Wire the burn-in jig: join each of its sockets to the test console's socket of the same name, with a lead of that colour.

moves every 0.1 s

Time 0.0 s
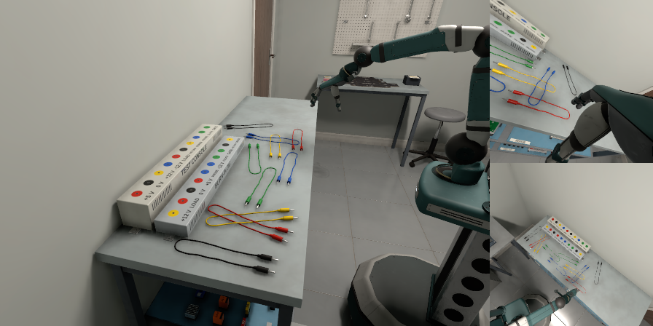C529 R586586534500600500419500559096t515488623i521606624m504606625e681517469

hold
Rm500498500
Ri498500500m500481499
Ri496500500m500456485
Ri495500500m501445462
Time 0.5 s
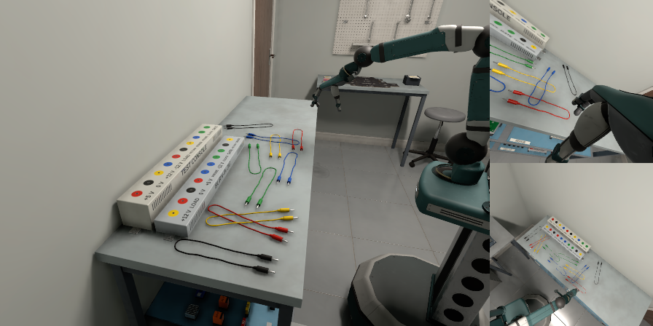C529 R586586534500600500419500559092t515488623i519605624m504584623e681517469

Rm502459456
Ri498500500m502482469
hold
Rm500498493
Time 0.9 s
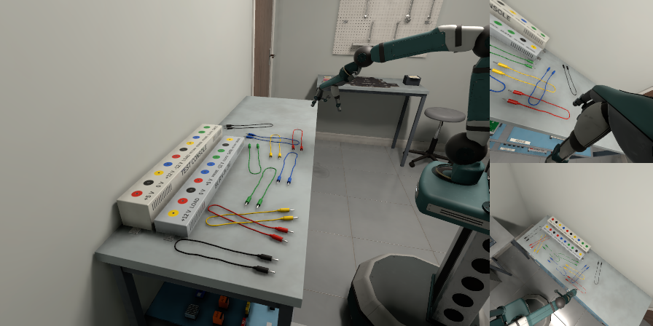C529 R586586534500600500419500559072t515488623i516605624m506544579e681517469

Rm500500495
R500498500
R500494500e500494500
R500488500e500487500
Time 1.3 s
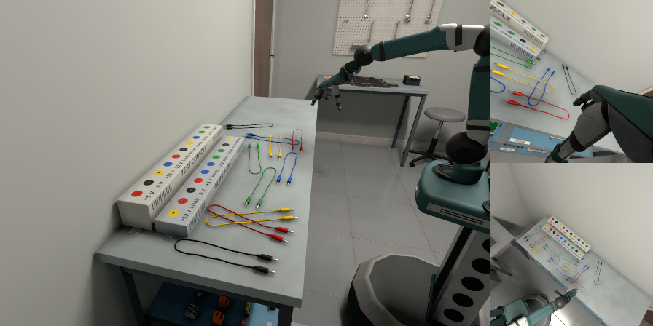C529 R586584534500600500419500559072t515488623i516605624m506544574e681516469

R500482500e500481500
R500477500e500479500
R500473500e501478499
R500474500e501478499
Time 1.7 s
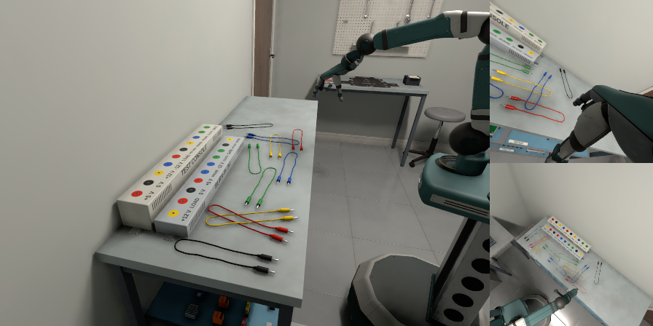C529 R586574534500600500419500559072t515488623i516605624m506544574e681507469

R500477500e500478500
R500479500e500478500
R500479500e500478500
R500479500e500478500
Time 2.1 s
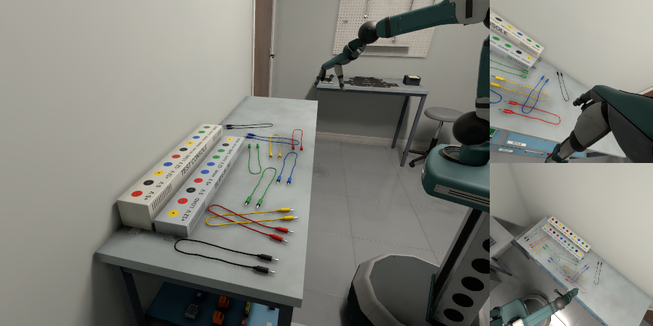C529 R586566534500600500419500559072t515488623i516605624m506544574e681498469

R500478500e500478500
R500478500e500478500
R500479500e500479500
R500479500e500479500
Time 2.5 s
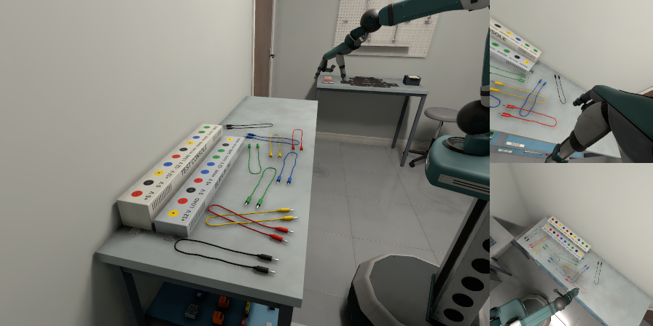C529 R586555534500600500419500559072t515488623i516605624m506544574e681489469

R500479500e500479500
R500479500e500479500
R500480500e500479500
R500481501e500479500
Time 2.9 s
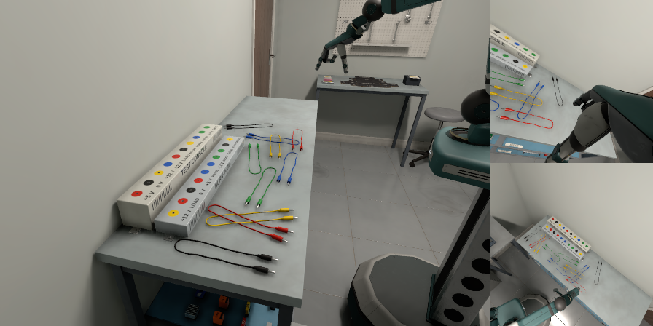C529 R586547534500600500419500559072t515488623i516605624m506544574e681480469

R500485501e499479501
R500492500e499486501
hold
hold
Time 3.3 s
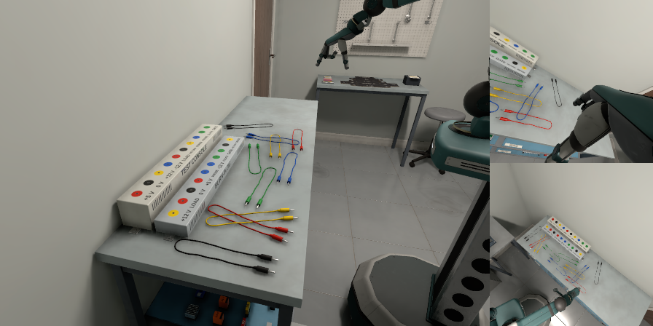C529 R586544534500600500419500559072t515488623i516605624m506544574e681474469

hold
hold
hold
R510505505500502500500t500510501i499490501
R521511511501505501500t500512501i499489501
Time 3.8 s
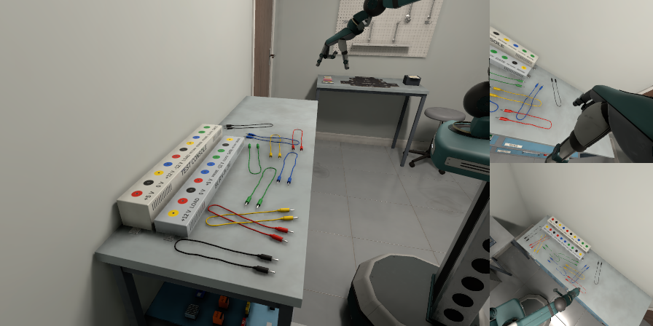C529 R587545535500600500420500559068t515490624i515603625m506544574e682474469

R534517518501508502500t500513501i500487500
R544523523502511502500t500510497i500487491
R552528528502513502500t500511490i500486485
R556530530503515502500t501513483i501489484
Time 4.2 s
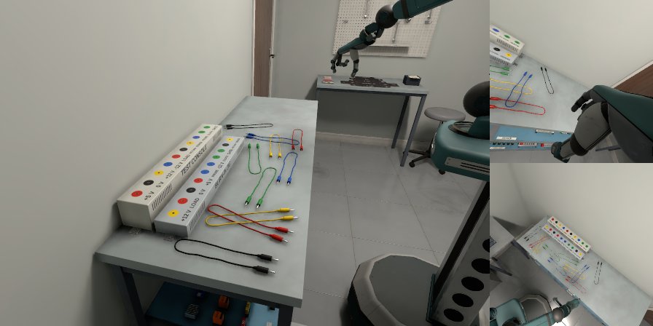C529 R604554544497600503429496571041t515507621i515582617m506544574e687474465

R558531532503516502500i500497492
R560532533503516502500t500504492i501497497
R560531534503516501500t500504497
R559531534503516501500t499502500i500498499
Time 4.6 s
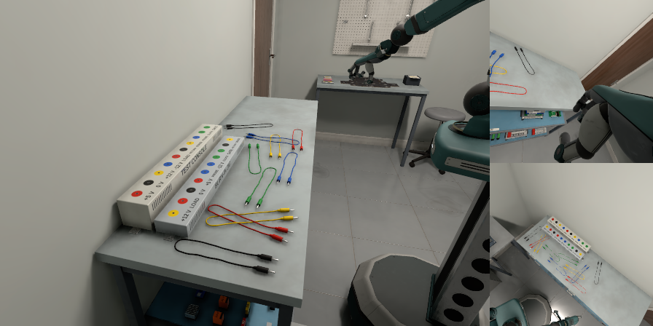C529 R624566555495600507445492583030t516515608i516577608m506544574e688474465

R555529531503515501500t500511497i501490496m500500497
R550525526503514501500t500502499i500497499m500499500
R540519519503511500500t500499499i500501500m500500501
R529513513502507500500
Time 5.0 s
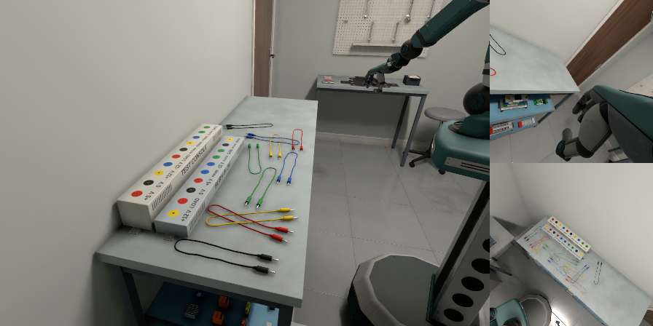C529 R646577567495599512465487593022t516521606i517572607m506543574e686474471

R517507507
hold
hold
hold
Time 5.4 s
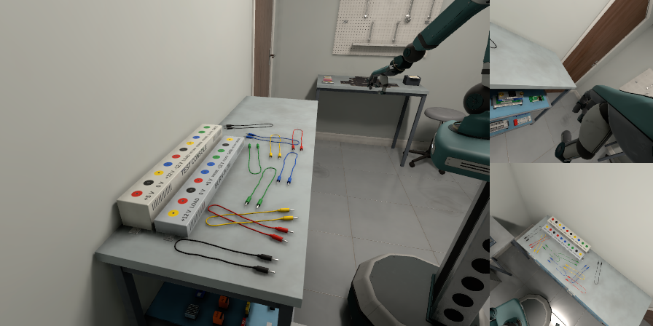C529 R650579568496599513468486594026t516518606i516575607m506544575e686474472

R501500501500500500500
hold
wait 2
R500500501
hold
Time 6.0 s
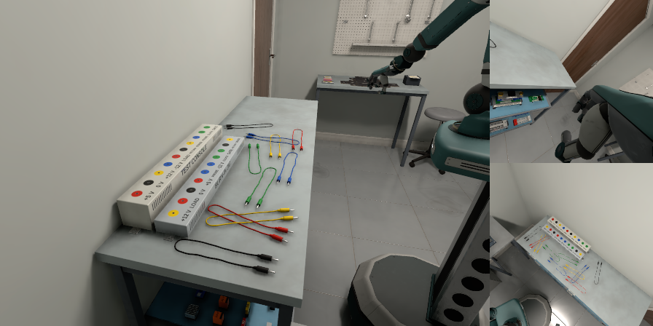C529 R650579569496599513468486594026t516518606i516575607m506544575e686474472

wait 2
B500500501
B501500505
B503500511
B505500518
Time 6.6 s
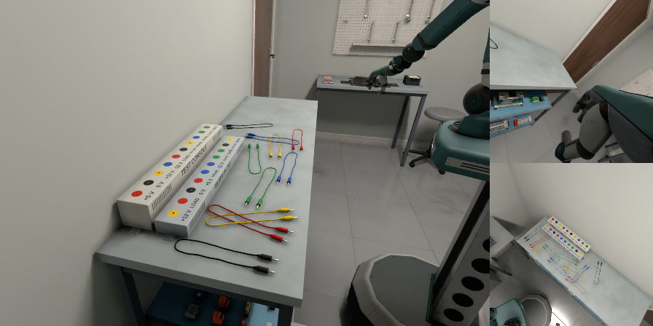C529 R648579568495599513467486593026t516518606i516575607m506544575e686474473

R500500500 B507500524
B508500529
R500500500 B509500534
B511500540
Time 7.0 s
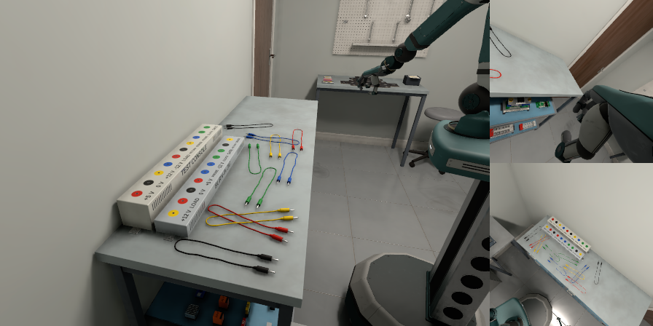C529 R636579565495599513460486590026t516518606i516575607m506544575e682474473

B513501546
R499500500 B514501551
B515501554
B516501559
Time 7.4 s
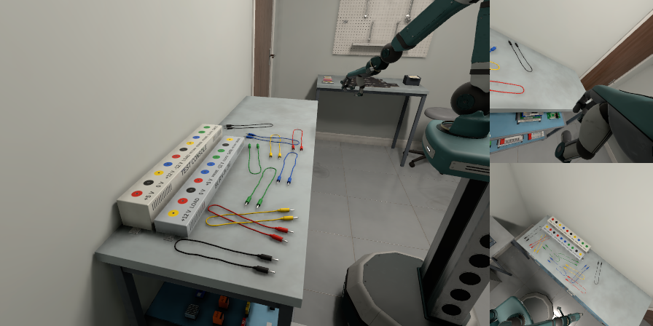C529 R618579559493599512449486585026t516518606i516575607m506544575e674474473

B517501563
R499500499 B519501567
B520501571
B521502575
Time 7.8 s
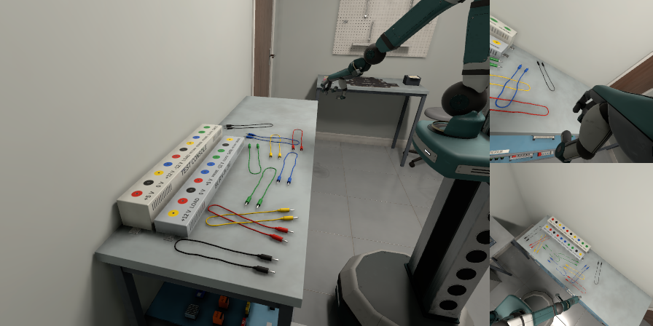C529 R590579543490599510432486572026t516518606i516575607m506544575e664474471

B521502579
B522502580
B523502581
B523502583
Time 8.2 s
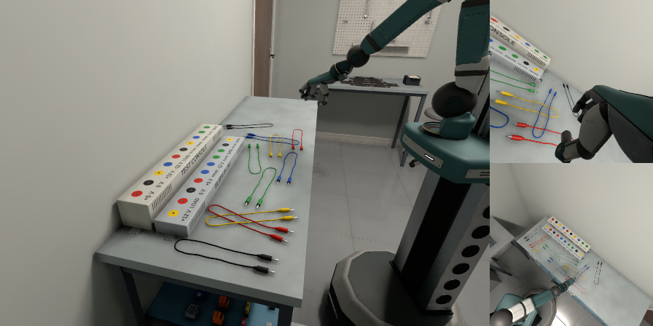C529 R564579518488599507417486553026t516518606i516575607m506544575e653474466

B524502586
B524502586
B524502587
B524502588
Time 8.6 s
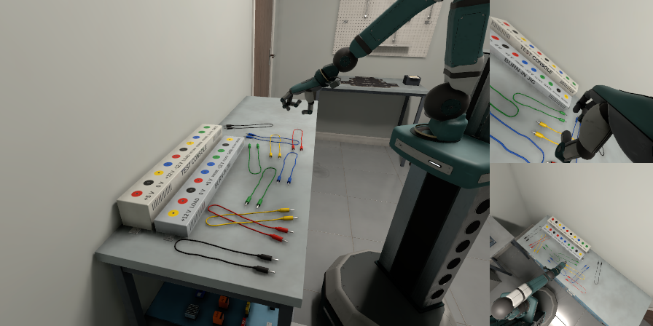C529 R543579486487599504406486530026t516518606i516575607m506544575e643474458

B524502588
B524502587
B524502586
B524502585
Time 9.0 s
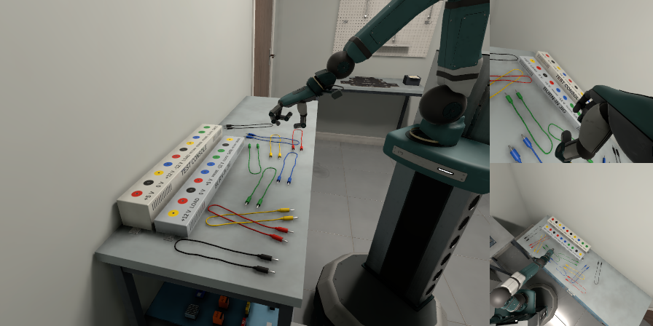C529 R532579454486599501401486508026t516518606i516575607m506544575e634474448

B523502583
B522502581
B521502578
B521502575
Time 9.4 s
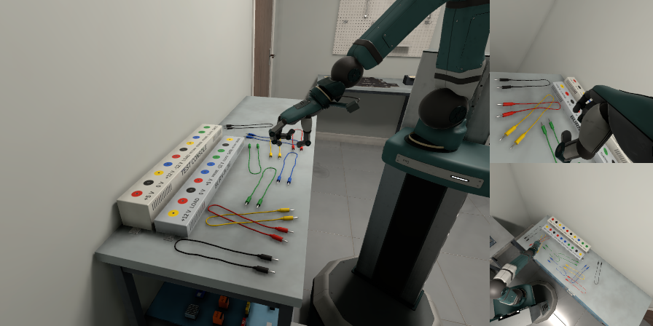C529 R529579413487599497403486481026t516518606i516575607m506544575e630474437

B520502573
B519502570
B518502565
B517502560
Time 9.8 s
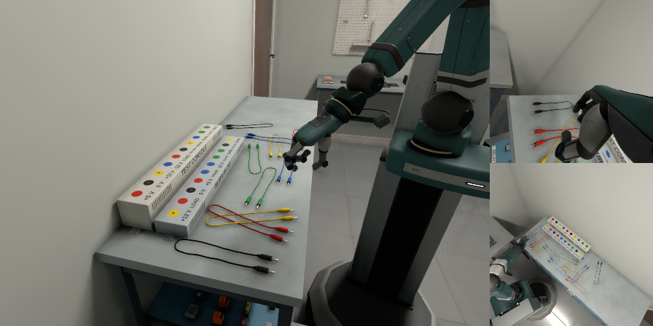C529 R534579382487599495409486461026t516518606i516575607m506544575e628474426

R500500500 B516502556
B514502551
B512502546
B511502542
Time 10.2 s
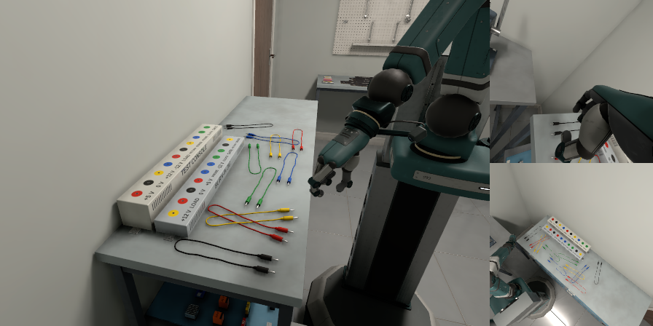C529 R542579360488599493416486447026t516518606i516575607m506544575e628474418

B510502536
R500500500 B509501531
B507501525
B505501520
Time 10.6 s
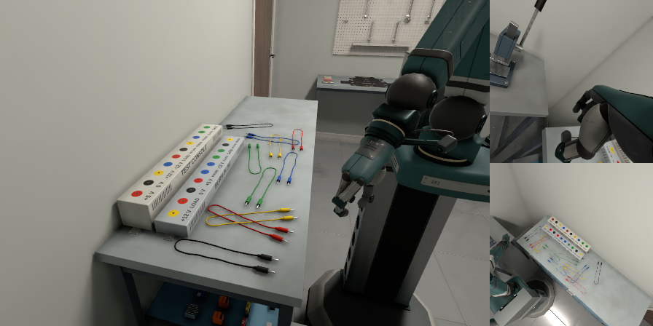C529 R549579348489599492421486440026t516518606i516575607m506544575e628474413

B503501515
R499500501 B502501510
B499501505
B491501502
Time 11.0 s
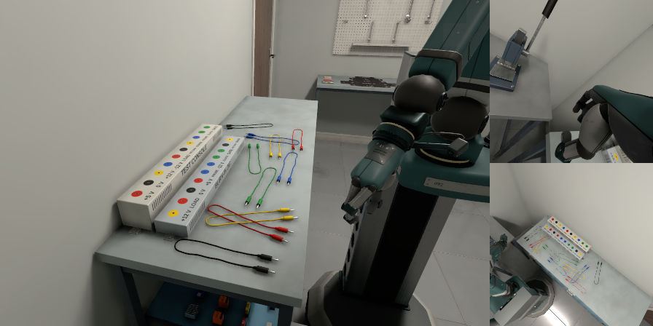C529 R550579344489599492423486438026t516518606i516575607m506544575e628474412

B478501501
B465501506
B455500511
B446500511
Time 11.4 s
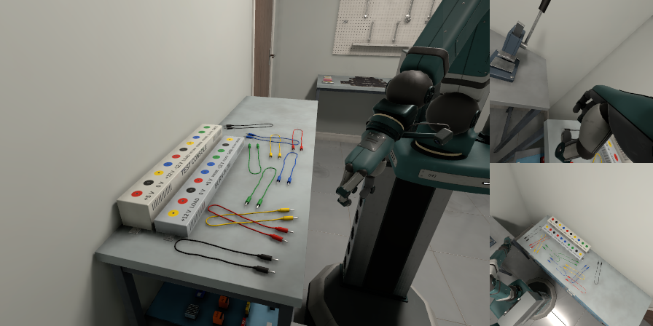C529 R553579358489599492422486439026t516518606i516575607m506544575e632474425

B439499510
R500499501 B435499509
B435499508
B435499506
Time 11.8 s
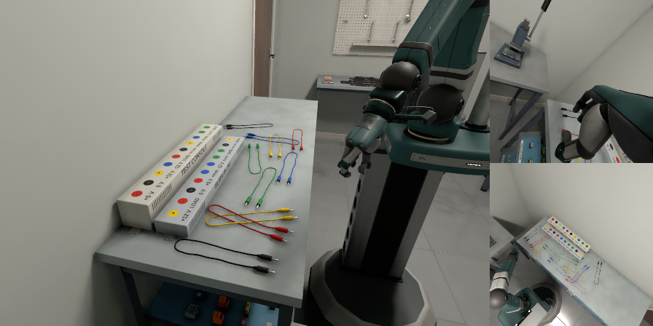C529 R561579384489599492422486439026t516518606i516575607m506544575e639474450

B439498506
B445498506
B454498503
R499501499500500500500 B465498501
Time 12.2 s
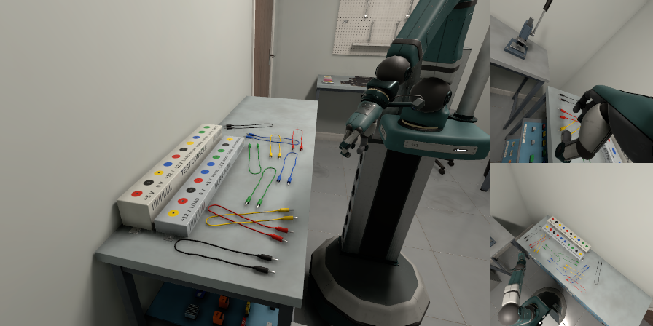C529 R568579406489599491423486438026t516518606i516575607m506544575e646474473

B478498500
B490498499
R500501498
hold
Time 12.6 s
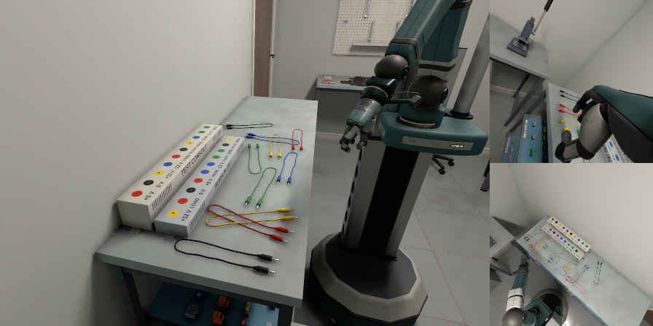C529 R570579411489599491423486438026t516518606i516575607m506544575e647474478

hold
hold
hold
hold
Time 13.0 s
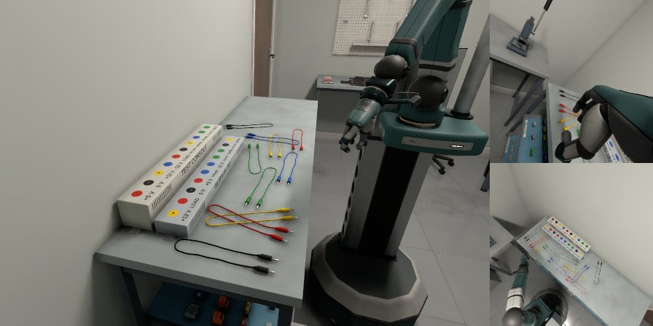C529 R570579411489599491423486438026t516518606i516575607m506544575e647474478

R491506502496506498500t499493507i499508508 B500500500
R480513505492513496500
R467523507487520495500i499507506
R457529510483525494500t500497503
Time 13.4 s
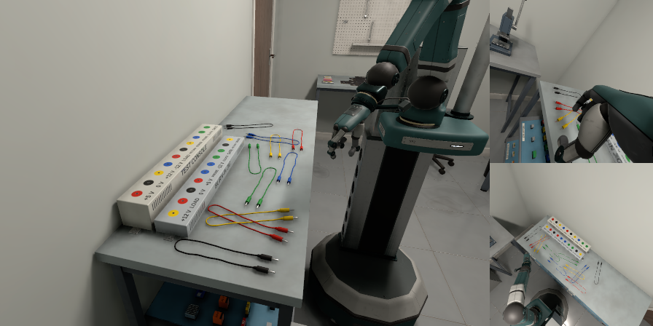C529 R562584412492598482413484453036t515512613i515583615m506544575e640475474

R451532512480528493500
R448533513478529493500t500499501
R448535514477528493500
R448535514477527494500
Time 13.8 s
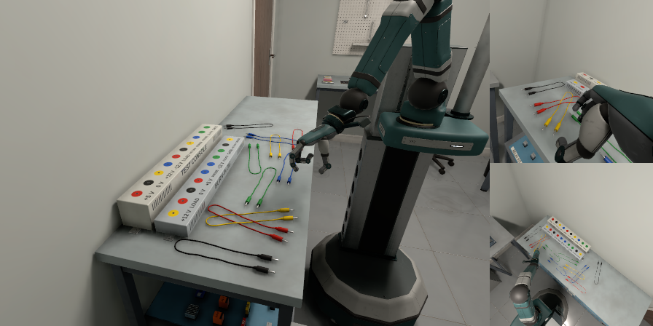C529 R544596415491591460401486491038t515510614i515584615m506544575e620484466

R451533513478525495500
R455530513479522496500
R465523511484517498500
R475516508488512499500
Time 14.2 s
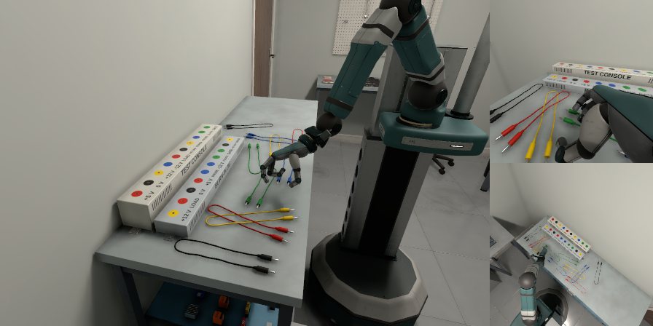C529 R525609418480577439404497528038t515510614i515584615m506544575e602496462

R487508505494506499500
R495502503498502500500
R499500502
hold
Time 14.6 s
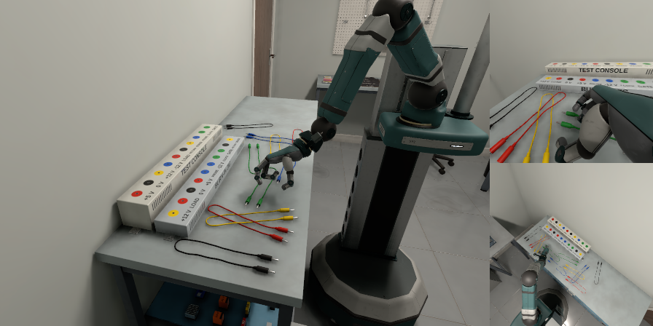C529 R520612420476572435406500535038t515510614i515584615m506544575e599499462

hold
hold
hold
R501500500
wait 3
R497507497
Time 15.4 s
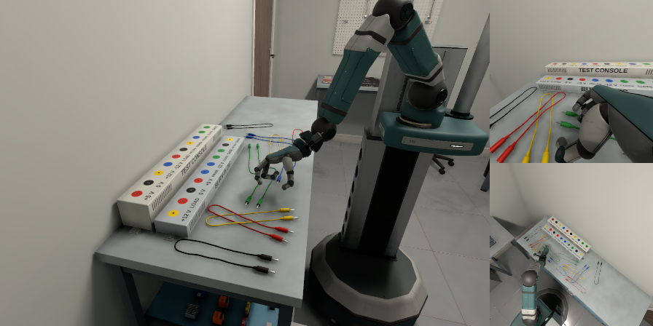C529 R520612420476572435406500535038t515510614i515584615m506544575e599499462

R494516495
R493524494
R494526495
R496523497500500500500
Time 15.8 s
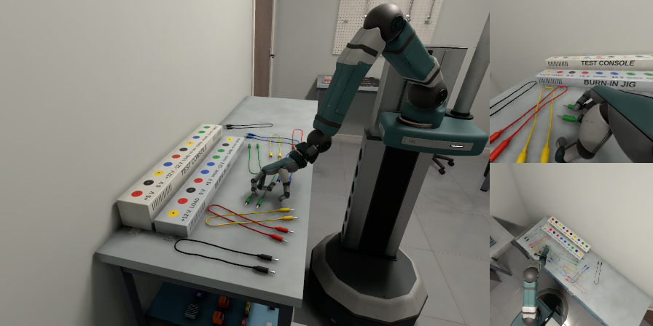C529 R517622417476572435406500534038t515510614i515584615m506544575e593506459

R498517498
R499509499
R500503500
hold
hold
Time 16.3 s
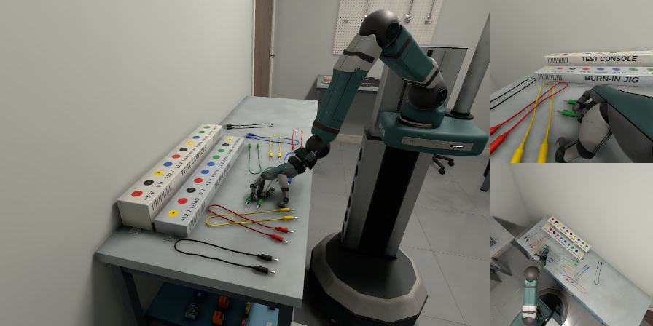C529 R517625417476572435406500534038t515510614i515583615m506544575e591510458

R500502500t500505493i500495493
R500503499
R499503498500500500500t500505494i500495494
R499502498t501503497i501496498
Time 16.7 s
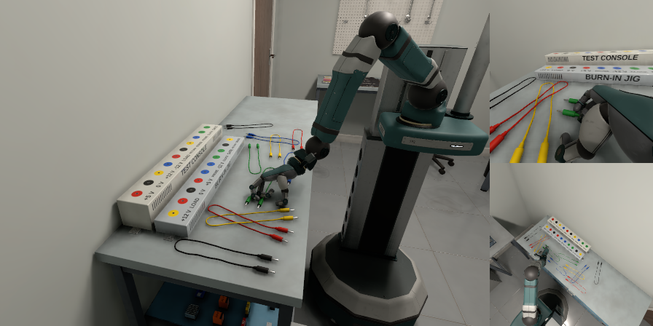C529 R517626416476572435406500534030t515516607i516578608m506544575e590510457

R500502498t501505499i501496499
R500501498t501505500i501495500
R500501499t501505500i501495500
R500501499i500495500
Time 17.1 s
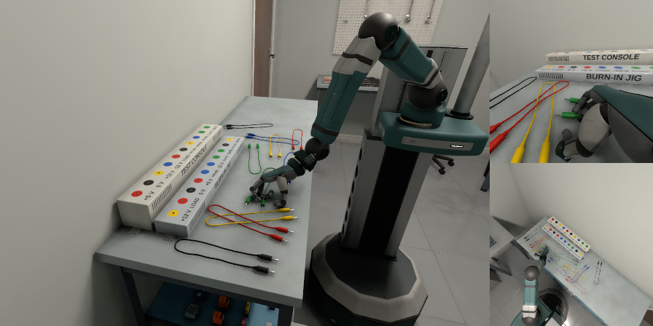C529 R516627416476572434406500534021t517521607i517572608m506544575e590511457

R500501499500500500500i499500500
Rt500501500
Rt500501500i500502500
Rt500503500
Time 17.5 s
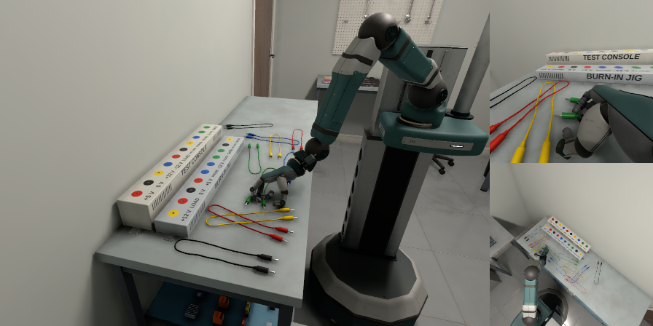C529 R516627416477572434406500534020t517523607i517573608m506544575e590511457

Rt500504500
hold
hold
Rt501502500
Rt500497500i500499500
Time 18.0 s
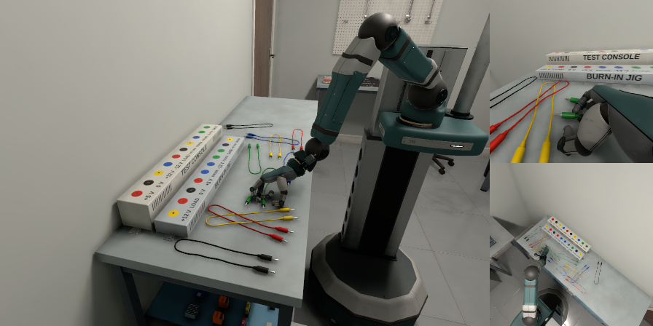C529 R516627416477572434406500534016t517527607i517573608m506544575e590511457

Rt500499499i500497499m500500498
Rt500502500i500495500m500500499
Ri500495500
Ri500498500m500500501
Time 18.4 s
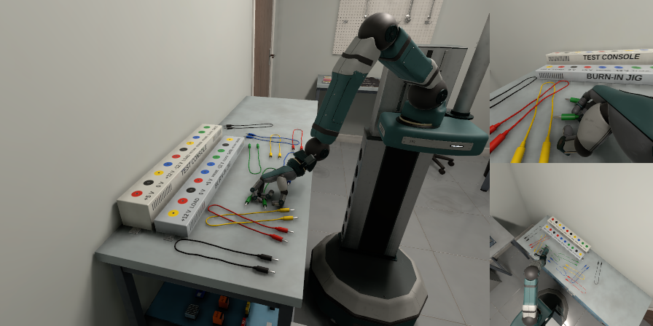C529 R516627416477572434406500534013t517528607i517569608m506544573e590511457

Rt500502500i500502500
hold
Rt500501500
Rt500502500
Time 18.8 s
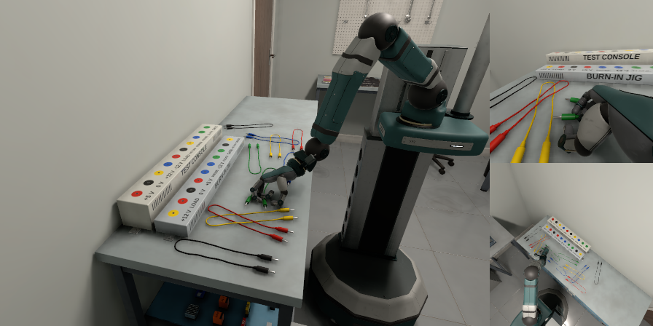C529 R516627416477572434406500534012t517530607i517570608m506544574e590511457

hold
Rt500502500
hold
hold
Rt500497499i500499499
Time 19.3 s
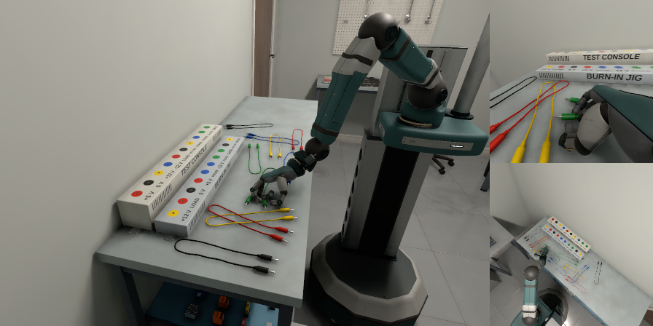C529 R516627416477572434406500534010t517532607i517571608m506544574e590511457

Rt500499499i500496499m500500499
Rt500501500i500495500m500499500
hold
Ri500501500m500500501
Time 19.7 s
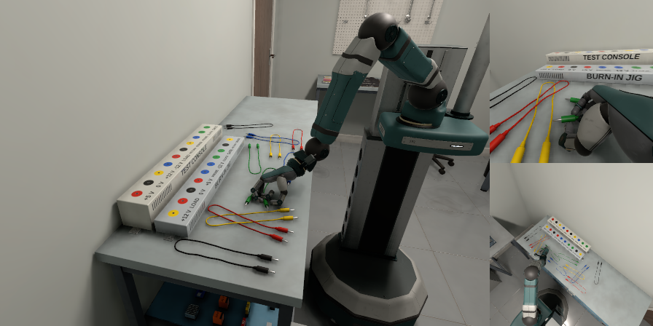C529 R516627416477572434406500534007t517532606i517566607m506543574e590511457

Rt500501500i500502500
hold
Rt500501500
Rt500499499i500498499
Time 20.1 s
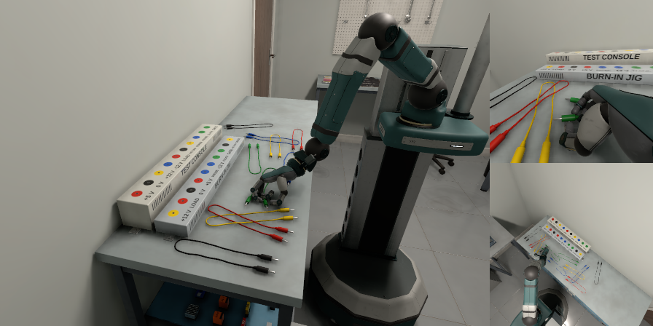C529 R516627416477572434406500534008t517533606i517568607m506543574e590511457

Rt501502498i501495498m500500497
Rt500502500i500496500m500501500
Ri500496501m500500501
Ri500502501
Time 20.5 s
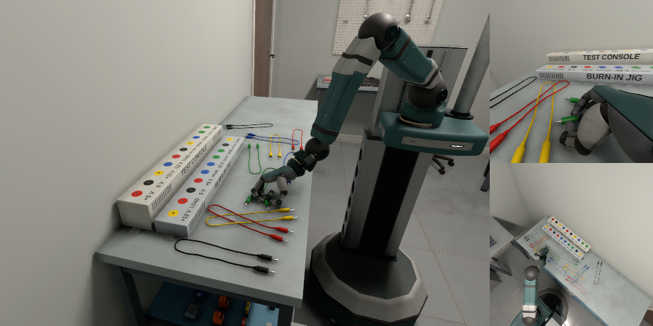C529 R516627416477572434406500534004t517535606i518564607m506543574e590511457

hold
Ri500502500
hold
Rt500500499i500496499m500500499
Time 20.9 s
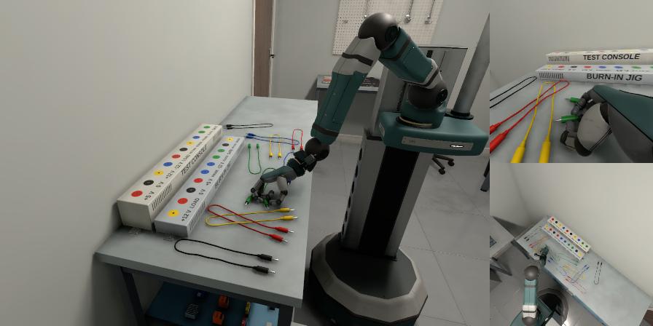C529 R516627416477572434406500534005t517535606i518567607m506543574e590511457

R500499500
R501496502t500496500i500499500
R502491505t500490502i499505501m500500501
R503485507500501500500t500487502i499508501
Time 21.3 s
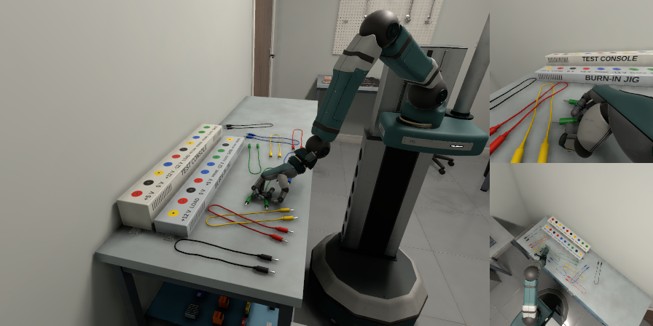C529 R517625417476572435406500534008t517531606i517566607m506543573e591510458

R503481509500501500500
R504479510500501500500t500495500
R503479510500501500500t500498499
R503483508500501500500t499499499
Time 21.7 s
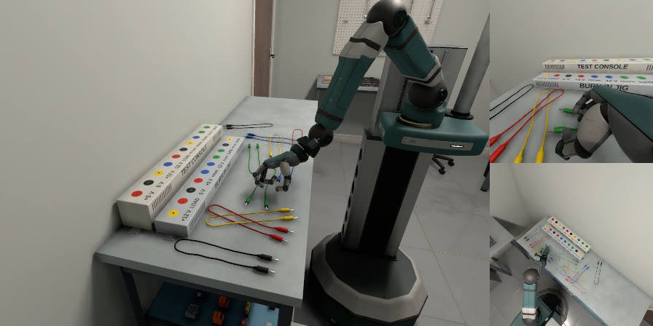C529 R518616421475572435407500536021t517522607i517572608m506543574e596502461

R502488506
hold
hold
R500500500500500500500
hold
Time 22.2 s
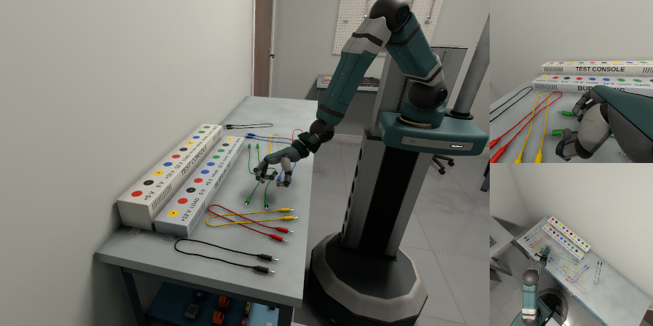C529 R519614422474572435407500537021t516521606i517572608m506543574e598500462

R496499502500501500500t501505500i501495500
R485497507500502500500
R476496513500504500500
R473496515500504500500t500502500i500498500
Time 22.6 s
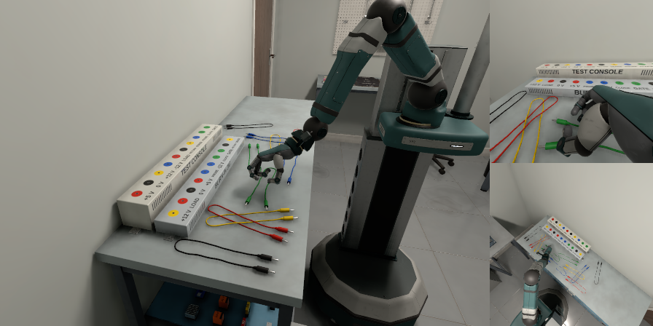C529 R513613425472572436408500539014t517526606i518567608m506543574e596501464

R477496513500504500500t500502500
R487497508t500499499i500497499
Rt500498500i500499500
Rt500499500
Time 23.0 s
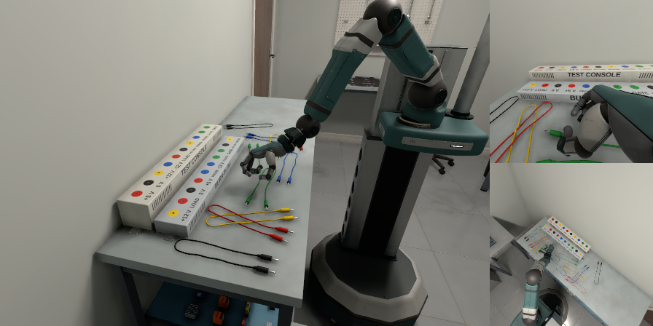C529 R507612428470572437410500543014t517526606i518565608m506543574e595502466

Rt500501500i500501500
R499503498t500502500
R496510492500499500500
R493519485500498500500
R492525482500497500500
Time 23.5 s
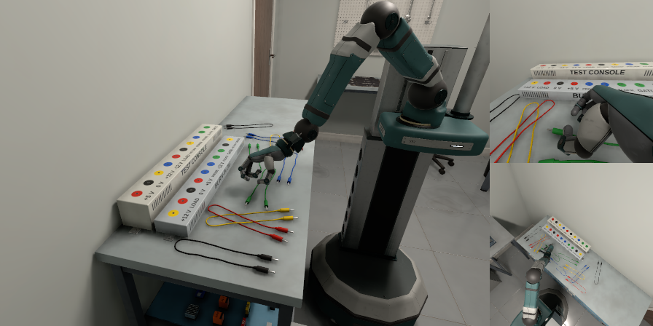C529 R505616425471572437409500541012t517527606i518566607m506543574e592506464

R493528483
R496525489500498500500
R498520494
R499511498
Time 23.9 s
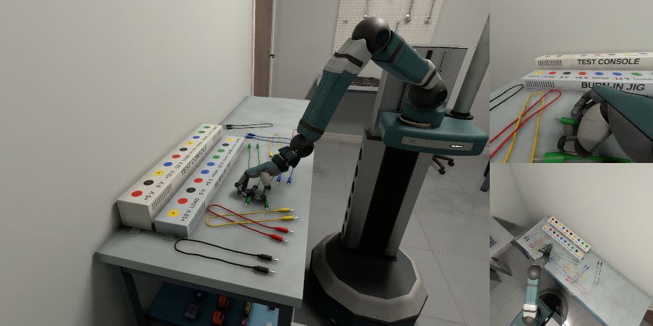C529 R503625420473572436408500539012t517528606i518566607m506543574e587514460

hold
hold
hold
Rm500501500
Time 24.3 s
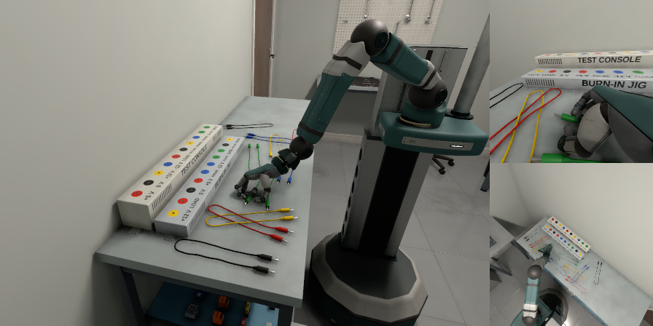C529 R503627420473572436408500539012t517528606i518566607m506543574e586515460

Rt500504500i500495500
hold
R500501500t500504500
Ri500495500
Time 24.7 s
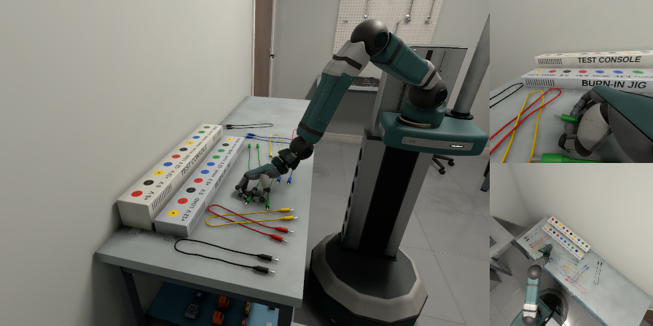C529 R503627420473572436408500539007t517531606i518562608m506544574e586515460

Rt500502500
Rt500502500i500501500
Rt500503500i500502500
Rt500503500
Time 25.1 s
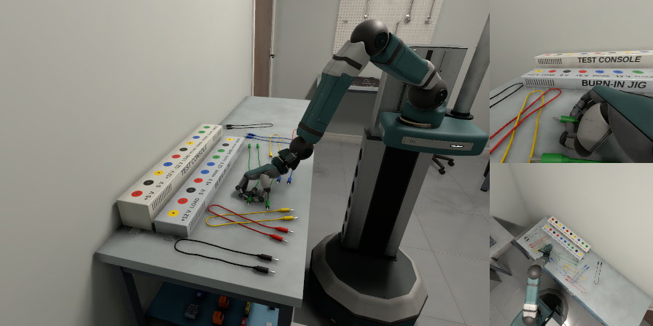C529 R503627420473572436408500539003t518534606i518561608m506544574e586515460

Rt500503500
Rt500503500
Rt500501500
Rt500499499i500498499
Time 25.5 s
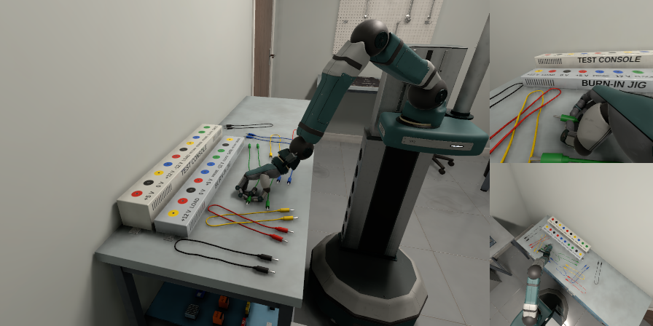C529 R503627420473572436408500539001t518536607i518561608m506544574e586515460

Rt500501498i500496498m500500497
hold
Rt500501500i500498500m500500497
Rm500500497
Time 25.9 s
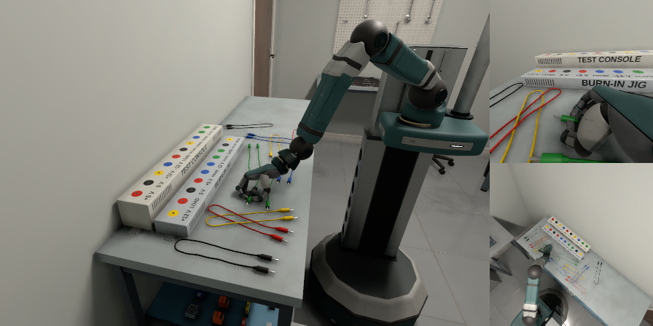C529 R503627420473572436408500539001t518536606i518559607m506544571e586515460

Rm500500497
R500498500t500503499i500497499
R500494500t500505498i501495498m500500497
R500487500501499501500m500500497
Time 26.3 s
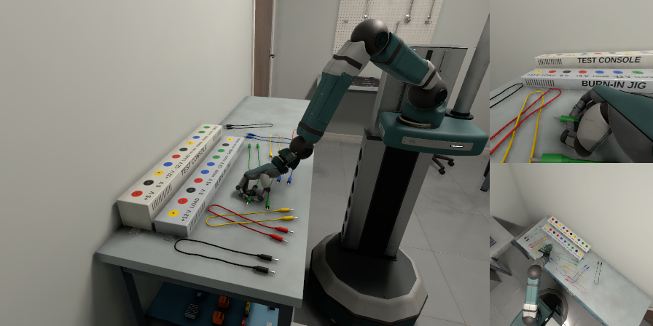C529 R503626420473572436408500539001t518536606i518559607m506544568e587515460

R500480501503498502500t501506497i501495498m500500497
R499474503506496503500m500500497
R498469504509494505500
R498466505512491507500m500501498
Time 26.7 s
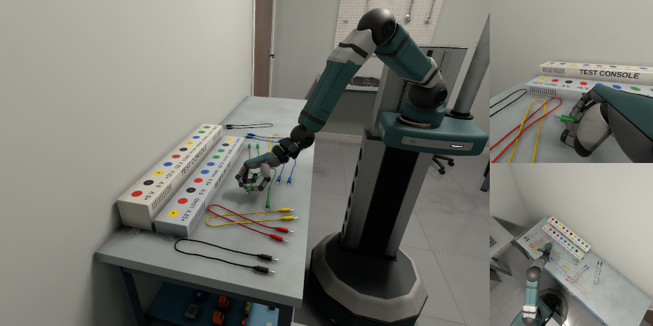C529 R503616421473576441406493533000t518536606i519558607m506544564e591507462

R498462505514490508500
R498457506516489509500
R498451506518488510500
R498445505521486511500
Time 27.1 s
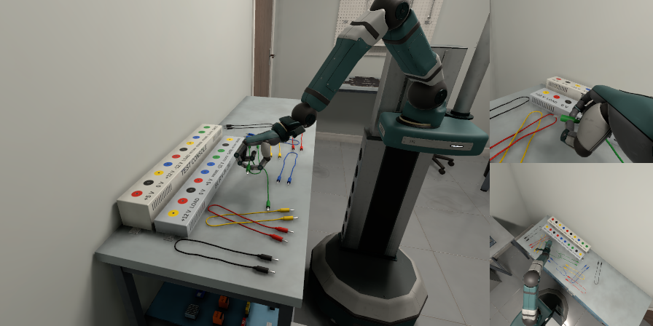C529 R502601424471583453404477517000t518536606i519558607m506545563e600497466

R498441505526483513500
R499440505529482515500
R499440504530481516500
R500441502532481517500
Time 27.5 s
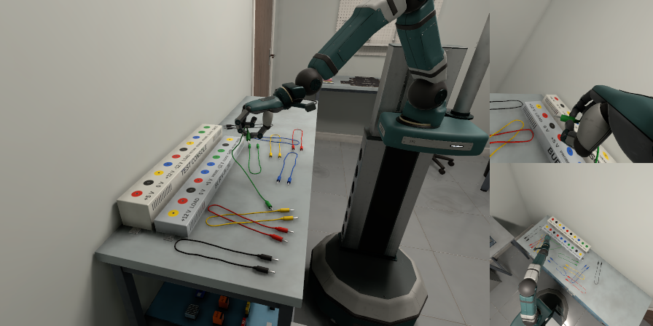C529 R501573428460590482413457476000t518536606i519558607m506545563e613486470

R502443501533481518500
R504444499533481518500t500507497i501494497
R507445498532482518500t500505498i501495498
R511448495531482517500
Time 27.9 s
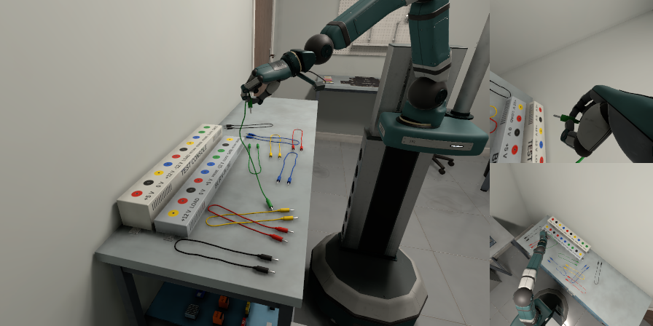C529 R502549429439578510437459434000t518536606i519558607m506545563e625480473

R518451490529483516500t500507497i501494497
R521462489524485515500t500506497
R520480491520488512500t500505497i500495498
R515496495517490510500i501495498
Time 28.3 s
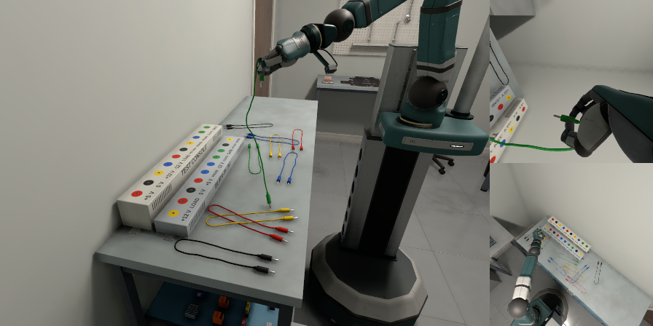C529 R509533426421557520461477411000t518536606i518558607m506545563e636476476

R507504500516492510500
R504507503514494510500
R506508504511495508500
R507516505508497505500
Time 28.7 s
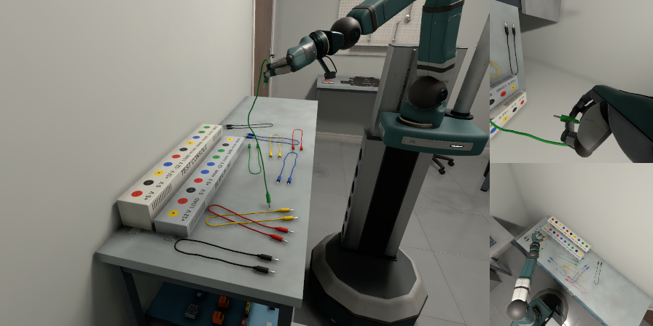C529 R511534426412543522472491405000t518536606i519558607m506545563e638476477

R503531508504500502500
R494545513501502500500
R484551520500505500500
R477551528500507500500
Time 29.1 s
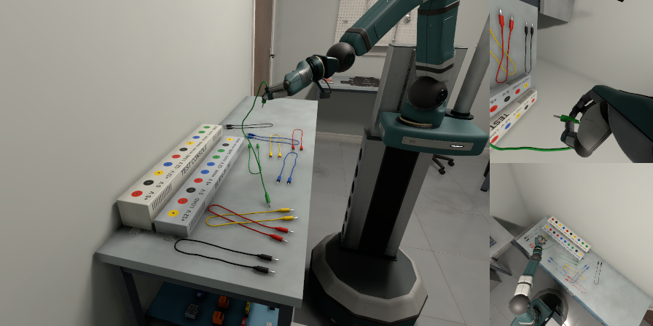C529 R510551432412539526470495405000t518536606i519558607m506545563e630478474

R472547534500508500500
R469542537500508500500t501506497i501495497
R467537540500509500500t501507496i501493496
R466535542500509500500t501509495i501492496
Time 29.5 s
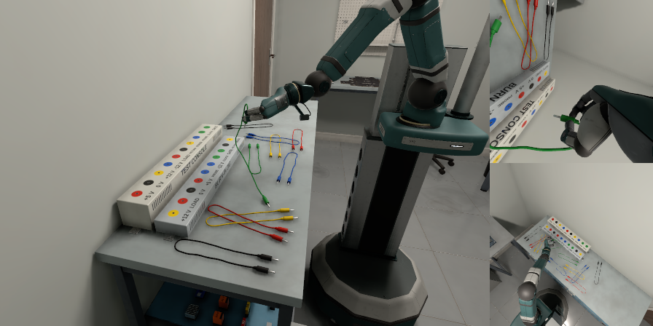C529 R497569447415539536459495409000t518536606i519558607m506545563e613485473

R466536541500508500500t501510494i502491495
R467538537500508500500t501511494i502490495
R470538531500506500500t501513493i502489494
R475534527500505500500
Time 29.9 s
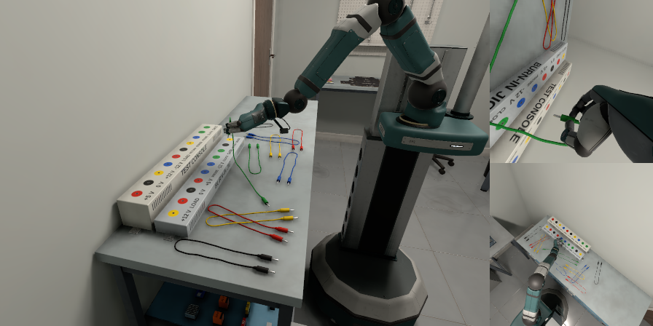C529 R484585463420539545449495414000t518537606i518558607m506545563e597497475

R479527526500505500500i502488494
R480520525500505500500
R481517522500504500500t501511494i502489494
R483518517500503500500t500507496i501493496m500500499
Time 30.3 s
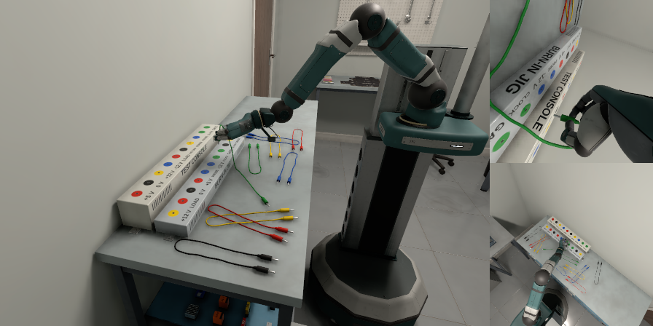C529 R476594472423539549444495417000t518537606i518558607m506545563e589506478

R489520509t500505497i501495497
R494520504
R497516501
R499510500
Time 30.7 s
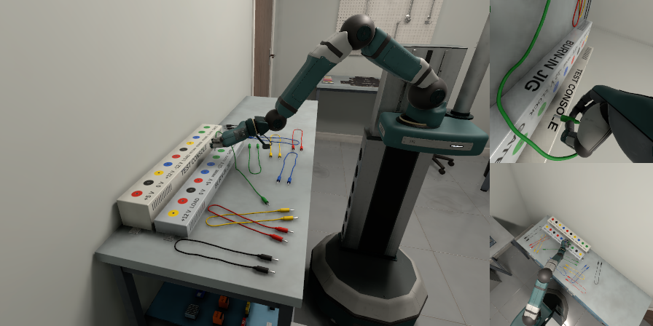C529 R472602476424540551443495418000t518536606i518558607m506545562e584513479

hold
hold
R501500500
hold
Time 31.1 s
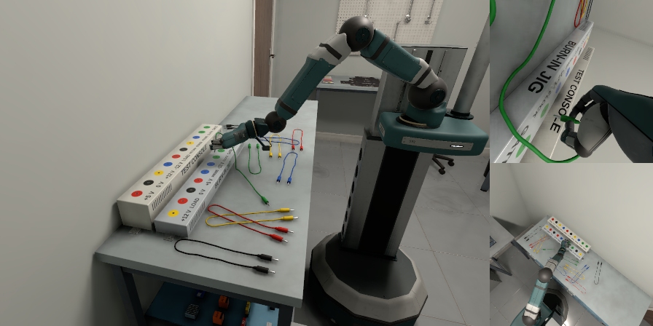C529 R472604476424539551443495418000t518536606i518558607m506545562e583513478

R500500500
hold
R500500500499500499500
R500502500496501496500
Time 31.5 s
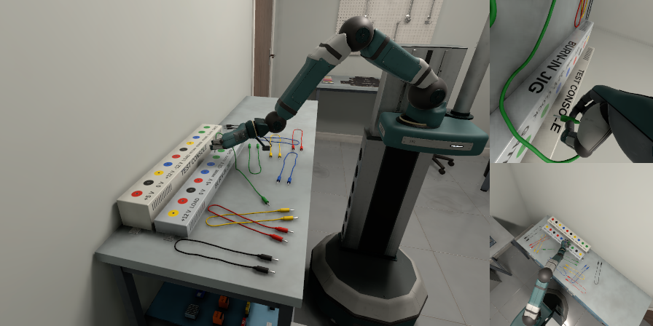C529 R472604476424540551443495418000t518536606i518558607m506545562e583513478

R499504501493503492500
R499506501492504490500
R499506500492504491500
R499506500493503493500
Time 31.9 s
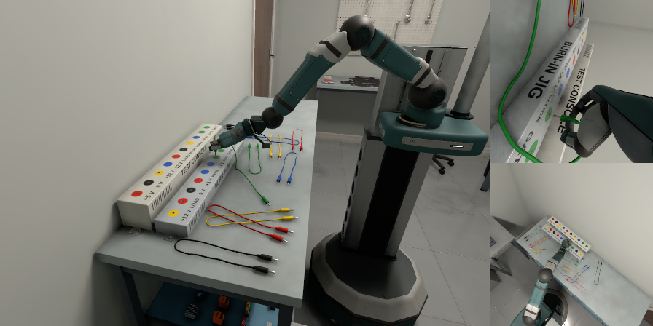C529 R471606476431552550438494421000t518536606i518558607m506545562e584513479

R500507500496502495500
R500507500
R500507499499500499500
hold
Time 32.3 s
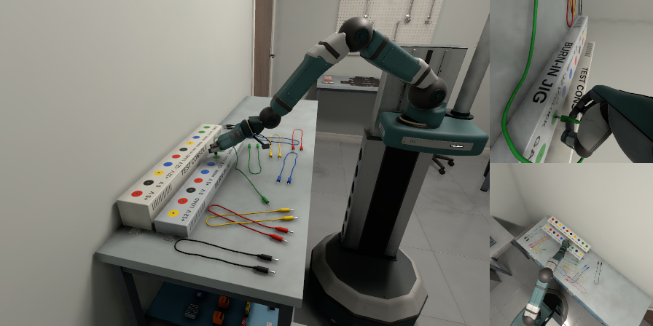C529 R471610476436559549436493424001t517536606i518558607m506545562e583514479

R500502500
Rt502508496i501494497m500500501
Rt502509496i501493497
Rt502513493i502490494
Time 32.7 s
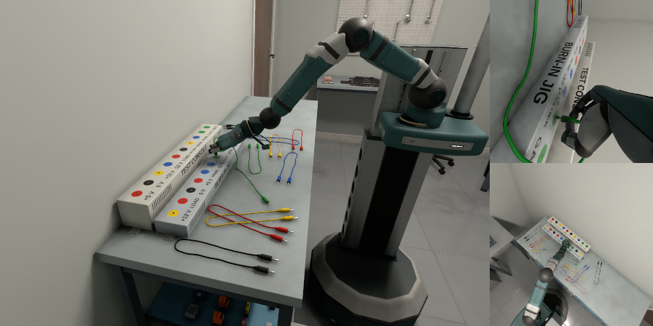C529 R471610476436559549436493424000t517536606i519558607m506545562e583514479

R500503500t503519488i503484490
R500504500t504523485i504481487
hold
Ri504480486
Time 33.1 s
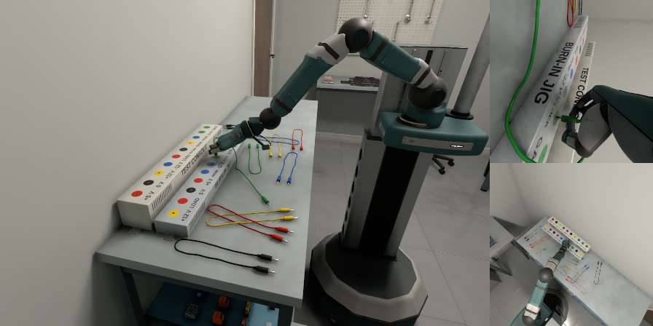C529 R472610476436559549436493424000t516537606i519558607m506545563e583514479

hold
hold
hold
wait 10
R499504499
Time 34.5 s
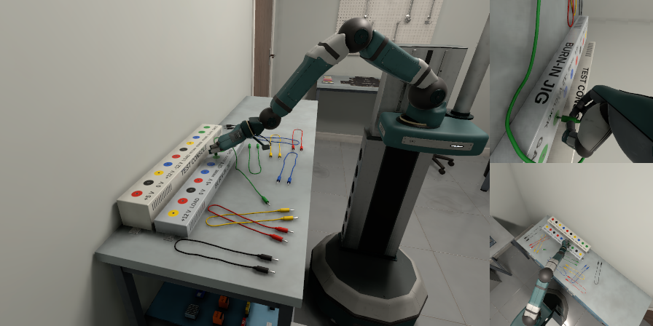C529 R472611476436559549436493424000t516537606i518558607m506545563e583514479

R500505499
R500507500
R500509500500500500500
R499510500
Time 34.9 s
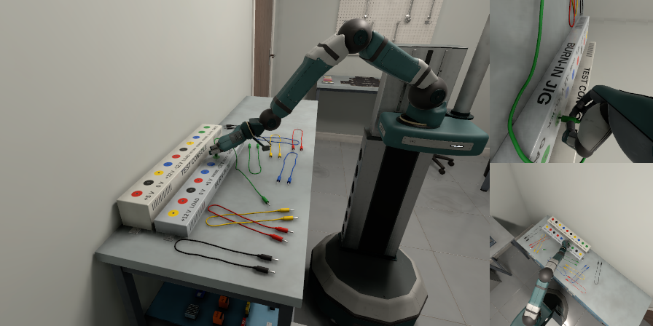C529 R472612476436559549436493424000t516537606i518558607m506545563e582515479

R500509500
R500511500
R500512500
R500511500
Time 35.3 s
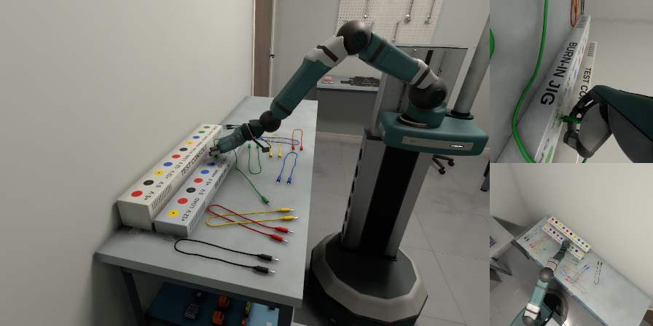C529 R472613476436559549436493424000t514537605i518558607m506545563e582516479

R501510499t508522485i504481487
Rt507522486
hold
hold
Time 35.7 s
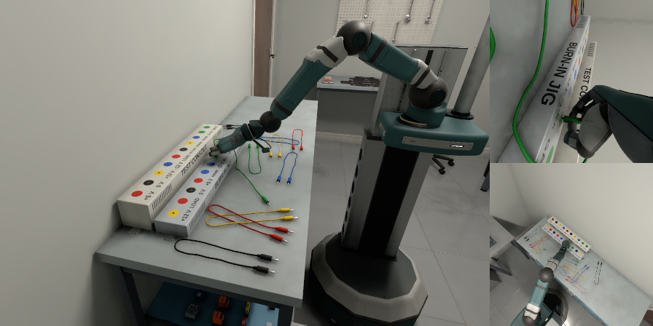C529 R472613476435559548436492424000t513537605i519558607m506545563e581516479

R500509500
R500508500t506516491i503485491
R500504500t502505498i501495498
R500500501500500500500t500499500i500501500
Rt500496501i500503500
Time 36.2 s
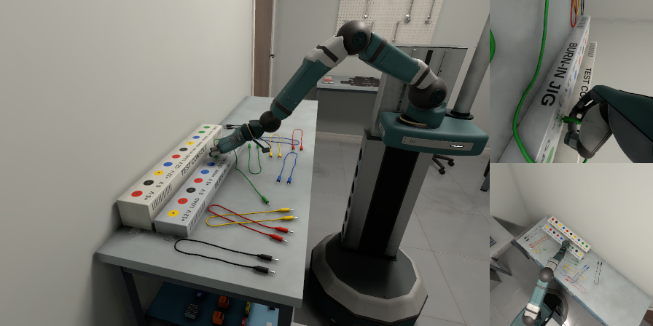C529 R472613476436559548436493424000t512537605i519558607m506545563e582516479

R500500501i499504500
Ri500503500
Rt500499499
Rt502499499m500499504
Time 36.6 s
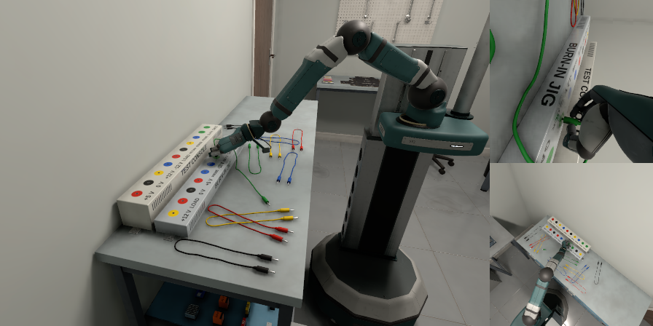C529 R472613476436559549436492424005t512533606i518562607m506545563e582516479

Rt503499500m500498507
Rt504499501i499500500m500498508
R500499500500500499500t503499501m500500506
R500493500499501495500m500500504
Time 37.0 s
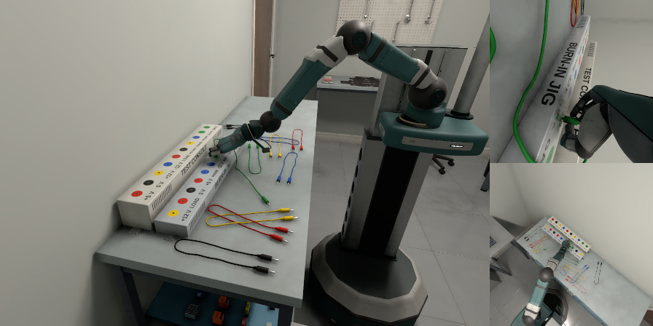C529 R472613476436559549435493424005t516532606i518562607m506543571e582516479

R499487500498501492500t501499500
R499484499498502490500m500500502
R498486499498501490500
R499492499499501494500
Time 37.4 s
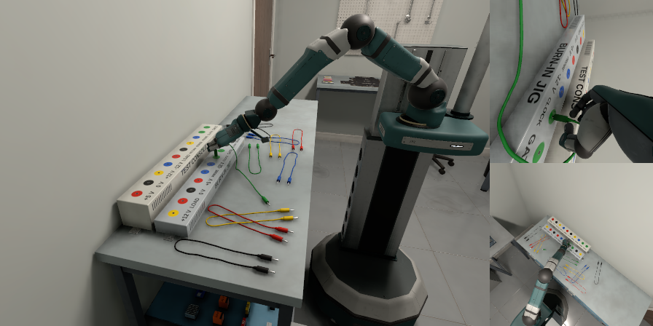C529 R472608476445568548433499425006t517532606i518562607m507543574e584512479

hold
hold
Rt500501500i500499500
Rt500505500i500496500
R499501501
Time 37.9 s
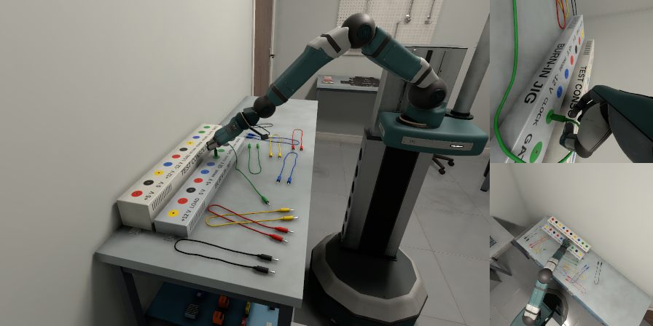C529 R472607476447569548433500426004t517533606i518561608m507543574e585511479

Ri500495500
Ri501495500
Rt500501500i500495500
Rt500496500i500495500
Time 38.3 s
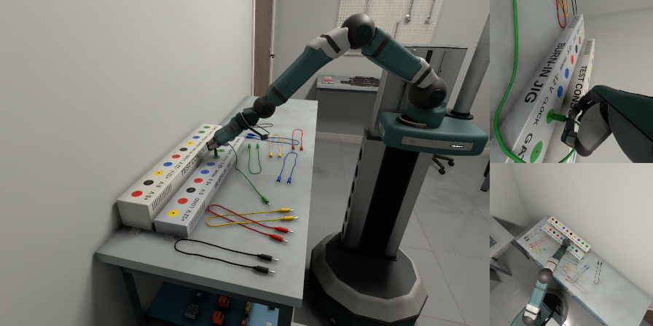C529 R471607476447569548433500426000t517537606i519555608m507543574e584512479

Ri501495500
Ri501495499
R500503500t500499500i500499500
R500505500t501503499i500498498
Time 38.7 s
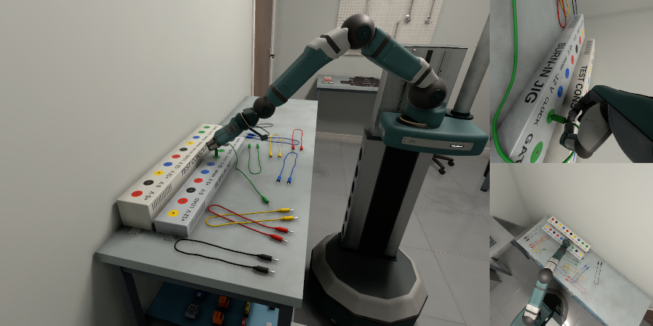C529 R471608476446569548433500426000t517533606i519551608m507543574e584512479

R501507500t501505498i501497498m500500497
R501507501t501505498i501496498
R501510501t501505498i501495497m500500497
R501513501t501505498i501494497m500500497
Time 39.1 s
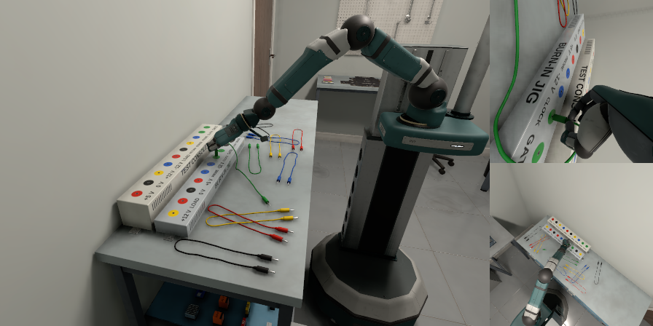C529 R471608476446569548433499426000t517535605i519552607m507543571e584513479

R501515501t501506498i501493497m500500497
R501515502m500500497
R502513502t501507497i500492496m500500497
R502513502m500500497
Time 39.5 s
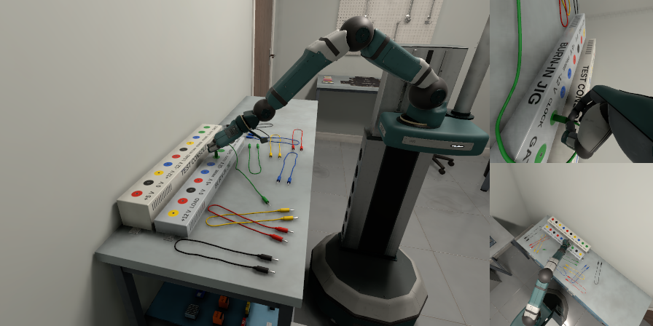C529 R471610476446569548433499426000t517535605i519552607m507543567e583514479

Rt502508497i502491496
Rt502508496i502491495m500501498
Ri502491496
R501509501t501501502i500499501m500500501
R501506501t499488508i497517508m500498504
R500503501t498476510i496529508m500499507
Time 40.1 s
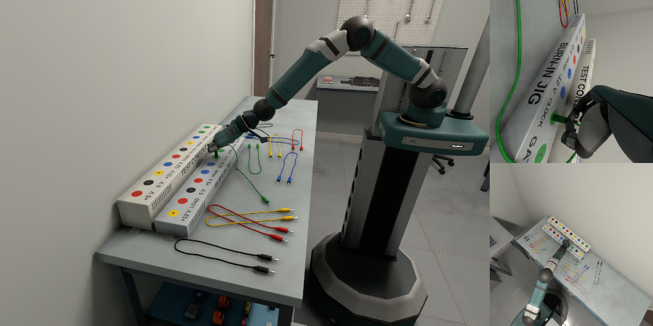C529 R471609476446569548433499426000t516533608i519553608m507543566e583513479

R499500501t497477508i496532508m500500504
R498497500t499485503i498520503m499501506
Rt499493500i500508501
Rt501497500i500502501
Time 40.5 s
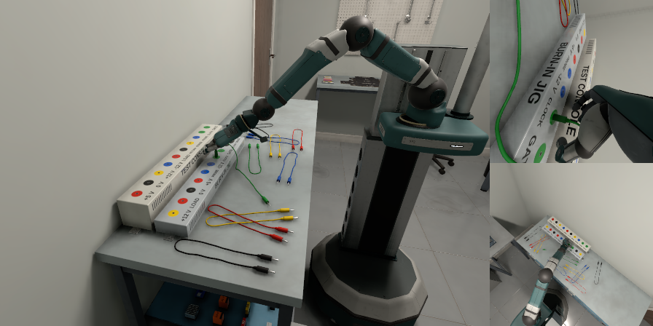C529 R471609476446569548433500426039t514510616i515585616m506543574e583513479

Rt500499500m500500501
Rt501500500
R502498499
R506490495500499500500
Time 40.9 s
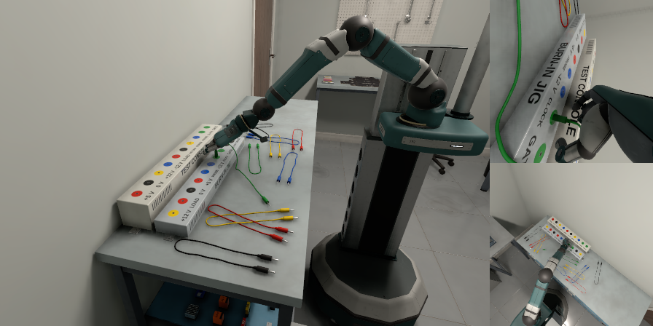C529 R471609476447569548433500426040t515509616i515585617m506543575e584513479

R512479490500498500500
R519466483500497500500
R525456478499497499500
R526452475497498498500
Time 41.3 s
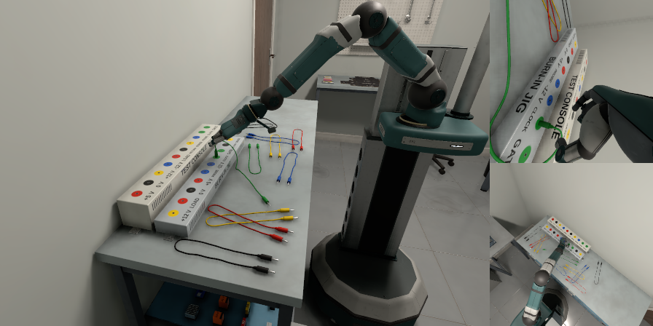C529 R477599471445569546436500424040t515509616i515585617m506543575e592502477

R526454473493500496500
R529471465485506491500
R533490456479511486500
R533508452477513483500
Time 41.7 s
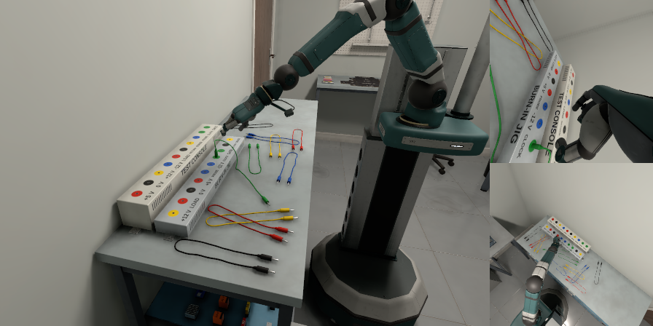C529 R491584455457583534430493429040t515509616i515585617m506543575e604491474

R532518453478514483500
R531529456481514484500
R530535458483514485500
R527537461485513486500
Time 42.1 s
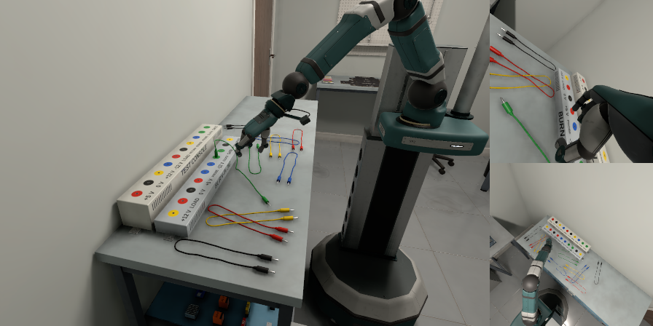C529 R506596436483598514416493447040t515509616i515585617m506543575e604493468

R525535464487512487500
R520529472491510490500
R514520480494507493500
R507510489497504496500
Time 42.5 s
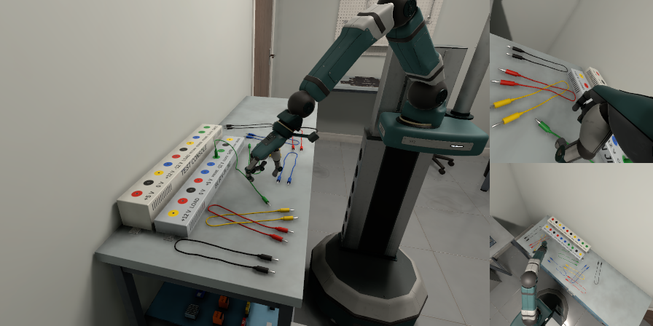C529 R514607424498600502409499460040t515509616i515585617m506543575e601497463

hold
hold
hold
hold
Rt500503496i500495492
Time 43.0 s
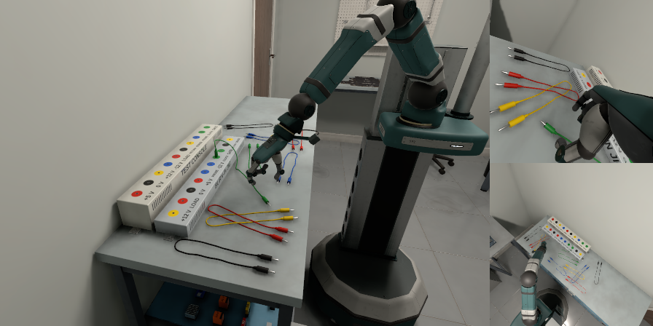C529 R515609422500600500408501461039t515509615i515584617m506543575e601497462

Rt501512491i501488491
Ri501489493
Rt501510494i501490497
R501500500t501504498i501494499
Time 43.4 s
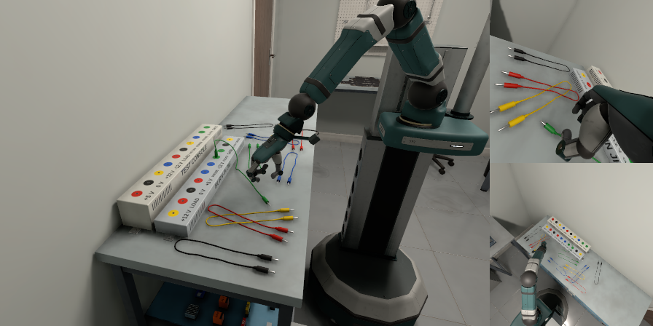C529 R515609422500600500408500461022t516521607i517572608m506543575e601497462

Ri501495500
Ri500497500
Rt500501500
Rt500503500
hold
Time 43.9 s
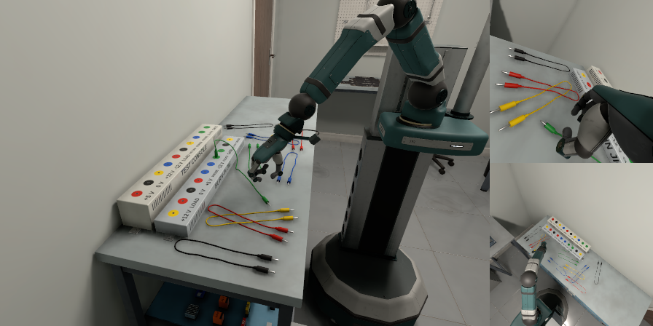C529 R515609422500600500408500461016t517524606i517567608m506543574e601497462

Rt500503499i501496498m500500499
Rt500502500i500499500m500501500
Rt501504499i501496499m500500499
Rt501500501i500501501m500500501
hold
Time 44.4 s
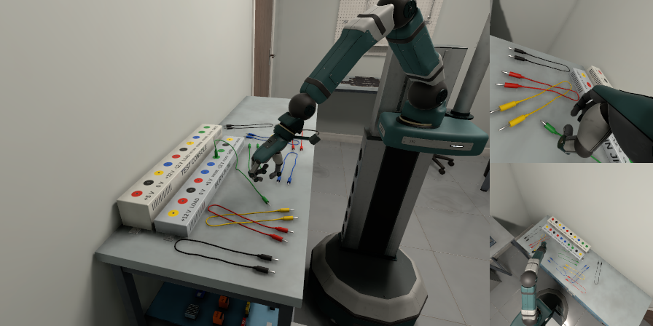C529 R515609422500600500408500461012t518528606i518566608m506543574e601497462

Rt500499501
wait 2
R500502500
R500512500
R500523500
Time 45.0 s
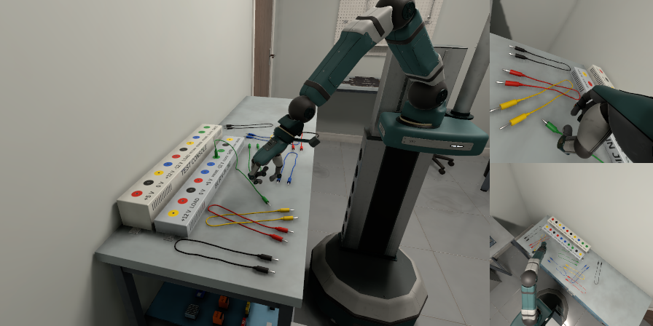C529 R515612422500600500408501461012t518527607i518566608m506543575e600498462

R500532500
R500536500
R501532500
R500525500
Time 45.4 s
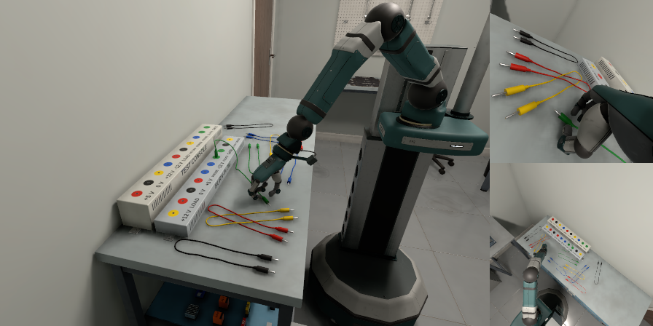C529 R515625422501600500408501461012t518527607i518566608m506543575e594505459

R500514500
hold
hold
R501501500500500500500t500505500i500496501
hold
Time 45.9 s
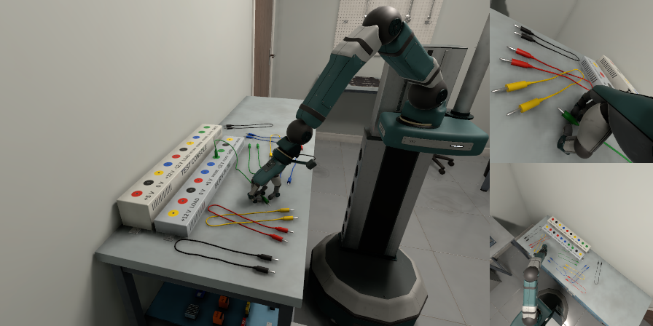C529 R515628422500600500408500461012t518528607i518566607m506543575e592507458

Ri500495501
Ri500495500
Rt500502500i500495500
Rt500498500i501495500
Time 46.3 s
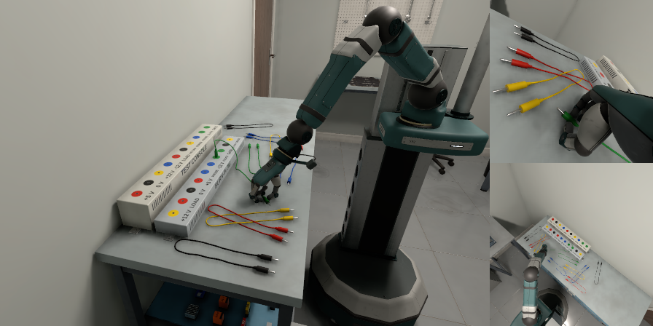C529 R515628422500600500408500462004t518533607i518560608m506543575e592507458

Rt500496500i501495501
Rt500499499i499500500
Rt500503499i500499499m500500498
Rt500506498i500498498m500500497
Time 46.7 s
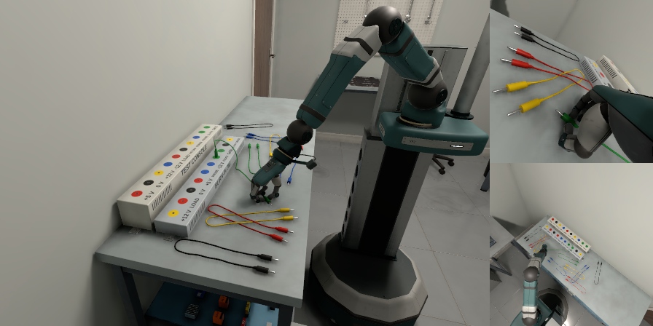C529 R515628422500600500408500461003t517532606i519557607m506543574e592507458

Rm500500497
R500501500m500500497
Rm500500497
Rm500500497
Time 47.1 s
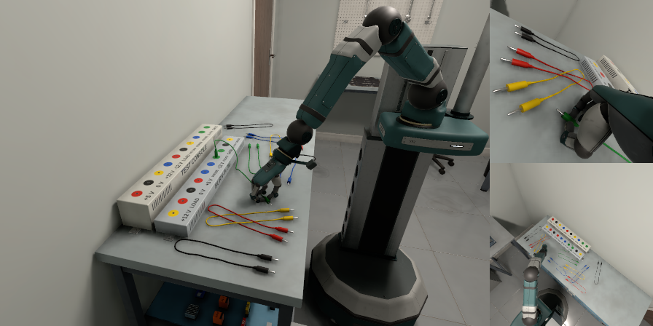C529 R515628422500600500408500461001t517534606i519556607m506544570e592507458

Rm500500497
R500501500497504499500
R500500500492511498500m500500497
R500500501487519496500
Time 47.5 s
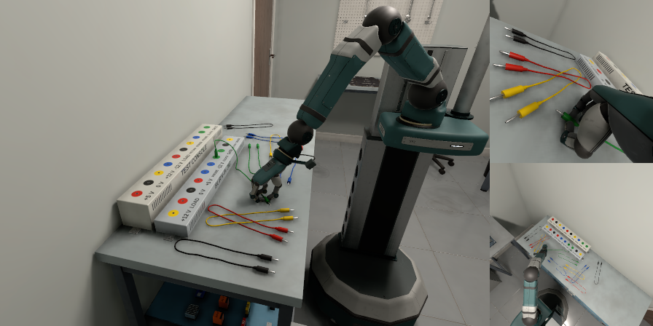C529 R515628422502600492404499472001t517534606i519557607m506544566e592507459

R500499501482525496500
R501499501478528497500m500501498
R501500501475528500500
R501501501473526503500
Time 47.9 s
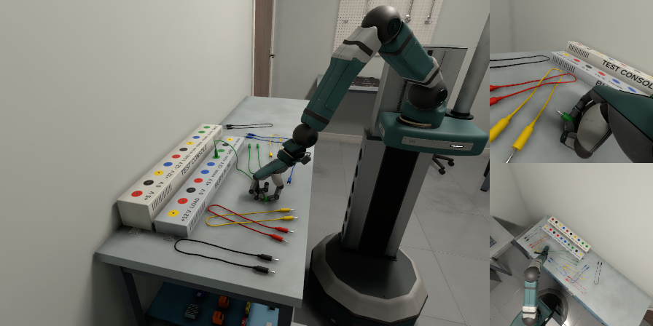C529 R515627421495592460401499511001t517534606i519557607m506545564e592507460

R501501501472524505500
R501501501473520506500
R501503500477515506500
R501503500484509505500
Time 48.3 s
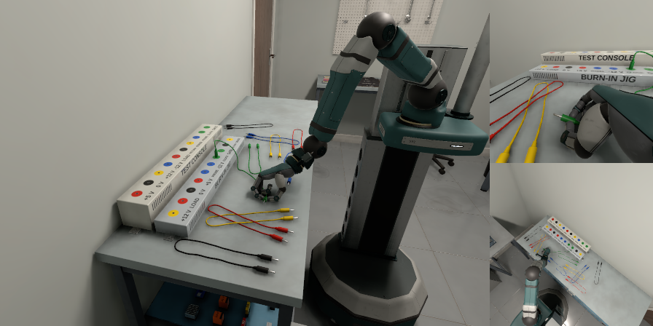C529 R515627420474571435407500537001t517535605i519557607m506545564e590511459

R500502500493504503500
hold
R500501500500500500500
hold
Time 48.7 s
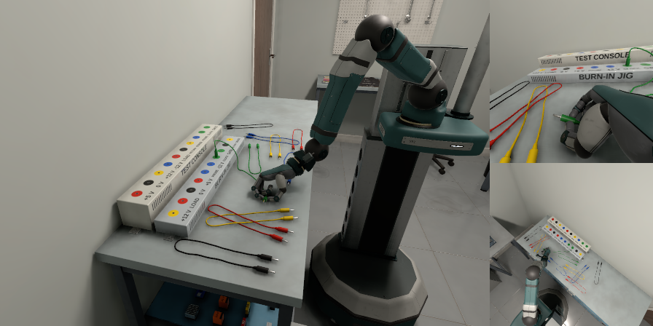C529 R515627420471568432408500539001t517535605i519557607m506545564e589512459

R498495503t501504498i501493497m500500501
R494485509501502500500t501509496i502489495
R490472519504501502500t502511494i503488493m501500500
R487462529510499505500t502513494i503488493m500500499
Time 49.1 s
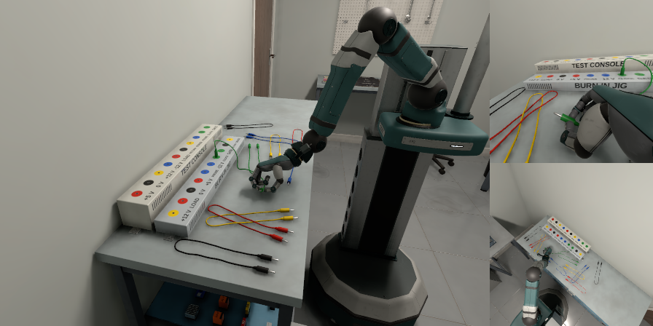C529 R512619426469570436408497540000t518535606i519555607m507545564e591508462

R486458535519494509500
R487460537528489513500m500500499
R490466535533485514500
R492472531535484514500
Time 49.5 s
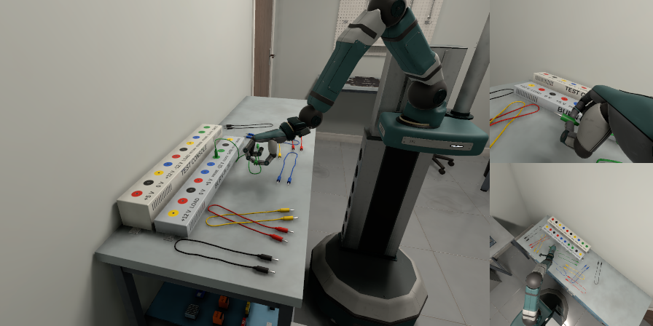C529 R507604442464585462407468516000t518535606i519555607m507545563e599497470

R494476527535484513500
R495478524535484513500
R496478522536484513500
R497479520536485512500
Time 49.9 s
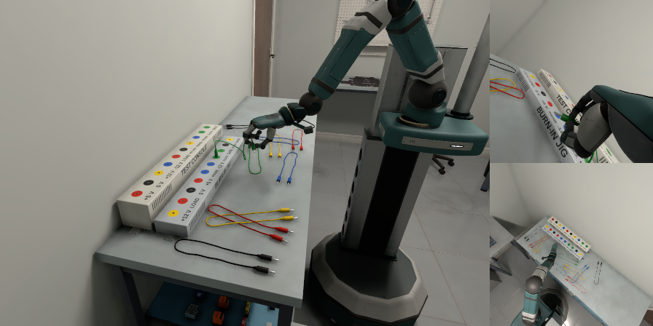C529 R505594453452588498416453474000t518535606i519555607m507545563e604491475

R497480520536485512500
R496480521537486512500
R492481524537488511500
R485482529537490511500
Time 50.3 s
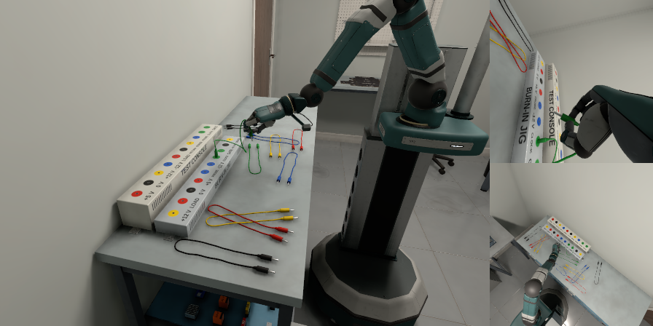C529 R501585463435570530432465436000t518535606i519555607m507545563e608488477

R475485536532494509500
R465489542523499506500
R458492546516503503500
R455493547512505502500
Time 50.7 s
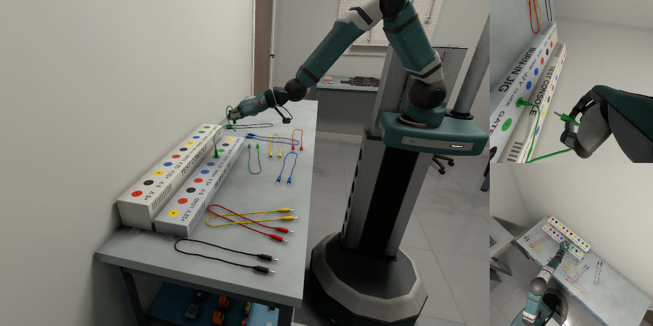C529 R486580482430552549435483426000t518535606i519555607m507545563e603491481

R454493546510505502500
R454493546509504502500
R453495546509504502500
R453499545509504501500
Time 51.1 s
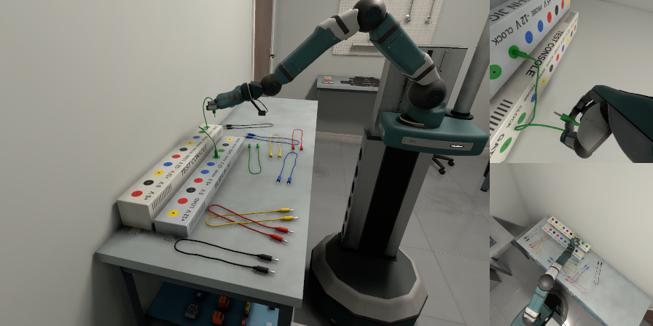C529 R466577502433543560430491429000t518535606i519555607m507545563e593500487

R458513536507503501500
R467531522504502501500
R479540510502501501500
R490535503
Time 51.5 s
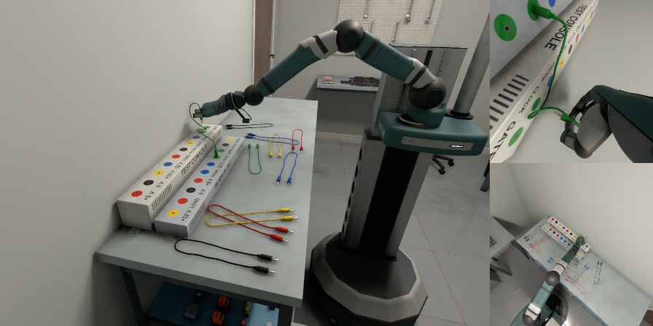C529 R454589510434539564429495430000t518535606i519555607m507545563e582516491

R498522500
R500509499500500500500
R500502499
hold
hold
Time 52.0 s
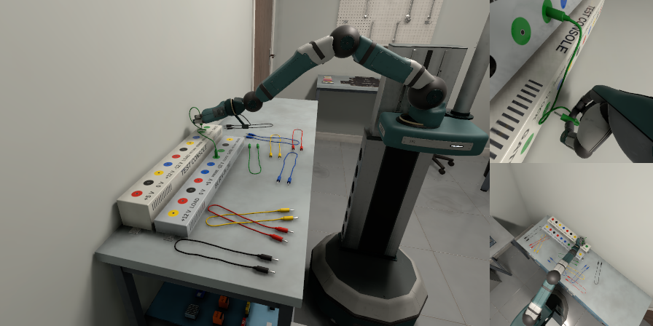C529 R454593510434539564429495430000t518535606i519555607m507545563e580520492

hold
R501503499502499502500
R501507499504499503500
R501510499504499503500
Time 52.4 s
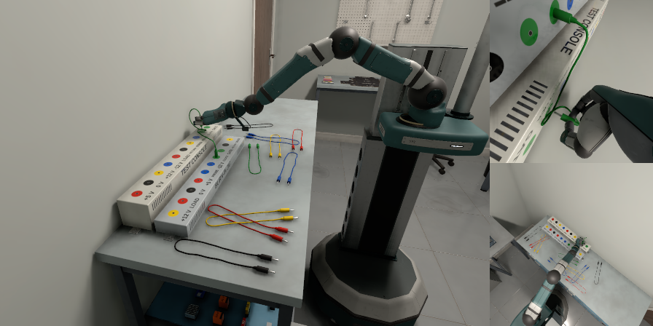C529 R454594510432536564430495429000t518535606i519555607m507545563e579521492

R500509499503499502500
R500508499
R500507500
R500505500
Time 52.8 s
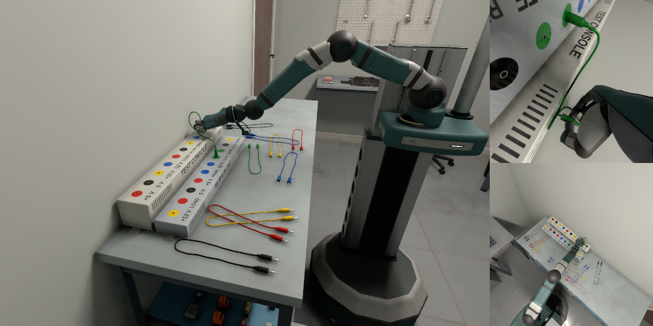C529 R454598510431533565430496428000t518535606i519555607m507545563e578523492

hold
hold
R500504500
R500507500
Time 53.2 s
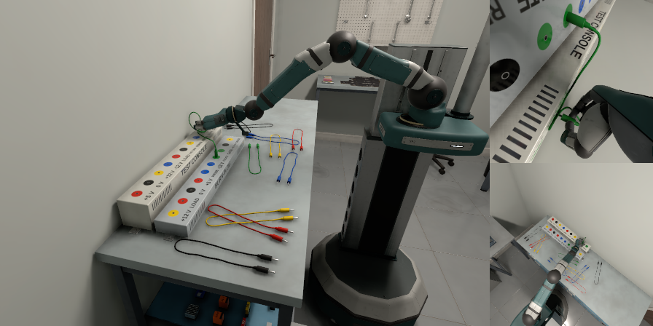C529 R454598510431533565430496428000t517535606i519555607m507545563e578524492

R501509500
R501510500
hold
hold
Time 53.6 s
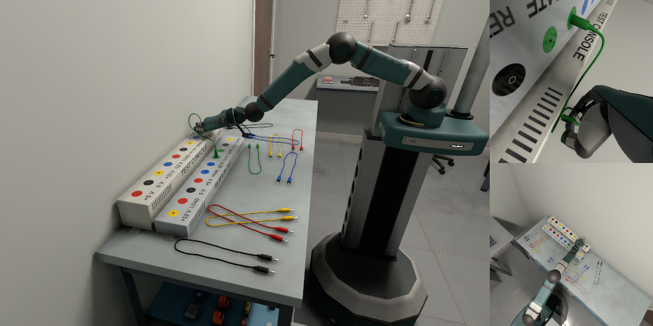C529 R454600510431532565430496428000t517535606i519556607m507545563e577525492

hold
R500503500500500500500t502509496i502490495
R500502500t501503499i501496499
Rt500499500i500501500
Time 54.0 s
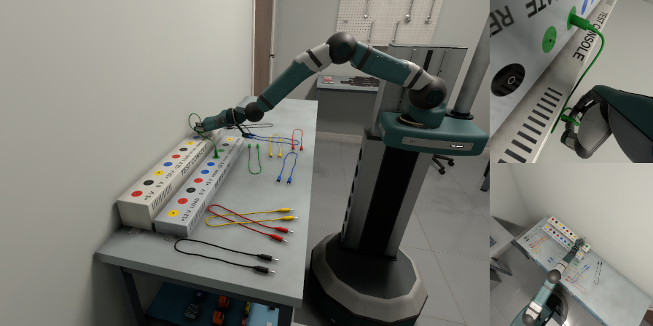C529 R454600510431532565431495428001t517534606i519556608m507545563e577525492

R501502500t500497500i499503500
Rt500496501i499504499
hold
Rt500500499i500502500m500500501
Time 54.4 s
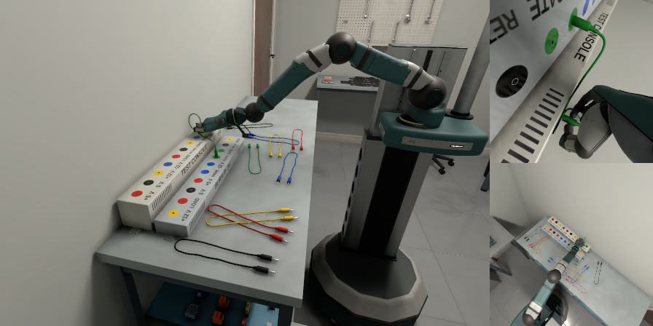C529 R454600510431532565430496428006t517531607i518560607m507545563e577525492

R500499500499500499500t501501499i500502500m500499505
R499496500494502494500i500502501m500500506
R499493501489503488500m500500506
R499491501487505485500m499500506
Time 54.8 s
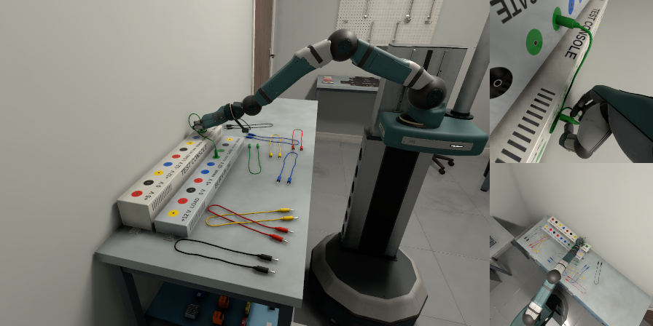C529 R454599510436543563428496430006t517532606i518562608m507544569e578522492

R500491501486506485500
R499491501487506485500m500500503
R499492501488506486500m500500502
R500495501493504491500
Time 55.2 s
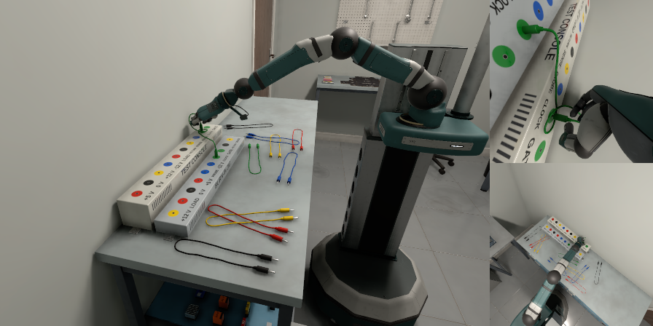C529 R454596510455568557422500438006t518532606i518562608m506544574e579521492

R500498500497502497500
Rm500500501
hold
Rt500505501i500495500
R499500500
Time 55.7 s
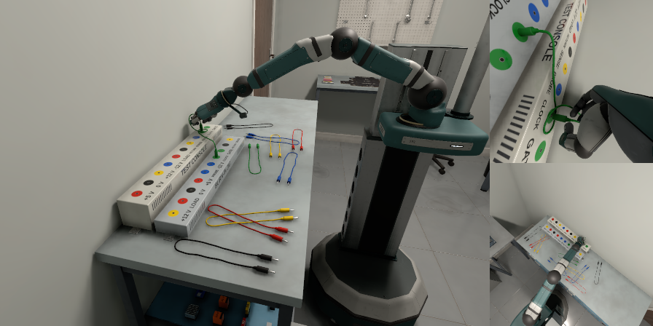C529 R454596510456570557421500439005t518533606i518561608m506543575e579521492

R498499500t500504500i500495500
R498499500i501495500
Ri501495500
Rt500501500i501495500
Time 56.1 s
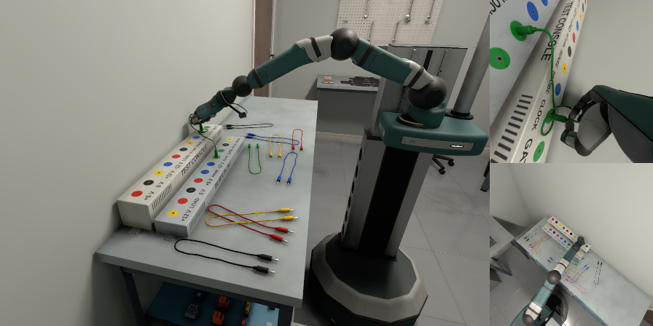C529 R454596510456569557421500439000t518537606i519555608m506543575e579522492

Rt500497500i500495499
Rt500500499i500498498
R500501500t501504498i501496497m500500498
R500503500m500500497
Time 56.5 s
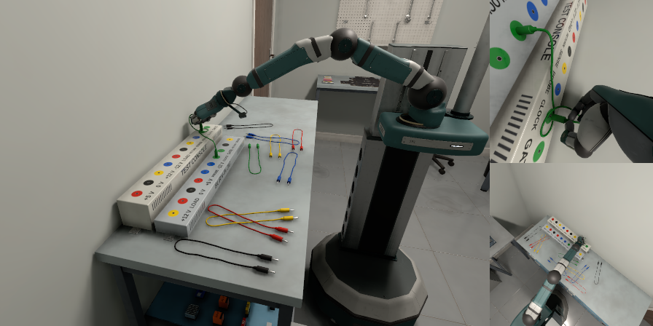C529 R454596510456569557421500439000t518535606i519553608m506543574e579522492

R501505500m500500497
R501508500m500500497
R501511500i500496498m500500497
R501512500t501505498i500495497m500500497
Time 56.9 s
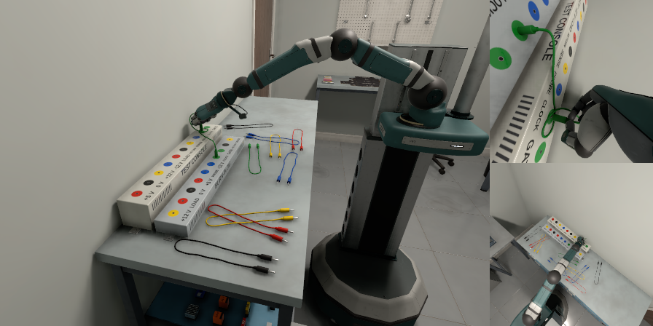C529 R454597510455569557421499439000t517536606i519553608m506543570e579522492

R501514501m500500497
R501516501t501506497i501494497m500500497
R501518501i501493497m500500497
Rt502507497m500501498
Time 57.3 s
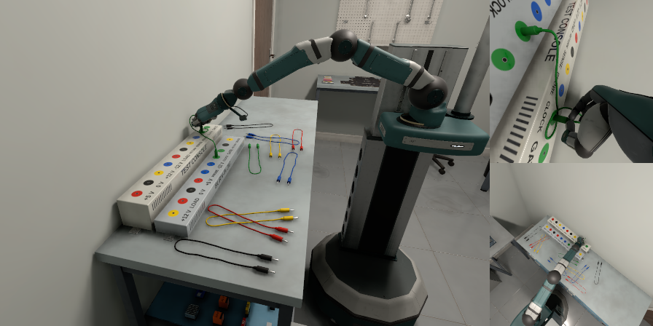C529 R454598510455569557421499439000t517536605i519553606m506544566e578523492

Rt502508497i501492497m500501498
hold
Rt502509496
Rm500500499
R500510501t501502502i500500502m500500501
R500507501t499487508i497517508m500500502
R499503501t497477510i496529510m500500506
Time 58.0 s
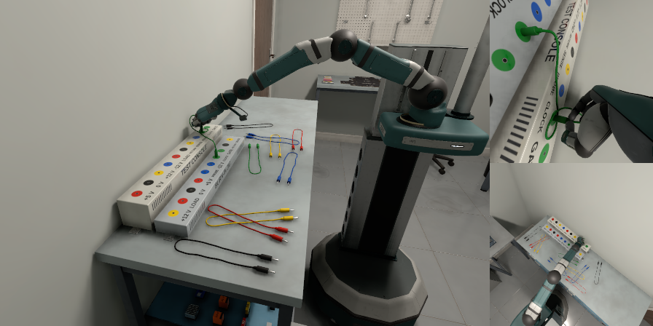C529 R454598510455569556421499439000t516535608i519554608m506544565e578523492

R499501501t498474508i496533509m500499505
R499496500t499484503i498519503m500500506
R501496500i499507500m500500507
Ri500501500m500500506
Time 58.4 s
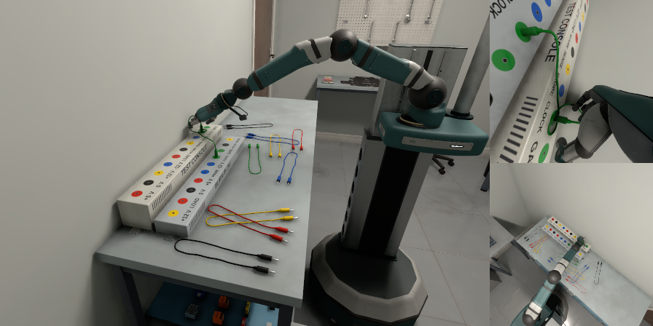C529 R454598510456570556421500438039t514511616i515585617m507544571e578522492

Rm499500505
hold
R501499499
R504491494500499500500
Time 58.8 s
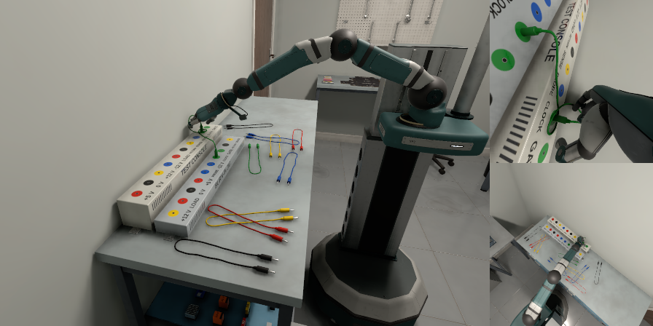C529 R454598510456569557421500438039t515510616i515585617m506543576e579522492

R510479488500498500500m500501500
R518465480500497500500m500500498
R525458478499497499500
R536463492497501498500m501499498
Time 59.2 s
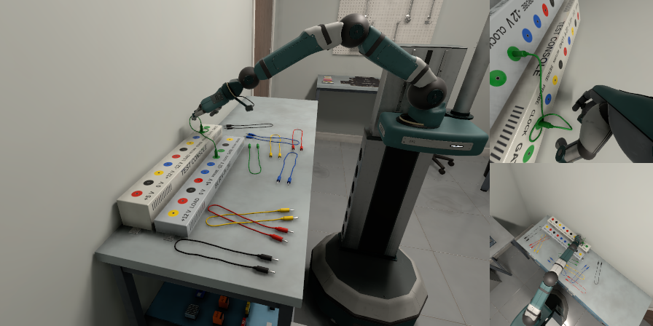C529 R461585502454569555423500436040t515510616i515585617m506544576e586509489

R547475512495506497500
R552489529494509496500
R551500539493512495500
R549505543493513495500
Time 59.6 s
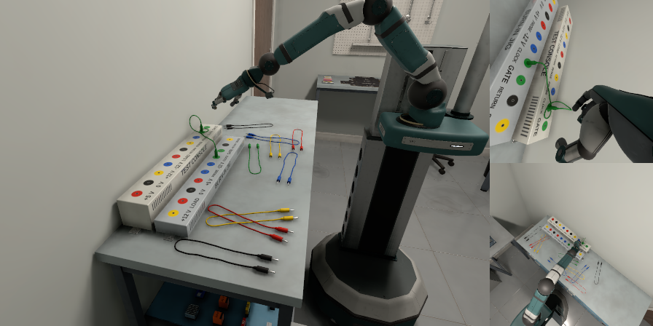C529 R482579511463576554416498445039t515510616i515585617m507543575e600494492

R549506544493514496500
R550506544493515496500
R551506545493515496500
R550506545493516496500
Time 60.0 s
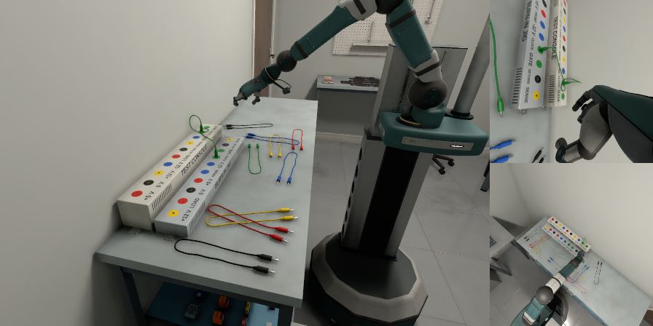C529 R503582528478583552407498463039t515510616i515585617m507543575e611487496

R549508545493517497500
R549512545493517497500
R549517544493517497500
R545523541494516498500
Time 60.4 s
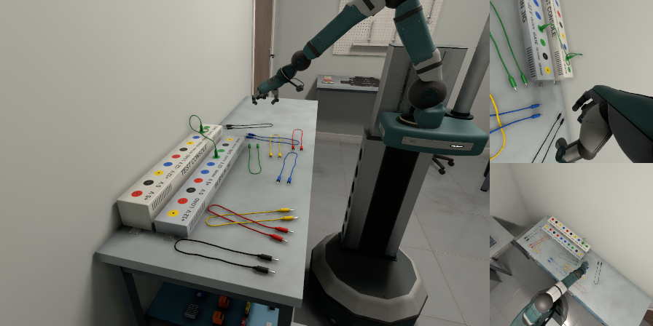C529 R524587545492588546401498487039t515510616i515585617m507543575e619484501

R540525537495514498500
R532523529496512498500
R523516521497508499500
R513509512499504499500
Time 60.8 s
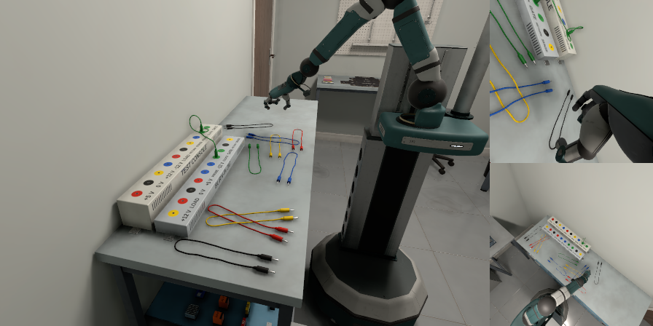C529 R537596557501591541400500504039t515510616i515585617m507543575e619484506

hold
R501500502500501500500
hold
R500500500500500500500
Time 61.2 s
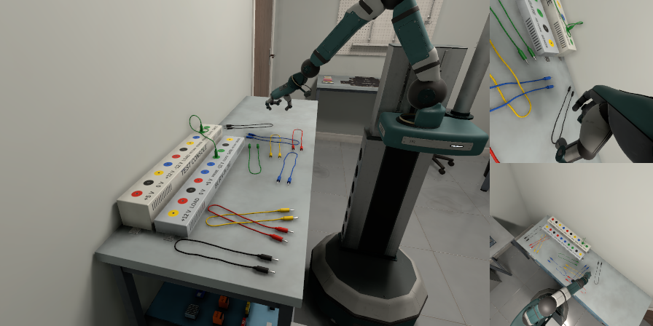C529 R538597558502591541400500505039t515510616i515585617m507543575e619484506

B501500500
B508500500
B520500501
B535500502
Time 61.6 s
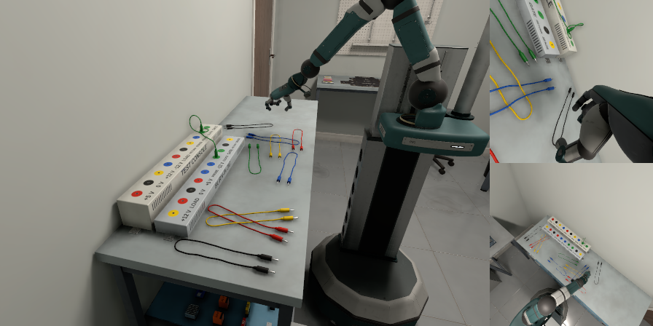C529 R538597555502591540400500505039t515510616i515585617m507543575e618485503

B547500502
B556500502
B561500503
B561500503
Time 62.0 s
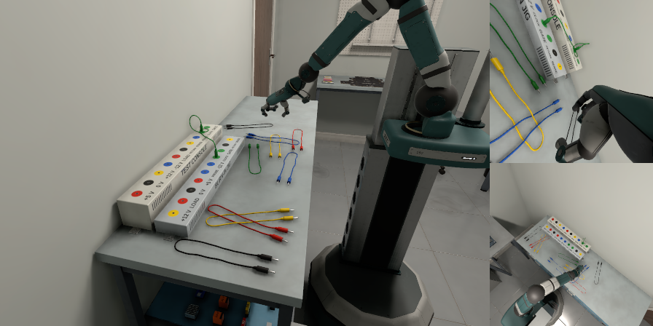C529 R532597535502591541400500504039t515510616i515585617m507543575e612485481

B557500503
B549500502
B539500502
B525500501
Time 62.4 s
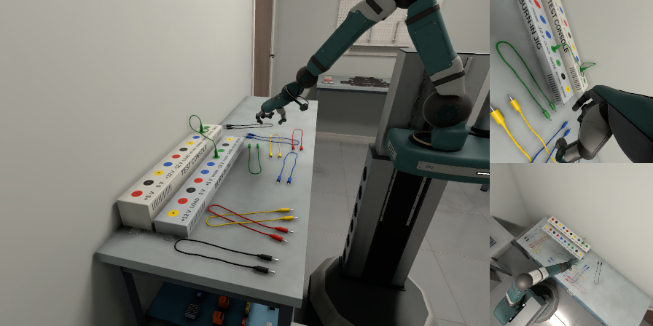C529 R525597510502591541400500504039t515510616i515585617m507543575e607485460

B511500501
hold
hold
hold
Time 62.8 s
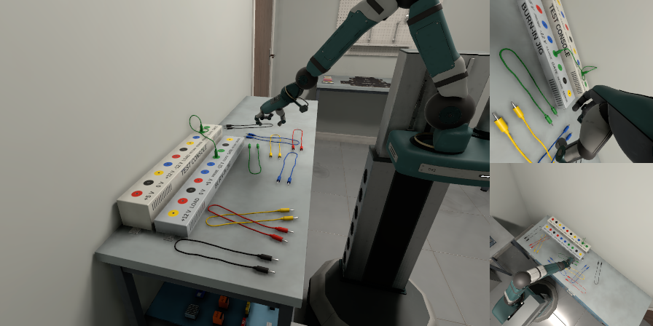C529 R525597508501591541400500503039t515510616i515585617m507543575e606485458

hold
hold
hold
R497507502t500502500i500498500
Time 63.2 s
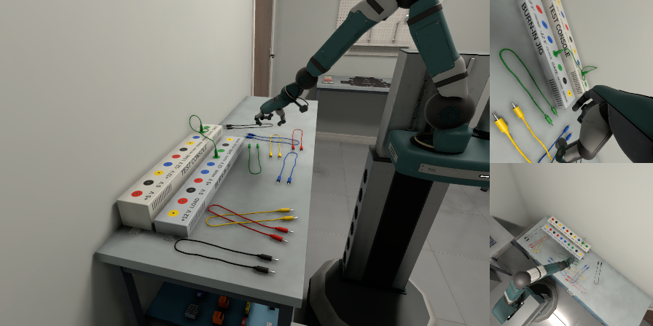C529 R525597508502591541400500503039t515510616i515585617m507543575e606485458

R493515504t501505500i501494500m500500498
R489523506t500502500i500498500m500501500
R487526506t500504500i500496500m500500498
R489523506t501507499i501494499m500500497
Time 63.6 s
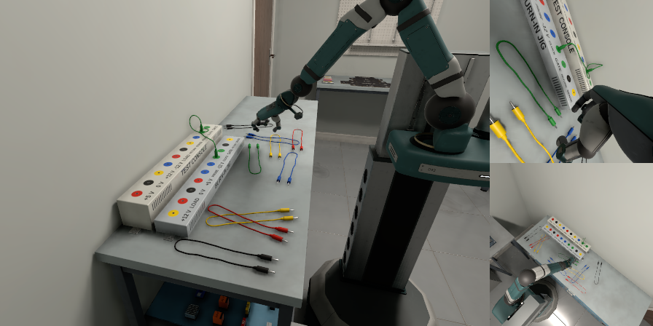C529 R521605510502591540400500503034t515513616i515581617m507544574e599490462

R492517504i501493499
R496508502i501495499m500500497
Rt499492499i499508499m500500503
R500500500i499509499
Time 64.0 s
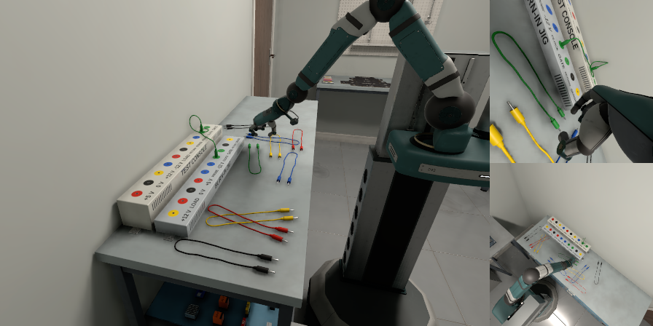C529 R518610511502591541400500503025t516519615i516574616m507543570e596493464

hold
R500502500t500497500
R500509504500501500500
R501518508
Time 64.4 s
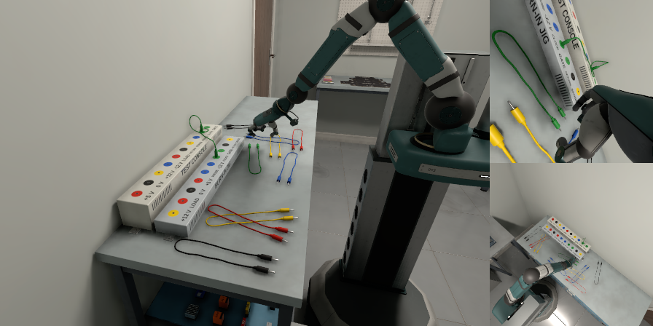C529 R518611512502591541400500504038t515510614i515583615m507543574e595494464

R501527510500502500500
R501530510500502500500
R501527507
R501521504
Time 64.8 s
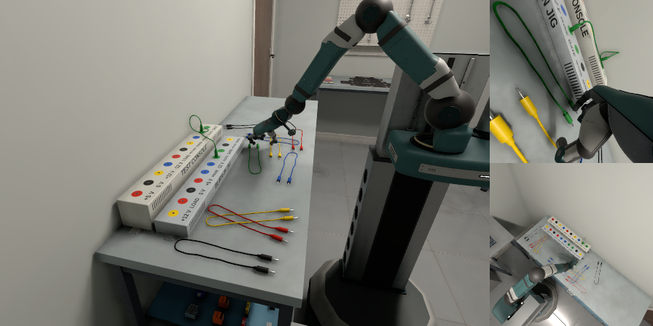C529 R519623516503591540400500506038t515510614i515583615m507543574e589501469

R501512501
hold
R500503500
hold
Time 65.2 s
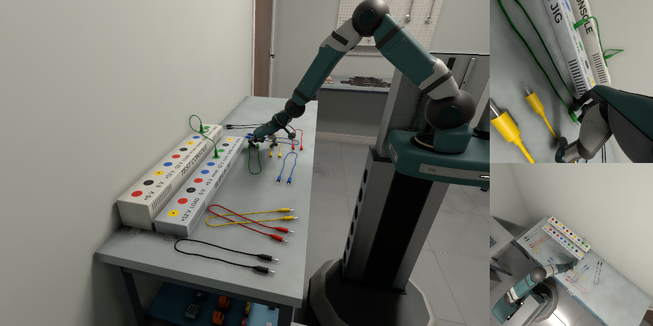C529 R519625516503591541400501506038t515511613i515583615m507543574e588502470

Rt501503496i501495492
R499504500t501505494
R499504500t501506494i501495494
R499503500t501504496i500495499
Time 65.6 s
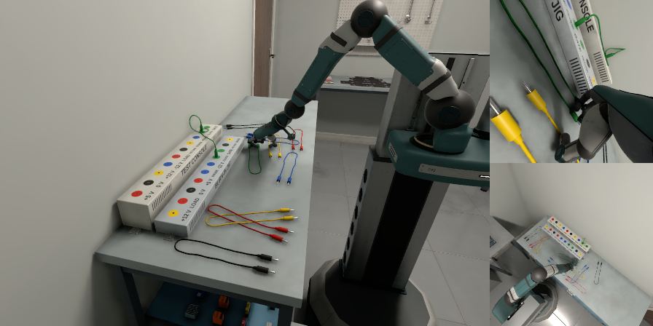C529 R519626517503591541400501506031t515515608i516578607m507543574e588503471

R499502500t501505498i500495500
R500502501t501505499i500495500
R500502501t501505500i501495500
Ri501495500
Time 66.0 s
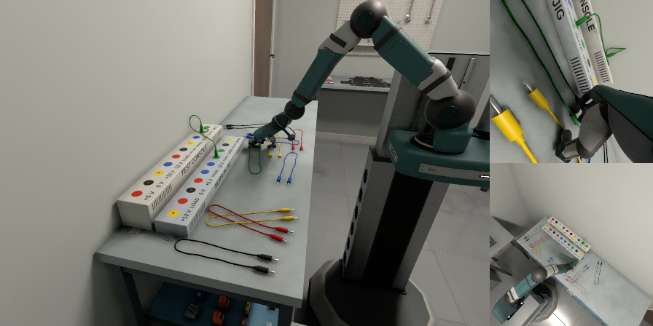C529 R519627517503591541400500506022t516520606i517571607m507543574e587504471

R499502500500501501500t501503500i501495500
Ri500495500
R500502500500500500500t501502500i500496500
Rt500497501i500496501
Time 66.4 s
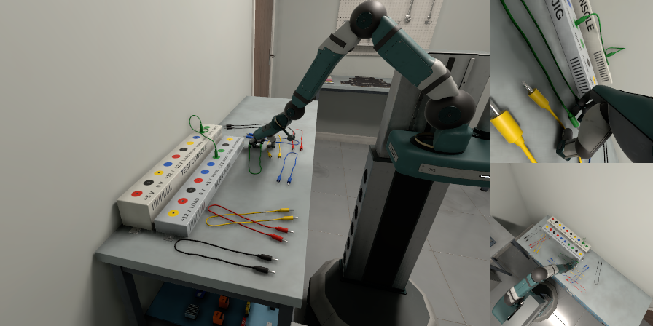C529 R519627517502591541400500507017t516522606i517566607m507543574e587504471

Rt501497501i501496501
Ri501496501
Ri500495500
Ri500495500
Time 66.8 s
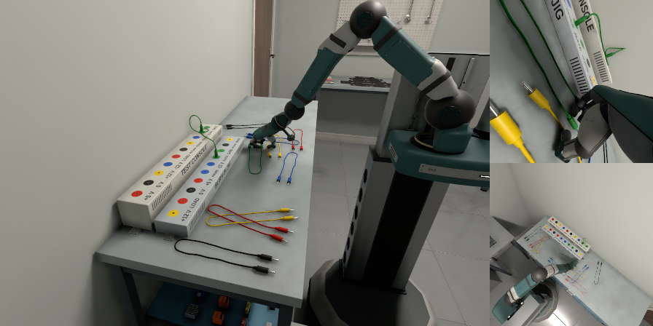C529 R519627517502591541400500507018t517519607i518561607m507543574e587504471

Ri500495501
Ri501496501
Ri501496501
Ri501495501
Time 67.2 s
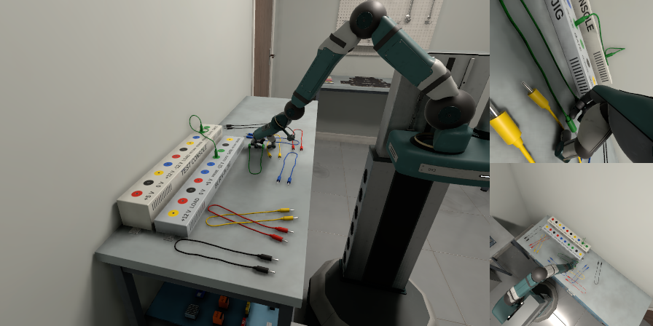C529 R519627517502591541400499507015t517519607i519556608m507543574e587504471

Ri500495500
Ri500496500
Ri500496500
Ri501496500
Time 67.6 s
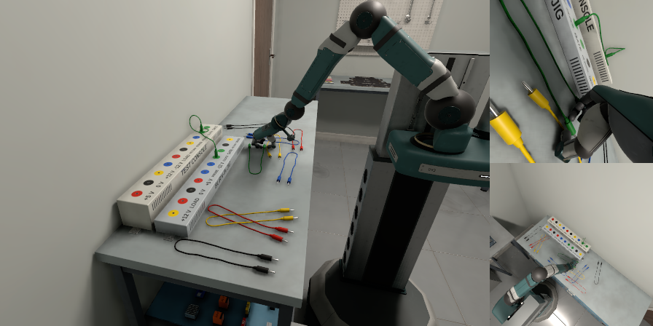C529 R519627517502591541400499507013t517519607i519551607m507543574e587504471

hold
Rt500503500i500499500
Rt500506499i500498499m500500497
Rt500508498i500496497
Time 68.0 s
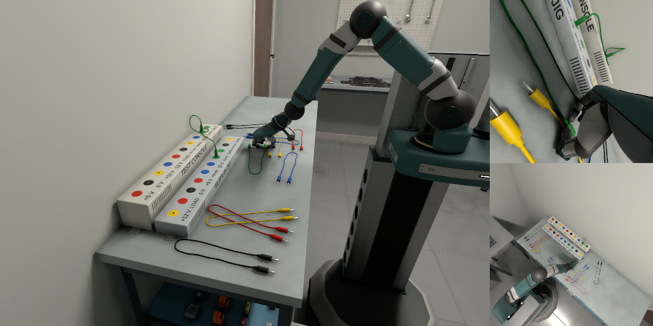C529 R519627517502591541400500507007t517523606i520548606m507543572e587504471

Rt501508498i501495497m500500497
Rt501507498i501494497m500500497
Rm500500497
Rt500505498m500500497
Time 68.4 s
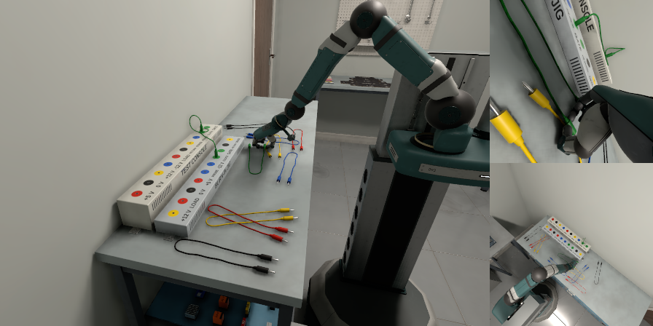C529 R519627517502591541400500507004t517527607i520549607m507544569e587504471

Rt500505497m500500497
hold
Rt500505497i501492495m500500497
Rm500500497
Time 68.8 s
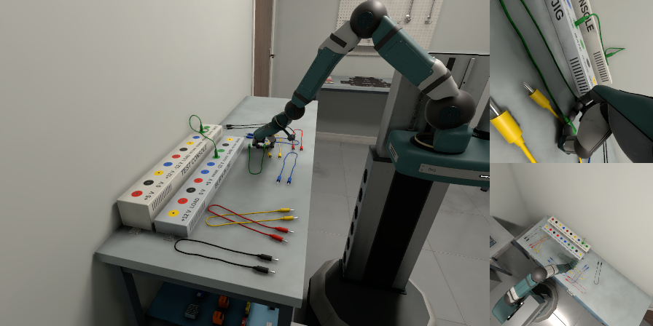C529 R519627517502591541400500507003t517528607i520550607m507544566e587504471

R500500501t501509495i502488492m500501498
R500495501t501510494m500501498
R500487501499501501500t501510494i503487491
R500479500498503502500t500507495i503488492m500501499
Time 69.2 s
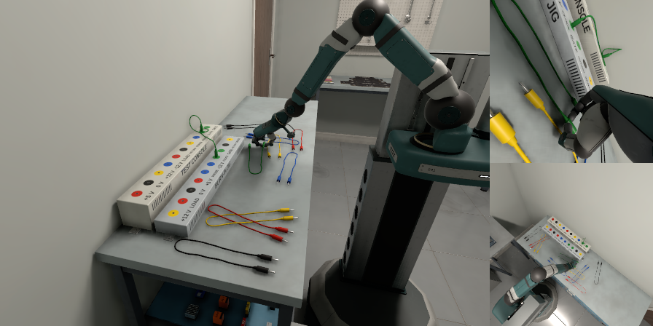C529 R519623517502592540400499508002t518531608i519552609m507545563e589502470

R499473498497505504500t499503496i502490494
R498470497495508506500t499502496i502491494
R497465496493510508500
R497460496492512510500
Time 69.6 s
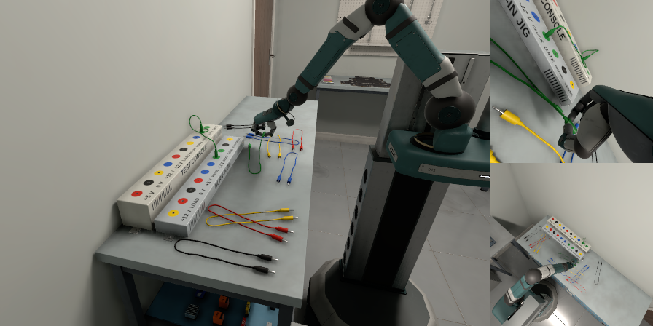C529 R518610515498595532403490521003t518530607i519551609m507545563e595495466

R497453496490514512500t500503497
R497447496489516514500
R497441495486518516500
R498438495484519518500
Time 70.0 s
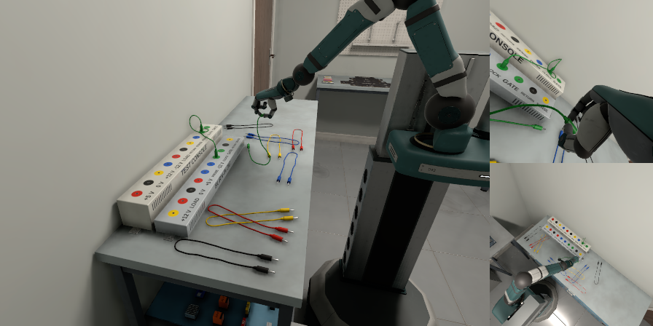C529 R516587512482597517415476546003t518530607i519551609m507545563e606485459

R498436495482521520500
R499436495480522523500
R500437493478522524500t500504497i502491494
R502438490477520525500t500505496i502490493
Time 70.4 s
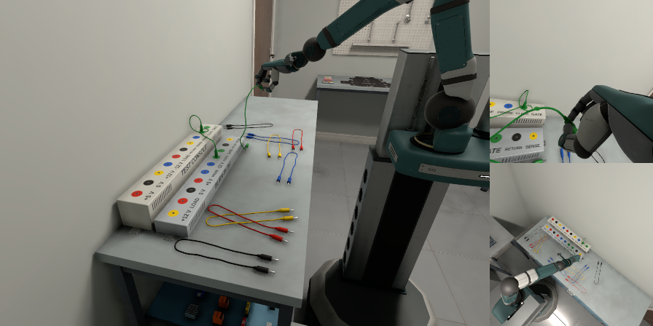C529 R515559509453588499443471577003t518530607i519551609m507545563e620478451

R503442484478517523500t500504497i502491494
R504447477480513521500t500505496i502490493
R503456472482509518500i502489493
R503463467485505516500t500503497i501491495
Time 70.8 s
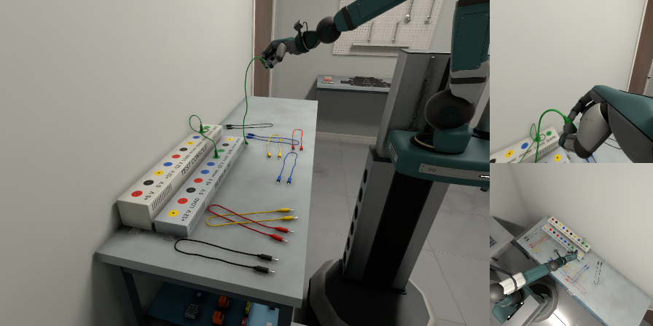C529 R515537499428568486465482592003t518531607i519551609m507545563e634474442

R502467464486502513500
R502469460486501512500
R502473454488498510500t501503497i498491494
R501478447490494508500i498491494
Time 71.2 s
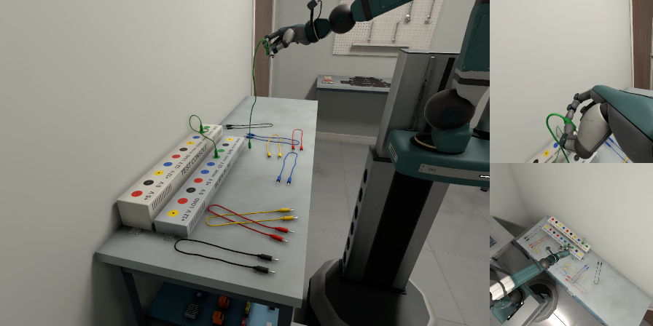C529 R516524481418552475467493594002t517531607i522551609m507545563e645474435

R500484441494491505500t502504497i498490493
R499490436497488502500t503505496i500489492
R499495434499486500500t502507496i502488492
R499497434500485499500t501508495i502487491
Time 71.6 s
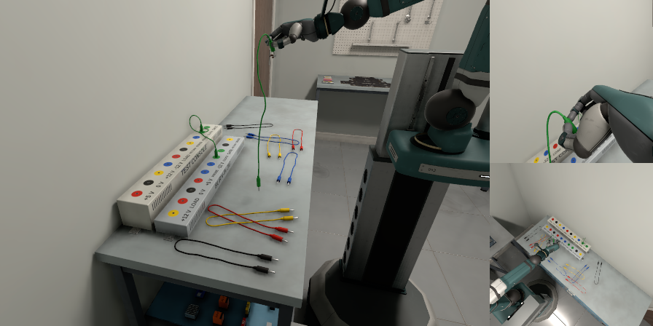C529 R516520455423548459452496588002t519531608i519551609m507545563e654474433

R498503436500485500500t501509494i503486490
R498512440500486500500
R498521451500489500500
R497527464500492500500
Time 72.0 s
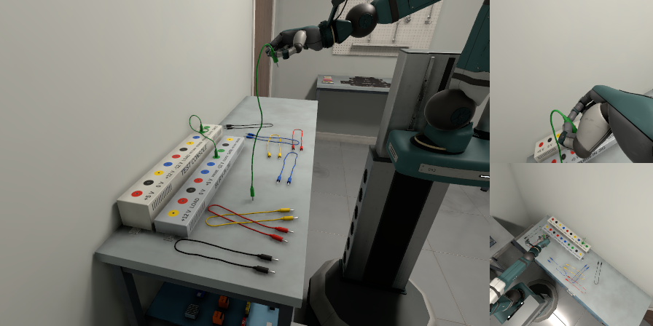C529 R516526433430548447438496578002t519532608i519552609m507545563e655474436

R495528474500494500500t500508494
R492527480500495500500t499504495i502489492
R490532486t499501497i502491494
R489539493
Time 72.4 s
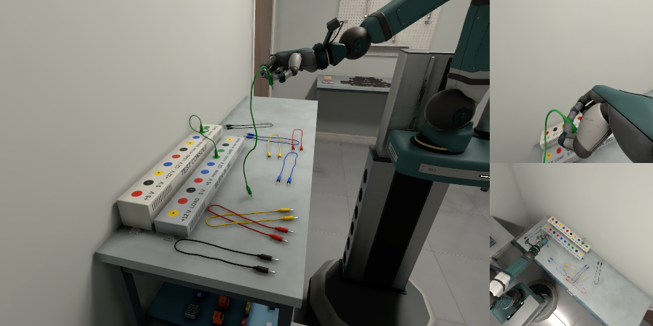C529 R513539426434548443433496574003t519531608i519551609m507545563e646474436

R487546506500501499500
R486550520500504500500t500503497
R483549531500507500500
R481546538500508500500
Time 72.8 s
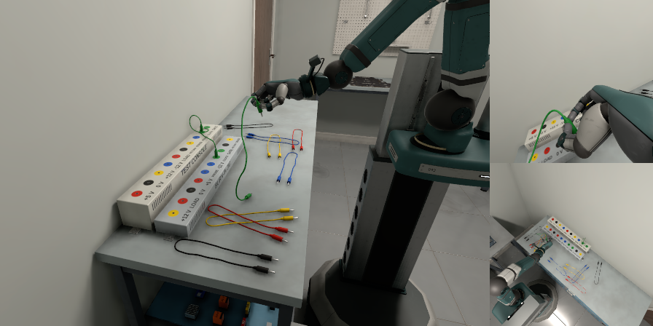C529 R507557433431548446437497578003t519530607i519551609m507545563e627475437

R478541543500509500500t500505497i502490494
R476536547500509500500t500506496i502489493
R476532550500509500500t500507495i503488492
R476530551500509500500t500508494i503487490
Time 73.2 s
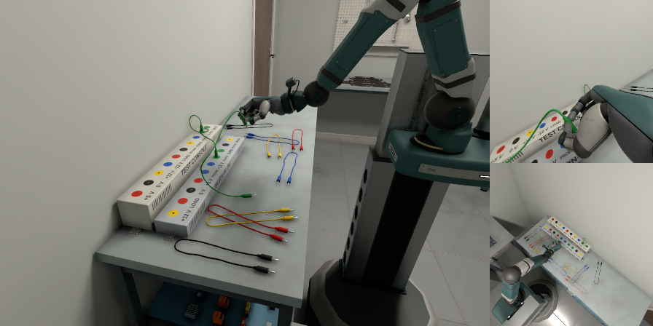C529 R496574454424548456449497586002t519531608i519552609m507545563e607482442

R475530551500509500500t500508494i503485490
R473530550500508500500i503485489
R475532545501507500500
R479532538501505500500
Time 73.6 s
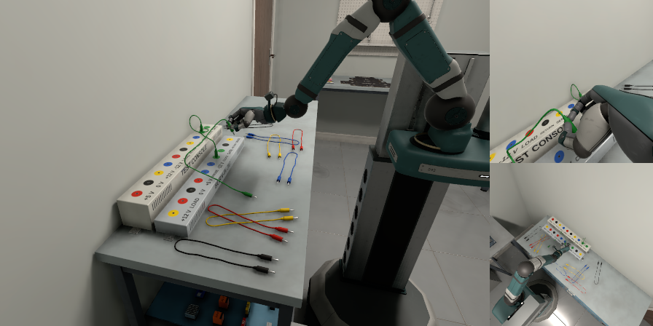C529 R486586471421549464457497590002t520532608i519552609m507545563e591493451

R483527533500505500500
R485521531500505500500
R486517529500504500500
R486516526501503500500
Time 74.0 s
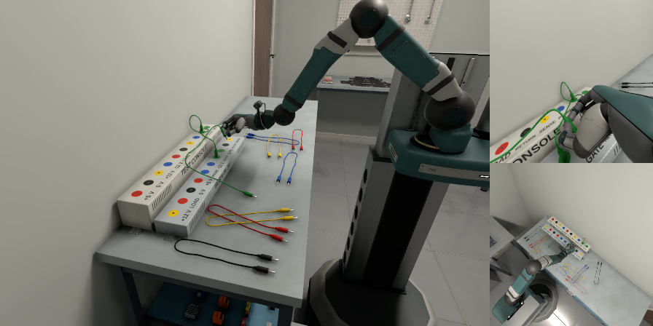C529 R478597485418549469463497593002t520532608i519552609m507545563e582503457

R488517518t499506494i503486490
R492520509500501500500t499503496i502489493
R496519503t499501497i502490494
R499514501t498501497
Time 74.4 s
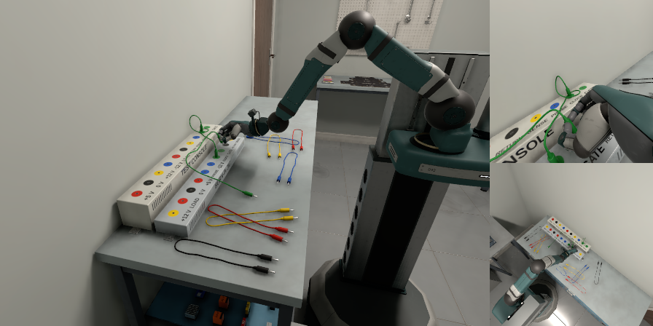C529 R475604488418549470464497593002t519531608i519551609m507545563e577510461

R500507501i502491494
Rt499503497
hold
hold
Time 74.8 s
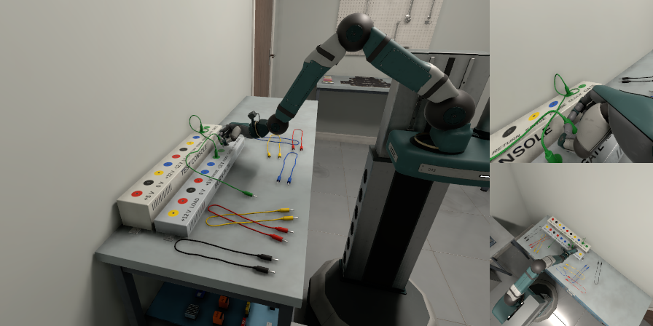C529 R475606488418549470464497593003t518530607i519551609m507545563e576511461

R500500501499502508500
R499501502497503515500
R499502503497503518500t500504497i502491494
R499501503497502517500i502492494
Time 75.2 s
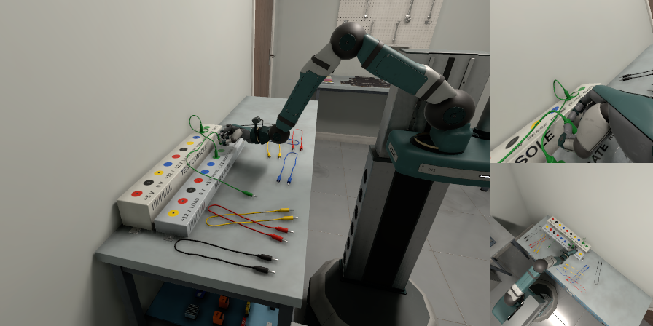C529 R474606489409530472468493595003t519530607i519551609m507545563e573517462

R500501501498501511500i502491494
Rt499503497
Ri502491494
hold
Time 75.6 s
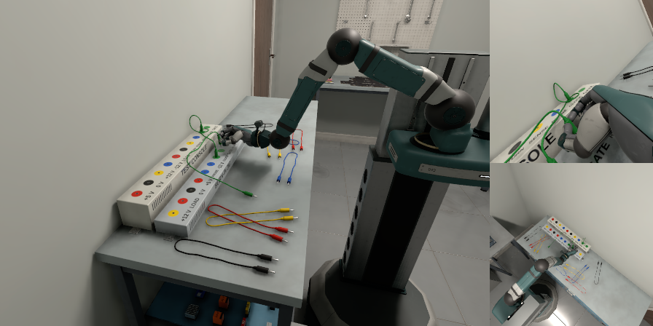C529 R474606489407524472469492595003t518530607i519551609m507545563e571521463

hold
R500503500499500500500
R501506500
R500508500
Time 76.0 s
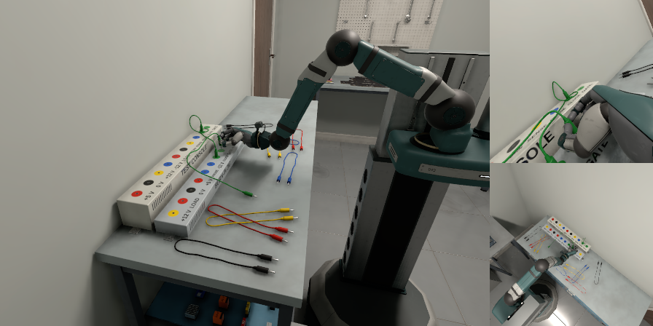C529 R474607489407524472469493595003t518530607i519551609m507545563e571522463

R500508500
R502508501
R504506501
R504503501
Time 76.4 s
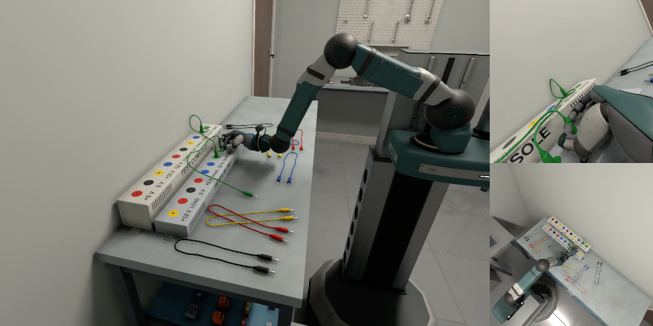C529 R475610490407524472470493595003t518530607i519551609m507545563e570524464

R502502501
Rt499505496i502490493
Rt500506496i503489492
Rt500508495i503488491
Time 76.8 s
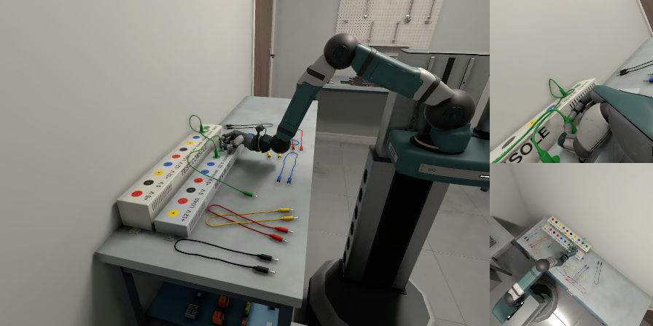C529 R475610490407524472470493595003t519530607i519551609m507545563e570524464

R501501500500500500500i503487491
Rt499509494i503485489
R500500500
R500500500
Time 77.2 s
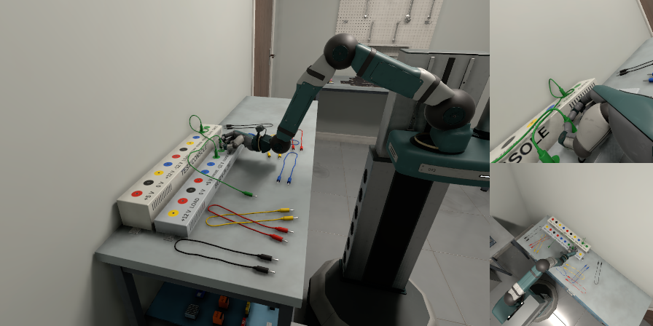C529 R475610490407524472470493595002t520532608i519552609m507545563e570524464

hold
Rt498504495i502487491
Rt498501496i502490493
R500500500500500499500t498501497
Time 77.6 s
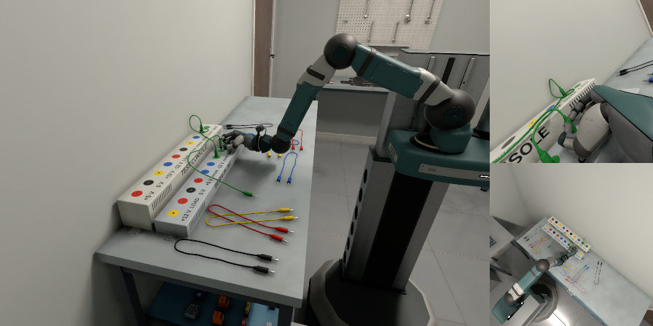C529 R475610490407524472470493595002t519531608i519552609m507545563e570524464

R500501500502499494500t498502497
R500503499505498489500t498505497i502489494
R500503500506498486500t499506496i503489493
R500503500506497485500t499507495i503487491
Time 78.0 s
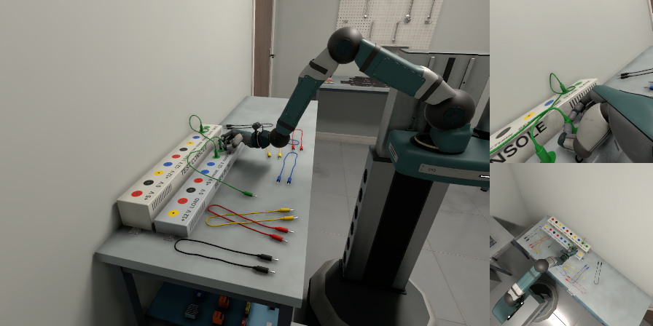C529 R475612490413540472466492594003t519531608i519552609m507545563e571520463

R501502500505497486500t499506496i503488492
R501502500505497486500t498507495i503487491
R500502500505496485500t497508494i503486490
R500502500505495485500t497509493i504485489
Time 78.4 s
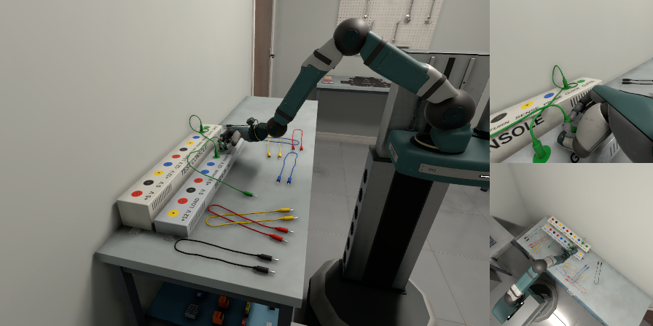C529 R475613490424559471460493591002t521531609i519552609m507545563e574514462

R500503500504497490500
hold
hold
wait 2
R500501500500500500500t497506497i502490494
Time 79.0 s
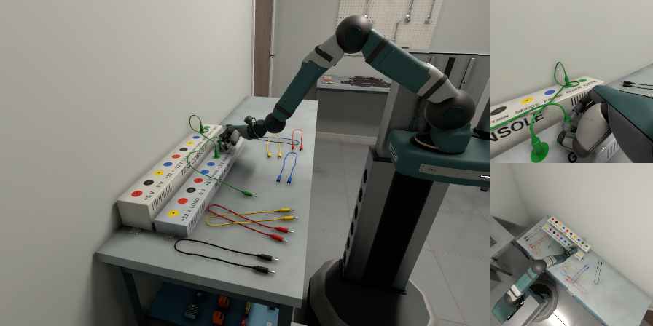C529 R475613490429564471457493590003t521531609i519552609m507545563e575513462

R500499500t499501499i500498499
Rt500498500i500502500
Rt500496500i499504500
Rt500493500i499510499m500500502
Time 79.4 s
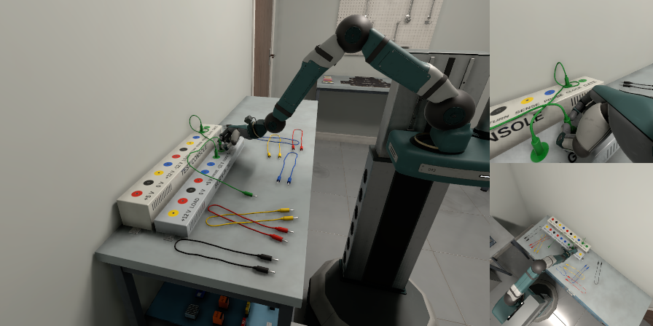C529 R476613490429564471457493590007t521528609i518555610m507545563e576512462

Rt498495499i499511499m500499505
Rt497500498i499507499m500499506
Rt498506498i500502499m499500506
Rm499500506
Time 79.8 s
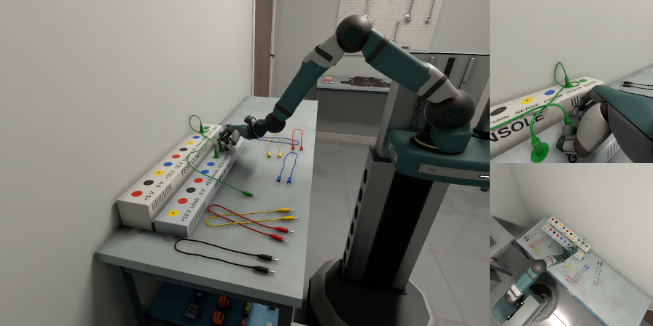C529 R475613490429564471457493590011t518528607i518563608m506544570e576512462

R500499500t499505499m500499505
R500495499498501500500i500499500
R500491498496502500500
R500488498495502500500t500502499m500500501
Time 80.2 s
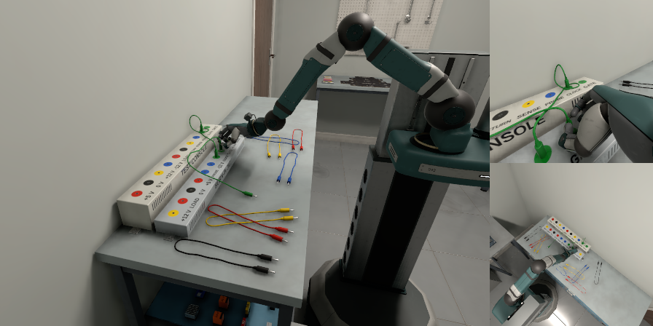C529 R475610489428563470459496591007t517531606i518563608m507543574e576511461

R500489498495502500500
R499493498
R499498499498501500500t500499501
hold
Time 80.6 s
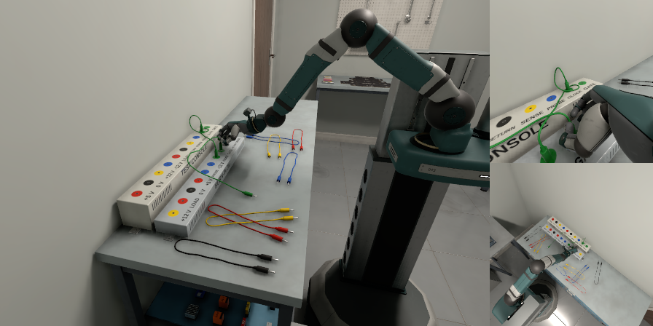C529 R475608489427561469461500592006t518532606i518563608m506543574e578509461

R500500500500500500500
Rt500505500i501495500
R499500500
R498500501i500495500
Ri500495500
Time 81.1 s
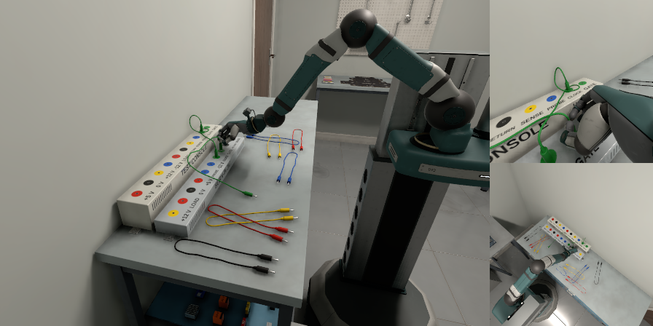C529 R475608489428561469461500592000t518536607i519558608m506543574e577509461

Rt500496500i500495500
Ri501495500
Ri501495499
Ri501495499
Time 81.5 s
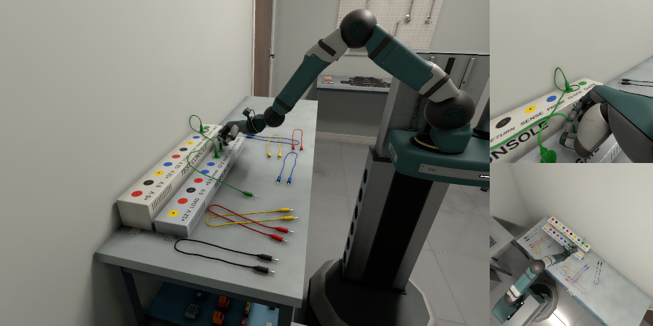C529 R475608489428561469461500592000t517532607i519552608m506543574e577509461

Ri500495499
R500503500t500503499i500498499
R500506500t501507498i501496497m500500497
R501508499t501510496i502494495
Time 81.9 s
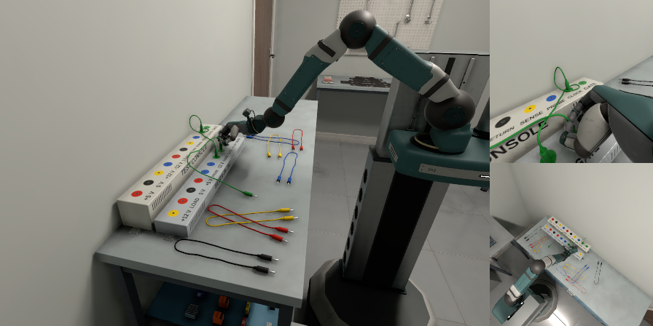C529 R475608489427561469461500592000t518533606i519549607m506543574e577510461

R501510499t501510496i502492495m500500497
R501512499m500500497
R501514499t500507497i501493496m500500497
R501514499t500505499i501496498m500500497
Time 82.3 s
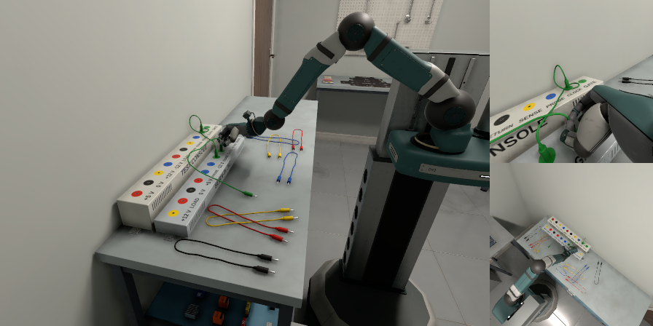C529 R475610489427561469461499592000t519535605i520549606m507544569e576511461

R502516499t499504499m500500497
R501515499
R501514499
Rt498506499i500493497m500501499
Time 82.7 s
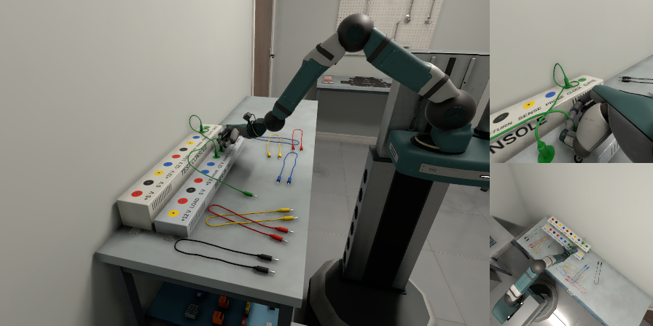C529 R475611489427561469461499592000t520535605i520551607m507544567e576512461

hold
hold
R500508499t497500503i498500501m500500502
R500505499t497486509i495518508m500499505
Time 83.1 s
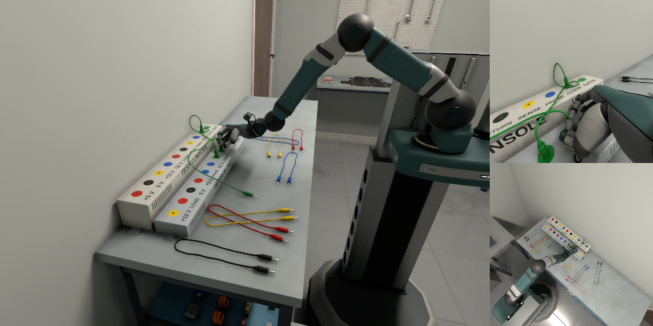C529 R475611489427561469461500592000t520535605i521551607m507544566e576512461

R500502499t496478510i497530509m500499508
R500500500t496479507i496534508
R499496500t497485503i497522503
Rt498493501i498508501
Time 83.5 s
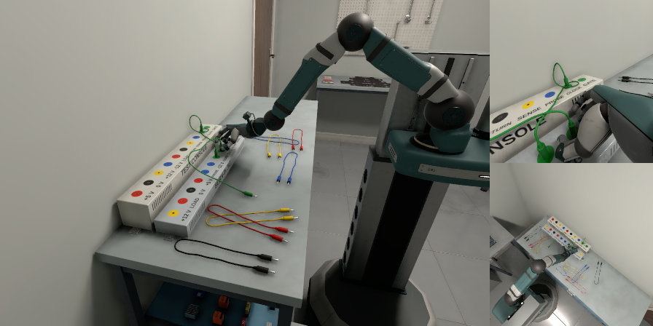C529 R475611489428561469461500592036t515512616i516583616m507543574e576511461

hold
R501499500
R508492503500501500500t501500500
R516481507500502500500
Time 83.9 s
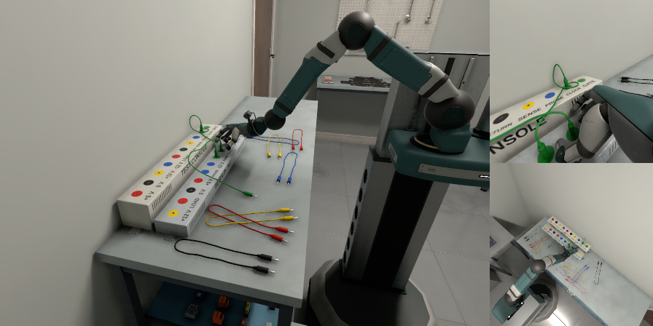C529 R476610489427562469461500592040t515509616i515585617m507543574e577510461

R526469511500503500500
R532460514500504500500
R533453513500504500500
R528452507501502499500
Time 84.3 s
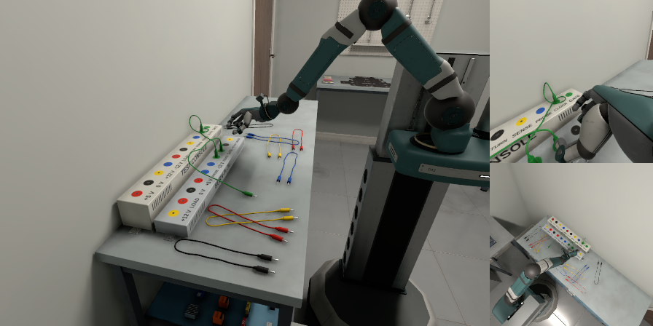C529 R488594495426561473466500594040t515509616i515585617m507543574e590496460

R515465481506494496500
R502480454510486493500
R494492439513481492500
R493498436514479492500
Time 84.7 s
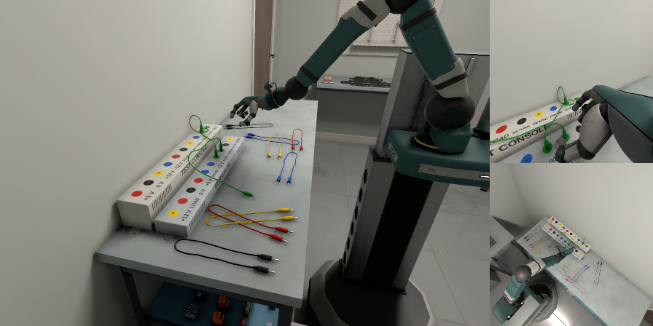C529 R492584480436570470451492587040t515509616i515585617m507543574e599487452

R493499435514478492500
R493499433514478493500
R493499432514478494500
R493499433514477495500
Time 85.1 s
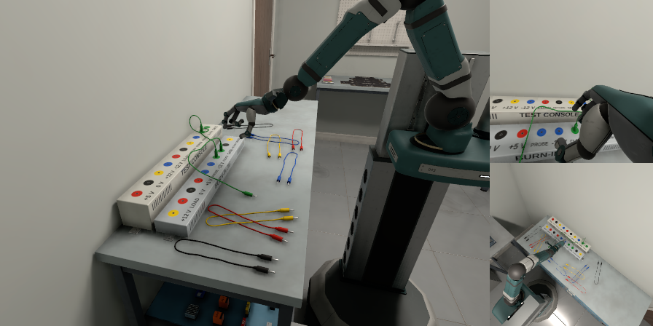C529 R490584457451582469428483567040t515509616i515585617m507543574e599486444

R493499433514477495500
R494500432514477496500
R494500432514477497500
R494500432514476497500
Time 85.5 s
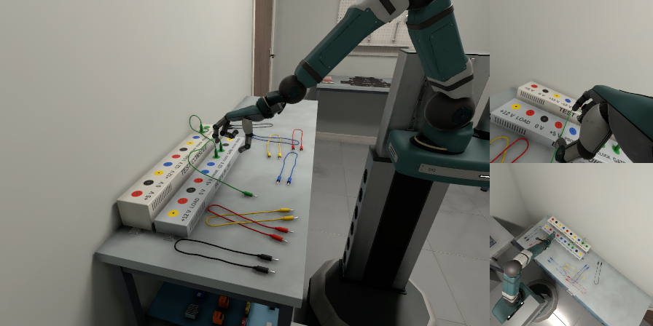C529 R488584427468591475408477531040t515509616i515585617m507543574e598486436

R493500432515476498500
R494501432514476499500
R494504431514477499500
R494506432514477500500
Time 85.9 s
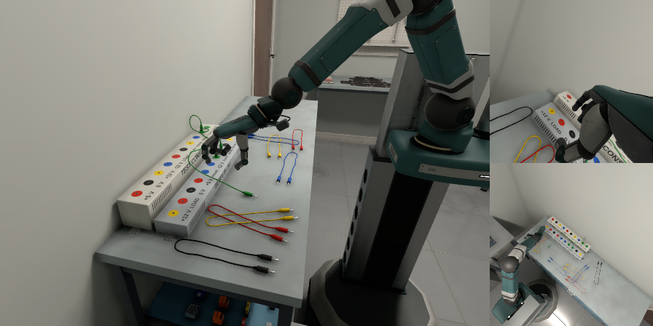C529 R486585403477596485403476498040t515509616i515585617m507543574e594489427

R495508432514477501500
R495509432514477501500
R495509433513478502500
R495509433513478502500
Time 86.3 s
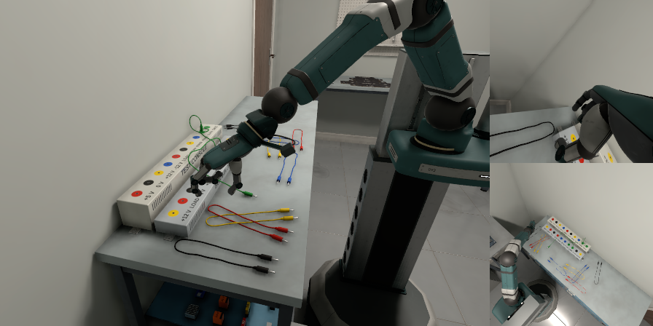C529 R483588373479598499412481457040t515509616i515585617m507543574e588496416

R495509433513478503500
R495510434513478503500
R496510434512478504500
R496509434512479504500
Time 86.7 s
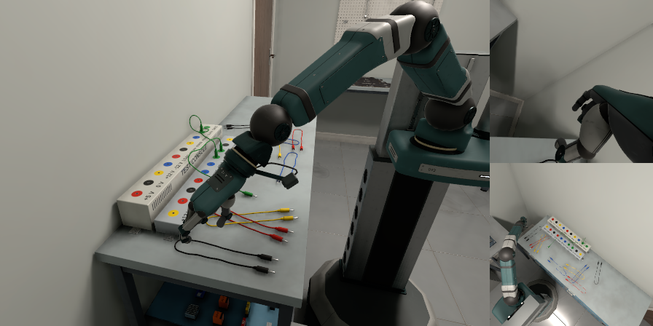C529 R480592346474596511431489428040t515509616i515585617m507543574e582509403

R496509437511480504500
R496509443510482504500
R497507455507486504500
R499504468505490503500
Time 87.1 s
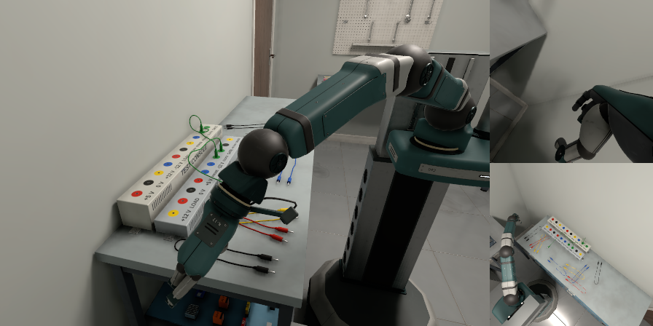C529 R478595325466593517451498413040t515509616i515585617m507543574e578527391

R500501484
R500500494
hold
R500500500500500500500
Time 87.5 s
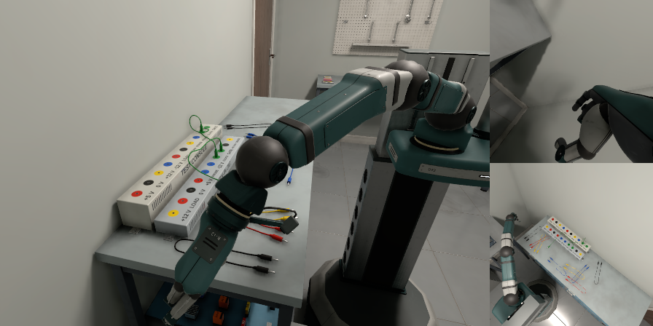C529 R478596319464591518457500410040t515509616i515585617m507543574e577532389

hold
R500500500
hold
B495500500
B487500500
B476500500
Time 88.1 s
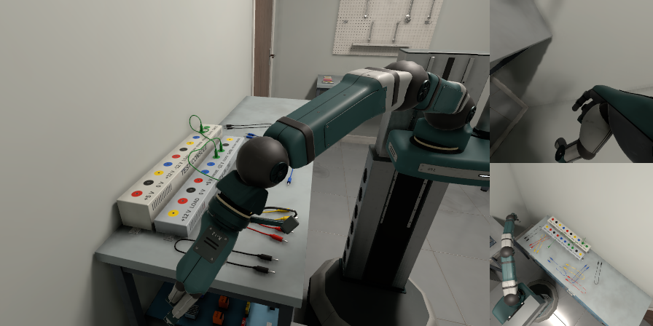C529 R478597320464591518457500410040t515509616i515585617m507543574e578532391

B467500500
B458500500
B451500501
B444500501
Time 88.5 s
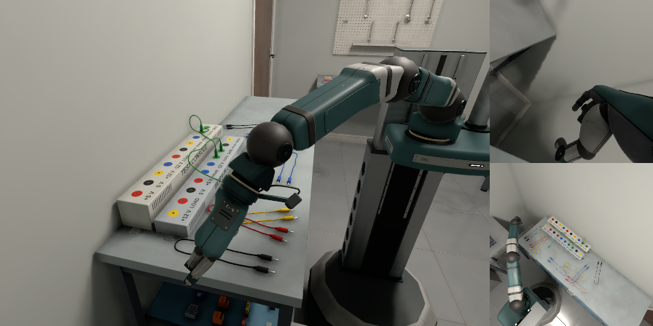C529 R483596337464591518457500410040t515509616i515585617m507543574e582532407

B439500500
B434500500
B431500500
B429500501
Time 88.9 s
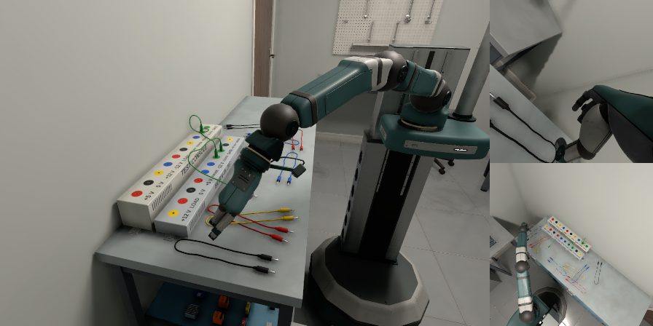C529 R490596364464591518457500410040t515509616i515585617m507543574e589532434

B430500500
B430500500
B433500500
B436500501
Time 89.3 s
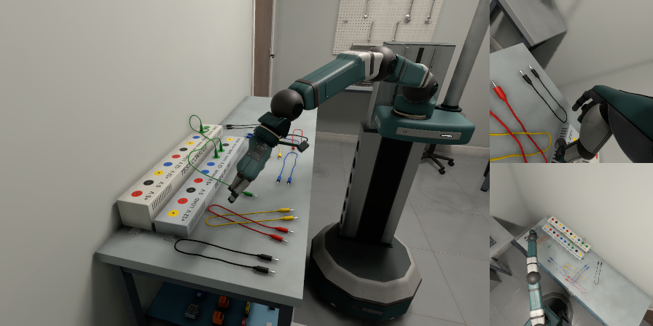C529 R497596392464591518457500410040t515509616i515585617m507543574e596532462

B442500501
B448500500
B455500500
B463500500
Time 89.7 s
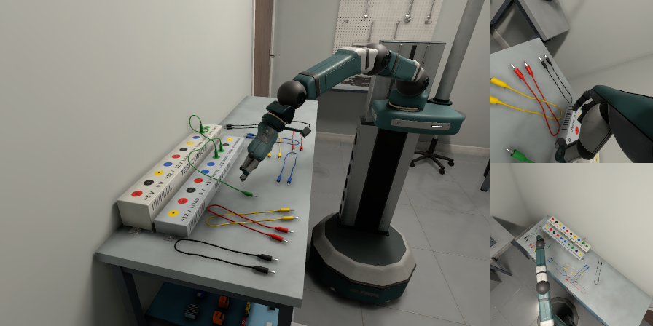C529 R503596414464591517457500410040t515509616i515585617m507543574e602532484

B473500500
B482500500
B492500500
hold
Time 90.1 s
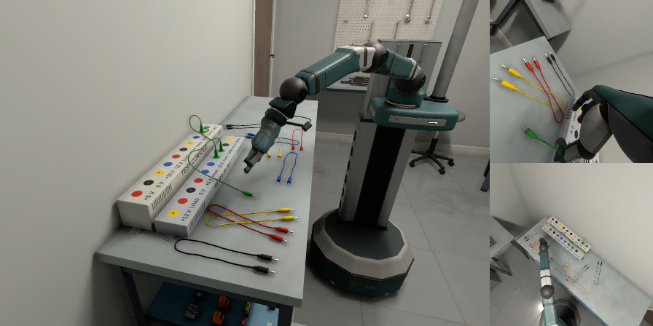C529 R505596423464591517457500410040t515509616i515585617m507543574e604532492

hold
hold
hold
hold
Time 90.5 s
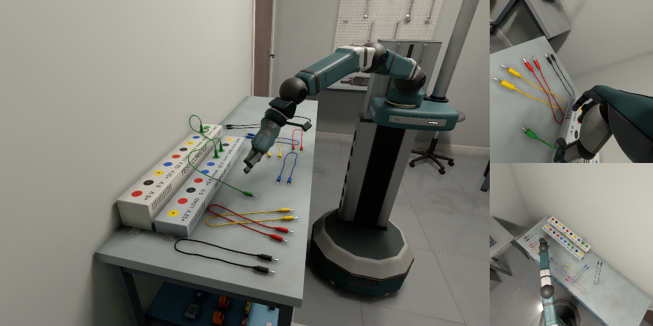C529 R505596422464591517457500410040t515509616i515585617m507543574e604532492

hold
R501513503t501507492i501490490
R503525506t501512490i501488490
R503530507i501490493
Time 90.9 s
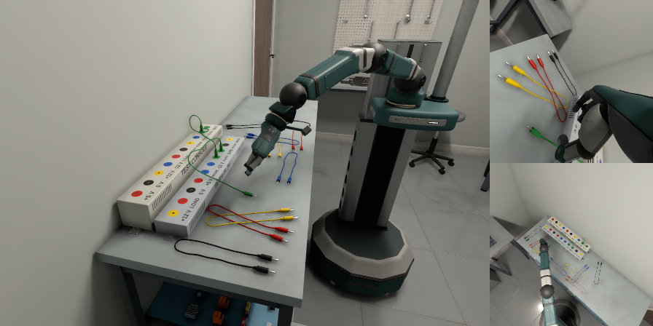C529 R505600423464591518457500410032t516514612i516578612m507543574e604532492

R503526505t501508496i501492498
R502516503500500500500t501503499i501495500
R501506501i500495500
Rt500501500
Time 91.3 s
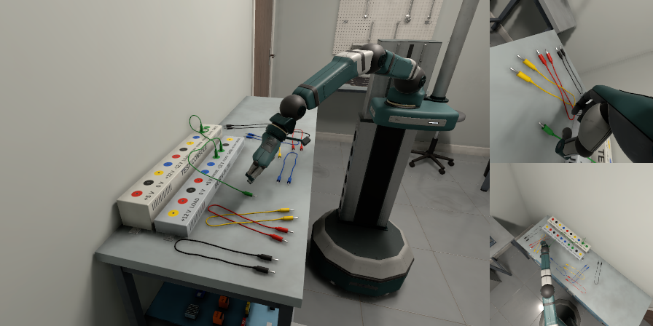C529 R506608425463591518457500410018t517523606i517568608m507543574e603533492

Rt500503500i500498500
Rt500504500
R499501501t500501500i500498499
R495510504500501500500t500502500i500501500
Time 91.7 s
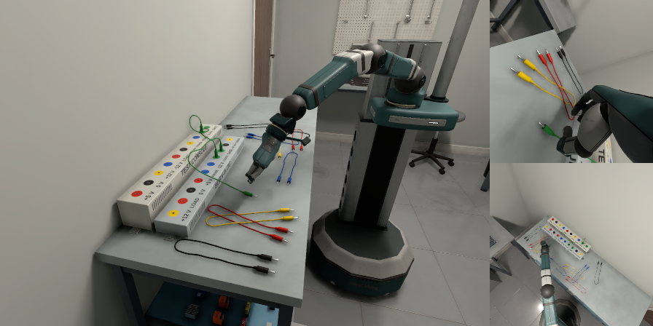C529 R506609425463591518457500410014t517526606i517566608m507543574e603533492

R491521507500502500500t500503499i500496499m500500499
R488531509500502500500t500501500i500500501m499500500
R487533509500502500500i500501500
R491531507m500500501
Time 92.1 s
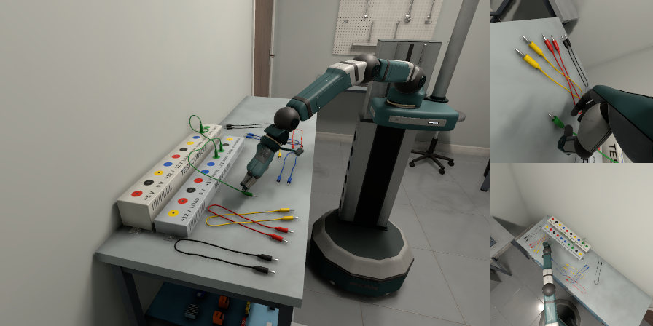C529 R502620428464591519454501411012t517527606i518565608m506543574e600542493

R495525504i500501500
R498514501
hold
hold
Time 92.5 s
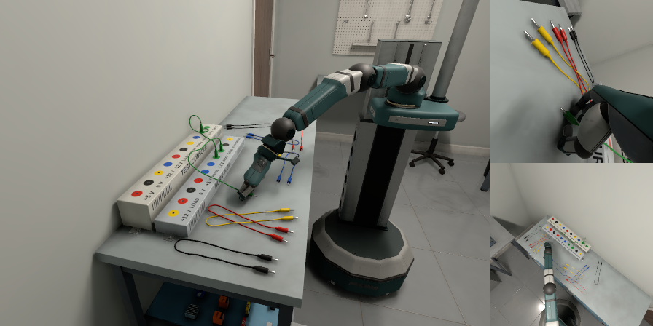C529 R500627429464591519454500411013t517527606i517567608m506543574e599548493

hold
Rt500505500i500495500
hold
Rt501504500i501495500
Rt501502500i501495500
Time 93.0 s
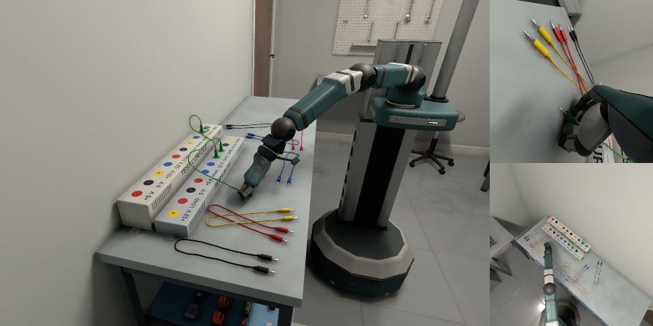C529 R500627429464591519454500411006t517531606i518562608m506543574e599548493

Ri501495500
Rt500502500i500495500
Rt499503500i500495500
Rt499500500i500499500
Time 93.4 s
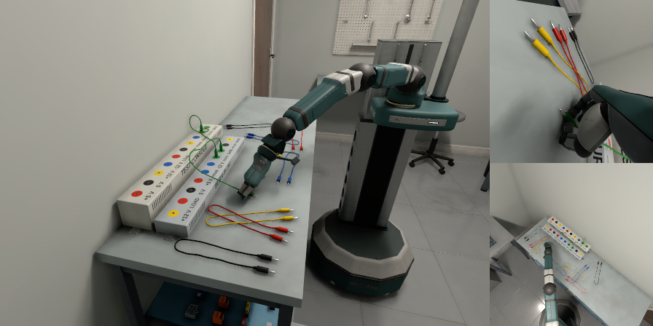C529 R500627429464591519454500411003t518533606i518557608m506543574e599548493

Rt500501499i500498498m500500499
Rt501502498i501497497m500500497
Rt501503498
Rt501503499i501496499m500500497
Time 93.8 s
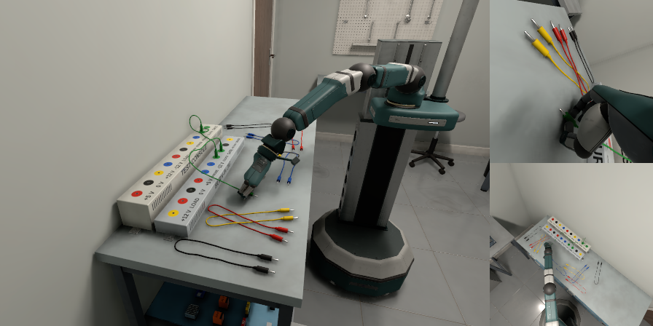C529 R500627429464591519454500411001t518534606i519557607m506543572e599548493

Rt500503499m500500497
Rm500500497
Rm500500497
hold
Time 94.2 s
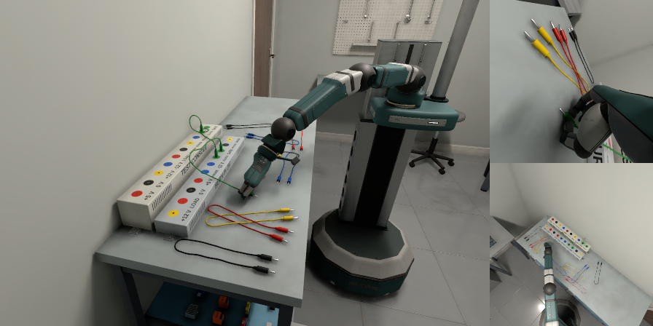C529 R500627429464591519454500411001t518534606i519556608m507543568e599548493

R500500501497505497500m500500497
R500500501493512491500
R499500501489520486500
R499500501486526483500m500501498
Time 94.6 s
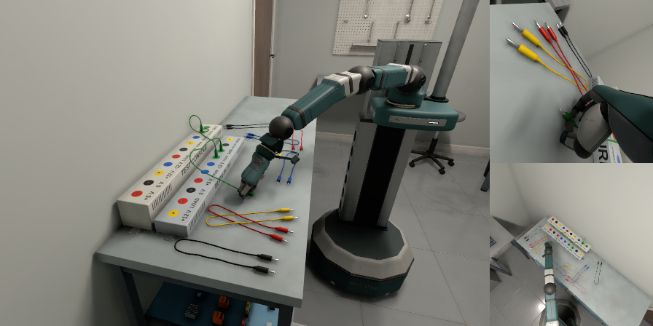C529 R501627429474595517444499417001t518534606i519556608m507543566e598552493

R500501501484529483500
R500501501482531485500
R500500501480531488500
R500500501479531490500
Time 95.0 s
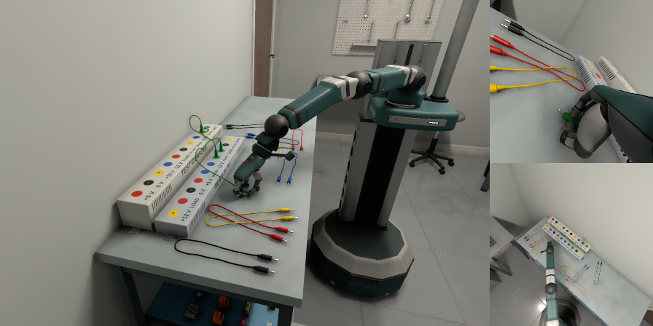C529 R502627429502600494411499454001t518534606i519556608m507544564e597553494

R501500501477531492500
R501501501475530494500
R501501501473528496500
R501502501470526499500
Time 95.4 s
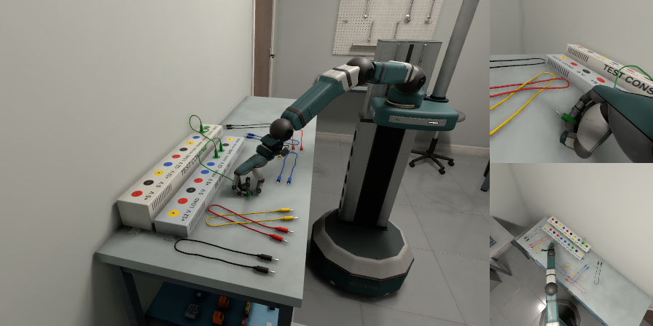C529 R502627428502592462400499491001t518534606i519556608m507544564e598543496

R501502501471521501500
R500502501475516503500t500502499m500500501
R500502500483510502500i500497498
R500502500492504501500
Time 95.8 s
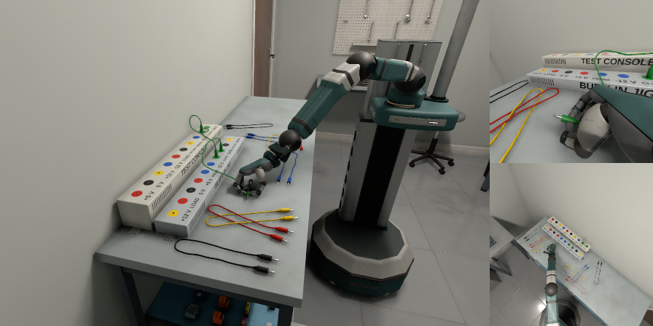C529 R502627427486571431402500520001t518534606i519556608m507544565e598540497

R500501500i500496498
Rt501501499i501497498
R500501500500500500500i500498499m500500501
Rm500500502
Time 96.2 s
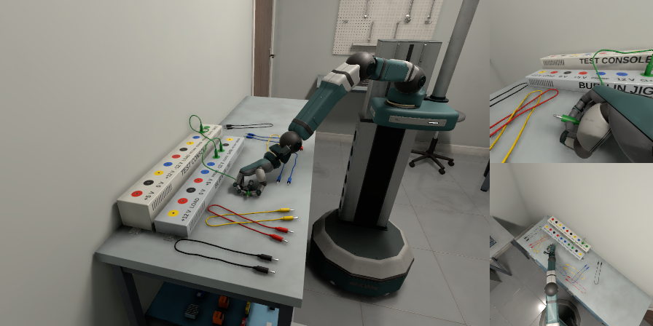C529 R502627427484568429402500522001t518534606i519557608m507544565e598540497

hold
Rm500500502
hold
Rt500501500i501497499
Ri501496498
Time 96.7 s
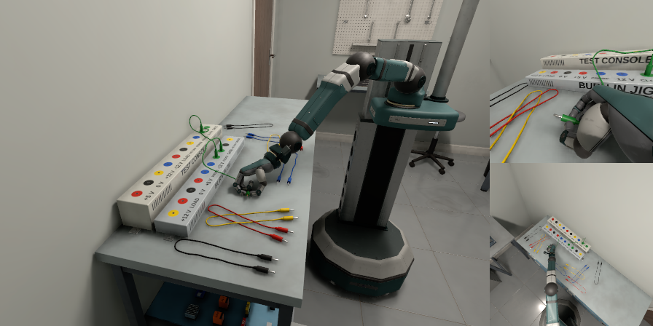C529 R502627427484568429402500522001t518534606i519557608m507544568e598540497

Rt500502499m500500499
Rm500500498
hold
Rm500500498
hold
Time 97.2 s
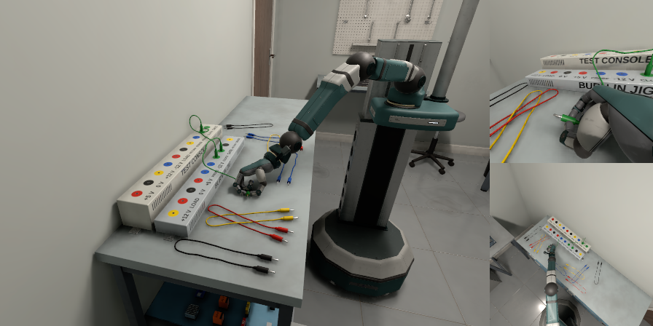C529 R502627427484568429402500522001t518534606i519557608m507544565e598540497

R500498501t500504498i501495497
R498489507500501500500t500508496i501491495
R495477516501501501500t501509495i502490494
R492464527505500504500t500505498i501494497m500501499
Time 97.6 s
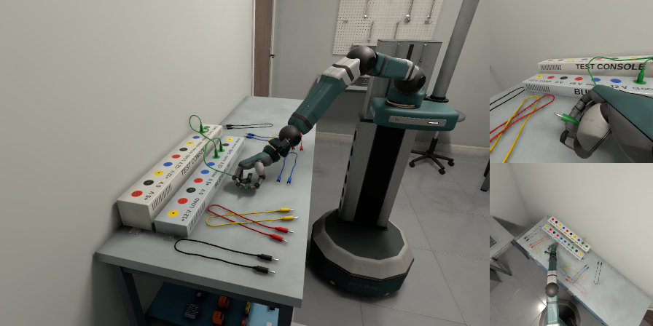C529 R500621432482569430403498523000t518535605i519556607m507544565e598535498

R492459535511496509500i501494497m500501498
R493459540520490515500
R496464540527486519500t501507497i502492496
R498471537530484520500t501508496i502491495
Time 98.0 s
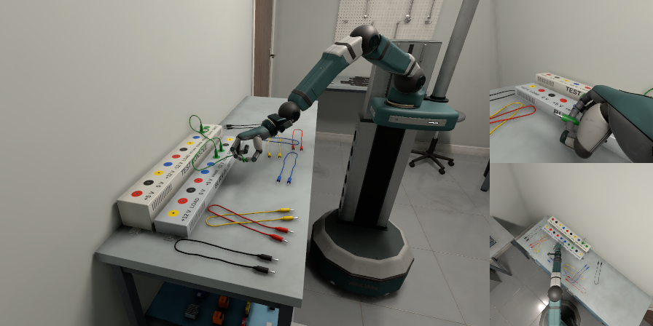C529 R498605449474583450404472503001t518535606i520556608m507545563e601520507

R500476532531484520500t501509496
R501478529531484519500i501490494
R502479527532484519500
R504479525532484519500
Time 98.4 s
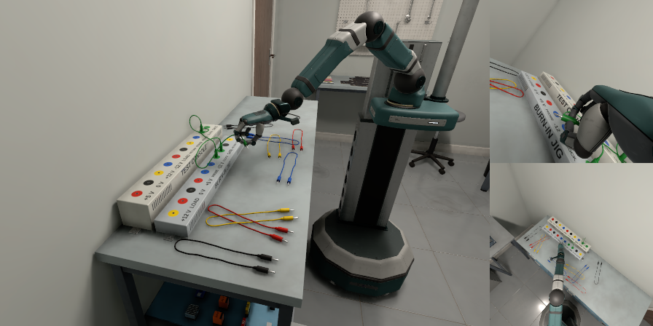C529 R498597461460589478416454469001t518535606i520556608m507545563e605510512

R505480524532485519500
R505481523532485519500
R503481525533486519500
R499482529534488519500
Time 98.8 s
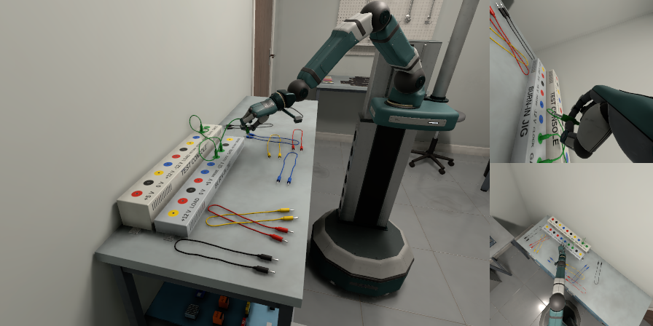C529 R499587473434575511443460428001t518535606i520556608m507545563e610502516

R492483535533490517500
R480486542527495513500
R468489547520500510500
R460491549515503507500t501511495i501489494
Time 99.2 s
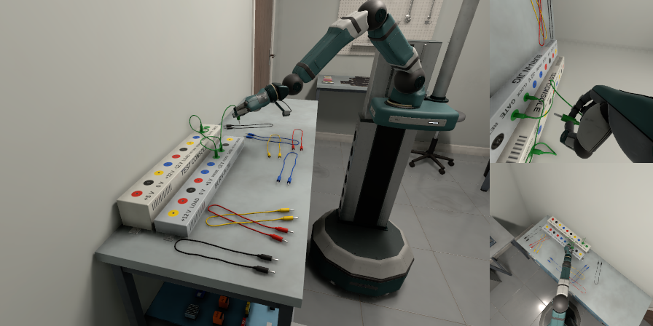C529 R491581489422556529453478415001t518535606i520556608m507545563e609501521

R458493549511505505500t502512494i502488493
R457493548510505504500
R457494548510505503500t503514493i500487492
R456498547509505503500
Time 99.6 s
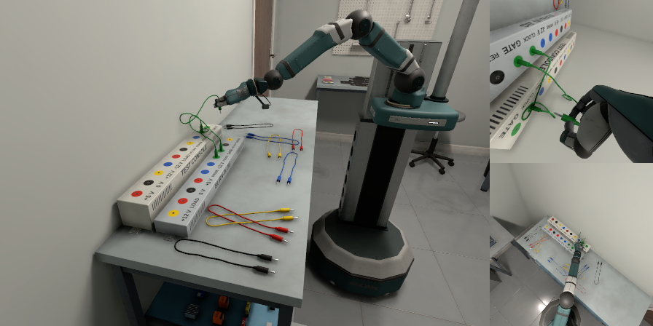C529 R470578513422544544448490415001t518535606i519555607m507545563e601508527

R457506542508504503500
R465524529506503502500
R475538515
R487537505
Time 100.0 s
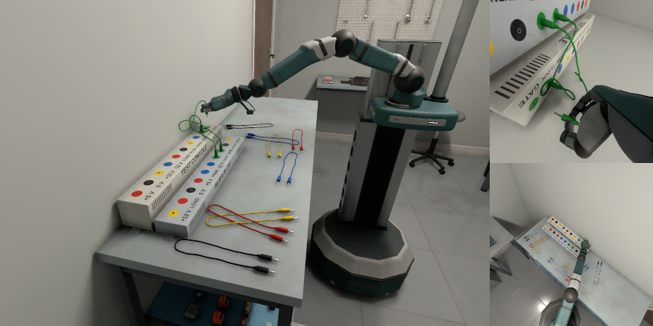C529 R458586523422540549445495417000t518535606i519555608m507545563e592524531

R496527501
R500513500
hold
hold
R501500500499500500500
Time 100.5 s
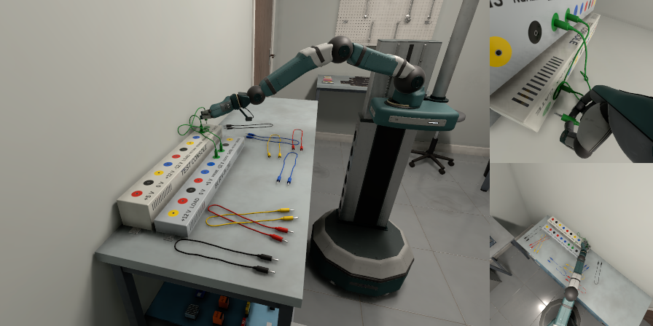C529 R456593524422539549445495417000t518535606i519555608m507545563e589530531

R500502500497501497500
R498503501494503493500
R497504502492504491500
R497504502492504491500
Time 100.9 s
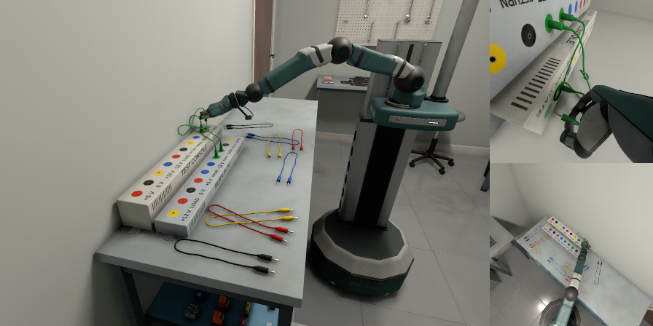C529 R456595524428549549441493419000t518535606i519555608m507545563e589531532

R498505502492504491500
R498505502493504492500
R499506501496503495500
R500506500498501497500
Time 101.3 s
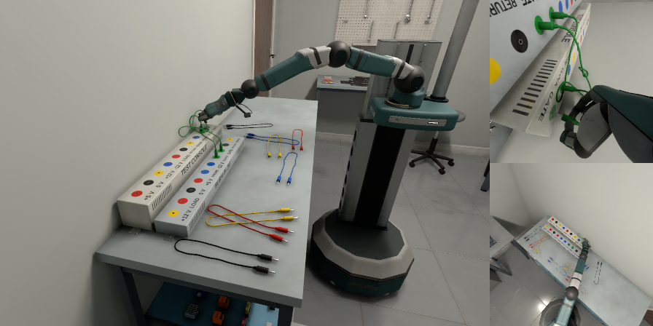C529 R455598525436561547436493423000t518535606i519555608m507545563e588534532

R501505498
R503504497
R505503496
R506502495500499500500
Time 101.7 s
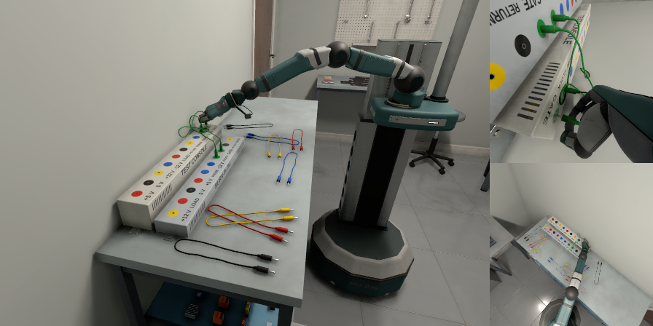C529 R456599524437562547436493423000t518535606i519555608m507545563e588534532

hold
hold
hold
R501504499
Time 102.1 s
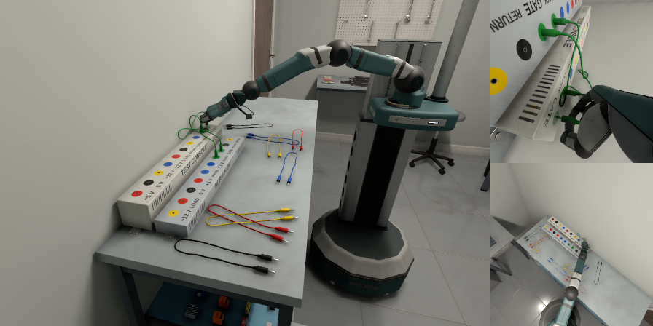C529 R457599523436562546437492423001t517535606i519555608m507545563e588533531

R502506499
R502507500
R501508500
R501505500
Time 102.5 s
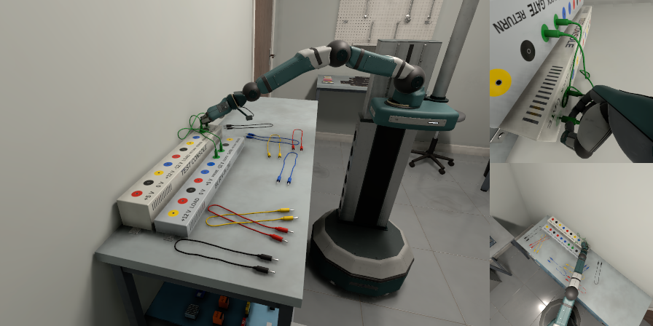C529 R457601523436561546437492423001t517535606i519555608m507545563e588533531

hold
hold
R501502500t502514493
R501501500500500500500t502510495i502491495m500499502
Rt501503498i500500498m500498507
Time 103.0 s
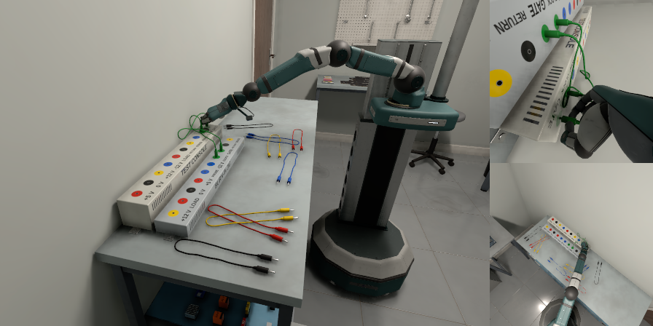C529 R457601523436562546437492423001t517535606i519555608m507545563e588533531

Rt500497500i499506500m500500508
Ri499507500m500501508
R500500499t500496501i499506500m500500504
Rt500498500m499500505
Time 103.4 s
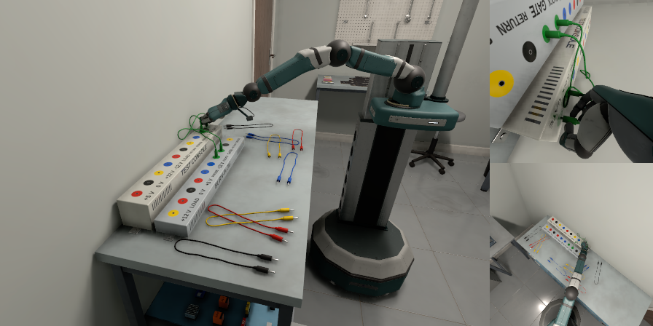C529 R458601523436562546437492423005t517532606i518561607m507544571e588533531

R499499499i499504500m499500505
R499494500500500496500t500501500m499500505
R499489500500501493500
R499486500500501492500
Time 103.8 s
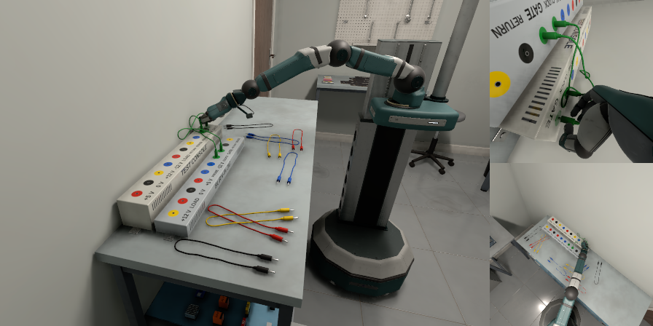C529 R458600523440565546436496423007t517531606i518564607m506543577e588533531

R499486500500501492500i500501501m500500501
R500490500
hold
R500499500i500499500m500500499
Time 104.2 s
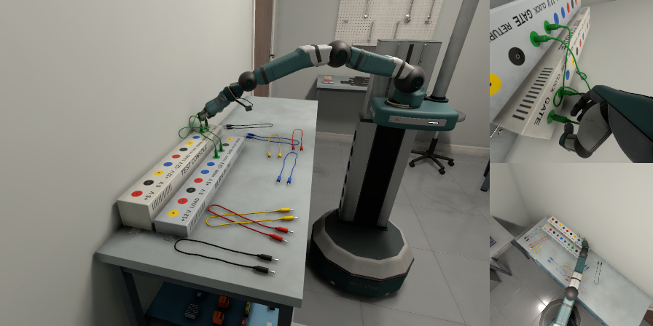C529 R458596523445569547436500424007t517532607i518565608m506543578e588534531

Rm501499499
Rt500504500i500495500m501500497
R499499501i500495500
R498499502i501494500m500501498
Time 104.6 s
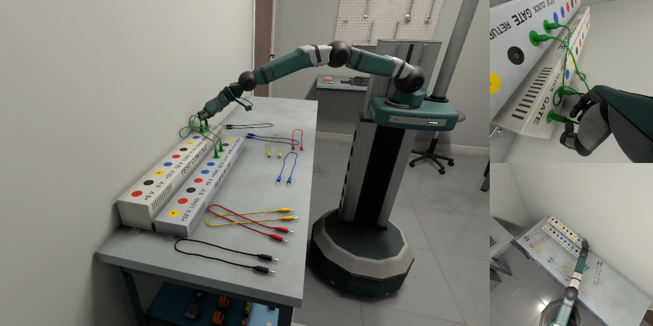C529 R458596523445569547435500424002t517534607i518561608m507543575e588534531

R498499502i501494500
Ri501494500
Rt500501500i500494500
Rt501497500i501494499
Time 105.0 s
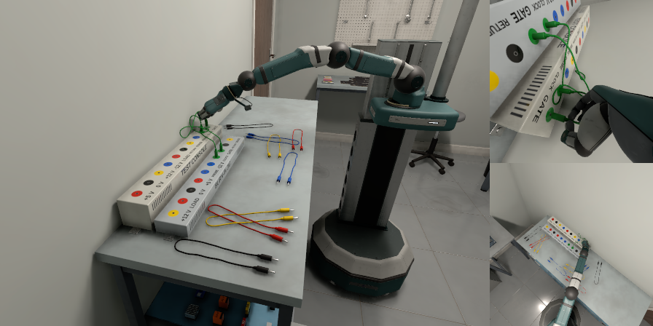C529 R457596524445569547435500424000t517536607i519553609m507544574e588535532

Rt500499500i500499499
R500501500t501503498i501496497m500500499
R501503500t501506497i501495496m500500497
R501506500t501504498i501496498
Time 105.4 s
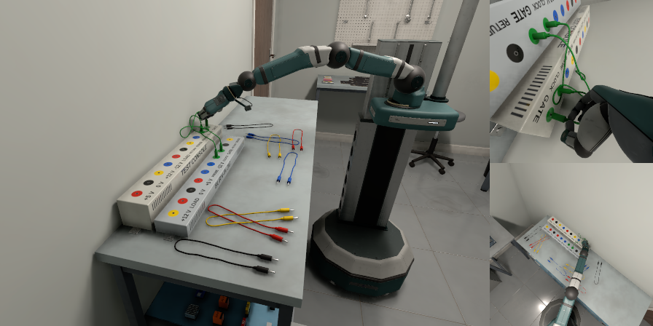C529 R457596524445569547435500424000t518536606i519552607m507544572e588535532

R501508500m500500497
R501510500500500499500t501504499i501496498m500500497
R501512500t501505498i501495497m500500497
R501514500m500500497
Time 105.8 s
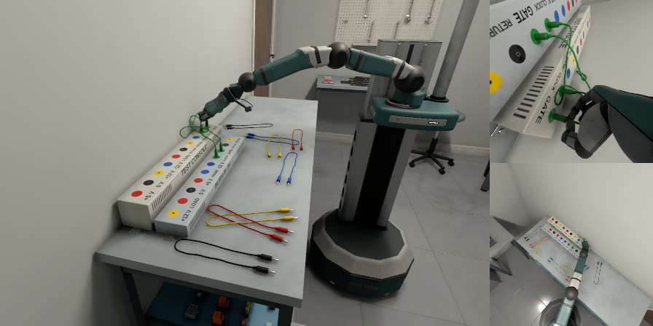C529 R458597524445569547435499424000t517536605i520553608m507544569e588535532

R501516500t502506498i501493496m500500497
R500515500m500500497
R501515501t502507498i501492496
Ri501491495m500500498
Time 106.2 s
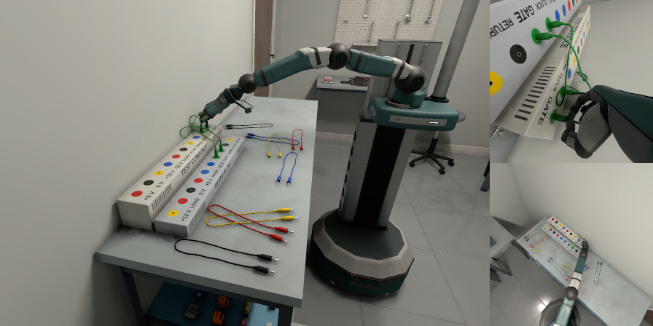C529 R457598523444569546435499424000t517537605i521553608m507544566e587536531

hold
Rt501509497i498490495m500501498
hold
R504516501t501508497i496492496
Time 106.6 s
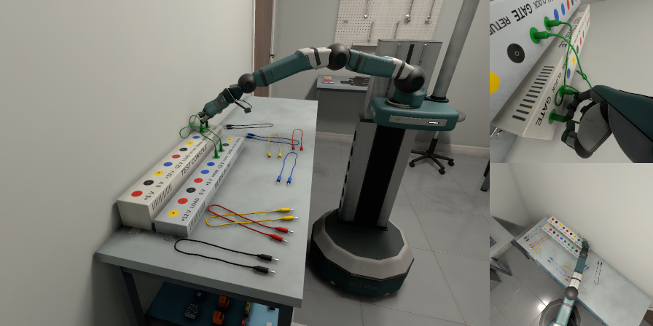C529 R457598523444569546435498424000t517537605i523552608m507545564e587536531

R503512501t500501502i496499500m500499502
R501507501t499486509i494516507m500500506
R499502501t499474511i495530509m500498508
R498497501t497476508i495532508m500499508
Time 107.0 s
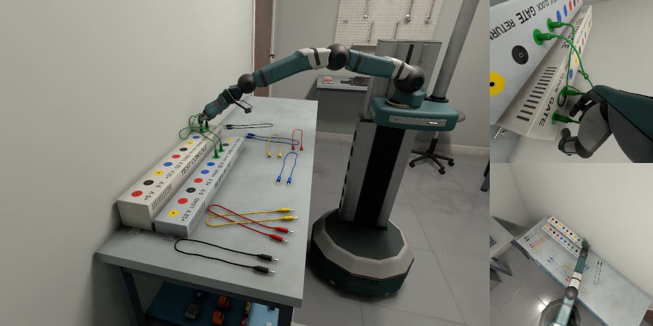C529 R457599523446570547435500424024t515520615i516573616m507544570e587536531

R498493501t499484503i498520503m499500506
Rt499494500i499511500m499501505
Rt501497500i499506500
Rt500499500m500500503
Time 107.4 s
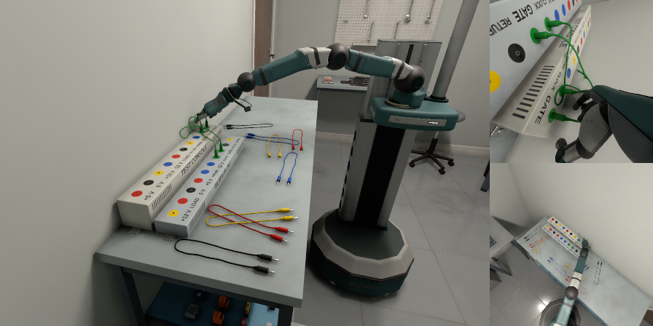C529 R457597524445569547435500424041t514509616i515587617m506544575e587536532

Rt501500500
Ri501500500m500500501
Ri501499500
R501499499i500498500m500501499
R506491495i500498500
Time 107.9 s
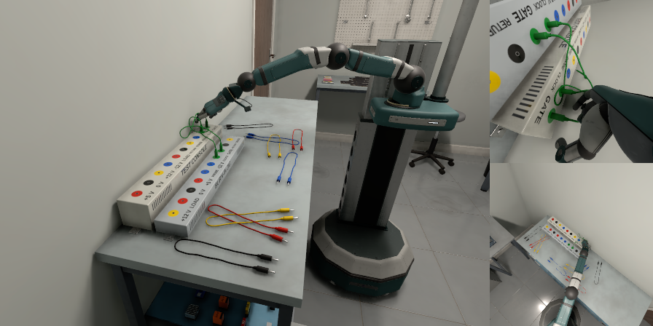C529 R457597523445569547435500424041t515509616i515587617m506544576e587536532

R512481490500499500500i500498500
R519468484500498500500i500498500m501500499
R526461479498498499500
R535465473492501498500
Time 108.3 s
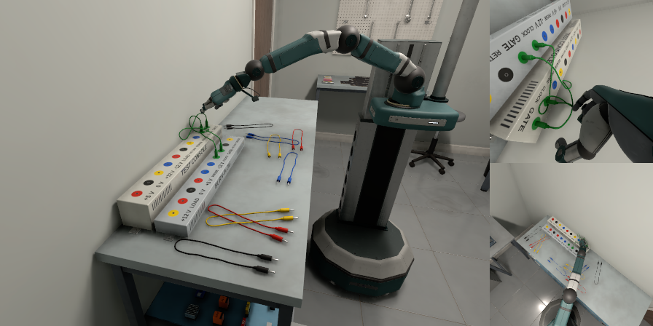C529 R466583516444570544437498422040t515509616i515585617m507544575e594521530

R542475470485506497500
R546488468478511495500m499500500
R547499467472514493500
R548507466470516492500
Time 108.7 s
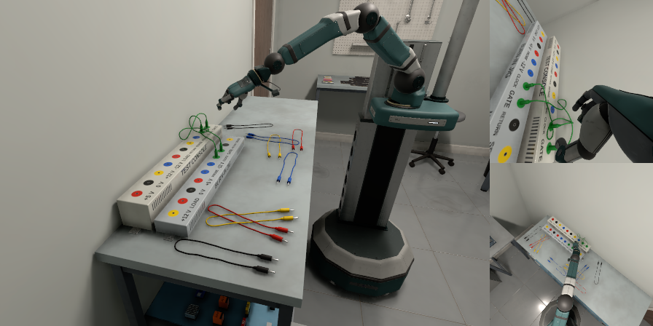C529 R486580502455586525425479438040t515509616i515585617m506544574e606503527

R548509467469516492500
R548510467470516491500
R548513467470516490500
R546518467471515490500
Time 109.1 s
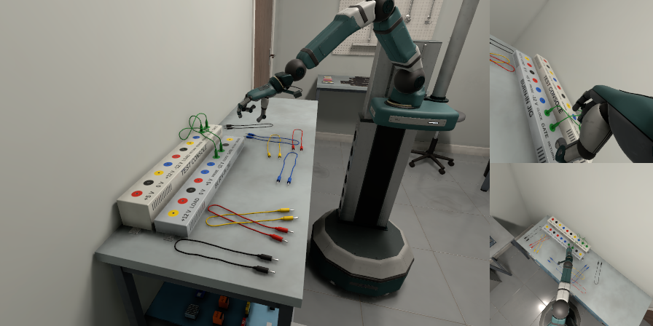C529 R507585487469595493410468469040t515509616i515585617m506544574e616494524

R545522467472514490500
R543527469473513490500
R542531470474513489500
R542533469475512489500
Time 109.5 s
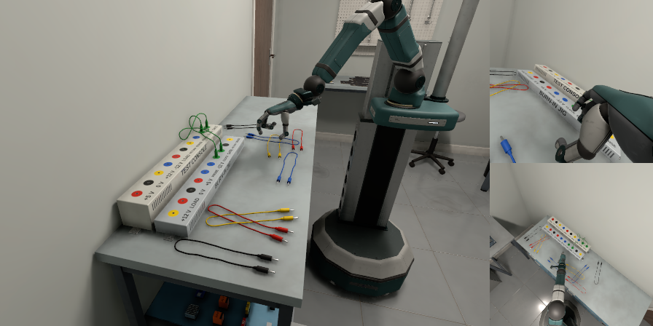C529 R523595475477591465404474496040t515509616i515585617m506544574e619493520

R542534470475511488500
R540533472477511488500
R536530474479509489500
R529523479483507491500
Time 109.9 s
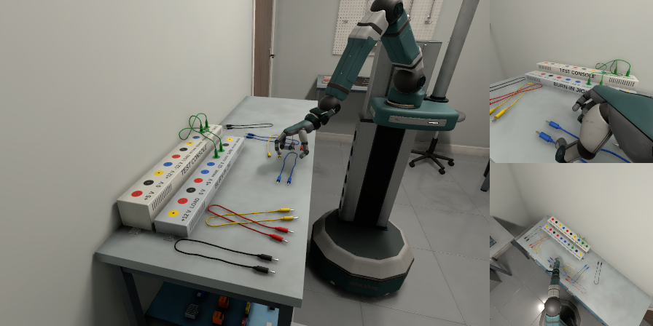C529 R539608462483578440402492517040t515509616i515585617m506544574e618496513

R521516485489505493500
R511508492494502496500
R504503496
hold
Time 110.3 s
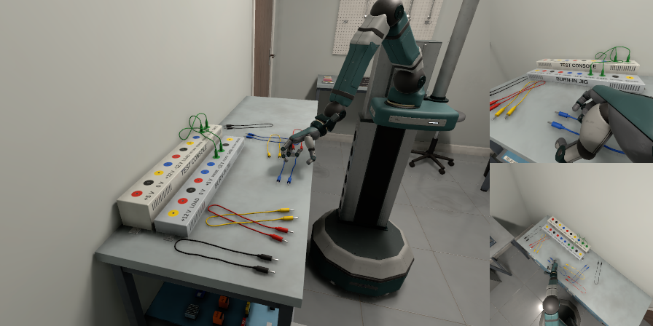C529 R545612458485572432402500522040t515509616i515585617m506544574e617498510

hold
R499507492500499500500
R497514485500498500500
R496522480500497500500
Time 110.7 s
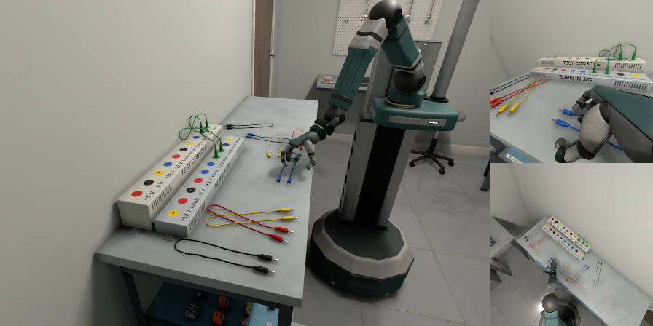C529 R544616454486572432402500520040t515509616i515585617m506544574e615501508

R497525481500497500500
R498524487
R499519493500499500500
R500511498
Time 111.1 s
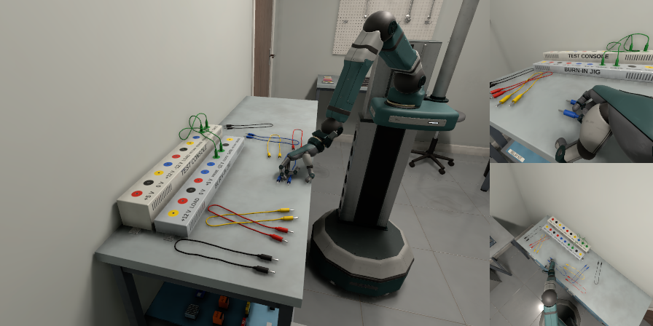C529 R544625449488572432402500518040t515509616i515584616m506544574e611509502

hold
R501503500500500500500
hold
hold
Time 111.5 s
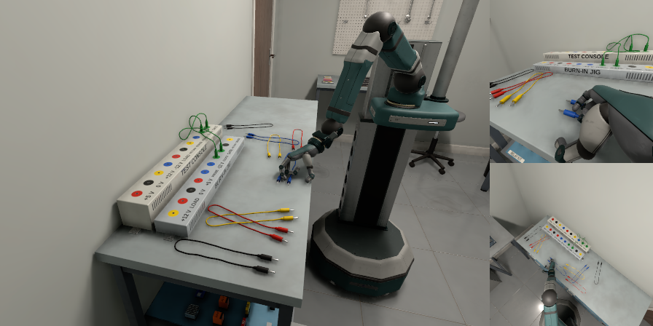C529 R544625449488572431402500517040t516510616i516585616m506544574e610510502

R500504499t499502496i500495493
R500505499t500504493
R500505498t499505493i500495493
R499503499t500505495i501496497
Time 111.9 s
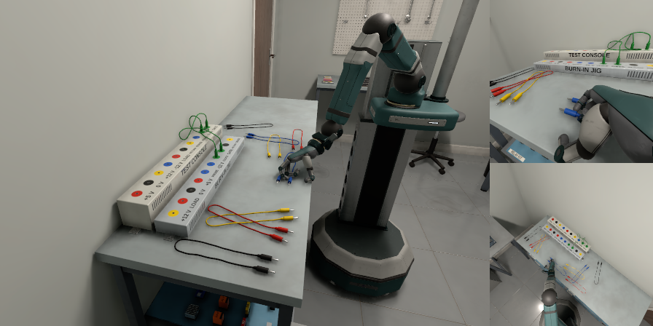C529 R544626448488572431401500517032t516514609i516579609m506544574e610511502

R499502499t500504497i501495498
R500502499t500505498
R500501498t500505499i500495500
R500501499t501505500i499500500
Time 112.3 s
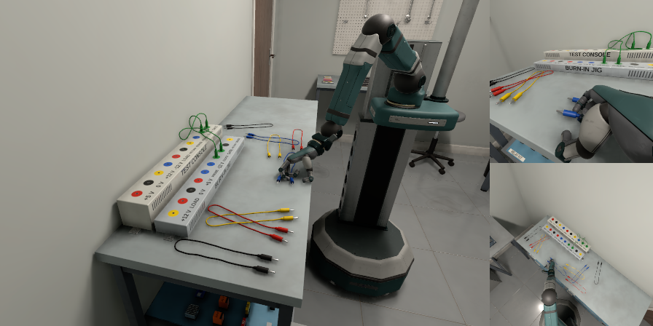C529 R543627447488572431401500517024t516520606i517574608m506544574e610512501

R500501499500500500500
Ri500502500
R500501499t500502500
hold
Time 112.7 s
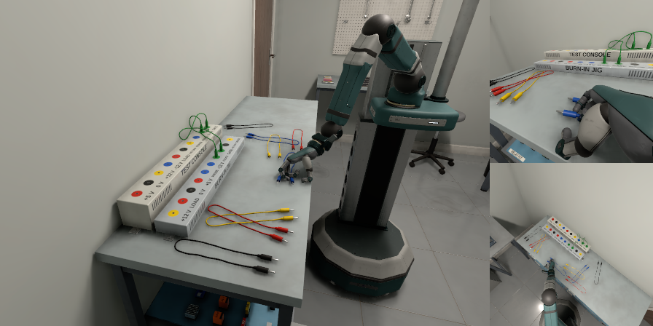C529 R543627447488572431401500517021t517523607i517574607m506544574e609512501

Rt500503500
Rt500503500
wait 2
Rt500501500
Rt500501500
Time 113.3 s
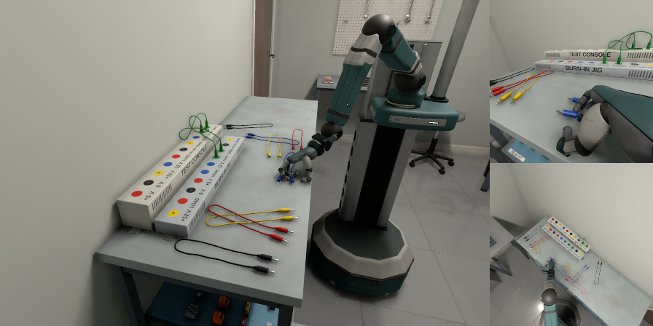C529 R543627447488572431401500517018t517526607i517575607m506544574e609512501

Rt500498499i500499500
Rt499500499i500496499m500500498
Rt500500499m501500497
Rt500501500m501500497
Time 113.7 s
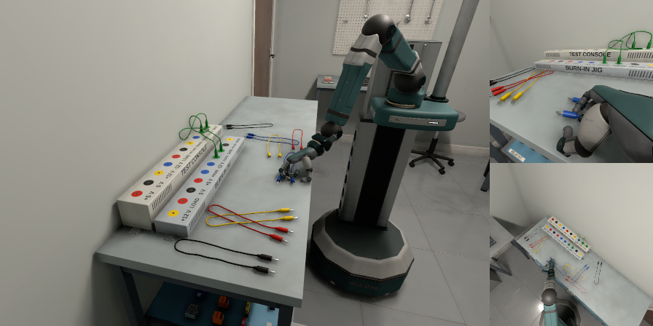C529 R543627447488572431401500517017t517526606i517572606m506544573e609512501

Rt500502500i500498500m500500497
Ri500498500m500500497
Rm500500497
Rt500502500i500498500m500500497
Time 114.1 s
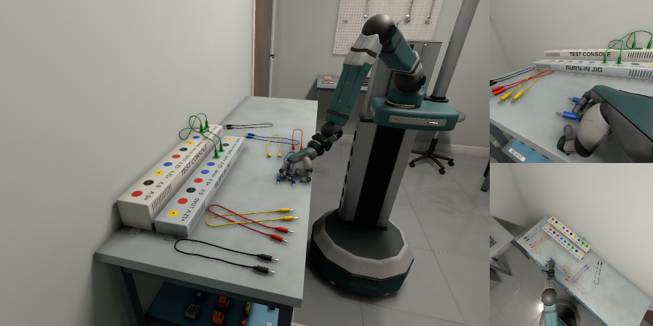C529 R544627447488572431401500517014t517528606i517569606m506544568e609512501

Rm500500497
Rt500502500m500500497
Rt500503499i500498500
Ri500498500m500501498
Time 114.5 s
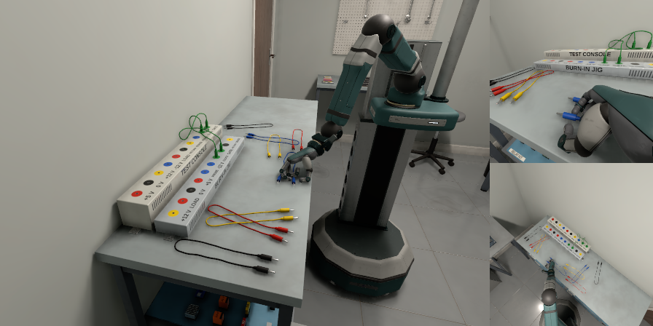C529 R544627447488572431401500517011t517530605i517567606m506544565e609512501

Rt500501500i500499500
Rt500501500i500499500
Rt500502500i500498500
Ri500497500
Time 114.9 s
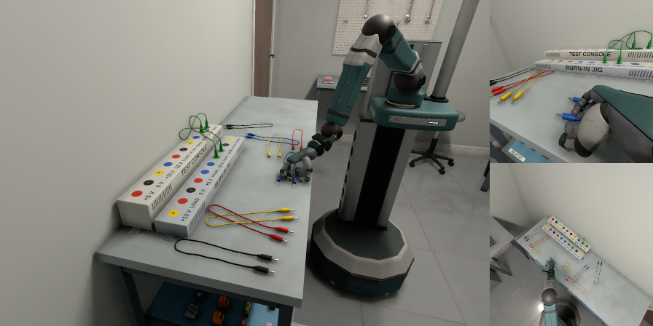C529 R543627447488572431401500517009t517532605i518566606m506545564e609512501

Rt501503499i501496499m500500499
Rt500501501i500497501m500498510
Rt500501502i500497502
Rt500501502i500497502
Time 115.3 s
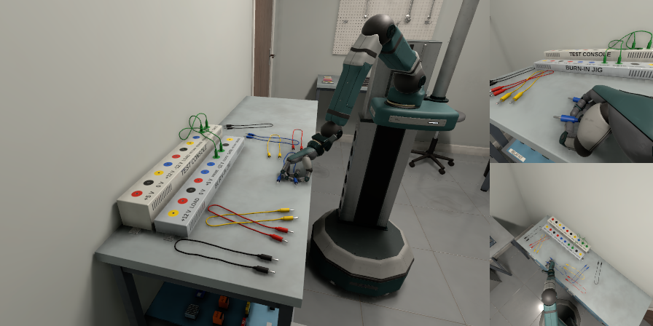C529 R543627447488572431401500517004t518534606i518562608m506543572e609512501

Rt500502501i500496501m500501503
Rt500503500i500499500
hold
Rt500500498i501497498
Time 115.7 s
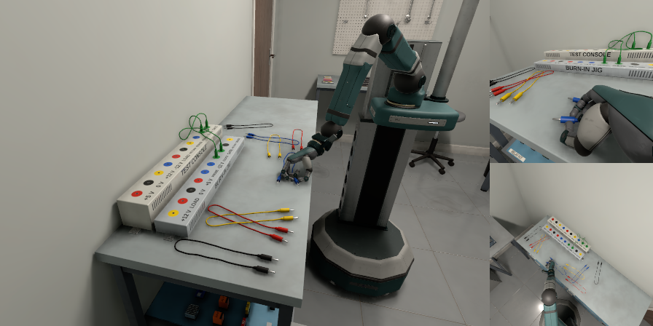C529 R544627447488572431401500517001t518536607i518561608m507543574e610512501

Rt500503497i501493497m500500498
Rt501507495i502490495m500500497
Rt501505497i501493497m500500497
Rt500503499i500497499m500500497
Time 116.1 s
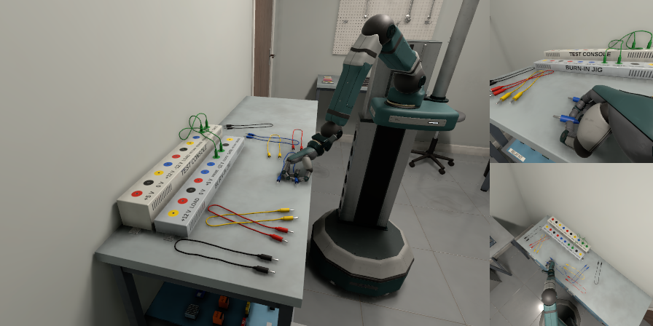C529 R543627447488572431401500517000t518535606i519557606m507543571e609512501

Rm500500497
Rm500500497
R500492500t500505497i501496498m500500497
R500481500i501495498m500500497
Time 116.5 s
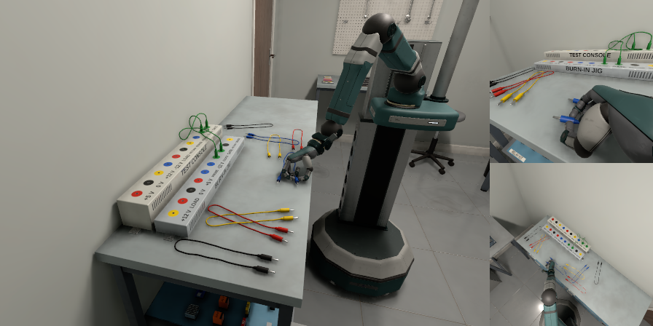C529 R543626447488572431401500517000t518535606i519557607m507543567e610511501

R500467506504497504500t501506497m500500497
R499458516511493509500m500500497
R499459525517489515500
R499469531523485519500i501495498m500501499
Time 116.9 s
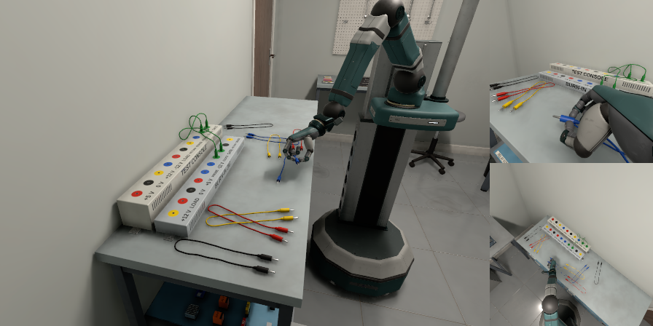C529 R543611454485579441401486507000t518535606i519557607m507544564e617499508

R500479533526484521500t500507497i501493497m500502499
R500483533527484522500t500509496i501492496
R501485532528484522500t500507496i501494497
R502486530529484521500t500507497
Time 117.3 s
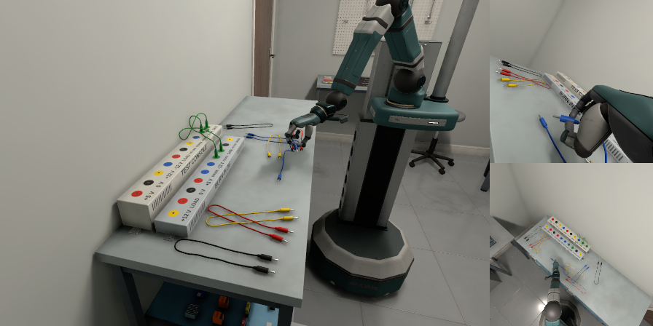C529 R543602470465590473415458469001t518535606i519557607m507545563e622492516

R504486529529485521500
R505486528530486520500
R506487527530486520500t501506497i501495498
R507489525530487520500
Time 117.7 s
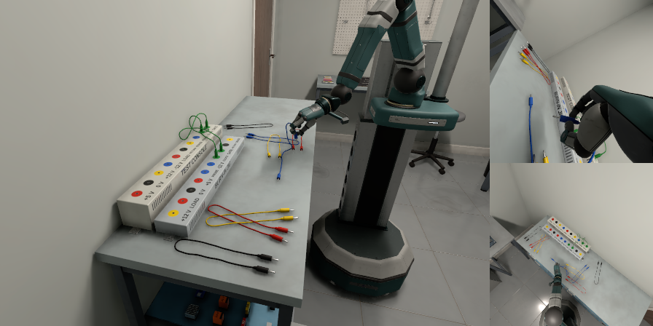C529 R544596483442581501438457434001t518535606i519557607m507545563e627487521

R508490525531487520500
R508491525532488520500
R509492523531489519500
R509494521529490517500
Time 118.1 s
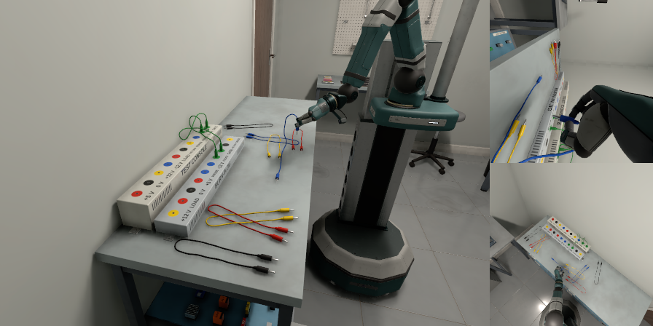C529 R547592493420556521461478410001t518535606i519557607m507545563e631484523

R508496518524493514500
R506498514518495511500
R503500509511497507500
R501500504505499503500
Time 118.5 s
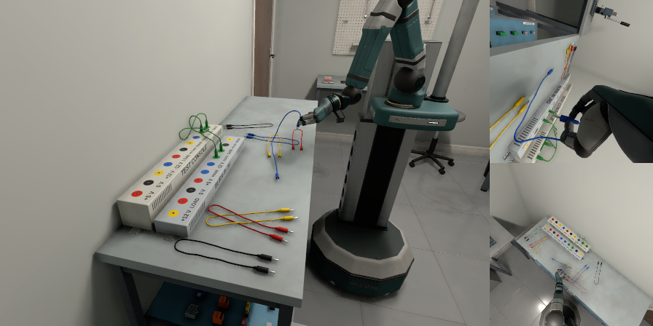C529 R549590498412540526469494405001t518535606i519557607m507545563e631484524

hold
hold
hold
hold
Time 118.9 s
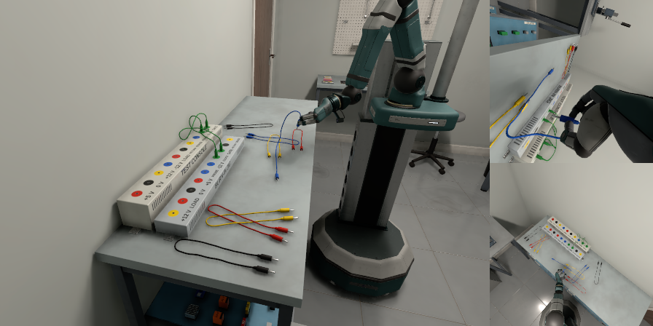C529 R549590499412539526470495405001t518535606i519557607m507545563e631484524

B502500500
B508500500
B519500500
R499501499 B531500500
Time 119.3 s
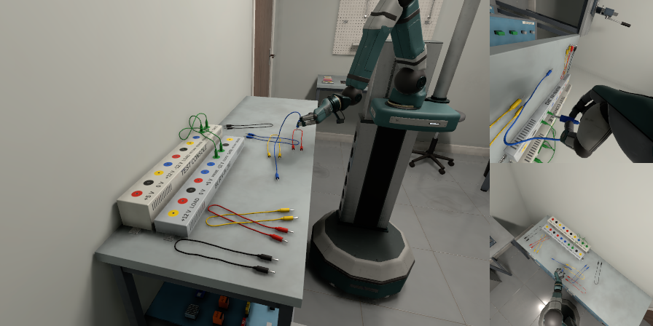C529 R548590494412539526470495405001t518535606i519557607m507545563e630484521

B542500500
B551500500
B558500500
B563500500
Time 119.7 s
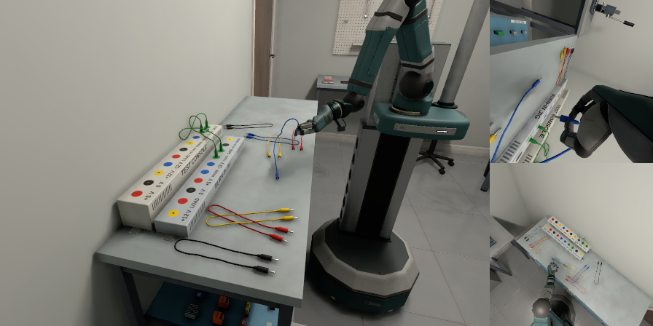C529 R542590472412539526469495405001t518535606i519557607m507545563e624484501

B567500500
B568500500
B566500500
B563500500
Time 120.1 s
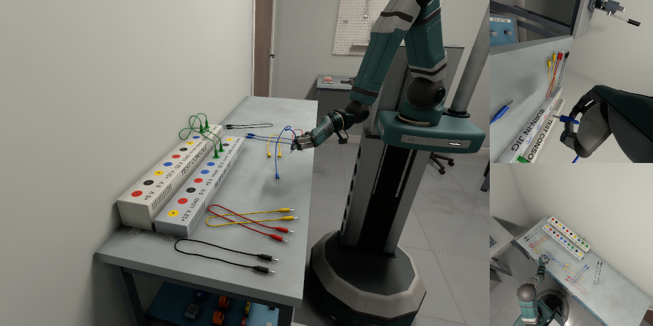C529 R536590448412539526469495405001t518535606i519557607m507545563e617484473

B558500500
B551500500
B542500500
B532500500
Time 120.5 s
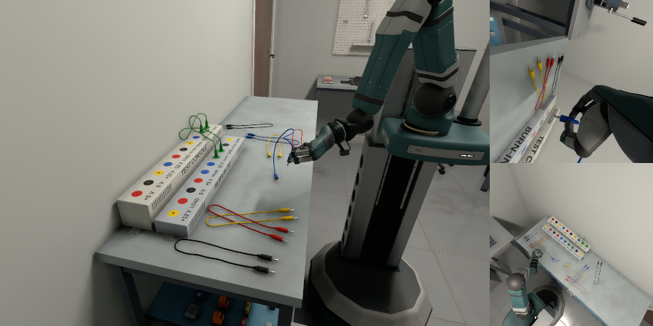C529 R530590425412539526469495405001t518535606i519557607m507545563e612484452

B521500499
hold
hold
hold
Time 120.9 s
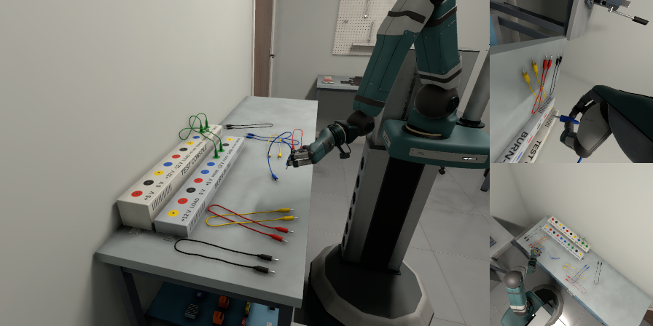C529 R529590422412539527469495405001t518535606i519557607m507545563e610484447

hold
hold
hold
hold
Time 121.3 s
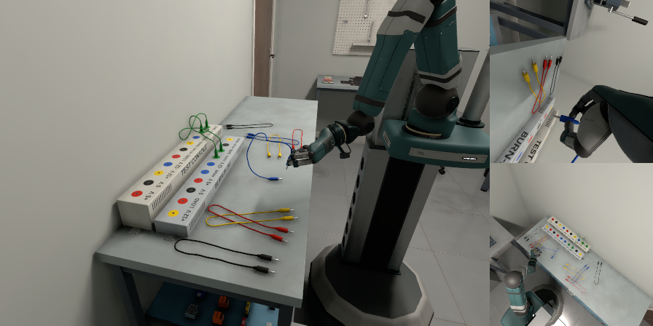C529 R529590422412539527469495405001t518535606i519557607m507545563e611484447

hold
hold
hold
hold
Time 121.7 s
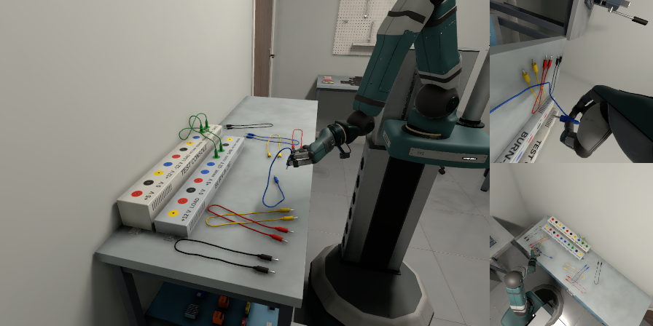C529 R529590422412539527469495405001t518535606i519557607m507545563e611484447

hold
hold
hold
R491500508500502500500
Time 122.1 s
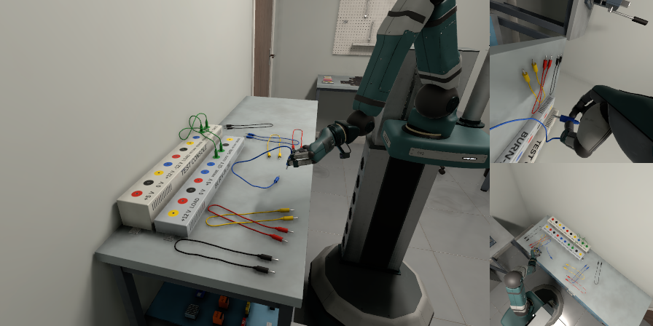C529 R529590422412539527469495405001t518535606i519557607m507545563e611484447

R480500517500505500500
R468500527500508500500
R460499534500510500500
R454498538500511500500t500506497i501494497
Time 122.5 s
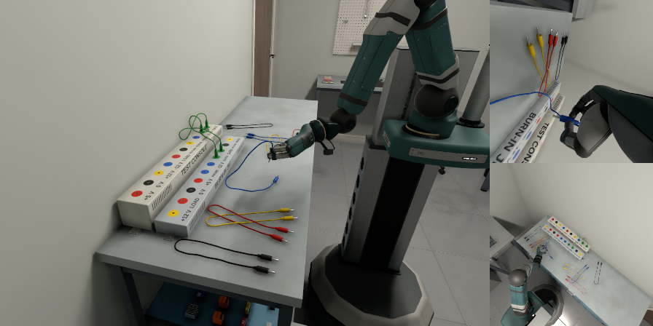C529 R515590434416539537458495410001t518535606i519557607m507545563e606487450

R451497539500510500500t500508496i501493496
R448495537500510500500t500509495i501492495
R447493536500509500500t501511495i502491495
R447491534500508500500t501512494i502489494
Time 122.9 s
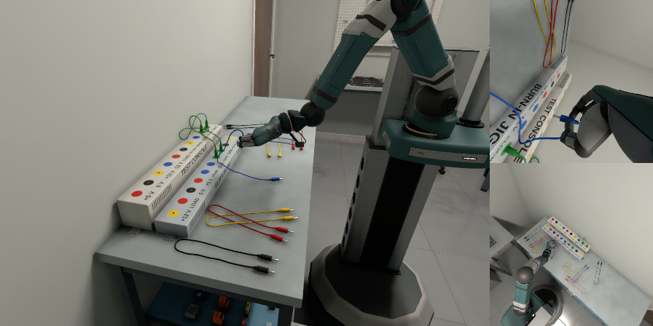C529 R493588450422539548446495416001t518535606i519557607m507545563e598491455

R447491533500507500500t501513493i502488493
R446498531500506500500
R449509527500505501500
R462528518500503501500
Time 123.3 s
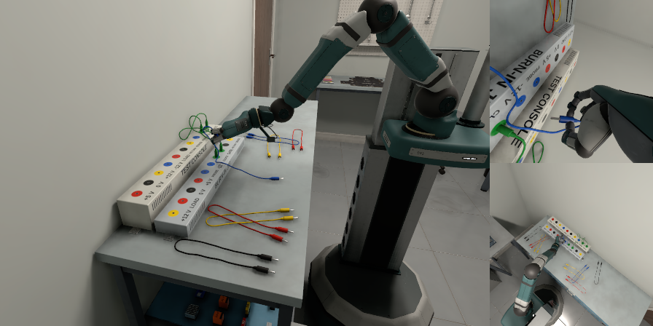C529 R472589462426539555439495421000t516536606i524555607m507545563e588500460

R477541509500502500500
R490539503
R497528500t504513493
R500514499t504511493i496491494
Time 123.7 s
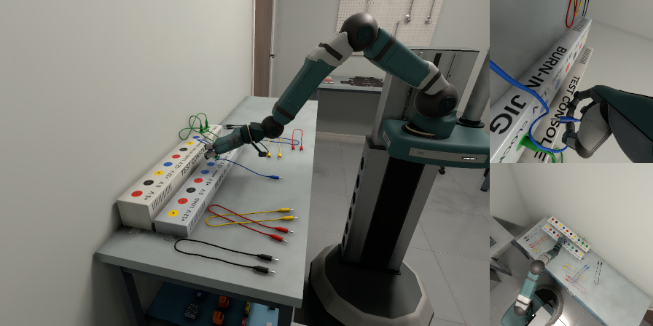C529 R468604464427539555438495422000t516536606i524555607m507545563e579511460

Rt504507496i495495497
R500500499t504505497i496496498
Ri500496498
hold
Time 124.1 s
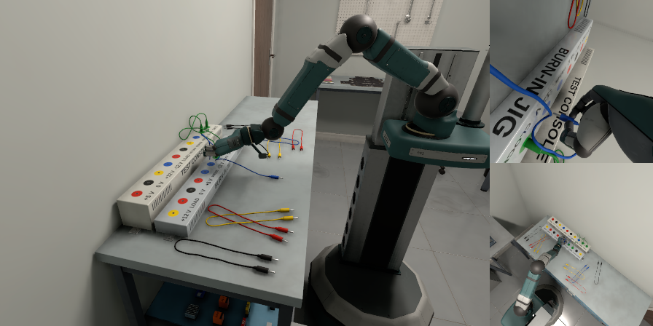C529 R468604464426539555438495421001t519535606i519557607m507545563e578512460

hold
hold
R500502499499500498500
R500504499498501495500
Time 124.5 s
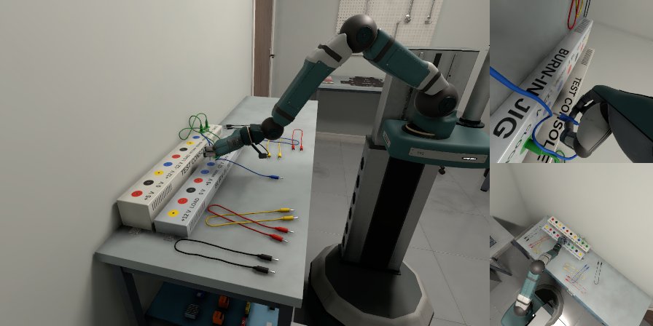C529 R468605463427540555438495422001t519535606i519557607m507545563e578512460

R500505499497501494500
R500505499497501495500
R500506499498501497500
R500507499
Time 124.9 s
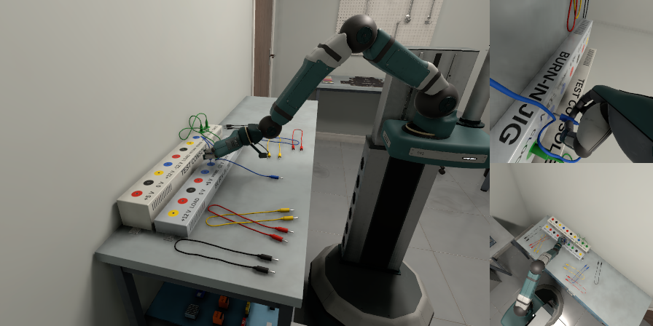C529 R468607463431547554437496423001t519535606i519557607m507545563e578512460

R500507500500500499500
R500506500
R500504500
hold
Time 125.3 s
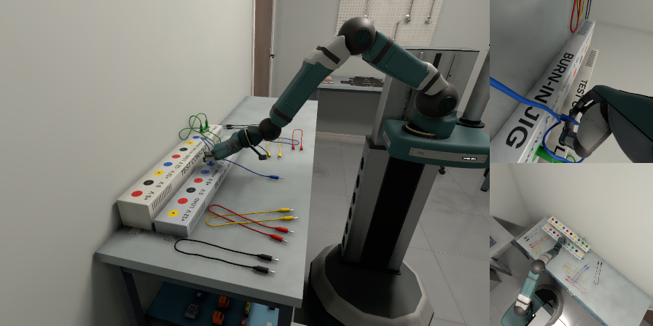C529 R468609463431548554437497423001t519535606i519557607m507545563e577514460

Rt501507497i501494496
Rt501508497i501492496
Rt501510496i501491495
Rt502511494i502490494
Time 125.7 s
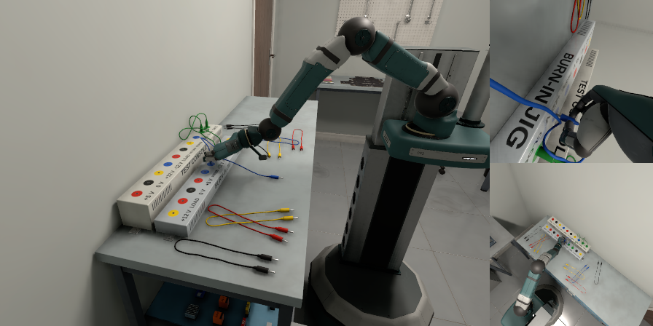C529 R468610463431548554437497423000t518536606i519557607m507545563e577514460

R500502500t502513493i503489493
R500504500
R500506500
R500506500
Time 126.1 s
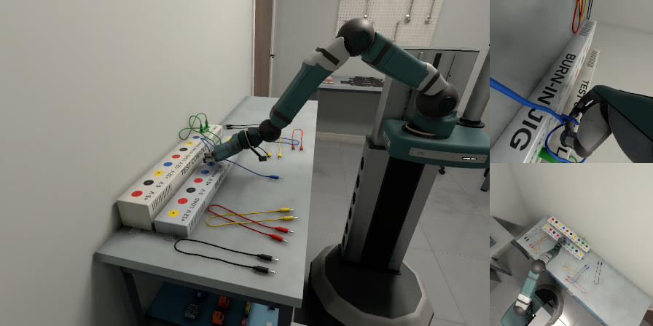C529 R468611463431548554437497423000t518536606i519557607m507545563e577515460

R500505500
hold
R500503500
hold
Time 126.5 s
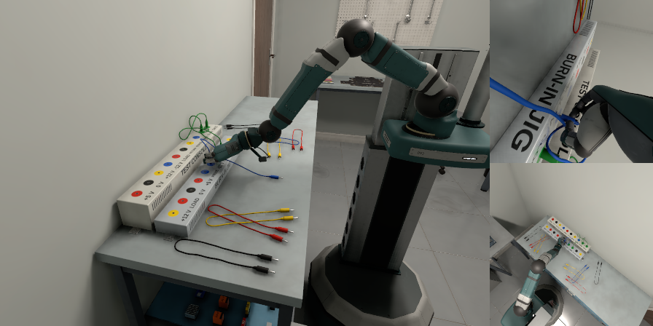C529 R468611463431548554437497423000t518536606i519557607m507545563e576515460

hold
hold
hold
R500501500t501507497i501493497
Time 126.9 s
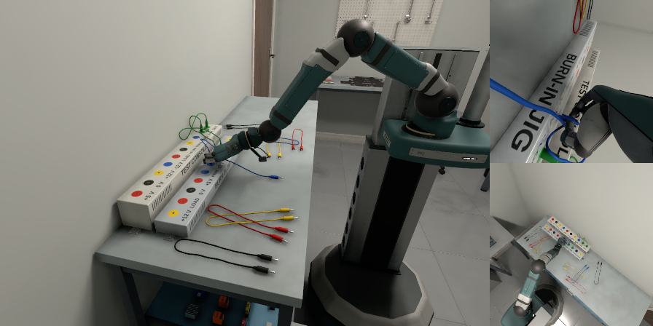C529 R468611463431548554437497423000t518536606i519557607m507545563e576515460

R500500500t500501500i500499500
Rt500498500i500502500
Rt500496501i500504500
hold
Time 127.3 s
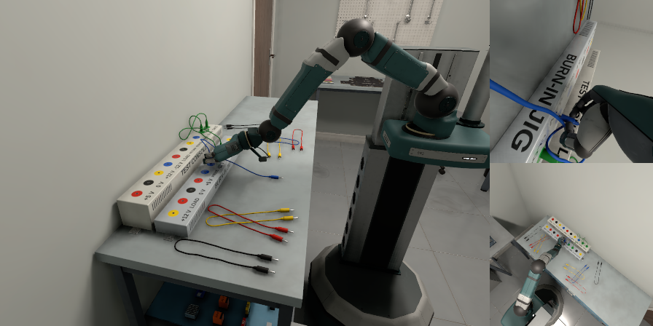C529 R468611463431548554437497423005t518533607i519560607m507545563e576515460

Rt500498500
Rt500500499i499502500m500499504
R500499500499500499500m500498507
R499495500495502494500m500498507
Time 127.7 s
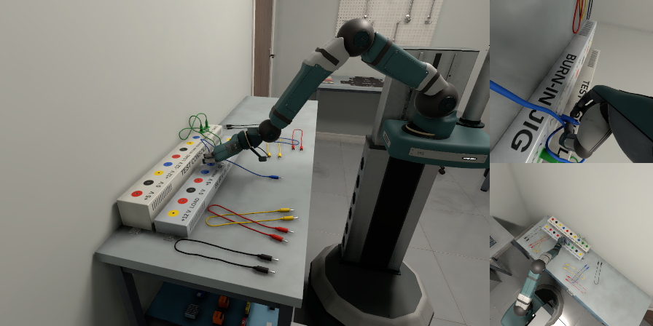C529 R468611463432550554436497423005t518532606i518562608m507544568e576515460

R498491501491505488500t500499500m500499507
R499489502490506485500
R499490501491506486500
R499493500494504491500m499501502
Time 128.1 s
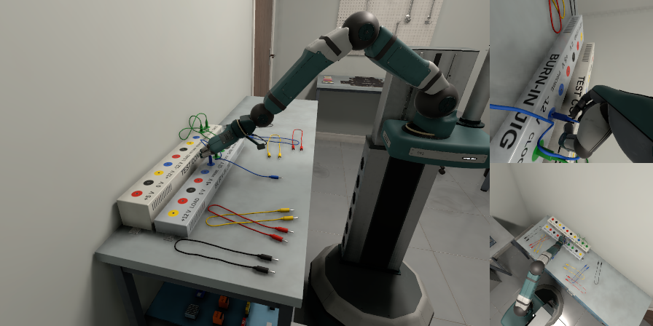C529 R468608463446567551431500428006t518531606i518562608m507543573e579510461

hold
hold
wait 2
Rt500505500i501495500
hold
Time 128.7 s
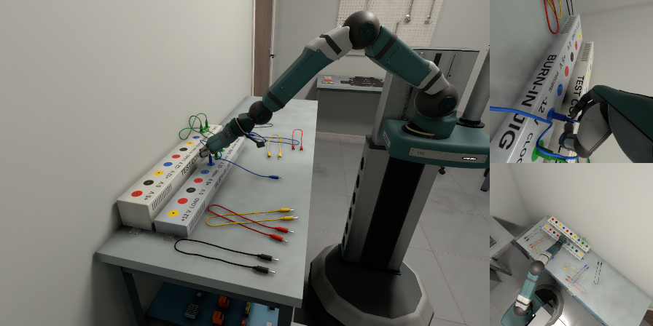C529 R468607463449569551430500429003t518533606i518560608m506544574e579510461

Ri501495500
Ri500495500
Ri500495500
Rt499496500i500495500
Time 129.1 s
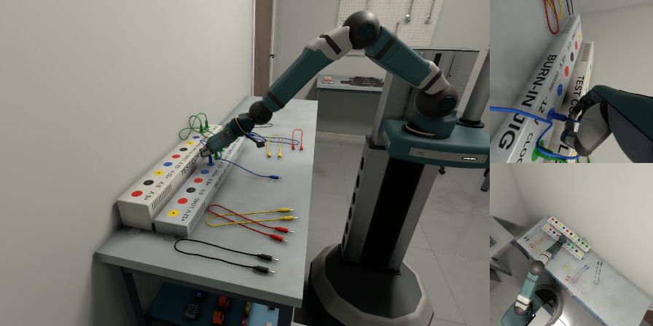C529 R468607463449569551430500429000t518536606i519555608m506544574e579510461

Rt500496500i501495499
R500501500t500501499i500498498
R500503500t501506498i501496497m500500498
R500505500t501510496i501494496m500500497
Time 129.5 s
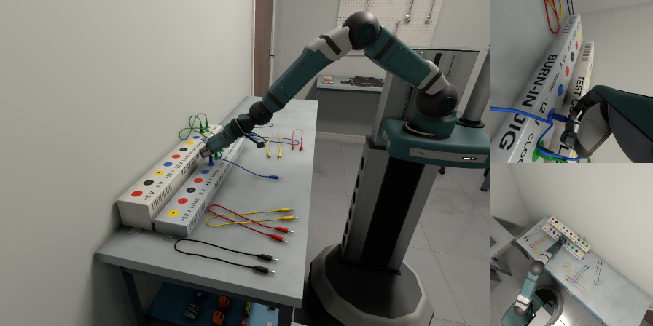C529 R468608463449569551430500429000t518536605i519552607m506544573e579510461

R501507500
R501509500t501509496i501493496m500500497
R501511500m500500497
R501513500t502508497m500500497
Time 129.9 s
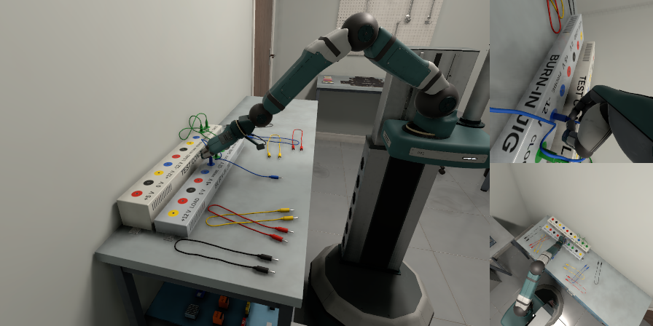C529 R468609463449569551430500429000t516537604i519553607m506544569e579511461

R501513501m500500497
R502513501
R502514501500500499500m500500497
hold
Rm500500497
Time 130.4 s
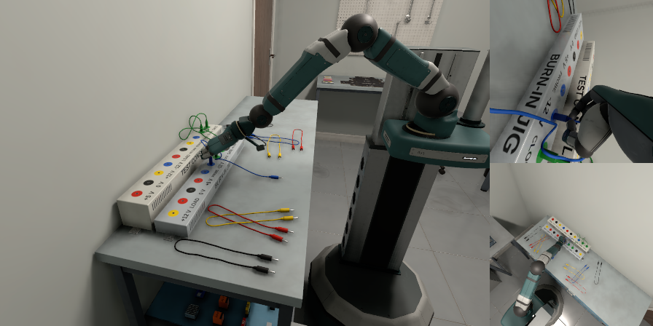C529 R468610463448569551429499429000t516538604i519553606m506544565e578512461

hold
R502513500t502507498
R502510500t501500503i500500502m500500501
R501507500t499486509i497517508m500498504
R500503501t498474511i496529509m500500506
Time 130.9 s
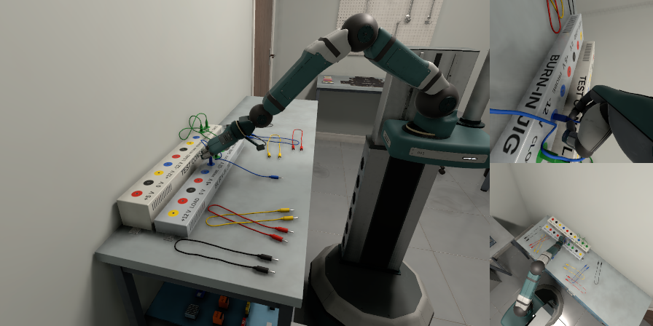C529 R468610463449569550429499429000t516535608i519554607m506543565e578512461

R499501501i497531508m500500505
R498495502t498484503i498519503m500500506
Rt499493501i499507501m500500506
R500499500t501496500
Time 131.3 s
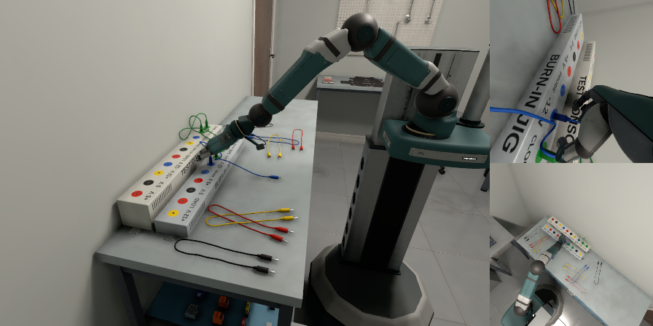C529 R468609463449569551429500429038t514510616i515585616m506543573e579511461

Rt500499500m500501503
Rt501500500i500499500
R501498499
R505491495500499500500
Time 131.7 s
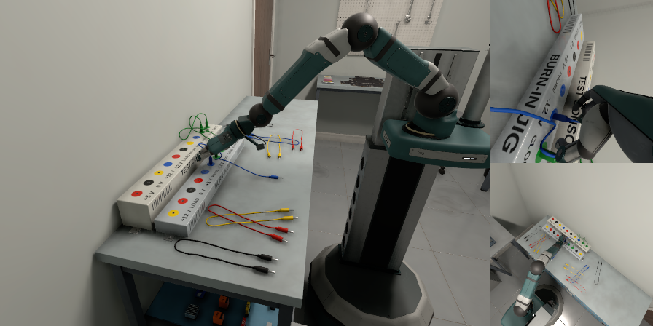C529 R468609463449569551429500429040t515509616i515585616m506544575e579511461

R511481490500498500500
R518469483500497500500m500500499
R522459479500497500500
R522453476500496499500
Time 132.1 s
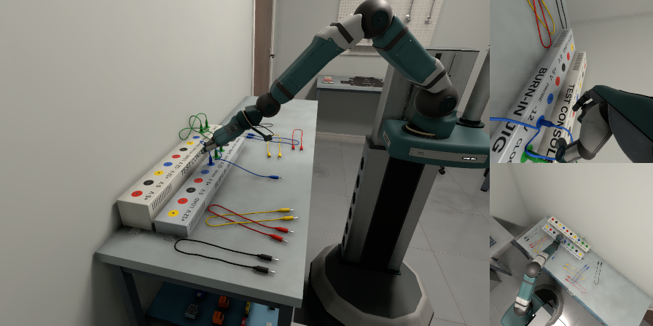C529 R474597457447569549432500426039t515510616i515584616m506544575e587501459

R520454473499496499500
R516468462497495497500
R513485449496494496500
R512496441495494495500
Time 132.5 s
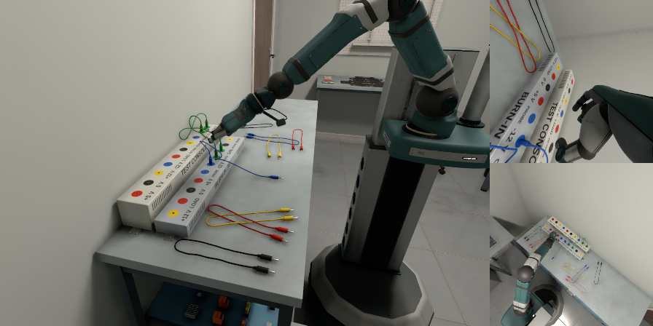C529 R481584444446572544437500422039t515510616i515584616m506544575e597492454

R512500439495494495500
R513501439495494495500
R513503439496494495500
R513506439496494495500
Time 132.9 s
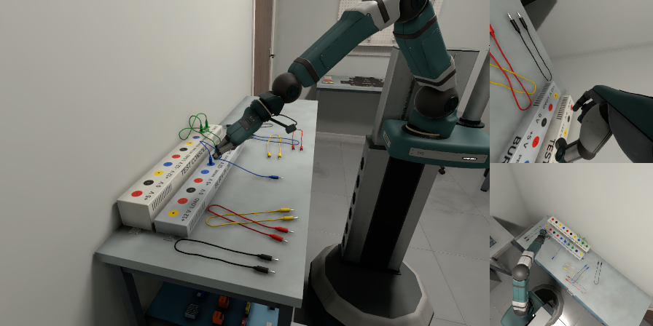C529 R487584415448579533445498417039t515510616i515584616m506544575e598493446

R513508439496494495500
R513510439497494494500
R513511439497494494500
R513511439497495495500
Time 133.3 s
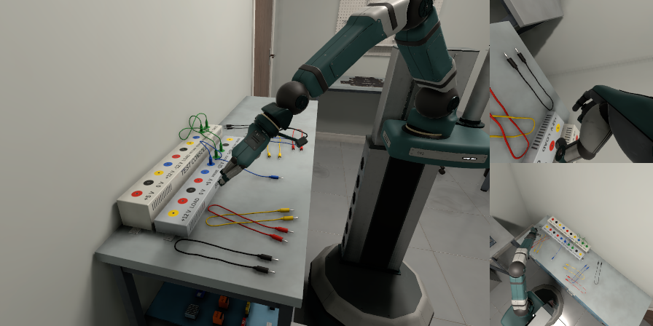C529 R491588393452584526451499413039t515510616i515584616m506544575e596497437

R514511439497495495500
R514511439497495494500
R513511439497496494500
R512511443498496495500
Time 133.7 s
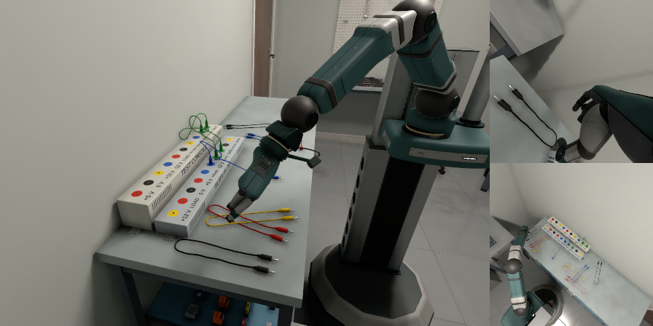C529 R497593365458589519457499410039t515510616i515584616m506544575e594505426

R512510448498496496500
R510507459498498497500
R507505471499499497500
R504502484
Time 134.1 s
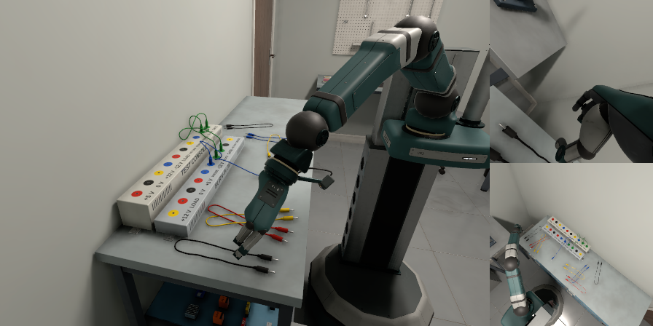C529 R500596349462591516460500408039t515510616i515584616m506544575e593514418

hold
hold
R501500500
hold
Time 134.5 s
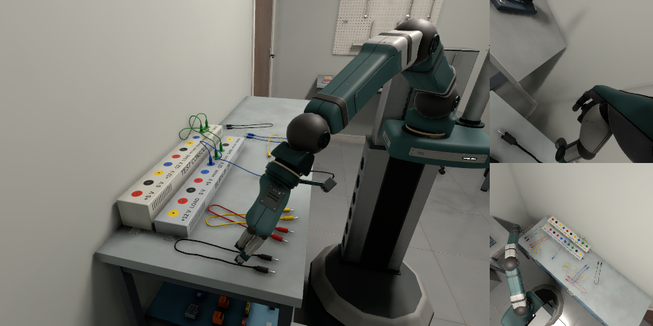C529 R501597346463592516461500408039t515510616i515584616m506544575e593514417

B495500500
B487500500
B477500500
B468500500
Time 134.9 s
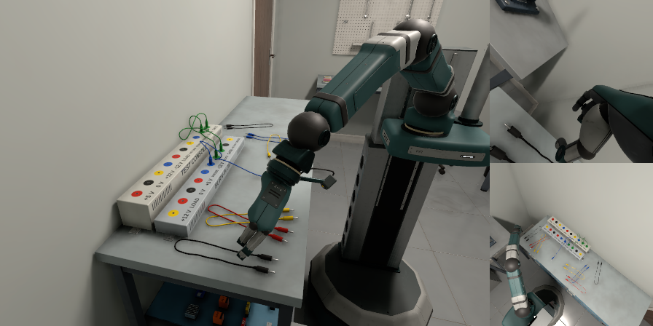C529 R502597349463591516461500408039t515510616i515584616m506544575e594514422

B460500500
B452500500
B445500500
B439500500
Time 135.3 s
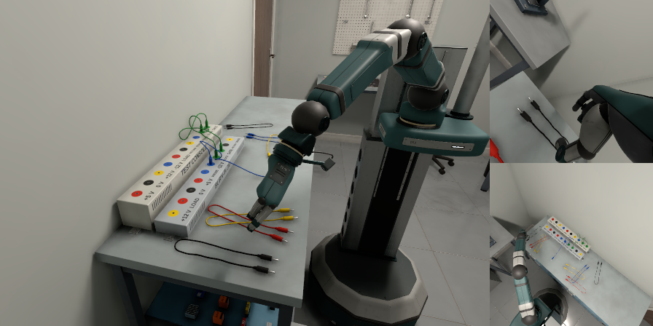C529 R507597369463591516461500408039t515510616i515584616m506544575e599514441

B435500500
B431500500
B429500500
B428500500
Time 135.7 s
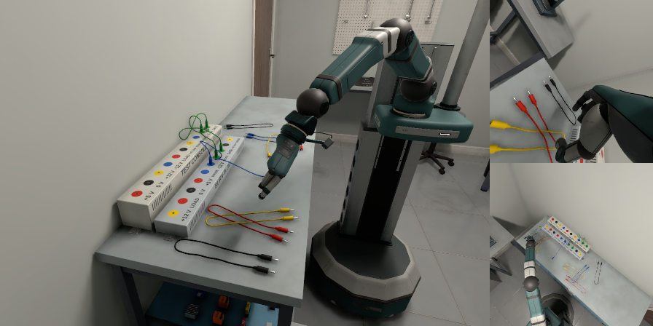C529 R514597397463591516461500408039t515510616i515584616m506544575e606514468

B430500500
B432500500
B434500500
B438500500
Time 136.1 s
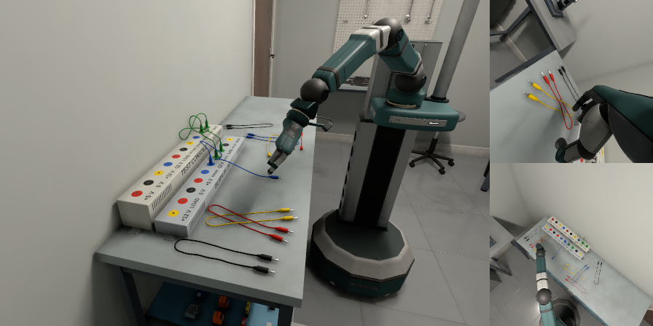C529 R521597422463591516461500408039t515510616i515584616m506544575e613514497

B444500500
B452500500
B459500500
B467500500
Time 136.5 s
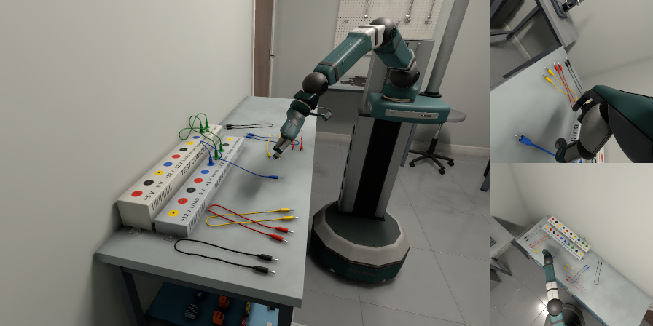C529 R527597446463591516461500408039t515510616i515584616m506544575e619514517

B476500500
B485500500
hold
hold
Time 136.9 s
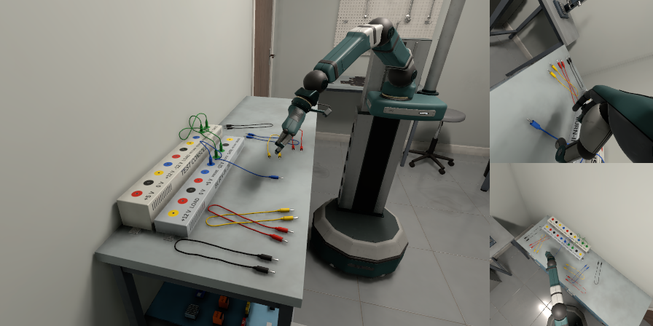C529 R529597454463591516461500408039t515510616i515584616m506544575e620514524

hold
hold
hold
hold
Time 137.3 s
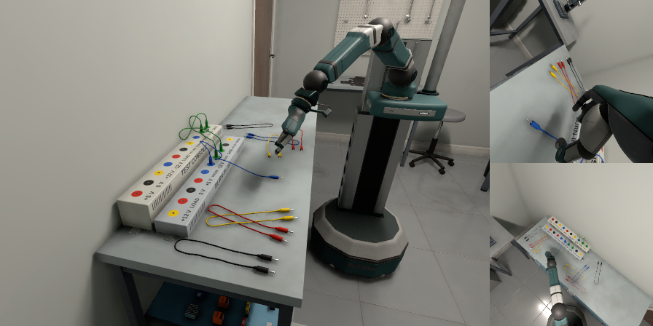C529 R529597453463591516461500408039t515510616i515584616m506544575e620514524

R500502500500500500500t500500499i500499499
R501513499t502511491i502488491
R502524499
R503530498500499500500t501510493i501491494
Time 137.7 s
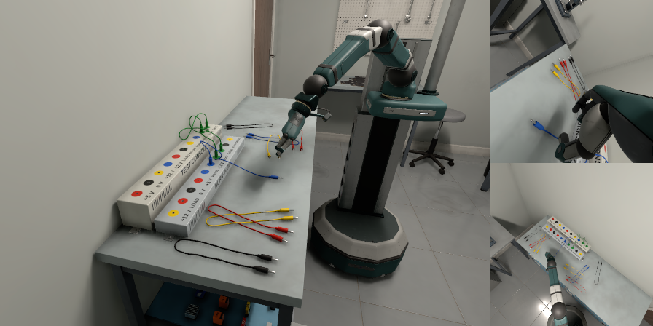C529 R529600453463592516461500408029t516516611i516577611m506544575e619516523

R503527498t501506497i501493498
R502516500t500503499
R501505500
Ri500498500
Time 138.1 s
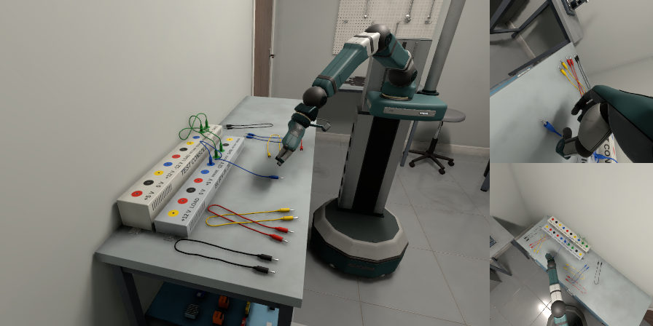C529 R530609453463591516462500408017t517523607i517568607m506544575e618519522

Rt500503500
hold
R499502500t500501499i500498499
R495511502t501502500i500499500
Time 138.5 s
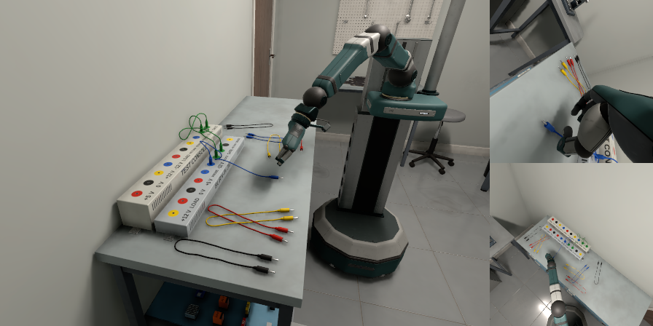C529 R530610453463591516462500408014t517526606i517566607m506544575e618520522

R490521504500501500500t501503499i501496499m500500499
R486530505500502500500t501507498i501493498m500500497
R486533505t500500501i500501500m500499500
R491530504500501500500t500498501i499504501m500500501
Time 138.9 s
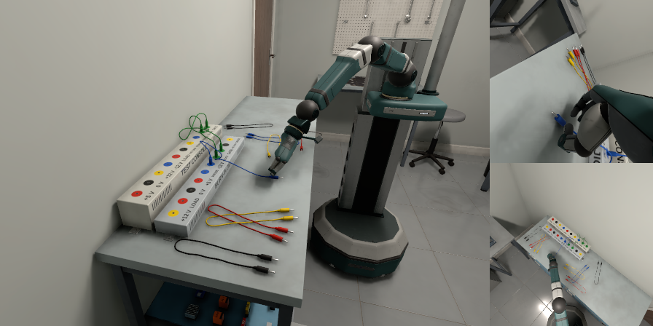C529 R525621454463591517460500408008t518530605i518562606m506543573e614529521

R495524502
R498514501
hold
hold
R501501500500500500500t500505500i500496501
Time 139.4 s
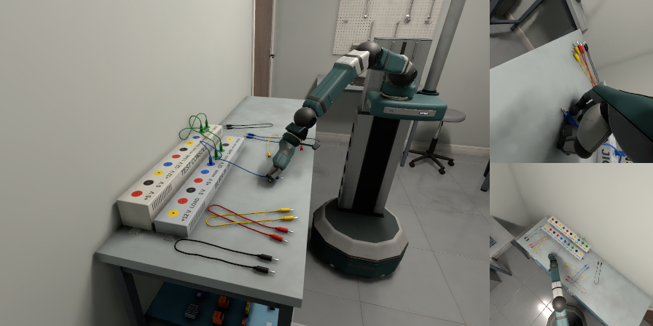C529 R524627455463591517459500409013t517527606i517567607m506544574e612533520

hold
Ri500495500
Ri500495500
Rt500501500i500495500
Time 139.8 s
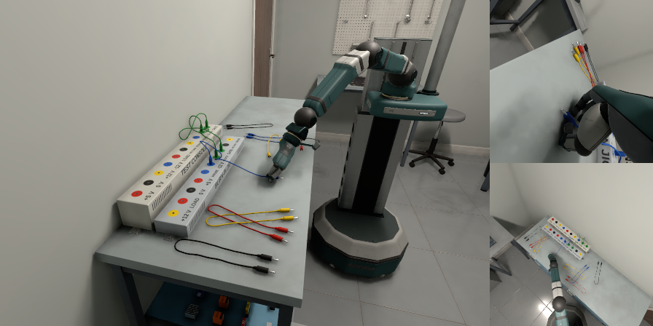C529 R524627455463591517459500409006t517532606i518563607m506544574e612533520

Rt500501500i500496500
Rt500502500i500496501
Rt500503500i500496501
Rt500502500i500498500
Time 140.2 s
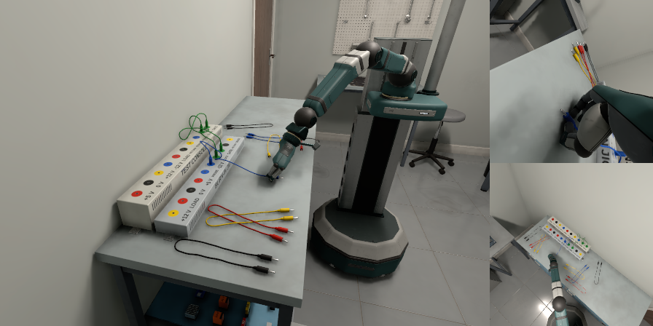C529 R524627455463591517459500409002t517534607i518558608m506544574e612533520

Rt500501499i500499499m500500499
Rt501502498i501498498m500500497
hold
Rt501503499i501496499m500500497
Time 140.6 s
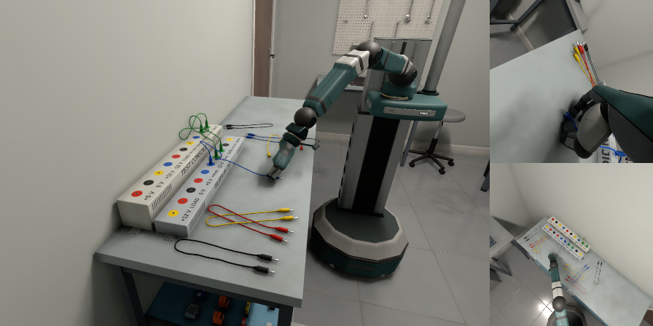C529 R524627455463591517459500409001t518534606i519558607m506544572e612533520

Rt500503499m500500497
Rm500500497
R500502501499501499500m500500497
R500501501496508494500m500500497
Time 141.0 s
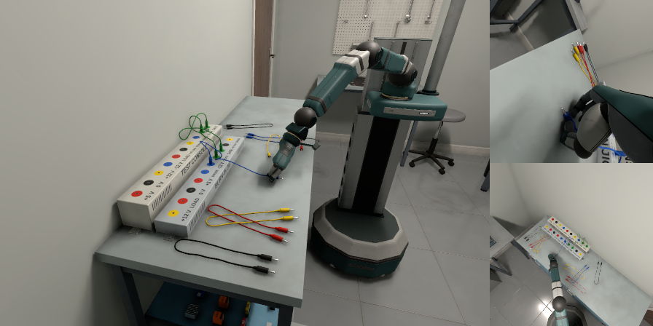C529 R524627455463592516458499409001t518534606i519557607m506544568e612533520

R500501501493516487500
R499501501489523483500m500500497
R499501501486528482500
R499501502483531483500i500497499m500501499
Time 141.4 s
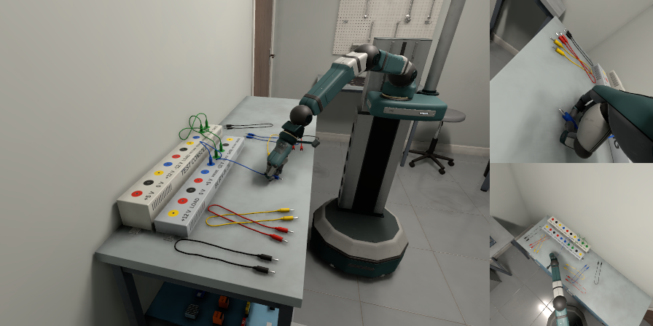C529 R525627455489599509432499426001t518534606i519557607m506544565e611536521

R500500502482531485500t500502499
R500500501481531487500m500500501
R500500501479531489500t500501500i500498499m500500502
R501501501476530492500
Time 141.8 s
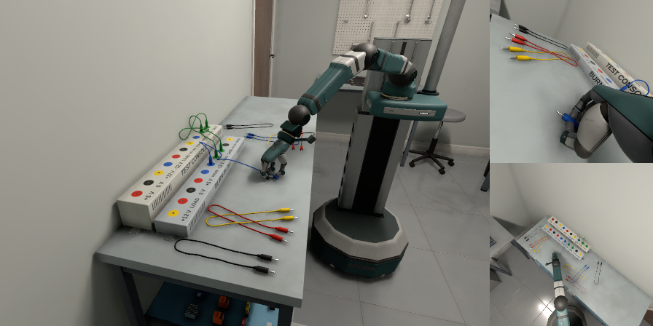C529 R525627454506598481407499464001t518534606i519557608m506544566e610534522

R501501501474529494500m500500502
R501501501471527496500
R501502501470524498500
R501502501473519500500
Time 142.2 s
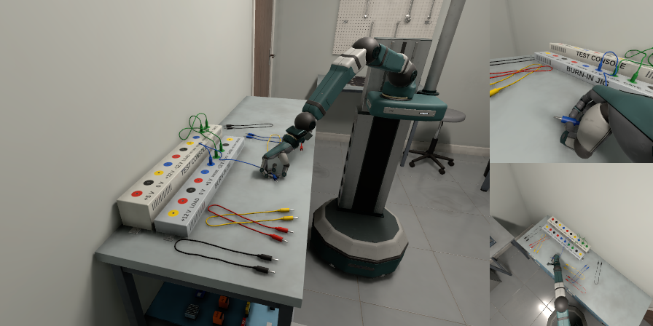C529 R525627453497582443400499504001t517534606i519557607m506544567e611530524

R500502500478513501500t500502499
R500502500487507501500
Rt501503499i501497499m500500499
Rt501504499i501496499
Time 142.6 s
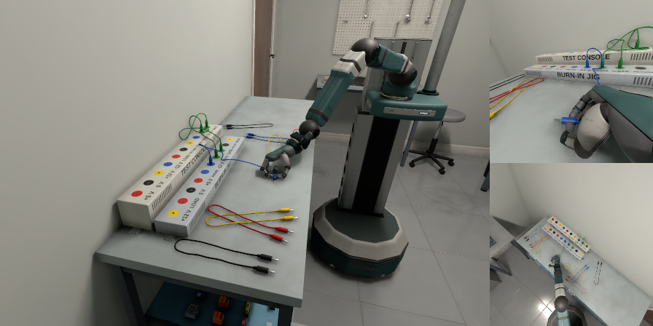C529 R525627453488568428401500516001t517534606i519557607m506544567e611531524

Rm500500498
R500499500t500505498i500495498
R500489500t501510495i501491495
R499476501501499501500t501512494i502489494
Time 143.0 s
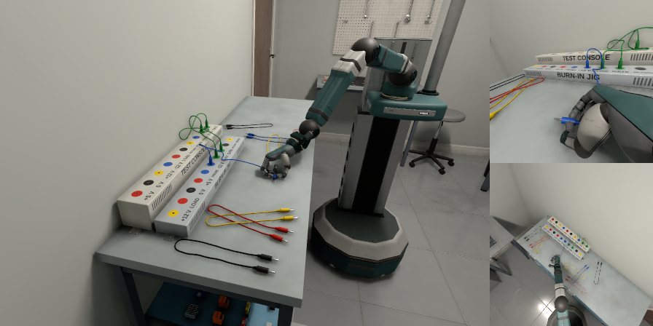C529 R525625452489568428401500516001t518534606i519556608m506544565e611530524

R496463510507496507500t501508496i502493496m500501498
R493457521514491513500t500507497i501494497
R491464530520488518500
R491477534525485521500m500500499
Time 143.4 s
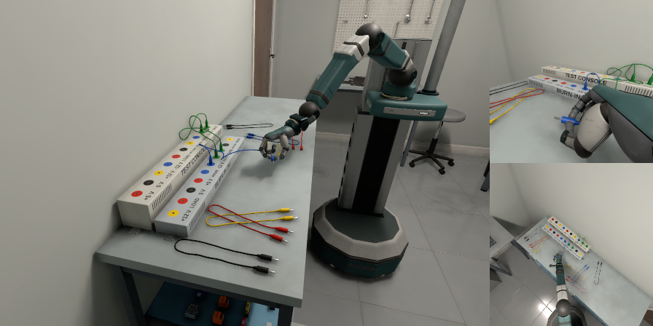C529 R522610461484578440402482503001t517535607i519556608m506545563e614518530

R491486534528484523500t501507496
R492488533528485523500t501507497
R493488533528485522500t501508496i501493496
R494489532529486521500t501507497i501494497
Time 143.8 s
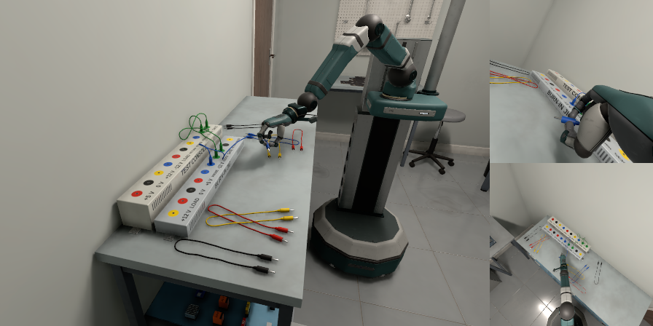C529 R518605476466589469415457469001t518535607i519556608m506545563e615511536

R495489530530486521500
R496490528530486521500
R497491528531487521500
R498492527531487521500
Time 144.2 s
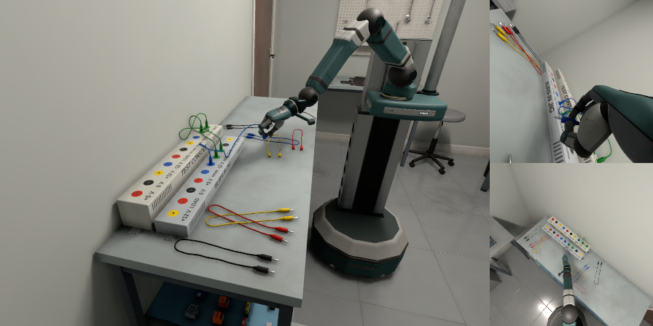C529 R516601488445583495436454438001t518535607i519556608m506545563e617506540

R500494526531488520500
R500495525531489520500
R500496524530490519500
R501498522528491518500
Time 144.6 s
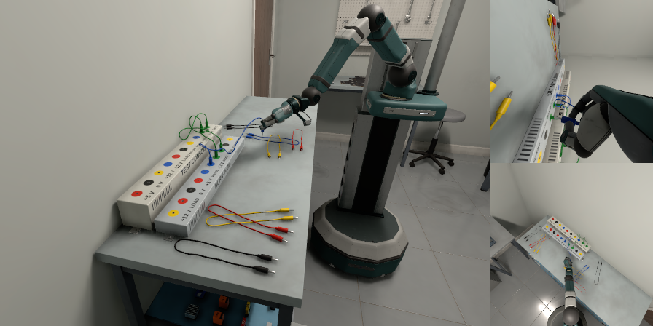C529 R515597499422561516461473412001t518535607i519556608m506545563e618504543

R501499518523493514500
R501499513516496509500
R500499508508498505500
hold
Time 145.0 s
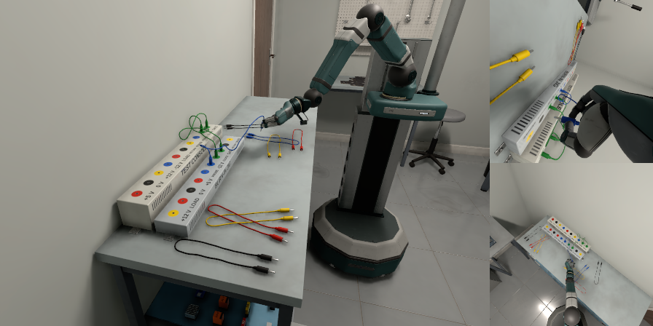C529 R515596506411539524472494404001t518535607i519556608m506545563e618503544

hold
hold
B502500500
B508500500
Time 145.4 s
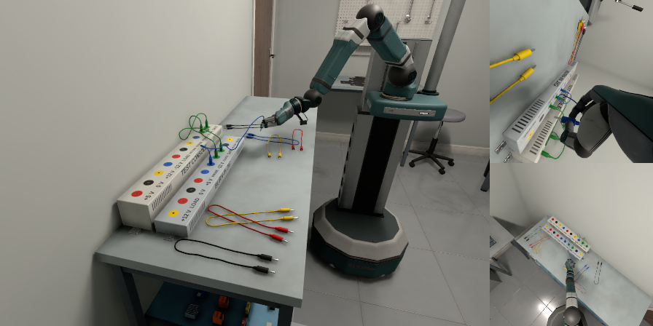C529 R515596507411539524472495404001t518535607i519556608m506545563e618503544

B518500500
B528500500
B536500500
B544500500
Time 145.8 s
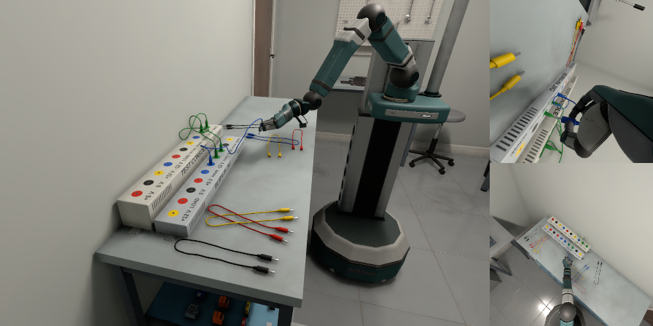C529 R513596496411539524472494404001t518535607i519556608m506545563e615503533

B551500500
B558500500
B563500500
B567500499
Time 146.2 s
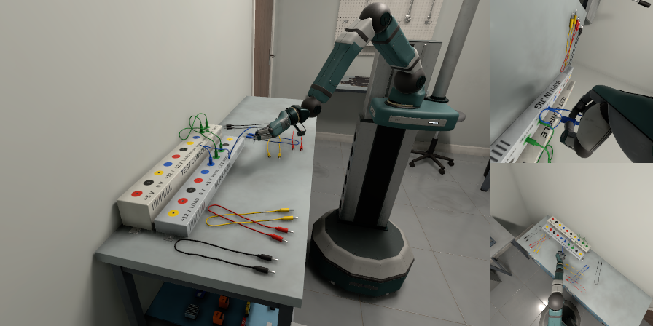C529 R507596473411539524472494404001t518535607i519556608m506545563e609503510

B570500499
B571500500
B571500500
R500500500 B570500500
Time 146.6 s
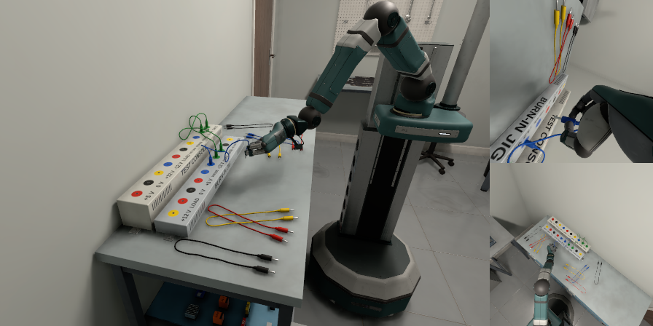C529 R500596448411539524472495404001t518535607i519556608m506545563e602503482

B568500499
B564500500
B559500500
B554500500
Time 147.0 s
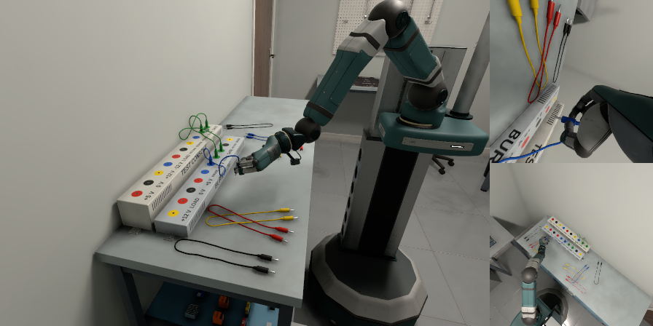C529 R492596418411539524472495404001t518535607i519556608m506545563e595503455

B547500500
B539500500
Rt499506497 B530500500
B521500499
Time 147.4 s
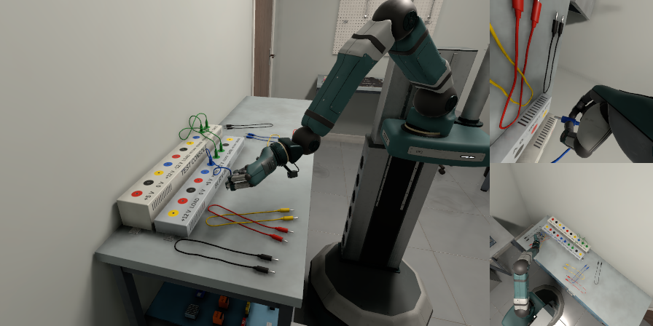C529 R488596401411539524472495404001t518535607i519556608m506545563e590503438

B512500500
hold
hold
hold
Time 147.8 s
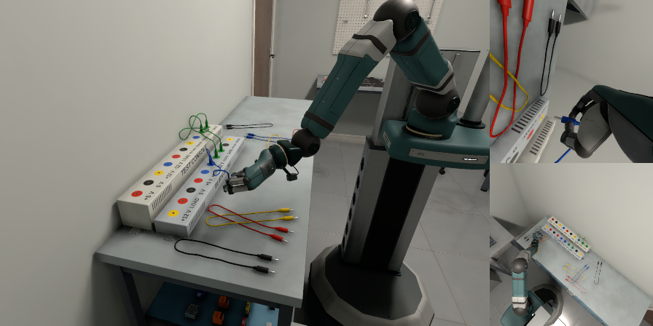C529 R487596398411539524472495404001t517535607i518556608m506545563e589503435

hold
hold
hold
R499492509500501500500
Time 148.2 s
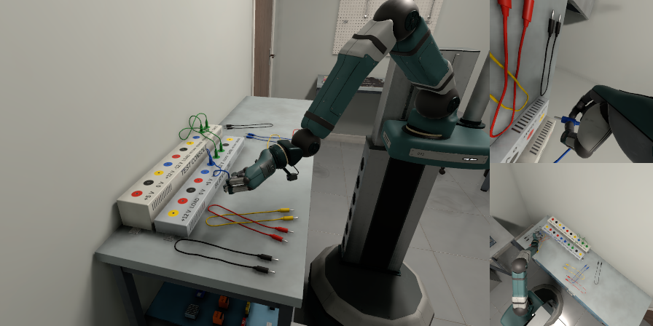C529 R487596398411539524472494404001t517535607i518556608m506545563e589503435

R497484520500503500500
R493475532500505500500
R488471540500507500500
R476472542500508500500
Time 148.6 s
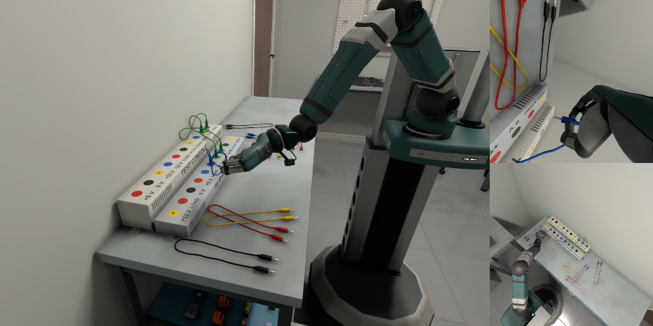C529 R484587410413539530465494406001t517535607i518556608m506545563e593498441

R463478541500508500500
R452485538500508500500
R448490534500507500500t501507497i502493496
R446492532500507500500t501508496i502492495
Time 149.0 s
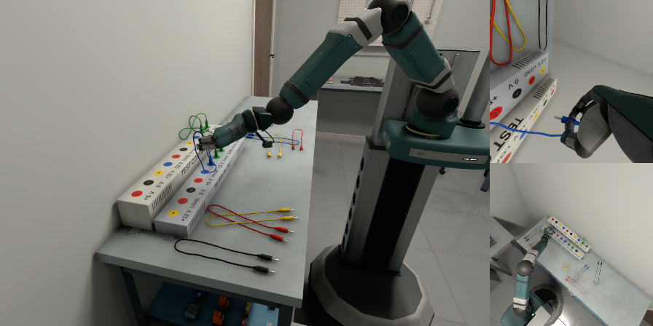C529 R469580425417539539456494411001t517535607i519556608m506545563e588501447

R446493530500506500500t501510495i502490494
R445498529500506500500t501511494
R448506527500505500500t501512493i502488492
R460523519t501514492i502487491
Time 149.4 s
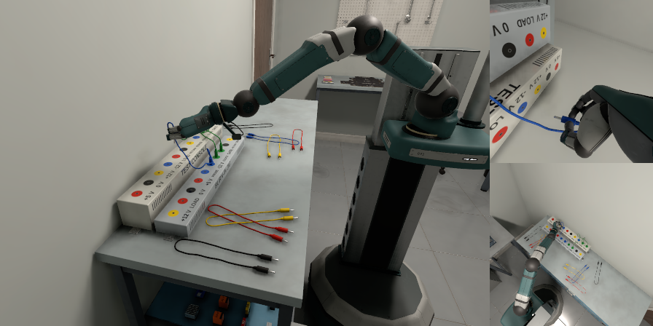C529 R444579439421540547447495415000t518535606i519556608m506545563e576515451

R474537509500502501500i503487492
R487538503
R496528500
R500514499t501512494i503488493
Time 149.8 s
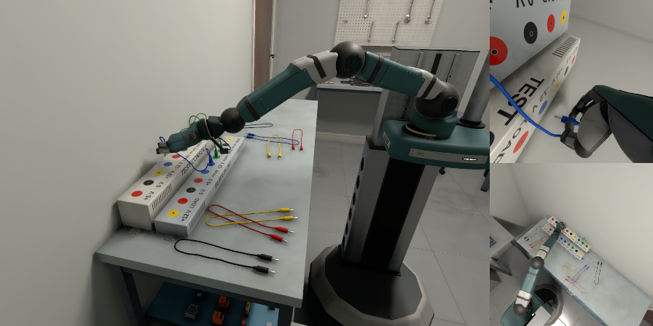C529 R436592442422539548445495416000t518535606i518556608m506545563e570529452

Rt500507496i502492495
Rt500506497i501494496
hold
hold
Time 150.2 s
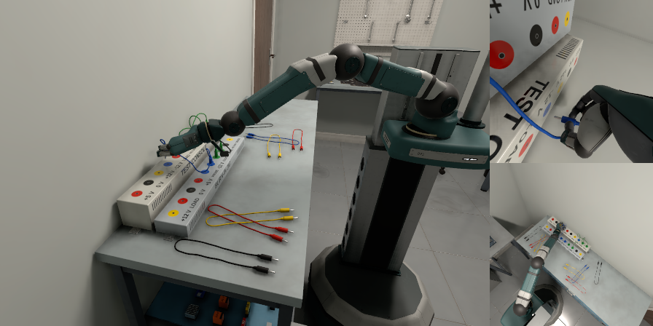C529 R436594442422539548446494416001t518535606i519556608m506545563e569530451

hold
hold
R500502499497501496500
R500504499494502491500
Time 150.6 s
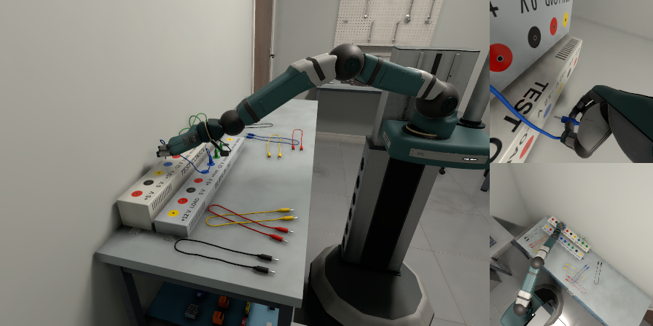C529 R436594442424544548445494417001t518535606i519556608m506545563e569530451

R500505499492503489500
R500505499492504490500
R500505499494503492500
R501506500496502494500
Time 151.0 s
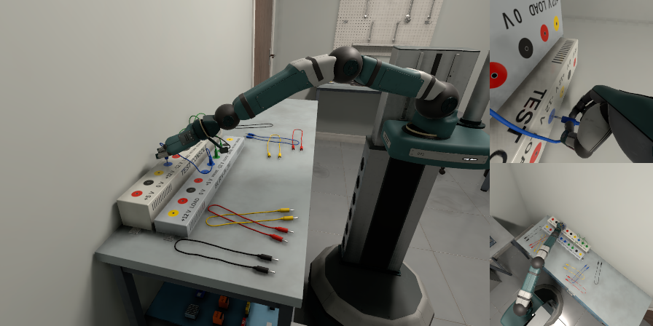C529 R437597441432557546440494420001t518535606i519556608m506545563e569531451

R501507500
R500507500
hold
R500502500
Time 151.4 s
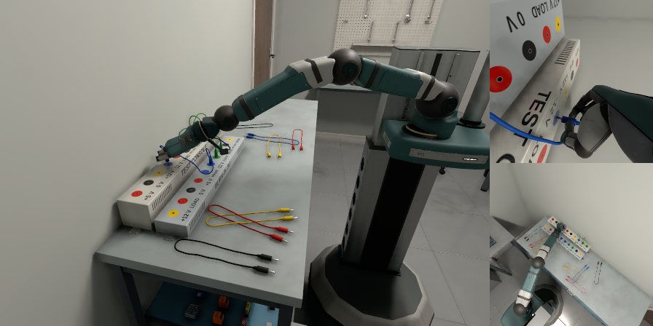C529 R437599441434559546439494421001t517535606i519556608m506545563e568533452

Rt501507497i502492496
Ri501493496
R500502500t501509496i502491495
R500503500t501510495i502490494
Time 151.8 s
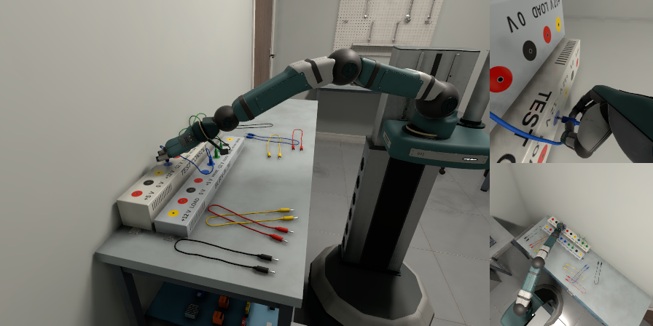C529 R437599441434559546439494421001t517535606i519556608m506545563e568533451

R500505500t501511494i502489493
R500507500t502513493i502487492
R500507500
R500504500
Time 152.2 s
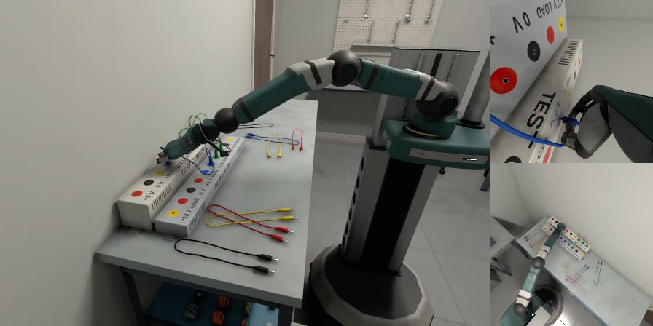C529 R437601441434559546439494421000t516535606i518556608m506545563e568534451

hold
hold
hold
hold
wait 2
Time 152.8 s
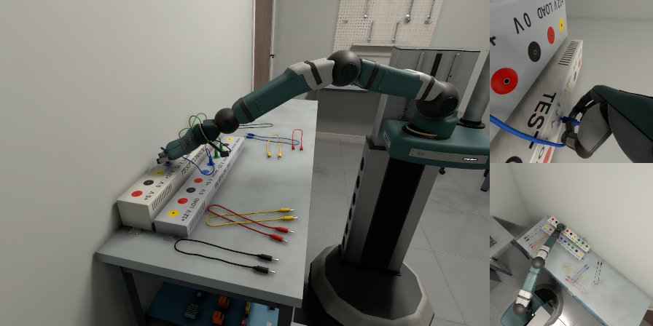C529 R437601441434559546439494421000t517535606i518556608m506545563e568534451

hold
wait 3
R500500500
hold
hold
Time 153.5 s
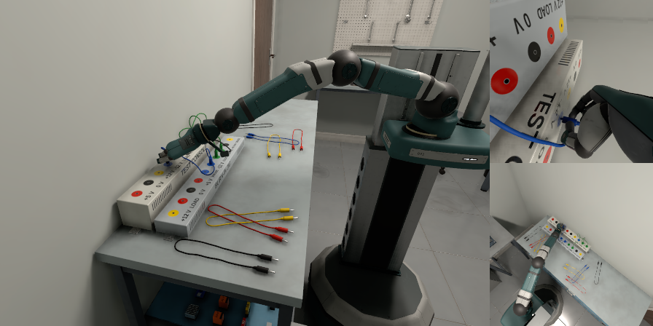C529 R437601441434559546439494421000t517535606i518556608m506545563e568534451

hold
R500500500
hold
hold
hold
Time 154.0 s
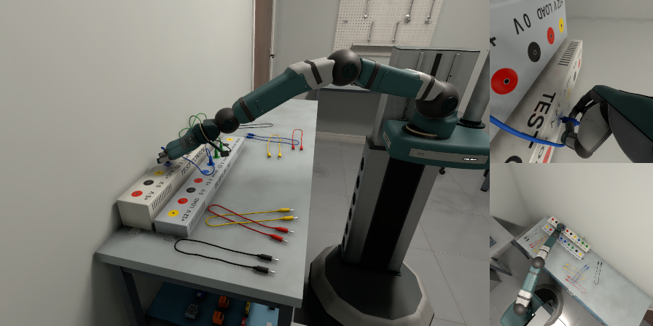C529 R437601441434559546439494421000t517535606i518556608m506545563e568533451

R499501500t502514493
R499502500t502511494i502490494m500500502
Rt501504498i500498498m500499506
Rt501497501i500504500m500497508
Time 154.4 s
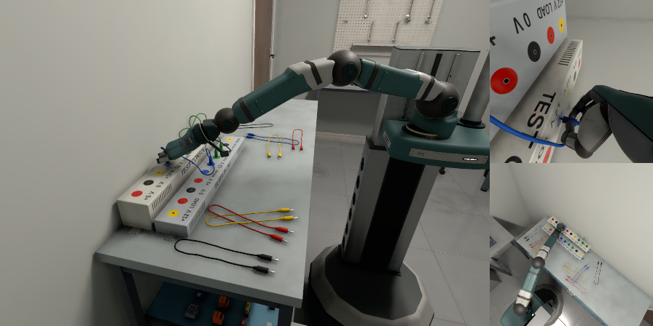C529 R437601441434559546439494421000t517535606i518557608m506544565e568534451

Rt501496501i499506500m500499505
Rt501495501i499506500
Rm500500502
R500499500t500499500i500501500m500500502
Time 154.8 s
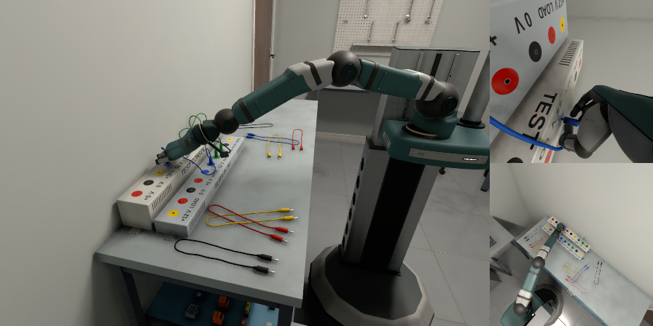C529 R437602441434559546439494421007t518531607i518563608m506543570e568534451

R499494500499501496500i500499500m500501504
R499489501498502492500m500500502
R498487502497503491500m500501502
R498488501497502491500
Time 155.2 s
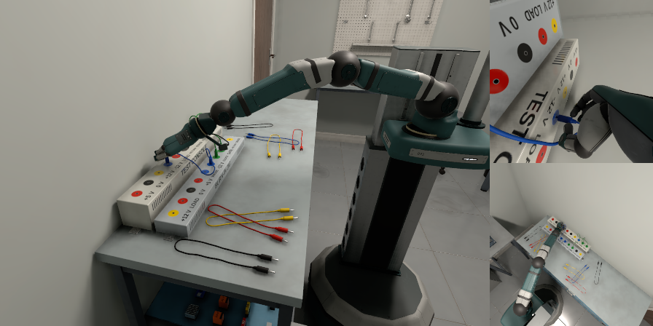C529 R437598442441566546437497422007t518531607i518563608m507543574e568535452

R499493500499501494500
R500497500
hold
hold
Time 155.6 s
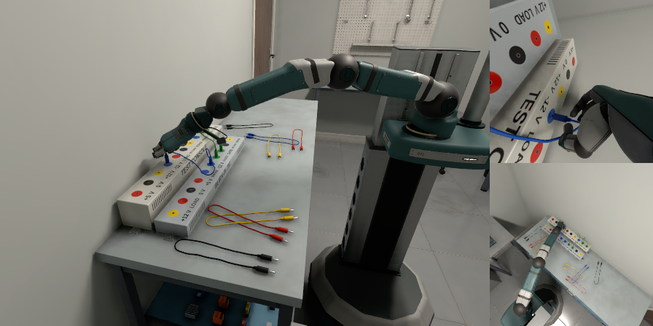C529 R437597442445569546436500423007t518531607i518562608m507544574e567536452

R499499500t500505500i501495500
R499498500
R500498500i501495500
Ri500495500
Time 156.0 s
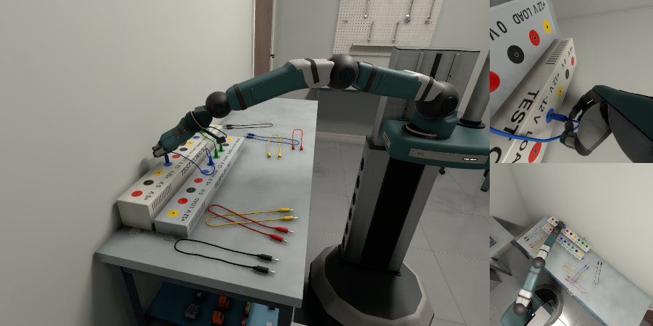C529 R436596442445569546436500423000t518535607i519557608m507544574e567536452

Rt500501500i500495500
Rt500502500i500495500
Rt500497499i501495499
Rt500498500i500499500
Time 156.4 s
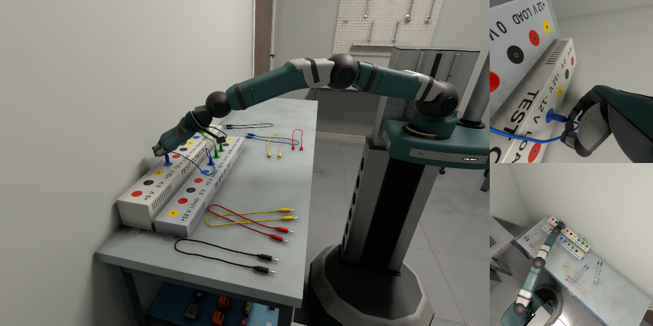C529 R436596442445569546436500423000t518535607i519552608m507544574e567536452

R500503500t500502498i500497498m500500499
R500506500t501506498i501497498m500500497
R501507500
R501509501t501505498i501496498m500500497
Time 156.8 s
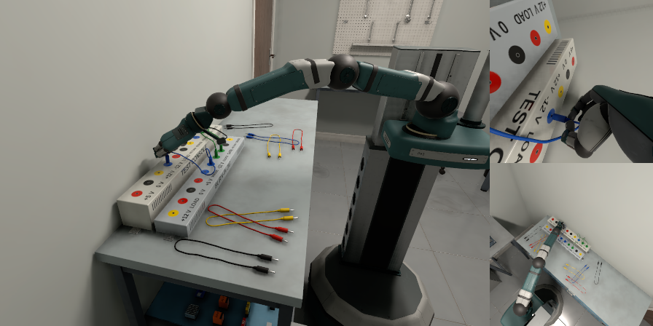C529 R437597442444569546436500423000t517536605i520552608m507544572e567536452

R500512501t501506498i501495497m500500497
R500513501i501493496m500500497
R500515501500500499500t502507497m500500497
R500516501t502508496i501491495m500500497
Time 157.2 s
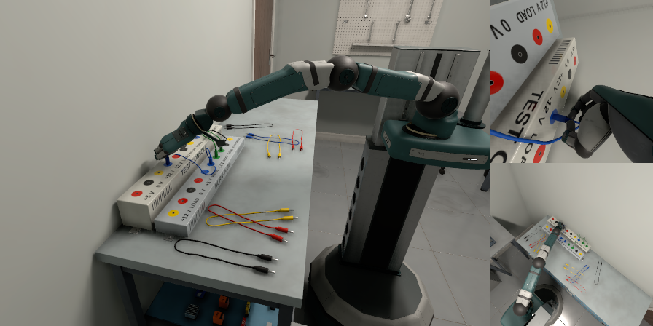C529 R436598442444569546436499423000t516537605i520553607m507544568e567537452

R501514501m500500497
Rm500500497
Rm500500497
hold
R501513501t502508497m500501498
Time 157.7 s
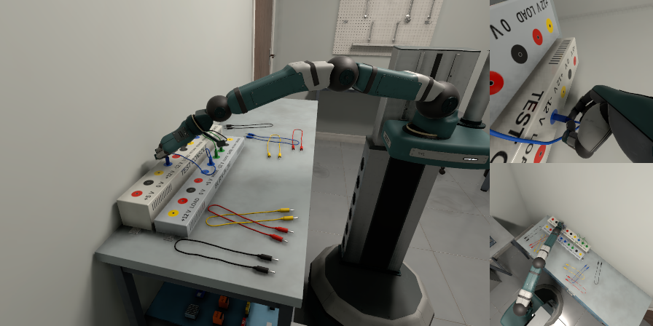C529 R436598442444569546436499423000t516537605i519553607m507544564e567538452

R501510501t502501502i500500501m500500502
R500506501t499487509i497517508m500500506
R500503501t498475510i496528508m500499510
R499500500i496531508m500500508
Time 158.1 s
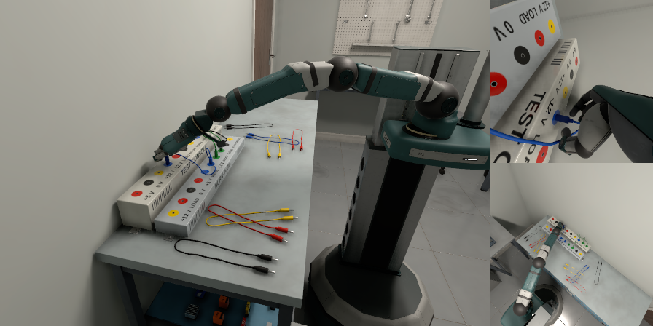C529 R436599442445570546436500423022t515521614i516573615m507543571e567538452

Rt498484503i498519503
Rt499492501i499507501
Rt501494500
R500498500
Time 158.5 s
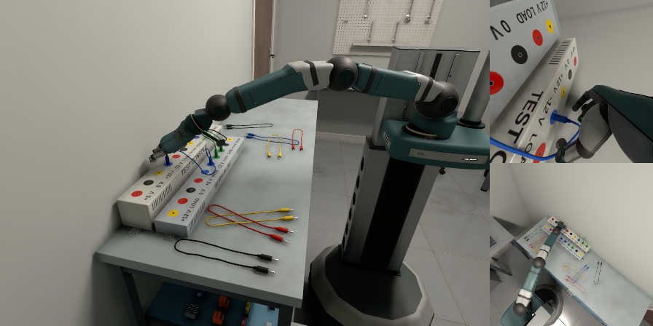C529 R436598442445570546436500423040t514509616i515585617m507544574e567538452

R506490496t502497500
R512480491500499500500t501498500
R519468485500498500500t500499500
R525462480500497500500t500501500
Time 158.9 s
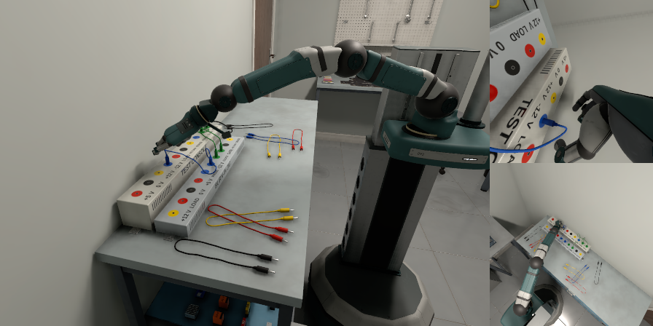C529 R442588437443569544438500421042t516507615i515585617m507544574e570527451

R534464475499497499500t499502500
R542473470498497497500
R547487468497497495500
R549499468496498494500
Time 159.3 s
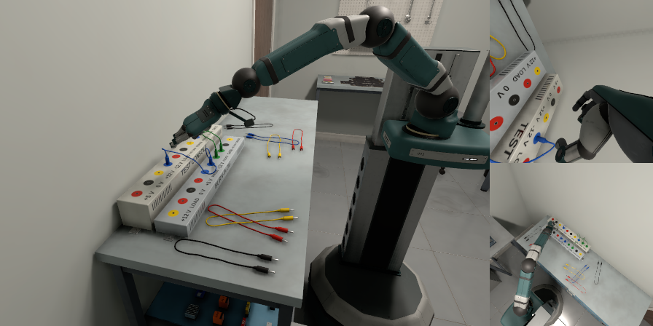C529 R460579425444573539442499419040t515509615i515585617m507544574e582508447

R550506468495498493500
R550509467495498493500
R550514467496498493500
R548519469496498493500
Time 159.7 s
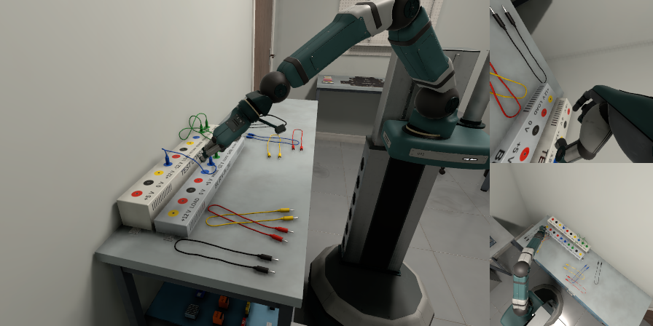C529 R478583413449579533444499417040t515509615i515585617m507544574e593497444

R543524472497498494500
R537528475497498494500
R527525481498498495500
R518519487
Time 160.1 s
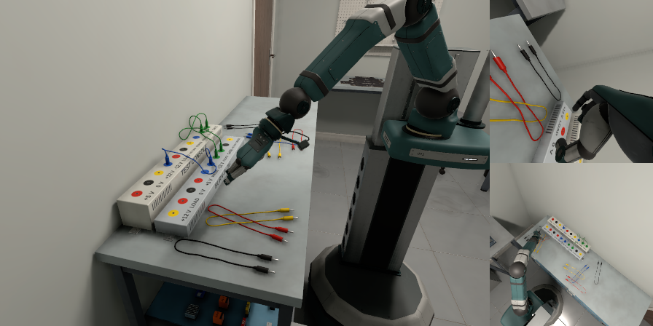C529 R495594402454584529447500416040t515509615i515585617m507544574e597495440

R509511493
R503504497
hold
hold
B498500500
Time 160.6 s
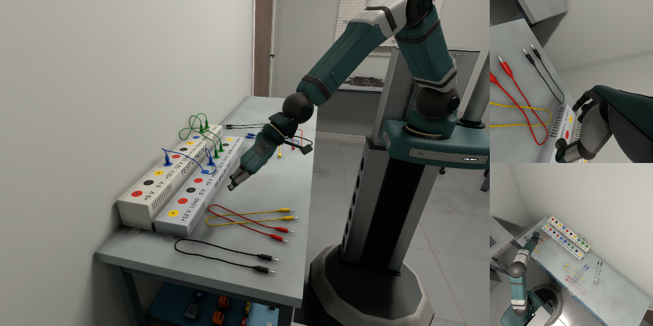C529 R496596401455585528447500415040t515509615i515585617m507544574e597495439

B493500500
B486500500
B478500500
B471500500
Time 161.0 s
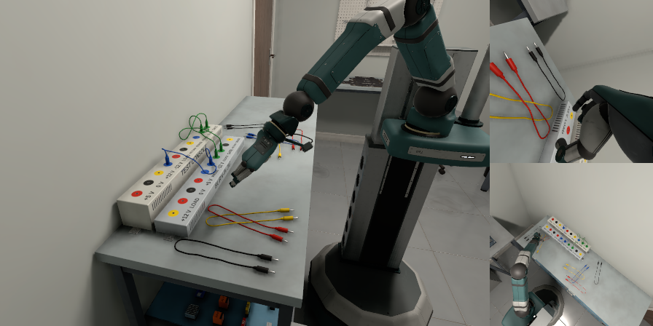C529 R498596406455585528447500415040t515509615i515585617m507544574e598495444

B464500500
B457500500
B451500500
B445500500
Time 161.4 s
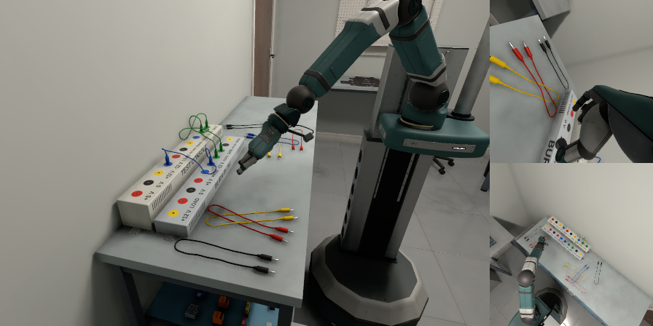C529 R501596420455585528447500415040t515509615i515585617m507544574e602495461

B440500500
B436500500
B433500499
B430500499
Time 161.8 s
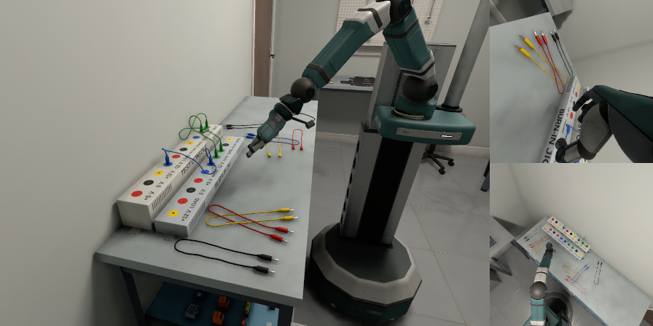C529 R509596449455585528447500415040t515509615i515585617m507544574e609495487

B427500500
B426500500
B426500500
B426500500
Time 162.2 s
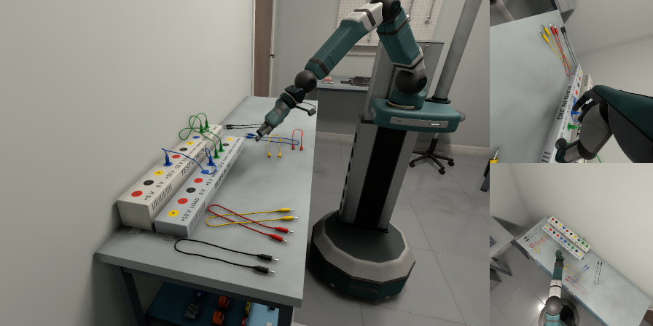C529 R516596479455585528447500415040t515509615i515585617m507544574e617495517

B427500500
B430500499
B433500499
B436500500
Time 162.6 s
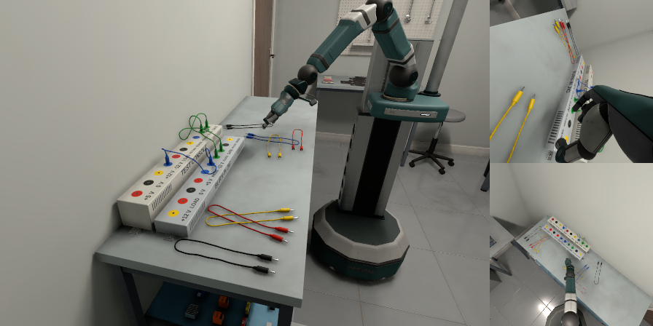C529 R523596505455585528447500415040t515509615i515585617m507544574e624495546

B440500500
B446500500
B451500500
B456500500
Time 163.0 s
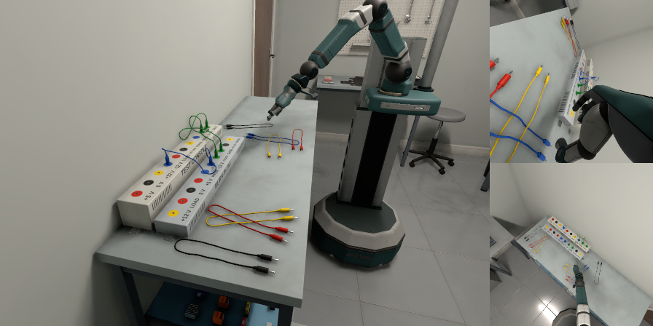C529 R530596531455585528447500415040t515509615i515585617m507544574e630495569

B463500500
R500500500 B471500500
B478500500
B485500500
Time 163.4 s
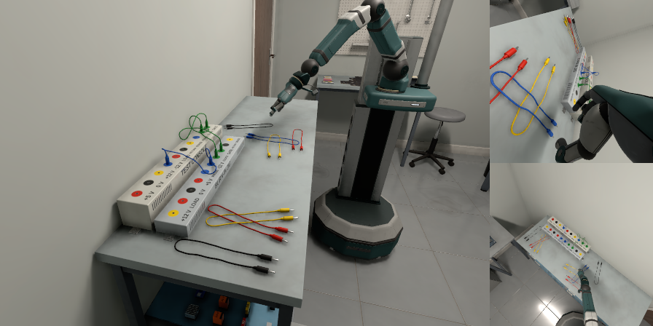C529 R533596544455585528447500415040t515509615i515585617m507544574e634495582

B492500500
hold
hold
hold
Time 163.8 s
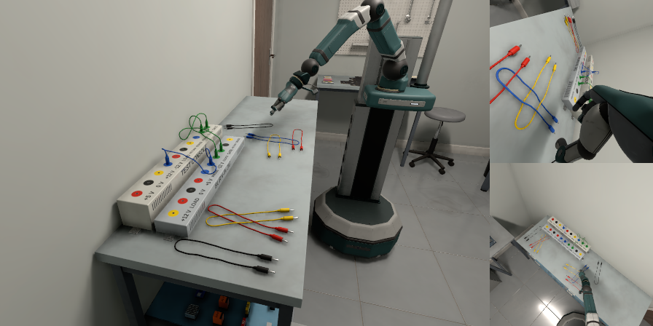C529 R534596546455585528447500415040t515509615i515585617m507544574e634495584

hold
hold
hold
R491507501500501500500t500501499i500499499
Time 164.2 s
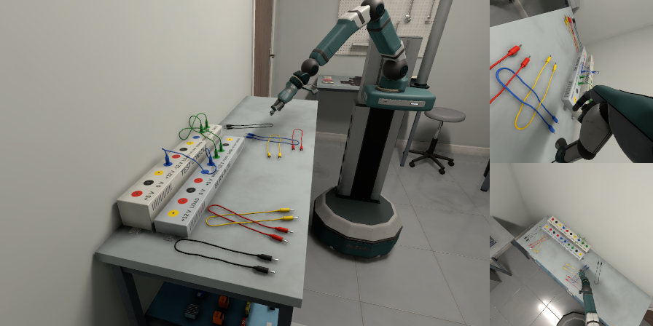C529 R534596546455585528447500415040t515509615i515585617m507544574e634495584

R480516503500502500500
R469525505500503500500
R464528506500503500500
R469524505500502500500
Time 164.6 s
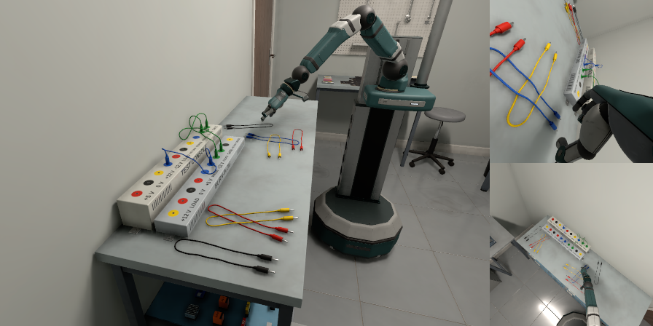C529 R524604548456585530444500417038t515510615i515583616m507544574e625505583

R477517504500502501500
R488509503
hold
hold
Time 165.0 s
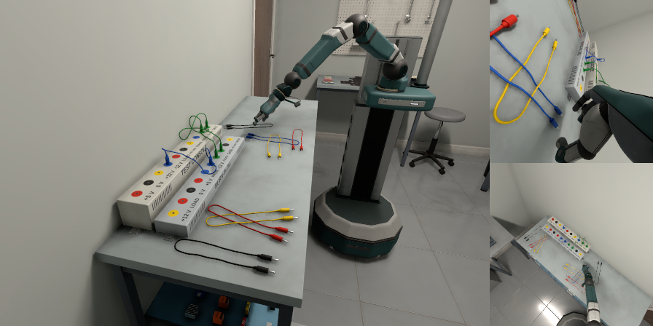C529 R516610549457585531442500418038t515510615i515583616m507544574e620511582

hold
R495509503500501500500
R491518508
R488526510500502500500
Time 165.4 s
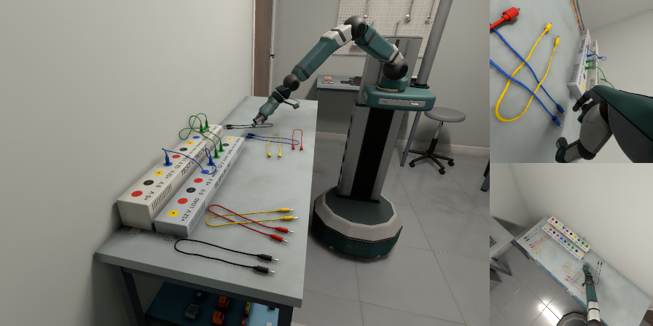C529 R515612550457585531442500419038t515510615i515583616m507544574e618514582

R489529510500502500500
R492527507
R496521504
R499511501
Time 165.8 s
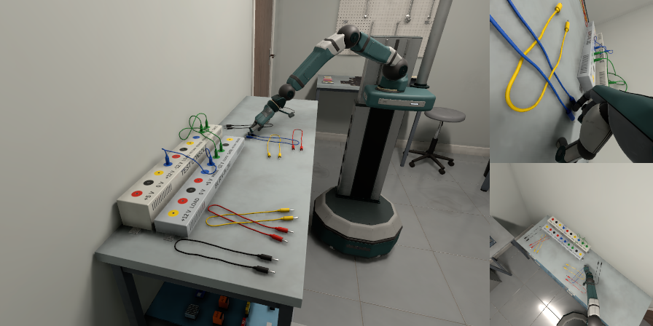C529 R511625554458585532440500420038t515510615i515583616m507544574e613522583

R500503500
Rt501500500
hold
Rt501503495i501495492
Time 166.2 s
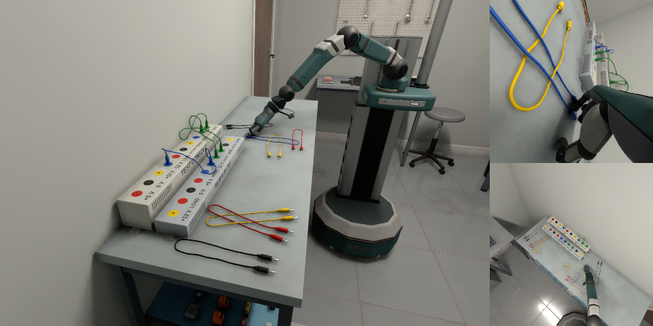C529 R511625554458585532440500420038t514511614i515583615m507544574e613523583

R500503500t502505493
R499504500i501496494
R499503501t501504496i501496498
R499503501500500500500t501505499i501495500
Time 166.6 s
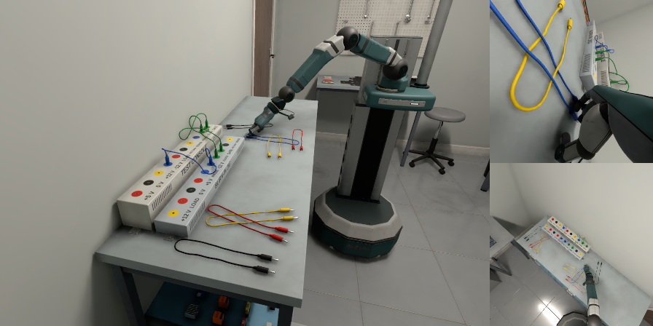C529 R511626554457584532439499420029t516516607i516577607m507544574e613523582

R499504501t501505499i501495500
R499504501500500499500t501505499i501495500
R499504502i500495500
R498502502t500502500i500495500
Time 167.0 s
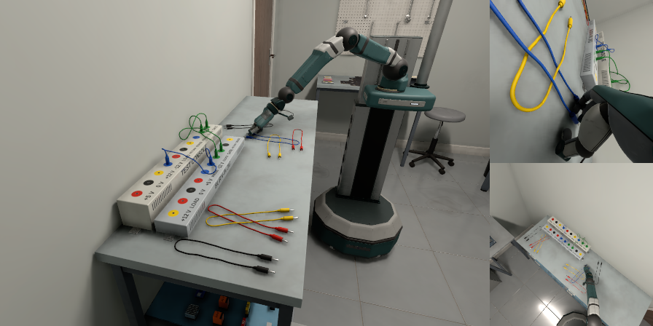C529 R510627554457585532439499421020t517522606i517570607m507544574e612524582

Rt500502501i500496501
R500502502i500496501
Rt501503500i501496501
Rt501504500i501495500
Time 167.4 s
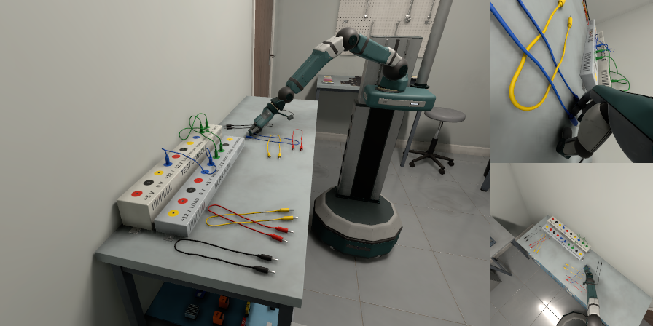C529 R510627554457585532439500421015t517525606i518566607m507544574e612524583

R500503501t501504500i501495500
Rt500504500i500495500
Ri500496501
Rt500499500i500496501
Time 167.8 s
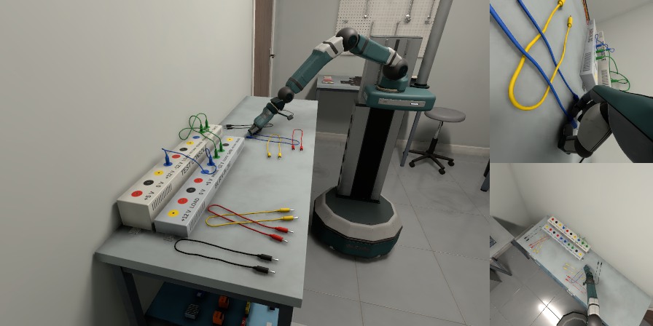C529 R510627554458585532439500421009t517529606i518561607m507544574e612524583

Rt500497500i500496501
Ri500496500
Ri500495500
hold
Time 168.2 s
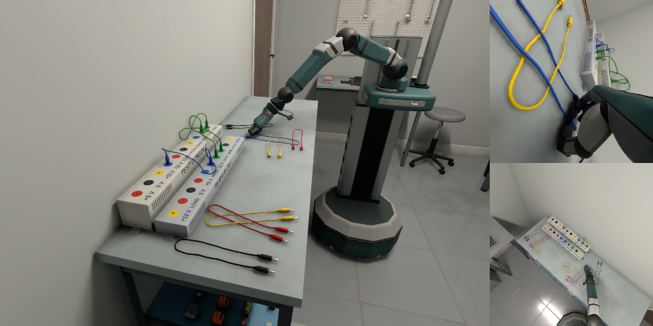C529 R510627554458585532439500421009t517526606i519556607m507544574e612524583

Ri500496501
Ri500496501
Ri500496501
Rt500502500i500499500
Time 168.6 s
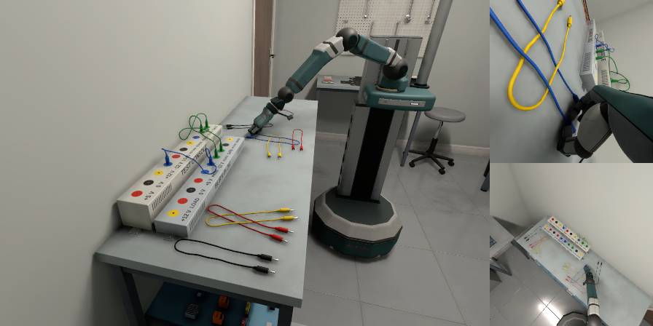C529 R510627554458585532439500421007t517526606i519553607m507544574e612524583

Rt501505499i501498499m500500497
hold
Rt501506498i501496498m500500497
Rm500500497
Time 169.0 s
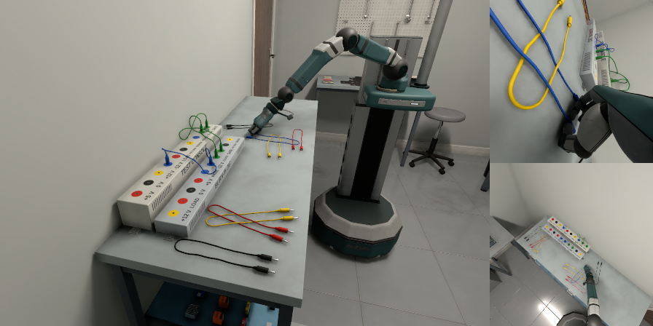C529 R510627554458585532439499421004t518530606i520553607m507544571e612524583

Rt500505498i501494497m500500497
Rm500500497
Rm500500497
Rm500500497
hold
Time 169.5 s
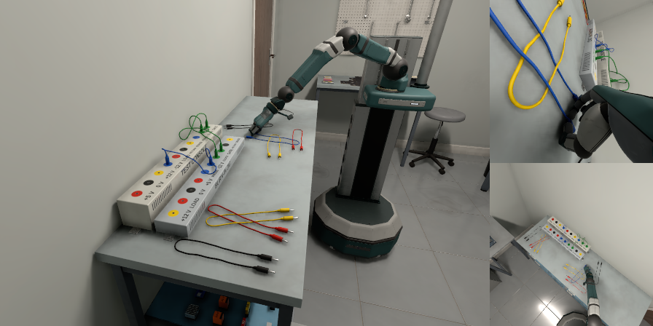C529 R510626554457585532439499421002t518532607i520554608m507544566e612524583

Rm500500497
R499501500500500500500
hold
R500501500
hold
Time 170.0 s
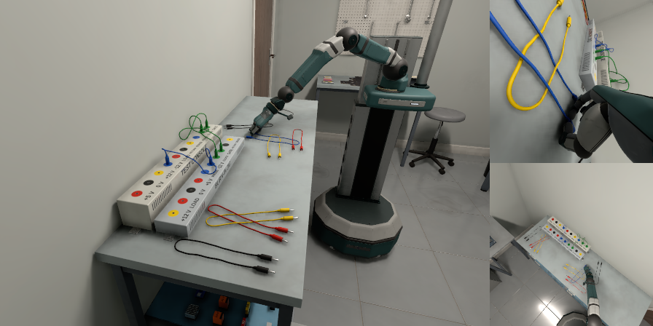C529 R510626554457585532439499421002t518532607i520554608m507544563e612524583

R500501500
R500500500
hold
hold
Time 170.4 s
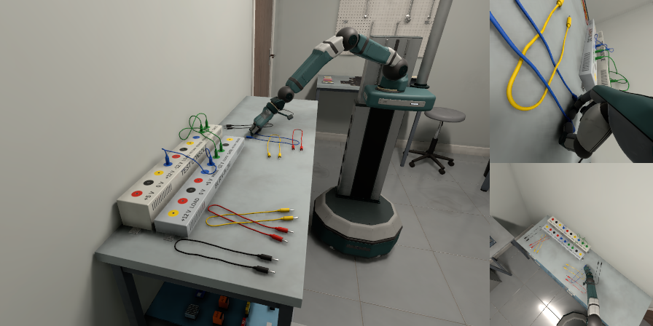C529 R510626554457585532439499421002t518532607i520554608m507544563e612524583

hold
Rt500502499i500495497m500501500
Rt500501500i500499500m500501500
Rt500498500i500502500m500499500
Rt500496500i500504500m500499500
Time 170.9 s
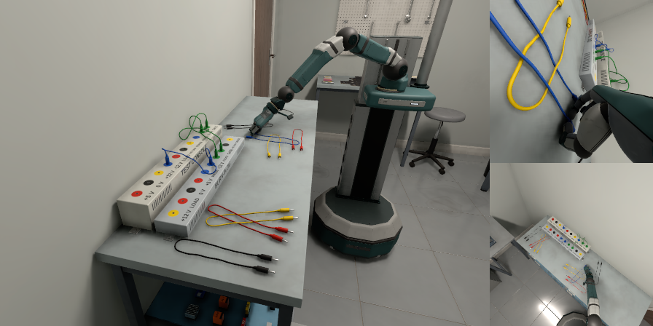C529 R510626554457585532439499421003t518532607i520554608m507545563e612524583

Rt500495501
Rt500497500i500503500
Rt500501499
Rt500502499
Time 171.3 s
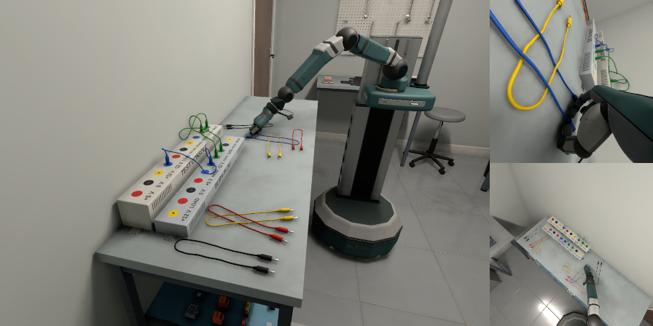C529 R510626554457585532439499421008t518528607i520558608m507544563e612524583

Rt500503500
Rt500502500
hold
hold
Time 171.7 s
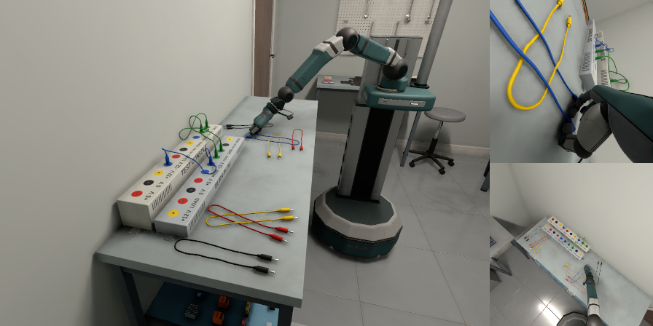C529 R510626554457585532439499421006t518531607i520559608m507544563e612524583

hold
hold
R499502503
R499504506500501500500
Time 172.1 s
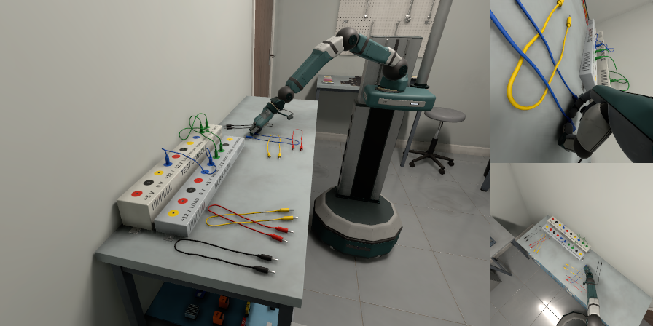C529 R510626554457585532439499421005t518531607i520559608m507544563e612524583

R498504508500501499500
R498504508
hold
hold
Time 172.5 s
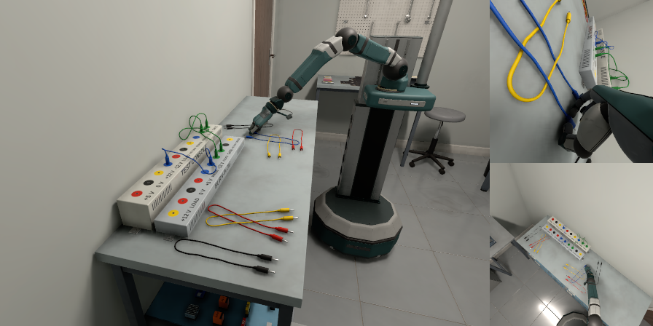C529 R509626556458585533438500422005t518531607i520558607m507544563e612524584

hold
Rt499505500i498496501m499500511
hold
R499504503500500500500t500505500i499496501
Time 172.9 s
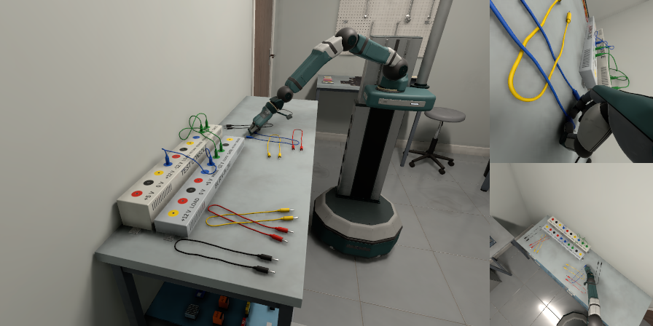C529 R509626557458585533438500422002t517533607i519556608m506543571e612524584

Rt501501499i500499499
R500504502t501502498i501498498m500500498
Rm500500497
Rt500503499i500496499m500500497
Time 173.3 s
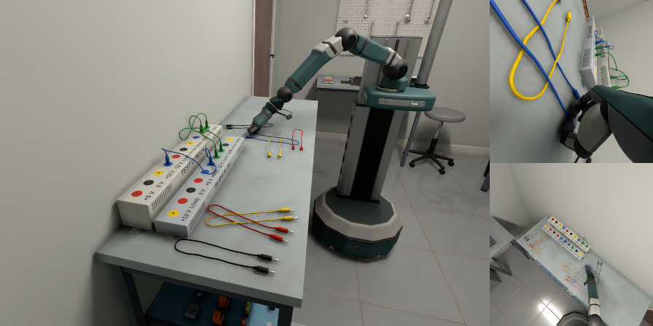C529 R509627557458585533438499422001t518534606i519557607m506544572e612524584

Ri500496499m500500497
hold
Rm500500497
hold
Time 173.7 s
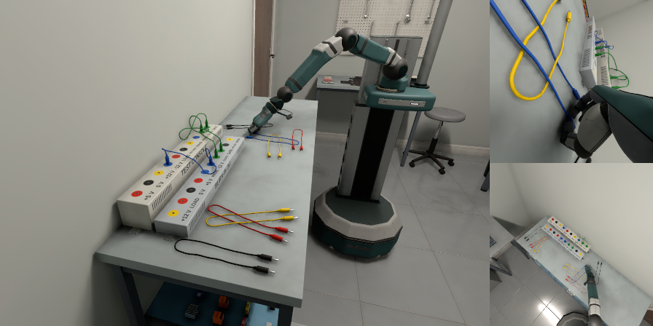C529 R509627557458585533438499422001t518534606i518557608m506544569e612524584

R501497500t500506498i501493497m500500497
R503485499499500499500t501509495i502490494
R506470494496503499500i502490494m500500497
R510458489490507499500t500506497i501493496
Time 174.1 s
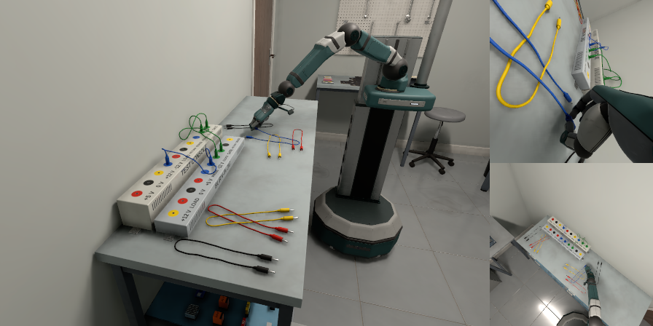C529 R511618555460586530436497424001t518534606i518557608m506544565e614520584

R514454484483512499500t500504498i501494497m500501498
R517456480477517498500m500501498
R519459478472520496500
R520463478469521495500t500505497
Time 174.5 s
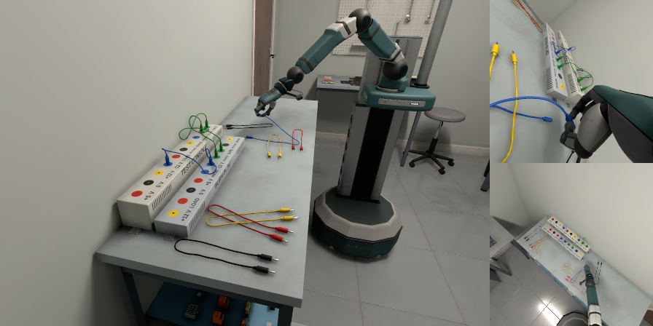C529 R517602547467594511421478443002t517534606i518557608m506545563e623506584

R521465479467521495500i501494496
R521466480466521495500t500504498
R520465482466520494500
R520463484466519493500
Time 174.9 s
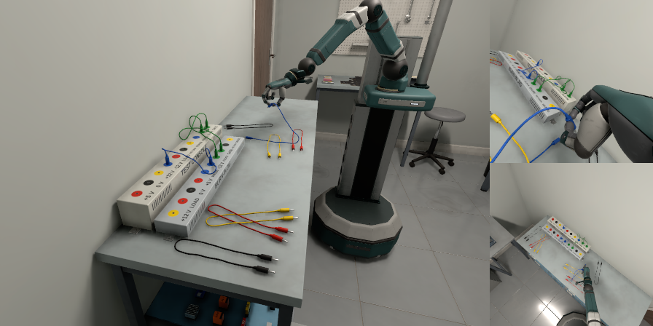C529 R527585536472591469406467489002t517534606i519556608m506545563e633496585

R520461486466518493500i501494497
R520458488466517492500
R518455489467515492500
R515453491470513493500
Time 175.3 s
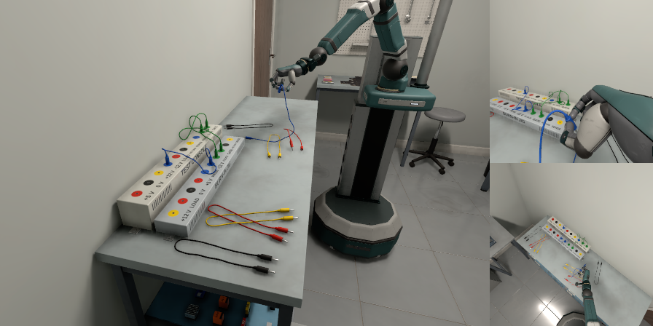C529 R535566530469571437405481525001t517534606i519556608m506545563e644487588

R513452493475510494500
R510451495481508495500
R507450497486505496500
R505449498492503498500
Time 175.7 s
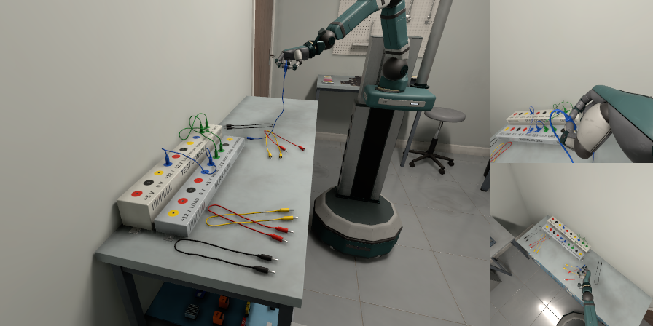C529 R539547528466555424408494538001t517534606i519556608m506545563e655481591

R503449498496501499500
R501448499
R500448499
R500447500
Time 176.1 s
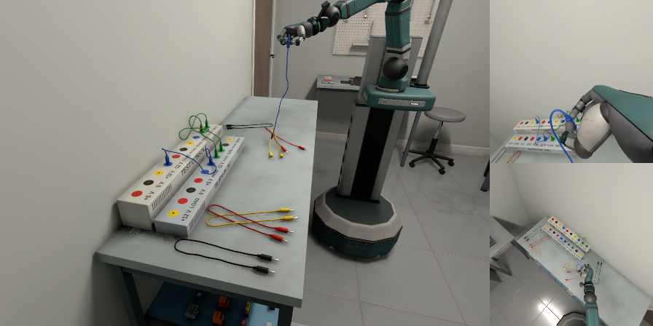C529 R539523528465553423408496539001t517534606i519556608m506545563e662478595

R500448500t500505498i501493496
R500448500t500504498i501494496
R500454499t500505498i502493496
R500464499t500504498i501494496
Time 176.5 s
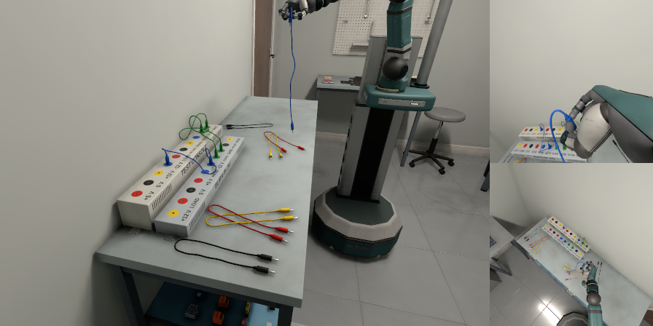C529 R539504528465553423408496539001t517534606i519556608m506545563e665477596

R500478500t500505498i501493496
R500491500t500504498i501494496
hold
hold
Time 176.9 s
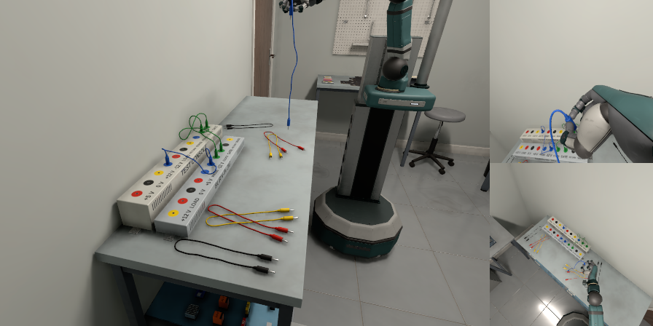C529 R539498528465553423408496539001t517534607i519556608m506545563e665477596

hold
hold
hold
hold
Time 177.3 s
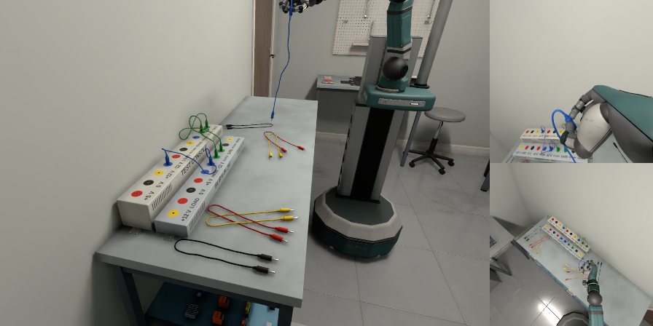C529 R539498528465553423408496539001t517534607i519556608m506545563e665477596

hold
hold
hold
hold
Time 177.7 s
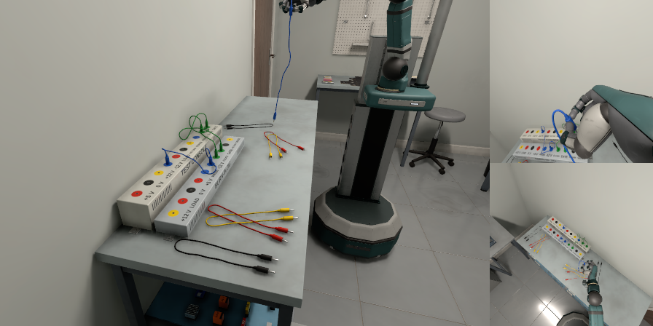C529 R539498528465553423408496539001t517534607i519556608m506545563e665477596

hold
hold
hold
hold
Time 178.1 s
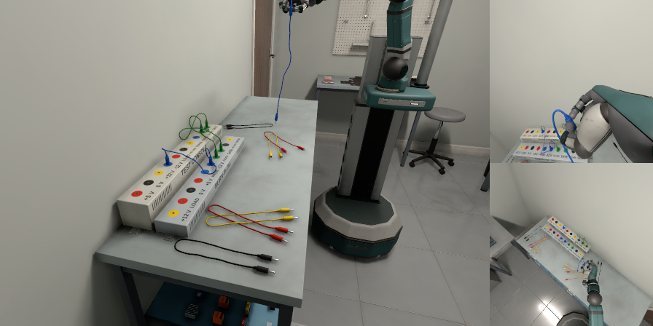C529 R539498528465553423408496539001t517534607i519556608m506545563e665477596

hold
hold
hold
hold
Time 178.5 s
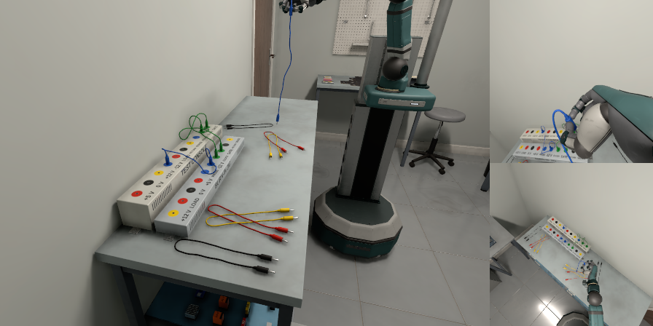C529 R539498528465553423408496539001t517534607i519556608m506545563e665477596

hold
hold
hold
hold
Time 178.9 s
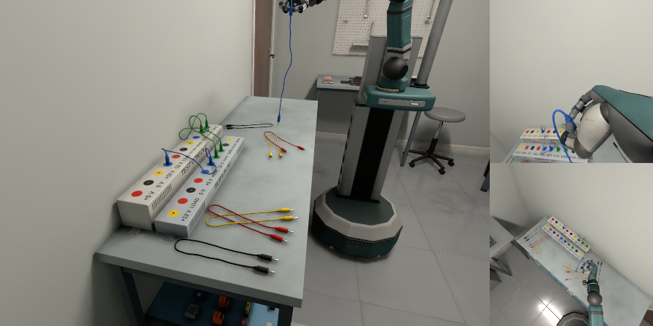C529 R539498528465553423408496539001t517534607i519556608m506545563e665477596

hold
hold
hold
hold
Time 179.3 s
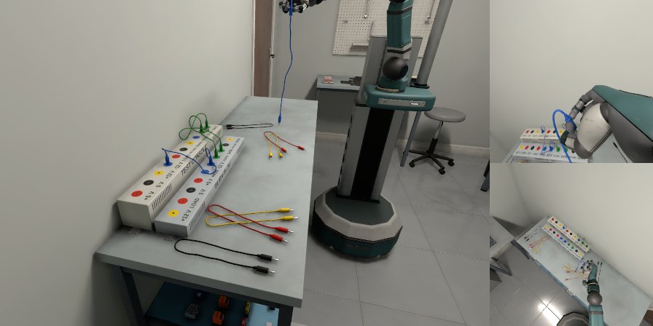C529 R539498528465553423408496539001t517534607i519556608m506545563e665477596

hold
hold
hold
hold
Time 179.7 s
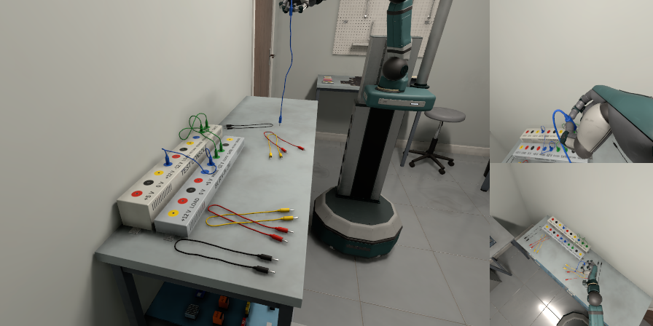C529 R539498528465553423408496539001t517534607i519556608m506545563e665477596

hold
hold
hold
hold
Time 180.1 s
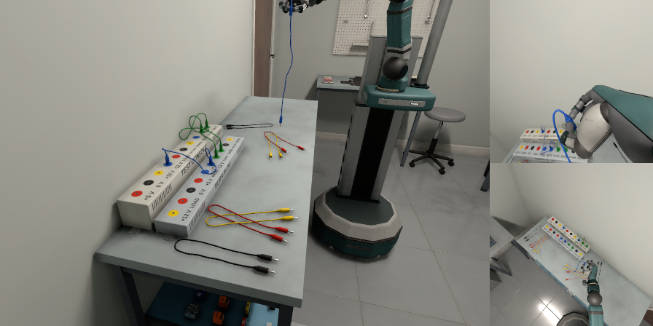C529 R539498528465553423408496539001t517534607i519556608m506545563e665477596

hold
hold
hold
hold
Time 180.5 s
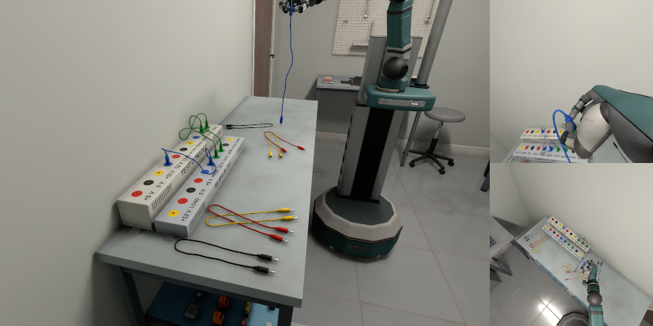C529 R539498528465553423408496539001t517534607i519556608m506545563e665477596

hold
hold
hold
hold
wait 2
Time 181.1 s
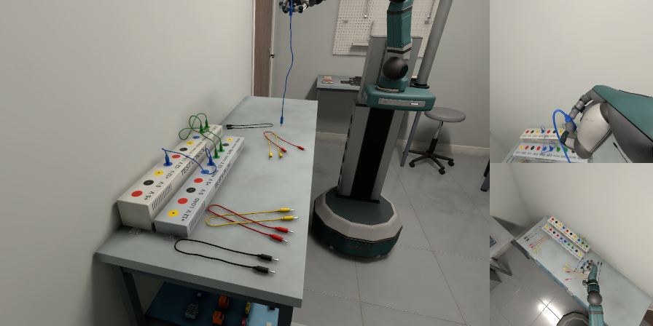C529 R539498528465553423408496539001t517534607i519556608m506545563e665477596

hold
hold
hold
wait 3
R503501513500502500500
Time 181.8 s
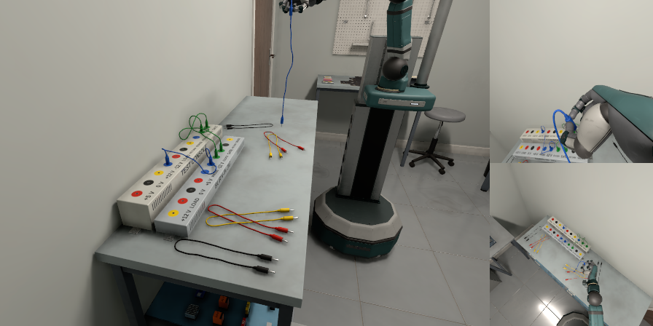C529 R539498528465553423408496539001t517534607i519556608m506545563e665477596

R506503527500504500500
R511504544500507500500
R513507555500509500500
R514508562500510500500
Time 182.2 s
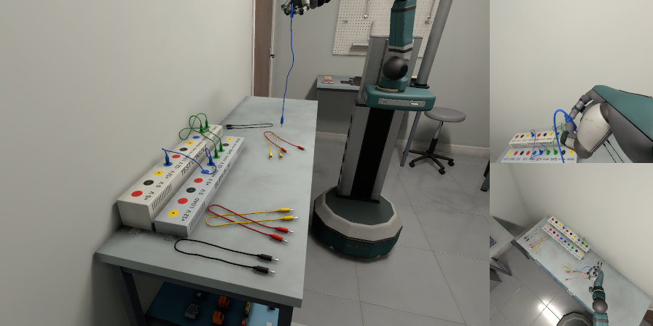C529 R543500544459553426412496547001t517534607i519556608m506545563e674475601

R515509564500511500500t500506497i501492495
R515509565500512500500t500507497
R515508566501512499500t500508496i502490494
R515508566501513499500t500509495i502489493
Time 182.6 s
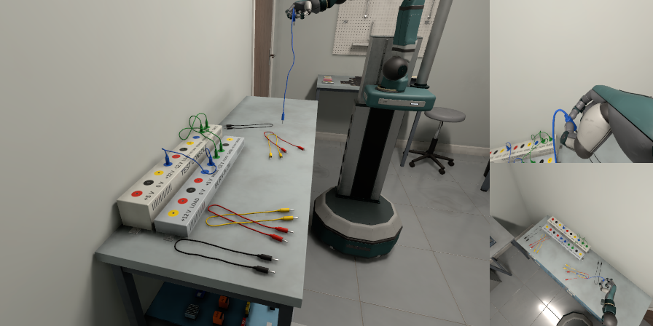C529 R549504571447552433420496560001t517534607i519556608m506545563e688473606

R515509566500513499500t501511495
R514509566500514500500
R513509567501514500500t502511496
R511508567501515499500t503510496
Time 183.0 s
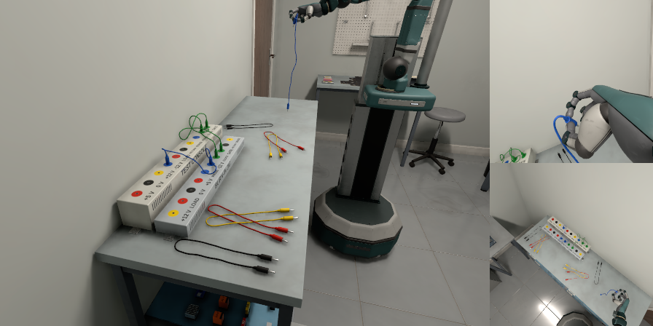C529 R555508598435552445433496575000t515535606i525554607m506545563e697474606

R510508568500515499500
R509509568500515500500
R510508568501515500500t505510495i496490493
R513508568501515500500
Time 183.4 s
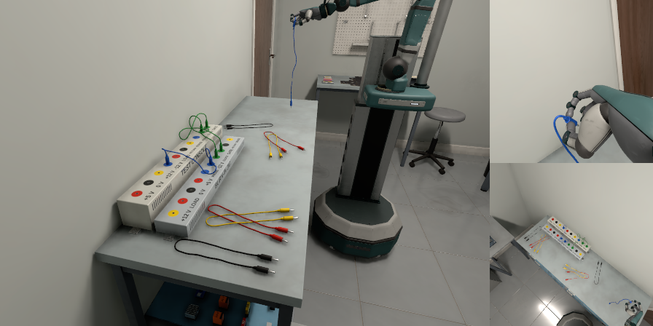C529 R559511625425552460451497587000t515536606i524555608m506545563e699474603

R516508568500516500500
R520508567500516500500
R522509565500515499500
R521509563501515499500
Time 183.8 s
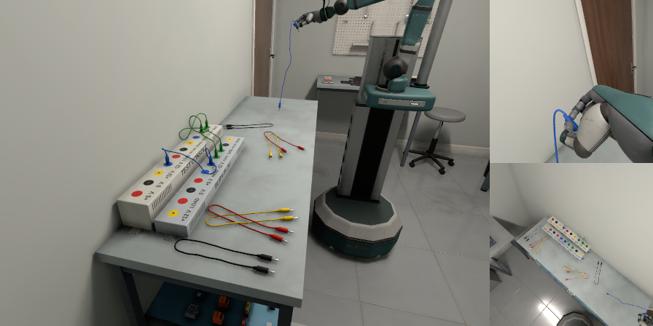C529 R566515652418553476470497595000t519535607i519555608m506545563e698474601

R519507560501514500500
R515506549500511500500
R510504535500508500500
R506502520
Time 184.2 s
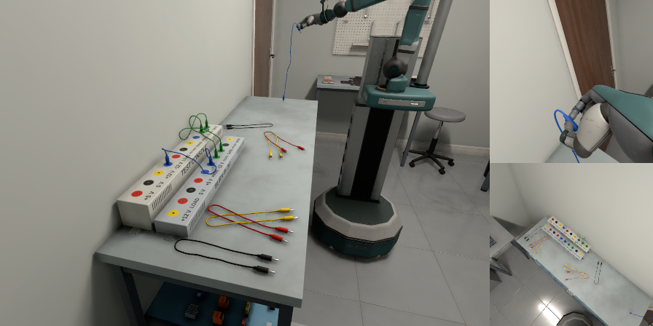C529 R572517671416553489485497599000t519535607i519555608m506545563e694474601

hold
hold
hold
hold
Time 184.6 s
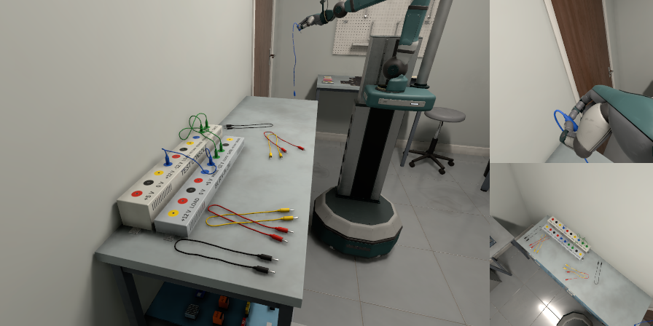C529 R572518673416553491487496599000t519535607i519555608m506545563e693474601

hold
hold
hold
Rt500511495i503488492 B504500500
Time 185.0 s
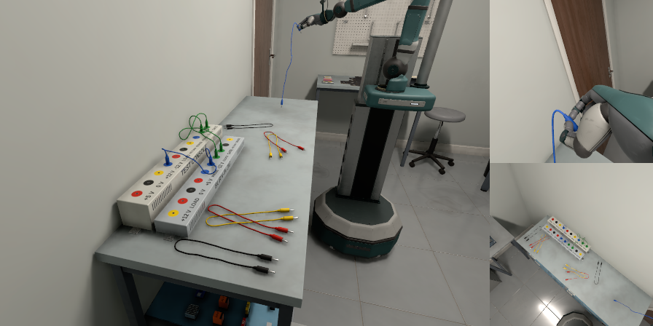C529 R572518674416553491487496599000t519534607i519555608m506545563e693474601

B509500500
B515500500
B520500500
B526500500
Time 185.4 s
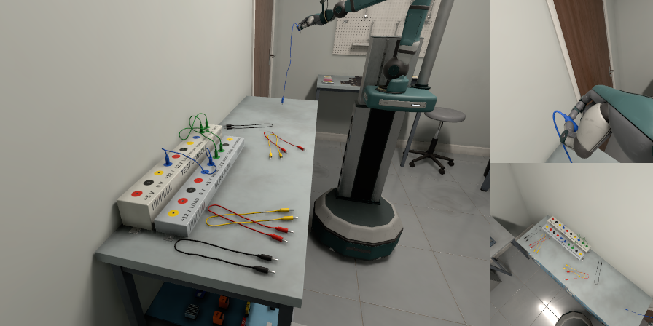C529 R571518668416553491487497599001t518534607i519555608m506545563e692474596

B532500500
B537500500
Rt500507497i502491494 B542500501
Rt499504498i501493495 B546500501
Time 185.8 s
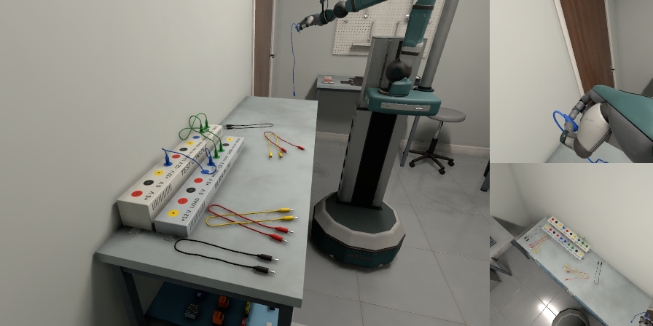C529 R567518653416553490487497599001t518534607i519555608m506545563e688474581

B551500500
B555500500
B559500500
B563500500
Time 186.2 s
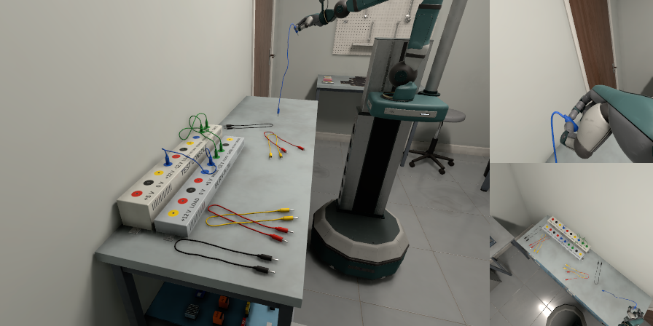C529 R561518631416553490487497599001t517534607i519555608m506545563e682474559

B565500500
B568500501
B571500501
B573500500
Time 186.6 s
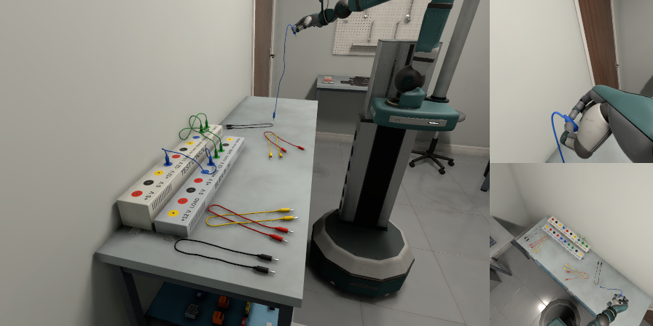C529 R554518603416553490486497599001t517534607i519555608m506545563e675474531

B575500500
B575500500
B576500500
B576500500
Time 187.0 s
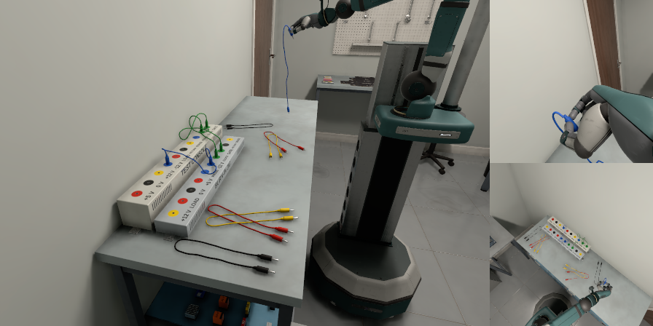C529 R546518572416553490486496599001t517534607i519555608m506545563e667474500

B576500501
B575500501
B574500501
B574500500
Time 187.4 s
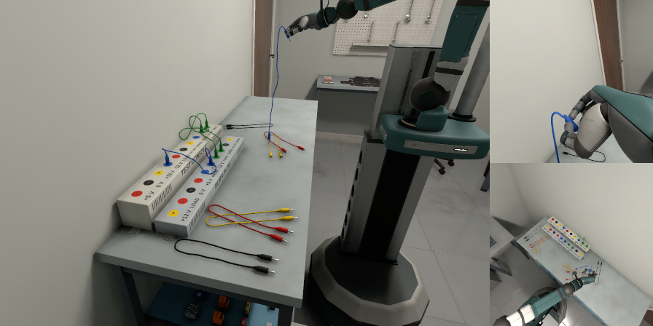C529 R538518541416553490486497599001t517534607i519555608m506545563e659474469

B571500500
B569500500
B565500500
B562500500
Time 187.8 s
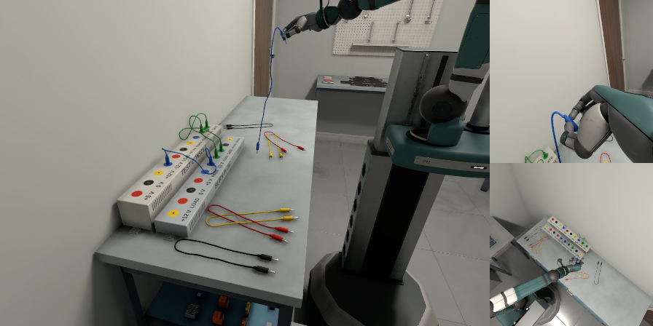C529 R531518516416553490486496599001t517534607i519555608m506545563e652474441

B559500500
B555500501
B551500501
B546500500
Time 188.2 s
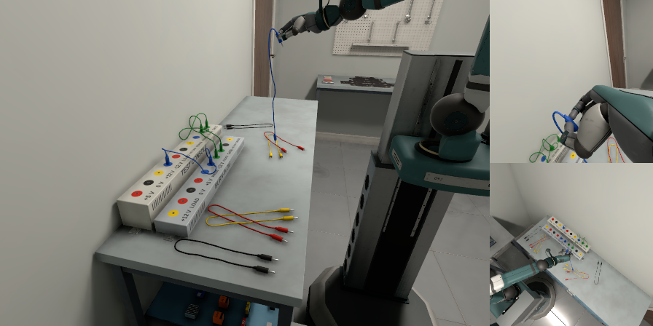C529 R525518492416553490486496599001t517534607i519555608m506545563e646474418

B542500500
B536500500
B531500500
B526500500
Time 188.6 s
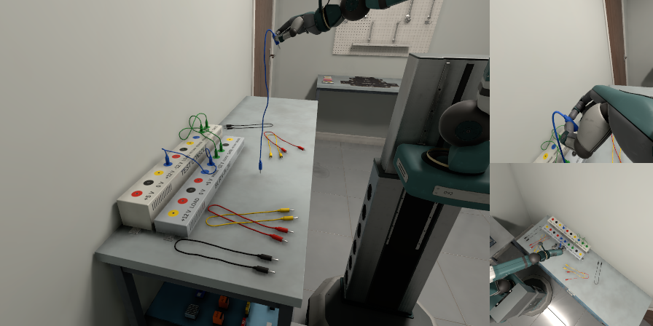C529 R521518474416553490486496599001t517534607i519555608m506545563e642474403

B521500500
B515500500
B509500500
hold
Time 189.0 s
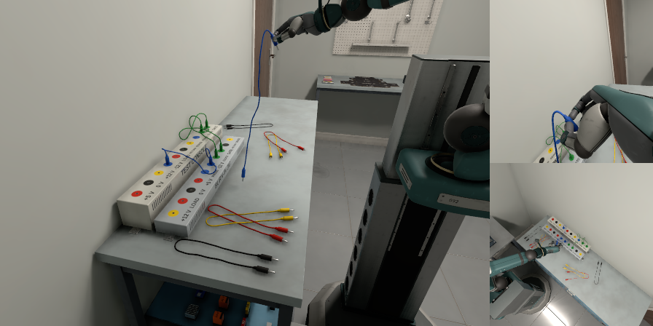C529 R519518467416553490486496599001t517534607i519555608m506545563e640474396

hold
hold
hold
hold
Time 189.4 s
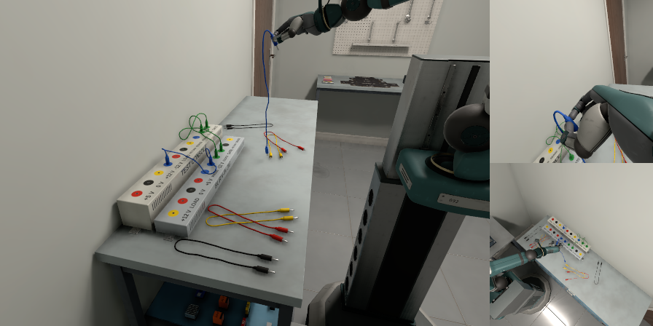C529 R519518467416553490486496599001t517534607i519555608m506545563e640474396

hold
hold
hold
hold
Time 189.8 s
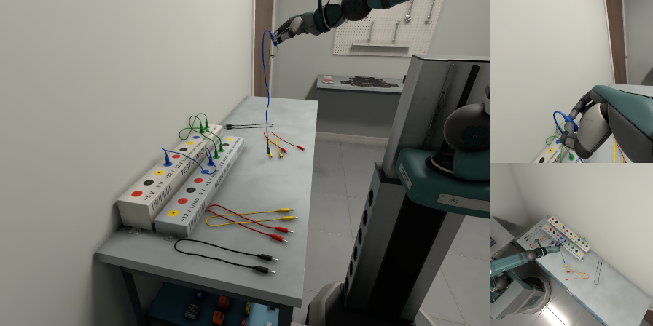C529 R519518467416553490486496599001t517534607i519555608m506545563e640474396

hold
hold
hold
hold
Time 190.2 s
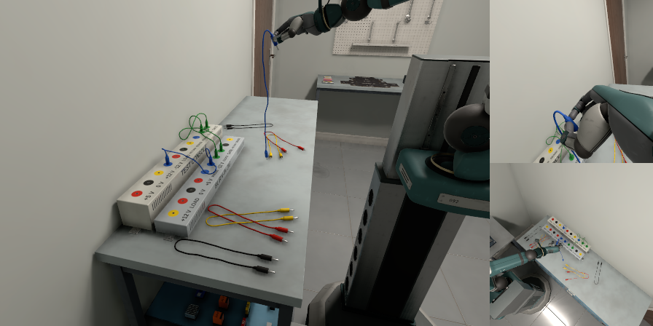C529 R519518467416553490486496599001t517534607i519555608m506545563e640474396

R502501496
R504504493500499500500
R505511492
R504520494
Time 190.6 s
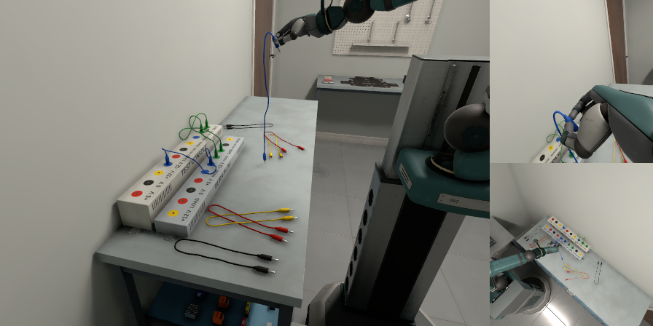C529 R520520465416553489485496599001t517534607i519555608m506545563e641474395

R501527498
R498531500
R495533497500499500500
R491534493500497500500
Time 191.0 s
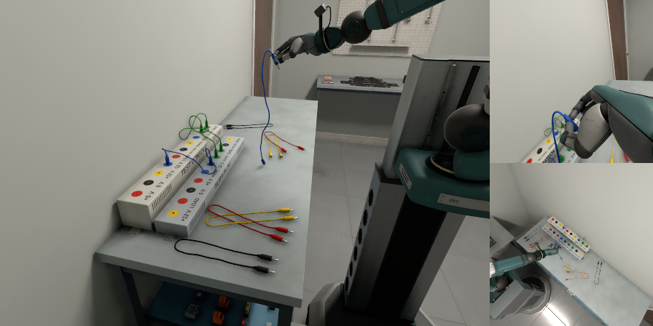C529 R520530464416553489485496599001t517534607i519555608m506545563e638474397

R489541492500497499500
R486548493500497500500
R481553494500497500500
R475553495500496500500
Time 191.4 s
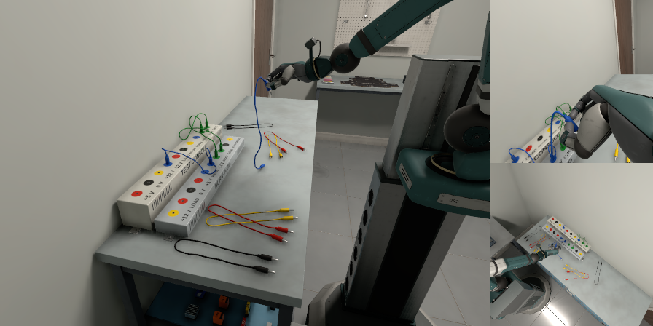C529 R514552461416553485480496598001t517534607i519555608m506545563e625474405

R468550492500495500500
R461545490500494500500t499506498
R456541488500494500500t500507497i502492495
R454539487500494500500t500508496i502491494
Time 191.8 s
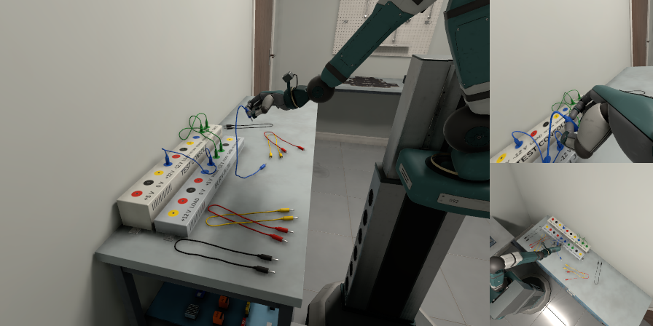C529 R498571457418553479472496596001t517534607i519555608m506545563e603481416

R456538488500495500500t500510495i502490493
R459537490500495500500t501511495i502489493
R464532491500496501500t501512495i502488492
R467525490500496501500
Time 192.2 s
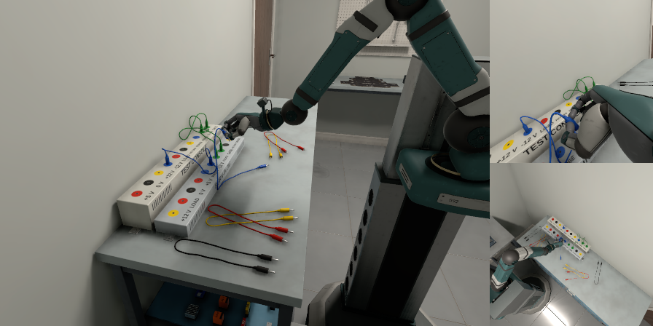C529 R483586453420553473466496594001t516534606i520555608m506545563e583493421

R470517489500496500500t502511495
R472512489500497500500
R477513493500498500500
R483515497500499500500t501509496i502489493
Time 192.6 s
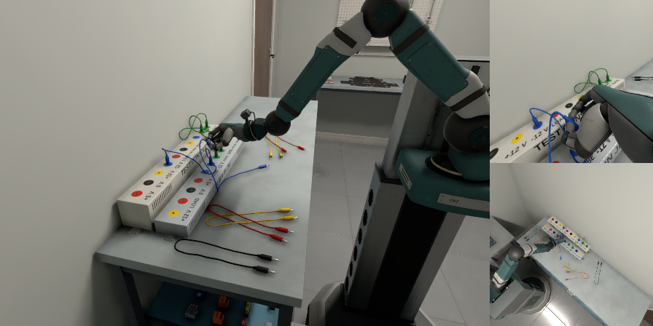C529 R469594448421553469461496592001t516534607i519555608m506545563e575501421

R490514499t501506498i501492495
R495511500t501504498i502493495
R499506501500500500500
Ri501493495
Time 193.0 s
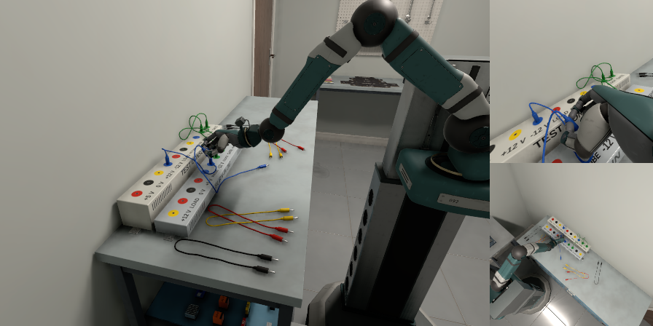C529 R466599448422553468460497592001t517534607i519555608m506545563e571505422

Ri500494496
R500499500
hold
hold
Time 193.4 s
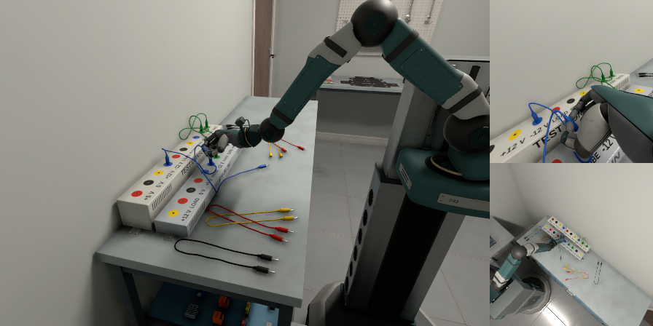C529 R466599448422553468460497592001t517534607i519555608m506545563e571505422

R495502499501500503500
R490504498501499505500
R490508498501499505500
R495510499501500503500
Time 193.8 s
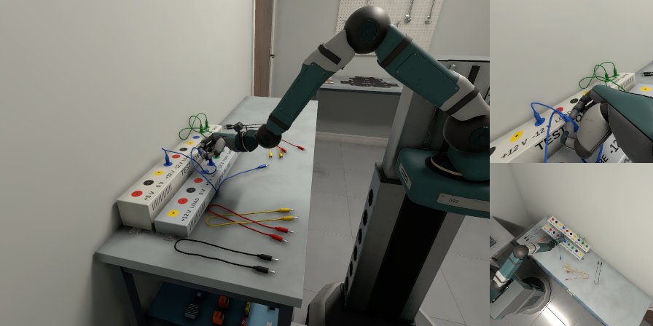C529 R463601447419549468460493591001t517534607i519555608m506545563e568508422

R498512499501500502500
R499513500
R500514500
R500513500
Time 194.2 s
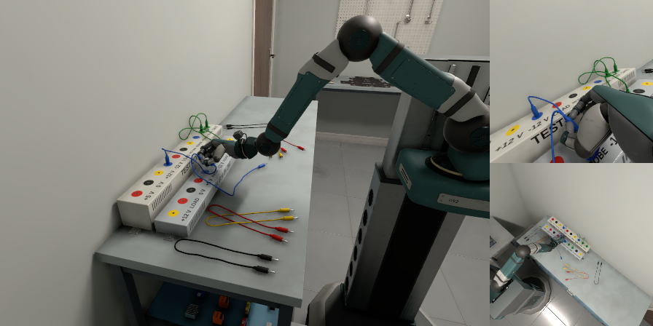C529 R462606447418548468460492591001t517534607i519555608m506545563e565513423

R498510498
R496507497500499500500
R496503498
R499501499
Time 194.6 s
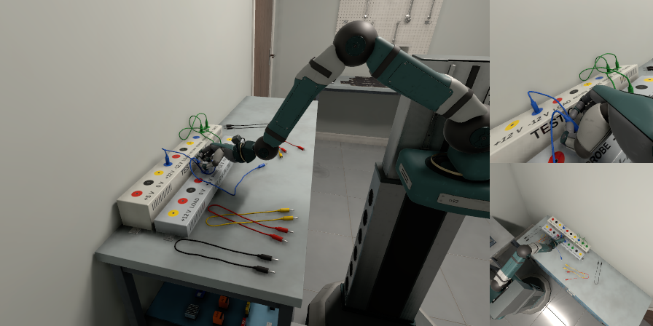C529 R461609447419548468459492591001t517534607i519555608m506545563e564515423

hold
hold
R501501500498501499500
R502502500497501499500
hold
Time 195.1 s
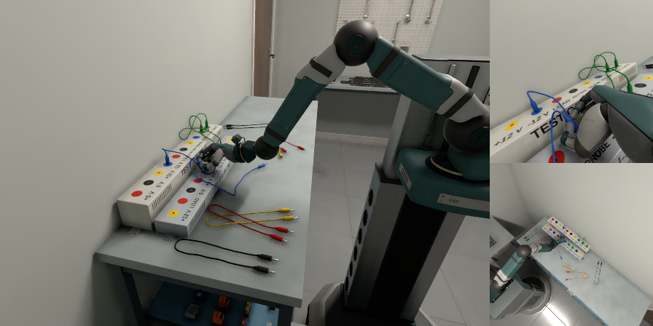C529 R462609447419548467460494591001t517534607i519555608m506545563e564515423

hold
hold
R500502500499500499500
R500504500
R500505500499500500500
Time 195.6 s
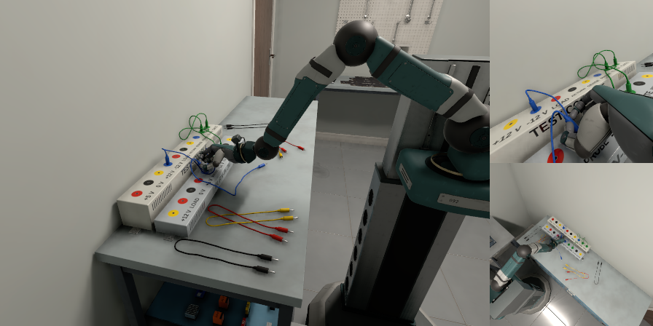C529 R462610447419549467460496592001t517534607i519555608m506545563e563516423

R501504500
R501503500
hold
Rt500506498i502492495
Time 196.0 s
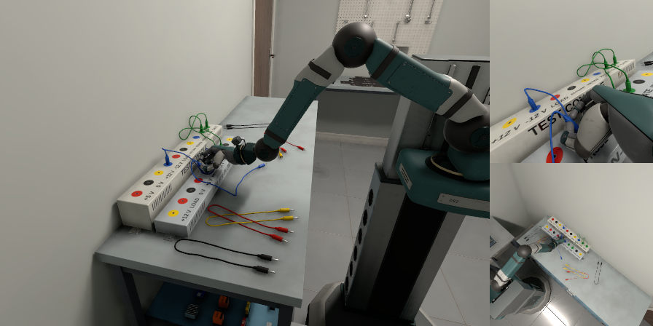C529 R462611447419548467460496592001t517534607i519555608m506545563e563516423

Rt500507497i502491494
Rt501509496i502490493
R502500502t500510496i501489493
R504500503500501500500t501511495i502488492
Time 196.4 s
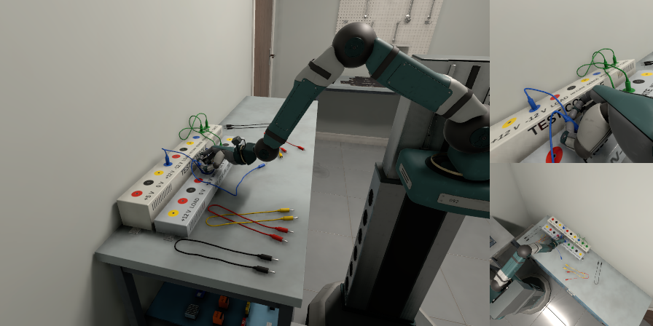C529 R462611447419548467460496592001t517534607i520555608m506545563e563516423

R506501503
R507501502
R507502502
R507501503500501499500t501513493i502489493
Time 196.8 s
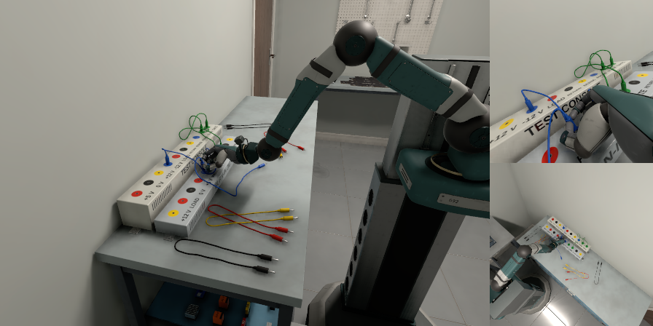C529 R464611448418548468461496592001t518534607i519555608m506545563e564515424

hold
hold
hold
R500500501
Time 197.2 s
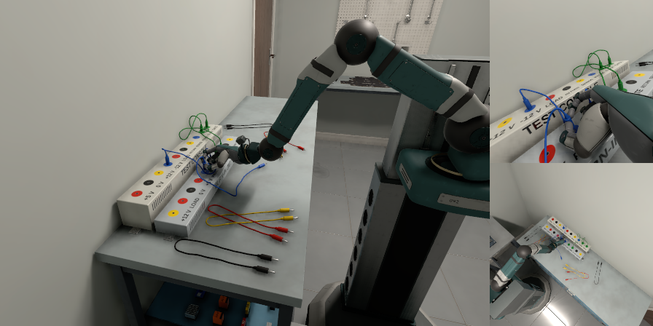C529 R465611448419549468462496592001t519533607i523554608m506545563e564515424

hold
hold
R499502501502499496500
R499503501504497491500
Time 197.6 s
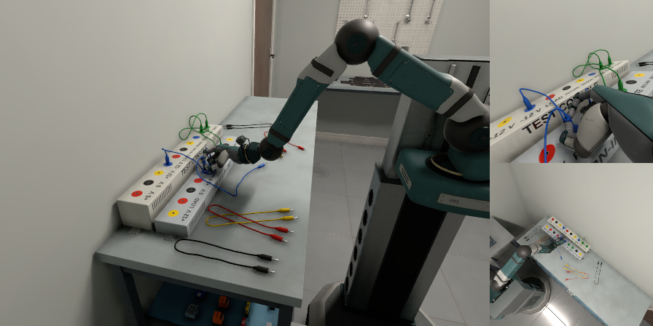C529 R465612448420551468461496592001t519534607i523554608m506545563e564514424

R499505501506496488500
R499506502506496488500
R500505502504497492500
R500502501
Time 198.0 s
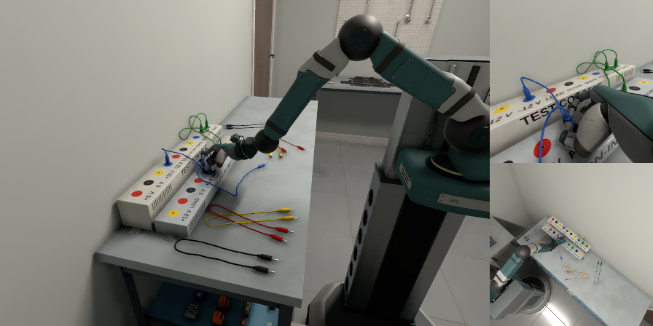C529 R465613448430564468456496590001t519533607i524554608m506545563e566512423

hold
R500502501500500500500
Rt500511495i497491495
R500501501t500504499i499497499
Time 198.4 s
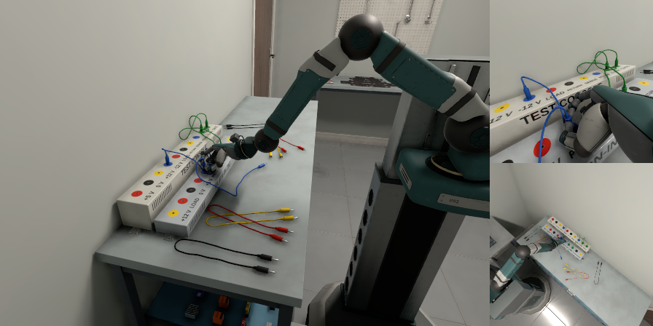C529 R465613448430564468455496589001t519533607i522555608m506545563e566512423

R501500500t500499500i501500500
Rt500496500i503502499
R500500500t500494500i502504499
hold
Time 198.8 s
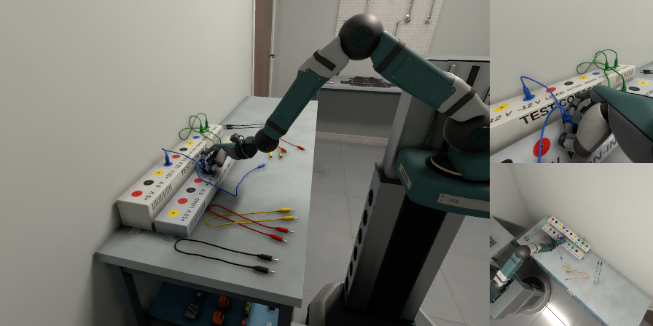C529 R466613448430564468455496589006t519530607i524557608m506545563e566512423

Rt500501499i500505500m500499503
Rt499503499i497504500m500499506
R500499500i496503500
R499494500499501501500i496501500m500500506
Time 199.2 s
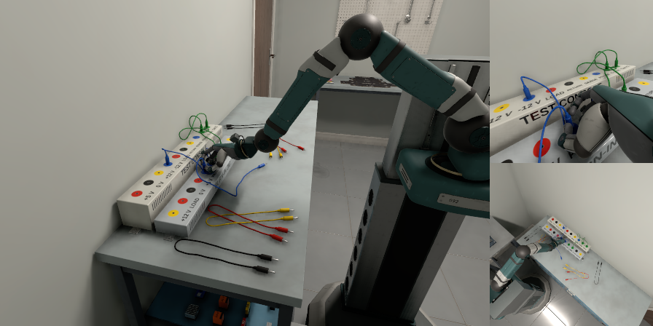C529 R466613448430564468455496589007t518531607i522562608m506544568e566512423

R499489500497501501500m500500506
R499487500497502501500t500501500i498500500m500500505
R499488500497502501500
R499492500i499500500
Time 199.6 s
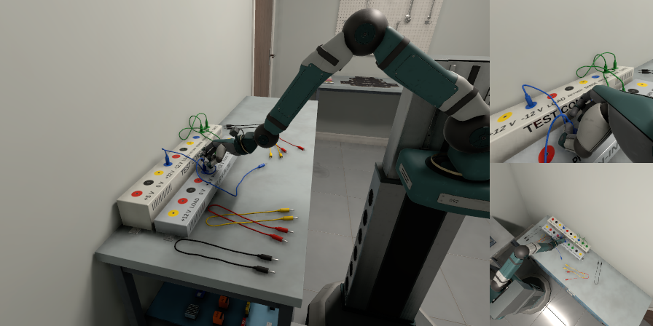C529 R465608448429562467458499591007t518531607i519562607m506544574e568509423

hold
hold
hold
R499501499500500500500t500505500i500495501
R498501498
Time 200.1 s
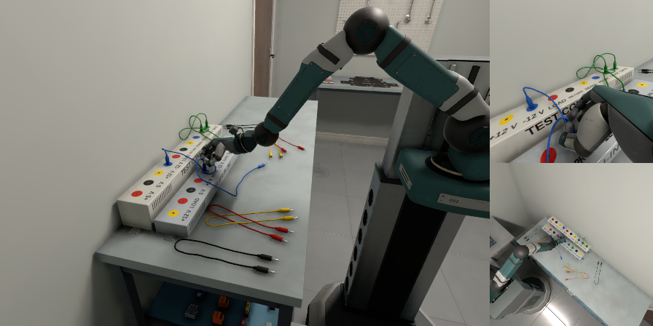C529 R465608448429561467458500591003t518534607i518560608m506544574e568509423

Ri500495500
Ri501494500
R500499499500500500500i501494500
Rt500496500i501494500
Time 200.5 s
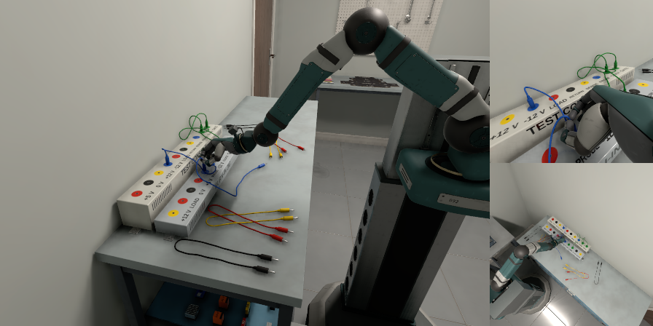C529 R464608447429561467457500591000t518536607i519554609m506544574e568509422

R500500500i501494499
R500501500i501494498
R500503500t500503499i500497498
R501506500t500508497i500496496m500500497
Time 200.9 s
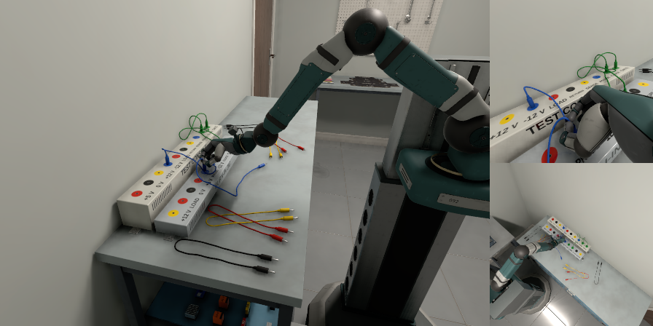C529 R464608448428561467458500591000t518533606i520549608m506544574e568509422

R501508500t500509497i501495496
R501510500t500508497i501494496m500500497
R501513500t500509497i501493496m500500497
R501515500i500493496m500500497
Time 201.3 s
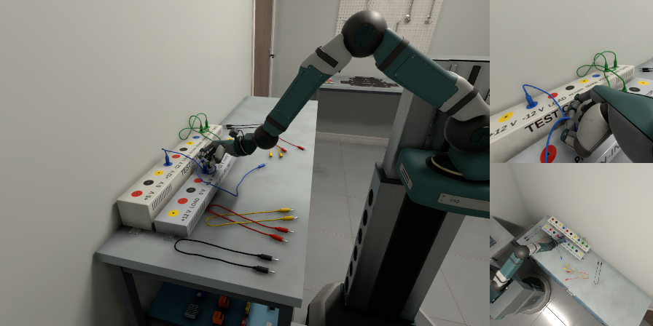C529 R464609448428561467458499591000t518536605i522549606m506544570e567511423

R501516500t500508497m500500497
R501515499m500500497
R501516499m500500497
Rm500500497
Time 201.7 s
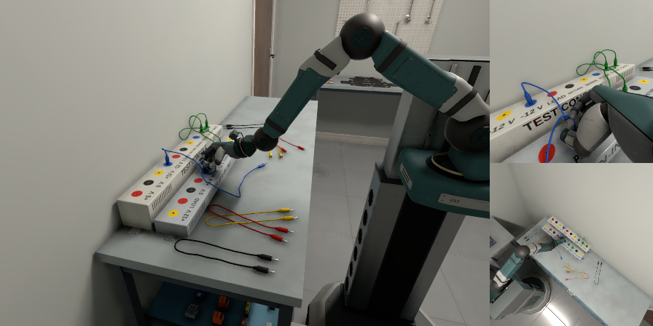C529 R464611448428561467458499591000t519536604i520551606m506544566e566512423

Rm500500497
hold
R502512499m500501499
R501509499t498501503i499500501m500500502
R501506499t497486509i497518508m500500506
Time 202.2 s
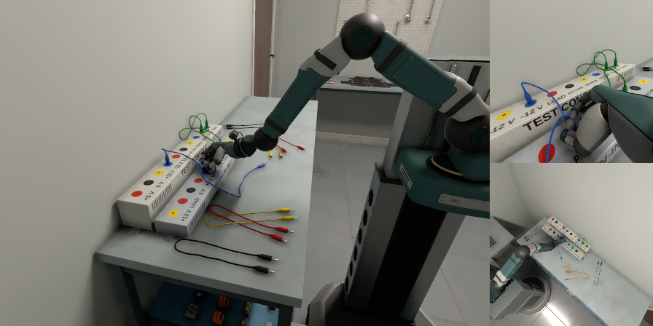C529 R464611448428561467458499591000t519536605i520551606m506544563e566512423

R500503499t498476511i496529509m500498508
R500501499t497478507i496532508m500500504
R499496500t497484503i497522503m500500506
Ri498513501m500501504
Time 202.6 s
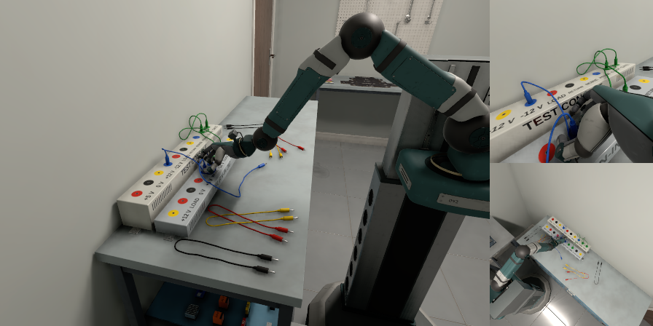C529 R464611448429562467458500591035t516512615i516583616m506543571e566511423

Ri499508501
R501499501t499499500
R508491503500501500500t501500500i500501500
R517480507500502500500i500499500
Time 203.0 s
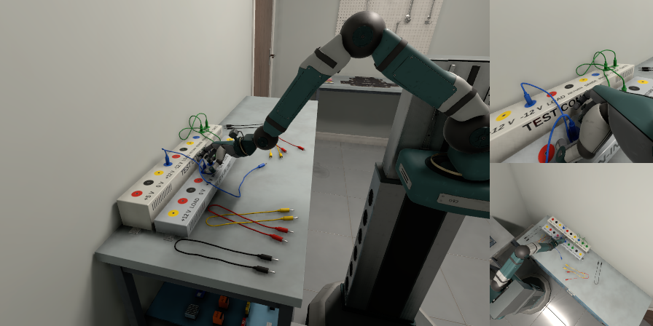C529 R465611448429562467458500591043t514509616i514590617m506544574e567510423

R526468512500503500500i500498500
R533459515500504500500i500497500
R534452515501504499500i500497500
R533451515503502496500i501497500
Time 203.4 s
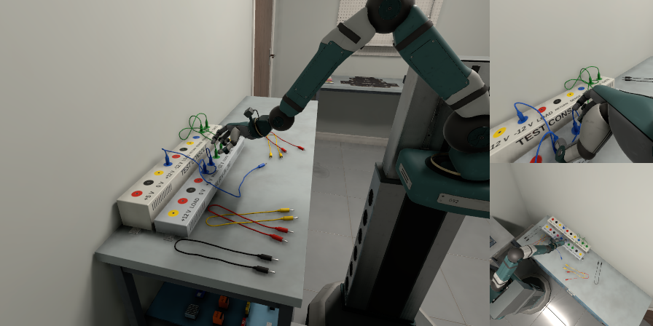C529 R476596453427562471462500593042t515509616i515588617m506544574e581496422

R532465516512495487500i501497500
R533482517521487478500
R533496518524482474500i500499500
R533504518523480474500
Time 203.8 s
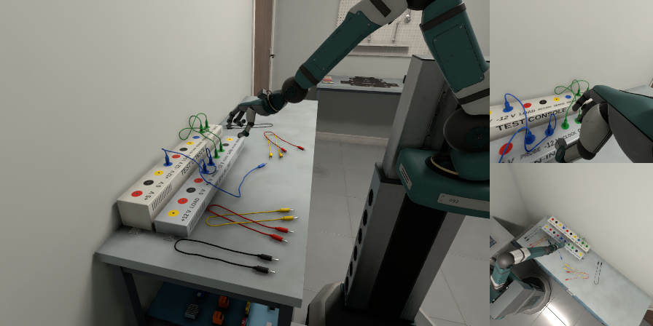C529 R493585461450584481448488585040t515509616i515584617m506544574e594486420

R533516519522478473500
R533529519520477474500
R529540517516479477500
R525545514513481480500
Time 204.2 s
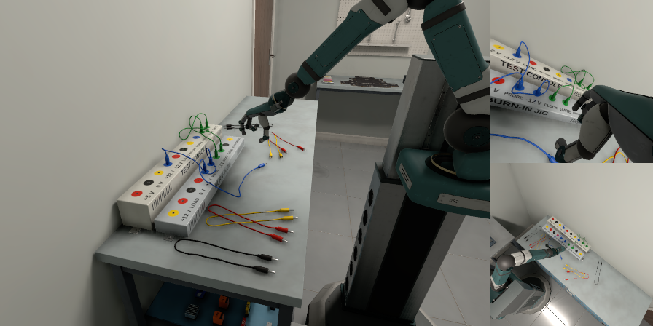C529 R508596469487599497421491560040t515509616i515584617m506544574e594487423

R519538511509485485500
R514527508506489490500
R508514504503494495500
hold
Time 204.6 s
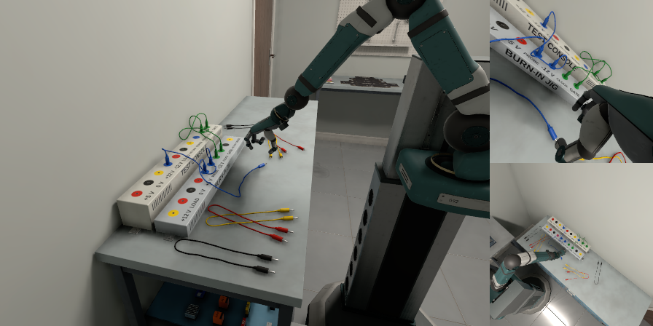C529 R514608473503600506411500546040t515509616i515584617m506544574e590491428

hold
hold
Rt501510491i501488491
Rt501512491
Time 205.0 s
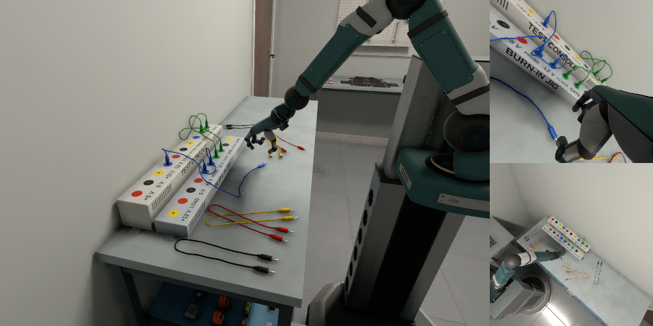C529 R514609473503600506411500546031t516515612i516577612m506544574e590491428

Rt501510492i501490493
Rt501507497i501493498
Rt501503499
hold
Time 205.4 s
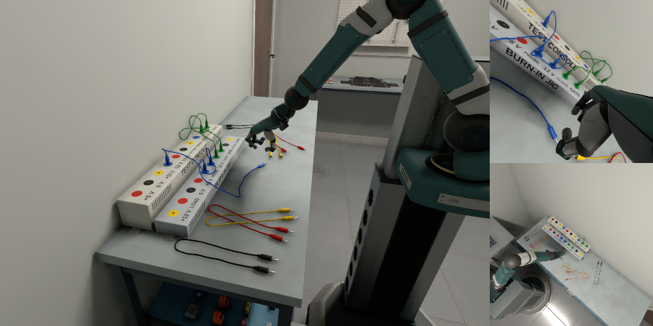C529 R514609473503600506411500546018t517523606i517568608m506544574e590491428

hold
Rt500503500
hold
Rt500501500
Rt500501499i501496499m500500499
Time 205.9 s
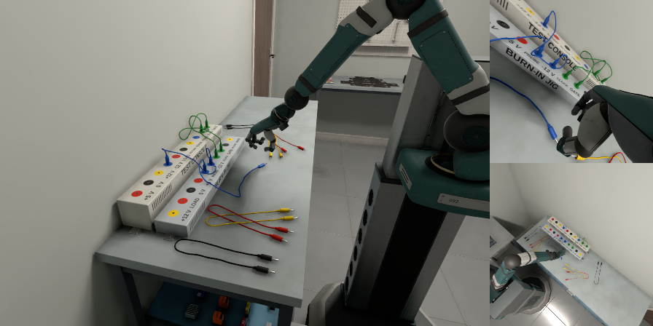C529 R514609473503600506411500546015t517526606i517568608m506544574e590491428

Rt500501500i500499500m500499500
Rm500500501
Ri499502500m500500501
Ri500501500
hold
R500506501
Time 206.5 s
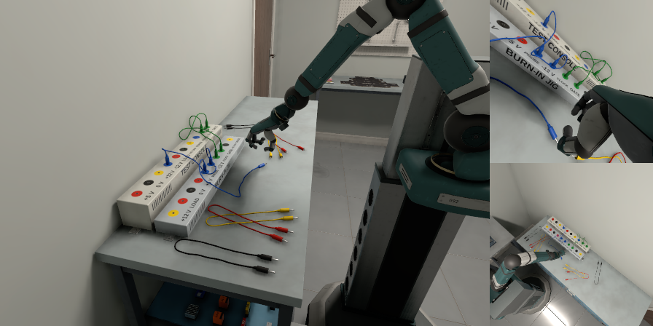C529 R514609473503600506411500546014t517527606i517567607m506544575e590491428

R501517501
R502528501
R502535501500501500500
R502535501
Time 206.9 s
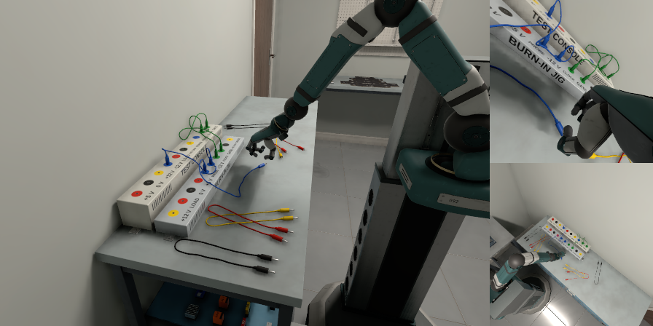C529 R515619473503600506411500546014t517527606i517567607m506544575e585496431

R501529501
R501518500
R501508500
hold
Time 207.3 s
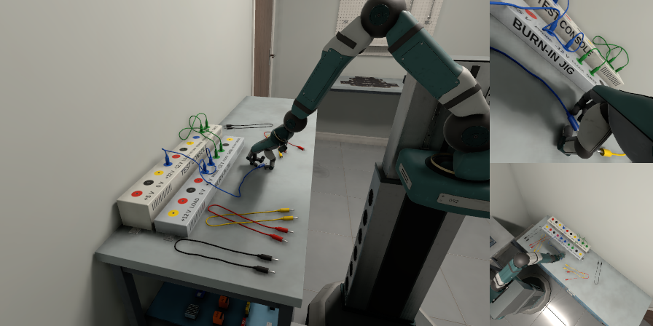C529 R515628473503600506411500546014t517527606i517567607m506544575e581501434

hold
Rt500505500i500496500
hold
Rt501504500i501495501
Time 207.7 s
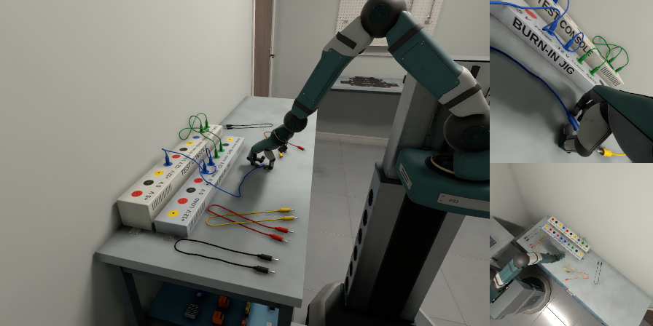C529 R515628473503600506411500546008t517531607i518564607m506544575e581501434

Rt501502500i501495501
Ri500495500
Rt500502500i500495500
Rt500503500i501495500
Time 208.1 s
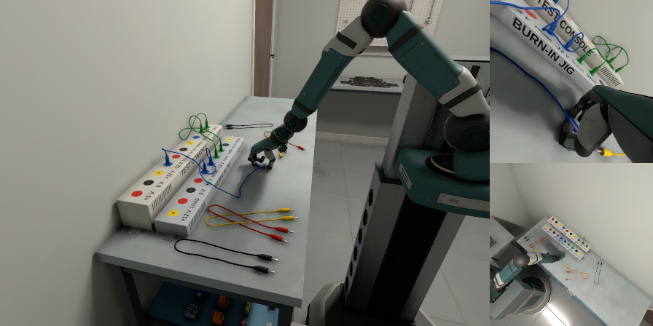C529 R515627473503600506411500546003t518533607i518558608m506544575e581501434

Rt500503500i501495500
Rt500500499i500499499m500500499
Rt500502498i500498498m500500497
hold
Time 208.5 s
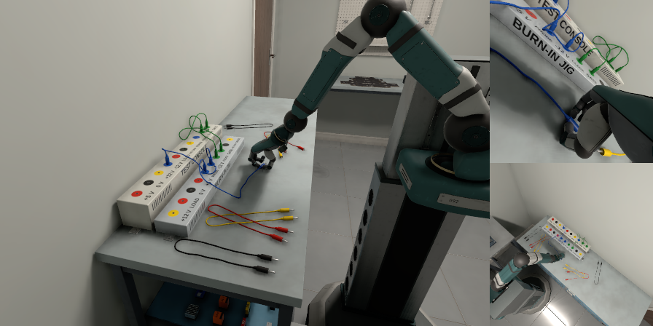C529 R515628473503600506411500546002t518533606i519557607m506544573e581501434

Rt501504498i501497499m500500497
Rm500500497
Ri500496499m500500497
Rm500500497
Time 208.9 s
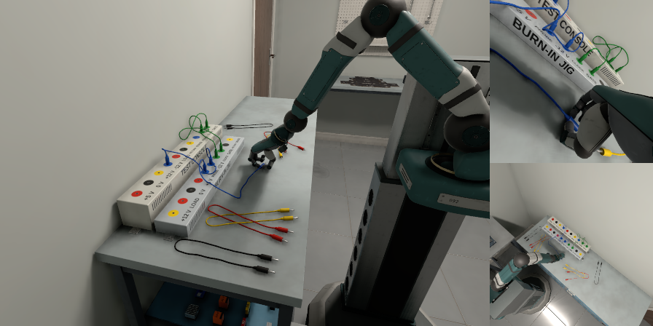C529 R515627473503600506411500546001t518534606i519557608m506544569e581501434

R499498500t500504499i500495498m500500497
R497489498500499500500t501508497i502492496m500500497
R494477496499500501500t501511495i502490494m500500497
R490466492497507507500i502490494m500500497
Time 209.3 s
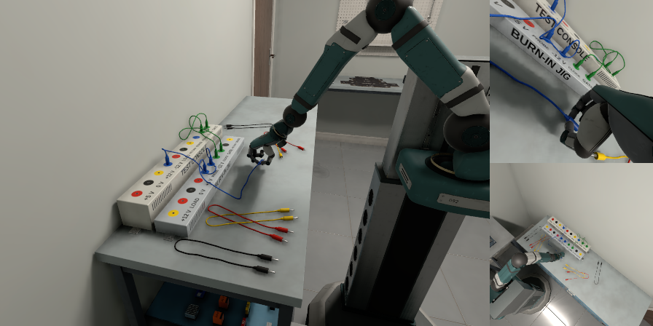C529 R513621472501600505412499547000t518535606i519556607m506544565e583498432

R485461490493514515500t501512494i502489494m500501498
R485466490489520521500m500501498
R486473490486523524500
R489480491484523526500
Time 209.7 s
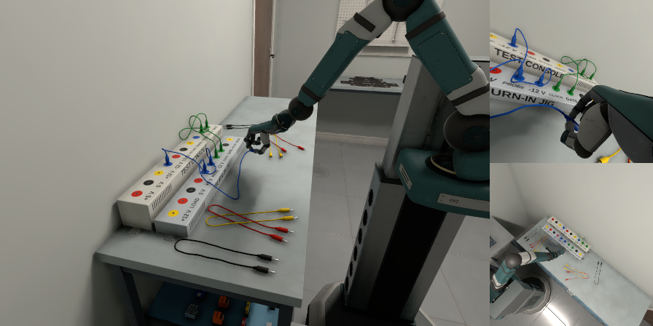C529 R506607468470595493433484572000t517535606i519556608m507545563e588492427

R491484492484522527500
R494487493482520527500
R495489493481519528500
R497491494481517527500
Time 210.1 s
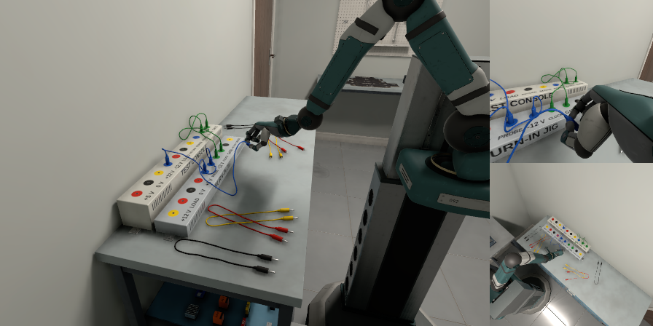C529 R502601464433572485463485592000t517535606i519556608m507545563e588492426

R498492495482514525500
R498494496485510520500
R499497496490506514500
R500498498495503508500
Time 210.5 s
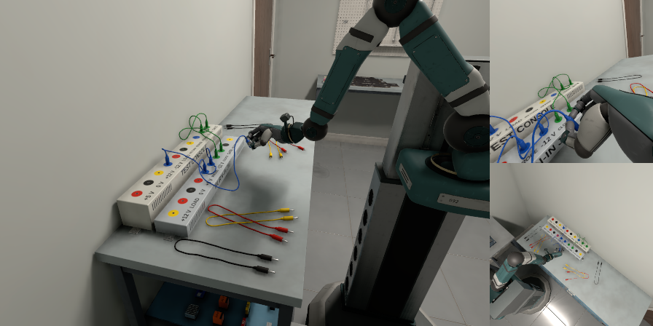C529 R501598463415549483478496597000t517535606i519556608m507545563e584495428

hold
R500500500
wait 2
Rt502511495
B496500500
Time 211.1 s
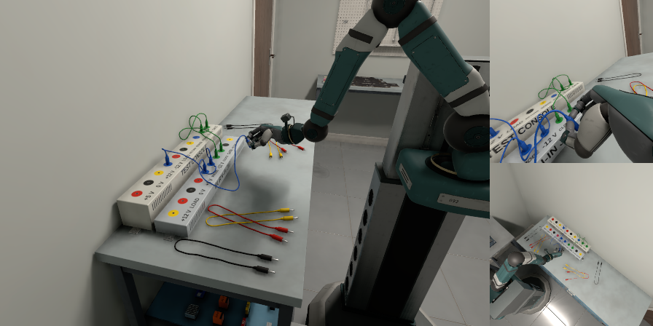C529 R501598463414548483478496598000t517535606i519556608m507545563e584495428

B484500500
B468500500
B454500500
B448500499
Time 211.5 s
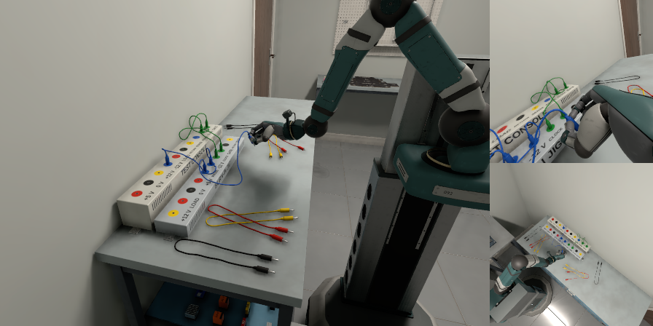C529 R504598474414548483478496598000t517535606i519556608m507545563e587495439

B449500499
B458500499
B472500500
B488500500
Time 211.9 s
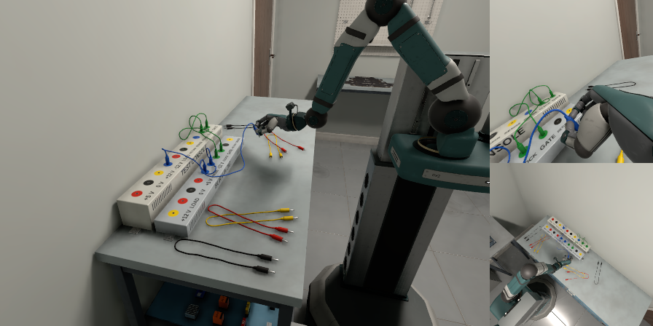C529 R509598492414548483479496598000t517535606i519556608m507545563e591495457

hold
hold
hold
hold
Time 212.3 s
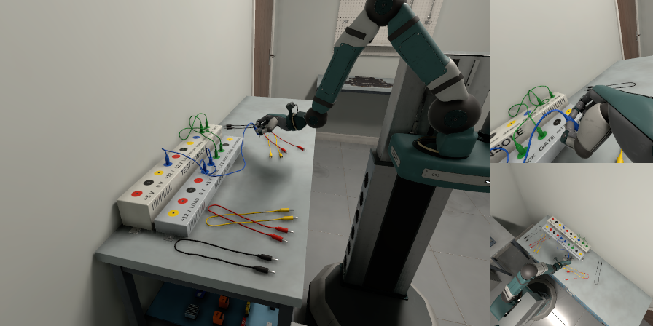C529 R509598492414548483478496598000t517535606i519556608m507545563e591495457

hold
R499498499
R495491496500499500500
R488482493500498500500
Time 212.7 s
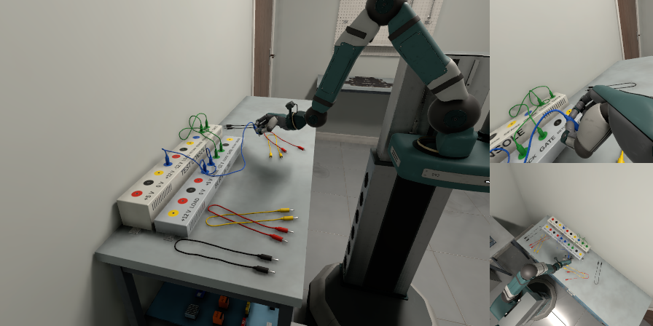C529 R508596492414548482478496597000t517535606i519556608m507545563e592494456

R477473490500496500500
R466468489500495500500
R454472492500495500500t503511495i502489493
R447480497500496500500
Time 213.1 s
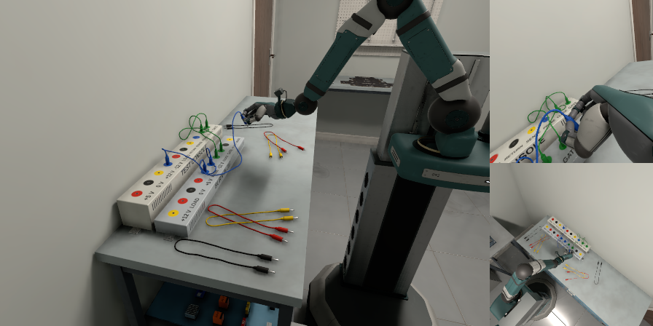C529 R494585488415548477472496596000t517535606i520556608m507545563e594491451

R443487501499496500500
R442490504500497500500i498488492
R441492505500497500500
R441494506500497500500
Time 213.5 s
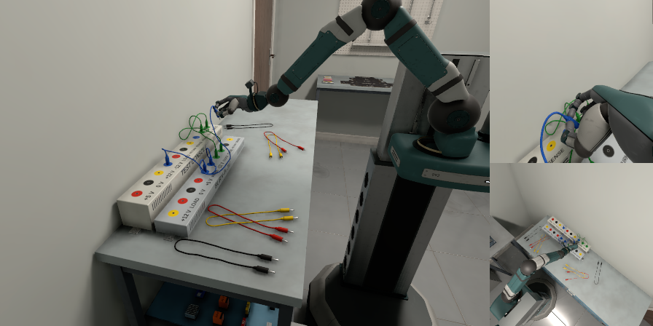C529 R473580488417548473467496594000t517535606i522555608m507545563e585499452

R446499506500498500500
R454505507
R470511507500499501500
R485515505
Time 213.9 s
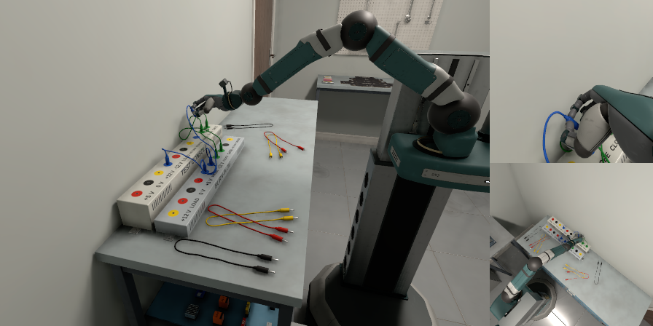C529 R450581491418549470464497593000t518535606i521555608m507545563e575511454

R495511503
R499504501500500500500t504511495i501489492
hold
hold
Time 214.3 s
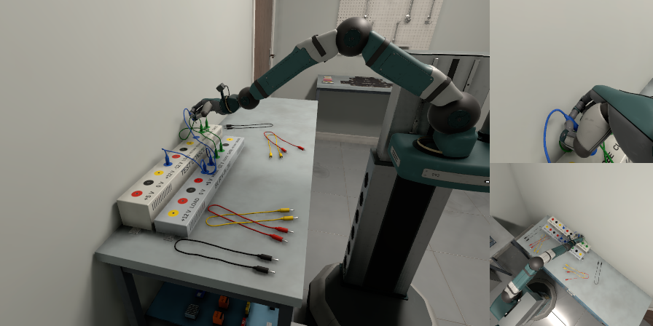C529 R449584491418549470464497593000t519535606i519555608m507545563e573514455

Rt502511495i502489494
hold
hold
Ri499488492
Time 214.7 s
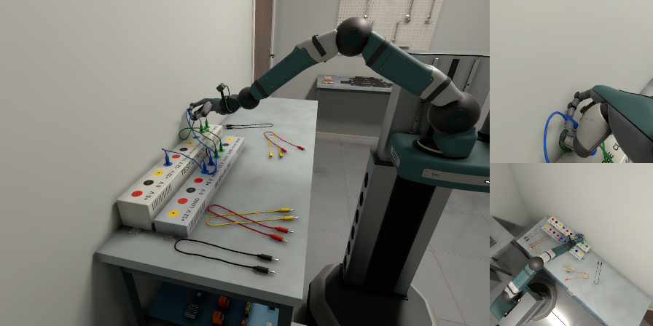C529 R449584491418549470464497593000t519535606i524555608m507545563e573514455

hold
hold
Ri502490494
hold
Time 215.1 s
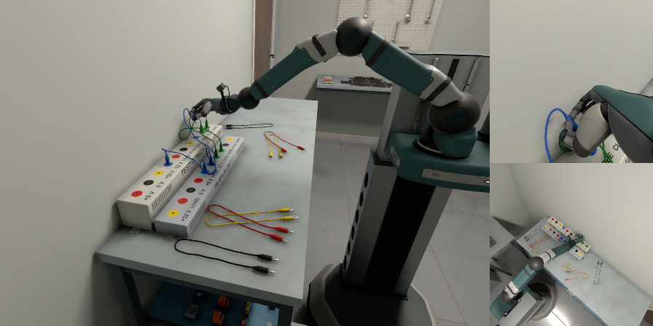C529 R449584491418549470464497593000t520535607i519555608m507545563e573514455

hold
R501504501499500498500
R503509502497501494500
R503513502496501494500
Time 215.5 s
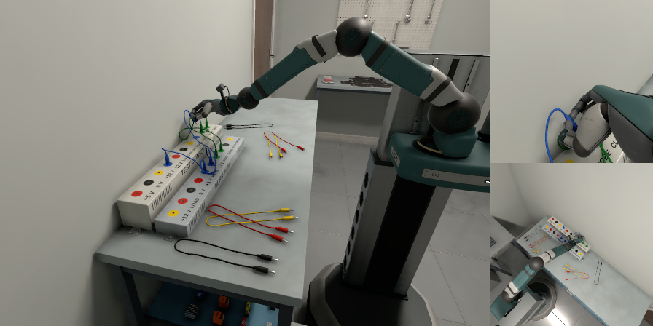C529 R450586491420551470465500594000t520535607i519555608m507545563e573514455

R502515501
R501516501500500499500
R500517501
R500517500
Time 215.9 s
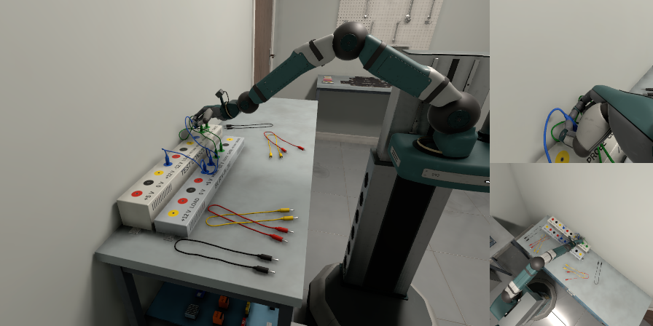C529 R450593492421553469465503594000t520535607i519555608m507545563e571517456

R500517500t499512494i502489494
R498514502
R495508506
R495503506
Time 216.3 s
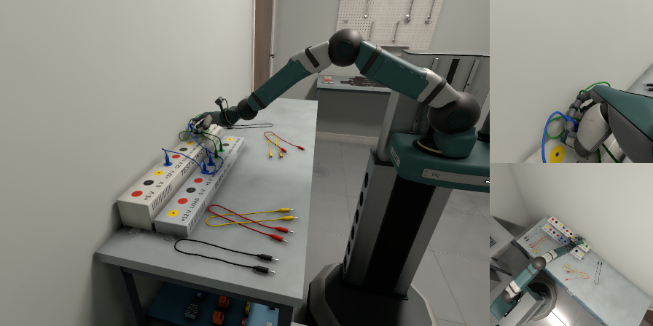C529 R449598493421553469465502594000t517535606i522555608m507545563e569521457

R497500503
R499500501500500500500
hold
hold
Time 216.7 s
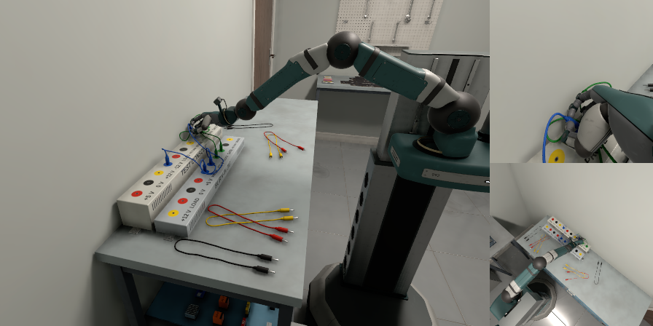C529 R448599494421553470466502594000t517536606i522555608m507545563e569522457

R500500500496502500500
R500499500491504500500
R500499500489505500500
R500500500488506500500
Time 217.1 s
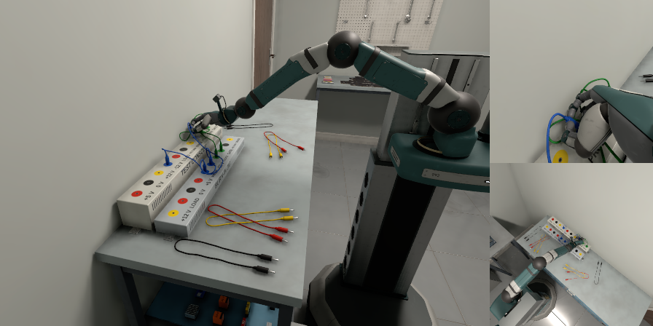C529 R448598494419549468471514595000t517536606i522555608m507545563e569522457

R500500500491505500500
hold
hold
R500500500500500499500
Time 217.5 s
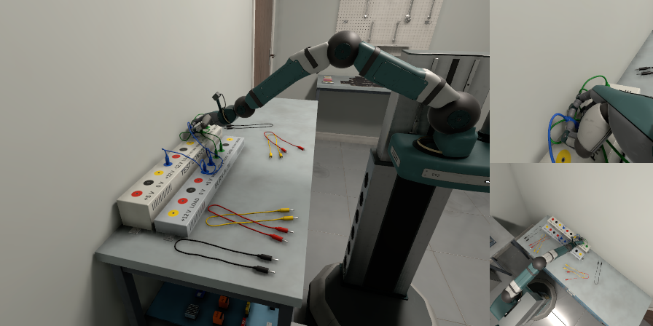C529 R448598494418547468474520595000t517536606i522555608m507545563e569522457

R501502500498500496500
R501503499497500494500
R501504499497500495500
R500505499
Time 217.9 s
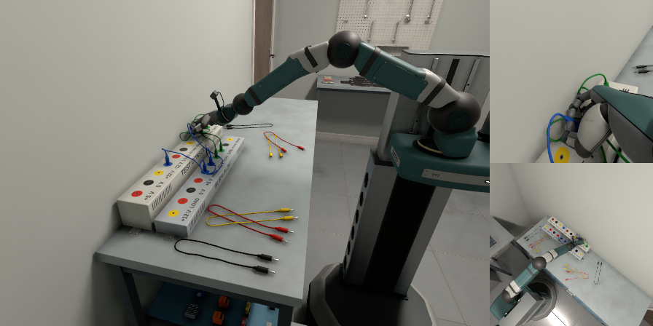C529 R448600493421552466476524594000t516536606i522555609m507545563e569522457

hold
R500502500500500500500
hold
hold
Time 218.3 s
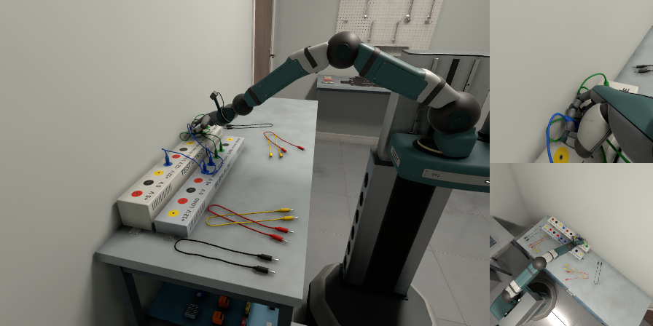C529 R448600494421552466476524594000t517536606i522555608m507545563e569522457

R502501500
R504501501
R506502501
R506502501500501500500
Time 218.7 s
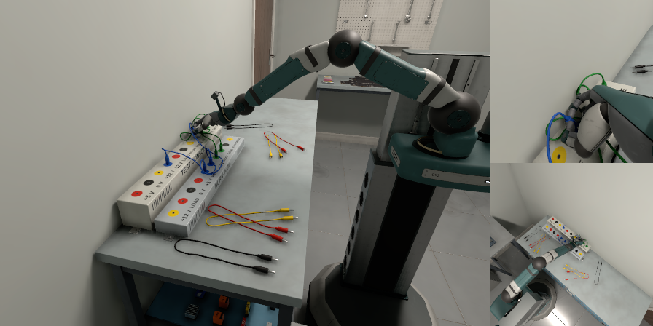C529 R450600494421552467476524594000t517536606i522555609m507545563e569521457

R506502502
R506502502
R505501501
hold
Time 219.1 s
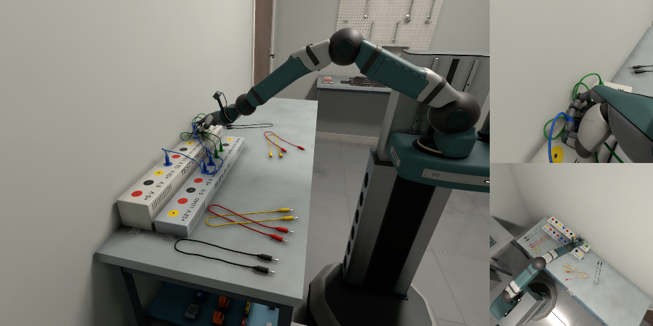C529 R451600494421552467476524594000t516536606i522556609m507545563e570520457

hold
R502503501501499496500t503512494i499488492
R502505501502497492500
R502507500502496490500
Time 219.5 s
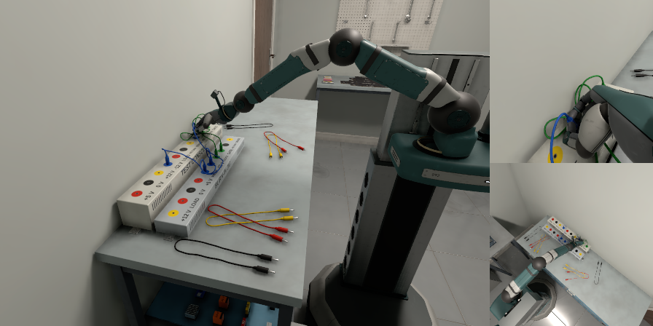C529 R451600494426558466474523594000t514536606i518556610m507545563e570521457

R504510500501496489500
hold
hold
R504508498498501498500
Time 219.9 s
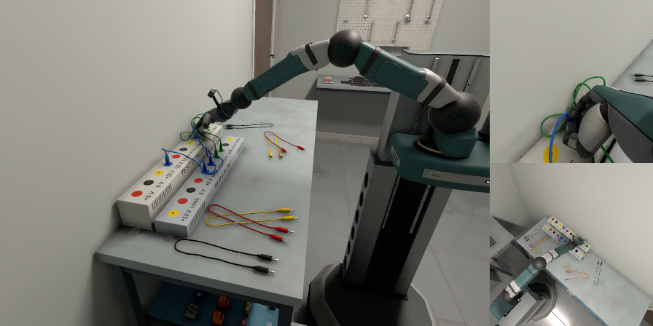C529 R451601495431563465473522594000t514536606i518556610m507545563e570521458

R504508499
hold
R503507499i503486490
R502504499498501500500t504509496i502491492m500500502
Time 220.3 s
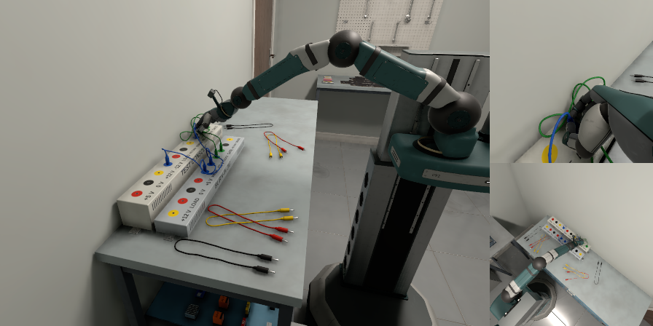C529 R451601495432564465473522594000t514535606i519556610m507545563e570522458

R500501499499500500500t503502499i500500496m500499507
R500499499t503497500i499506497m500500508
Rt503497500i500507497m500499508
R500500499498501501500t502497500i499507498m500500506
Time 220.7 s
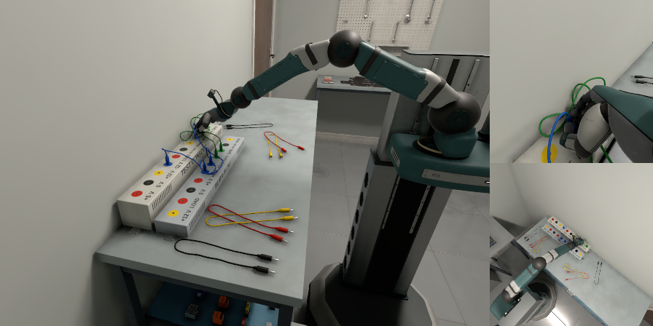C529 R451601495432565465472521594003t517532606i519558607m507543570e570522458

R500500499i499507500m500500504
R500500499i498507501m499501503
Ri498507502m499501503
Rt500501500m499502503
hold
Ri498505501
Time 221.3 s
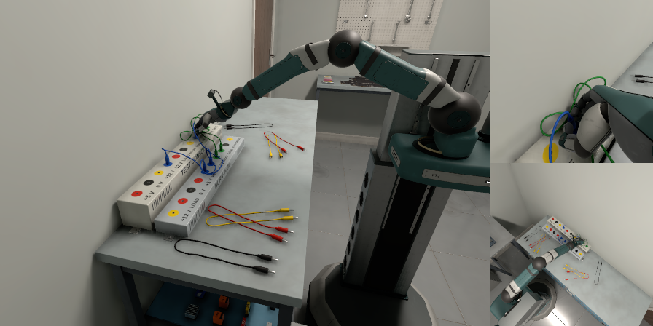C529 R451601494432564465472521594006t518531606i518562607m506543575e570522458

R501499501500500501500
R501496501504498504500
R501491501509495507500m500502501
R501487501512494509500
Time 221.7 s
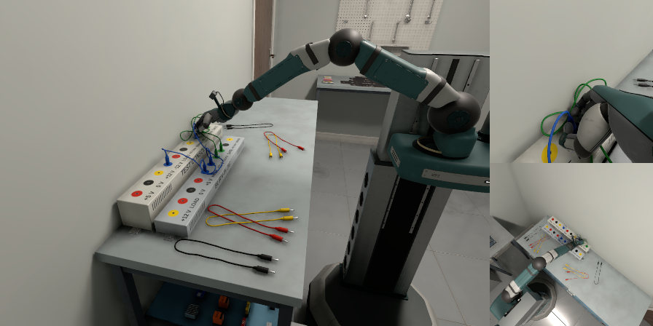C529 R451600495430564467468514594008t518532606i517565608m506544575e570520458

R501489499512495508500i499501501
R499493498508497506500m500501500
R499496497i500498500
Ri500496499m500499499
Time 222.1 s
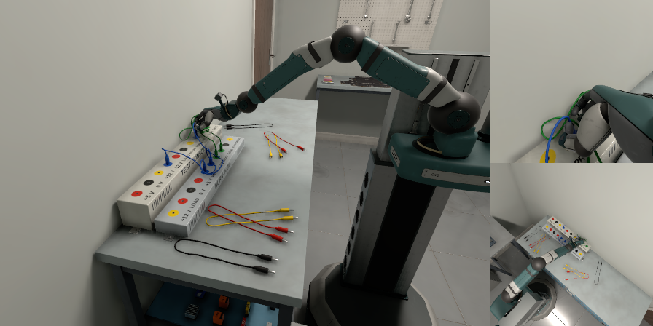C529 R451596495427561470463500593009t518532606i517567609m506545575e571518457

R499500498500500500500i501496499
Ri501496499
R500500500
Rt500503500i501494499
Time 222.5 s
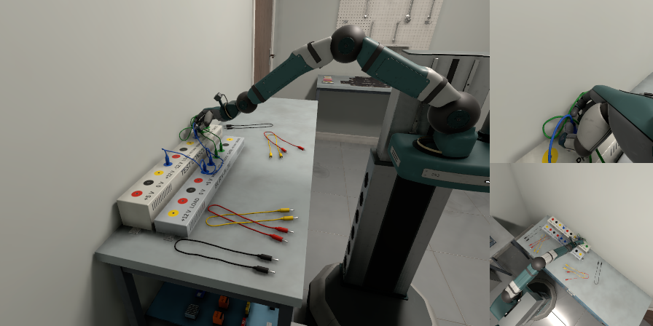C529 R451596494427561470462500593006t518532606i518562608m506544574e571518457

R499500501i500495500
R497501501t500503500i500495500
Rt500502500i500495500
Rt500502500i501495500
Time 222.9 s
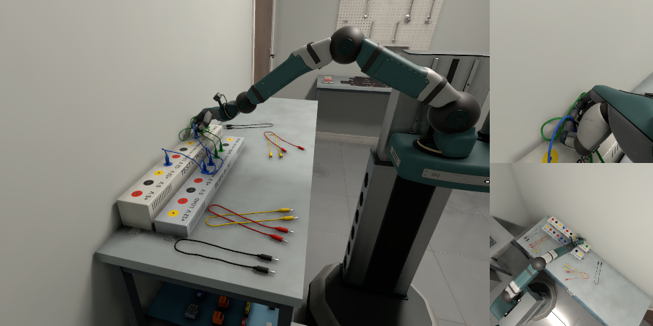C529 R450597495427561470462500593001t518535607i518558608m506544574e571519457

R500500499t500502500i501495500
Rt500498500i501495500
Ri501495499
R500501500i501495498
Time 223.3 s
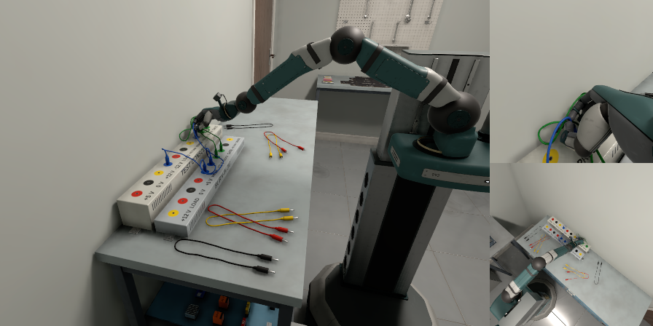C529 R450596495427561470462500593000t518534607i519553609m506544574e571519457

R500504500t500501499i500498498
R500507499t500505498i500496498m500500499
R500508499t500508496i500494496m500500497
R501510499t500510496i501492495
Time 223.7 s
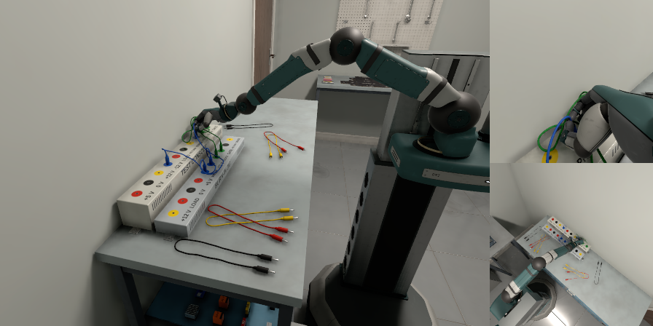C529 R450597495426561470462500593000t518535606i519551608m506544574e570520457

R501513499500500499500m500500497
R501514499t500508497m500500497
R500513499m500500497
R500514499m500500497
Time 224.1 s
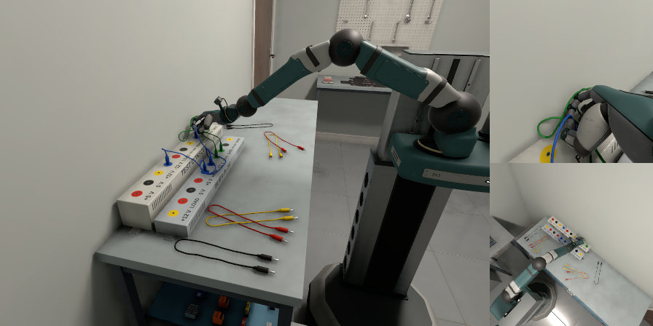C529 R451599494426561470462500593000t519538604i523551607m506544569e570521458

R500515499i498493497m500500497
Rm500500497
Rm500500497
hold
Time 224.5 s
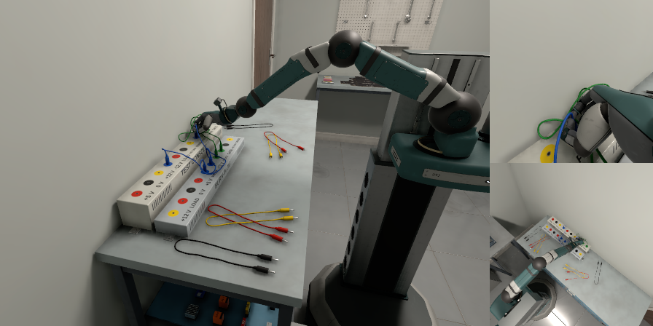C529 R450600494426561470462499592000t519538604i519552608m506544565e569522458

R502512499t500506499m500500498
R501509499t499499504i500500501m500500501
R501506499t496485510i497518507m500498504
R500503499499500499500t497475511i496530508m500499508
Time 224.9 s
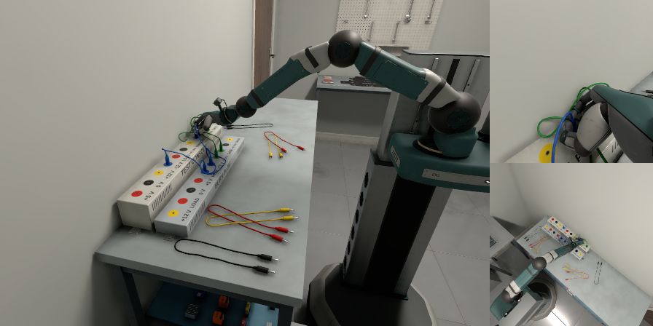C529 R451601494427562470462500593007t517530611i518561612m506543567e569522458

R499498499t497477508i496532507m500500506
Rt497484503i498518502m500501506
hold
R499500500
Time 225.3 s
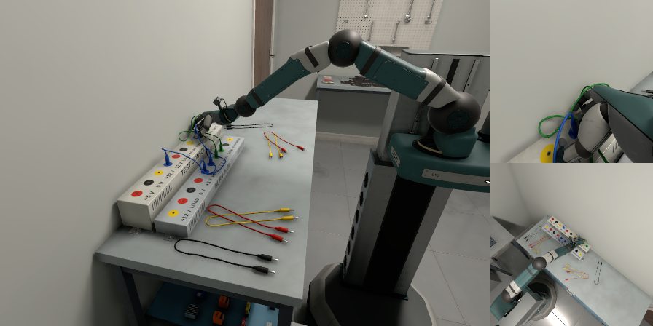C529 R450600494427562470462500593040t514509616i515585616m506543574e570521457

R501498500t500499500
R508490503500501500500t502500500i500499500
R516481507500502500500
R526469510500503500500
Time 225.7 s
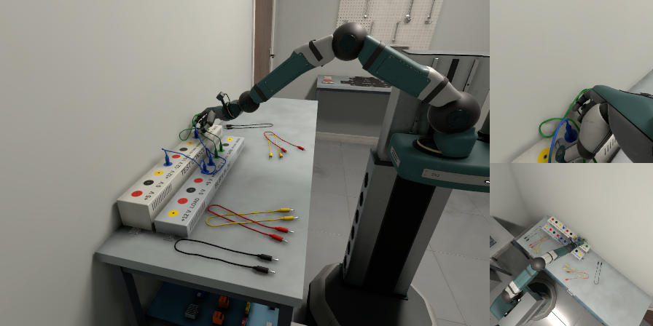C529 R454595496427561471464500593039t515509616i515584616m506543574e572517457

R534462508501502499500
R535465489504498497500
R530474467507492495500
R520486449509487493500
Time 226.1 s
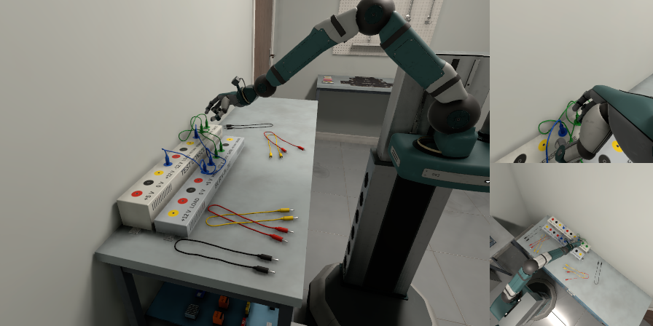C529 R468582489431567472459495591039t515509616i515584616m506543574e583500453

R513496440510485492500
R509501435510483492500
R508502434510482493500
R508501434511482494500
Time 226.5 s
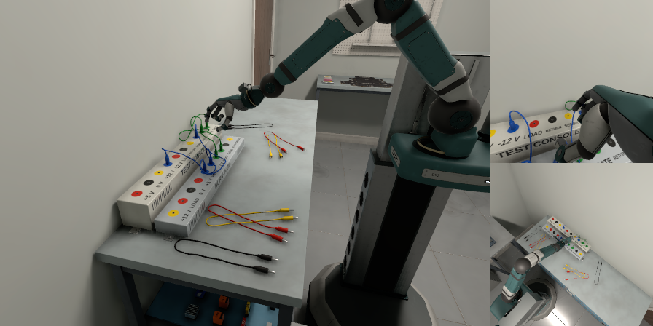C529 R472582466444576468440489579039t515509616i515584616m506543574e588493444

R509501434510482494500
R509502434510481494500
R508502433511480495500
R508501433511480496500
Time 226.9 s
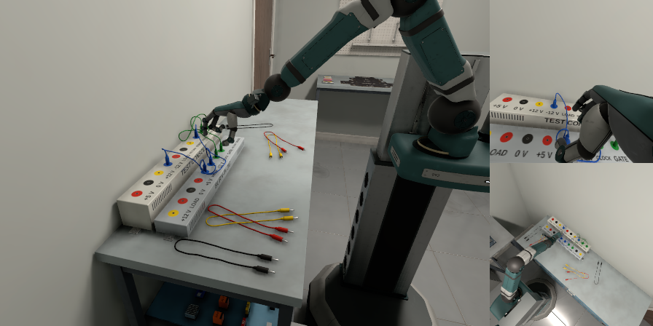C529 R477583440459585468420483557039t515509616i515584616m506543574e591490435

R509501434511480496500
R509501434511480496500
R509501433511479496500
R509502432511479497500
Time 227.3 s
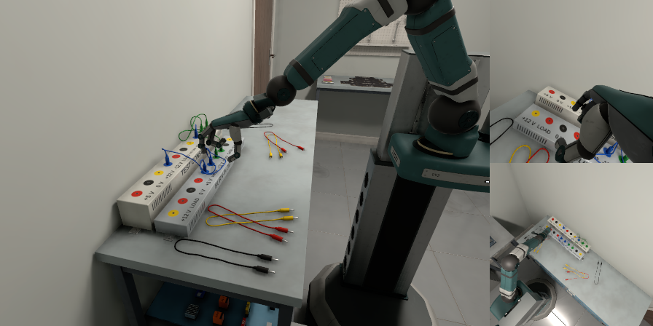C529 R481584413473592473406481528039t515509616i515584616m506543574e593488427

R509503433511479498500
R509504433510479499500
R509505433510479499500
R509506434511479499500
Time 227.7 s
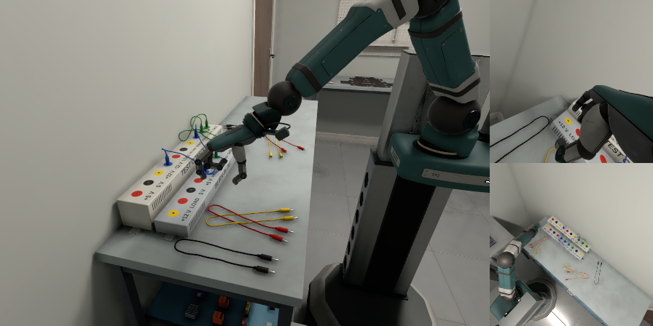C529 R485586386482597482402481495039t515509616i515584616m506543574e592490418

R510507434511479500500
R510507433510479501500
R510508433510479501500
R510508434510479501500
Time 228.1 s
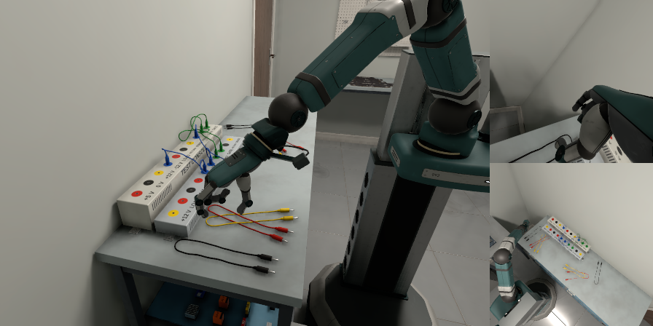C529 R489589356486599494410485458039t515509616i515584616m506543574e590494407

R511508434510479501500
R511508434510480502500
R511508434509480502500
R510508435509480503500
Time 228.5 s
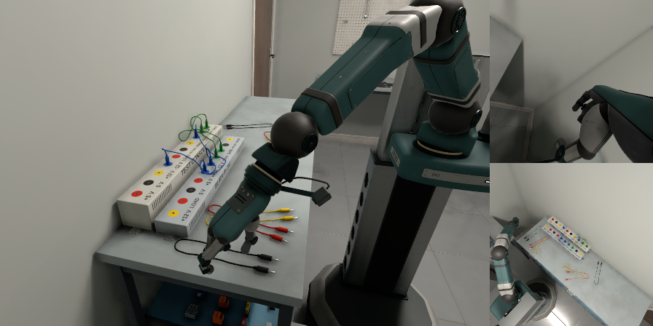C529 R493593330484599505427492432039t515509616i515584616m506543574e587503395

R510508435509480503500
R511508438508481503500
R510507443507483503500
R508505456505487503500
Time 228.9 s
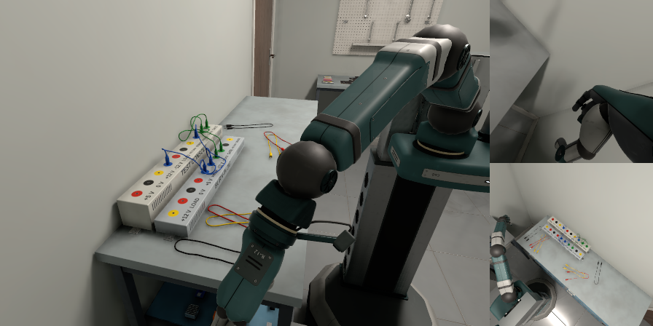C529 R496595308479597511446498416039t515509616i515584616m506543574e584516382

R506504469504491502500
R504502484502495501500
hold
hold
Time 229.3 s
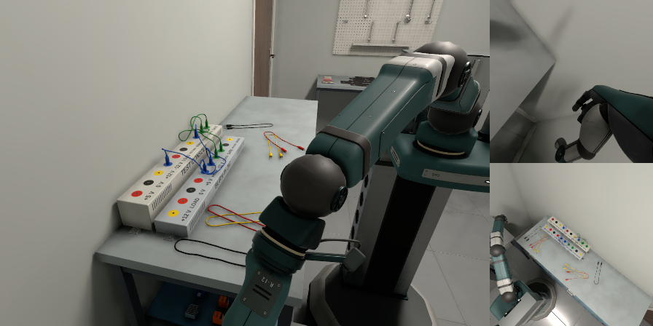C529 R498596299476596513454500411039t515509616i515584616m506543574e584522378

hold
R500500499 B497500500
B489500500
B476500500
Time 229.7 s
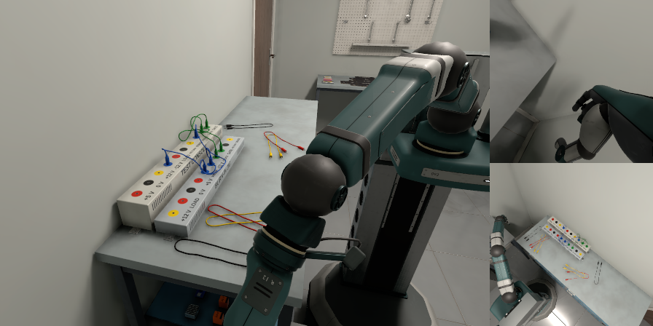C529 R498597300476596513454500411039t515509616i515584616m506543574e584523379

B464500500
B453500500
B445500500
B438500500
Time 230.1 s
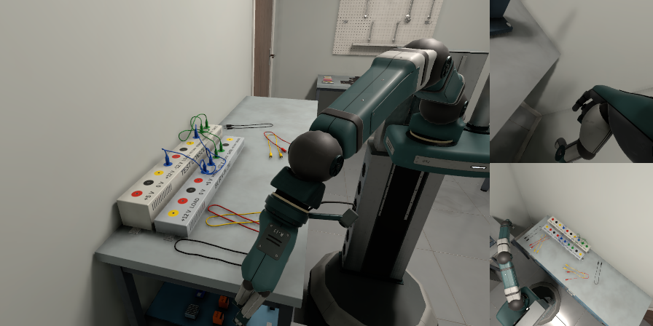C529 R503597319476596513454500411039t515509616i515584616m506543574e589523397

B435500500
B433500500
B435500500
R500500500 B440500500
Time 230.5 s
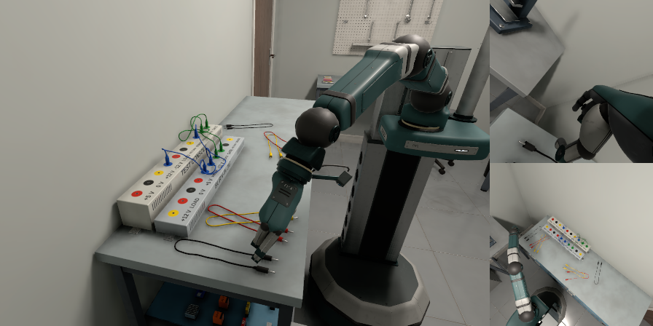C529 R511596349476596513454500411039t515509616i515584616m506543574e596523424

B447500500
B456500500
B466500500
B479500500
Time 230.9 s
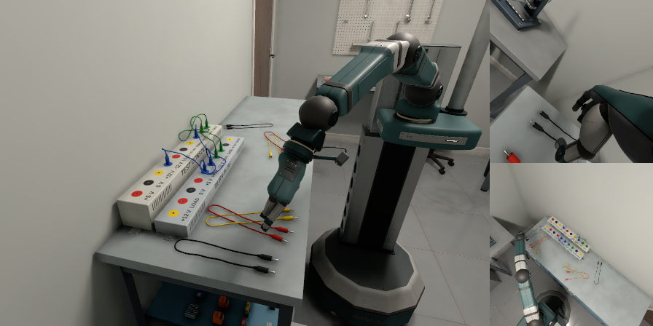C529 R515596366476596513454500411039t515509616i515584616m506543574e601522443

B491500500
hold
hold
hold
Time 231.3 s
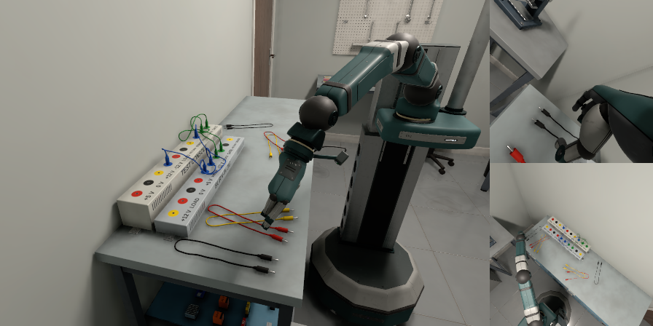C529 R515596367476596513454500411039t515509616i515584616m506543574e601522445

hold
hold
hold
R501512500t500502500i500498500
R501525500t500505500i501495500m500500498
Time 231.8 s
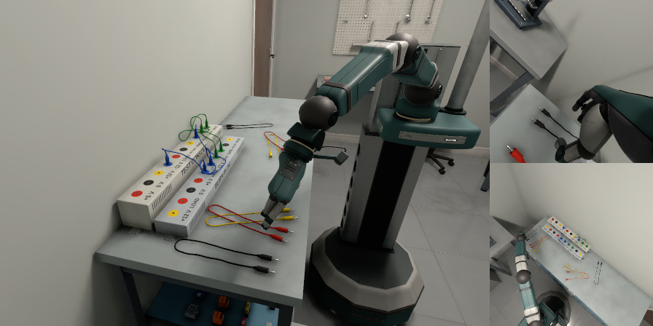C529 R515597367476596513454500411039t515509616i515584616m506543574e601523445

R501530500t500501500i500499500m500500499
R501525500t500504500i500497500m500500498
R502515500t500506499i500494499m500500497
R501506500t500507499i501493499
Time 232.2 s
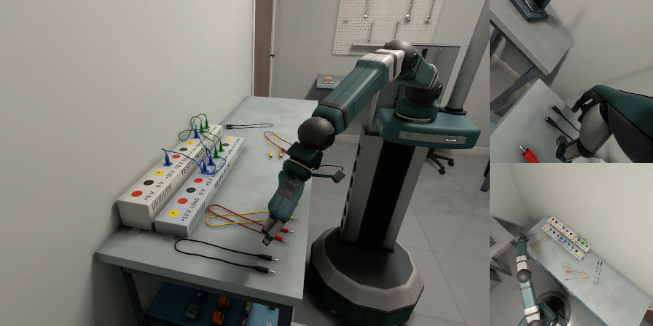C529 R516608367476596513454500411032t515514616i515579616m506543572e600527444

Rt500496499i500504499m500500502
hold
R500501500
R497509502t500497499
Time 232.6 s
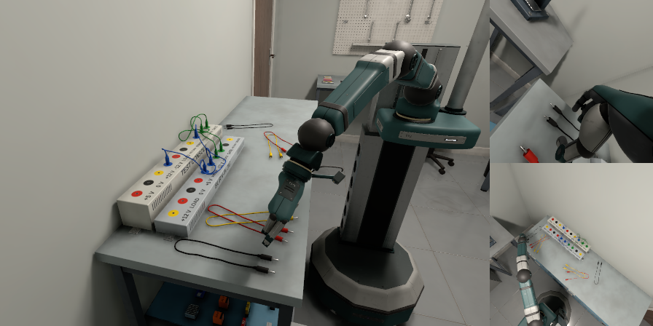C529 R516609367476596513454500411036t515511615i515582615m506543574e600527444

R495520505i500501500
R493528507500501500500
R493531506
R495528504500501500500
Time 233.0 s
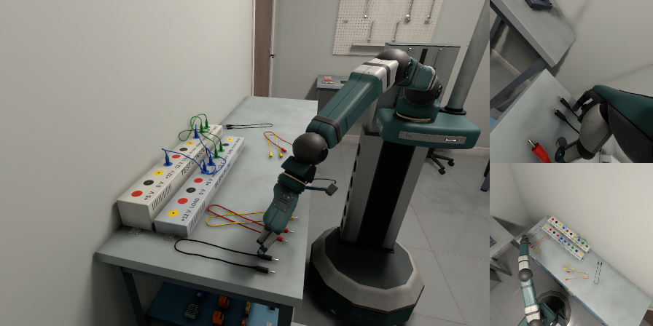C529 R514618369476596513453500412038t516510614i515583615m506543574e597533443

R498522502
R500512501
hold
hold
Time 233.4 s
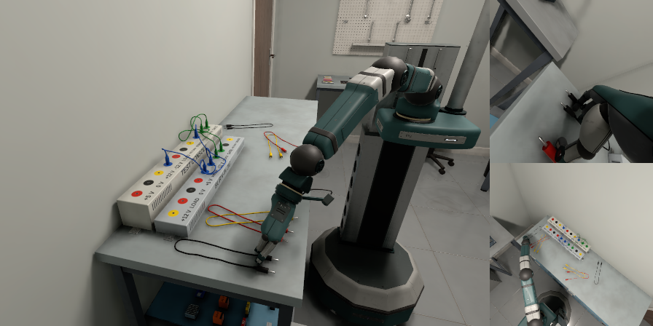C529 R513625370476596513452500412038t515510614i515583615m506543574e596537443

R500502500t501505493i501495492
R499503500
R499503500t500505494i500496494
R499503501t500504498i500496499
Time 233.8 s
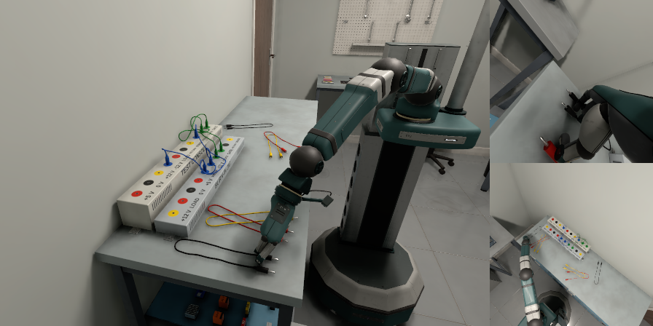C529 R512626370476596514452500412031t516515608i516578608m506543574e596538443

Rt500505499i500495500
R500503500t501505500i501495500
R500504500t501505500i501495500
R500504500i500495500
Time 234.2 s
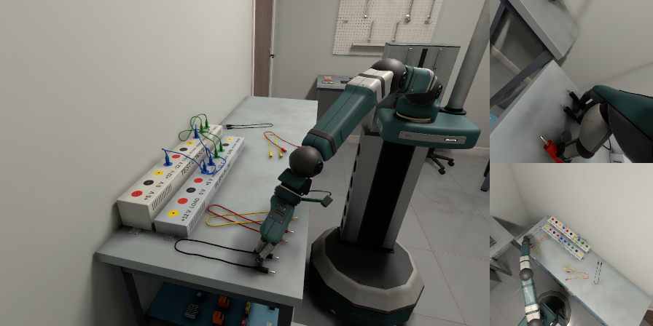C529 R512626370476596514452501412023t515520607i517572608m506543574e596538443

Ri500495500
R500505500t501502500i501495500
Rt501502500i501495500
Rt501504500i500495500
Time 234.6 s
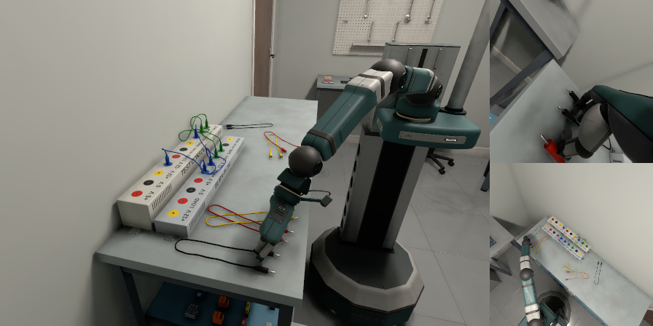C529 R512626370476596514452501412017t516523607i518566608m506543574e596538443

Rt501504500i500495500
Rt501504500i500495500
Rt502504500i501495500
Rt502504500i501495500
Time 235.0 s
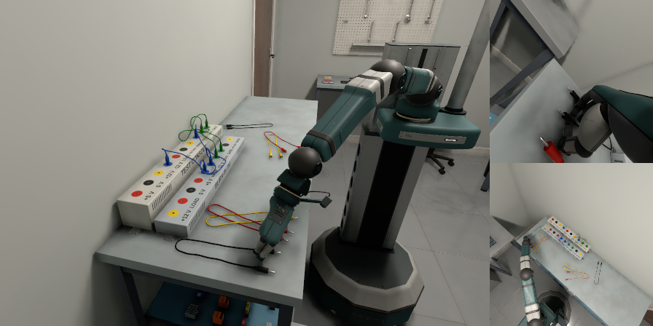C529 R512627370476596514452501412010t517527607i518561608m506543574e596539443

Rt501504500i501495501
Rt500504500i500495501
Rt500504500i500495500
Rt500500499i500499499
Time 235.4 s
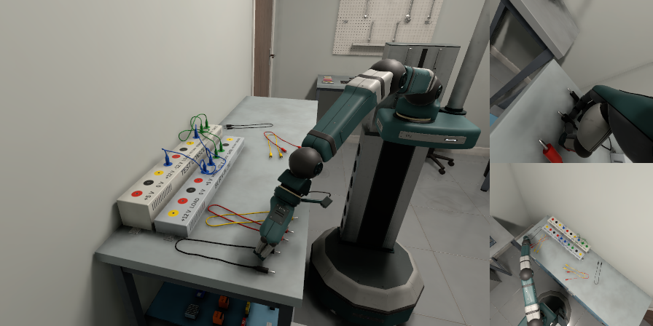C529 R512627370476596513452500412003t518532607i519556608m506543574e596538443

Rt500502498i501498498m500500498
Ri501497498m500500497
Rt500504499m500500497
Ri500496499m500500497
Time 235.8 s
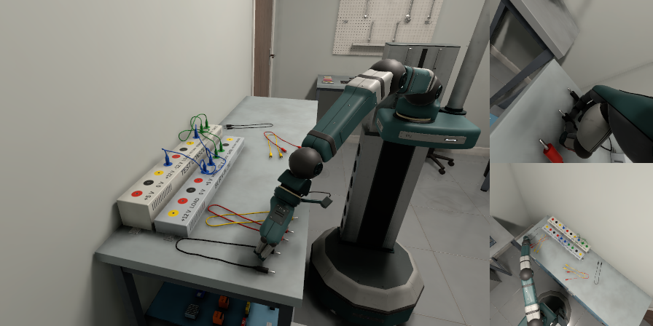C529 R512627370476596513452500412002t518533606i519556607m506543571e596538443

Rt500502499m500500497
Rm500500497
R499501500498504497500m500500497
R499501500495511493500
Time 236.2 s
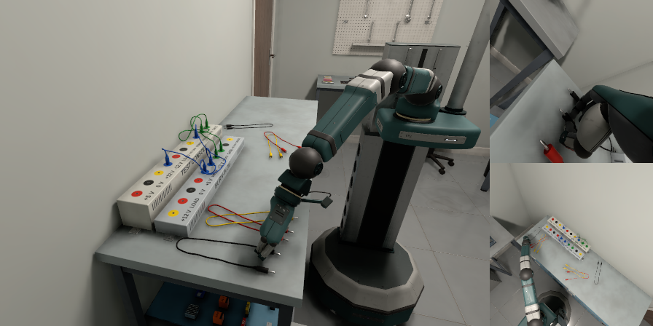C529 R512627370477597513450500413001t518533606i519556608m506544568e596539443

R499501501491518489500m500500497
R500501501488524486500
R500500502486527485500
R499500502485528486500t500500499i501497498m500501500
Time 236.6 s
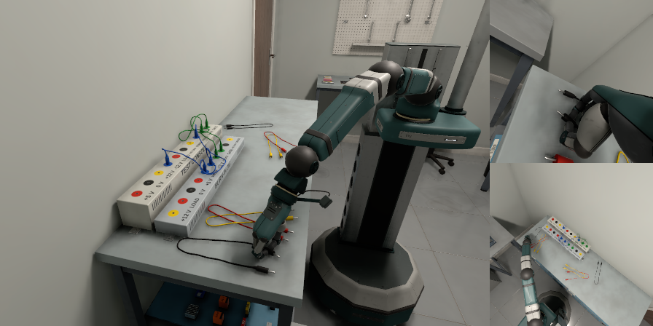C529 R513627370496600503429499430001t518534606i519556608m506544565e595539443

R500500501483528488500m500501501
R500500501481528490500m500500502
R500500501479527491500m500500502
R501501501477526493500i500498499
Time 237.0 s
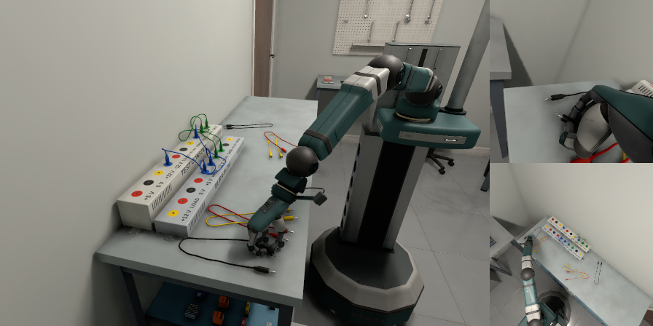C529 R513627369509596472405500469002t518533606i519555607m506544567e595535445

R501501501474525495500
R501502501473522497500
R501502501474518498500
R501503500478514499500
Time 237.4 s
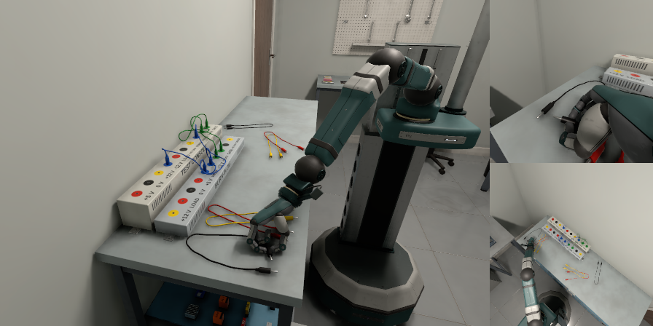C529 R513627368499578437400499501002t518533606i519556607m506544567e595532446

R500502500485508500500
R500501500493503500500t500501500i501497499m500500501
R500501500498501500500
hold
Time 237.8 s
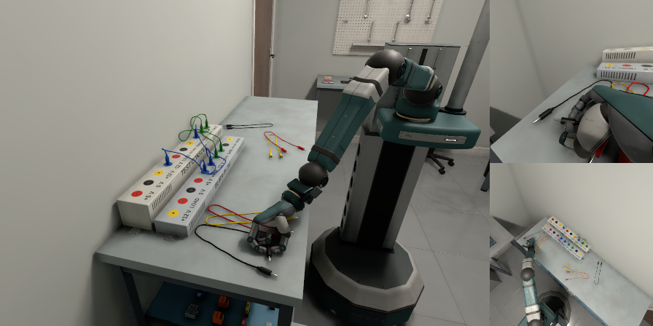C529 R513627368494568427400500509002t518533606i519555608m506544568e595533446

Ri500498499
hold
R500498500t500504498i500495498
R500494500t500506497i501494497m500500498
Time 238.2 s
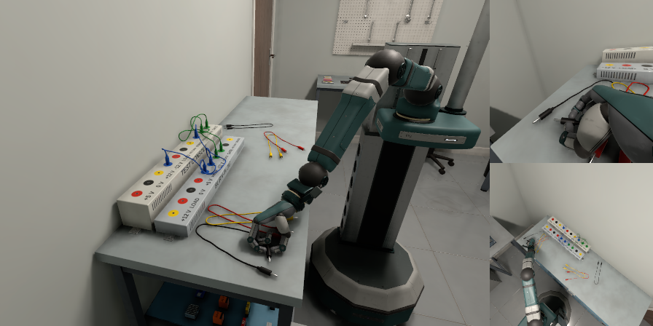C529 R513627368494568427400500509001t518533606i519555608m506544568e595533446

R499487500501499501500i501493497m500500497
R499480501503498503500t500506497
R498474503505496506500m500500497
R497470504507494508500m500501498
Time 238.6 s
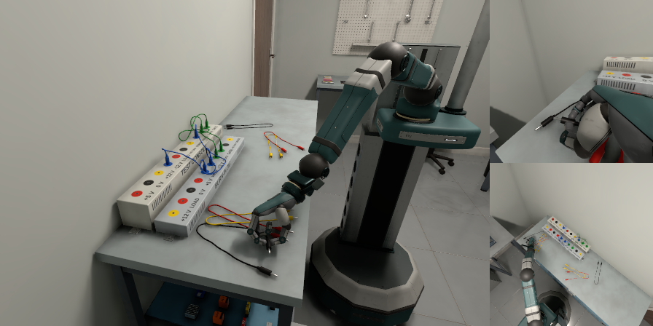C529 R513619368493571430400496506001t518534607i519555608m506544565e597527447

R497466504510492510500
R497462504512490512500
R496457504513489514500
R496452505514488515500
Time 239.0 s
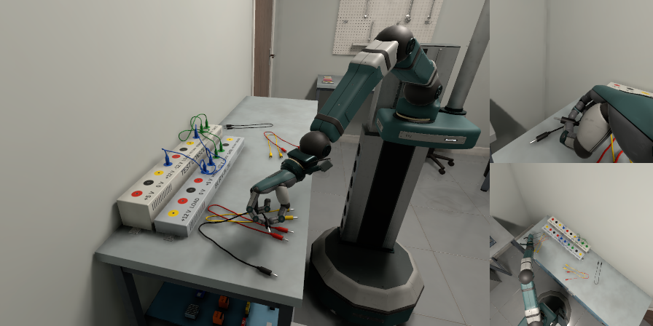C529 R511604371489580441403479490001t518534607i519555608m506545563e600517451

R496447505517487518500
R497442505520484521500
R498440504522483523500
R499441503524482525500
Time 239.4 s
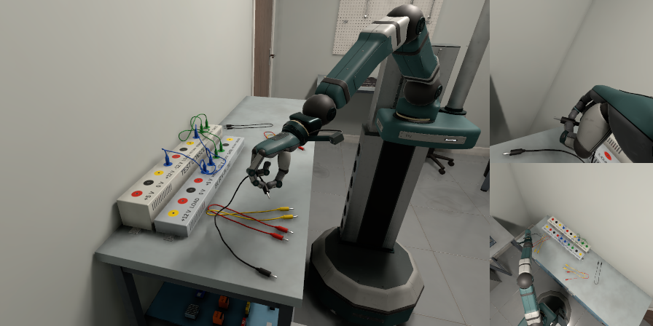C529 R509584373477588458415461465001t518534607i519555608m506545563e606505456

R500444503525482526500
R501446502526482526500
R503447503526482526500i502492496m500500499
R505447504525483527500i501493496
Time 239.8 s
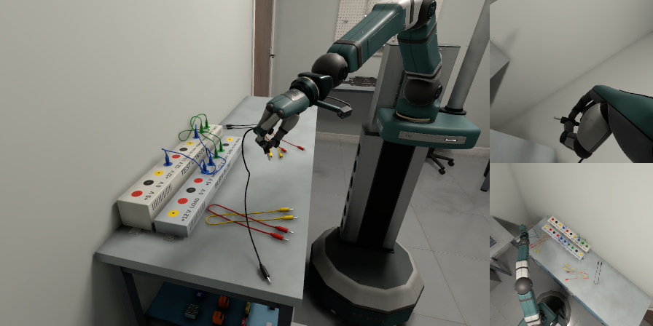C529 R509557376448584484450455426001t518534607i519555608m506545563e613497460

R508450509524485526500i501492495
R511453516523486525500i501493496
R514459523521489522500
R515467528517492518500
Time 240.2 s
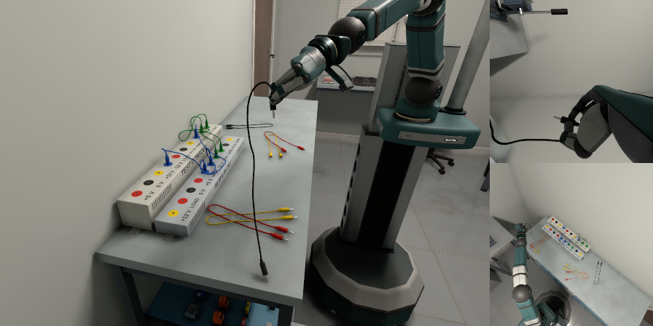C529 R511538381425566495478468408001t518534607i519555608m506545562e622488467

R515472531515495515500t500507496i502492495
R515474534514496513500t500509495i502490494
R517476540513497512500t501510494i502489493
R520478548511499511500t501511494i501488493
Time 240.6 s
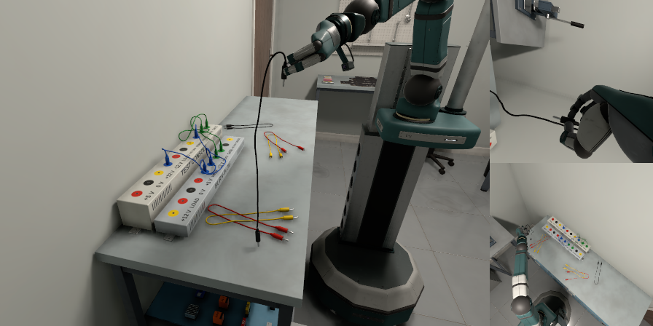C529 R519524397411546501492488401001t518534607i520555608m506545562e634479478

R521483554508502508500t501513493i502487492
R520489559504505504500i503486491
R518498560502507501500
R515508558501508499500
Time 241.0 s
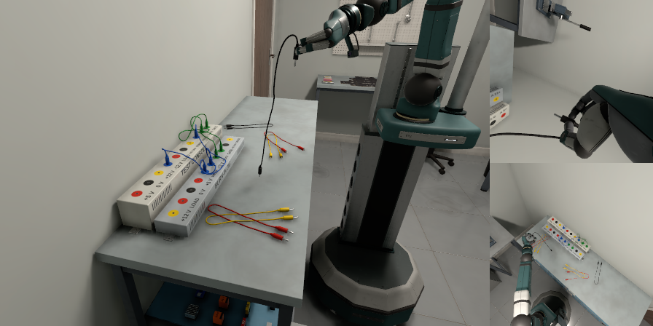C529 R528519420408538509488494401001t518534607i519555608m506545562e649474491

R510517550500507499500
R504524540500507499500
R498527531500506499500
R494527527500506499500
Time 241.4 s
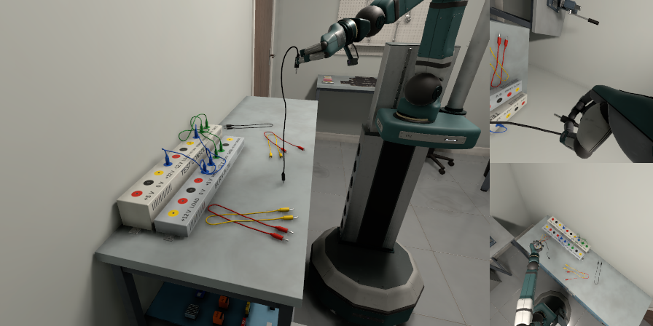C529 R531528438410539517479495402001t518534607i519555608m506545562e656474496

R490530524500505500500t500509495i502490494
R486536520500505500500t500505497i501493496
R479544511500504500500
R472549500
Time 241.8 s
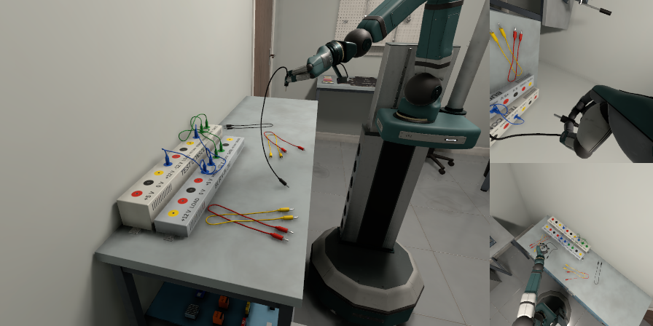C529 R526543445411539523473495404001t518534607i519555608m506545562e647474492

R466550491
R461547485t500506496
R457543482500500500500t500508496i502491495
R453538480t500509495i502490493
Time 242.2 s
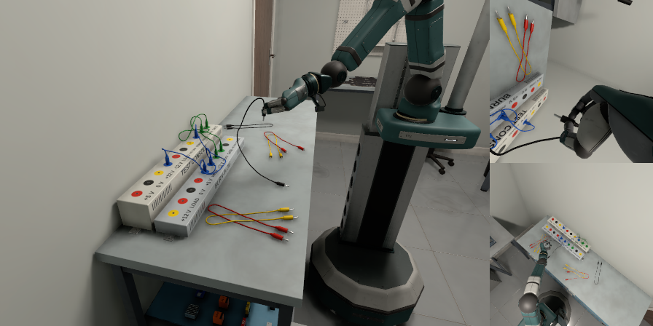C529 R509563440411539524471495404001t518534607i519555609m506545562e624482482

R451533478t500510494i502489492
R450530477t501512493i502487491
R450530477t501513493i501486491
R450531478500500500500
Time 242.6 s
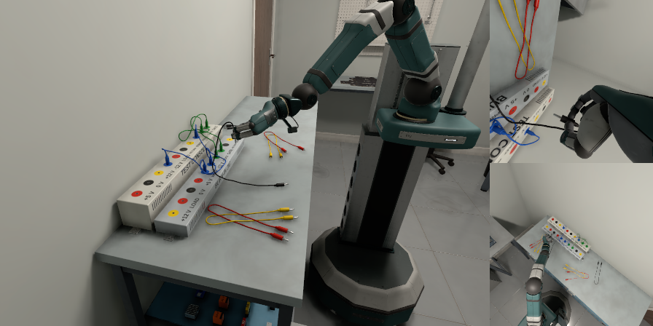C529 R488577432411539525471495404001t518534607i519555608m506545562e604498474

R453532480
R460532483
R466528485
R470522485
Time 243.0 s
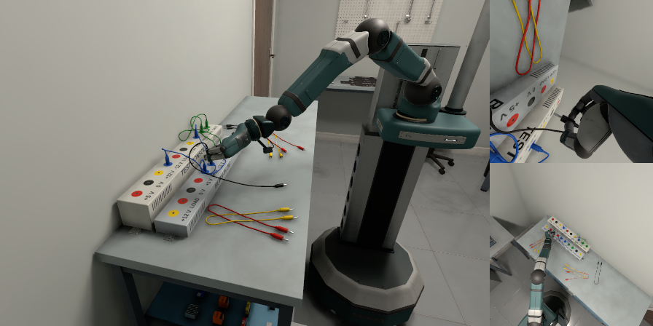C529 R470591426412540525470495405001t518534607i519555609m506545562e590517468

R472517486
R474515488
R479516492500500501500
R487519496
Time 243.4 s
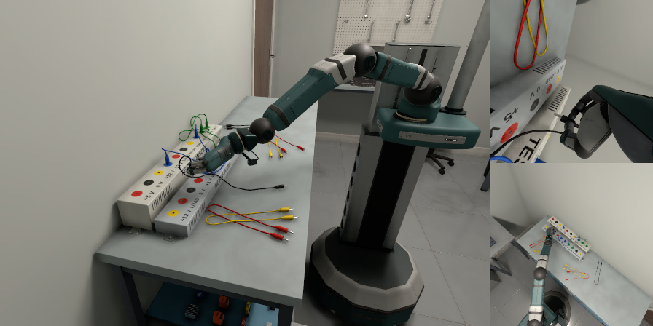C529 R459598422412539526470495405001t518534607i519555609m506545562e583532466

R494518498
R499514499t501509495i502490493
R500508499t501505497i502493495
hold
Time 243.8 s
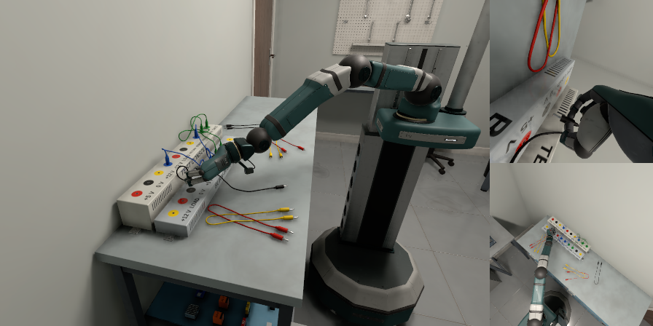C529 R457604421412539526470495405001t518534607i521555609m506545562e582538465

hold
hold
hold
R500503499499500503500
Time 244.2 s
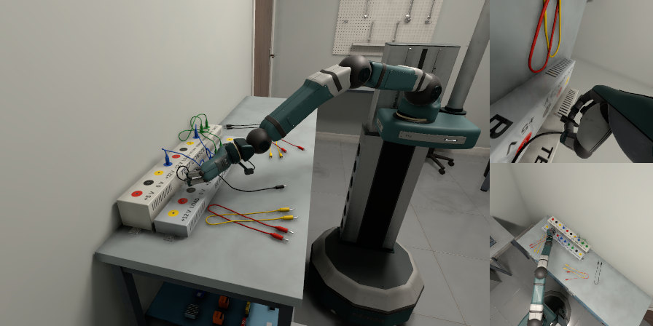C529 R457605421411539526470495405001t518534607i520555608m506545562e582539465

R501507499498500507500
R501509500498500506500
R501508500499500503500
R500507500
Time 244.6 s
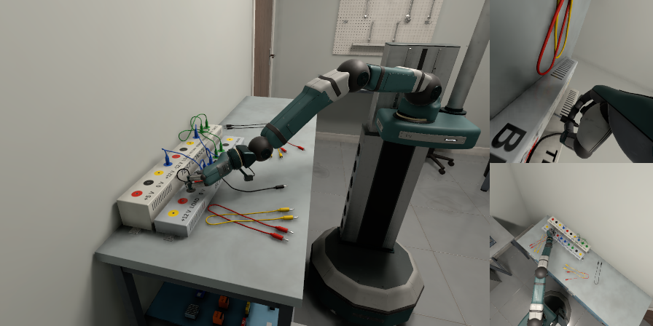C529 R458608421409533525471491405001t518534607i520555608m506545562e581542465

R500506500500500501500
R500504500
hold
hold
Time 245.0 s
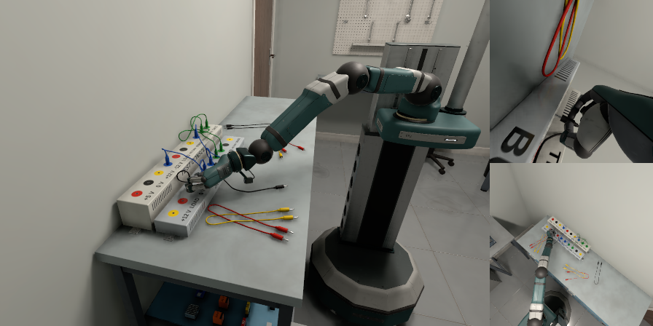C529 R457609421409532525471491405001t518534607i520555608m506545562e581543465

hold
R500503500t501507497i500492495
R500506500t501508496i500490494
R500508499t502510495i502489493
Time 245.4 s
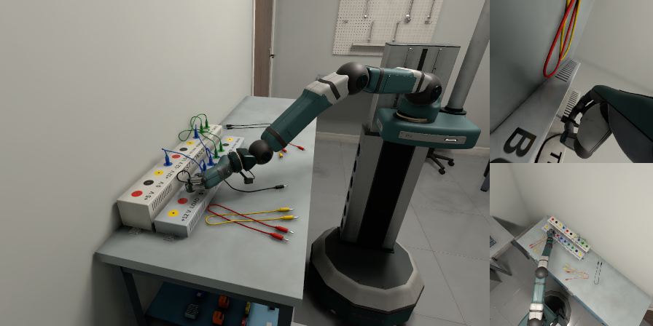C529 R458610421409532525471491405001t518534607i519555608m506545562e581544465

R499508499t502511494i502488492
R499507499t503512493i503487491
Rt503513493
Ri502486491
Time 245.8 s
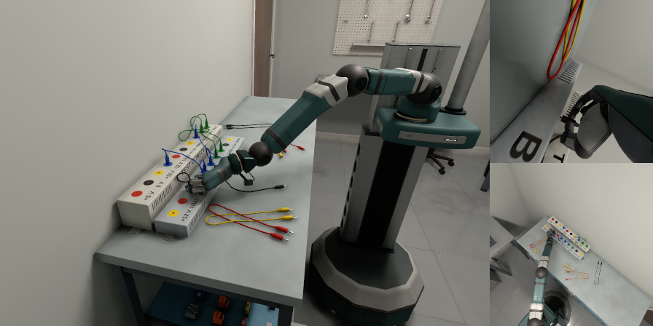C529 R458611421409532524471491405001t517534606i519555608m506545562e581545465

hold
Rt502510495i502490494
Rt501503498i501496498
R500501500t500499500i500501500
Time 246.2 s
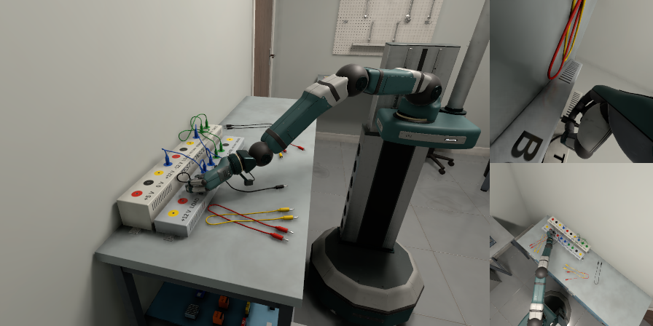C529 R458611421409532524471491405001t517534606i519555608m506545562e581545465

Rt500496501i500503500
Rt500494501i500505500
hold
Rt500500499i499505499m500499503
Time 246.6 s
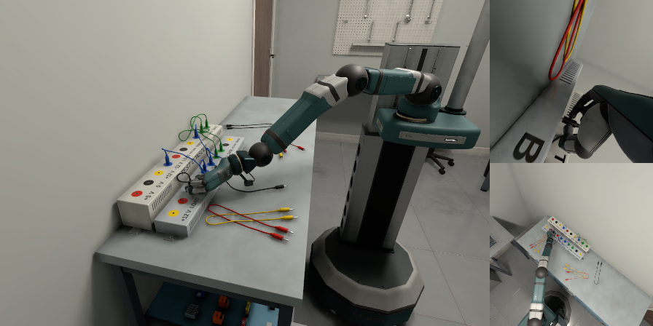C529 R458612421409532524471491405008t517529607i519560609m506545562e581545465

Rm500499506
R500499500500500499500t501503499m500500507
R499496500499501492500m500500506
R498492500497503484500m500500506
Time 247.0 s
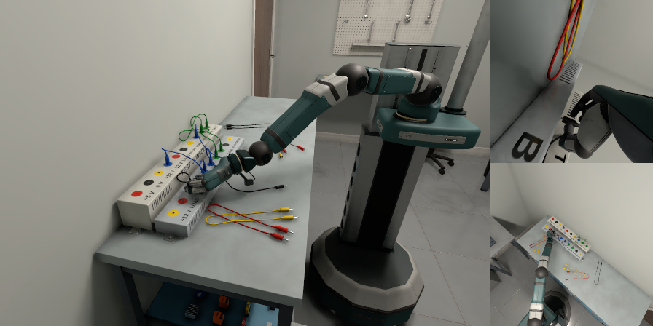C529 R458612421409534525471491405008t517531606i518563608m506544569e581544465

R497490500497504480500m500499504
R498492500497505479500m500500502
R498492500497505479500m500500501
R498492500498506481500
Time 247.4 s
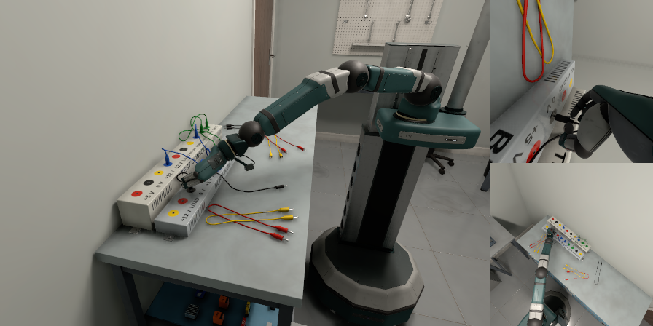C529 R457609421424559528463496407007t518531606i518563608m507544573e581543465

R499495501499504488500
hold
R501500500
hold
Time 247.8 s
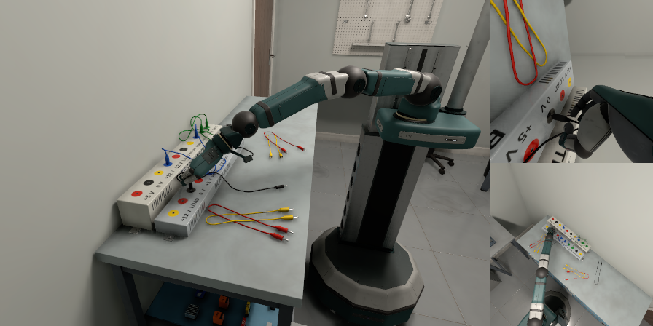C529 R457608421435570530459500409007t518532606i518563608m507544574e580546465

Rt500504500i501495500m500500501
R501500499
R501499499t500504500
R501499499i500495500
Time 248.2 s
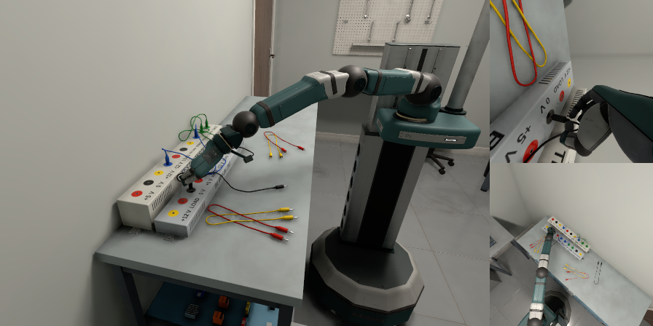C529 R457607421434569529459500409001t518535606i519559608m507543574e580546465

R501500500500500500500i500495500
Rt500502500i500495500
R500500500t500497500i501495500
Ri501495499
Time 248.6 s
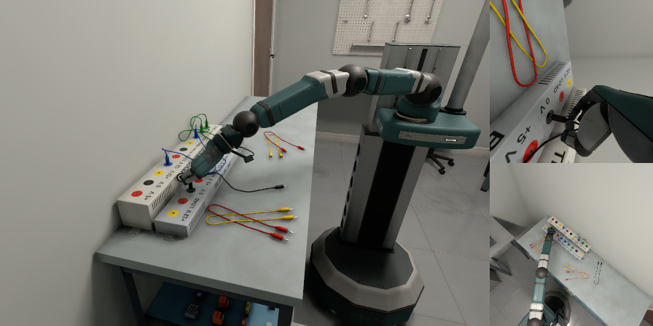C529 R458607421434569529459500409000t518536606i519553608m507543574e580545465

Rt500501499i500499499
R500503500t500505498i500498498m500500498
R500505500m500500497
R500508501m500500497
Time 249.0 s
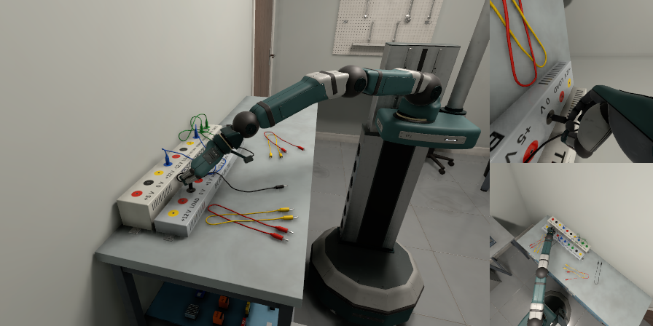C529 R457607421434569529459500409000t517536606i519552607m507544573e580546465

R500510501t501504499m500500497
R500511501t502504499i501496498m500500497
R500513501t502505499i501495498m500500497
R499515502t502506498i501494498m500500497
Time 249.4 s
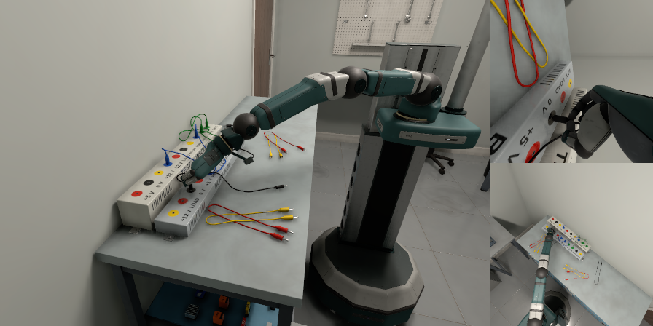C529 R457608421434569529459499409000t516536605i519553607m507544570e580547465

R499517502i501494497m500500497
Rt502507497i501493497m500500497
hold
Rt502508497i501492497m500501498
hold
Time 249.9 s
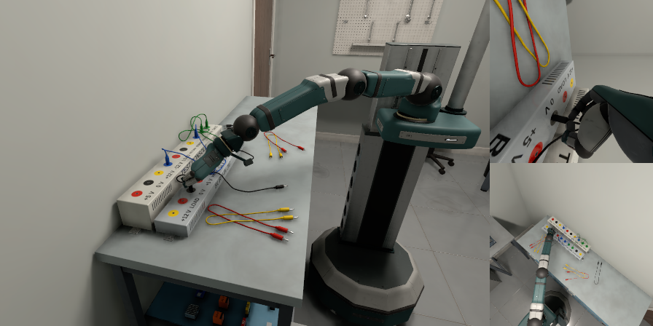C529 R457610421434569529459499409000t516536606i519553607m507544565e580548465

Rt502509496
R500510501t501501502i500500502m500500501
R500506501t499487508i497517508m500498504
R500503500t499476509i497528508m499499508
R499500499t498478507i496532508m499500505
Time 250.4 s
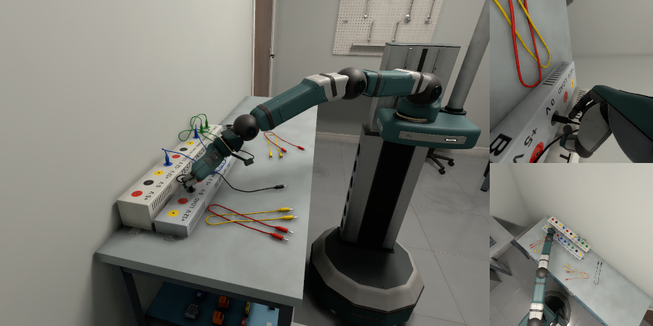C529 R458610421435570529459500409014t516525613i517566614m507543569e580548465

Rt497484503i498519503m500500506
Rt499493501
Rt501496500i500501500
R500500500
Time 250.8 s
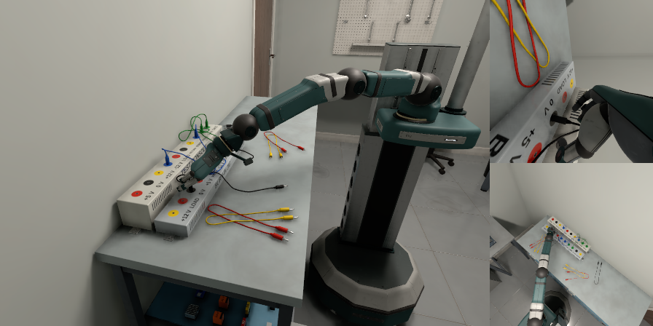C529 R457609421434570529459500409039t514509616i515585617m507543574e580548465

hold
R502497500
R507490497500499500500
R515479493
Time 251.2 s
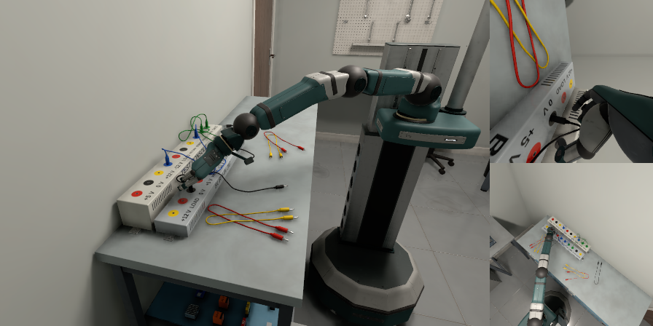C529 R458608420434570529460500409040t515509615i515584616m507543574e581544465

R524465489500497500500
R531456488500497500500
R532452495498499499500
R529456507496503497500
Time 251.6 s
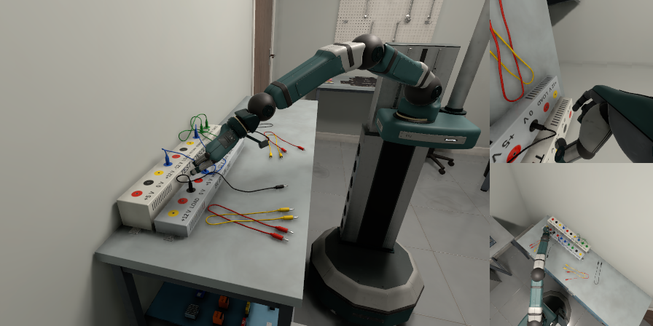C529 R470591416433570526462499407040t515509615i515584616m507543574e589522465

R530470527492508494500
R532487545489514491500
R533497555487517491500
R533500557486518491500
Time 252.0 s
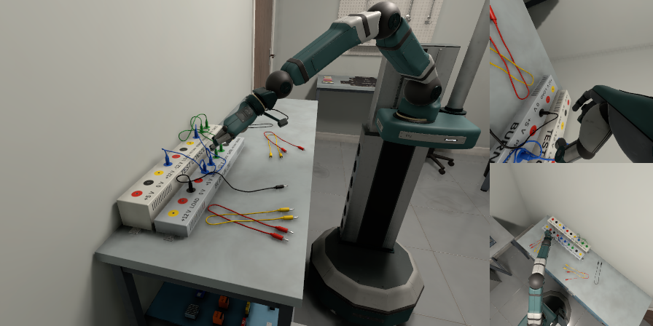C529 R484583432445579526447490416040t515509615i515584616m507543574e599502474

R533501557486519491500
R533502558486520491500
R533504558486521492500
R534506559486521493500
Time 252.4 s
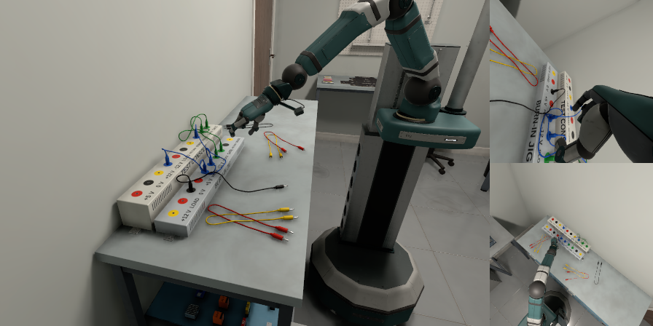C529 R497584452459589522427483434040t515509615i515584616m507543574e609490484

R533507558486522493500
R533507558485523493500
R533507559485524494500
R534508560486524495500
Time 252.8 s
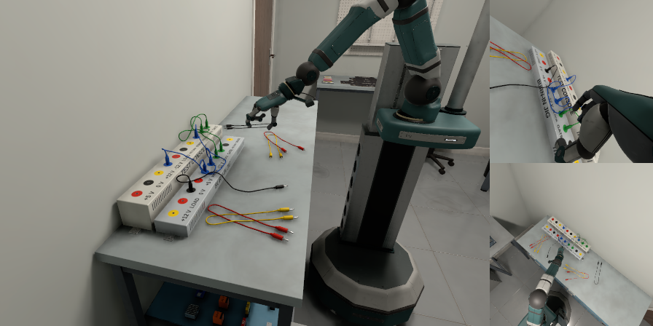C529 R514587477474596511407479469040t515509615i515584616m507543574e619483492

R534508560486525496500
R535508560485526496500
R535508561485527497500
R535508561485528497500
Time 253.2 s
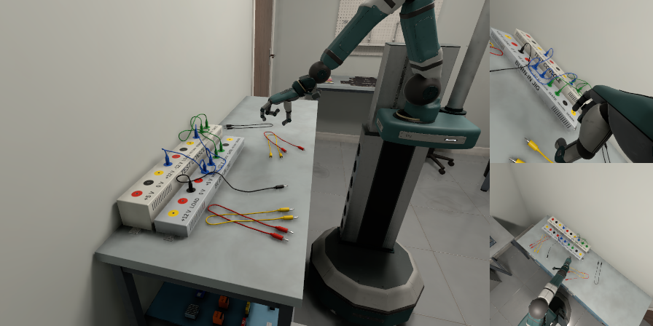C529 R527590497480598500402480504040t515509615i515584616m507543574e627479499

R535508561485529498500
R535508561486530499500
R536508561486530500500
R536508561486531501500
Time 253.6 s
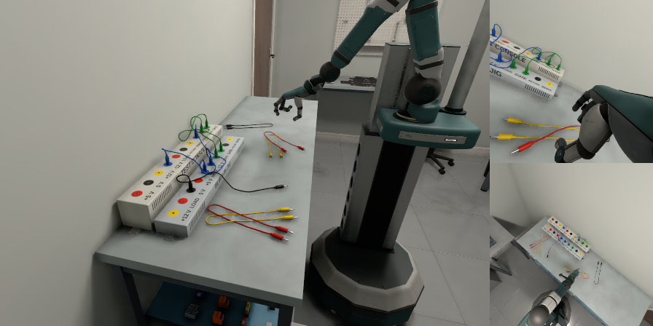C529 R542593520479597487413487547040t515509615i515584616m507543574e634477504

R535508559487531502500
R533507555488529502500
R527506545491523502500
R519504533494516502500
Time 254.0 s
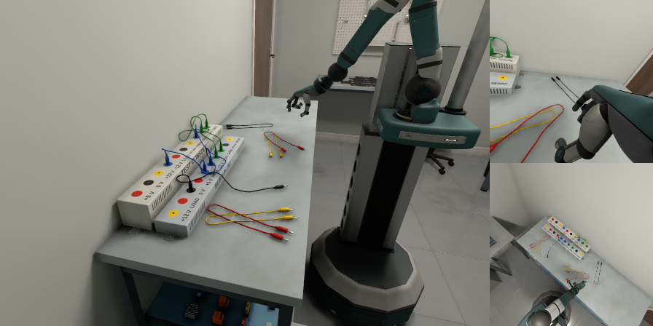C529 R556596543467592479442498582040t515509615i515584616m507543574e637477509

R511503519497509501500
R504501509
hold
hold
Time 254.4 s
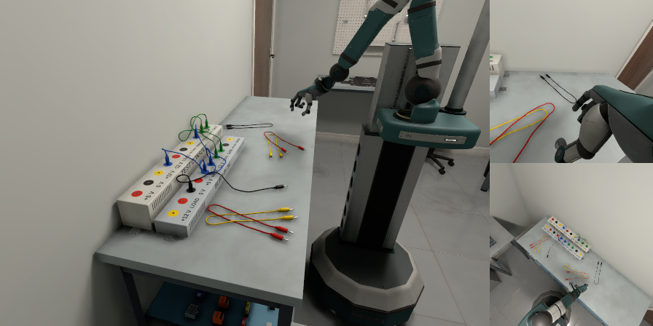C529 R559597547465591479449500586040t515509615i515584616m507543574e637477510

hold
hold
R500500501
hold
R500500501
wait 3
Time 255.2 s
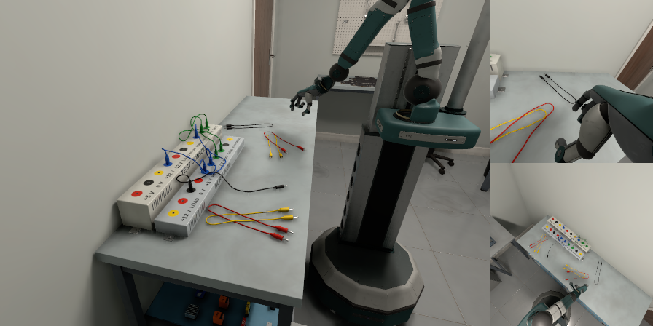C529 R559597548465591480449500586040t515509615i515584616m507543574e637477510

B505500500
B513500500
B523500500
B532500500
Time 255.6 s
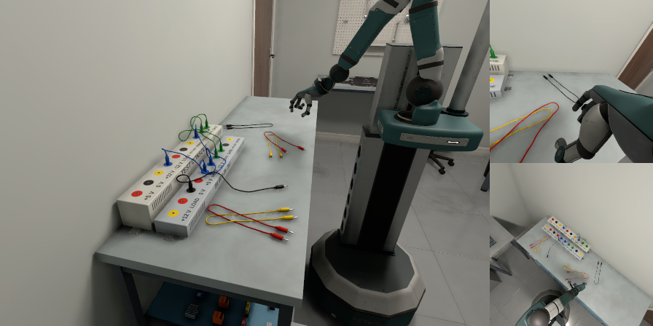C529 R558597543465591480449500586040t515509615i515584616m507543574e636477505

B541500500
B548500499
B555500499
B561500499
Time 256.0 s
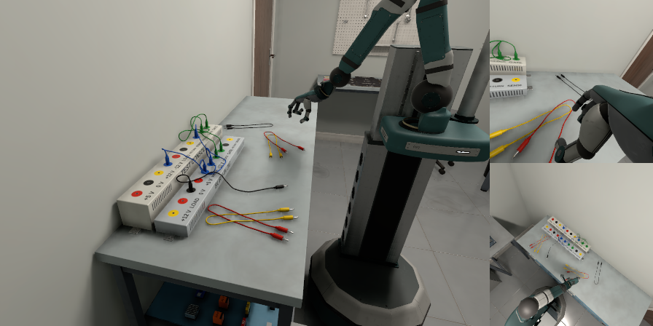C529 R553597525465591480449500586040t515509615i515584616m507543574e631477486

B566500500
B569500500
B571500500
B571500499
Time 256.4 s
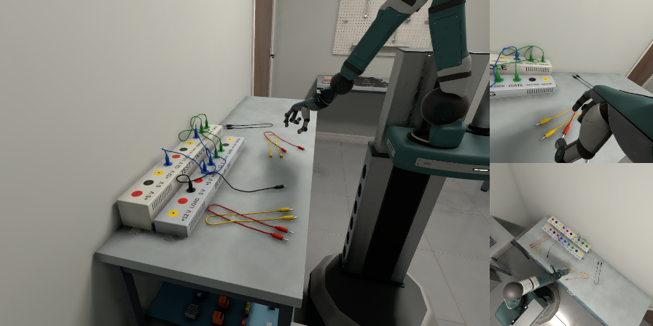C529 R546597496465591480449500586040t515509615i515584616m507543574e623477458

B570500499
B569500499
B565500500
B561500500
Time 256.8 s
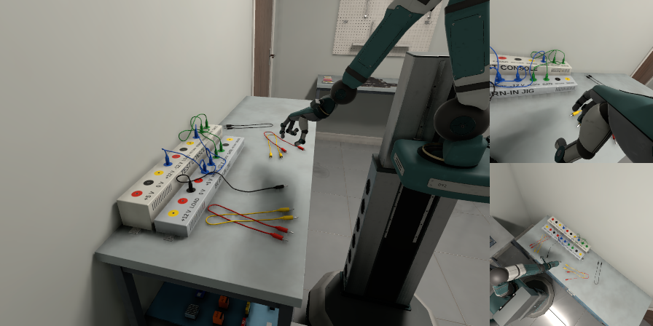C529 R537597465465591480450500586040t515509615i515584616m507543574e616477430

B556500500
B549500499
B541500499
B532500500
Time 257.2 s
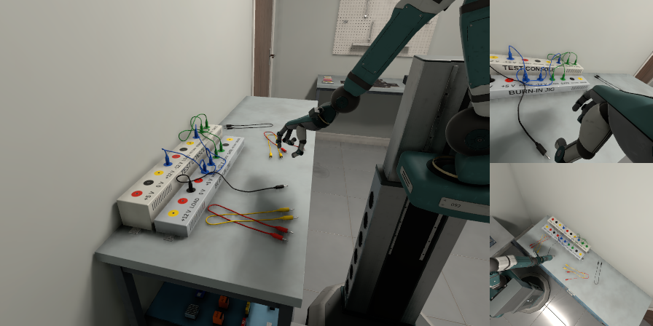C529 R533597446465591480450500586040t515509615i515584616m507543574e611477410

B523500500
B514500500
hold
hold
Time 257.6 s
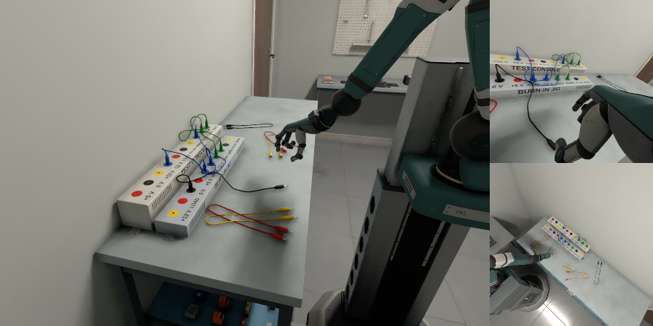C529 R531597441465591480450500586040t515509615i515584616m507543574e609477403

hold
hold
hold
hold
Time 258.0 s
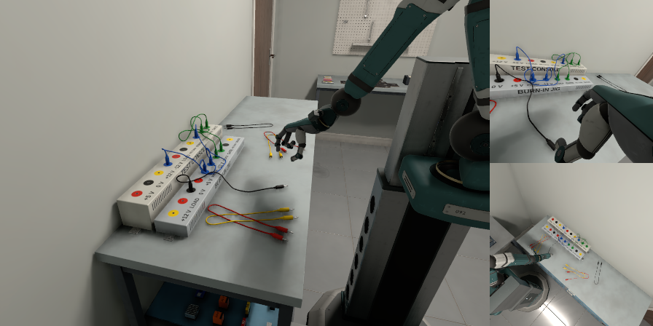C529 R531597442465591480450500586040t515509615i515584616m507543574e609477403

R501513500t500501499i500498498
R502527499t501513491i501488491
R502532499
R502528499t501510493i502491494
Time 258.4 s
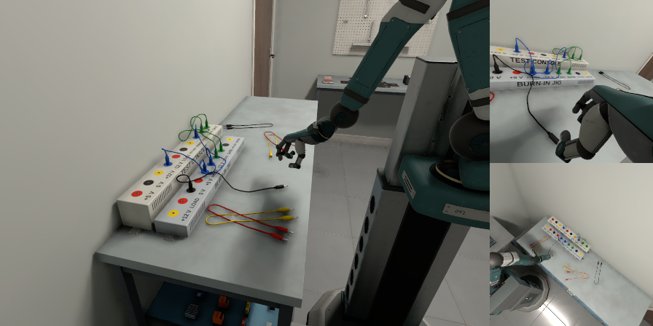C529 R532607441465591480450500586022t516520608i516573608m507543574e602480408

R502517499t501505498i501494499
Rt501504499i501495500
Rt500500499i500497499m500500499
Rt500502500i500498500m500501500
Rt500502500
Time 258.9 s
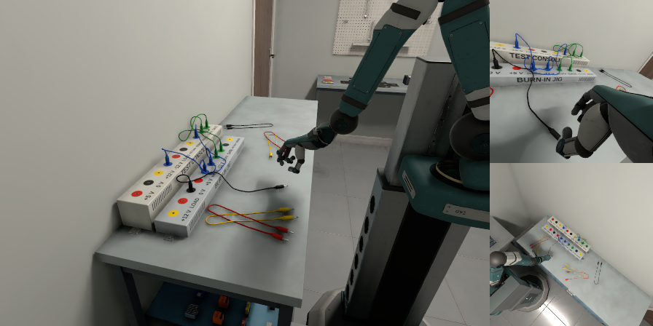C529 R532610441465591480450500586016t517524606i517567607m507544574e598482410

Rt500502499i500496499m500500499
R497507498t500499500i500500501m499500500
R493518495500498500500t500500501i500501500
R489528493500497500500m500500501
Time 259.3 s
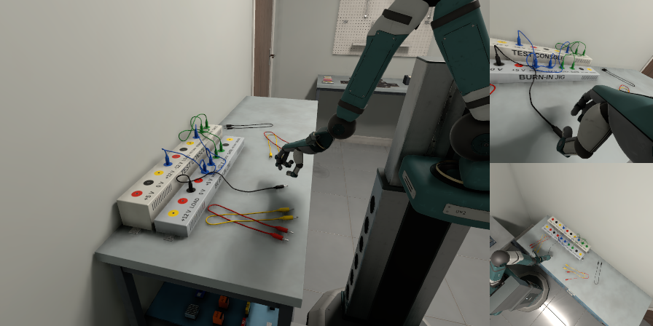C529 R531613440465591479449500586015t517525606i517566608m506544574e594485412

R488533492500497500500t500501500
R491531493500498500500
R495526496500499500500
R498517498
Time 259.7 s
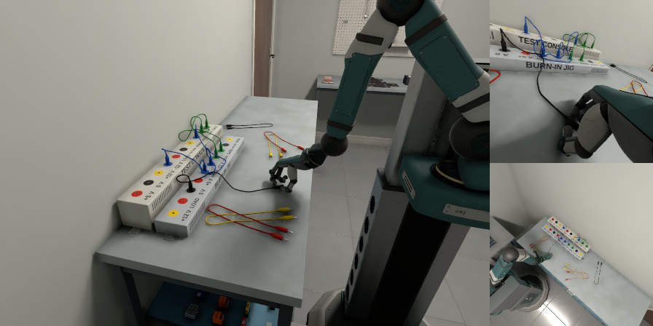C529 R527626438466591478446500584014t517526606i517567607m506544574e582494417

R499507499500500500500
hold
Rt500500501
Rt500502501i500498501
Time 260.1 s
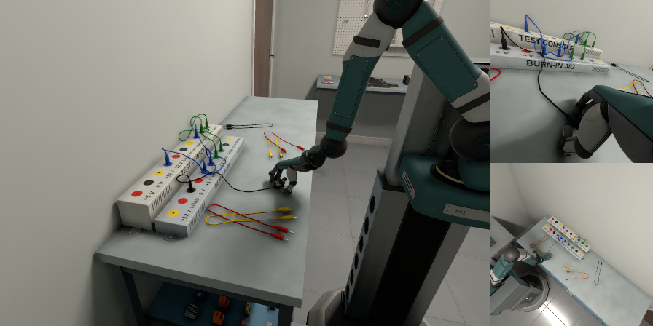C529 R527628437466591478446500584014t517527606i517567607m506543574e581495417

Rt500504501i500495501
Rt501504500
Ri501495500
Rt500502500i501495500
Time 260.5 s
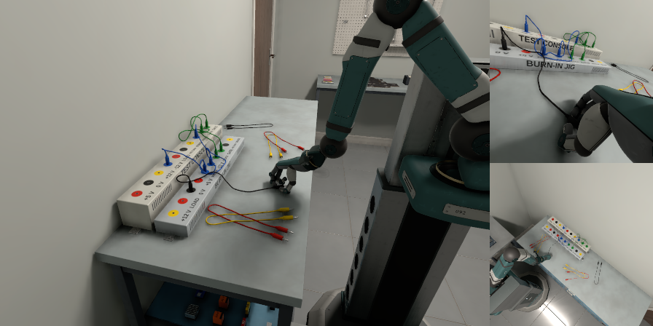C529 R527627437466591478446500584008t518530606i518563608m506543574e581495417

R501501500t500502500i501495500
Rt499497500i500495500
Ri500495500
Ri500495500
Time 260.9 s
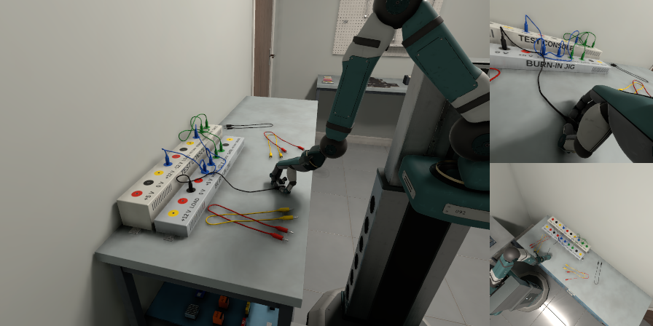C529 R527628438466591478446500584006t517529606i519556608m506543574e581495417

Ri501495500
Ri500500499
Rt500503500i500499499m500500498
Rt500504499i500499498m500500497
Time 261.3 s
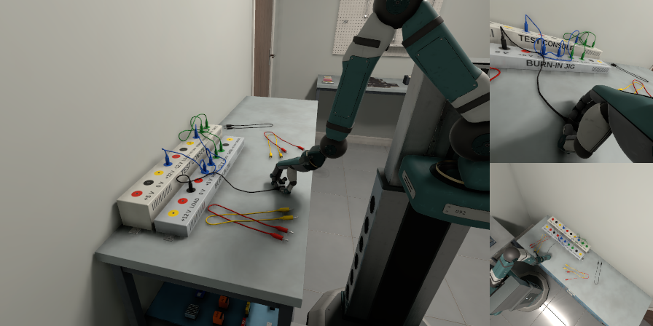C529 R527628437466591478446500584004t518530606i519554607m506544574e581495417

Ri500497499m500500497
Rm500500497
Rt500501500m500500497
Rm500500497
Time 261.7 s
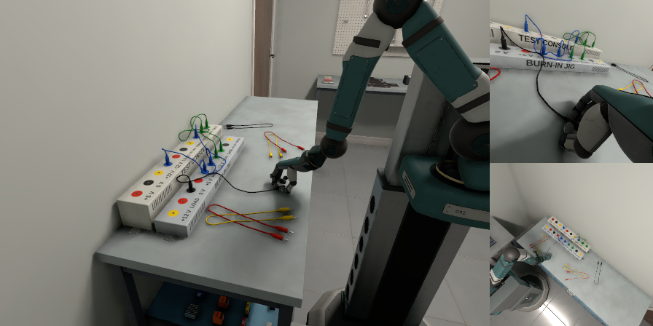C529 R527628437466591478446500584002t518531606i519554607m507544570e581495417

Rt500502500m500500497
R500500500504494496500i501497498m500500497
R499499500508486490500m500500497
R498499500513478486500t500500499
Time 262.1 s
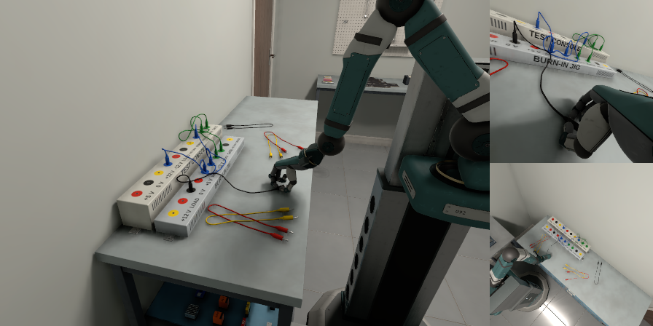C529 R527628438474595480438499578002t518532606i519555608m507544566e581494417

R499499500516473484500t500499499i500498499
R499499500518469485500m500500501
R499499499519468487500
R499499499521468490500m500500502
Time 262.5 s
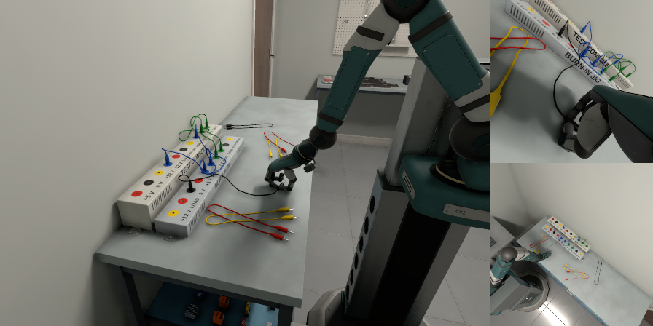C529 R528627439502600504408500540003t518531606i519554607m507544566e583492414

R499499499522468493500
R499499499524468495500
R499500499525469497500
R500501498524474500500
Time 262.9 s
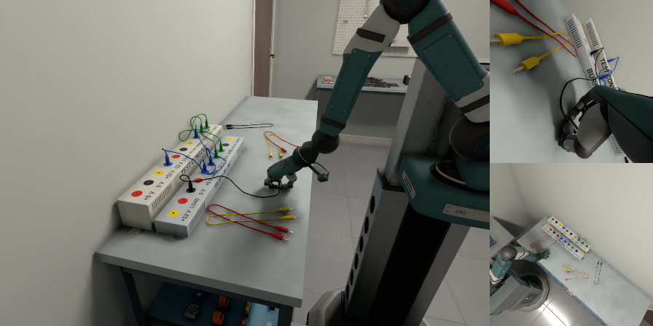C529 R527627440498592539400500496003t518531606i519554607m507544567e582493413

R500501499520480502500
R500502499513488501500
hold
Rt499501500i500498500
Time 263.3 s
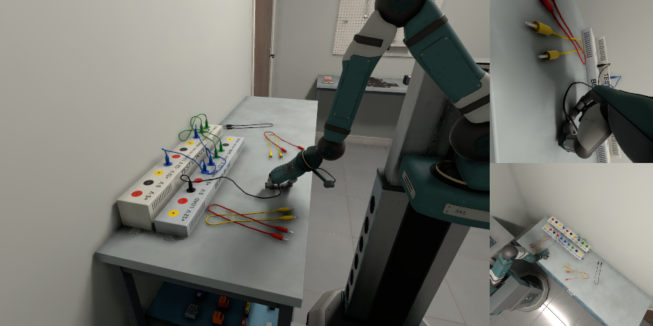C529 R527627440490585552402500481003t518531605i519554607m507544567e579494413

Rt499502500i500497500
Rm500500499
Rt500502499
Rm500501498
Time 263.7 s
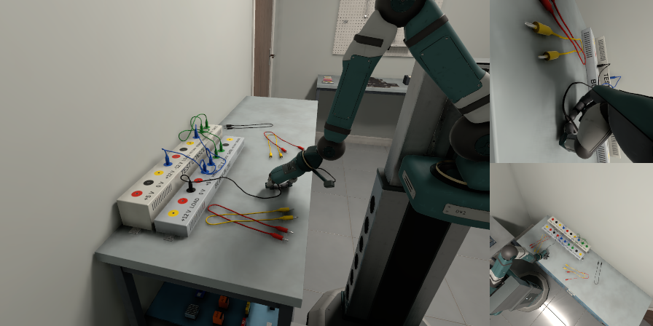C529 R527626440490585552402500481002t517532606i519554608m507544567e579494413

Ri501497499
hold
R498497499500500500500t501504498i501495497
R492488497500499500500t501508496i501492495
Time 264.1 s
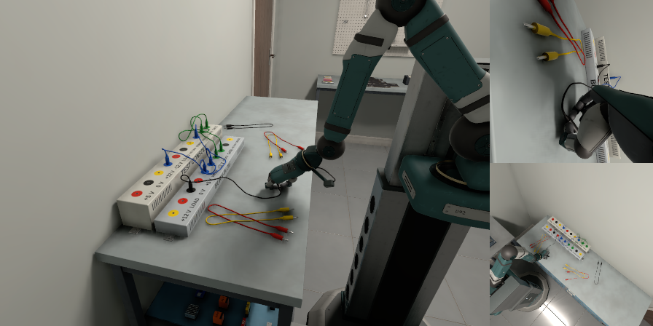C529 R526626439490585552402500480002t518532606i519554608m507545565e580494412

R484475493498500502500t501508495i502490494m500500499
R475463487492504505500t500504497i501493496m500500498
R469457482485510510500t500501498i501495497
R469459479478516514500
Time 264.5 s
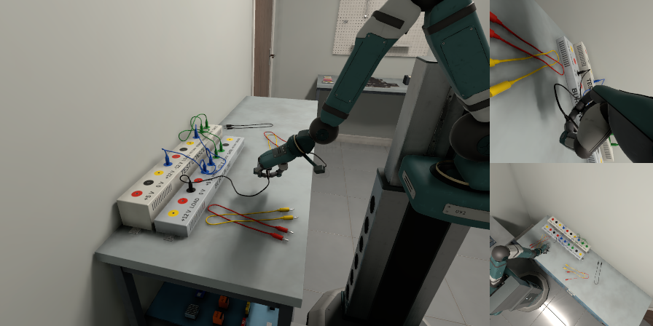C529 R517613435486589543401491487001t518534606i519555608m507545564e588487406

R472464480473521517500t500502498i502493497
R476470483471522518500t500504497i502492496
R478474484470522518500t500505497
R480477486469522518500t500506496i501490494
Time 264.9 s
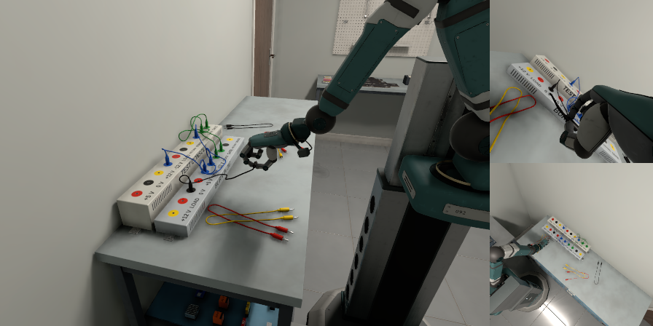C529 R505598425468595507411468531001t518534606i521554608m507545563e593483402

R482478488468521518500t500507495m500500499
R482478489468520518500i501489493
R478479490468518518500
R471480490467517517500t501507495
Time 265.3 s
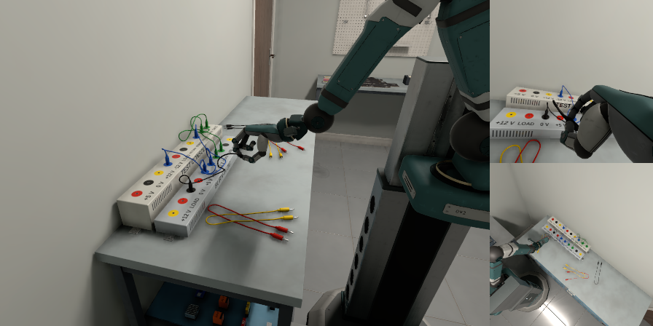C529 R495588420443579478433471569000t517534606i520554608m507545563e593483401

R461483490469513515500
R449486490477508511500
R440490491484504508500
R437492491489501505500
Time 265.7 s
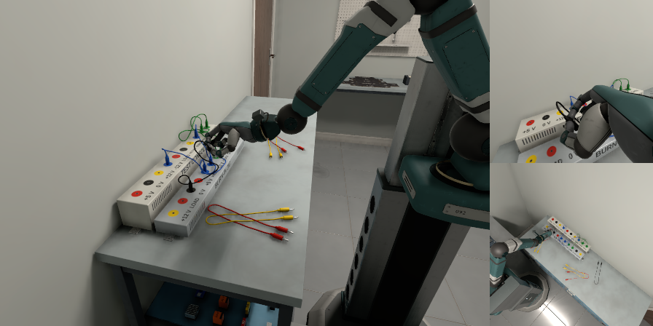C529 R472582415430560462445487582000t518534606i521554608m507545563e584488401

R436492491492500504500
R437492492493500504500
R437495493493500504500
R436499494493501503500
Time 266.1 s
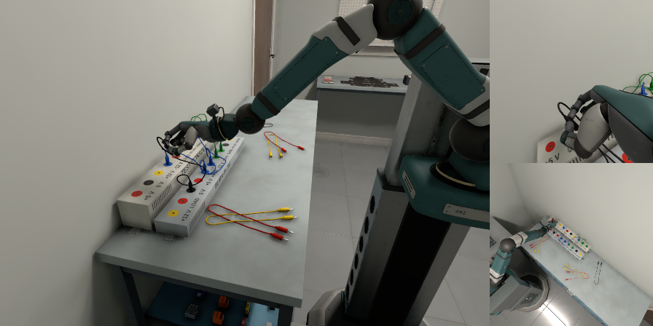C529 R445579411427552456445493583000t518534606i521554608m507545563e570499400

R441509496493501503500
R457527501
R474539504
R488536504t501510495i501486493
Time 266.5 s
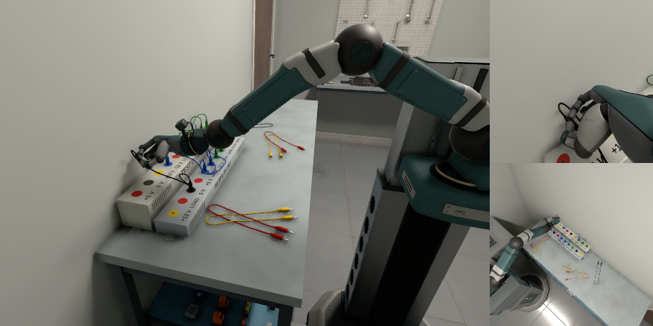C529 R428590410426549454446497584000t518534606i520554608m507545563e557517401

R497525503
R501511502t501508496i501488494
R501503501t501505497i501491495m500501500
R500500501
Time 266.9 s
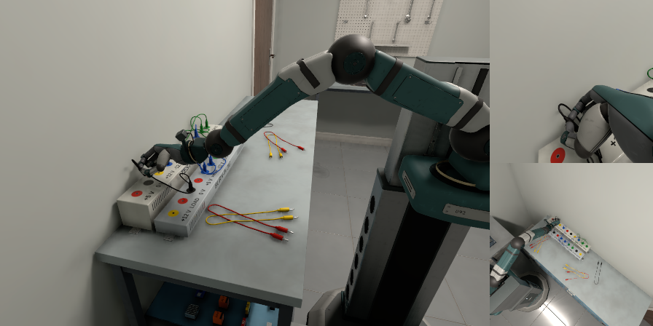C529 R428595411426548454446496584001t517534607i519554609m507545562e555521401

hold
R500500501499501501500
R501502502496502505500
R502504502493503508500
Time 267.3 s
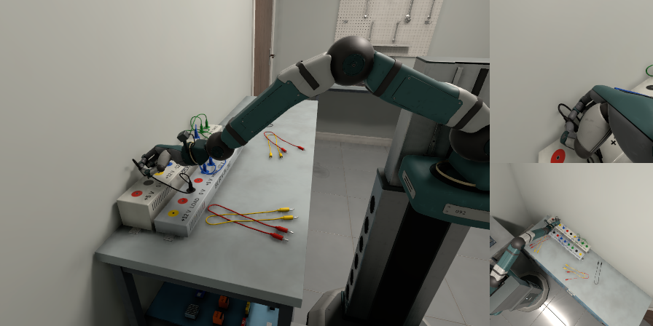C529 R428595411423543454447497585001t517534607i519554609m507545562e554522402

R502505503492503510500
R502505503492503510500
R502505503492503509500
R501506503494502507500
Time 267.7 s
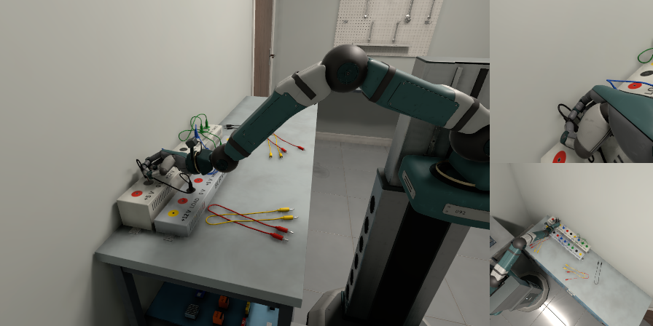C529 R429597413416527453451500587001t517534607i519554609m507545562e553526402

R501507502497501504500
R501507501
R503505501
R504504502
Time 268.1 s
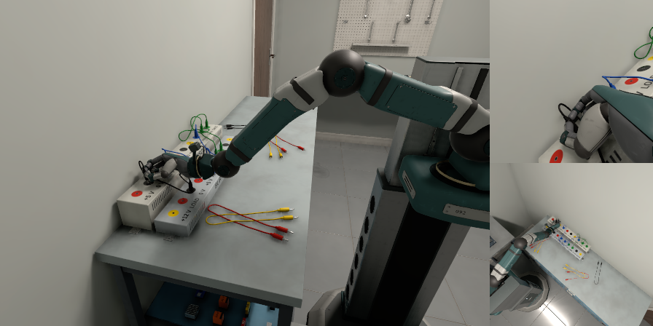C529 R429599413415524453452500588001t518534607i519554609m507545562e552529403

R503504502500500500500t501507496i502490494
Rt501509495i503488493
Rt501510494i503487492
R501502499t500511494
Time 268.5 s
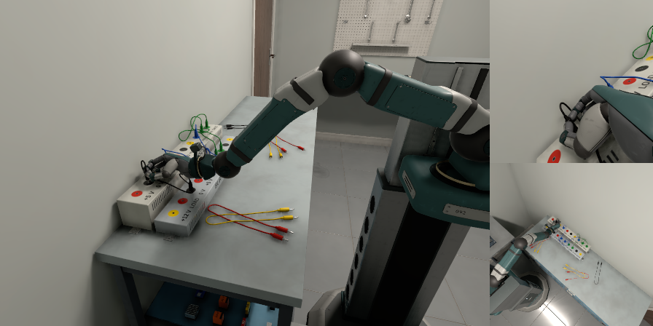C529 R430599414415524454452500588001t518533607i519554609m507545562e552529403

R501501499t500512493i503486491
R501497499
R501494500t501512493
R500492500
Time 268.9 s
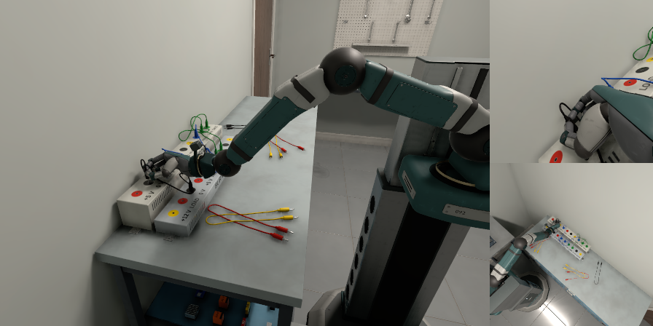C529 R430597414415524454452500588001t518534607i519554609m507546562e552527403

R501493500t501508496i502489494
Rt501506497i502492495
hold
hold
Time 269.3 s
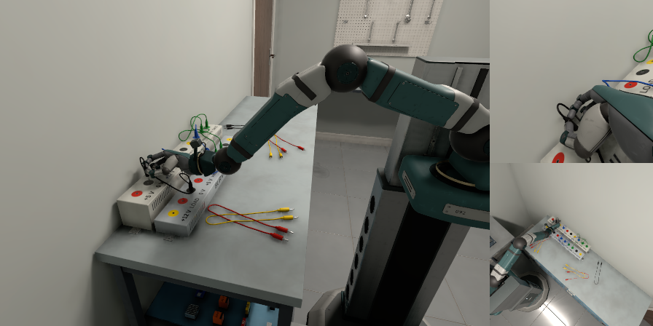C529 R430596414415524453452500588001t517534607i521554609m507546562e553526403

hold
hold
R499501499494501497500
R498502499489502494500
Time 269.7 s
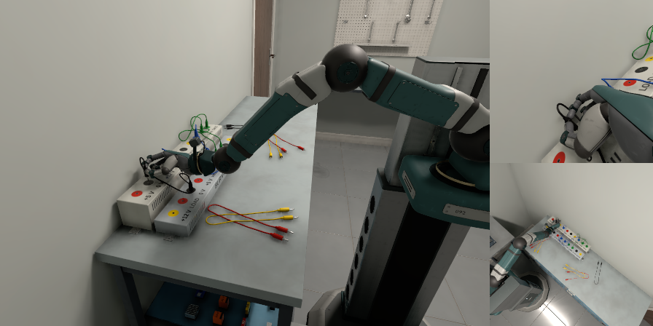C529 R430596413415524453453507588001t517534607i522554609m507546562e553526403

R499501499
R500501500497501498500
hold
R500500500500500500500
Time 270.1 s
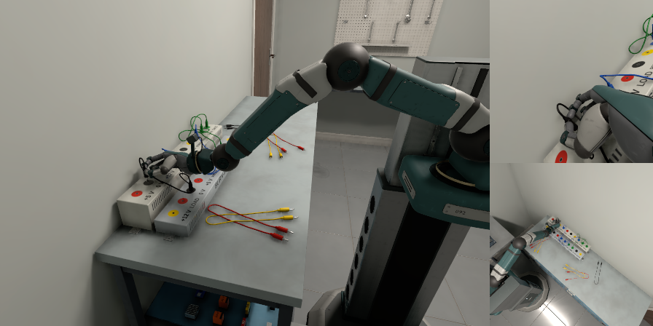C529 R430597413415524453454512588001t517534607i522554609m507546562e553525402

R500500500500500499500
R500501499499500493500
R499502499499500488500
R499503499499500491500i499491495
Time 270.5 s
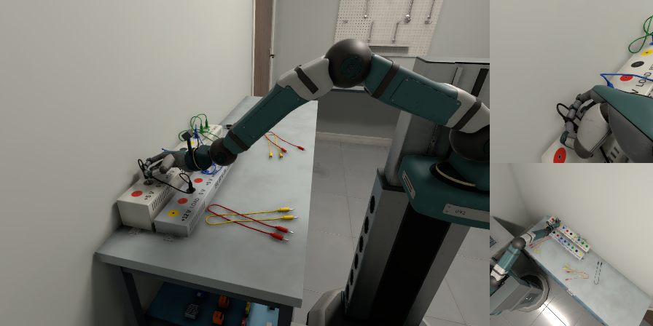C529 R429598413418532452456518588001t517534607i522554609m507546562e554523402

R500504500500500496500
R500504500
R501504500
Rt501508496i501490494
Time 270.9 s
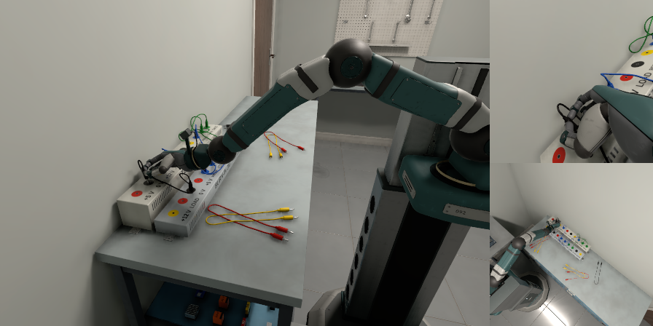C529 R429598413419533452456519588001t518534607i521554610m507546562e554523402

Rt501509495i501488493
Rt501510494i499488492
Rt501509495i496490493
Rt502510495i502487491
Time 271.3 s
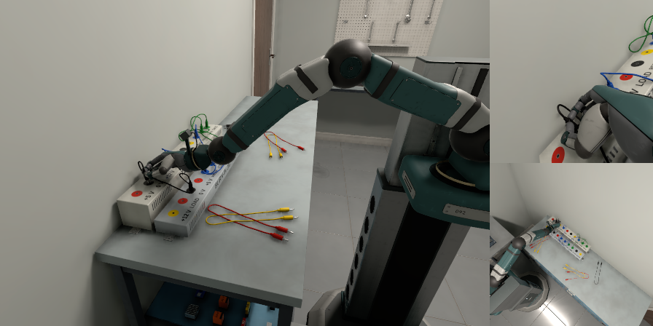C529 R429599413419534452456519588001t517534607i520554610m507546562e554524402

Rt502511494i502486490
Rt502512493i502485489
hold
hold
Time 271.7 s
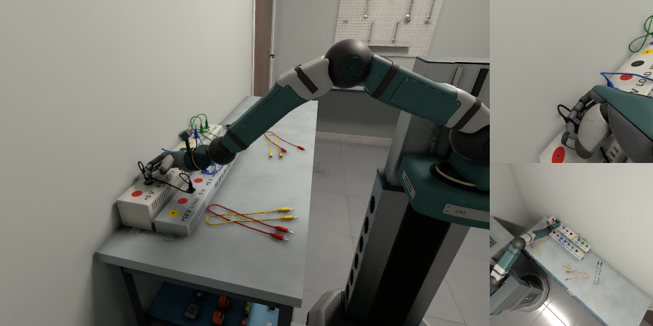C529 R429599413419533452456519588001t516534607i519554610m507546562e554524402

hold
hold
hold
hold
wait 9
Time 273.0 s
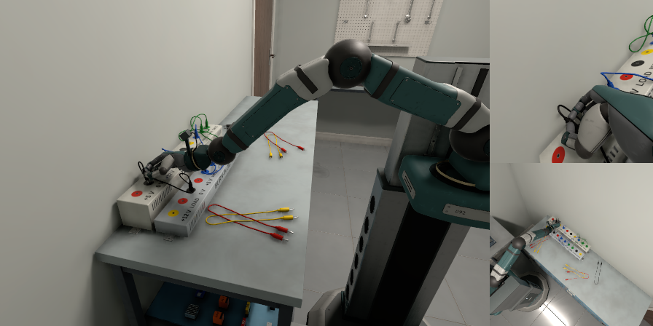C529 R429599413419533452456519588001t516534607i519554610m507546562e554524402

hold
R503502501
R505503502
R505503502
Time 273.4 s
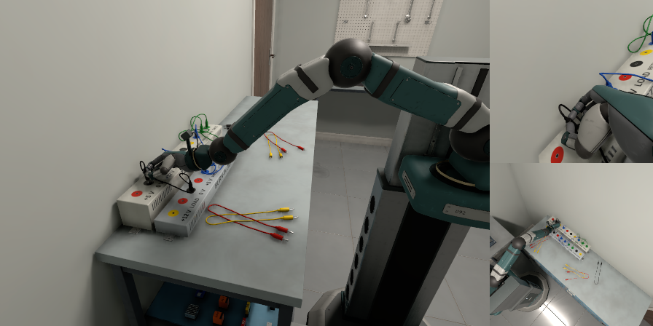C529 R430599413419533452456519588001t516534607i519554610m507546562e554523402

hold
hold
R502504500503498493500
R502505500506496488500
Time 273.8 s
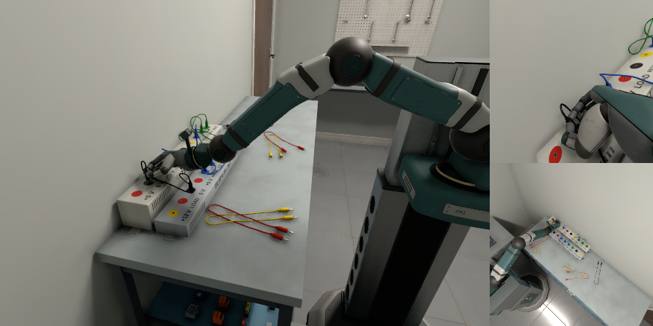C529 R430599413422539452455518588001t516534607i519554610m507546562e554523402

R502505500507496486500
R502506500507495485500
R501504500507494485500
R502504500506494486500
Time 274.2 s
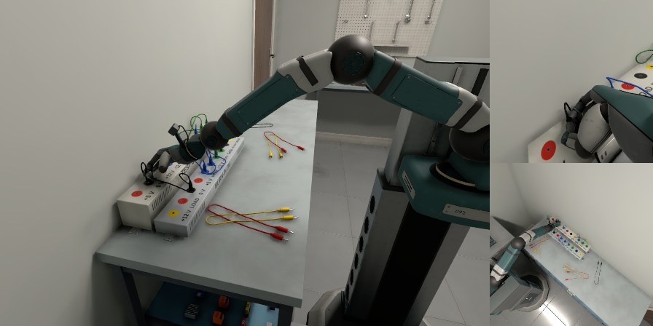C529 R430601413435558452453519586001t516534606i518555611m507546562e555521402

R503504500504496491500
hold
R503503500500500498500
hold
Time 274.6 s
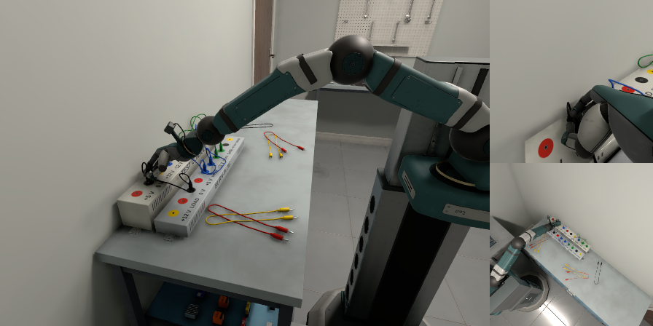C529 R431601414439563452452519586001t516534606i518556611m507546562e555522403

hold
hold
hold
hold
hold
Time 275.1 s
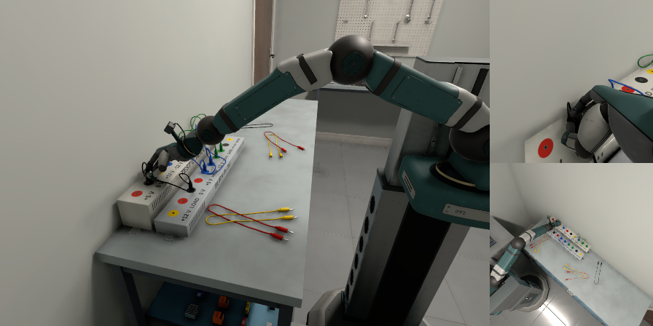C529 R431601414439563452452519586001t516534606i518556611m507546562e555522403

hold
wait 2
R501501499t503512494
R500500499500500500500t503509496i503488491m500499502
Rt502503499i501498495m500498507
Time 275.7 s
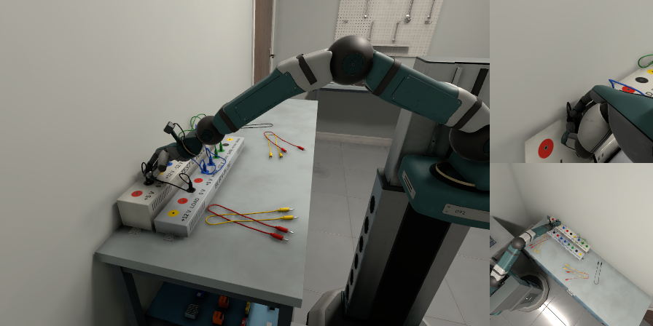C529 R430601414439563452452519585001t516534606i518556611m507545563e554522403

Rt502498500i500506496m499500508
Rt501497501i499507497m499499509
hold
R500499500t500498500
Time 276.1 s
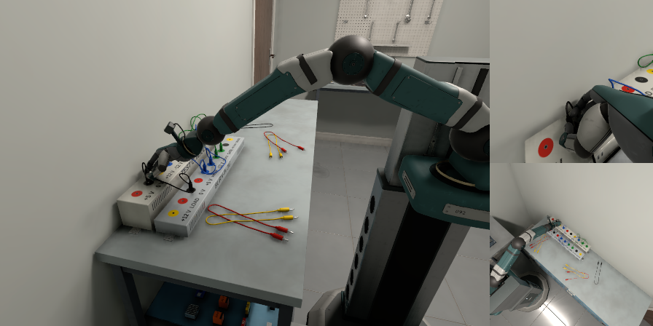C529 R431601413439563451452519585006t517532607i518562607m506543573e555522402

Ri500501500m500500501
Rt500500499
R500499500501500501500
R500495500504497504500
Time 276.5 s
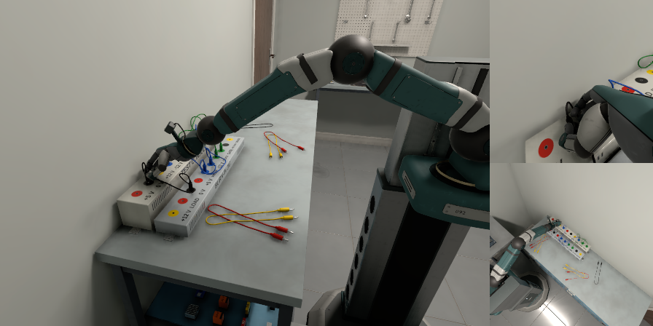C529 R431601414438562452451518585007t517531606i518563607m506543574e555521402

R500491499508495507500
R499489499510494508500i500499500
R499490499509495508500
R500494499505497505500
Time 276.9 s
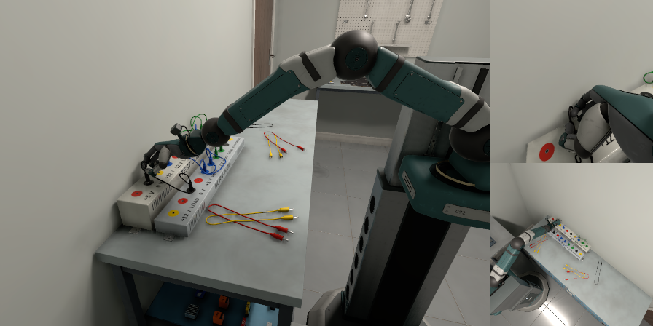C529 R430596413435562455444501583007t517531606i518562607m506543574e556519402

hold
hold
R499500500500500500500
hold
Rt500505500i500495500
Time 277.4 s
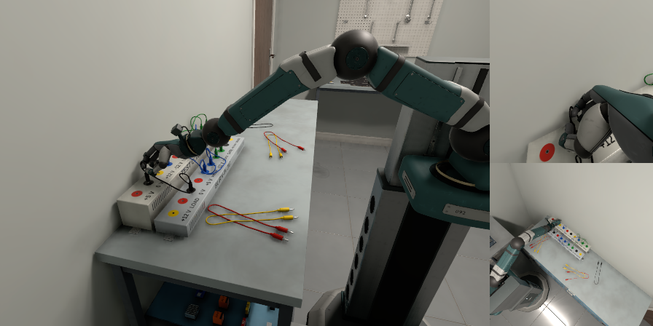C529 R430596413435561455444500583007t517531606i518562607m506543574e556519402

R499500501
hold
R499500501i500495500
Ri501495500
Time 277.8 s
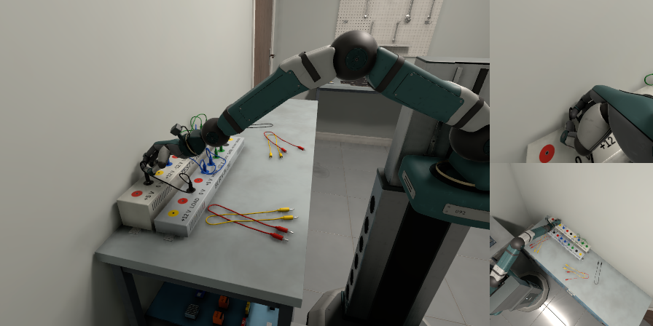C529 R430596414435561455444500583000t518536606i518558608m506543574e556520402

Rt500502500i501495500
Rt500497500i501495499
Ri500495499
R500501500i500495499
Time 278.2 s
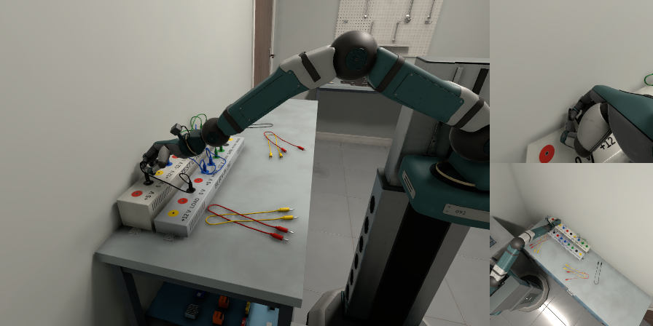C529 R430596414435561455444500583000t518534606i519552608m506543574e556520402

R500503500i499500500
R500505499t500504499i500498499m500500499
R500507499t501505499i501497498m500500497
R501507499
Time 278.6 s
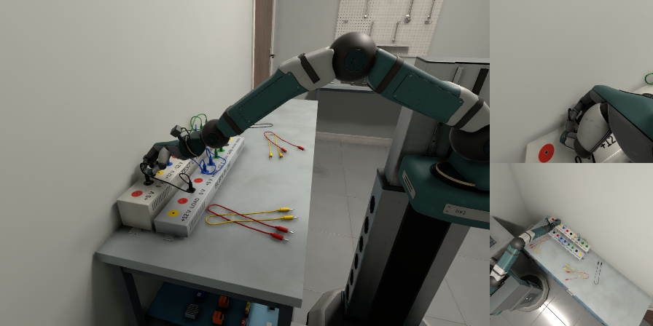C529 R430597414435561455444500583000t518534606i519551608m506543573e555520402

R501509499t500505498i501495497m500500497
R501511499t500506498i501494497m500500497
R500512499t499507497i501493496m500500497
R500513499m500500497
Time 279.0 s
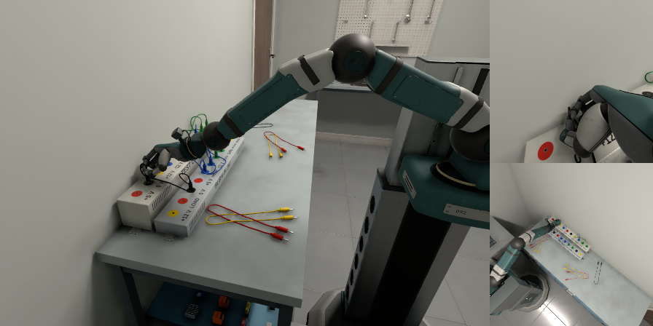C529 R430598413434561455444500583000t519535605i520551608m506543569e555521402

R500515499t499508497i500492495m500500497
R501516499m500500497
Rm500500497
hold
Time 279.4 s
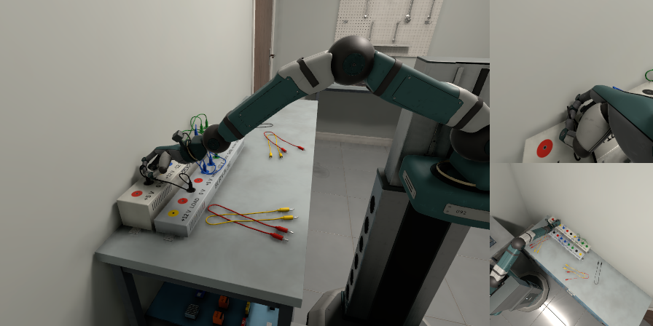C529 R430600413434561455444500583000t520536605i522551607m506543565e554522402

Rm500501498
hold
Ri499492496
R500508499t498500503i498499501m500500502
R500505500t497487509i495517508m500500506
R500503500t496477510i497530509m500501508
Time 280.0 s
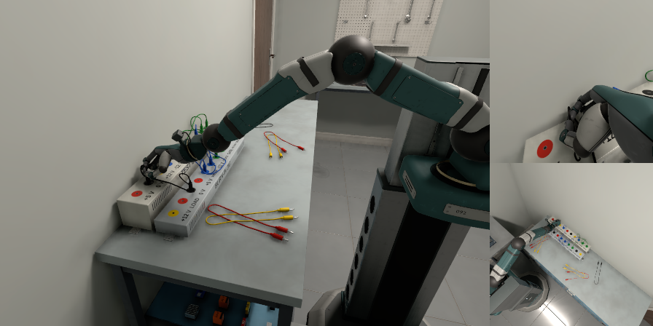C529 R430600413435561455444500583000t519533608i520552608m506544566e555522402

R500501500t495478507i496534508m500500506
R498496500t497484503i496528502m500500505
Ri496518500m500499504
Ri497512500
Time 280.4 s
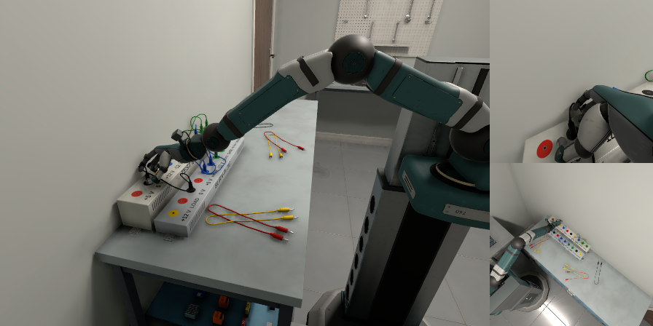C529 R430600413435562455444500583039t515511615i515587616m506544573e555521402

R501499500i498506500
R507491505500501500500i499503500
R514481510i500501500
R523469515501502500500i501498500
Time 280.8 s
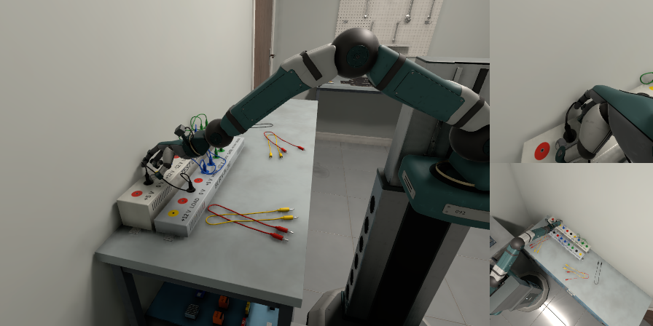C529 R432597415435561456444500583044t515509616i513592616m506544575e557517403

R532462516502502499500i501497500
R542465505508497495500i501496500
R549474489514490491500i501498500
R551487473520484488500i501497500
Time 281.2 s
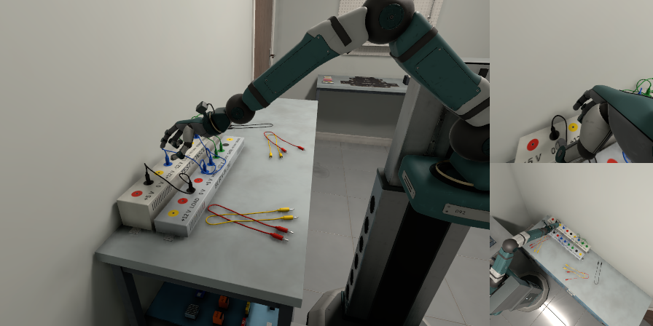C529 R450583418440570461441494580042t515509616i514588616m506544575e571499402

R549497462523479487500i501497500
R547502456524475486500
R546504455523474487500
R547506454523472487500i500499500
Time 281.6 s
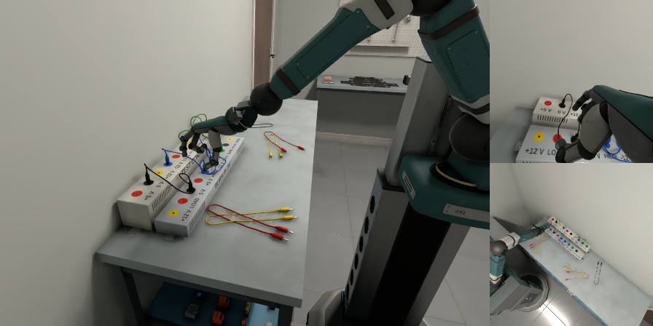C529 R471583402466590472417484553040t515509616i515585616m506544575e583488396

R547509454523471488500
R546514454522469489500
R545518454521468490500
R543521456520469491500
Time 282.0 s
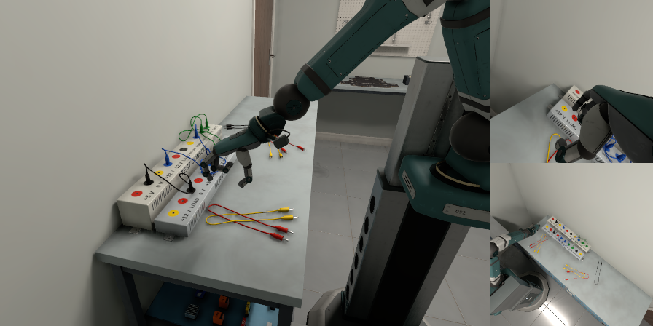C529 R491589385488599494401488508040t515509616i515584616m506544575e592482390

R540521460518470492500
R532517468514476494500
R523513476509483495500
R512507486505491497500
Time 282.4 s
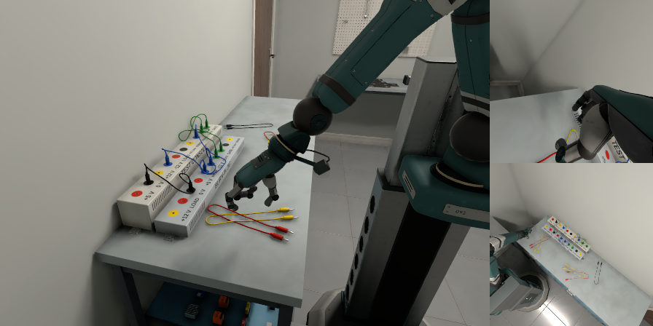C529 R505596373495599512404499472040t515509616i515584616m506544575e595481386

hold
hold
hold
R500500499500500500500
hold
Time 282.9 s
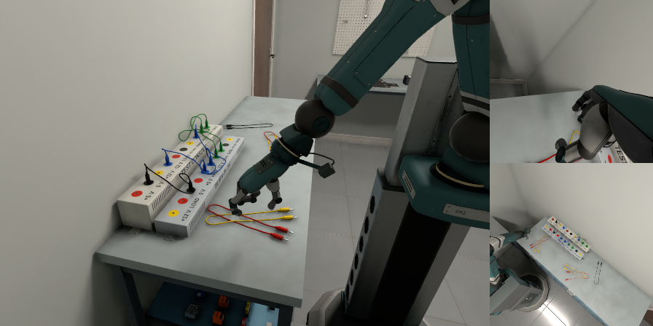C529 R506597372496599513405500469040t515509616i515584616m506544575e595481385

B498500500
B493500500
B485500500
B477500500
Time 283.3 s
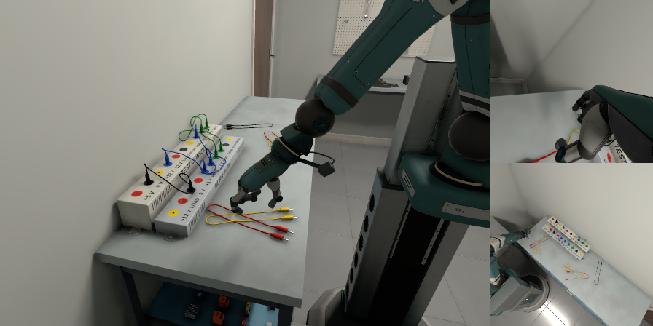C529 R506597374496599513405500469040t515509616i515584616m506544575e596481388

B470500501
B462500501
B455500501
B449500501
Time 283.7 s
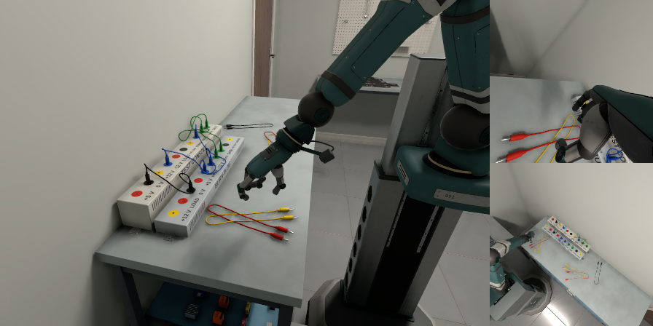C529 R510597386496599513405500469040t515509616i515584616m506544575e600481403

B444500501
B439500501
B435500501
B432500502
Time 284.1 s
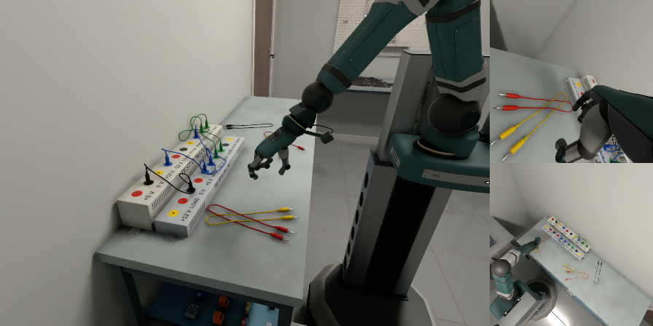C529 R516597410496599513405500469040t515509616i515584616m506544575e607481428

B429500502
B427500502
B426500501
B427500501
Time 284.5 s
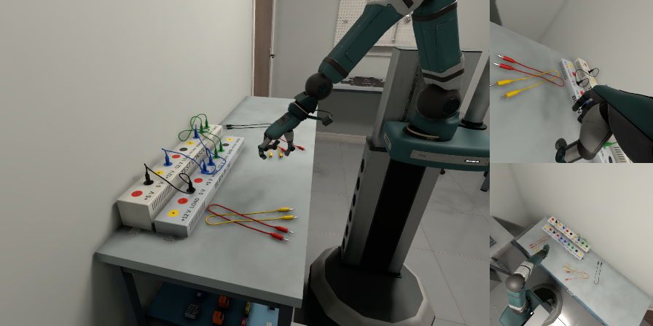C529 R525597443496599513405500468040t515509616i515584616m506544575e614481457

B428500502
B430500502
B432500502
B436500501
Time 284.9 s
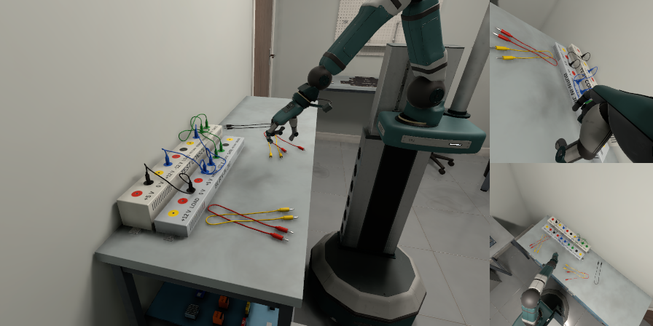C529 R532597471496599513405500468040t515509616i515584616m506544575e622481486

B440500501
B446500501
B452500501
B458500501
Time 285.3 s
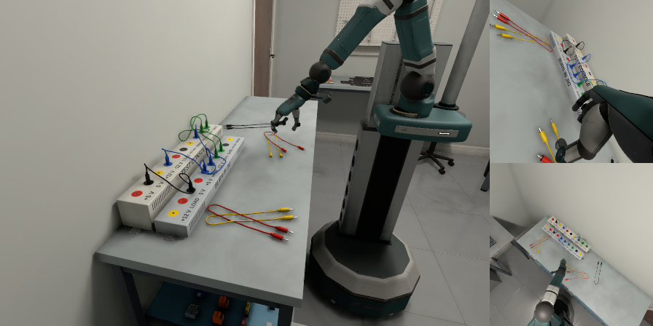C529 R538597494496599513405500467040t515509616i515584616m506544575e627481509

B465500501
B472500501
B480500500
B488500500
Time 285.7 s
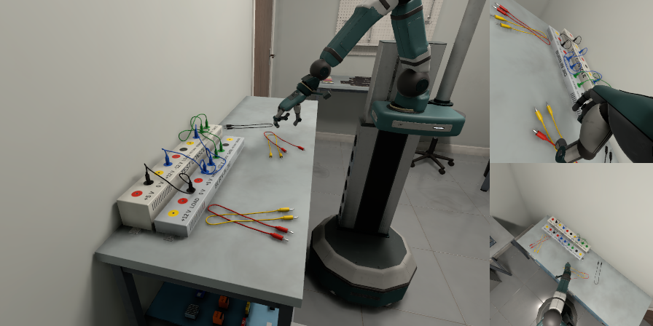C529 R541597505496599513406500467040t515509616i515584616m506544575e630481521

B495500500
hold
hold
hold
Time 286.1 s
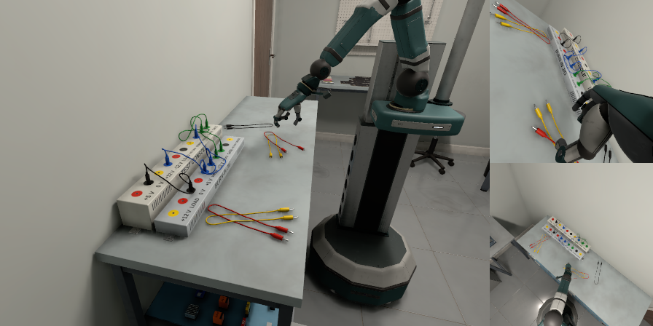C529 R541597506496599513406500467040t515509616i515584616m506544575e631481522

R500502500t501501499i500499499
R500512500t502512491i501488491
R499523499t502512491
R499528499t501510493i501490494
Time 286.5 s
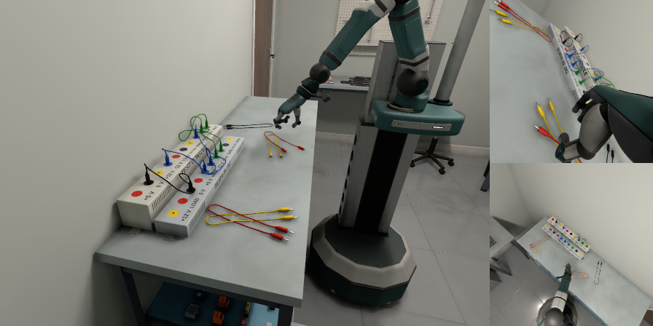C529 R541601506496599513406500467026t516518609i516574609m506544575e627483521

R499525499t501506497i501493498
R500515500t500502499
Rt500501500i500496500
Ri500498500
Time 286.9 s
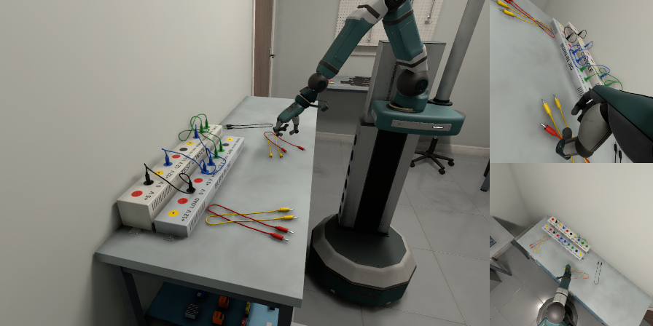C529 R541608506496599513406500467018t517523606i517568607m506544575e622486520

Rt500503500
Rt501504500
Rt501503499i501496499m500500499
R500500499t501502500i500499500
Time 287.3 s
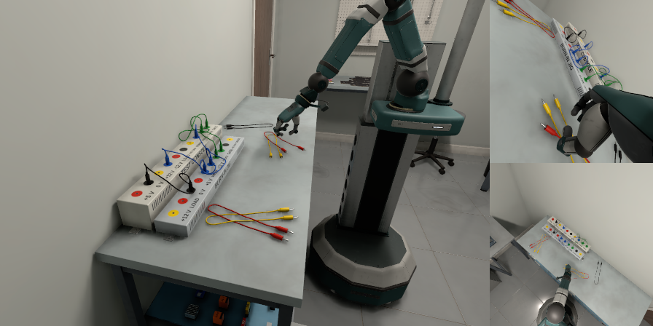C529 R541608506496599513406500467014t517526606i517566608m506544574e622486520

Rt500503499i501496499m500500499
Rt500501500i500501500m500500501
Rm500500501
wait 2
R500512503
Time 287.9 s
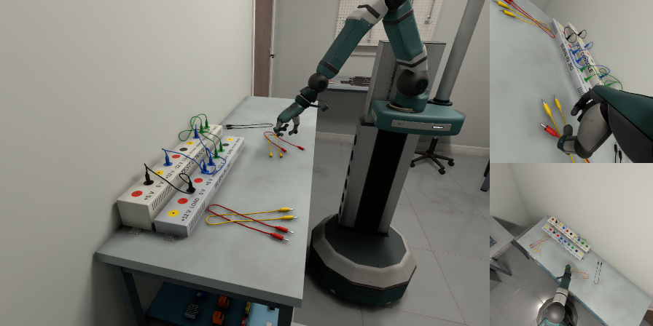C529 R541608506496599513406500467012t517528606i518566607m506544574e622486520

R499524506500501500500
R499533507500502500500
R499535507
R500532505500501500500
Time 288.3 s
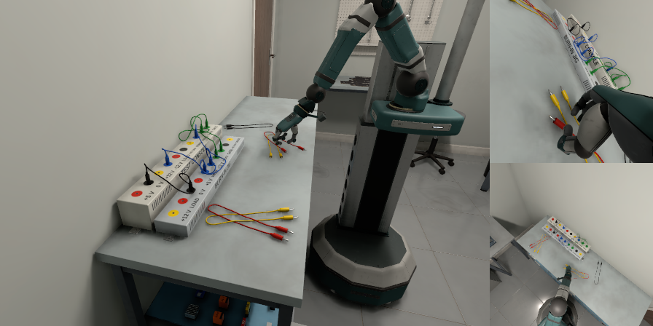C529 R540619508496599513405500469012t517528606i518566607m506544575e613492520

R499525503
R500514501
hold
R501501500500500500500i499501501
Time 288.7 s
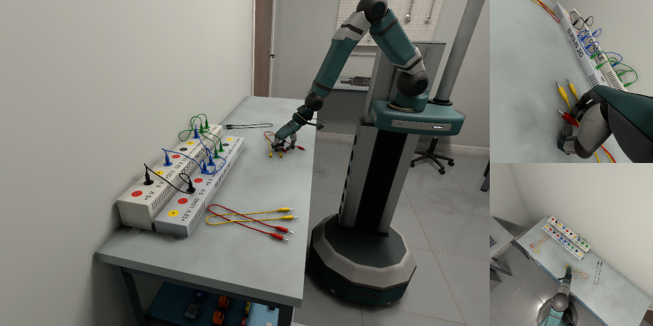C529 R540627509496599513405500470012t517528606i518566607m506544575e608496520

Ri499501501
hold
R501501501t500502500i500499501
R501502501t500505500i500496501
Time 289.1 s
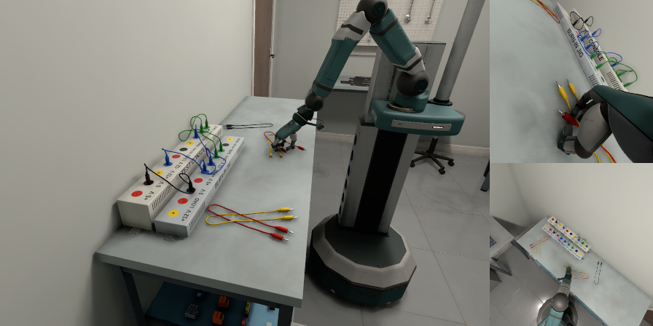C529 R540627509495599513405500470012t517528606i518566607m506544575e608496520

R501504501
Ri500498501
Rt500502500i500501500
hold
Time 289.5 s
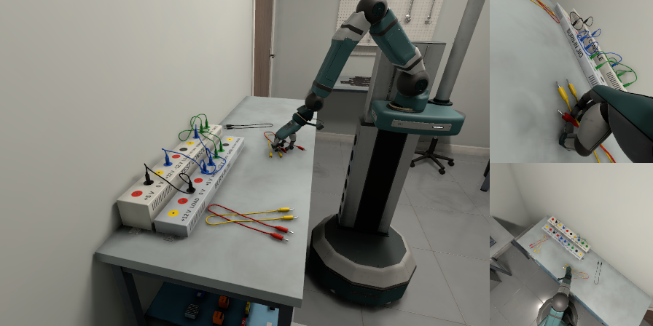C529 R540627509495599513405499470006t517533606i518564607m506544574e608496520

Rt500497500i500500501
R502503501t500499499i500497500m500500498
Rt500503500i500497501m500500499
Ri499501501m500500501
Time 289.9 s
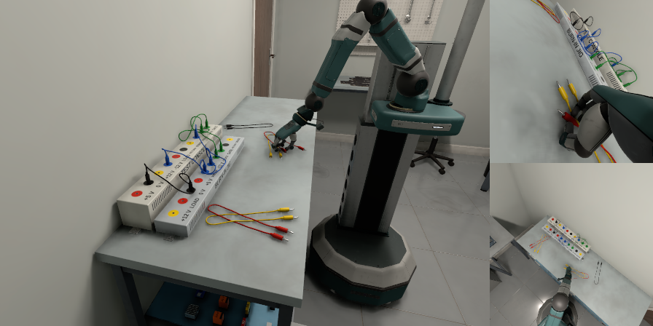C529 R540627509495599513405499470006t517533606i518564606m506544573e608496520

Rm500500501
hold
Ri500501501
Rt500501500
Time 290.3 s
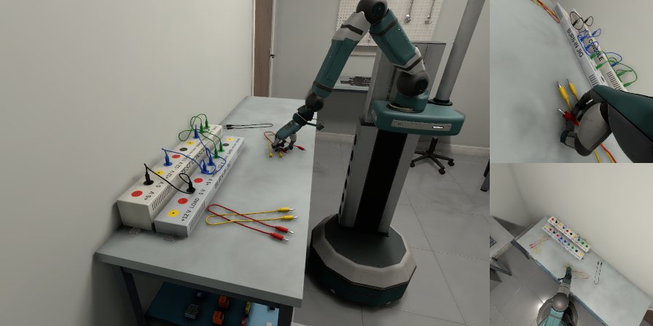C529 R540627509495599513405499470003t517536606i518565606m506543574e608496520

Rt500498500i500500501
Rt500497500
Rt500501500i500497502
Rt500503500
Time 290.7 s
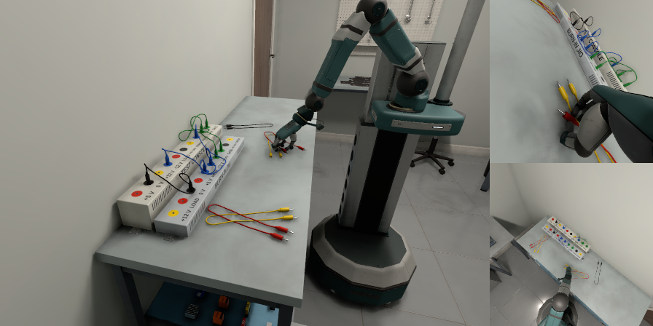C529 R540627509495599513405499470005t517534606i518565606m506543574e608496520

Ri500499501
Ri499502501
hold
Rt500496500i500500501
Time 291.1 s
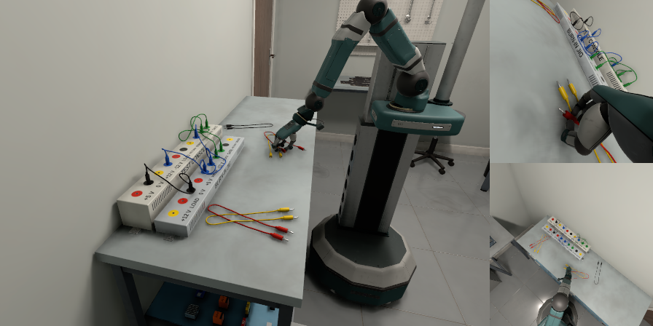C529 R540627509495599513405499470002t517537606i518565607m506543574e608496520

Rt500498499i500498500m500500499
Rt500501500i500496501m500501500
Rm500500501
Ri499502501m500500501
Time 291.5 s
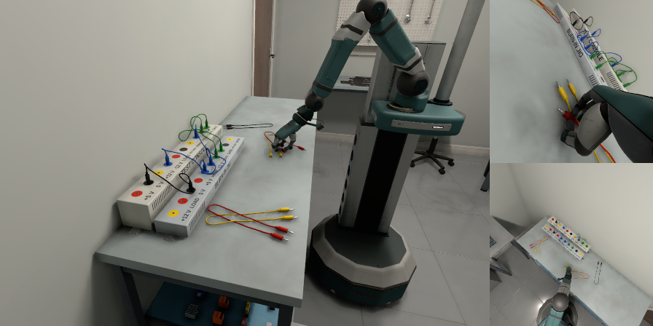C529 R540627509495599513405499470002t517537606i518563607m506544574e608496520

hold
hold
hold
Rt500498499i500499501m500500499
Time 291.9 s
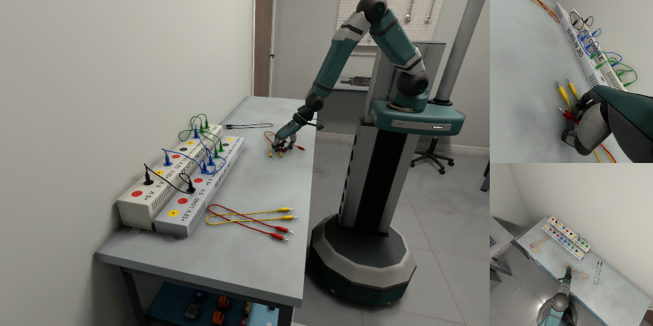C529 R540627509495599513405499470001t517538606i518565606m506544575e608496520

Rt501501498i501496500m500500497
Rt501505496i501493498
Ri501493498m500500497
Rt501505498m500500497
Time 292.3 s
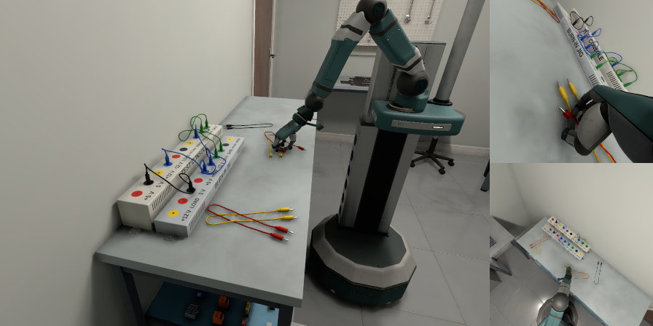C529 R540628509495599513405499470000t518539604i518562605m506544571e608496520

Rm500500497
Ri501494499m500500497
Rm500500497
R502503501499501499500t500505498m500500497
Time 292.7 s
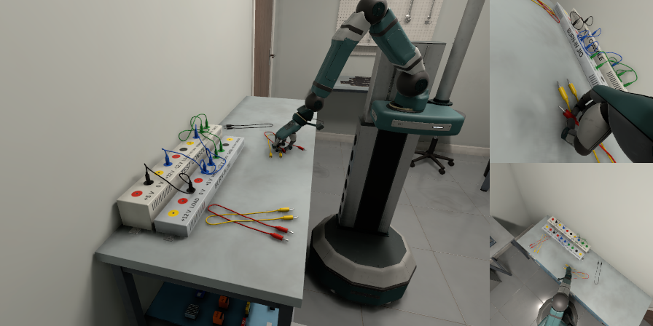C529 R540627509495599513405499470000t519540604i518562606m506544568e608496520

R502503501495508498500m500500497
R502502501489515497500m500500497
R502502502484522497500i501493498
R502501502481527498500m500501498
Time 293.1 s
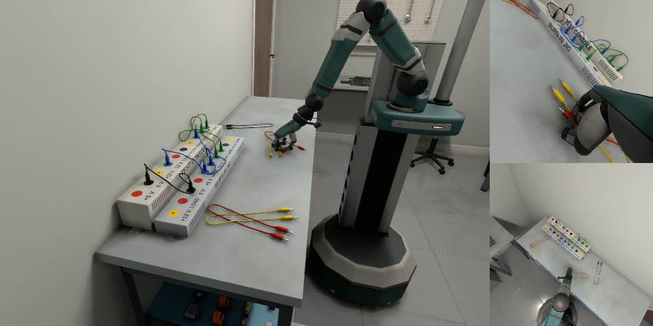C529 R540628509499600496400499494000t518540604i518561606m506544564e608496520

R502501502479529500500
R502501502478529502500
R502501501477528505500
R502501501476527508500t500506497i501493497
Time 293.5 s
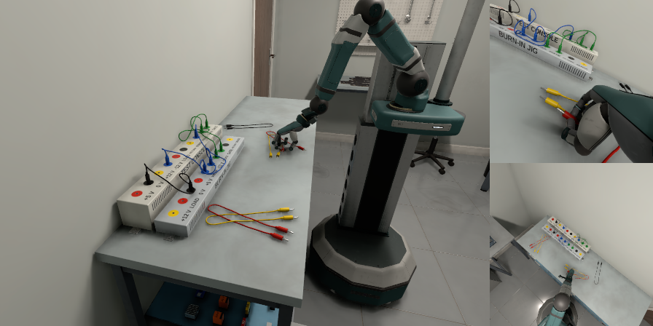C529 R540627508486593466406499535000t518540605i518561606m506545563e607497522

R501501501475525511500
R501502501474523513500
R502503500477518513500
R502503500483512511500
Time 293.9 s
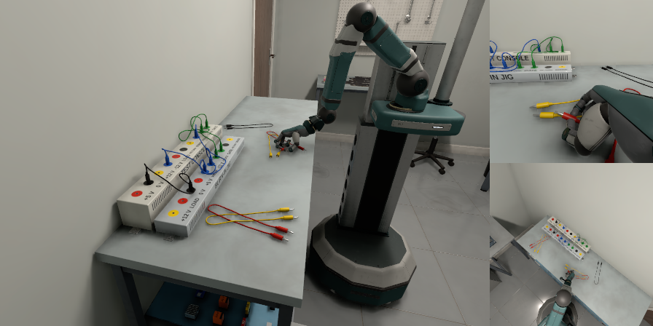C529 R540627507461575447419500559000t518539605i518561606m506545563e601503522

R501502500490506507500
R501502500
hold
hold
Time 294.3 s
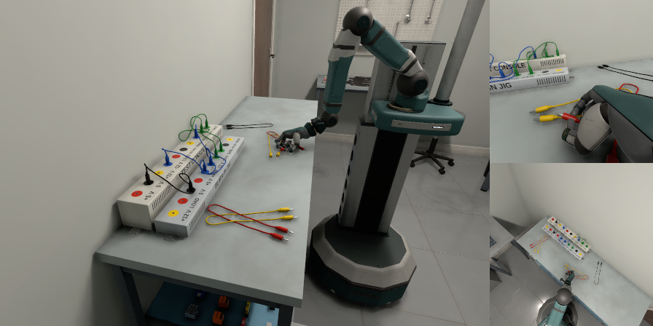C529 R539627507454568444422499563000t517539605i518561606m506545563e599506521

hold
hold
hold
hold
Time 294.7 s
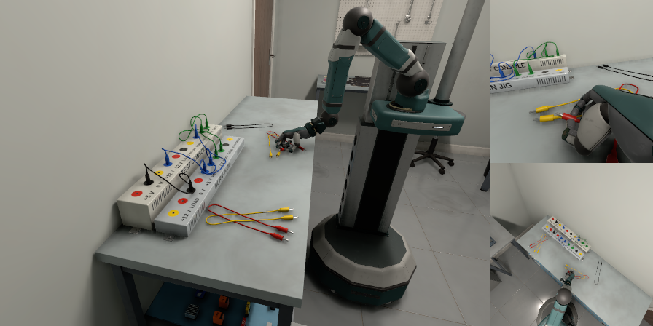C529 R539627507454568444422499563000t517539605i518561606m506545563e599506521

hold
R501490500t501509496i501492497
R501476500500500500500t502511494i502490495
R500458502505497501500i502489495
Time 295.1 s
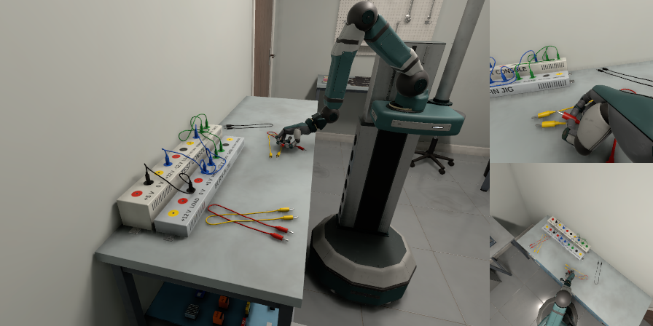C529 R540620507454569444422499563000t518540605i518561607m506545563e602502522

R499447505511494502500
R499442508520489505500
R499441509527485506500
R498442509532483507500
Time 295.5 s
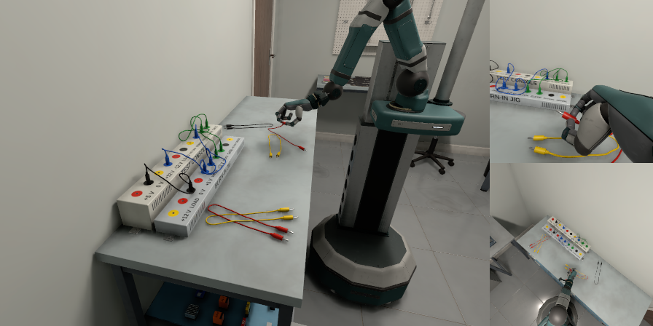C529 R539596512457581460414476544000t518540605i518560607m506545563e623485524

R498445508533482507500
R498447507534482506500
R499447506534482506500
R499447504534482507500
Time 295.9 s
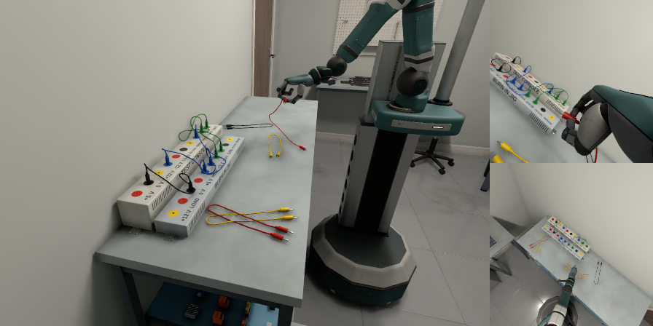C529 R539574516455589492411455503000t518540605i518560607m506545563e645476526

R499449502534482507500
R500449500534482507500
R501450499534483507500
R502451498534483508500
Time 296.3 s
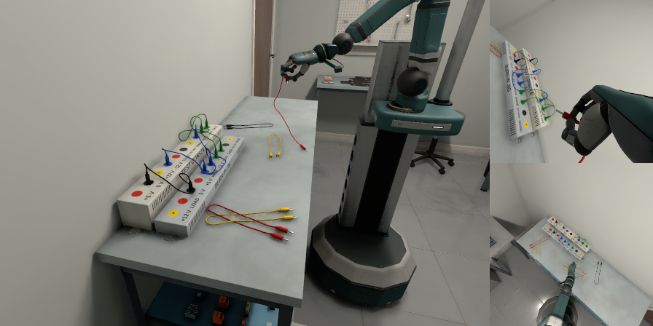C529 R539552517444580522421456458000t518540605i518560607m506545563e662474527

R502452497534483508500
R504454496534484508500
R504454496534485508500
R503454496533486508500
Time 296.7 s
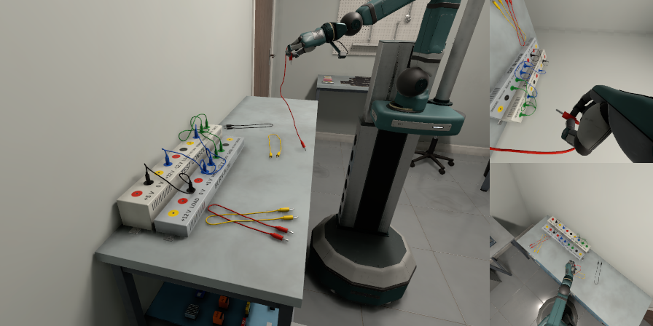C529 R539531516429556542438478424000t518540605i518560607m506545563e674474528

R501455496529488508500
R498463496520492506500
R496473498510496503500
R496486499
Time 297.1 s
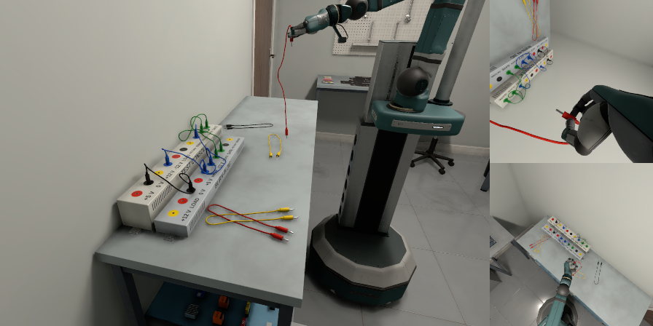C529 R539517515421540546447494415000t518540605i518560607m506545563e679475529

hold
R500500500500500500500
hold
hold
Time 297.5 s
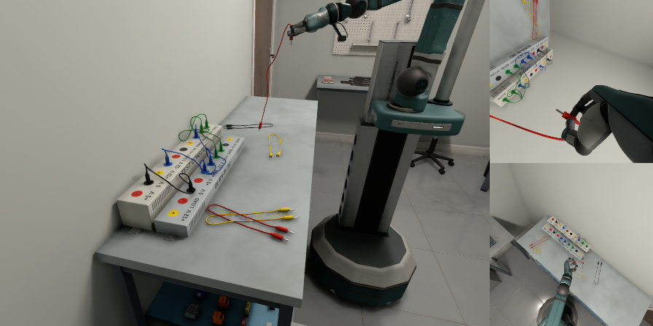C529 R538516515421539546448495415000t518540605i518560607m506545563e679475529

hold
B505500500
B518500499
B534500498
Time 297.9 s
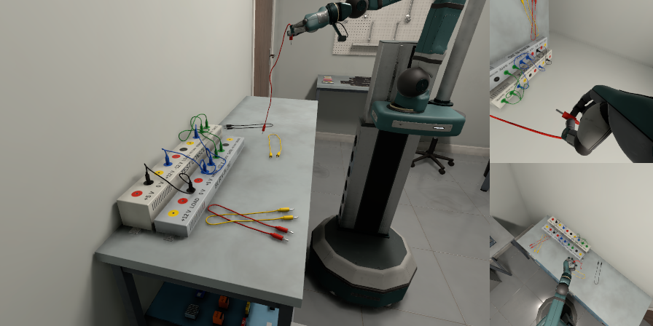C529 R538516514421539546448494415000t518540605i518560607m506545563e678475526

B543500498
B542500498
B531500498
B515500498
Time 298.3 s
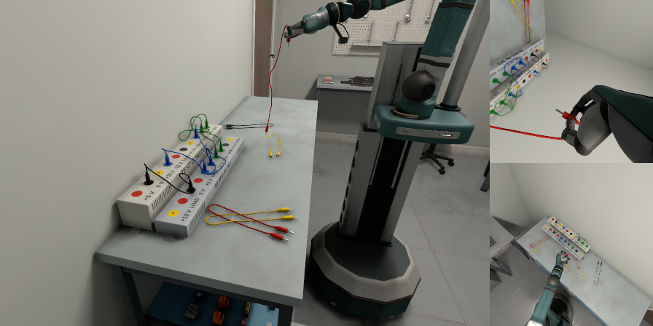C529 R533516496421539547447495415000t518540605i518560607m506545563e674475510

hold
hold
hold
hold
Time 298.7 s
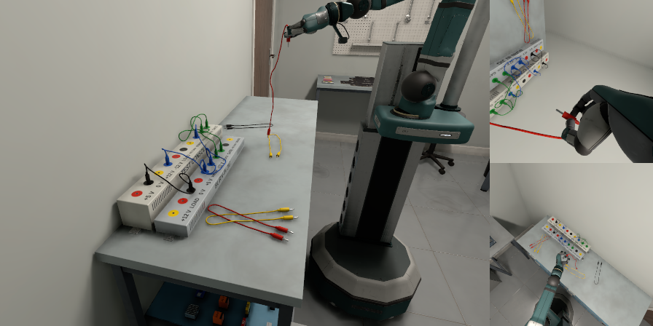C529 R533516497421539547447494415000t518540605i518560607m506545563e674475510

hold
hold
hold
hold
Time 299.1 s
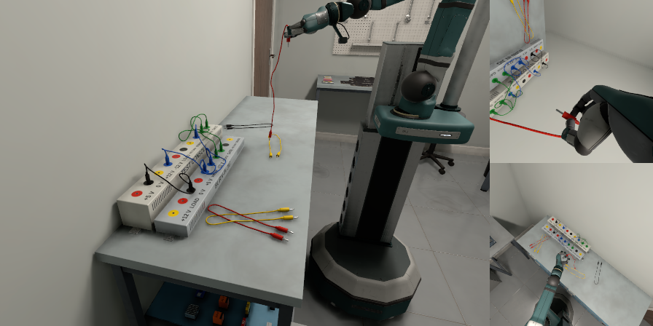C529 R533516497421539547447494415000t518540605i518560607m506545563e674475510

hold
hold
hold
hold
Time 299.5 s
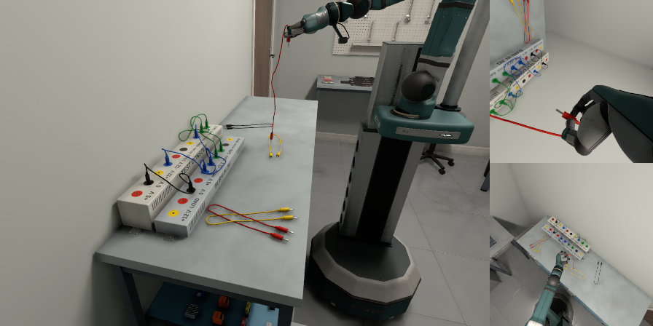C529 R533516497421539547447494415000t518540605i518560607m506545563e674475510

hold
hold
hold
hold
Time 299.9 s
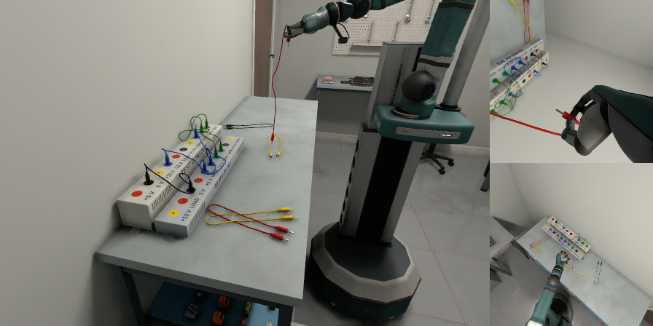C529 R533516497421539547447494415000t518540605i518560607m506545563e674475510

R501500496500499500500
R502500491500498500500
R503500485500496500500
R504500479500495500500
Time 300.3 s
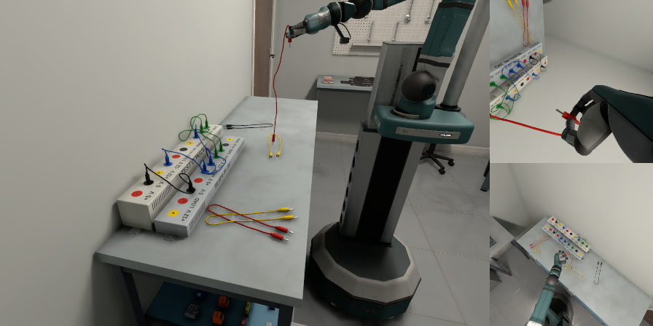C529 R534516493420539545449495414000t518540605i518560607m506545563e674475510

R504502474500494500500
R504505471500493500500
R504513471500493500500
R502521472500494500500
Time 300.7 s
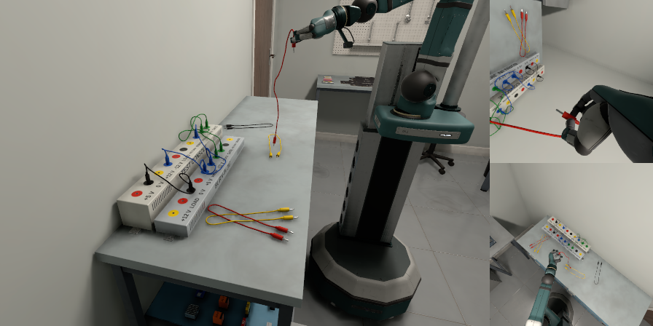C529 R535520481416539537458495409000t518540605i518560607m506545563e673474511

R498526473500494500500
R495529472500494500500
R492530468500494500500
R489531465500494500500
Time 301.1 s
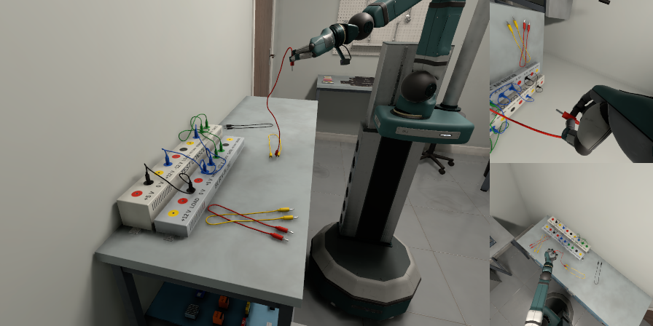C529 R533532469413539530466495406000t518540605i518560607m506545563e664474509

R484538468500495500500
R480544473500496500500
R475548479
R470549483
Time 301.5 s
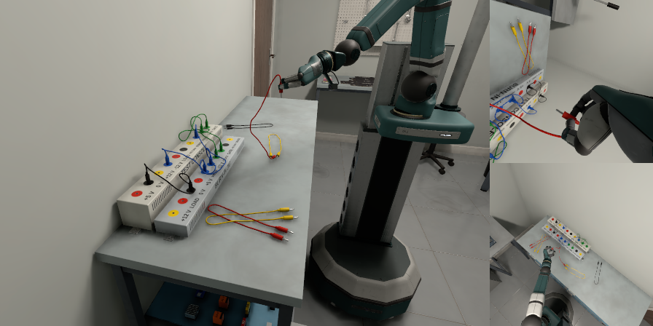C529 R523551458412539526470495405000t518540605i518560607m506545563e645475501

R465547484
R460543483
R456537481
R453532480
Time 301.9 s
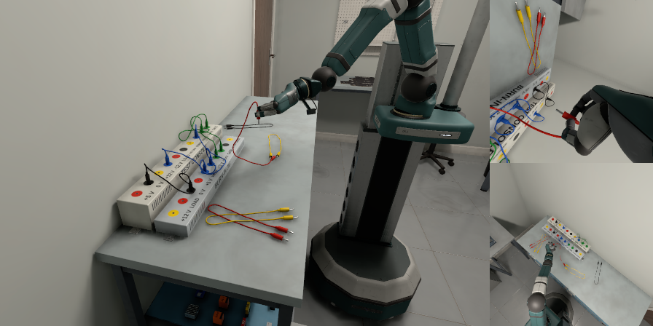C529 R505568451412539526470495405000t518540605i518560607m506545563e622485492

R451529479
R450528479
R451529480
R453530481
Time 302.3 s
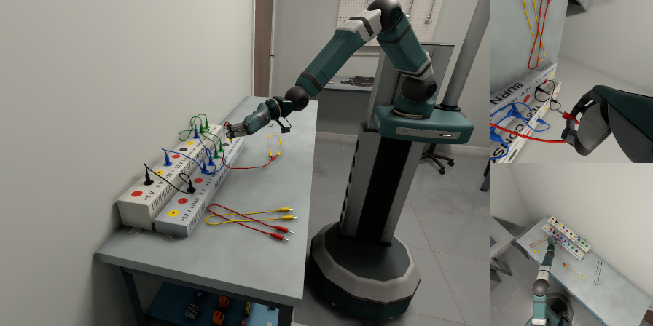C529 R487579444412539526470495405000t518540605i518560607m506545563e603500484

R458530484
R464529486
R469523488
R472518488
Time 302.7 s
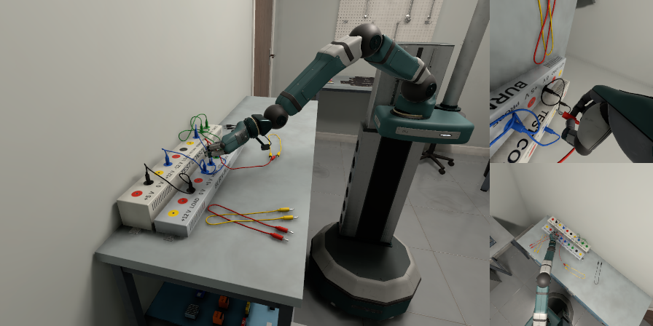C529 R471592438412539526469495405000t518540605i518560607m506545563e591518479

R473515489499500500500
R477516492
R484518496
R491518499500500501500
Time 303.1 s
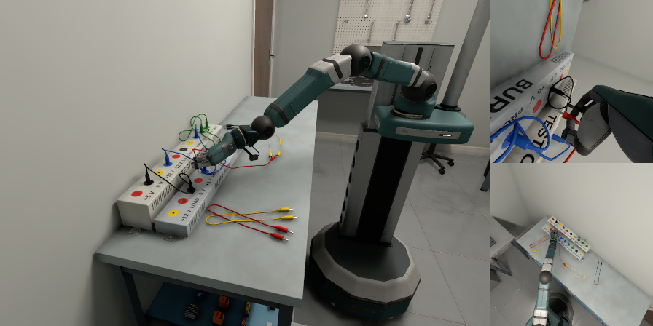C529 R461600435412540527469495405000t518540605i518560607m506545563e585532477

R497515500
R499511500
hold
R500501499
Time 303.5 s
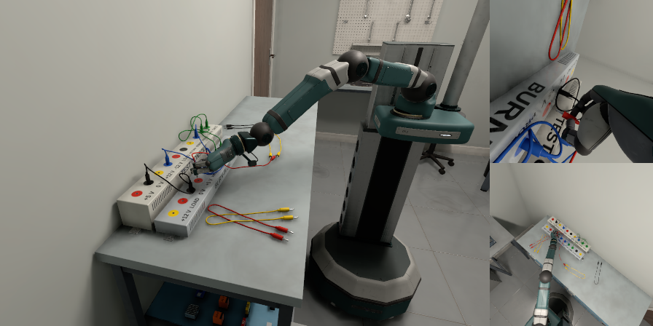C529 R460605435412539527469495405000t518540605i518560607m506545563e584537477

hold
hold
hold
hold
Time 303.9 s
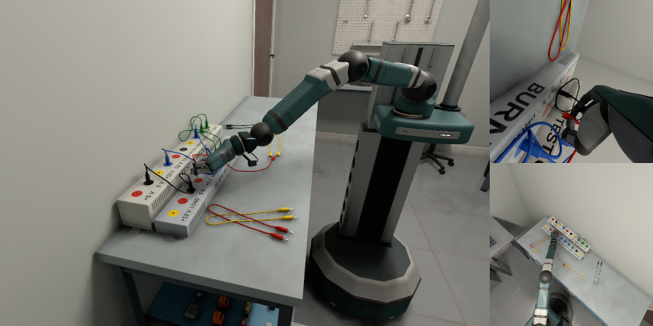C529 R460605435412539527469495405000t518540605i518560607m506545563e584537477

hold
hold
hold
hold
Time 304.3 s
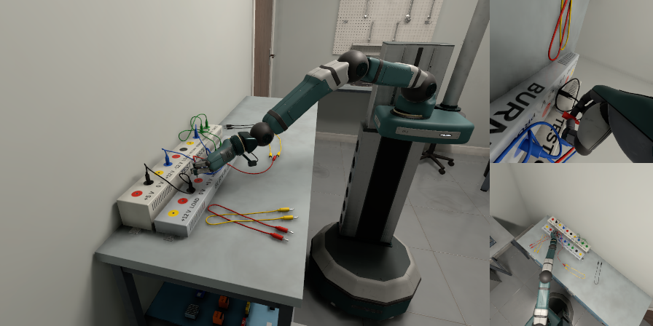C529 R460605435412539527469495405000t518540605i518560607m506545563e584537477

hold
hold
R500500501501500500500
R501503502503499502500
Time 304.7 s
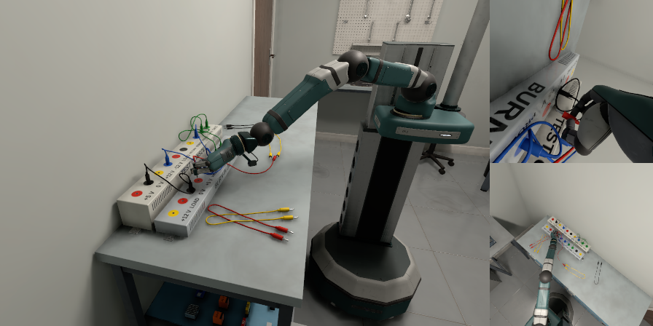C529 R460605435412539527469495405000t518540605i518560607m506545563e584537477

R501506503505498503500
R501509503505498503500
R501509503504499503500
R501509502
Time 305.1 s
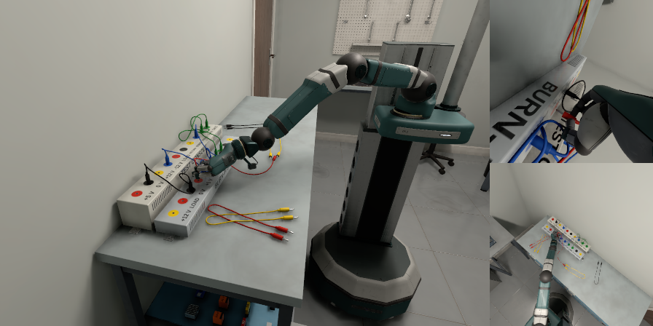C529 R460607436410533527471500404000t518540605i518560607m506545563e584538477

R500508500
hold
R500502500
hold
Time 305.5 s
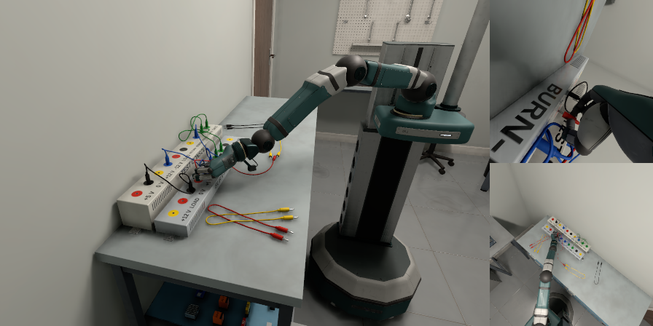C529 R460609436409532527471500404000t518540605i518560607m506545563e583540477

hold
R500503500
R501505500
R501507500
R501508500
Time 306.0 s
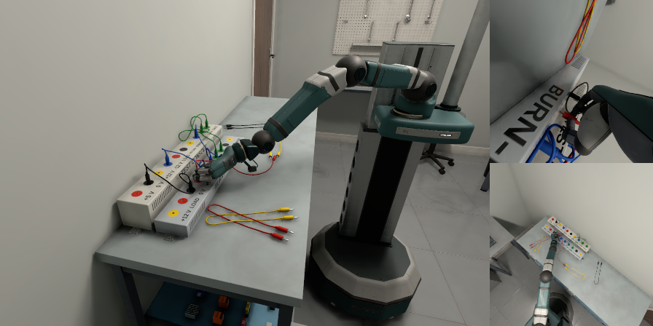C529 R461610436409532527471500404000t518540605i518560607m506545563e583540477

hold
hold
hold
R500501500t502511494
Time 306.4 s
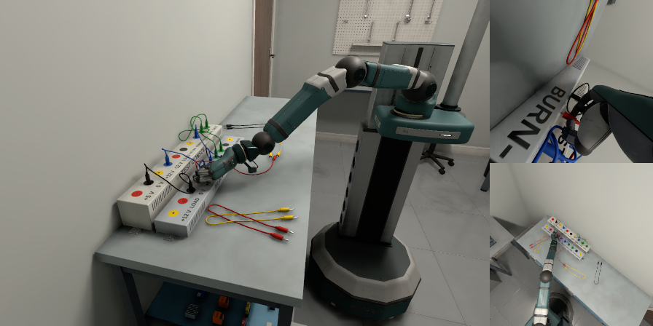C529 R461611436409532527471500404000t518540605i518560607m506545563e583541477

R500500500500500500500t501507496i501492496m500500502
Rt500498499i500498499m500499507
Rt500492502i500502501m500499507
Rt500492502m500500506
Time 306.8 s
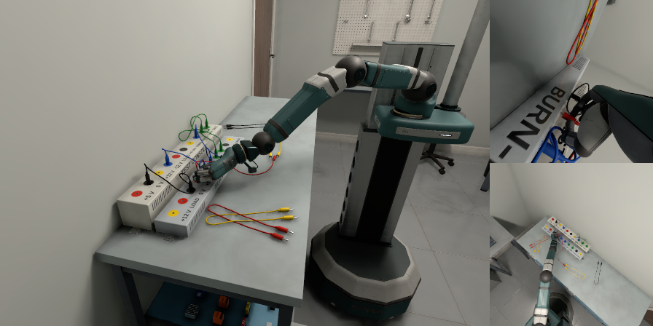C529 R461611436409532527471500404002t518535606i518561607m506544569e583541477

Rt500493502i500502501m500500502
R500499500t500497500m500500502
R500498500499500499500t500500499m500500504
R500496500497502492500
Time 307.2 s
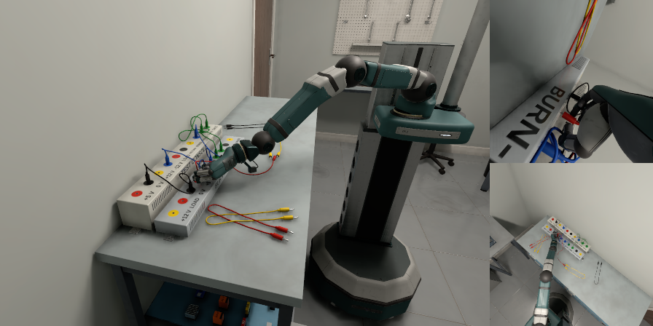C529 R461611436410534527471499404007t518531606i518563608m506544573e583540477

R499493500494504485500m500500502
R499491499493505482500
R499491499493506481500
R499492499493507481500
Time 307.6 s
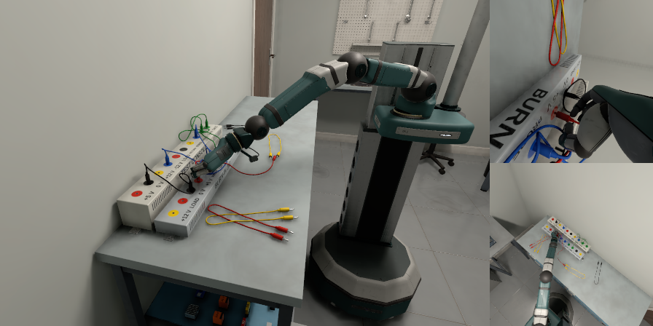C529 R461609436422556529464499407006t518532606i518563608m506544574e584538477

R499492499494507482500
R500495499497505489500
R500498500499502496500
hold
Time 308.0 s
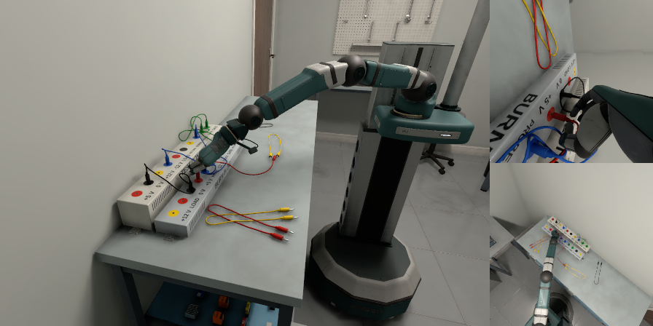C529 R461607436435570531458500409006t518532606i518563608m506544574e583540478

hold
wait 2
Rt500504501i500495500
R499501500
Rt500504500i501495500
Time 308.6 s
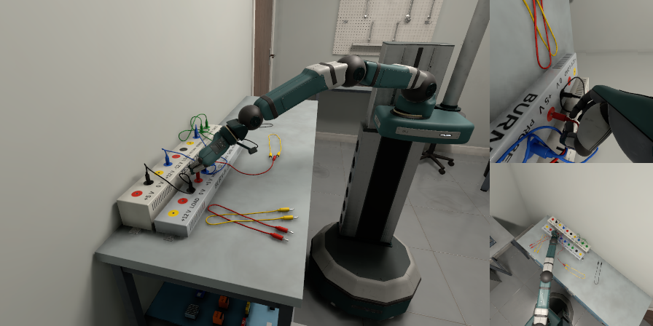C529 R461607436435569531458500409002t518534607i518559608m506544574e583540478

Ri501495500
Ri501495500
Rt500497500i500495500
Rt500498500i500499499
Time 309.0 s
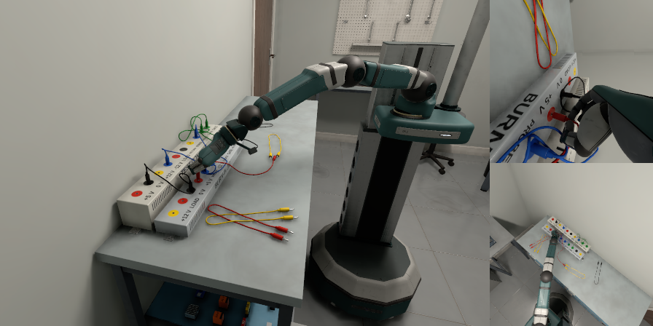C529 R461607436435569531458500409000t518535606i519554609m506544574e583541477

Rt500504498i500495497m500500498
R501503500t501509496i502493495m500500497
R501506500t501509496i502491495m500500497
R501508500i501493496m500500497
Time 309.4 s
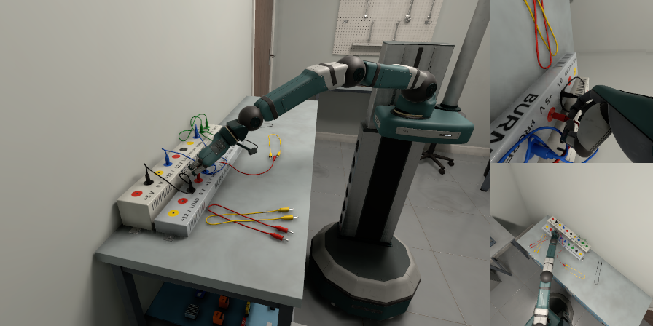C529 R461608436434569530458499409000t518537605i521553608m506544571e583541477

R501510500t501508496i500491495m500500497
R501513500m500500497
R501513500m500500497
R501515500m500500497
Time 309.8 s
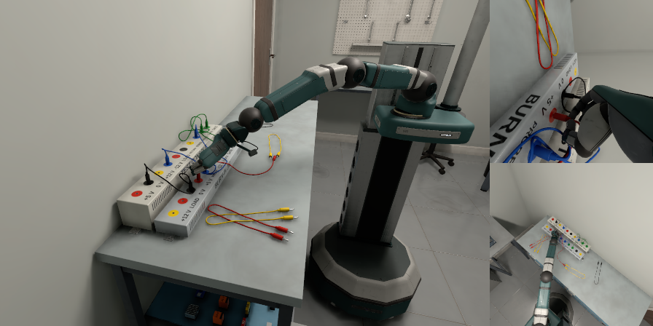C529 R461608436434569530458499409000t517538604i519553607m507544567e583542477

R501517500
R501516501m500500497
hold
hold
R501510501t501504500i501494498
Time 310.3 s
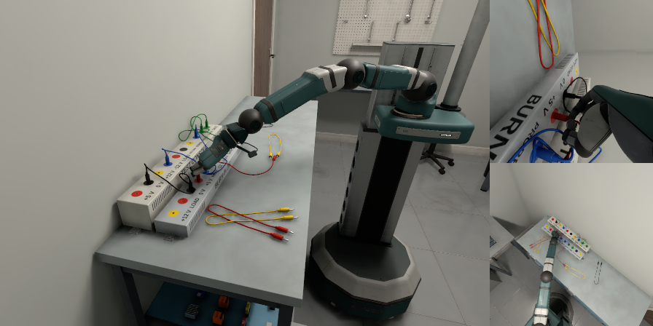C529 R461609436434569530457499409000t517538604i519553607m507544564e582543477

R501507500t500492507i499507505m500501503
R501503500t498480510i497524508m500500505
R500501500t498475510i497529508m500500509
R498497500t498479505i497525505
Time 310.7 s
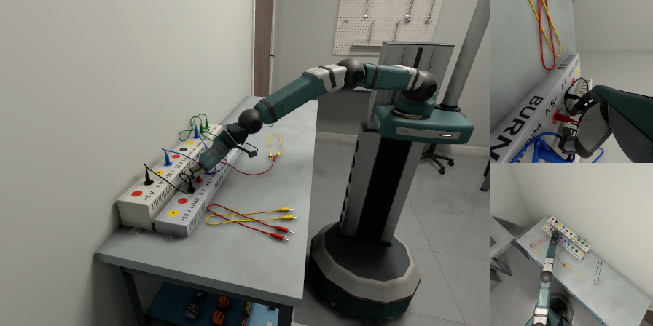C529 R461610435435570530458500409022t515522614i516573615m507544569e583542477

Rt499486502i499512501m500500505
Rt500491500i499506500
Rt500493500i499504500
hold
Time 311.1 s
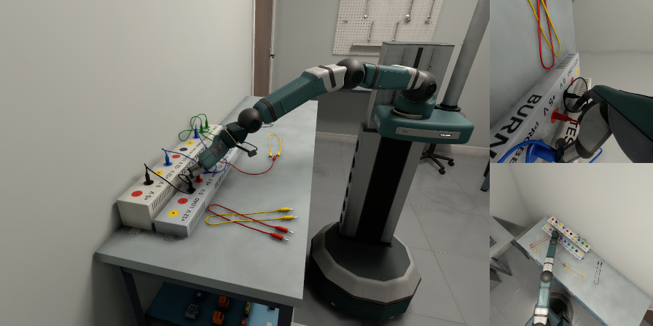C529 R461610436435569531458500409040t515508616i515584617m507544574e583542477

R502497499
R508489496500499500500m499500500
R515478493t500499500
R525464489500498500500
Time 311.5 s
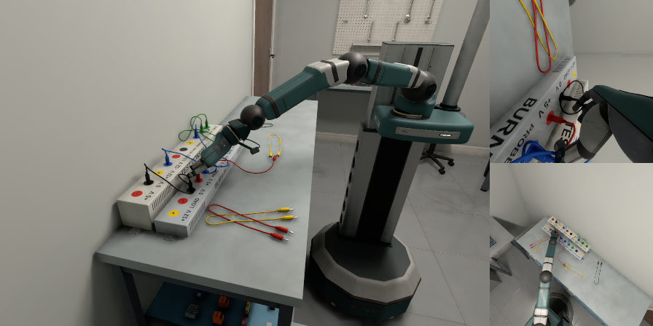C529 R464605434434569530459500409043t515507616i515586617m506544574e584536477

R531455489500497500500t499500500i500500499
R531452497500498499500t499502500i500498500
R529456509499501498500t500502500
R529473530498504497500t500502500
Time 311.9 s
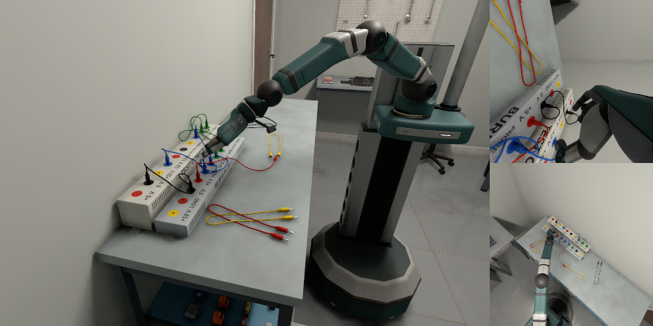C529 R476586432434570527461499408041t515508616i515585617m506544574e594513479

R529490549498508496500
R529498559498510495500
R528500561498510495500
R529501561498511495500
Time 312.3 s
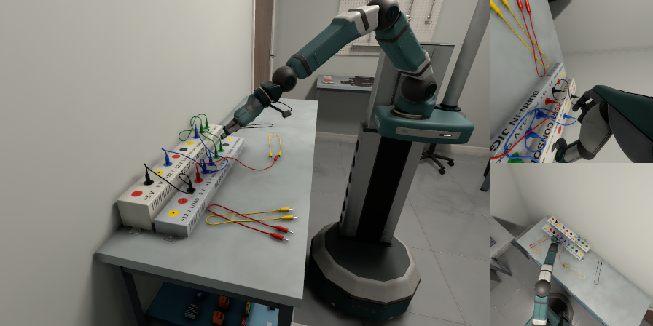C529 R487583451440574532452498412040t515509616i515584617m506544574e604498488

R529501561497511495500
R529500561497512496500
R529501562497512496500
R528502562497513496500
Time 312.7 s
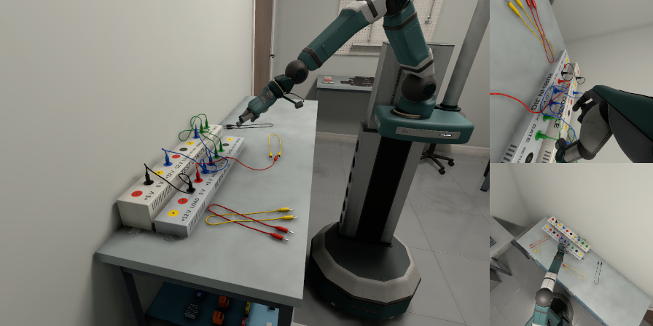C529 R502584479451579538436497423040t515509616i515584617m506544574e613488498

R528503562497514496500
R528505562497514496500
R529507563497514496500
R529508562497515496500
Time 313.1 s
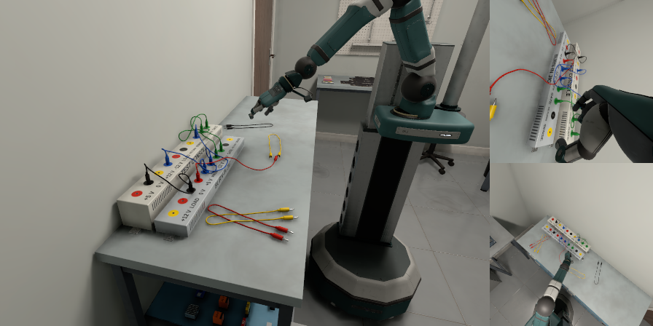C529 R513585500461582542424497435040t515509616i515584617m506544574e621483506

R529509562497516496500
R529510563497516497500
R529510563497517497500
R529510562496517497500
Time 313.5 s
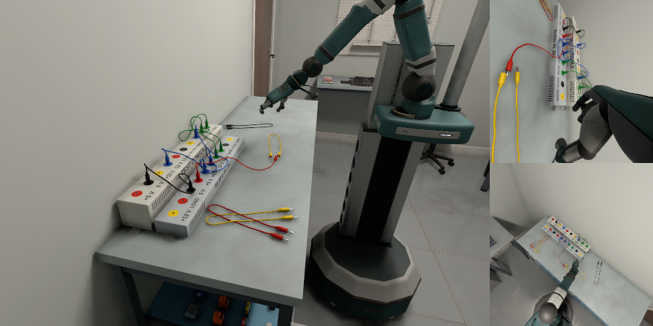C529 R526589525474586545412498453040t515509616i515584617m506544574e627481512

R530510563496518497500
R530510563497518498500
R530509563497518498500
R529509561496518498500
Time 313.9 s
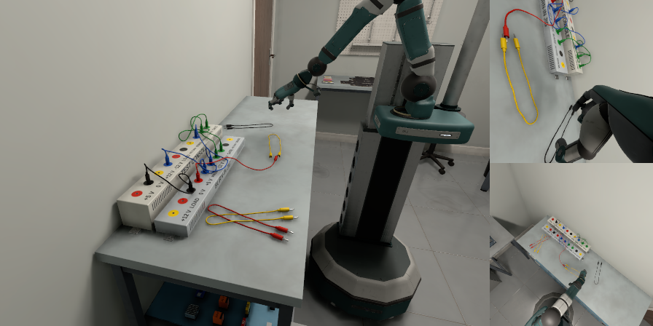C529 R540594552490589544402499480040t515509616i515584617m506544574e629480518

R528509557497517499500
R522507546498514499500
R516505534498510499500
R509503520
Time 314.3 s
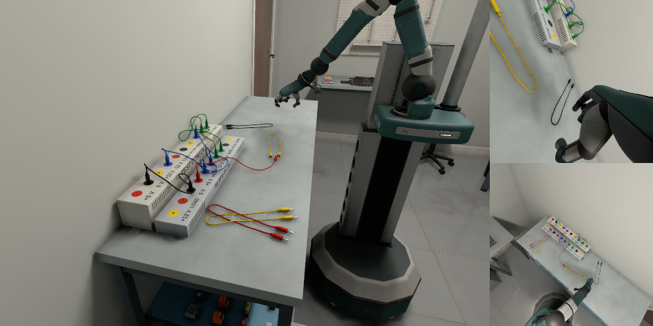C529 R550597570500591541400500500040t515509616i515584617m506544574e630481524

hold
hold
hold
hold
R500500501500500500500
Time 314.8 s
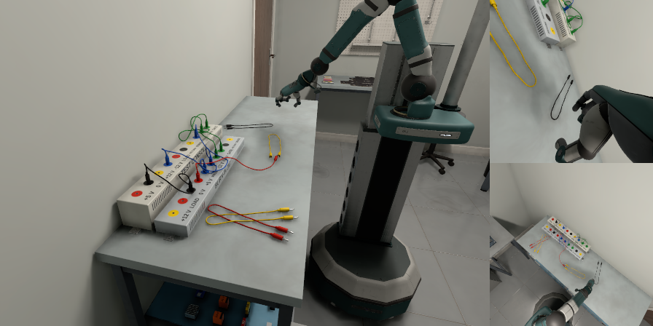C529 R551597572501591541400500502040t515509616i515584617m506544574e630481525

R500500501
R500500502
hold
hold
hold
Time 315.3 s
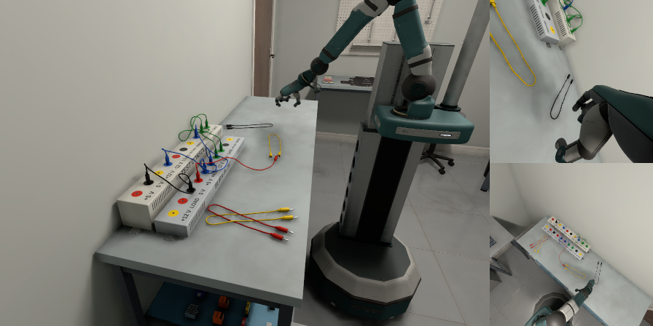C529 R551597572501591541400500502040t515509616i515584617m506544574e630481525

B502500500
B510500500
B521500500
B532500499
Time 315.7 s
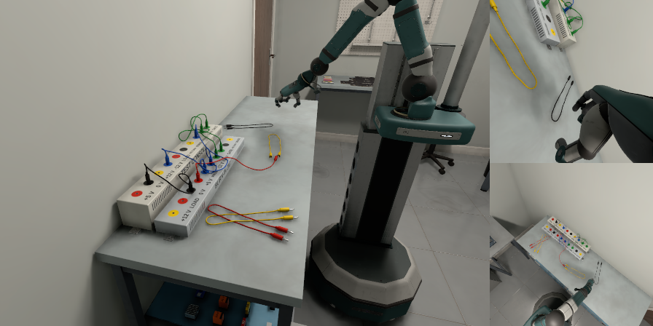C529 R550597569501591541400500502040t515509616i515584617m506544574e629481521

B541500499
B549500499
B557500499
B563500499
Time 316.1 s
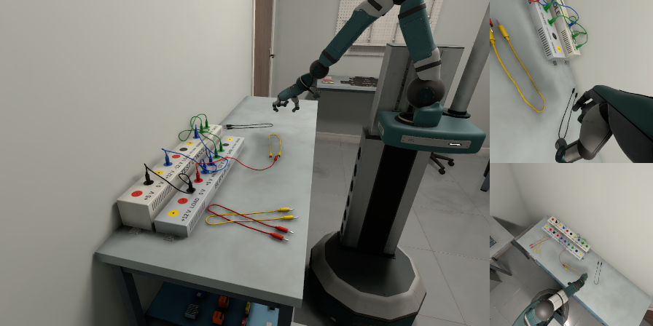C529 R545597549501591541400500502040t515509616i515584617m506544574e624481502

B567500499
B569500499
B569500499
B567500499
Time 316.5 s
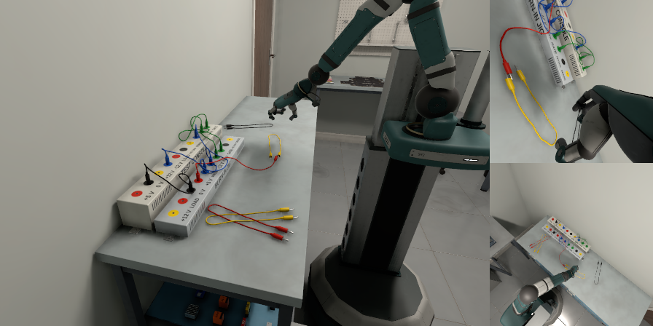C529 R538597521501591541400500502040t515509616i515584617m506544574e617481474

B564500499
B559500499
B552500499
B544500500
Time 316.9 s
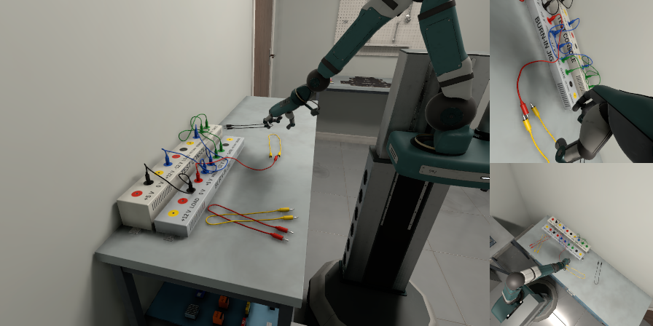C529 R532597497501591541400500502040t515509616i515584617m506544574e611481450

B534500500
B523500500
B513500500
hold
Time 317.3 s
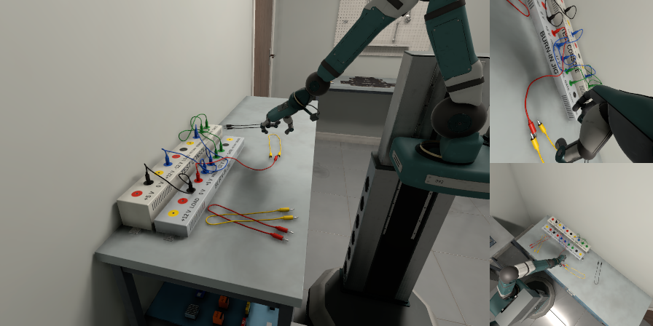C529 R529597487501591541400500503040t515509616i515584617m506544574e608481439

hold
hold
hold
hold
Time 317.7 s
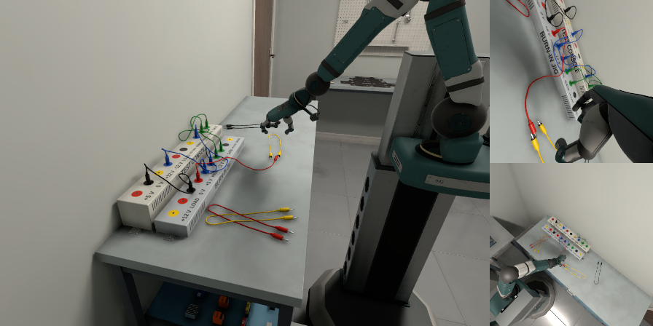C529 R529597487501591541400500502040t515509616i515584617m506544574e608481439

R499513497t501510492i502488491
R498526493500499500500t502512491
R497531492500498500500t502510492i502490493
R498528492t501507497i501494498
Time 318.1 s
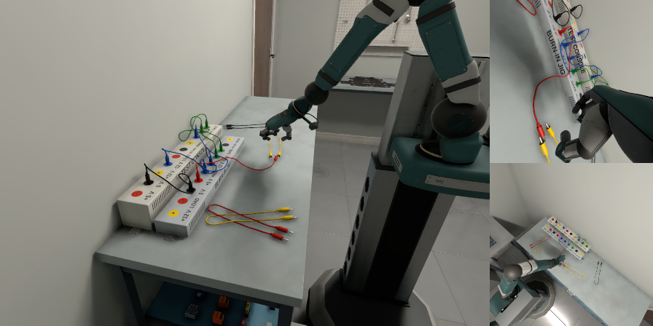C529 R529604485501591541400500501024t516519608i517573609m506544574e602484441

R499517495t500503499i500494500
Ri500496500
hold
Rt500503500
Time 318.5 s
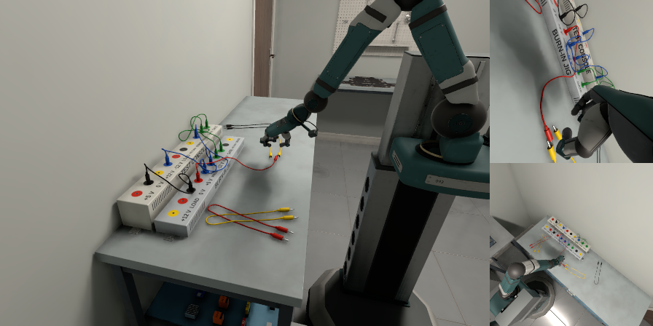C529 R528610483500591541400500500017t517523607i517568608m506543574e599486443

Rt501504500
Rt500501500i500497499
R500500499500500500500t500504498i501493497m501500498
Rt500501499i500498499m501500500
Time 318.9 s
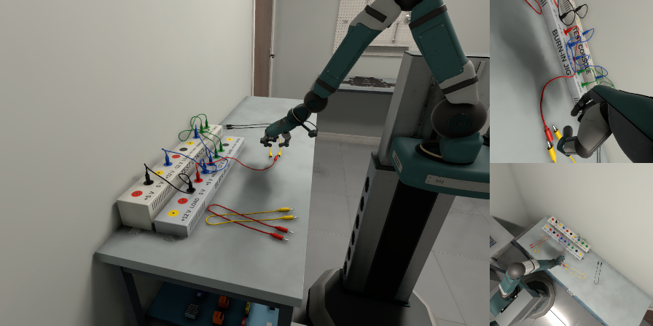C529 R528610483500591541400500500013t517526606i518565607m506543573e599486443

Rt501501500i500502500m500500501
hold
hold
R503510504500501500500
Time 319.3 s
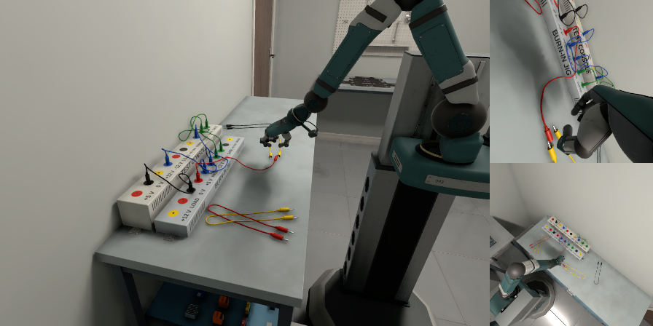C529 R528610483500591541400500500013t518527606i518567607m506543574e599486443

R505522509500502500500
R505531513500503500500
R505533513500503500500
R504530509500502500500
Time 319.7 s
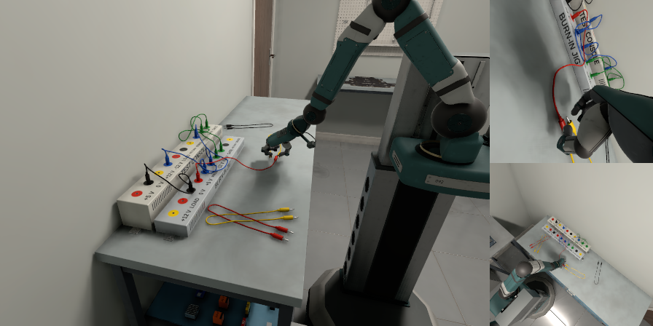C529 R530623488502591540400500505013t518527606i518567607m506543574e592493449

R503524505500501500500
R501514502
hold
Ri500500502
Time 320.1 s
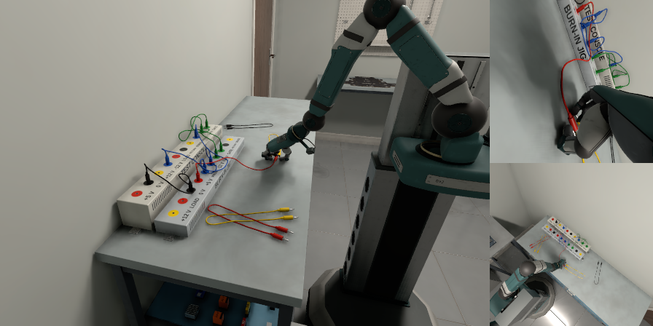C529 R531627489502591541400500505012t517528606i518567606m506543574e588497452

Rt500499501
Rt500504501i500496502
R501502500i500496501
R501502500t500504500i500496501
Rt500503500i500495500
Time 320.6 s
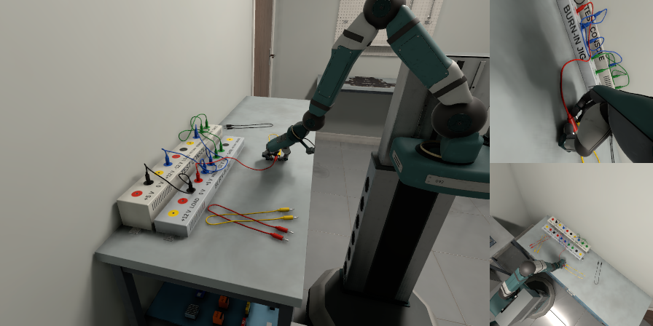C529 R530627489502591541400500505007t517531606i518563607m506543574e588497452

hold
Rt500502500i500496501
Rt500497500i500496501
Ri500496501
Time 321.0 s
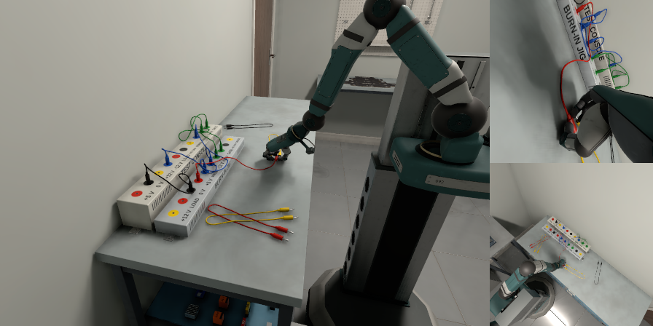C529 R530627489502591541400500505004t517532606i518558607m506543574e588497452

Ri500496501
Ri500496501
Ri500496500
Ri500496500
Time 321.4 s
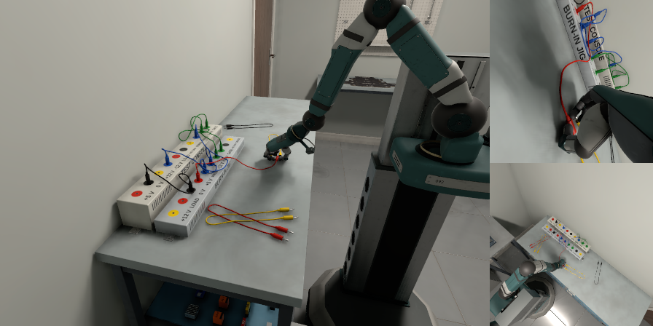C529 R530627489502591541400500505004t517529606i519555607m506543574e588497452

Rt501502500i500499500
Rt501504498i501498499m500500497
hold
Rt500504499i500497499m500500497
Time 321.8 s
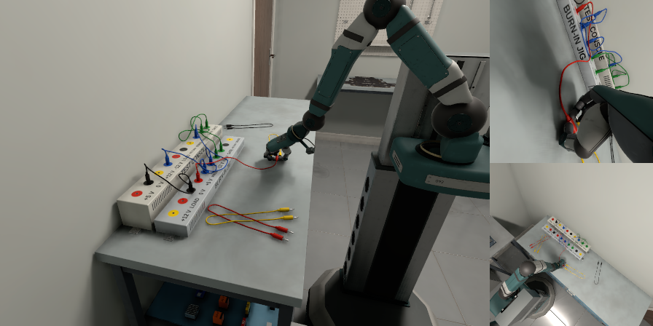C529 R530627489502591540400500505002t518532606i519555607m506543572e588497452

Rt500503499m500500497
R500500499t500503499i500496499m500500497
R496491495500498500500t501506496i502492496m500500497
R490479489500497500500t501510495i502489494m500500497
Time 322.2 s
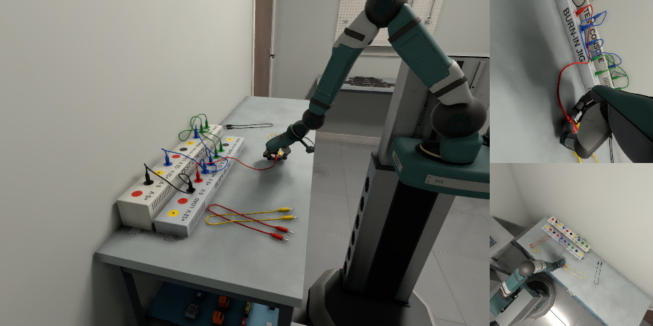C529 R530626488502591540400500504001t518533607i519555608m506543568e589496451

R483466479498497502500t500506496i501492495m500500497
R478460470495499505500t500502498i499495497m500500497
R475462460490503509500m500500497
R474467452485508513500i501494497m500501498
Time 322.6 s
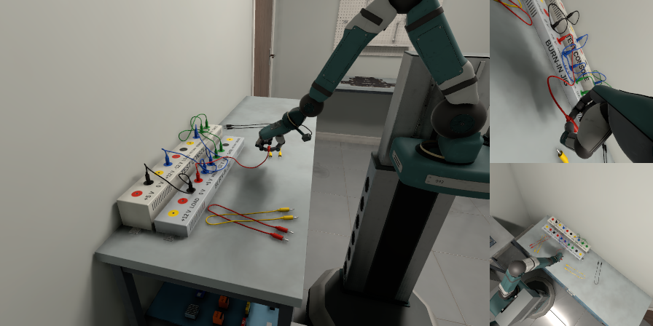C529 R520609474493595531401491506001t517534606i519555608m506544564e596488441

R475473448481511516500t501504497i502492496m500501498
R476476446478512517500t501505497i502491495m500501499
R476478445475513517500t501506496
R476478445473512516500t501507496i501490494
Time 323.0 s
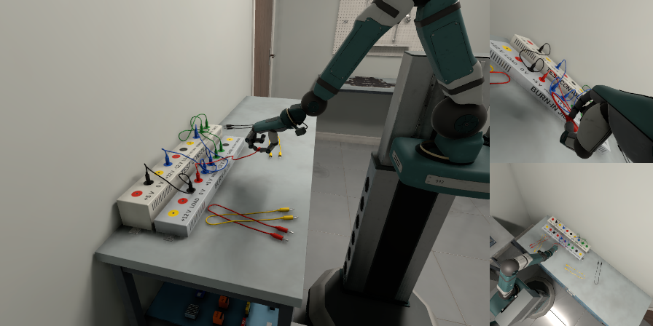C529 R509599451473596503408473530001t518534606i520555608m506545563e599484432

R477477446472512516500t501508495i501489493
R477477446470511515500
R477478446468510514500
R474480446467509513500
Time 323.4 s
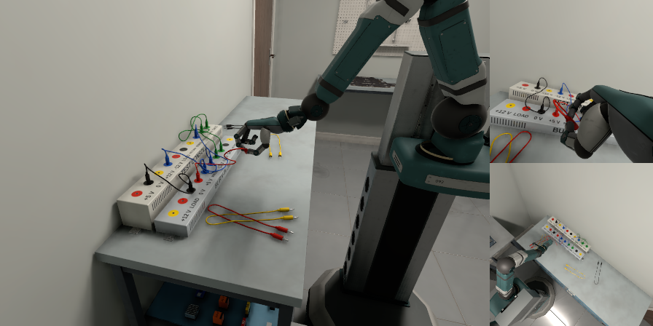C529 R498589427451582469421474556000t517535606i522555608m506545563e599483426

R466482452470507511500
R457485459475505508500
R448489468482502505500
R441492475488501504500
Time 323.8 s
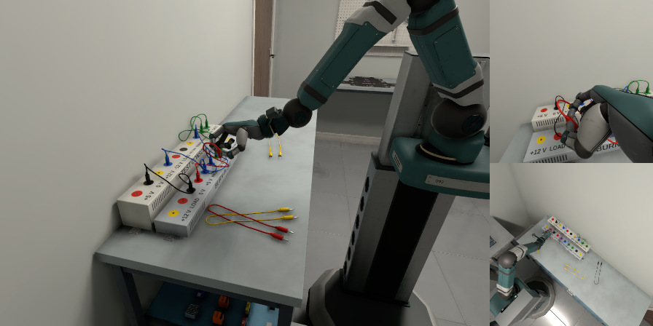C529 R478582411441563449427487567000t517535606i522555608m506545563e591488421

R438494479492500503500
R438494482493500502500
R438494483493501502500
R438494484492501502500t502510495i499488493
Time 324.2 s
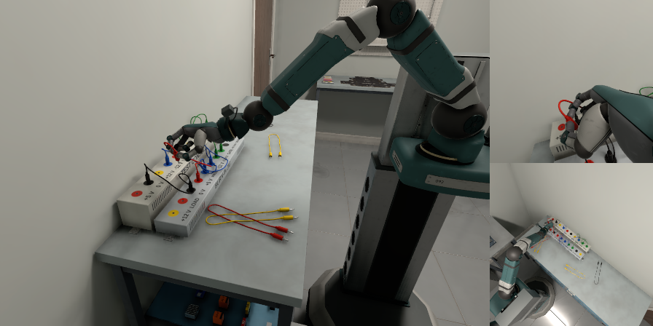C529 R455580403440556443427491568000t517535606i522555608m506545563e577500418

R437498485493501502500
R440505487494501502500
R453522494496501501500
R468537502498501501500
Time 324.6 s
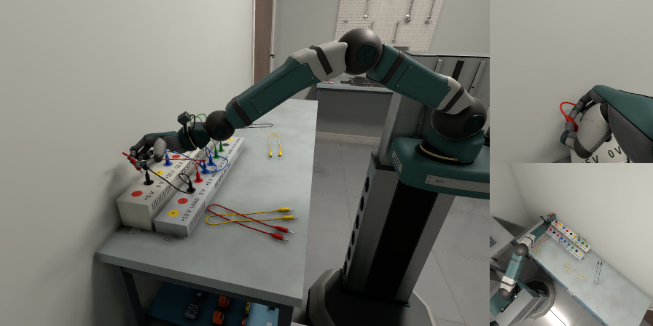C529 R431582396438549439428497570000t517534606i519555608m506545563e563519416

R483538506499501501500
R494529505
R499515503t501509495i502488494
Rt501506497i502491496m500501499
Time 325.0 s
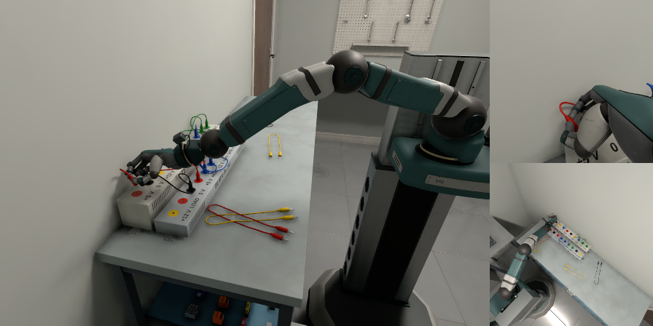C529 R427594397437548439429497570000t517534606i520555609m506545563e558530416

R500501502t501505498i501492497
hold
Ri500492496
Rt501506497
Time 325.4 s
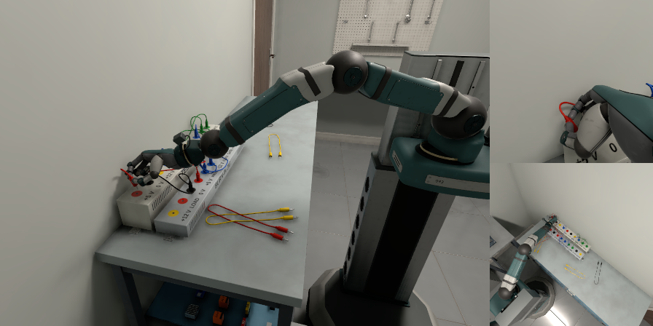C529 R427595398437548439429497570001t517534607i519554609m506546562e558530416

hold
R499501500
R498504500499501499500
R497507500498501498500
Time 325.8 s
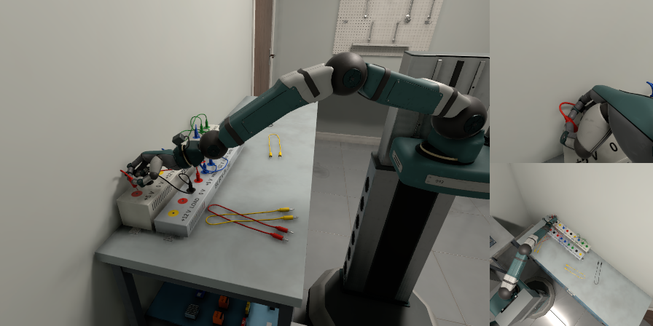C529 R426596398437548439429498571001t517534607i519554609m506546562e558531416

R497508500
R499508501
R501508501t501507496
R503507502t501508496i501490495m500499501
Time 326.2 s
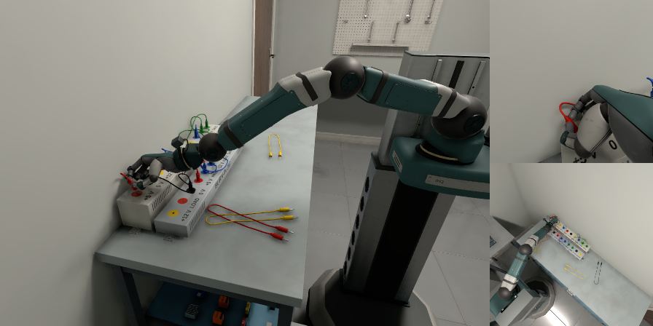C529 R426598398437549439430499571001t517534607i519554609m506546562e557533416

R505506504499501500500t501509495i501489494
R505506504t501510495i502488493
Rt501512494i501487492
Rt502513493
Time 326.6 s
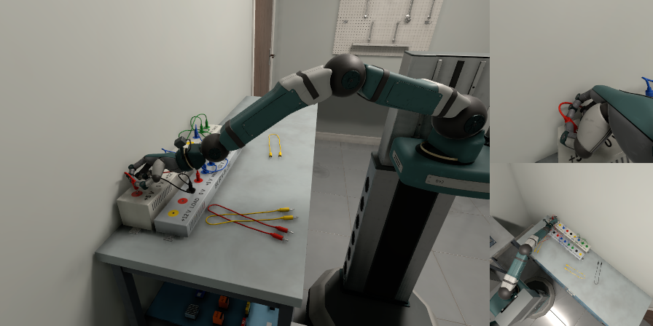C529 R427598400437548439430499571000t517534607i521554609m506545563e557532416

Ri499487491
Rt502513493
hold
hold
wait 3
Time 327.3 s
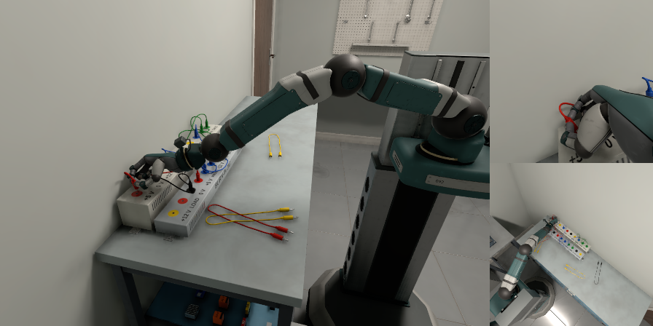C529 R427598399437548439430499572000t517534607i520554610m506545563e557532416

hold
hold
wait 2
R502499501
R501494501
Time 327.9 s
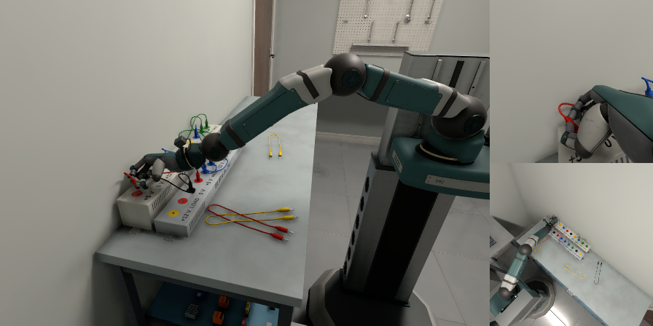C529 R427598400437548439430499572000t516534607i520554609m506545563e558532417

R501494500
R501496500
Rt502509495i501489493
Rt502506497i501492495m500501499
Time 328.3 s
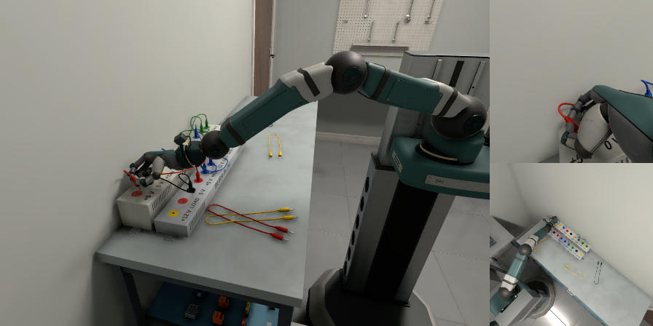C529 R427596400437548439430499572000t516534607i520554610m506545563e558531417

hold
Ri500492495
hold
R498501499500500498500
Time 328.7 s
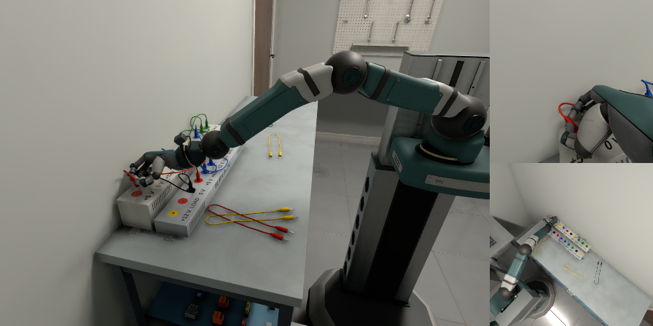C529 R427596400437548439430499572001t517534607i519554610m506546562e558531417

R496502497499500495500
R495502495498500493500
R495502494498500493500
R497502496499500495500
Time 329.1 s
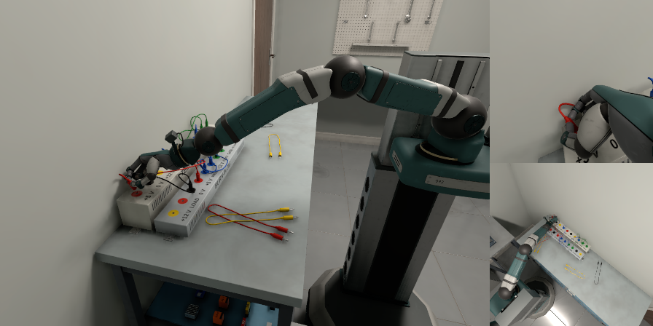C529 R425598397442553438431507572001t517534607i519554610m506546562e557533416

hold
hold
R500501501500500505500
R500502501500500508500
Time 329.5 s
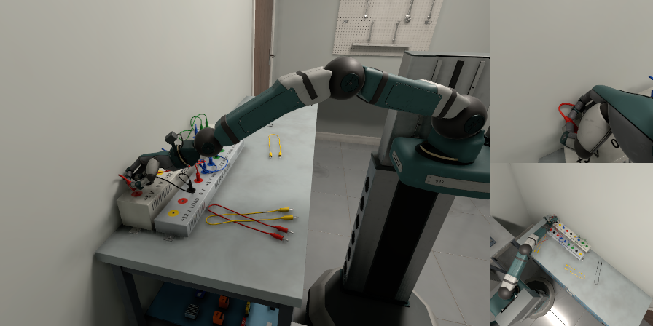C529 R425598398440551438431505572001t517534607i519554610m506546562e557534416

R500504501500500506500
R500505500
hold
Rt501508496i501491494
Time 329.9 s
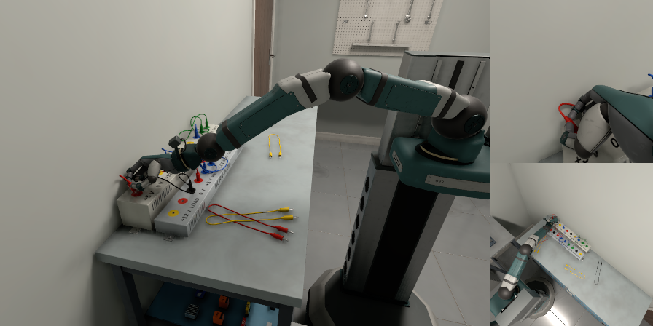C529 R425599398438549438430502572001t517534607i519554610m506546562e557535416

R500502499t502509495i502490493
Rt502510495i503489493
Rt502512494i503487492
Rt502513493i503486491
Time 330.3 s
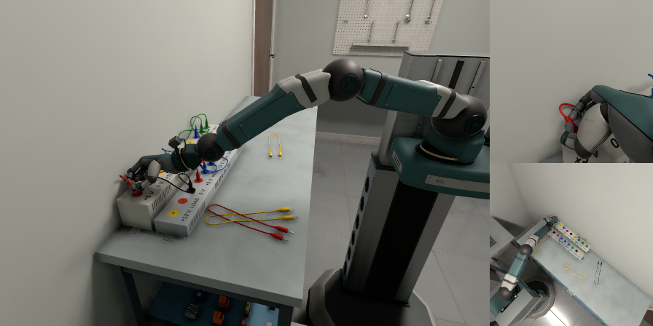C529 R425599398438549438430502572001t517534607i518554609m506546562e557535416

hold
hold
hold
hold
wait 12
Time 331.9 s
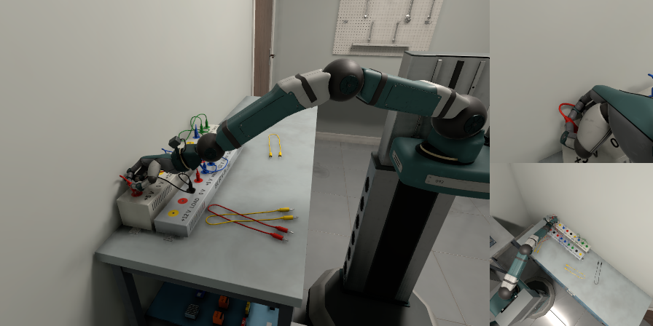C529 R425599398438549438430502572001t517534607i519554609m506546562e557535416

R503502501
R505503503
R505503504
R506504504500501500500
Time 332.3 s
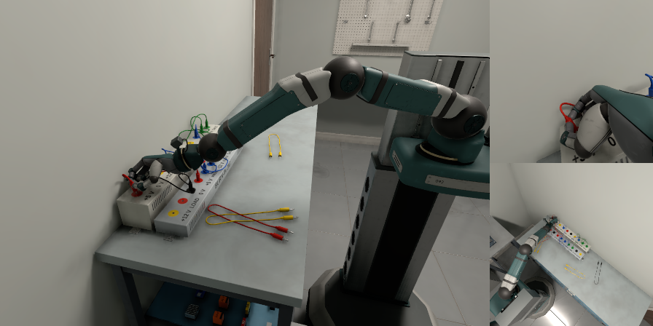C529 R426599399438548439431502572001t517534607i519554610m506546562e557533416

hold
hold
R503503503
hold
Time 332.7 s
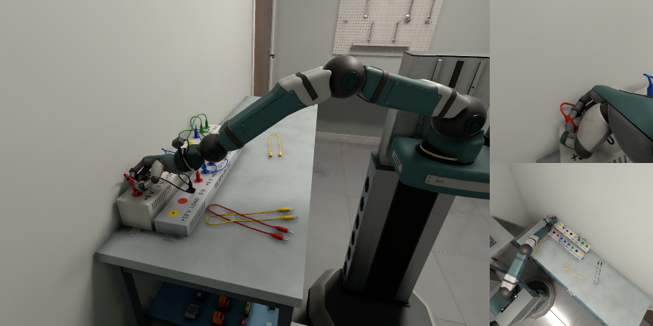C529 R426599399438548439430502572001t517534607i519554610m506546562e557533416

R503503504500500499500
R503505504503499496500
R502506504507498492500
R502508504509496490500
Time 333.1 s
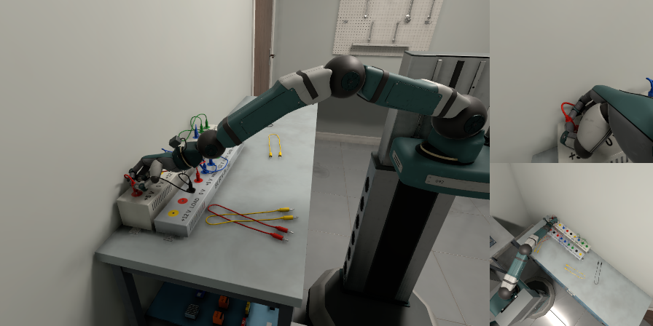C529 R427600399442555440429501570001t517534607i519554610m506546562e557533416

R501508503508496491500
R501507502505498494500
R502505502502499497500
hold
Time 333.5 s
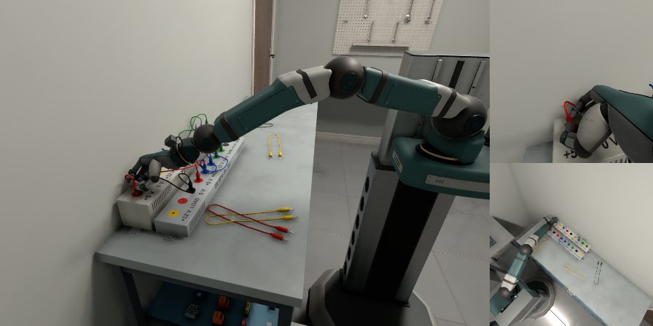C529 R427601400449564443426502568002t518534607i519555610m506546562e557534416

hold
R501504500
Rm500499501
R501503500t501510495i502490492m500499503
R501502499500500500500t500503498i500500496m500498507
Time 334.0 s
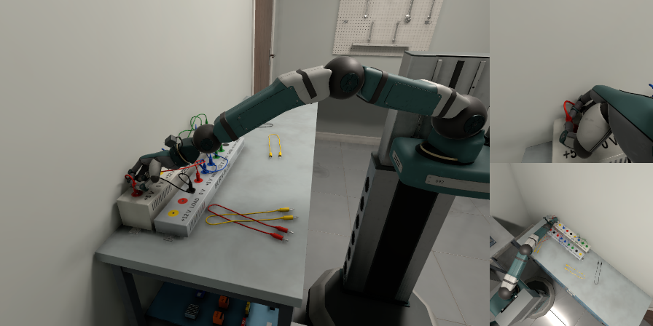C529 R427601400449564443426502568001t519534607i521555610m506544564e557534417

R500501499t499498500i498507498m500501508
Ri497508498m500500510
Rt499497500i498507499m500500508
Ri499503500m500500506
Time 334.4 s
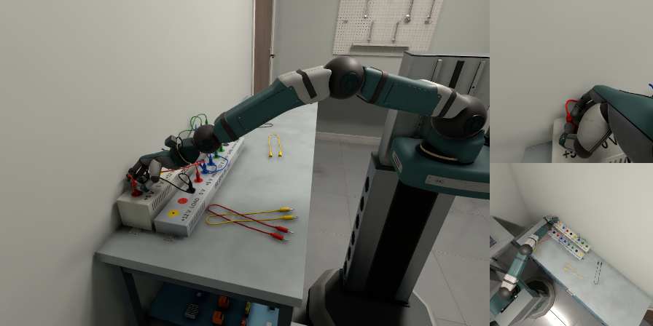C529 R427601400449564443426502568006t518532607i518562607m506544574e557534417

hold
Rm500500502
Rt500501500m500500501
hold
R500496498499500501500i500499500
R500491498499500502500m500500499
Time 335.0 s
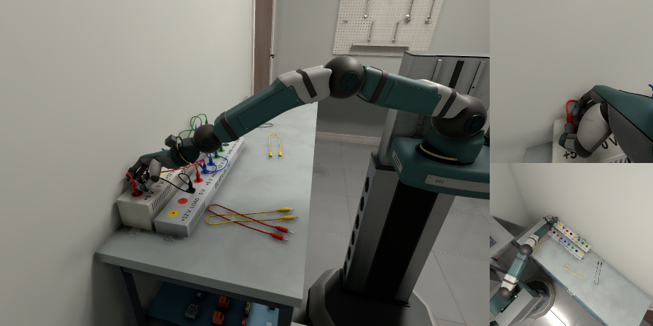C529 R427601400448564443426501568007t517532606i518563608m506544577e557533417

R500489498499500502500
R501490499499500502500m500500498
R500494499
hold
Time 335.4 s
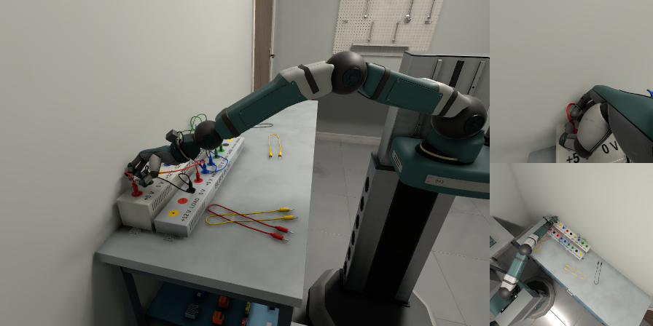C529 R427597399446562442427500568006t517532606i518563608m506544575e558531416

Rm500500499
hold
Rt500504500i500495500
R500499501
R499498501t500504500i501495500
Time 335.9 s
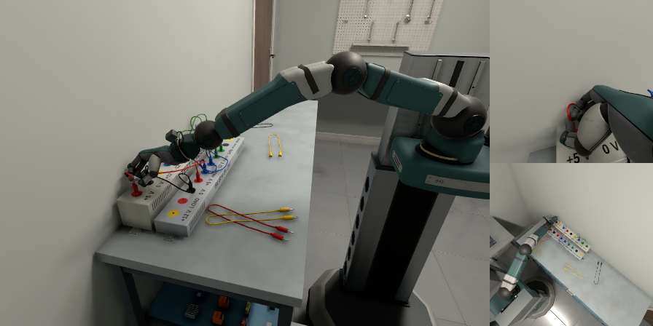C529 R427597399446562442427500568001t518535606i518559608m506543574e558531416

Ri501495500
R500499500500500500500i501495500
R500500500t500501500i500495500
Rt500498500i500499500
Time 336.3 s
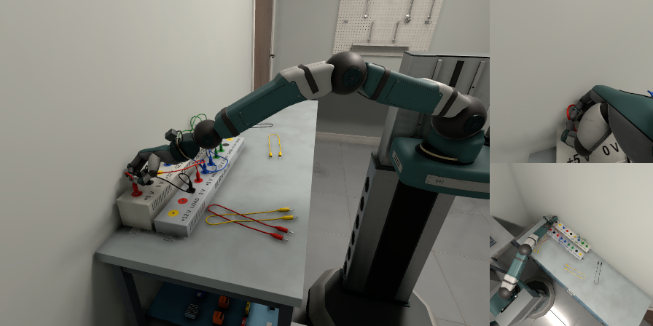C529 R427597399446562442427500568000t518537606i519554608m506543574e558531416

Rt500502498i500496498m500500499
Rt501505497i501494496m500500497
R500502500i501495497m500500497
R501505500t501504499i501496498m500500497
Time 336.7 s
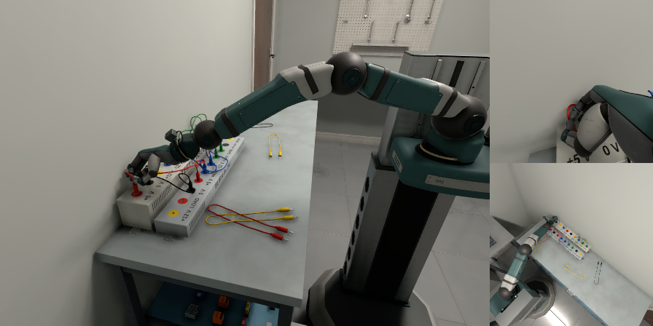C529 R427597399446562442427500568000t518537606i519552607m506543572e558531416

R501507500m500500497
R501509500t500504498i501496498m500500497
R500511499t500505498i501495498m500500497
R501513499t500506498i501494497m500500497
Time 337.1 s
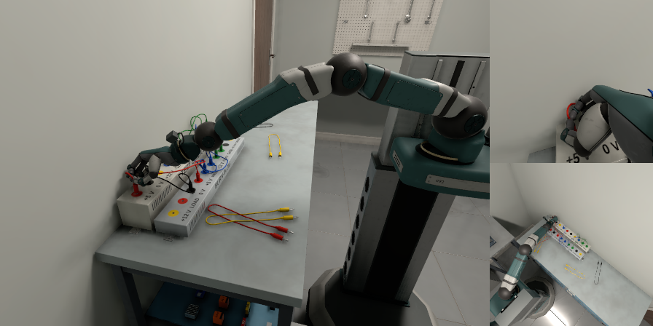C529 R427598399446561442427499568000t519537605i520552607m506544568e558532416

R501515499t499504499i500496498m500500497
R501516499t499505499i500495498
R501518499t499505498m500501498
R501520499
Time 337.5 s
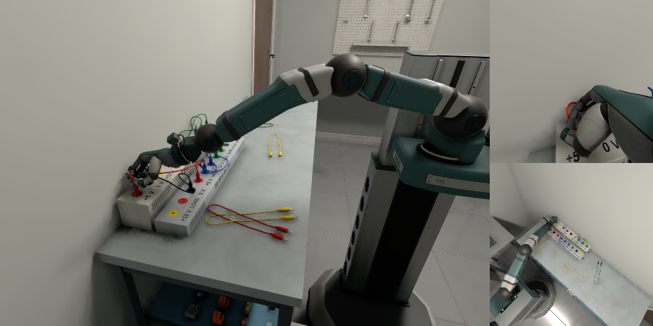C529 R427598399446561442427499568000t519538604i519552607m507544565e557532416

Rt499506498i501493497
hold
hold
hold
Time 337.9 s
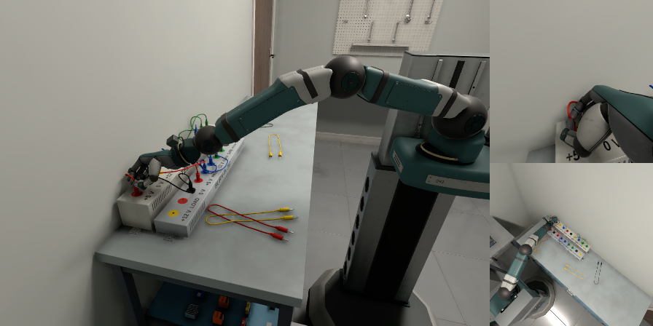C529 R427600399446561442427499568000t519537605i519552607m507545564e557533416

Rt499508497i501493496m500500499
R502514500
R502515499
R502516499
R501516500
hold
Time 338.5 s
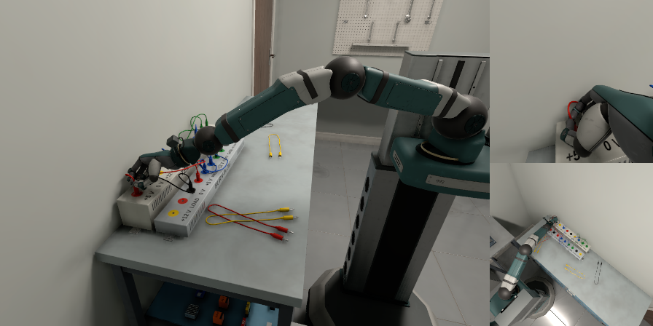C529 R427600399446561442426499568000t519537604i519552606m507545563e557534416

R501515501
R502515502
R503515502
R504516501
hold
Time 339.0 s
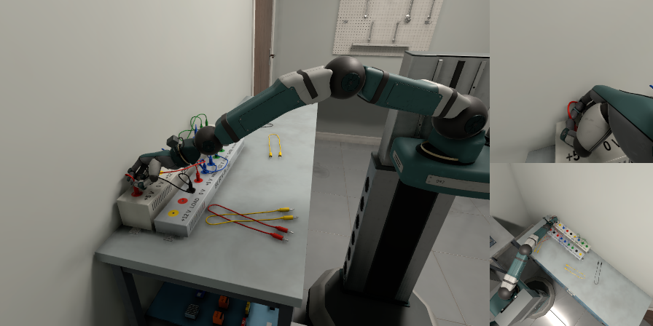C529 R427600399446561442426499568000t519537605i519552606m507545563e557533416

R504516500
R503516500
hold
R502516500
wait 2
R501508500500500499500t499507498i501493497
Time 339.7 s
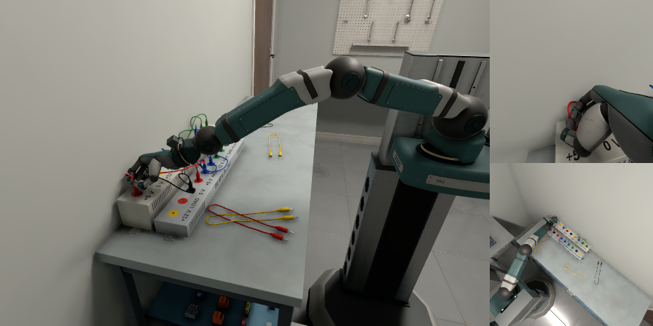C529 R427600399446561442426499568000t519537604i519552606m507545563e557534416

R501501500500500500500t499503499i500499499m500500503
R501500500t499497502i499506501m500499506
Rt499494503i499510501m500499509
Ri499510501m500500507
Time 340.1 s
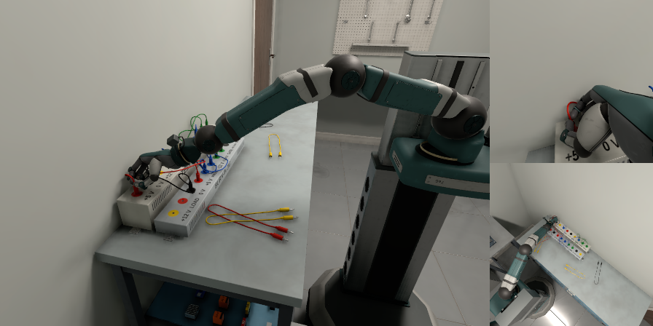C529 R427599399446561442426499568001t519535606i518558607m507543569e557532416

Rt499496500i499505500m500500505
Rt499499499
hold
hold
R500500500
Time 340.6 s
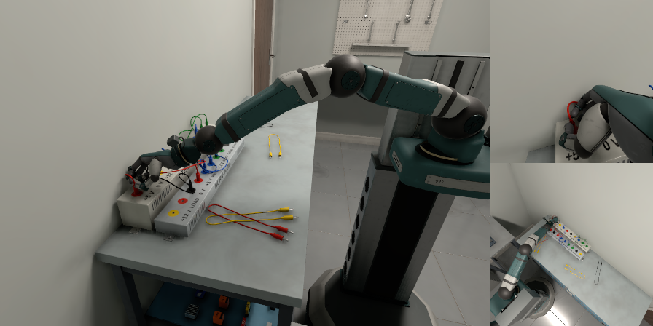C529 R427600399446561442426499568006t517531607i518563608m507543574e557532416

R501497501500500499500
R502494502
R501494502500500499500
hold
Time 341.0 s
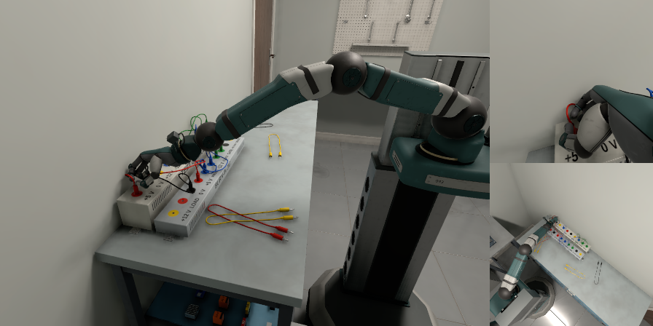C529 R427598400446562442427500568006t517531606i518563608m507543574e558531417

hold
hold
Rt500505500i500495500
R500501500
hold
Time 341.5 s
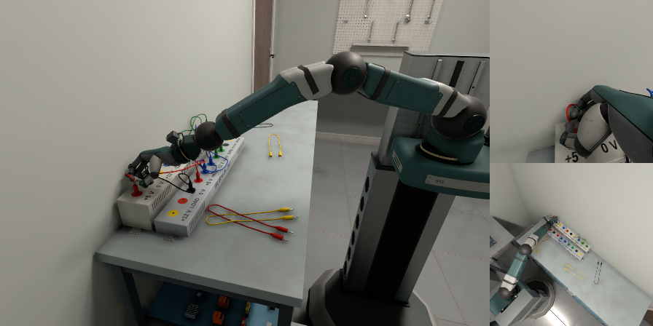C529 R427598400446562442427500568002t517535607i518559608m507543574e558531417

Ri500495500
Rt500501500i500495500
Rt500496500i500495500
Rt500498500i500499500
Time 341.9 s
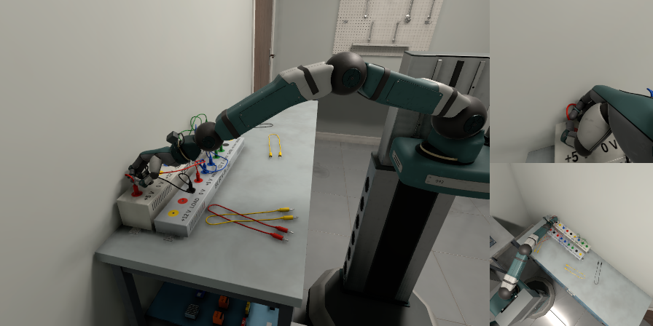C529 R427598400446562442427500568000t517536607i519555608m507543574e558531417

Rt501502499i501498499
R500503500t501507497i501496497m500500497
R500506500t500505500i500495499m500500501
R501508499t500501500i500499500
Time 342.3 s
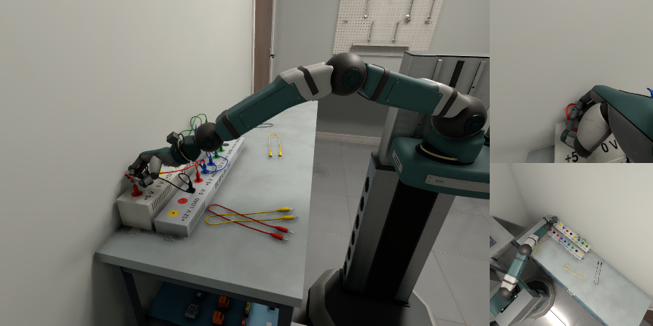C529 R427598400446561442427499568000t518536606i519553608m507543573e558532417

R501510499t500504498i501496498m499500500
R500511499t500508495i502492495m500500497
R500512499t500510495i502491495
R501514499m500500497
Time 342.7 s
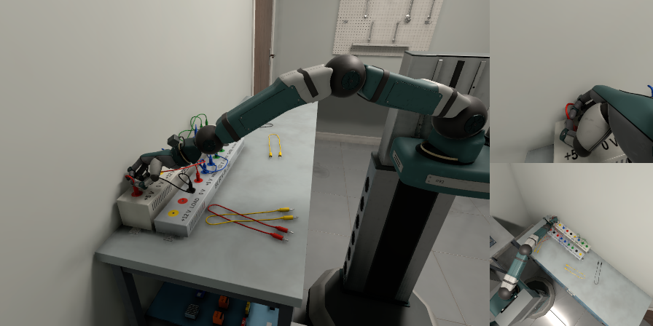C529 R427600399446561442427499568000t520536606i522553608m506543571e557533416

R500515499m500500497
R500515499m500500497
hold
Rt497508497i496492496m500500497
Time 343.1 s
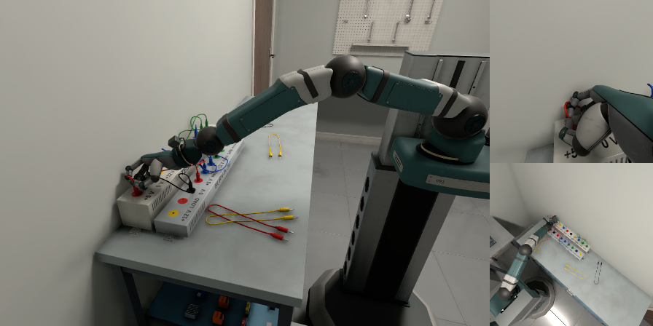C529 R427600399446561442427499568000t522537605i525553608m506543568e557533416

hold
hold
Ri498491495m500500497
R500515500
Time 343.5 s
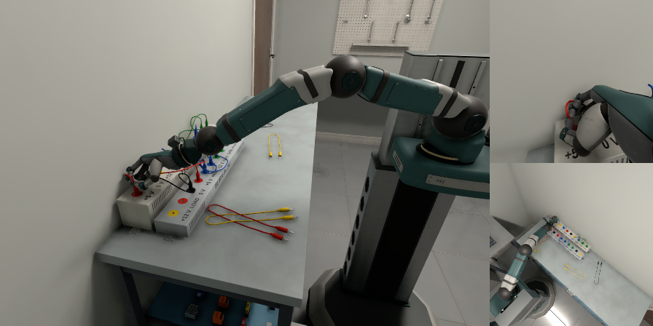C529 R427600399446561442427499568000t521537605i522553608m506543565e557533416

R501510500500500499500t498505498i498494496m500501500
R501504500t497499500i497502499m500500506
R501502500t498493501i497509500m500498508
R502503501500500500500t498491502i498511500m500499508
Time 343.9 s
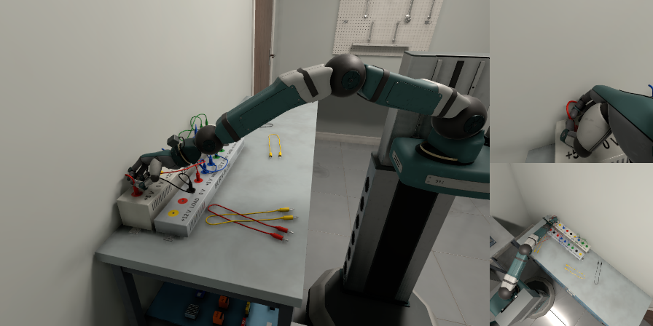C529 R427600399446561442426499568001t518534605i519558607m506542571e557532416

Rt499490503i498511501m500501505
Rt499496501
Ri499501500m500501502
Rt500501499i500499500m500501501
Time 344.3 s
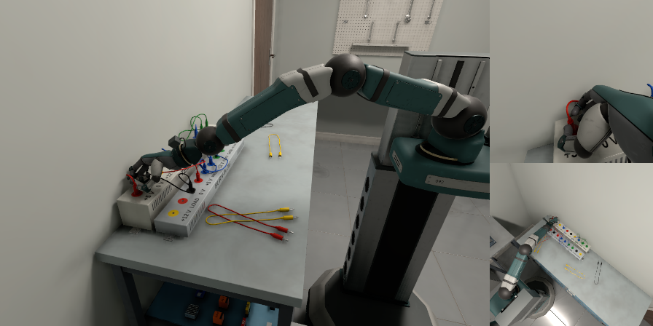C529 R428600399446561442426499568012t517528607i517566608m506543574e558532416

hold
hold
R499503498503498496500
R498506497507496492500
R499505497506496493500
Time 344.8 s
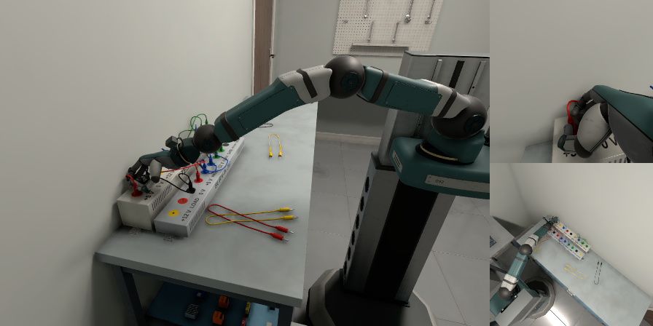C529 R427602399451567444425500566011t517529606i518565608m506544575e557534416

R500502498503498497500
Rm499500500
hold
Rt500503500i500497500
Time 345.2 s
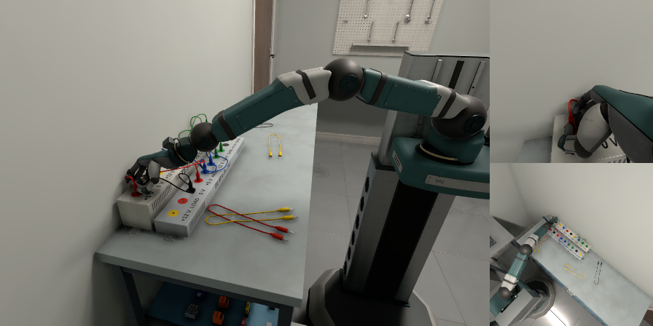C529 R427602399454570445423500564010t517529606i518565608m506544575e557535416

Rt500505500i500495500
Rm501500500
Ri501495500
Ri501495500
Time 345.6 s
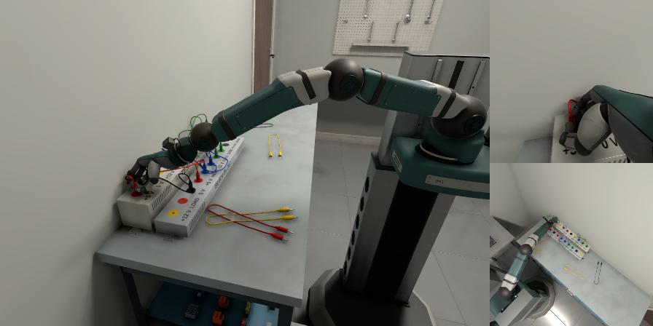C529 R427602399454570445423500564004t518533606i518560608m506544574e557535416

Rt500501500i501495500
Rt500499499i500498499
Rt501506497i501493496m500500498
Rt501512494i502488493m500500497
Rt502513494i503486492m500500497
Rm500500497
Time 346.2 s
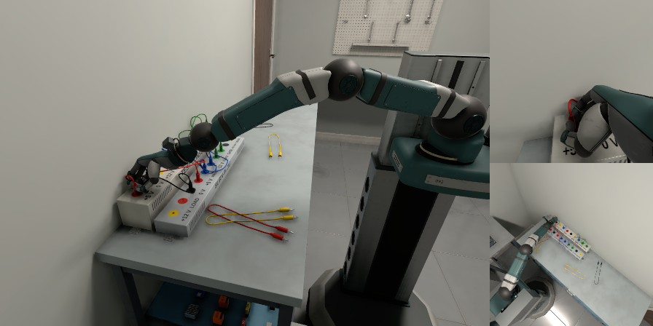C529 R427602399454570445423500564000t518535605i518558608m507544572e557535416

Rt502513493m500500497
Ri503485491m500500497
Rm500500497
hold
Rm500500497
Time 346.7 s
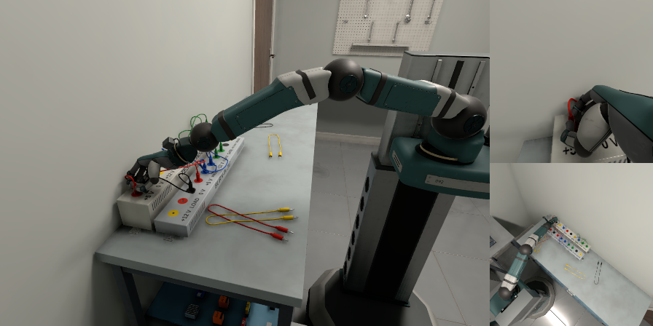C529 R427602399454570445423500564000t518536606i519558608m507544567e557535416

hold
Rm500500497
hold
hold
Rm500501498
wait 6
R500499500
R500498500
R500496500
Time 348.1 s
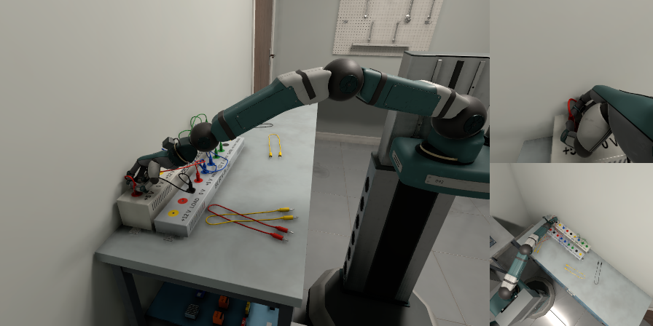C529 R427602399454570445423500564000t518536606i519557608m507545562e557535416

hold
R500495500
hold
hold
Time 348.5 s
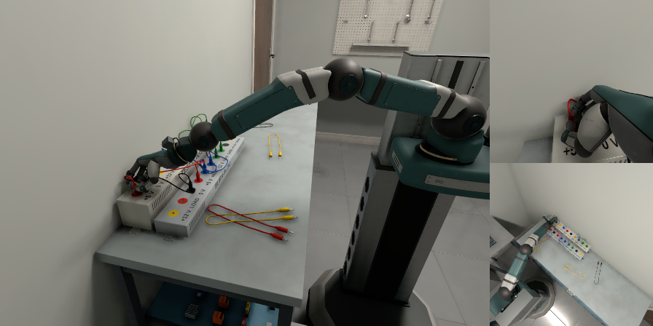C529 R427602399454570445423500564000t517536606i519557609m507545562e557534416

hold
R501497500t502512494i502486492m500500501
R501498500t500501502i499498500m500499504
R501499500t499484509i497517507m500499506
R501500500t498477509i497526507m500498508
Rt497476506i498527505m500499508
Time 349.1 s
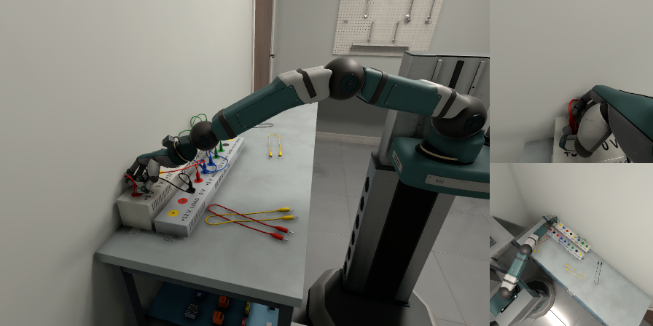C529 R427601398454569445423500564018t515524614i516571615m507543568e557534416

R500503500t499485502i499520501m500500506
Ri499514500
R500500502t501498500
R503491508500501500500i499510500
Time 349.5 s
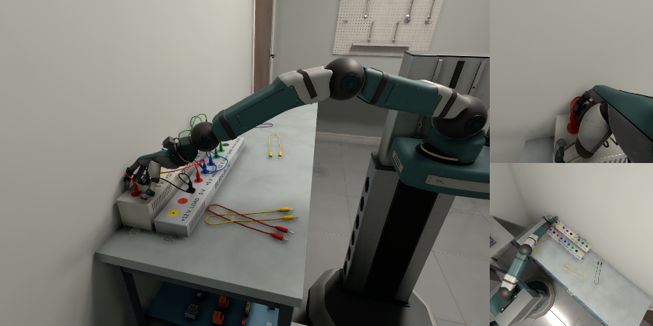C529 R428602398454569445423500564040t514509616i515584617m507543574e557534416

R508481513500502500500
R515467519500502500500i500508499
R523460522500503499500i500505499
R536461519i500504499
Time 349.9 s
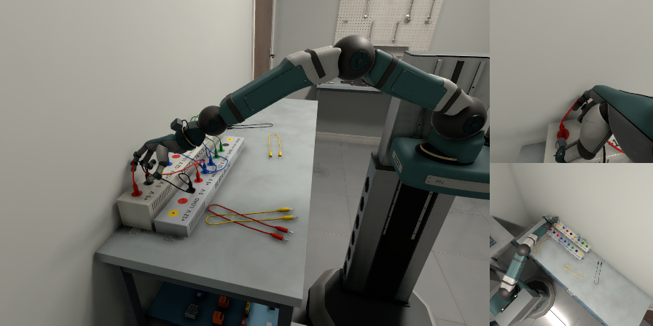C529 R434591404452569446425500566041t515509616i515587617m507543574e562520418

R548468513
R558485497501499499500i500496500
R560498486501497499500i500493500
R560504482501496498500
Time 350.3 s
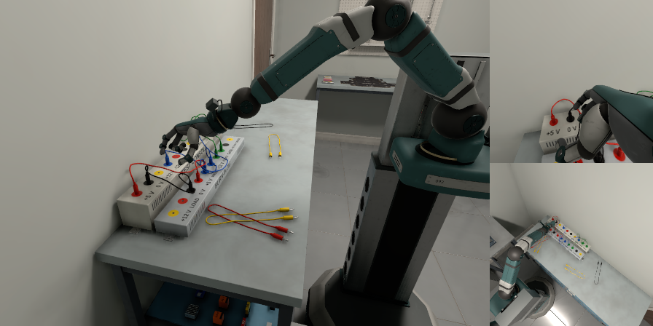C529 R453582407452569447425499567042t515509615i515589616m507543574e577499419

R561505482501496498500
R561506481501496498500
R561509480501495499500
R560514480501495499500
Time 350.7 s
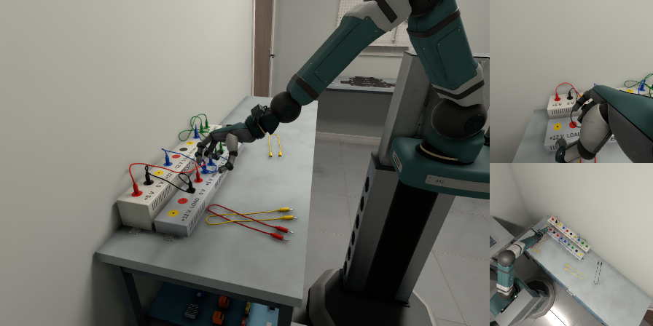C529 R481584399456571445421499562040t515509615i515585616m507543574e591488417

R558518481500495498500
R554523482500495498500
R549525484500495499500
R537521487501496499500
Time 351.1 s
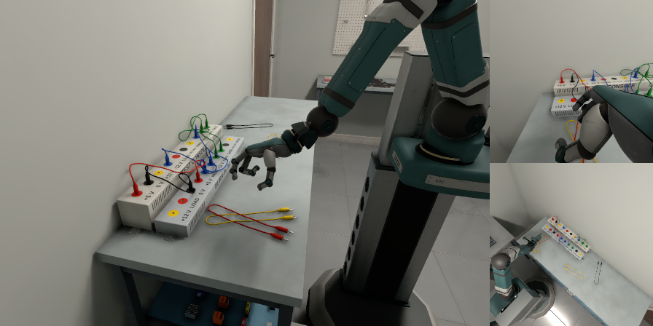C529 R503593392460571442417499556040t515509615i515585616m507543574e597484415

R525515491500497499500
R514508494
hold
hold
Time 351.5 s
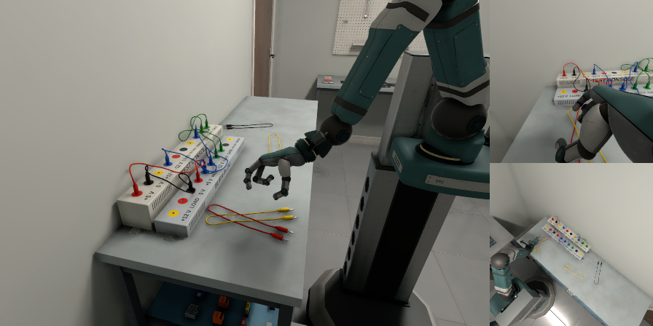C529 R510597389462572441416500554040t515509615i515585616m507543574e598484414

hold
hold
B496500500
B488500500
R500500501 B478500500
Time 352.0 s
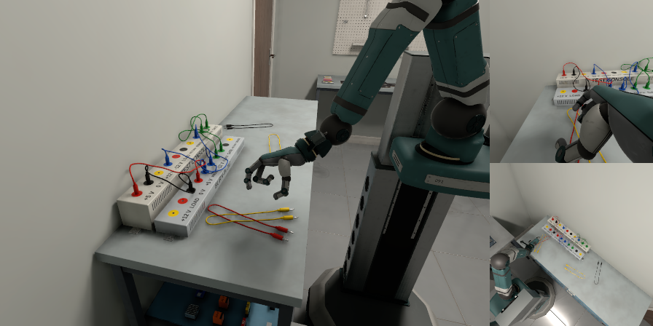C529 R511597390462572441416500554040t515509615i515585616m507543574e598484416

B469500499
B462500499
B454500500
B448500500
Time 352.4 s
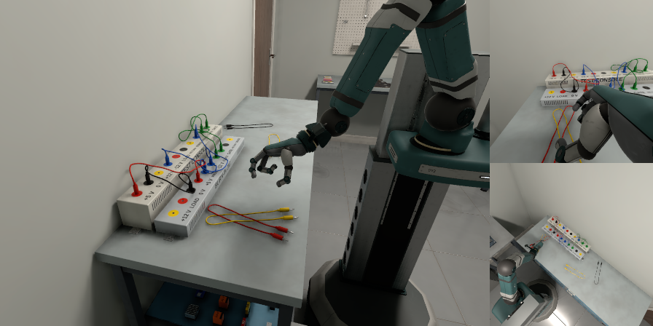C529 R514597404462572441416500554040t515509615i515585616m507543574e602484431

B442500500
B437500499
B433500499
B430500499
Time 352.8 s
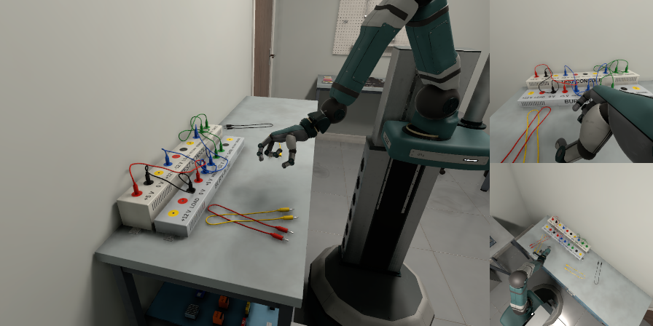C529 R521597432462572441416500554040t515509615i515585616m507543574e608484457

B428500500
B428500500
B428500499
B430500499
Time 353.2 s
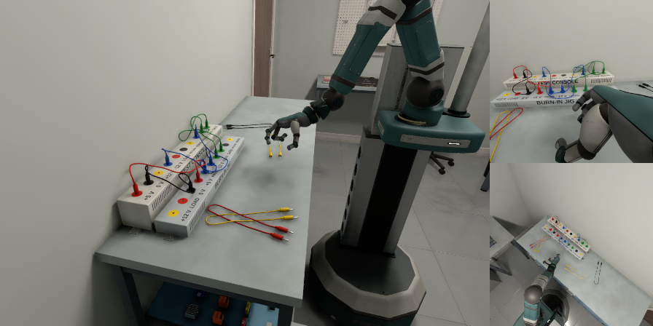C529 R529597462462572441416500555040t515509615i515585616m507543574e616484486

B433500499
B437500499
B442500499
B448500500
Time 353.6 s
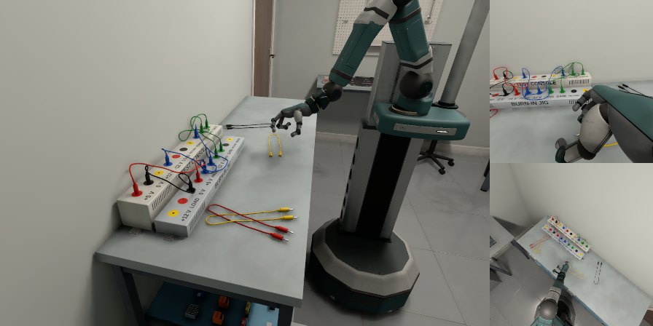C529 R536597488462572441416500555040t515509615i515585616m507543574e623484512

B455500500
B462500500
B470500500
B479500500
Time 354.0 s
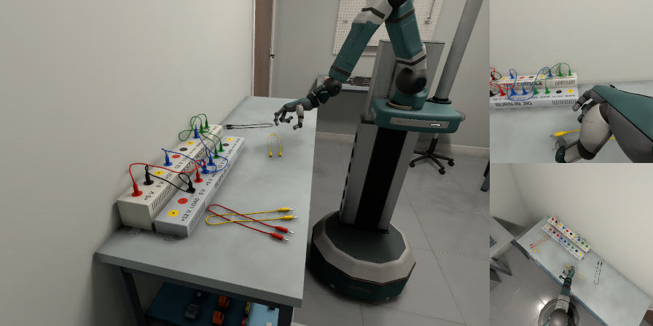C529 R540597504462572441416500555040t515509615i515585616m507543574e627484528

B488500500
hold
hold
hold
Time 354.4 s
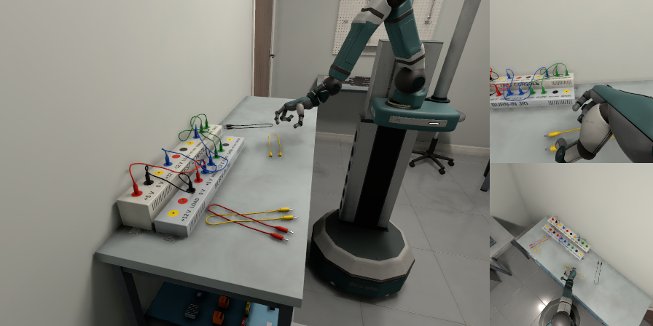C529 R541597507462572442416500555040t515509615i515585616m507543574e628484531

hold
hold
R500508499t501507493i501490491
R499518498t502512491i502488491
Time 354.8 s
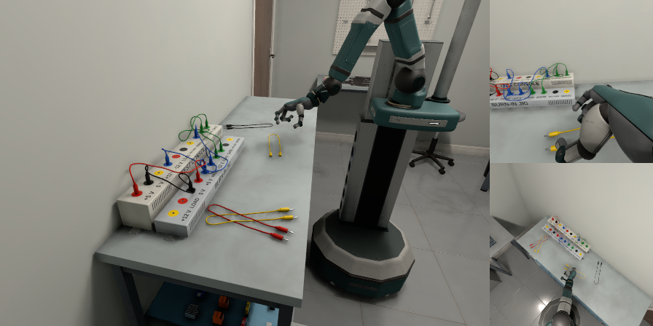C529 R541598507462572441416500555037t515511614i515582614m507543574e627485531

R498526497500499500500t502511492i502489493
R499530497t501508496i501492498
R500527497t500503499
R500520498
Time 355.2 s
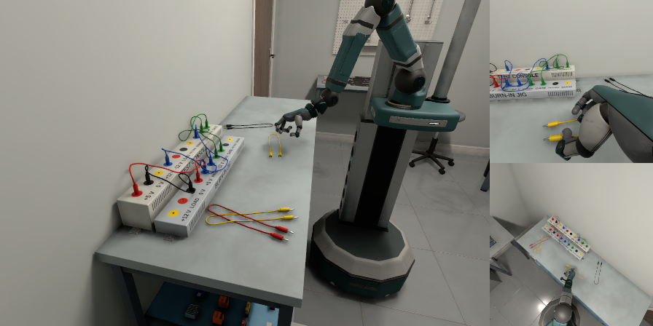C529 R540609506463572441416500554019t517522606i517569607m507543574e617492529

R500510499t500501500
R500503500
Rt500502500
Rt500502499i500496499m500500499
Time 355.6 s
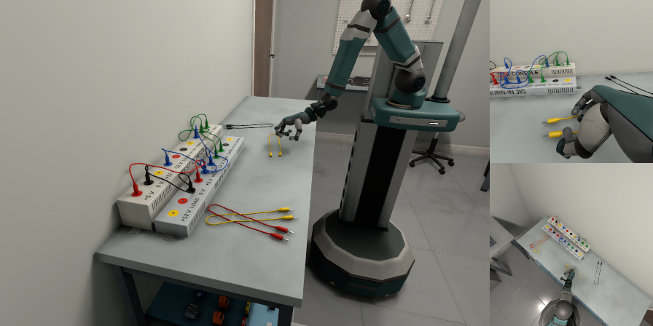C529 R540612506462572441416500554016t517524606i517568607m507543574e615494528

R499501499t500501500i500500501m499500500
R496508493501498500500t501504499i501496499m500500499
R492516486501497500500t501501500i500502500m500500501
R489524483500497500500
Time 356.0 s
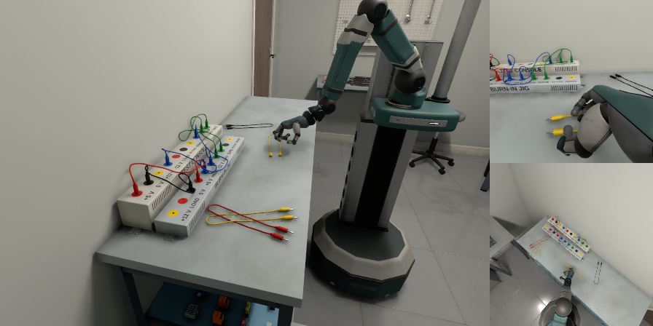C529 R539615503464572441414500552012t517527606i518565607m506543574e612497527

R489528483500497500500
R493527487
R497522493500499500500
R499512498
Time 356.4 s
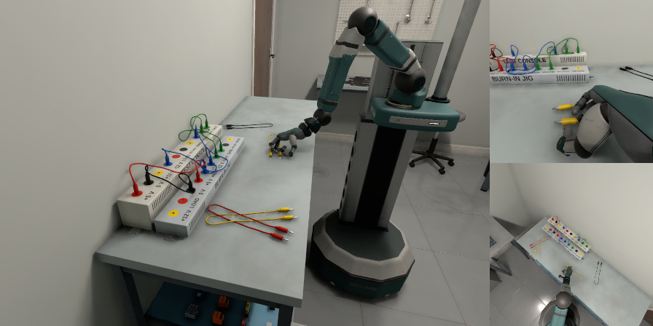C529 R535627497466572439413500549014t518526606i517568607m506543574e604506523

hold
hold
hold
hold
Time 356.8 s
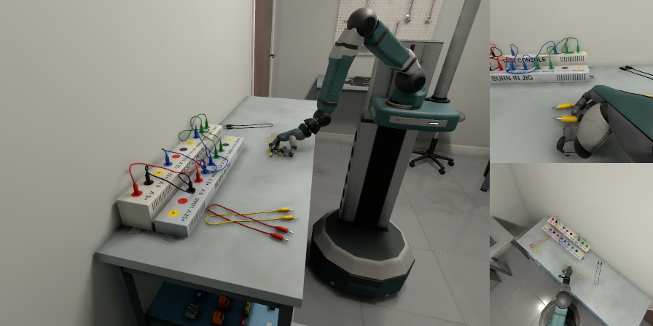C529 R535627497466572440413500549014t518526606i517568607m506543574e603507523

R500501500t500504500i500496500
R500502499
Rt500504500i500496500
Ri500496501
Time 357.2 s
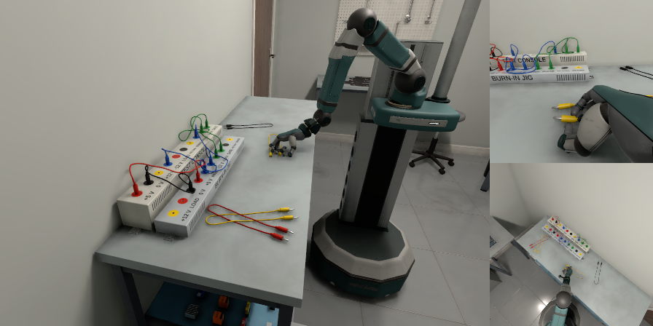C529 R535627497466572439413500549009t518530606i518565607m506543574e603507523

Ri501496501
Ri501496500
Rt500497500i501495500
Rt500501500i500498499m500500499
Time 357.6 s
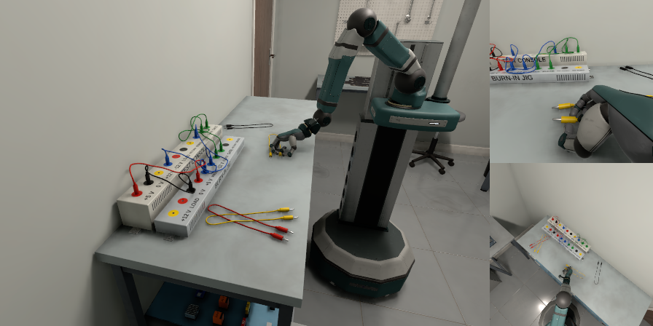C529 R535627497466572440413500549006t518530606i519560608m506543574e603507523

Rt500503499i500497498m500500497
Rt500504499m500500497
Rt500503499i500497499m500500497
Rm500500497
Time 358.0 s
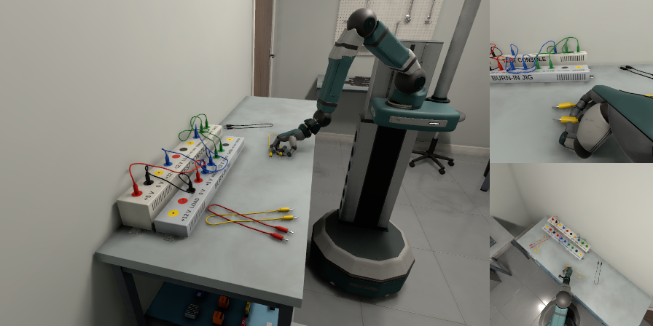C529 R535627497466572439413500549003t518533605i518558606m507543571e603507523

Rt500502500m500500497
Rt500502500i500498500m500500497
Rm500500497
Rt500503499i501497500
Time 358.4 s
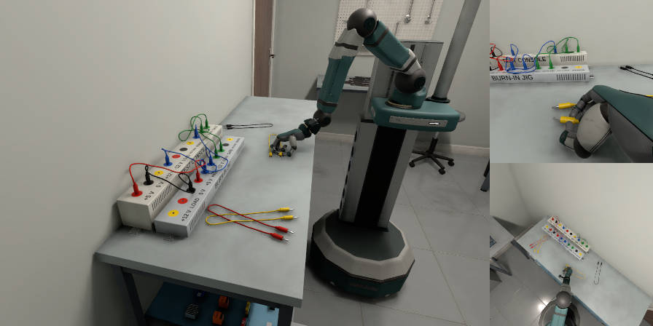C529 R535627497466572439413500549001t518534606i519558607m507543566e603507523

R500499500t500504499i501496499m500501498
R500489500501500500500t500508496i501492496m500501499
R498476501503498502500t500511495i501490495m500501499
R493464505512492505500t500507497i501494498m500501498
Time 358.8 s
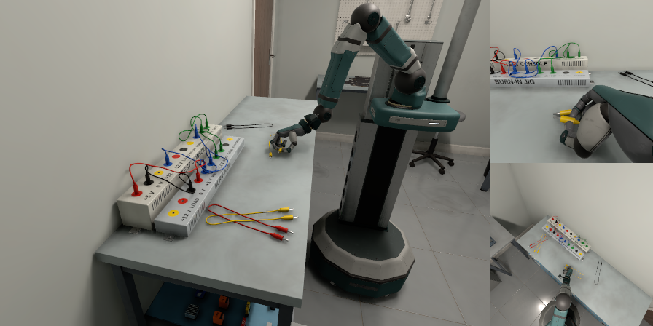C529 R535623497466573440412498548001t518534606i519556607m507544565e606503523

R488459508521487509500t500506497i501495498
R485463509527483511500
R484470508530481512500
R484477506532481512500i501494497
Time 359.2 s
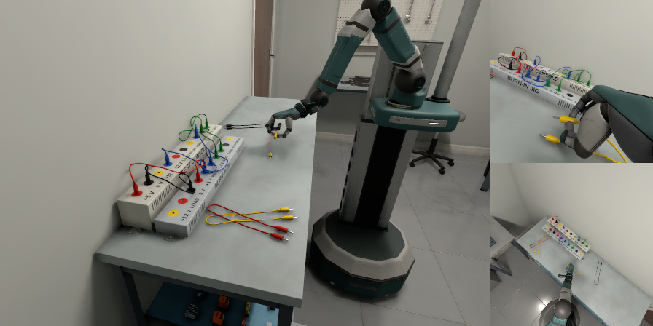C529 R529608502465586462406472521001t518535606i519556607m507545563e614494527

R484480505532481512500t500508496i501493497
R485482504532482512500t501510495i502492496
R485484503532482513500t501511494i502491495
R485485501532482513500t501512493i502490494
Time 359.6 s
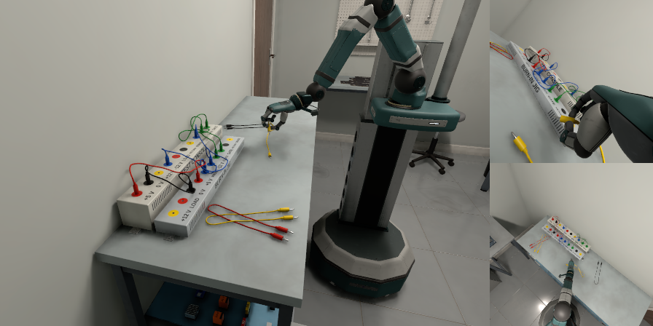C529 R521600505454589497415455473001t518535606i520556607m507545563e617492528

R486486500533483513500t501513492i502488493
R485486500533483513500t501513493
R483487500533484513500t501514493
R479488501533485513500
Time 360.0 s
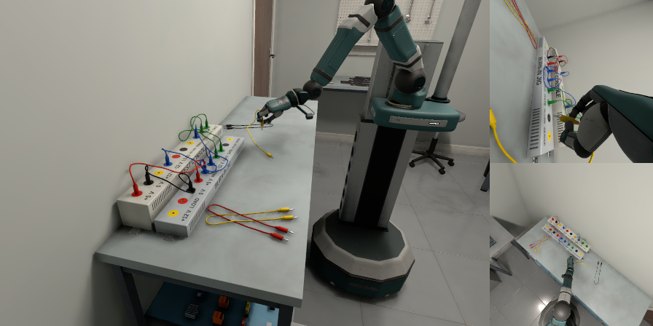C529 R515594506438575521432461438000t518535606i519556607m507545563e617492527

R475488504533487513500
R464487509530490511500
R453488515527494510500
R446497518522497508500
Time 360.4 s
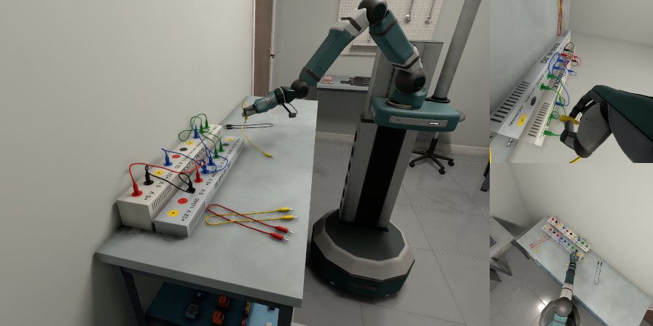C529 R496587511422547541448487416000t518535606i519556608m507545563e611497527

R447508517516499506500
R461526513509500503500
R478541507
R491539503
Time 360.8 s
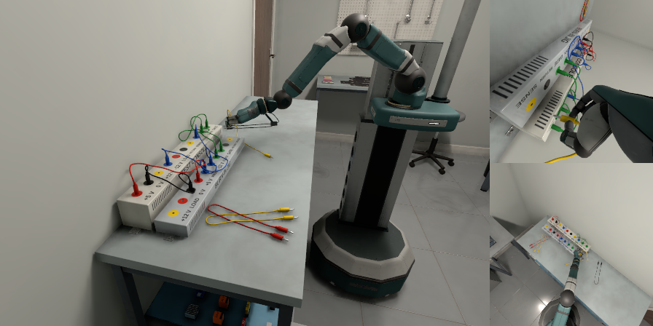C529 R482599516420540546448495415000t518535606i519556608m507545563e599511527

R497528501
R500514500t500512494i502489494m500500499
R501505499500500500500t500508496i502492496
R500500499t500506497i501494497
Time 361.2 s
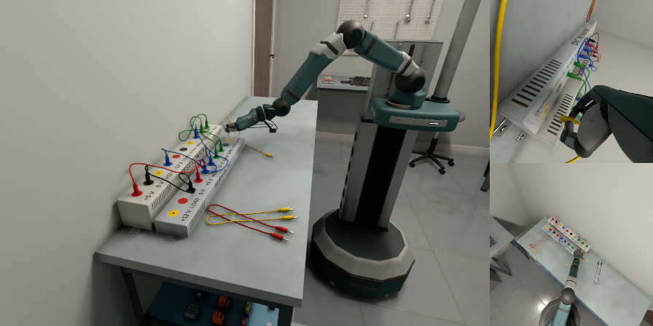C529 R482604516420539546448495415000t518535606i519556608m507545562e596516527

hold
hold
hold
hold
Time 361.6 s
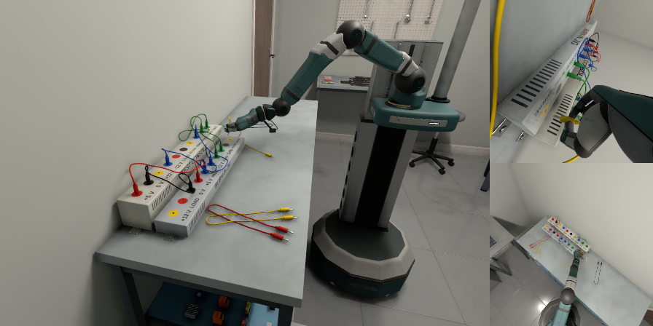C529 R481604516420539546448495415001t518535607i519556608m507545562e596516527

hold
hold
hold
hold
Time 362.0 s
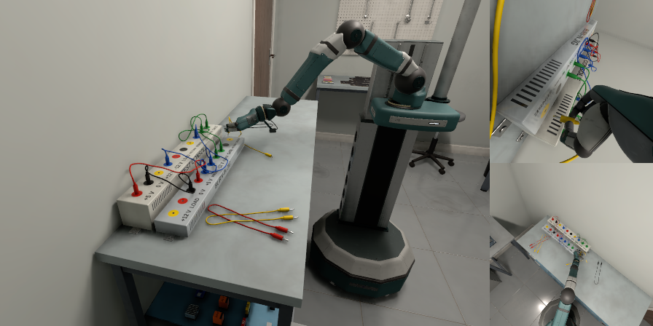C529 R481604516420539546448495415001t518535607i519556608m507545562e596516527

hold
hold
hold
R500502501497501496500
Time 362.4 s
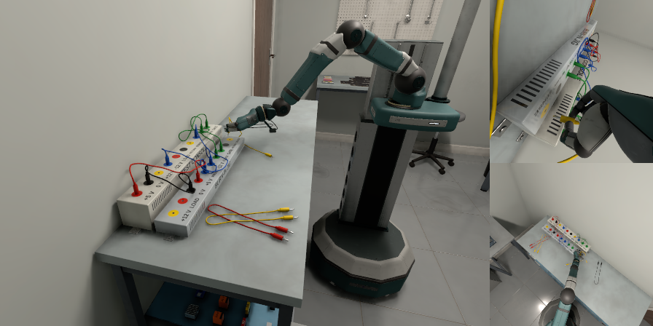C529 R482604516421540546448495415001t518535607i519556608m507545562e596516527

R500504501493503492500
R500504502491504490500
R501505502492504490500
R501506501494503492500
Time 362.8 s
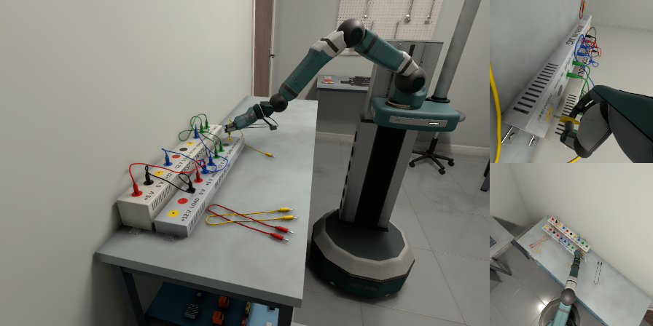C529 R482607517429554545443493418001t518535607i519556608m507545562e596515528

R500506500496502495500
R500507500498501497500
R500507500
R500504500
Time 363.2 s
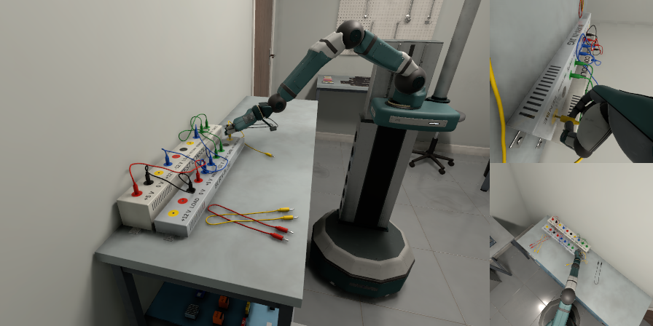C529 R482610517433559544441493420001t518535606i519556608m507545562e596517528

R500502500
Rt500508496i501493496
Rt500509495i502491495
Rt500511494i502490494
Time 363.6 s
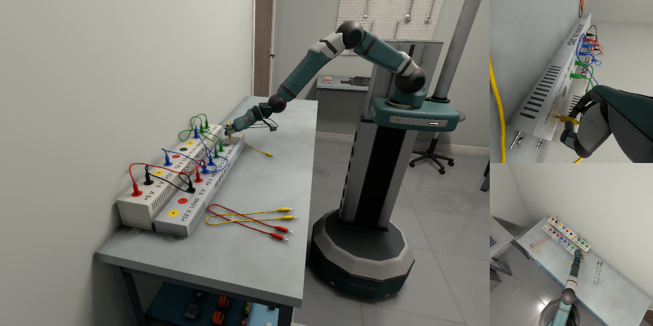C529 R482610517433559544441492420001t518535606i519556608m507545562e596517528

R500503500t501512493i502488493
R501505500t501514492
R501507500
R501507501t502513493i498486491
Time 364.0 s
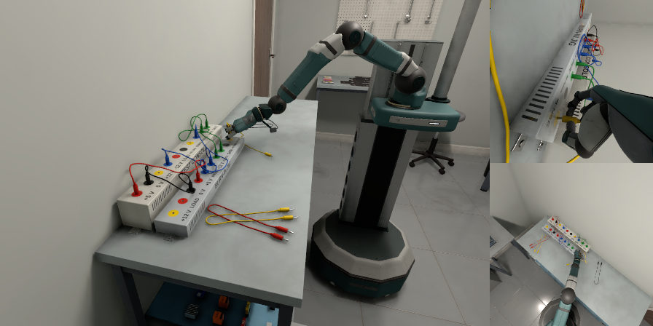C529 R482611516432559544441492420000t515537605i525557609m507545562e595517527

R501506502t504512494
hold
hold
hold
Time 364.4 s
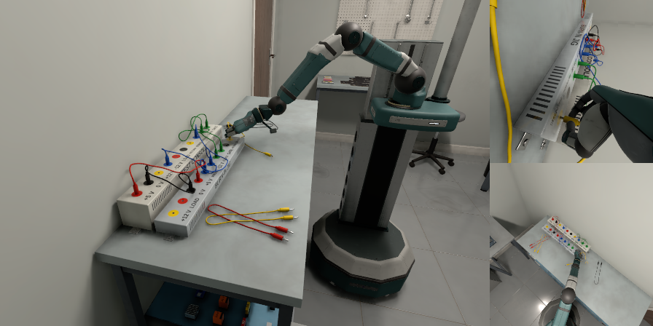C529 R482612517433559544441492420000t516536606i519557609m507545562e595518528

hold
hold
Rt504509496i502489493
Rt503505498i501493495
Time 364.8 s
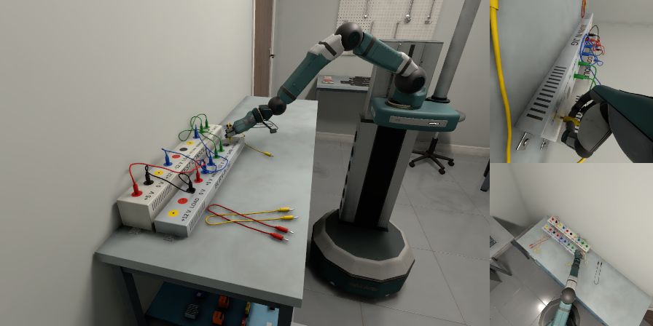C529 R482612517433559544441493420000t517536606i519557609m507545562e595518528

Ri501492495
hold
R500500500t501503499i500496498
R500499500t500499500i501501500
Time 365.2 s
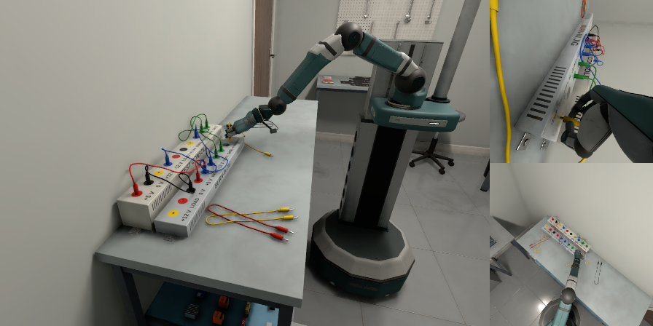C529 R482612517433559544441493420001t517535606i519557608m507545562e595518528

Rt500498500i500503500
Rt500496500i500505500
Ri500504500
Rt500498500i500503500m500499502
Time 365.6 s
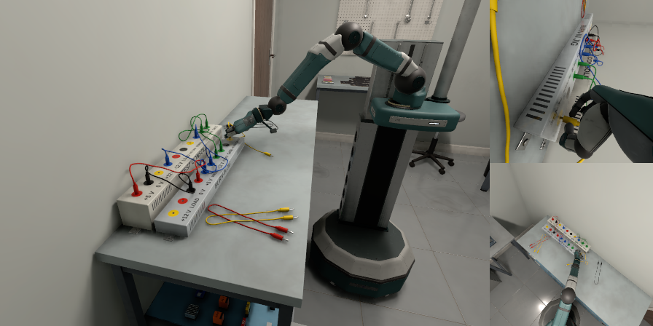C529 R482612517433559544441493420007t517531606i519562609m507545562e595518528

Ri499502500m500499506
Ri499501499
R500496500499501497500i499500499m500500506
R499490500499501493500m500500506
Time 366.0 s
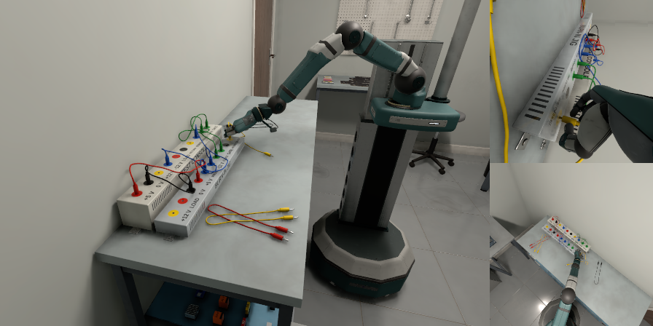C529 R482611517435561544440494420007t517531606i518563608m507544569e595518528

R499486501499502490500m500500505
R499487501498502490500m500500504
R499491500499502493500
R500496500
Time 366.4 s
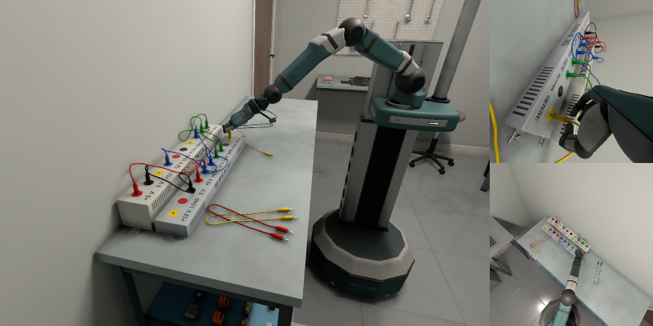C529 R482607517443569545438499421007t517531606i518563608m507544574e597514528

R500499500500500499500
hold
Rt501502500i500498500
Rt501504500i500495500
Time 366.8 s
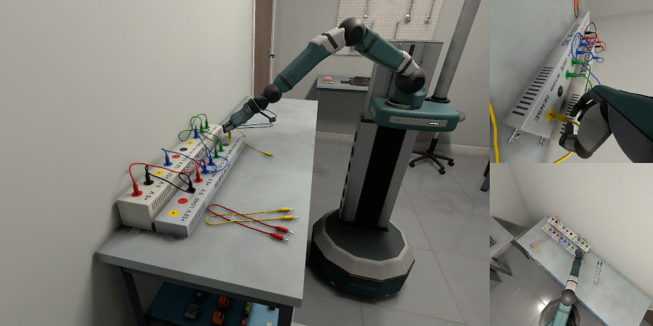C529 R482607517444569545438500422006t517532606i518562608m507544574e597514528

R500500501
Rt500503500i500495500
Ri501495500
Rt500502500i501495500
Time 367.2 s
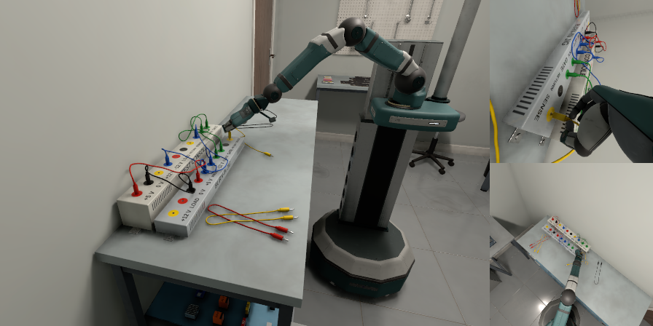C529 R482607518444569545438500422000t518536606i519556608m507544574e597514528

Rt500497500i501495500
Rt500499500i500499499
Rt500503498i500496497m500500498
R500502500t501508497i501494496m500500497
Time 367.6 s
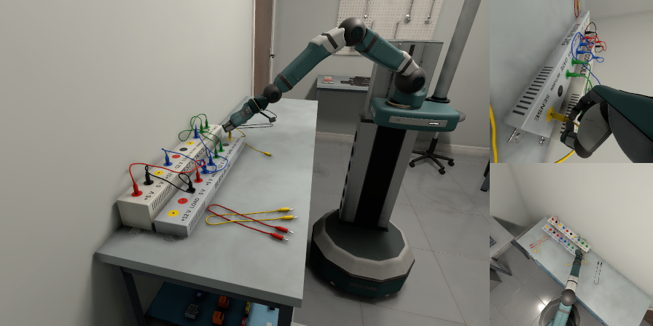C529 R482607518444569545438500422000t518536605i519553607m507544573e597514528

R500505500t501508496i502493496m500500497
R500507500t501507497i501494497m500500497
R500510500t501508497i501493496m500500497
R501512500t501508497i500491495m500500497
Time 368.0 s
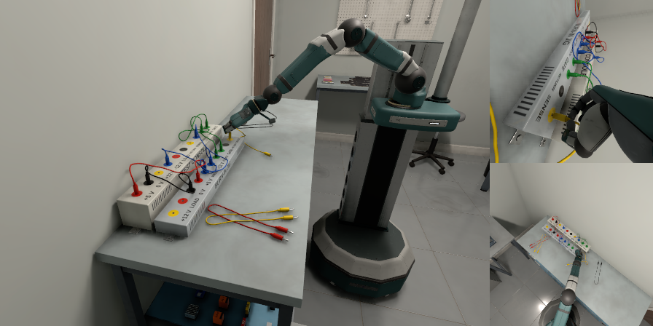C529 R482608518443569545438499422000t517537605i520553607m507544570e596515528

R501513500m500500497
R501515500m500500497
R502518501m500500497
R502516501
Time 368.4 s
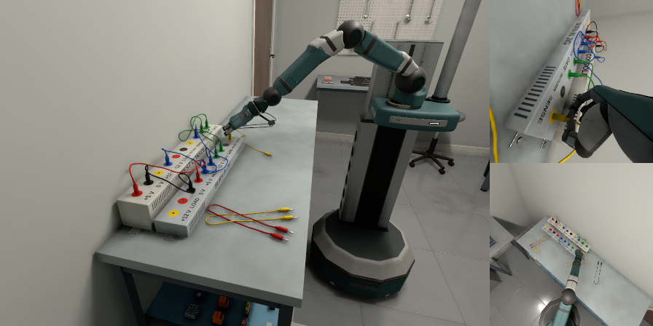C529 R481609517443569544438499422000t517537605i522553607m507544566e596516528

Rm500500497
hold
hold
R503511501t502507498i499492496m500501499
R502507501t500497504i497501502m500500503
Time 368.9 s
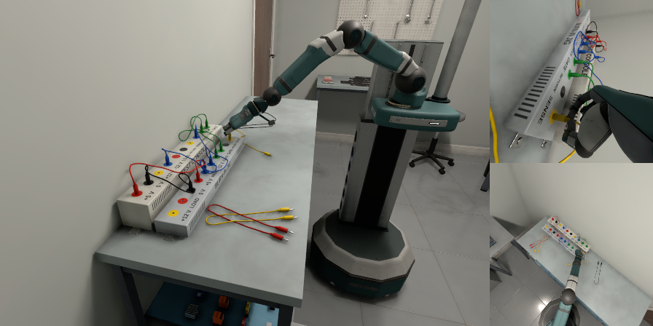C529 R481609517443569544438499422000t516538605i520553607m507544563e596517528

R500503500t498483510i495519508m500499507
R498499500t499474510i496531509m500498508
Ri496531507m499499507
Rt498486502i498516502m499501505
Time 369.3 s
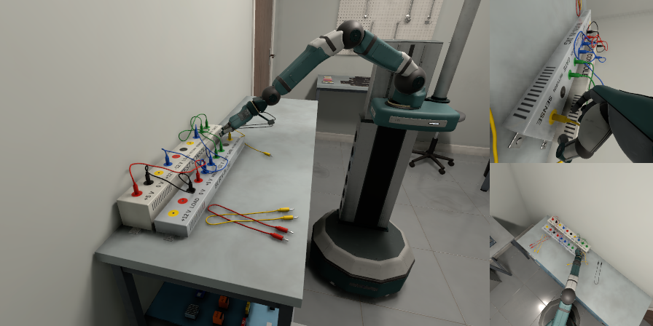C529 R481609517444570544438500421031t515515615i516580616m507542571e596517528

Rt499494501i499504500
R500499500
Rt501499500
R501498500
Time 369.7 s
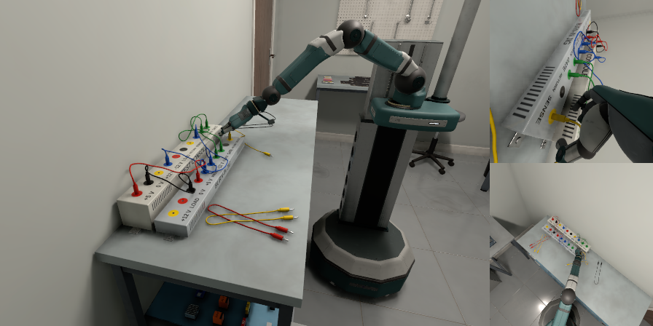C529 R481609517443569544438500421040t514510616i515584616m506544574e596516528

R506491496500499500500t501500500
R512481491500498500500
R520468485500497500500
R525459482500497500500
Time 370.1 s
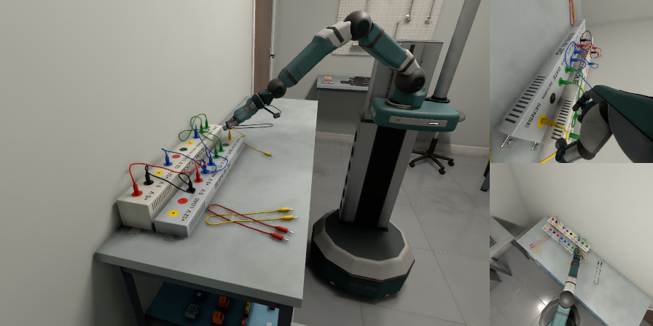C529 R487599512442569543441500420039t515510616i515584616m506544574e601509527

R528453484499498499500
R530454490497500497500
R538470506494505493500
R548489520491511489500
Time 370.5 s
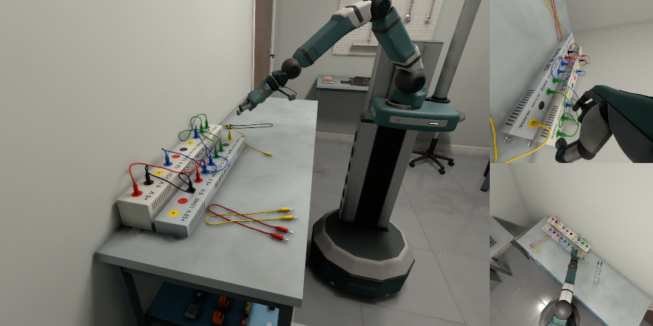C529 R502584511448575540438499422039t515510616i515584616m506544574e615494528

R552505526489514488500
R551514527489515488500
R546522525490514489500
R541525523491513490500
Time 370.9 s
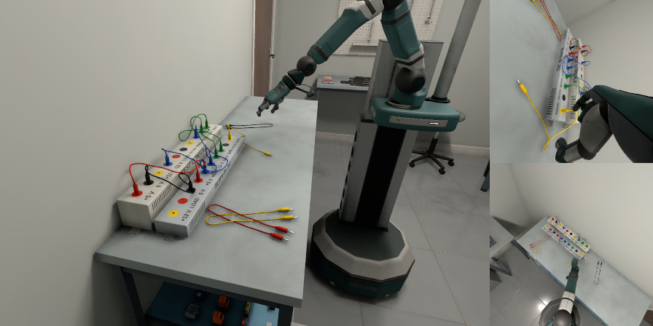C529 R523591521468588536423498436039t515510616i515584616m506544574e625486532

R531522518494510492500
R521516512496507495500
R511509507498504497500
hold
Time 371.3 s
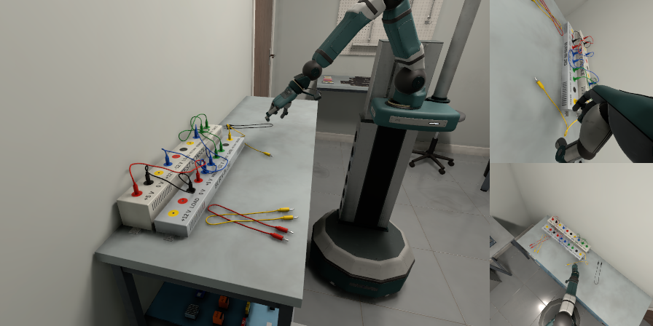C529 R532597525477591533418500443039t515510616i515584616m506544574e627485534

hold
hold
B504500500
B516500501
R500500499 B532500502
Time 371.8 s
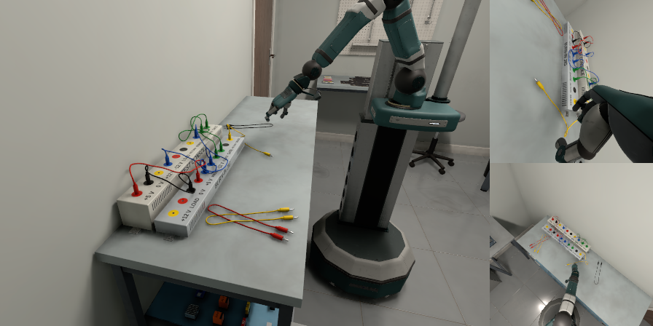C529 R531597524477591533418500443039t515510616i515584616m506544574e627485531

B546500503
B552500503
B551500503
B542500502
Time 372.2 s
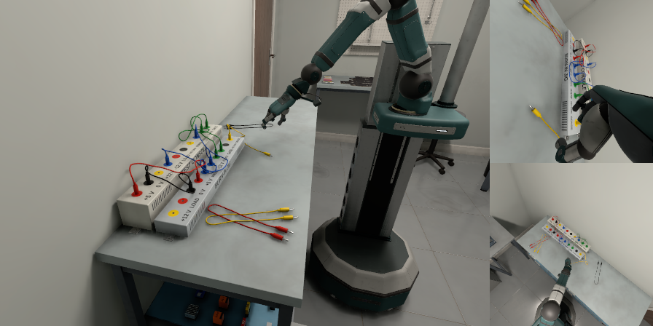C529 R526597502477591533418500442039t515510616i515584616m506544574e622485511

B528500502
B512500501
hold
hold
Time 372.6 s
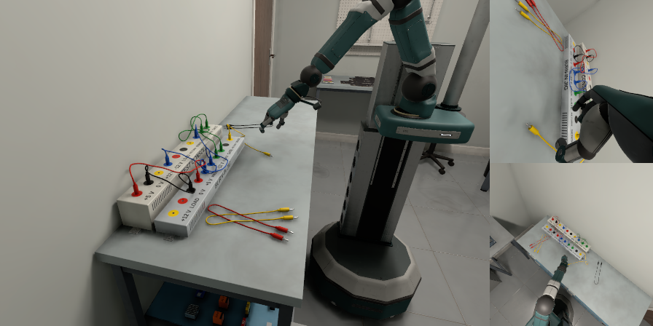C529 R524597494477591533419500442039t515510616i515584616m506544574e620485504

hold
hold
hold
R500502501t500500499i500499499
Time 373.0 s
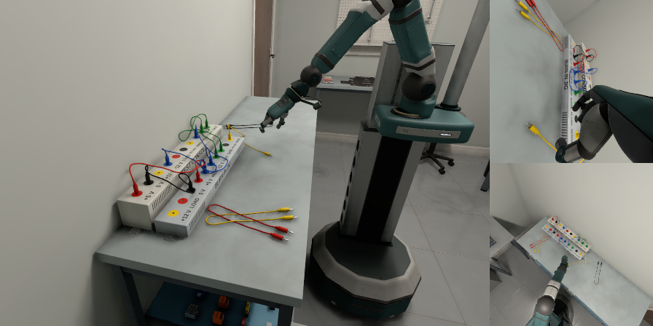C529 R524597494477591533419500442039t515510616i515584616m506544574e620485504

R500513502t502511491i502488491
R500525503500501500500
R500530504t501510493i501490494
R500527504t501506497i501493498
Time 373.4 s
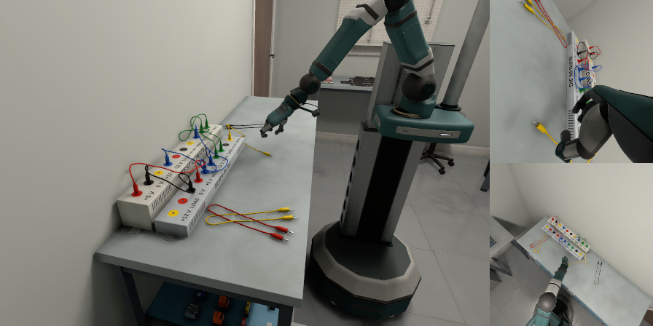C529 R524604495477591533418500443024t516519608i517573608m506544574e614488504

R500516503t500502499
Rt500501500i500496500
Ri500498500
R500500500t500503500
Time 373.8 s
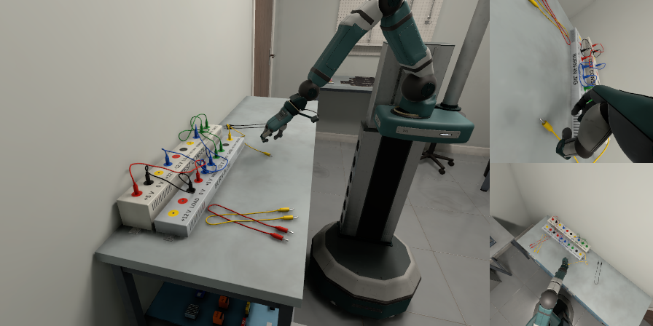C529 R524609496477591534418500443018t517523607i517567608m506544574e612490504

hold
R500502501500501500500t501504498i501495498m500500499
R498511504t500502499i500497499m501500500
R495521508500502500500t501506498i501493498m500500498
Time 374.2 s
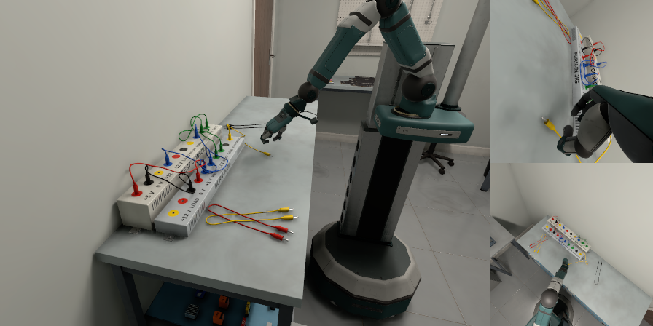C529 R524612497477591534417500444012t517527605i518564607m506544574e610491504

R493529510500502500500t500500501i499502501m500500501
R494533510500502500500
R496531507t500498501i499504501
R498524504500501501500
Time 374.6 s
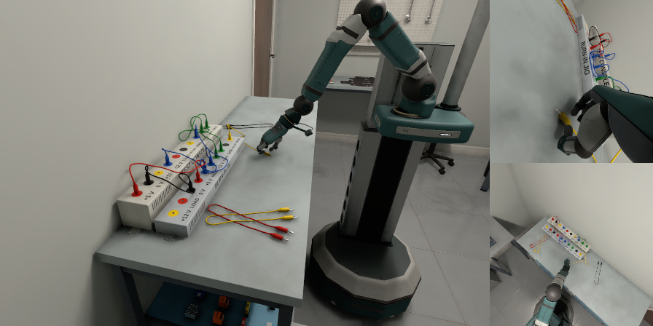C529 R522624501478591534416501446012t517527606i517566608m506544574e601499505

R500513502
hold
hold
R500502500t500505500i500496501
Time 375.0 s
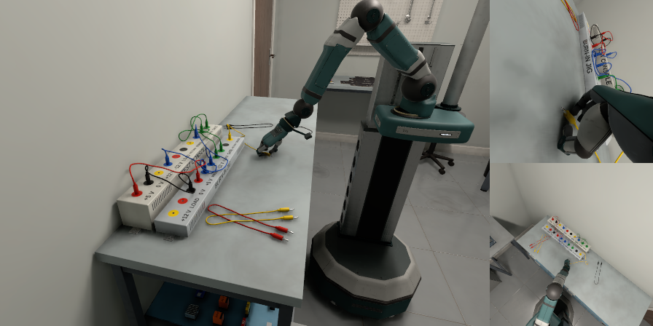C529 R521627501478591534416500446012t517527606i517566607m506544574e599501505

hold
Ri500496501
Ri500496500
Ri500496500
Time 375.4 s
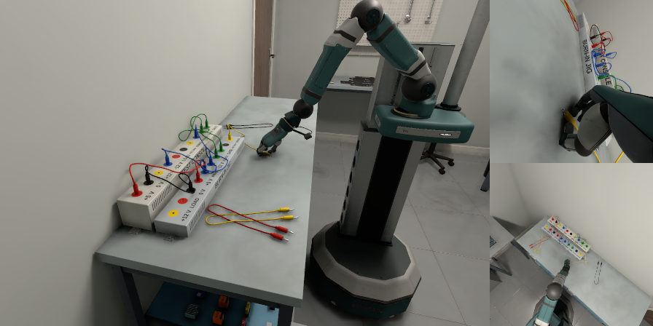C529 R521627501477591534416499446006t517532606i518563607m506544574e599501505

Rt500498500i500496500
Rt500496500i500496501
Ri500496501
Ri500496501
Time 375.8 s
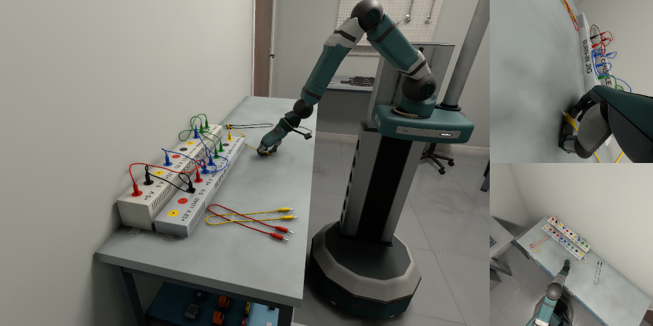C529 R521627501477591534416499446006t517529606i518558607m506544574e599501505

Ri500496501
Ri500496501
Ri500496501
Ri500496500
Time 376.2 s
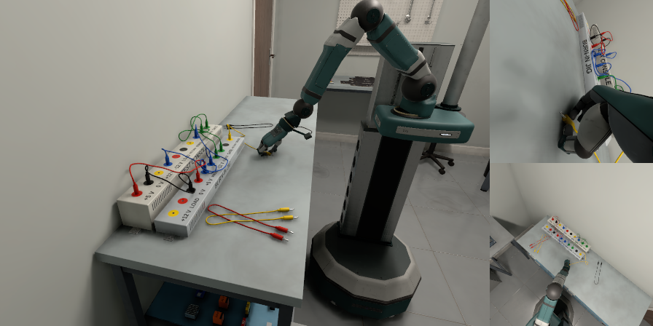C529 R521627501477591534416499446005t517529606i519554607m506544574e599501505

Rt501501500i500499500
Rt500504499i500499499m500500498
Rt500504499i500499499m500500497
Ri500498499m500500497
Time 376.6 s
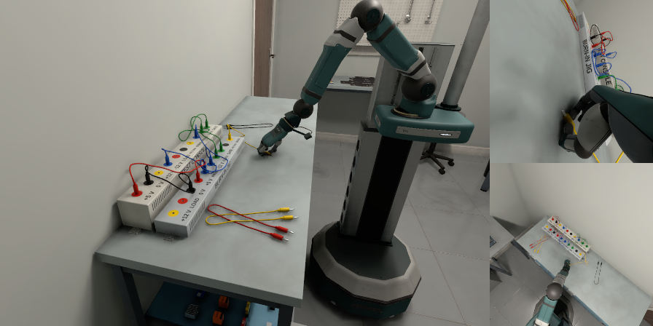C529 R521627501478591534416499446003t518531606i519554607m506544572e599501505

Rm500500497
Rm500500497
Rm500500497
Rm500500497
R501501501497504498500
R501501501490512495500m500500497
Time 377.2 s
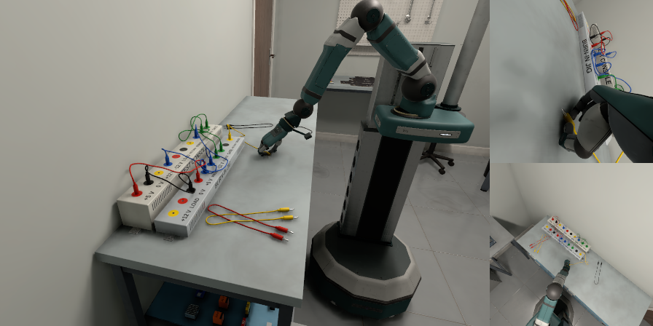C529 R521627501478591534415499447003t518531606i519554607m506544568e599501505

R500501501484520493500
R500501501479527492500
R500501502477530493500
R501501502477531496500i500497499m500501499
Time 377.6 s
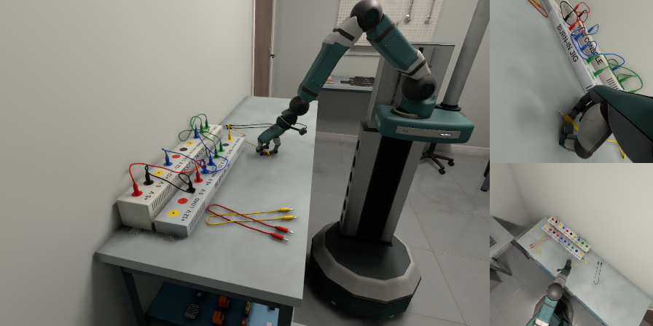C529 R522627501495599514403498476002t517532606i519554607m506544565e599501506

R501500501477532499500m500501500
R501500501476532501500t500499500i500498500m500500501
R501500501476531504500m500499502
R501501501475530507500t501500500
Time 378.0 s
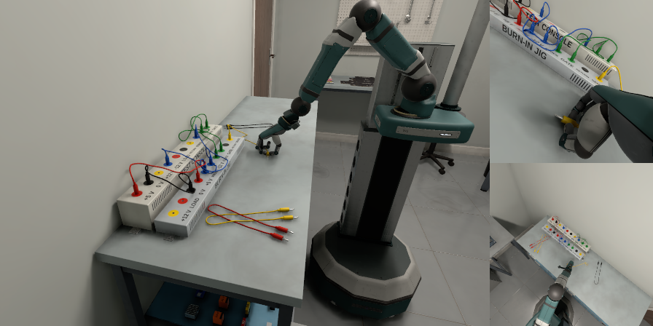C529 R522628500493597477404499528003t517531606i519554608m506544566e599501508

R501501500475528511500t501502500i501497499m500500501
R501502500474526515500
R501502501476522516500t500502499i501496498
R501503501479516515500
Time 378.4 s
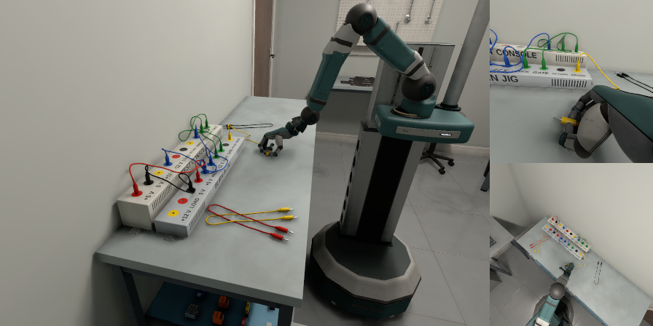C529 R522627499466582454419499559002t518532606i519554608m506544567e596505508

R501503500486510511500t499502498m500500499
R500502500493504506500
R500501500498501502500m500501498
Rt500502499
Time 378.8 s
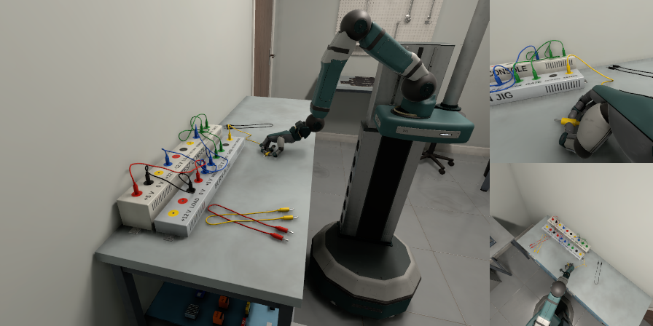C529 R521627498449568447428500569002t518532606i519554608m506544566e593509508

hold
R499494500501499500500t500505497i501493496
R499482500502498500500t501510495i502489493
R496467499509494501500i502488493
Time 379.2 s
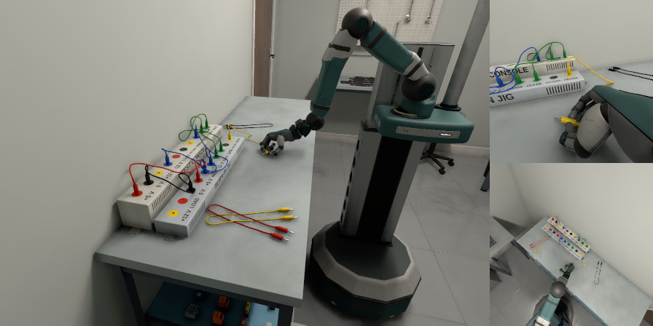C529 R521624498450569447427499568001t518533606i519554608m506545565e595506508

R492457498520487503500t500505497i502491495m500500499
R488456496528482505500t499503498i501492496m500500498
R485462494532479506500t499503497i501492495
R485469492534478506500
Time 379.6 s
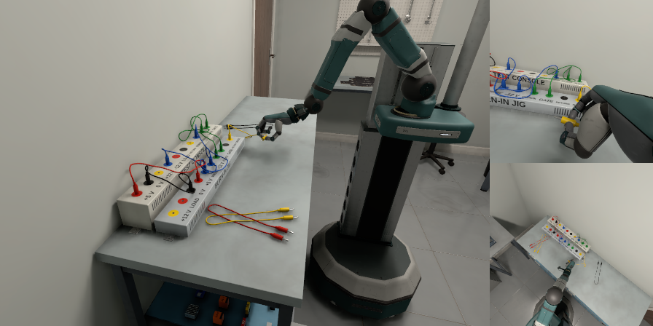C529 R517607498456582464414473544001t518533607i519554609m506545563e605495508

R485473490535478506500
R486476489534479507500t500504497
R487478487534479507500
R487480485535479507500t500505497i502490494
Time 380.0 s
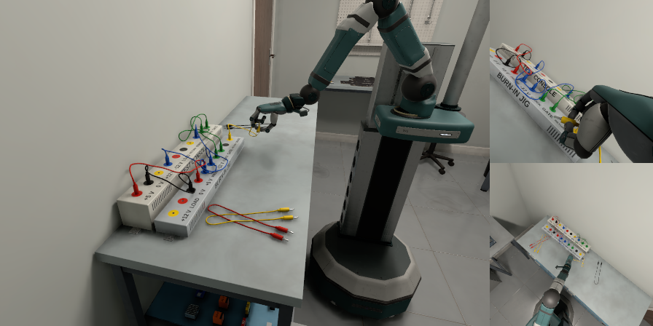C529 R511598495455589490411455504001t518533607i519554609m506545563e610491506

R486481483535479508500t500507496i502489493
R485481483534480509500t500508495i502488492
R484482482535480510500t500509494i503487491
R480483481535481510500t500511493i503486490
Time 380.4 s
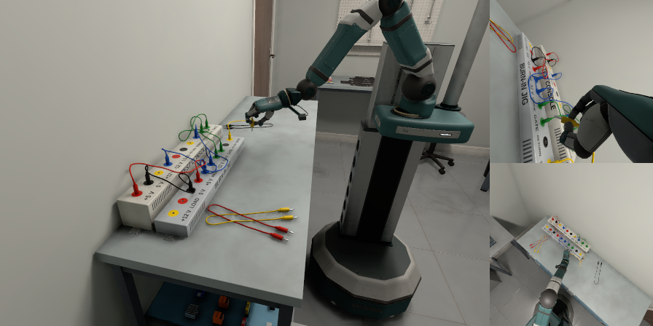C529 R504589489441578523425458449001t518534607i519554608m506545563e611490502

R473484480535482510500
R461485482531485510500
R448488487524490508500
R439490492517494506500
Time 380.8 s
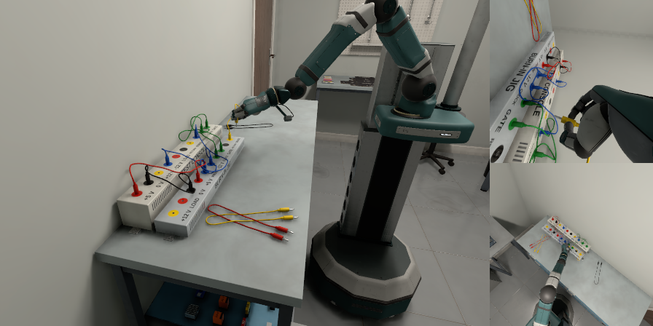C529 R490582483427557538442477422001t518534607i519554609m506545563e605496499

R436492494514496504500
R435494495512497504500
R435498496511497504500
R443511499509498503500
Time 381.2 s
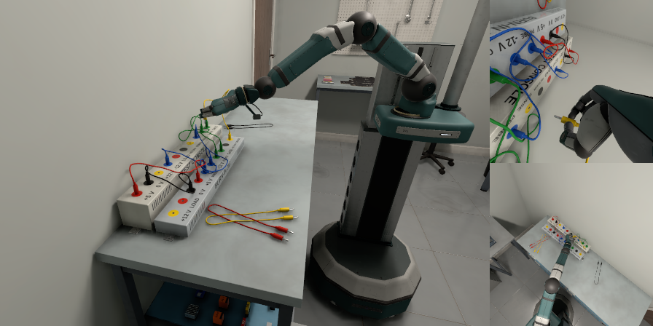C529 R463578481421544543448490415001t518534607i519554609m506545563e591513497

R459530502505499502500
R476539502
R490535501500500501500
R498523500t499509495i502487491
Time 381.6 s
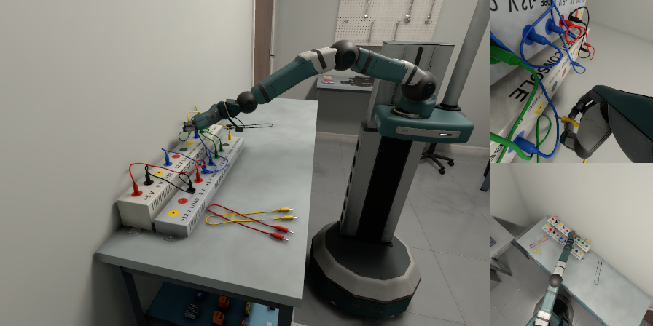C529 R447591482420539546449495414001t518534607i519554609m506545563e582532496

R500510500t500508496i501490495
Rt500506497i501491496
hold
Ri502491495
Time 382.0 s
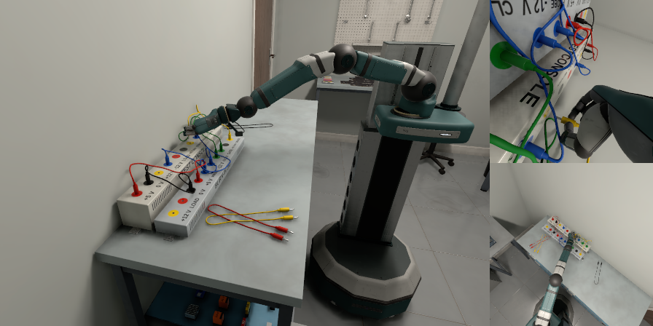C529 R447594482420539546449495414001t518534607i519554609m506545563e581534496

R500501500499500498500
R500504499497501494500
R500507499496502492500
R500508499496502493500
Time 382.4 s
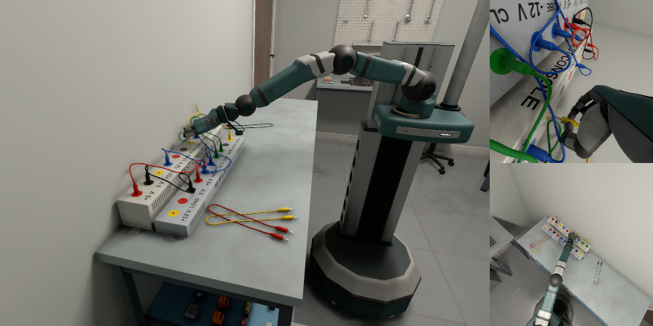C529 R447596482424546545447496415001t518534607i519554609m506545563e581534496

R500508500497501495500
R500508500
R500507500500500499500
Rt500507496i501490494
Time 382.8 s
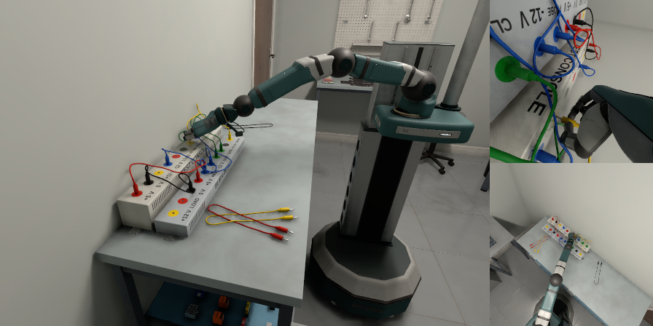C529 R447599482426550545446496416001t518534607i519554609m506545563e580537496

Rt501509495i502489493
Rt501510494i502487492
Rt501511493i503486491
R500503500t502514492i504485490
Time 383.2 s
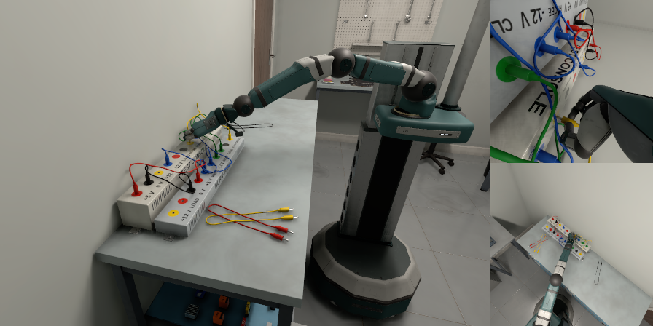C529 R447599482426551545446496416001t518534607i519554609m506545563e580537496

R500505500i503484489
R500507500
R500509500
R500510500
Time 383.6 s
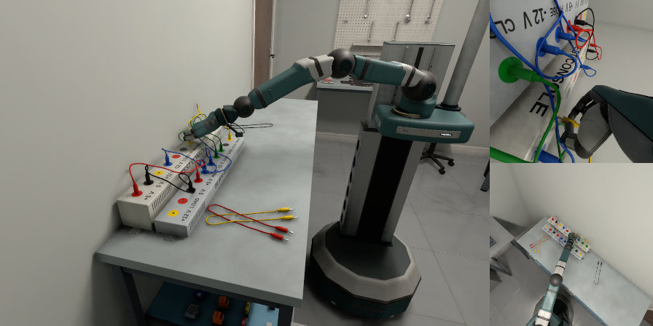C529 R447600482426550545446496416001t517534607i519554609m506545563e580538496

hold
hold
R500503500500500500500t502513493i503486491m500500501
R500502500t501507496i501495495m500499505
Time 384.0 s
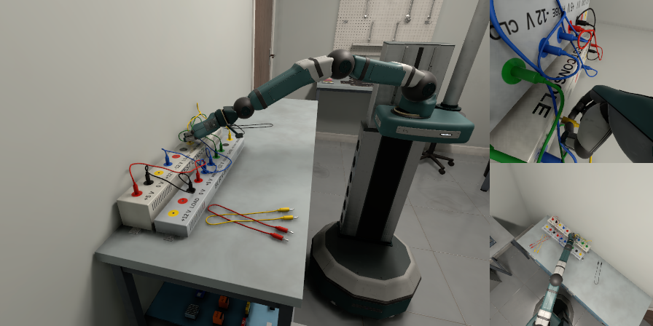C529 R447601482426550545446496416001t517534607i519554609m506545563e580538496

R500501500t501500499i500504498m500499508
Rt500498500i499508499m500499509
Rt500497501i499508500
Rt500497500m500499503
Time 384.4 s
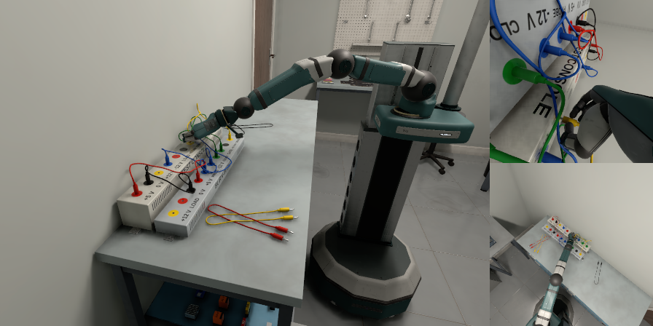C529 R447601482426550545446496416004t517533606i518560608m506543571e580538496

Ri500502500m500500502
R499499500500500499500t501499500
R499495500497502494500t501499500i500499500
R498490501494504488500
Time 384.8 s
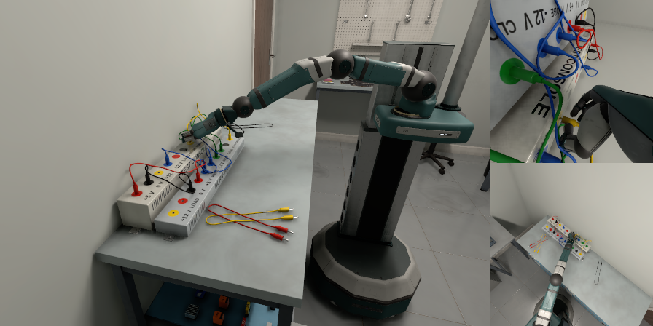C529 R447601482427552545446497416007t517531606i518563608m506543574e580538496

R498486501493505486500
R498487501493506487500
R499492501496504491500t500501500
R500497500
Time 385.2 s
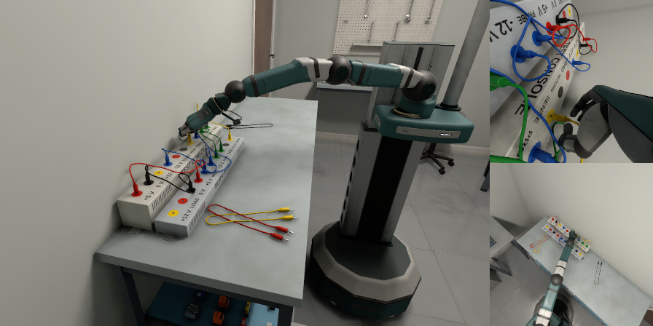C529 R447596482443569544439500421008t518530606i518563608m507543574e579544497

Rt499501500
hold
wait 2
Rt500505500i501495500
hold
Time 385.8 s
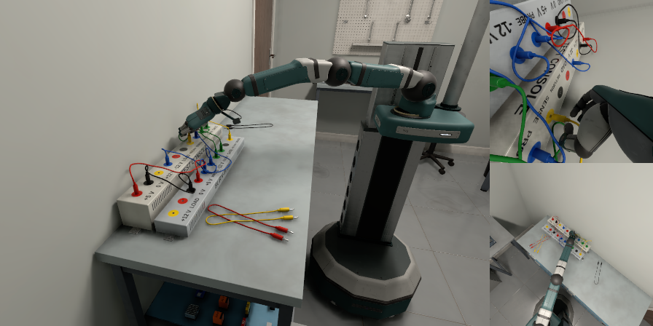C529 R447596482443569544439500421005t517532606i518562608m507543574e579544497

Ri500494500
Ri500494500
Rt500501500i500495500
Rt500497500
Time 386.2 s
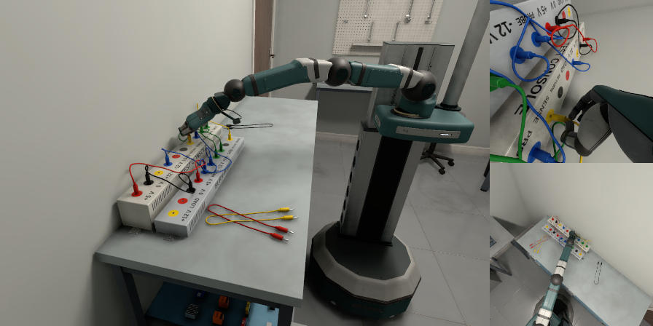C529 R447596482443569544439500421000t517536606i519555609m507543574e579544497

Rt501501499i501497498
Rt501505497i501494496m500500497
R500503500t501508496i502492495
R500505500t500504498i501496498m500500497
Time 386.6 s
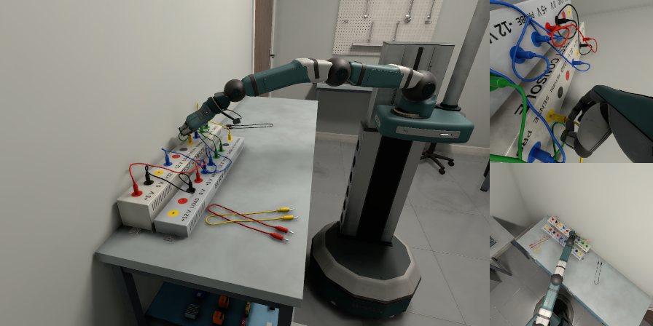C529 R447596482443569544439500421000t518536605i519552607m507543572e579544497

R500508500t501505498i501495497m500500497
R500511500i500494497m500500497
R500512501t501507497i501493496m500500497
R501514501i501492496m500500497
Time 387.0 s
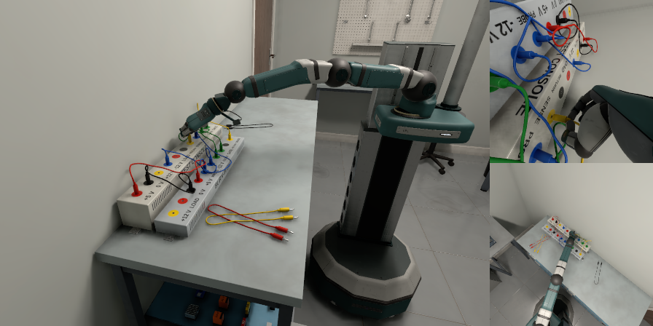C529 R447597482442569544439500421000t517537605i520553607m507543568e578545497

R501517501t502508496i501491495m500500497
R501519502500500499500m500500497
Rt502508497m500500497
Rm500501498
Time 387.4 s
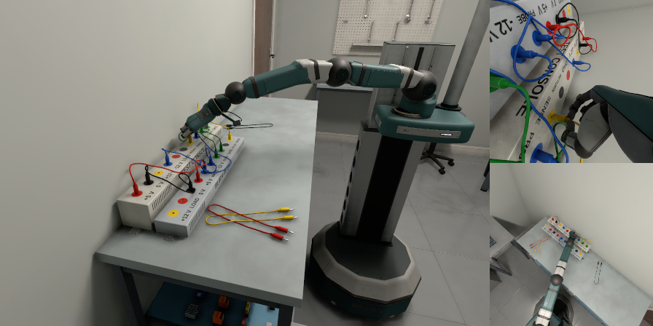C529 R447597482442569544439498421000t517536605i522553607m507543565e578545497

hold
hold
R501520502
R501521502
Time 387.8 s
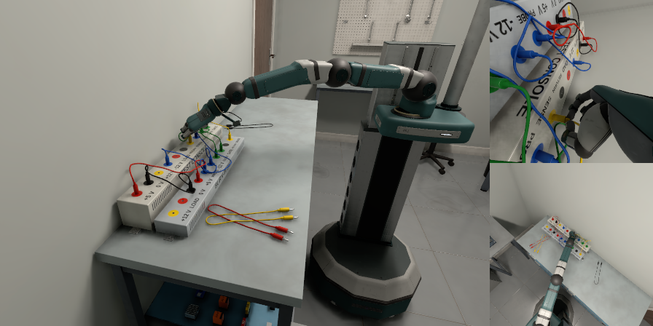C529 R446598482442569544438498421000t517536605i522552607m507544563e578545497

R500520502
hold
R501517501
R501517500
R502517500
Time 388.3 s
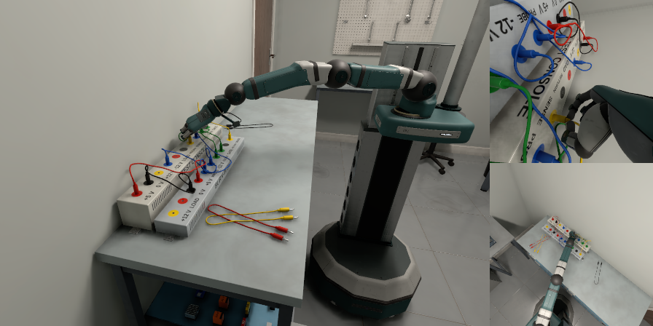C529 R446598482442569544438498421000t517536605i522552607m507544563e578546497

R504517500
R504518501
R504518502
R503518502
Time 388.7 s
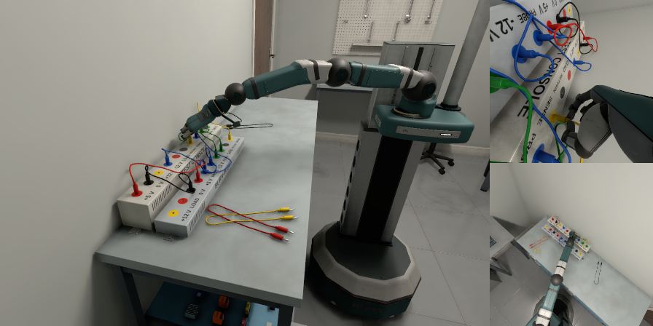C529 R447598482442569544438498421000t517536605i522552607m507544563e578544497

R502518502
R502518502
hold
R502518501
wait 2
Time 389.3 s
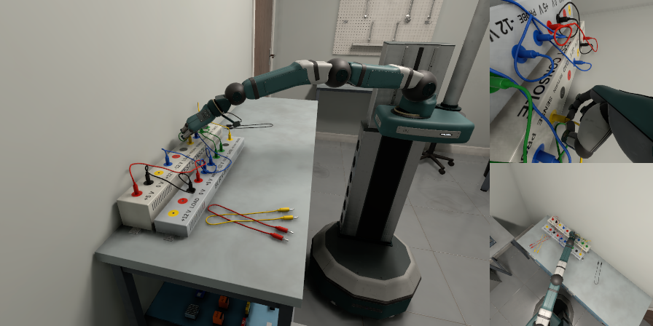C529 R447598482442569544438498421000t517536605i522552607m507544563e578545497

R501513501t502506498i499493497
R501509501t500495505i497505504m500500504
R500504500t498480510i495524509m500500506
R500500500t498474509i495530508m500500506
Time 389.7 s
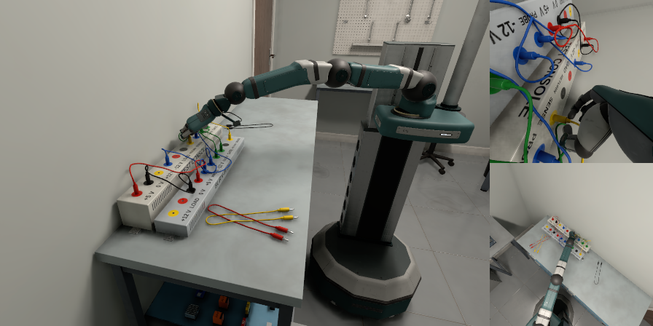C529 R447598482443570544439500421014t516525613i518565614m507544568e578545497

R499499501t497480505i495530506m500500506
R500497501t497484501i497514501m500500505
Rt499490500i499504501
Rt499492500
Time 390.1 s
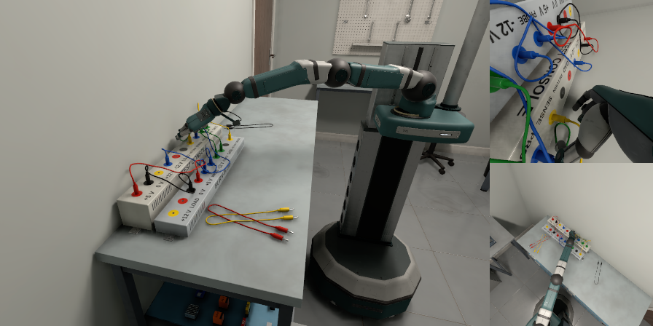C529 R447598482443569544439500421044t514505616i515585617m507544574e578545497

Rt501496499
R501498500t501499500
R506490496500499500500t501501500
R513479490t501502500
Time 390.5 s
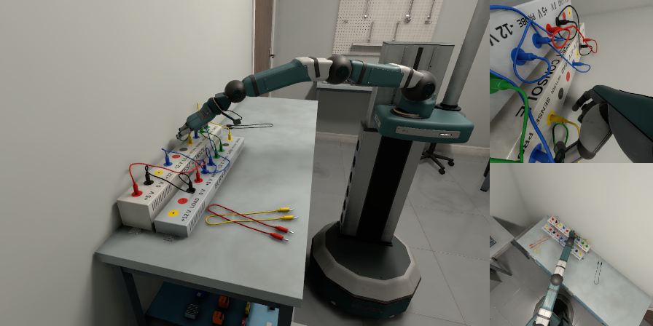C529 R447596482443569544439500421045t515505615i515584617m507544574e579542496

R522465485500498500500t500502500
R528458486498499499500t500503500
R531463506489508498500t500503500
R531475530479518496500
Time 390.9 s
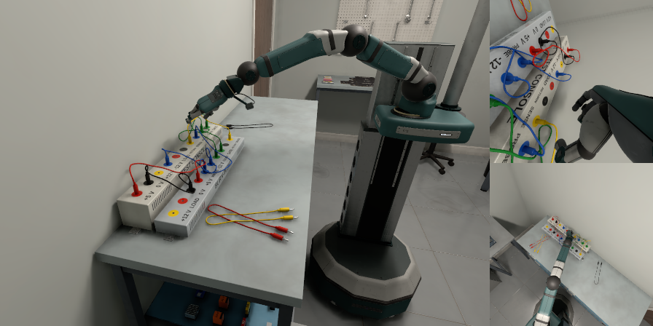C529 R460580480446574540435492425041t515508615i515584617m507544574e587519496

R527488548474525495500
R521499556472527495500
R518505558472528496500
R517505559472529498500
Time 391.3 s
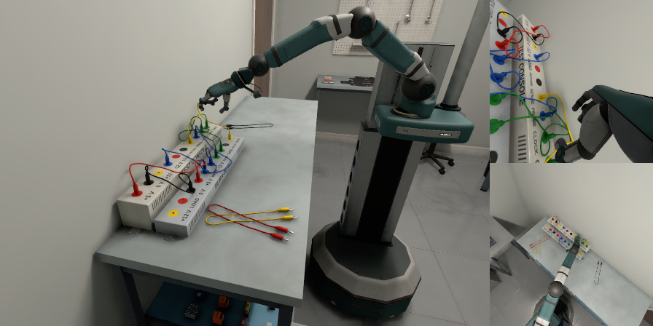C529 R470580502463590523411473464040t515509615i515584617m507544574e595506505

R518504559472529499500
R518504559473529500500
R518505559473529501500
R518506559473529502500
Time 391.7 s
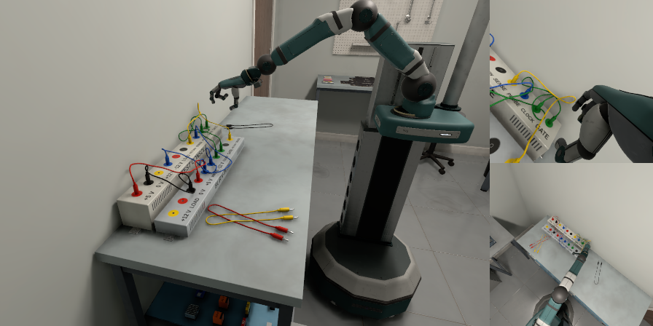C529 R478582525467595499407468516040t515509615i515584617m507544574e599501515

R518505559473529503500
R519506558473529504500
R519509558474529505500
R519515558474528506500
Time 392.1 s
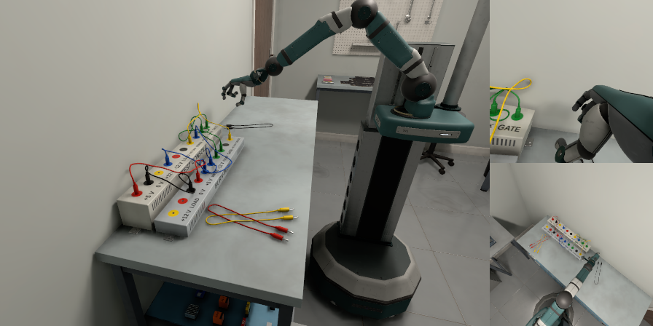C529 R485585548456587479426478563040t515509615i515584617m507544574e603499524

R517529553476526506500
R515541547479523506500
R512549538484519505500
R510550530488514504500
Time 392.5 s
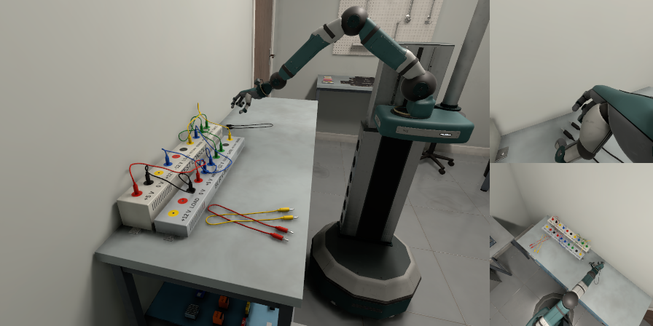C529 R490602565442576471450495587040t515509615i515584617m507544574e599506532

R507541521492510503500
R505529515494507503500
R503514508
hold
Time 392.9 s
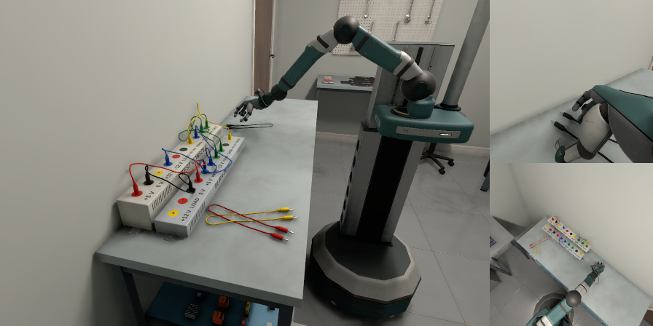C529 R491612570437572471458500591040t515509615i515584617m507544574e595513537

R501500501500500500500
hold
R499501500
R493507497500499500500
R487514493500498500500
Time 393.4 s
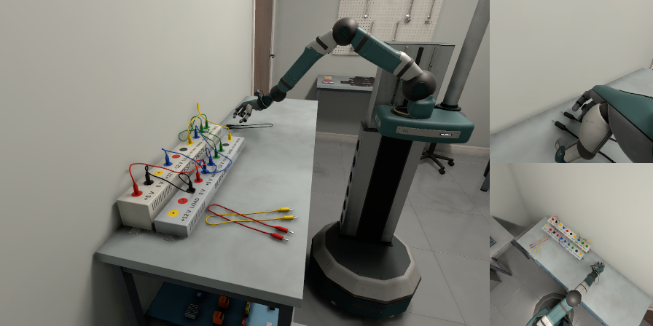C529 R490613570437572471458500591040t515509615i515584617m507544574e594514537

R484522490500498500500
R484525490500498500500
R489524493500498500500
R494520497
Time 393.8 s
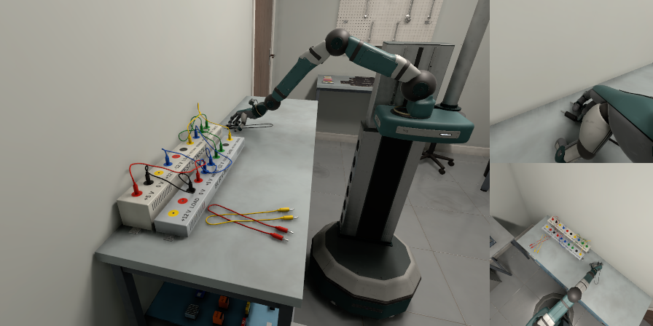C529 R484624566438572469455500589040t515509615i515584617m507544574e589524537

R498511499
hold
hold
R500505499t499503497i499496493
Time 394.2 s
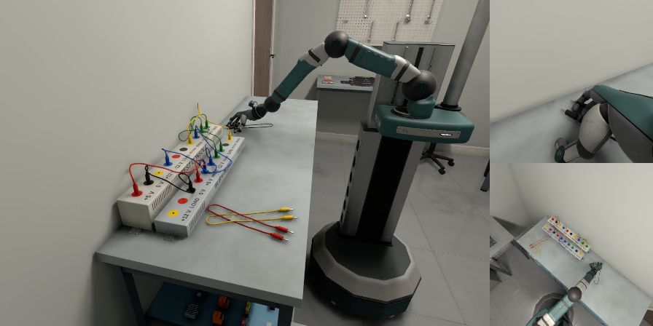C529 R484625566438572469455499589040t516509615i516584617m507544574e588526537

R499506499t500506493
R498507499t499506493i500495493
R498505499t499505494i501496496
R499504499t500504497i501495498
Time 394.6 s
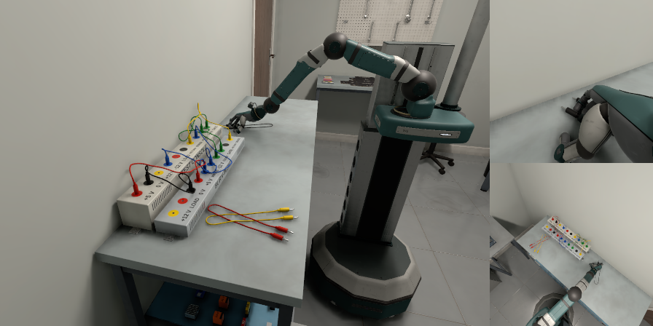C529 R483627566438572468455500589030t516516607i516577608m507544574e587527537

R499503498t500505499
Rt500505499
R499503499t500505500i500501501
hold
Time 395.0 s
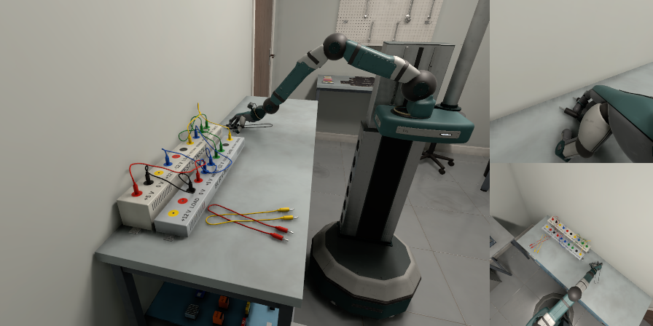C529 R483627566438572468455500589024t517521606i517575607m507544573e587528537

Ri499502500
Rt500502500
hold
hold
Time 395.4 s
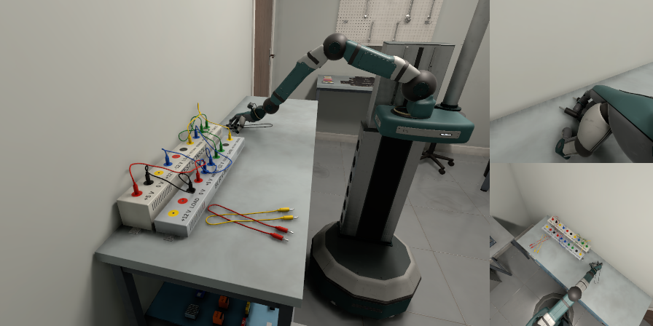C529 R483627566438572468455500589022t517523606i516575607m507544573e587528537

Rt500503500i500501501
hold
hold
hold
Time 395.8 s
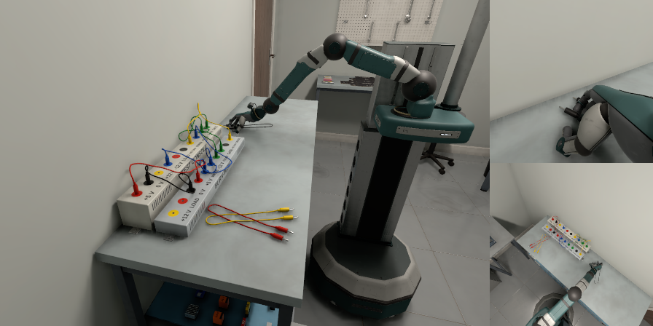C529 R483627566438572468455500589019t518525606i517575607m507544573e587528537

hold
Rt499497500i500500501
Rt499499499i500498500m500500499
Rt499500499i500496500m500500497
hold
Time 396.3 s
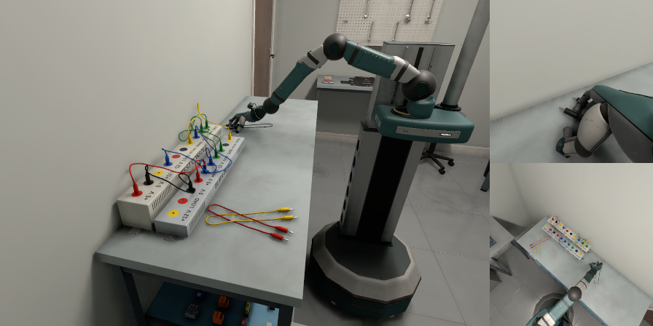C529 R482627566438572468455500589019t517525606i517574607m507544572e587528537

Rt500502500m500500497
Rt500502500i500498500m500500497
Rt500502500m500500497
Rt500502500i500498500m500500497
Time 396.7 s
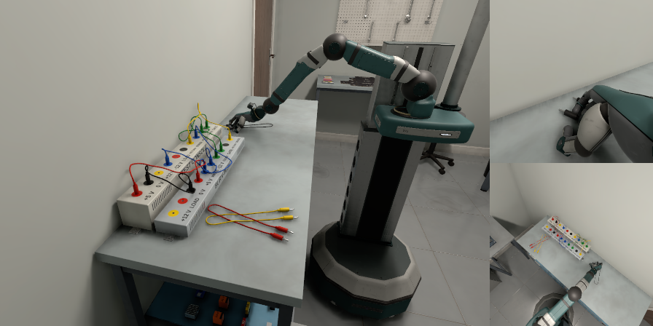C529 R482627566438572468455500589016t517526605i517571607m507544568e587528537

Rt500504499i500496499m500500497
Rt500505499i500495499m500500497
Rm500500497
R500501499500500500500t500504500i500497500m500501498
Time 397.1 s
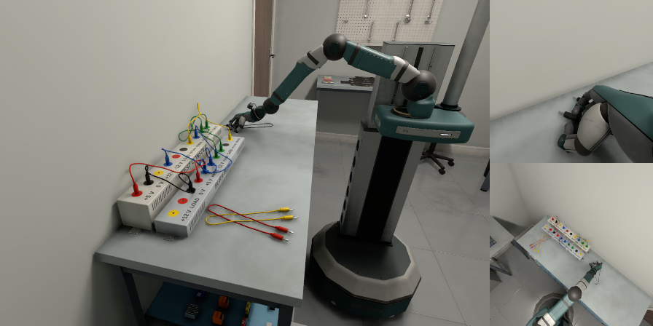C529 R482627566438572468455500589010t518531605i518567606m507544565e587528537

Ri500497500m500501498
R500501499t500503500
Rt500503499i500497500
Rt500503499i500497500
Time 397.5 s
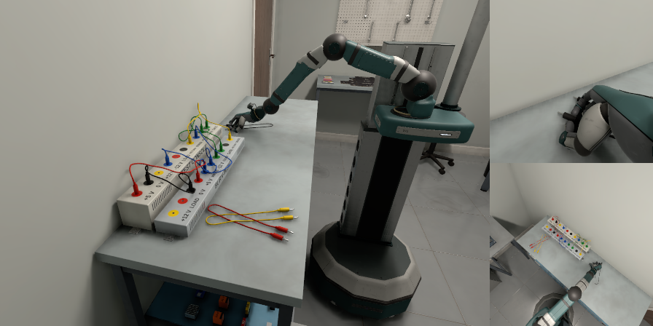C529 R482627565438572468454500589006t518534605i518564605m507545563e587528537

Rt500503499i500497500
Rt500503500i500497500
Rt501505499i501495499
hold
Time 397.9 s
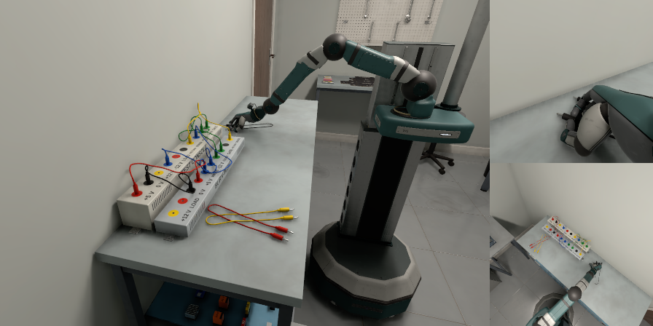C529 R482627565438572468454500589001t518537604i518561606m507545563e587528537

Rt501506498i501494498
Rt500506498
Ri501494498
hold
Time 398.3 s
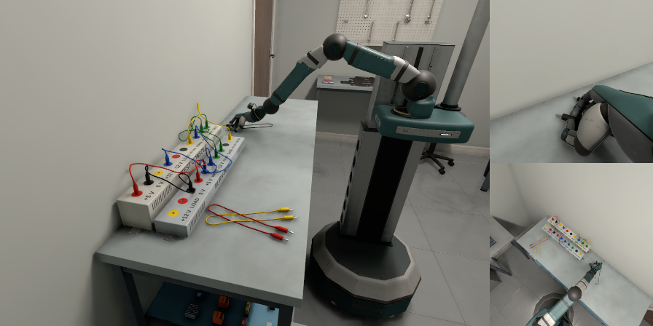C529 R482627565438572468454500589000t518538605i518561606m507545563e587528537

Ri501493497
Rt501506497
hold
R500496499t501510495i502490495
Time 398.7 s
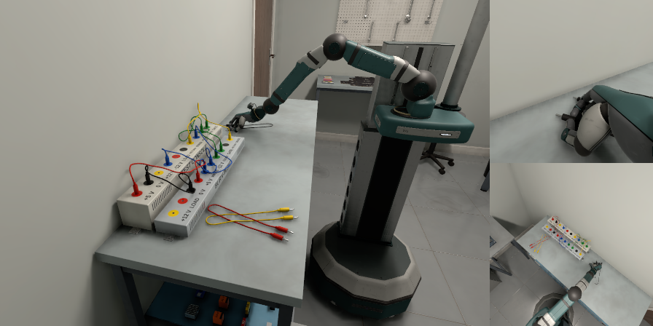C529 R482627565438572468454500589000t518538605i518560606m507545563e587528537

R500484499
R504469501504497499500i502490495
R513457503513492498500t501505497i501494497
R522456504521487496500t501503498i501496498
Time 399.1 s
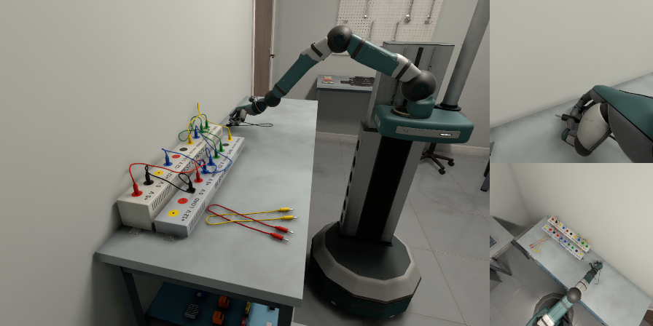C529 R485616566441575471450493586000t518538605i518560607m507545563e591519536

R529467504528483494500t501504498i501495498
R532478503533481493500t501506497i501494497
R532484501534481493500t501507497i501492497
R531485499534482492500t501508496i501491496
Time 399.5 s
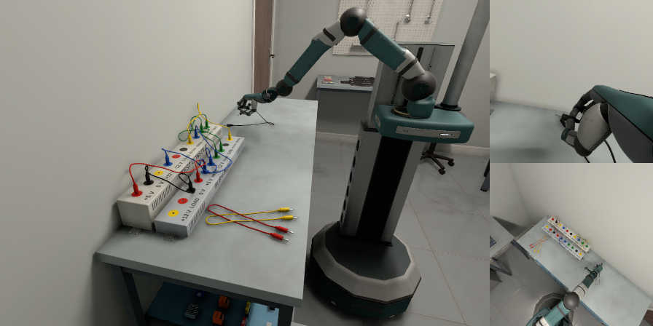C529 R497606568451587491431468565000t518538605i518560607m507545563e600505534

R531485498534482491500t501510495i502490495
R531486497534482491500t501511494i502489494
R530487495534483492500
R530487493535483492500t502512494i502488493
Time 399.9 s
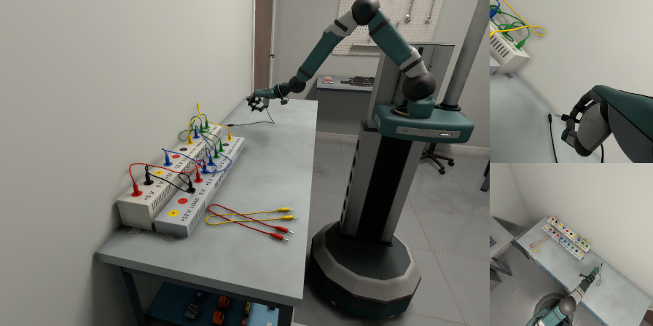C529 R512599568460587529413454519000t518538605i518560607m507545563e608496531

R531488491535483491500
R531490490535484491500
R531491489535485492500
R531493489535485492500
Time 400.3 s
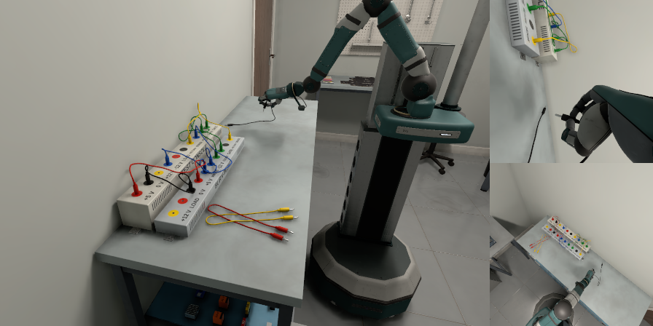C529 R525594565459568560409466476000t518538605i518560607m507545563e615489527

R531494489534487492500
R527496491530489493500
R520498493522492495500
R513499496514495497500t502511495i502489494
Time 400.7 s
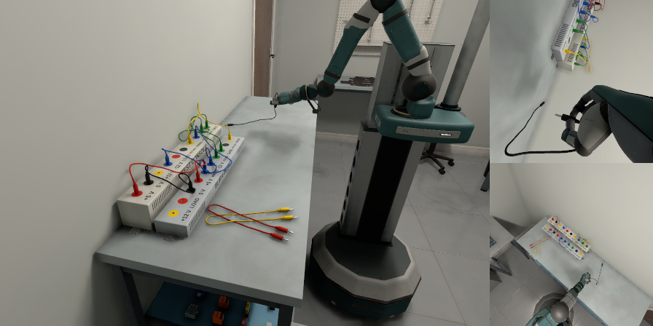C529 R536591562453543577413491452000t518538605i518560607m507545563e619487525

Rt501507497i501493496
R502500500t501504498i501495497
R500500500500500500500
hold
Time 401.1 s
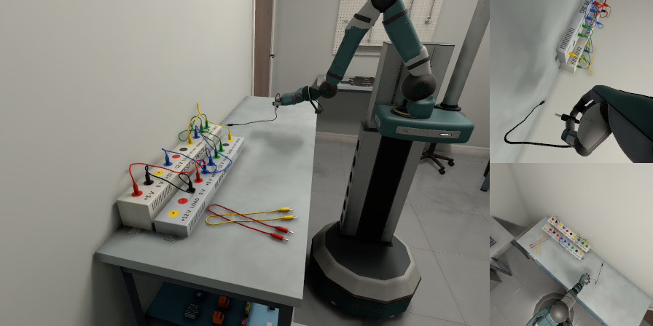C529 R538591561452539579414494450000t518538606i518560607m507545563e619487525

hold
B501500500
B506500500
B516500500
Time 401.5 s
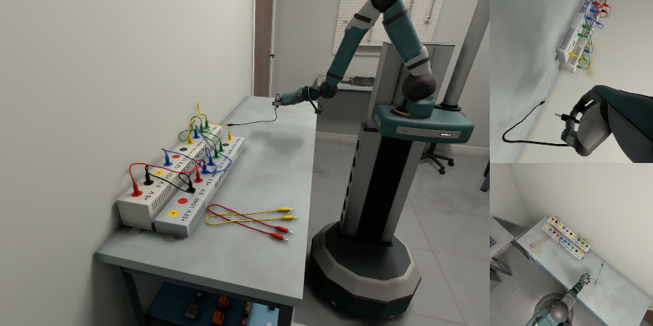C529 R537591561452539578414494450000t518538606i518560607m507545563e619487524

B527500500
B537500500
B546500501
R500500500 B554500501
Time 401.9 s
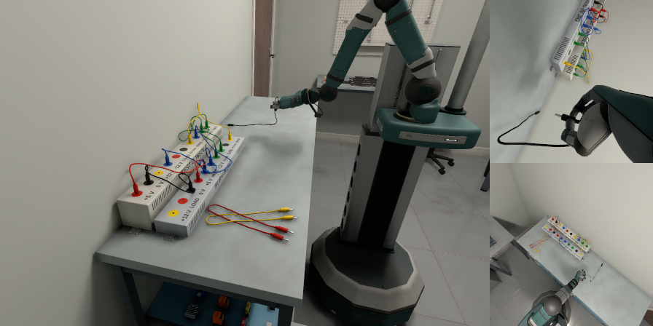C529 R534591547452539578414494450000t518538606i518560607m507545563e615487510

B561500500
B565500500
B568500500
B569500500
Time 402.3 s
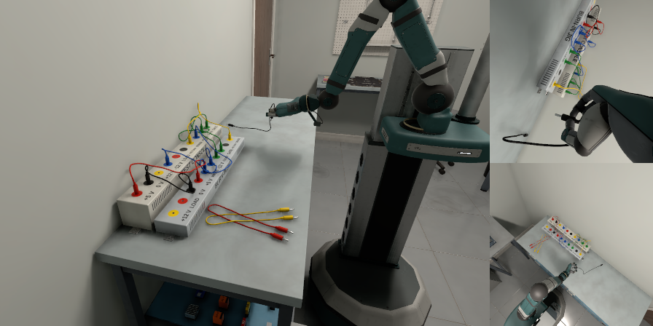C529 R527591520452539578414494450000t518538606i518560607m507545563e608487484

B569500500
B565500501
B561500501
B555500500
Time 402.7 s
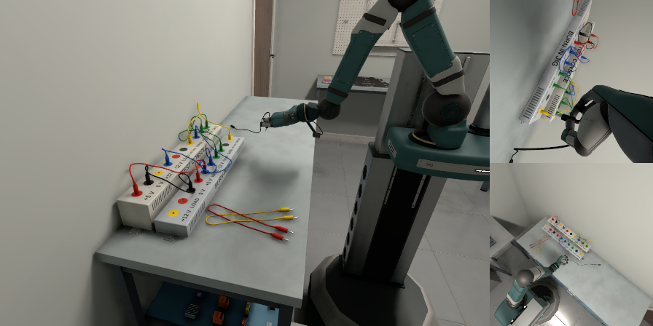C529 R521591496452539578414494450000t518538606i518560607m507545563e602487456

B549500500
B540500500
B530500500
B519500500
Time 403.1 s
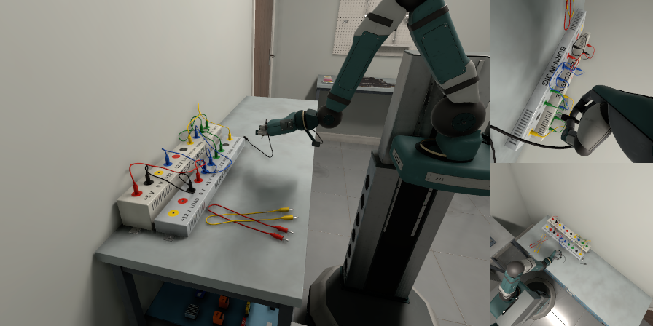C529 R516591476452539579414494450000t518538605i518560607m507545563e597487439

B508500500
hold
hold
hold
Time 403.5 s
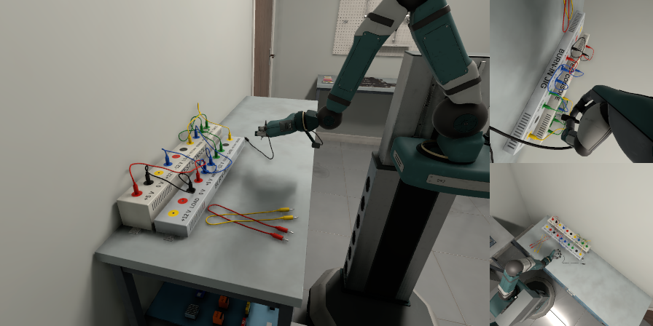C529 R515591474452539578414494450000t518538605i518560607m507545563e597487437

hold
hold
hold
hold
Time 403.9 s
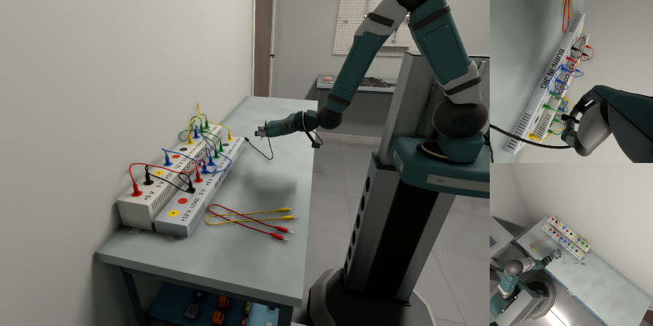C529 R515591474452539578414494450000t518538605i518560607m507545563e597487437

R494500510500502500500
R486499522500503500500
R475498534500505500500
R466495541500505500500
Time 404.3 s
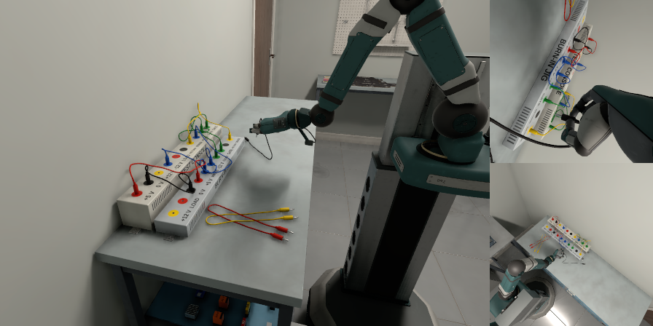C529 R510590482455539580412494453000t518538605i518560607m507545563e594489440

R459492541500504500500t501505498i501494497
R453490539500503500500t501507497i501493496
R449496535500502500500t501508496i502492495
R451506530t501509495i502490494
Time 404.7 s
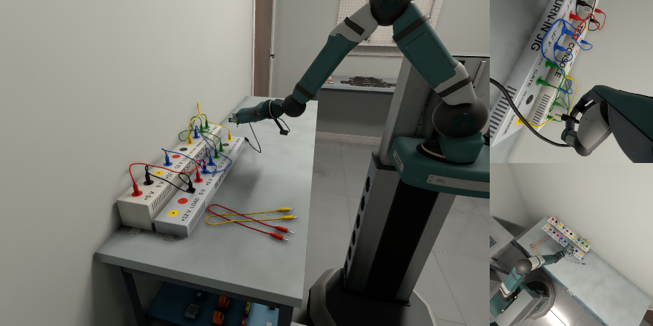C529 R491588499459539583409494458000t518538606i518560607m507545563e587496446

R462525519t501511495i502489494
R477540508t501512494i502488493
R489539501t502512494
R496528499
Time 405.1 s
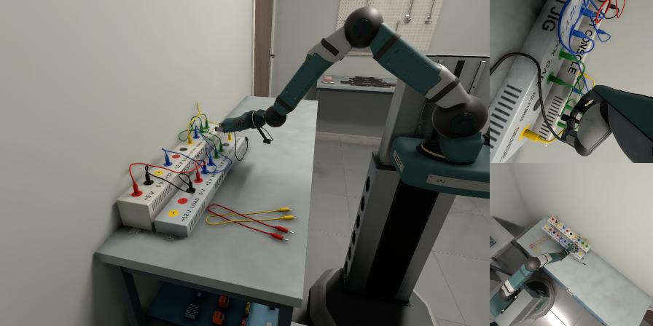C529 R480599505460539583409495458000t518539606i518560607m507545563e577509452

R499514499t502508496i502491495
Rt501504498i501494497
Rt500505498i501495498
R500500499
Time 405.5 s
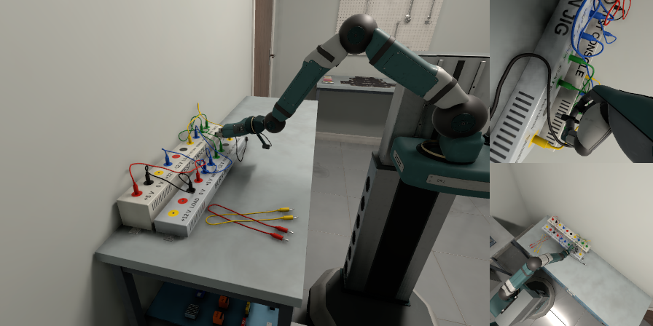C529 R479605505459539583409494458000t518538606i518560607m507545563e575512452

hold
hold
hold
R501499500494501495500
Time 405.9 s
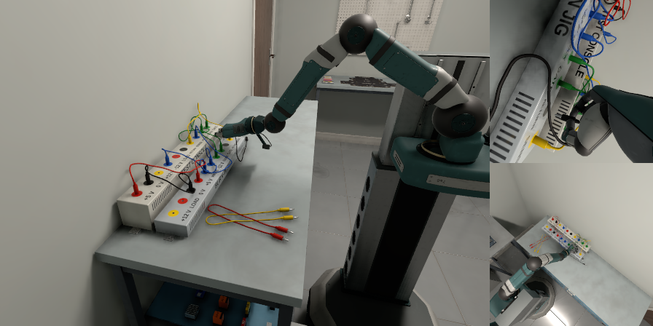C529 R479605505459539583409494458000t517539606i518560608m507545563e575512452

R501500500487503490500
R501500500485504489500t501506497i501494497
R501500500486504490500t501505497
R500500500491503493500
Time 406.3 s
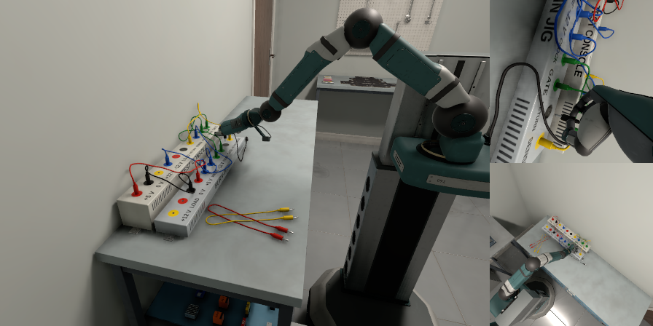C529 R480606504470559575407500463000t517539606i518560608m507545563e577508451

hold
hold
hold
hold
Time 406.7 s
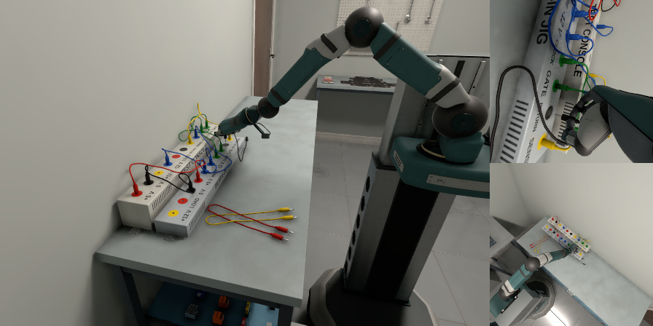C529 R480606504473562573407501464000t518538606i518560608m507545563e578508451

R500503500499501501500
R501506500
R501507500499501501500
R500507500
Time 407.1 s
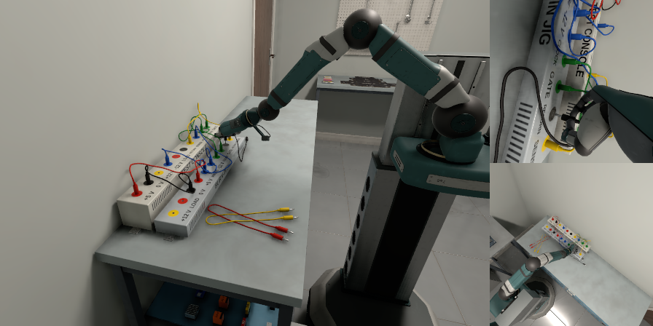C529 R480608504473563573406499465000t518538606i518560608m507545563e577509452

R500508500
R500507500
R500504500
hold
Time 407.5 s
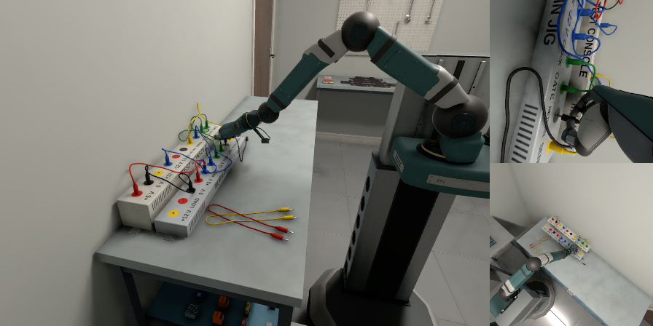C529 R480610504473563573406499465000t518538606i518560608m507545563e576511452

Rt501506497i501493497
Rt501508496i501492496
Rt502509495i502491495
Rt502511494i502489494
R500504500t502512493i503488493
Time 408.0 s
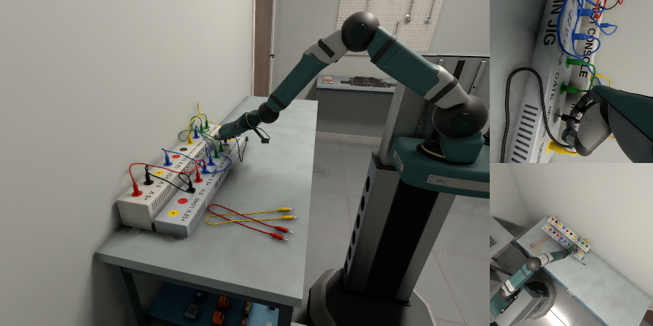C529 R480610504473563573406499465000t517539605i518560608m507545563e576511452

R500506500
R501508501
R502509501
hold
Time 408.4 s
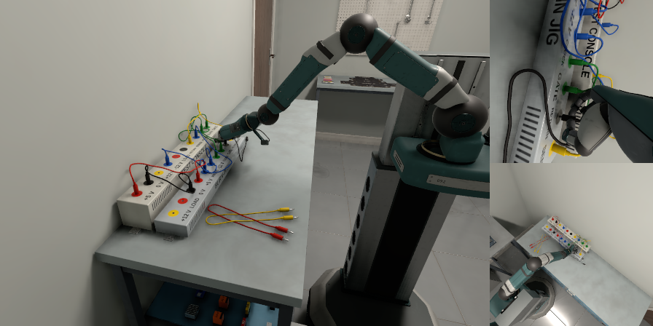C529 R480612504472563573406498466000t517539605i521560608m507545563e575512453

R502505500500500499500
R501505501
hold
hold
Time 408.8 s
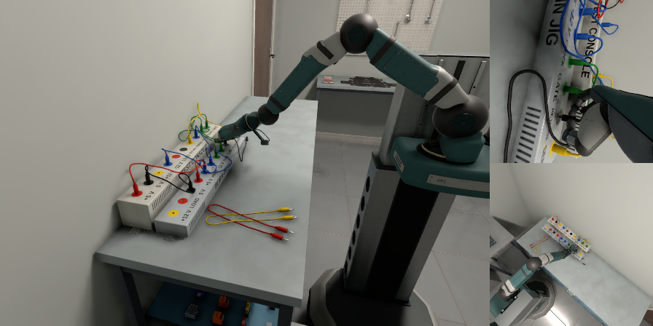C529 R480612504473563572406498466000t517539605i521560608m507545563e575512453

R501503500500500500500
R501502500t502508496i499490495m500499503
R500501500t501499499i498496497m500498507
Rt501493501i498502500m500499507
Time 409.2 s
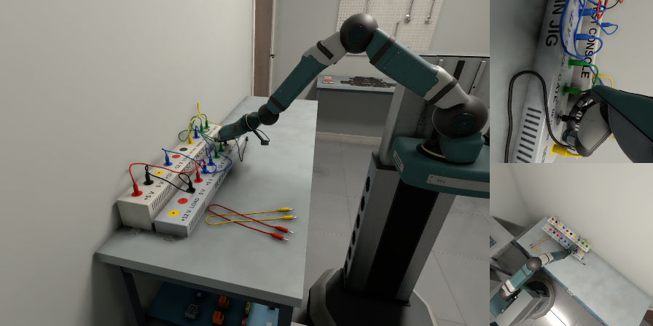C529 R480612504473564572406498466000t517537605i519559607m507543567e575512452

Rt501493501i499503500m500500506
Rt501493502i498504501m500500506
Rt500497501
Rt500499500
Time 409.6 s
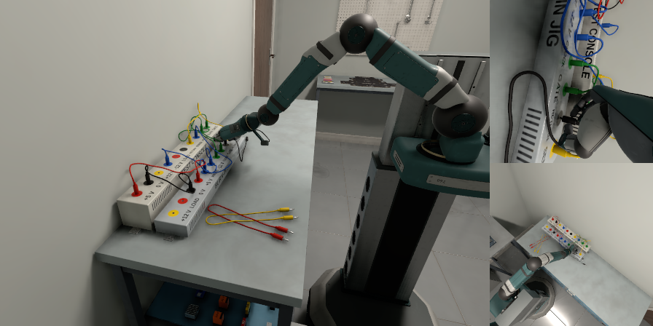C529 R480612504472563572406498466007t518530607i518563608m507543574e575512452

R500495502498501499500t500501499i499501500
R500491503496502498500
R500489503495503497500t500501500
R501490502495502497500i500499500
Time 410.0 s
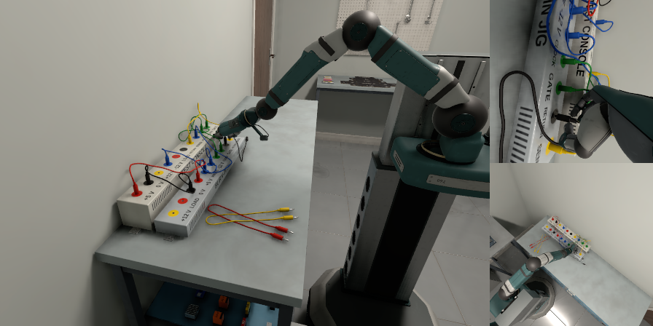C529 R480609504476568569405499468007t518531606i518564608m507543574e576510452

R500493502497501498500
R500497501
hold
R500500500500500500500
Rt500504500i501495500
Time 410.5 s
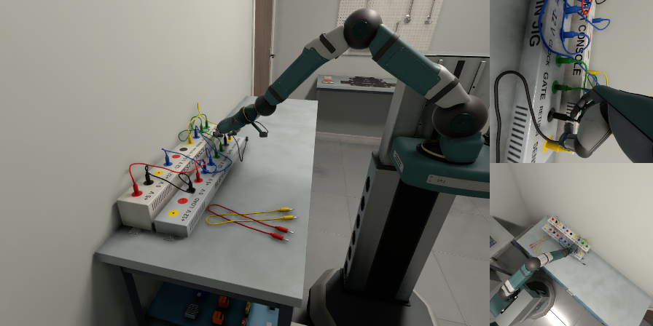C529 R480607505478569568405500469006t518532606i518563608m507543574e577509452

hold
R499500499i501495500
Rt500502500i500495500
R499500500i500495500
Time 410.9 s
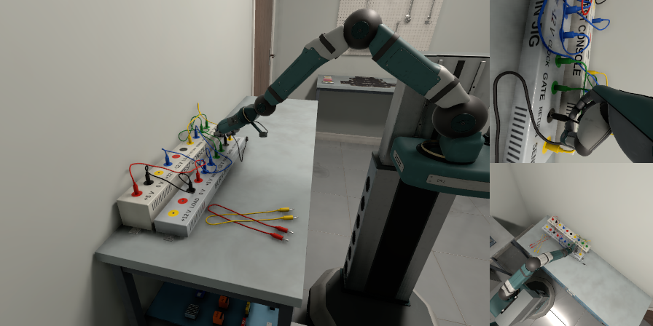C529 R480607504478570568405500469000t518536607i519556608m507543574e577509452

Rt500502500i501494500
R500500500t500499499i500498499
Rt501504498i501495497m500500498
Rt501508496i502492495m500500497
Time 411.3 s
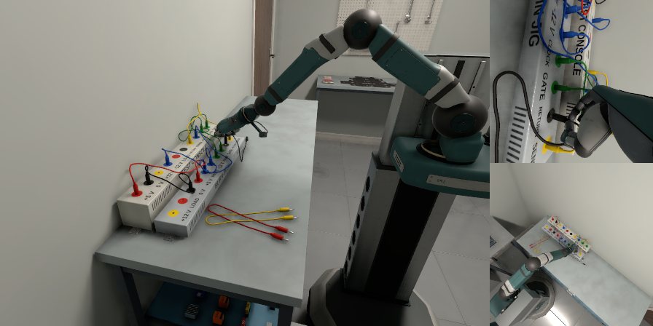C529 R479607505478570568405500469000t518536606i519553608m507543574e577509452

R500503500t501510495i502491494m500500497
R501506500m500500497
R501509500m500500497
R502511500i501490494m500500497
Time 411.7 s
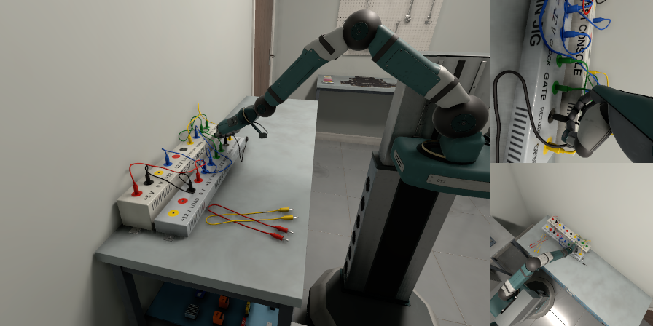C529 R479608505477569568405499469000t517537605i520553608m507543569e577510452

R502513501m500500497
R502515501
R502515501m500500497
R503516500
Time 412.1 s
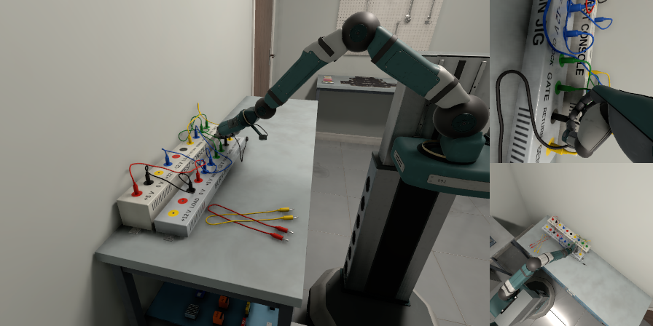C529 R479609505477569569405499469000t517538605i519553608m507543567e576511453

R503517500m500500497
hold
hold
R502512500t502505499i501493498m500501500
R502508500t500494506i499507505m500500504
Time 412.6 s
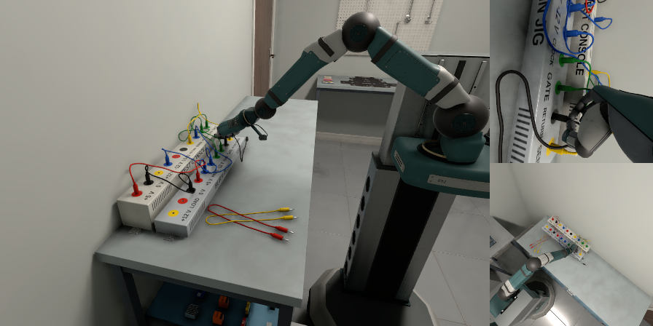C529 R479610505477569568405498469000t517538605i519554607m507544564e576511452

R501504500t499478510i497524509m499501507
R500501501t496474510i496531509m499500505
R499499502t498481505i497528506m500500506
R500497501t498489502i499512501m500500505
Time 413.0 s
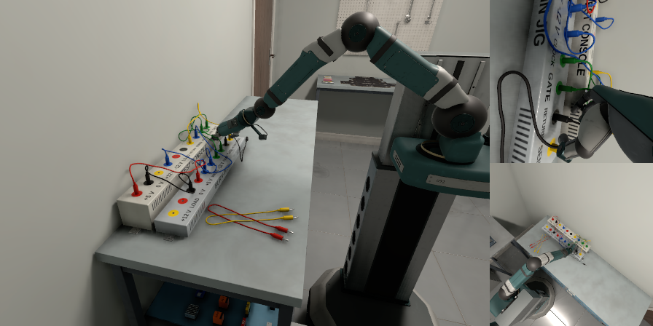C529 R480610505478570568405500469032t514514616i516579617m506544571e576511452

Ri499508500m500500504
Rt500497500
Ri499507500
R499498500t502500499
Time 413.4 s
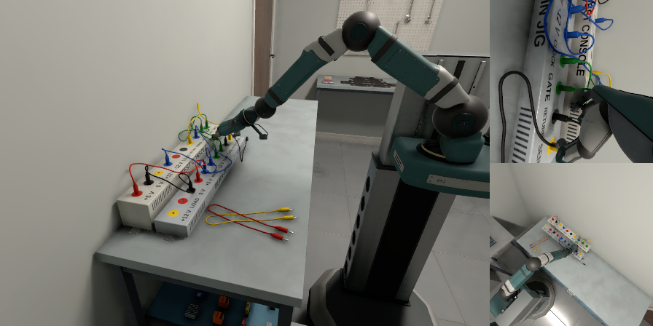C529 R480610504478570568405500469038t514509616i516581617m506544574e576510452

R501490494500499500500i499508500
R503479487500498500500t501500500i499508499
R507466477500497500500i499506499
R511457470500497500500i500500499
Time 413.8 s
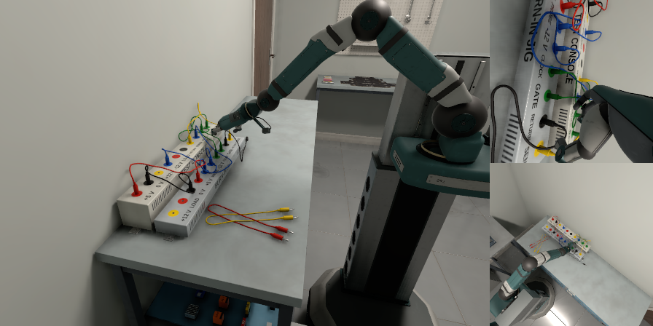C529 R481602499476569568406500466042t515509616i515589616m506544574e580504449

R514452469498497500500i501496500
R517454469496498499500
R526469464491501498500i500497501
R535487458486504496500
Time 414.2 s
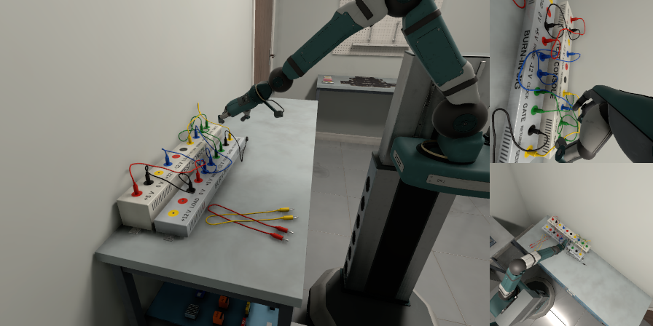C529 R491584482476575561406498465040t515509616i515585617m506544574e593490440

R539503455484506495500
R538513456485506495500
R535521460486505495500
R531525464488505495500
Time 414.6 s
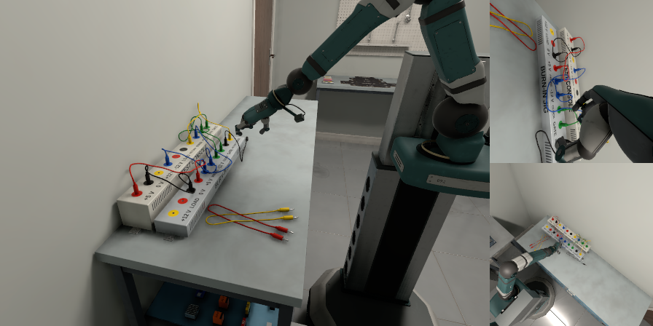C529 R507591464486588546404498473040t515509616i515584617m506544574e602483433

R523523473491504496500
R515517482494502497500
R507510490497501498500
hold
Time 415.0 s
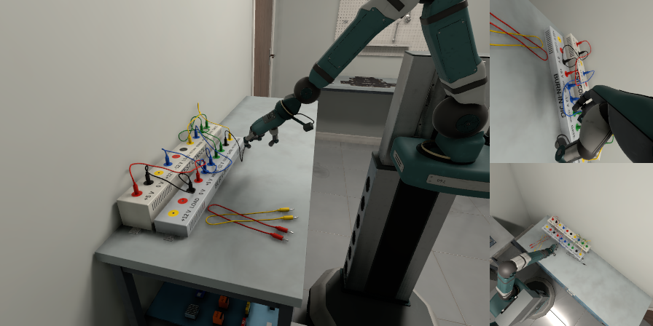C529 R512597457490591540403500476040t515509616i515584617m506544574e603482432

hold
hold
B497500500
B489500500
B476500500
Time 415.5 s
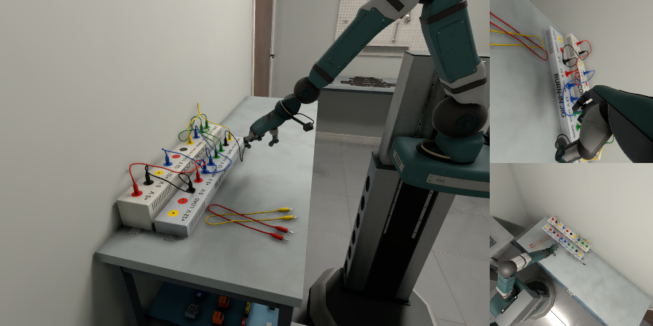C529 R513597459490591540403500476040t515509616i515584617m506544574e603483433

B464500500
B453500500
B445500500
B439500500
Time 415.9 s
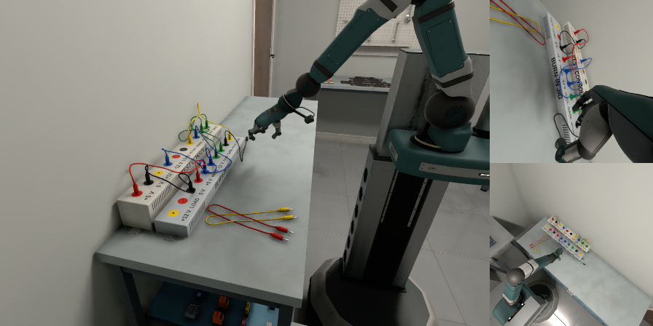C529 R517597477490591540403500476040t515509616i515584617m506544574e608483451

B435500500
B434500500
B435500500
B439500500
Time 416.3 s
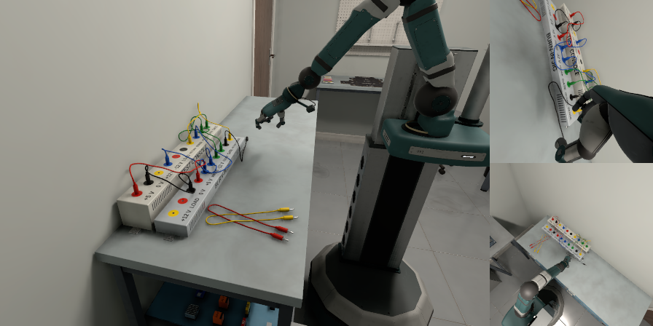C529 R523597501490591540403500476040t515509616i515584617m506544574e614483478

B446500500
B455500500
B465500500
B477500501
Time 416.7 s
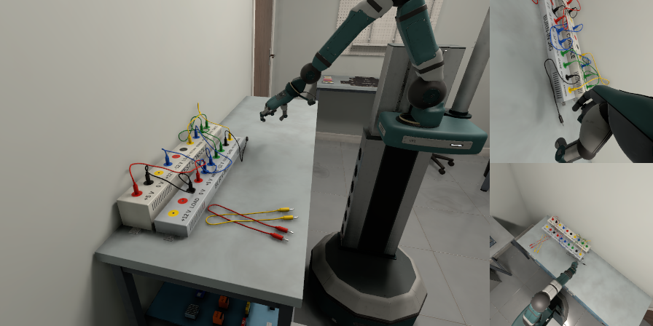C529 R529597523490591540403500476040t515509616i515584617m506544574e619483497

B490500500
hold
hold
hold
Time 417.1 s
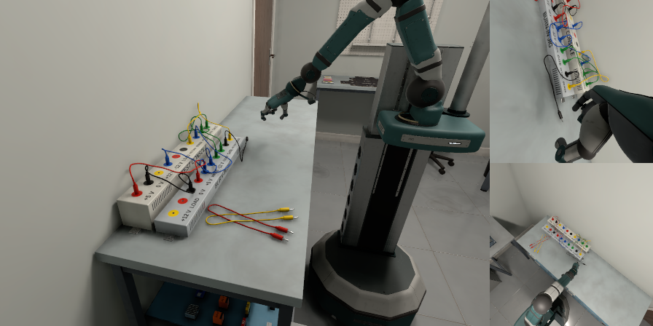C529 R529597525490591540403500476040t515509616i515584617m506544574e620483500

hold
hold
hold
R491490502t501508492i502490491
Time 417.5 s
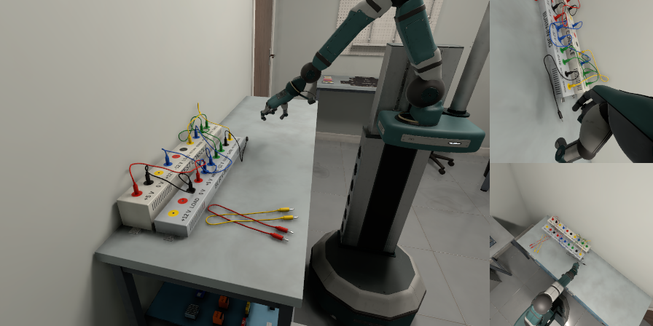C529 R529597525490591540403500476040t515509616i515584617m506544574e620483500

R481480505t501512491i502488491
R467472508i501490493
R457473510t501508497i501493498
R453494511t500503499i500494500
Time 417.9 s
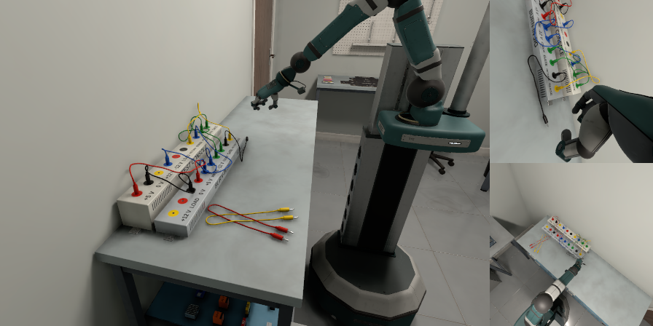C529 R517587529490591540403500476021t516521607i517571608m506544574e617484500

R456520510500500500500
R470543506i500497500
R486552503t501503499
R496546500t501503500
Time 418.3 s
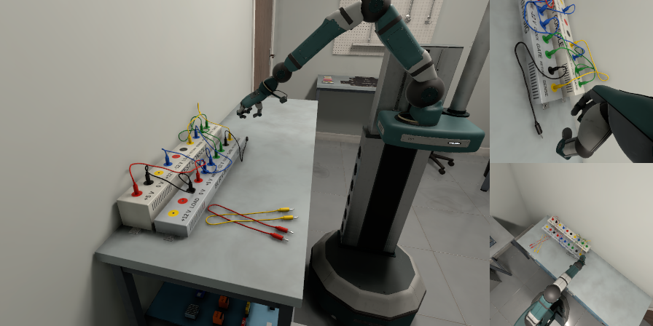C529 R504601532491592539403501476017t517524607i517567608m506544574e602495504

R499532500t500501500i500499499
R500517499t500501499i501497498m500500499
Rt500502500i500500499m500499500
Rt500502499i500498499m500500499
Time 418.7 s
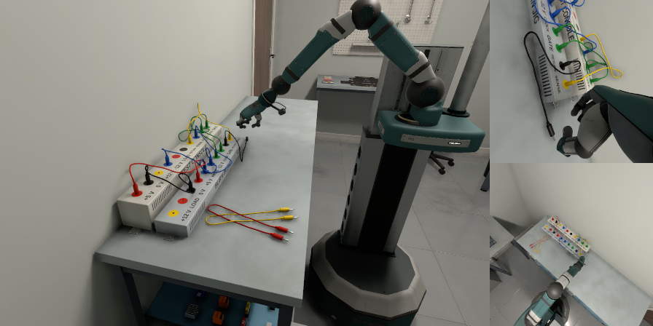C529 R503610532490591539403500476013t517526606i518565607m506543574e598499505

R500500500t500501501i499502501m500500501
R499502501i500501501
R499511504500501500500
R499521508
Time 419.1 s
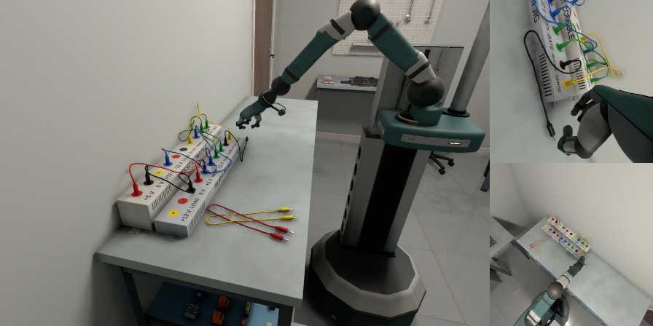C529 R503611532490591539403500476013t517527607i517566608m506543575e597500506

R498530511500502500500
R498533512500502500500
R499530509
R500523504
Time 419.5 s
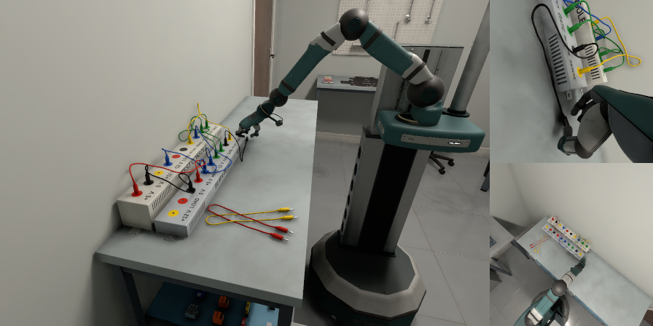C529 R503624537492591540402500479013t517527607i518566608m506543575e590509509

R500513501
R500504500
Rt501500500
hold
Rt501505500i500496501
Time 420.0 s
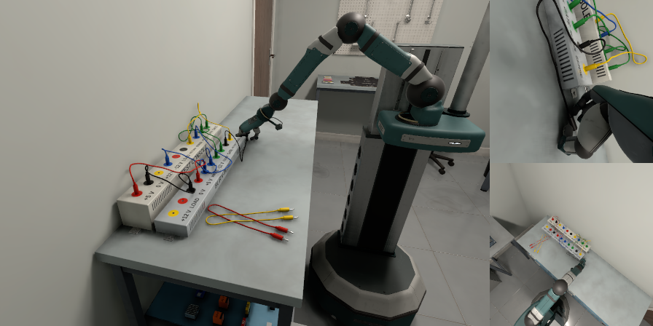C529 R502627537491591540402500479012t517527606i518566607m506543575e589510510

hold
hold
Ri500495501
Rt500502500
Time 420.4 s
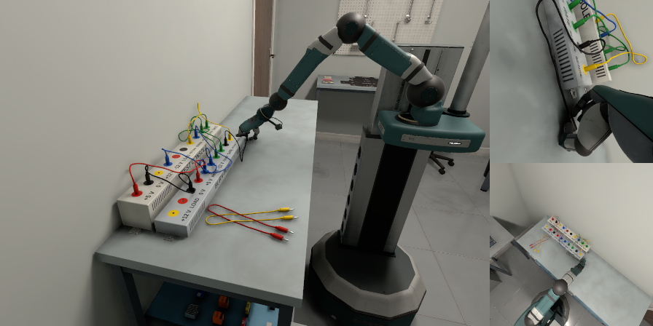C529 R502627537491591540402500479005t517532606i518562607m506543575e589511510

Ri500495500
Rt500502500i500495500
Rt500503500
Rt500499499i500499500m500500499
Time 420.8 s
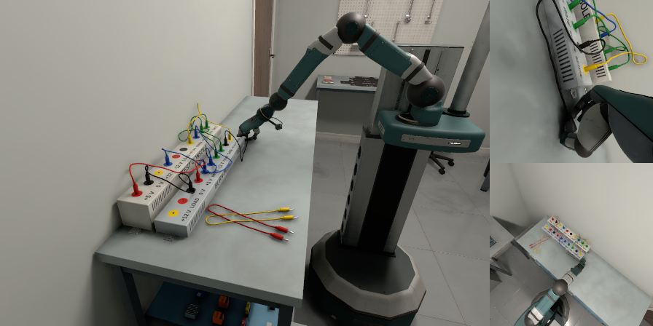C529 R502627537491591540402500479002t517534606i518558607m506543575e589510510

Rt501501498i500499499m500500497
hold
Rt501503499i500498500m500500497
Rm500500497
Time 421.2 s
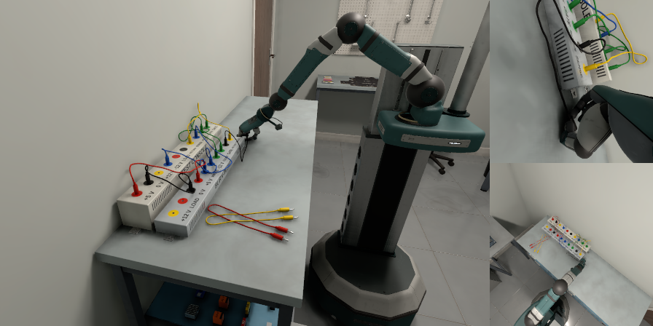C529 R502627537491591540402500479001t518534605i519558606m506543572e589511510

Rm500500497
Ri500497500m500500497
R501501500t500504499i500496499m500500497
R501490500499501500500t500507497i501493497m500500497
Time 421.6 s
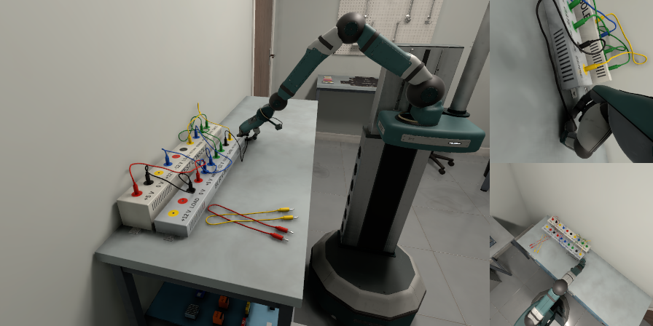C529 R502627537491591540402500479001t518534606i519557607m506544568e589510510

R501475497498502501500t501510495i502491495m500500497
R500458488494506504500t501509496i501492496m500500497
R500451476488511508500t501506497i501495498
R499454463480517512500t501505498i501496499m500501498
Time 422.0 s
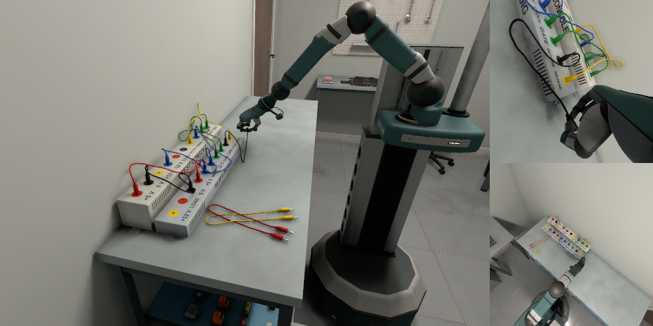C529 R502612532489594532401492488001t517535606i519557607m506544564e596501506

R500462454474520515500
R501470451470521516500i501495498m500501499
R502473452468521517500t501507497i501494497
R502474453466519516500t501508496i501493496
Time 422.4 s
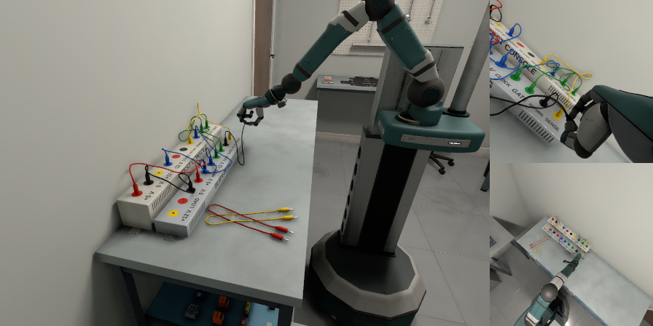C529 R502600514474596502406474520001t518535606i519557607m506545563e604492499

R503474454465518515500t501509496i501492496
R500475454464516514500t501510495i501491495
R494477454464513513500t501509496i501492496
R476481458469509510500t501510495i502491495
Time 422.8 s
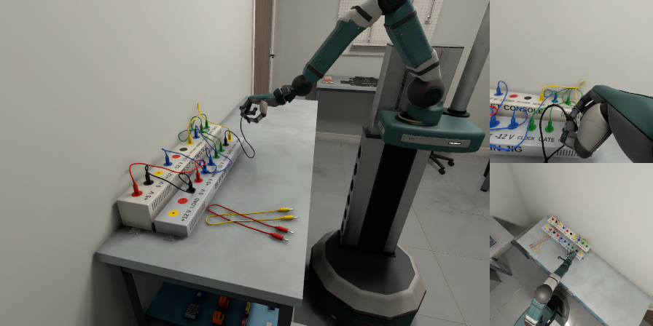C529 R501587491447576462423476559001t517535606i519557607m506545563e609488493

R458486462475506507500t501511494i502490494
R445489468482503504500
R441492473488501503500t502512494i502489494
R439493476491500503500
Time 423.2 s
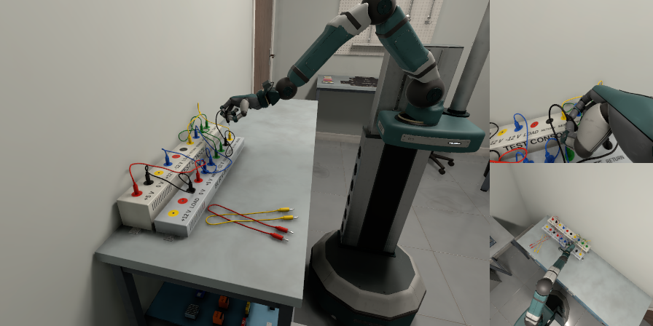C529 R480581476440559446428489568001t517535606i519557608m506545563e598497489

R438494477492500502500
R438497479492501502500
R440503482492501502500
R451521490495501502500
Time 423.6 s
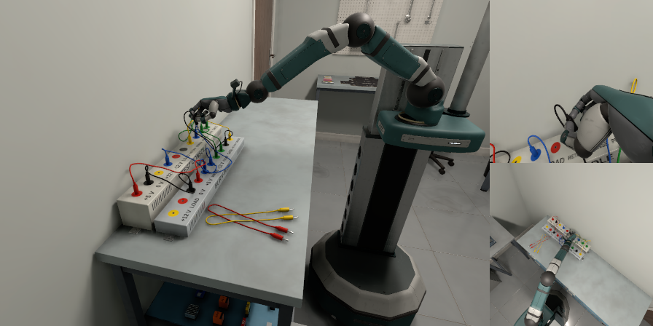C529 R457579467439551440428495569001t518535606i519556608m506545563e584514485

R466537499498501501500
R483538504
R494529504
R499516504t501510495i502491495
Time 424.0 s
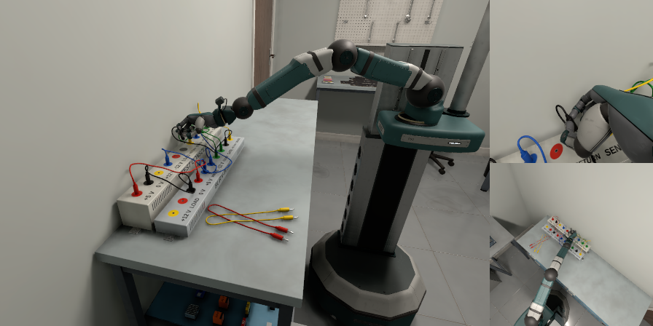C529 R445592466438549439429497570001t518535606i519556608m506545563e577530484

Rt501507497i501494497
Rt501505497i501495497
hold
hold
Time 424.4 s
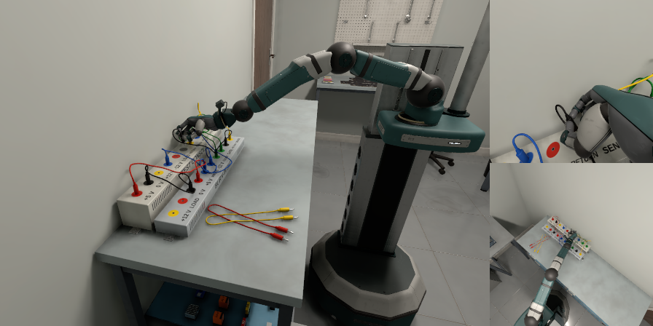C529 R444595466437549439429497570001t518535606i519556608m506545563e576531485

R499503499500500501500
R497506499501499501500
R497508499501499501500
R498508499501500501500
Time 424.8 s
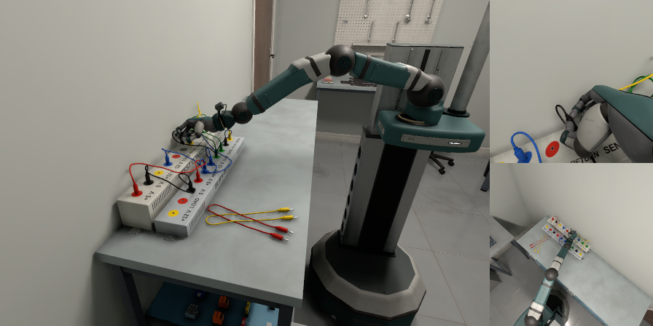C529 R444596466437549439429495570001t518534606i519556607m506545563e575534484

R499508499t500507497i500494497
R501508500t501508497i501493497
R503507502t501509496
R504505504t501510495i502491495
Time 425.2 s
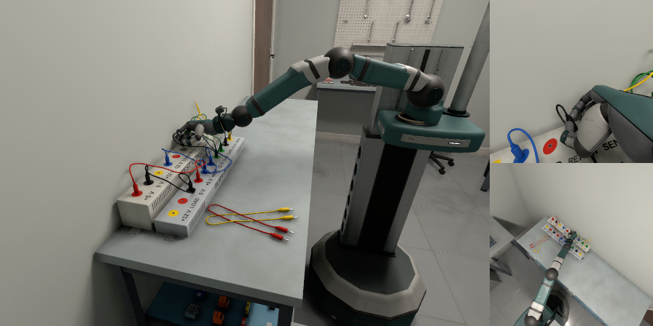C529 R443598466437549439428494570001t518535606i519556608m506545563e575535485

R503505503t501511494i502490494
R502505502t501512494i502489494
hold
hold
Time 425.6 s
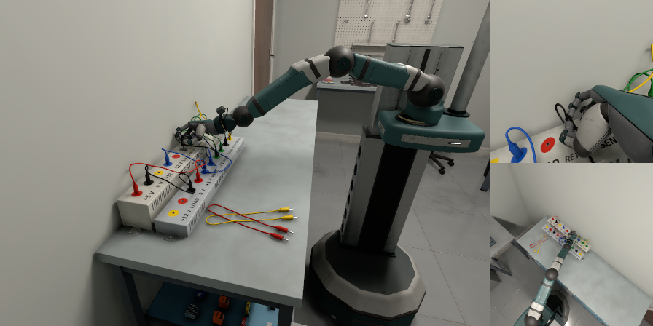C529 R444599467437549440429494570001t519534607i524555607m506545563e575534485

Rt500513493
hold
hold
hold
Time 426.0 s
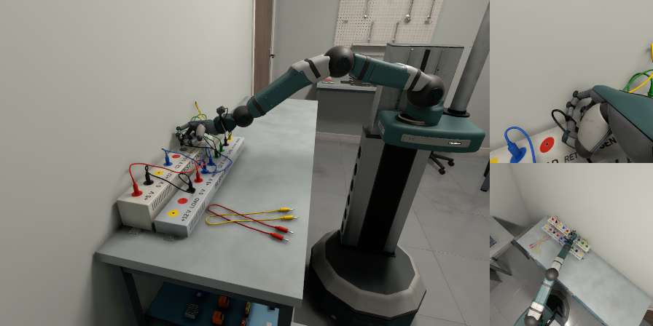C529 R444599467437549440429494570000t516536606i526555608m506545563e575534485

hold
R501499500
R501495500
hold
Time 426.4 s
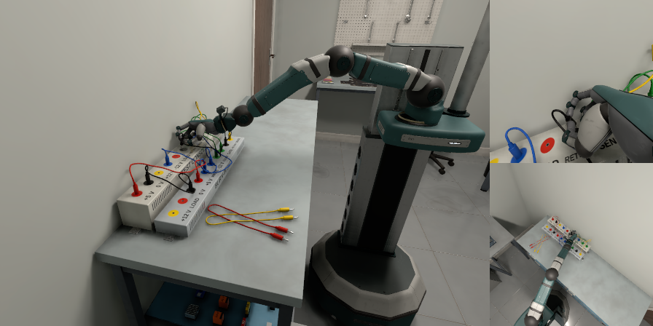C529 R444599467437549440429494570000t516536606i526555608m506545563e575533485

hold
Rt503510496i495492496
R500499500t502506497i494495497
Rt502505498i495495497
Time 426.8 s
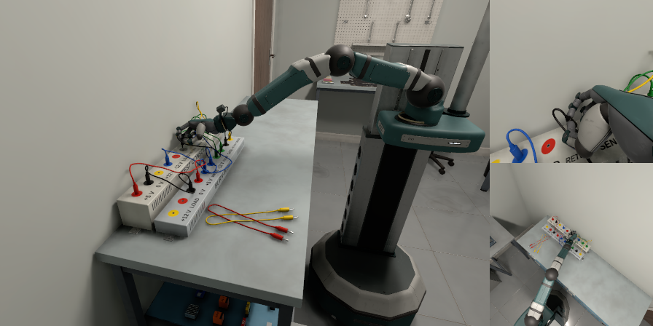C529 R444598467437549440429494570000t516536606i521556609m506545563e576533485

hold
hold
Rt502507497
hold
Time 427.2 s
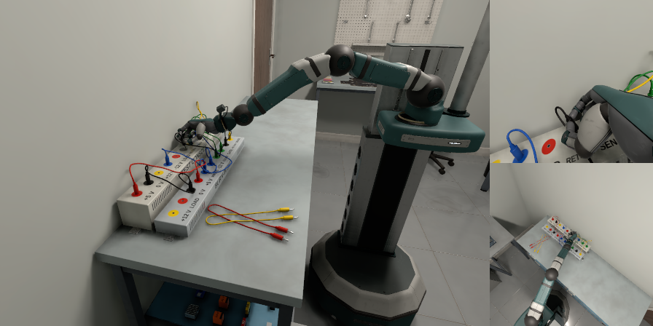C529 R444598467437549440429494570001t516535607i518556609m506545563e576533485

R498500498497501498500
R495499495494502494500
R495499495494502494500
hold
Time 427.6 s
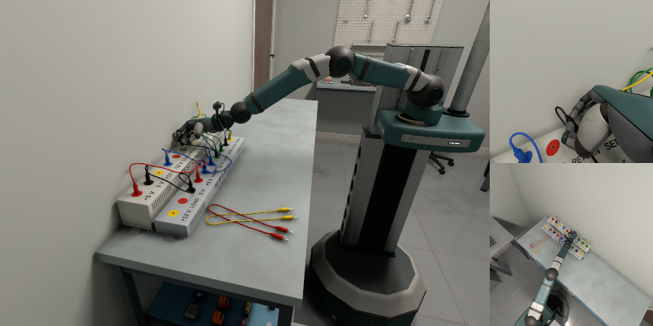C529 R443597466438549438430503572001t516535607i518556609m506545563e575534484

hold
hold
R499502499
R499504499
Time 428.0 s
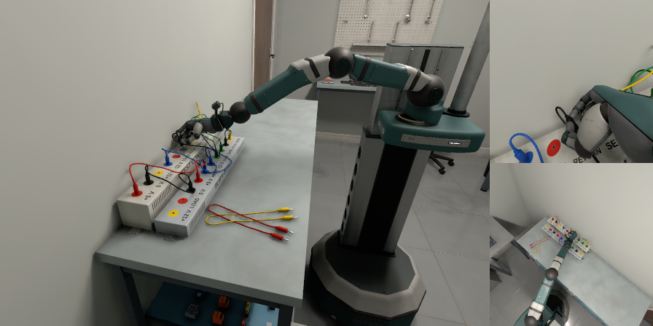C529 R443598466438548438430503572001t516535607i518556609m506545563e575535484

R499505499
R500505499i501493496
R500504499t502509496i502492495
R500503499500500500500t502510496i502491495
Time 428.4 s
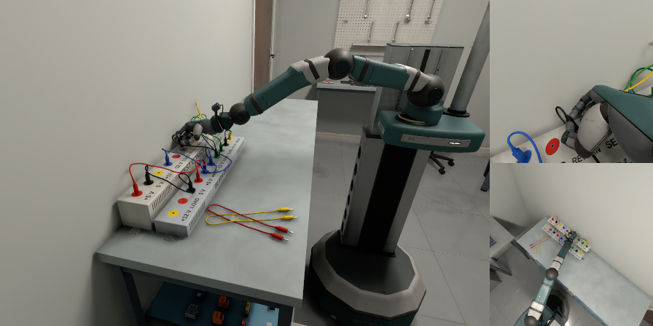C529 R443599466439549438430503572001t517535607i519556609m506545563e575536484

Rt502511495i502490494
Rt502512494i502489494
Rt502513493i502488493
R501502500
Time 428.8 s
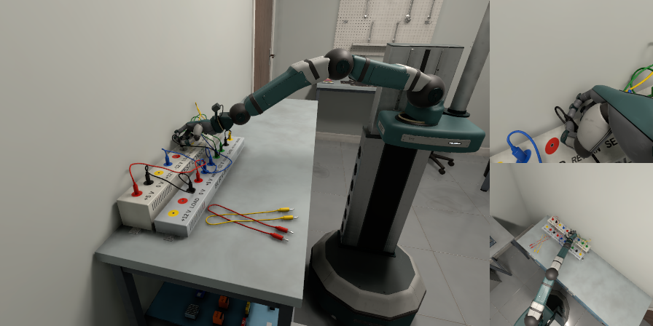C529 R443599466439549438430503571000t517535607i522555608m506545563e575536484

R503502502
R504503503
R504503503
R503503503
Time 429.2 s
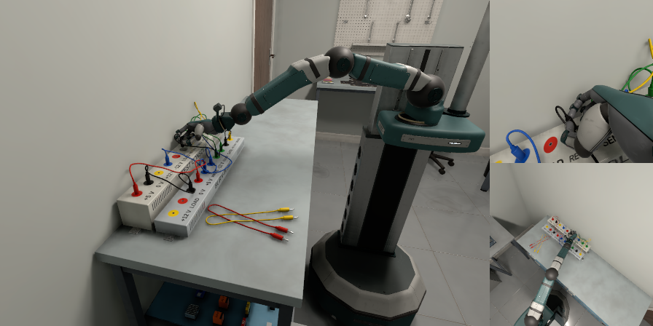C529 R444599466439549438430503572000t517535607i521555608m506545563e575534484

hold
hold
R502503503499501500500
hold
hold
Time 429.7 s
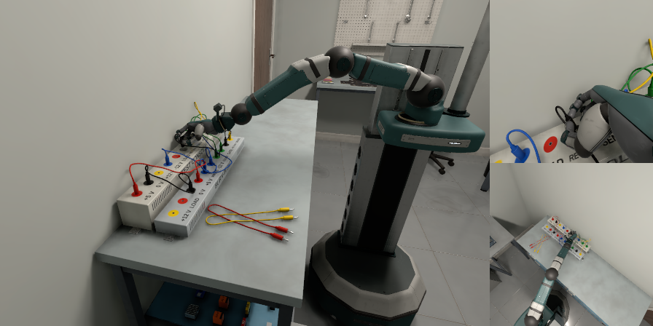C529 R444599466439549438430503572000t517535607i521555609m506545563e575534484

hold
hold
hold
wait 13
R501504503503499497500
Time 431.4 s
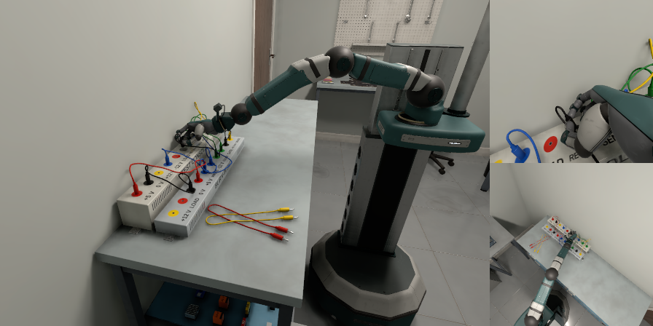C529 R444599466439550438430503571000t517535607i521555609m506545563e575534484

R501506503507497493500
R501507503508496491500
R501508503508496491500
R501507503505498494500
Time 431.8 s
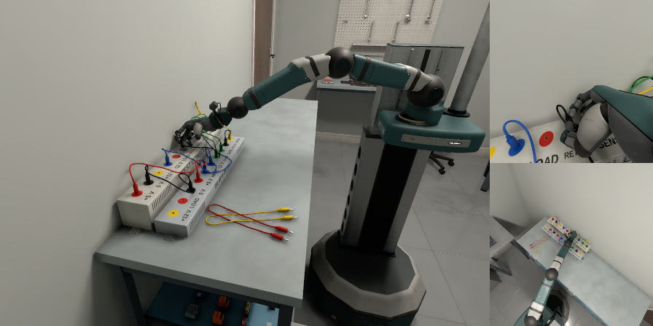C529 R445601467449563442426503568000t518535607i522556609m506545563e575535485

R501507502502499497500
hold
hold
R500502500t501512494i499489493m500500501
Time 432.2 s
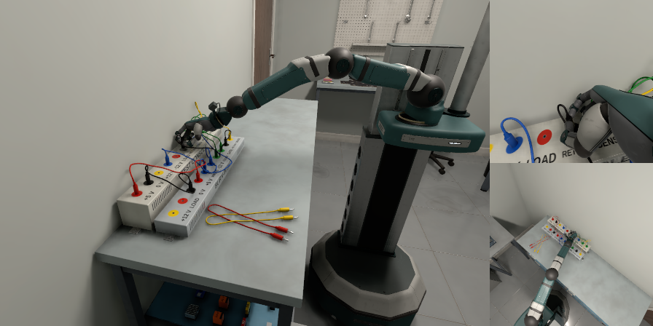C529 R445601467449564442426503567000t518535607i522556609m506545563e575535485

R499500499t501506496i499495495m500499505
Rt500499499i497504498m500499509
Rt500496500i496507499m500501508
Ri497507500m500501508
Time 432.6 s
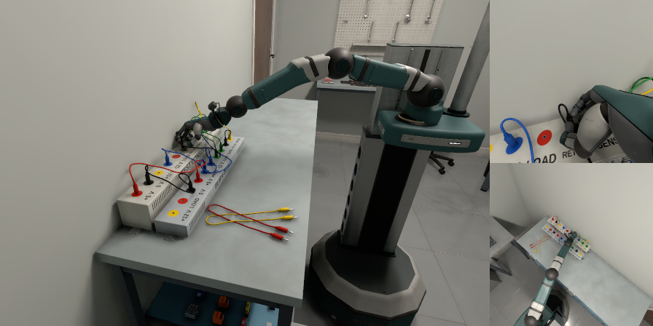C529 R444601467450564442426503567005t518533606i519561607m506544571e575535485

Rt500497500i498504501m500500506
R500500499t500499500
R501499499499500501500i500499500m499500503
R501495499t500501500m499500501
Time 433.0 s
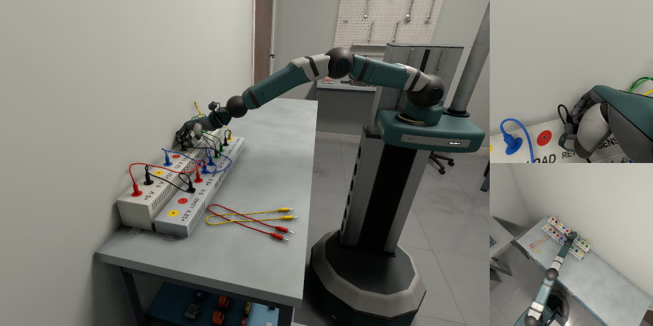C529 R445601467449564442426503568007t518531607i518563608m506544577e575535485

R500491499500500502500
R500488500500500503500
R500488500500500503500m500500499
Rm500500498
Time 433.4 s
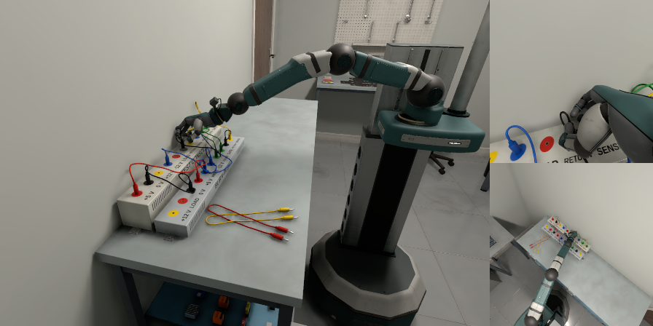C529 R444596467447562442426500568006t518532606i518563608m506543576e576532485

hold
hold
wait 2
R500499499
hold
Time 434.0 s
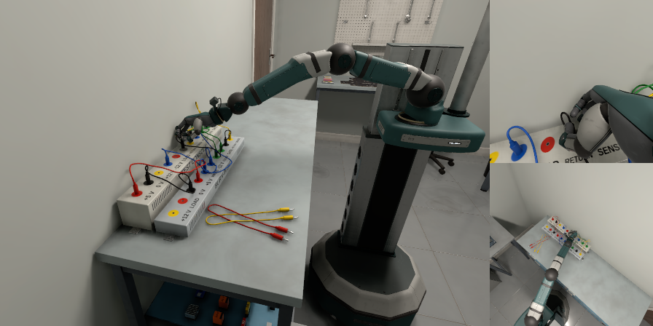C529 R444596467447562442426500567006t518532606i518562608m506544575e576532485

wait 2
R500500499t500504500i501495500
hold
R499500499t500504500i500495500
Ri500495500
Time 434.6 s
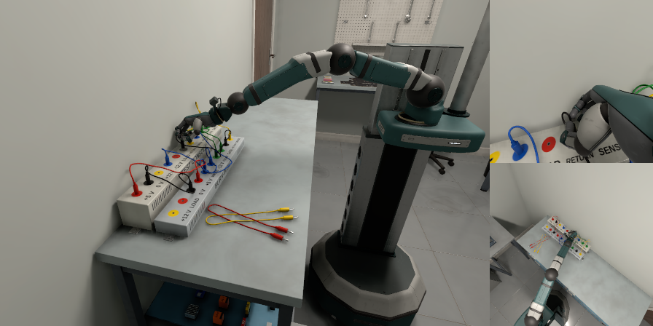C529 R444596466447562442426500567001t518535607i519558608m506543575e576532485

R500500500i500495500
Rt500497500i501495500
Rt500498499i500499499
Rt501503498i501497498m500500498
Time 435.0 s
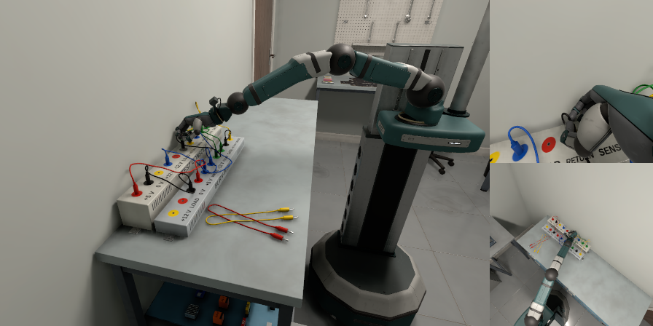C529 R444596466447562442426500567000t518535606i519554608m506543574e576532485

R500503500t500504500i501495499m501500500
R501506500t500504501i501496500
R501508500t499498501i500496500m500500501
R501510500t500502499i500498499
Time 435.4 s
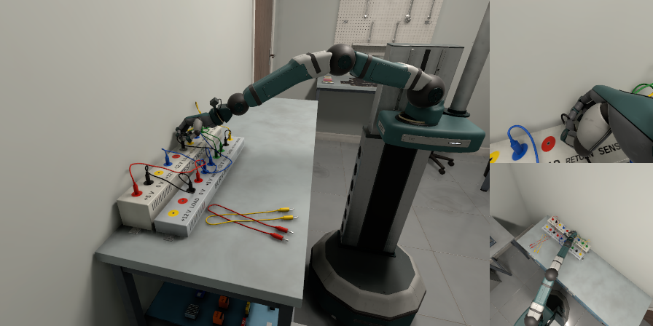C529 R444597466447561442426500567000t518536607i520551608m507543574e576533485

R500512500t500506497i501495497m500500497
R500514500t500510496i501492495
R501516500m500500497
R501518500i500493496m500500497
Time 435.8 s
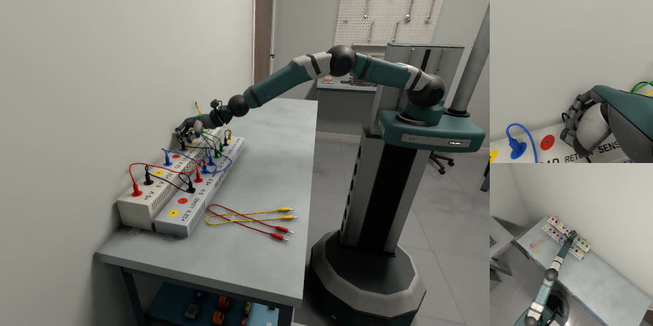C529 R444598467446561442426499567000t520538605i521551607m506543572e575534485

R500517500t499505498i499496498m500500497
R501518500t498503499i498497499m500500497
R501519500
Rm500501499
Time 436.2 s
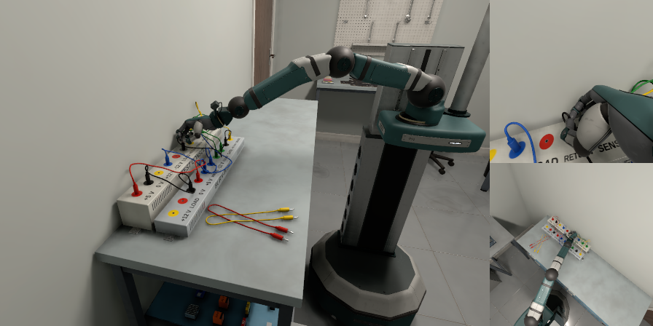C529 R444599467446561442426499567000t519538604i519552607m506543568e575535485

hold
Rt498504500i501494498m500501499
hold
Rt498505499m500500499
R501512500t497498504i499502502m500499501
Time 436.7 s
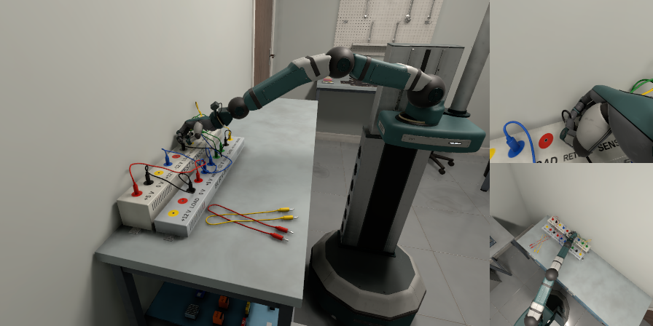C529 R444599467446561442426499567000t520537605i519552608m506544567e575535485

R501507499t497485510i497518508m500498504
R501503499t497475511i496529508m500500503
R500499499t496477507i496532508m500500503
R499494499t497485502m500501505
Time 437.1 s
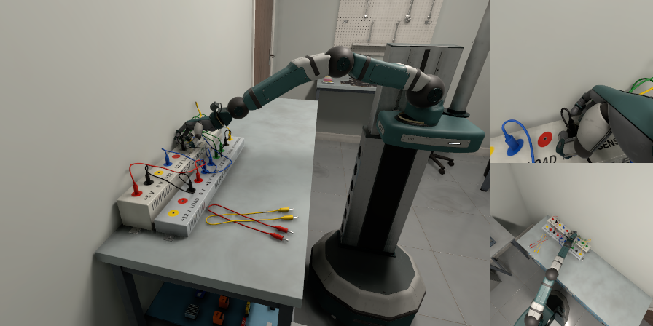C529 R444600467447562442426500567024t517520615i516573616m506543570e575534485

Ri500507500
Ri500505501
R500498501
R505490506500501500500t501500500i501505501
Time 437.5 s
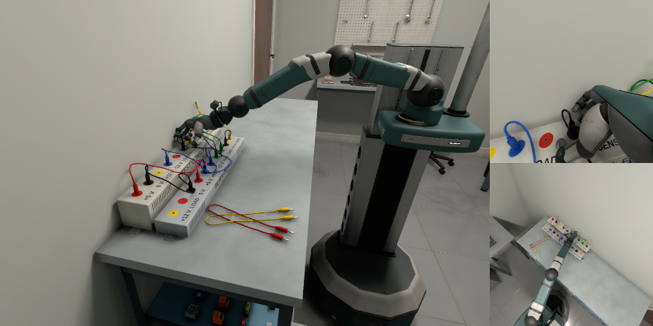C529 R445599467447562442426500568038t514509616i515582617m506544575e576533485

R511480513500502500500i501505500
R520468520500502500500
R527461520502502500500i500499500
R535465502507496498500
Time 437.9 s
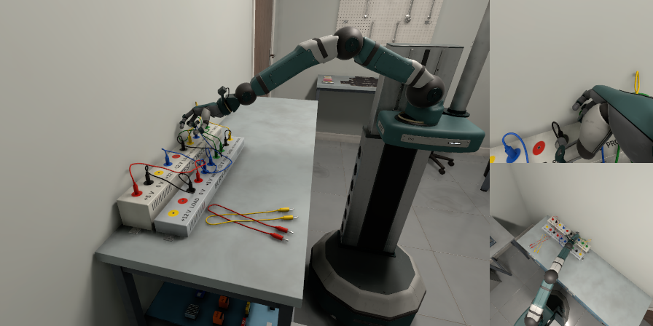C529 R451589473445562444428500570041t515510616i516587617m506544575e582518488

R539475479513489496500
R538488458517484495500
R535498448518481495500
R533503443518479495500
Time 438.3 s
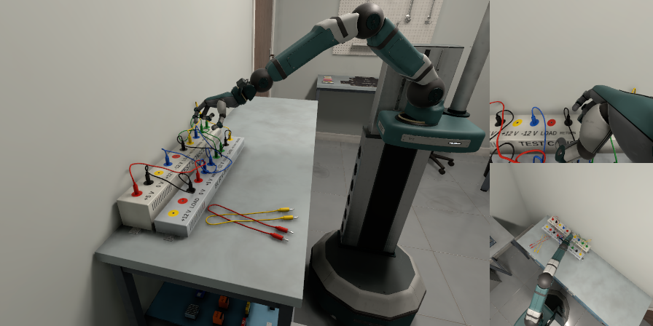C529 R468581461460576449415490552040t515510616i516585617m506544575e592504483

R532503441518478496500
R532502440518477497500
R532503440517477497500
R533503441517477498500
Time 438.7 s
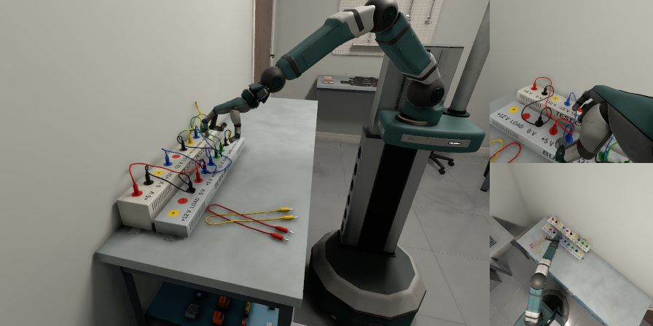C529 R482583437479590461403485519040t515510616i516585617m506544575e597500475

R533505441517476498500
R533509441517475499500
R532514441516475500500
R531520444515476500500
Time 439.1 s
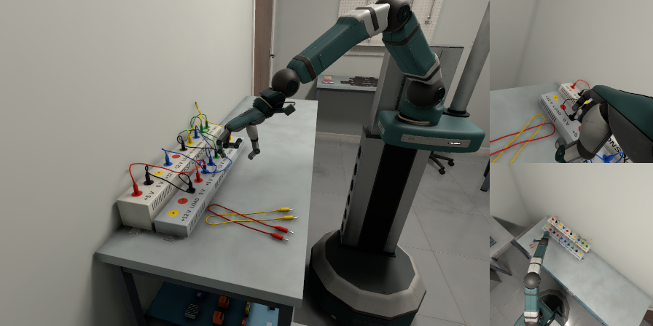C529 R495586417490597477402486485040t515510616i516585617m506544575e600500466

R530525445514476500500
R530529446514476501500
R530529447513477502500
R529528449512477502500
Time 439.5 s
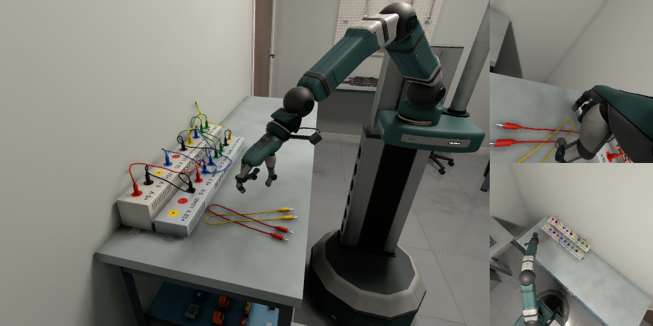C529 R507597395493600495414492449040t515510616i516585617m506544575e600506454

R527526453511479502500
R522521463508483502500
R516515474506488501500
R508507486
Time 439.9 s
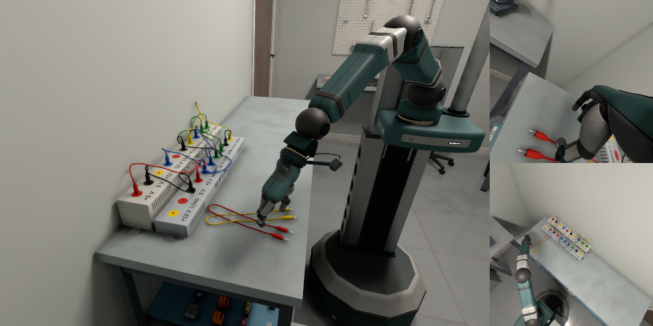C529 R517607379490599508432499427040t515510616i516585617m506544575e600513446

hold
hold
hold
R500510501
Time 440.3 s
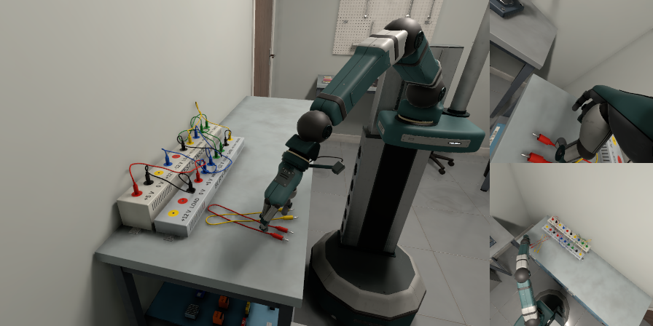C529 R518608376490599509434500425040t515510616i516585617m506544575e600514445

R499521502
R497530503
R497533502
R499528502
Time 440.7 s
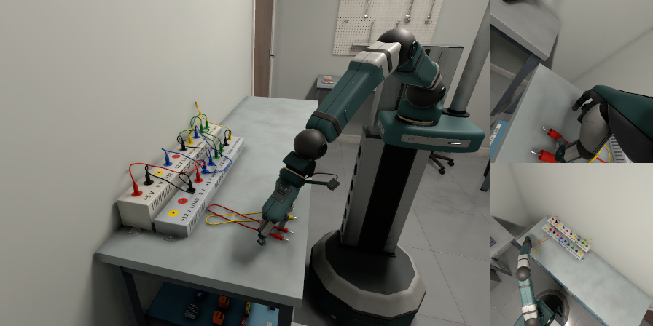C529 R517621377490599509434501425040t515510616i516585617m506544575e597520443

R499521501
R497512500
R496505499
R497502500500500500500
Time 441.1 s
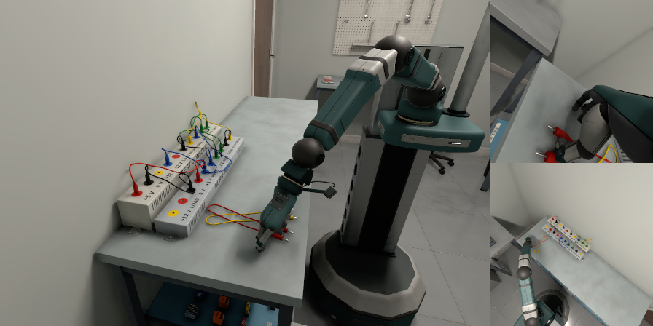C529 R516625377489599509434500425039t515510616i516584617m506544575e596524442

Ri499501500
hold
hold
hold
R500503502t500505493i500496493
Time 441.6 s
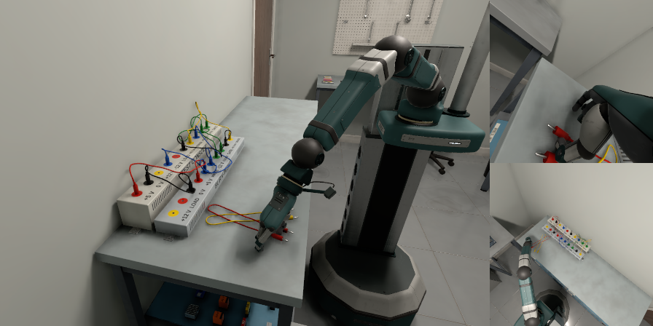C529 R516625377489599509434500425039t515510616i515584616m506544575e596524442

R500505502
R500505501t500504493i501495492
R500503501t501503496i501496496
R500504501t501504498i501495499
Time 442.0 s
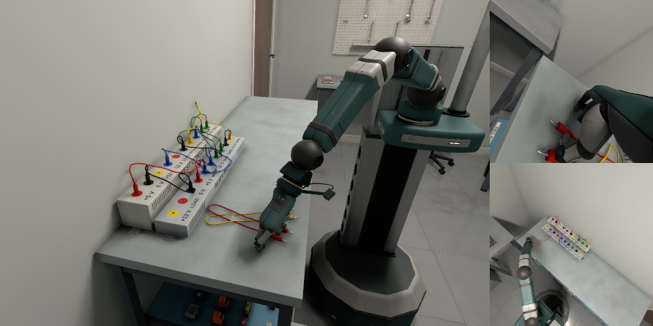C529 R516626378490599509434500425031t515515608i516578608m506544575e595525442

Rt501505499i501495500
R500505500t501505499i501495500
Ri501495500
Rt501505500i500495500
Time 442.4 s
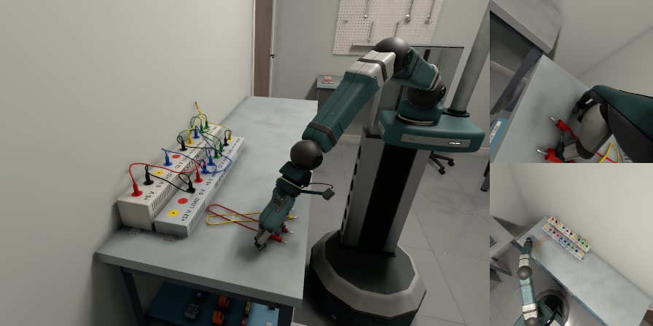C529 R515627378490599510434501425025t516518606i517573608m506544575e595525442

Ri500495500
R501506499i500495500
Rt500499500i501495500
Rt499498500i500495500
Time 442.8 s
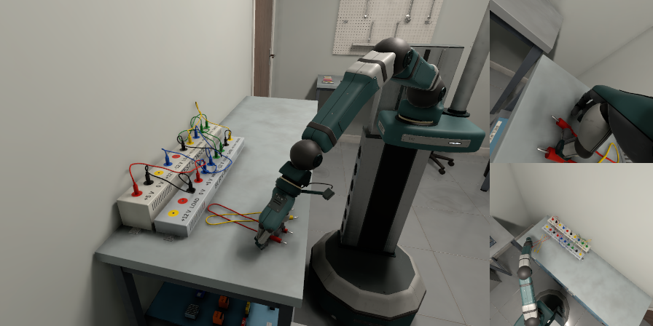C529 R515626378490599510434501425018t517521607i517566608m506544575e595525442

Ri500495500
Ri500495500
R501506499499500501500i501495500
Ri501495500
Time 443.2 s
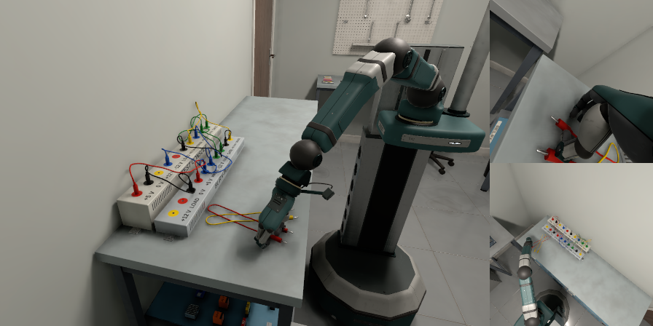C529 R515626378490599510434501425018t517519607i518560608m507544575e595525442

Ri501495500
Ri500495500
Ri500495500
Rt500502499i500499499
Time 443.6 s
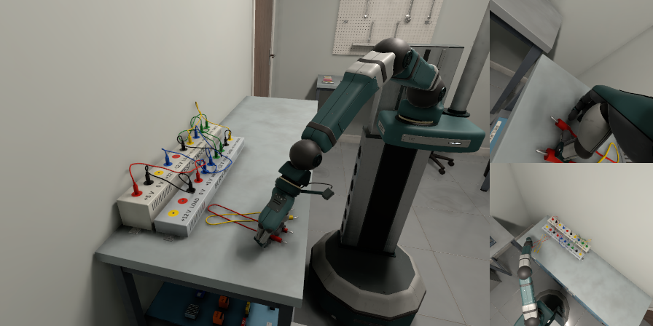C529 R515626378490599510434501425015t517519607i519554608m507544575e595525442

Rt500505499i501498498m500500498
Rt500506499i501498498m500500497
Rm500500497
Rt500503500i500498500m500500497
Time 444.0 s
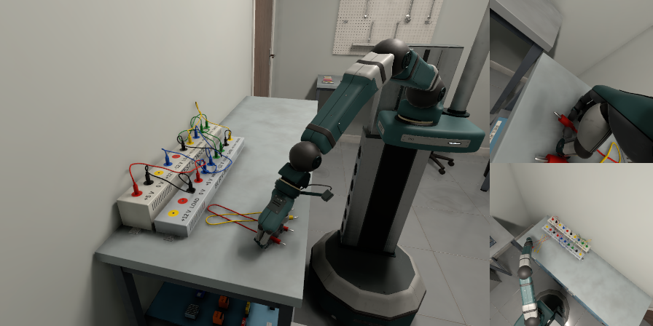C529 R515628378490599510433501425008t517524606i520551605m507544572e595526442

Ri500498501m500500497
Rt500502500m500500497
Rt500504499i500496499m500500497
R501501500m500500497
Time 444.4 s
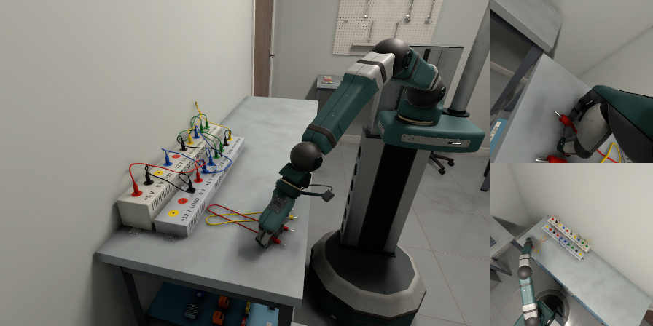C529 R515628378490599509434500425005t517526606i520550606m507544568e595526442

Rt501505498i501494497m500500497
Rt501505499m500500497
Ri501493496m500500497
hold
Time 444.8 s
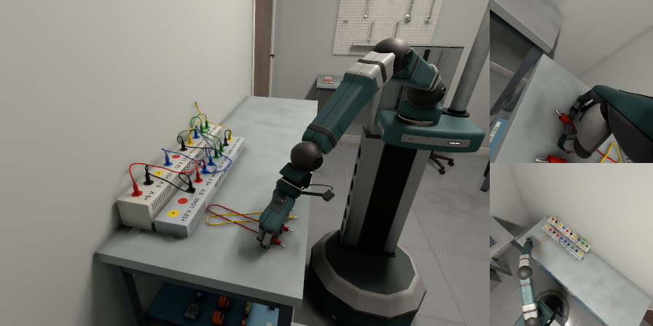C529 R515627378489599509434500425003t518529607i521550607m507544565e595525442

hold
R500502500496508496500
R500502501491516492500
R500501501487522490500
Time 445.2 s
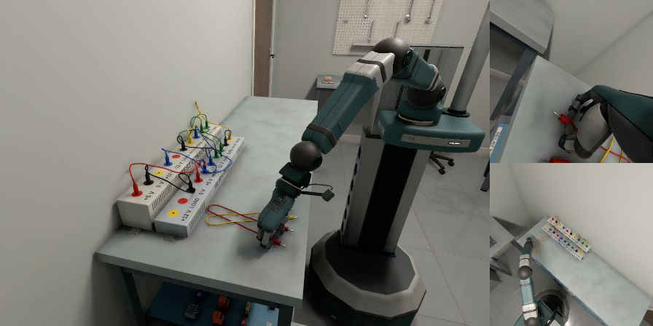C529 R516627378494600506428499431002t517530607i522550607m507544564e595525442

R500501501484526489500
R501501501481529489500
R501501501479529490500
R500501501478527492500
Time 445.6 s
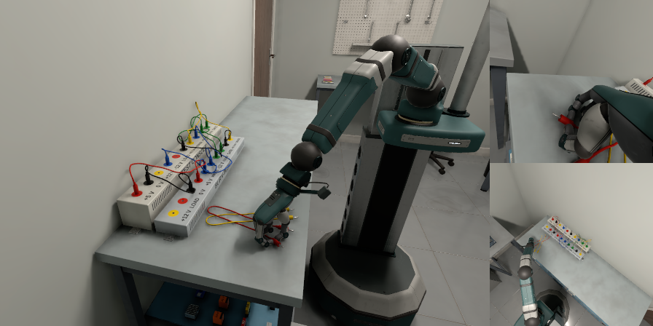C529 R516627377507598481407499462002t517530607i522550607m507544564e595523444

R500501501475526494500
R501502501473525496500
R501502501471522498500
R501503501474517500500
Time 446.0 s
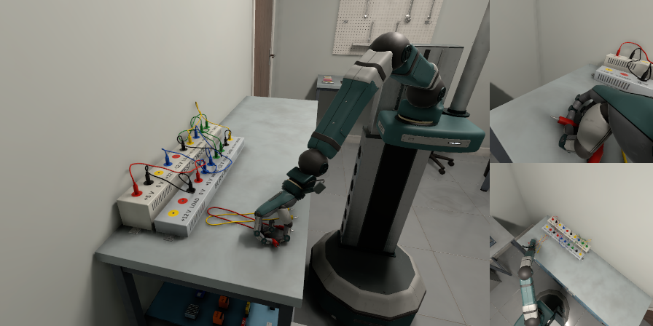C529 R516627376498581441400499502002t517530607i522550608m507544564e595522444

R501504501479512501500
R501503500488506501500
R500503499496502500500
hold
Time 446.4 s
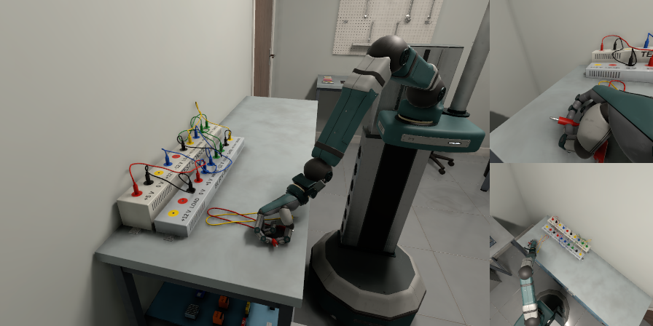C529 R516627375490568428401500514002t517530607i522551608m507544564e594524444

R500502500
R500500500
hold
Rt502502498i500491495m500501499
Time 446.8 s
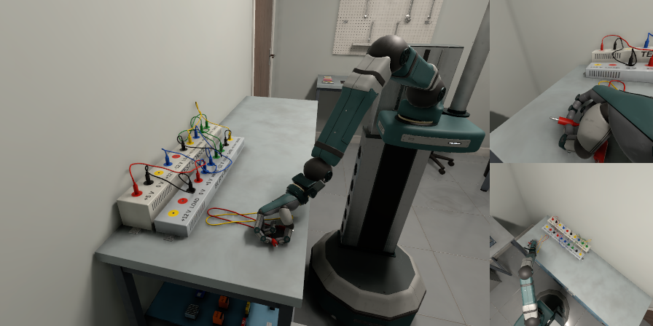C529 R516627375490569428401500514002t517530607i522551608m507544564e594524444

hold
R500500500
hold
hold
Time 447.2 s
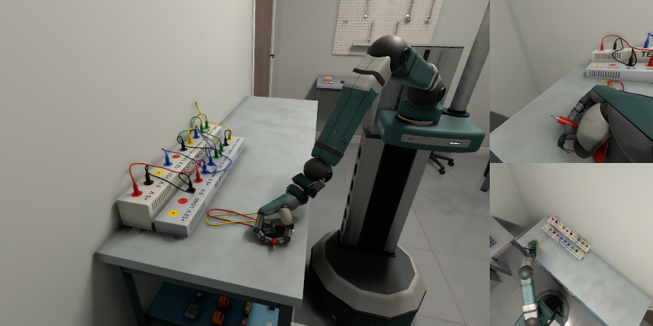C529 R516627375490569428401500514003t518529607i519550608m507545563e594524444

hold
Rt501503499i502493495
Rt500501499i501496498
Rt500499500i500500501
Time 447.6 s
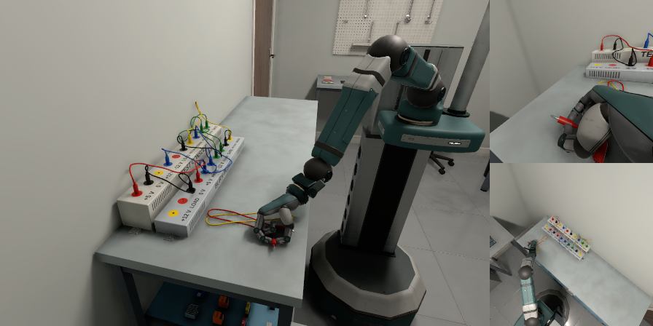C529 R516627376490568428401500514003t518529608i519550608m507545563e594524444

Rt500497499i500502500
Rt500495501i500504500
Rt499494501i498513499m500499503
Rt499496499i498513499m500498507
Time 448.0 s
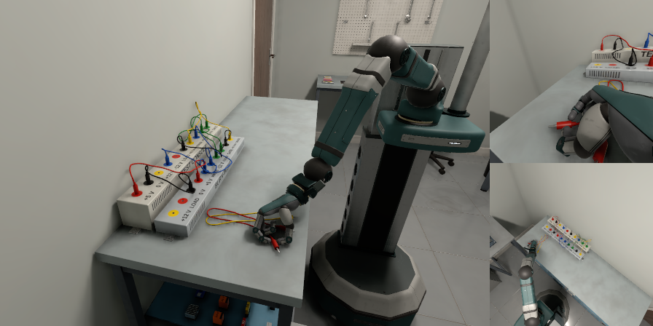C529 R516627375490568428401500514011t518524608i519556608m507545563e594524444

Rt500501499i499508500m500498507
Rt500504499i500502500m500499507
Rt500506499m499500505
Rt500506499
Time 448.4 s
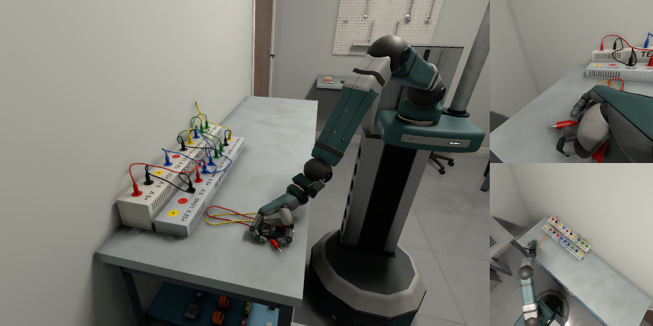C529 R516627375490568428401500514013t517525607i518564608m507543571e594524444

Rm500501502
Rt500502500m500501502
hold
hold
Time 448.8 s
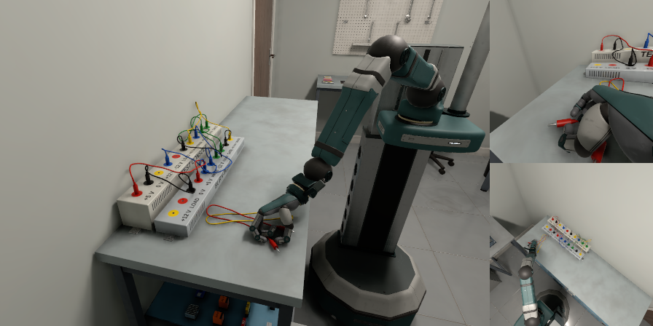C529 R516627376490568428401500514008t517530606i518564608m506543574e594524444

hold
hold
R502502497
R503504495500499500500
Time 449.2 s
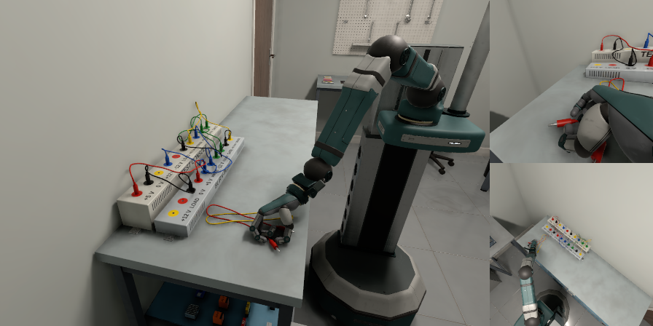C529 R516627375490568428401500513009t517530606i518564608m506544574e594524444

R504504493
R504504493500499500500
R503505495
hold
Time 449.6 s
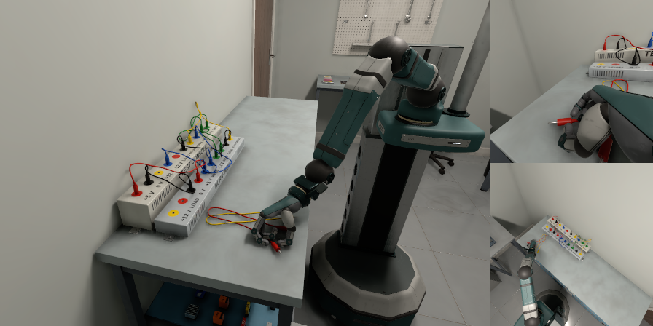C529 R517627373491568427401499512008t518530606i518564608m506544574e594525443

hold
Rt500504500i500495500
hold
Ri500495500
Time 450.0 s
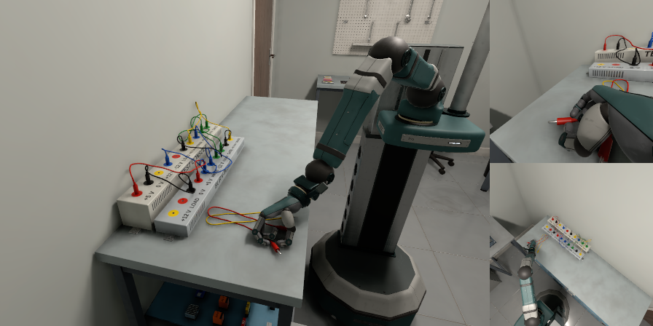C529 R517627373491568427401499512004t518533606i518561608m506544574e594525443

Rt500502500i501495500
Rt500502500i501495500
Rt500498500i500499500
Rt500501499i500497499m500500499
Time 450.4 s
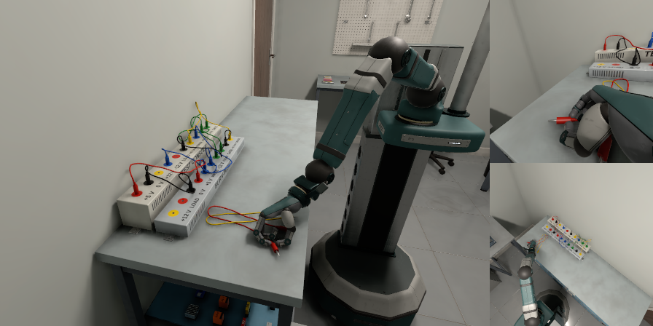C529 R517627373491568427401499512002t518534606i519558608m506544574e594525443

Rt500503499i500496498m500500497
Rm500500497
R502504499t500503499m500500497
Rm500500497
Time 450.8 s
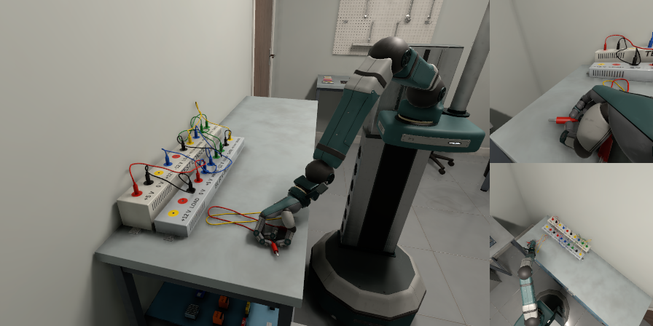C529 R517627373491568427401499512001t518534606i518557607m506544571e594525443

Rm500500497
Rm500500497
hold
Rm500500497
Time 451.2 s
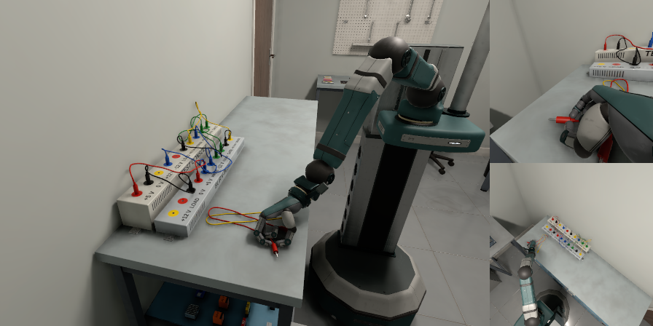C529 R517627373491568427401500512001t518535606i519557607m506544567e594525443

hold
R500500500500500500500
hold
hold
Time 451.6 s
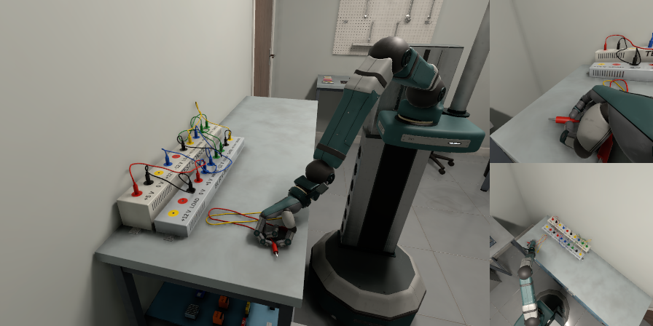C529 R518627373491568427401499512001t518535606i519557607m506544565e595525443

hold
Rt500503499m500501499
Rt500499500i500501500m500500501
Rt499493501i499509500m500498504
Rt498489500i498515500m500497506
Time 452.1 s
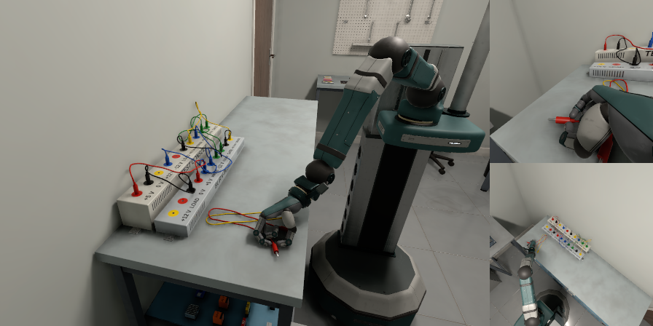C529 R518627373491568427401499512006t518531606i518561607m506543568e595525443

Ri498514500m500500507
Rt499490501m500501506
Rt499492500i499505500m500502504
Ri500502500m500501503
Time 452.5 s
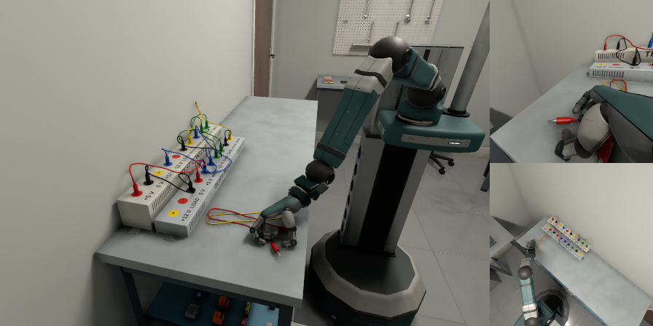C529 R518627373491568427401499512022t517521606i517573607m506543574e595525443

Ri500500501m500501502
Rt500502500i500498500m500501500
Rt500509499i501493498m500500497
Rt501514497i502489496
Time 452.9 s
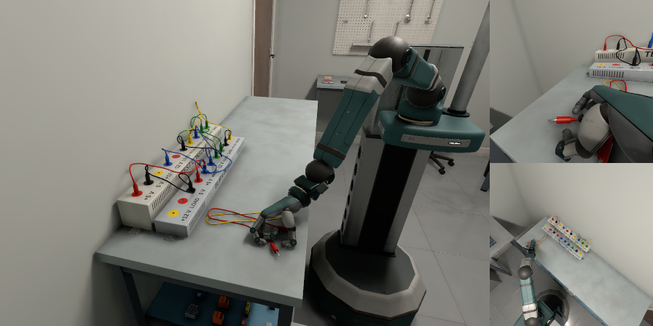C529 R517627373491568427401499512018t517523606i517569606m506544573e595525443

Rt501514497i502489496m500500497
Rt500495501i499505502m500500502
Rt499490503
R501497503500501499500t499487503m500500503
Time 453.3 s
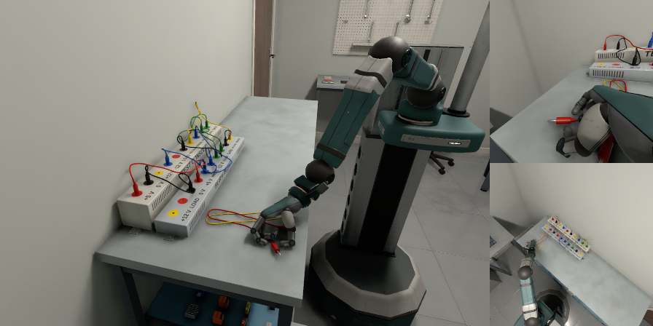C529 R518627373491568427401499512016t517525606i517569607m506543573e594525443

R502491506t499492502m500500503
R502482511500501500500t500498500
R502474514500502500500t500502499m500500501
R502475513t500503499m500500499
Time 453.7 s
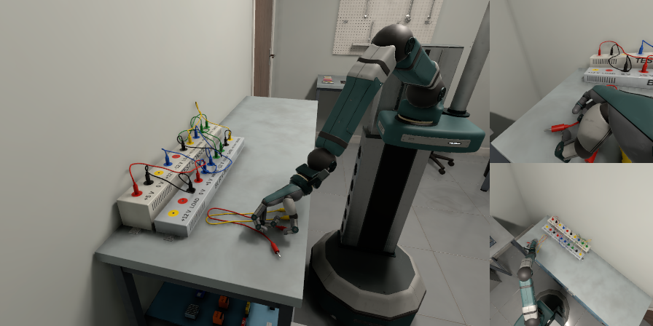C529 R518620377490568428401500514023t517519607i517572608m506543576e596518446

R501481510500501500500
R501490505t500501500
R500496502
hold
hold
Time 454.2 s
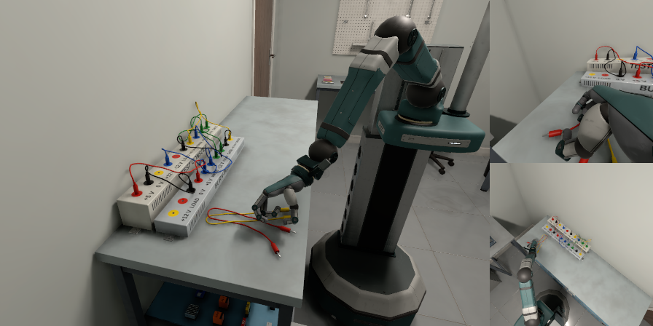C529 R519615380489568428401500515021t517521606i517572608m506543574e598513448

R501494500503499500500t501504500i501496500
R501489500505497499500t500503499i500497499m500500499
R501490500t500504500i500497500m500500499
Rt500504499i500496499m500500499
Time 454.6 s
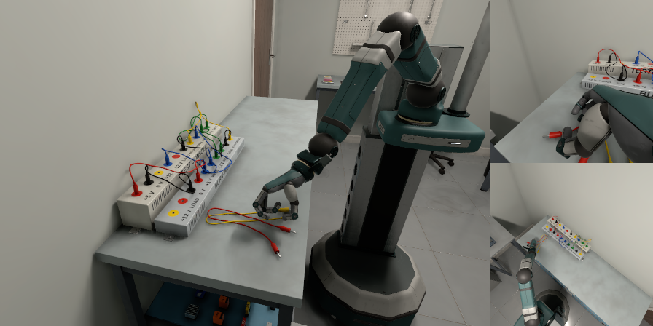C529 R519612380491572431401500513016t517525606i517569607m506543574e600510449

Rt500501501i500499501m500500501
Rt500502499i500496499m500500499
R500501498t500498500i500500501m500500501
R500509492500499500500t500499500i500501500
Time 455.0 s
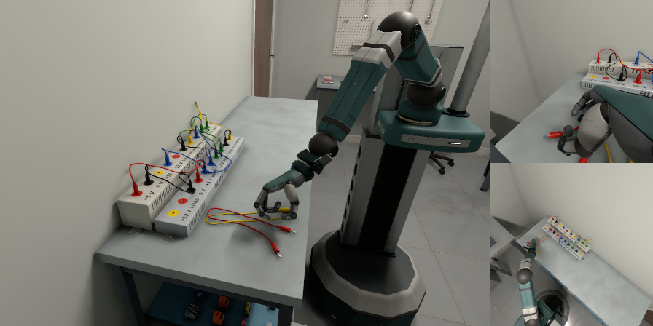C529 R519612380491572431401500513013t517527606i517566607m506543573e600511449

R499517485500498500500
R498524480500497500500
R499528480500497500500
R499527486
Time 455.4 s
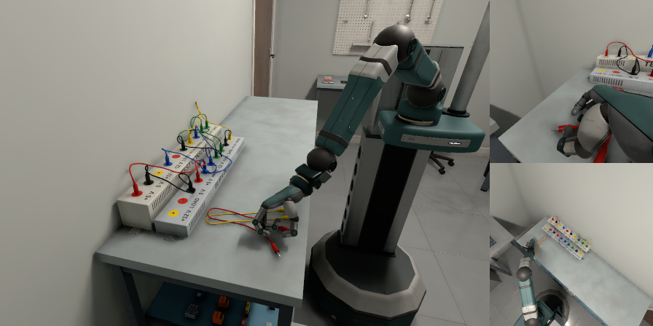C529 R519621373494572431400500509015t517526606i517568607m506543574e597520444

R500522493
R500512497
hold
R500502500
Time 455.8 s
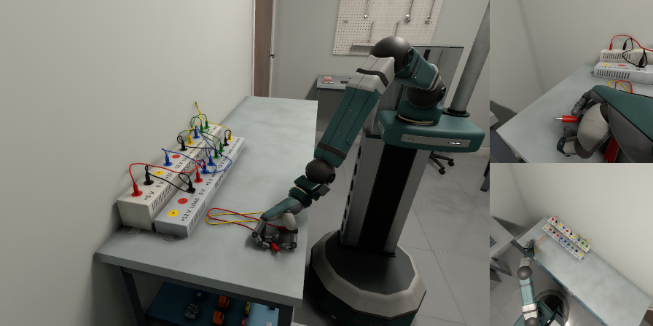C529 R518627371494572431400500509015t517526606i517567607m506543574e595524442

hold
hold
Rt500505501i500496501
Rt500505500
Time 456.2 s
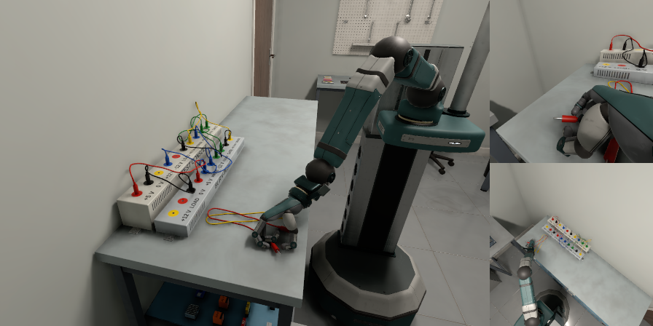C529 R518627371494572431400500509014t517526606i517567607m506543574e595524442

Ri500495500
Ri500495500
Rt500502500i500495500
Ri500495500
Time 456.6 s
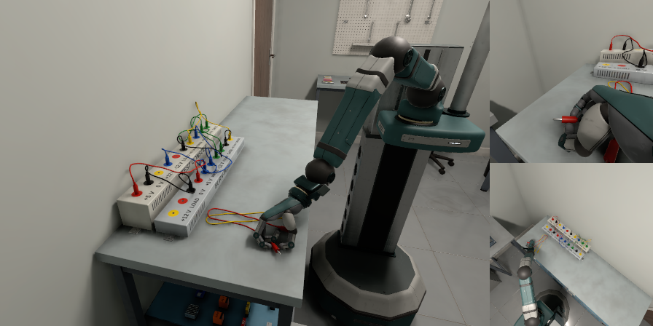C529 R518627371494572431400500509007t517531606i518562608m506543574e595525442

Rt500503500i500501500
Rt500503500
Rt500500499i500499500
Rt500500499i500496499m500500499
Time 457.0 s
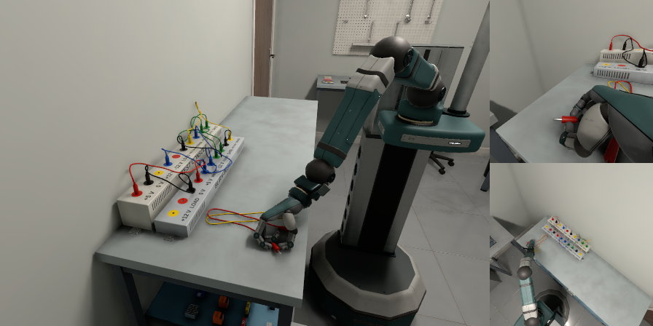C529 R518627371494572431400500509004t518533606i518561608m506543574e595525442

Rt500501499i501495499m500500497
Rm500500497
Rt500503499m500500497
Ri500497499m500500497
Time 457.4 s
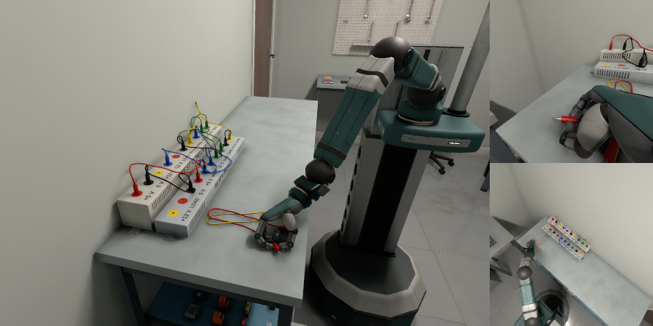C529 R518627371494572431400500509002t518533606i519558607m506543571e595525442

Ri500497499m500500497
Rm500500497
R500499500t500504499i500495499m500500497
R499489502501500501500t501508496i502492496m500501498
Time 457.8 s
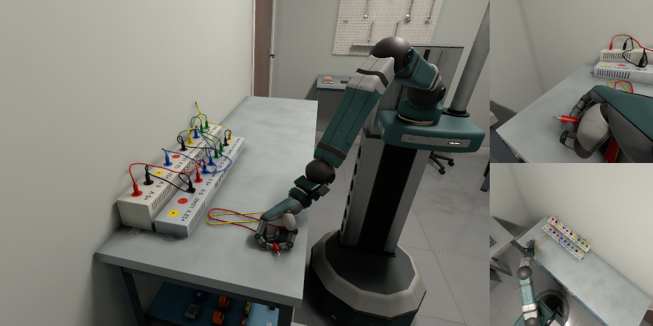C529 R518627371494572431400500509001t518534606i518558607m506543567e595524442

R496476505502499502500t501510495i502490495m500501498
R491464510506496507500t501507497i501494497m500501498
R486458514511492512500t500506498i500495498m500501498
R480456517517488517500m500501498
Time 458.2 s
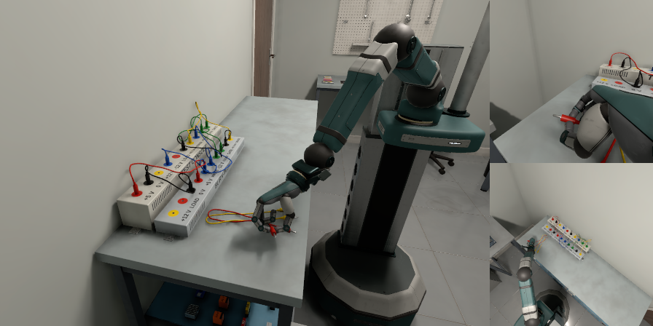C529 R515614375491577437401490502001t518534606i519556607m506545564e597516446

R478458518521485520500
R478462518524484523500
R479466518525483524500t501507497i501494497
R480468516526483524500
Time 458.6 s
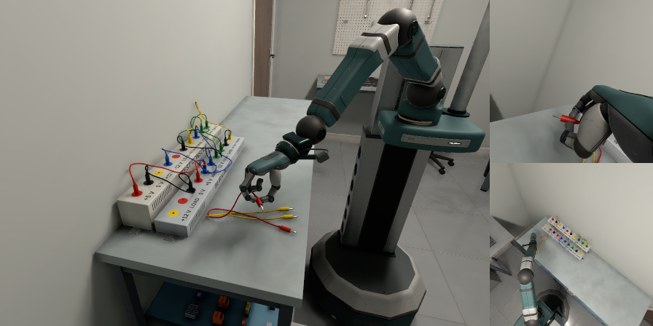C529 R506600382478588458409466476001t518534606i519556607m506545563e600508453

R481469515527483524500t501508496i502493497
R483469513527484524500t501509495i502492496
R485468512527484524500t501511495i502490495
R487466511527485523500t501512494i501489494
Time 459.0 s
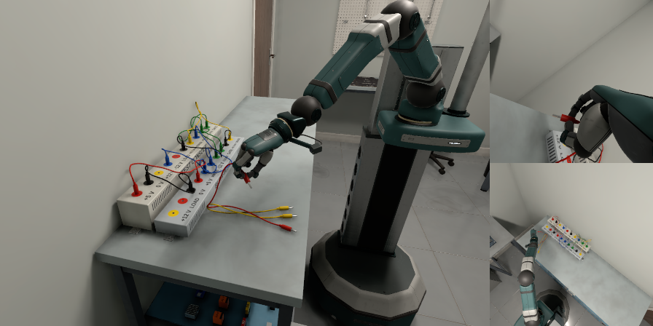C529 R497585390451586488437455437001t518535606i520556607m506545563e602503456

R488464510528486523500t501513493i501488493
R489462509528486523500t501511494i501490494
R491458507528487524500t501512493i502489493
R493456506526488522500t501511494i501490494
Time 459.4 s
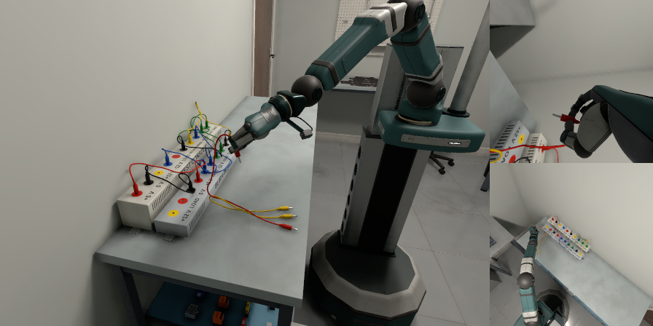C529 R491568394425566506466470411000t518535606i521556607m506545563e605498459

R495453506523490519500t501510495i500491495
R496452505519492516500t501508496i501492496m500500499
R497450504515494512500t500505498i501495498
R498450502509497508500t500505497
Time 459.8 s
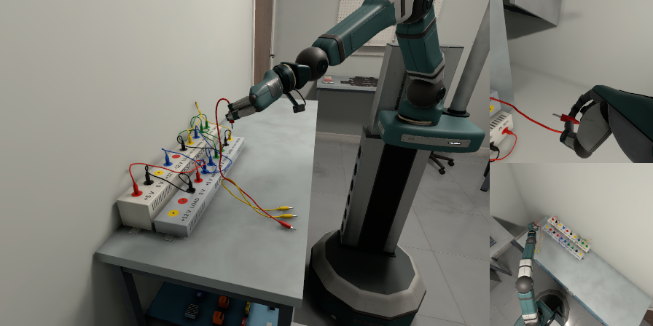C529 R489549396411545512482489402001t518535606i520556608m506545563e610493462

R499449501504499504500
R499449501502500502500
R499449501501500500500
R500449500
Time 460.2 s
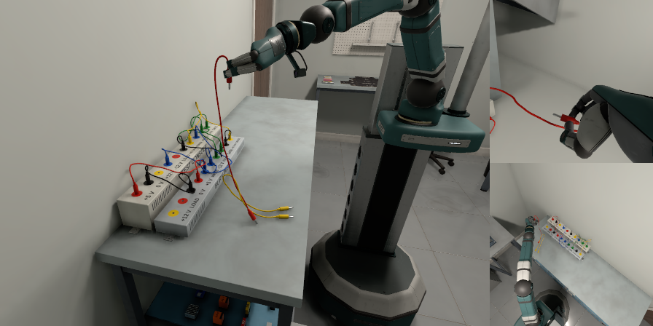C529 R489525397409539512485495401001t518534606i519556608m506545562e614490464

R500449500
R500449500t500507497i501494497
R500452500
R500460500t500508496i501493496
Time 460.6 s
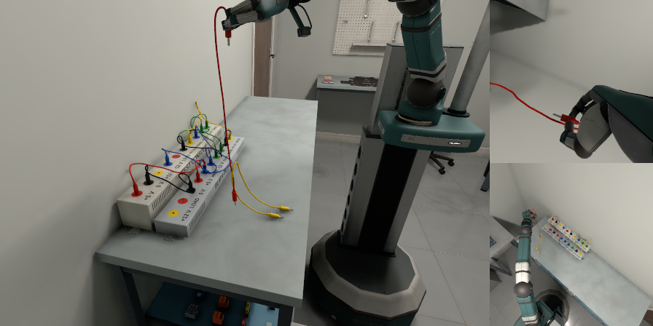C529 R489504397409540512484495401001t518535606i519556608m506545562e615489465

R500471500500500501500t501509495i502492495
R500485500t501511495i502491495
Rt501512494i502489494
Rt502513493i502488493
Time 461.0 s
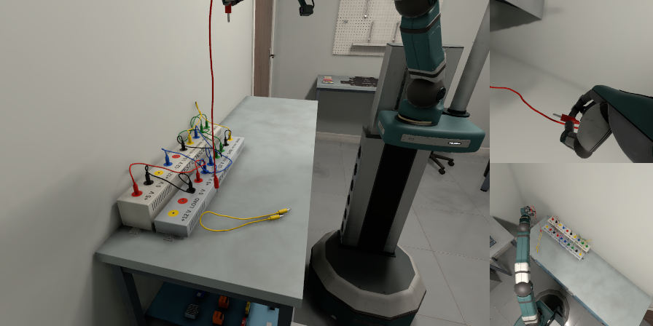C529 R489496397409539512485495401001t518535606i519556607m506545562e614490464

Rt501509495i501492495
Rt501505498i501495498
Rt500505498
hold
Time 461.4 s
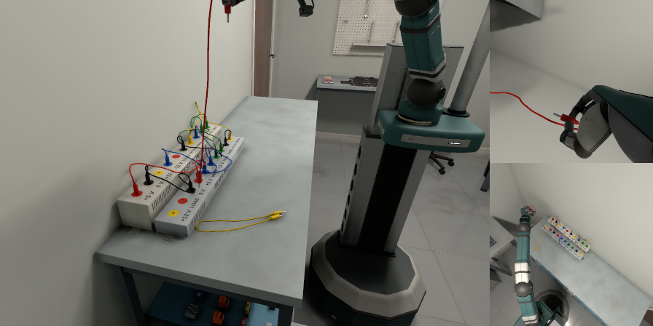C529 R489496397409539512485495401001t518535606i519556608m506545562e614490464

Ri501495497
hold
hold
hold
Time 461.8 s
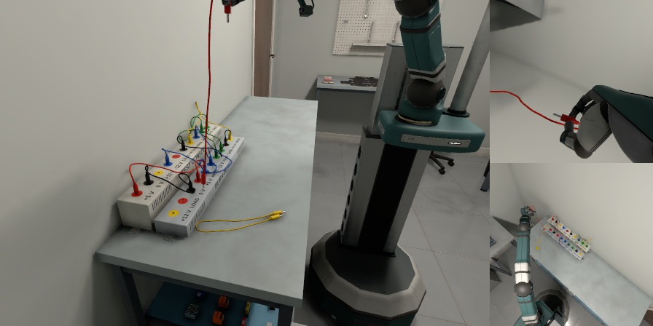C529 R489496397409539512485495401001t518535606i519556608m506545562e614490464

hold
hold
hold
hold
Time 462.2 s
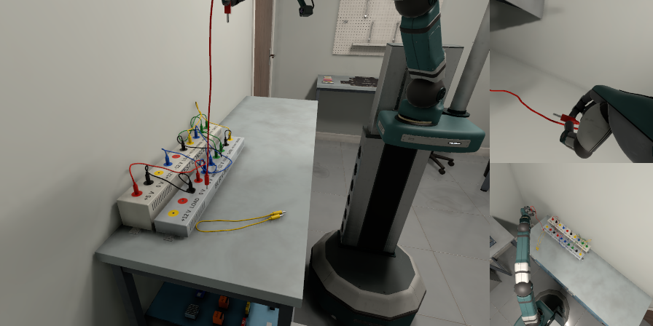C529 R489496397409539512485495401001t518535606i519556608m506545562e614490464

hold
hold
hold
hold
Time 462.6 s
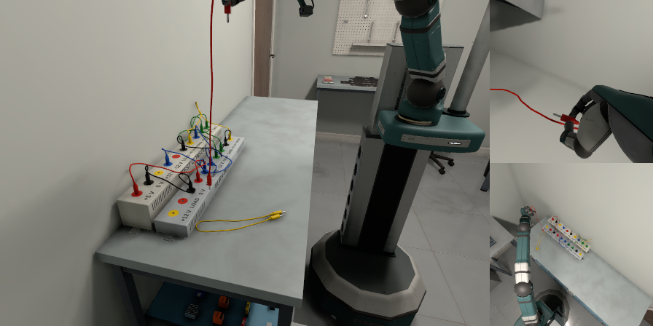C529 R489496397409539512485495401001t518535606i519556608m506545562e614490464

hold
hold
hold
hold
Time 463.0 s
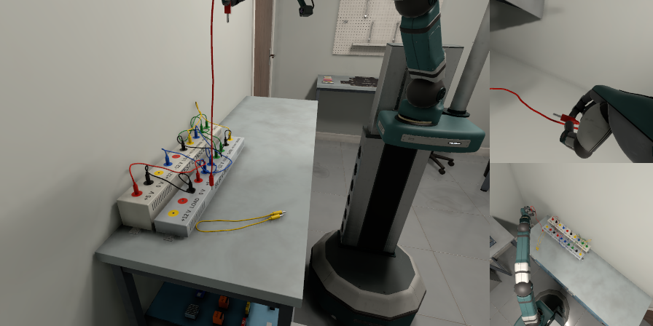C529 R489496397409539512485495401001t518535606i519556608m506545562e614490464

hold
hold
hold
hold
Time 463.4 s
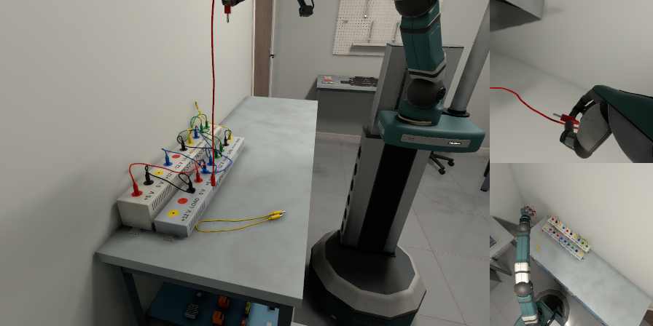C529 R489496397409539512485495401001t518535606i519556608m506545562e614490464

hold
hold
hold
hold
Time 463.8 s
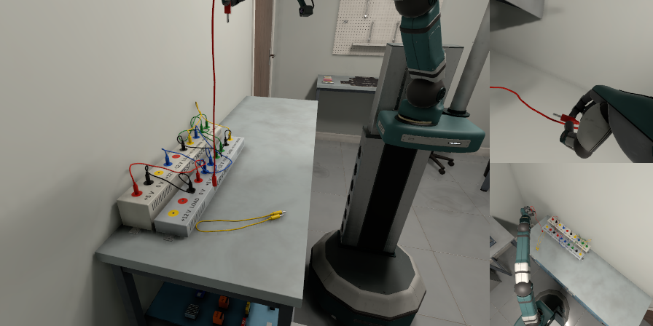C529 R489496397409539512485495401001t518535606i519556608m506545562e614490464

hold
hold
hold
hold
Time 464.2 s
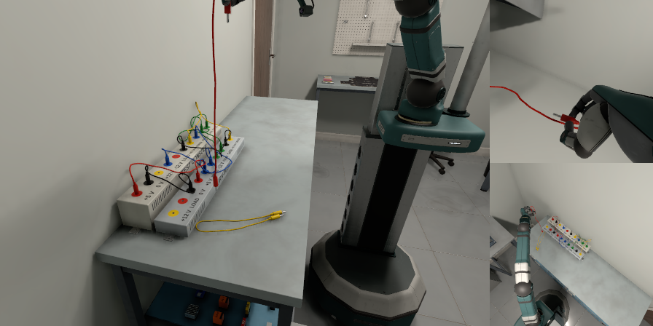C529 R489496397409539512485495401001t518535606i519556608m506545562e614490464

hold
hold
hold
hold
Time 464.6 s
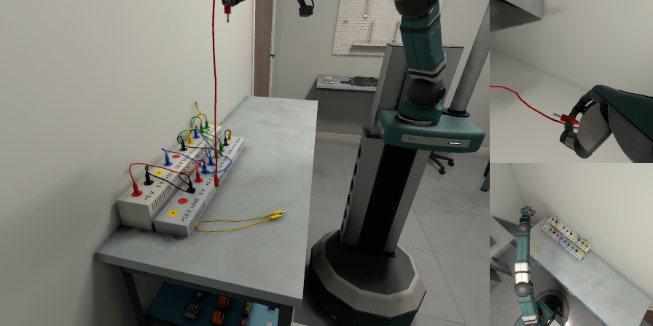C529 R489496397409539512485495401001t518535606i519556608m506545562e614490464

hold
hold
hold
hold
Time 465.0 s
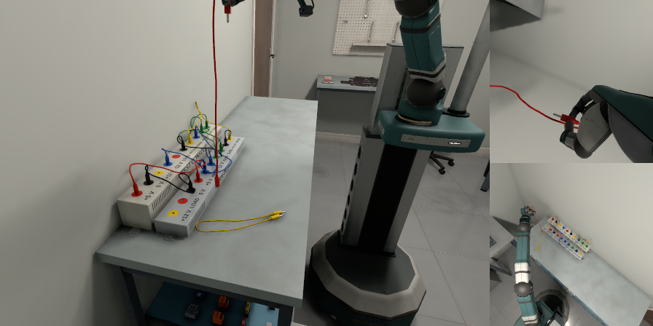C529 R489496397409539512485495401001t518535606i519556608m506545562e614490464

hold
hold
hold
R504504511500501500500
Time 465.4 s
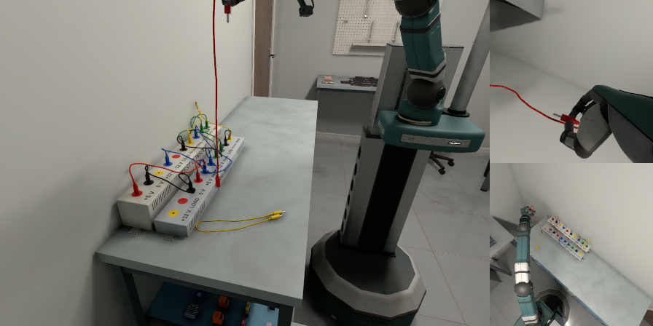C529 R489496397409539512485495401001t518535606i519556608m506545562e614490464

R508508524500503500500
R514512539500504500500t500506497i501494496
R518516549500505499500t500508496i501492495m500500501
R519519555500507499500t501509496i502491495
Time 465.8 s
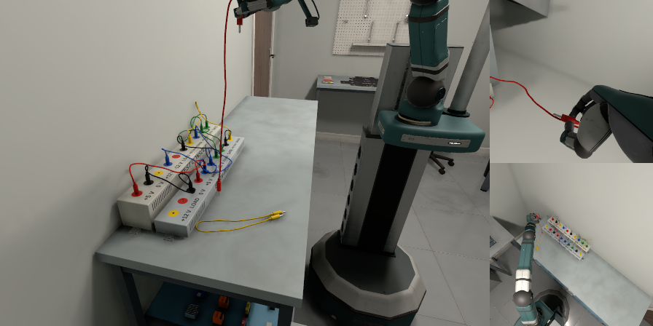C529 R495502414410539518478495403001t518535606i519556607m506545562e624482473

R519519557500507500500t501510495i502490495
R519520558500508500500t501512494i502489494
R519520558500508499500t501513493i502488493
R518520557500508499500
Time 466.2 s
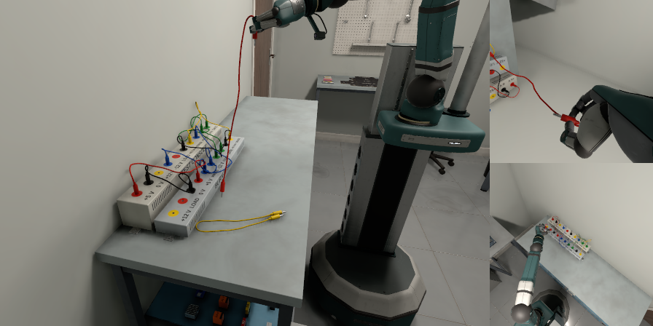C529 R503509435412539526469494405000t518535606i519556607m506545563e638476482

R516518553501508499500
R513514542501507499500
R509510530500505499500
R504505516
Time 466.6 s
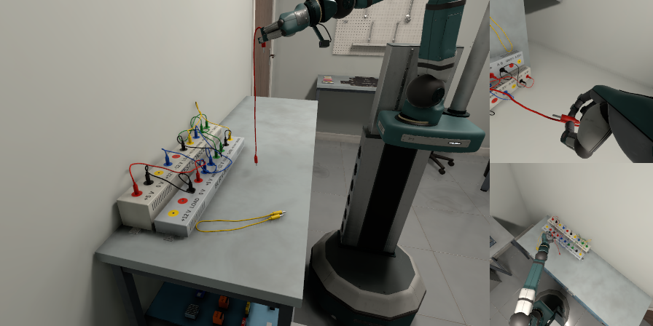C529 R509516453415539535460494408000t517535606i521556607m506545563e646474487

R500501507t502509496i500492495m500500499
Rt501505498i499495497
hold
hold
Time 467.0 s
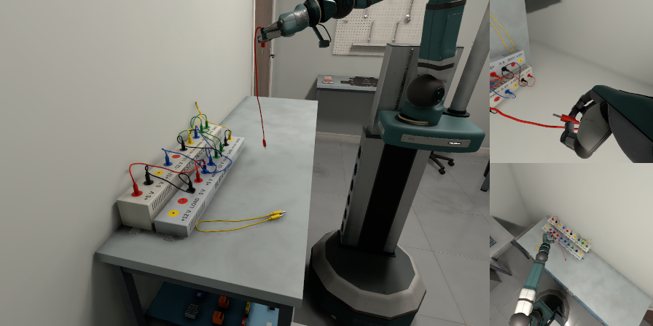C529 R509516454415539535460495409001t518535606i519556607m506545562e647474487

R500500500500500500500
hold
B503500500
B513500500
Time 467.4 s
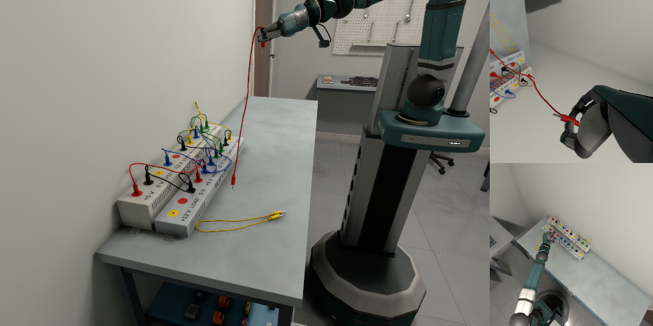C529 R509516454415539535460494409001t518535606i519556607m506545562e647474487

B524500500
B529500500
B521500500
hold
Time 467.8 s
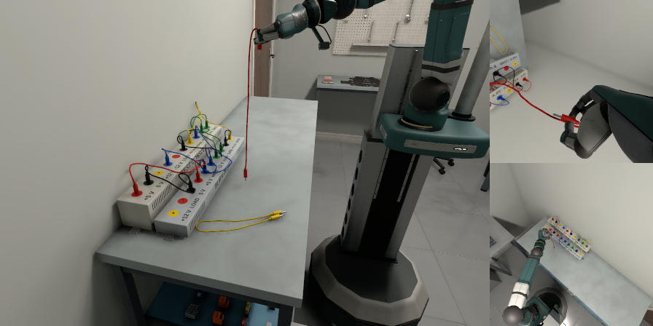C529 R506516443415539535460495409001t518535606i519556607m506545562e644474477

hold
hold
hold
hold
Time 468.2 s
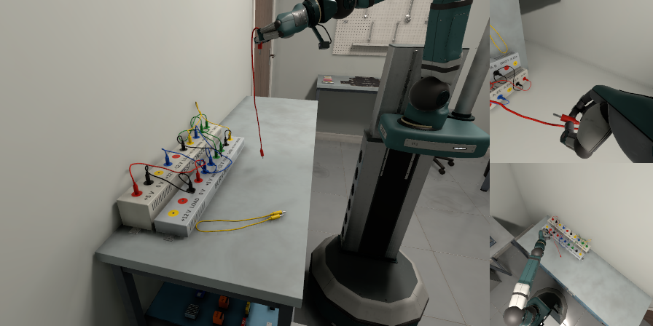C529 R507516444415539535460495409001t518535606i519556607m506545562e644474477

R500500501
hold
hold
hold
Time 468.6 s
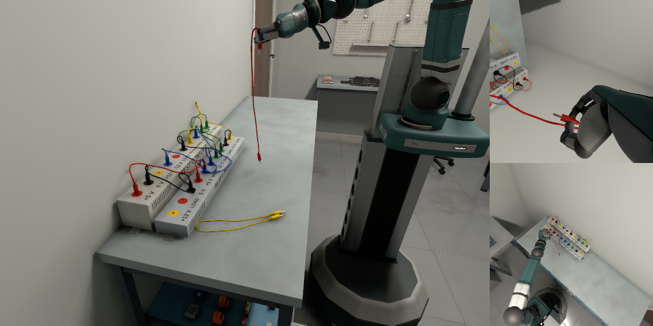C529 R507516444415539535460495409001t518535606i519556607m506545562e644474477

hold
hold
hold
hold
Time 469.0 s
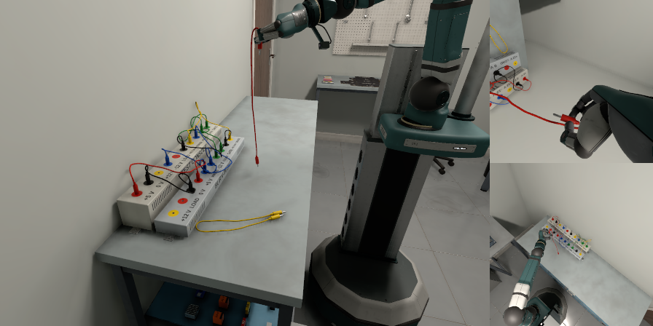C529 R507516444415539535460495409001t518535606i519556607m506545562e644474477

hold
hold
hold
R505500499
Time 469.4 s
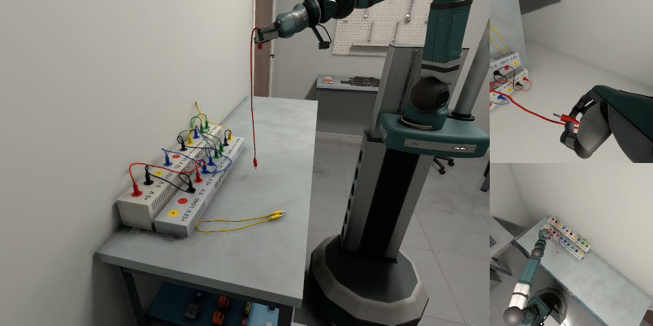C529 R507516444415539535460495409001t518535606i519556607m506545562e644474477

R510500498500499500500
R517500496500498500500
R522501495500498500500
R525508494500497500500
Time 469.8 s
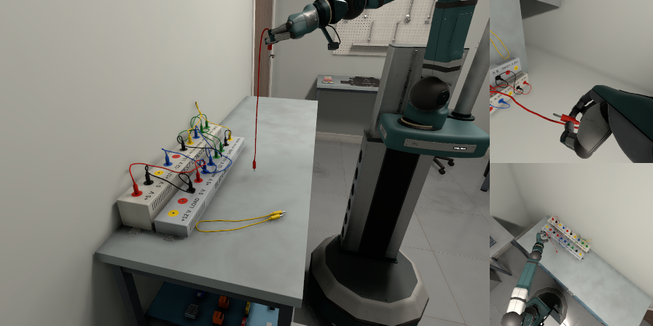C529 R514517442414539533462495408001t518535606i519556607m506545562e650474479

R523515492500497500500
R515523492500497500500
R507528492
R504530491500498500500
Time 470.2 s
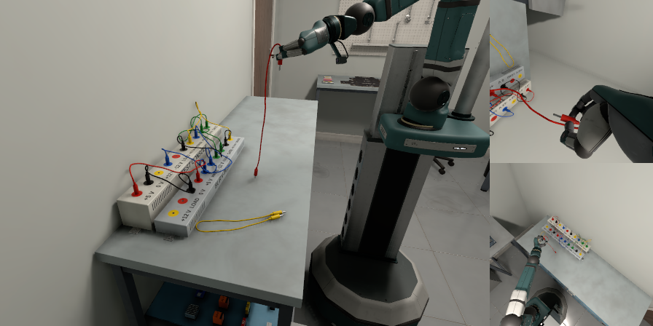C529 R520526439413539530466494406001t518535606i519556607m506545562e653474480

R505530488500497500500
R505535486500497499500
R501540485500497499500
R489548485
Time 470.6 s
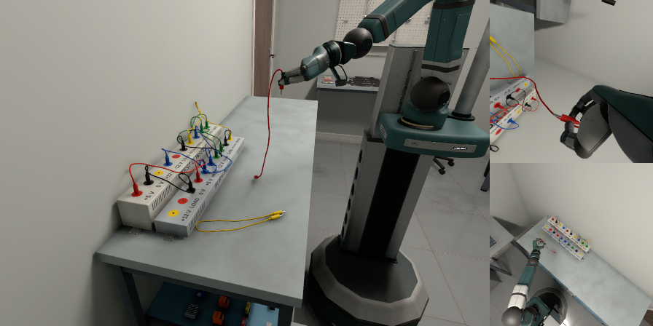C529 R521542433412539526469495405001t518535606i519556607m506545562e646474477

R475552485500499500500
R464551484
R458546482t502507497m500500501
R454540481t502508496i501493496
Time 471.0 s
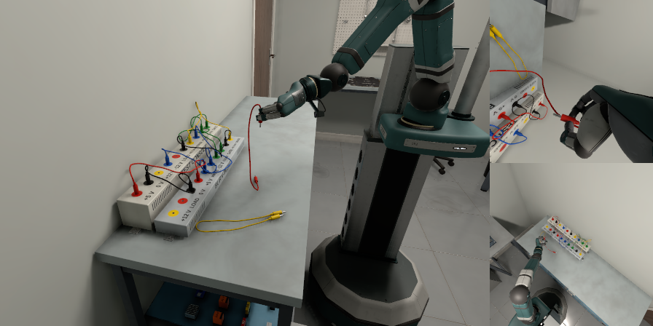C529 R505563427412540526469495405001t518535606i519556607m506545562e623480467

R451536479t502509495i502492495
R449533478t501511495i502491495
R449530478t501512494i502490494
R451528481t501513493i501488493
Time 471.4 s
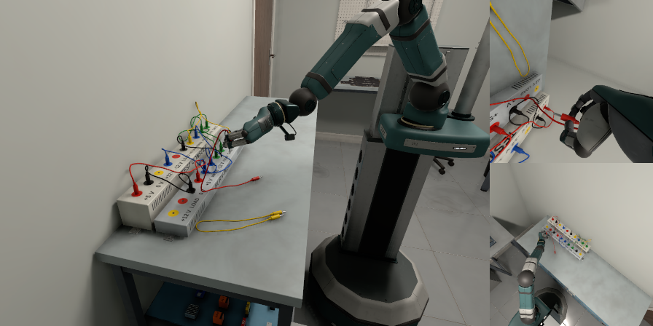C529 R484577418412540526469495405000t519535606i520556607m506545563e602495459

R453528483500500501500
R459525485t501512494
R465520486
R469513486
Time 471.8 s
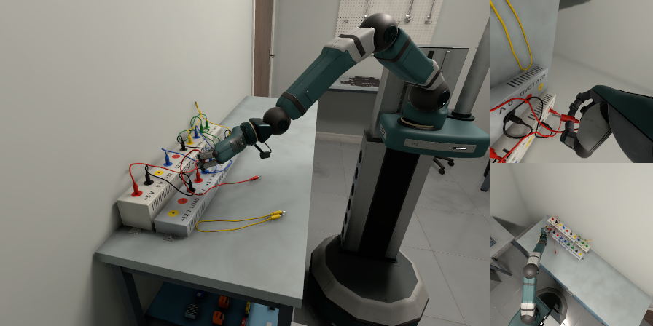C529 R467587413412539527469495405000t518535606i522556607m506545563e588511454

R471508487
R474507489
R478508493500500500500
R486509497
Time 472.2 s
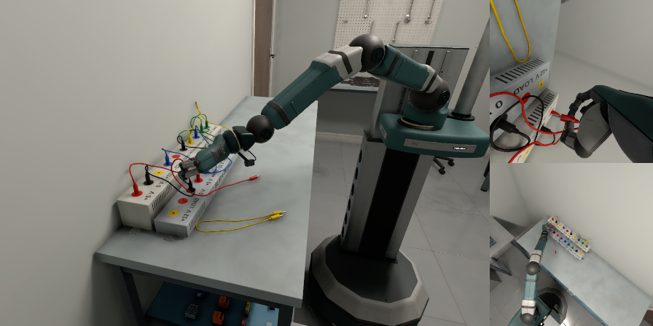C529 R456591409412539527468495405000t518535606i522556607m506545563e582524451

R494509499t503511494i499490494
R499505500t503507497i498493497m500500499
Rt502505497i497495497
hold
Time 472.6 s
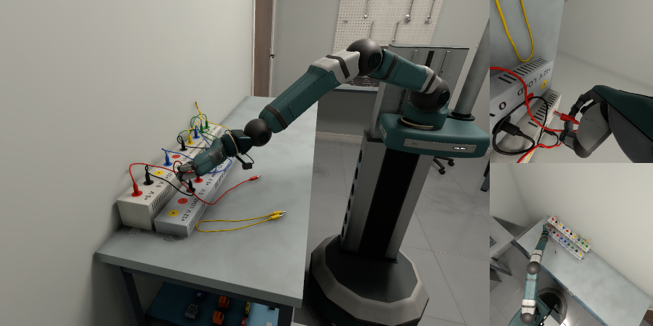C529 R456593409412539527468495405001t520535606i519556608m506545562e581527451

hold
Ri501495498
hold
R499502500499500501500
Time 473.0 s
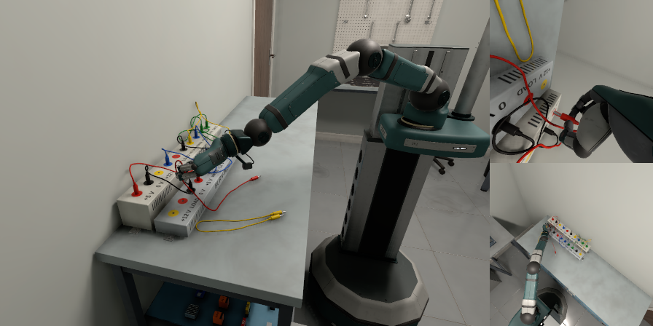C529 R456593409412539527468495405001t520535606i519556608m506545562e581527451

R499508500496501501500
R499513501495501501500
R500515501496501501500
R500515500
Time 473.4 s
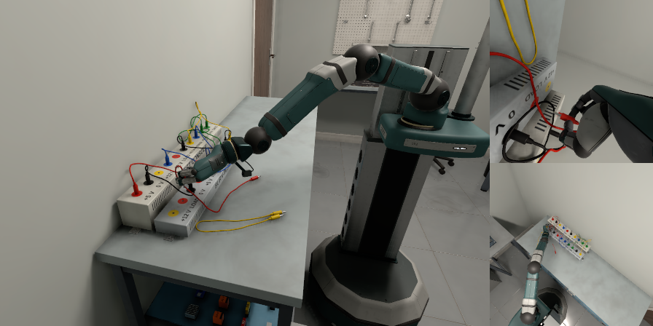C529 R455598409412539526467489406001t520535606i519556608m506545562e580530451

R500516500
R500516500
R501516500
R499514499
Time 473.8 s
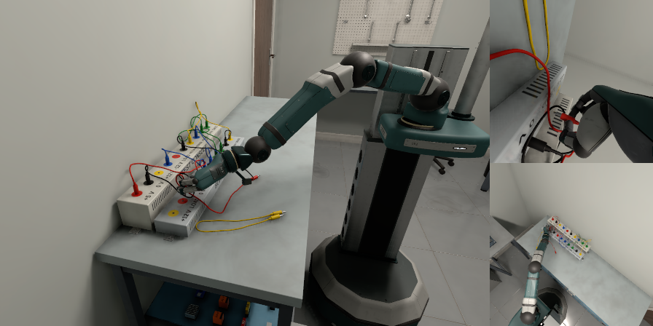C529 R455605409412539526467489406001t520535606i519556608m506545562e578535450

R495509496
R493504495
R495501497
R499500499t499506498i501494497
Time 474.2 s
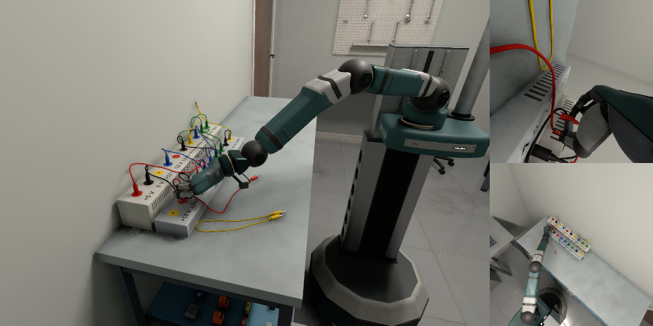C529 R453607408412539526467489406001t520535606i519556608m506545562e577539450

hold
hold
hold
R500502500501500496500
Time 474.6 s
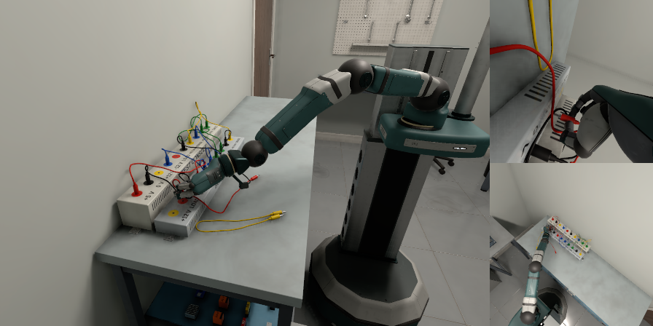C529 R453607408412539526467489406001t518535606i520557608m506545562e577539450

R499504500501501493500
R499505500
R500506500500500498500
hold
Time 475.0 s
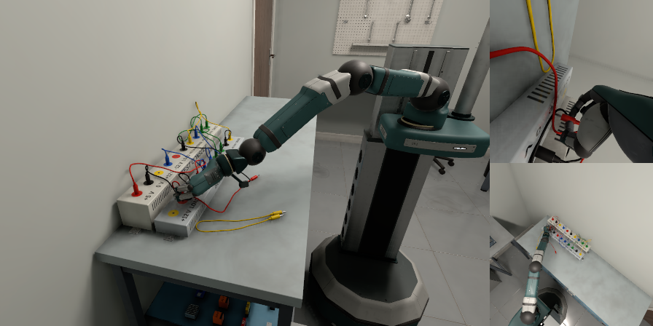C529 R453609408415544527466492406001t518535606i520557608m506545562e577540450

Rt500507497i500493496
Rt500508496i500491495m500500501
Rt501510496i501490495
Rt500506498i501494497
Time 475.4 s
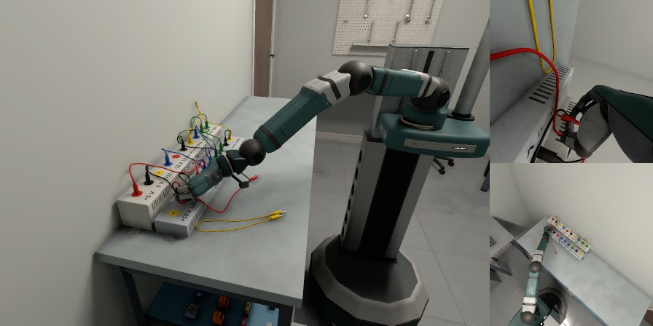C529 R453609408415545527466492406000t518535606i518556608m506545563e577540450

hold
hold
R500501501
hold
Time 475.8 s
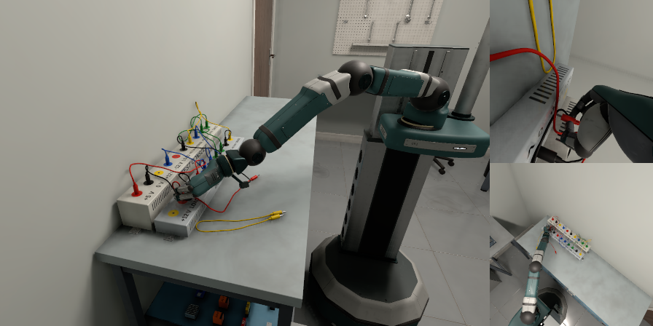C529 R453609408415545527466492406001t517535606i518557608m506545563e577540450

hold
Rt501508496i502492496
Rt501509495i502491495
R500502500t501511494i502489493
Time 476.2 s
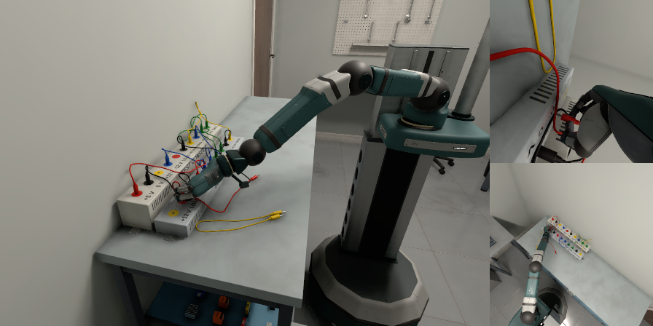C529 R453609408415545527466492406001t518535606i519557608m506545563e577540450

R501504500t501512494i502488493
R501505500t502513493i503487492
R501507500
R500507500
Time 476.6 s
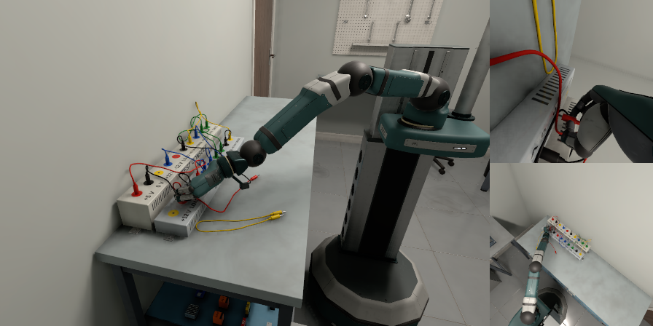C529 R453610408415545527466492406000t517536605i519556607m506545563e577541450

R500506500
hold
hold
R500501500t501511494i502488493
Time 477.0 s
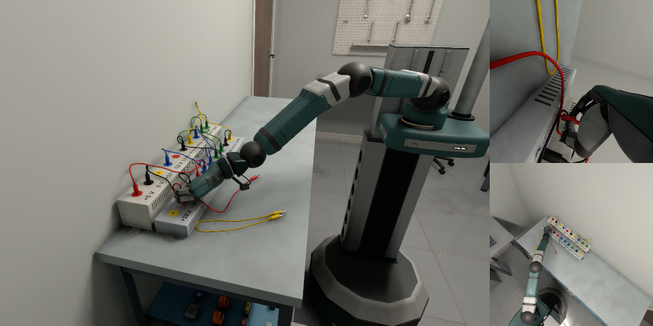C529 R453611408415545527466492406000t518536605i519556607m506545563e577541450

Rt501505498i501495497m500499505
R500501500t500498501i499503500m500499508
R500501501t499496501i496506500m500501507
Rt500495501i498506500m500500506
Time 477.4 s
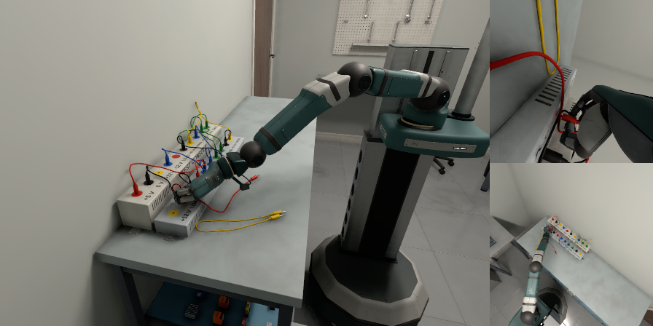C529 R453611408415545527466492406004t517533606i518561608m506545570e577541450

Ri498504500m500499504
Rt500499500i499501500m500500502
R500498500500500499500m500500501
R499495500499502491500i500499500m500500501
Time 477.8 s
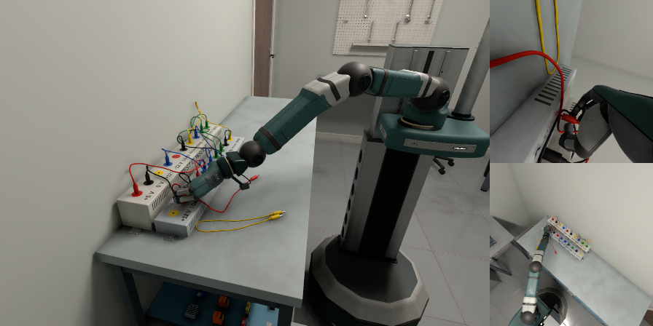C529 R453611408415545527466492406007t517531607i518563608m506544573e577541450

R499491500497504483500
R499488500497505480500
R500489500498505481500
R500493500499504487500
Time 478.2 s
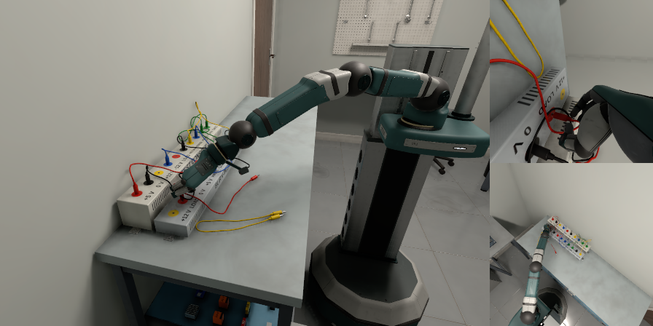C529 R454607408433568530458500409007t517531606i518563608m506544574e577541450

hold
hold
hold
R500500499t500505500i500495500
R499499499
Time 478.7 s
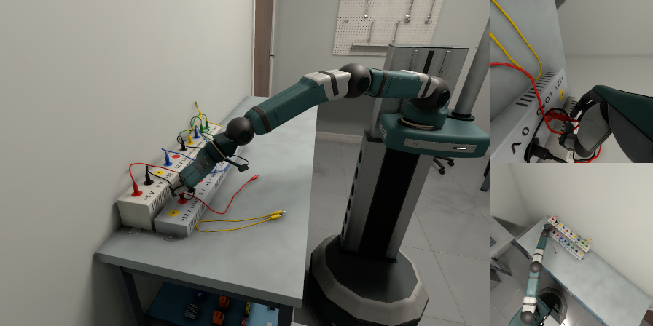C529 R454607408435570531458500409003t517534607i518560608m506544574e576542450

Ri500495500
Ri501495500
Rt500501500i501495500
Rt500496500i501495500
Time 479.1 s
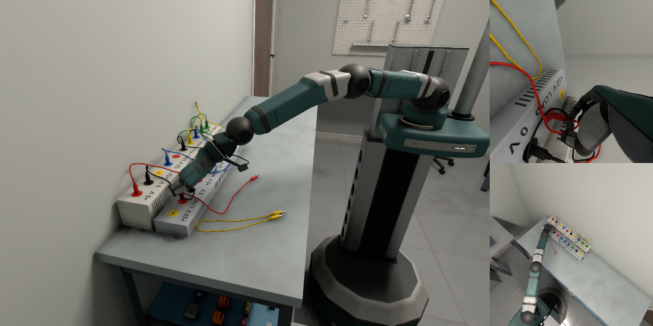C529 R453607408435570531458500409000t517536607i519554608m506544574e576542450

Rt500498499i500499499
Rt501503498i501496498m500500499
R500503500t501508497i501494496m500500497
R501506500t501509496i501492495
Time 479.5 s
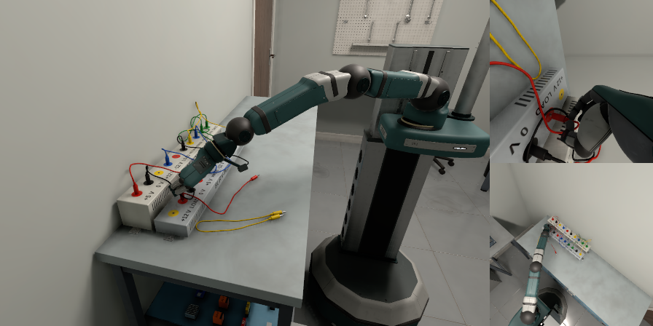C529 R453607408435569531458500409000t518536605i520552607m507544573e576543450

R501509500500500500500i501493496m500500497
R501511500t501509496m500500497
R501513500m500500497
R501515501t502508497m500500497
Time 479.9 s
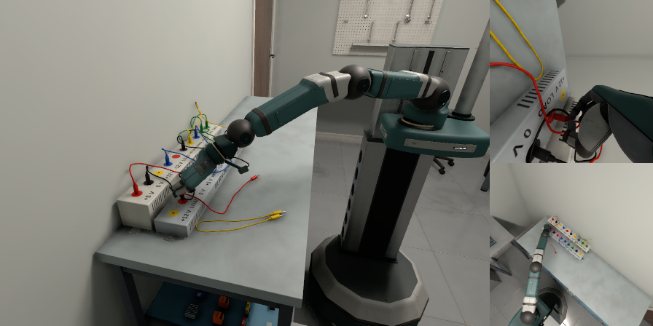C529 R454608408434569530458499409000t516538604i519553607m507544569e576543450

R501517501i502492495m500500497
R501519501
R501518501m500500497
hold
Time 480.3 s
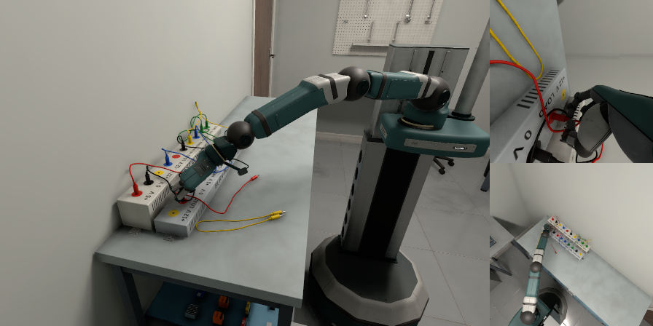C529 R453609408434569530457498410000t517538604i524553607m507544565e576544450

Ri497492496m500500497
hold
R503516502t502507498m500501499
R501511501t502499503i499500501m500500502
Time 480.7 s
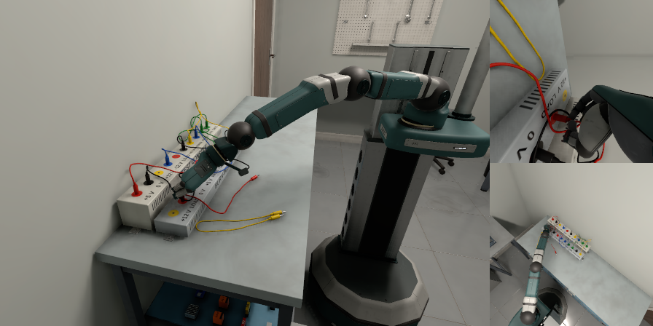C529 R454610408434569530457499410000t514538604i519553607m507545563e576544450

R500506501t501485509i497517508m500499507
R498501500t500474511i496529509m500499506
R497498500t499475508i496532509m500500508
R498494500i498518503
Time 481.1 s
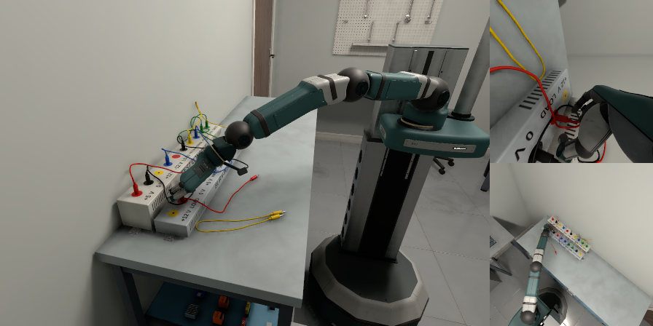C529 R453609408435570531458500409034t515514615i515582616m507543572e576545450

Rt499493501i499509501
Ri500504500
R499500500t500499500i500502500
Rt501500500
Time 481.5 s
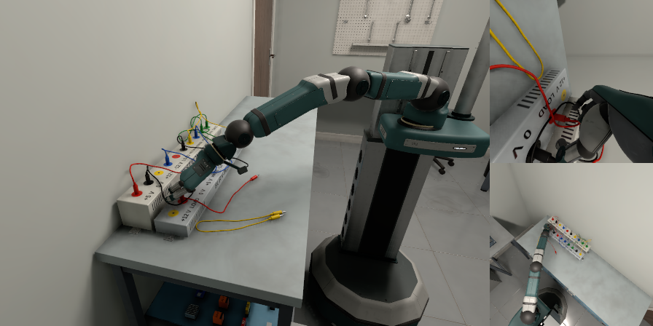C529 R453609408435569531458500409041t514509616i515587617m507544574e576544450

Ri500499500
Ri501498500
R501498499i500498500
R507490496500499500500
R515479493
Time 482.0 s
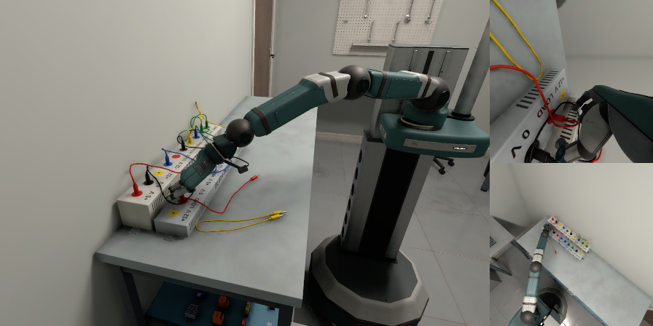C529 R454607407435569530458500409039t515510616i515585617m507544574e577542450

R525465489500497500500
R531456488500497500500
R531453496499499499500
R529457509498502497500
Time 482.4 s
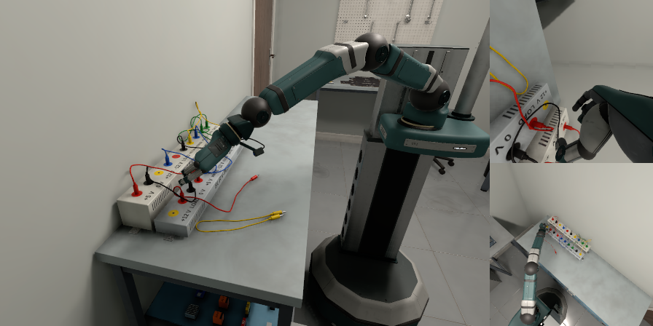C529 R465590404434569528461499408039t515510616i515584617m507544574e585520450

R526472531497506495500
R526488550495510494500
R526498559494513493500
R526500561494514493500
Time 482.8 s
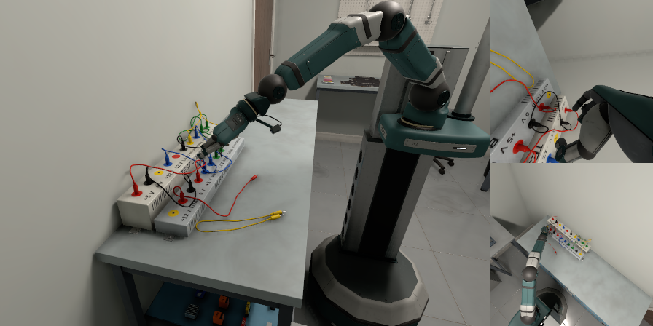C529 R476583418441575530452497412039t515510616i515584617m507544574e594503458

R525501562494514493500
R525500563494515493500
R525500563494515493500
R526500564494516494500
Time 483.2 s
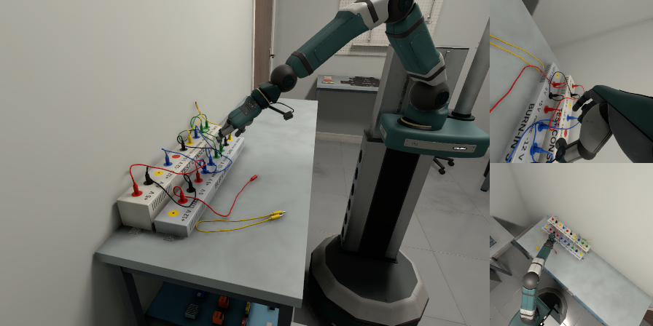C529 R489583446456583534433494426039t515510616i515584617m507544574e602492468

R526501563494516494500
R525501563494517495500
R525502564493518495500
R526503564493519495500
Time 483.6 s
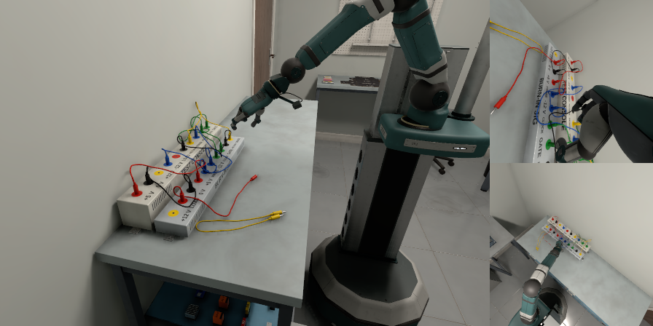C529 R500584470470589534417493445039t515510616i515584617m507544574e610486477

R526506564494519495500
R526508564494519495500
R526510564493520496500
R527511564493520497500
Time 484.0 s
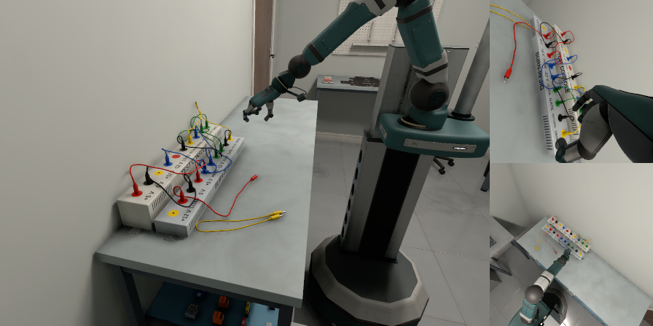C529 R512587495485594531405494471039t515510616i515584617m507544574e615483484

R527511564493521497500
R526511564493521497500
R527511564494521497500
R527511564494521498500
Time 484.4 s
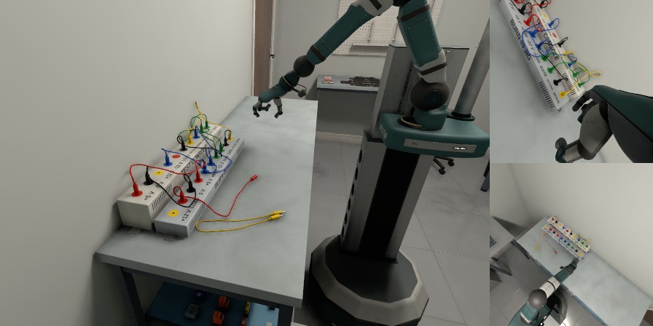C529 R522591517495597525400496497039t515510616i515584617m507544574e618483492

R527511563494521498500
R526511559494520499500
R521509547495516499500
R514506533497511499500
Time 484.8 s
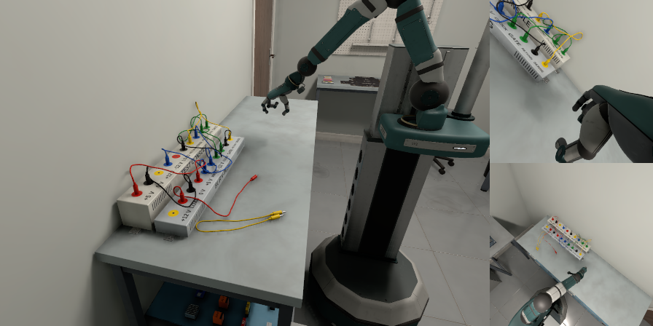C529 R534596542504599515404499528039t515510616i515584617m507544574e618484499

R508503519499506500500
R504501509
hold
hold
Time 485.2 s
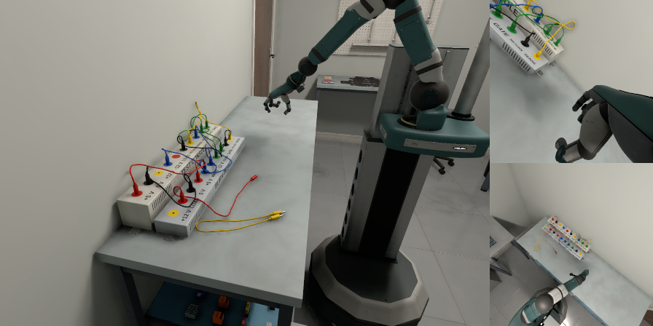C529 R536597546504599513406500533039t515510616i515584617m507544574e618484501

hold
hold
B502500500
B509500500
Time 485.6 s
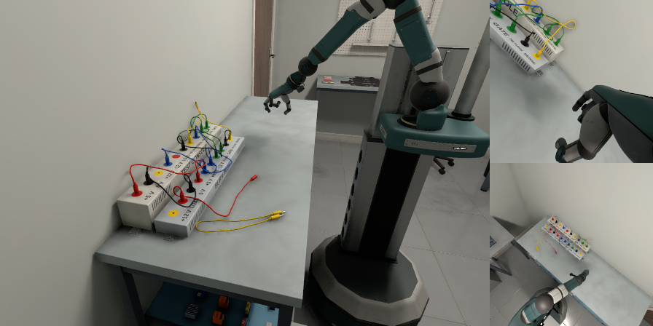C529 R536597546504599513406499533039t515510616i515584617m507544574e618484501

B519500500
B529500500
B539500500
B547500500
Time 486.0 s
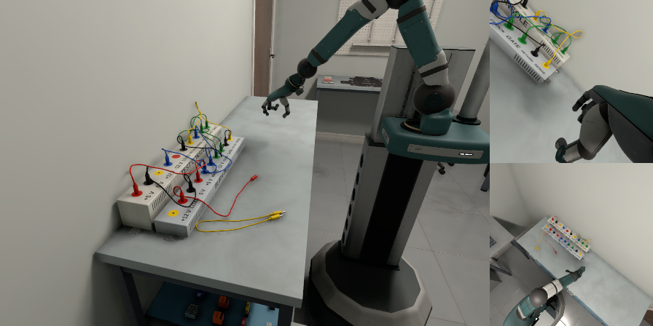C529 R533597533504599513406500533039t515510616i515584617m507544574e615484490

B554500499
B560500499
B565500499
B569500500
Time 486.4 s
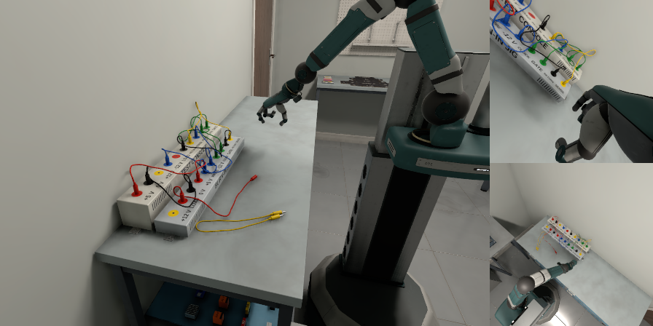C529 R527597512504599513406500533039t515510616i515584617m507544574e609484466

B570500500
B570500500
B569500500
B567500500
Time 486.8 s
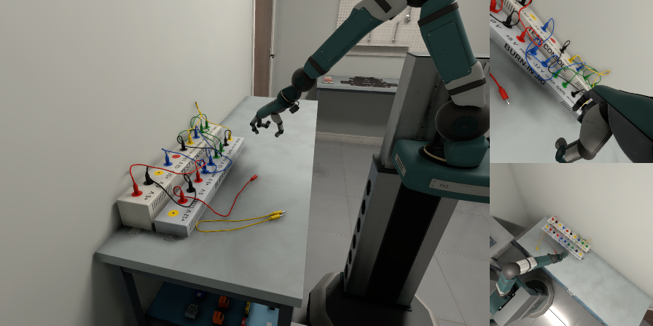C529 R519597479504599513406499533039t515510616i515584617m507544574e602484437

B562500499
B556500499
B549500500
B541500500
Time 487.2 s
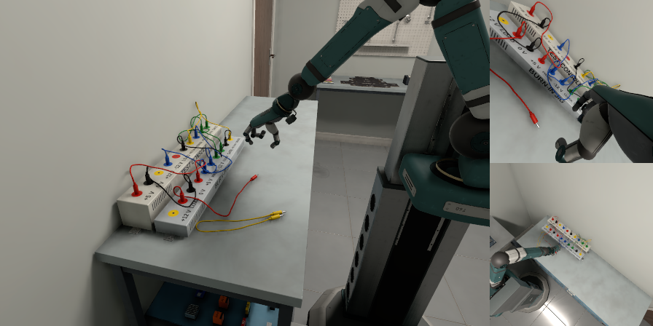C529 R514597459504599514406499534039t515510616i515584617m507544574e596484414

B533500500
B523500500
B513500500
hold
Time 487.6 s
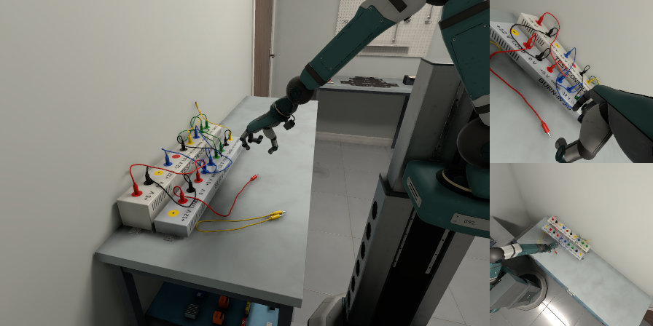C529 R511597449504599514406499534039t515510616i515584617m507544574e593484403

hold
hold
hold
R496512500t500502497i500496494
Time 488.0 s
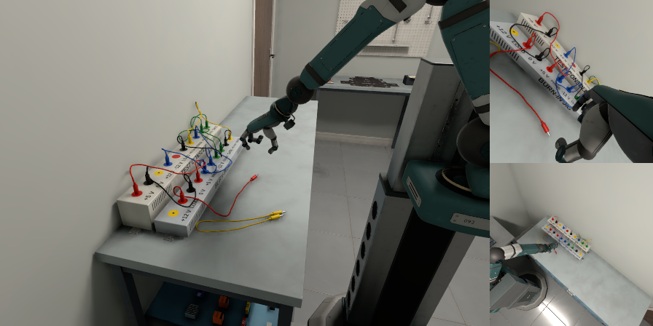C529 R511597449504599513406499534039t515510616i515584617m507544574e593484403

R492525502t502511491i502488491
R489530502500499500500t502511491i502489492
R490526501t502509494i502490496
R495515500t501506498i501494499
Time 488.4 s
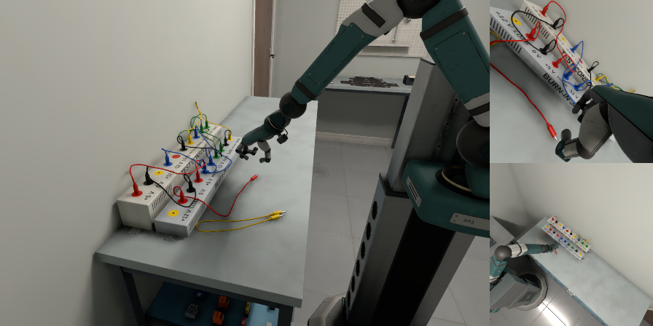C529 R507608450504599513406500533021t517521607i517571608m507544574e586490407

R499505500500500500500t500502499i500496500
R500500500i500498500
Rt500501500
Rt500499500i500499500
Rt500505499i501494498m500500499
R500506501501499500500t500503499i500497499m499500500
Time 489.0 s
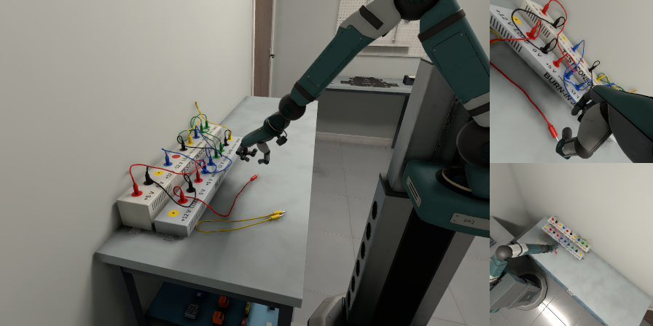C529 R507609450504599513405500533017t517523606i517567608m507544574e585491408

R501517502502497499500t500508498i501494498m500500498
R501528504504496498500t500500501i499503501m500500501
R501535505504495499500
R501534504504496499500
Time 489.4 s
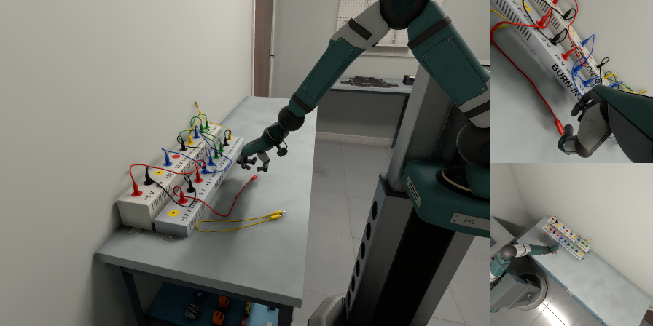C529 R508619451505598518404500528012t517527606i517566607m506544574e579496411

R501529502
R500519501501499500500
R500508500
hold
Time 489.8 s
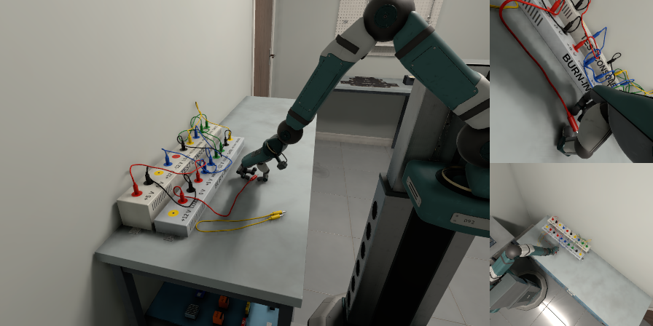C529 R508627452505598520403500525014t517526606i517567607m506544574e575501414

Ri500501501
hold
Rt501505500i501496501
hold
Ri500496501
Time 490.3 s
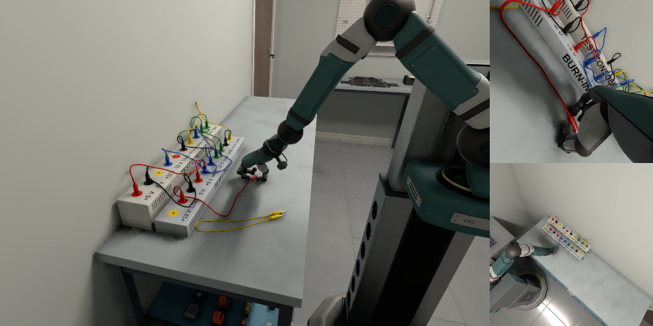C529 R507627452505598520403500525009t518529607i518564607m506544574e575501414

R501502500i500496501
Rt500502500i500496501
Rt499498500i500496501
Rt499496500i500496501
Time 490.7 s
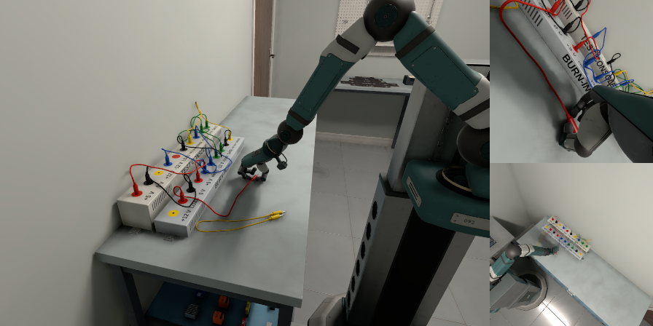C529 R507627452505598520403500525006t517531606i518559607m506544574e575501414

Rt500496500i501496501
Ri500496501
Ri500496501
Ri500496500
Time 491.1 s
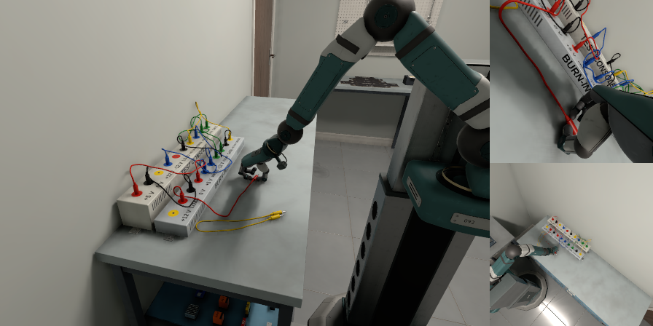C529 R507627452505598520403499525006t517528606i519555608m507544574e575501414

Ri501496500
Rt500503499i500499499
Rt500505499i500498499m500500497
hold
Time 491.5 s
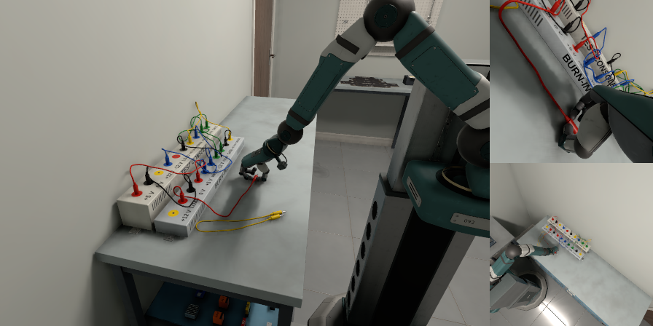C529 R507627452505598520403500525003t517531606i519553607m507544573e575501414

Rm500500497
Rm500500497
Rm500500497
Rm500500497
R498496498t501504498i501494498m500500497
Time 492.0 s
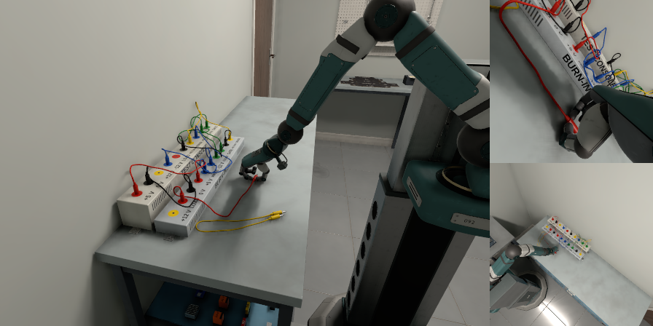C529 R508627452505598520403500525002t517531606i519554607m507544568e575501414

R493486493500498500500t501508496i502491495m500500497
R487471488498500503500m500500497
R482458484495506507500t500503497i501493496m500500497
R481454485490514513500t500501498i500494497m500501498
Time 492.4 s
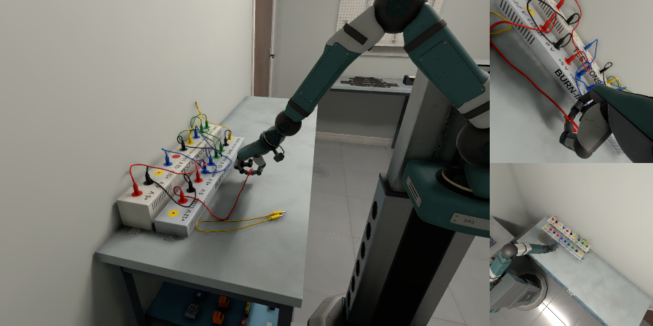C529 R504619449502598518403497526001t518533606i520554608m507544565e579496409

R483457491486521519500m500501498
R487462497483525522500t500502498
R491468501481526524500
R493472504480525524500t500504498i502493496
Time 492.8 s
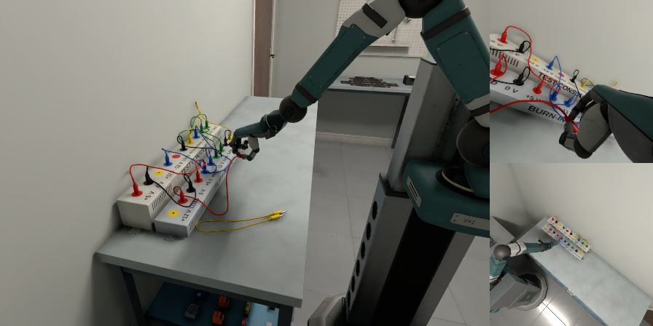C529 R496602445478597500419481556002t518533606i519554608m507545563e585489405

R494475505479524525500t500505497i502492495
R492475507479523525500t500506496i502490494
R487476508478521526500t501506496i501489493
R475477509479516524500t501507495i502488492
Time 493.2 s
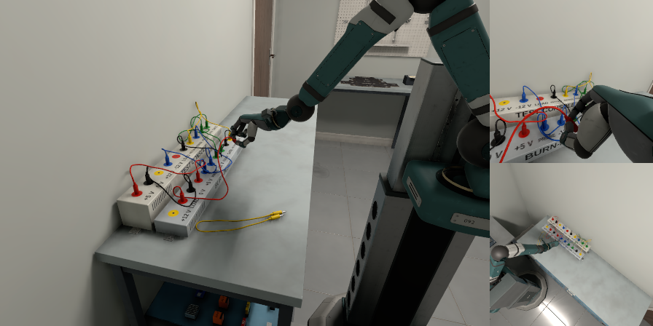C529 R491590447442580486452480585001t518533606i519554608m507545563e588488405

R458482509483511519500
R445486509487506514500
R439489508491502510500i502489493
R437491508494501507500
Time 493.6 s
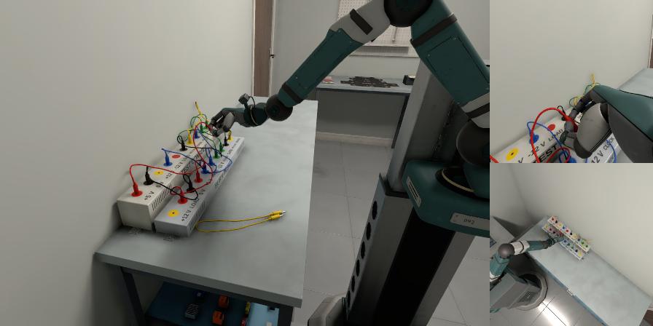C529 R469581450421557479469492595001t518534606i519554608m507545563e578495407

R437494508494500506500
R441502508495500505500i501488492
R449515508497500504500
R464524507498500503500
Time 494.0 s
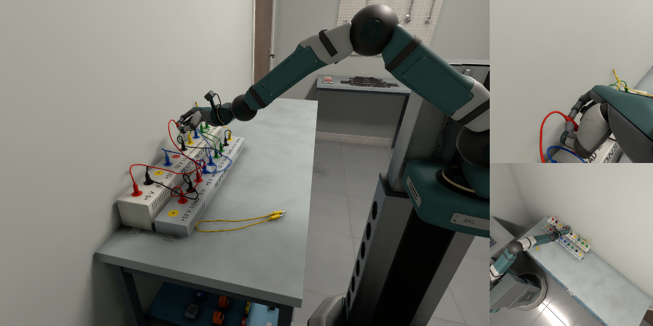C529 R444582454417550475469496595001t518534606i519554608m507545563e565510411

R481526505
R493518502
R499508501t500505497i502490494
Rt500501499i502493496
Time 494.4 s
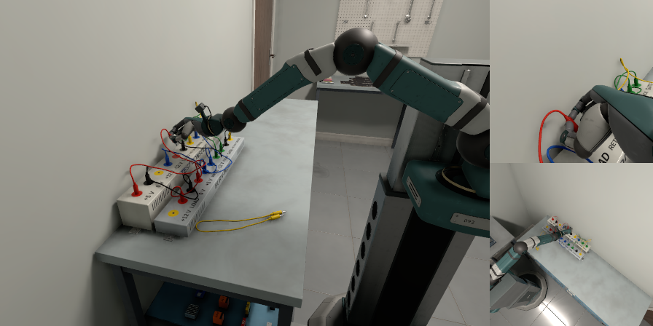C529 R438589455416548474469497595001t518534606i519554608m507545563e560519412

Rt499500499i501494496
R500500500t500500499i500493496
hold
hold
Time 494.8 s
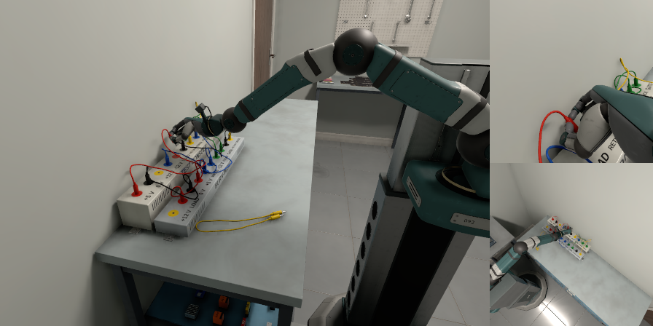C529 R439589455416548474469497595002t517532607i519554608m507545563e560519412

hold
R499506501502500501500
R498512502503499501500
R498516502
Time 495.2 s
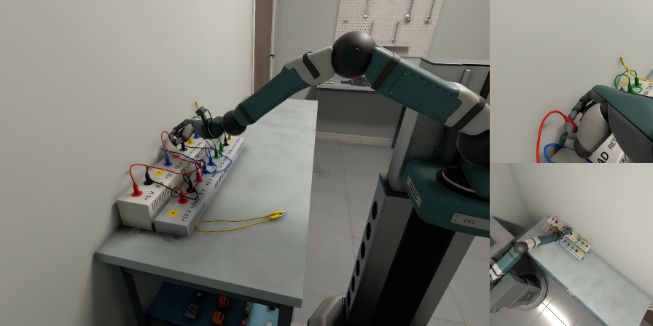C529 R438591455416548475469495595002t518532607i519554608m507545563e559521413

R499515501
R499513497
R499511494500499500500t500505497i501494497
R499505495
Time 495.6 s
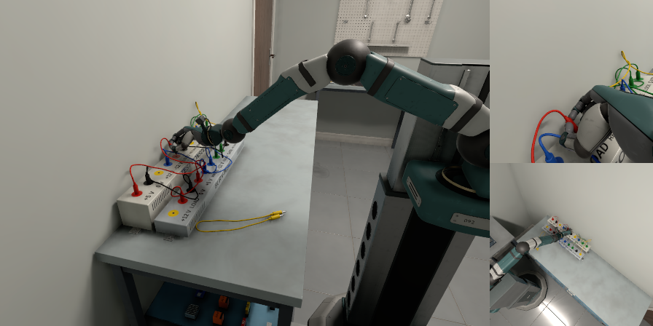C529 R437597454416548475468494595002t518533607i519554608m507545563e557525413

R500501498
R500499499
Rt501504497i502492496
hold
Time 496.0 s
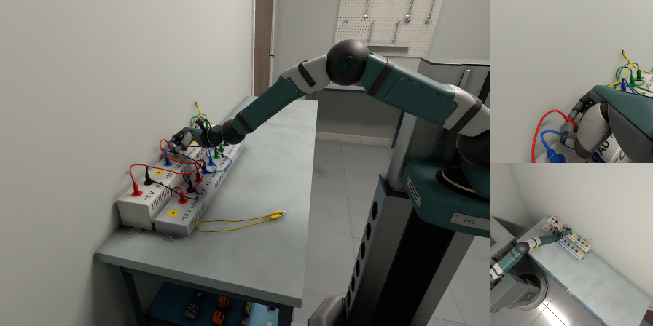C529 R437598453416549474468494594001t518534607i519555609m507545563e557525413

hold
hold
R499501500
R498502500499500500500
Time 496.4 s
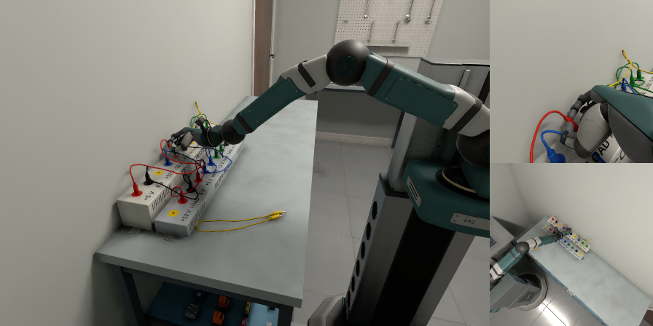C529 R437598453416549474468494594001t518534606i520554609m507545563e557525413

R498502499
hold
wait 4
R500499500
hold
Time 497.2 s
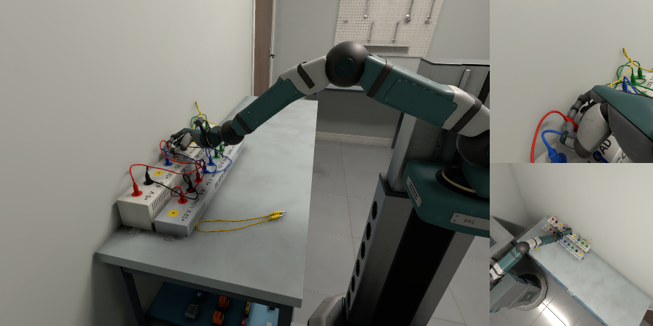C529 R437598453416548474468495594001t518534606i520554609m507545563e557525413

hold
hold
R500501501502500504500
R500502501504500508500
R501505500503500507500t501505497i500491495
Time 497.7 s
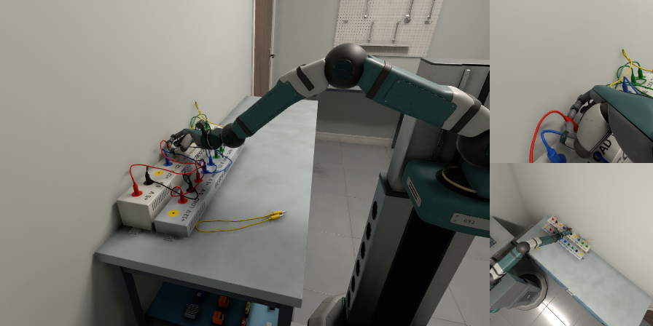C529 R436598454414544475468490594001t518534606i520554609m507545563e556527413

R500506500i500492496
Rt500505497i500491495
R501505500t500506497i501490495
Rt500508496i502489494
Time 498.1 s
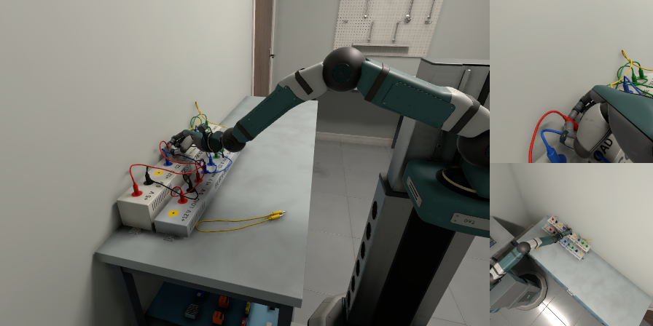C529 R436599453413542476468488594001t518534606i519554609m507545563e556528413

Rt500509495i502488493
Rt501511494i503486491
R501501500t501512494i502486491
R501498500498500498500
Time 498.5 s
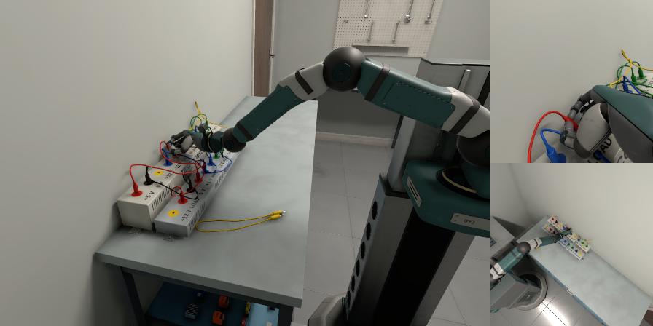C529 R436599453413542476468488594000t518534607i520554609m507545563e556528413

R501498500492501493500
R502499499487503489500t501510494i503487492
R502502500490502492500t500509495i502488493
R501505500t500505497i502492495
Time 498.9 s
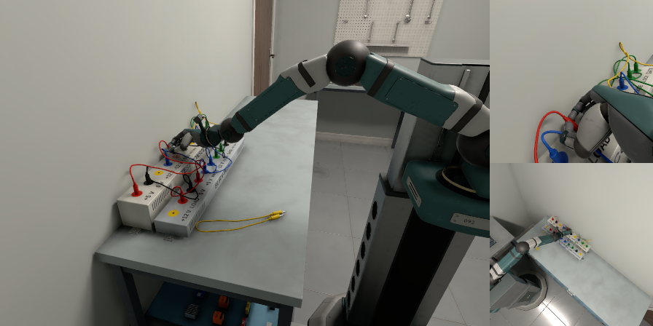C529 R437599453417548472470503595001t518534607i519554609m507545563e557525413

R500505501499500499500
Rt500507496i500490494
Rt501508496
Rt500506497i499492495
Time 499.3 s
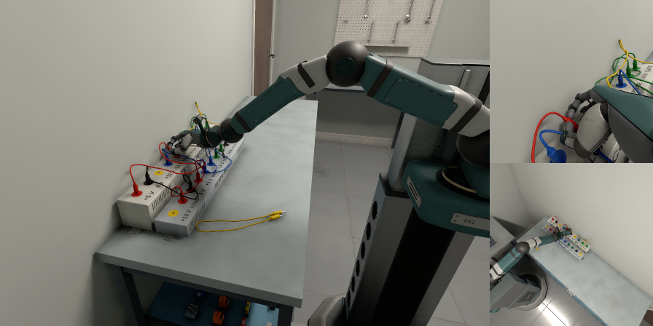C529 R437600453417549472471505595000t518534607i523553609m507545563e557525413

Rt500507496i497491494
Rt500508495i498490493
Rt501509495i502488493
Rt501511494i502487491
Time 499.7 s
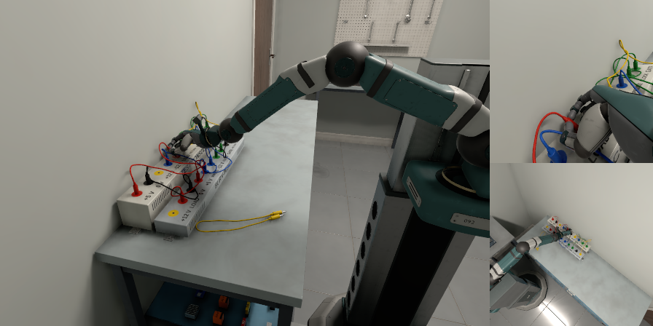C529 R437600453417549472471505595000t518534607i520554609m507545563e557525413

Rt501512494i502486491
Rt501512493
R503501500
R506501501
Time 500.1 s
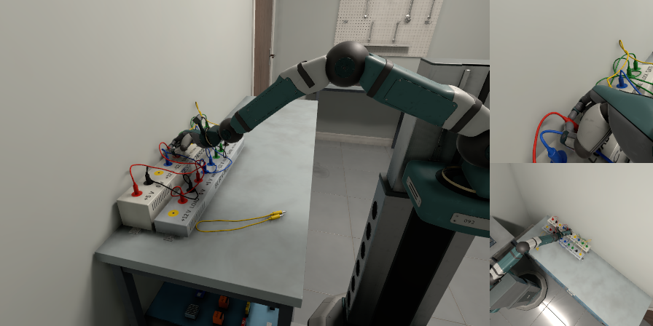C529 R437600453417549472471505595000t517534607i519554610m507545563e557525413

R507501502500501500500
R508502503
R508502502499501500500
R508502502499501500500
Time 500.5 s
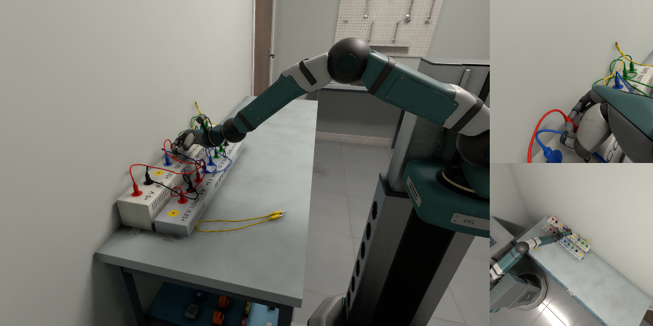C529 R439599454417549473471504596001t518534607i518554610m507545563e558523413

R507502502
hold
hold
hold
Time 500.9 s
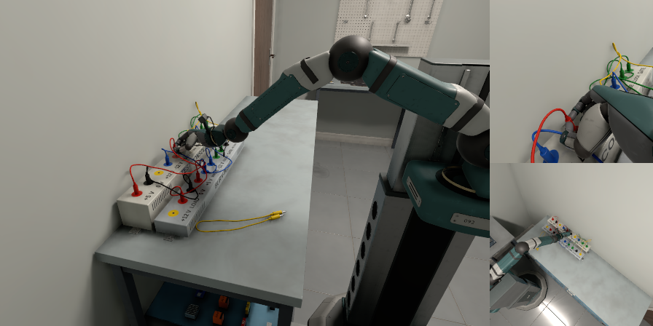C529 R441599455417548473472504596001t518533607i518555611m507545563e559522413

hold
hold
hold
hold
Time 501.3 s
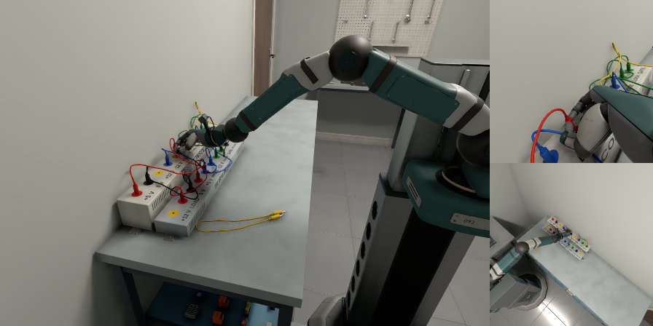C529 R441599455417549473472504596001t518533607i518555611m507545563e559522413

R501504500502498494500
R501505500503496489500
R501506499504495486500
R500506499504495487500
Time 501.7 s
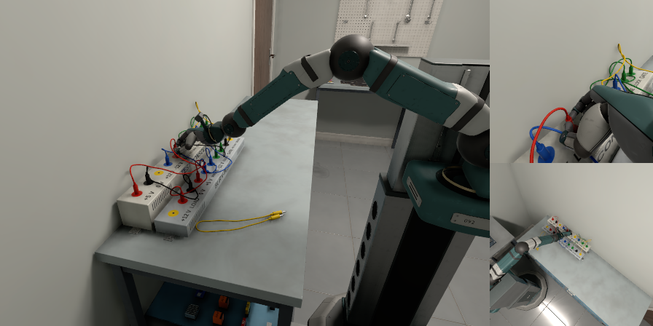C529 R441601455423557472469504595001t519533607i518555611m507545563e559522413

R500504499502497491500
hold
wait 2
R500502499500500500500t500512494i503486490m500500501
R500500500t500506496i502494493m500499505
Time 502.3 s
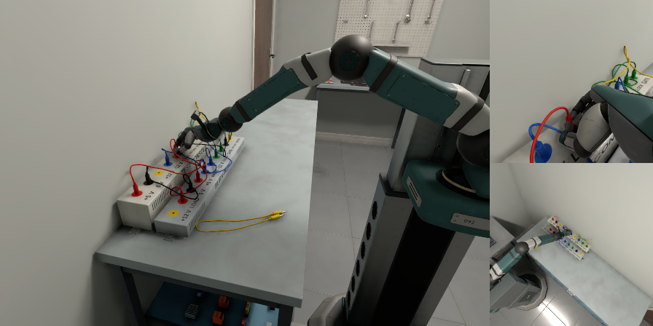C529 R441601455430565471466504594001t519533607i518555611m507545563e559522413

R500499500t499500498i500504496m500499509
R500499500t498498499i499508497m499501508
Rt498498500i498508499
Ri499507500m499501504
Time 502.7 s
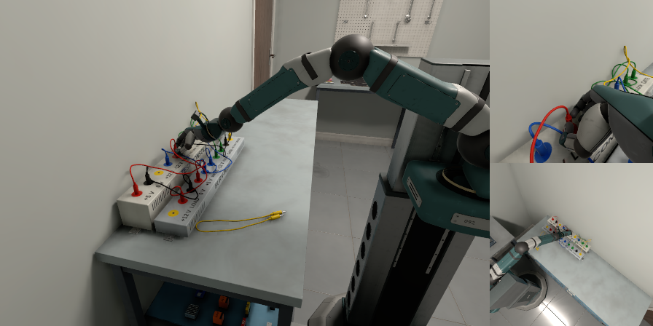C529 R442601455430566471466505594005t518532606i518560607m506544570e559522413

Rm500500504
R499498502i499504500m500500504
Rm500501505
Ri499503501
R498494501500500502500
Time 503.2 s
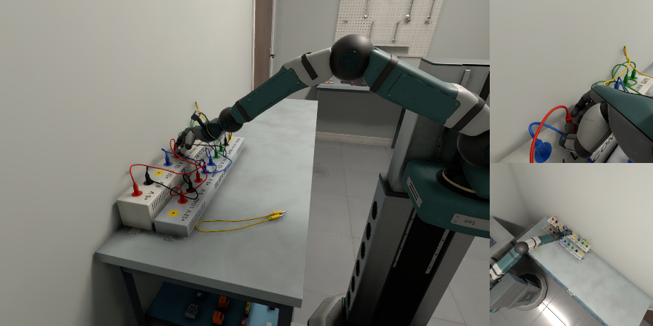C529 R442601455430566472466504594006t517531607i518563607m506542573e559522413

R498490500501500504500m500503504
R497486499501500505500i499502501
R497488497501500504500m500504504
R497490497501499503500i500499501
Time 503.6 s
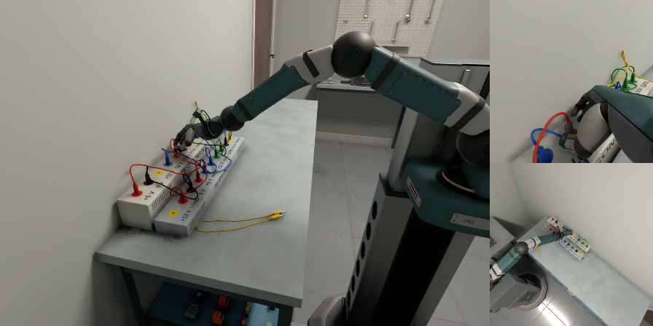C529 R441598455427562473466501594008t517531607i517566608m506543576e560520413

Ri500498500
hold
R498500497i500498499m499502500
R499500497
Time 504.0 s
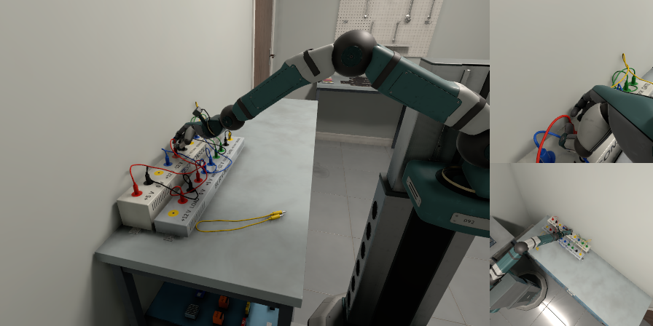C529 R441596455426562473466500594008t517531607i517564609m506545578e560520413

Rm500501499
hold
R500500500t500502500i500496500m500498498
R499500500t501504500i501495500m500497498
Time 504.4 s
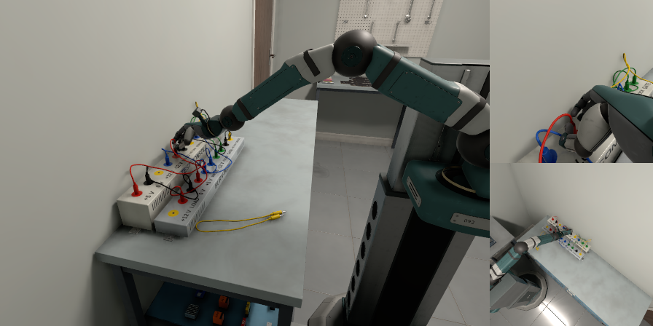C529 R441596454426562473465500594007t517532607i518563608m506546576e560520413

R498500499i501495500
Rt500503500i501495500m500499499
Ri501495500
Rt499502500i500495500
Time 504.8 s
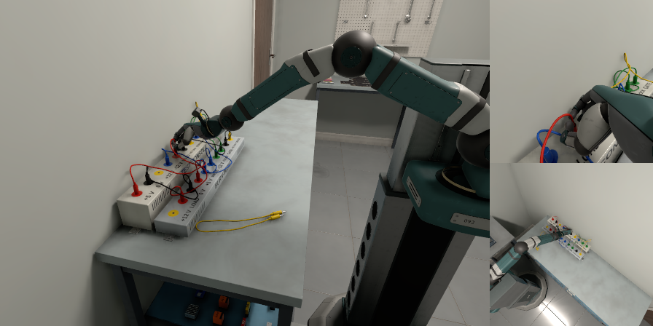C529 R440597454426562473465500594000t518535607i519557608m506543574e560520413

Rt500497500i500495500
Ri500495499
Ri501495499
R500502499t500501499i500499499
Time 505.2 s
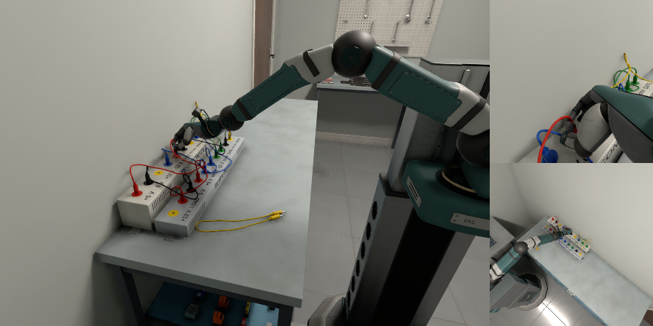C529 R440596454426562473465500594000t518534607i519551608m506543574e560520413

R500505499t501505498i501497498m500500499
R500507499t501507497i501496497m500500497
R500508499500500500500t500506498
R499510499t500507498i501495498m500500497
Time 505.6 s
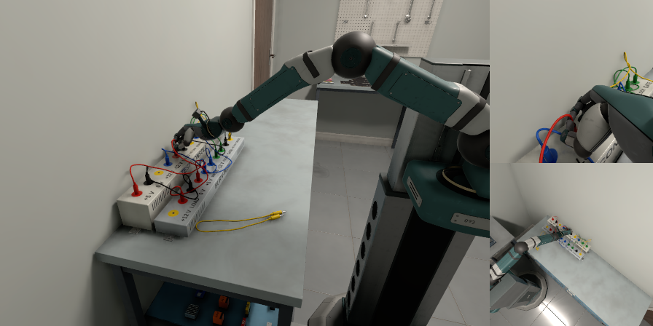C529 R440597454426561473465500594000t519536605i520550606m506543572e559521413

R499512498t500507497i501494497m500500497
R499514498t500508497i500493497m500500497
R500516498m500500497
R500518498m500500497
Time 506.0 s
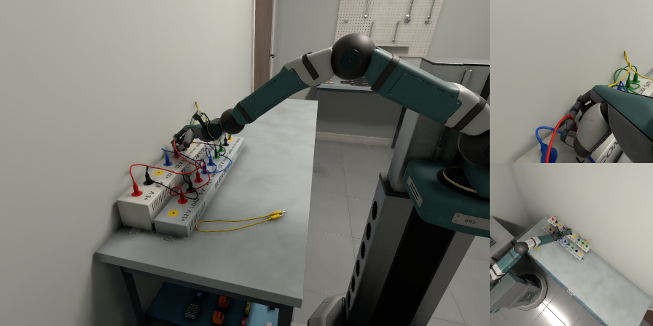C529 R440598454425561473465499594000t519537605i521550606m506543568e559522413

R499520498m500500497
Rm500500497
R500516499
hold
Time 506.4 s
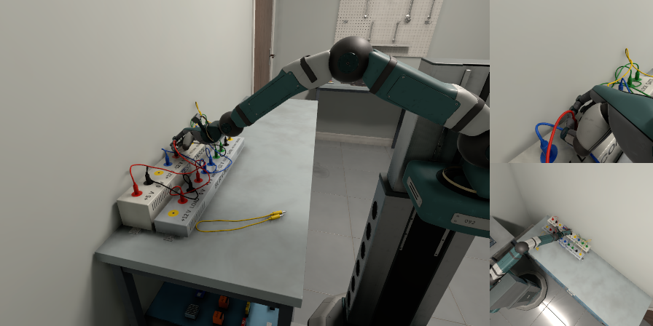C529 R440600454426561473465499594000t520538604i521549606m506543565e558523413

Rt499506498i500493496m500501499
hold
R501509498t498501502i499498499m500501501
R501506498499500499500t497488509i497515507m500499506
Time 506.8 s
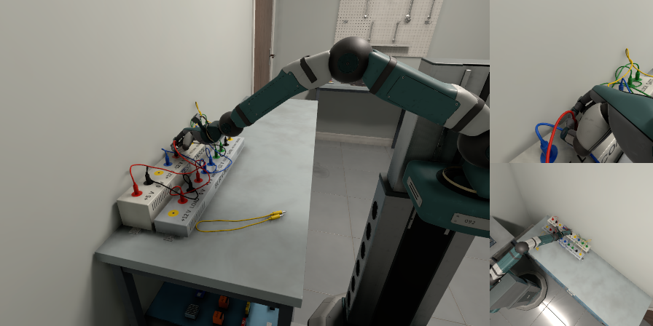C529 R439600454426561473465499594000t520538604i520549607m506544564e558523413

R500503497t496477511i495531510m500501508
R499501497t497474509i496534510m500500508
R498497498t497483503i497526503m500500506
Rt498490501i499516500
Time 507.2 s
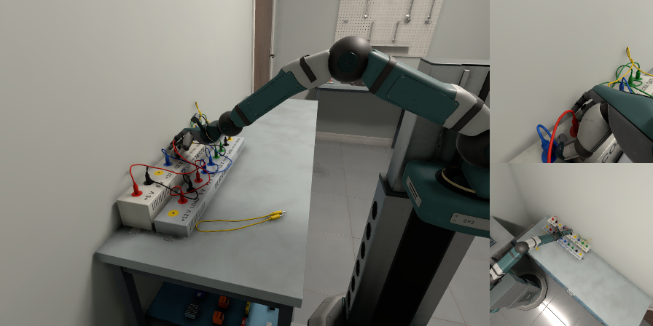C529 R439600453426562472465500594035t516513615i515583617m506544573e558523413

R500499499m500500502
R500499500
R506492502t500499500m500500501
R515483505500501500500t501500500i501499500
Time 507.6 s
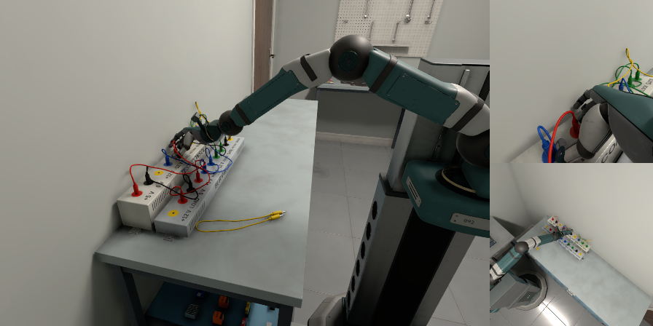C529 R440599453426562472465500594043t514509616i515591617m506544575e559521413

R526470508500502500500i501497500
R535461510501503499500i500494500
R544463501504500496500m500500499
R550472487508495491500i500496500
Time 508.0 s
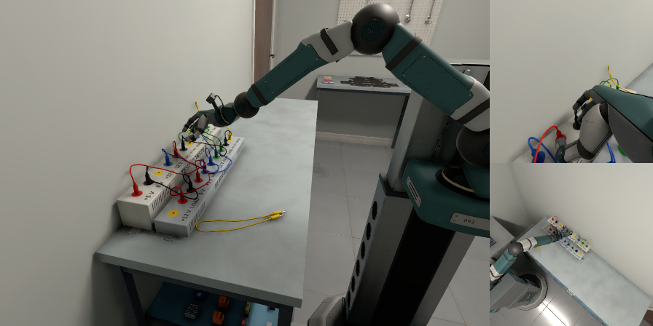C529 R454585456427564476467498594041t515509616i515586617m506544575e570505411

R552485473512490487500
R551495464514486485500
R549502460514484484500
R548504458514482483500
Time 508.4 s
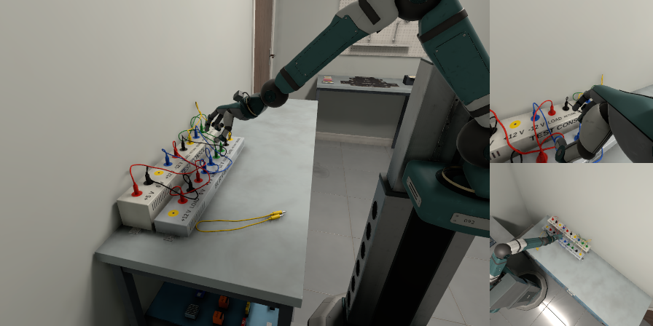C529 R476582443445580478450489586040t515509616i515585617m506544574e584489403

R547506457514481484500
R547509457514480484500
R545518459513480485500
R543527461512480486500
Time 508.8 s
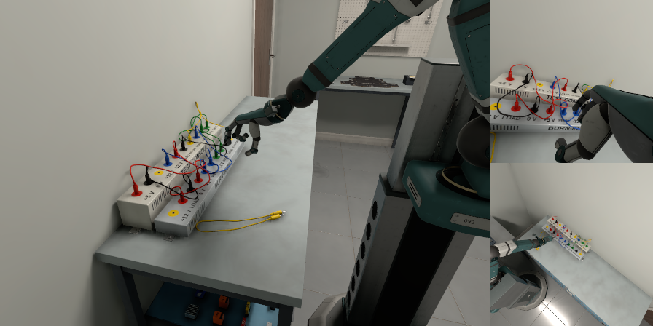C529 R495586429466593483429487569040t515509616i515584617m506544574e596481396

R540535463511480488500
R537540466511481489500
R535542468510482490500
R533540470509482490500
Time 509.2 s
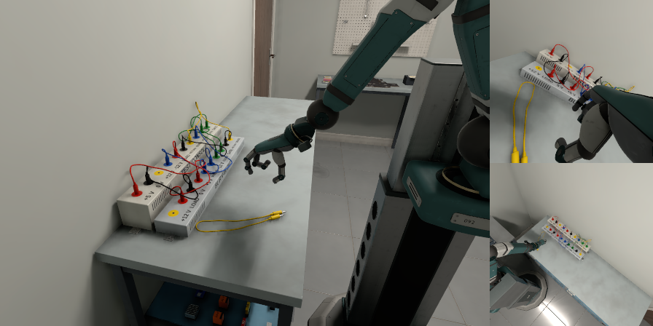C529 R514603413488599494409491542040t515509616i515584617m506544574e596481393

R527532475507485492500
R519523482504490495500
R510513490502494497500
hold
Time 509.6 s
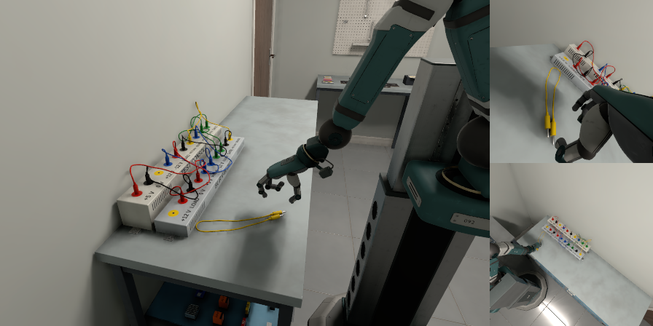C529 R523614406496600501403496526040t515509616i515584617m506544574e591483392

hold
hold
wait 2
R500500499
hold
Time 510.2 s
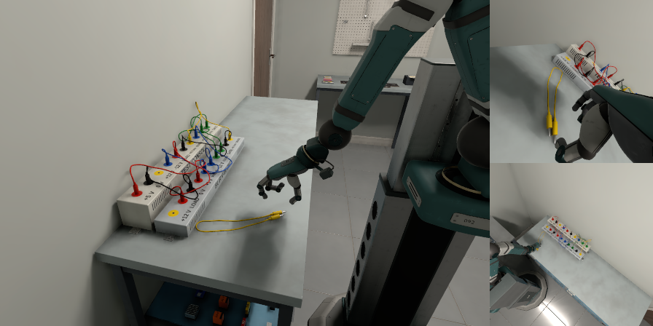C529 R523614406497600501403497525040t515509616i515584617m506544574e591483392

hold
hold
R499511498
R498523496500499500500
R498527497
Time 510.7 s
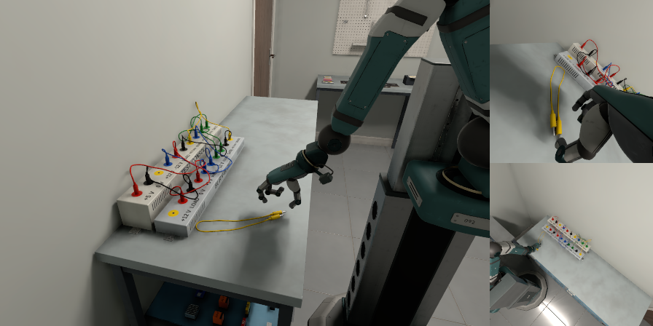C529 R523617405497600500403497525040t515509616i515584617m506544574e587486393

R498523500
R495514503
R490505506
R488501508500501500500
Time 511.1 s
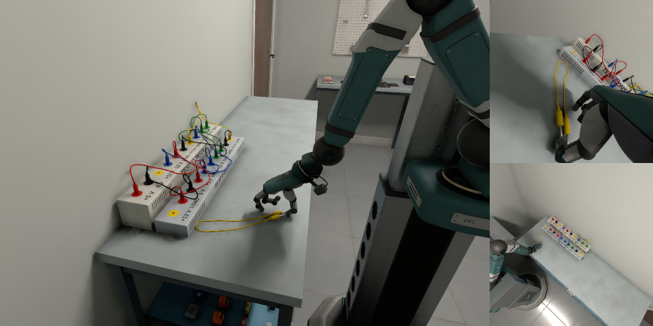C529 R521625406497600501403497524040t515509616i515584617m506544574e580490395

R487501509
R488501511500502501500
R488501512500502501500
R488501513500502500500t499500500
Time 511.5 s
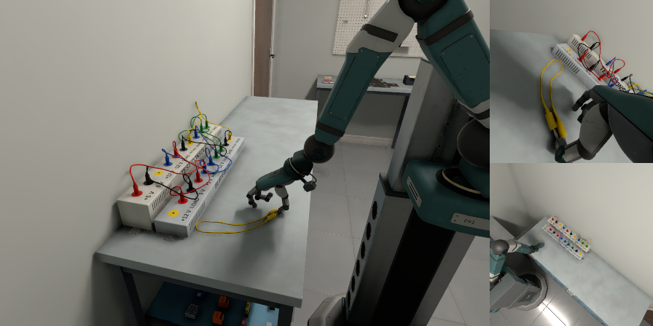C529 R516625410497600501404497527040t516509616i515584617m506544574e579492397

R489501513500502500500
R489501513500502501500
R489500513500502501500
R490501513500502500500
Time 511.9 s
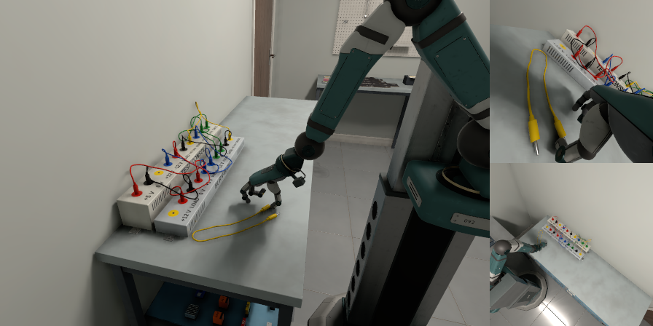C529 R511625415497600501405497530040t515509616i515584617m506544574e577493399

R491499511501501500500
R497493503504496499500
R503485494507490499500
R508477488510484497500
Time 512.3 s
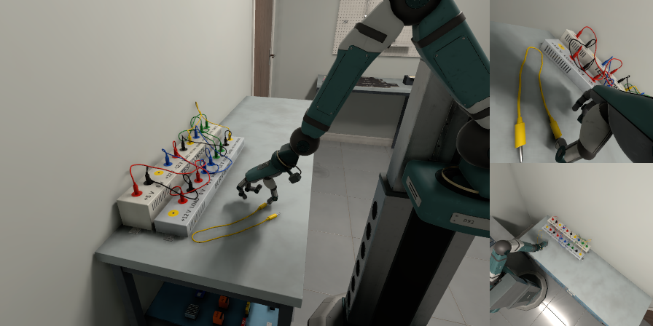C529 R509622417498600505403497524040t515509616i515584617m506544574e579492398

R510473486511482496500
R509477487510484497500
R507483490508488498500
R503491494504493498500
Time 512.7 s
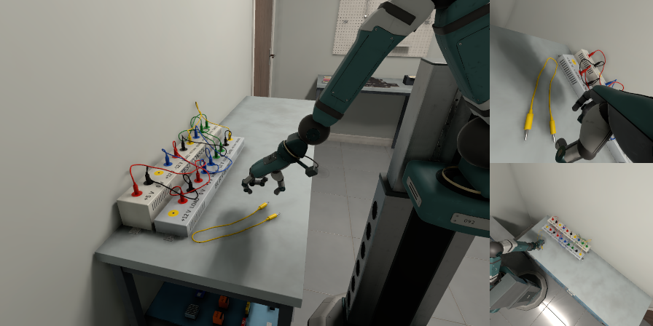C529 R513612413499598520400499501040t515509616i515584617m506544574e587485394

hold
R500500499
R500500500
Rt500503496i500495492
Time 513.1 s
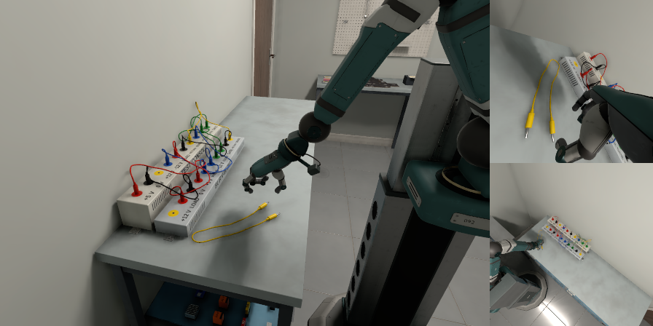C529 R514611412500598521400500499040t515509615i515584616m506544574e588485393

Rt502512491i501488491
Rt502512492i501489493
Rt502510495i502490498
hold
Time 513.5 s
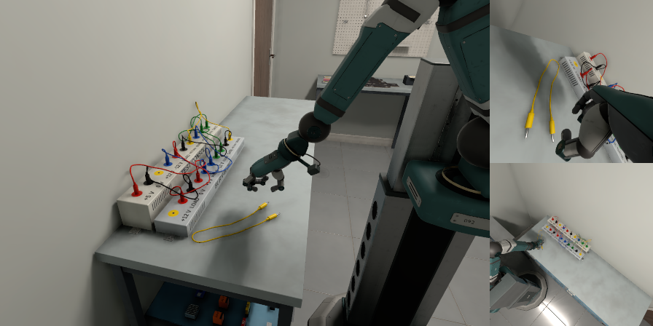C529 R514611412500598521400500499020t517522607i517570608m506544574e588485393

Rt500502499i500495500
Ri500498500
hold
Rt500503500
Rt500501500i500497499
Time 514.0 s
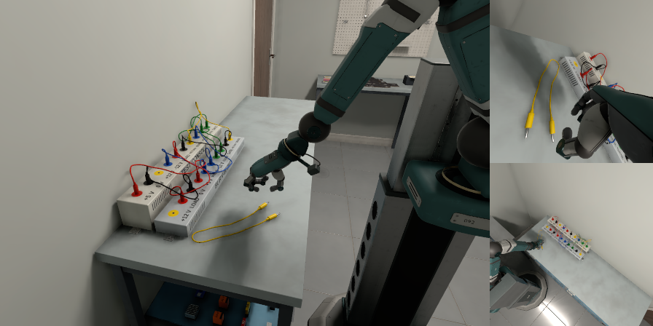C529 R514611412500598521400500499017t517524606i517567608m506544574e588485393

Rt501505498i501494497m500500497
Rt500501499i500498499m500500499
Rt501501501i500502501m500500501
Rt500500501
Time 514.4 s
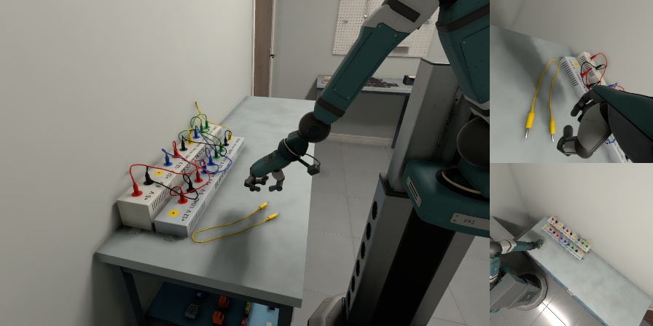C529 R514611412500598521400500499012t517527606i518565607m506543573e588485393

hold
hold
R500501500499502501500
R500508501492511502500
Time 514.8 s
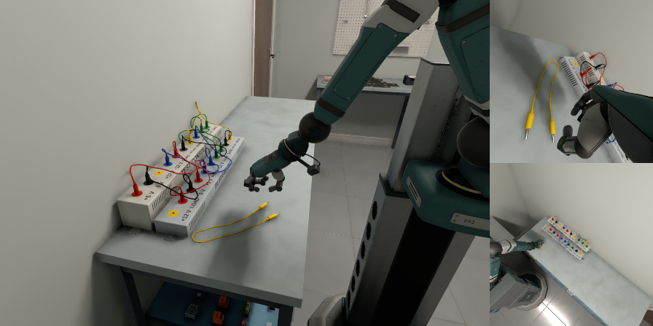C529 R513612412500598519400499502013t517527606i518567608m506543574e588485393

R500517501485521503500
R499525502480528504500
R499529502479530505500
R500529502485522504500
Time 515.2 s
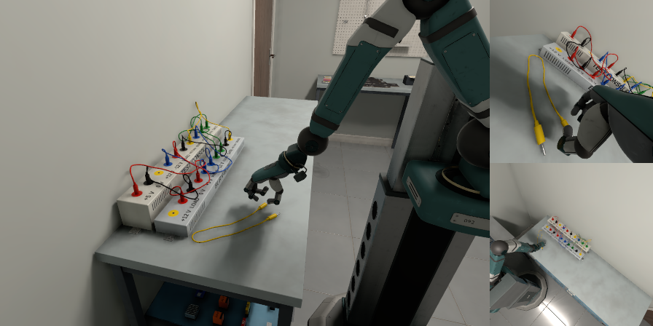C529 R513623412496600491408500540013t517527606i518567608m506543575e581490397

R500525501492511503500
R500515500497504501500
hold
hold
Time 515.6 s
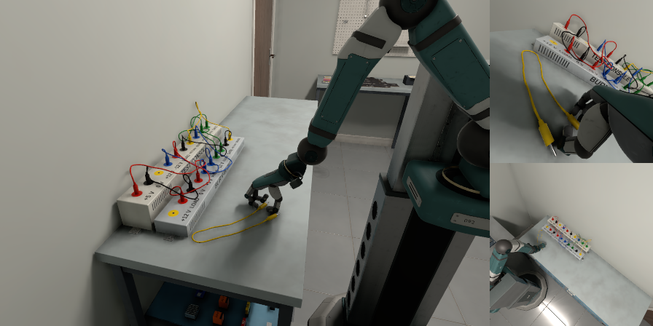C529 R513628411494599487411500546013t517527606i518567608m506543575e576495399

Rt500505500i500495500
hold
Ri500495500
Ri501495500
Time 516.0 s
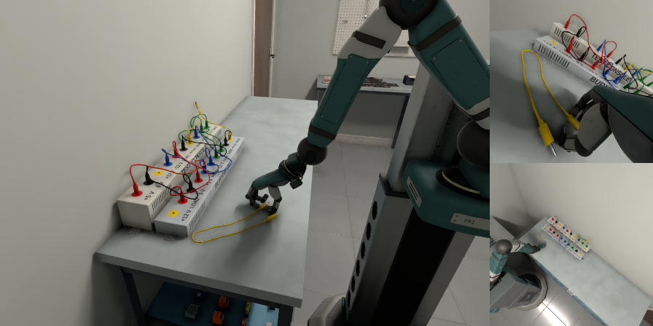C529 R513628411494599487411500546007t517531606i518562608m506543575e576495399

R500501500
Rt500502500i500495500
Rt500503500i500496500
Rt501499500i500499500
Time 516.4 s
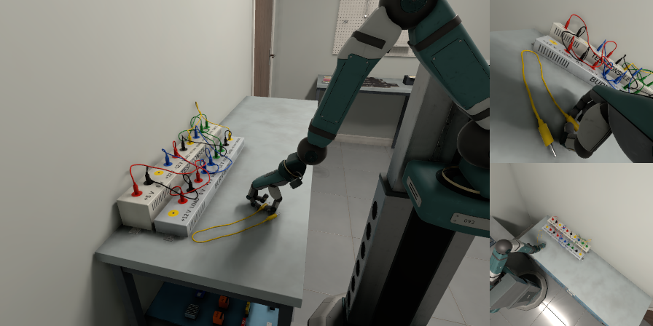C529 R513628412494599487411500546003t517533606i518558608m506543575e575495399

Rt501501499i501499499m500500498
Ri501498499m500500497
Rt500504499i500497499m500500497
Rm500500497
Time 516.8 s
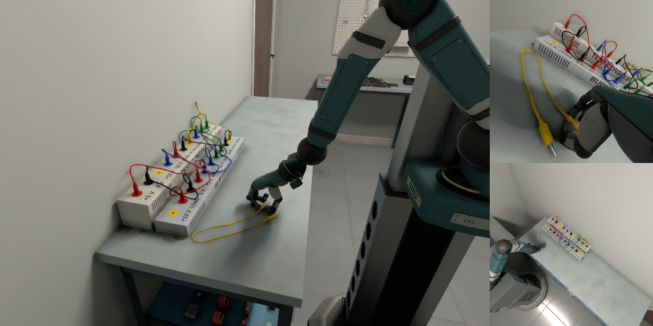C529 R513628412494599488411500546002t518533606i519557607m506544572e575495399

Ri500497499m500500497
Rm500500497
Rm500500497
R500501500501499500500m500500497
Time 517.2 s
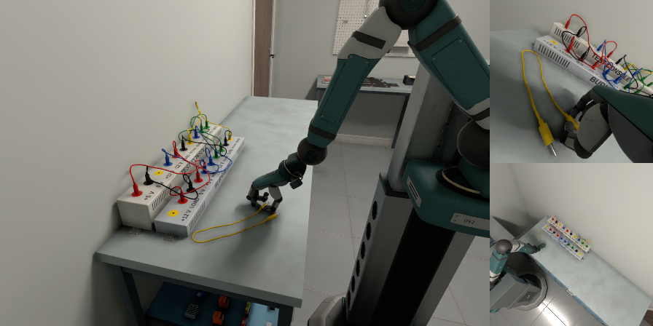C529 R513628412494599488411500546001t518534606i519557607m507544568e575495399

R500500500505493498500
R500500500510485496500m500500497
R499500500515478495500
R499500499519473495500
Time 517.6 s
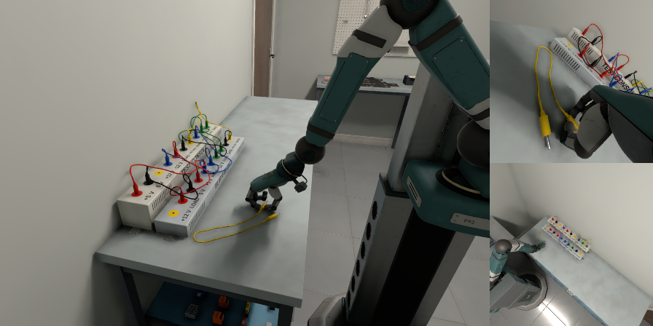C529 R513628412500600504403499523001t518534606i519557607m507544565e576494398

R500500499521471497500
R500500499522471499500
R500500499523472501500
R500500499523474503500
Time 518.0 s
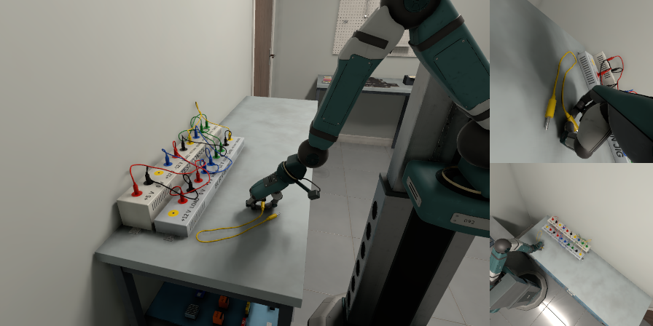C529 R513627413493594535402500481001t518534606i519557607m507544564e575494396

R500502499520478504500
R501503499516484504500
R501503500509492503500
hold
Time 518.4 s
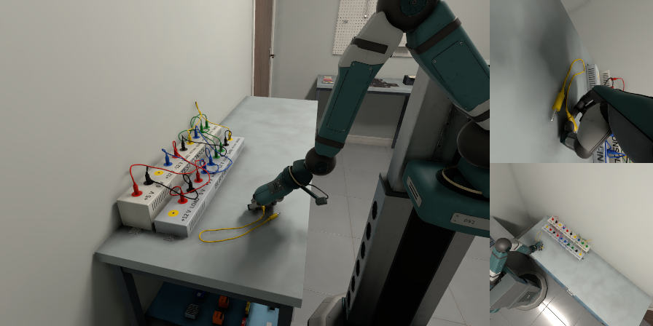C529 R512627413480585549407500463001t518534606i519557607m507544564e573496396

hold
R500490500499501500500t500503499i501495499m500501500
R498476498497503501500t500506497i501492497m500501501
R491462494489510506500t501508496i502491496m500501500
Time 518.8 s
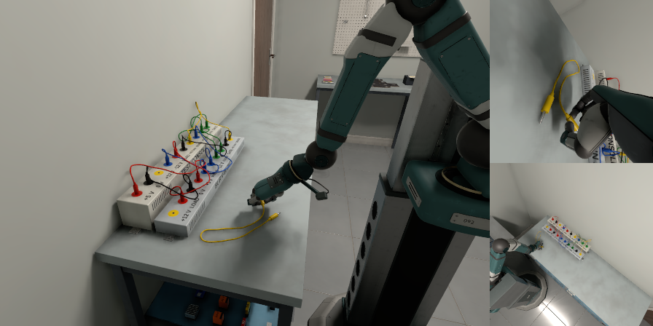C529 R511620413480586547406497466001t517534606i519556607m507544565e577493395

R484458489480517510500t500505498i501495498m500501499
R479463487474521512500t501503498i501496498
R478471487472522513500t500504498
R478477488470523514500t501505497i501494497m500500499
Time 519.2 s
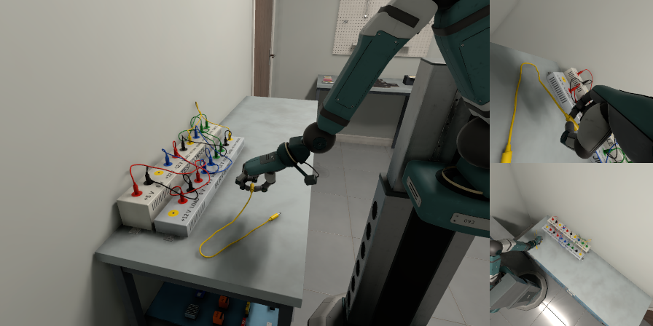C529 R503606406474595519404474501001t517534606i519556608m507545564e586486392

R479482489469522514500t501506497i501493496
R480485490469521514500t501508496i501492495
R480485491468521514500t501509496i501491495
R478485492467520513500t502510495i502491495
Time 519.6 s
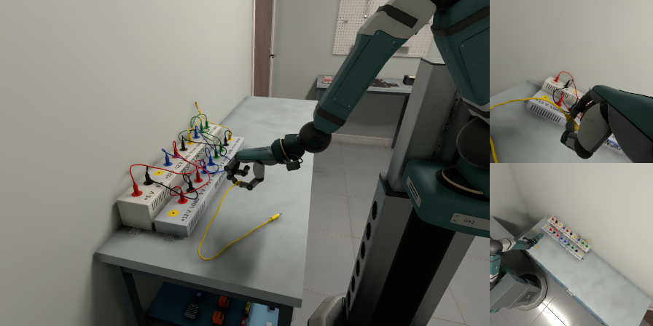C529 R493599401456589486417466545001t517535606i519556607m507545563e585487391

R476486492467518513500
R470487492466517514500t502511495i502489495
R464486491466515513500
R454486488471511511500
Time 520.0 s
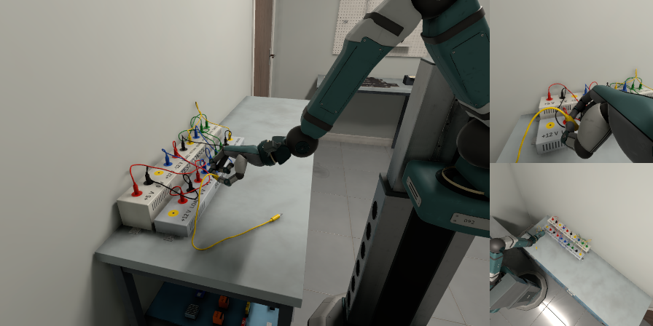C529 R479592396436566461436483575000t517535606i519555608m507545563e580490390

R445488486478506508500
R440496487483504506500
R442506490486503505500
R457525496492502503500
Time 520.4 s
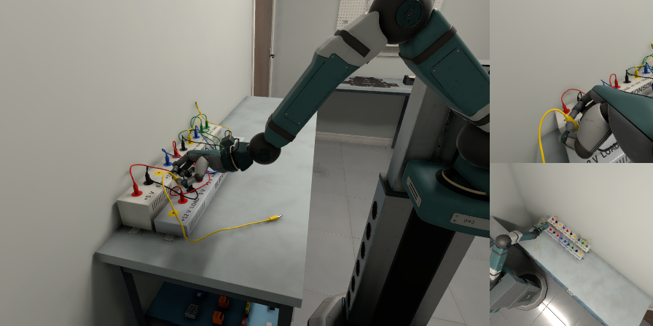C529 R454592391428549451442496581000t517535606i519555608m507545563e568500389

R474540501
R488540503
R496530503
R501516502
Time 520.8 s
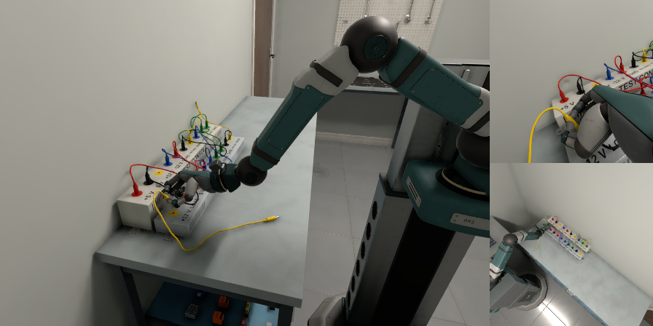C529 R449606391428549450442496581000t517535606i519555608m507545563e558513390

Rt501507497i501493496
Rt501506498i501494497
hold
hold
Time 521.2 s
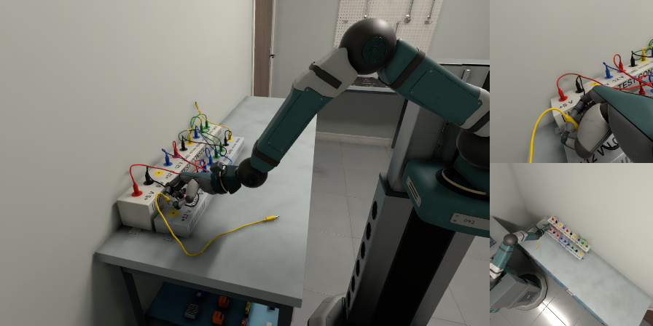C529 R449607392428549451442496581001t516534607i519555608m507545563e557514390

hold
R500500501
hold
hold
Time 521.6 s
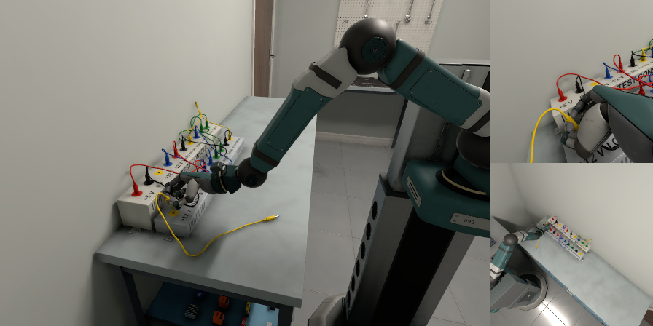C529 R449607392428549451442496581001t516534607i519555608m507545563e557514390

hold
R499503500501500499500
R498506499502499498500
R497507499503498498500
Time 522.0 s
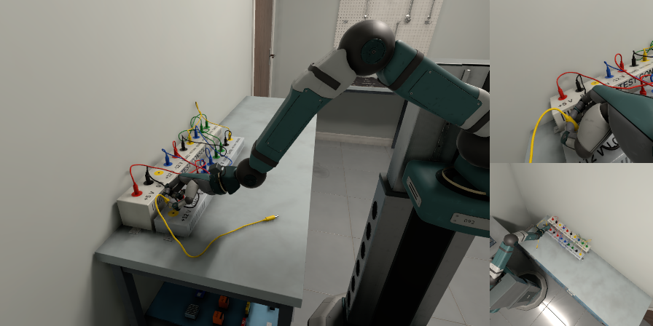C529 R449608392429551451441496581001t516534607i519555608m507545563e557515390

R497506499503498498500t502508496i501493496
R498505499t502509496i502492496
Rt502510495i502491495
Rt502511494i502490494
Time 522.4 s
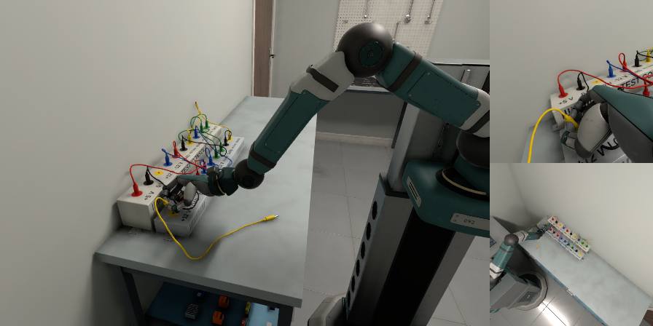C529 R448610392431553452440494580001t516534606i520555608m506545563e556516390

Rt502512494i501489494
Ri502489493
hold
Rt503512494i500489493
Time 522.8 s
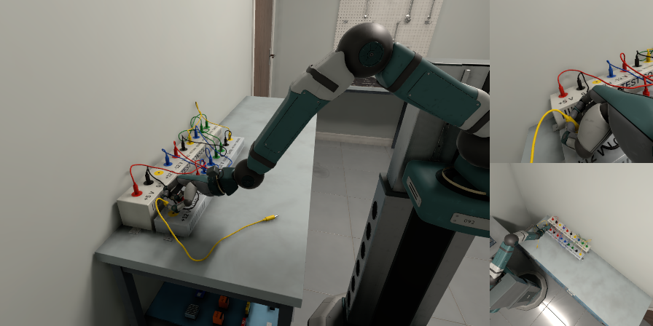C529 R448610392431553452440494580000t516535606i519555608m506545563e556516390

hold
hold
hold
hold
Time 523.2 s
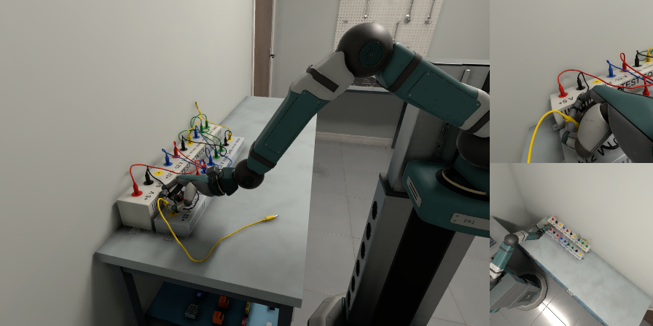C529 R448610392431553452440495580000t516535606i521555608m506545563e556516390

hold
R501502499499500500500
R501504499
R501506499
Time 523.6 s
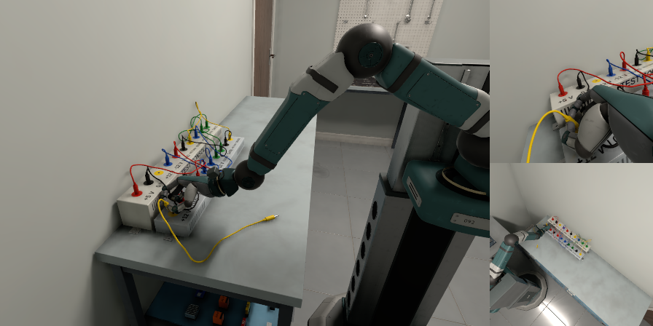C529 R448610391431553451440495580000t516535606i521555608m506545563e556516390

R501506499
R501505499
hold
hold
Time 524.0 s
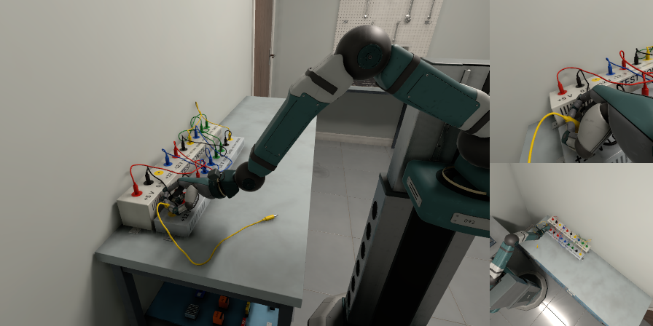C529 R449611391431553451440495580000t516535606i521555608m506545563e555517390

hold
hold
hold
R499499499
R499497499
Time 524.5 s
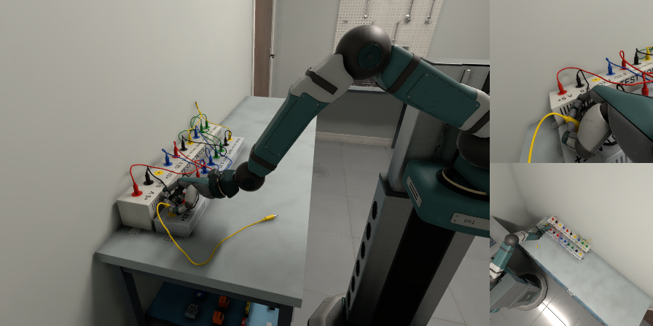C529 R449611392431553451440495580000t516535606i521555608m506545563e556517390

R500497499
R500498498499500500500
Rt503508496i499492495
Rt503505498i499494497
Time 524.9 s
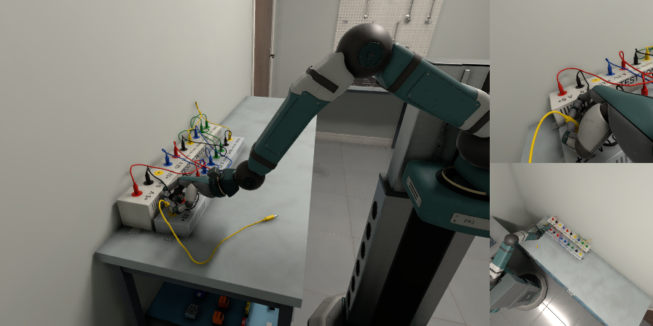C529 R449611391431553451440496580000t516535606i521555608m507545563e556516390

hold
Rt502506498
R499500499
hold
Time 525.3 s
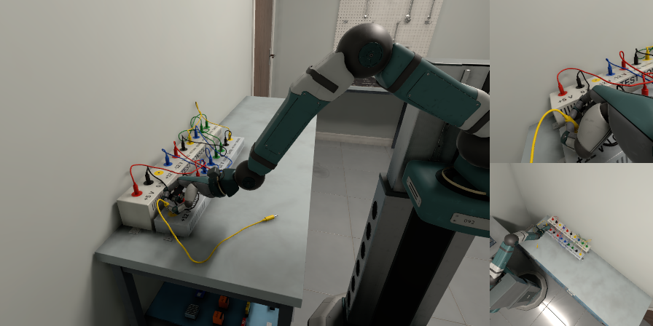C529 R449611391431553451440496580001t517534607i519555608m507545563e556516390

hold
hold
R500500499495502500500
R500502499491504500500
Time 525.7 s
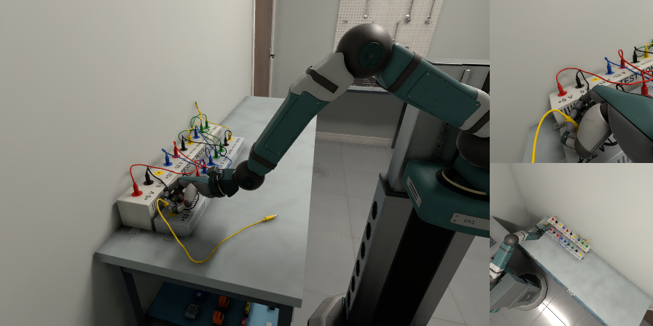C529 R449610391430551450442499581001t517534607i519555608m507545563e556516390

R501504499493503500500
R501506500t502508496i501493496
Rt502509496i501492495
R500504499t502510495i501491494
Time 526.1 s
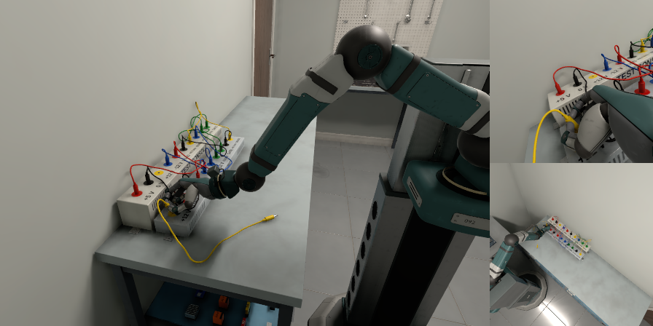C529 R449611391429549450443502582001t516535606i520555608m506545563e555517390

Rt502511495i501490494
Rt503512494i502489493
hold
Ri503488493
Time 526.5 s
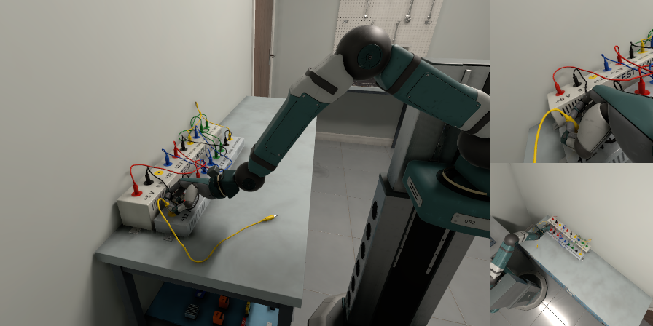C529 R449611392429549450443501582000t517535606i519555608m506545562e555517390

R500504497t502512494
R500504497
hold
hold
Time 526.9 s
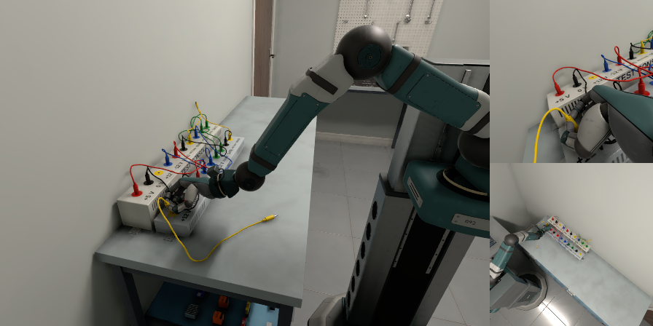C529 R449611392429550450443501582000t517535606i519555608m507544561e556517390

R502504498
R505504499497501500500
R506504500
R507505500
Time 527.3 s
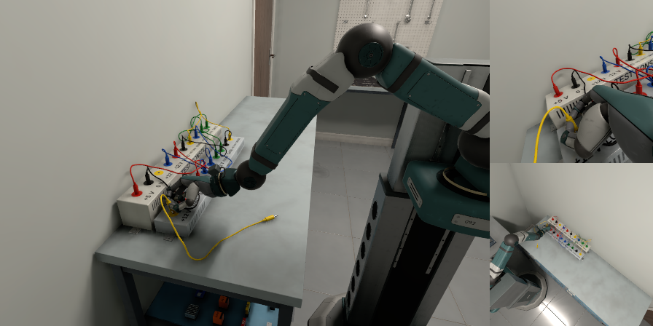C529 R450611393429550451444500583000t517534607i519555608m506544561e556516391

R507506500
hold
hold
R503508497
hold
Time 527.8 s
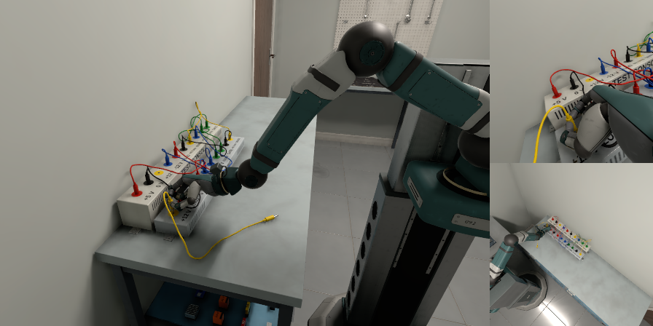C529 R450610394428550451444500583000t518534607i519555608m506544560e556515391

R503507496497500502500
R503506496497500504500
R503505495498500506500
R503505495498500506500
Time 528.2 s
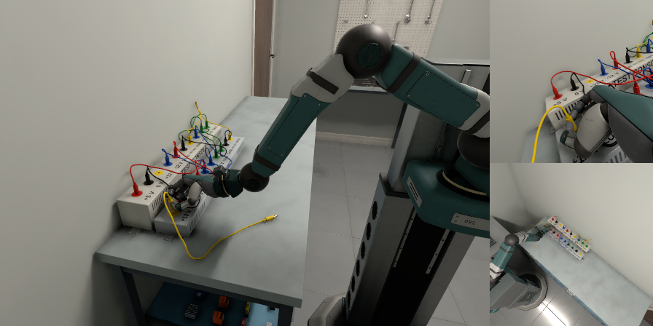C529 R450610394426546452444496582001t518534607i519555608m506544561e556516391

R502505496498500505500
R501506497498500503500
R501506496
hold
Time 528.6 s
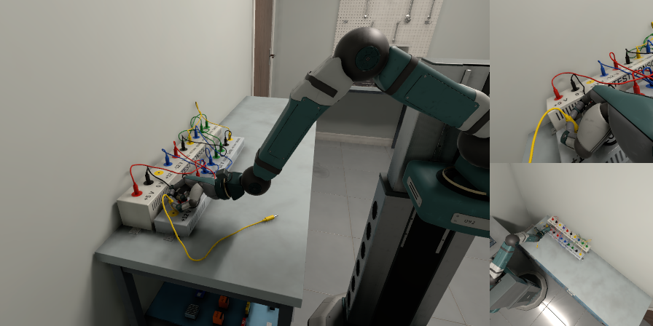C529 R451610393424544452443493582000t517535606i519555608m506545562e555518391

hold
hold
R500499497
R500494497
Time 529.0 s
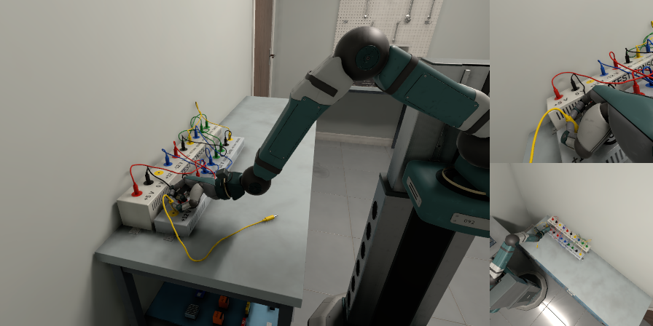C529 R451610393425544451444495582000t517535606i519555608m506545562e555517391

R500493497498500501500
hold
R500499499t502509496i502491495
Rt501506498i501494497
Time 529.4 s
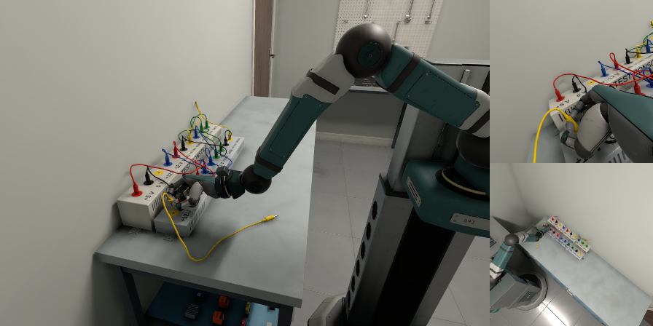C529 R451608393424543451444495582001t517535606i519555608m507545563e556516390

hold
R500500500
R497501499502499496500
R494503497504498491500
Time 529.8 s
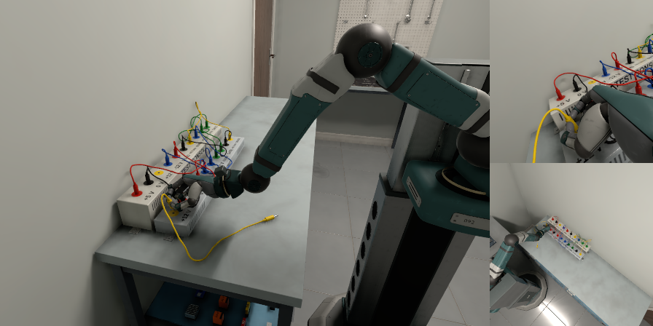C529 R450609392426546451443496582001t517534607i519555609m507545563e556516390

R493503496505497489500
R495503497505497489500
R497501499503498493500
hold
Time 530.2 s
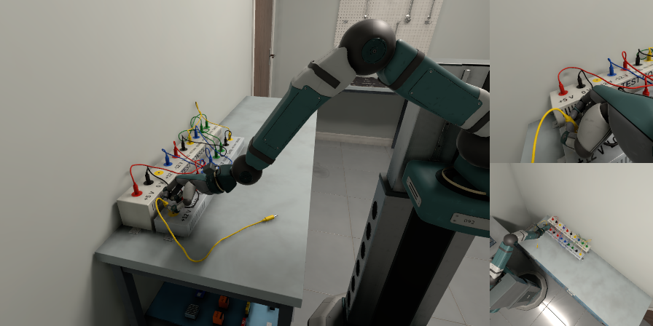C529 R448610391434557451440499580001t517534607i519555609m507545563e557514390

hold
hold
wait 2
R499500500
hold
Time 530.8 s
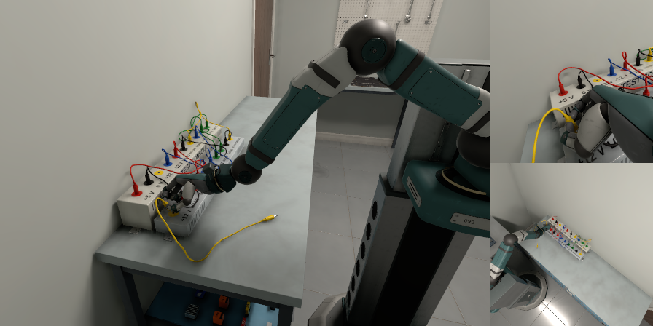C529 R448610391434557451440499580001t517534607i519555609m507545563e557514390

R500501500
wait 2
R501501500
R501502500
R501504500500500501500t502507496
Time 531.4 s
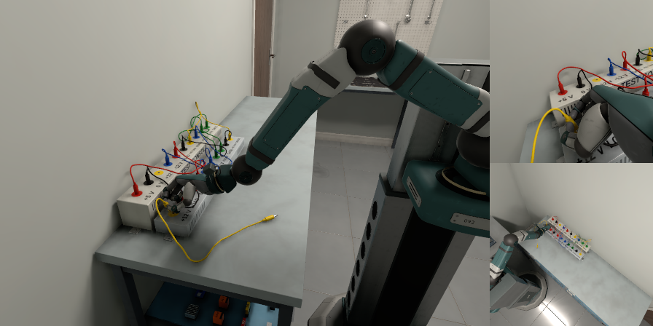C529 R449610391434557451440499580001t517534607i519555609m507545563e557515390

R500505499t502509496i502492495
R500504499500500500500t502510495i502491494
Rt502511495i502490494
Rt502512494i502489493
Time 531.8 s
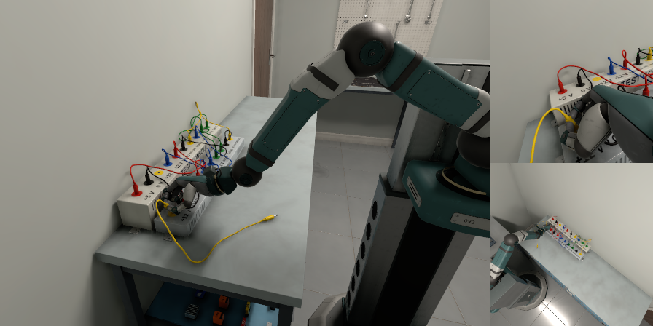C529 R449611391434557451439498579001t517534607i519555608m507545563e556515390

Rt502513494i502488493
R501501500
R502501501
R504501502t502513493
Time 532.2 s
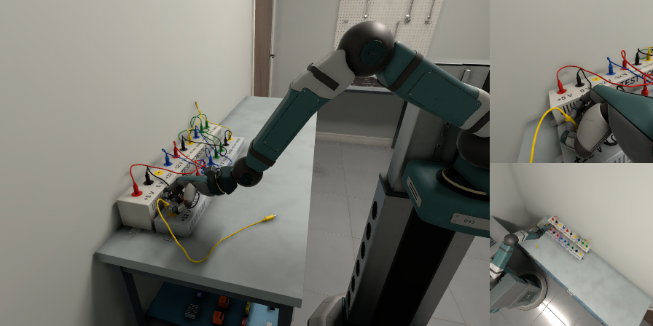C529 R449611392434558452440498580000t518535607i520555609m507545563e556515390

R505501503
R505501503500501500500
R506501504
R506501504
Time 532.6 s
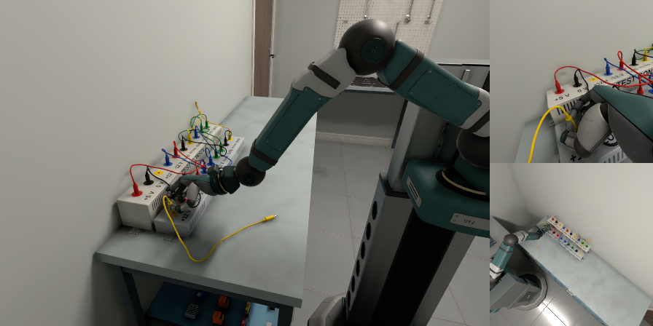C529 R450611393434557452440497580001t518535607i520555609m507545563e557514390

hold
R503501502
hold
hold
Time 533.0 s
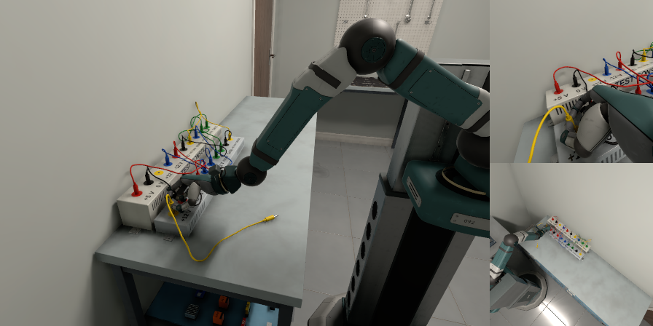C529 R451611393434557452440497580001t518534607i520556609m507545563e557514391

hold
R501503501501499497500
R501505501503498495500
R501506501504498494500
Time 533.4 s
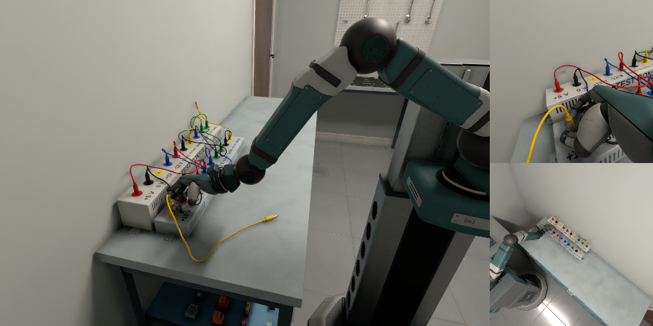C529 R451612393437562453439497579001t518534607i520556609m506545562e557514391

R501506501503498494500
R501506500502498496500
hold
R500504499499500499500
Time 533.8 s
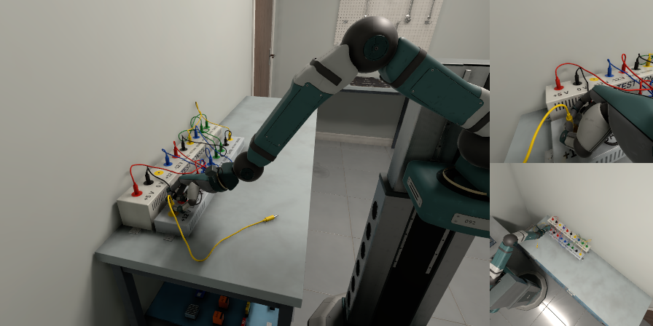C529 R452613394440566454437496577001t519534607i520556609m506544561e558513391

R500504499
R500504499
R500502499499500500500t500510495i501491494m500500502
R500501499t499503498i499500497m500499506
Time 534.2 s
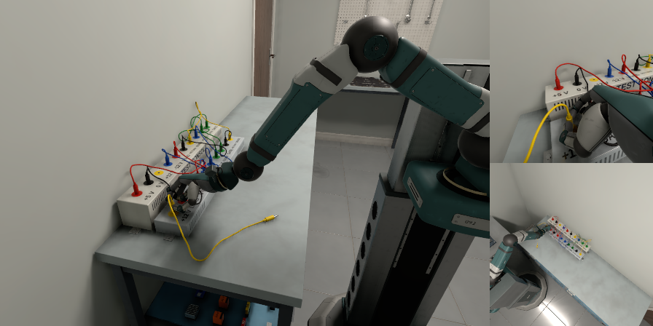C529 R452613394441567455437496577001t519534607i520556609m506544561e558513391

R500500499499500500500t499498499i499506498m500500512
Rt499498499i499507499m500501512
Rt499497500i498507500m500503511
Rt499498499i499503500m500503508
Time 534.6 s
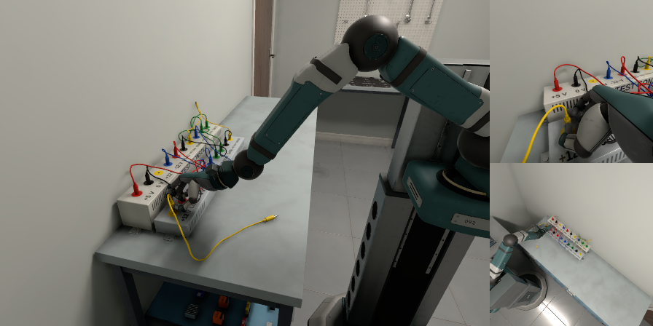C529 R452612395441567455437495577005t518531607i518562608m506541570e558513391

R500502495i499500500m500503507
R500502494t500501500i500499500m500504507
R500498495496501501500m500504505
R499493495494502501500m500504505
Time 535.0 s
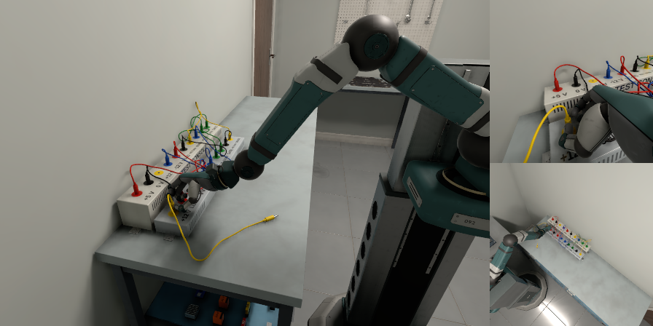C529 R452612395440566455437496578007t517531606i518563608m506543576e558513391

R498489495494503502500
R499487496494502502500m499503503
R499489497
R499495497m499502501
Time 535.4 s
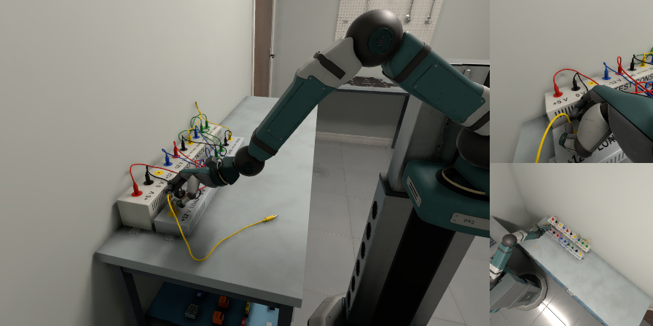C529 R451608394437562453440500580007t517532607i518563608m506545578e559511391

R499499496m500502500
hold
Rm500501499
Rm500500499
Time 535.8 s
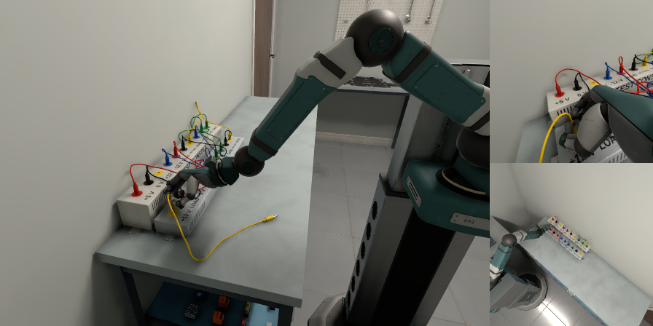C529 R451608393438562452439500579008t517532607i518563608m506547578e560510390

Rm500499498
R500500501
hold
Rm500499498
Rm500498498
hold
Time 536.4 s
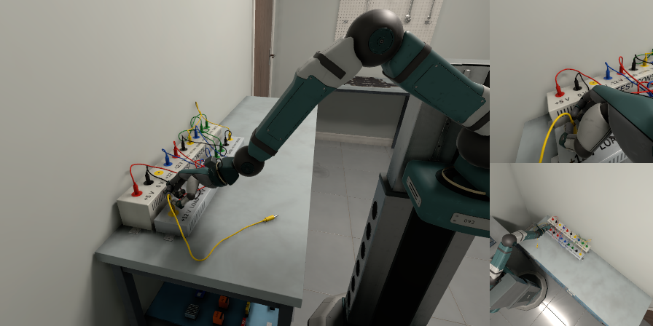C529 R451608393438562452439500579007t517532607i518563608m506545575e560510390

Rt500505500i500495500m500498499
hold
Ri501495500
Ri501495500
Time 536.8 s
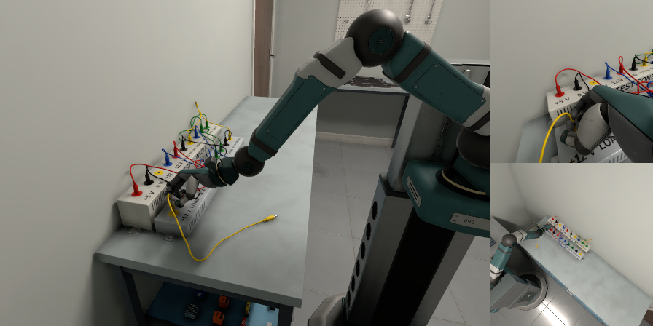C529 R451608393438562452439500579000t518536607i519558608m506543574e560511390

Ri501495500
Rt500496500i500495500
Ri500495500
Ri500495499
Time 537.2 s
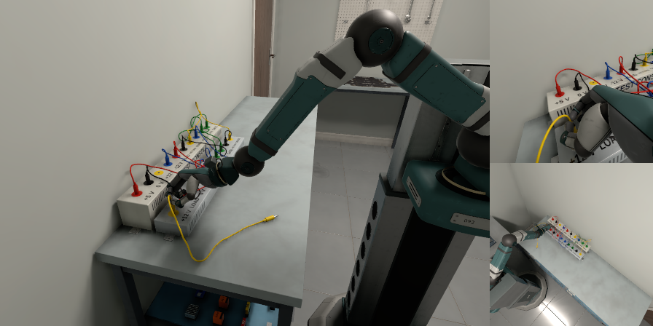C529 R451608393438562452439500579000t517534606i519552608m506543574e560511390

R500501499i501495499
R500504499t500502499i500498498
R500506500t501506498i501496497m500501498
R501508500500500500500t501509496i501494495m500500497
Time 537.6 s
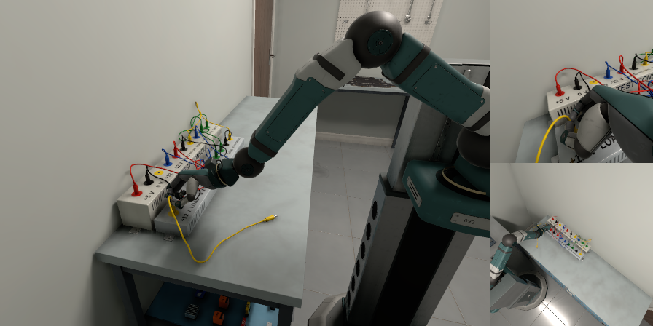C529 R451608393437562452439500579000t518534606i519550607m506543573e559511390

R501510500t501509496i502493496m500500497
R501511500i500493496m500500497
R500513499m500500497
R501515499m500500497
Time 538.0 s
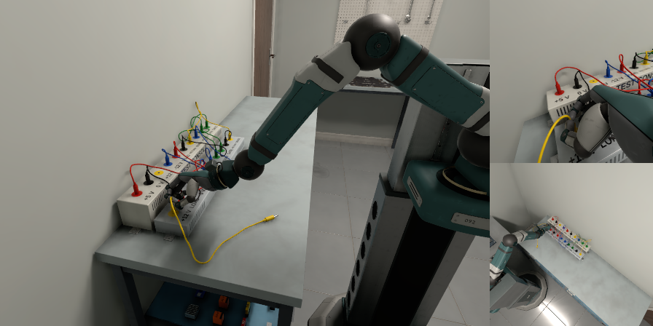C529 R451610393437561452439499579000t518536605i521550606m506543569e558512390

R501517499m500500497
R502516499m500500497
R502517499
Rm501500497
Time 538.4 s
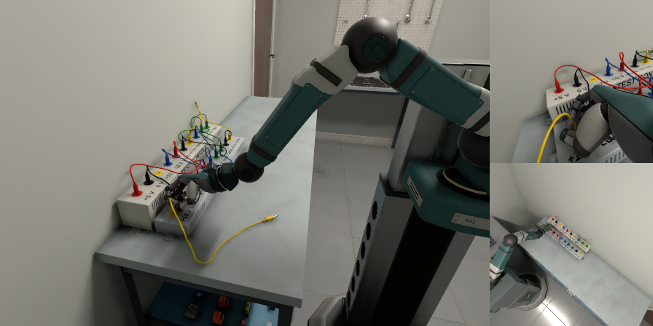C529 R451611393437561452439499579000t520536604i521551606m506543565e557514391

hold
hold
R502510499t498505500i499494497m500501500
R501507499t498496506i498506505m500500504
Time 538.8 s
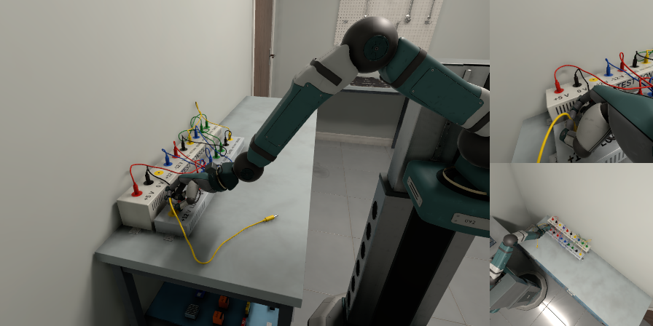C529 R451611393437562453439499579000t520536605i520551607m507544563e558514391

R501504499t495480511i496525509m500498507
R501501499t497477510i496530509m500499506
Rt496479505i495535508m499500508
Ri498515502m499502508
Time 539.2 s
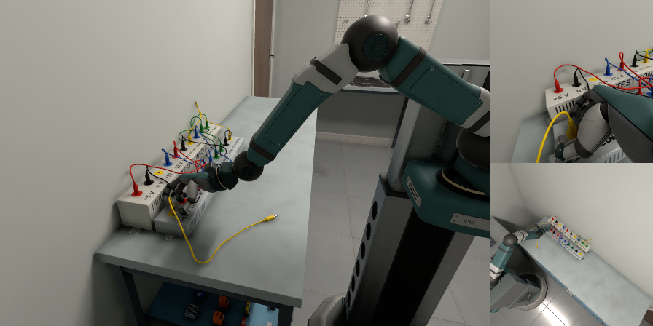C529 R451611393438562452439500579036t515512616i515584617m506542572e558513391

Rm499503507
R500498500
R506490504500501500500i500499500
R513480509500502500500t501500500
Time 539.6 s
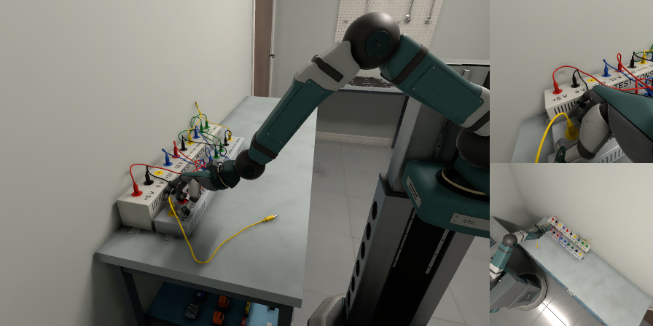C529 R453609395437562453440500580040t514509615i515585617m506544577e559512391

R523466517500503500500
R529458521500504500500m500501500
R530452521500504500500m501500498
R531451518501503499500m501499497
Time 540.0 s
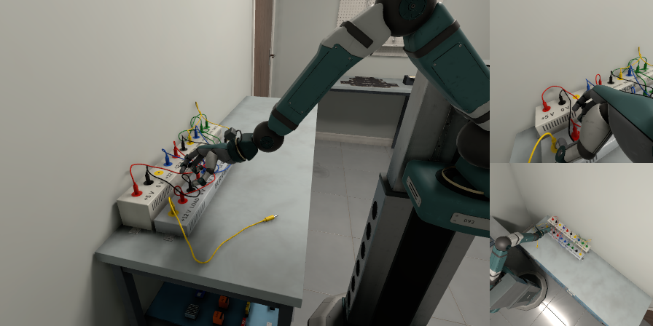C529 R464591403434562457445500583040t515509615i515584617m506545576e571497393

R541463513505500495500
R553481509509497490500m500499499
R560497506510495487500
R561507506510495487500
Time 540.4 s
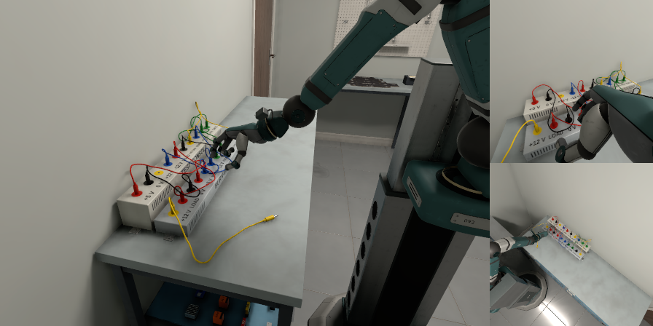C529 R487585407445575463441498581040t515509615i515584617m506544575e589484392

R560514506510494487500
R560518506510494487500
R557519506508495487500
R552518506507495488500
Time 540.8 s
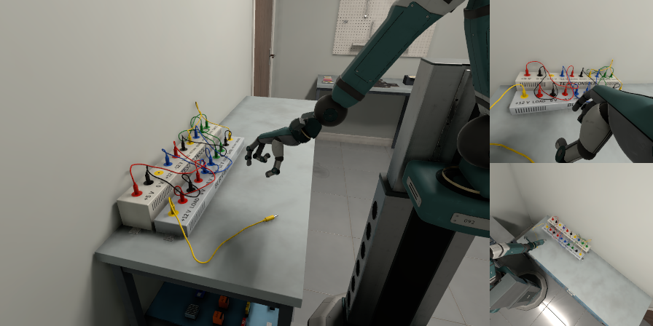C529 R511593410462587469435498576040t515509615i515584617m506544575e601479391

R541515504506496491500
R529511503504497493500
R515506502
hold
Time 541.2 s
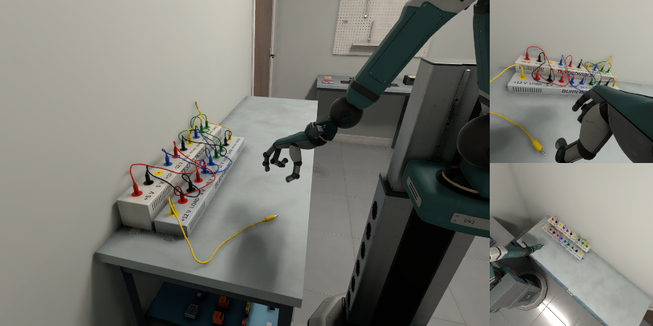C529 R522597411470591472432500574040t515509615i515584617m506544575e606477390

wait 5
R500500501
hold
hold
hold
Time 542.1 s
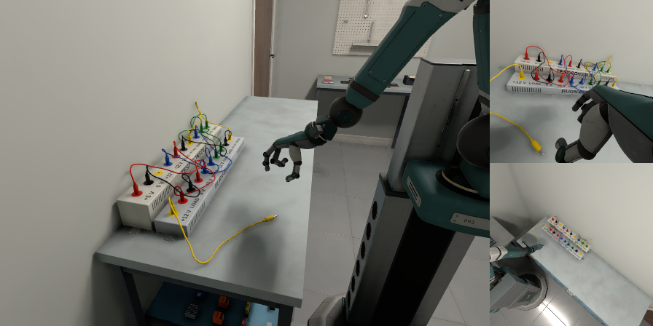C529 R522597411470591473432500574040t515509615i515584617m506544575e606477391

B504500500
B515500500
B526500500
B528500500
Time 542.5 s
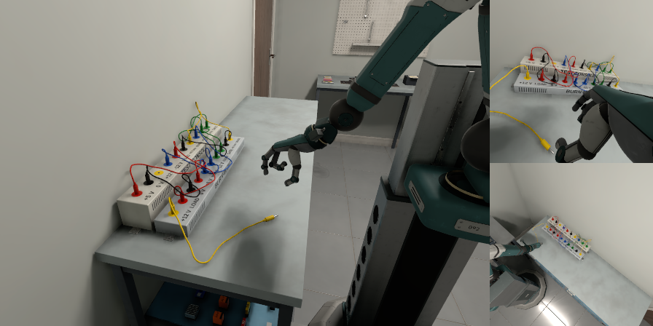C529 R520597404470591473432500574040t515509615i515584617m506544575e605477385

B518500500
hold
hold
hold
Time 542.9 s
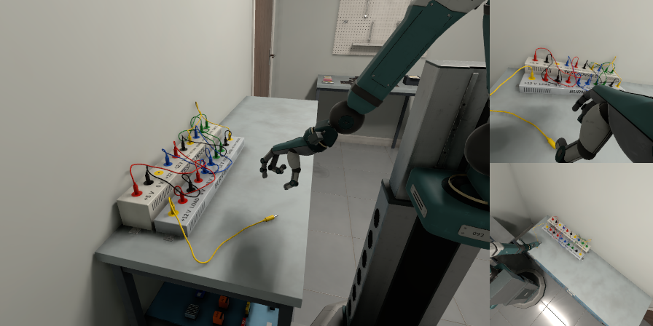C529 R520597402470591473432500574040t515509615i515584617m506544575e604477381

hold
hold
hold
R500513500t501505494i501492491
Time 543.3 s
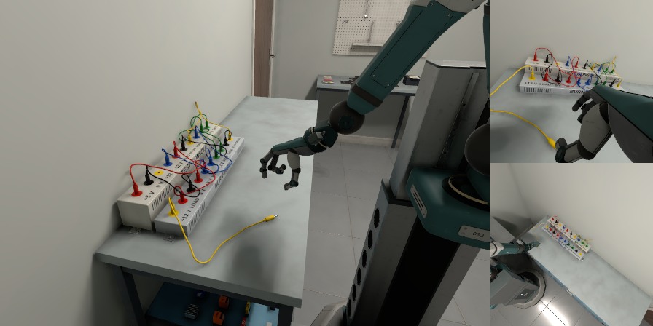C529 R520597402470591473432500574040t515509615i515584617m506544575e604477381

R500526500t502512491i502489491
R500532501t502511492i502490493
R500528501t501509496i501492498
R501517500t500503499
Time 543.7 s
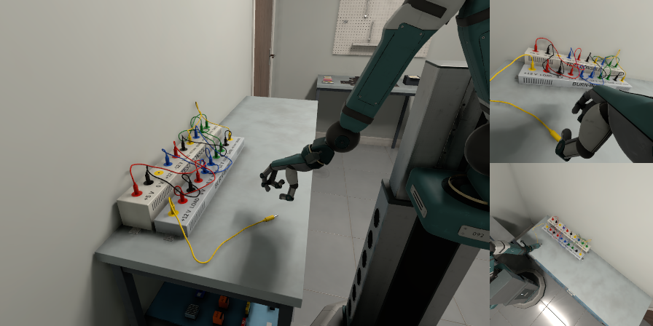C529 R520609402470591473432500574020t517522607i517570608m506544575e592482385

Ri500495500
Rt500501500
Rt500502500
Rt501504500
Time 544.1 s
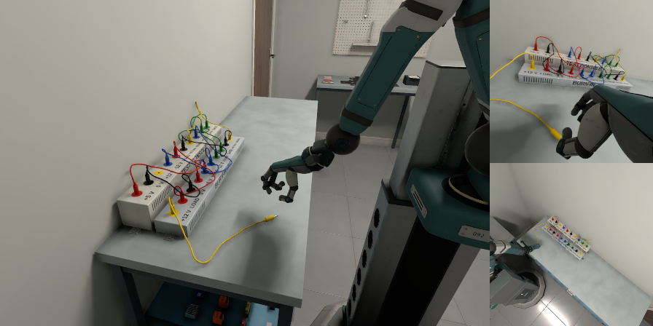C529 R520610402470591473432500574017t517523607i517567608m506544574e591483385

R500502499t500502499i500497499m500500499
R497511497500499500500t501502500i500500499m499500500
R494521493500498500500t500501500i500501500m499500500
R491529491500497500500m500500501
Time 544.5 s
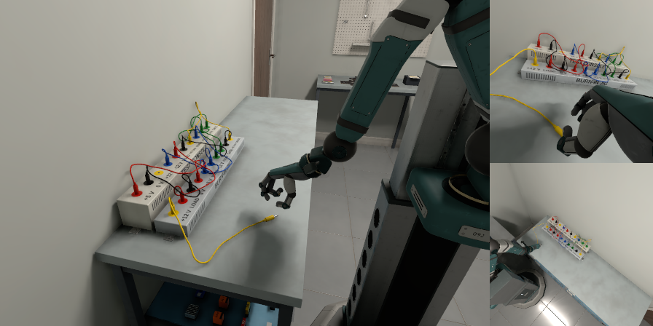C529 R519614400471591472431500573014t517526606i517567607m506544574e586485386

R492533491500497500500
R495531494
R497524497
R499513498
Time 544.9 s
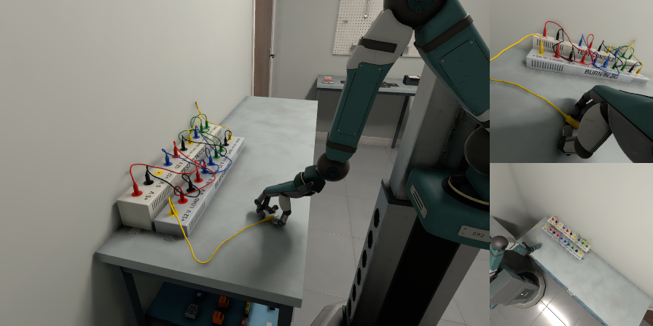C529 R516627398471591471429500571014t517527606i517567608m506544575e574494389

hold
hold
R500501500
Rt500505500i500495500
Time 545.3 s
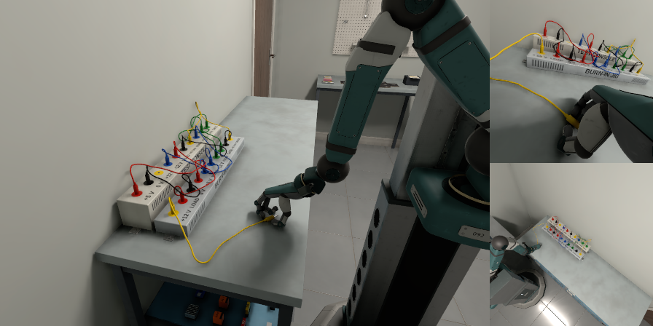C529 R516627398471591471429500571013t517527606i517567608m506544575e573495389

hold
Ri500495500
Ri500495500
Ri501495500
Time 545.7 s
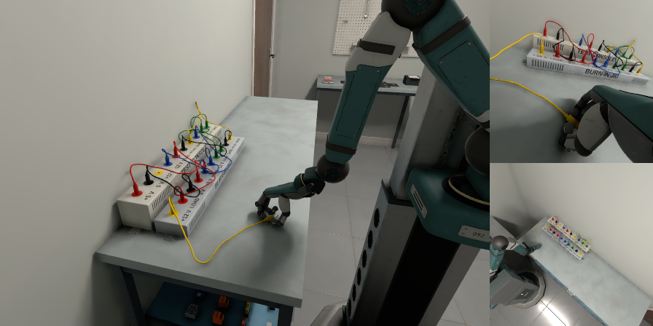C529 R516627398471591471429500571005t517532606i518561608m506544575e573495389

Rt500501500i501495500
Rt500502500i501495500
Rt500503500i500495500
Rt500500499i500499500m500500499
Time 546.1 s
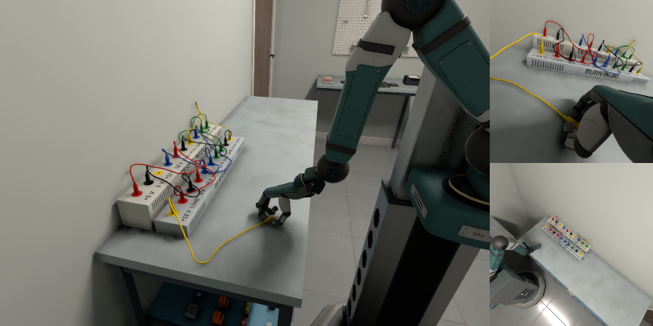C529 R516627398471591471429500571002t518533606i519557608m506544575e573495389

Rt500502499i500498498m500500497
hold
Rt500504499i500497499m500500497
Rm500500497
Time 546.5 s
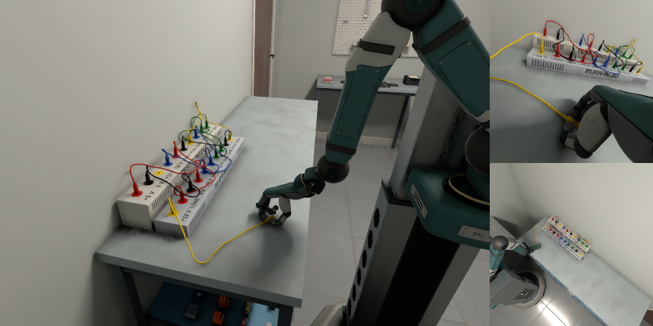C529 R516628398471591471429500571001t518534606i519557607m506544571e573495389

Rt500502499m500500497
Rm500500497
R500501500501499499500m500500497
R499500500506492495500t500502499m500500497
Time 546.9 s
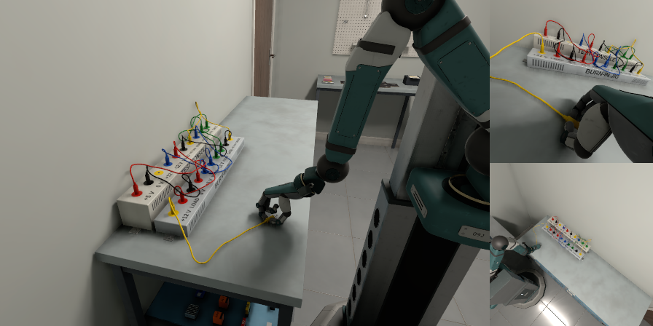C529 R516628398472592472429500570001t518534606i519557608m506544568e573495389

R499499500512484491500m500500497
R499499499517476488500m500501498
R499498499520471488500t500501500i500498499
R499499499521469490500m500500501
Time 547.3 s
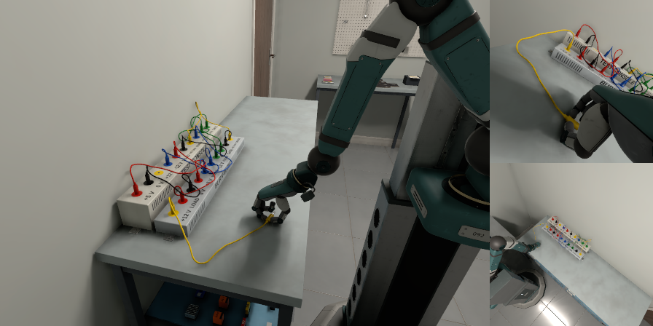C529 R516627398493599488410499544001t518534606i518557608m506545565e575493387

R499499499522468492500m500499502
R499499499523468495500t500501499m500499502
R499499499524468498500
R500500499525469501500
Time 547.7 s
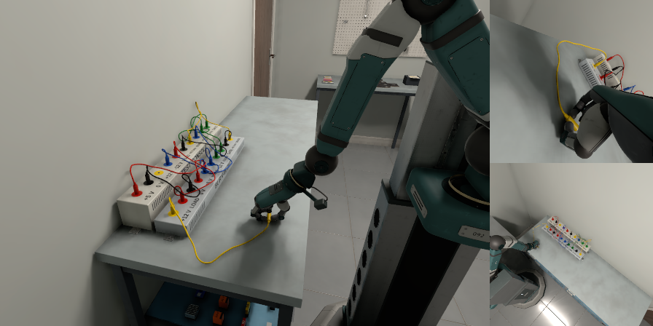C529 R516627399498597524400499493001t518534606i518557608m506543567e575492386

R500501499525471504500
R500501498522476505500
R500502498517482505500
R500502499510490503500
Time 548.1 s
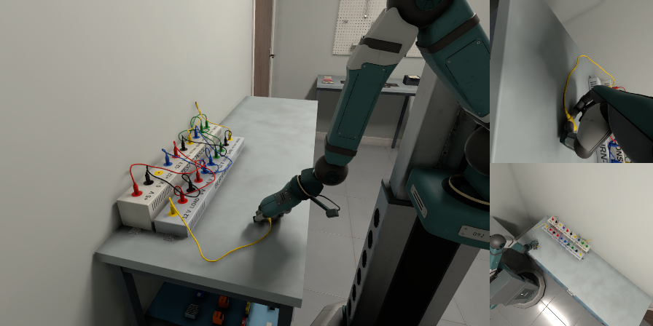C529 R515627400480586548408500462001t518534606i519557608m506543567e573494384

Rm500500501
Rt500502499i501497499
Rm500501499
R500499501t500504498i501495498
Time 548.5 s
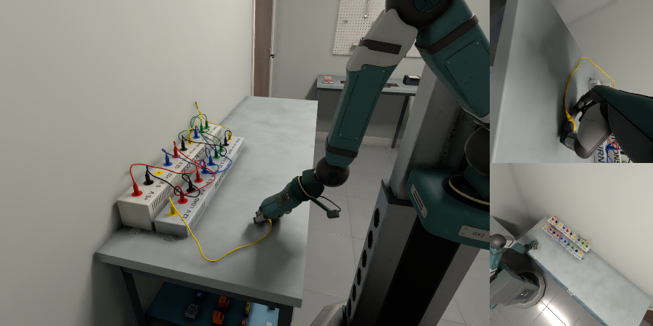C529 R515626400479585549408500460001t518534606i519557608m506544567e572494384

R497490500t500507496i501492496
R493478499498502501500t500509496i501491495m500500498
R487464499492508504500t500505497i501494497m500500497
R481456500484515507500t501504498i501496498
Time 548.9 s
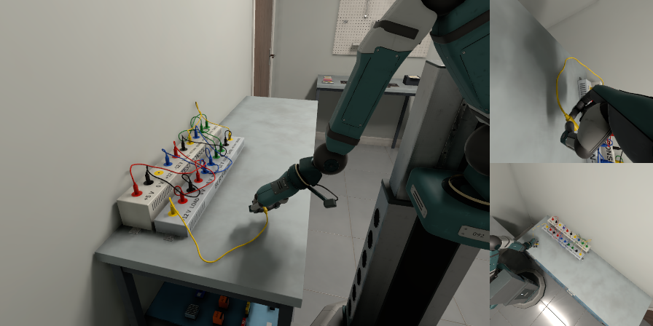C529 R512618399479587545406496465001t517535606i519556607m506544565e579489383

R479458502478521510500m500501498
R479464504475524512500i501495497
R481471506474524513500t500506498i501494497
R483475507474524513500t500507497i501493496
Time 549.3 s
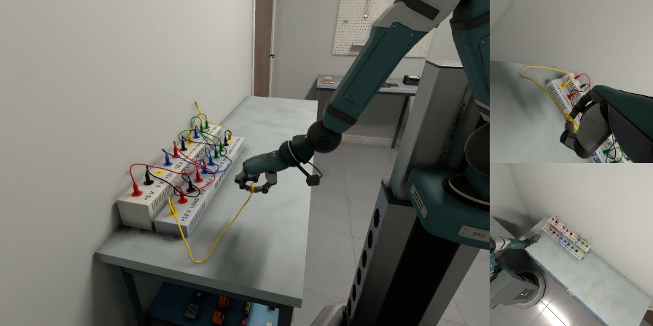C529 R503601400474595518404472508001t518535606i519556608m506545563e588483382

R485477509473524514500t501508496i502492495
R486479510472523514500t501509496i502491495
R486480512472522514500t501510495i502490494
R486481513472522515500
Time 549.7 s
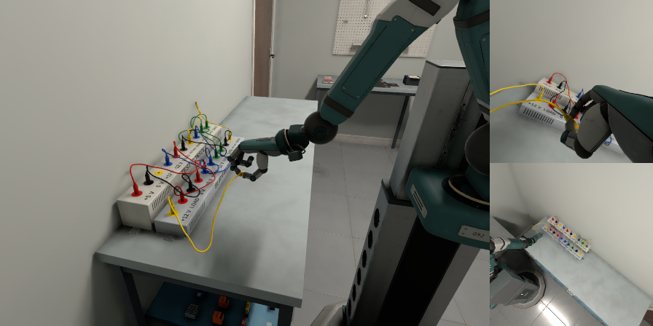C529 R496592403456590491421466551001t517535606i520556608m506545563e590482383

R484481515472521516500t501511495i501489494
R481482516472520516500t502511495
R472483519472518515500
R462484521474516514500
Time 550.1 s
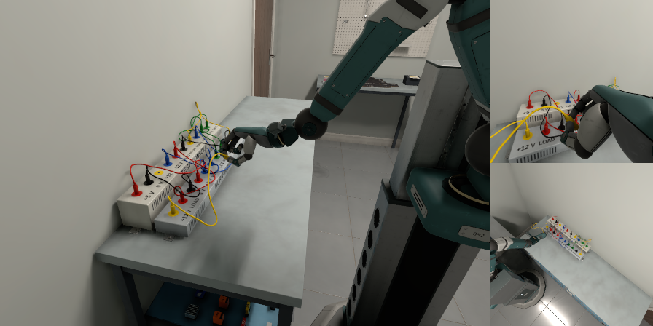C529 R487585409436572475443477579001t517535606i519556608m506545563e588484385

R452488521481511511500
R445491519488506507500
R442493518492504505500
R442493518493503505500
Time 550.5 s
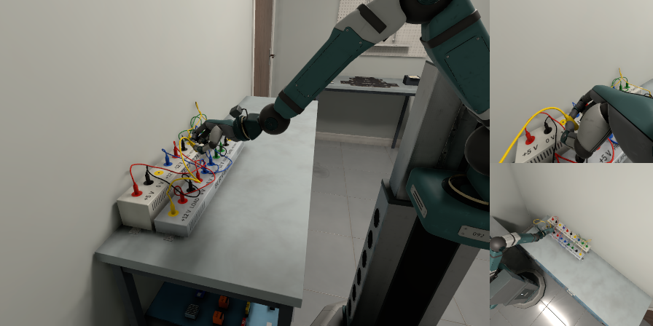C529 R461580417424557469456490589001t517535606i519556608m506545563e577492389

R442494518493503505500
R443497517493503504500
R449507516495502503500
R458517513497502503500
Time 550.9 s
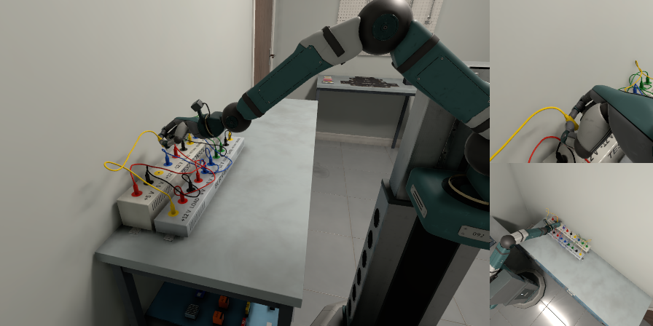C529 R438580424420550467459496591001t517535606i519556608m506545563e564505393

R473522509498501502500
R487521505
R497512502t502509496i502490495
Rt501506498i501494497
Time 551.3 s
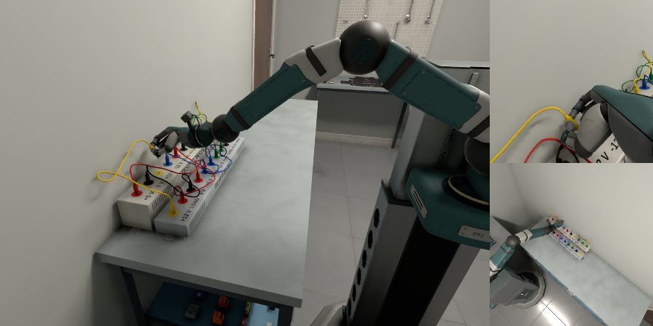C529 R433587425419548466460497592001t517535606i519556608m506545563e557515395

Rt501505498i501495497
hold
hold
hold
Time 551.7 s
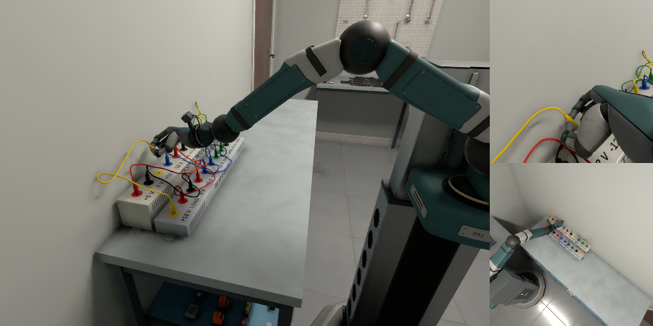C529 R433587425419548467460497592001t517535606i519556608m506545563e557515395

hold
hold
hold
R498506500498501499500
R496511499496501498500
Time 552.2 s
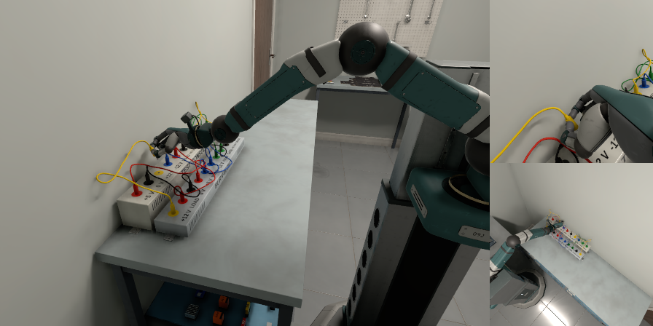C529 R432588425419549466461499592001t517535606i519556608m506545563e557516395

R496514499
R498513500
R500514500
R501514501
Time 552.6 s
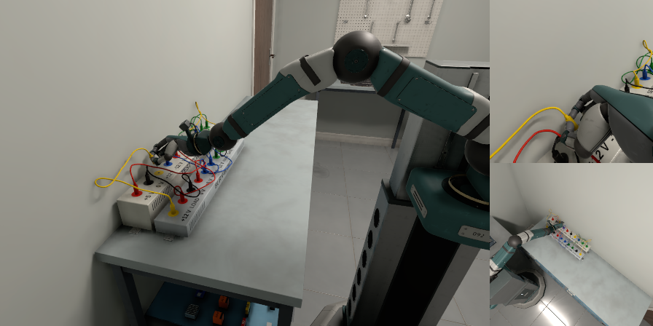C529 R431594425420549465461501592001t517535606i519556608m506545563e555519396

R500513502
R499510503
R499505502
hold
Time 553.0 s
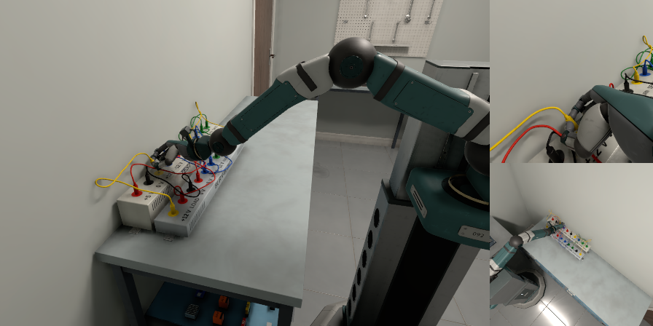C529 R431598426420549466461500592001t517535606i519556608m506545563e553522396

hold
hold
R500504499
R500506499501500501500
R502506500
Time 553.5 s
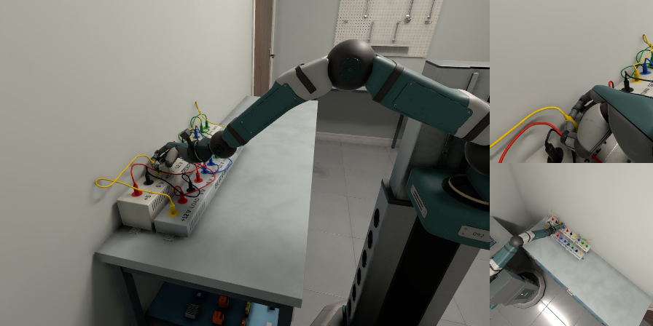C529 R431599426419548466461499592001t517535606i519556608m506545563e553523396

R505504502
R507502503
R507502503500501500500t501506497i501493496
R505502502t501507497i501492496
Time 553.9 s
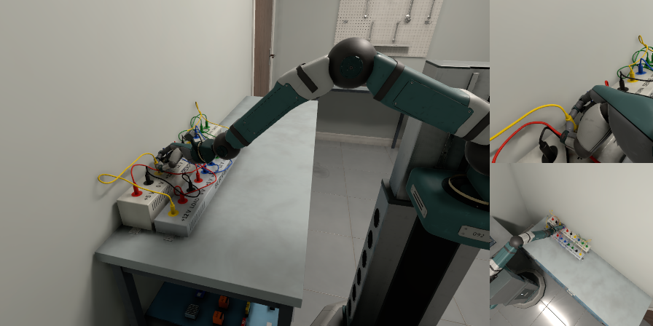C529 R434600427419548467462499592001t518534606i519556608m506545563e554522397

Rt500509496i501491495
Rt500510495i501490494
Rt501511494i502489493
Rt501512494i502488493
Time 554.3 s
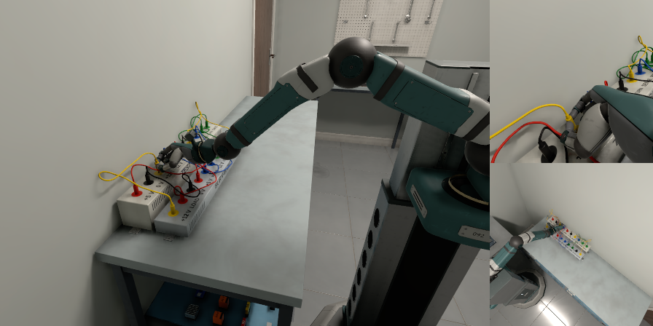C529 R434600427419548467462499592001t518534606i518556608m506545563e554522397

R501502500500500499500
R500502500502499496500t501513494
R499502501504497492500
R499504501505496489500
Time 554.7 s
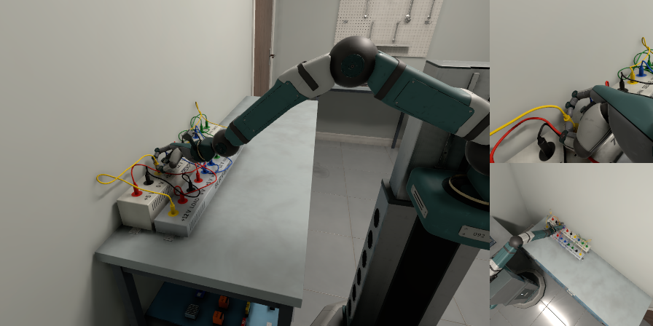C529 R434601426423554467460499592001t519534607i526553608m506545563e554522397

R499505501505496488500
R499505501504497491500
R499504501502498496500
hold
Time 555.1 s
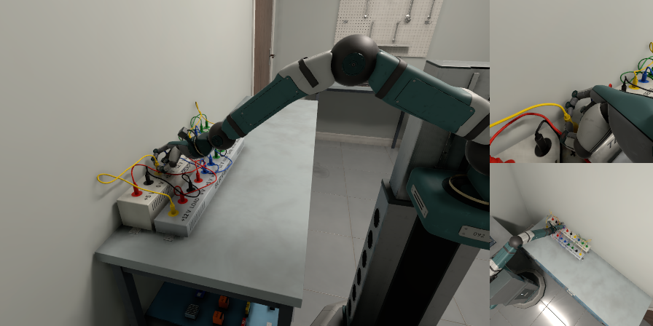C529 R435602427431564466456499590001t518534607i526553607m506545563e554521397

hold
R500502500t501513493i495492495
R501501500500500500500t500508496i493498498m500499504
R500500500t500501499i493505500m500499506
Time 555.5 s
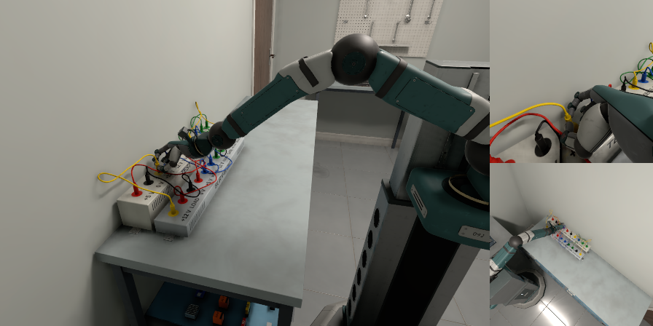C529 R435602427431564466456499590001t518534607i524555608m506545564e554521397

R500501500t500497501i494507500m500498508
Rt500496501i497506499m500500506
Rt500496500i498506500m500500502
Rt500499499m500500503
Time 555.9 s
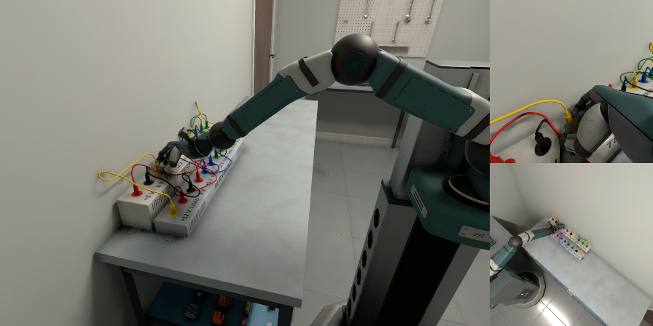C529 R435602427431564466456499590007t518531607i518563608m506543571e554521397

R500499500m500500504
R499494500499501501500
R499489500499501502500m499501504
R499485500499501502500
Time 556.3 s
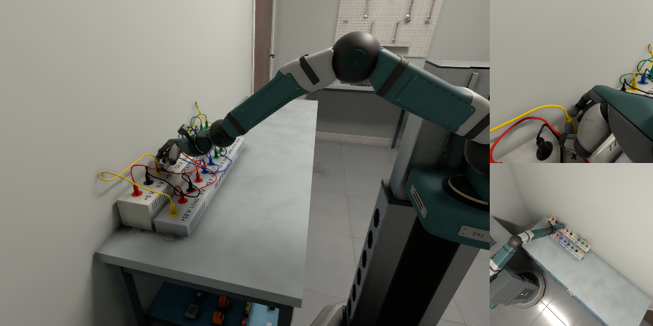C529 R434600427430563466456499590007t518531606i518564608m506543575e555520397

R499486499499501502500i500499499m500501500
R499491499499501501500m500500499
Ri500498500
hold
hold
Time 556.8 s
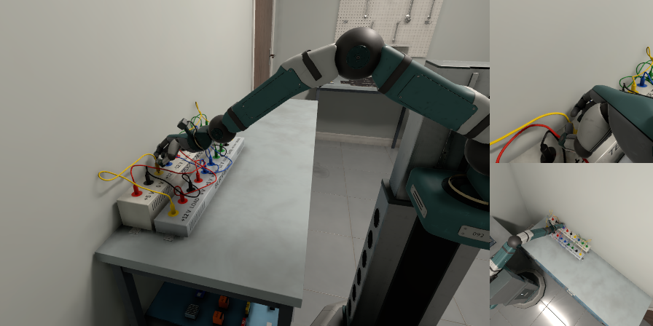C529 R434596427429562466457500590007t518531606i518563608m506543574e556518396

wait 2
R498500499500500500500t500504500i501495500
R497500498
R498500498i501495500
Rt500502500i500495500
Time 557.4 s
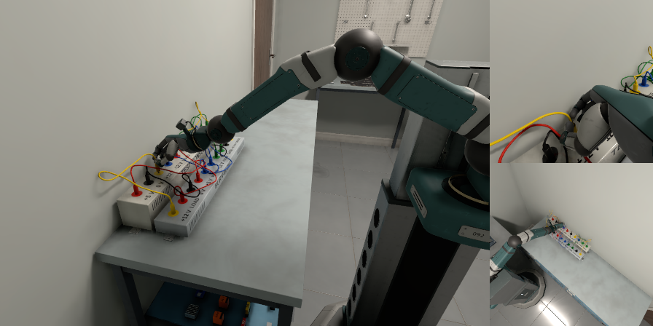C529 R433596426429562466457500590001t518535606i519559608m506543574e555519396

R500499500500500500500t500502500i500495500
Rt500497500i500495500
Rt500498500i500499499
Rt500502499i500497498m500500499
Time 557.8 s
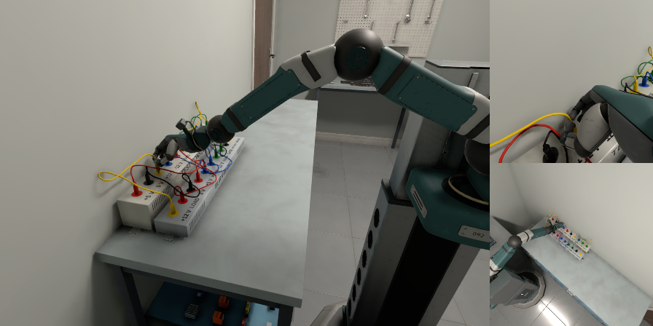C529 R433596426429562466457500590000t518534606i519554608m506543574e555518396

R501503500t500504500i501495499m500501500
R501506500t500504500i501496500
R500508500t500499501i501496500
R500509500t500502499i500498499
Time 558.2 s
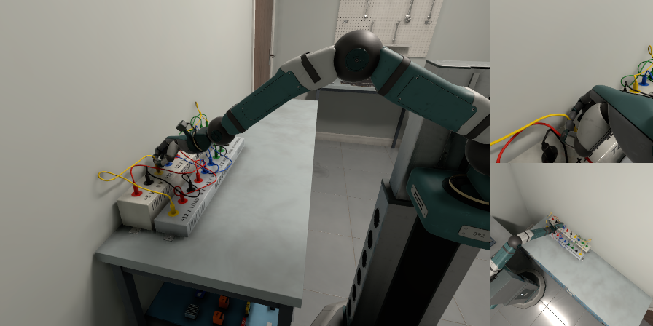C529 R433597426429561466457500590000t518536607i520551608m506544574e555519396

R500511500t500504498i500497498m500500498
R500513500t500505498i500497498m500500497
R500515500t500505498m500500497
R501517500t500506498i501496498m500500497
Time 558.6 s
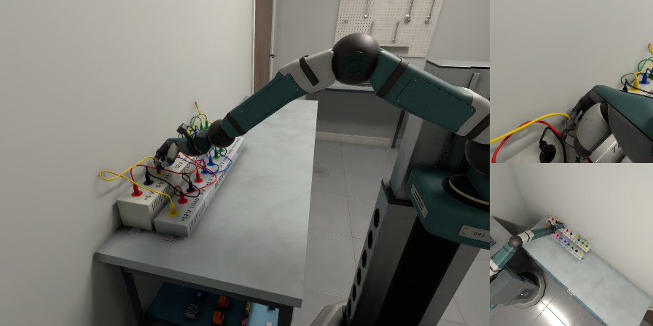C529 R433599427428561466457499590000t519537605i519551606m506544571e554521397

R501516499i501495498m500500497
R501518499
R501518500t500507498i501494498m500500497
hold
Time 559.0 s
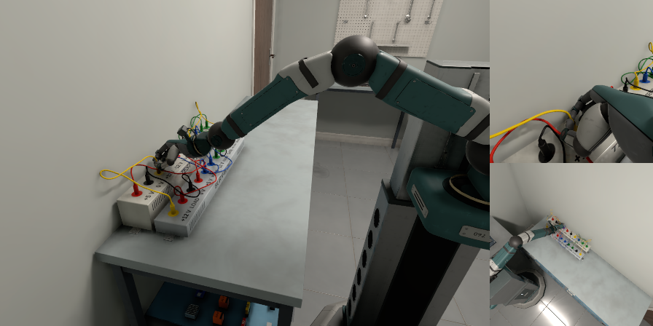C529 R433600427428561466457499590000t520537605i520552606m506544568e554522397

Rt499508497i501493497m500500497
hold
R501513499t499508498i499492497m500500498
R500510499t498499508i494500507m500500501
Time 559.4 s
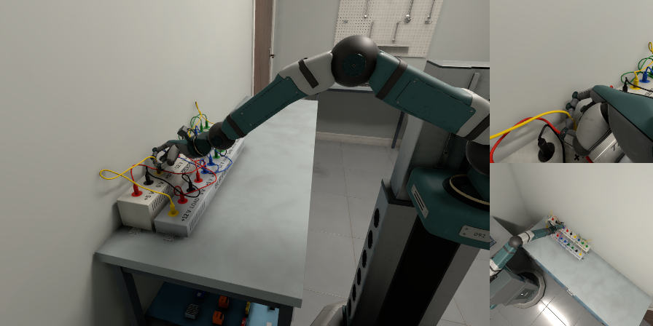C529 R433600427428561466457499590000t521537605i524551606m506544565e554522397

R500506499t498476520i493520518m500499505
R499502499t494458518i495544517m500499508
R498497500t494454508i496547508m500500507
R499494500t496464497i498531500m500500503
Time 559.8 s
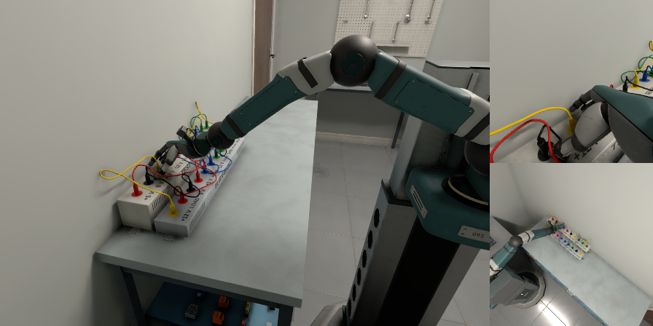C529 R434600427429562466457500590056t516495625i516589627m506543573e554521397

Rt498475492i499521496m500501503
Rt499488495i500520495m500500501
R498498501t500502501i501522493
R504490504t501509504i502524492
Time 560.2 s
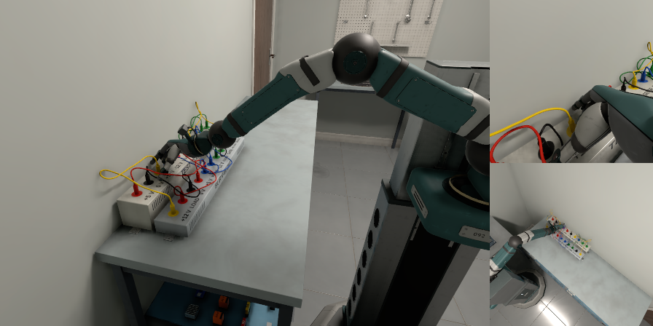C529 R434600426429562466457500590075t514479619i513595627m506543574e555520397

R512480508500501501500i503523491
R523468512500502500500i504518492
R534461512501503499500i503509495
R544462507502501498500i501504498
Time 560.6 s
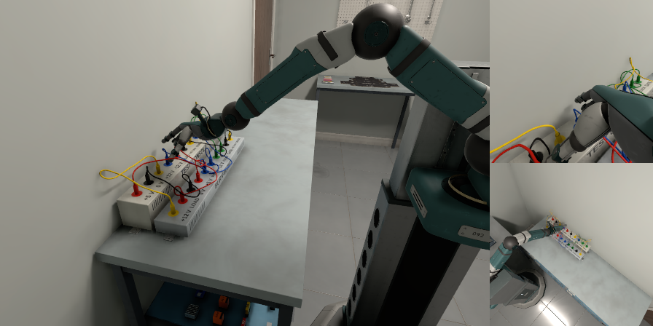C529 R446586432428562469461500592077t515487623i517615620m506543574e563508397

R551469498504499495500i499494502
R556477489506497492500i499492503
R558484482507495491500i499493503
R558488479508493490500
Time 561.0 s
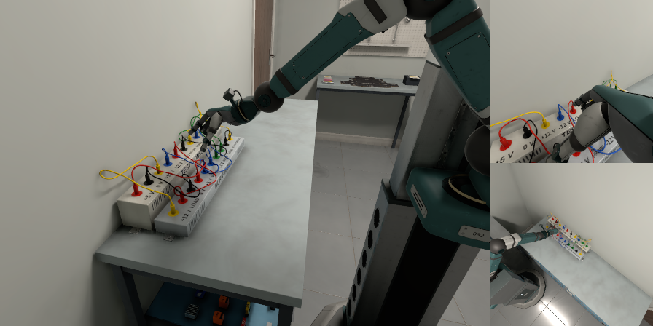C529 R466578428435570472457496590071t515487623i516604624m506543574e580490392

R558490477508492489500
R558491477507492489500
R558491477507492489500
R558490477507492489500
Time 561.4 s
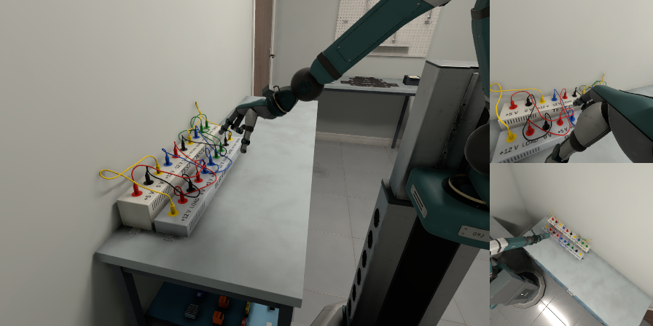C529 R495574418450583474446493584072t515487623i516606624m506543574e599479384

R557490477507491489500
R555491478506492490500
R551492479505492491500
R540494484504493492500
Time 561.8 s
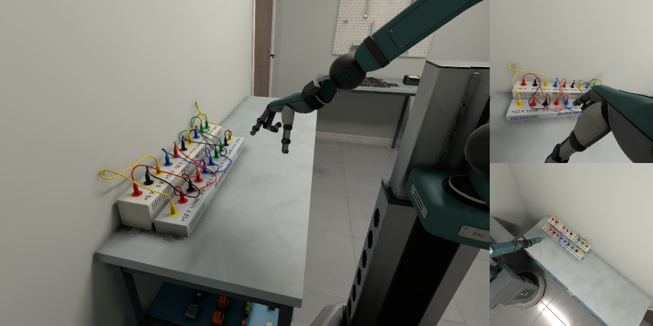C529 R517570410464591477436494576072t515487623i516606624m506543574e620474375

R528496488503495494500
R514498494
hold
hold
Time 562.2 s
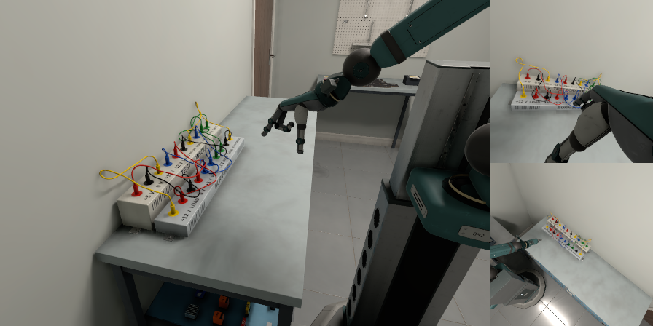C529 R523569408468592478433495574072t515487623i516606624m506543574e628473372

hold
hold
hold
R500500500
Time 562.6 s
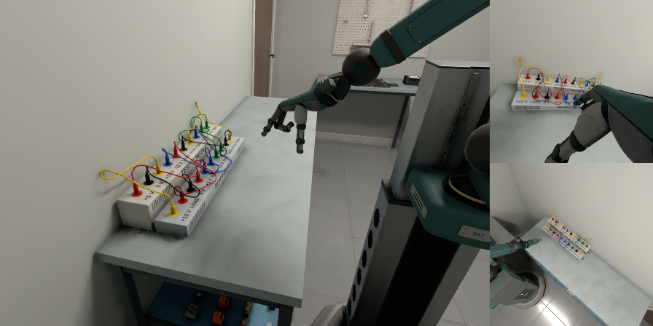C529 R523569407468592478433495574072t515487623i516606624m506543574e628473372

hold
hold
hold
hold
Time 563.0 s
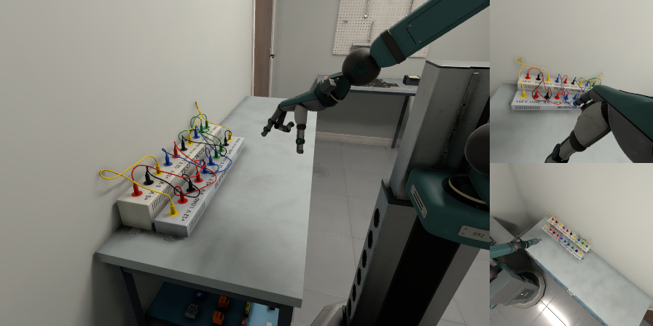C529 R523569407468592478433495574072t515487623i516606624m506543574e628473372

done
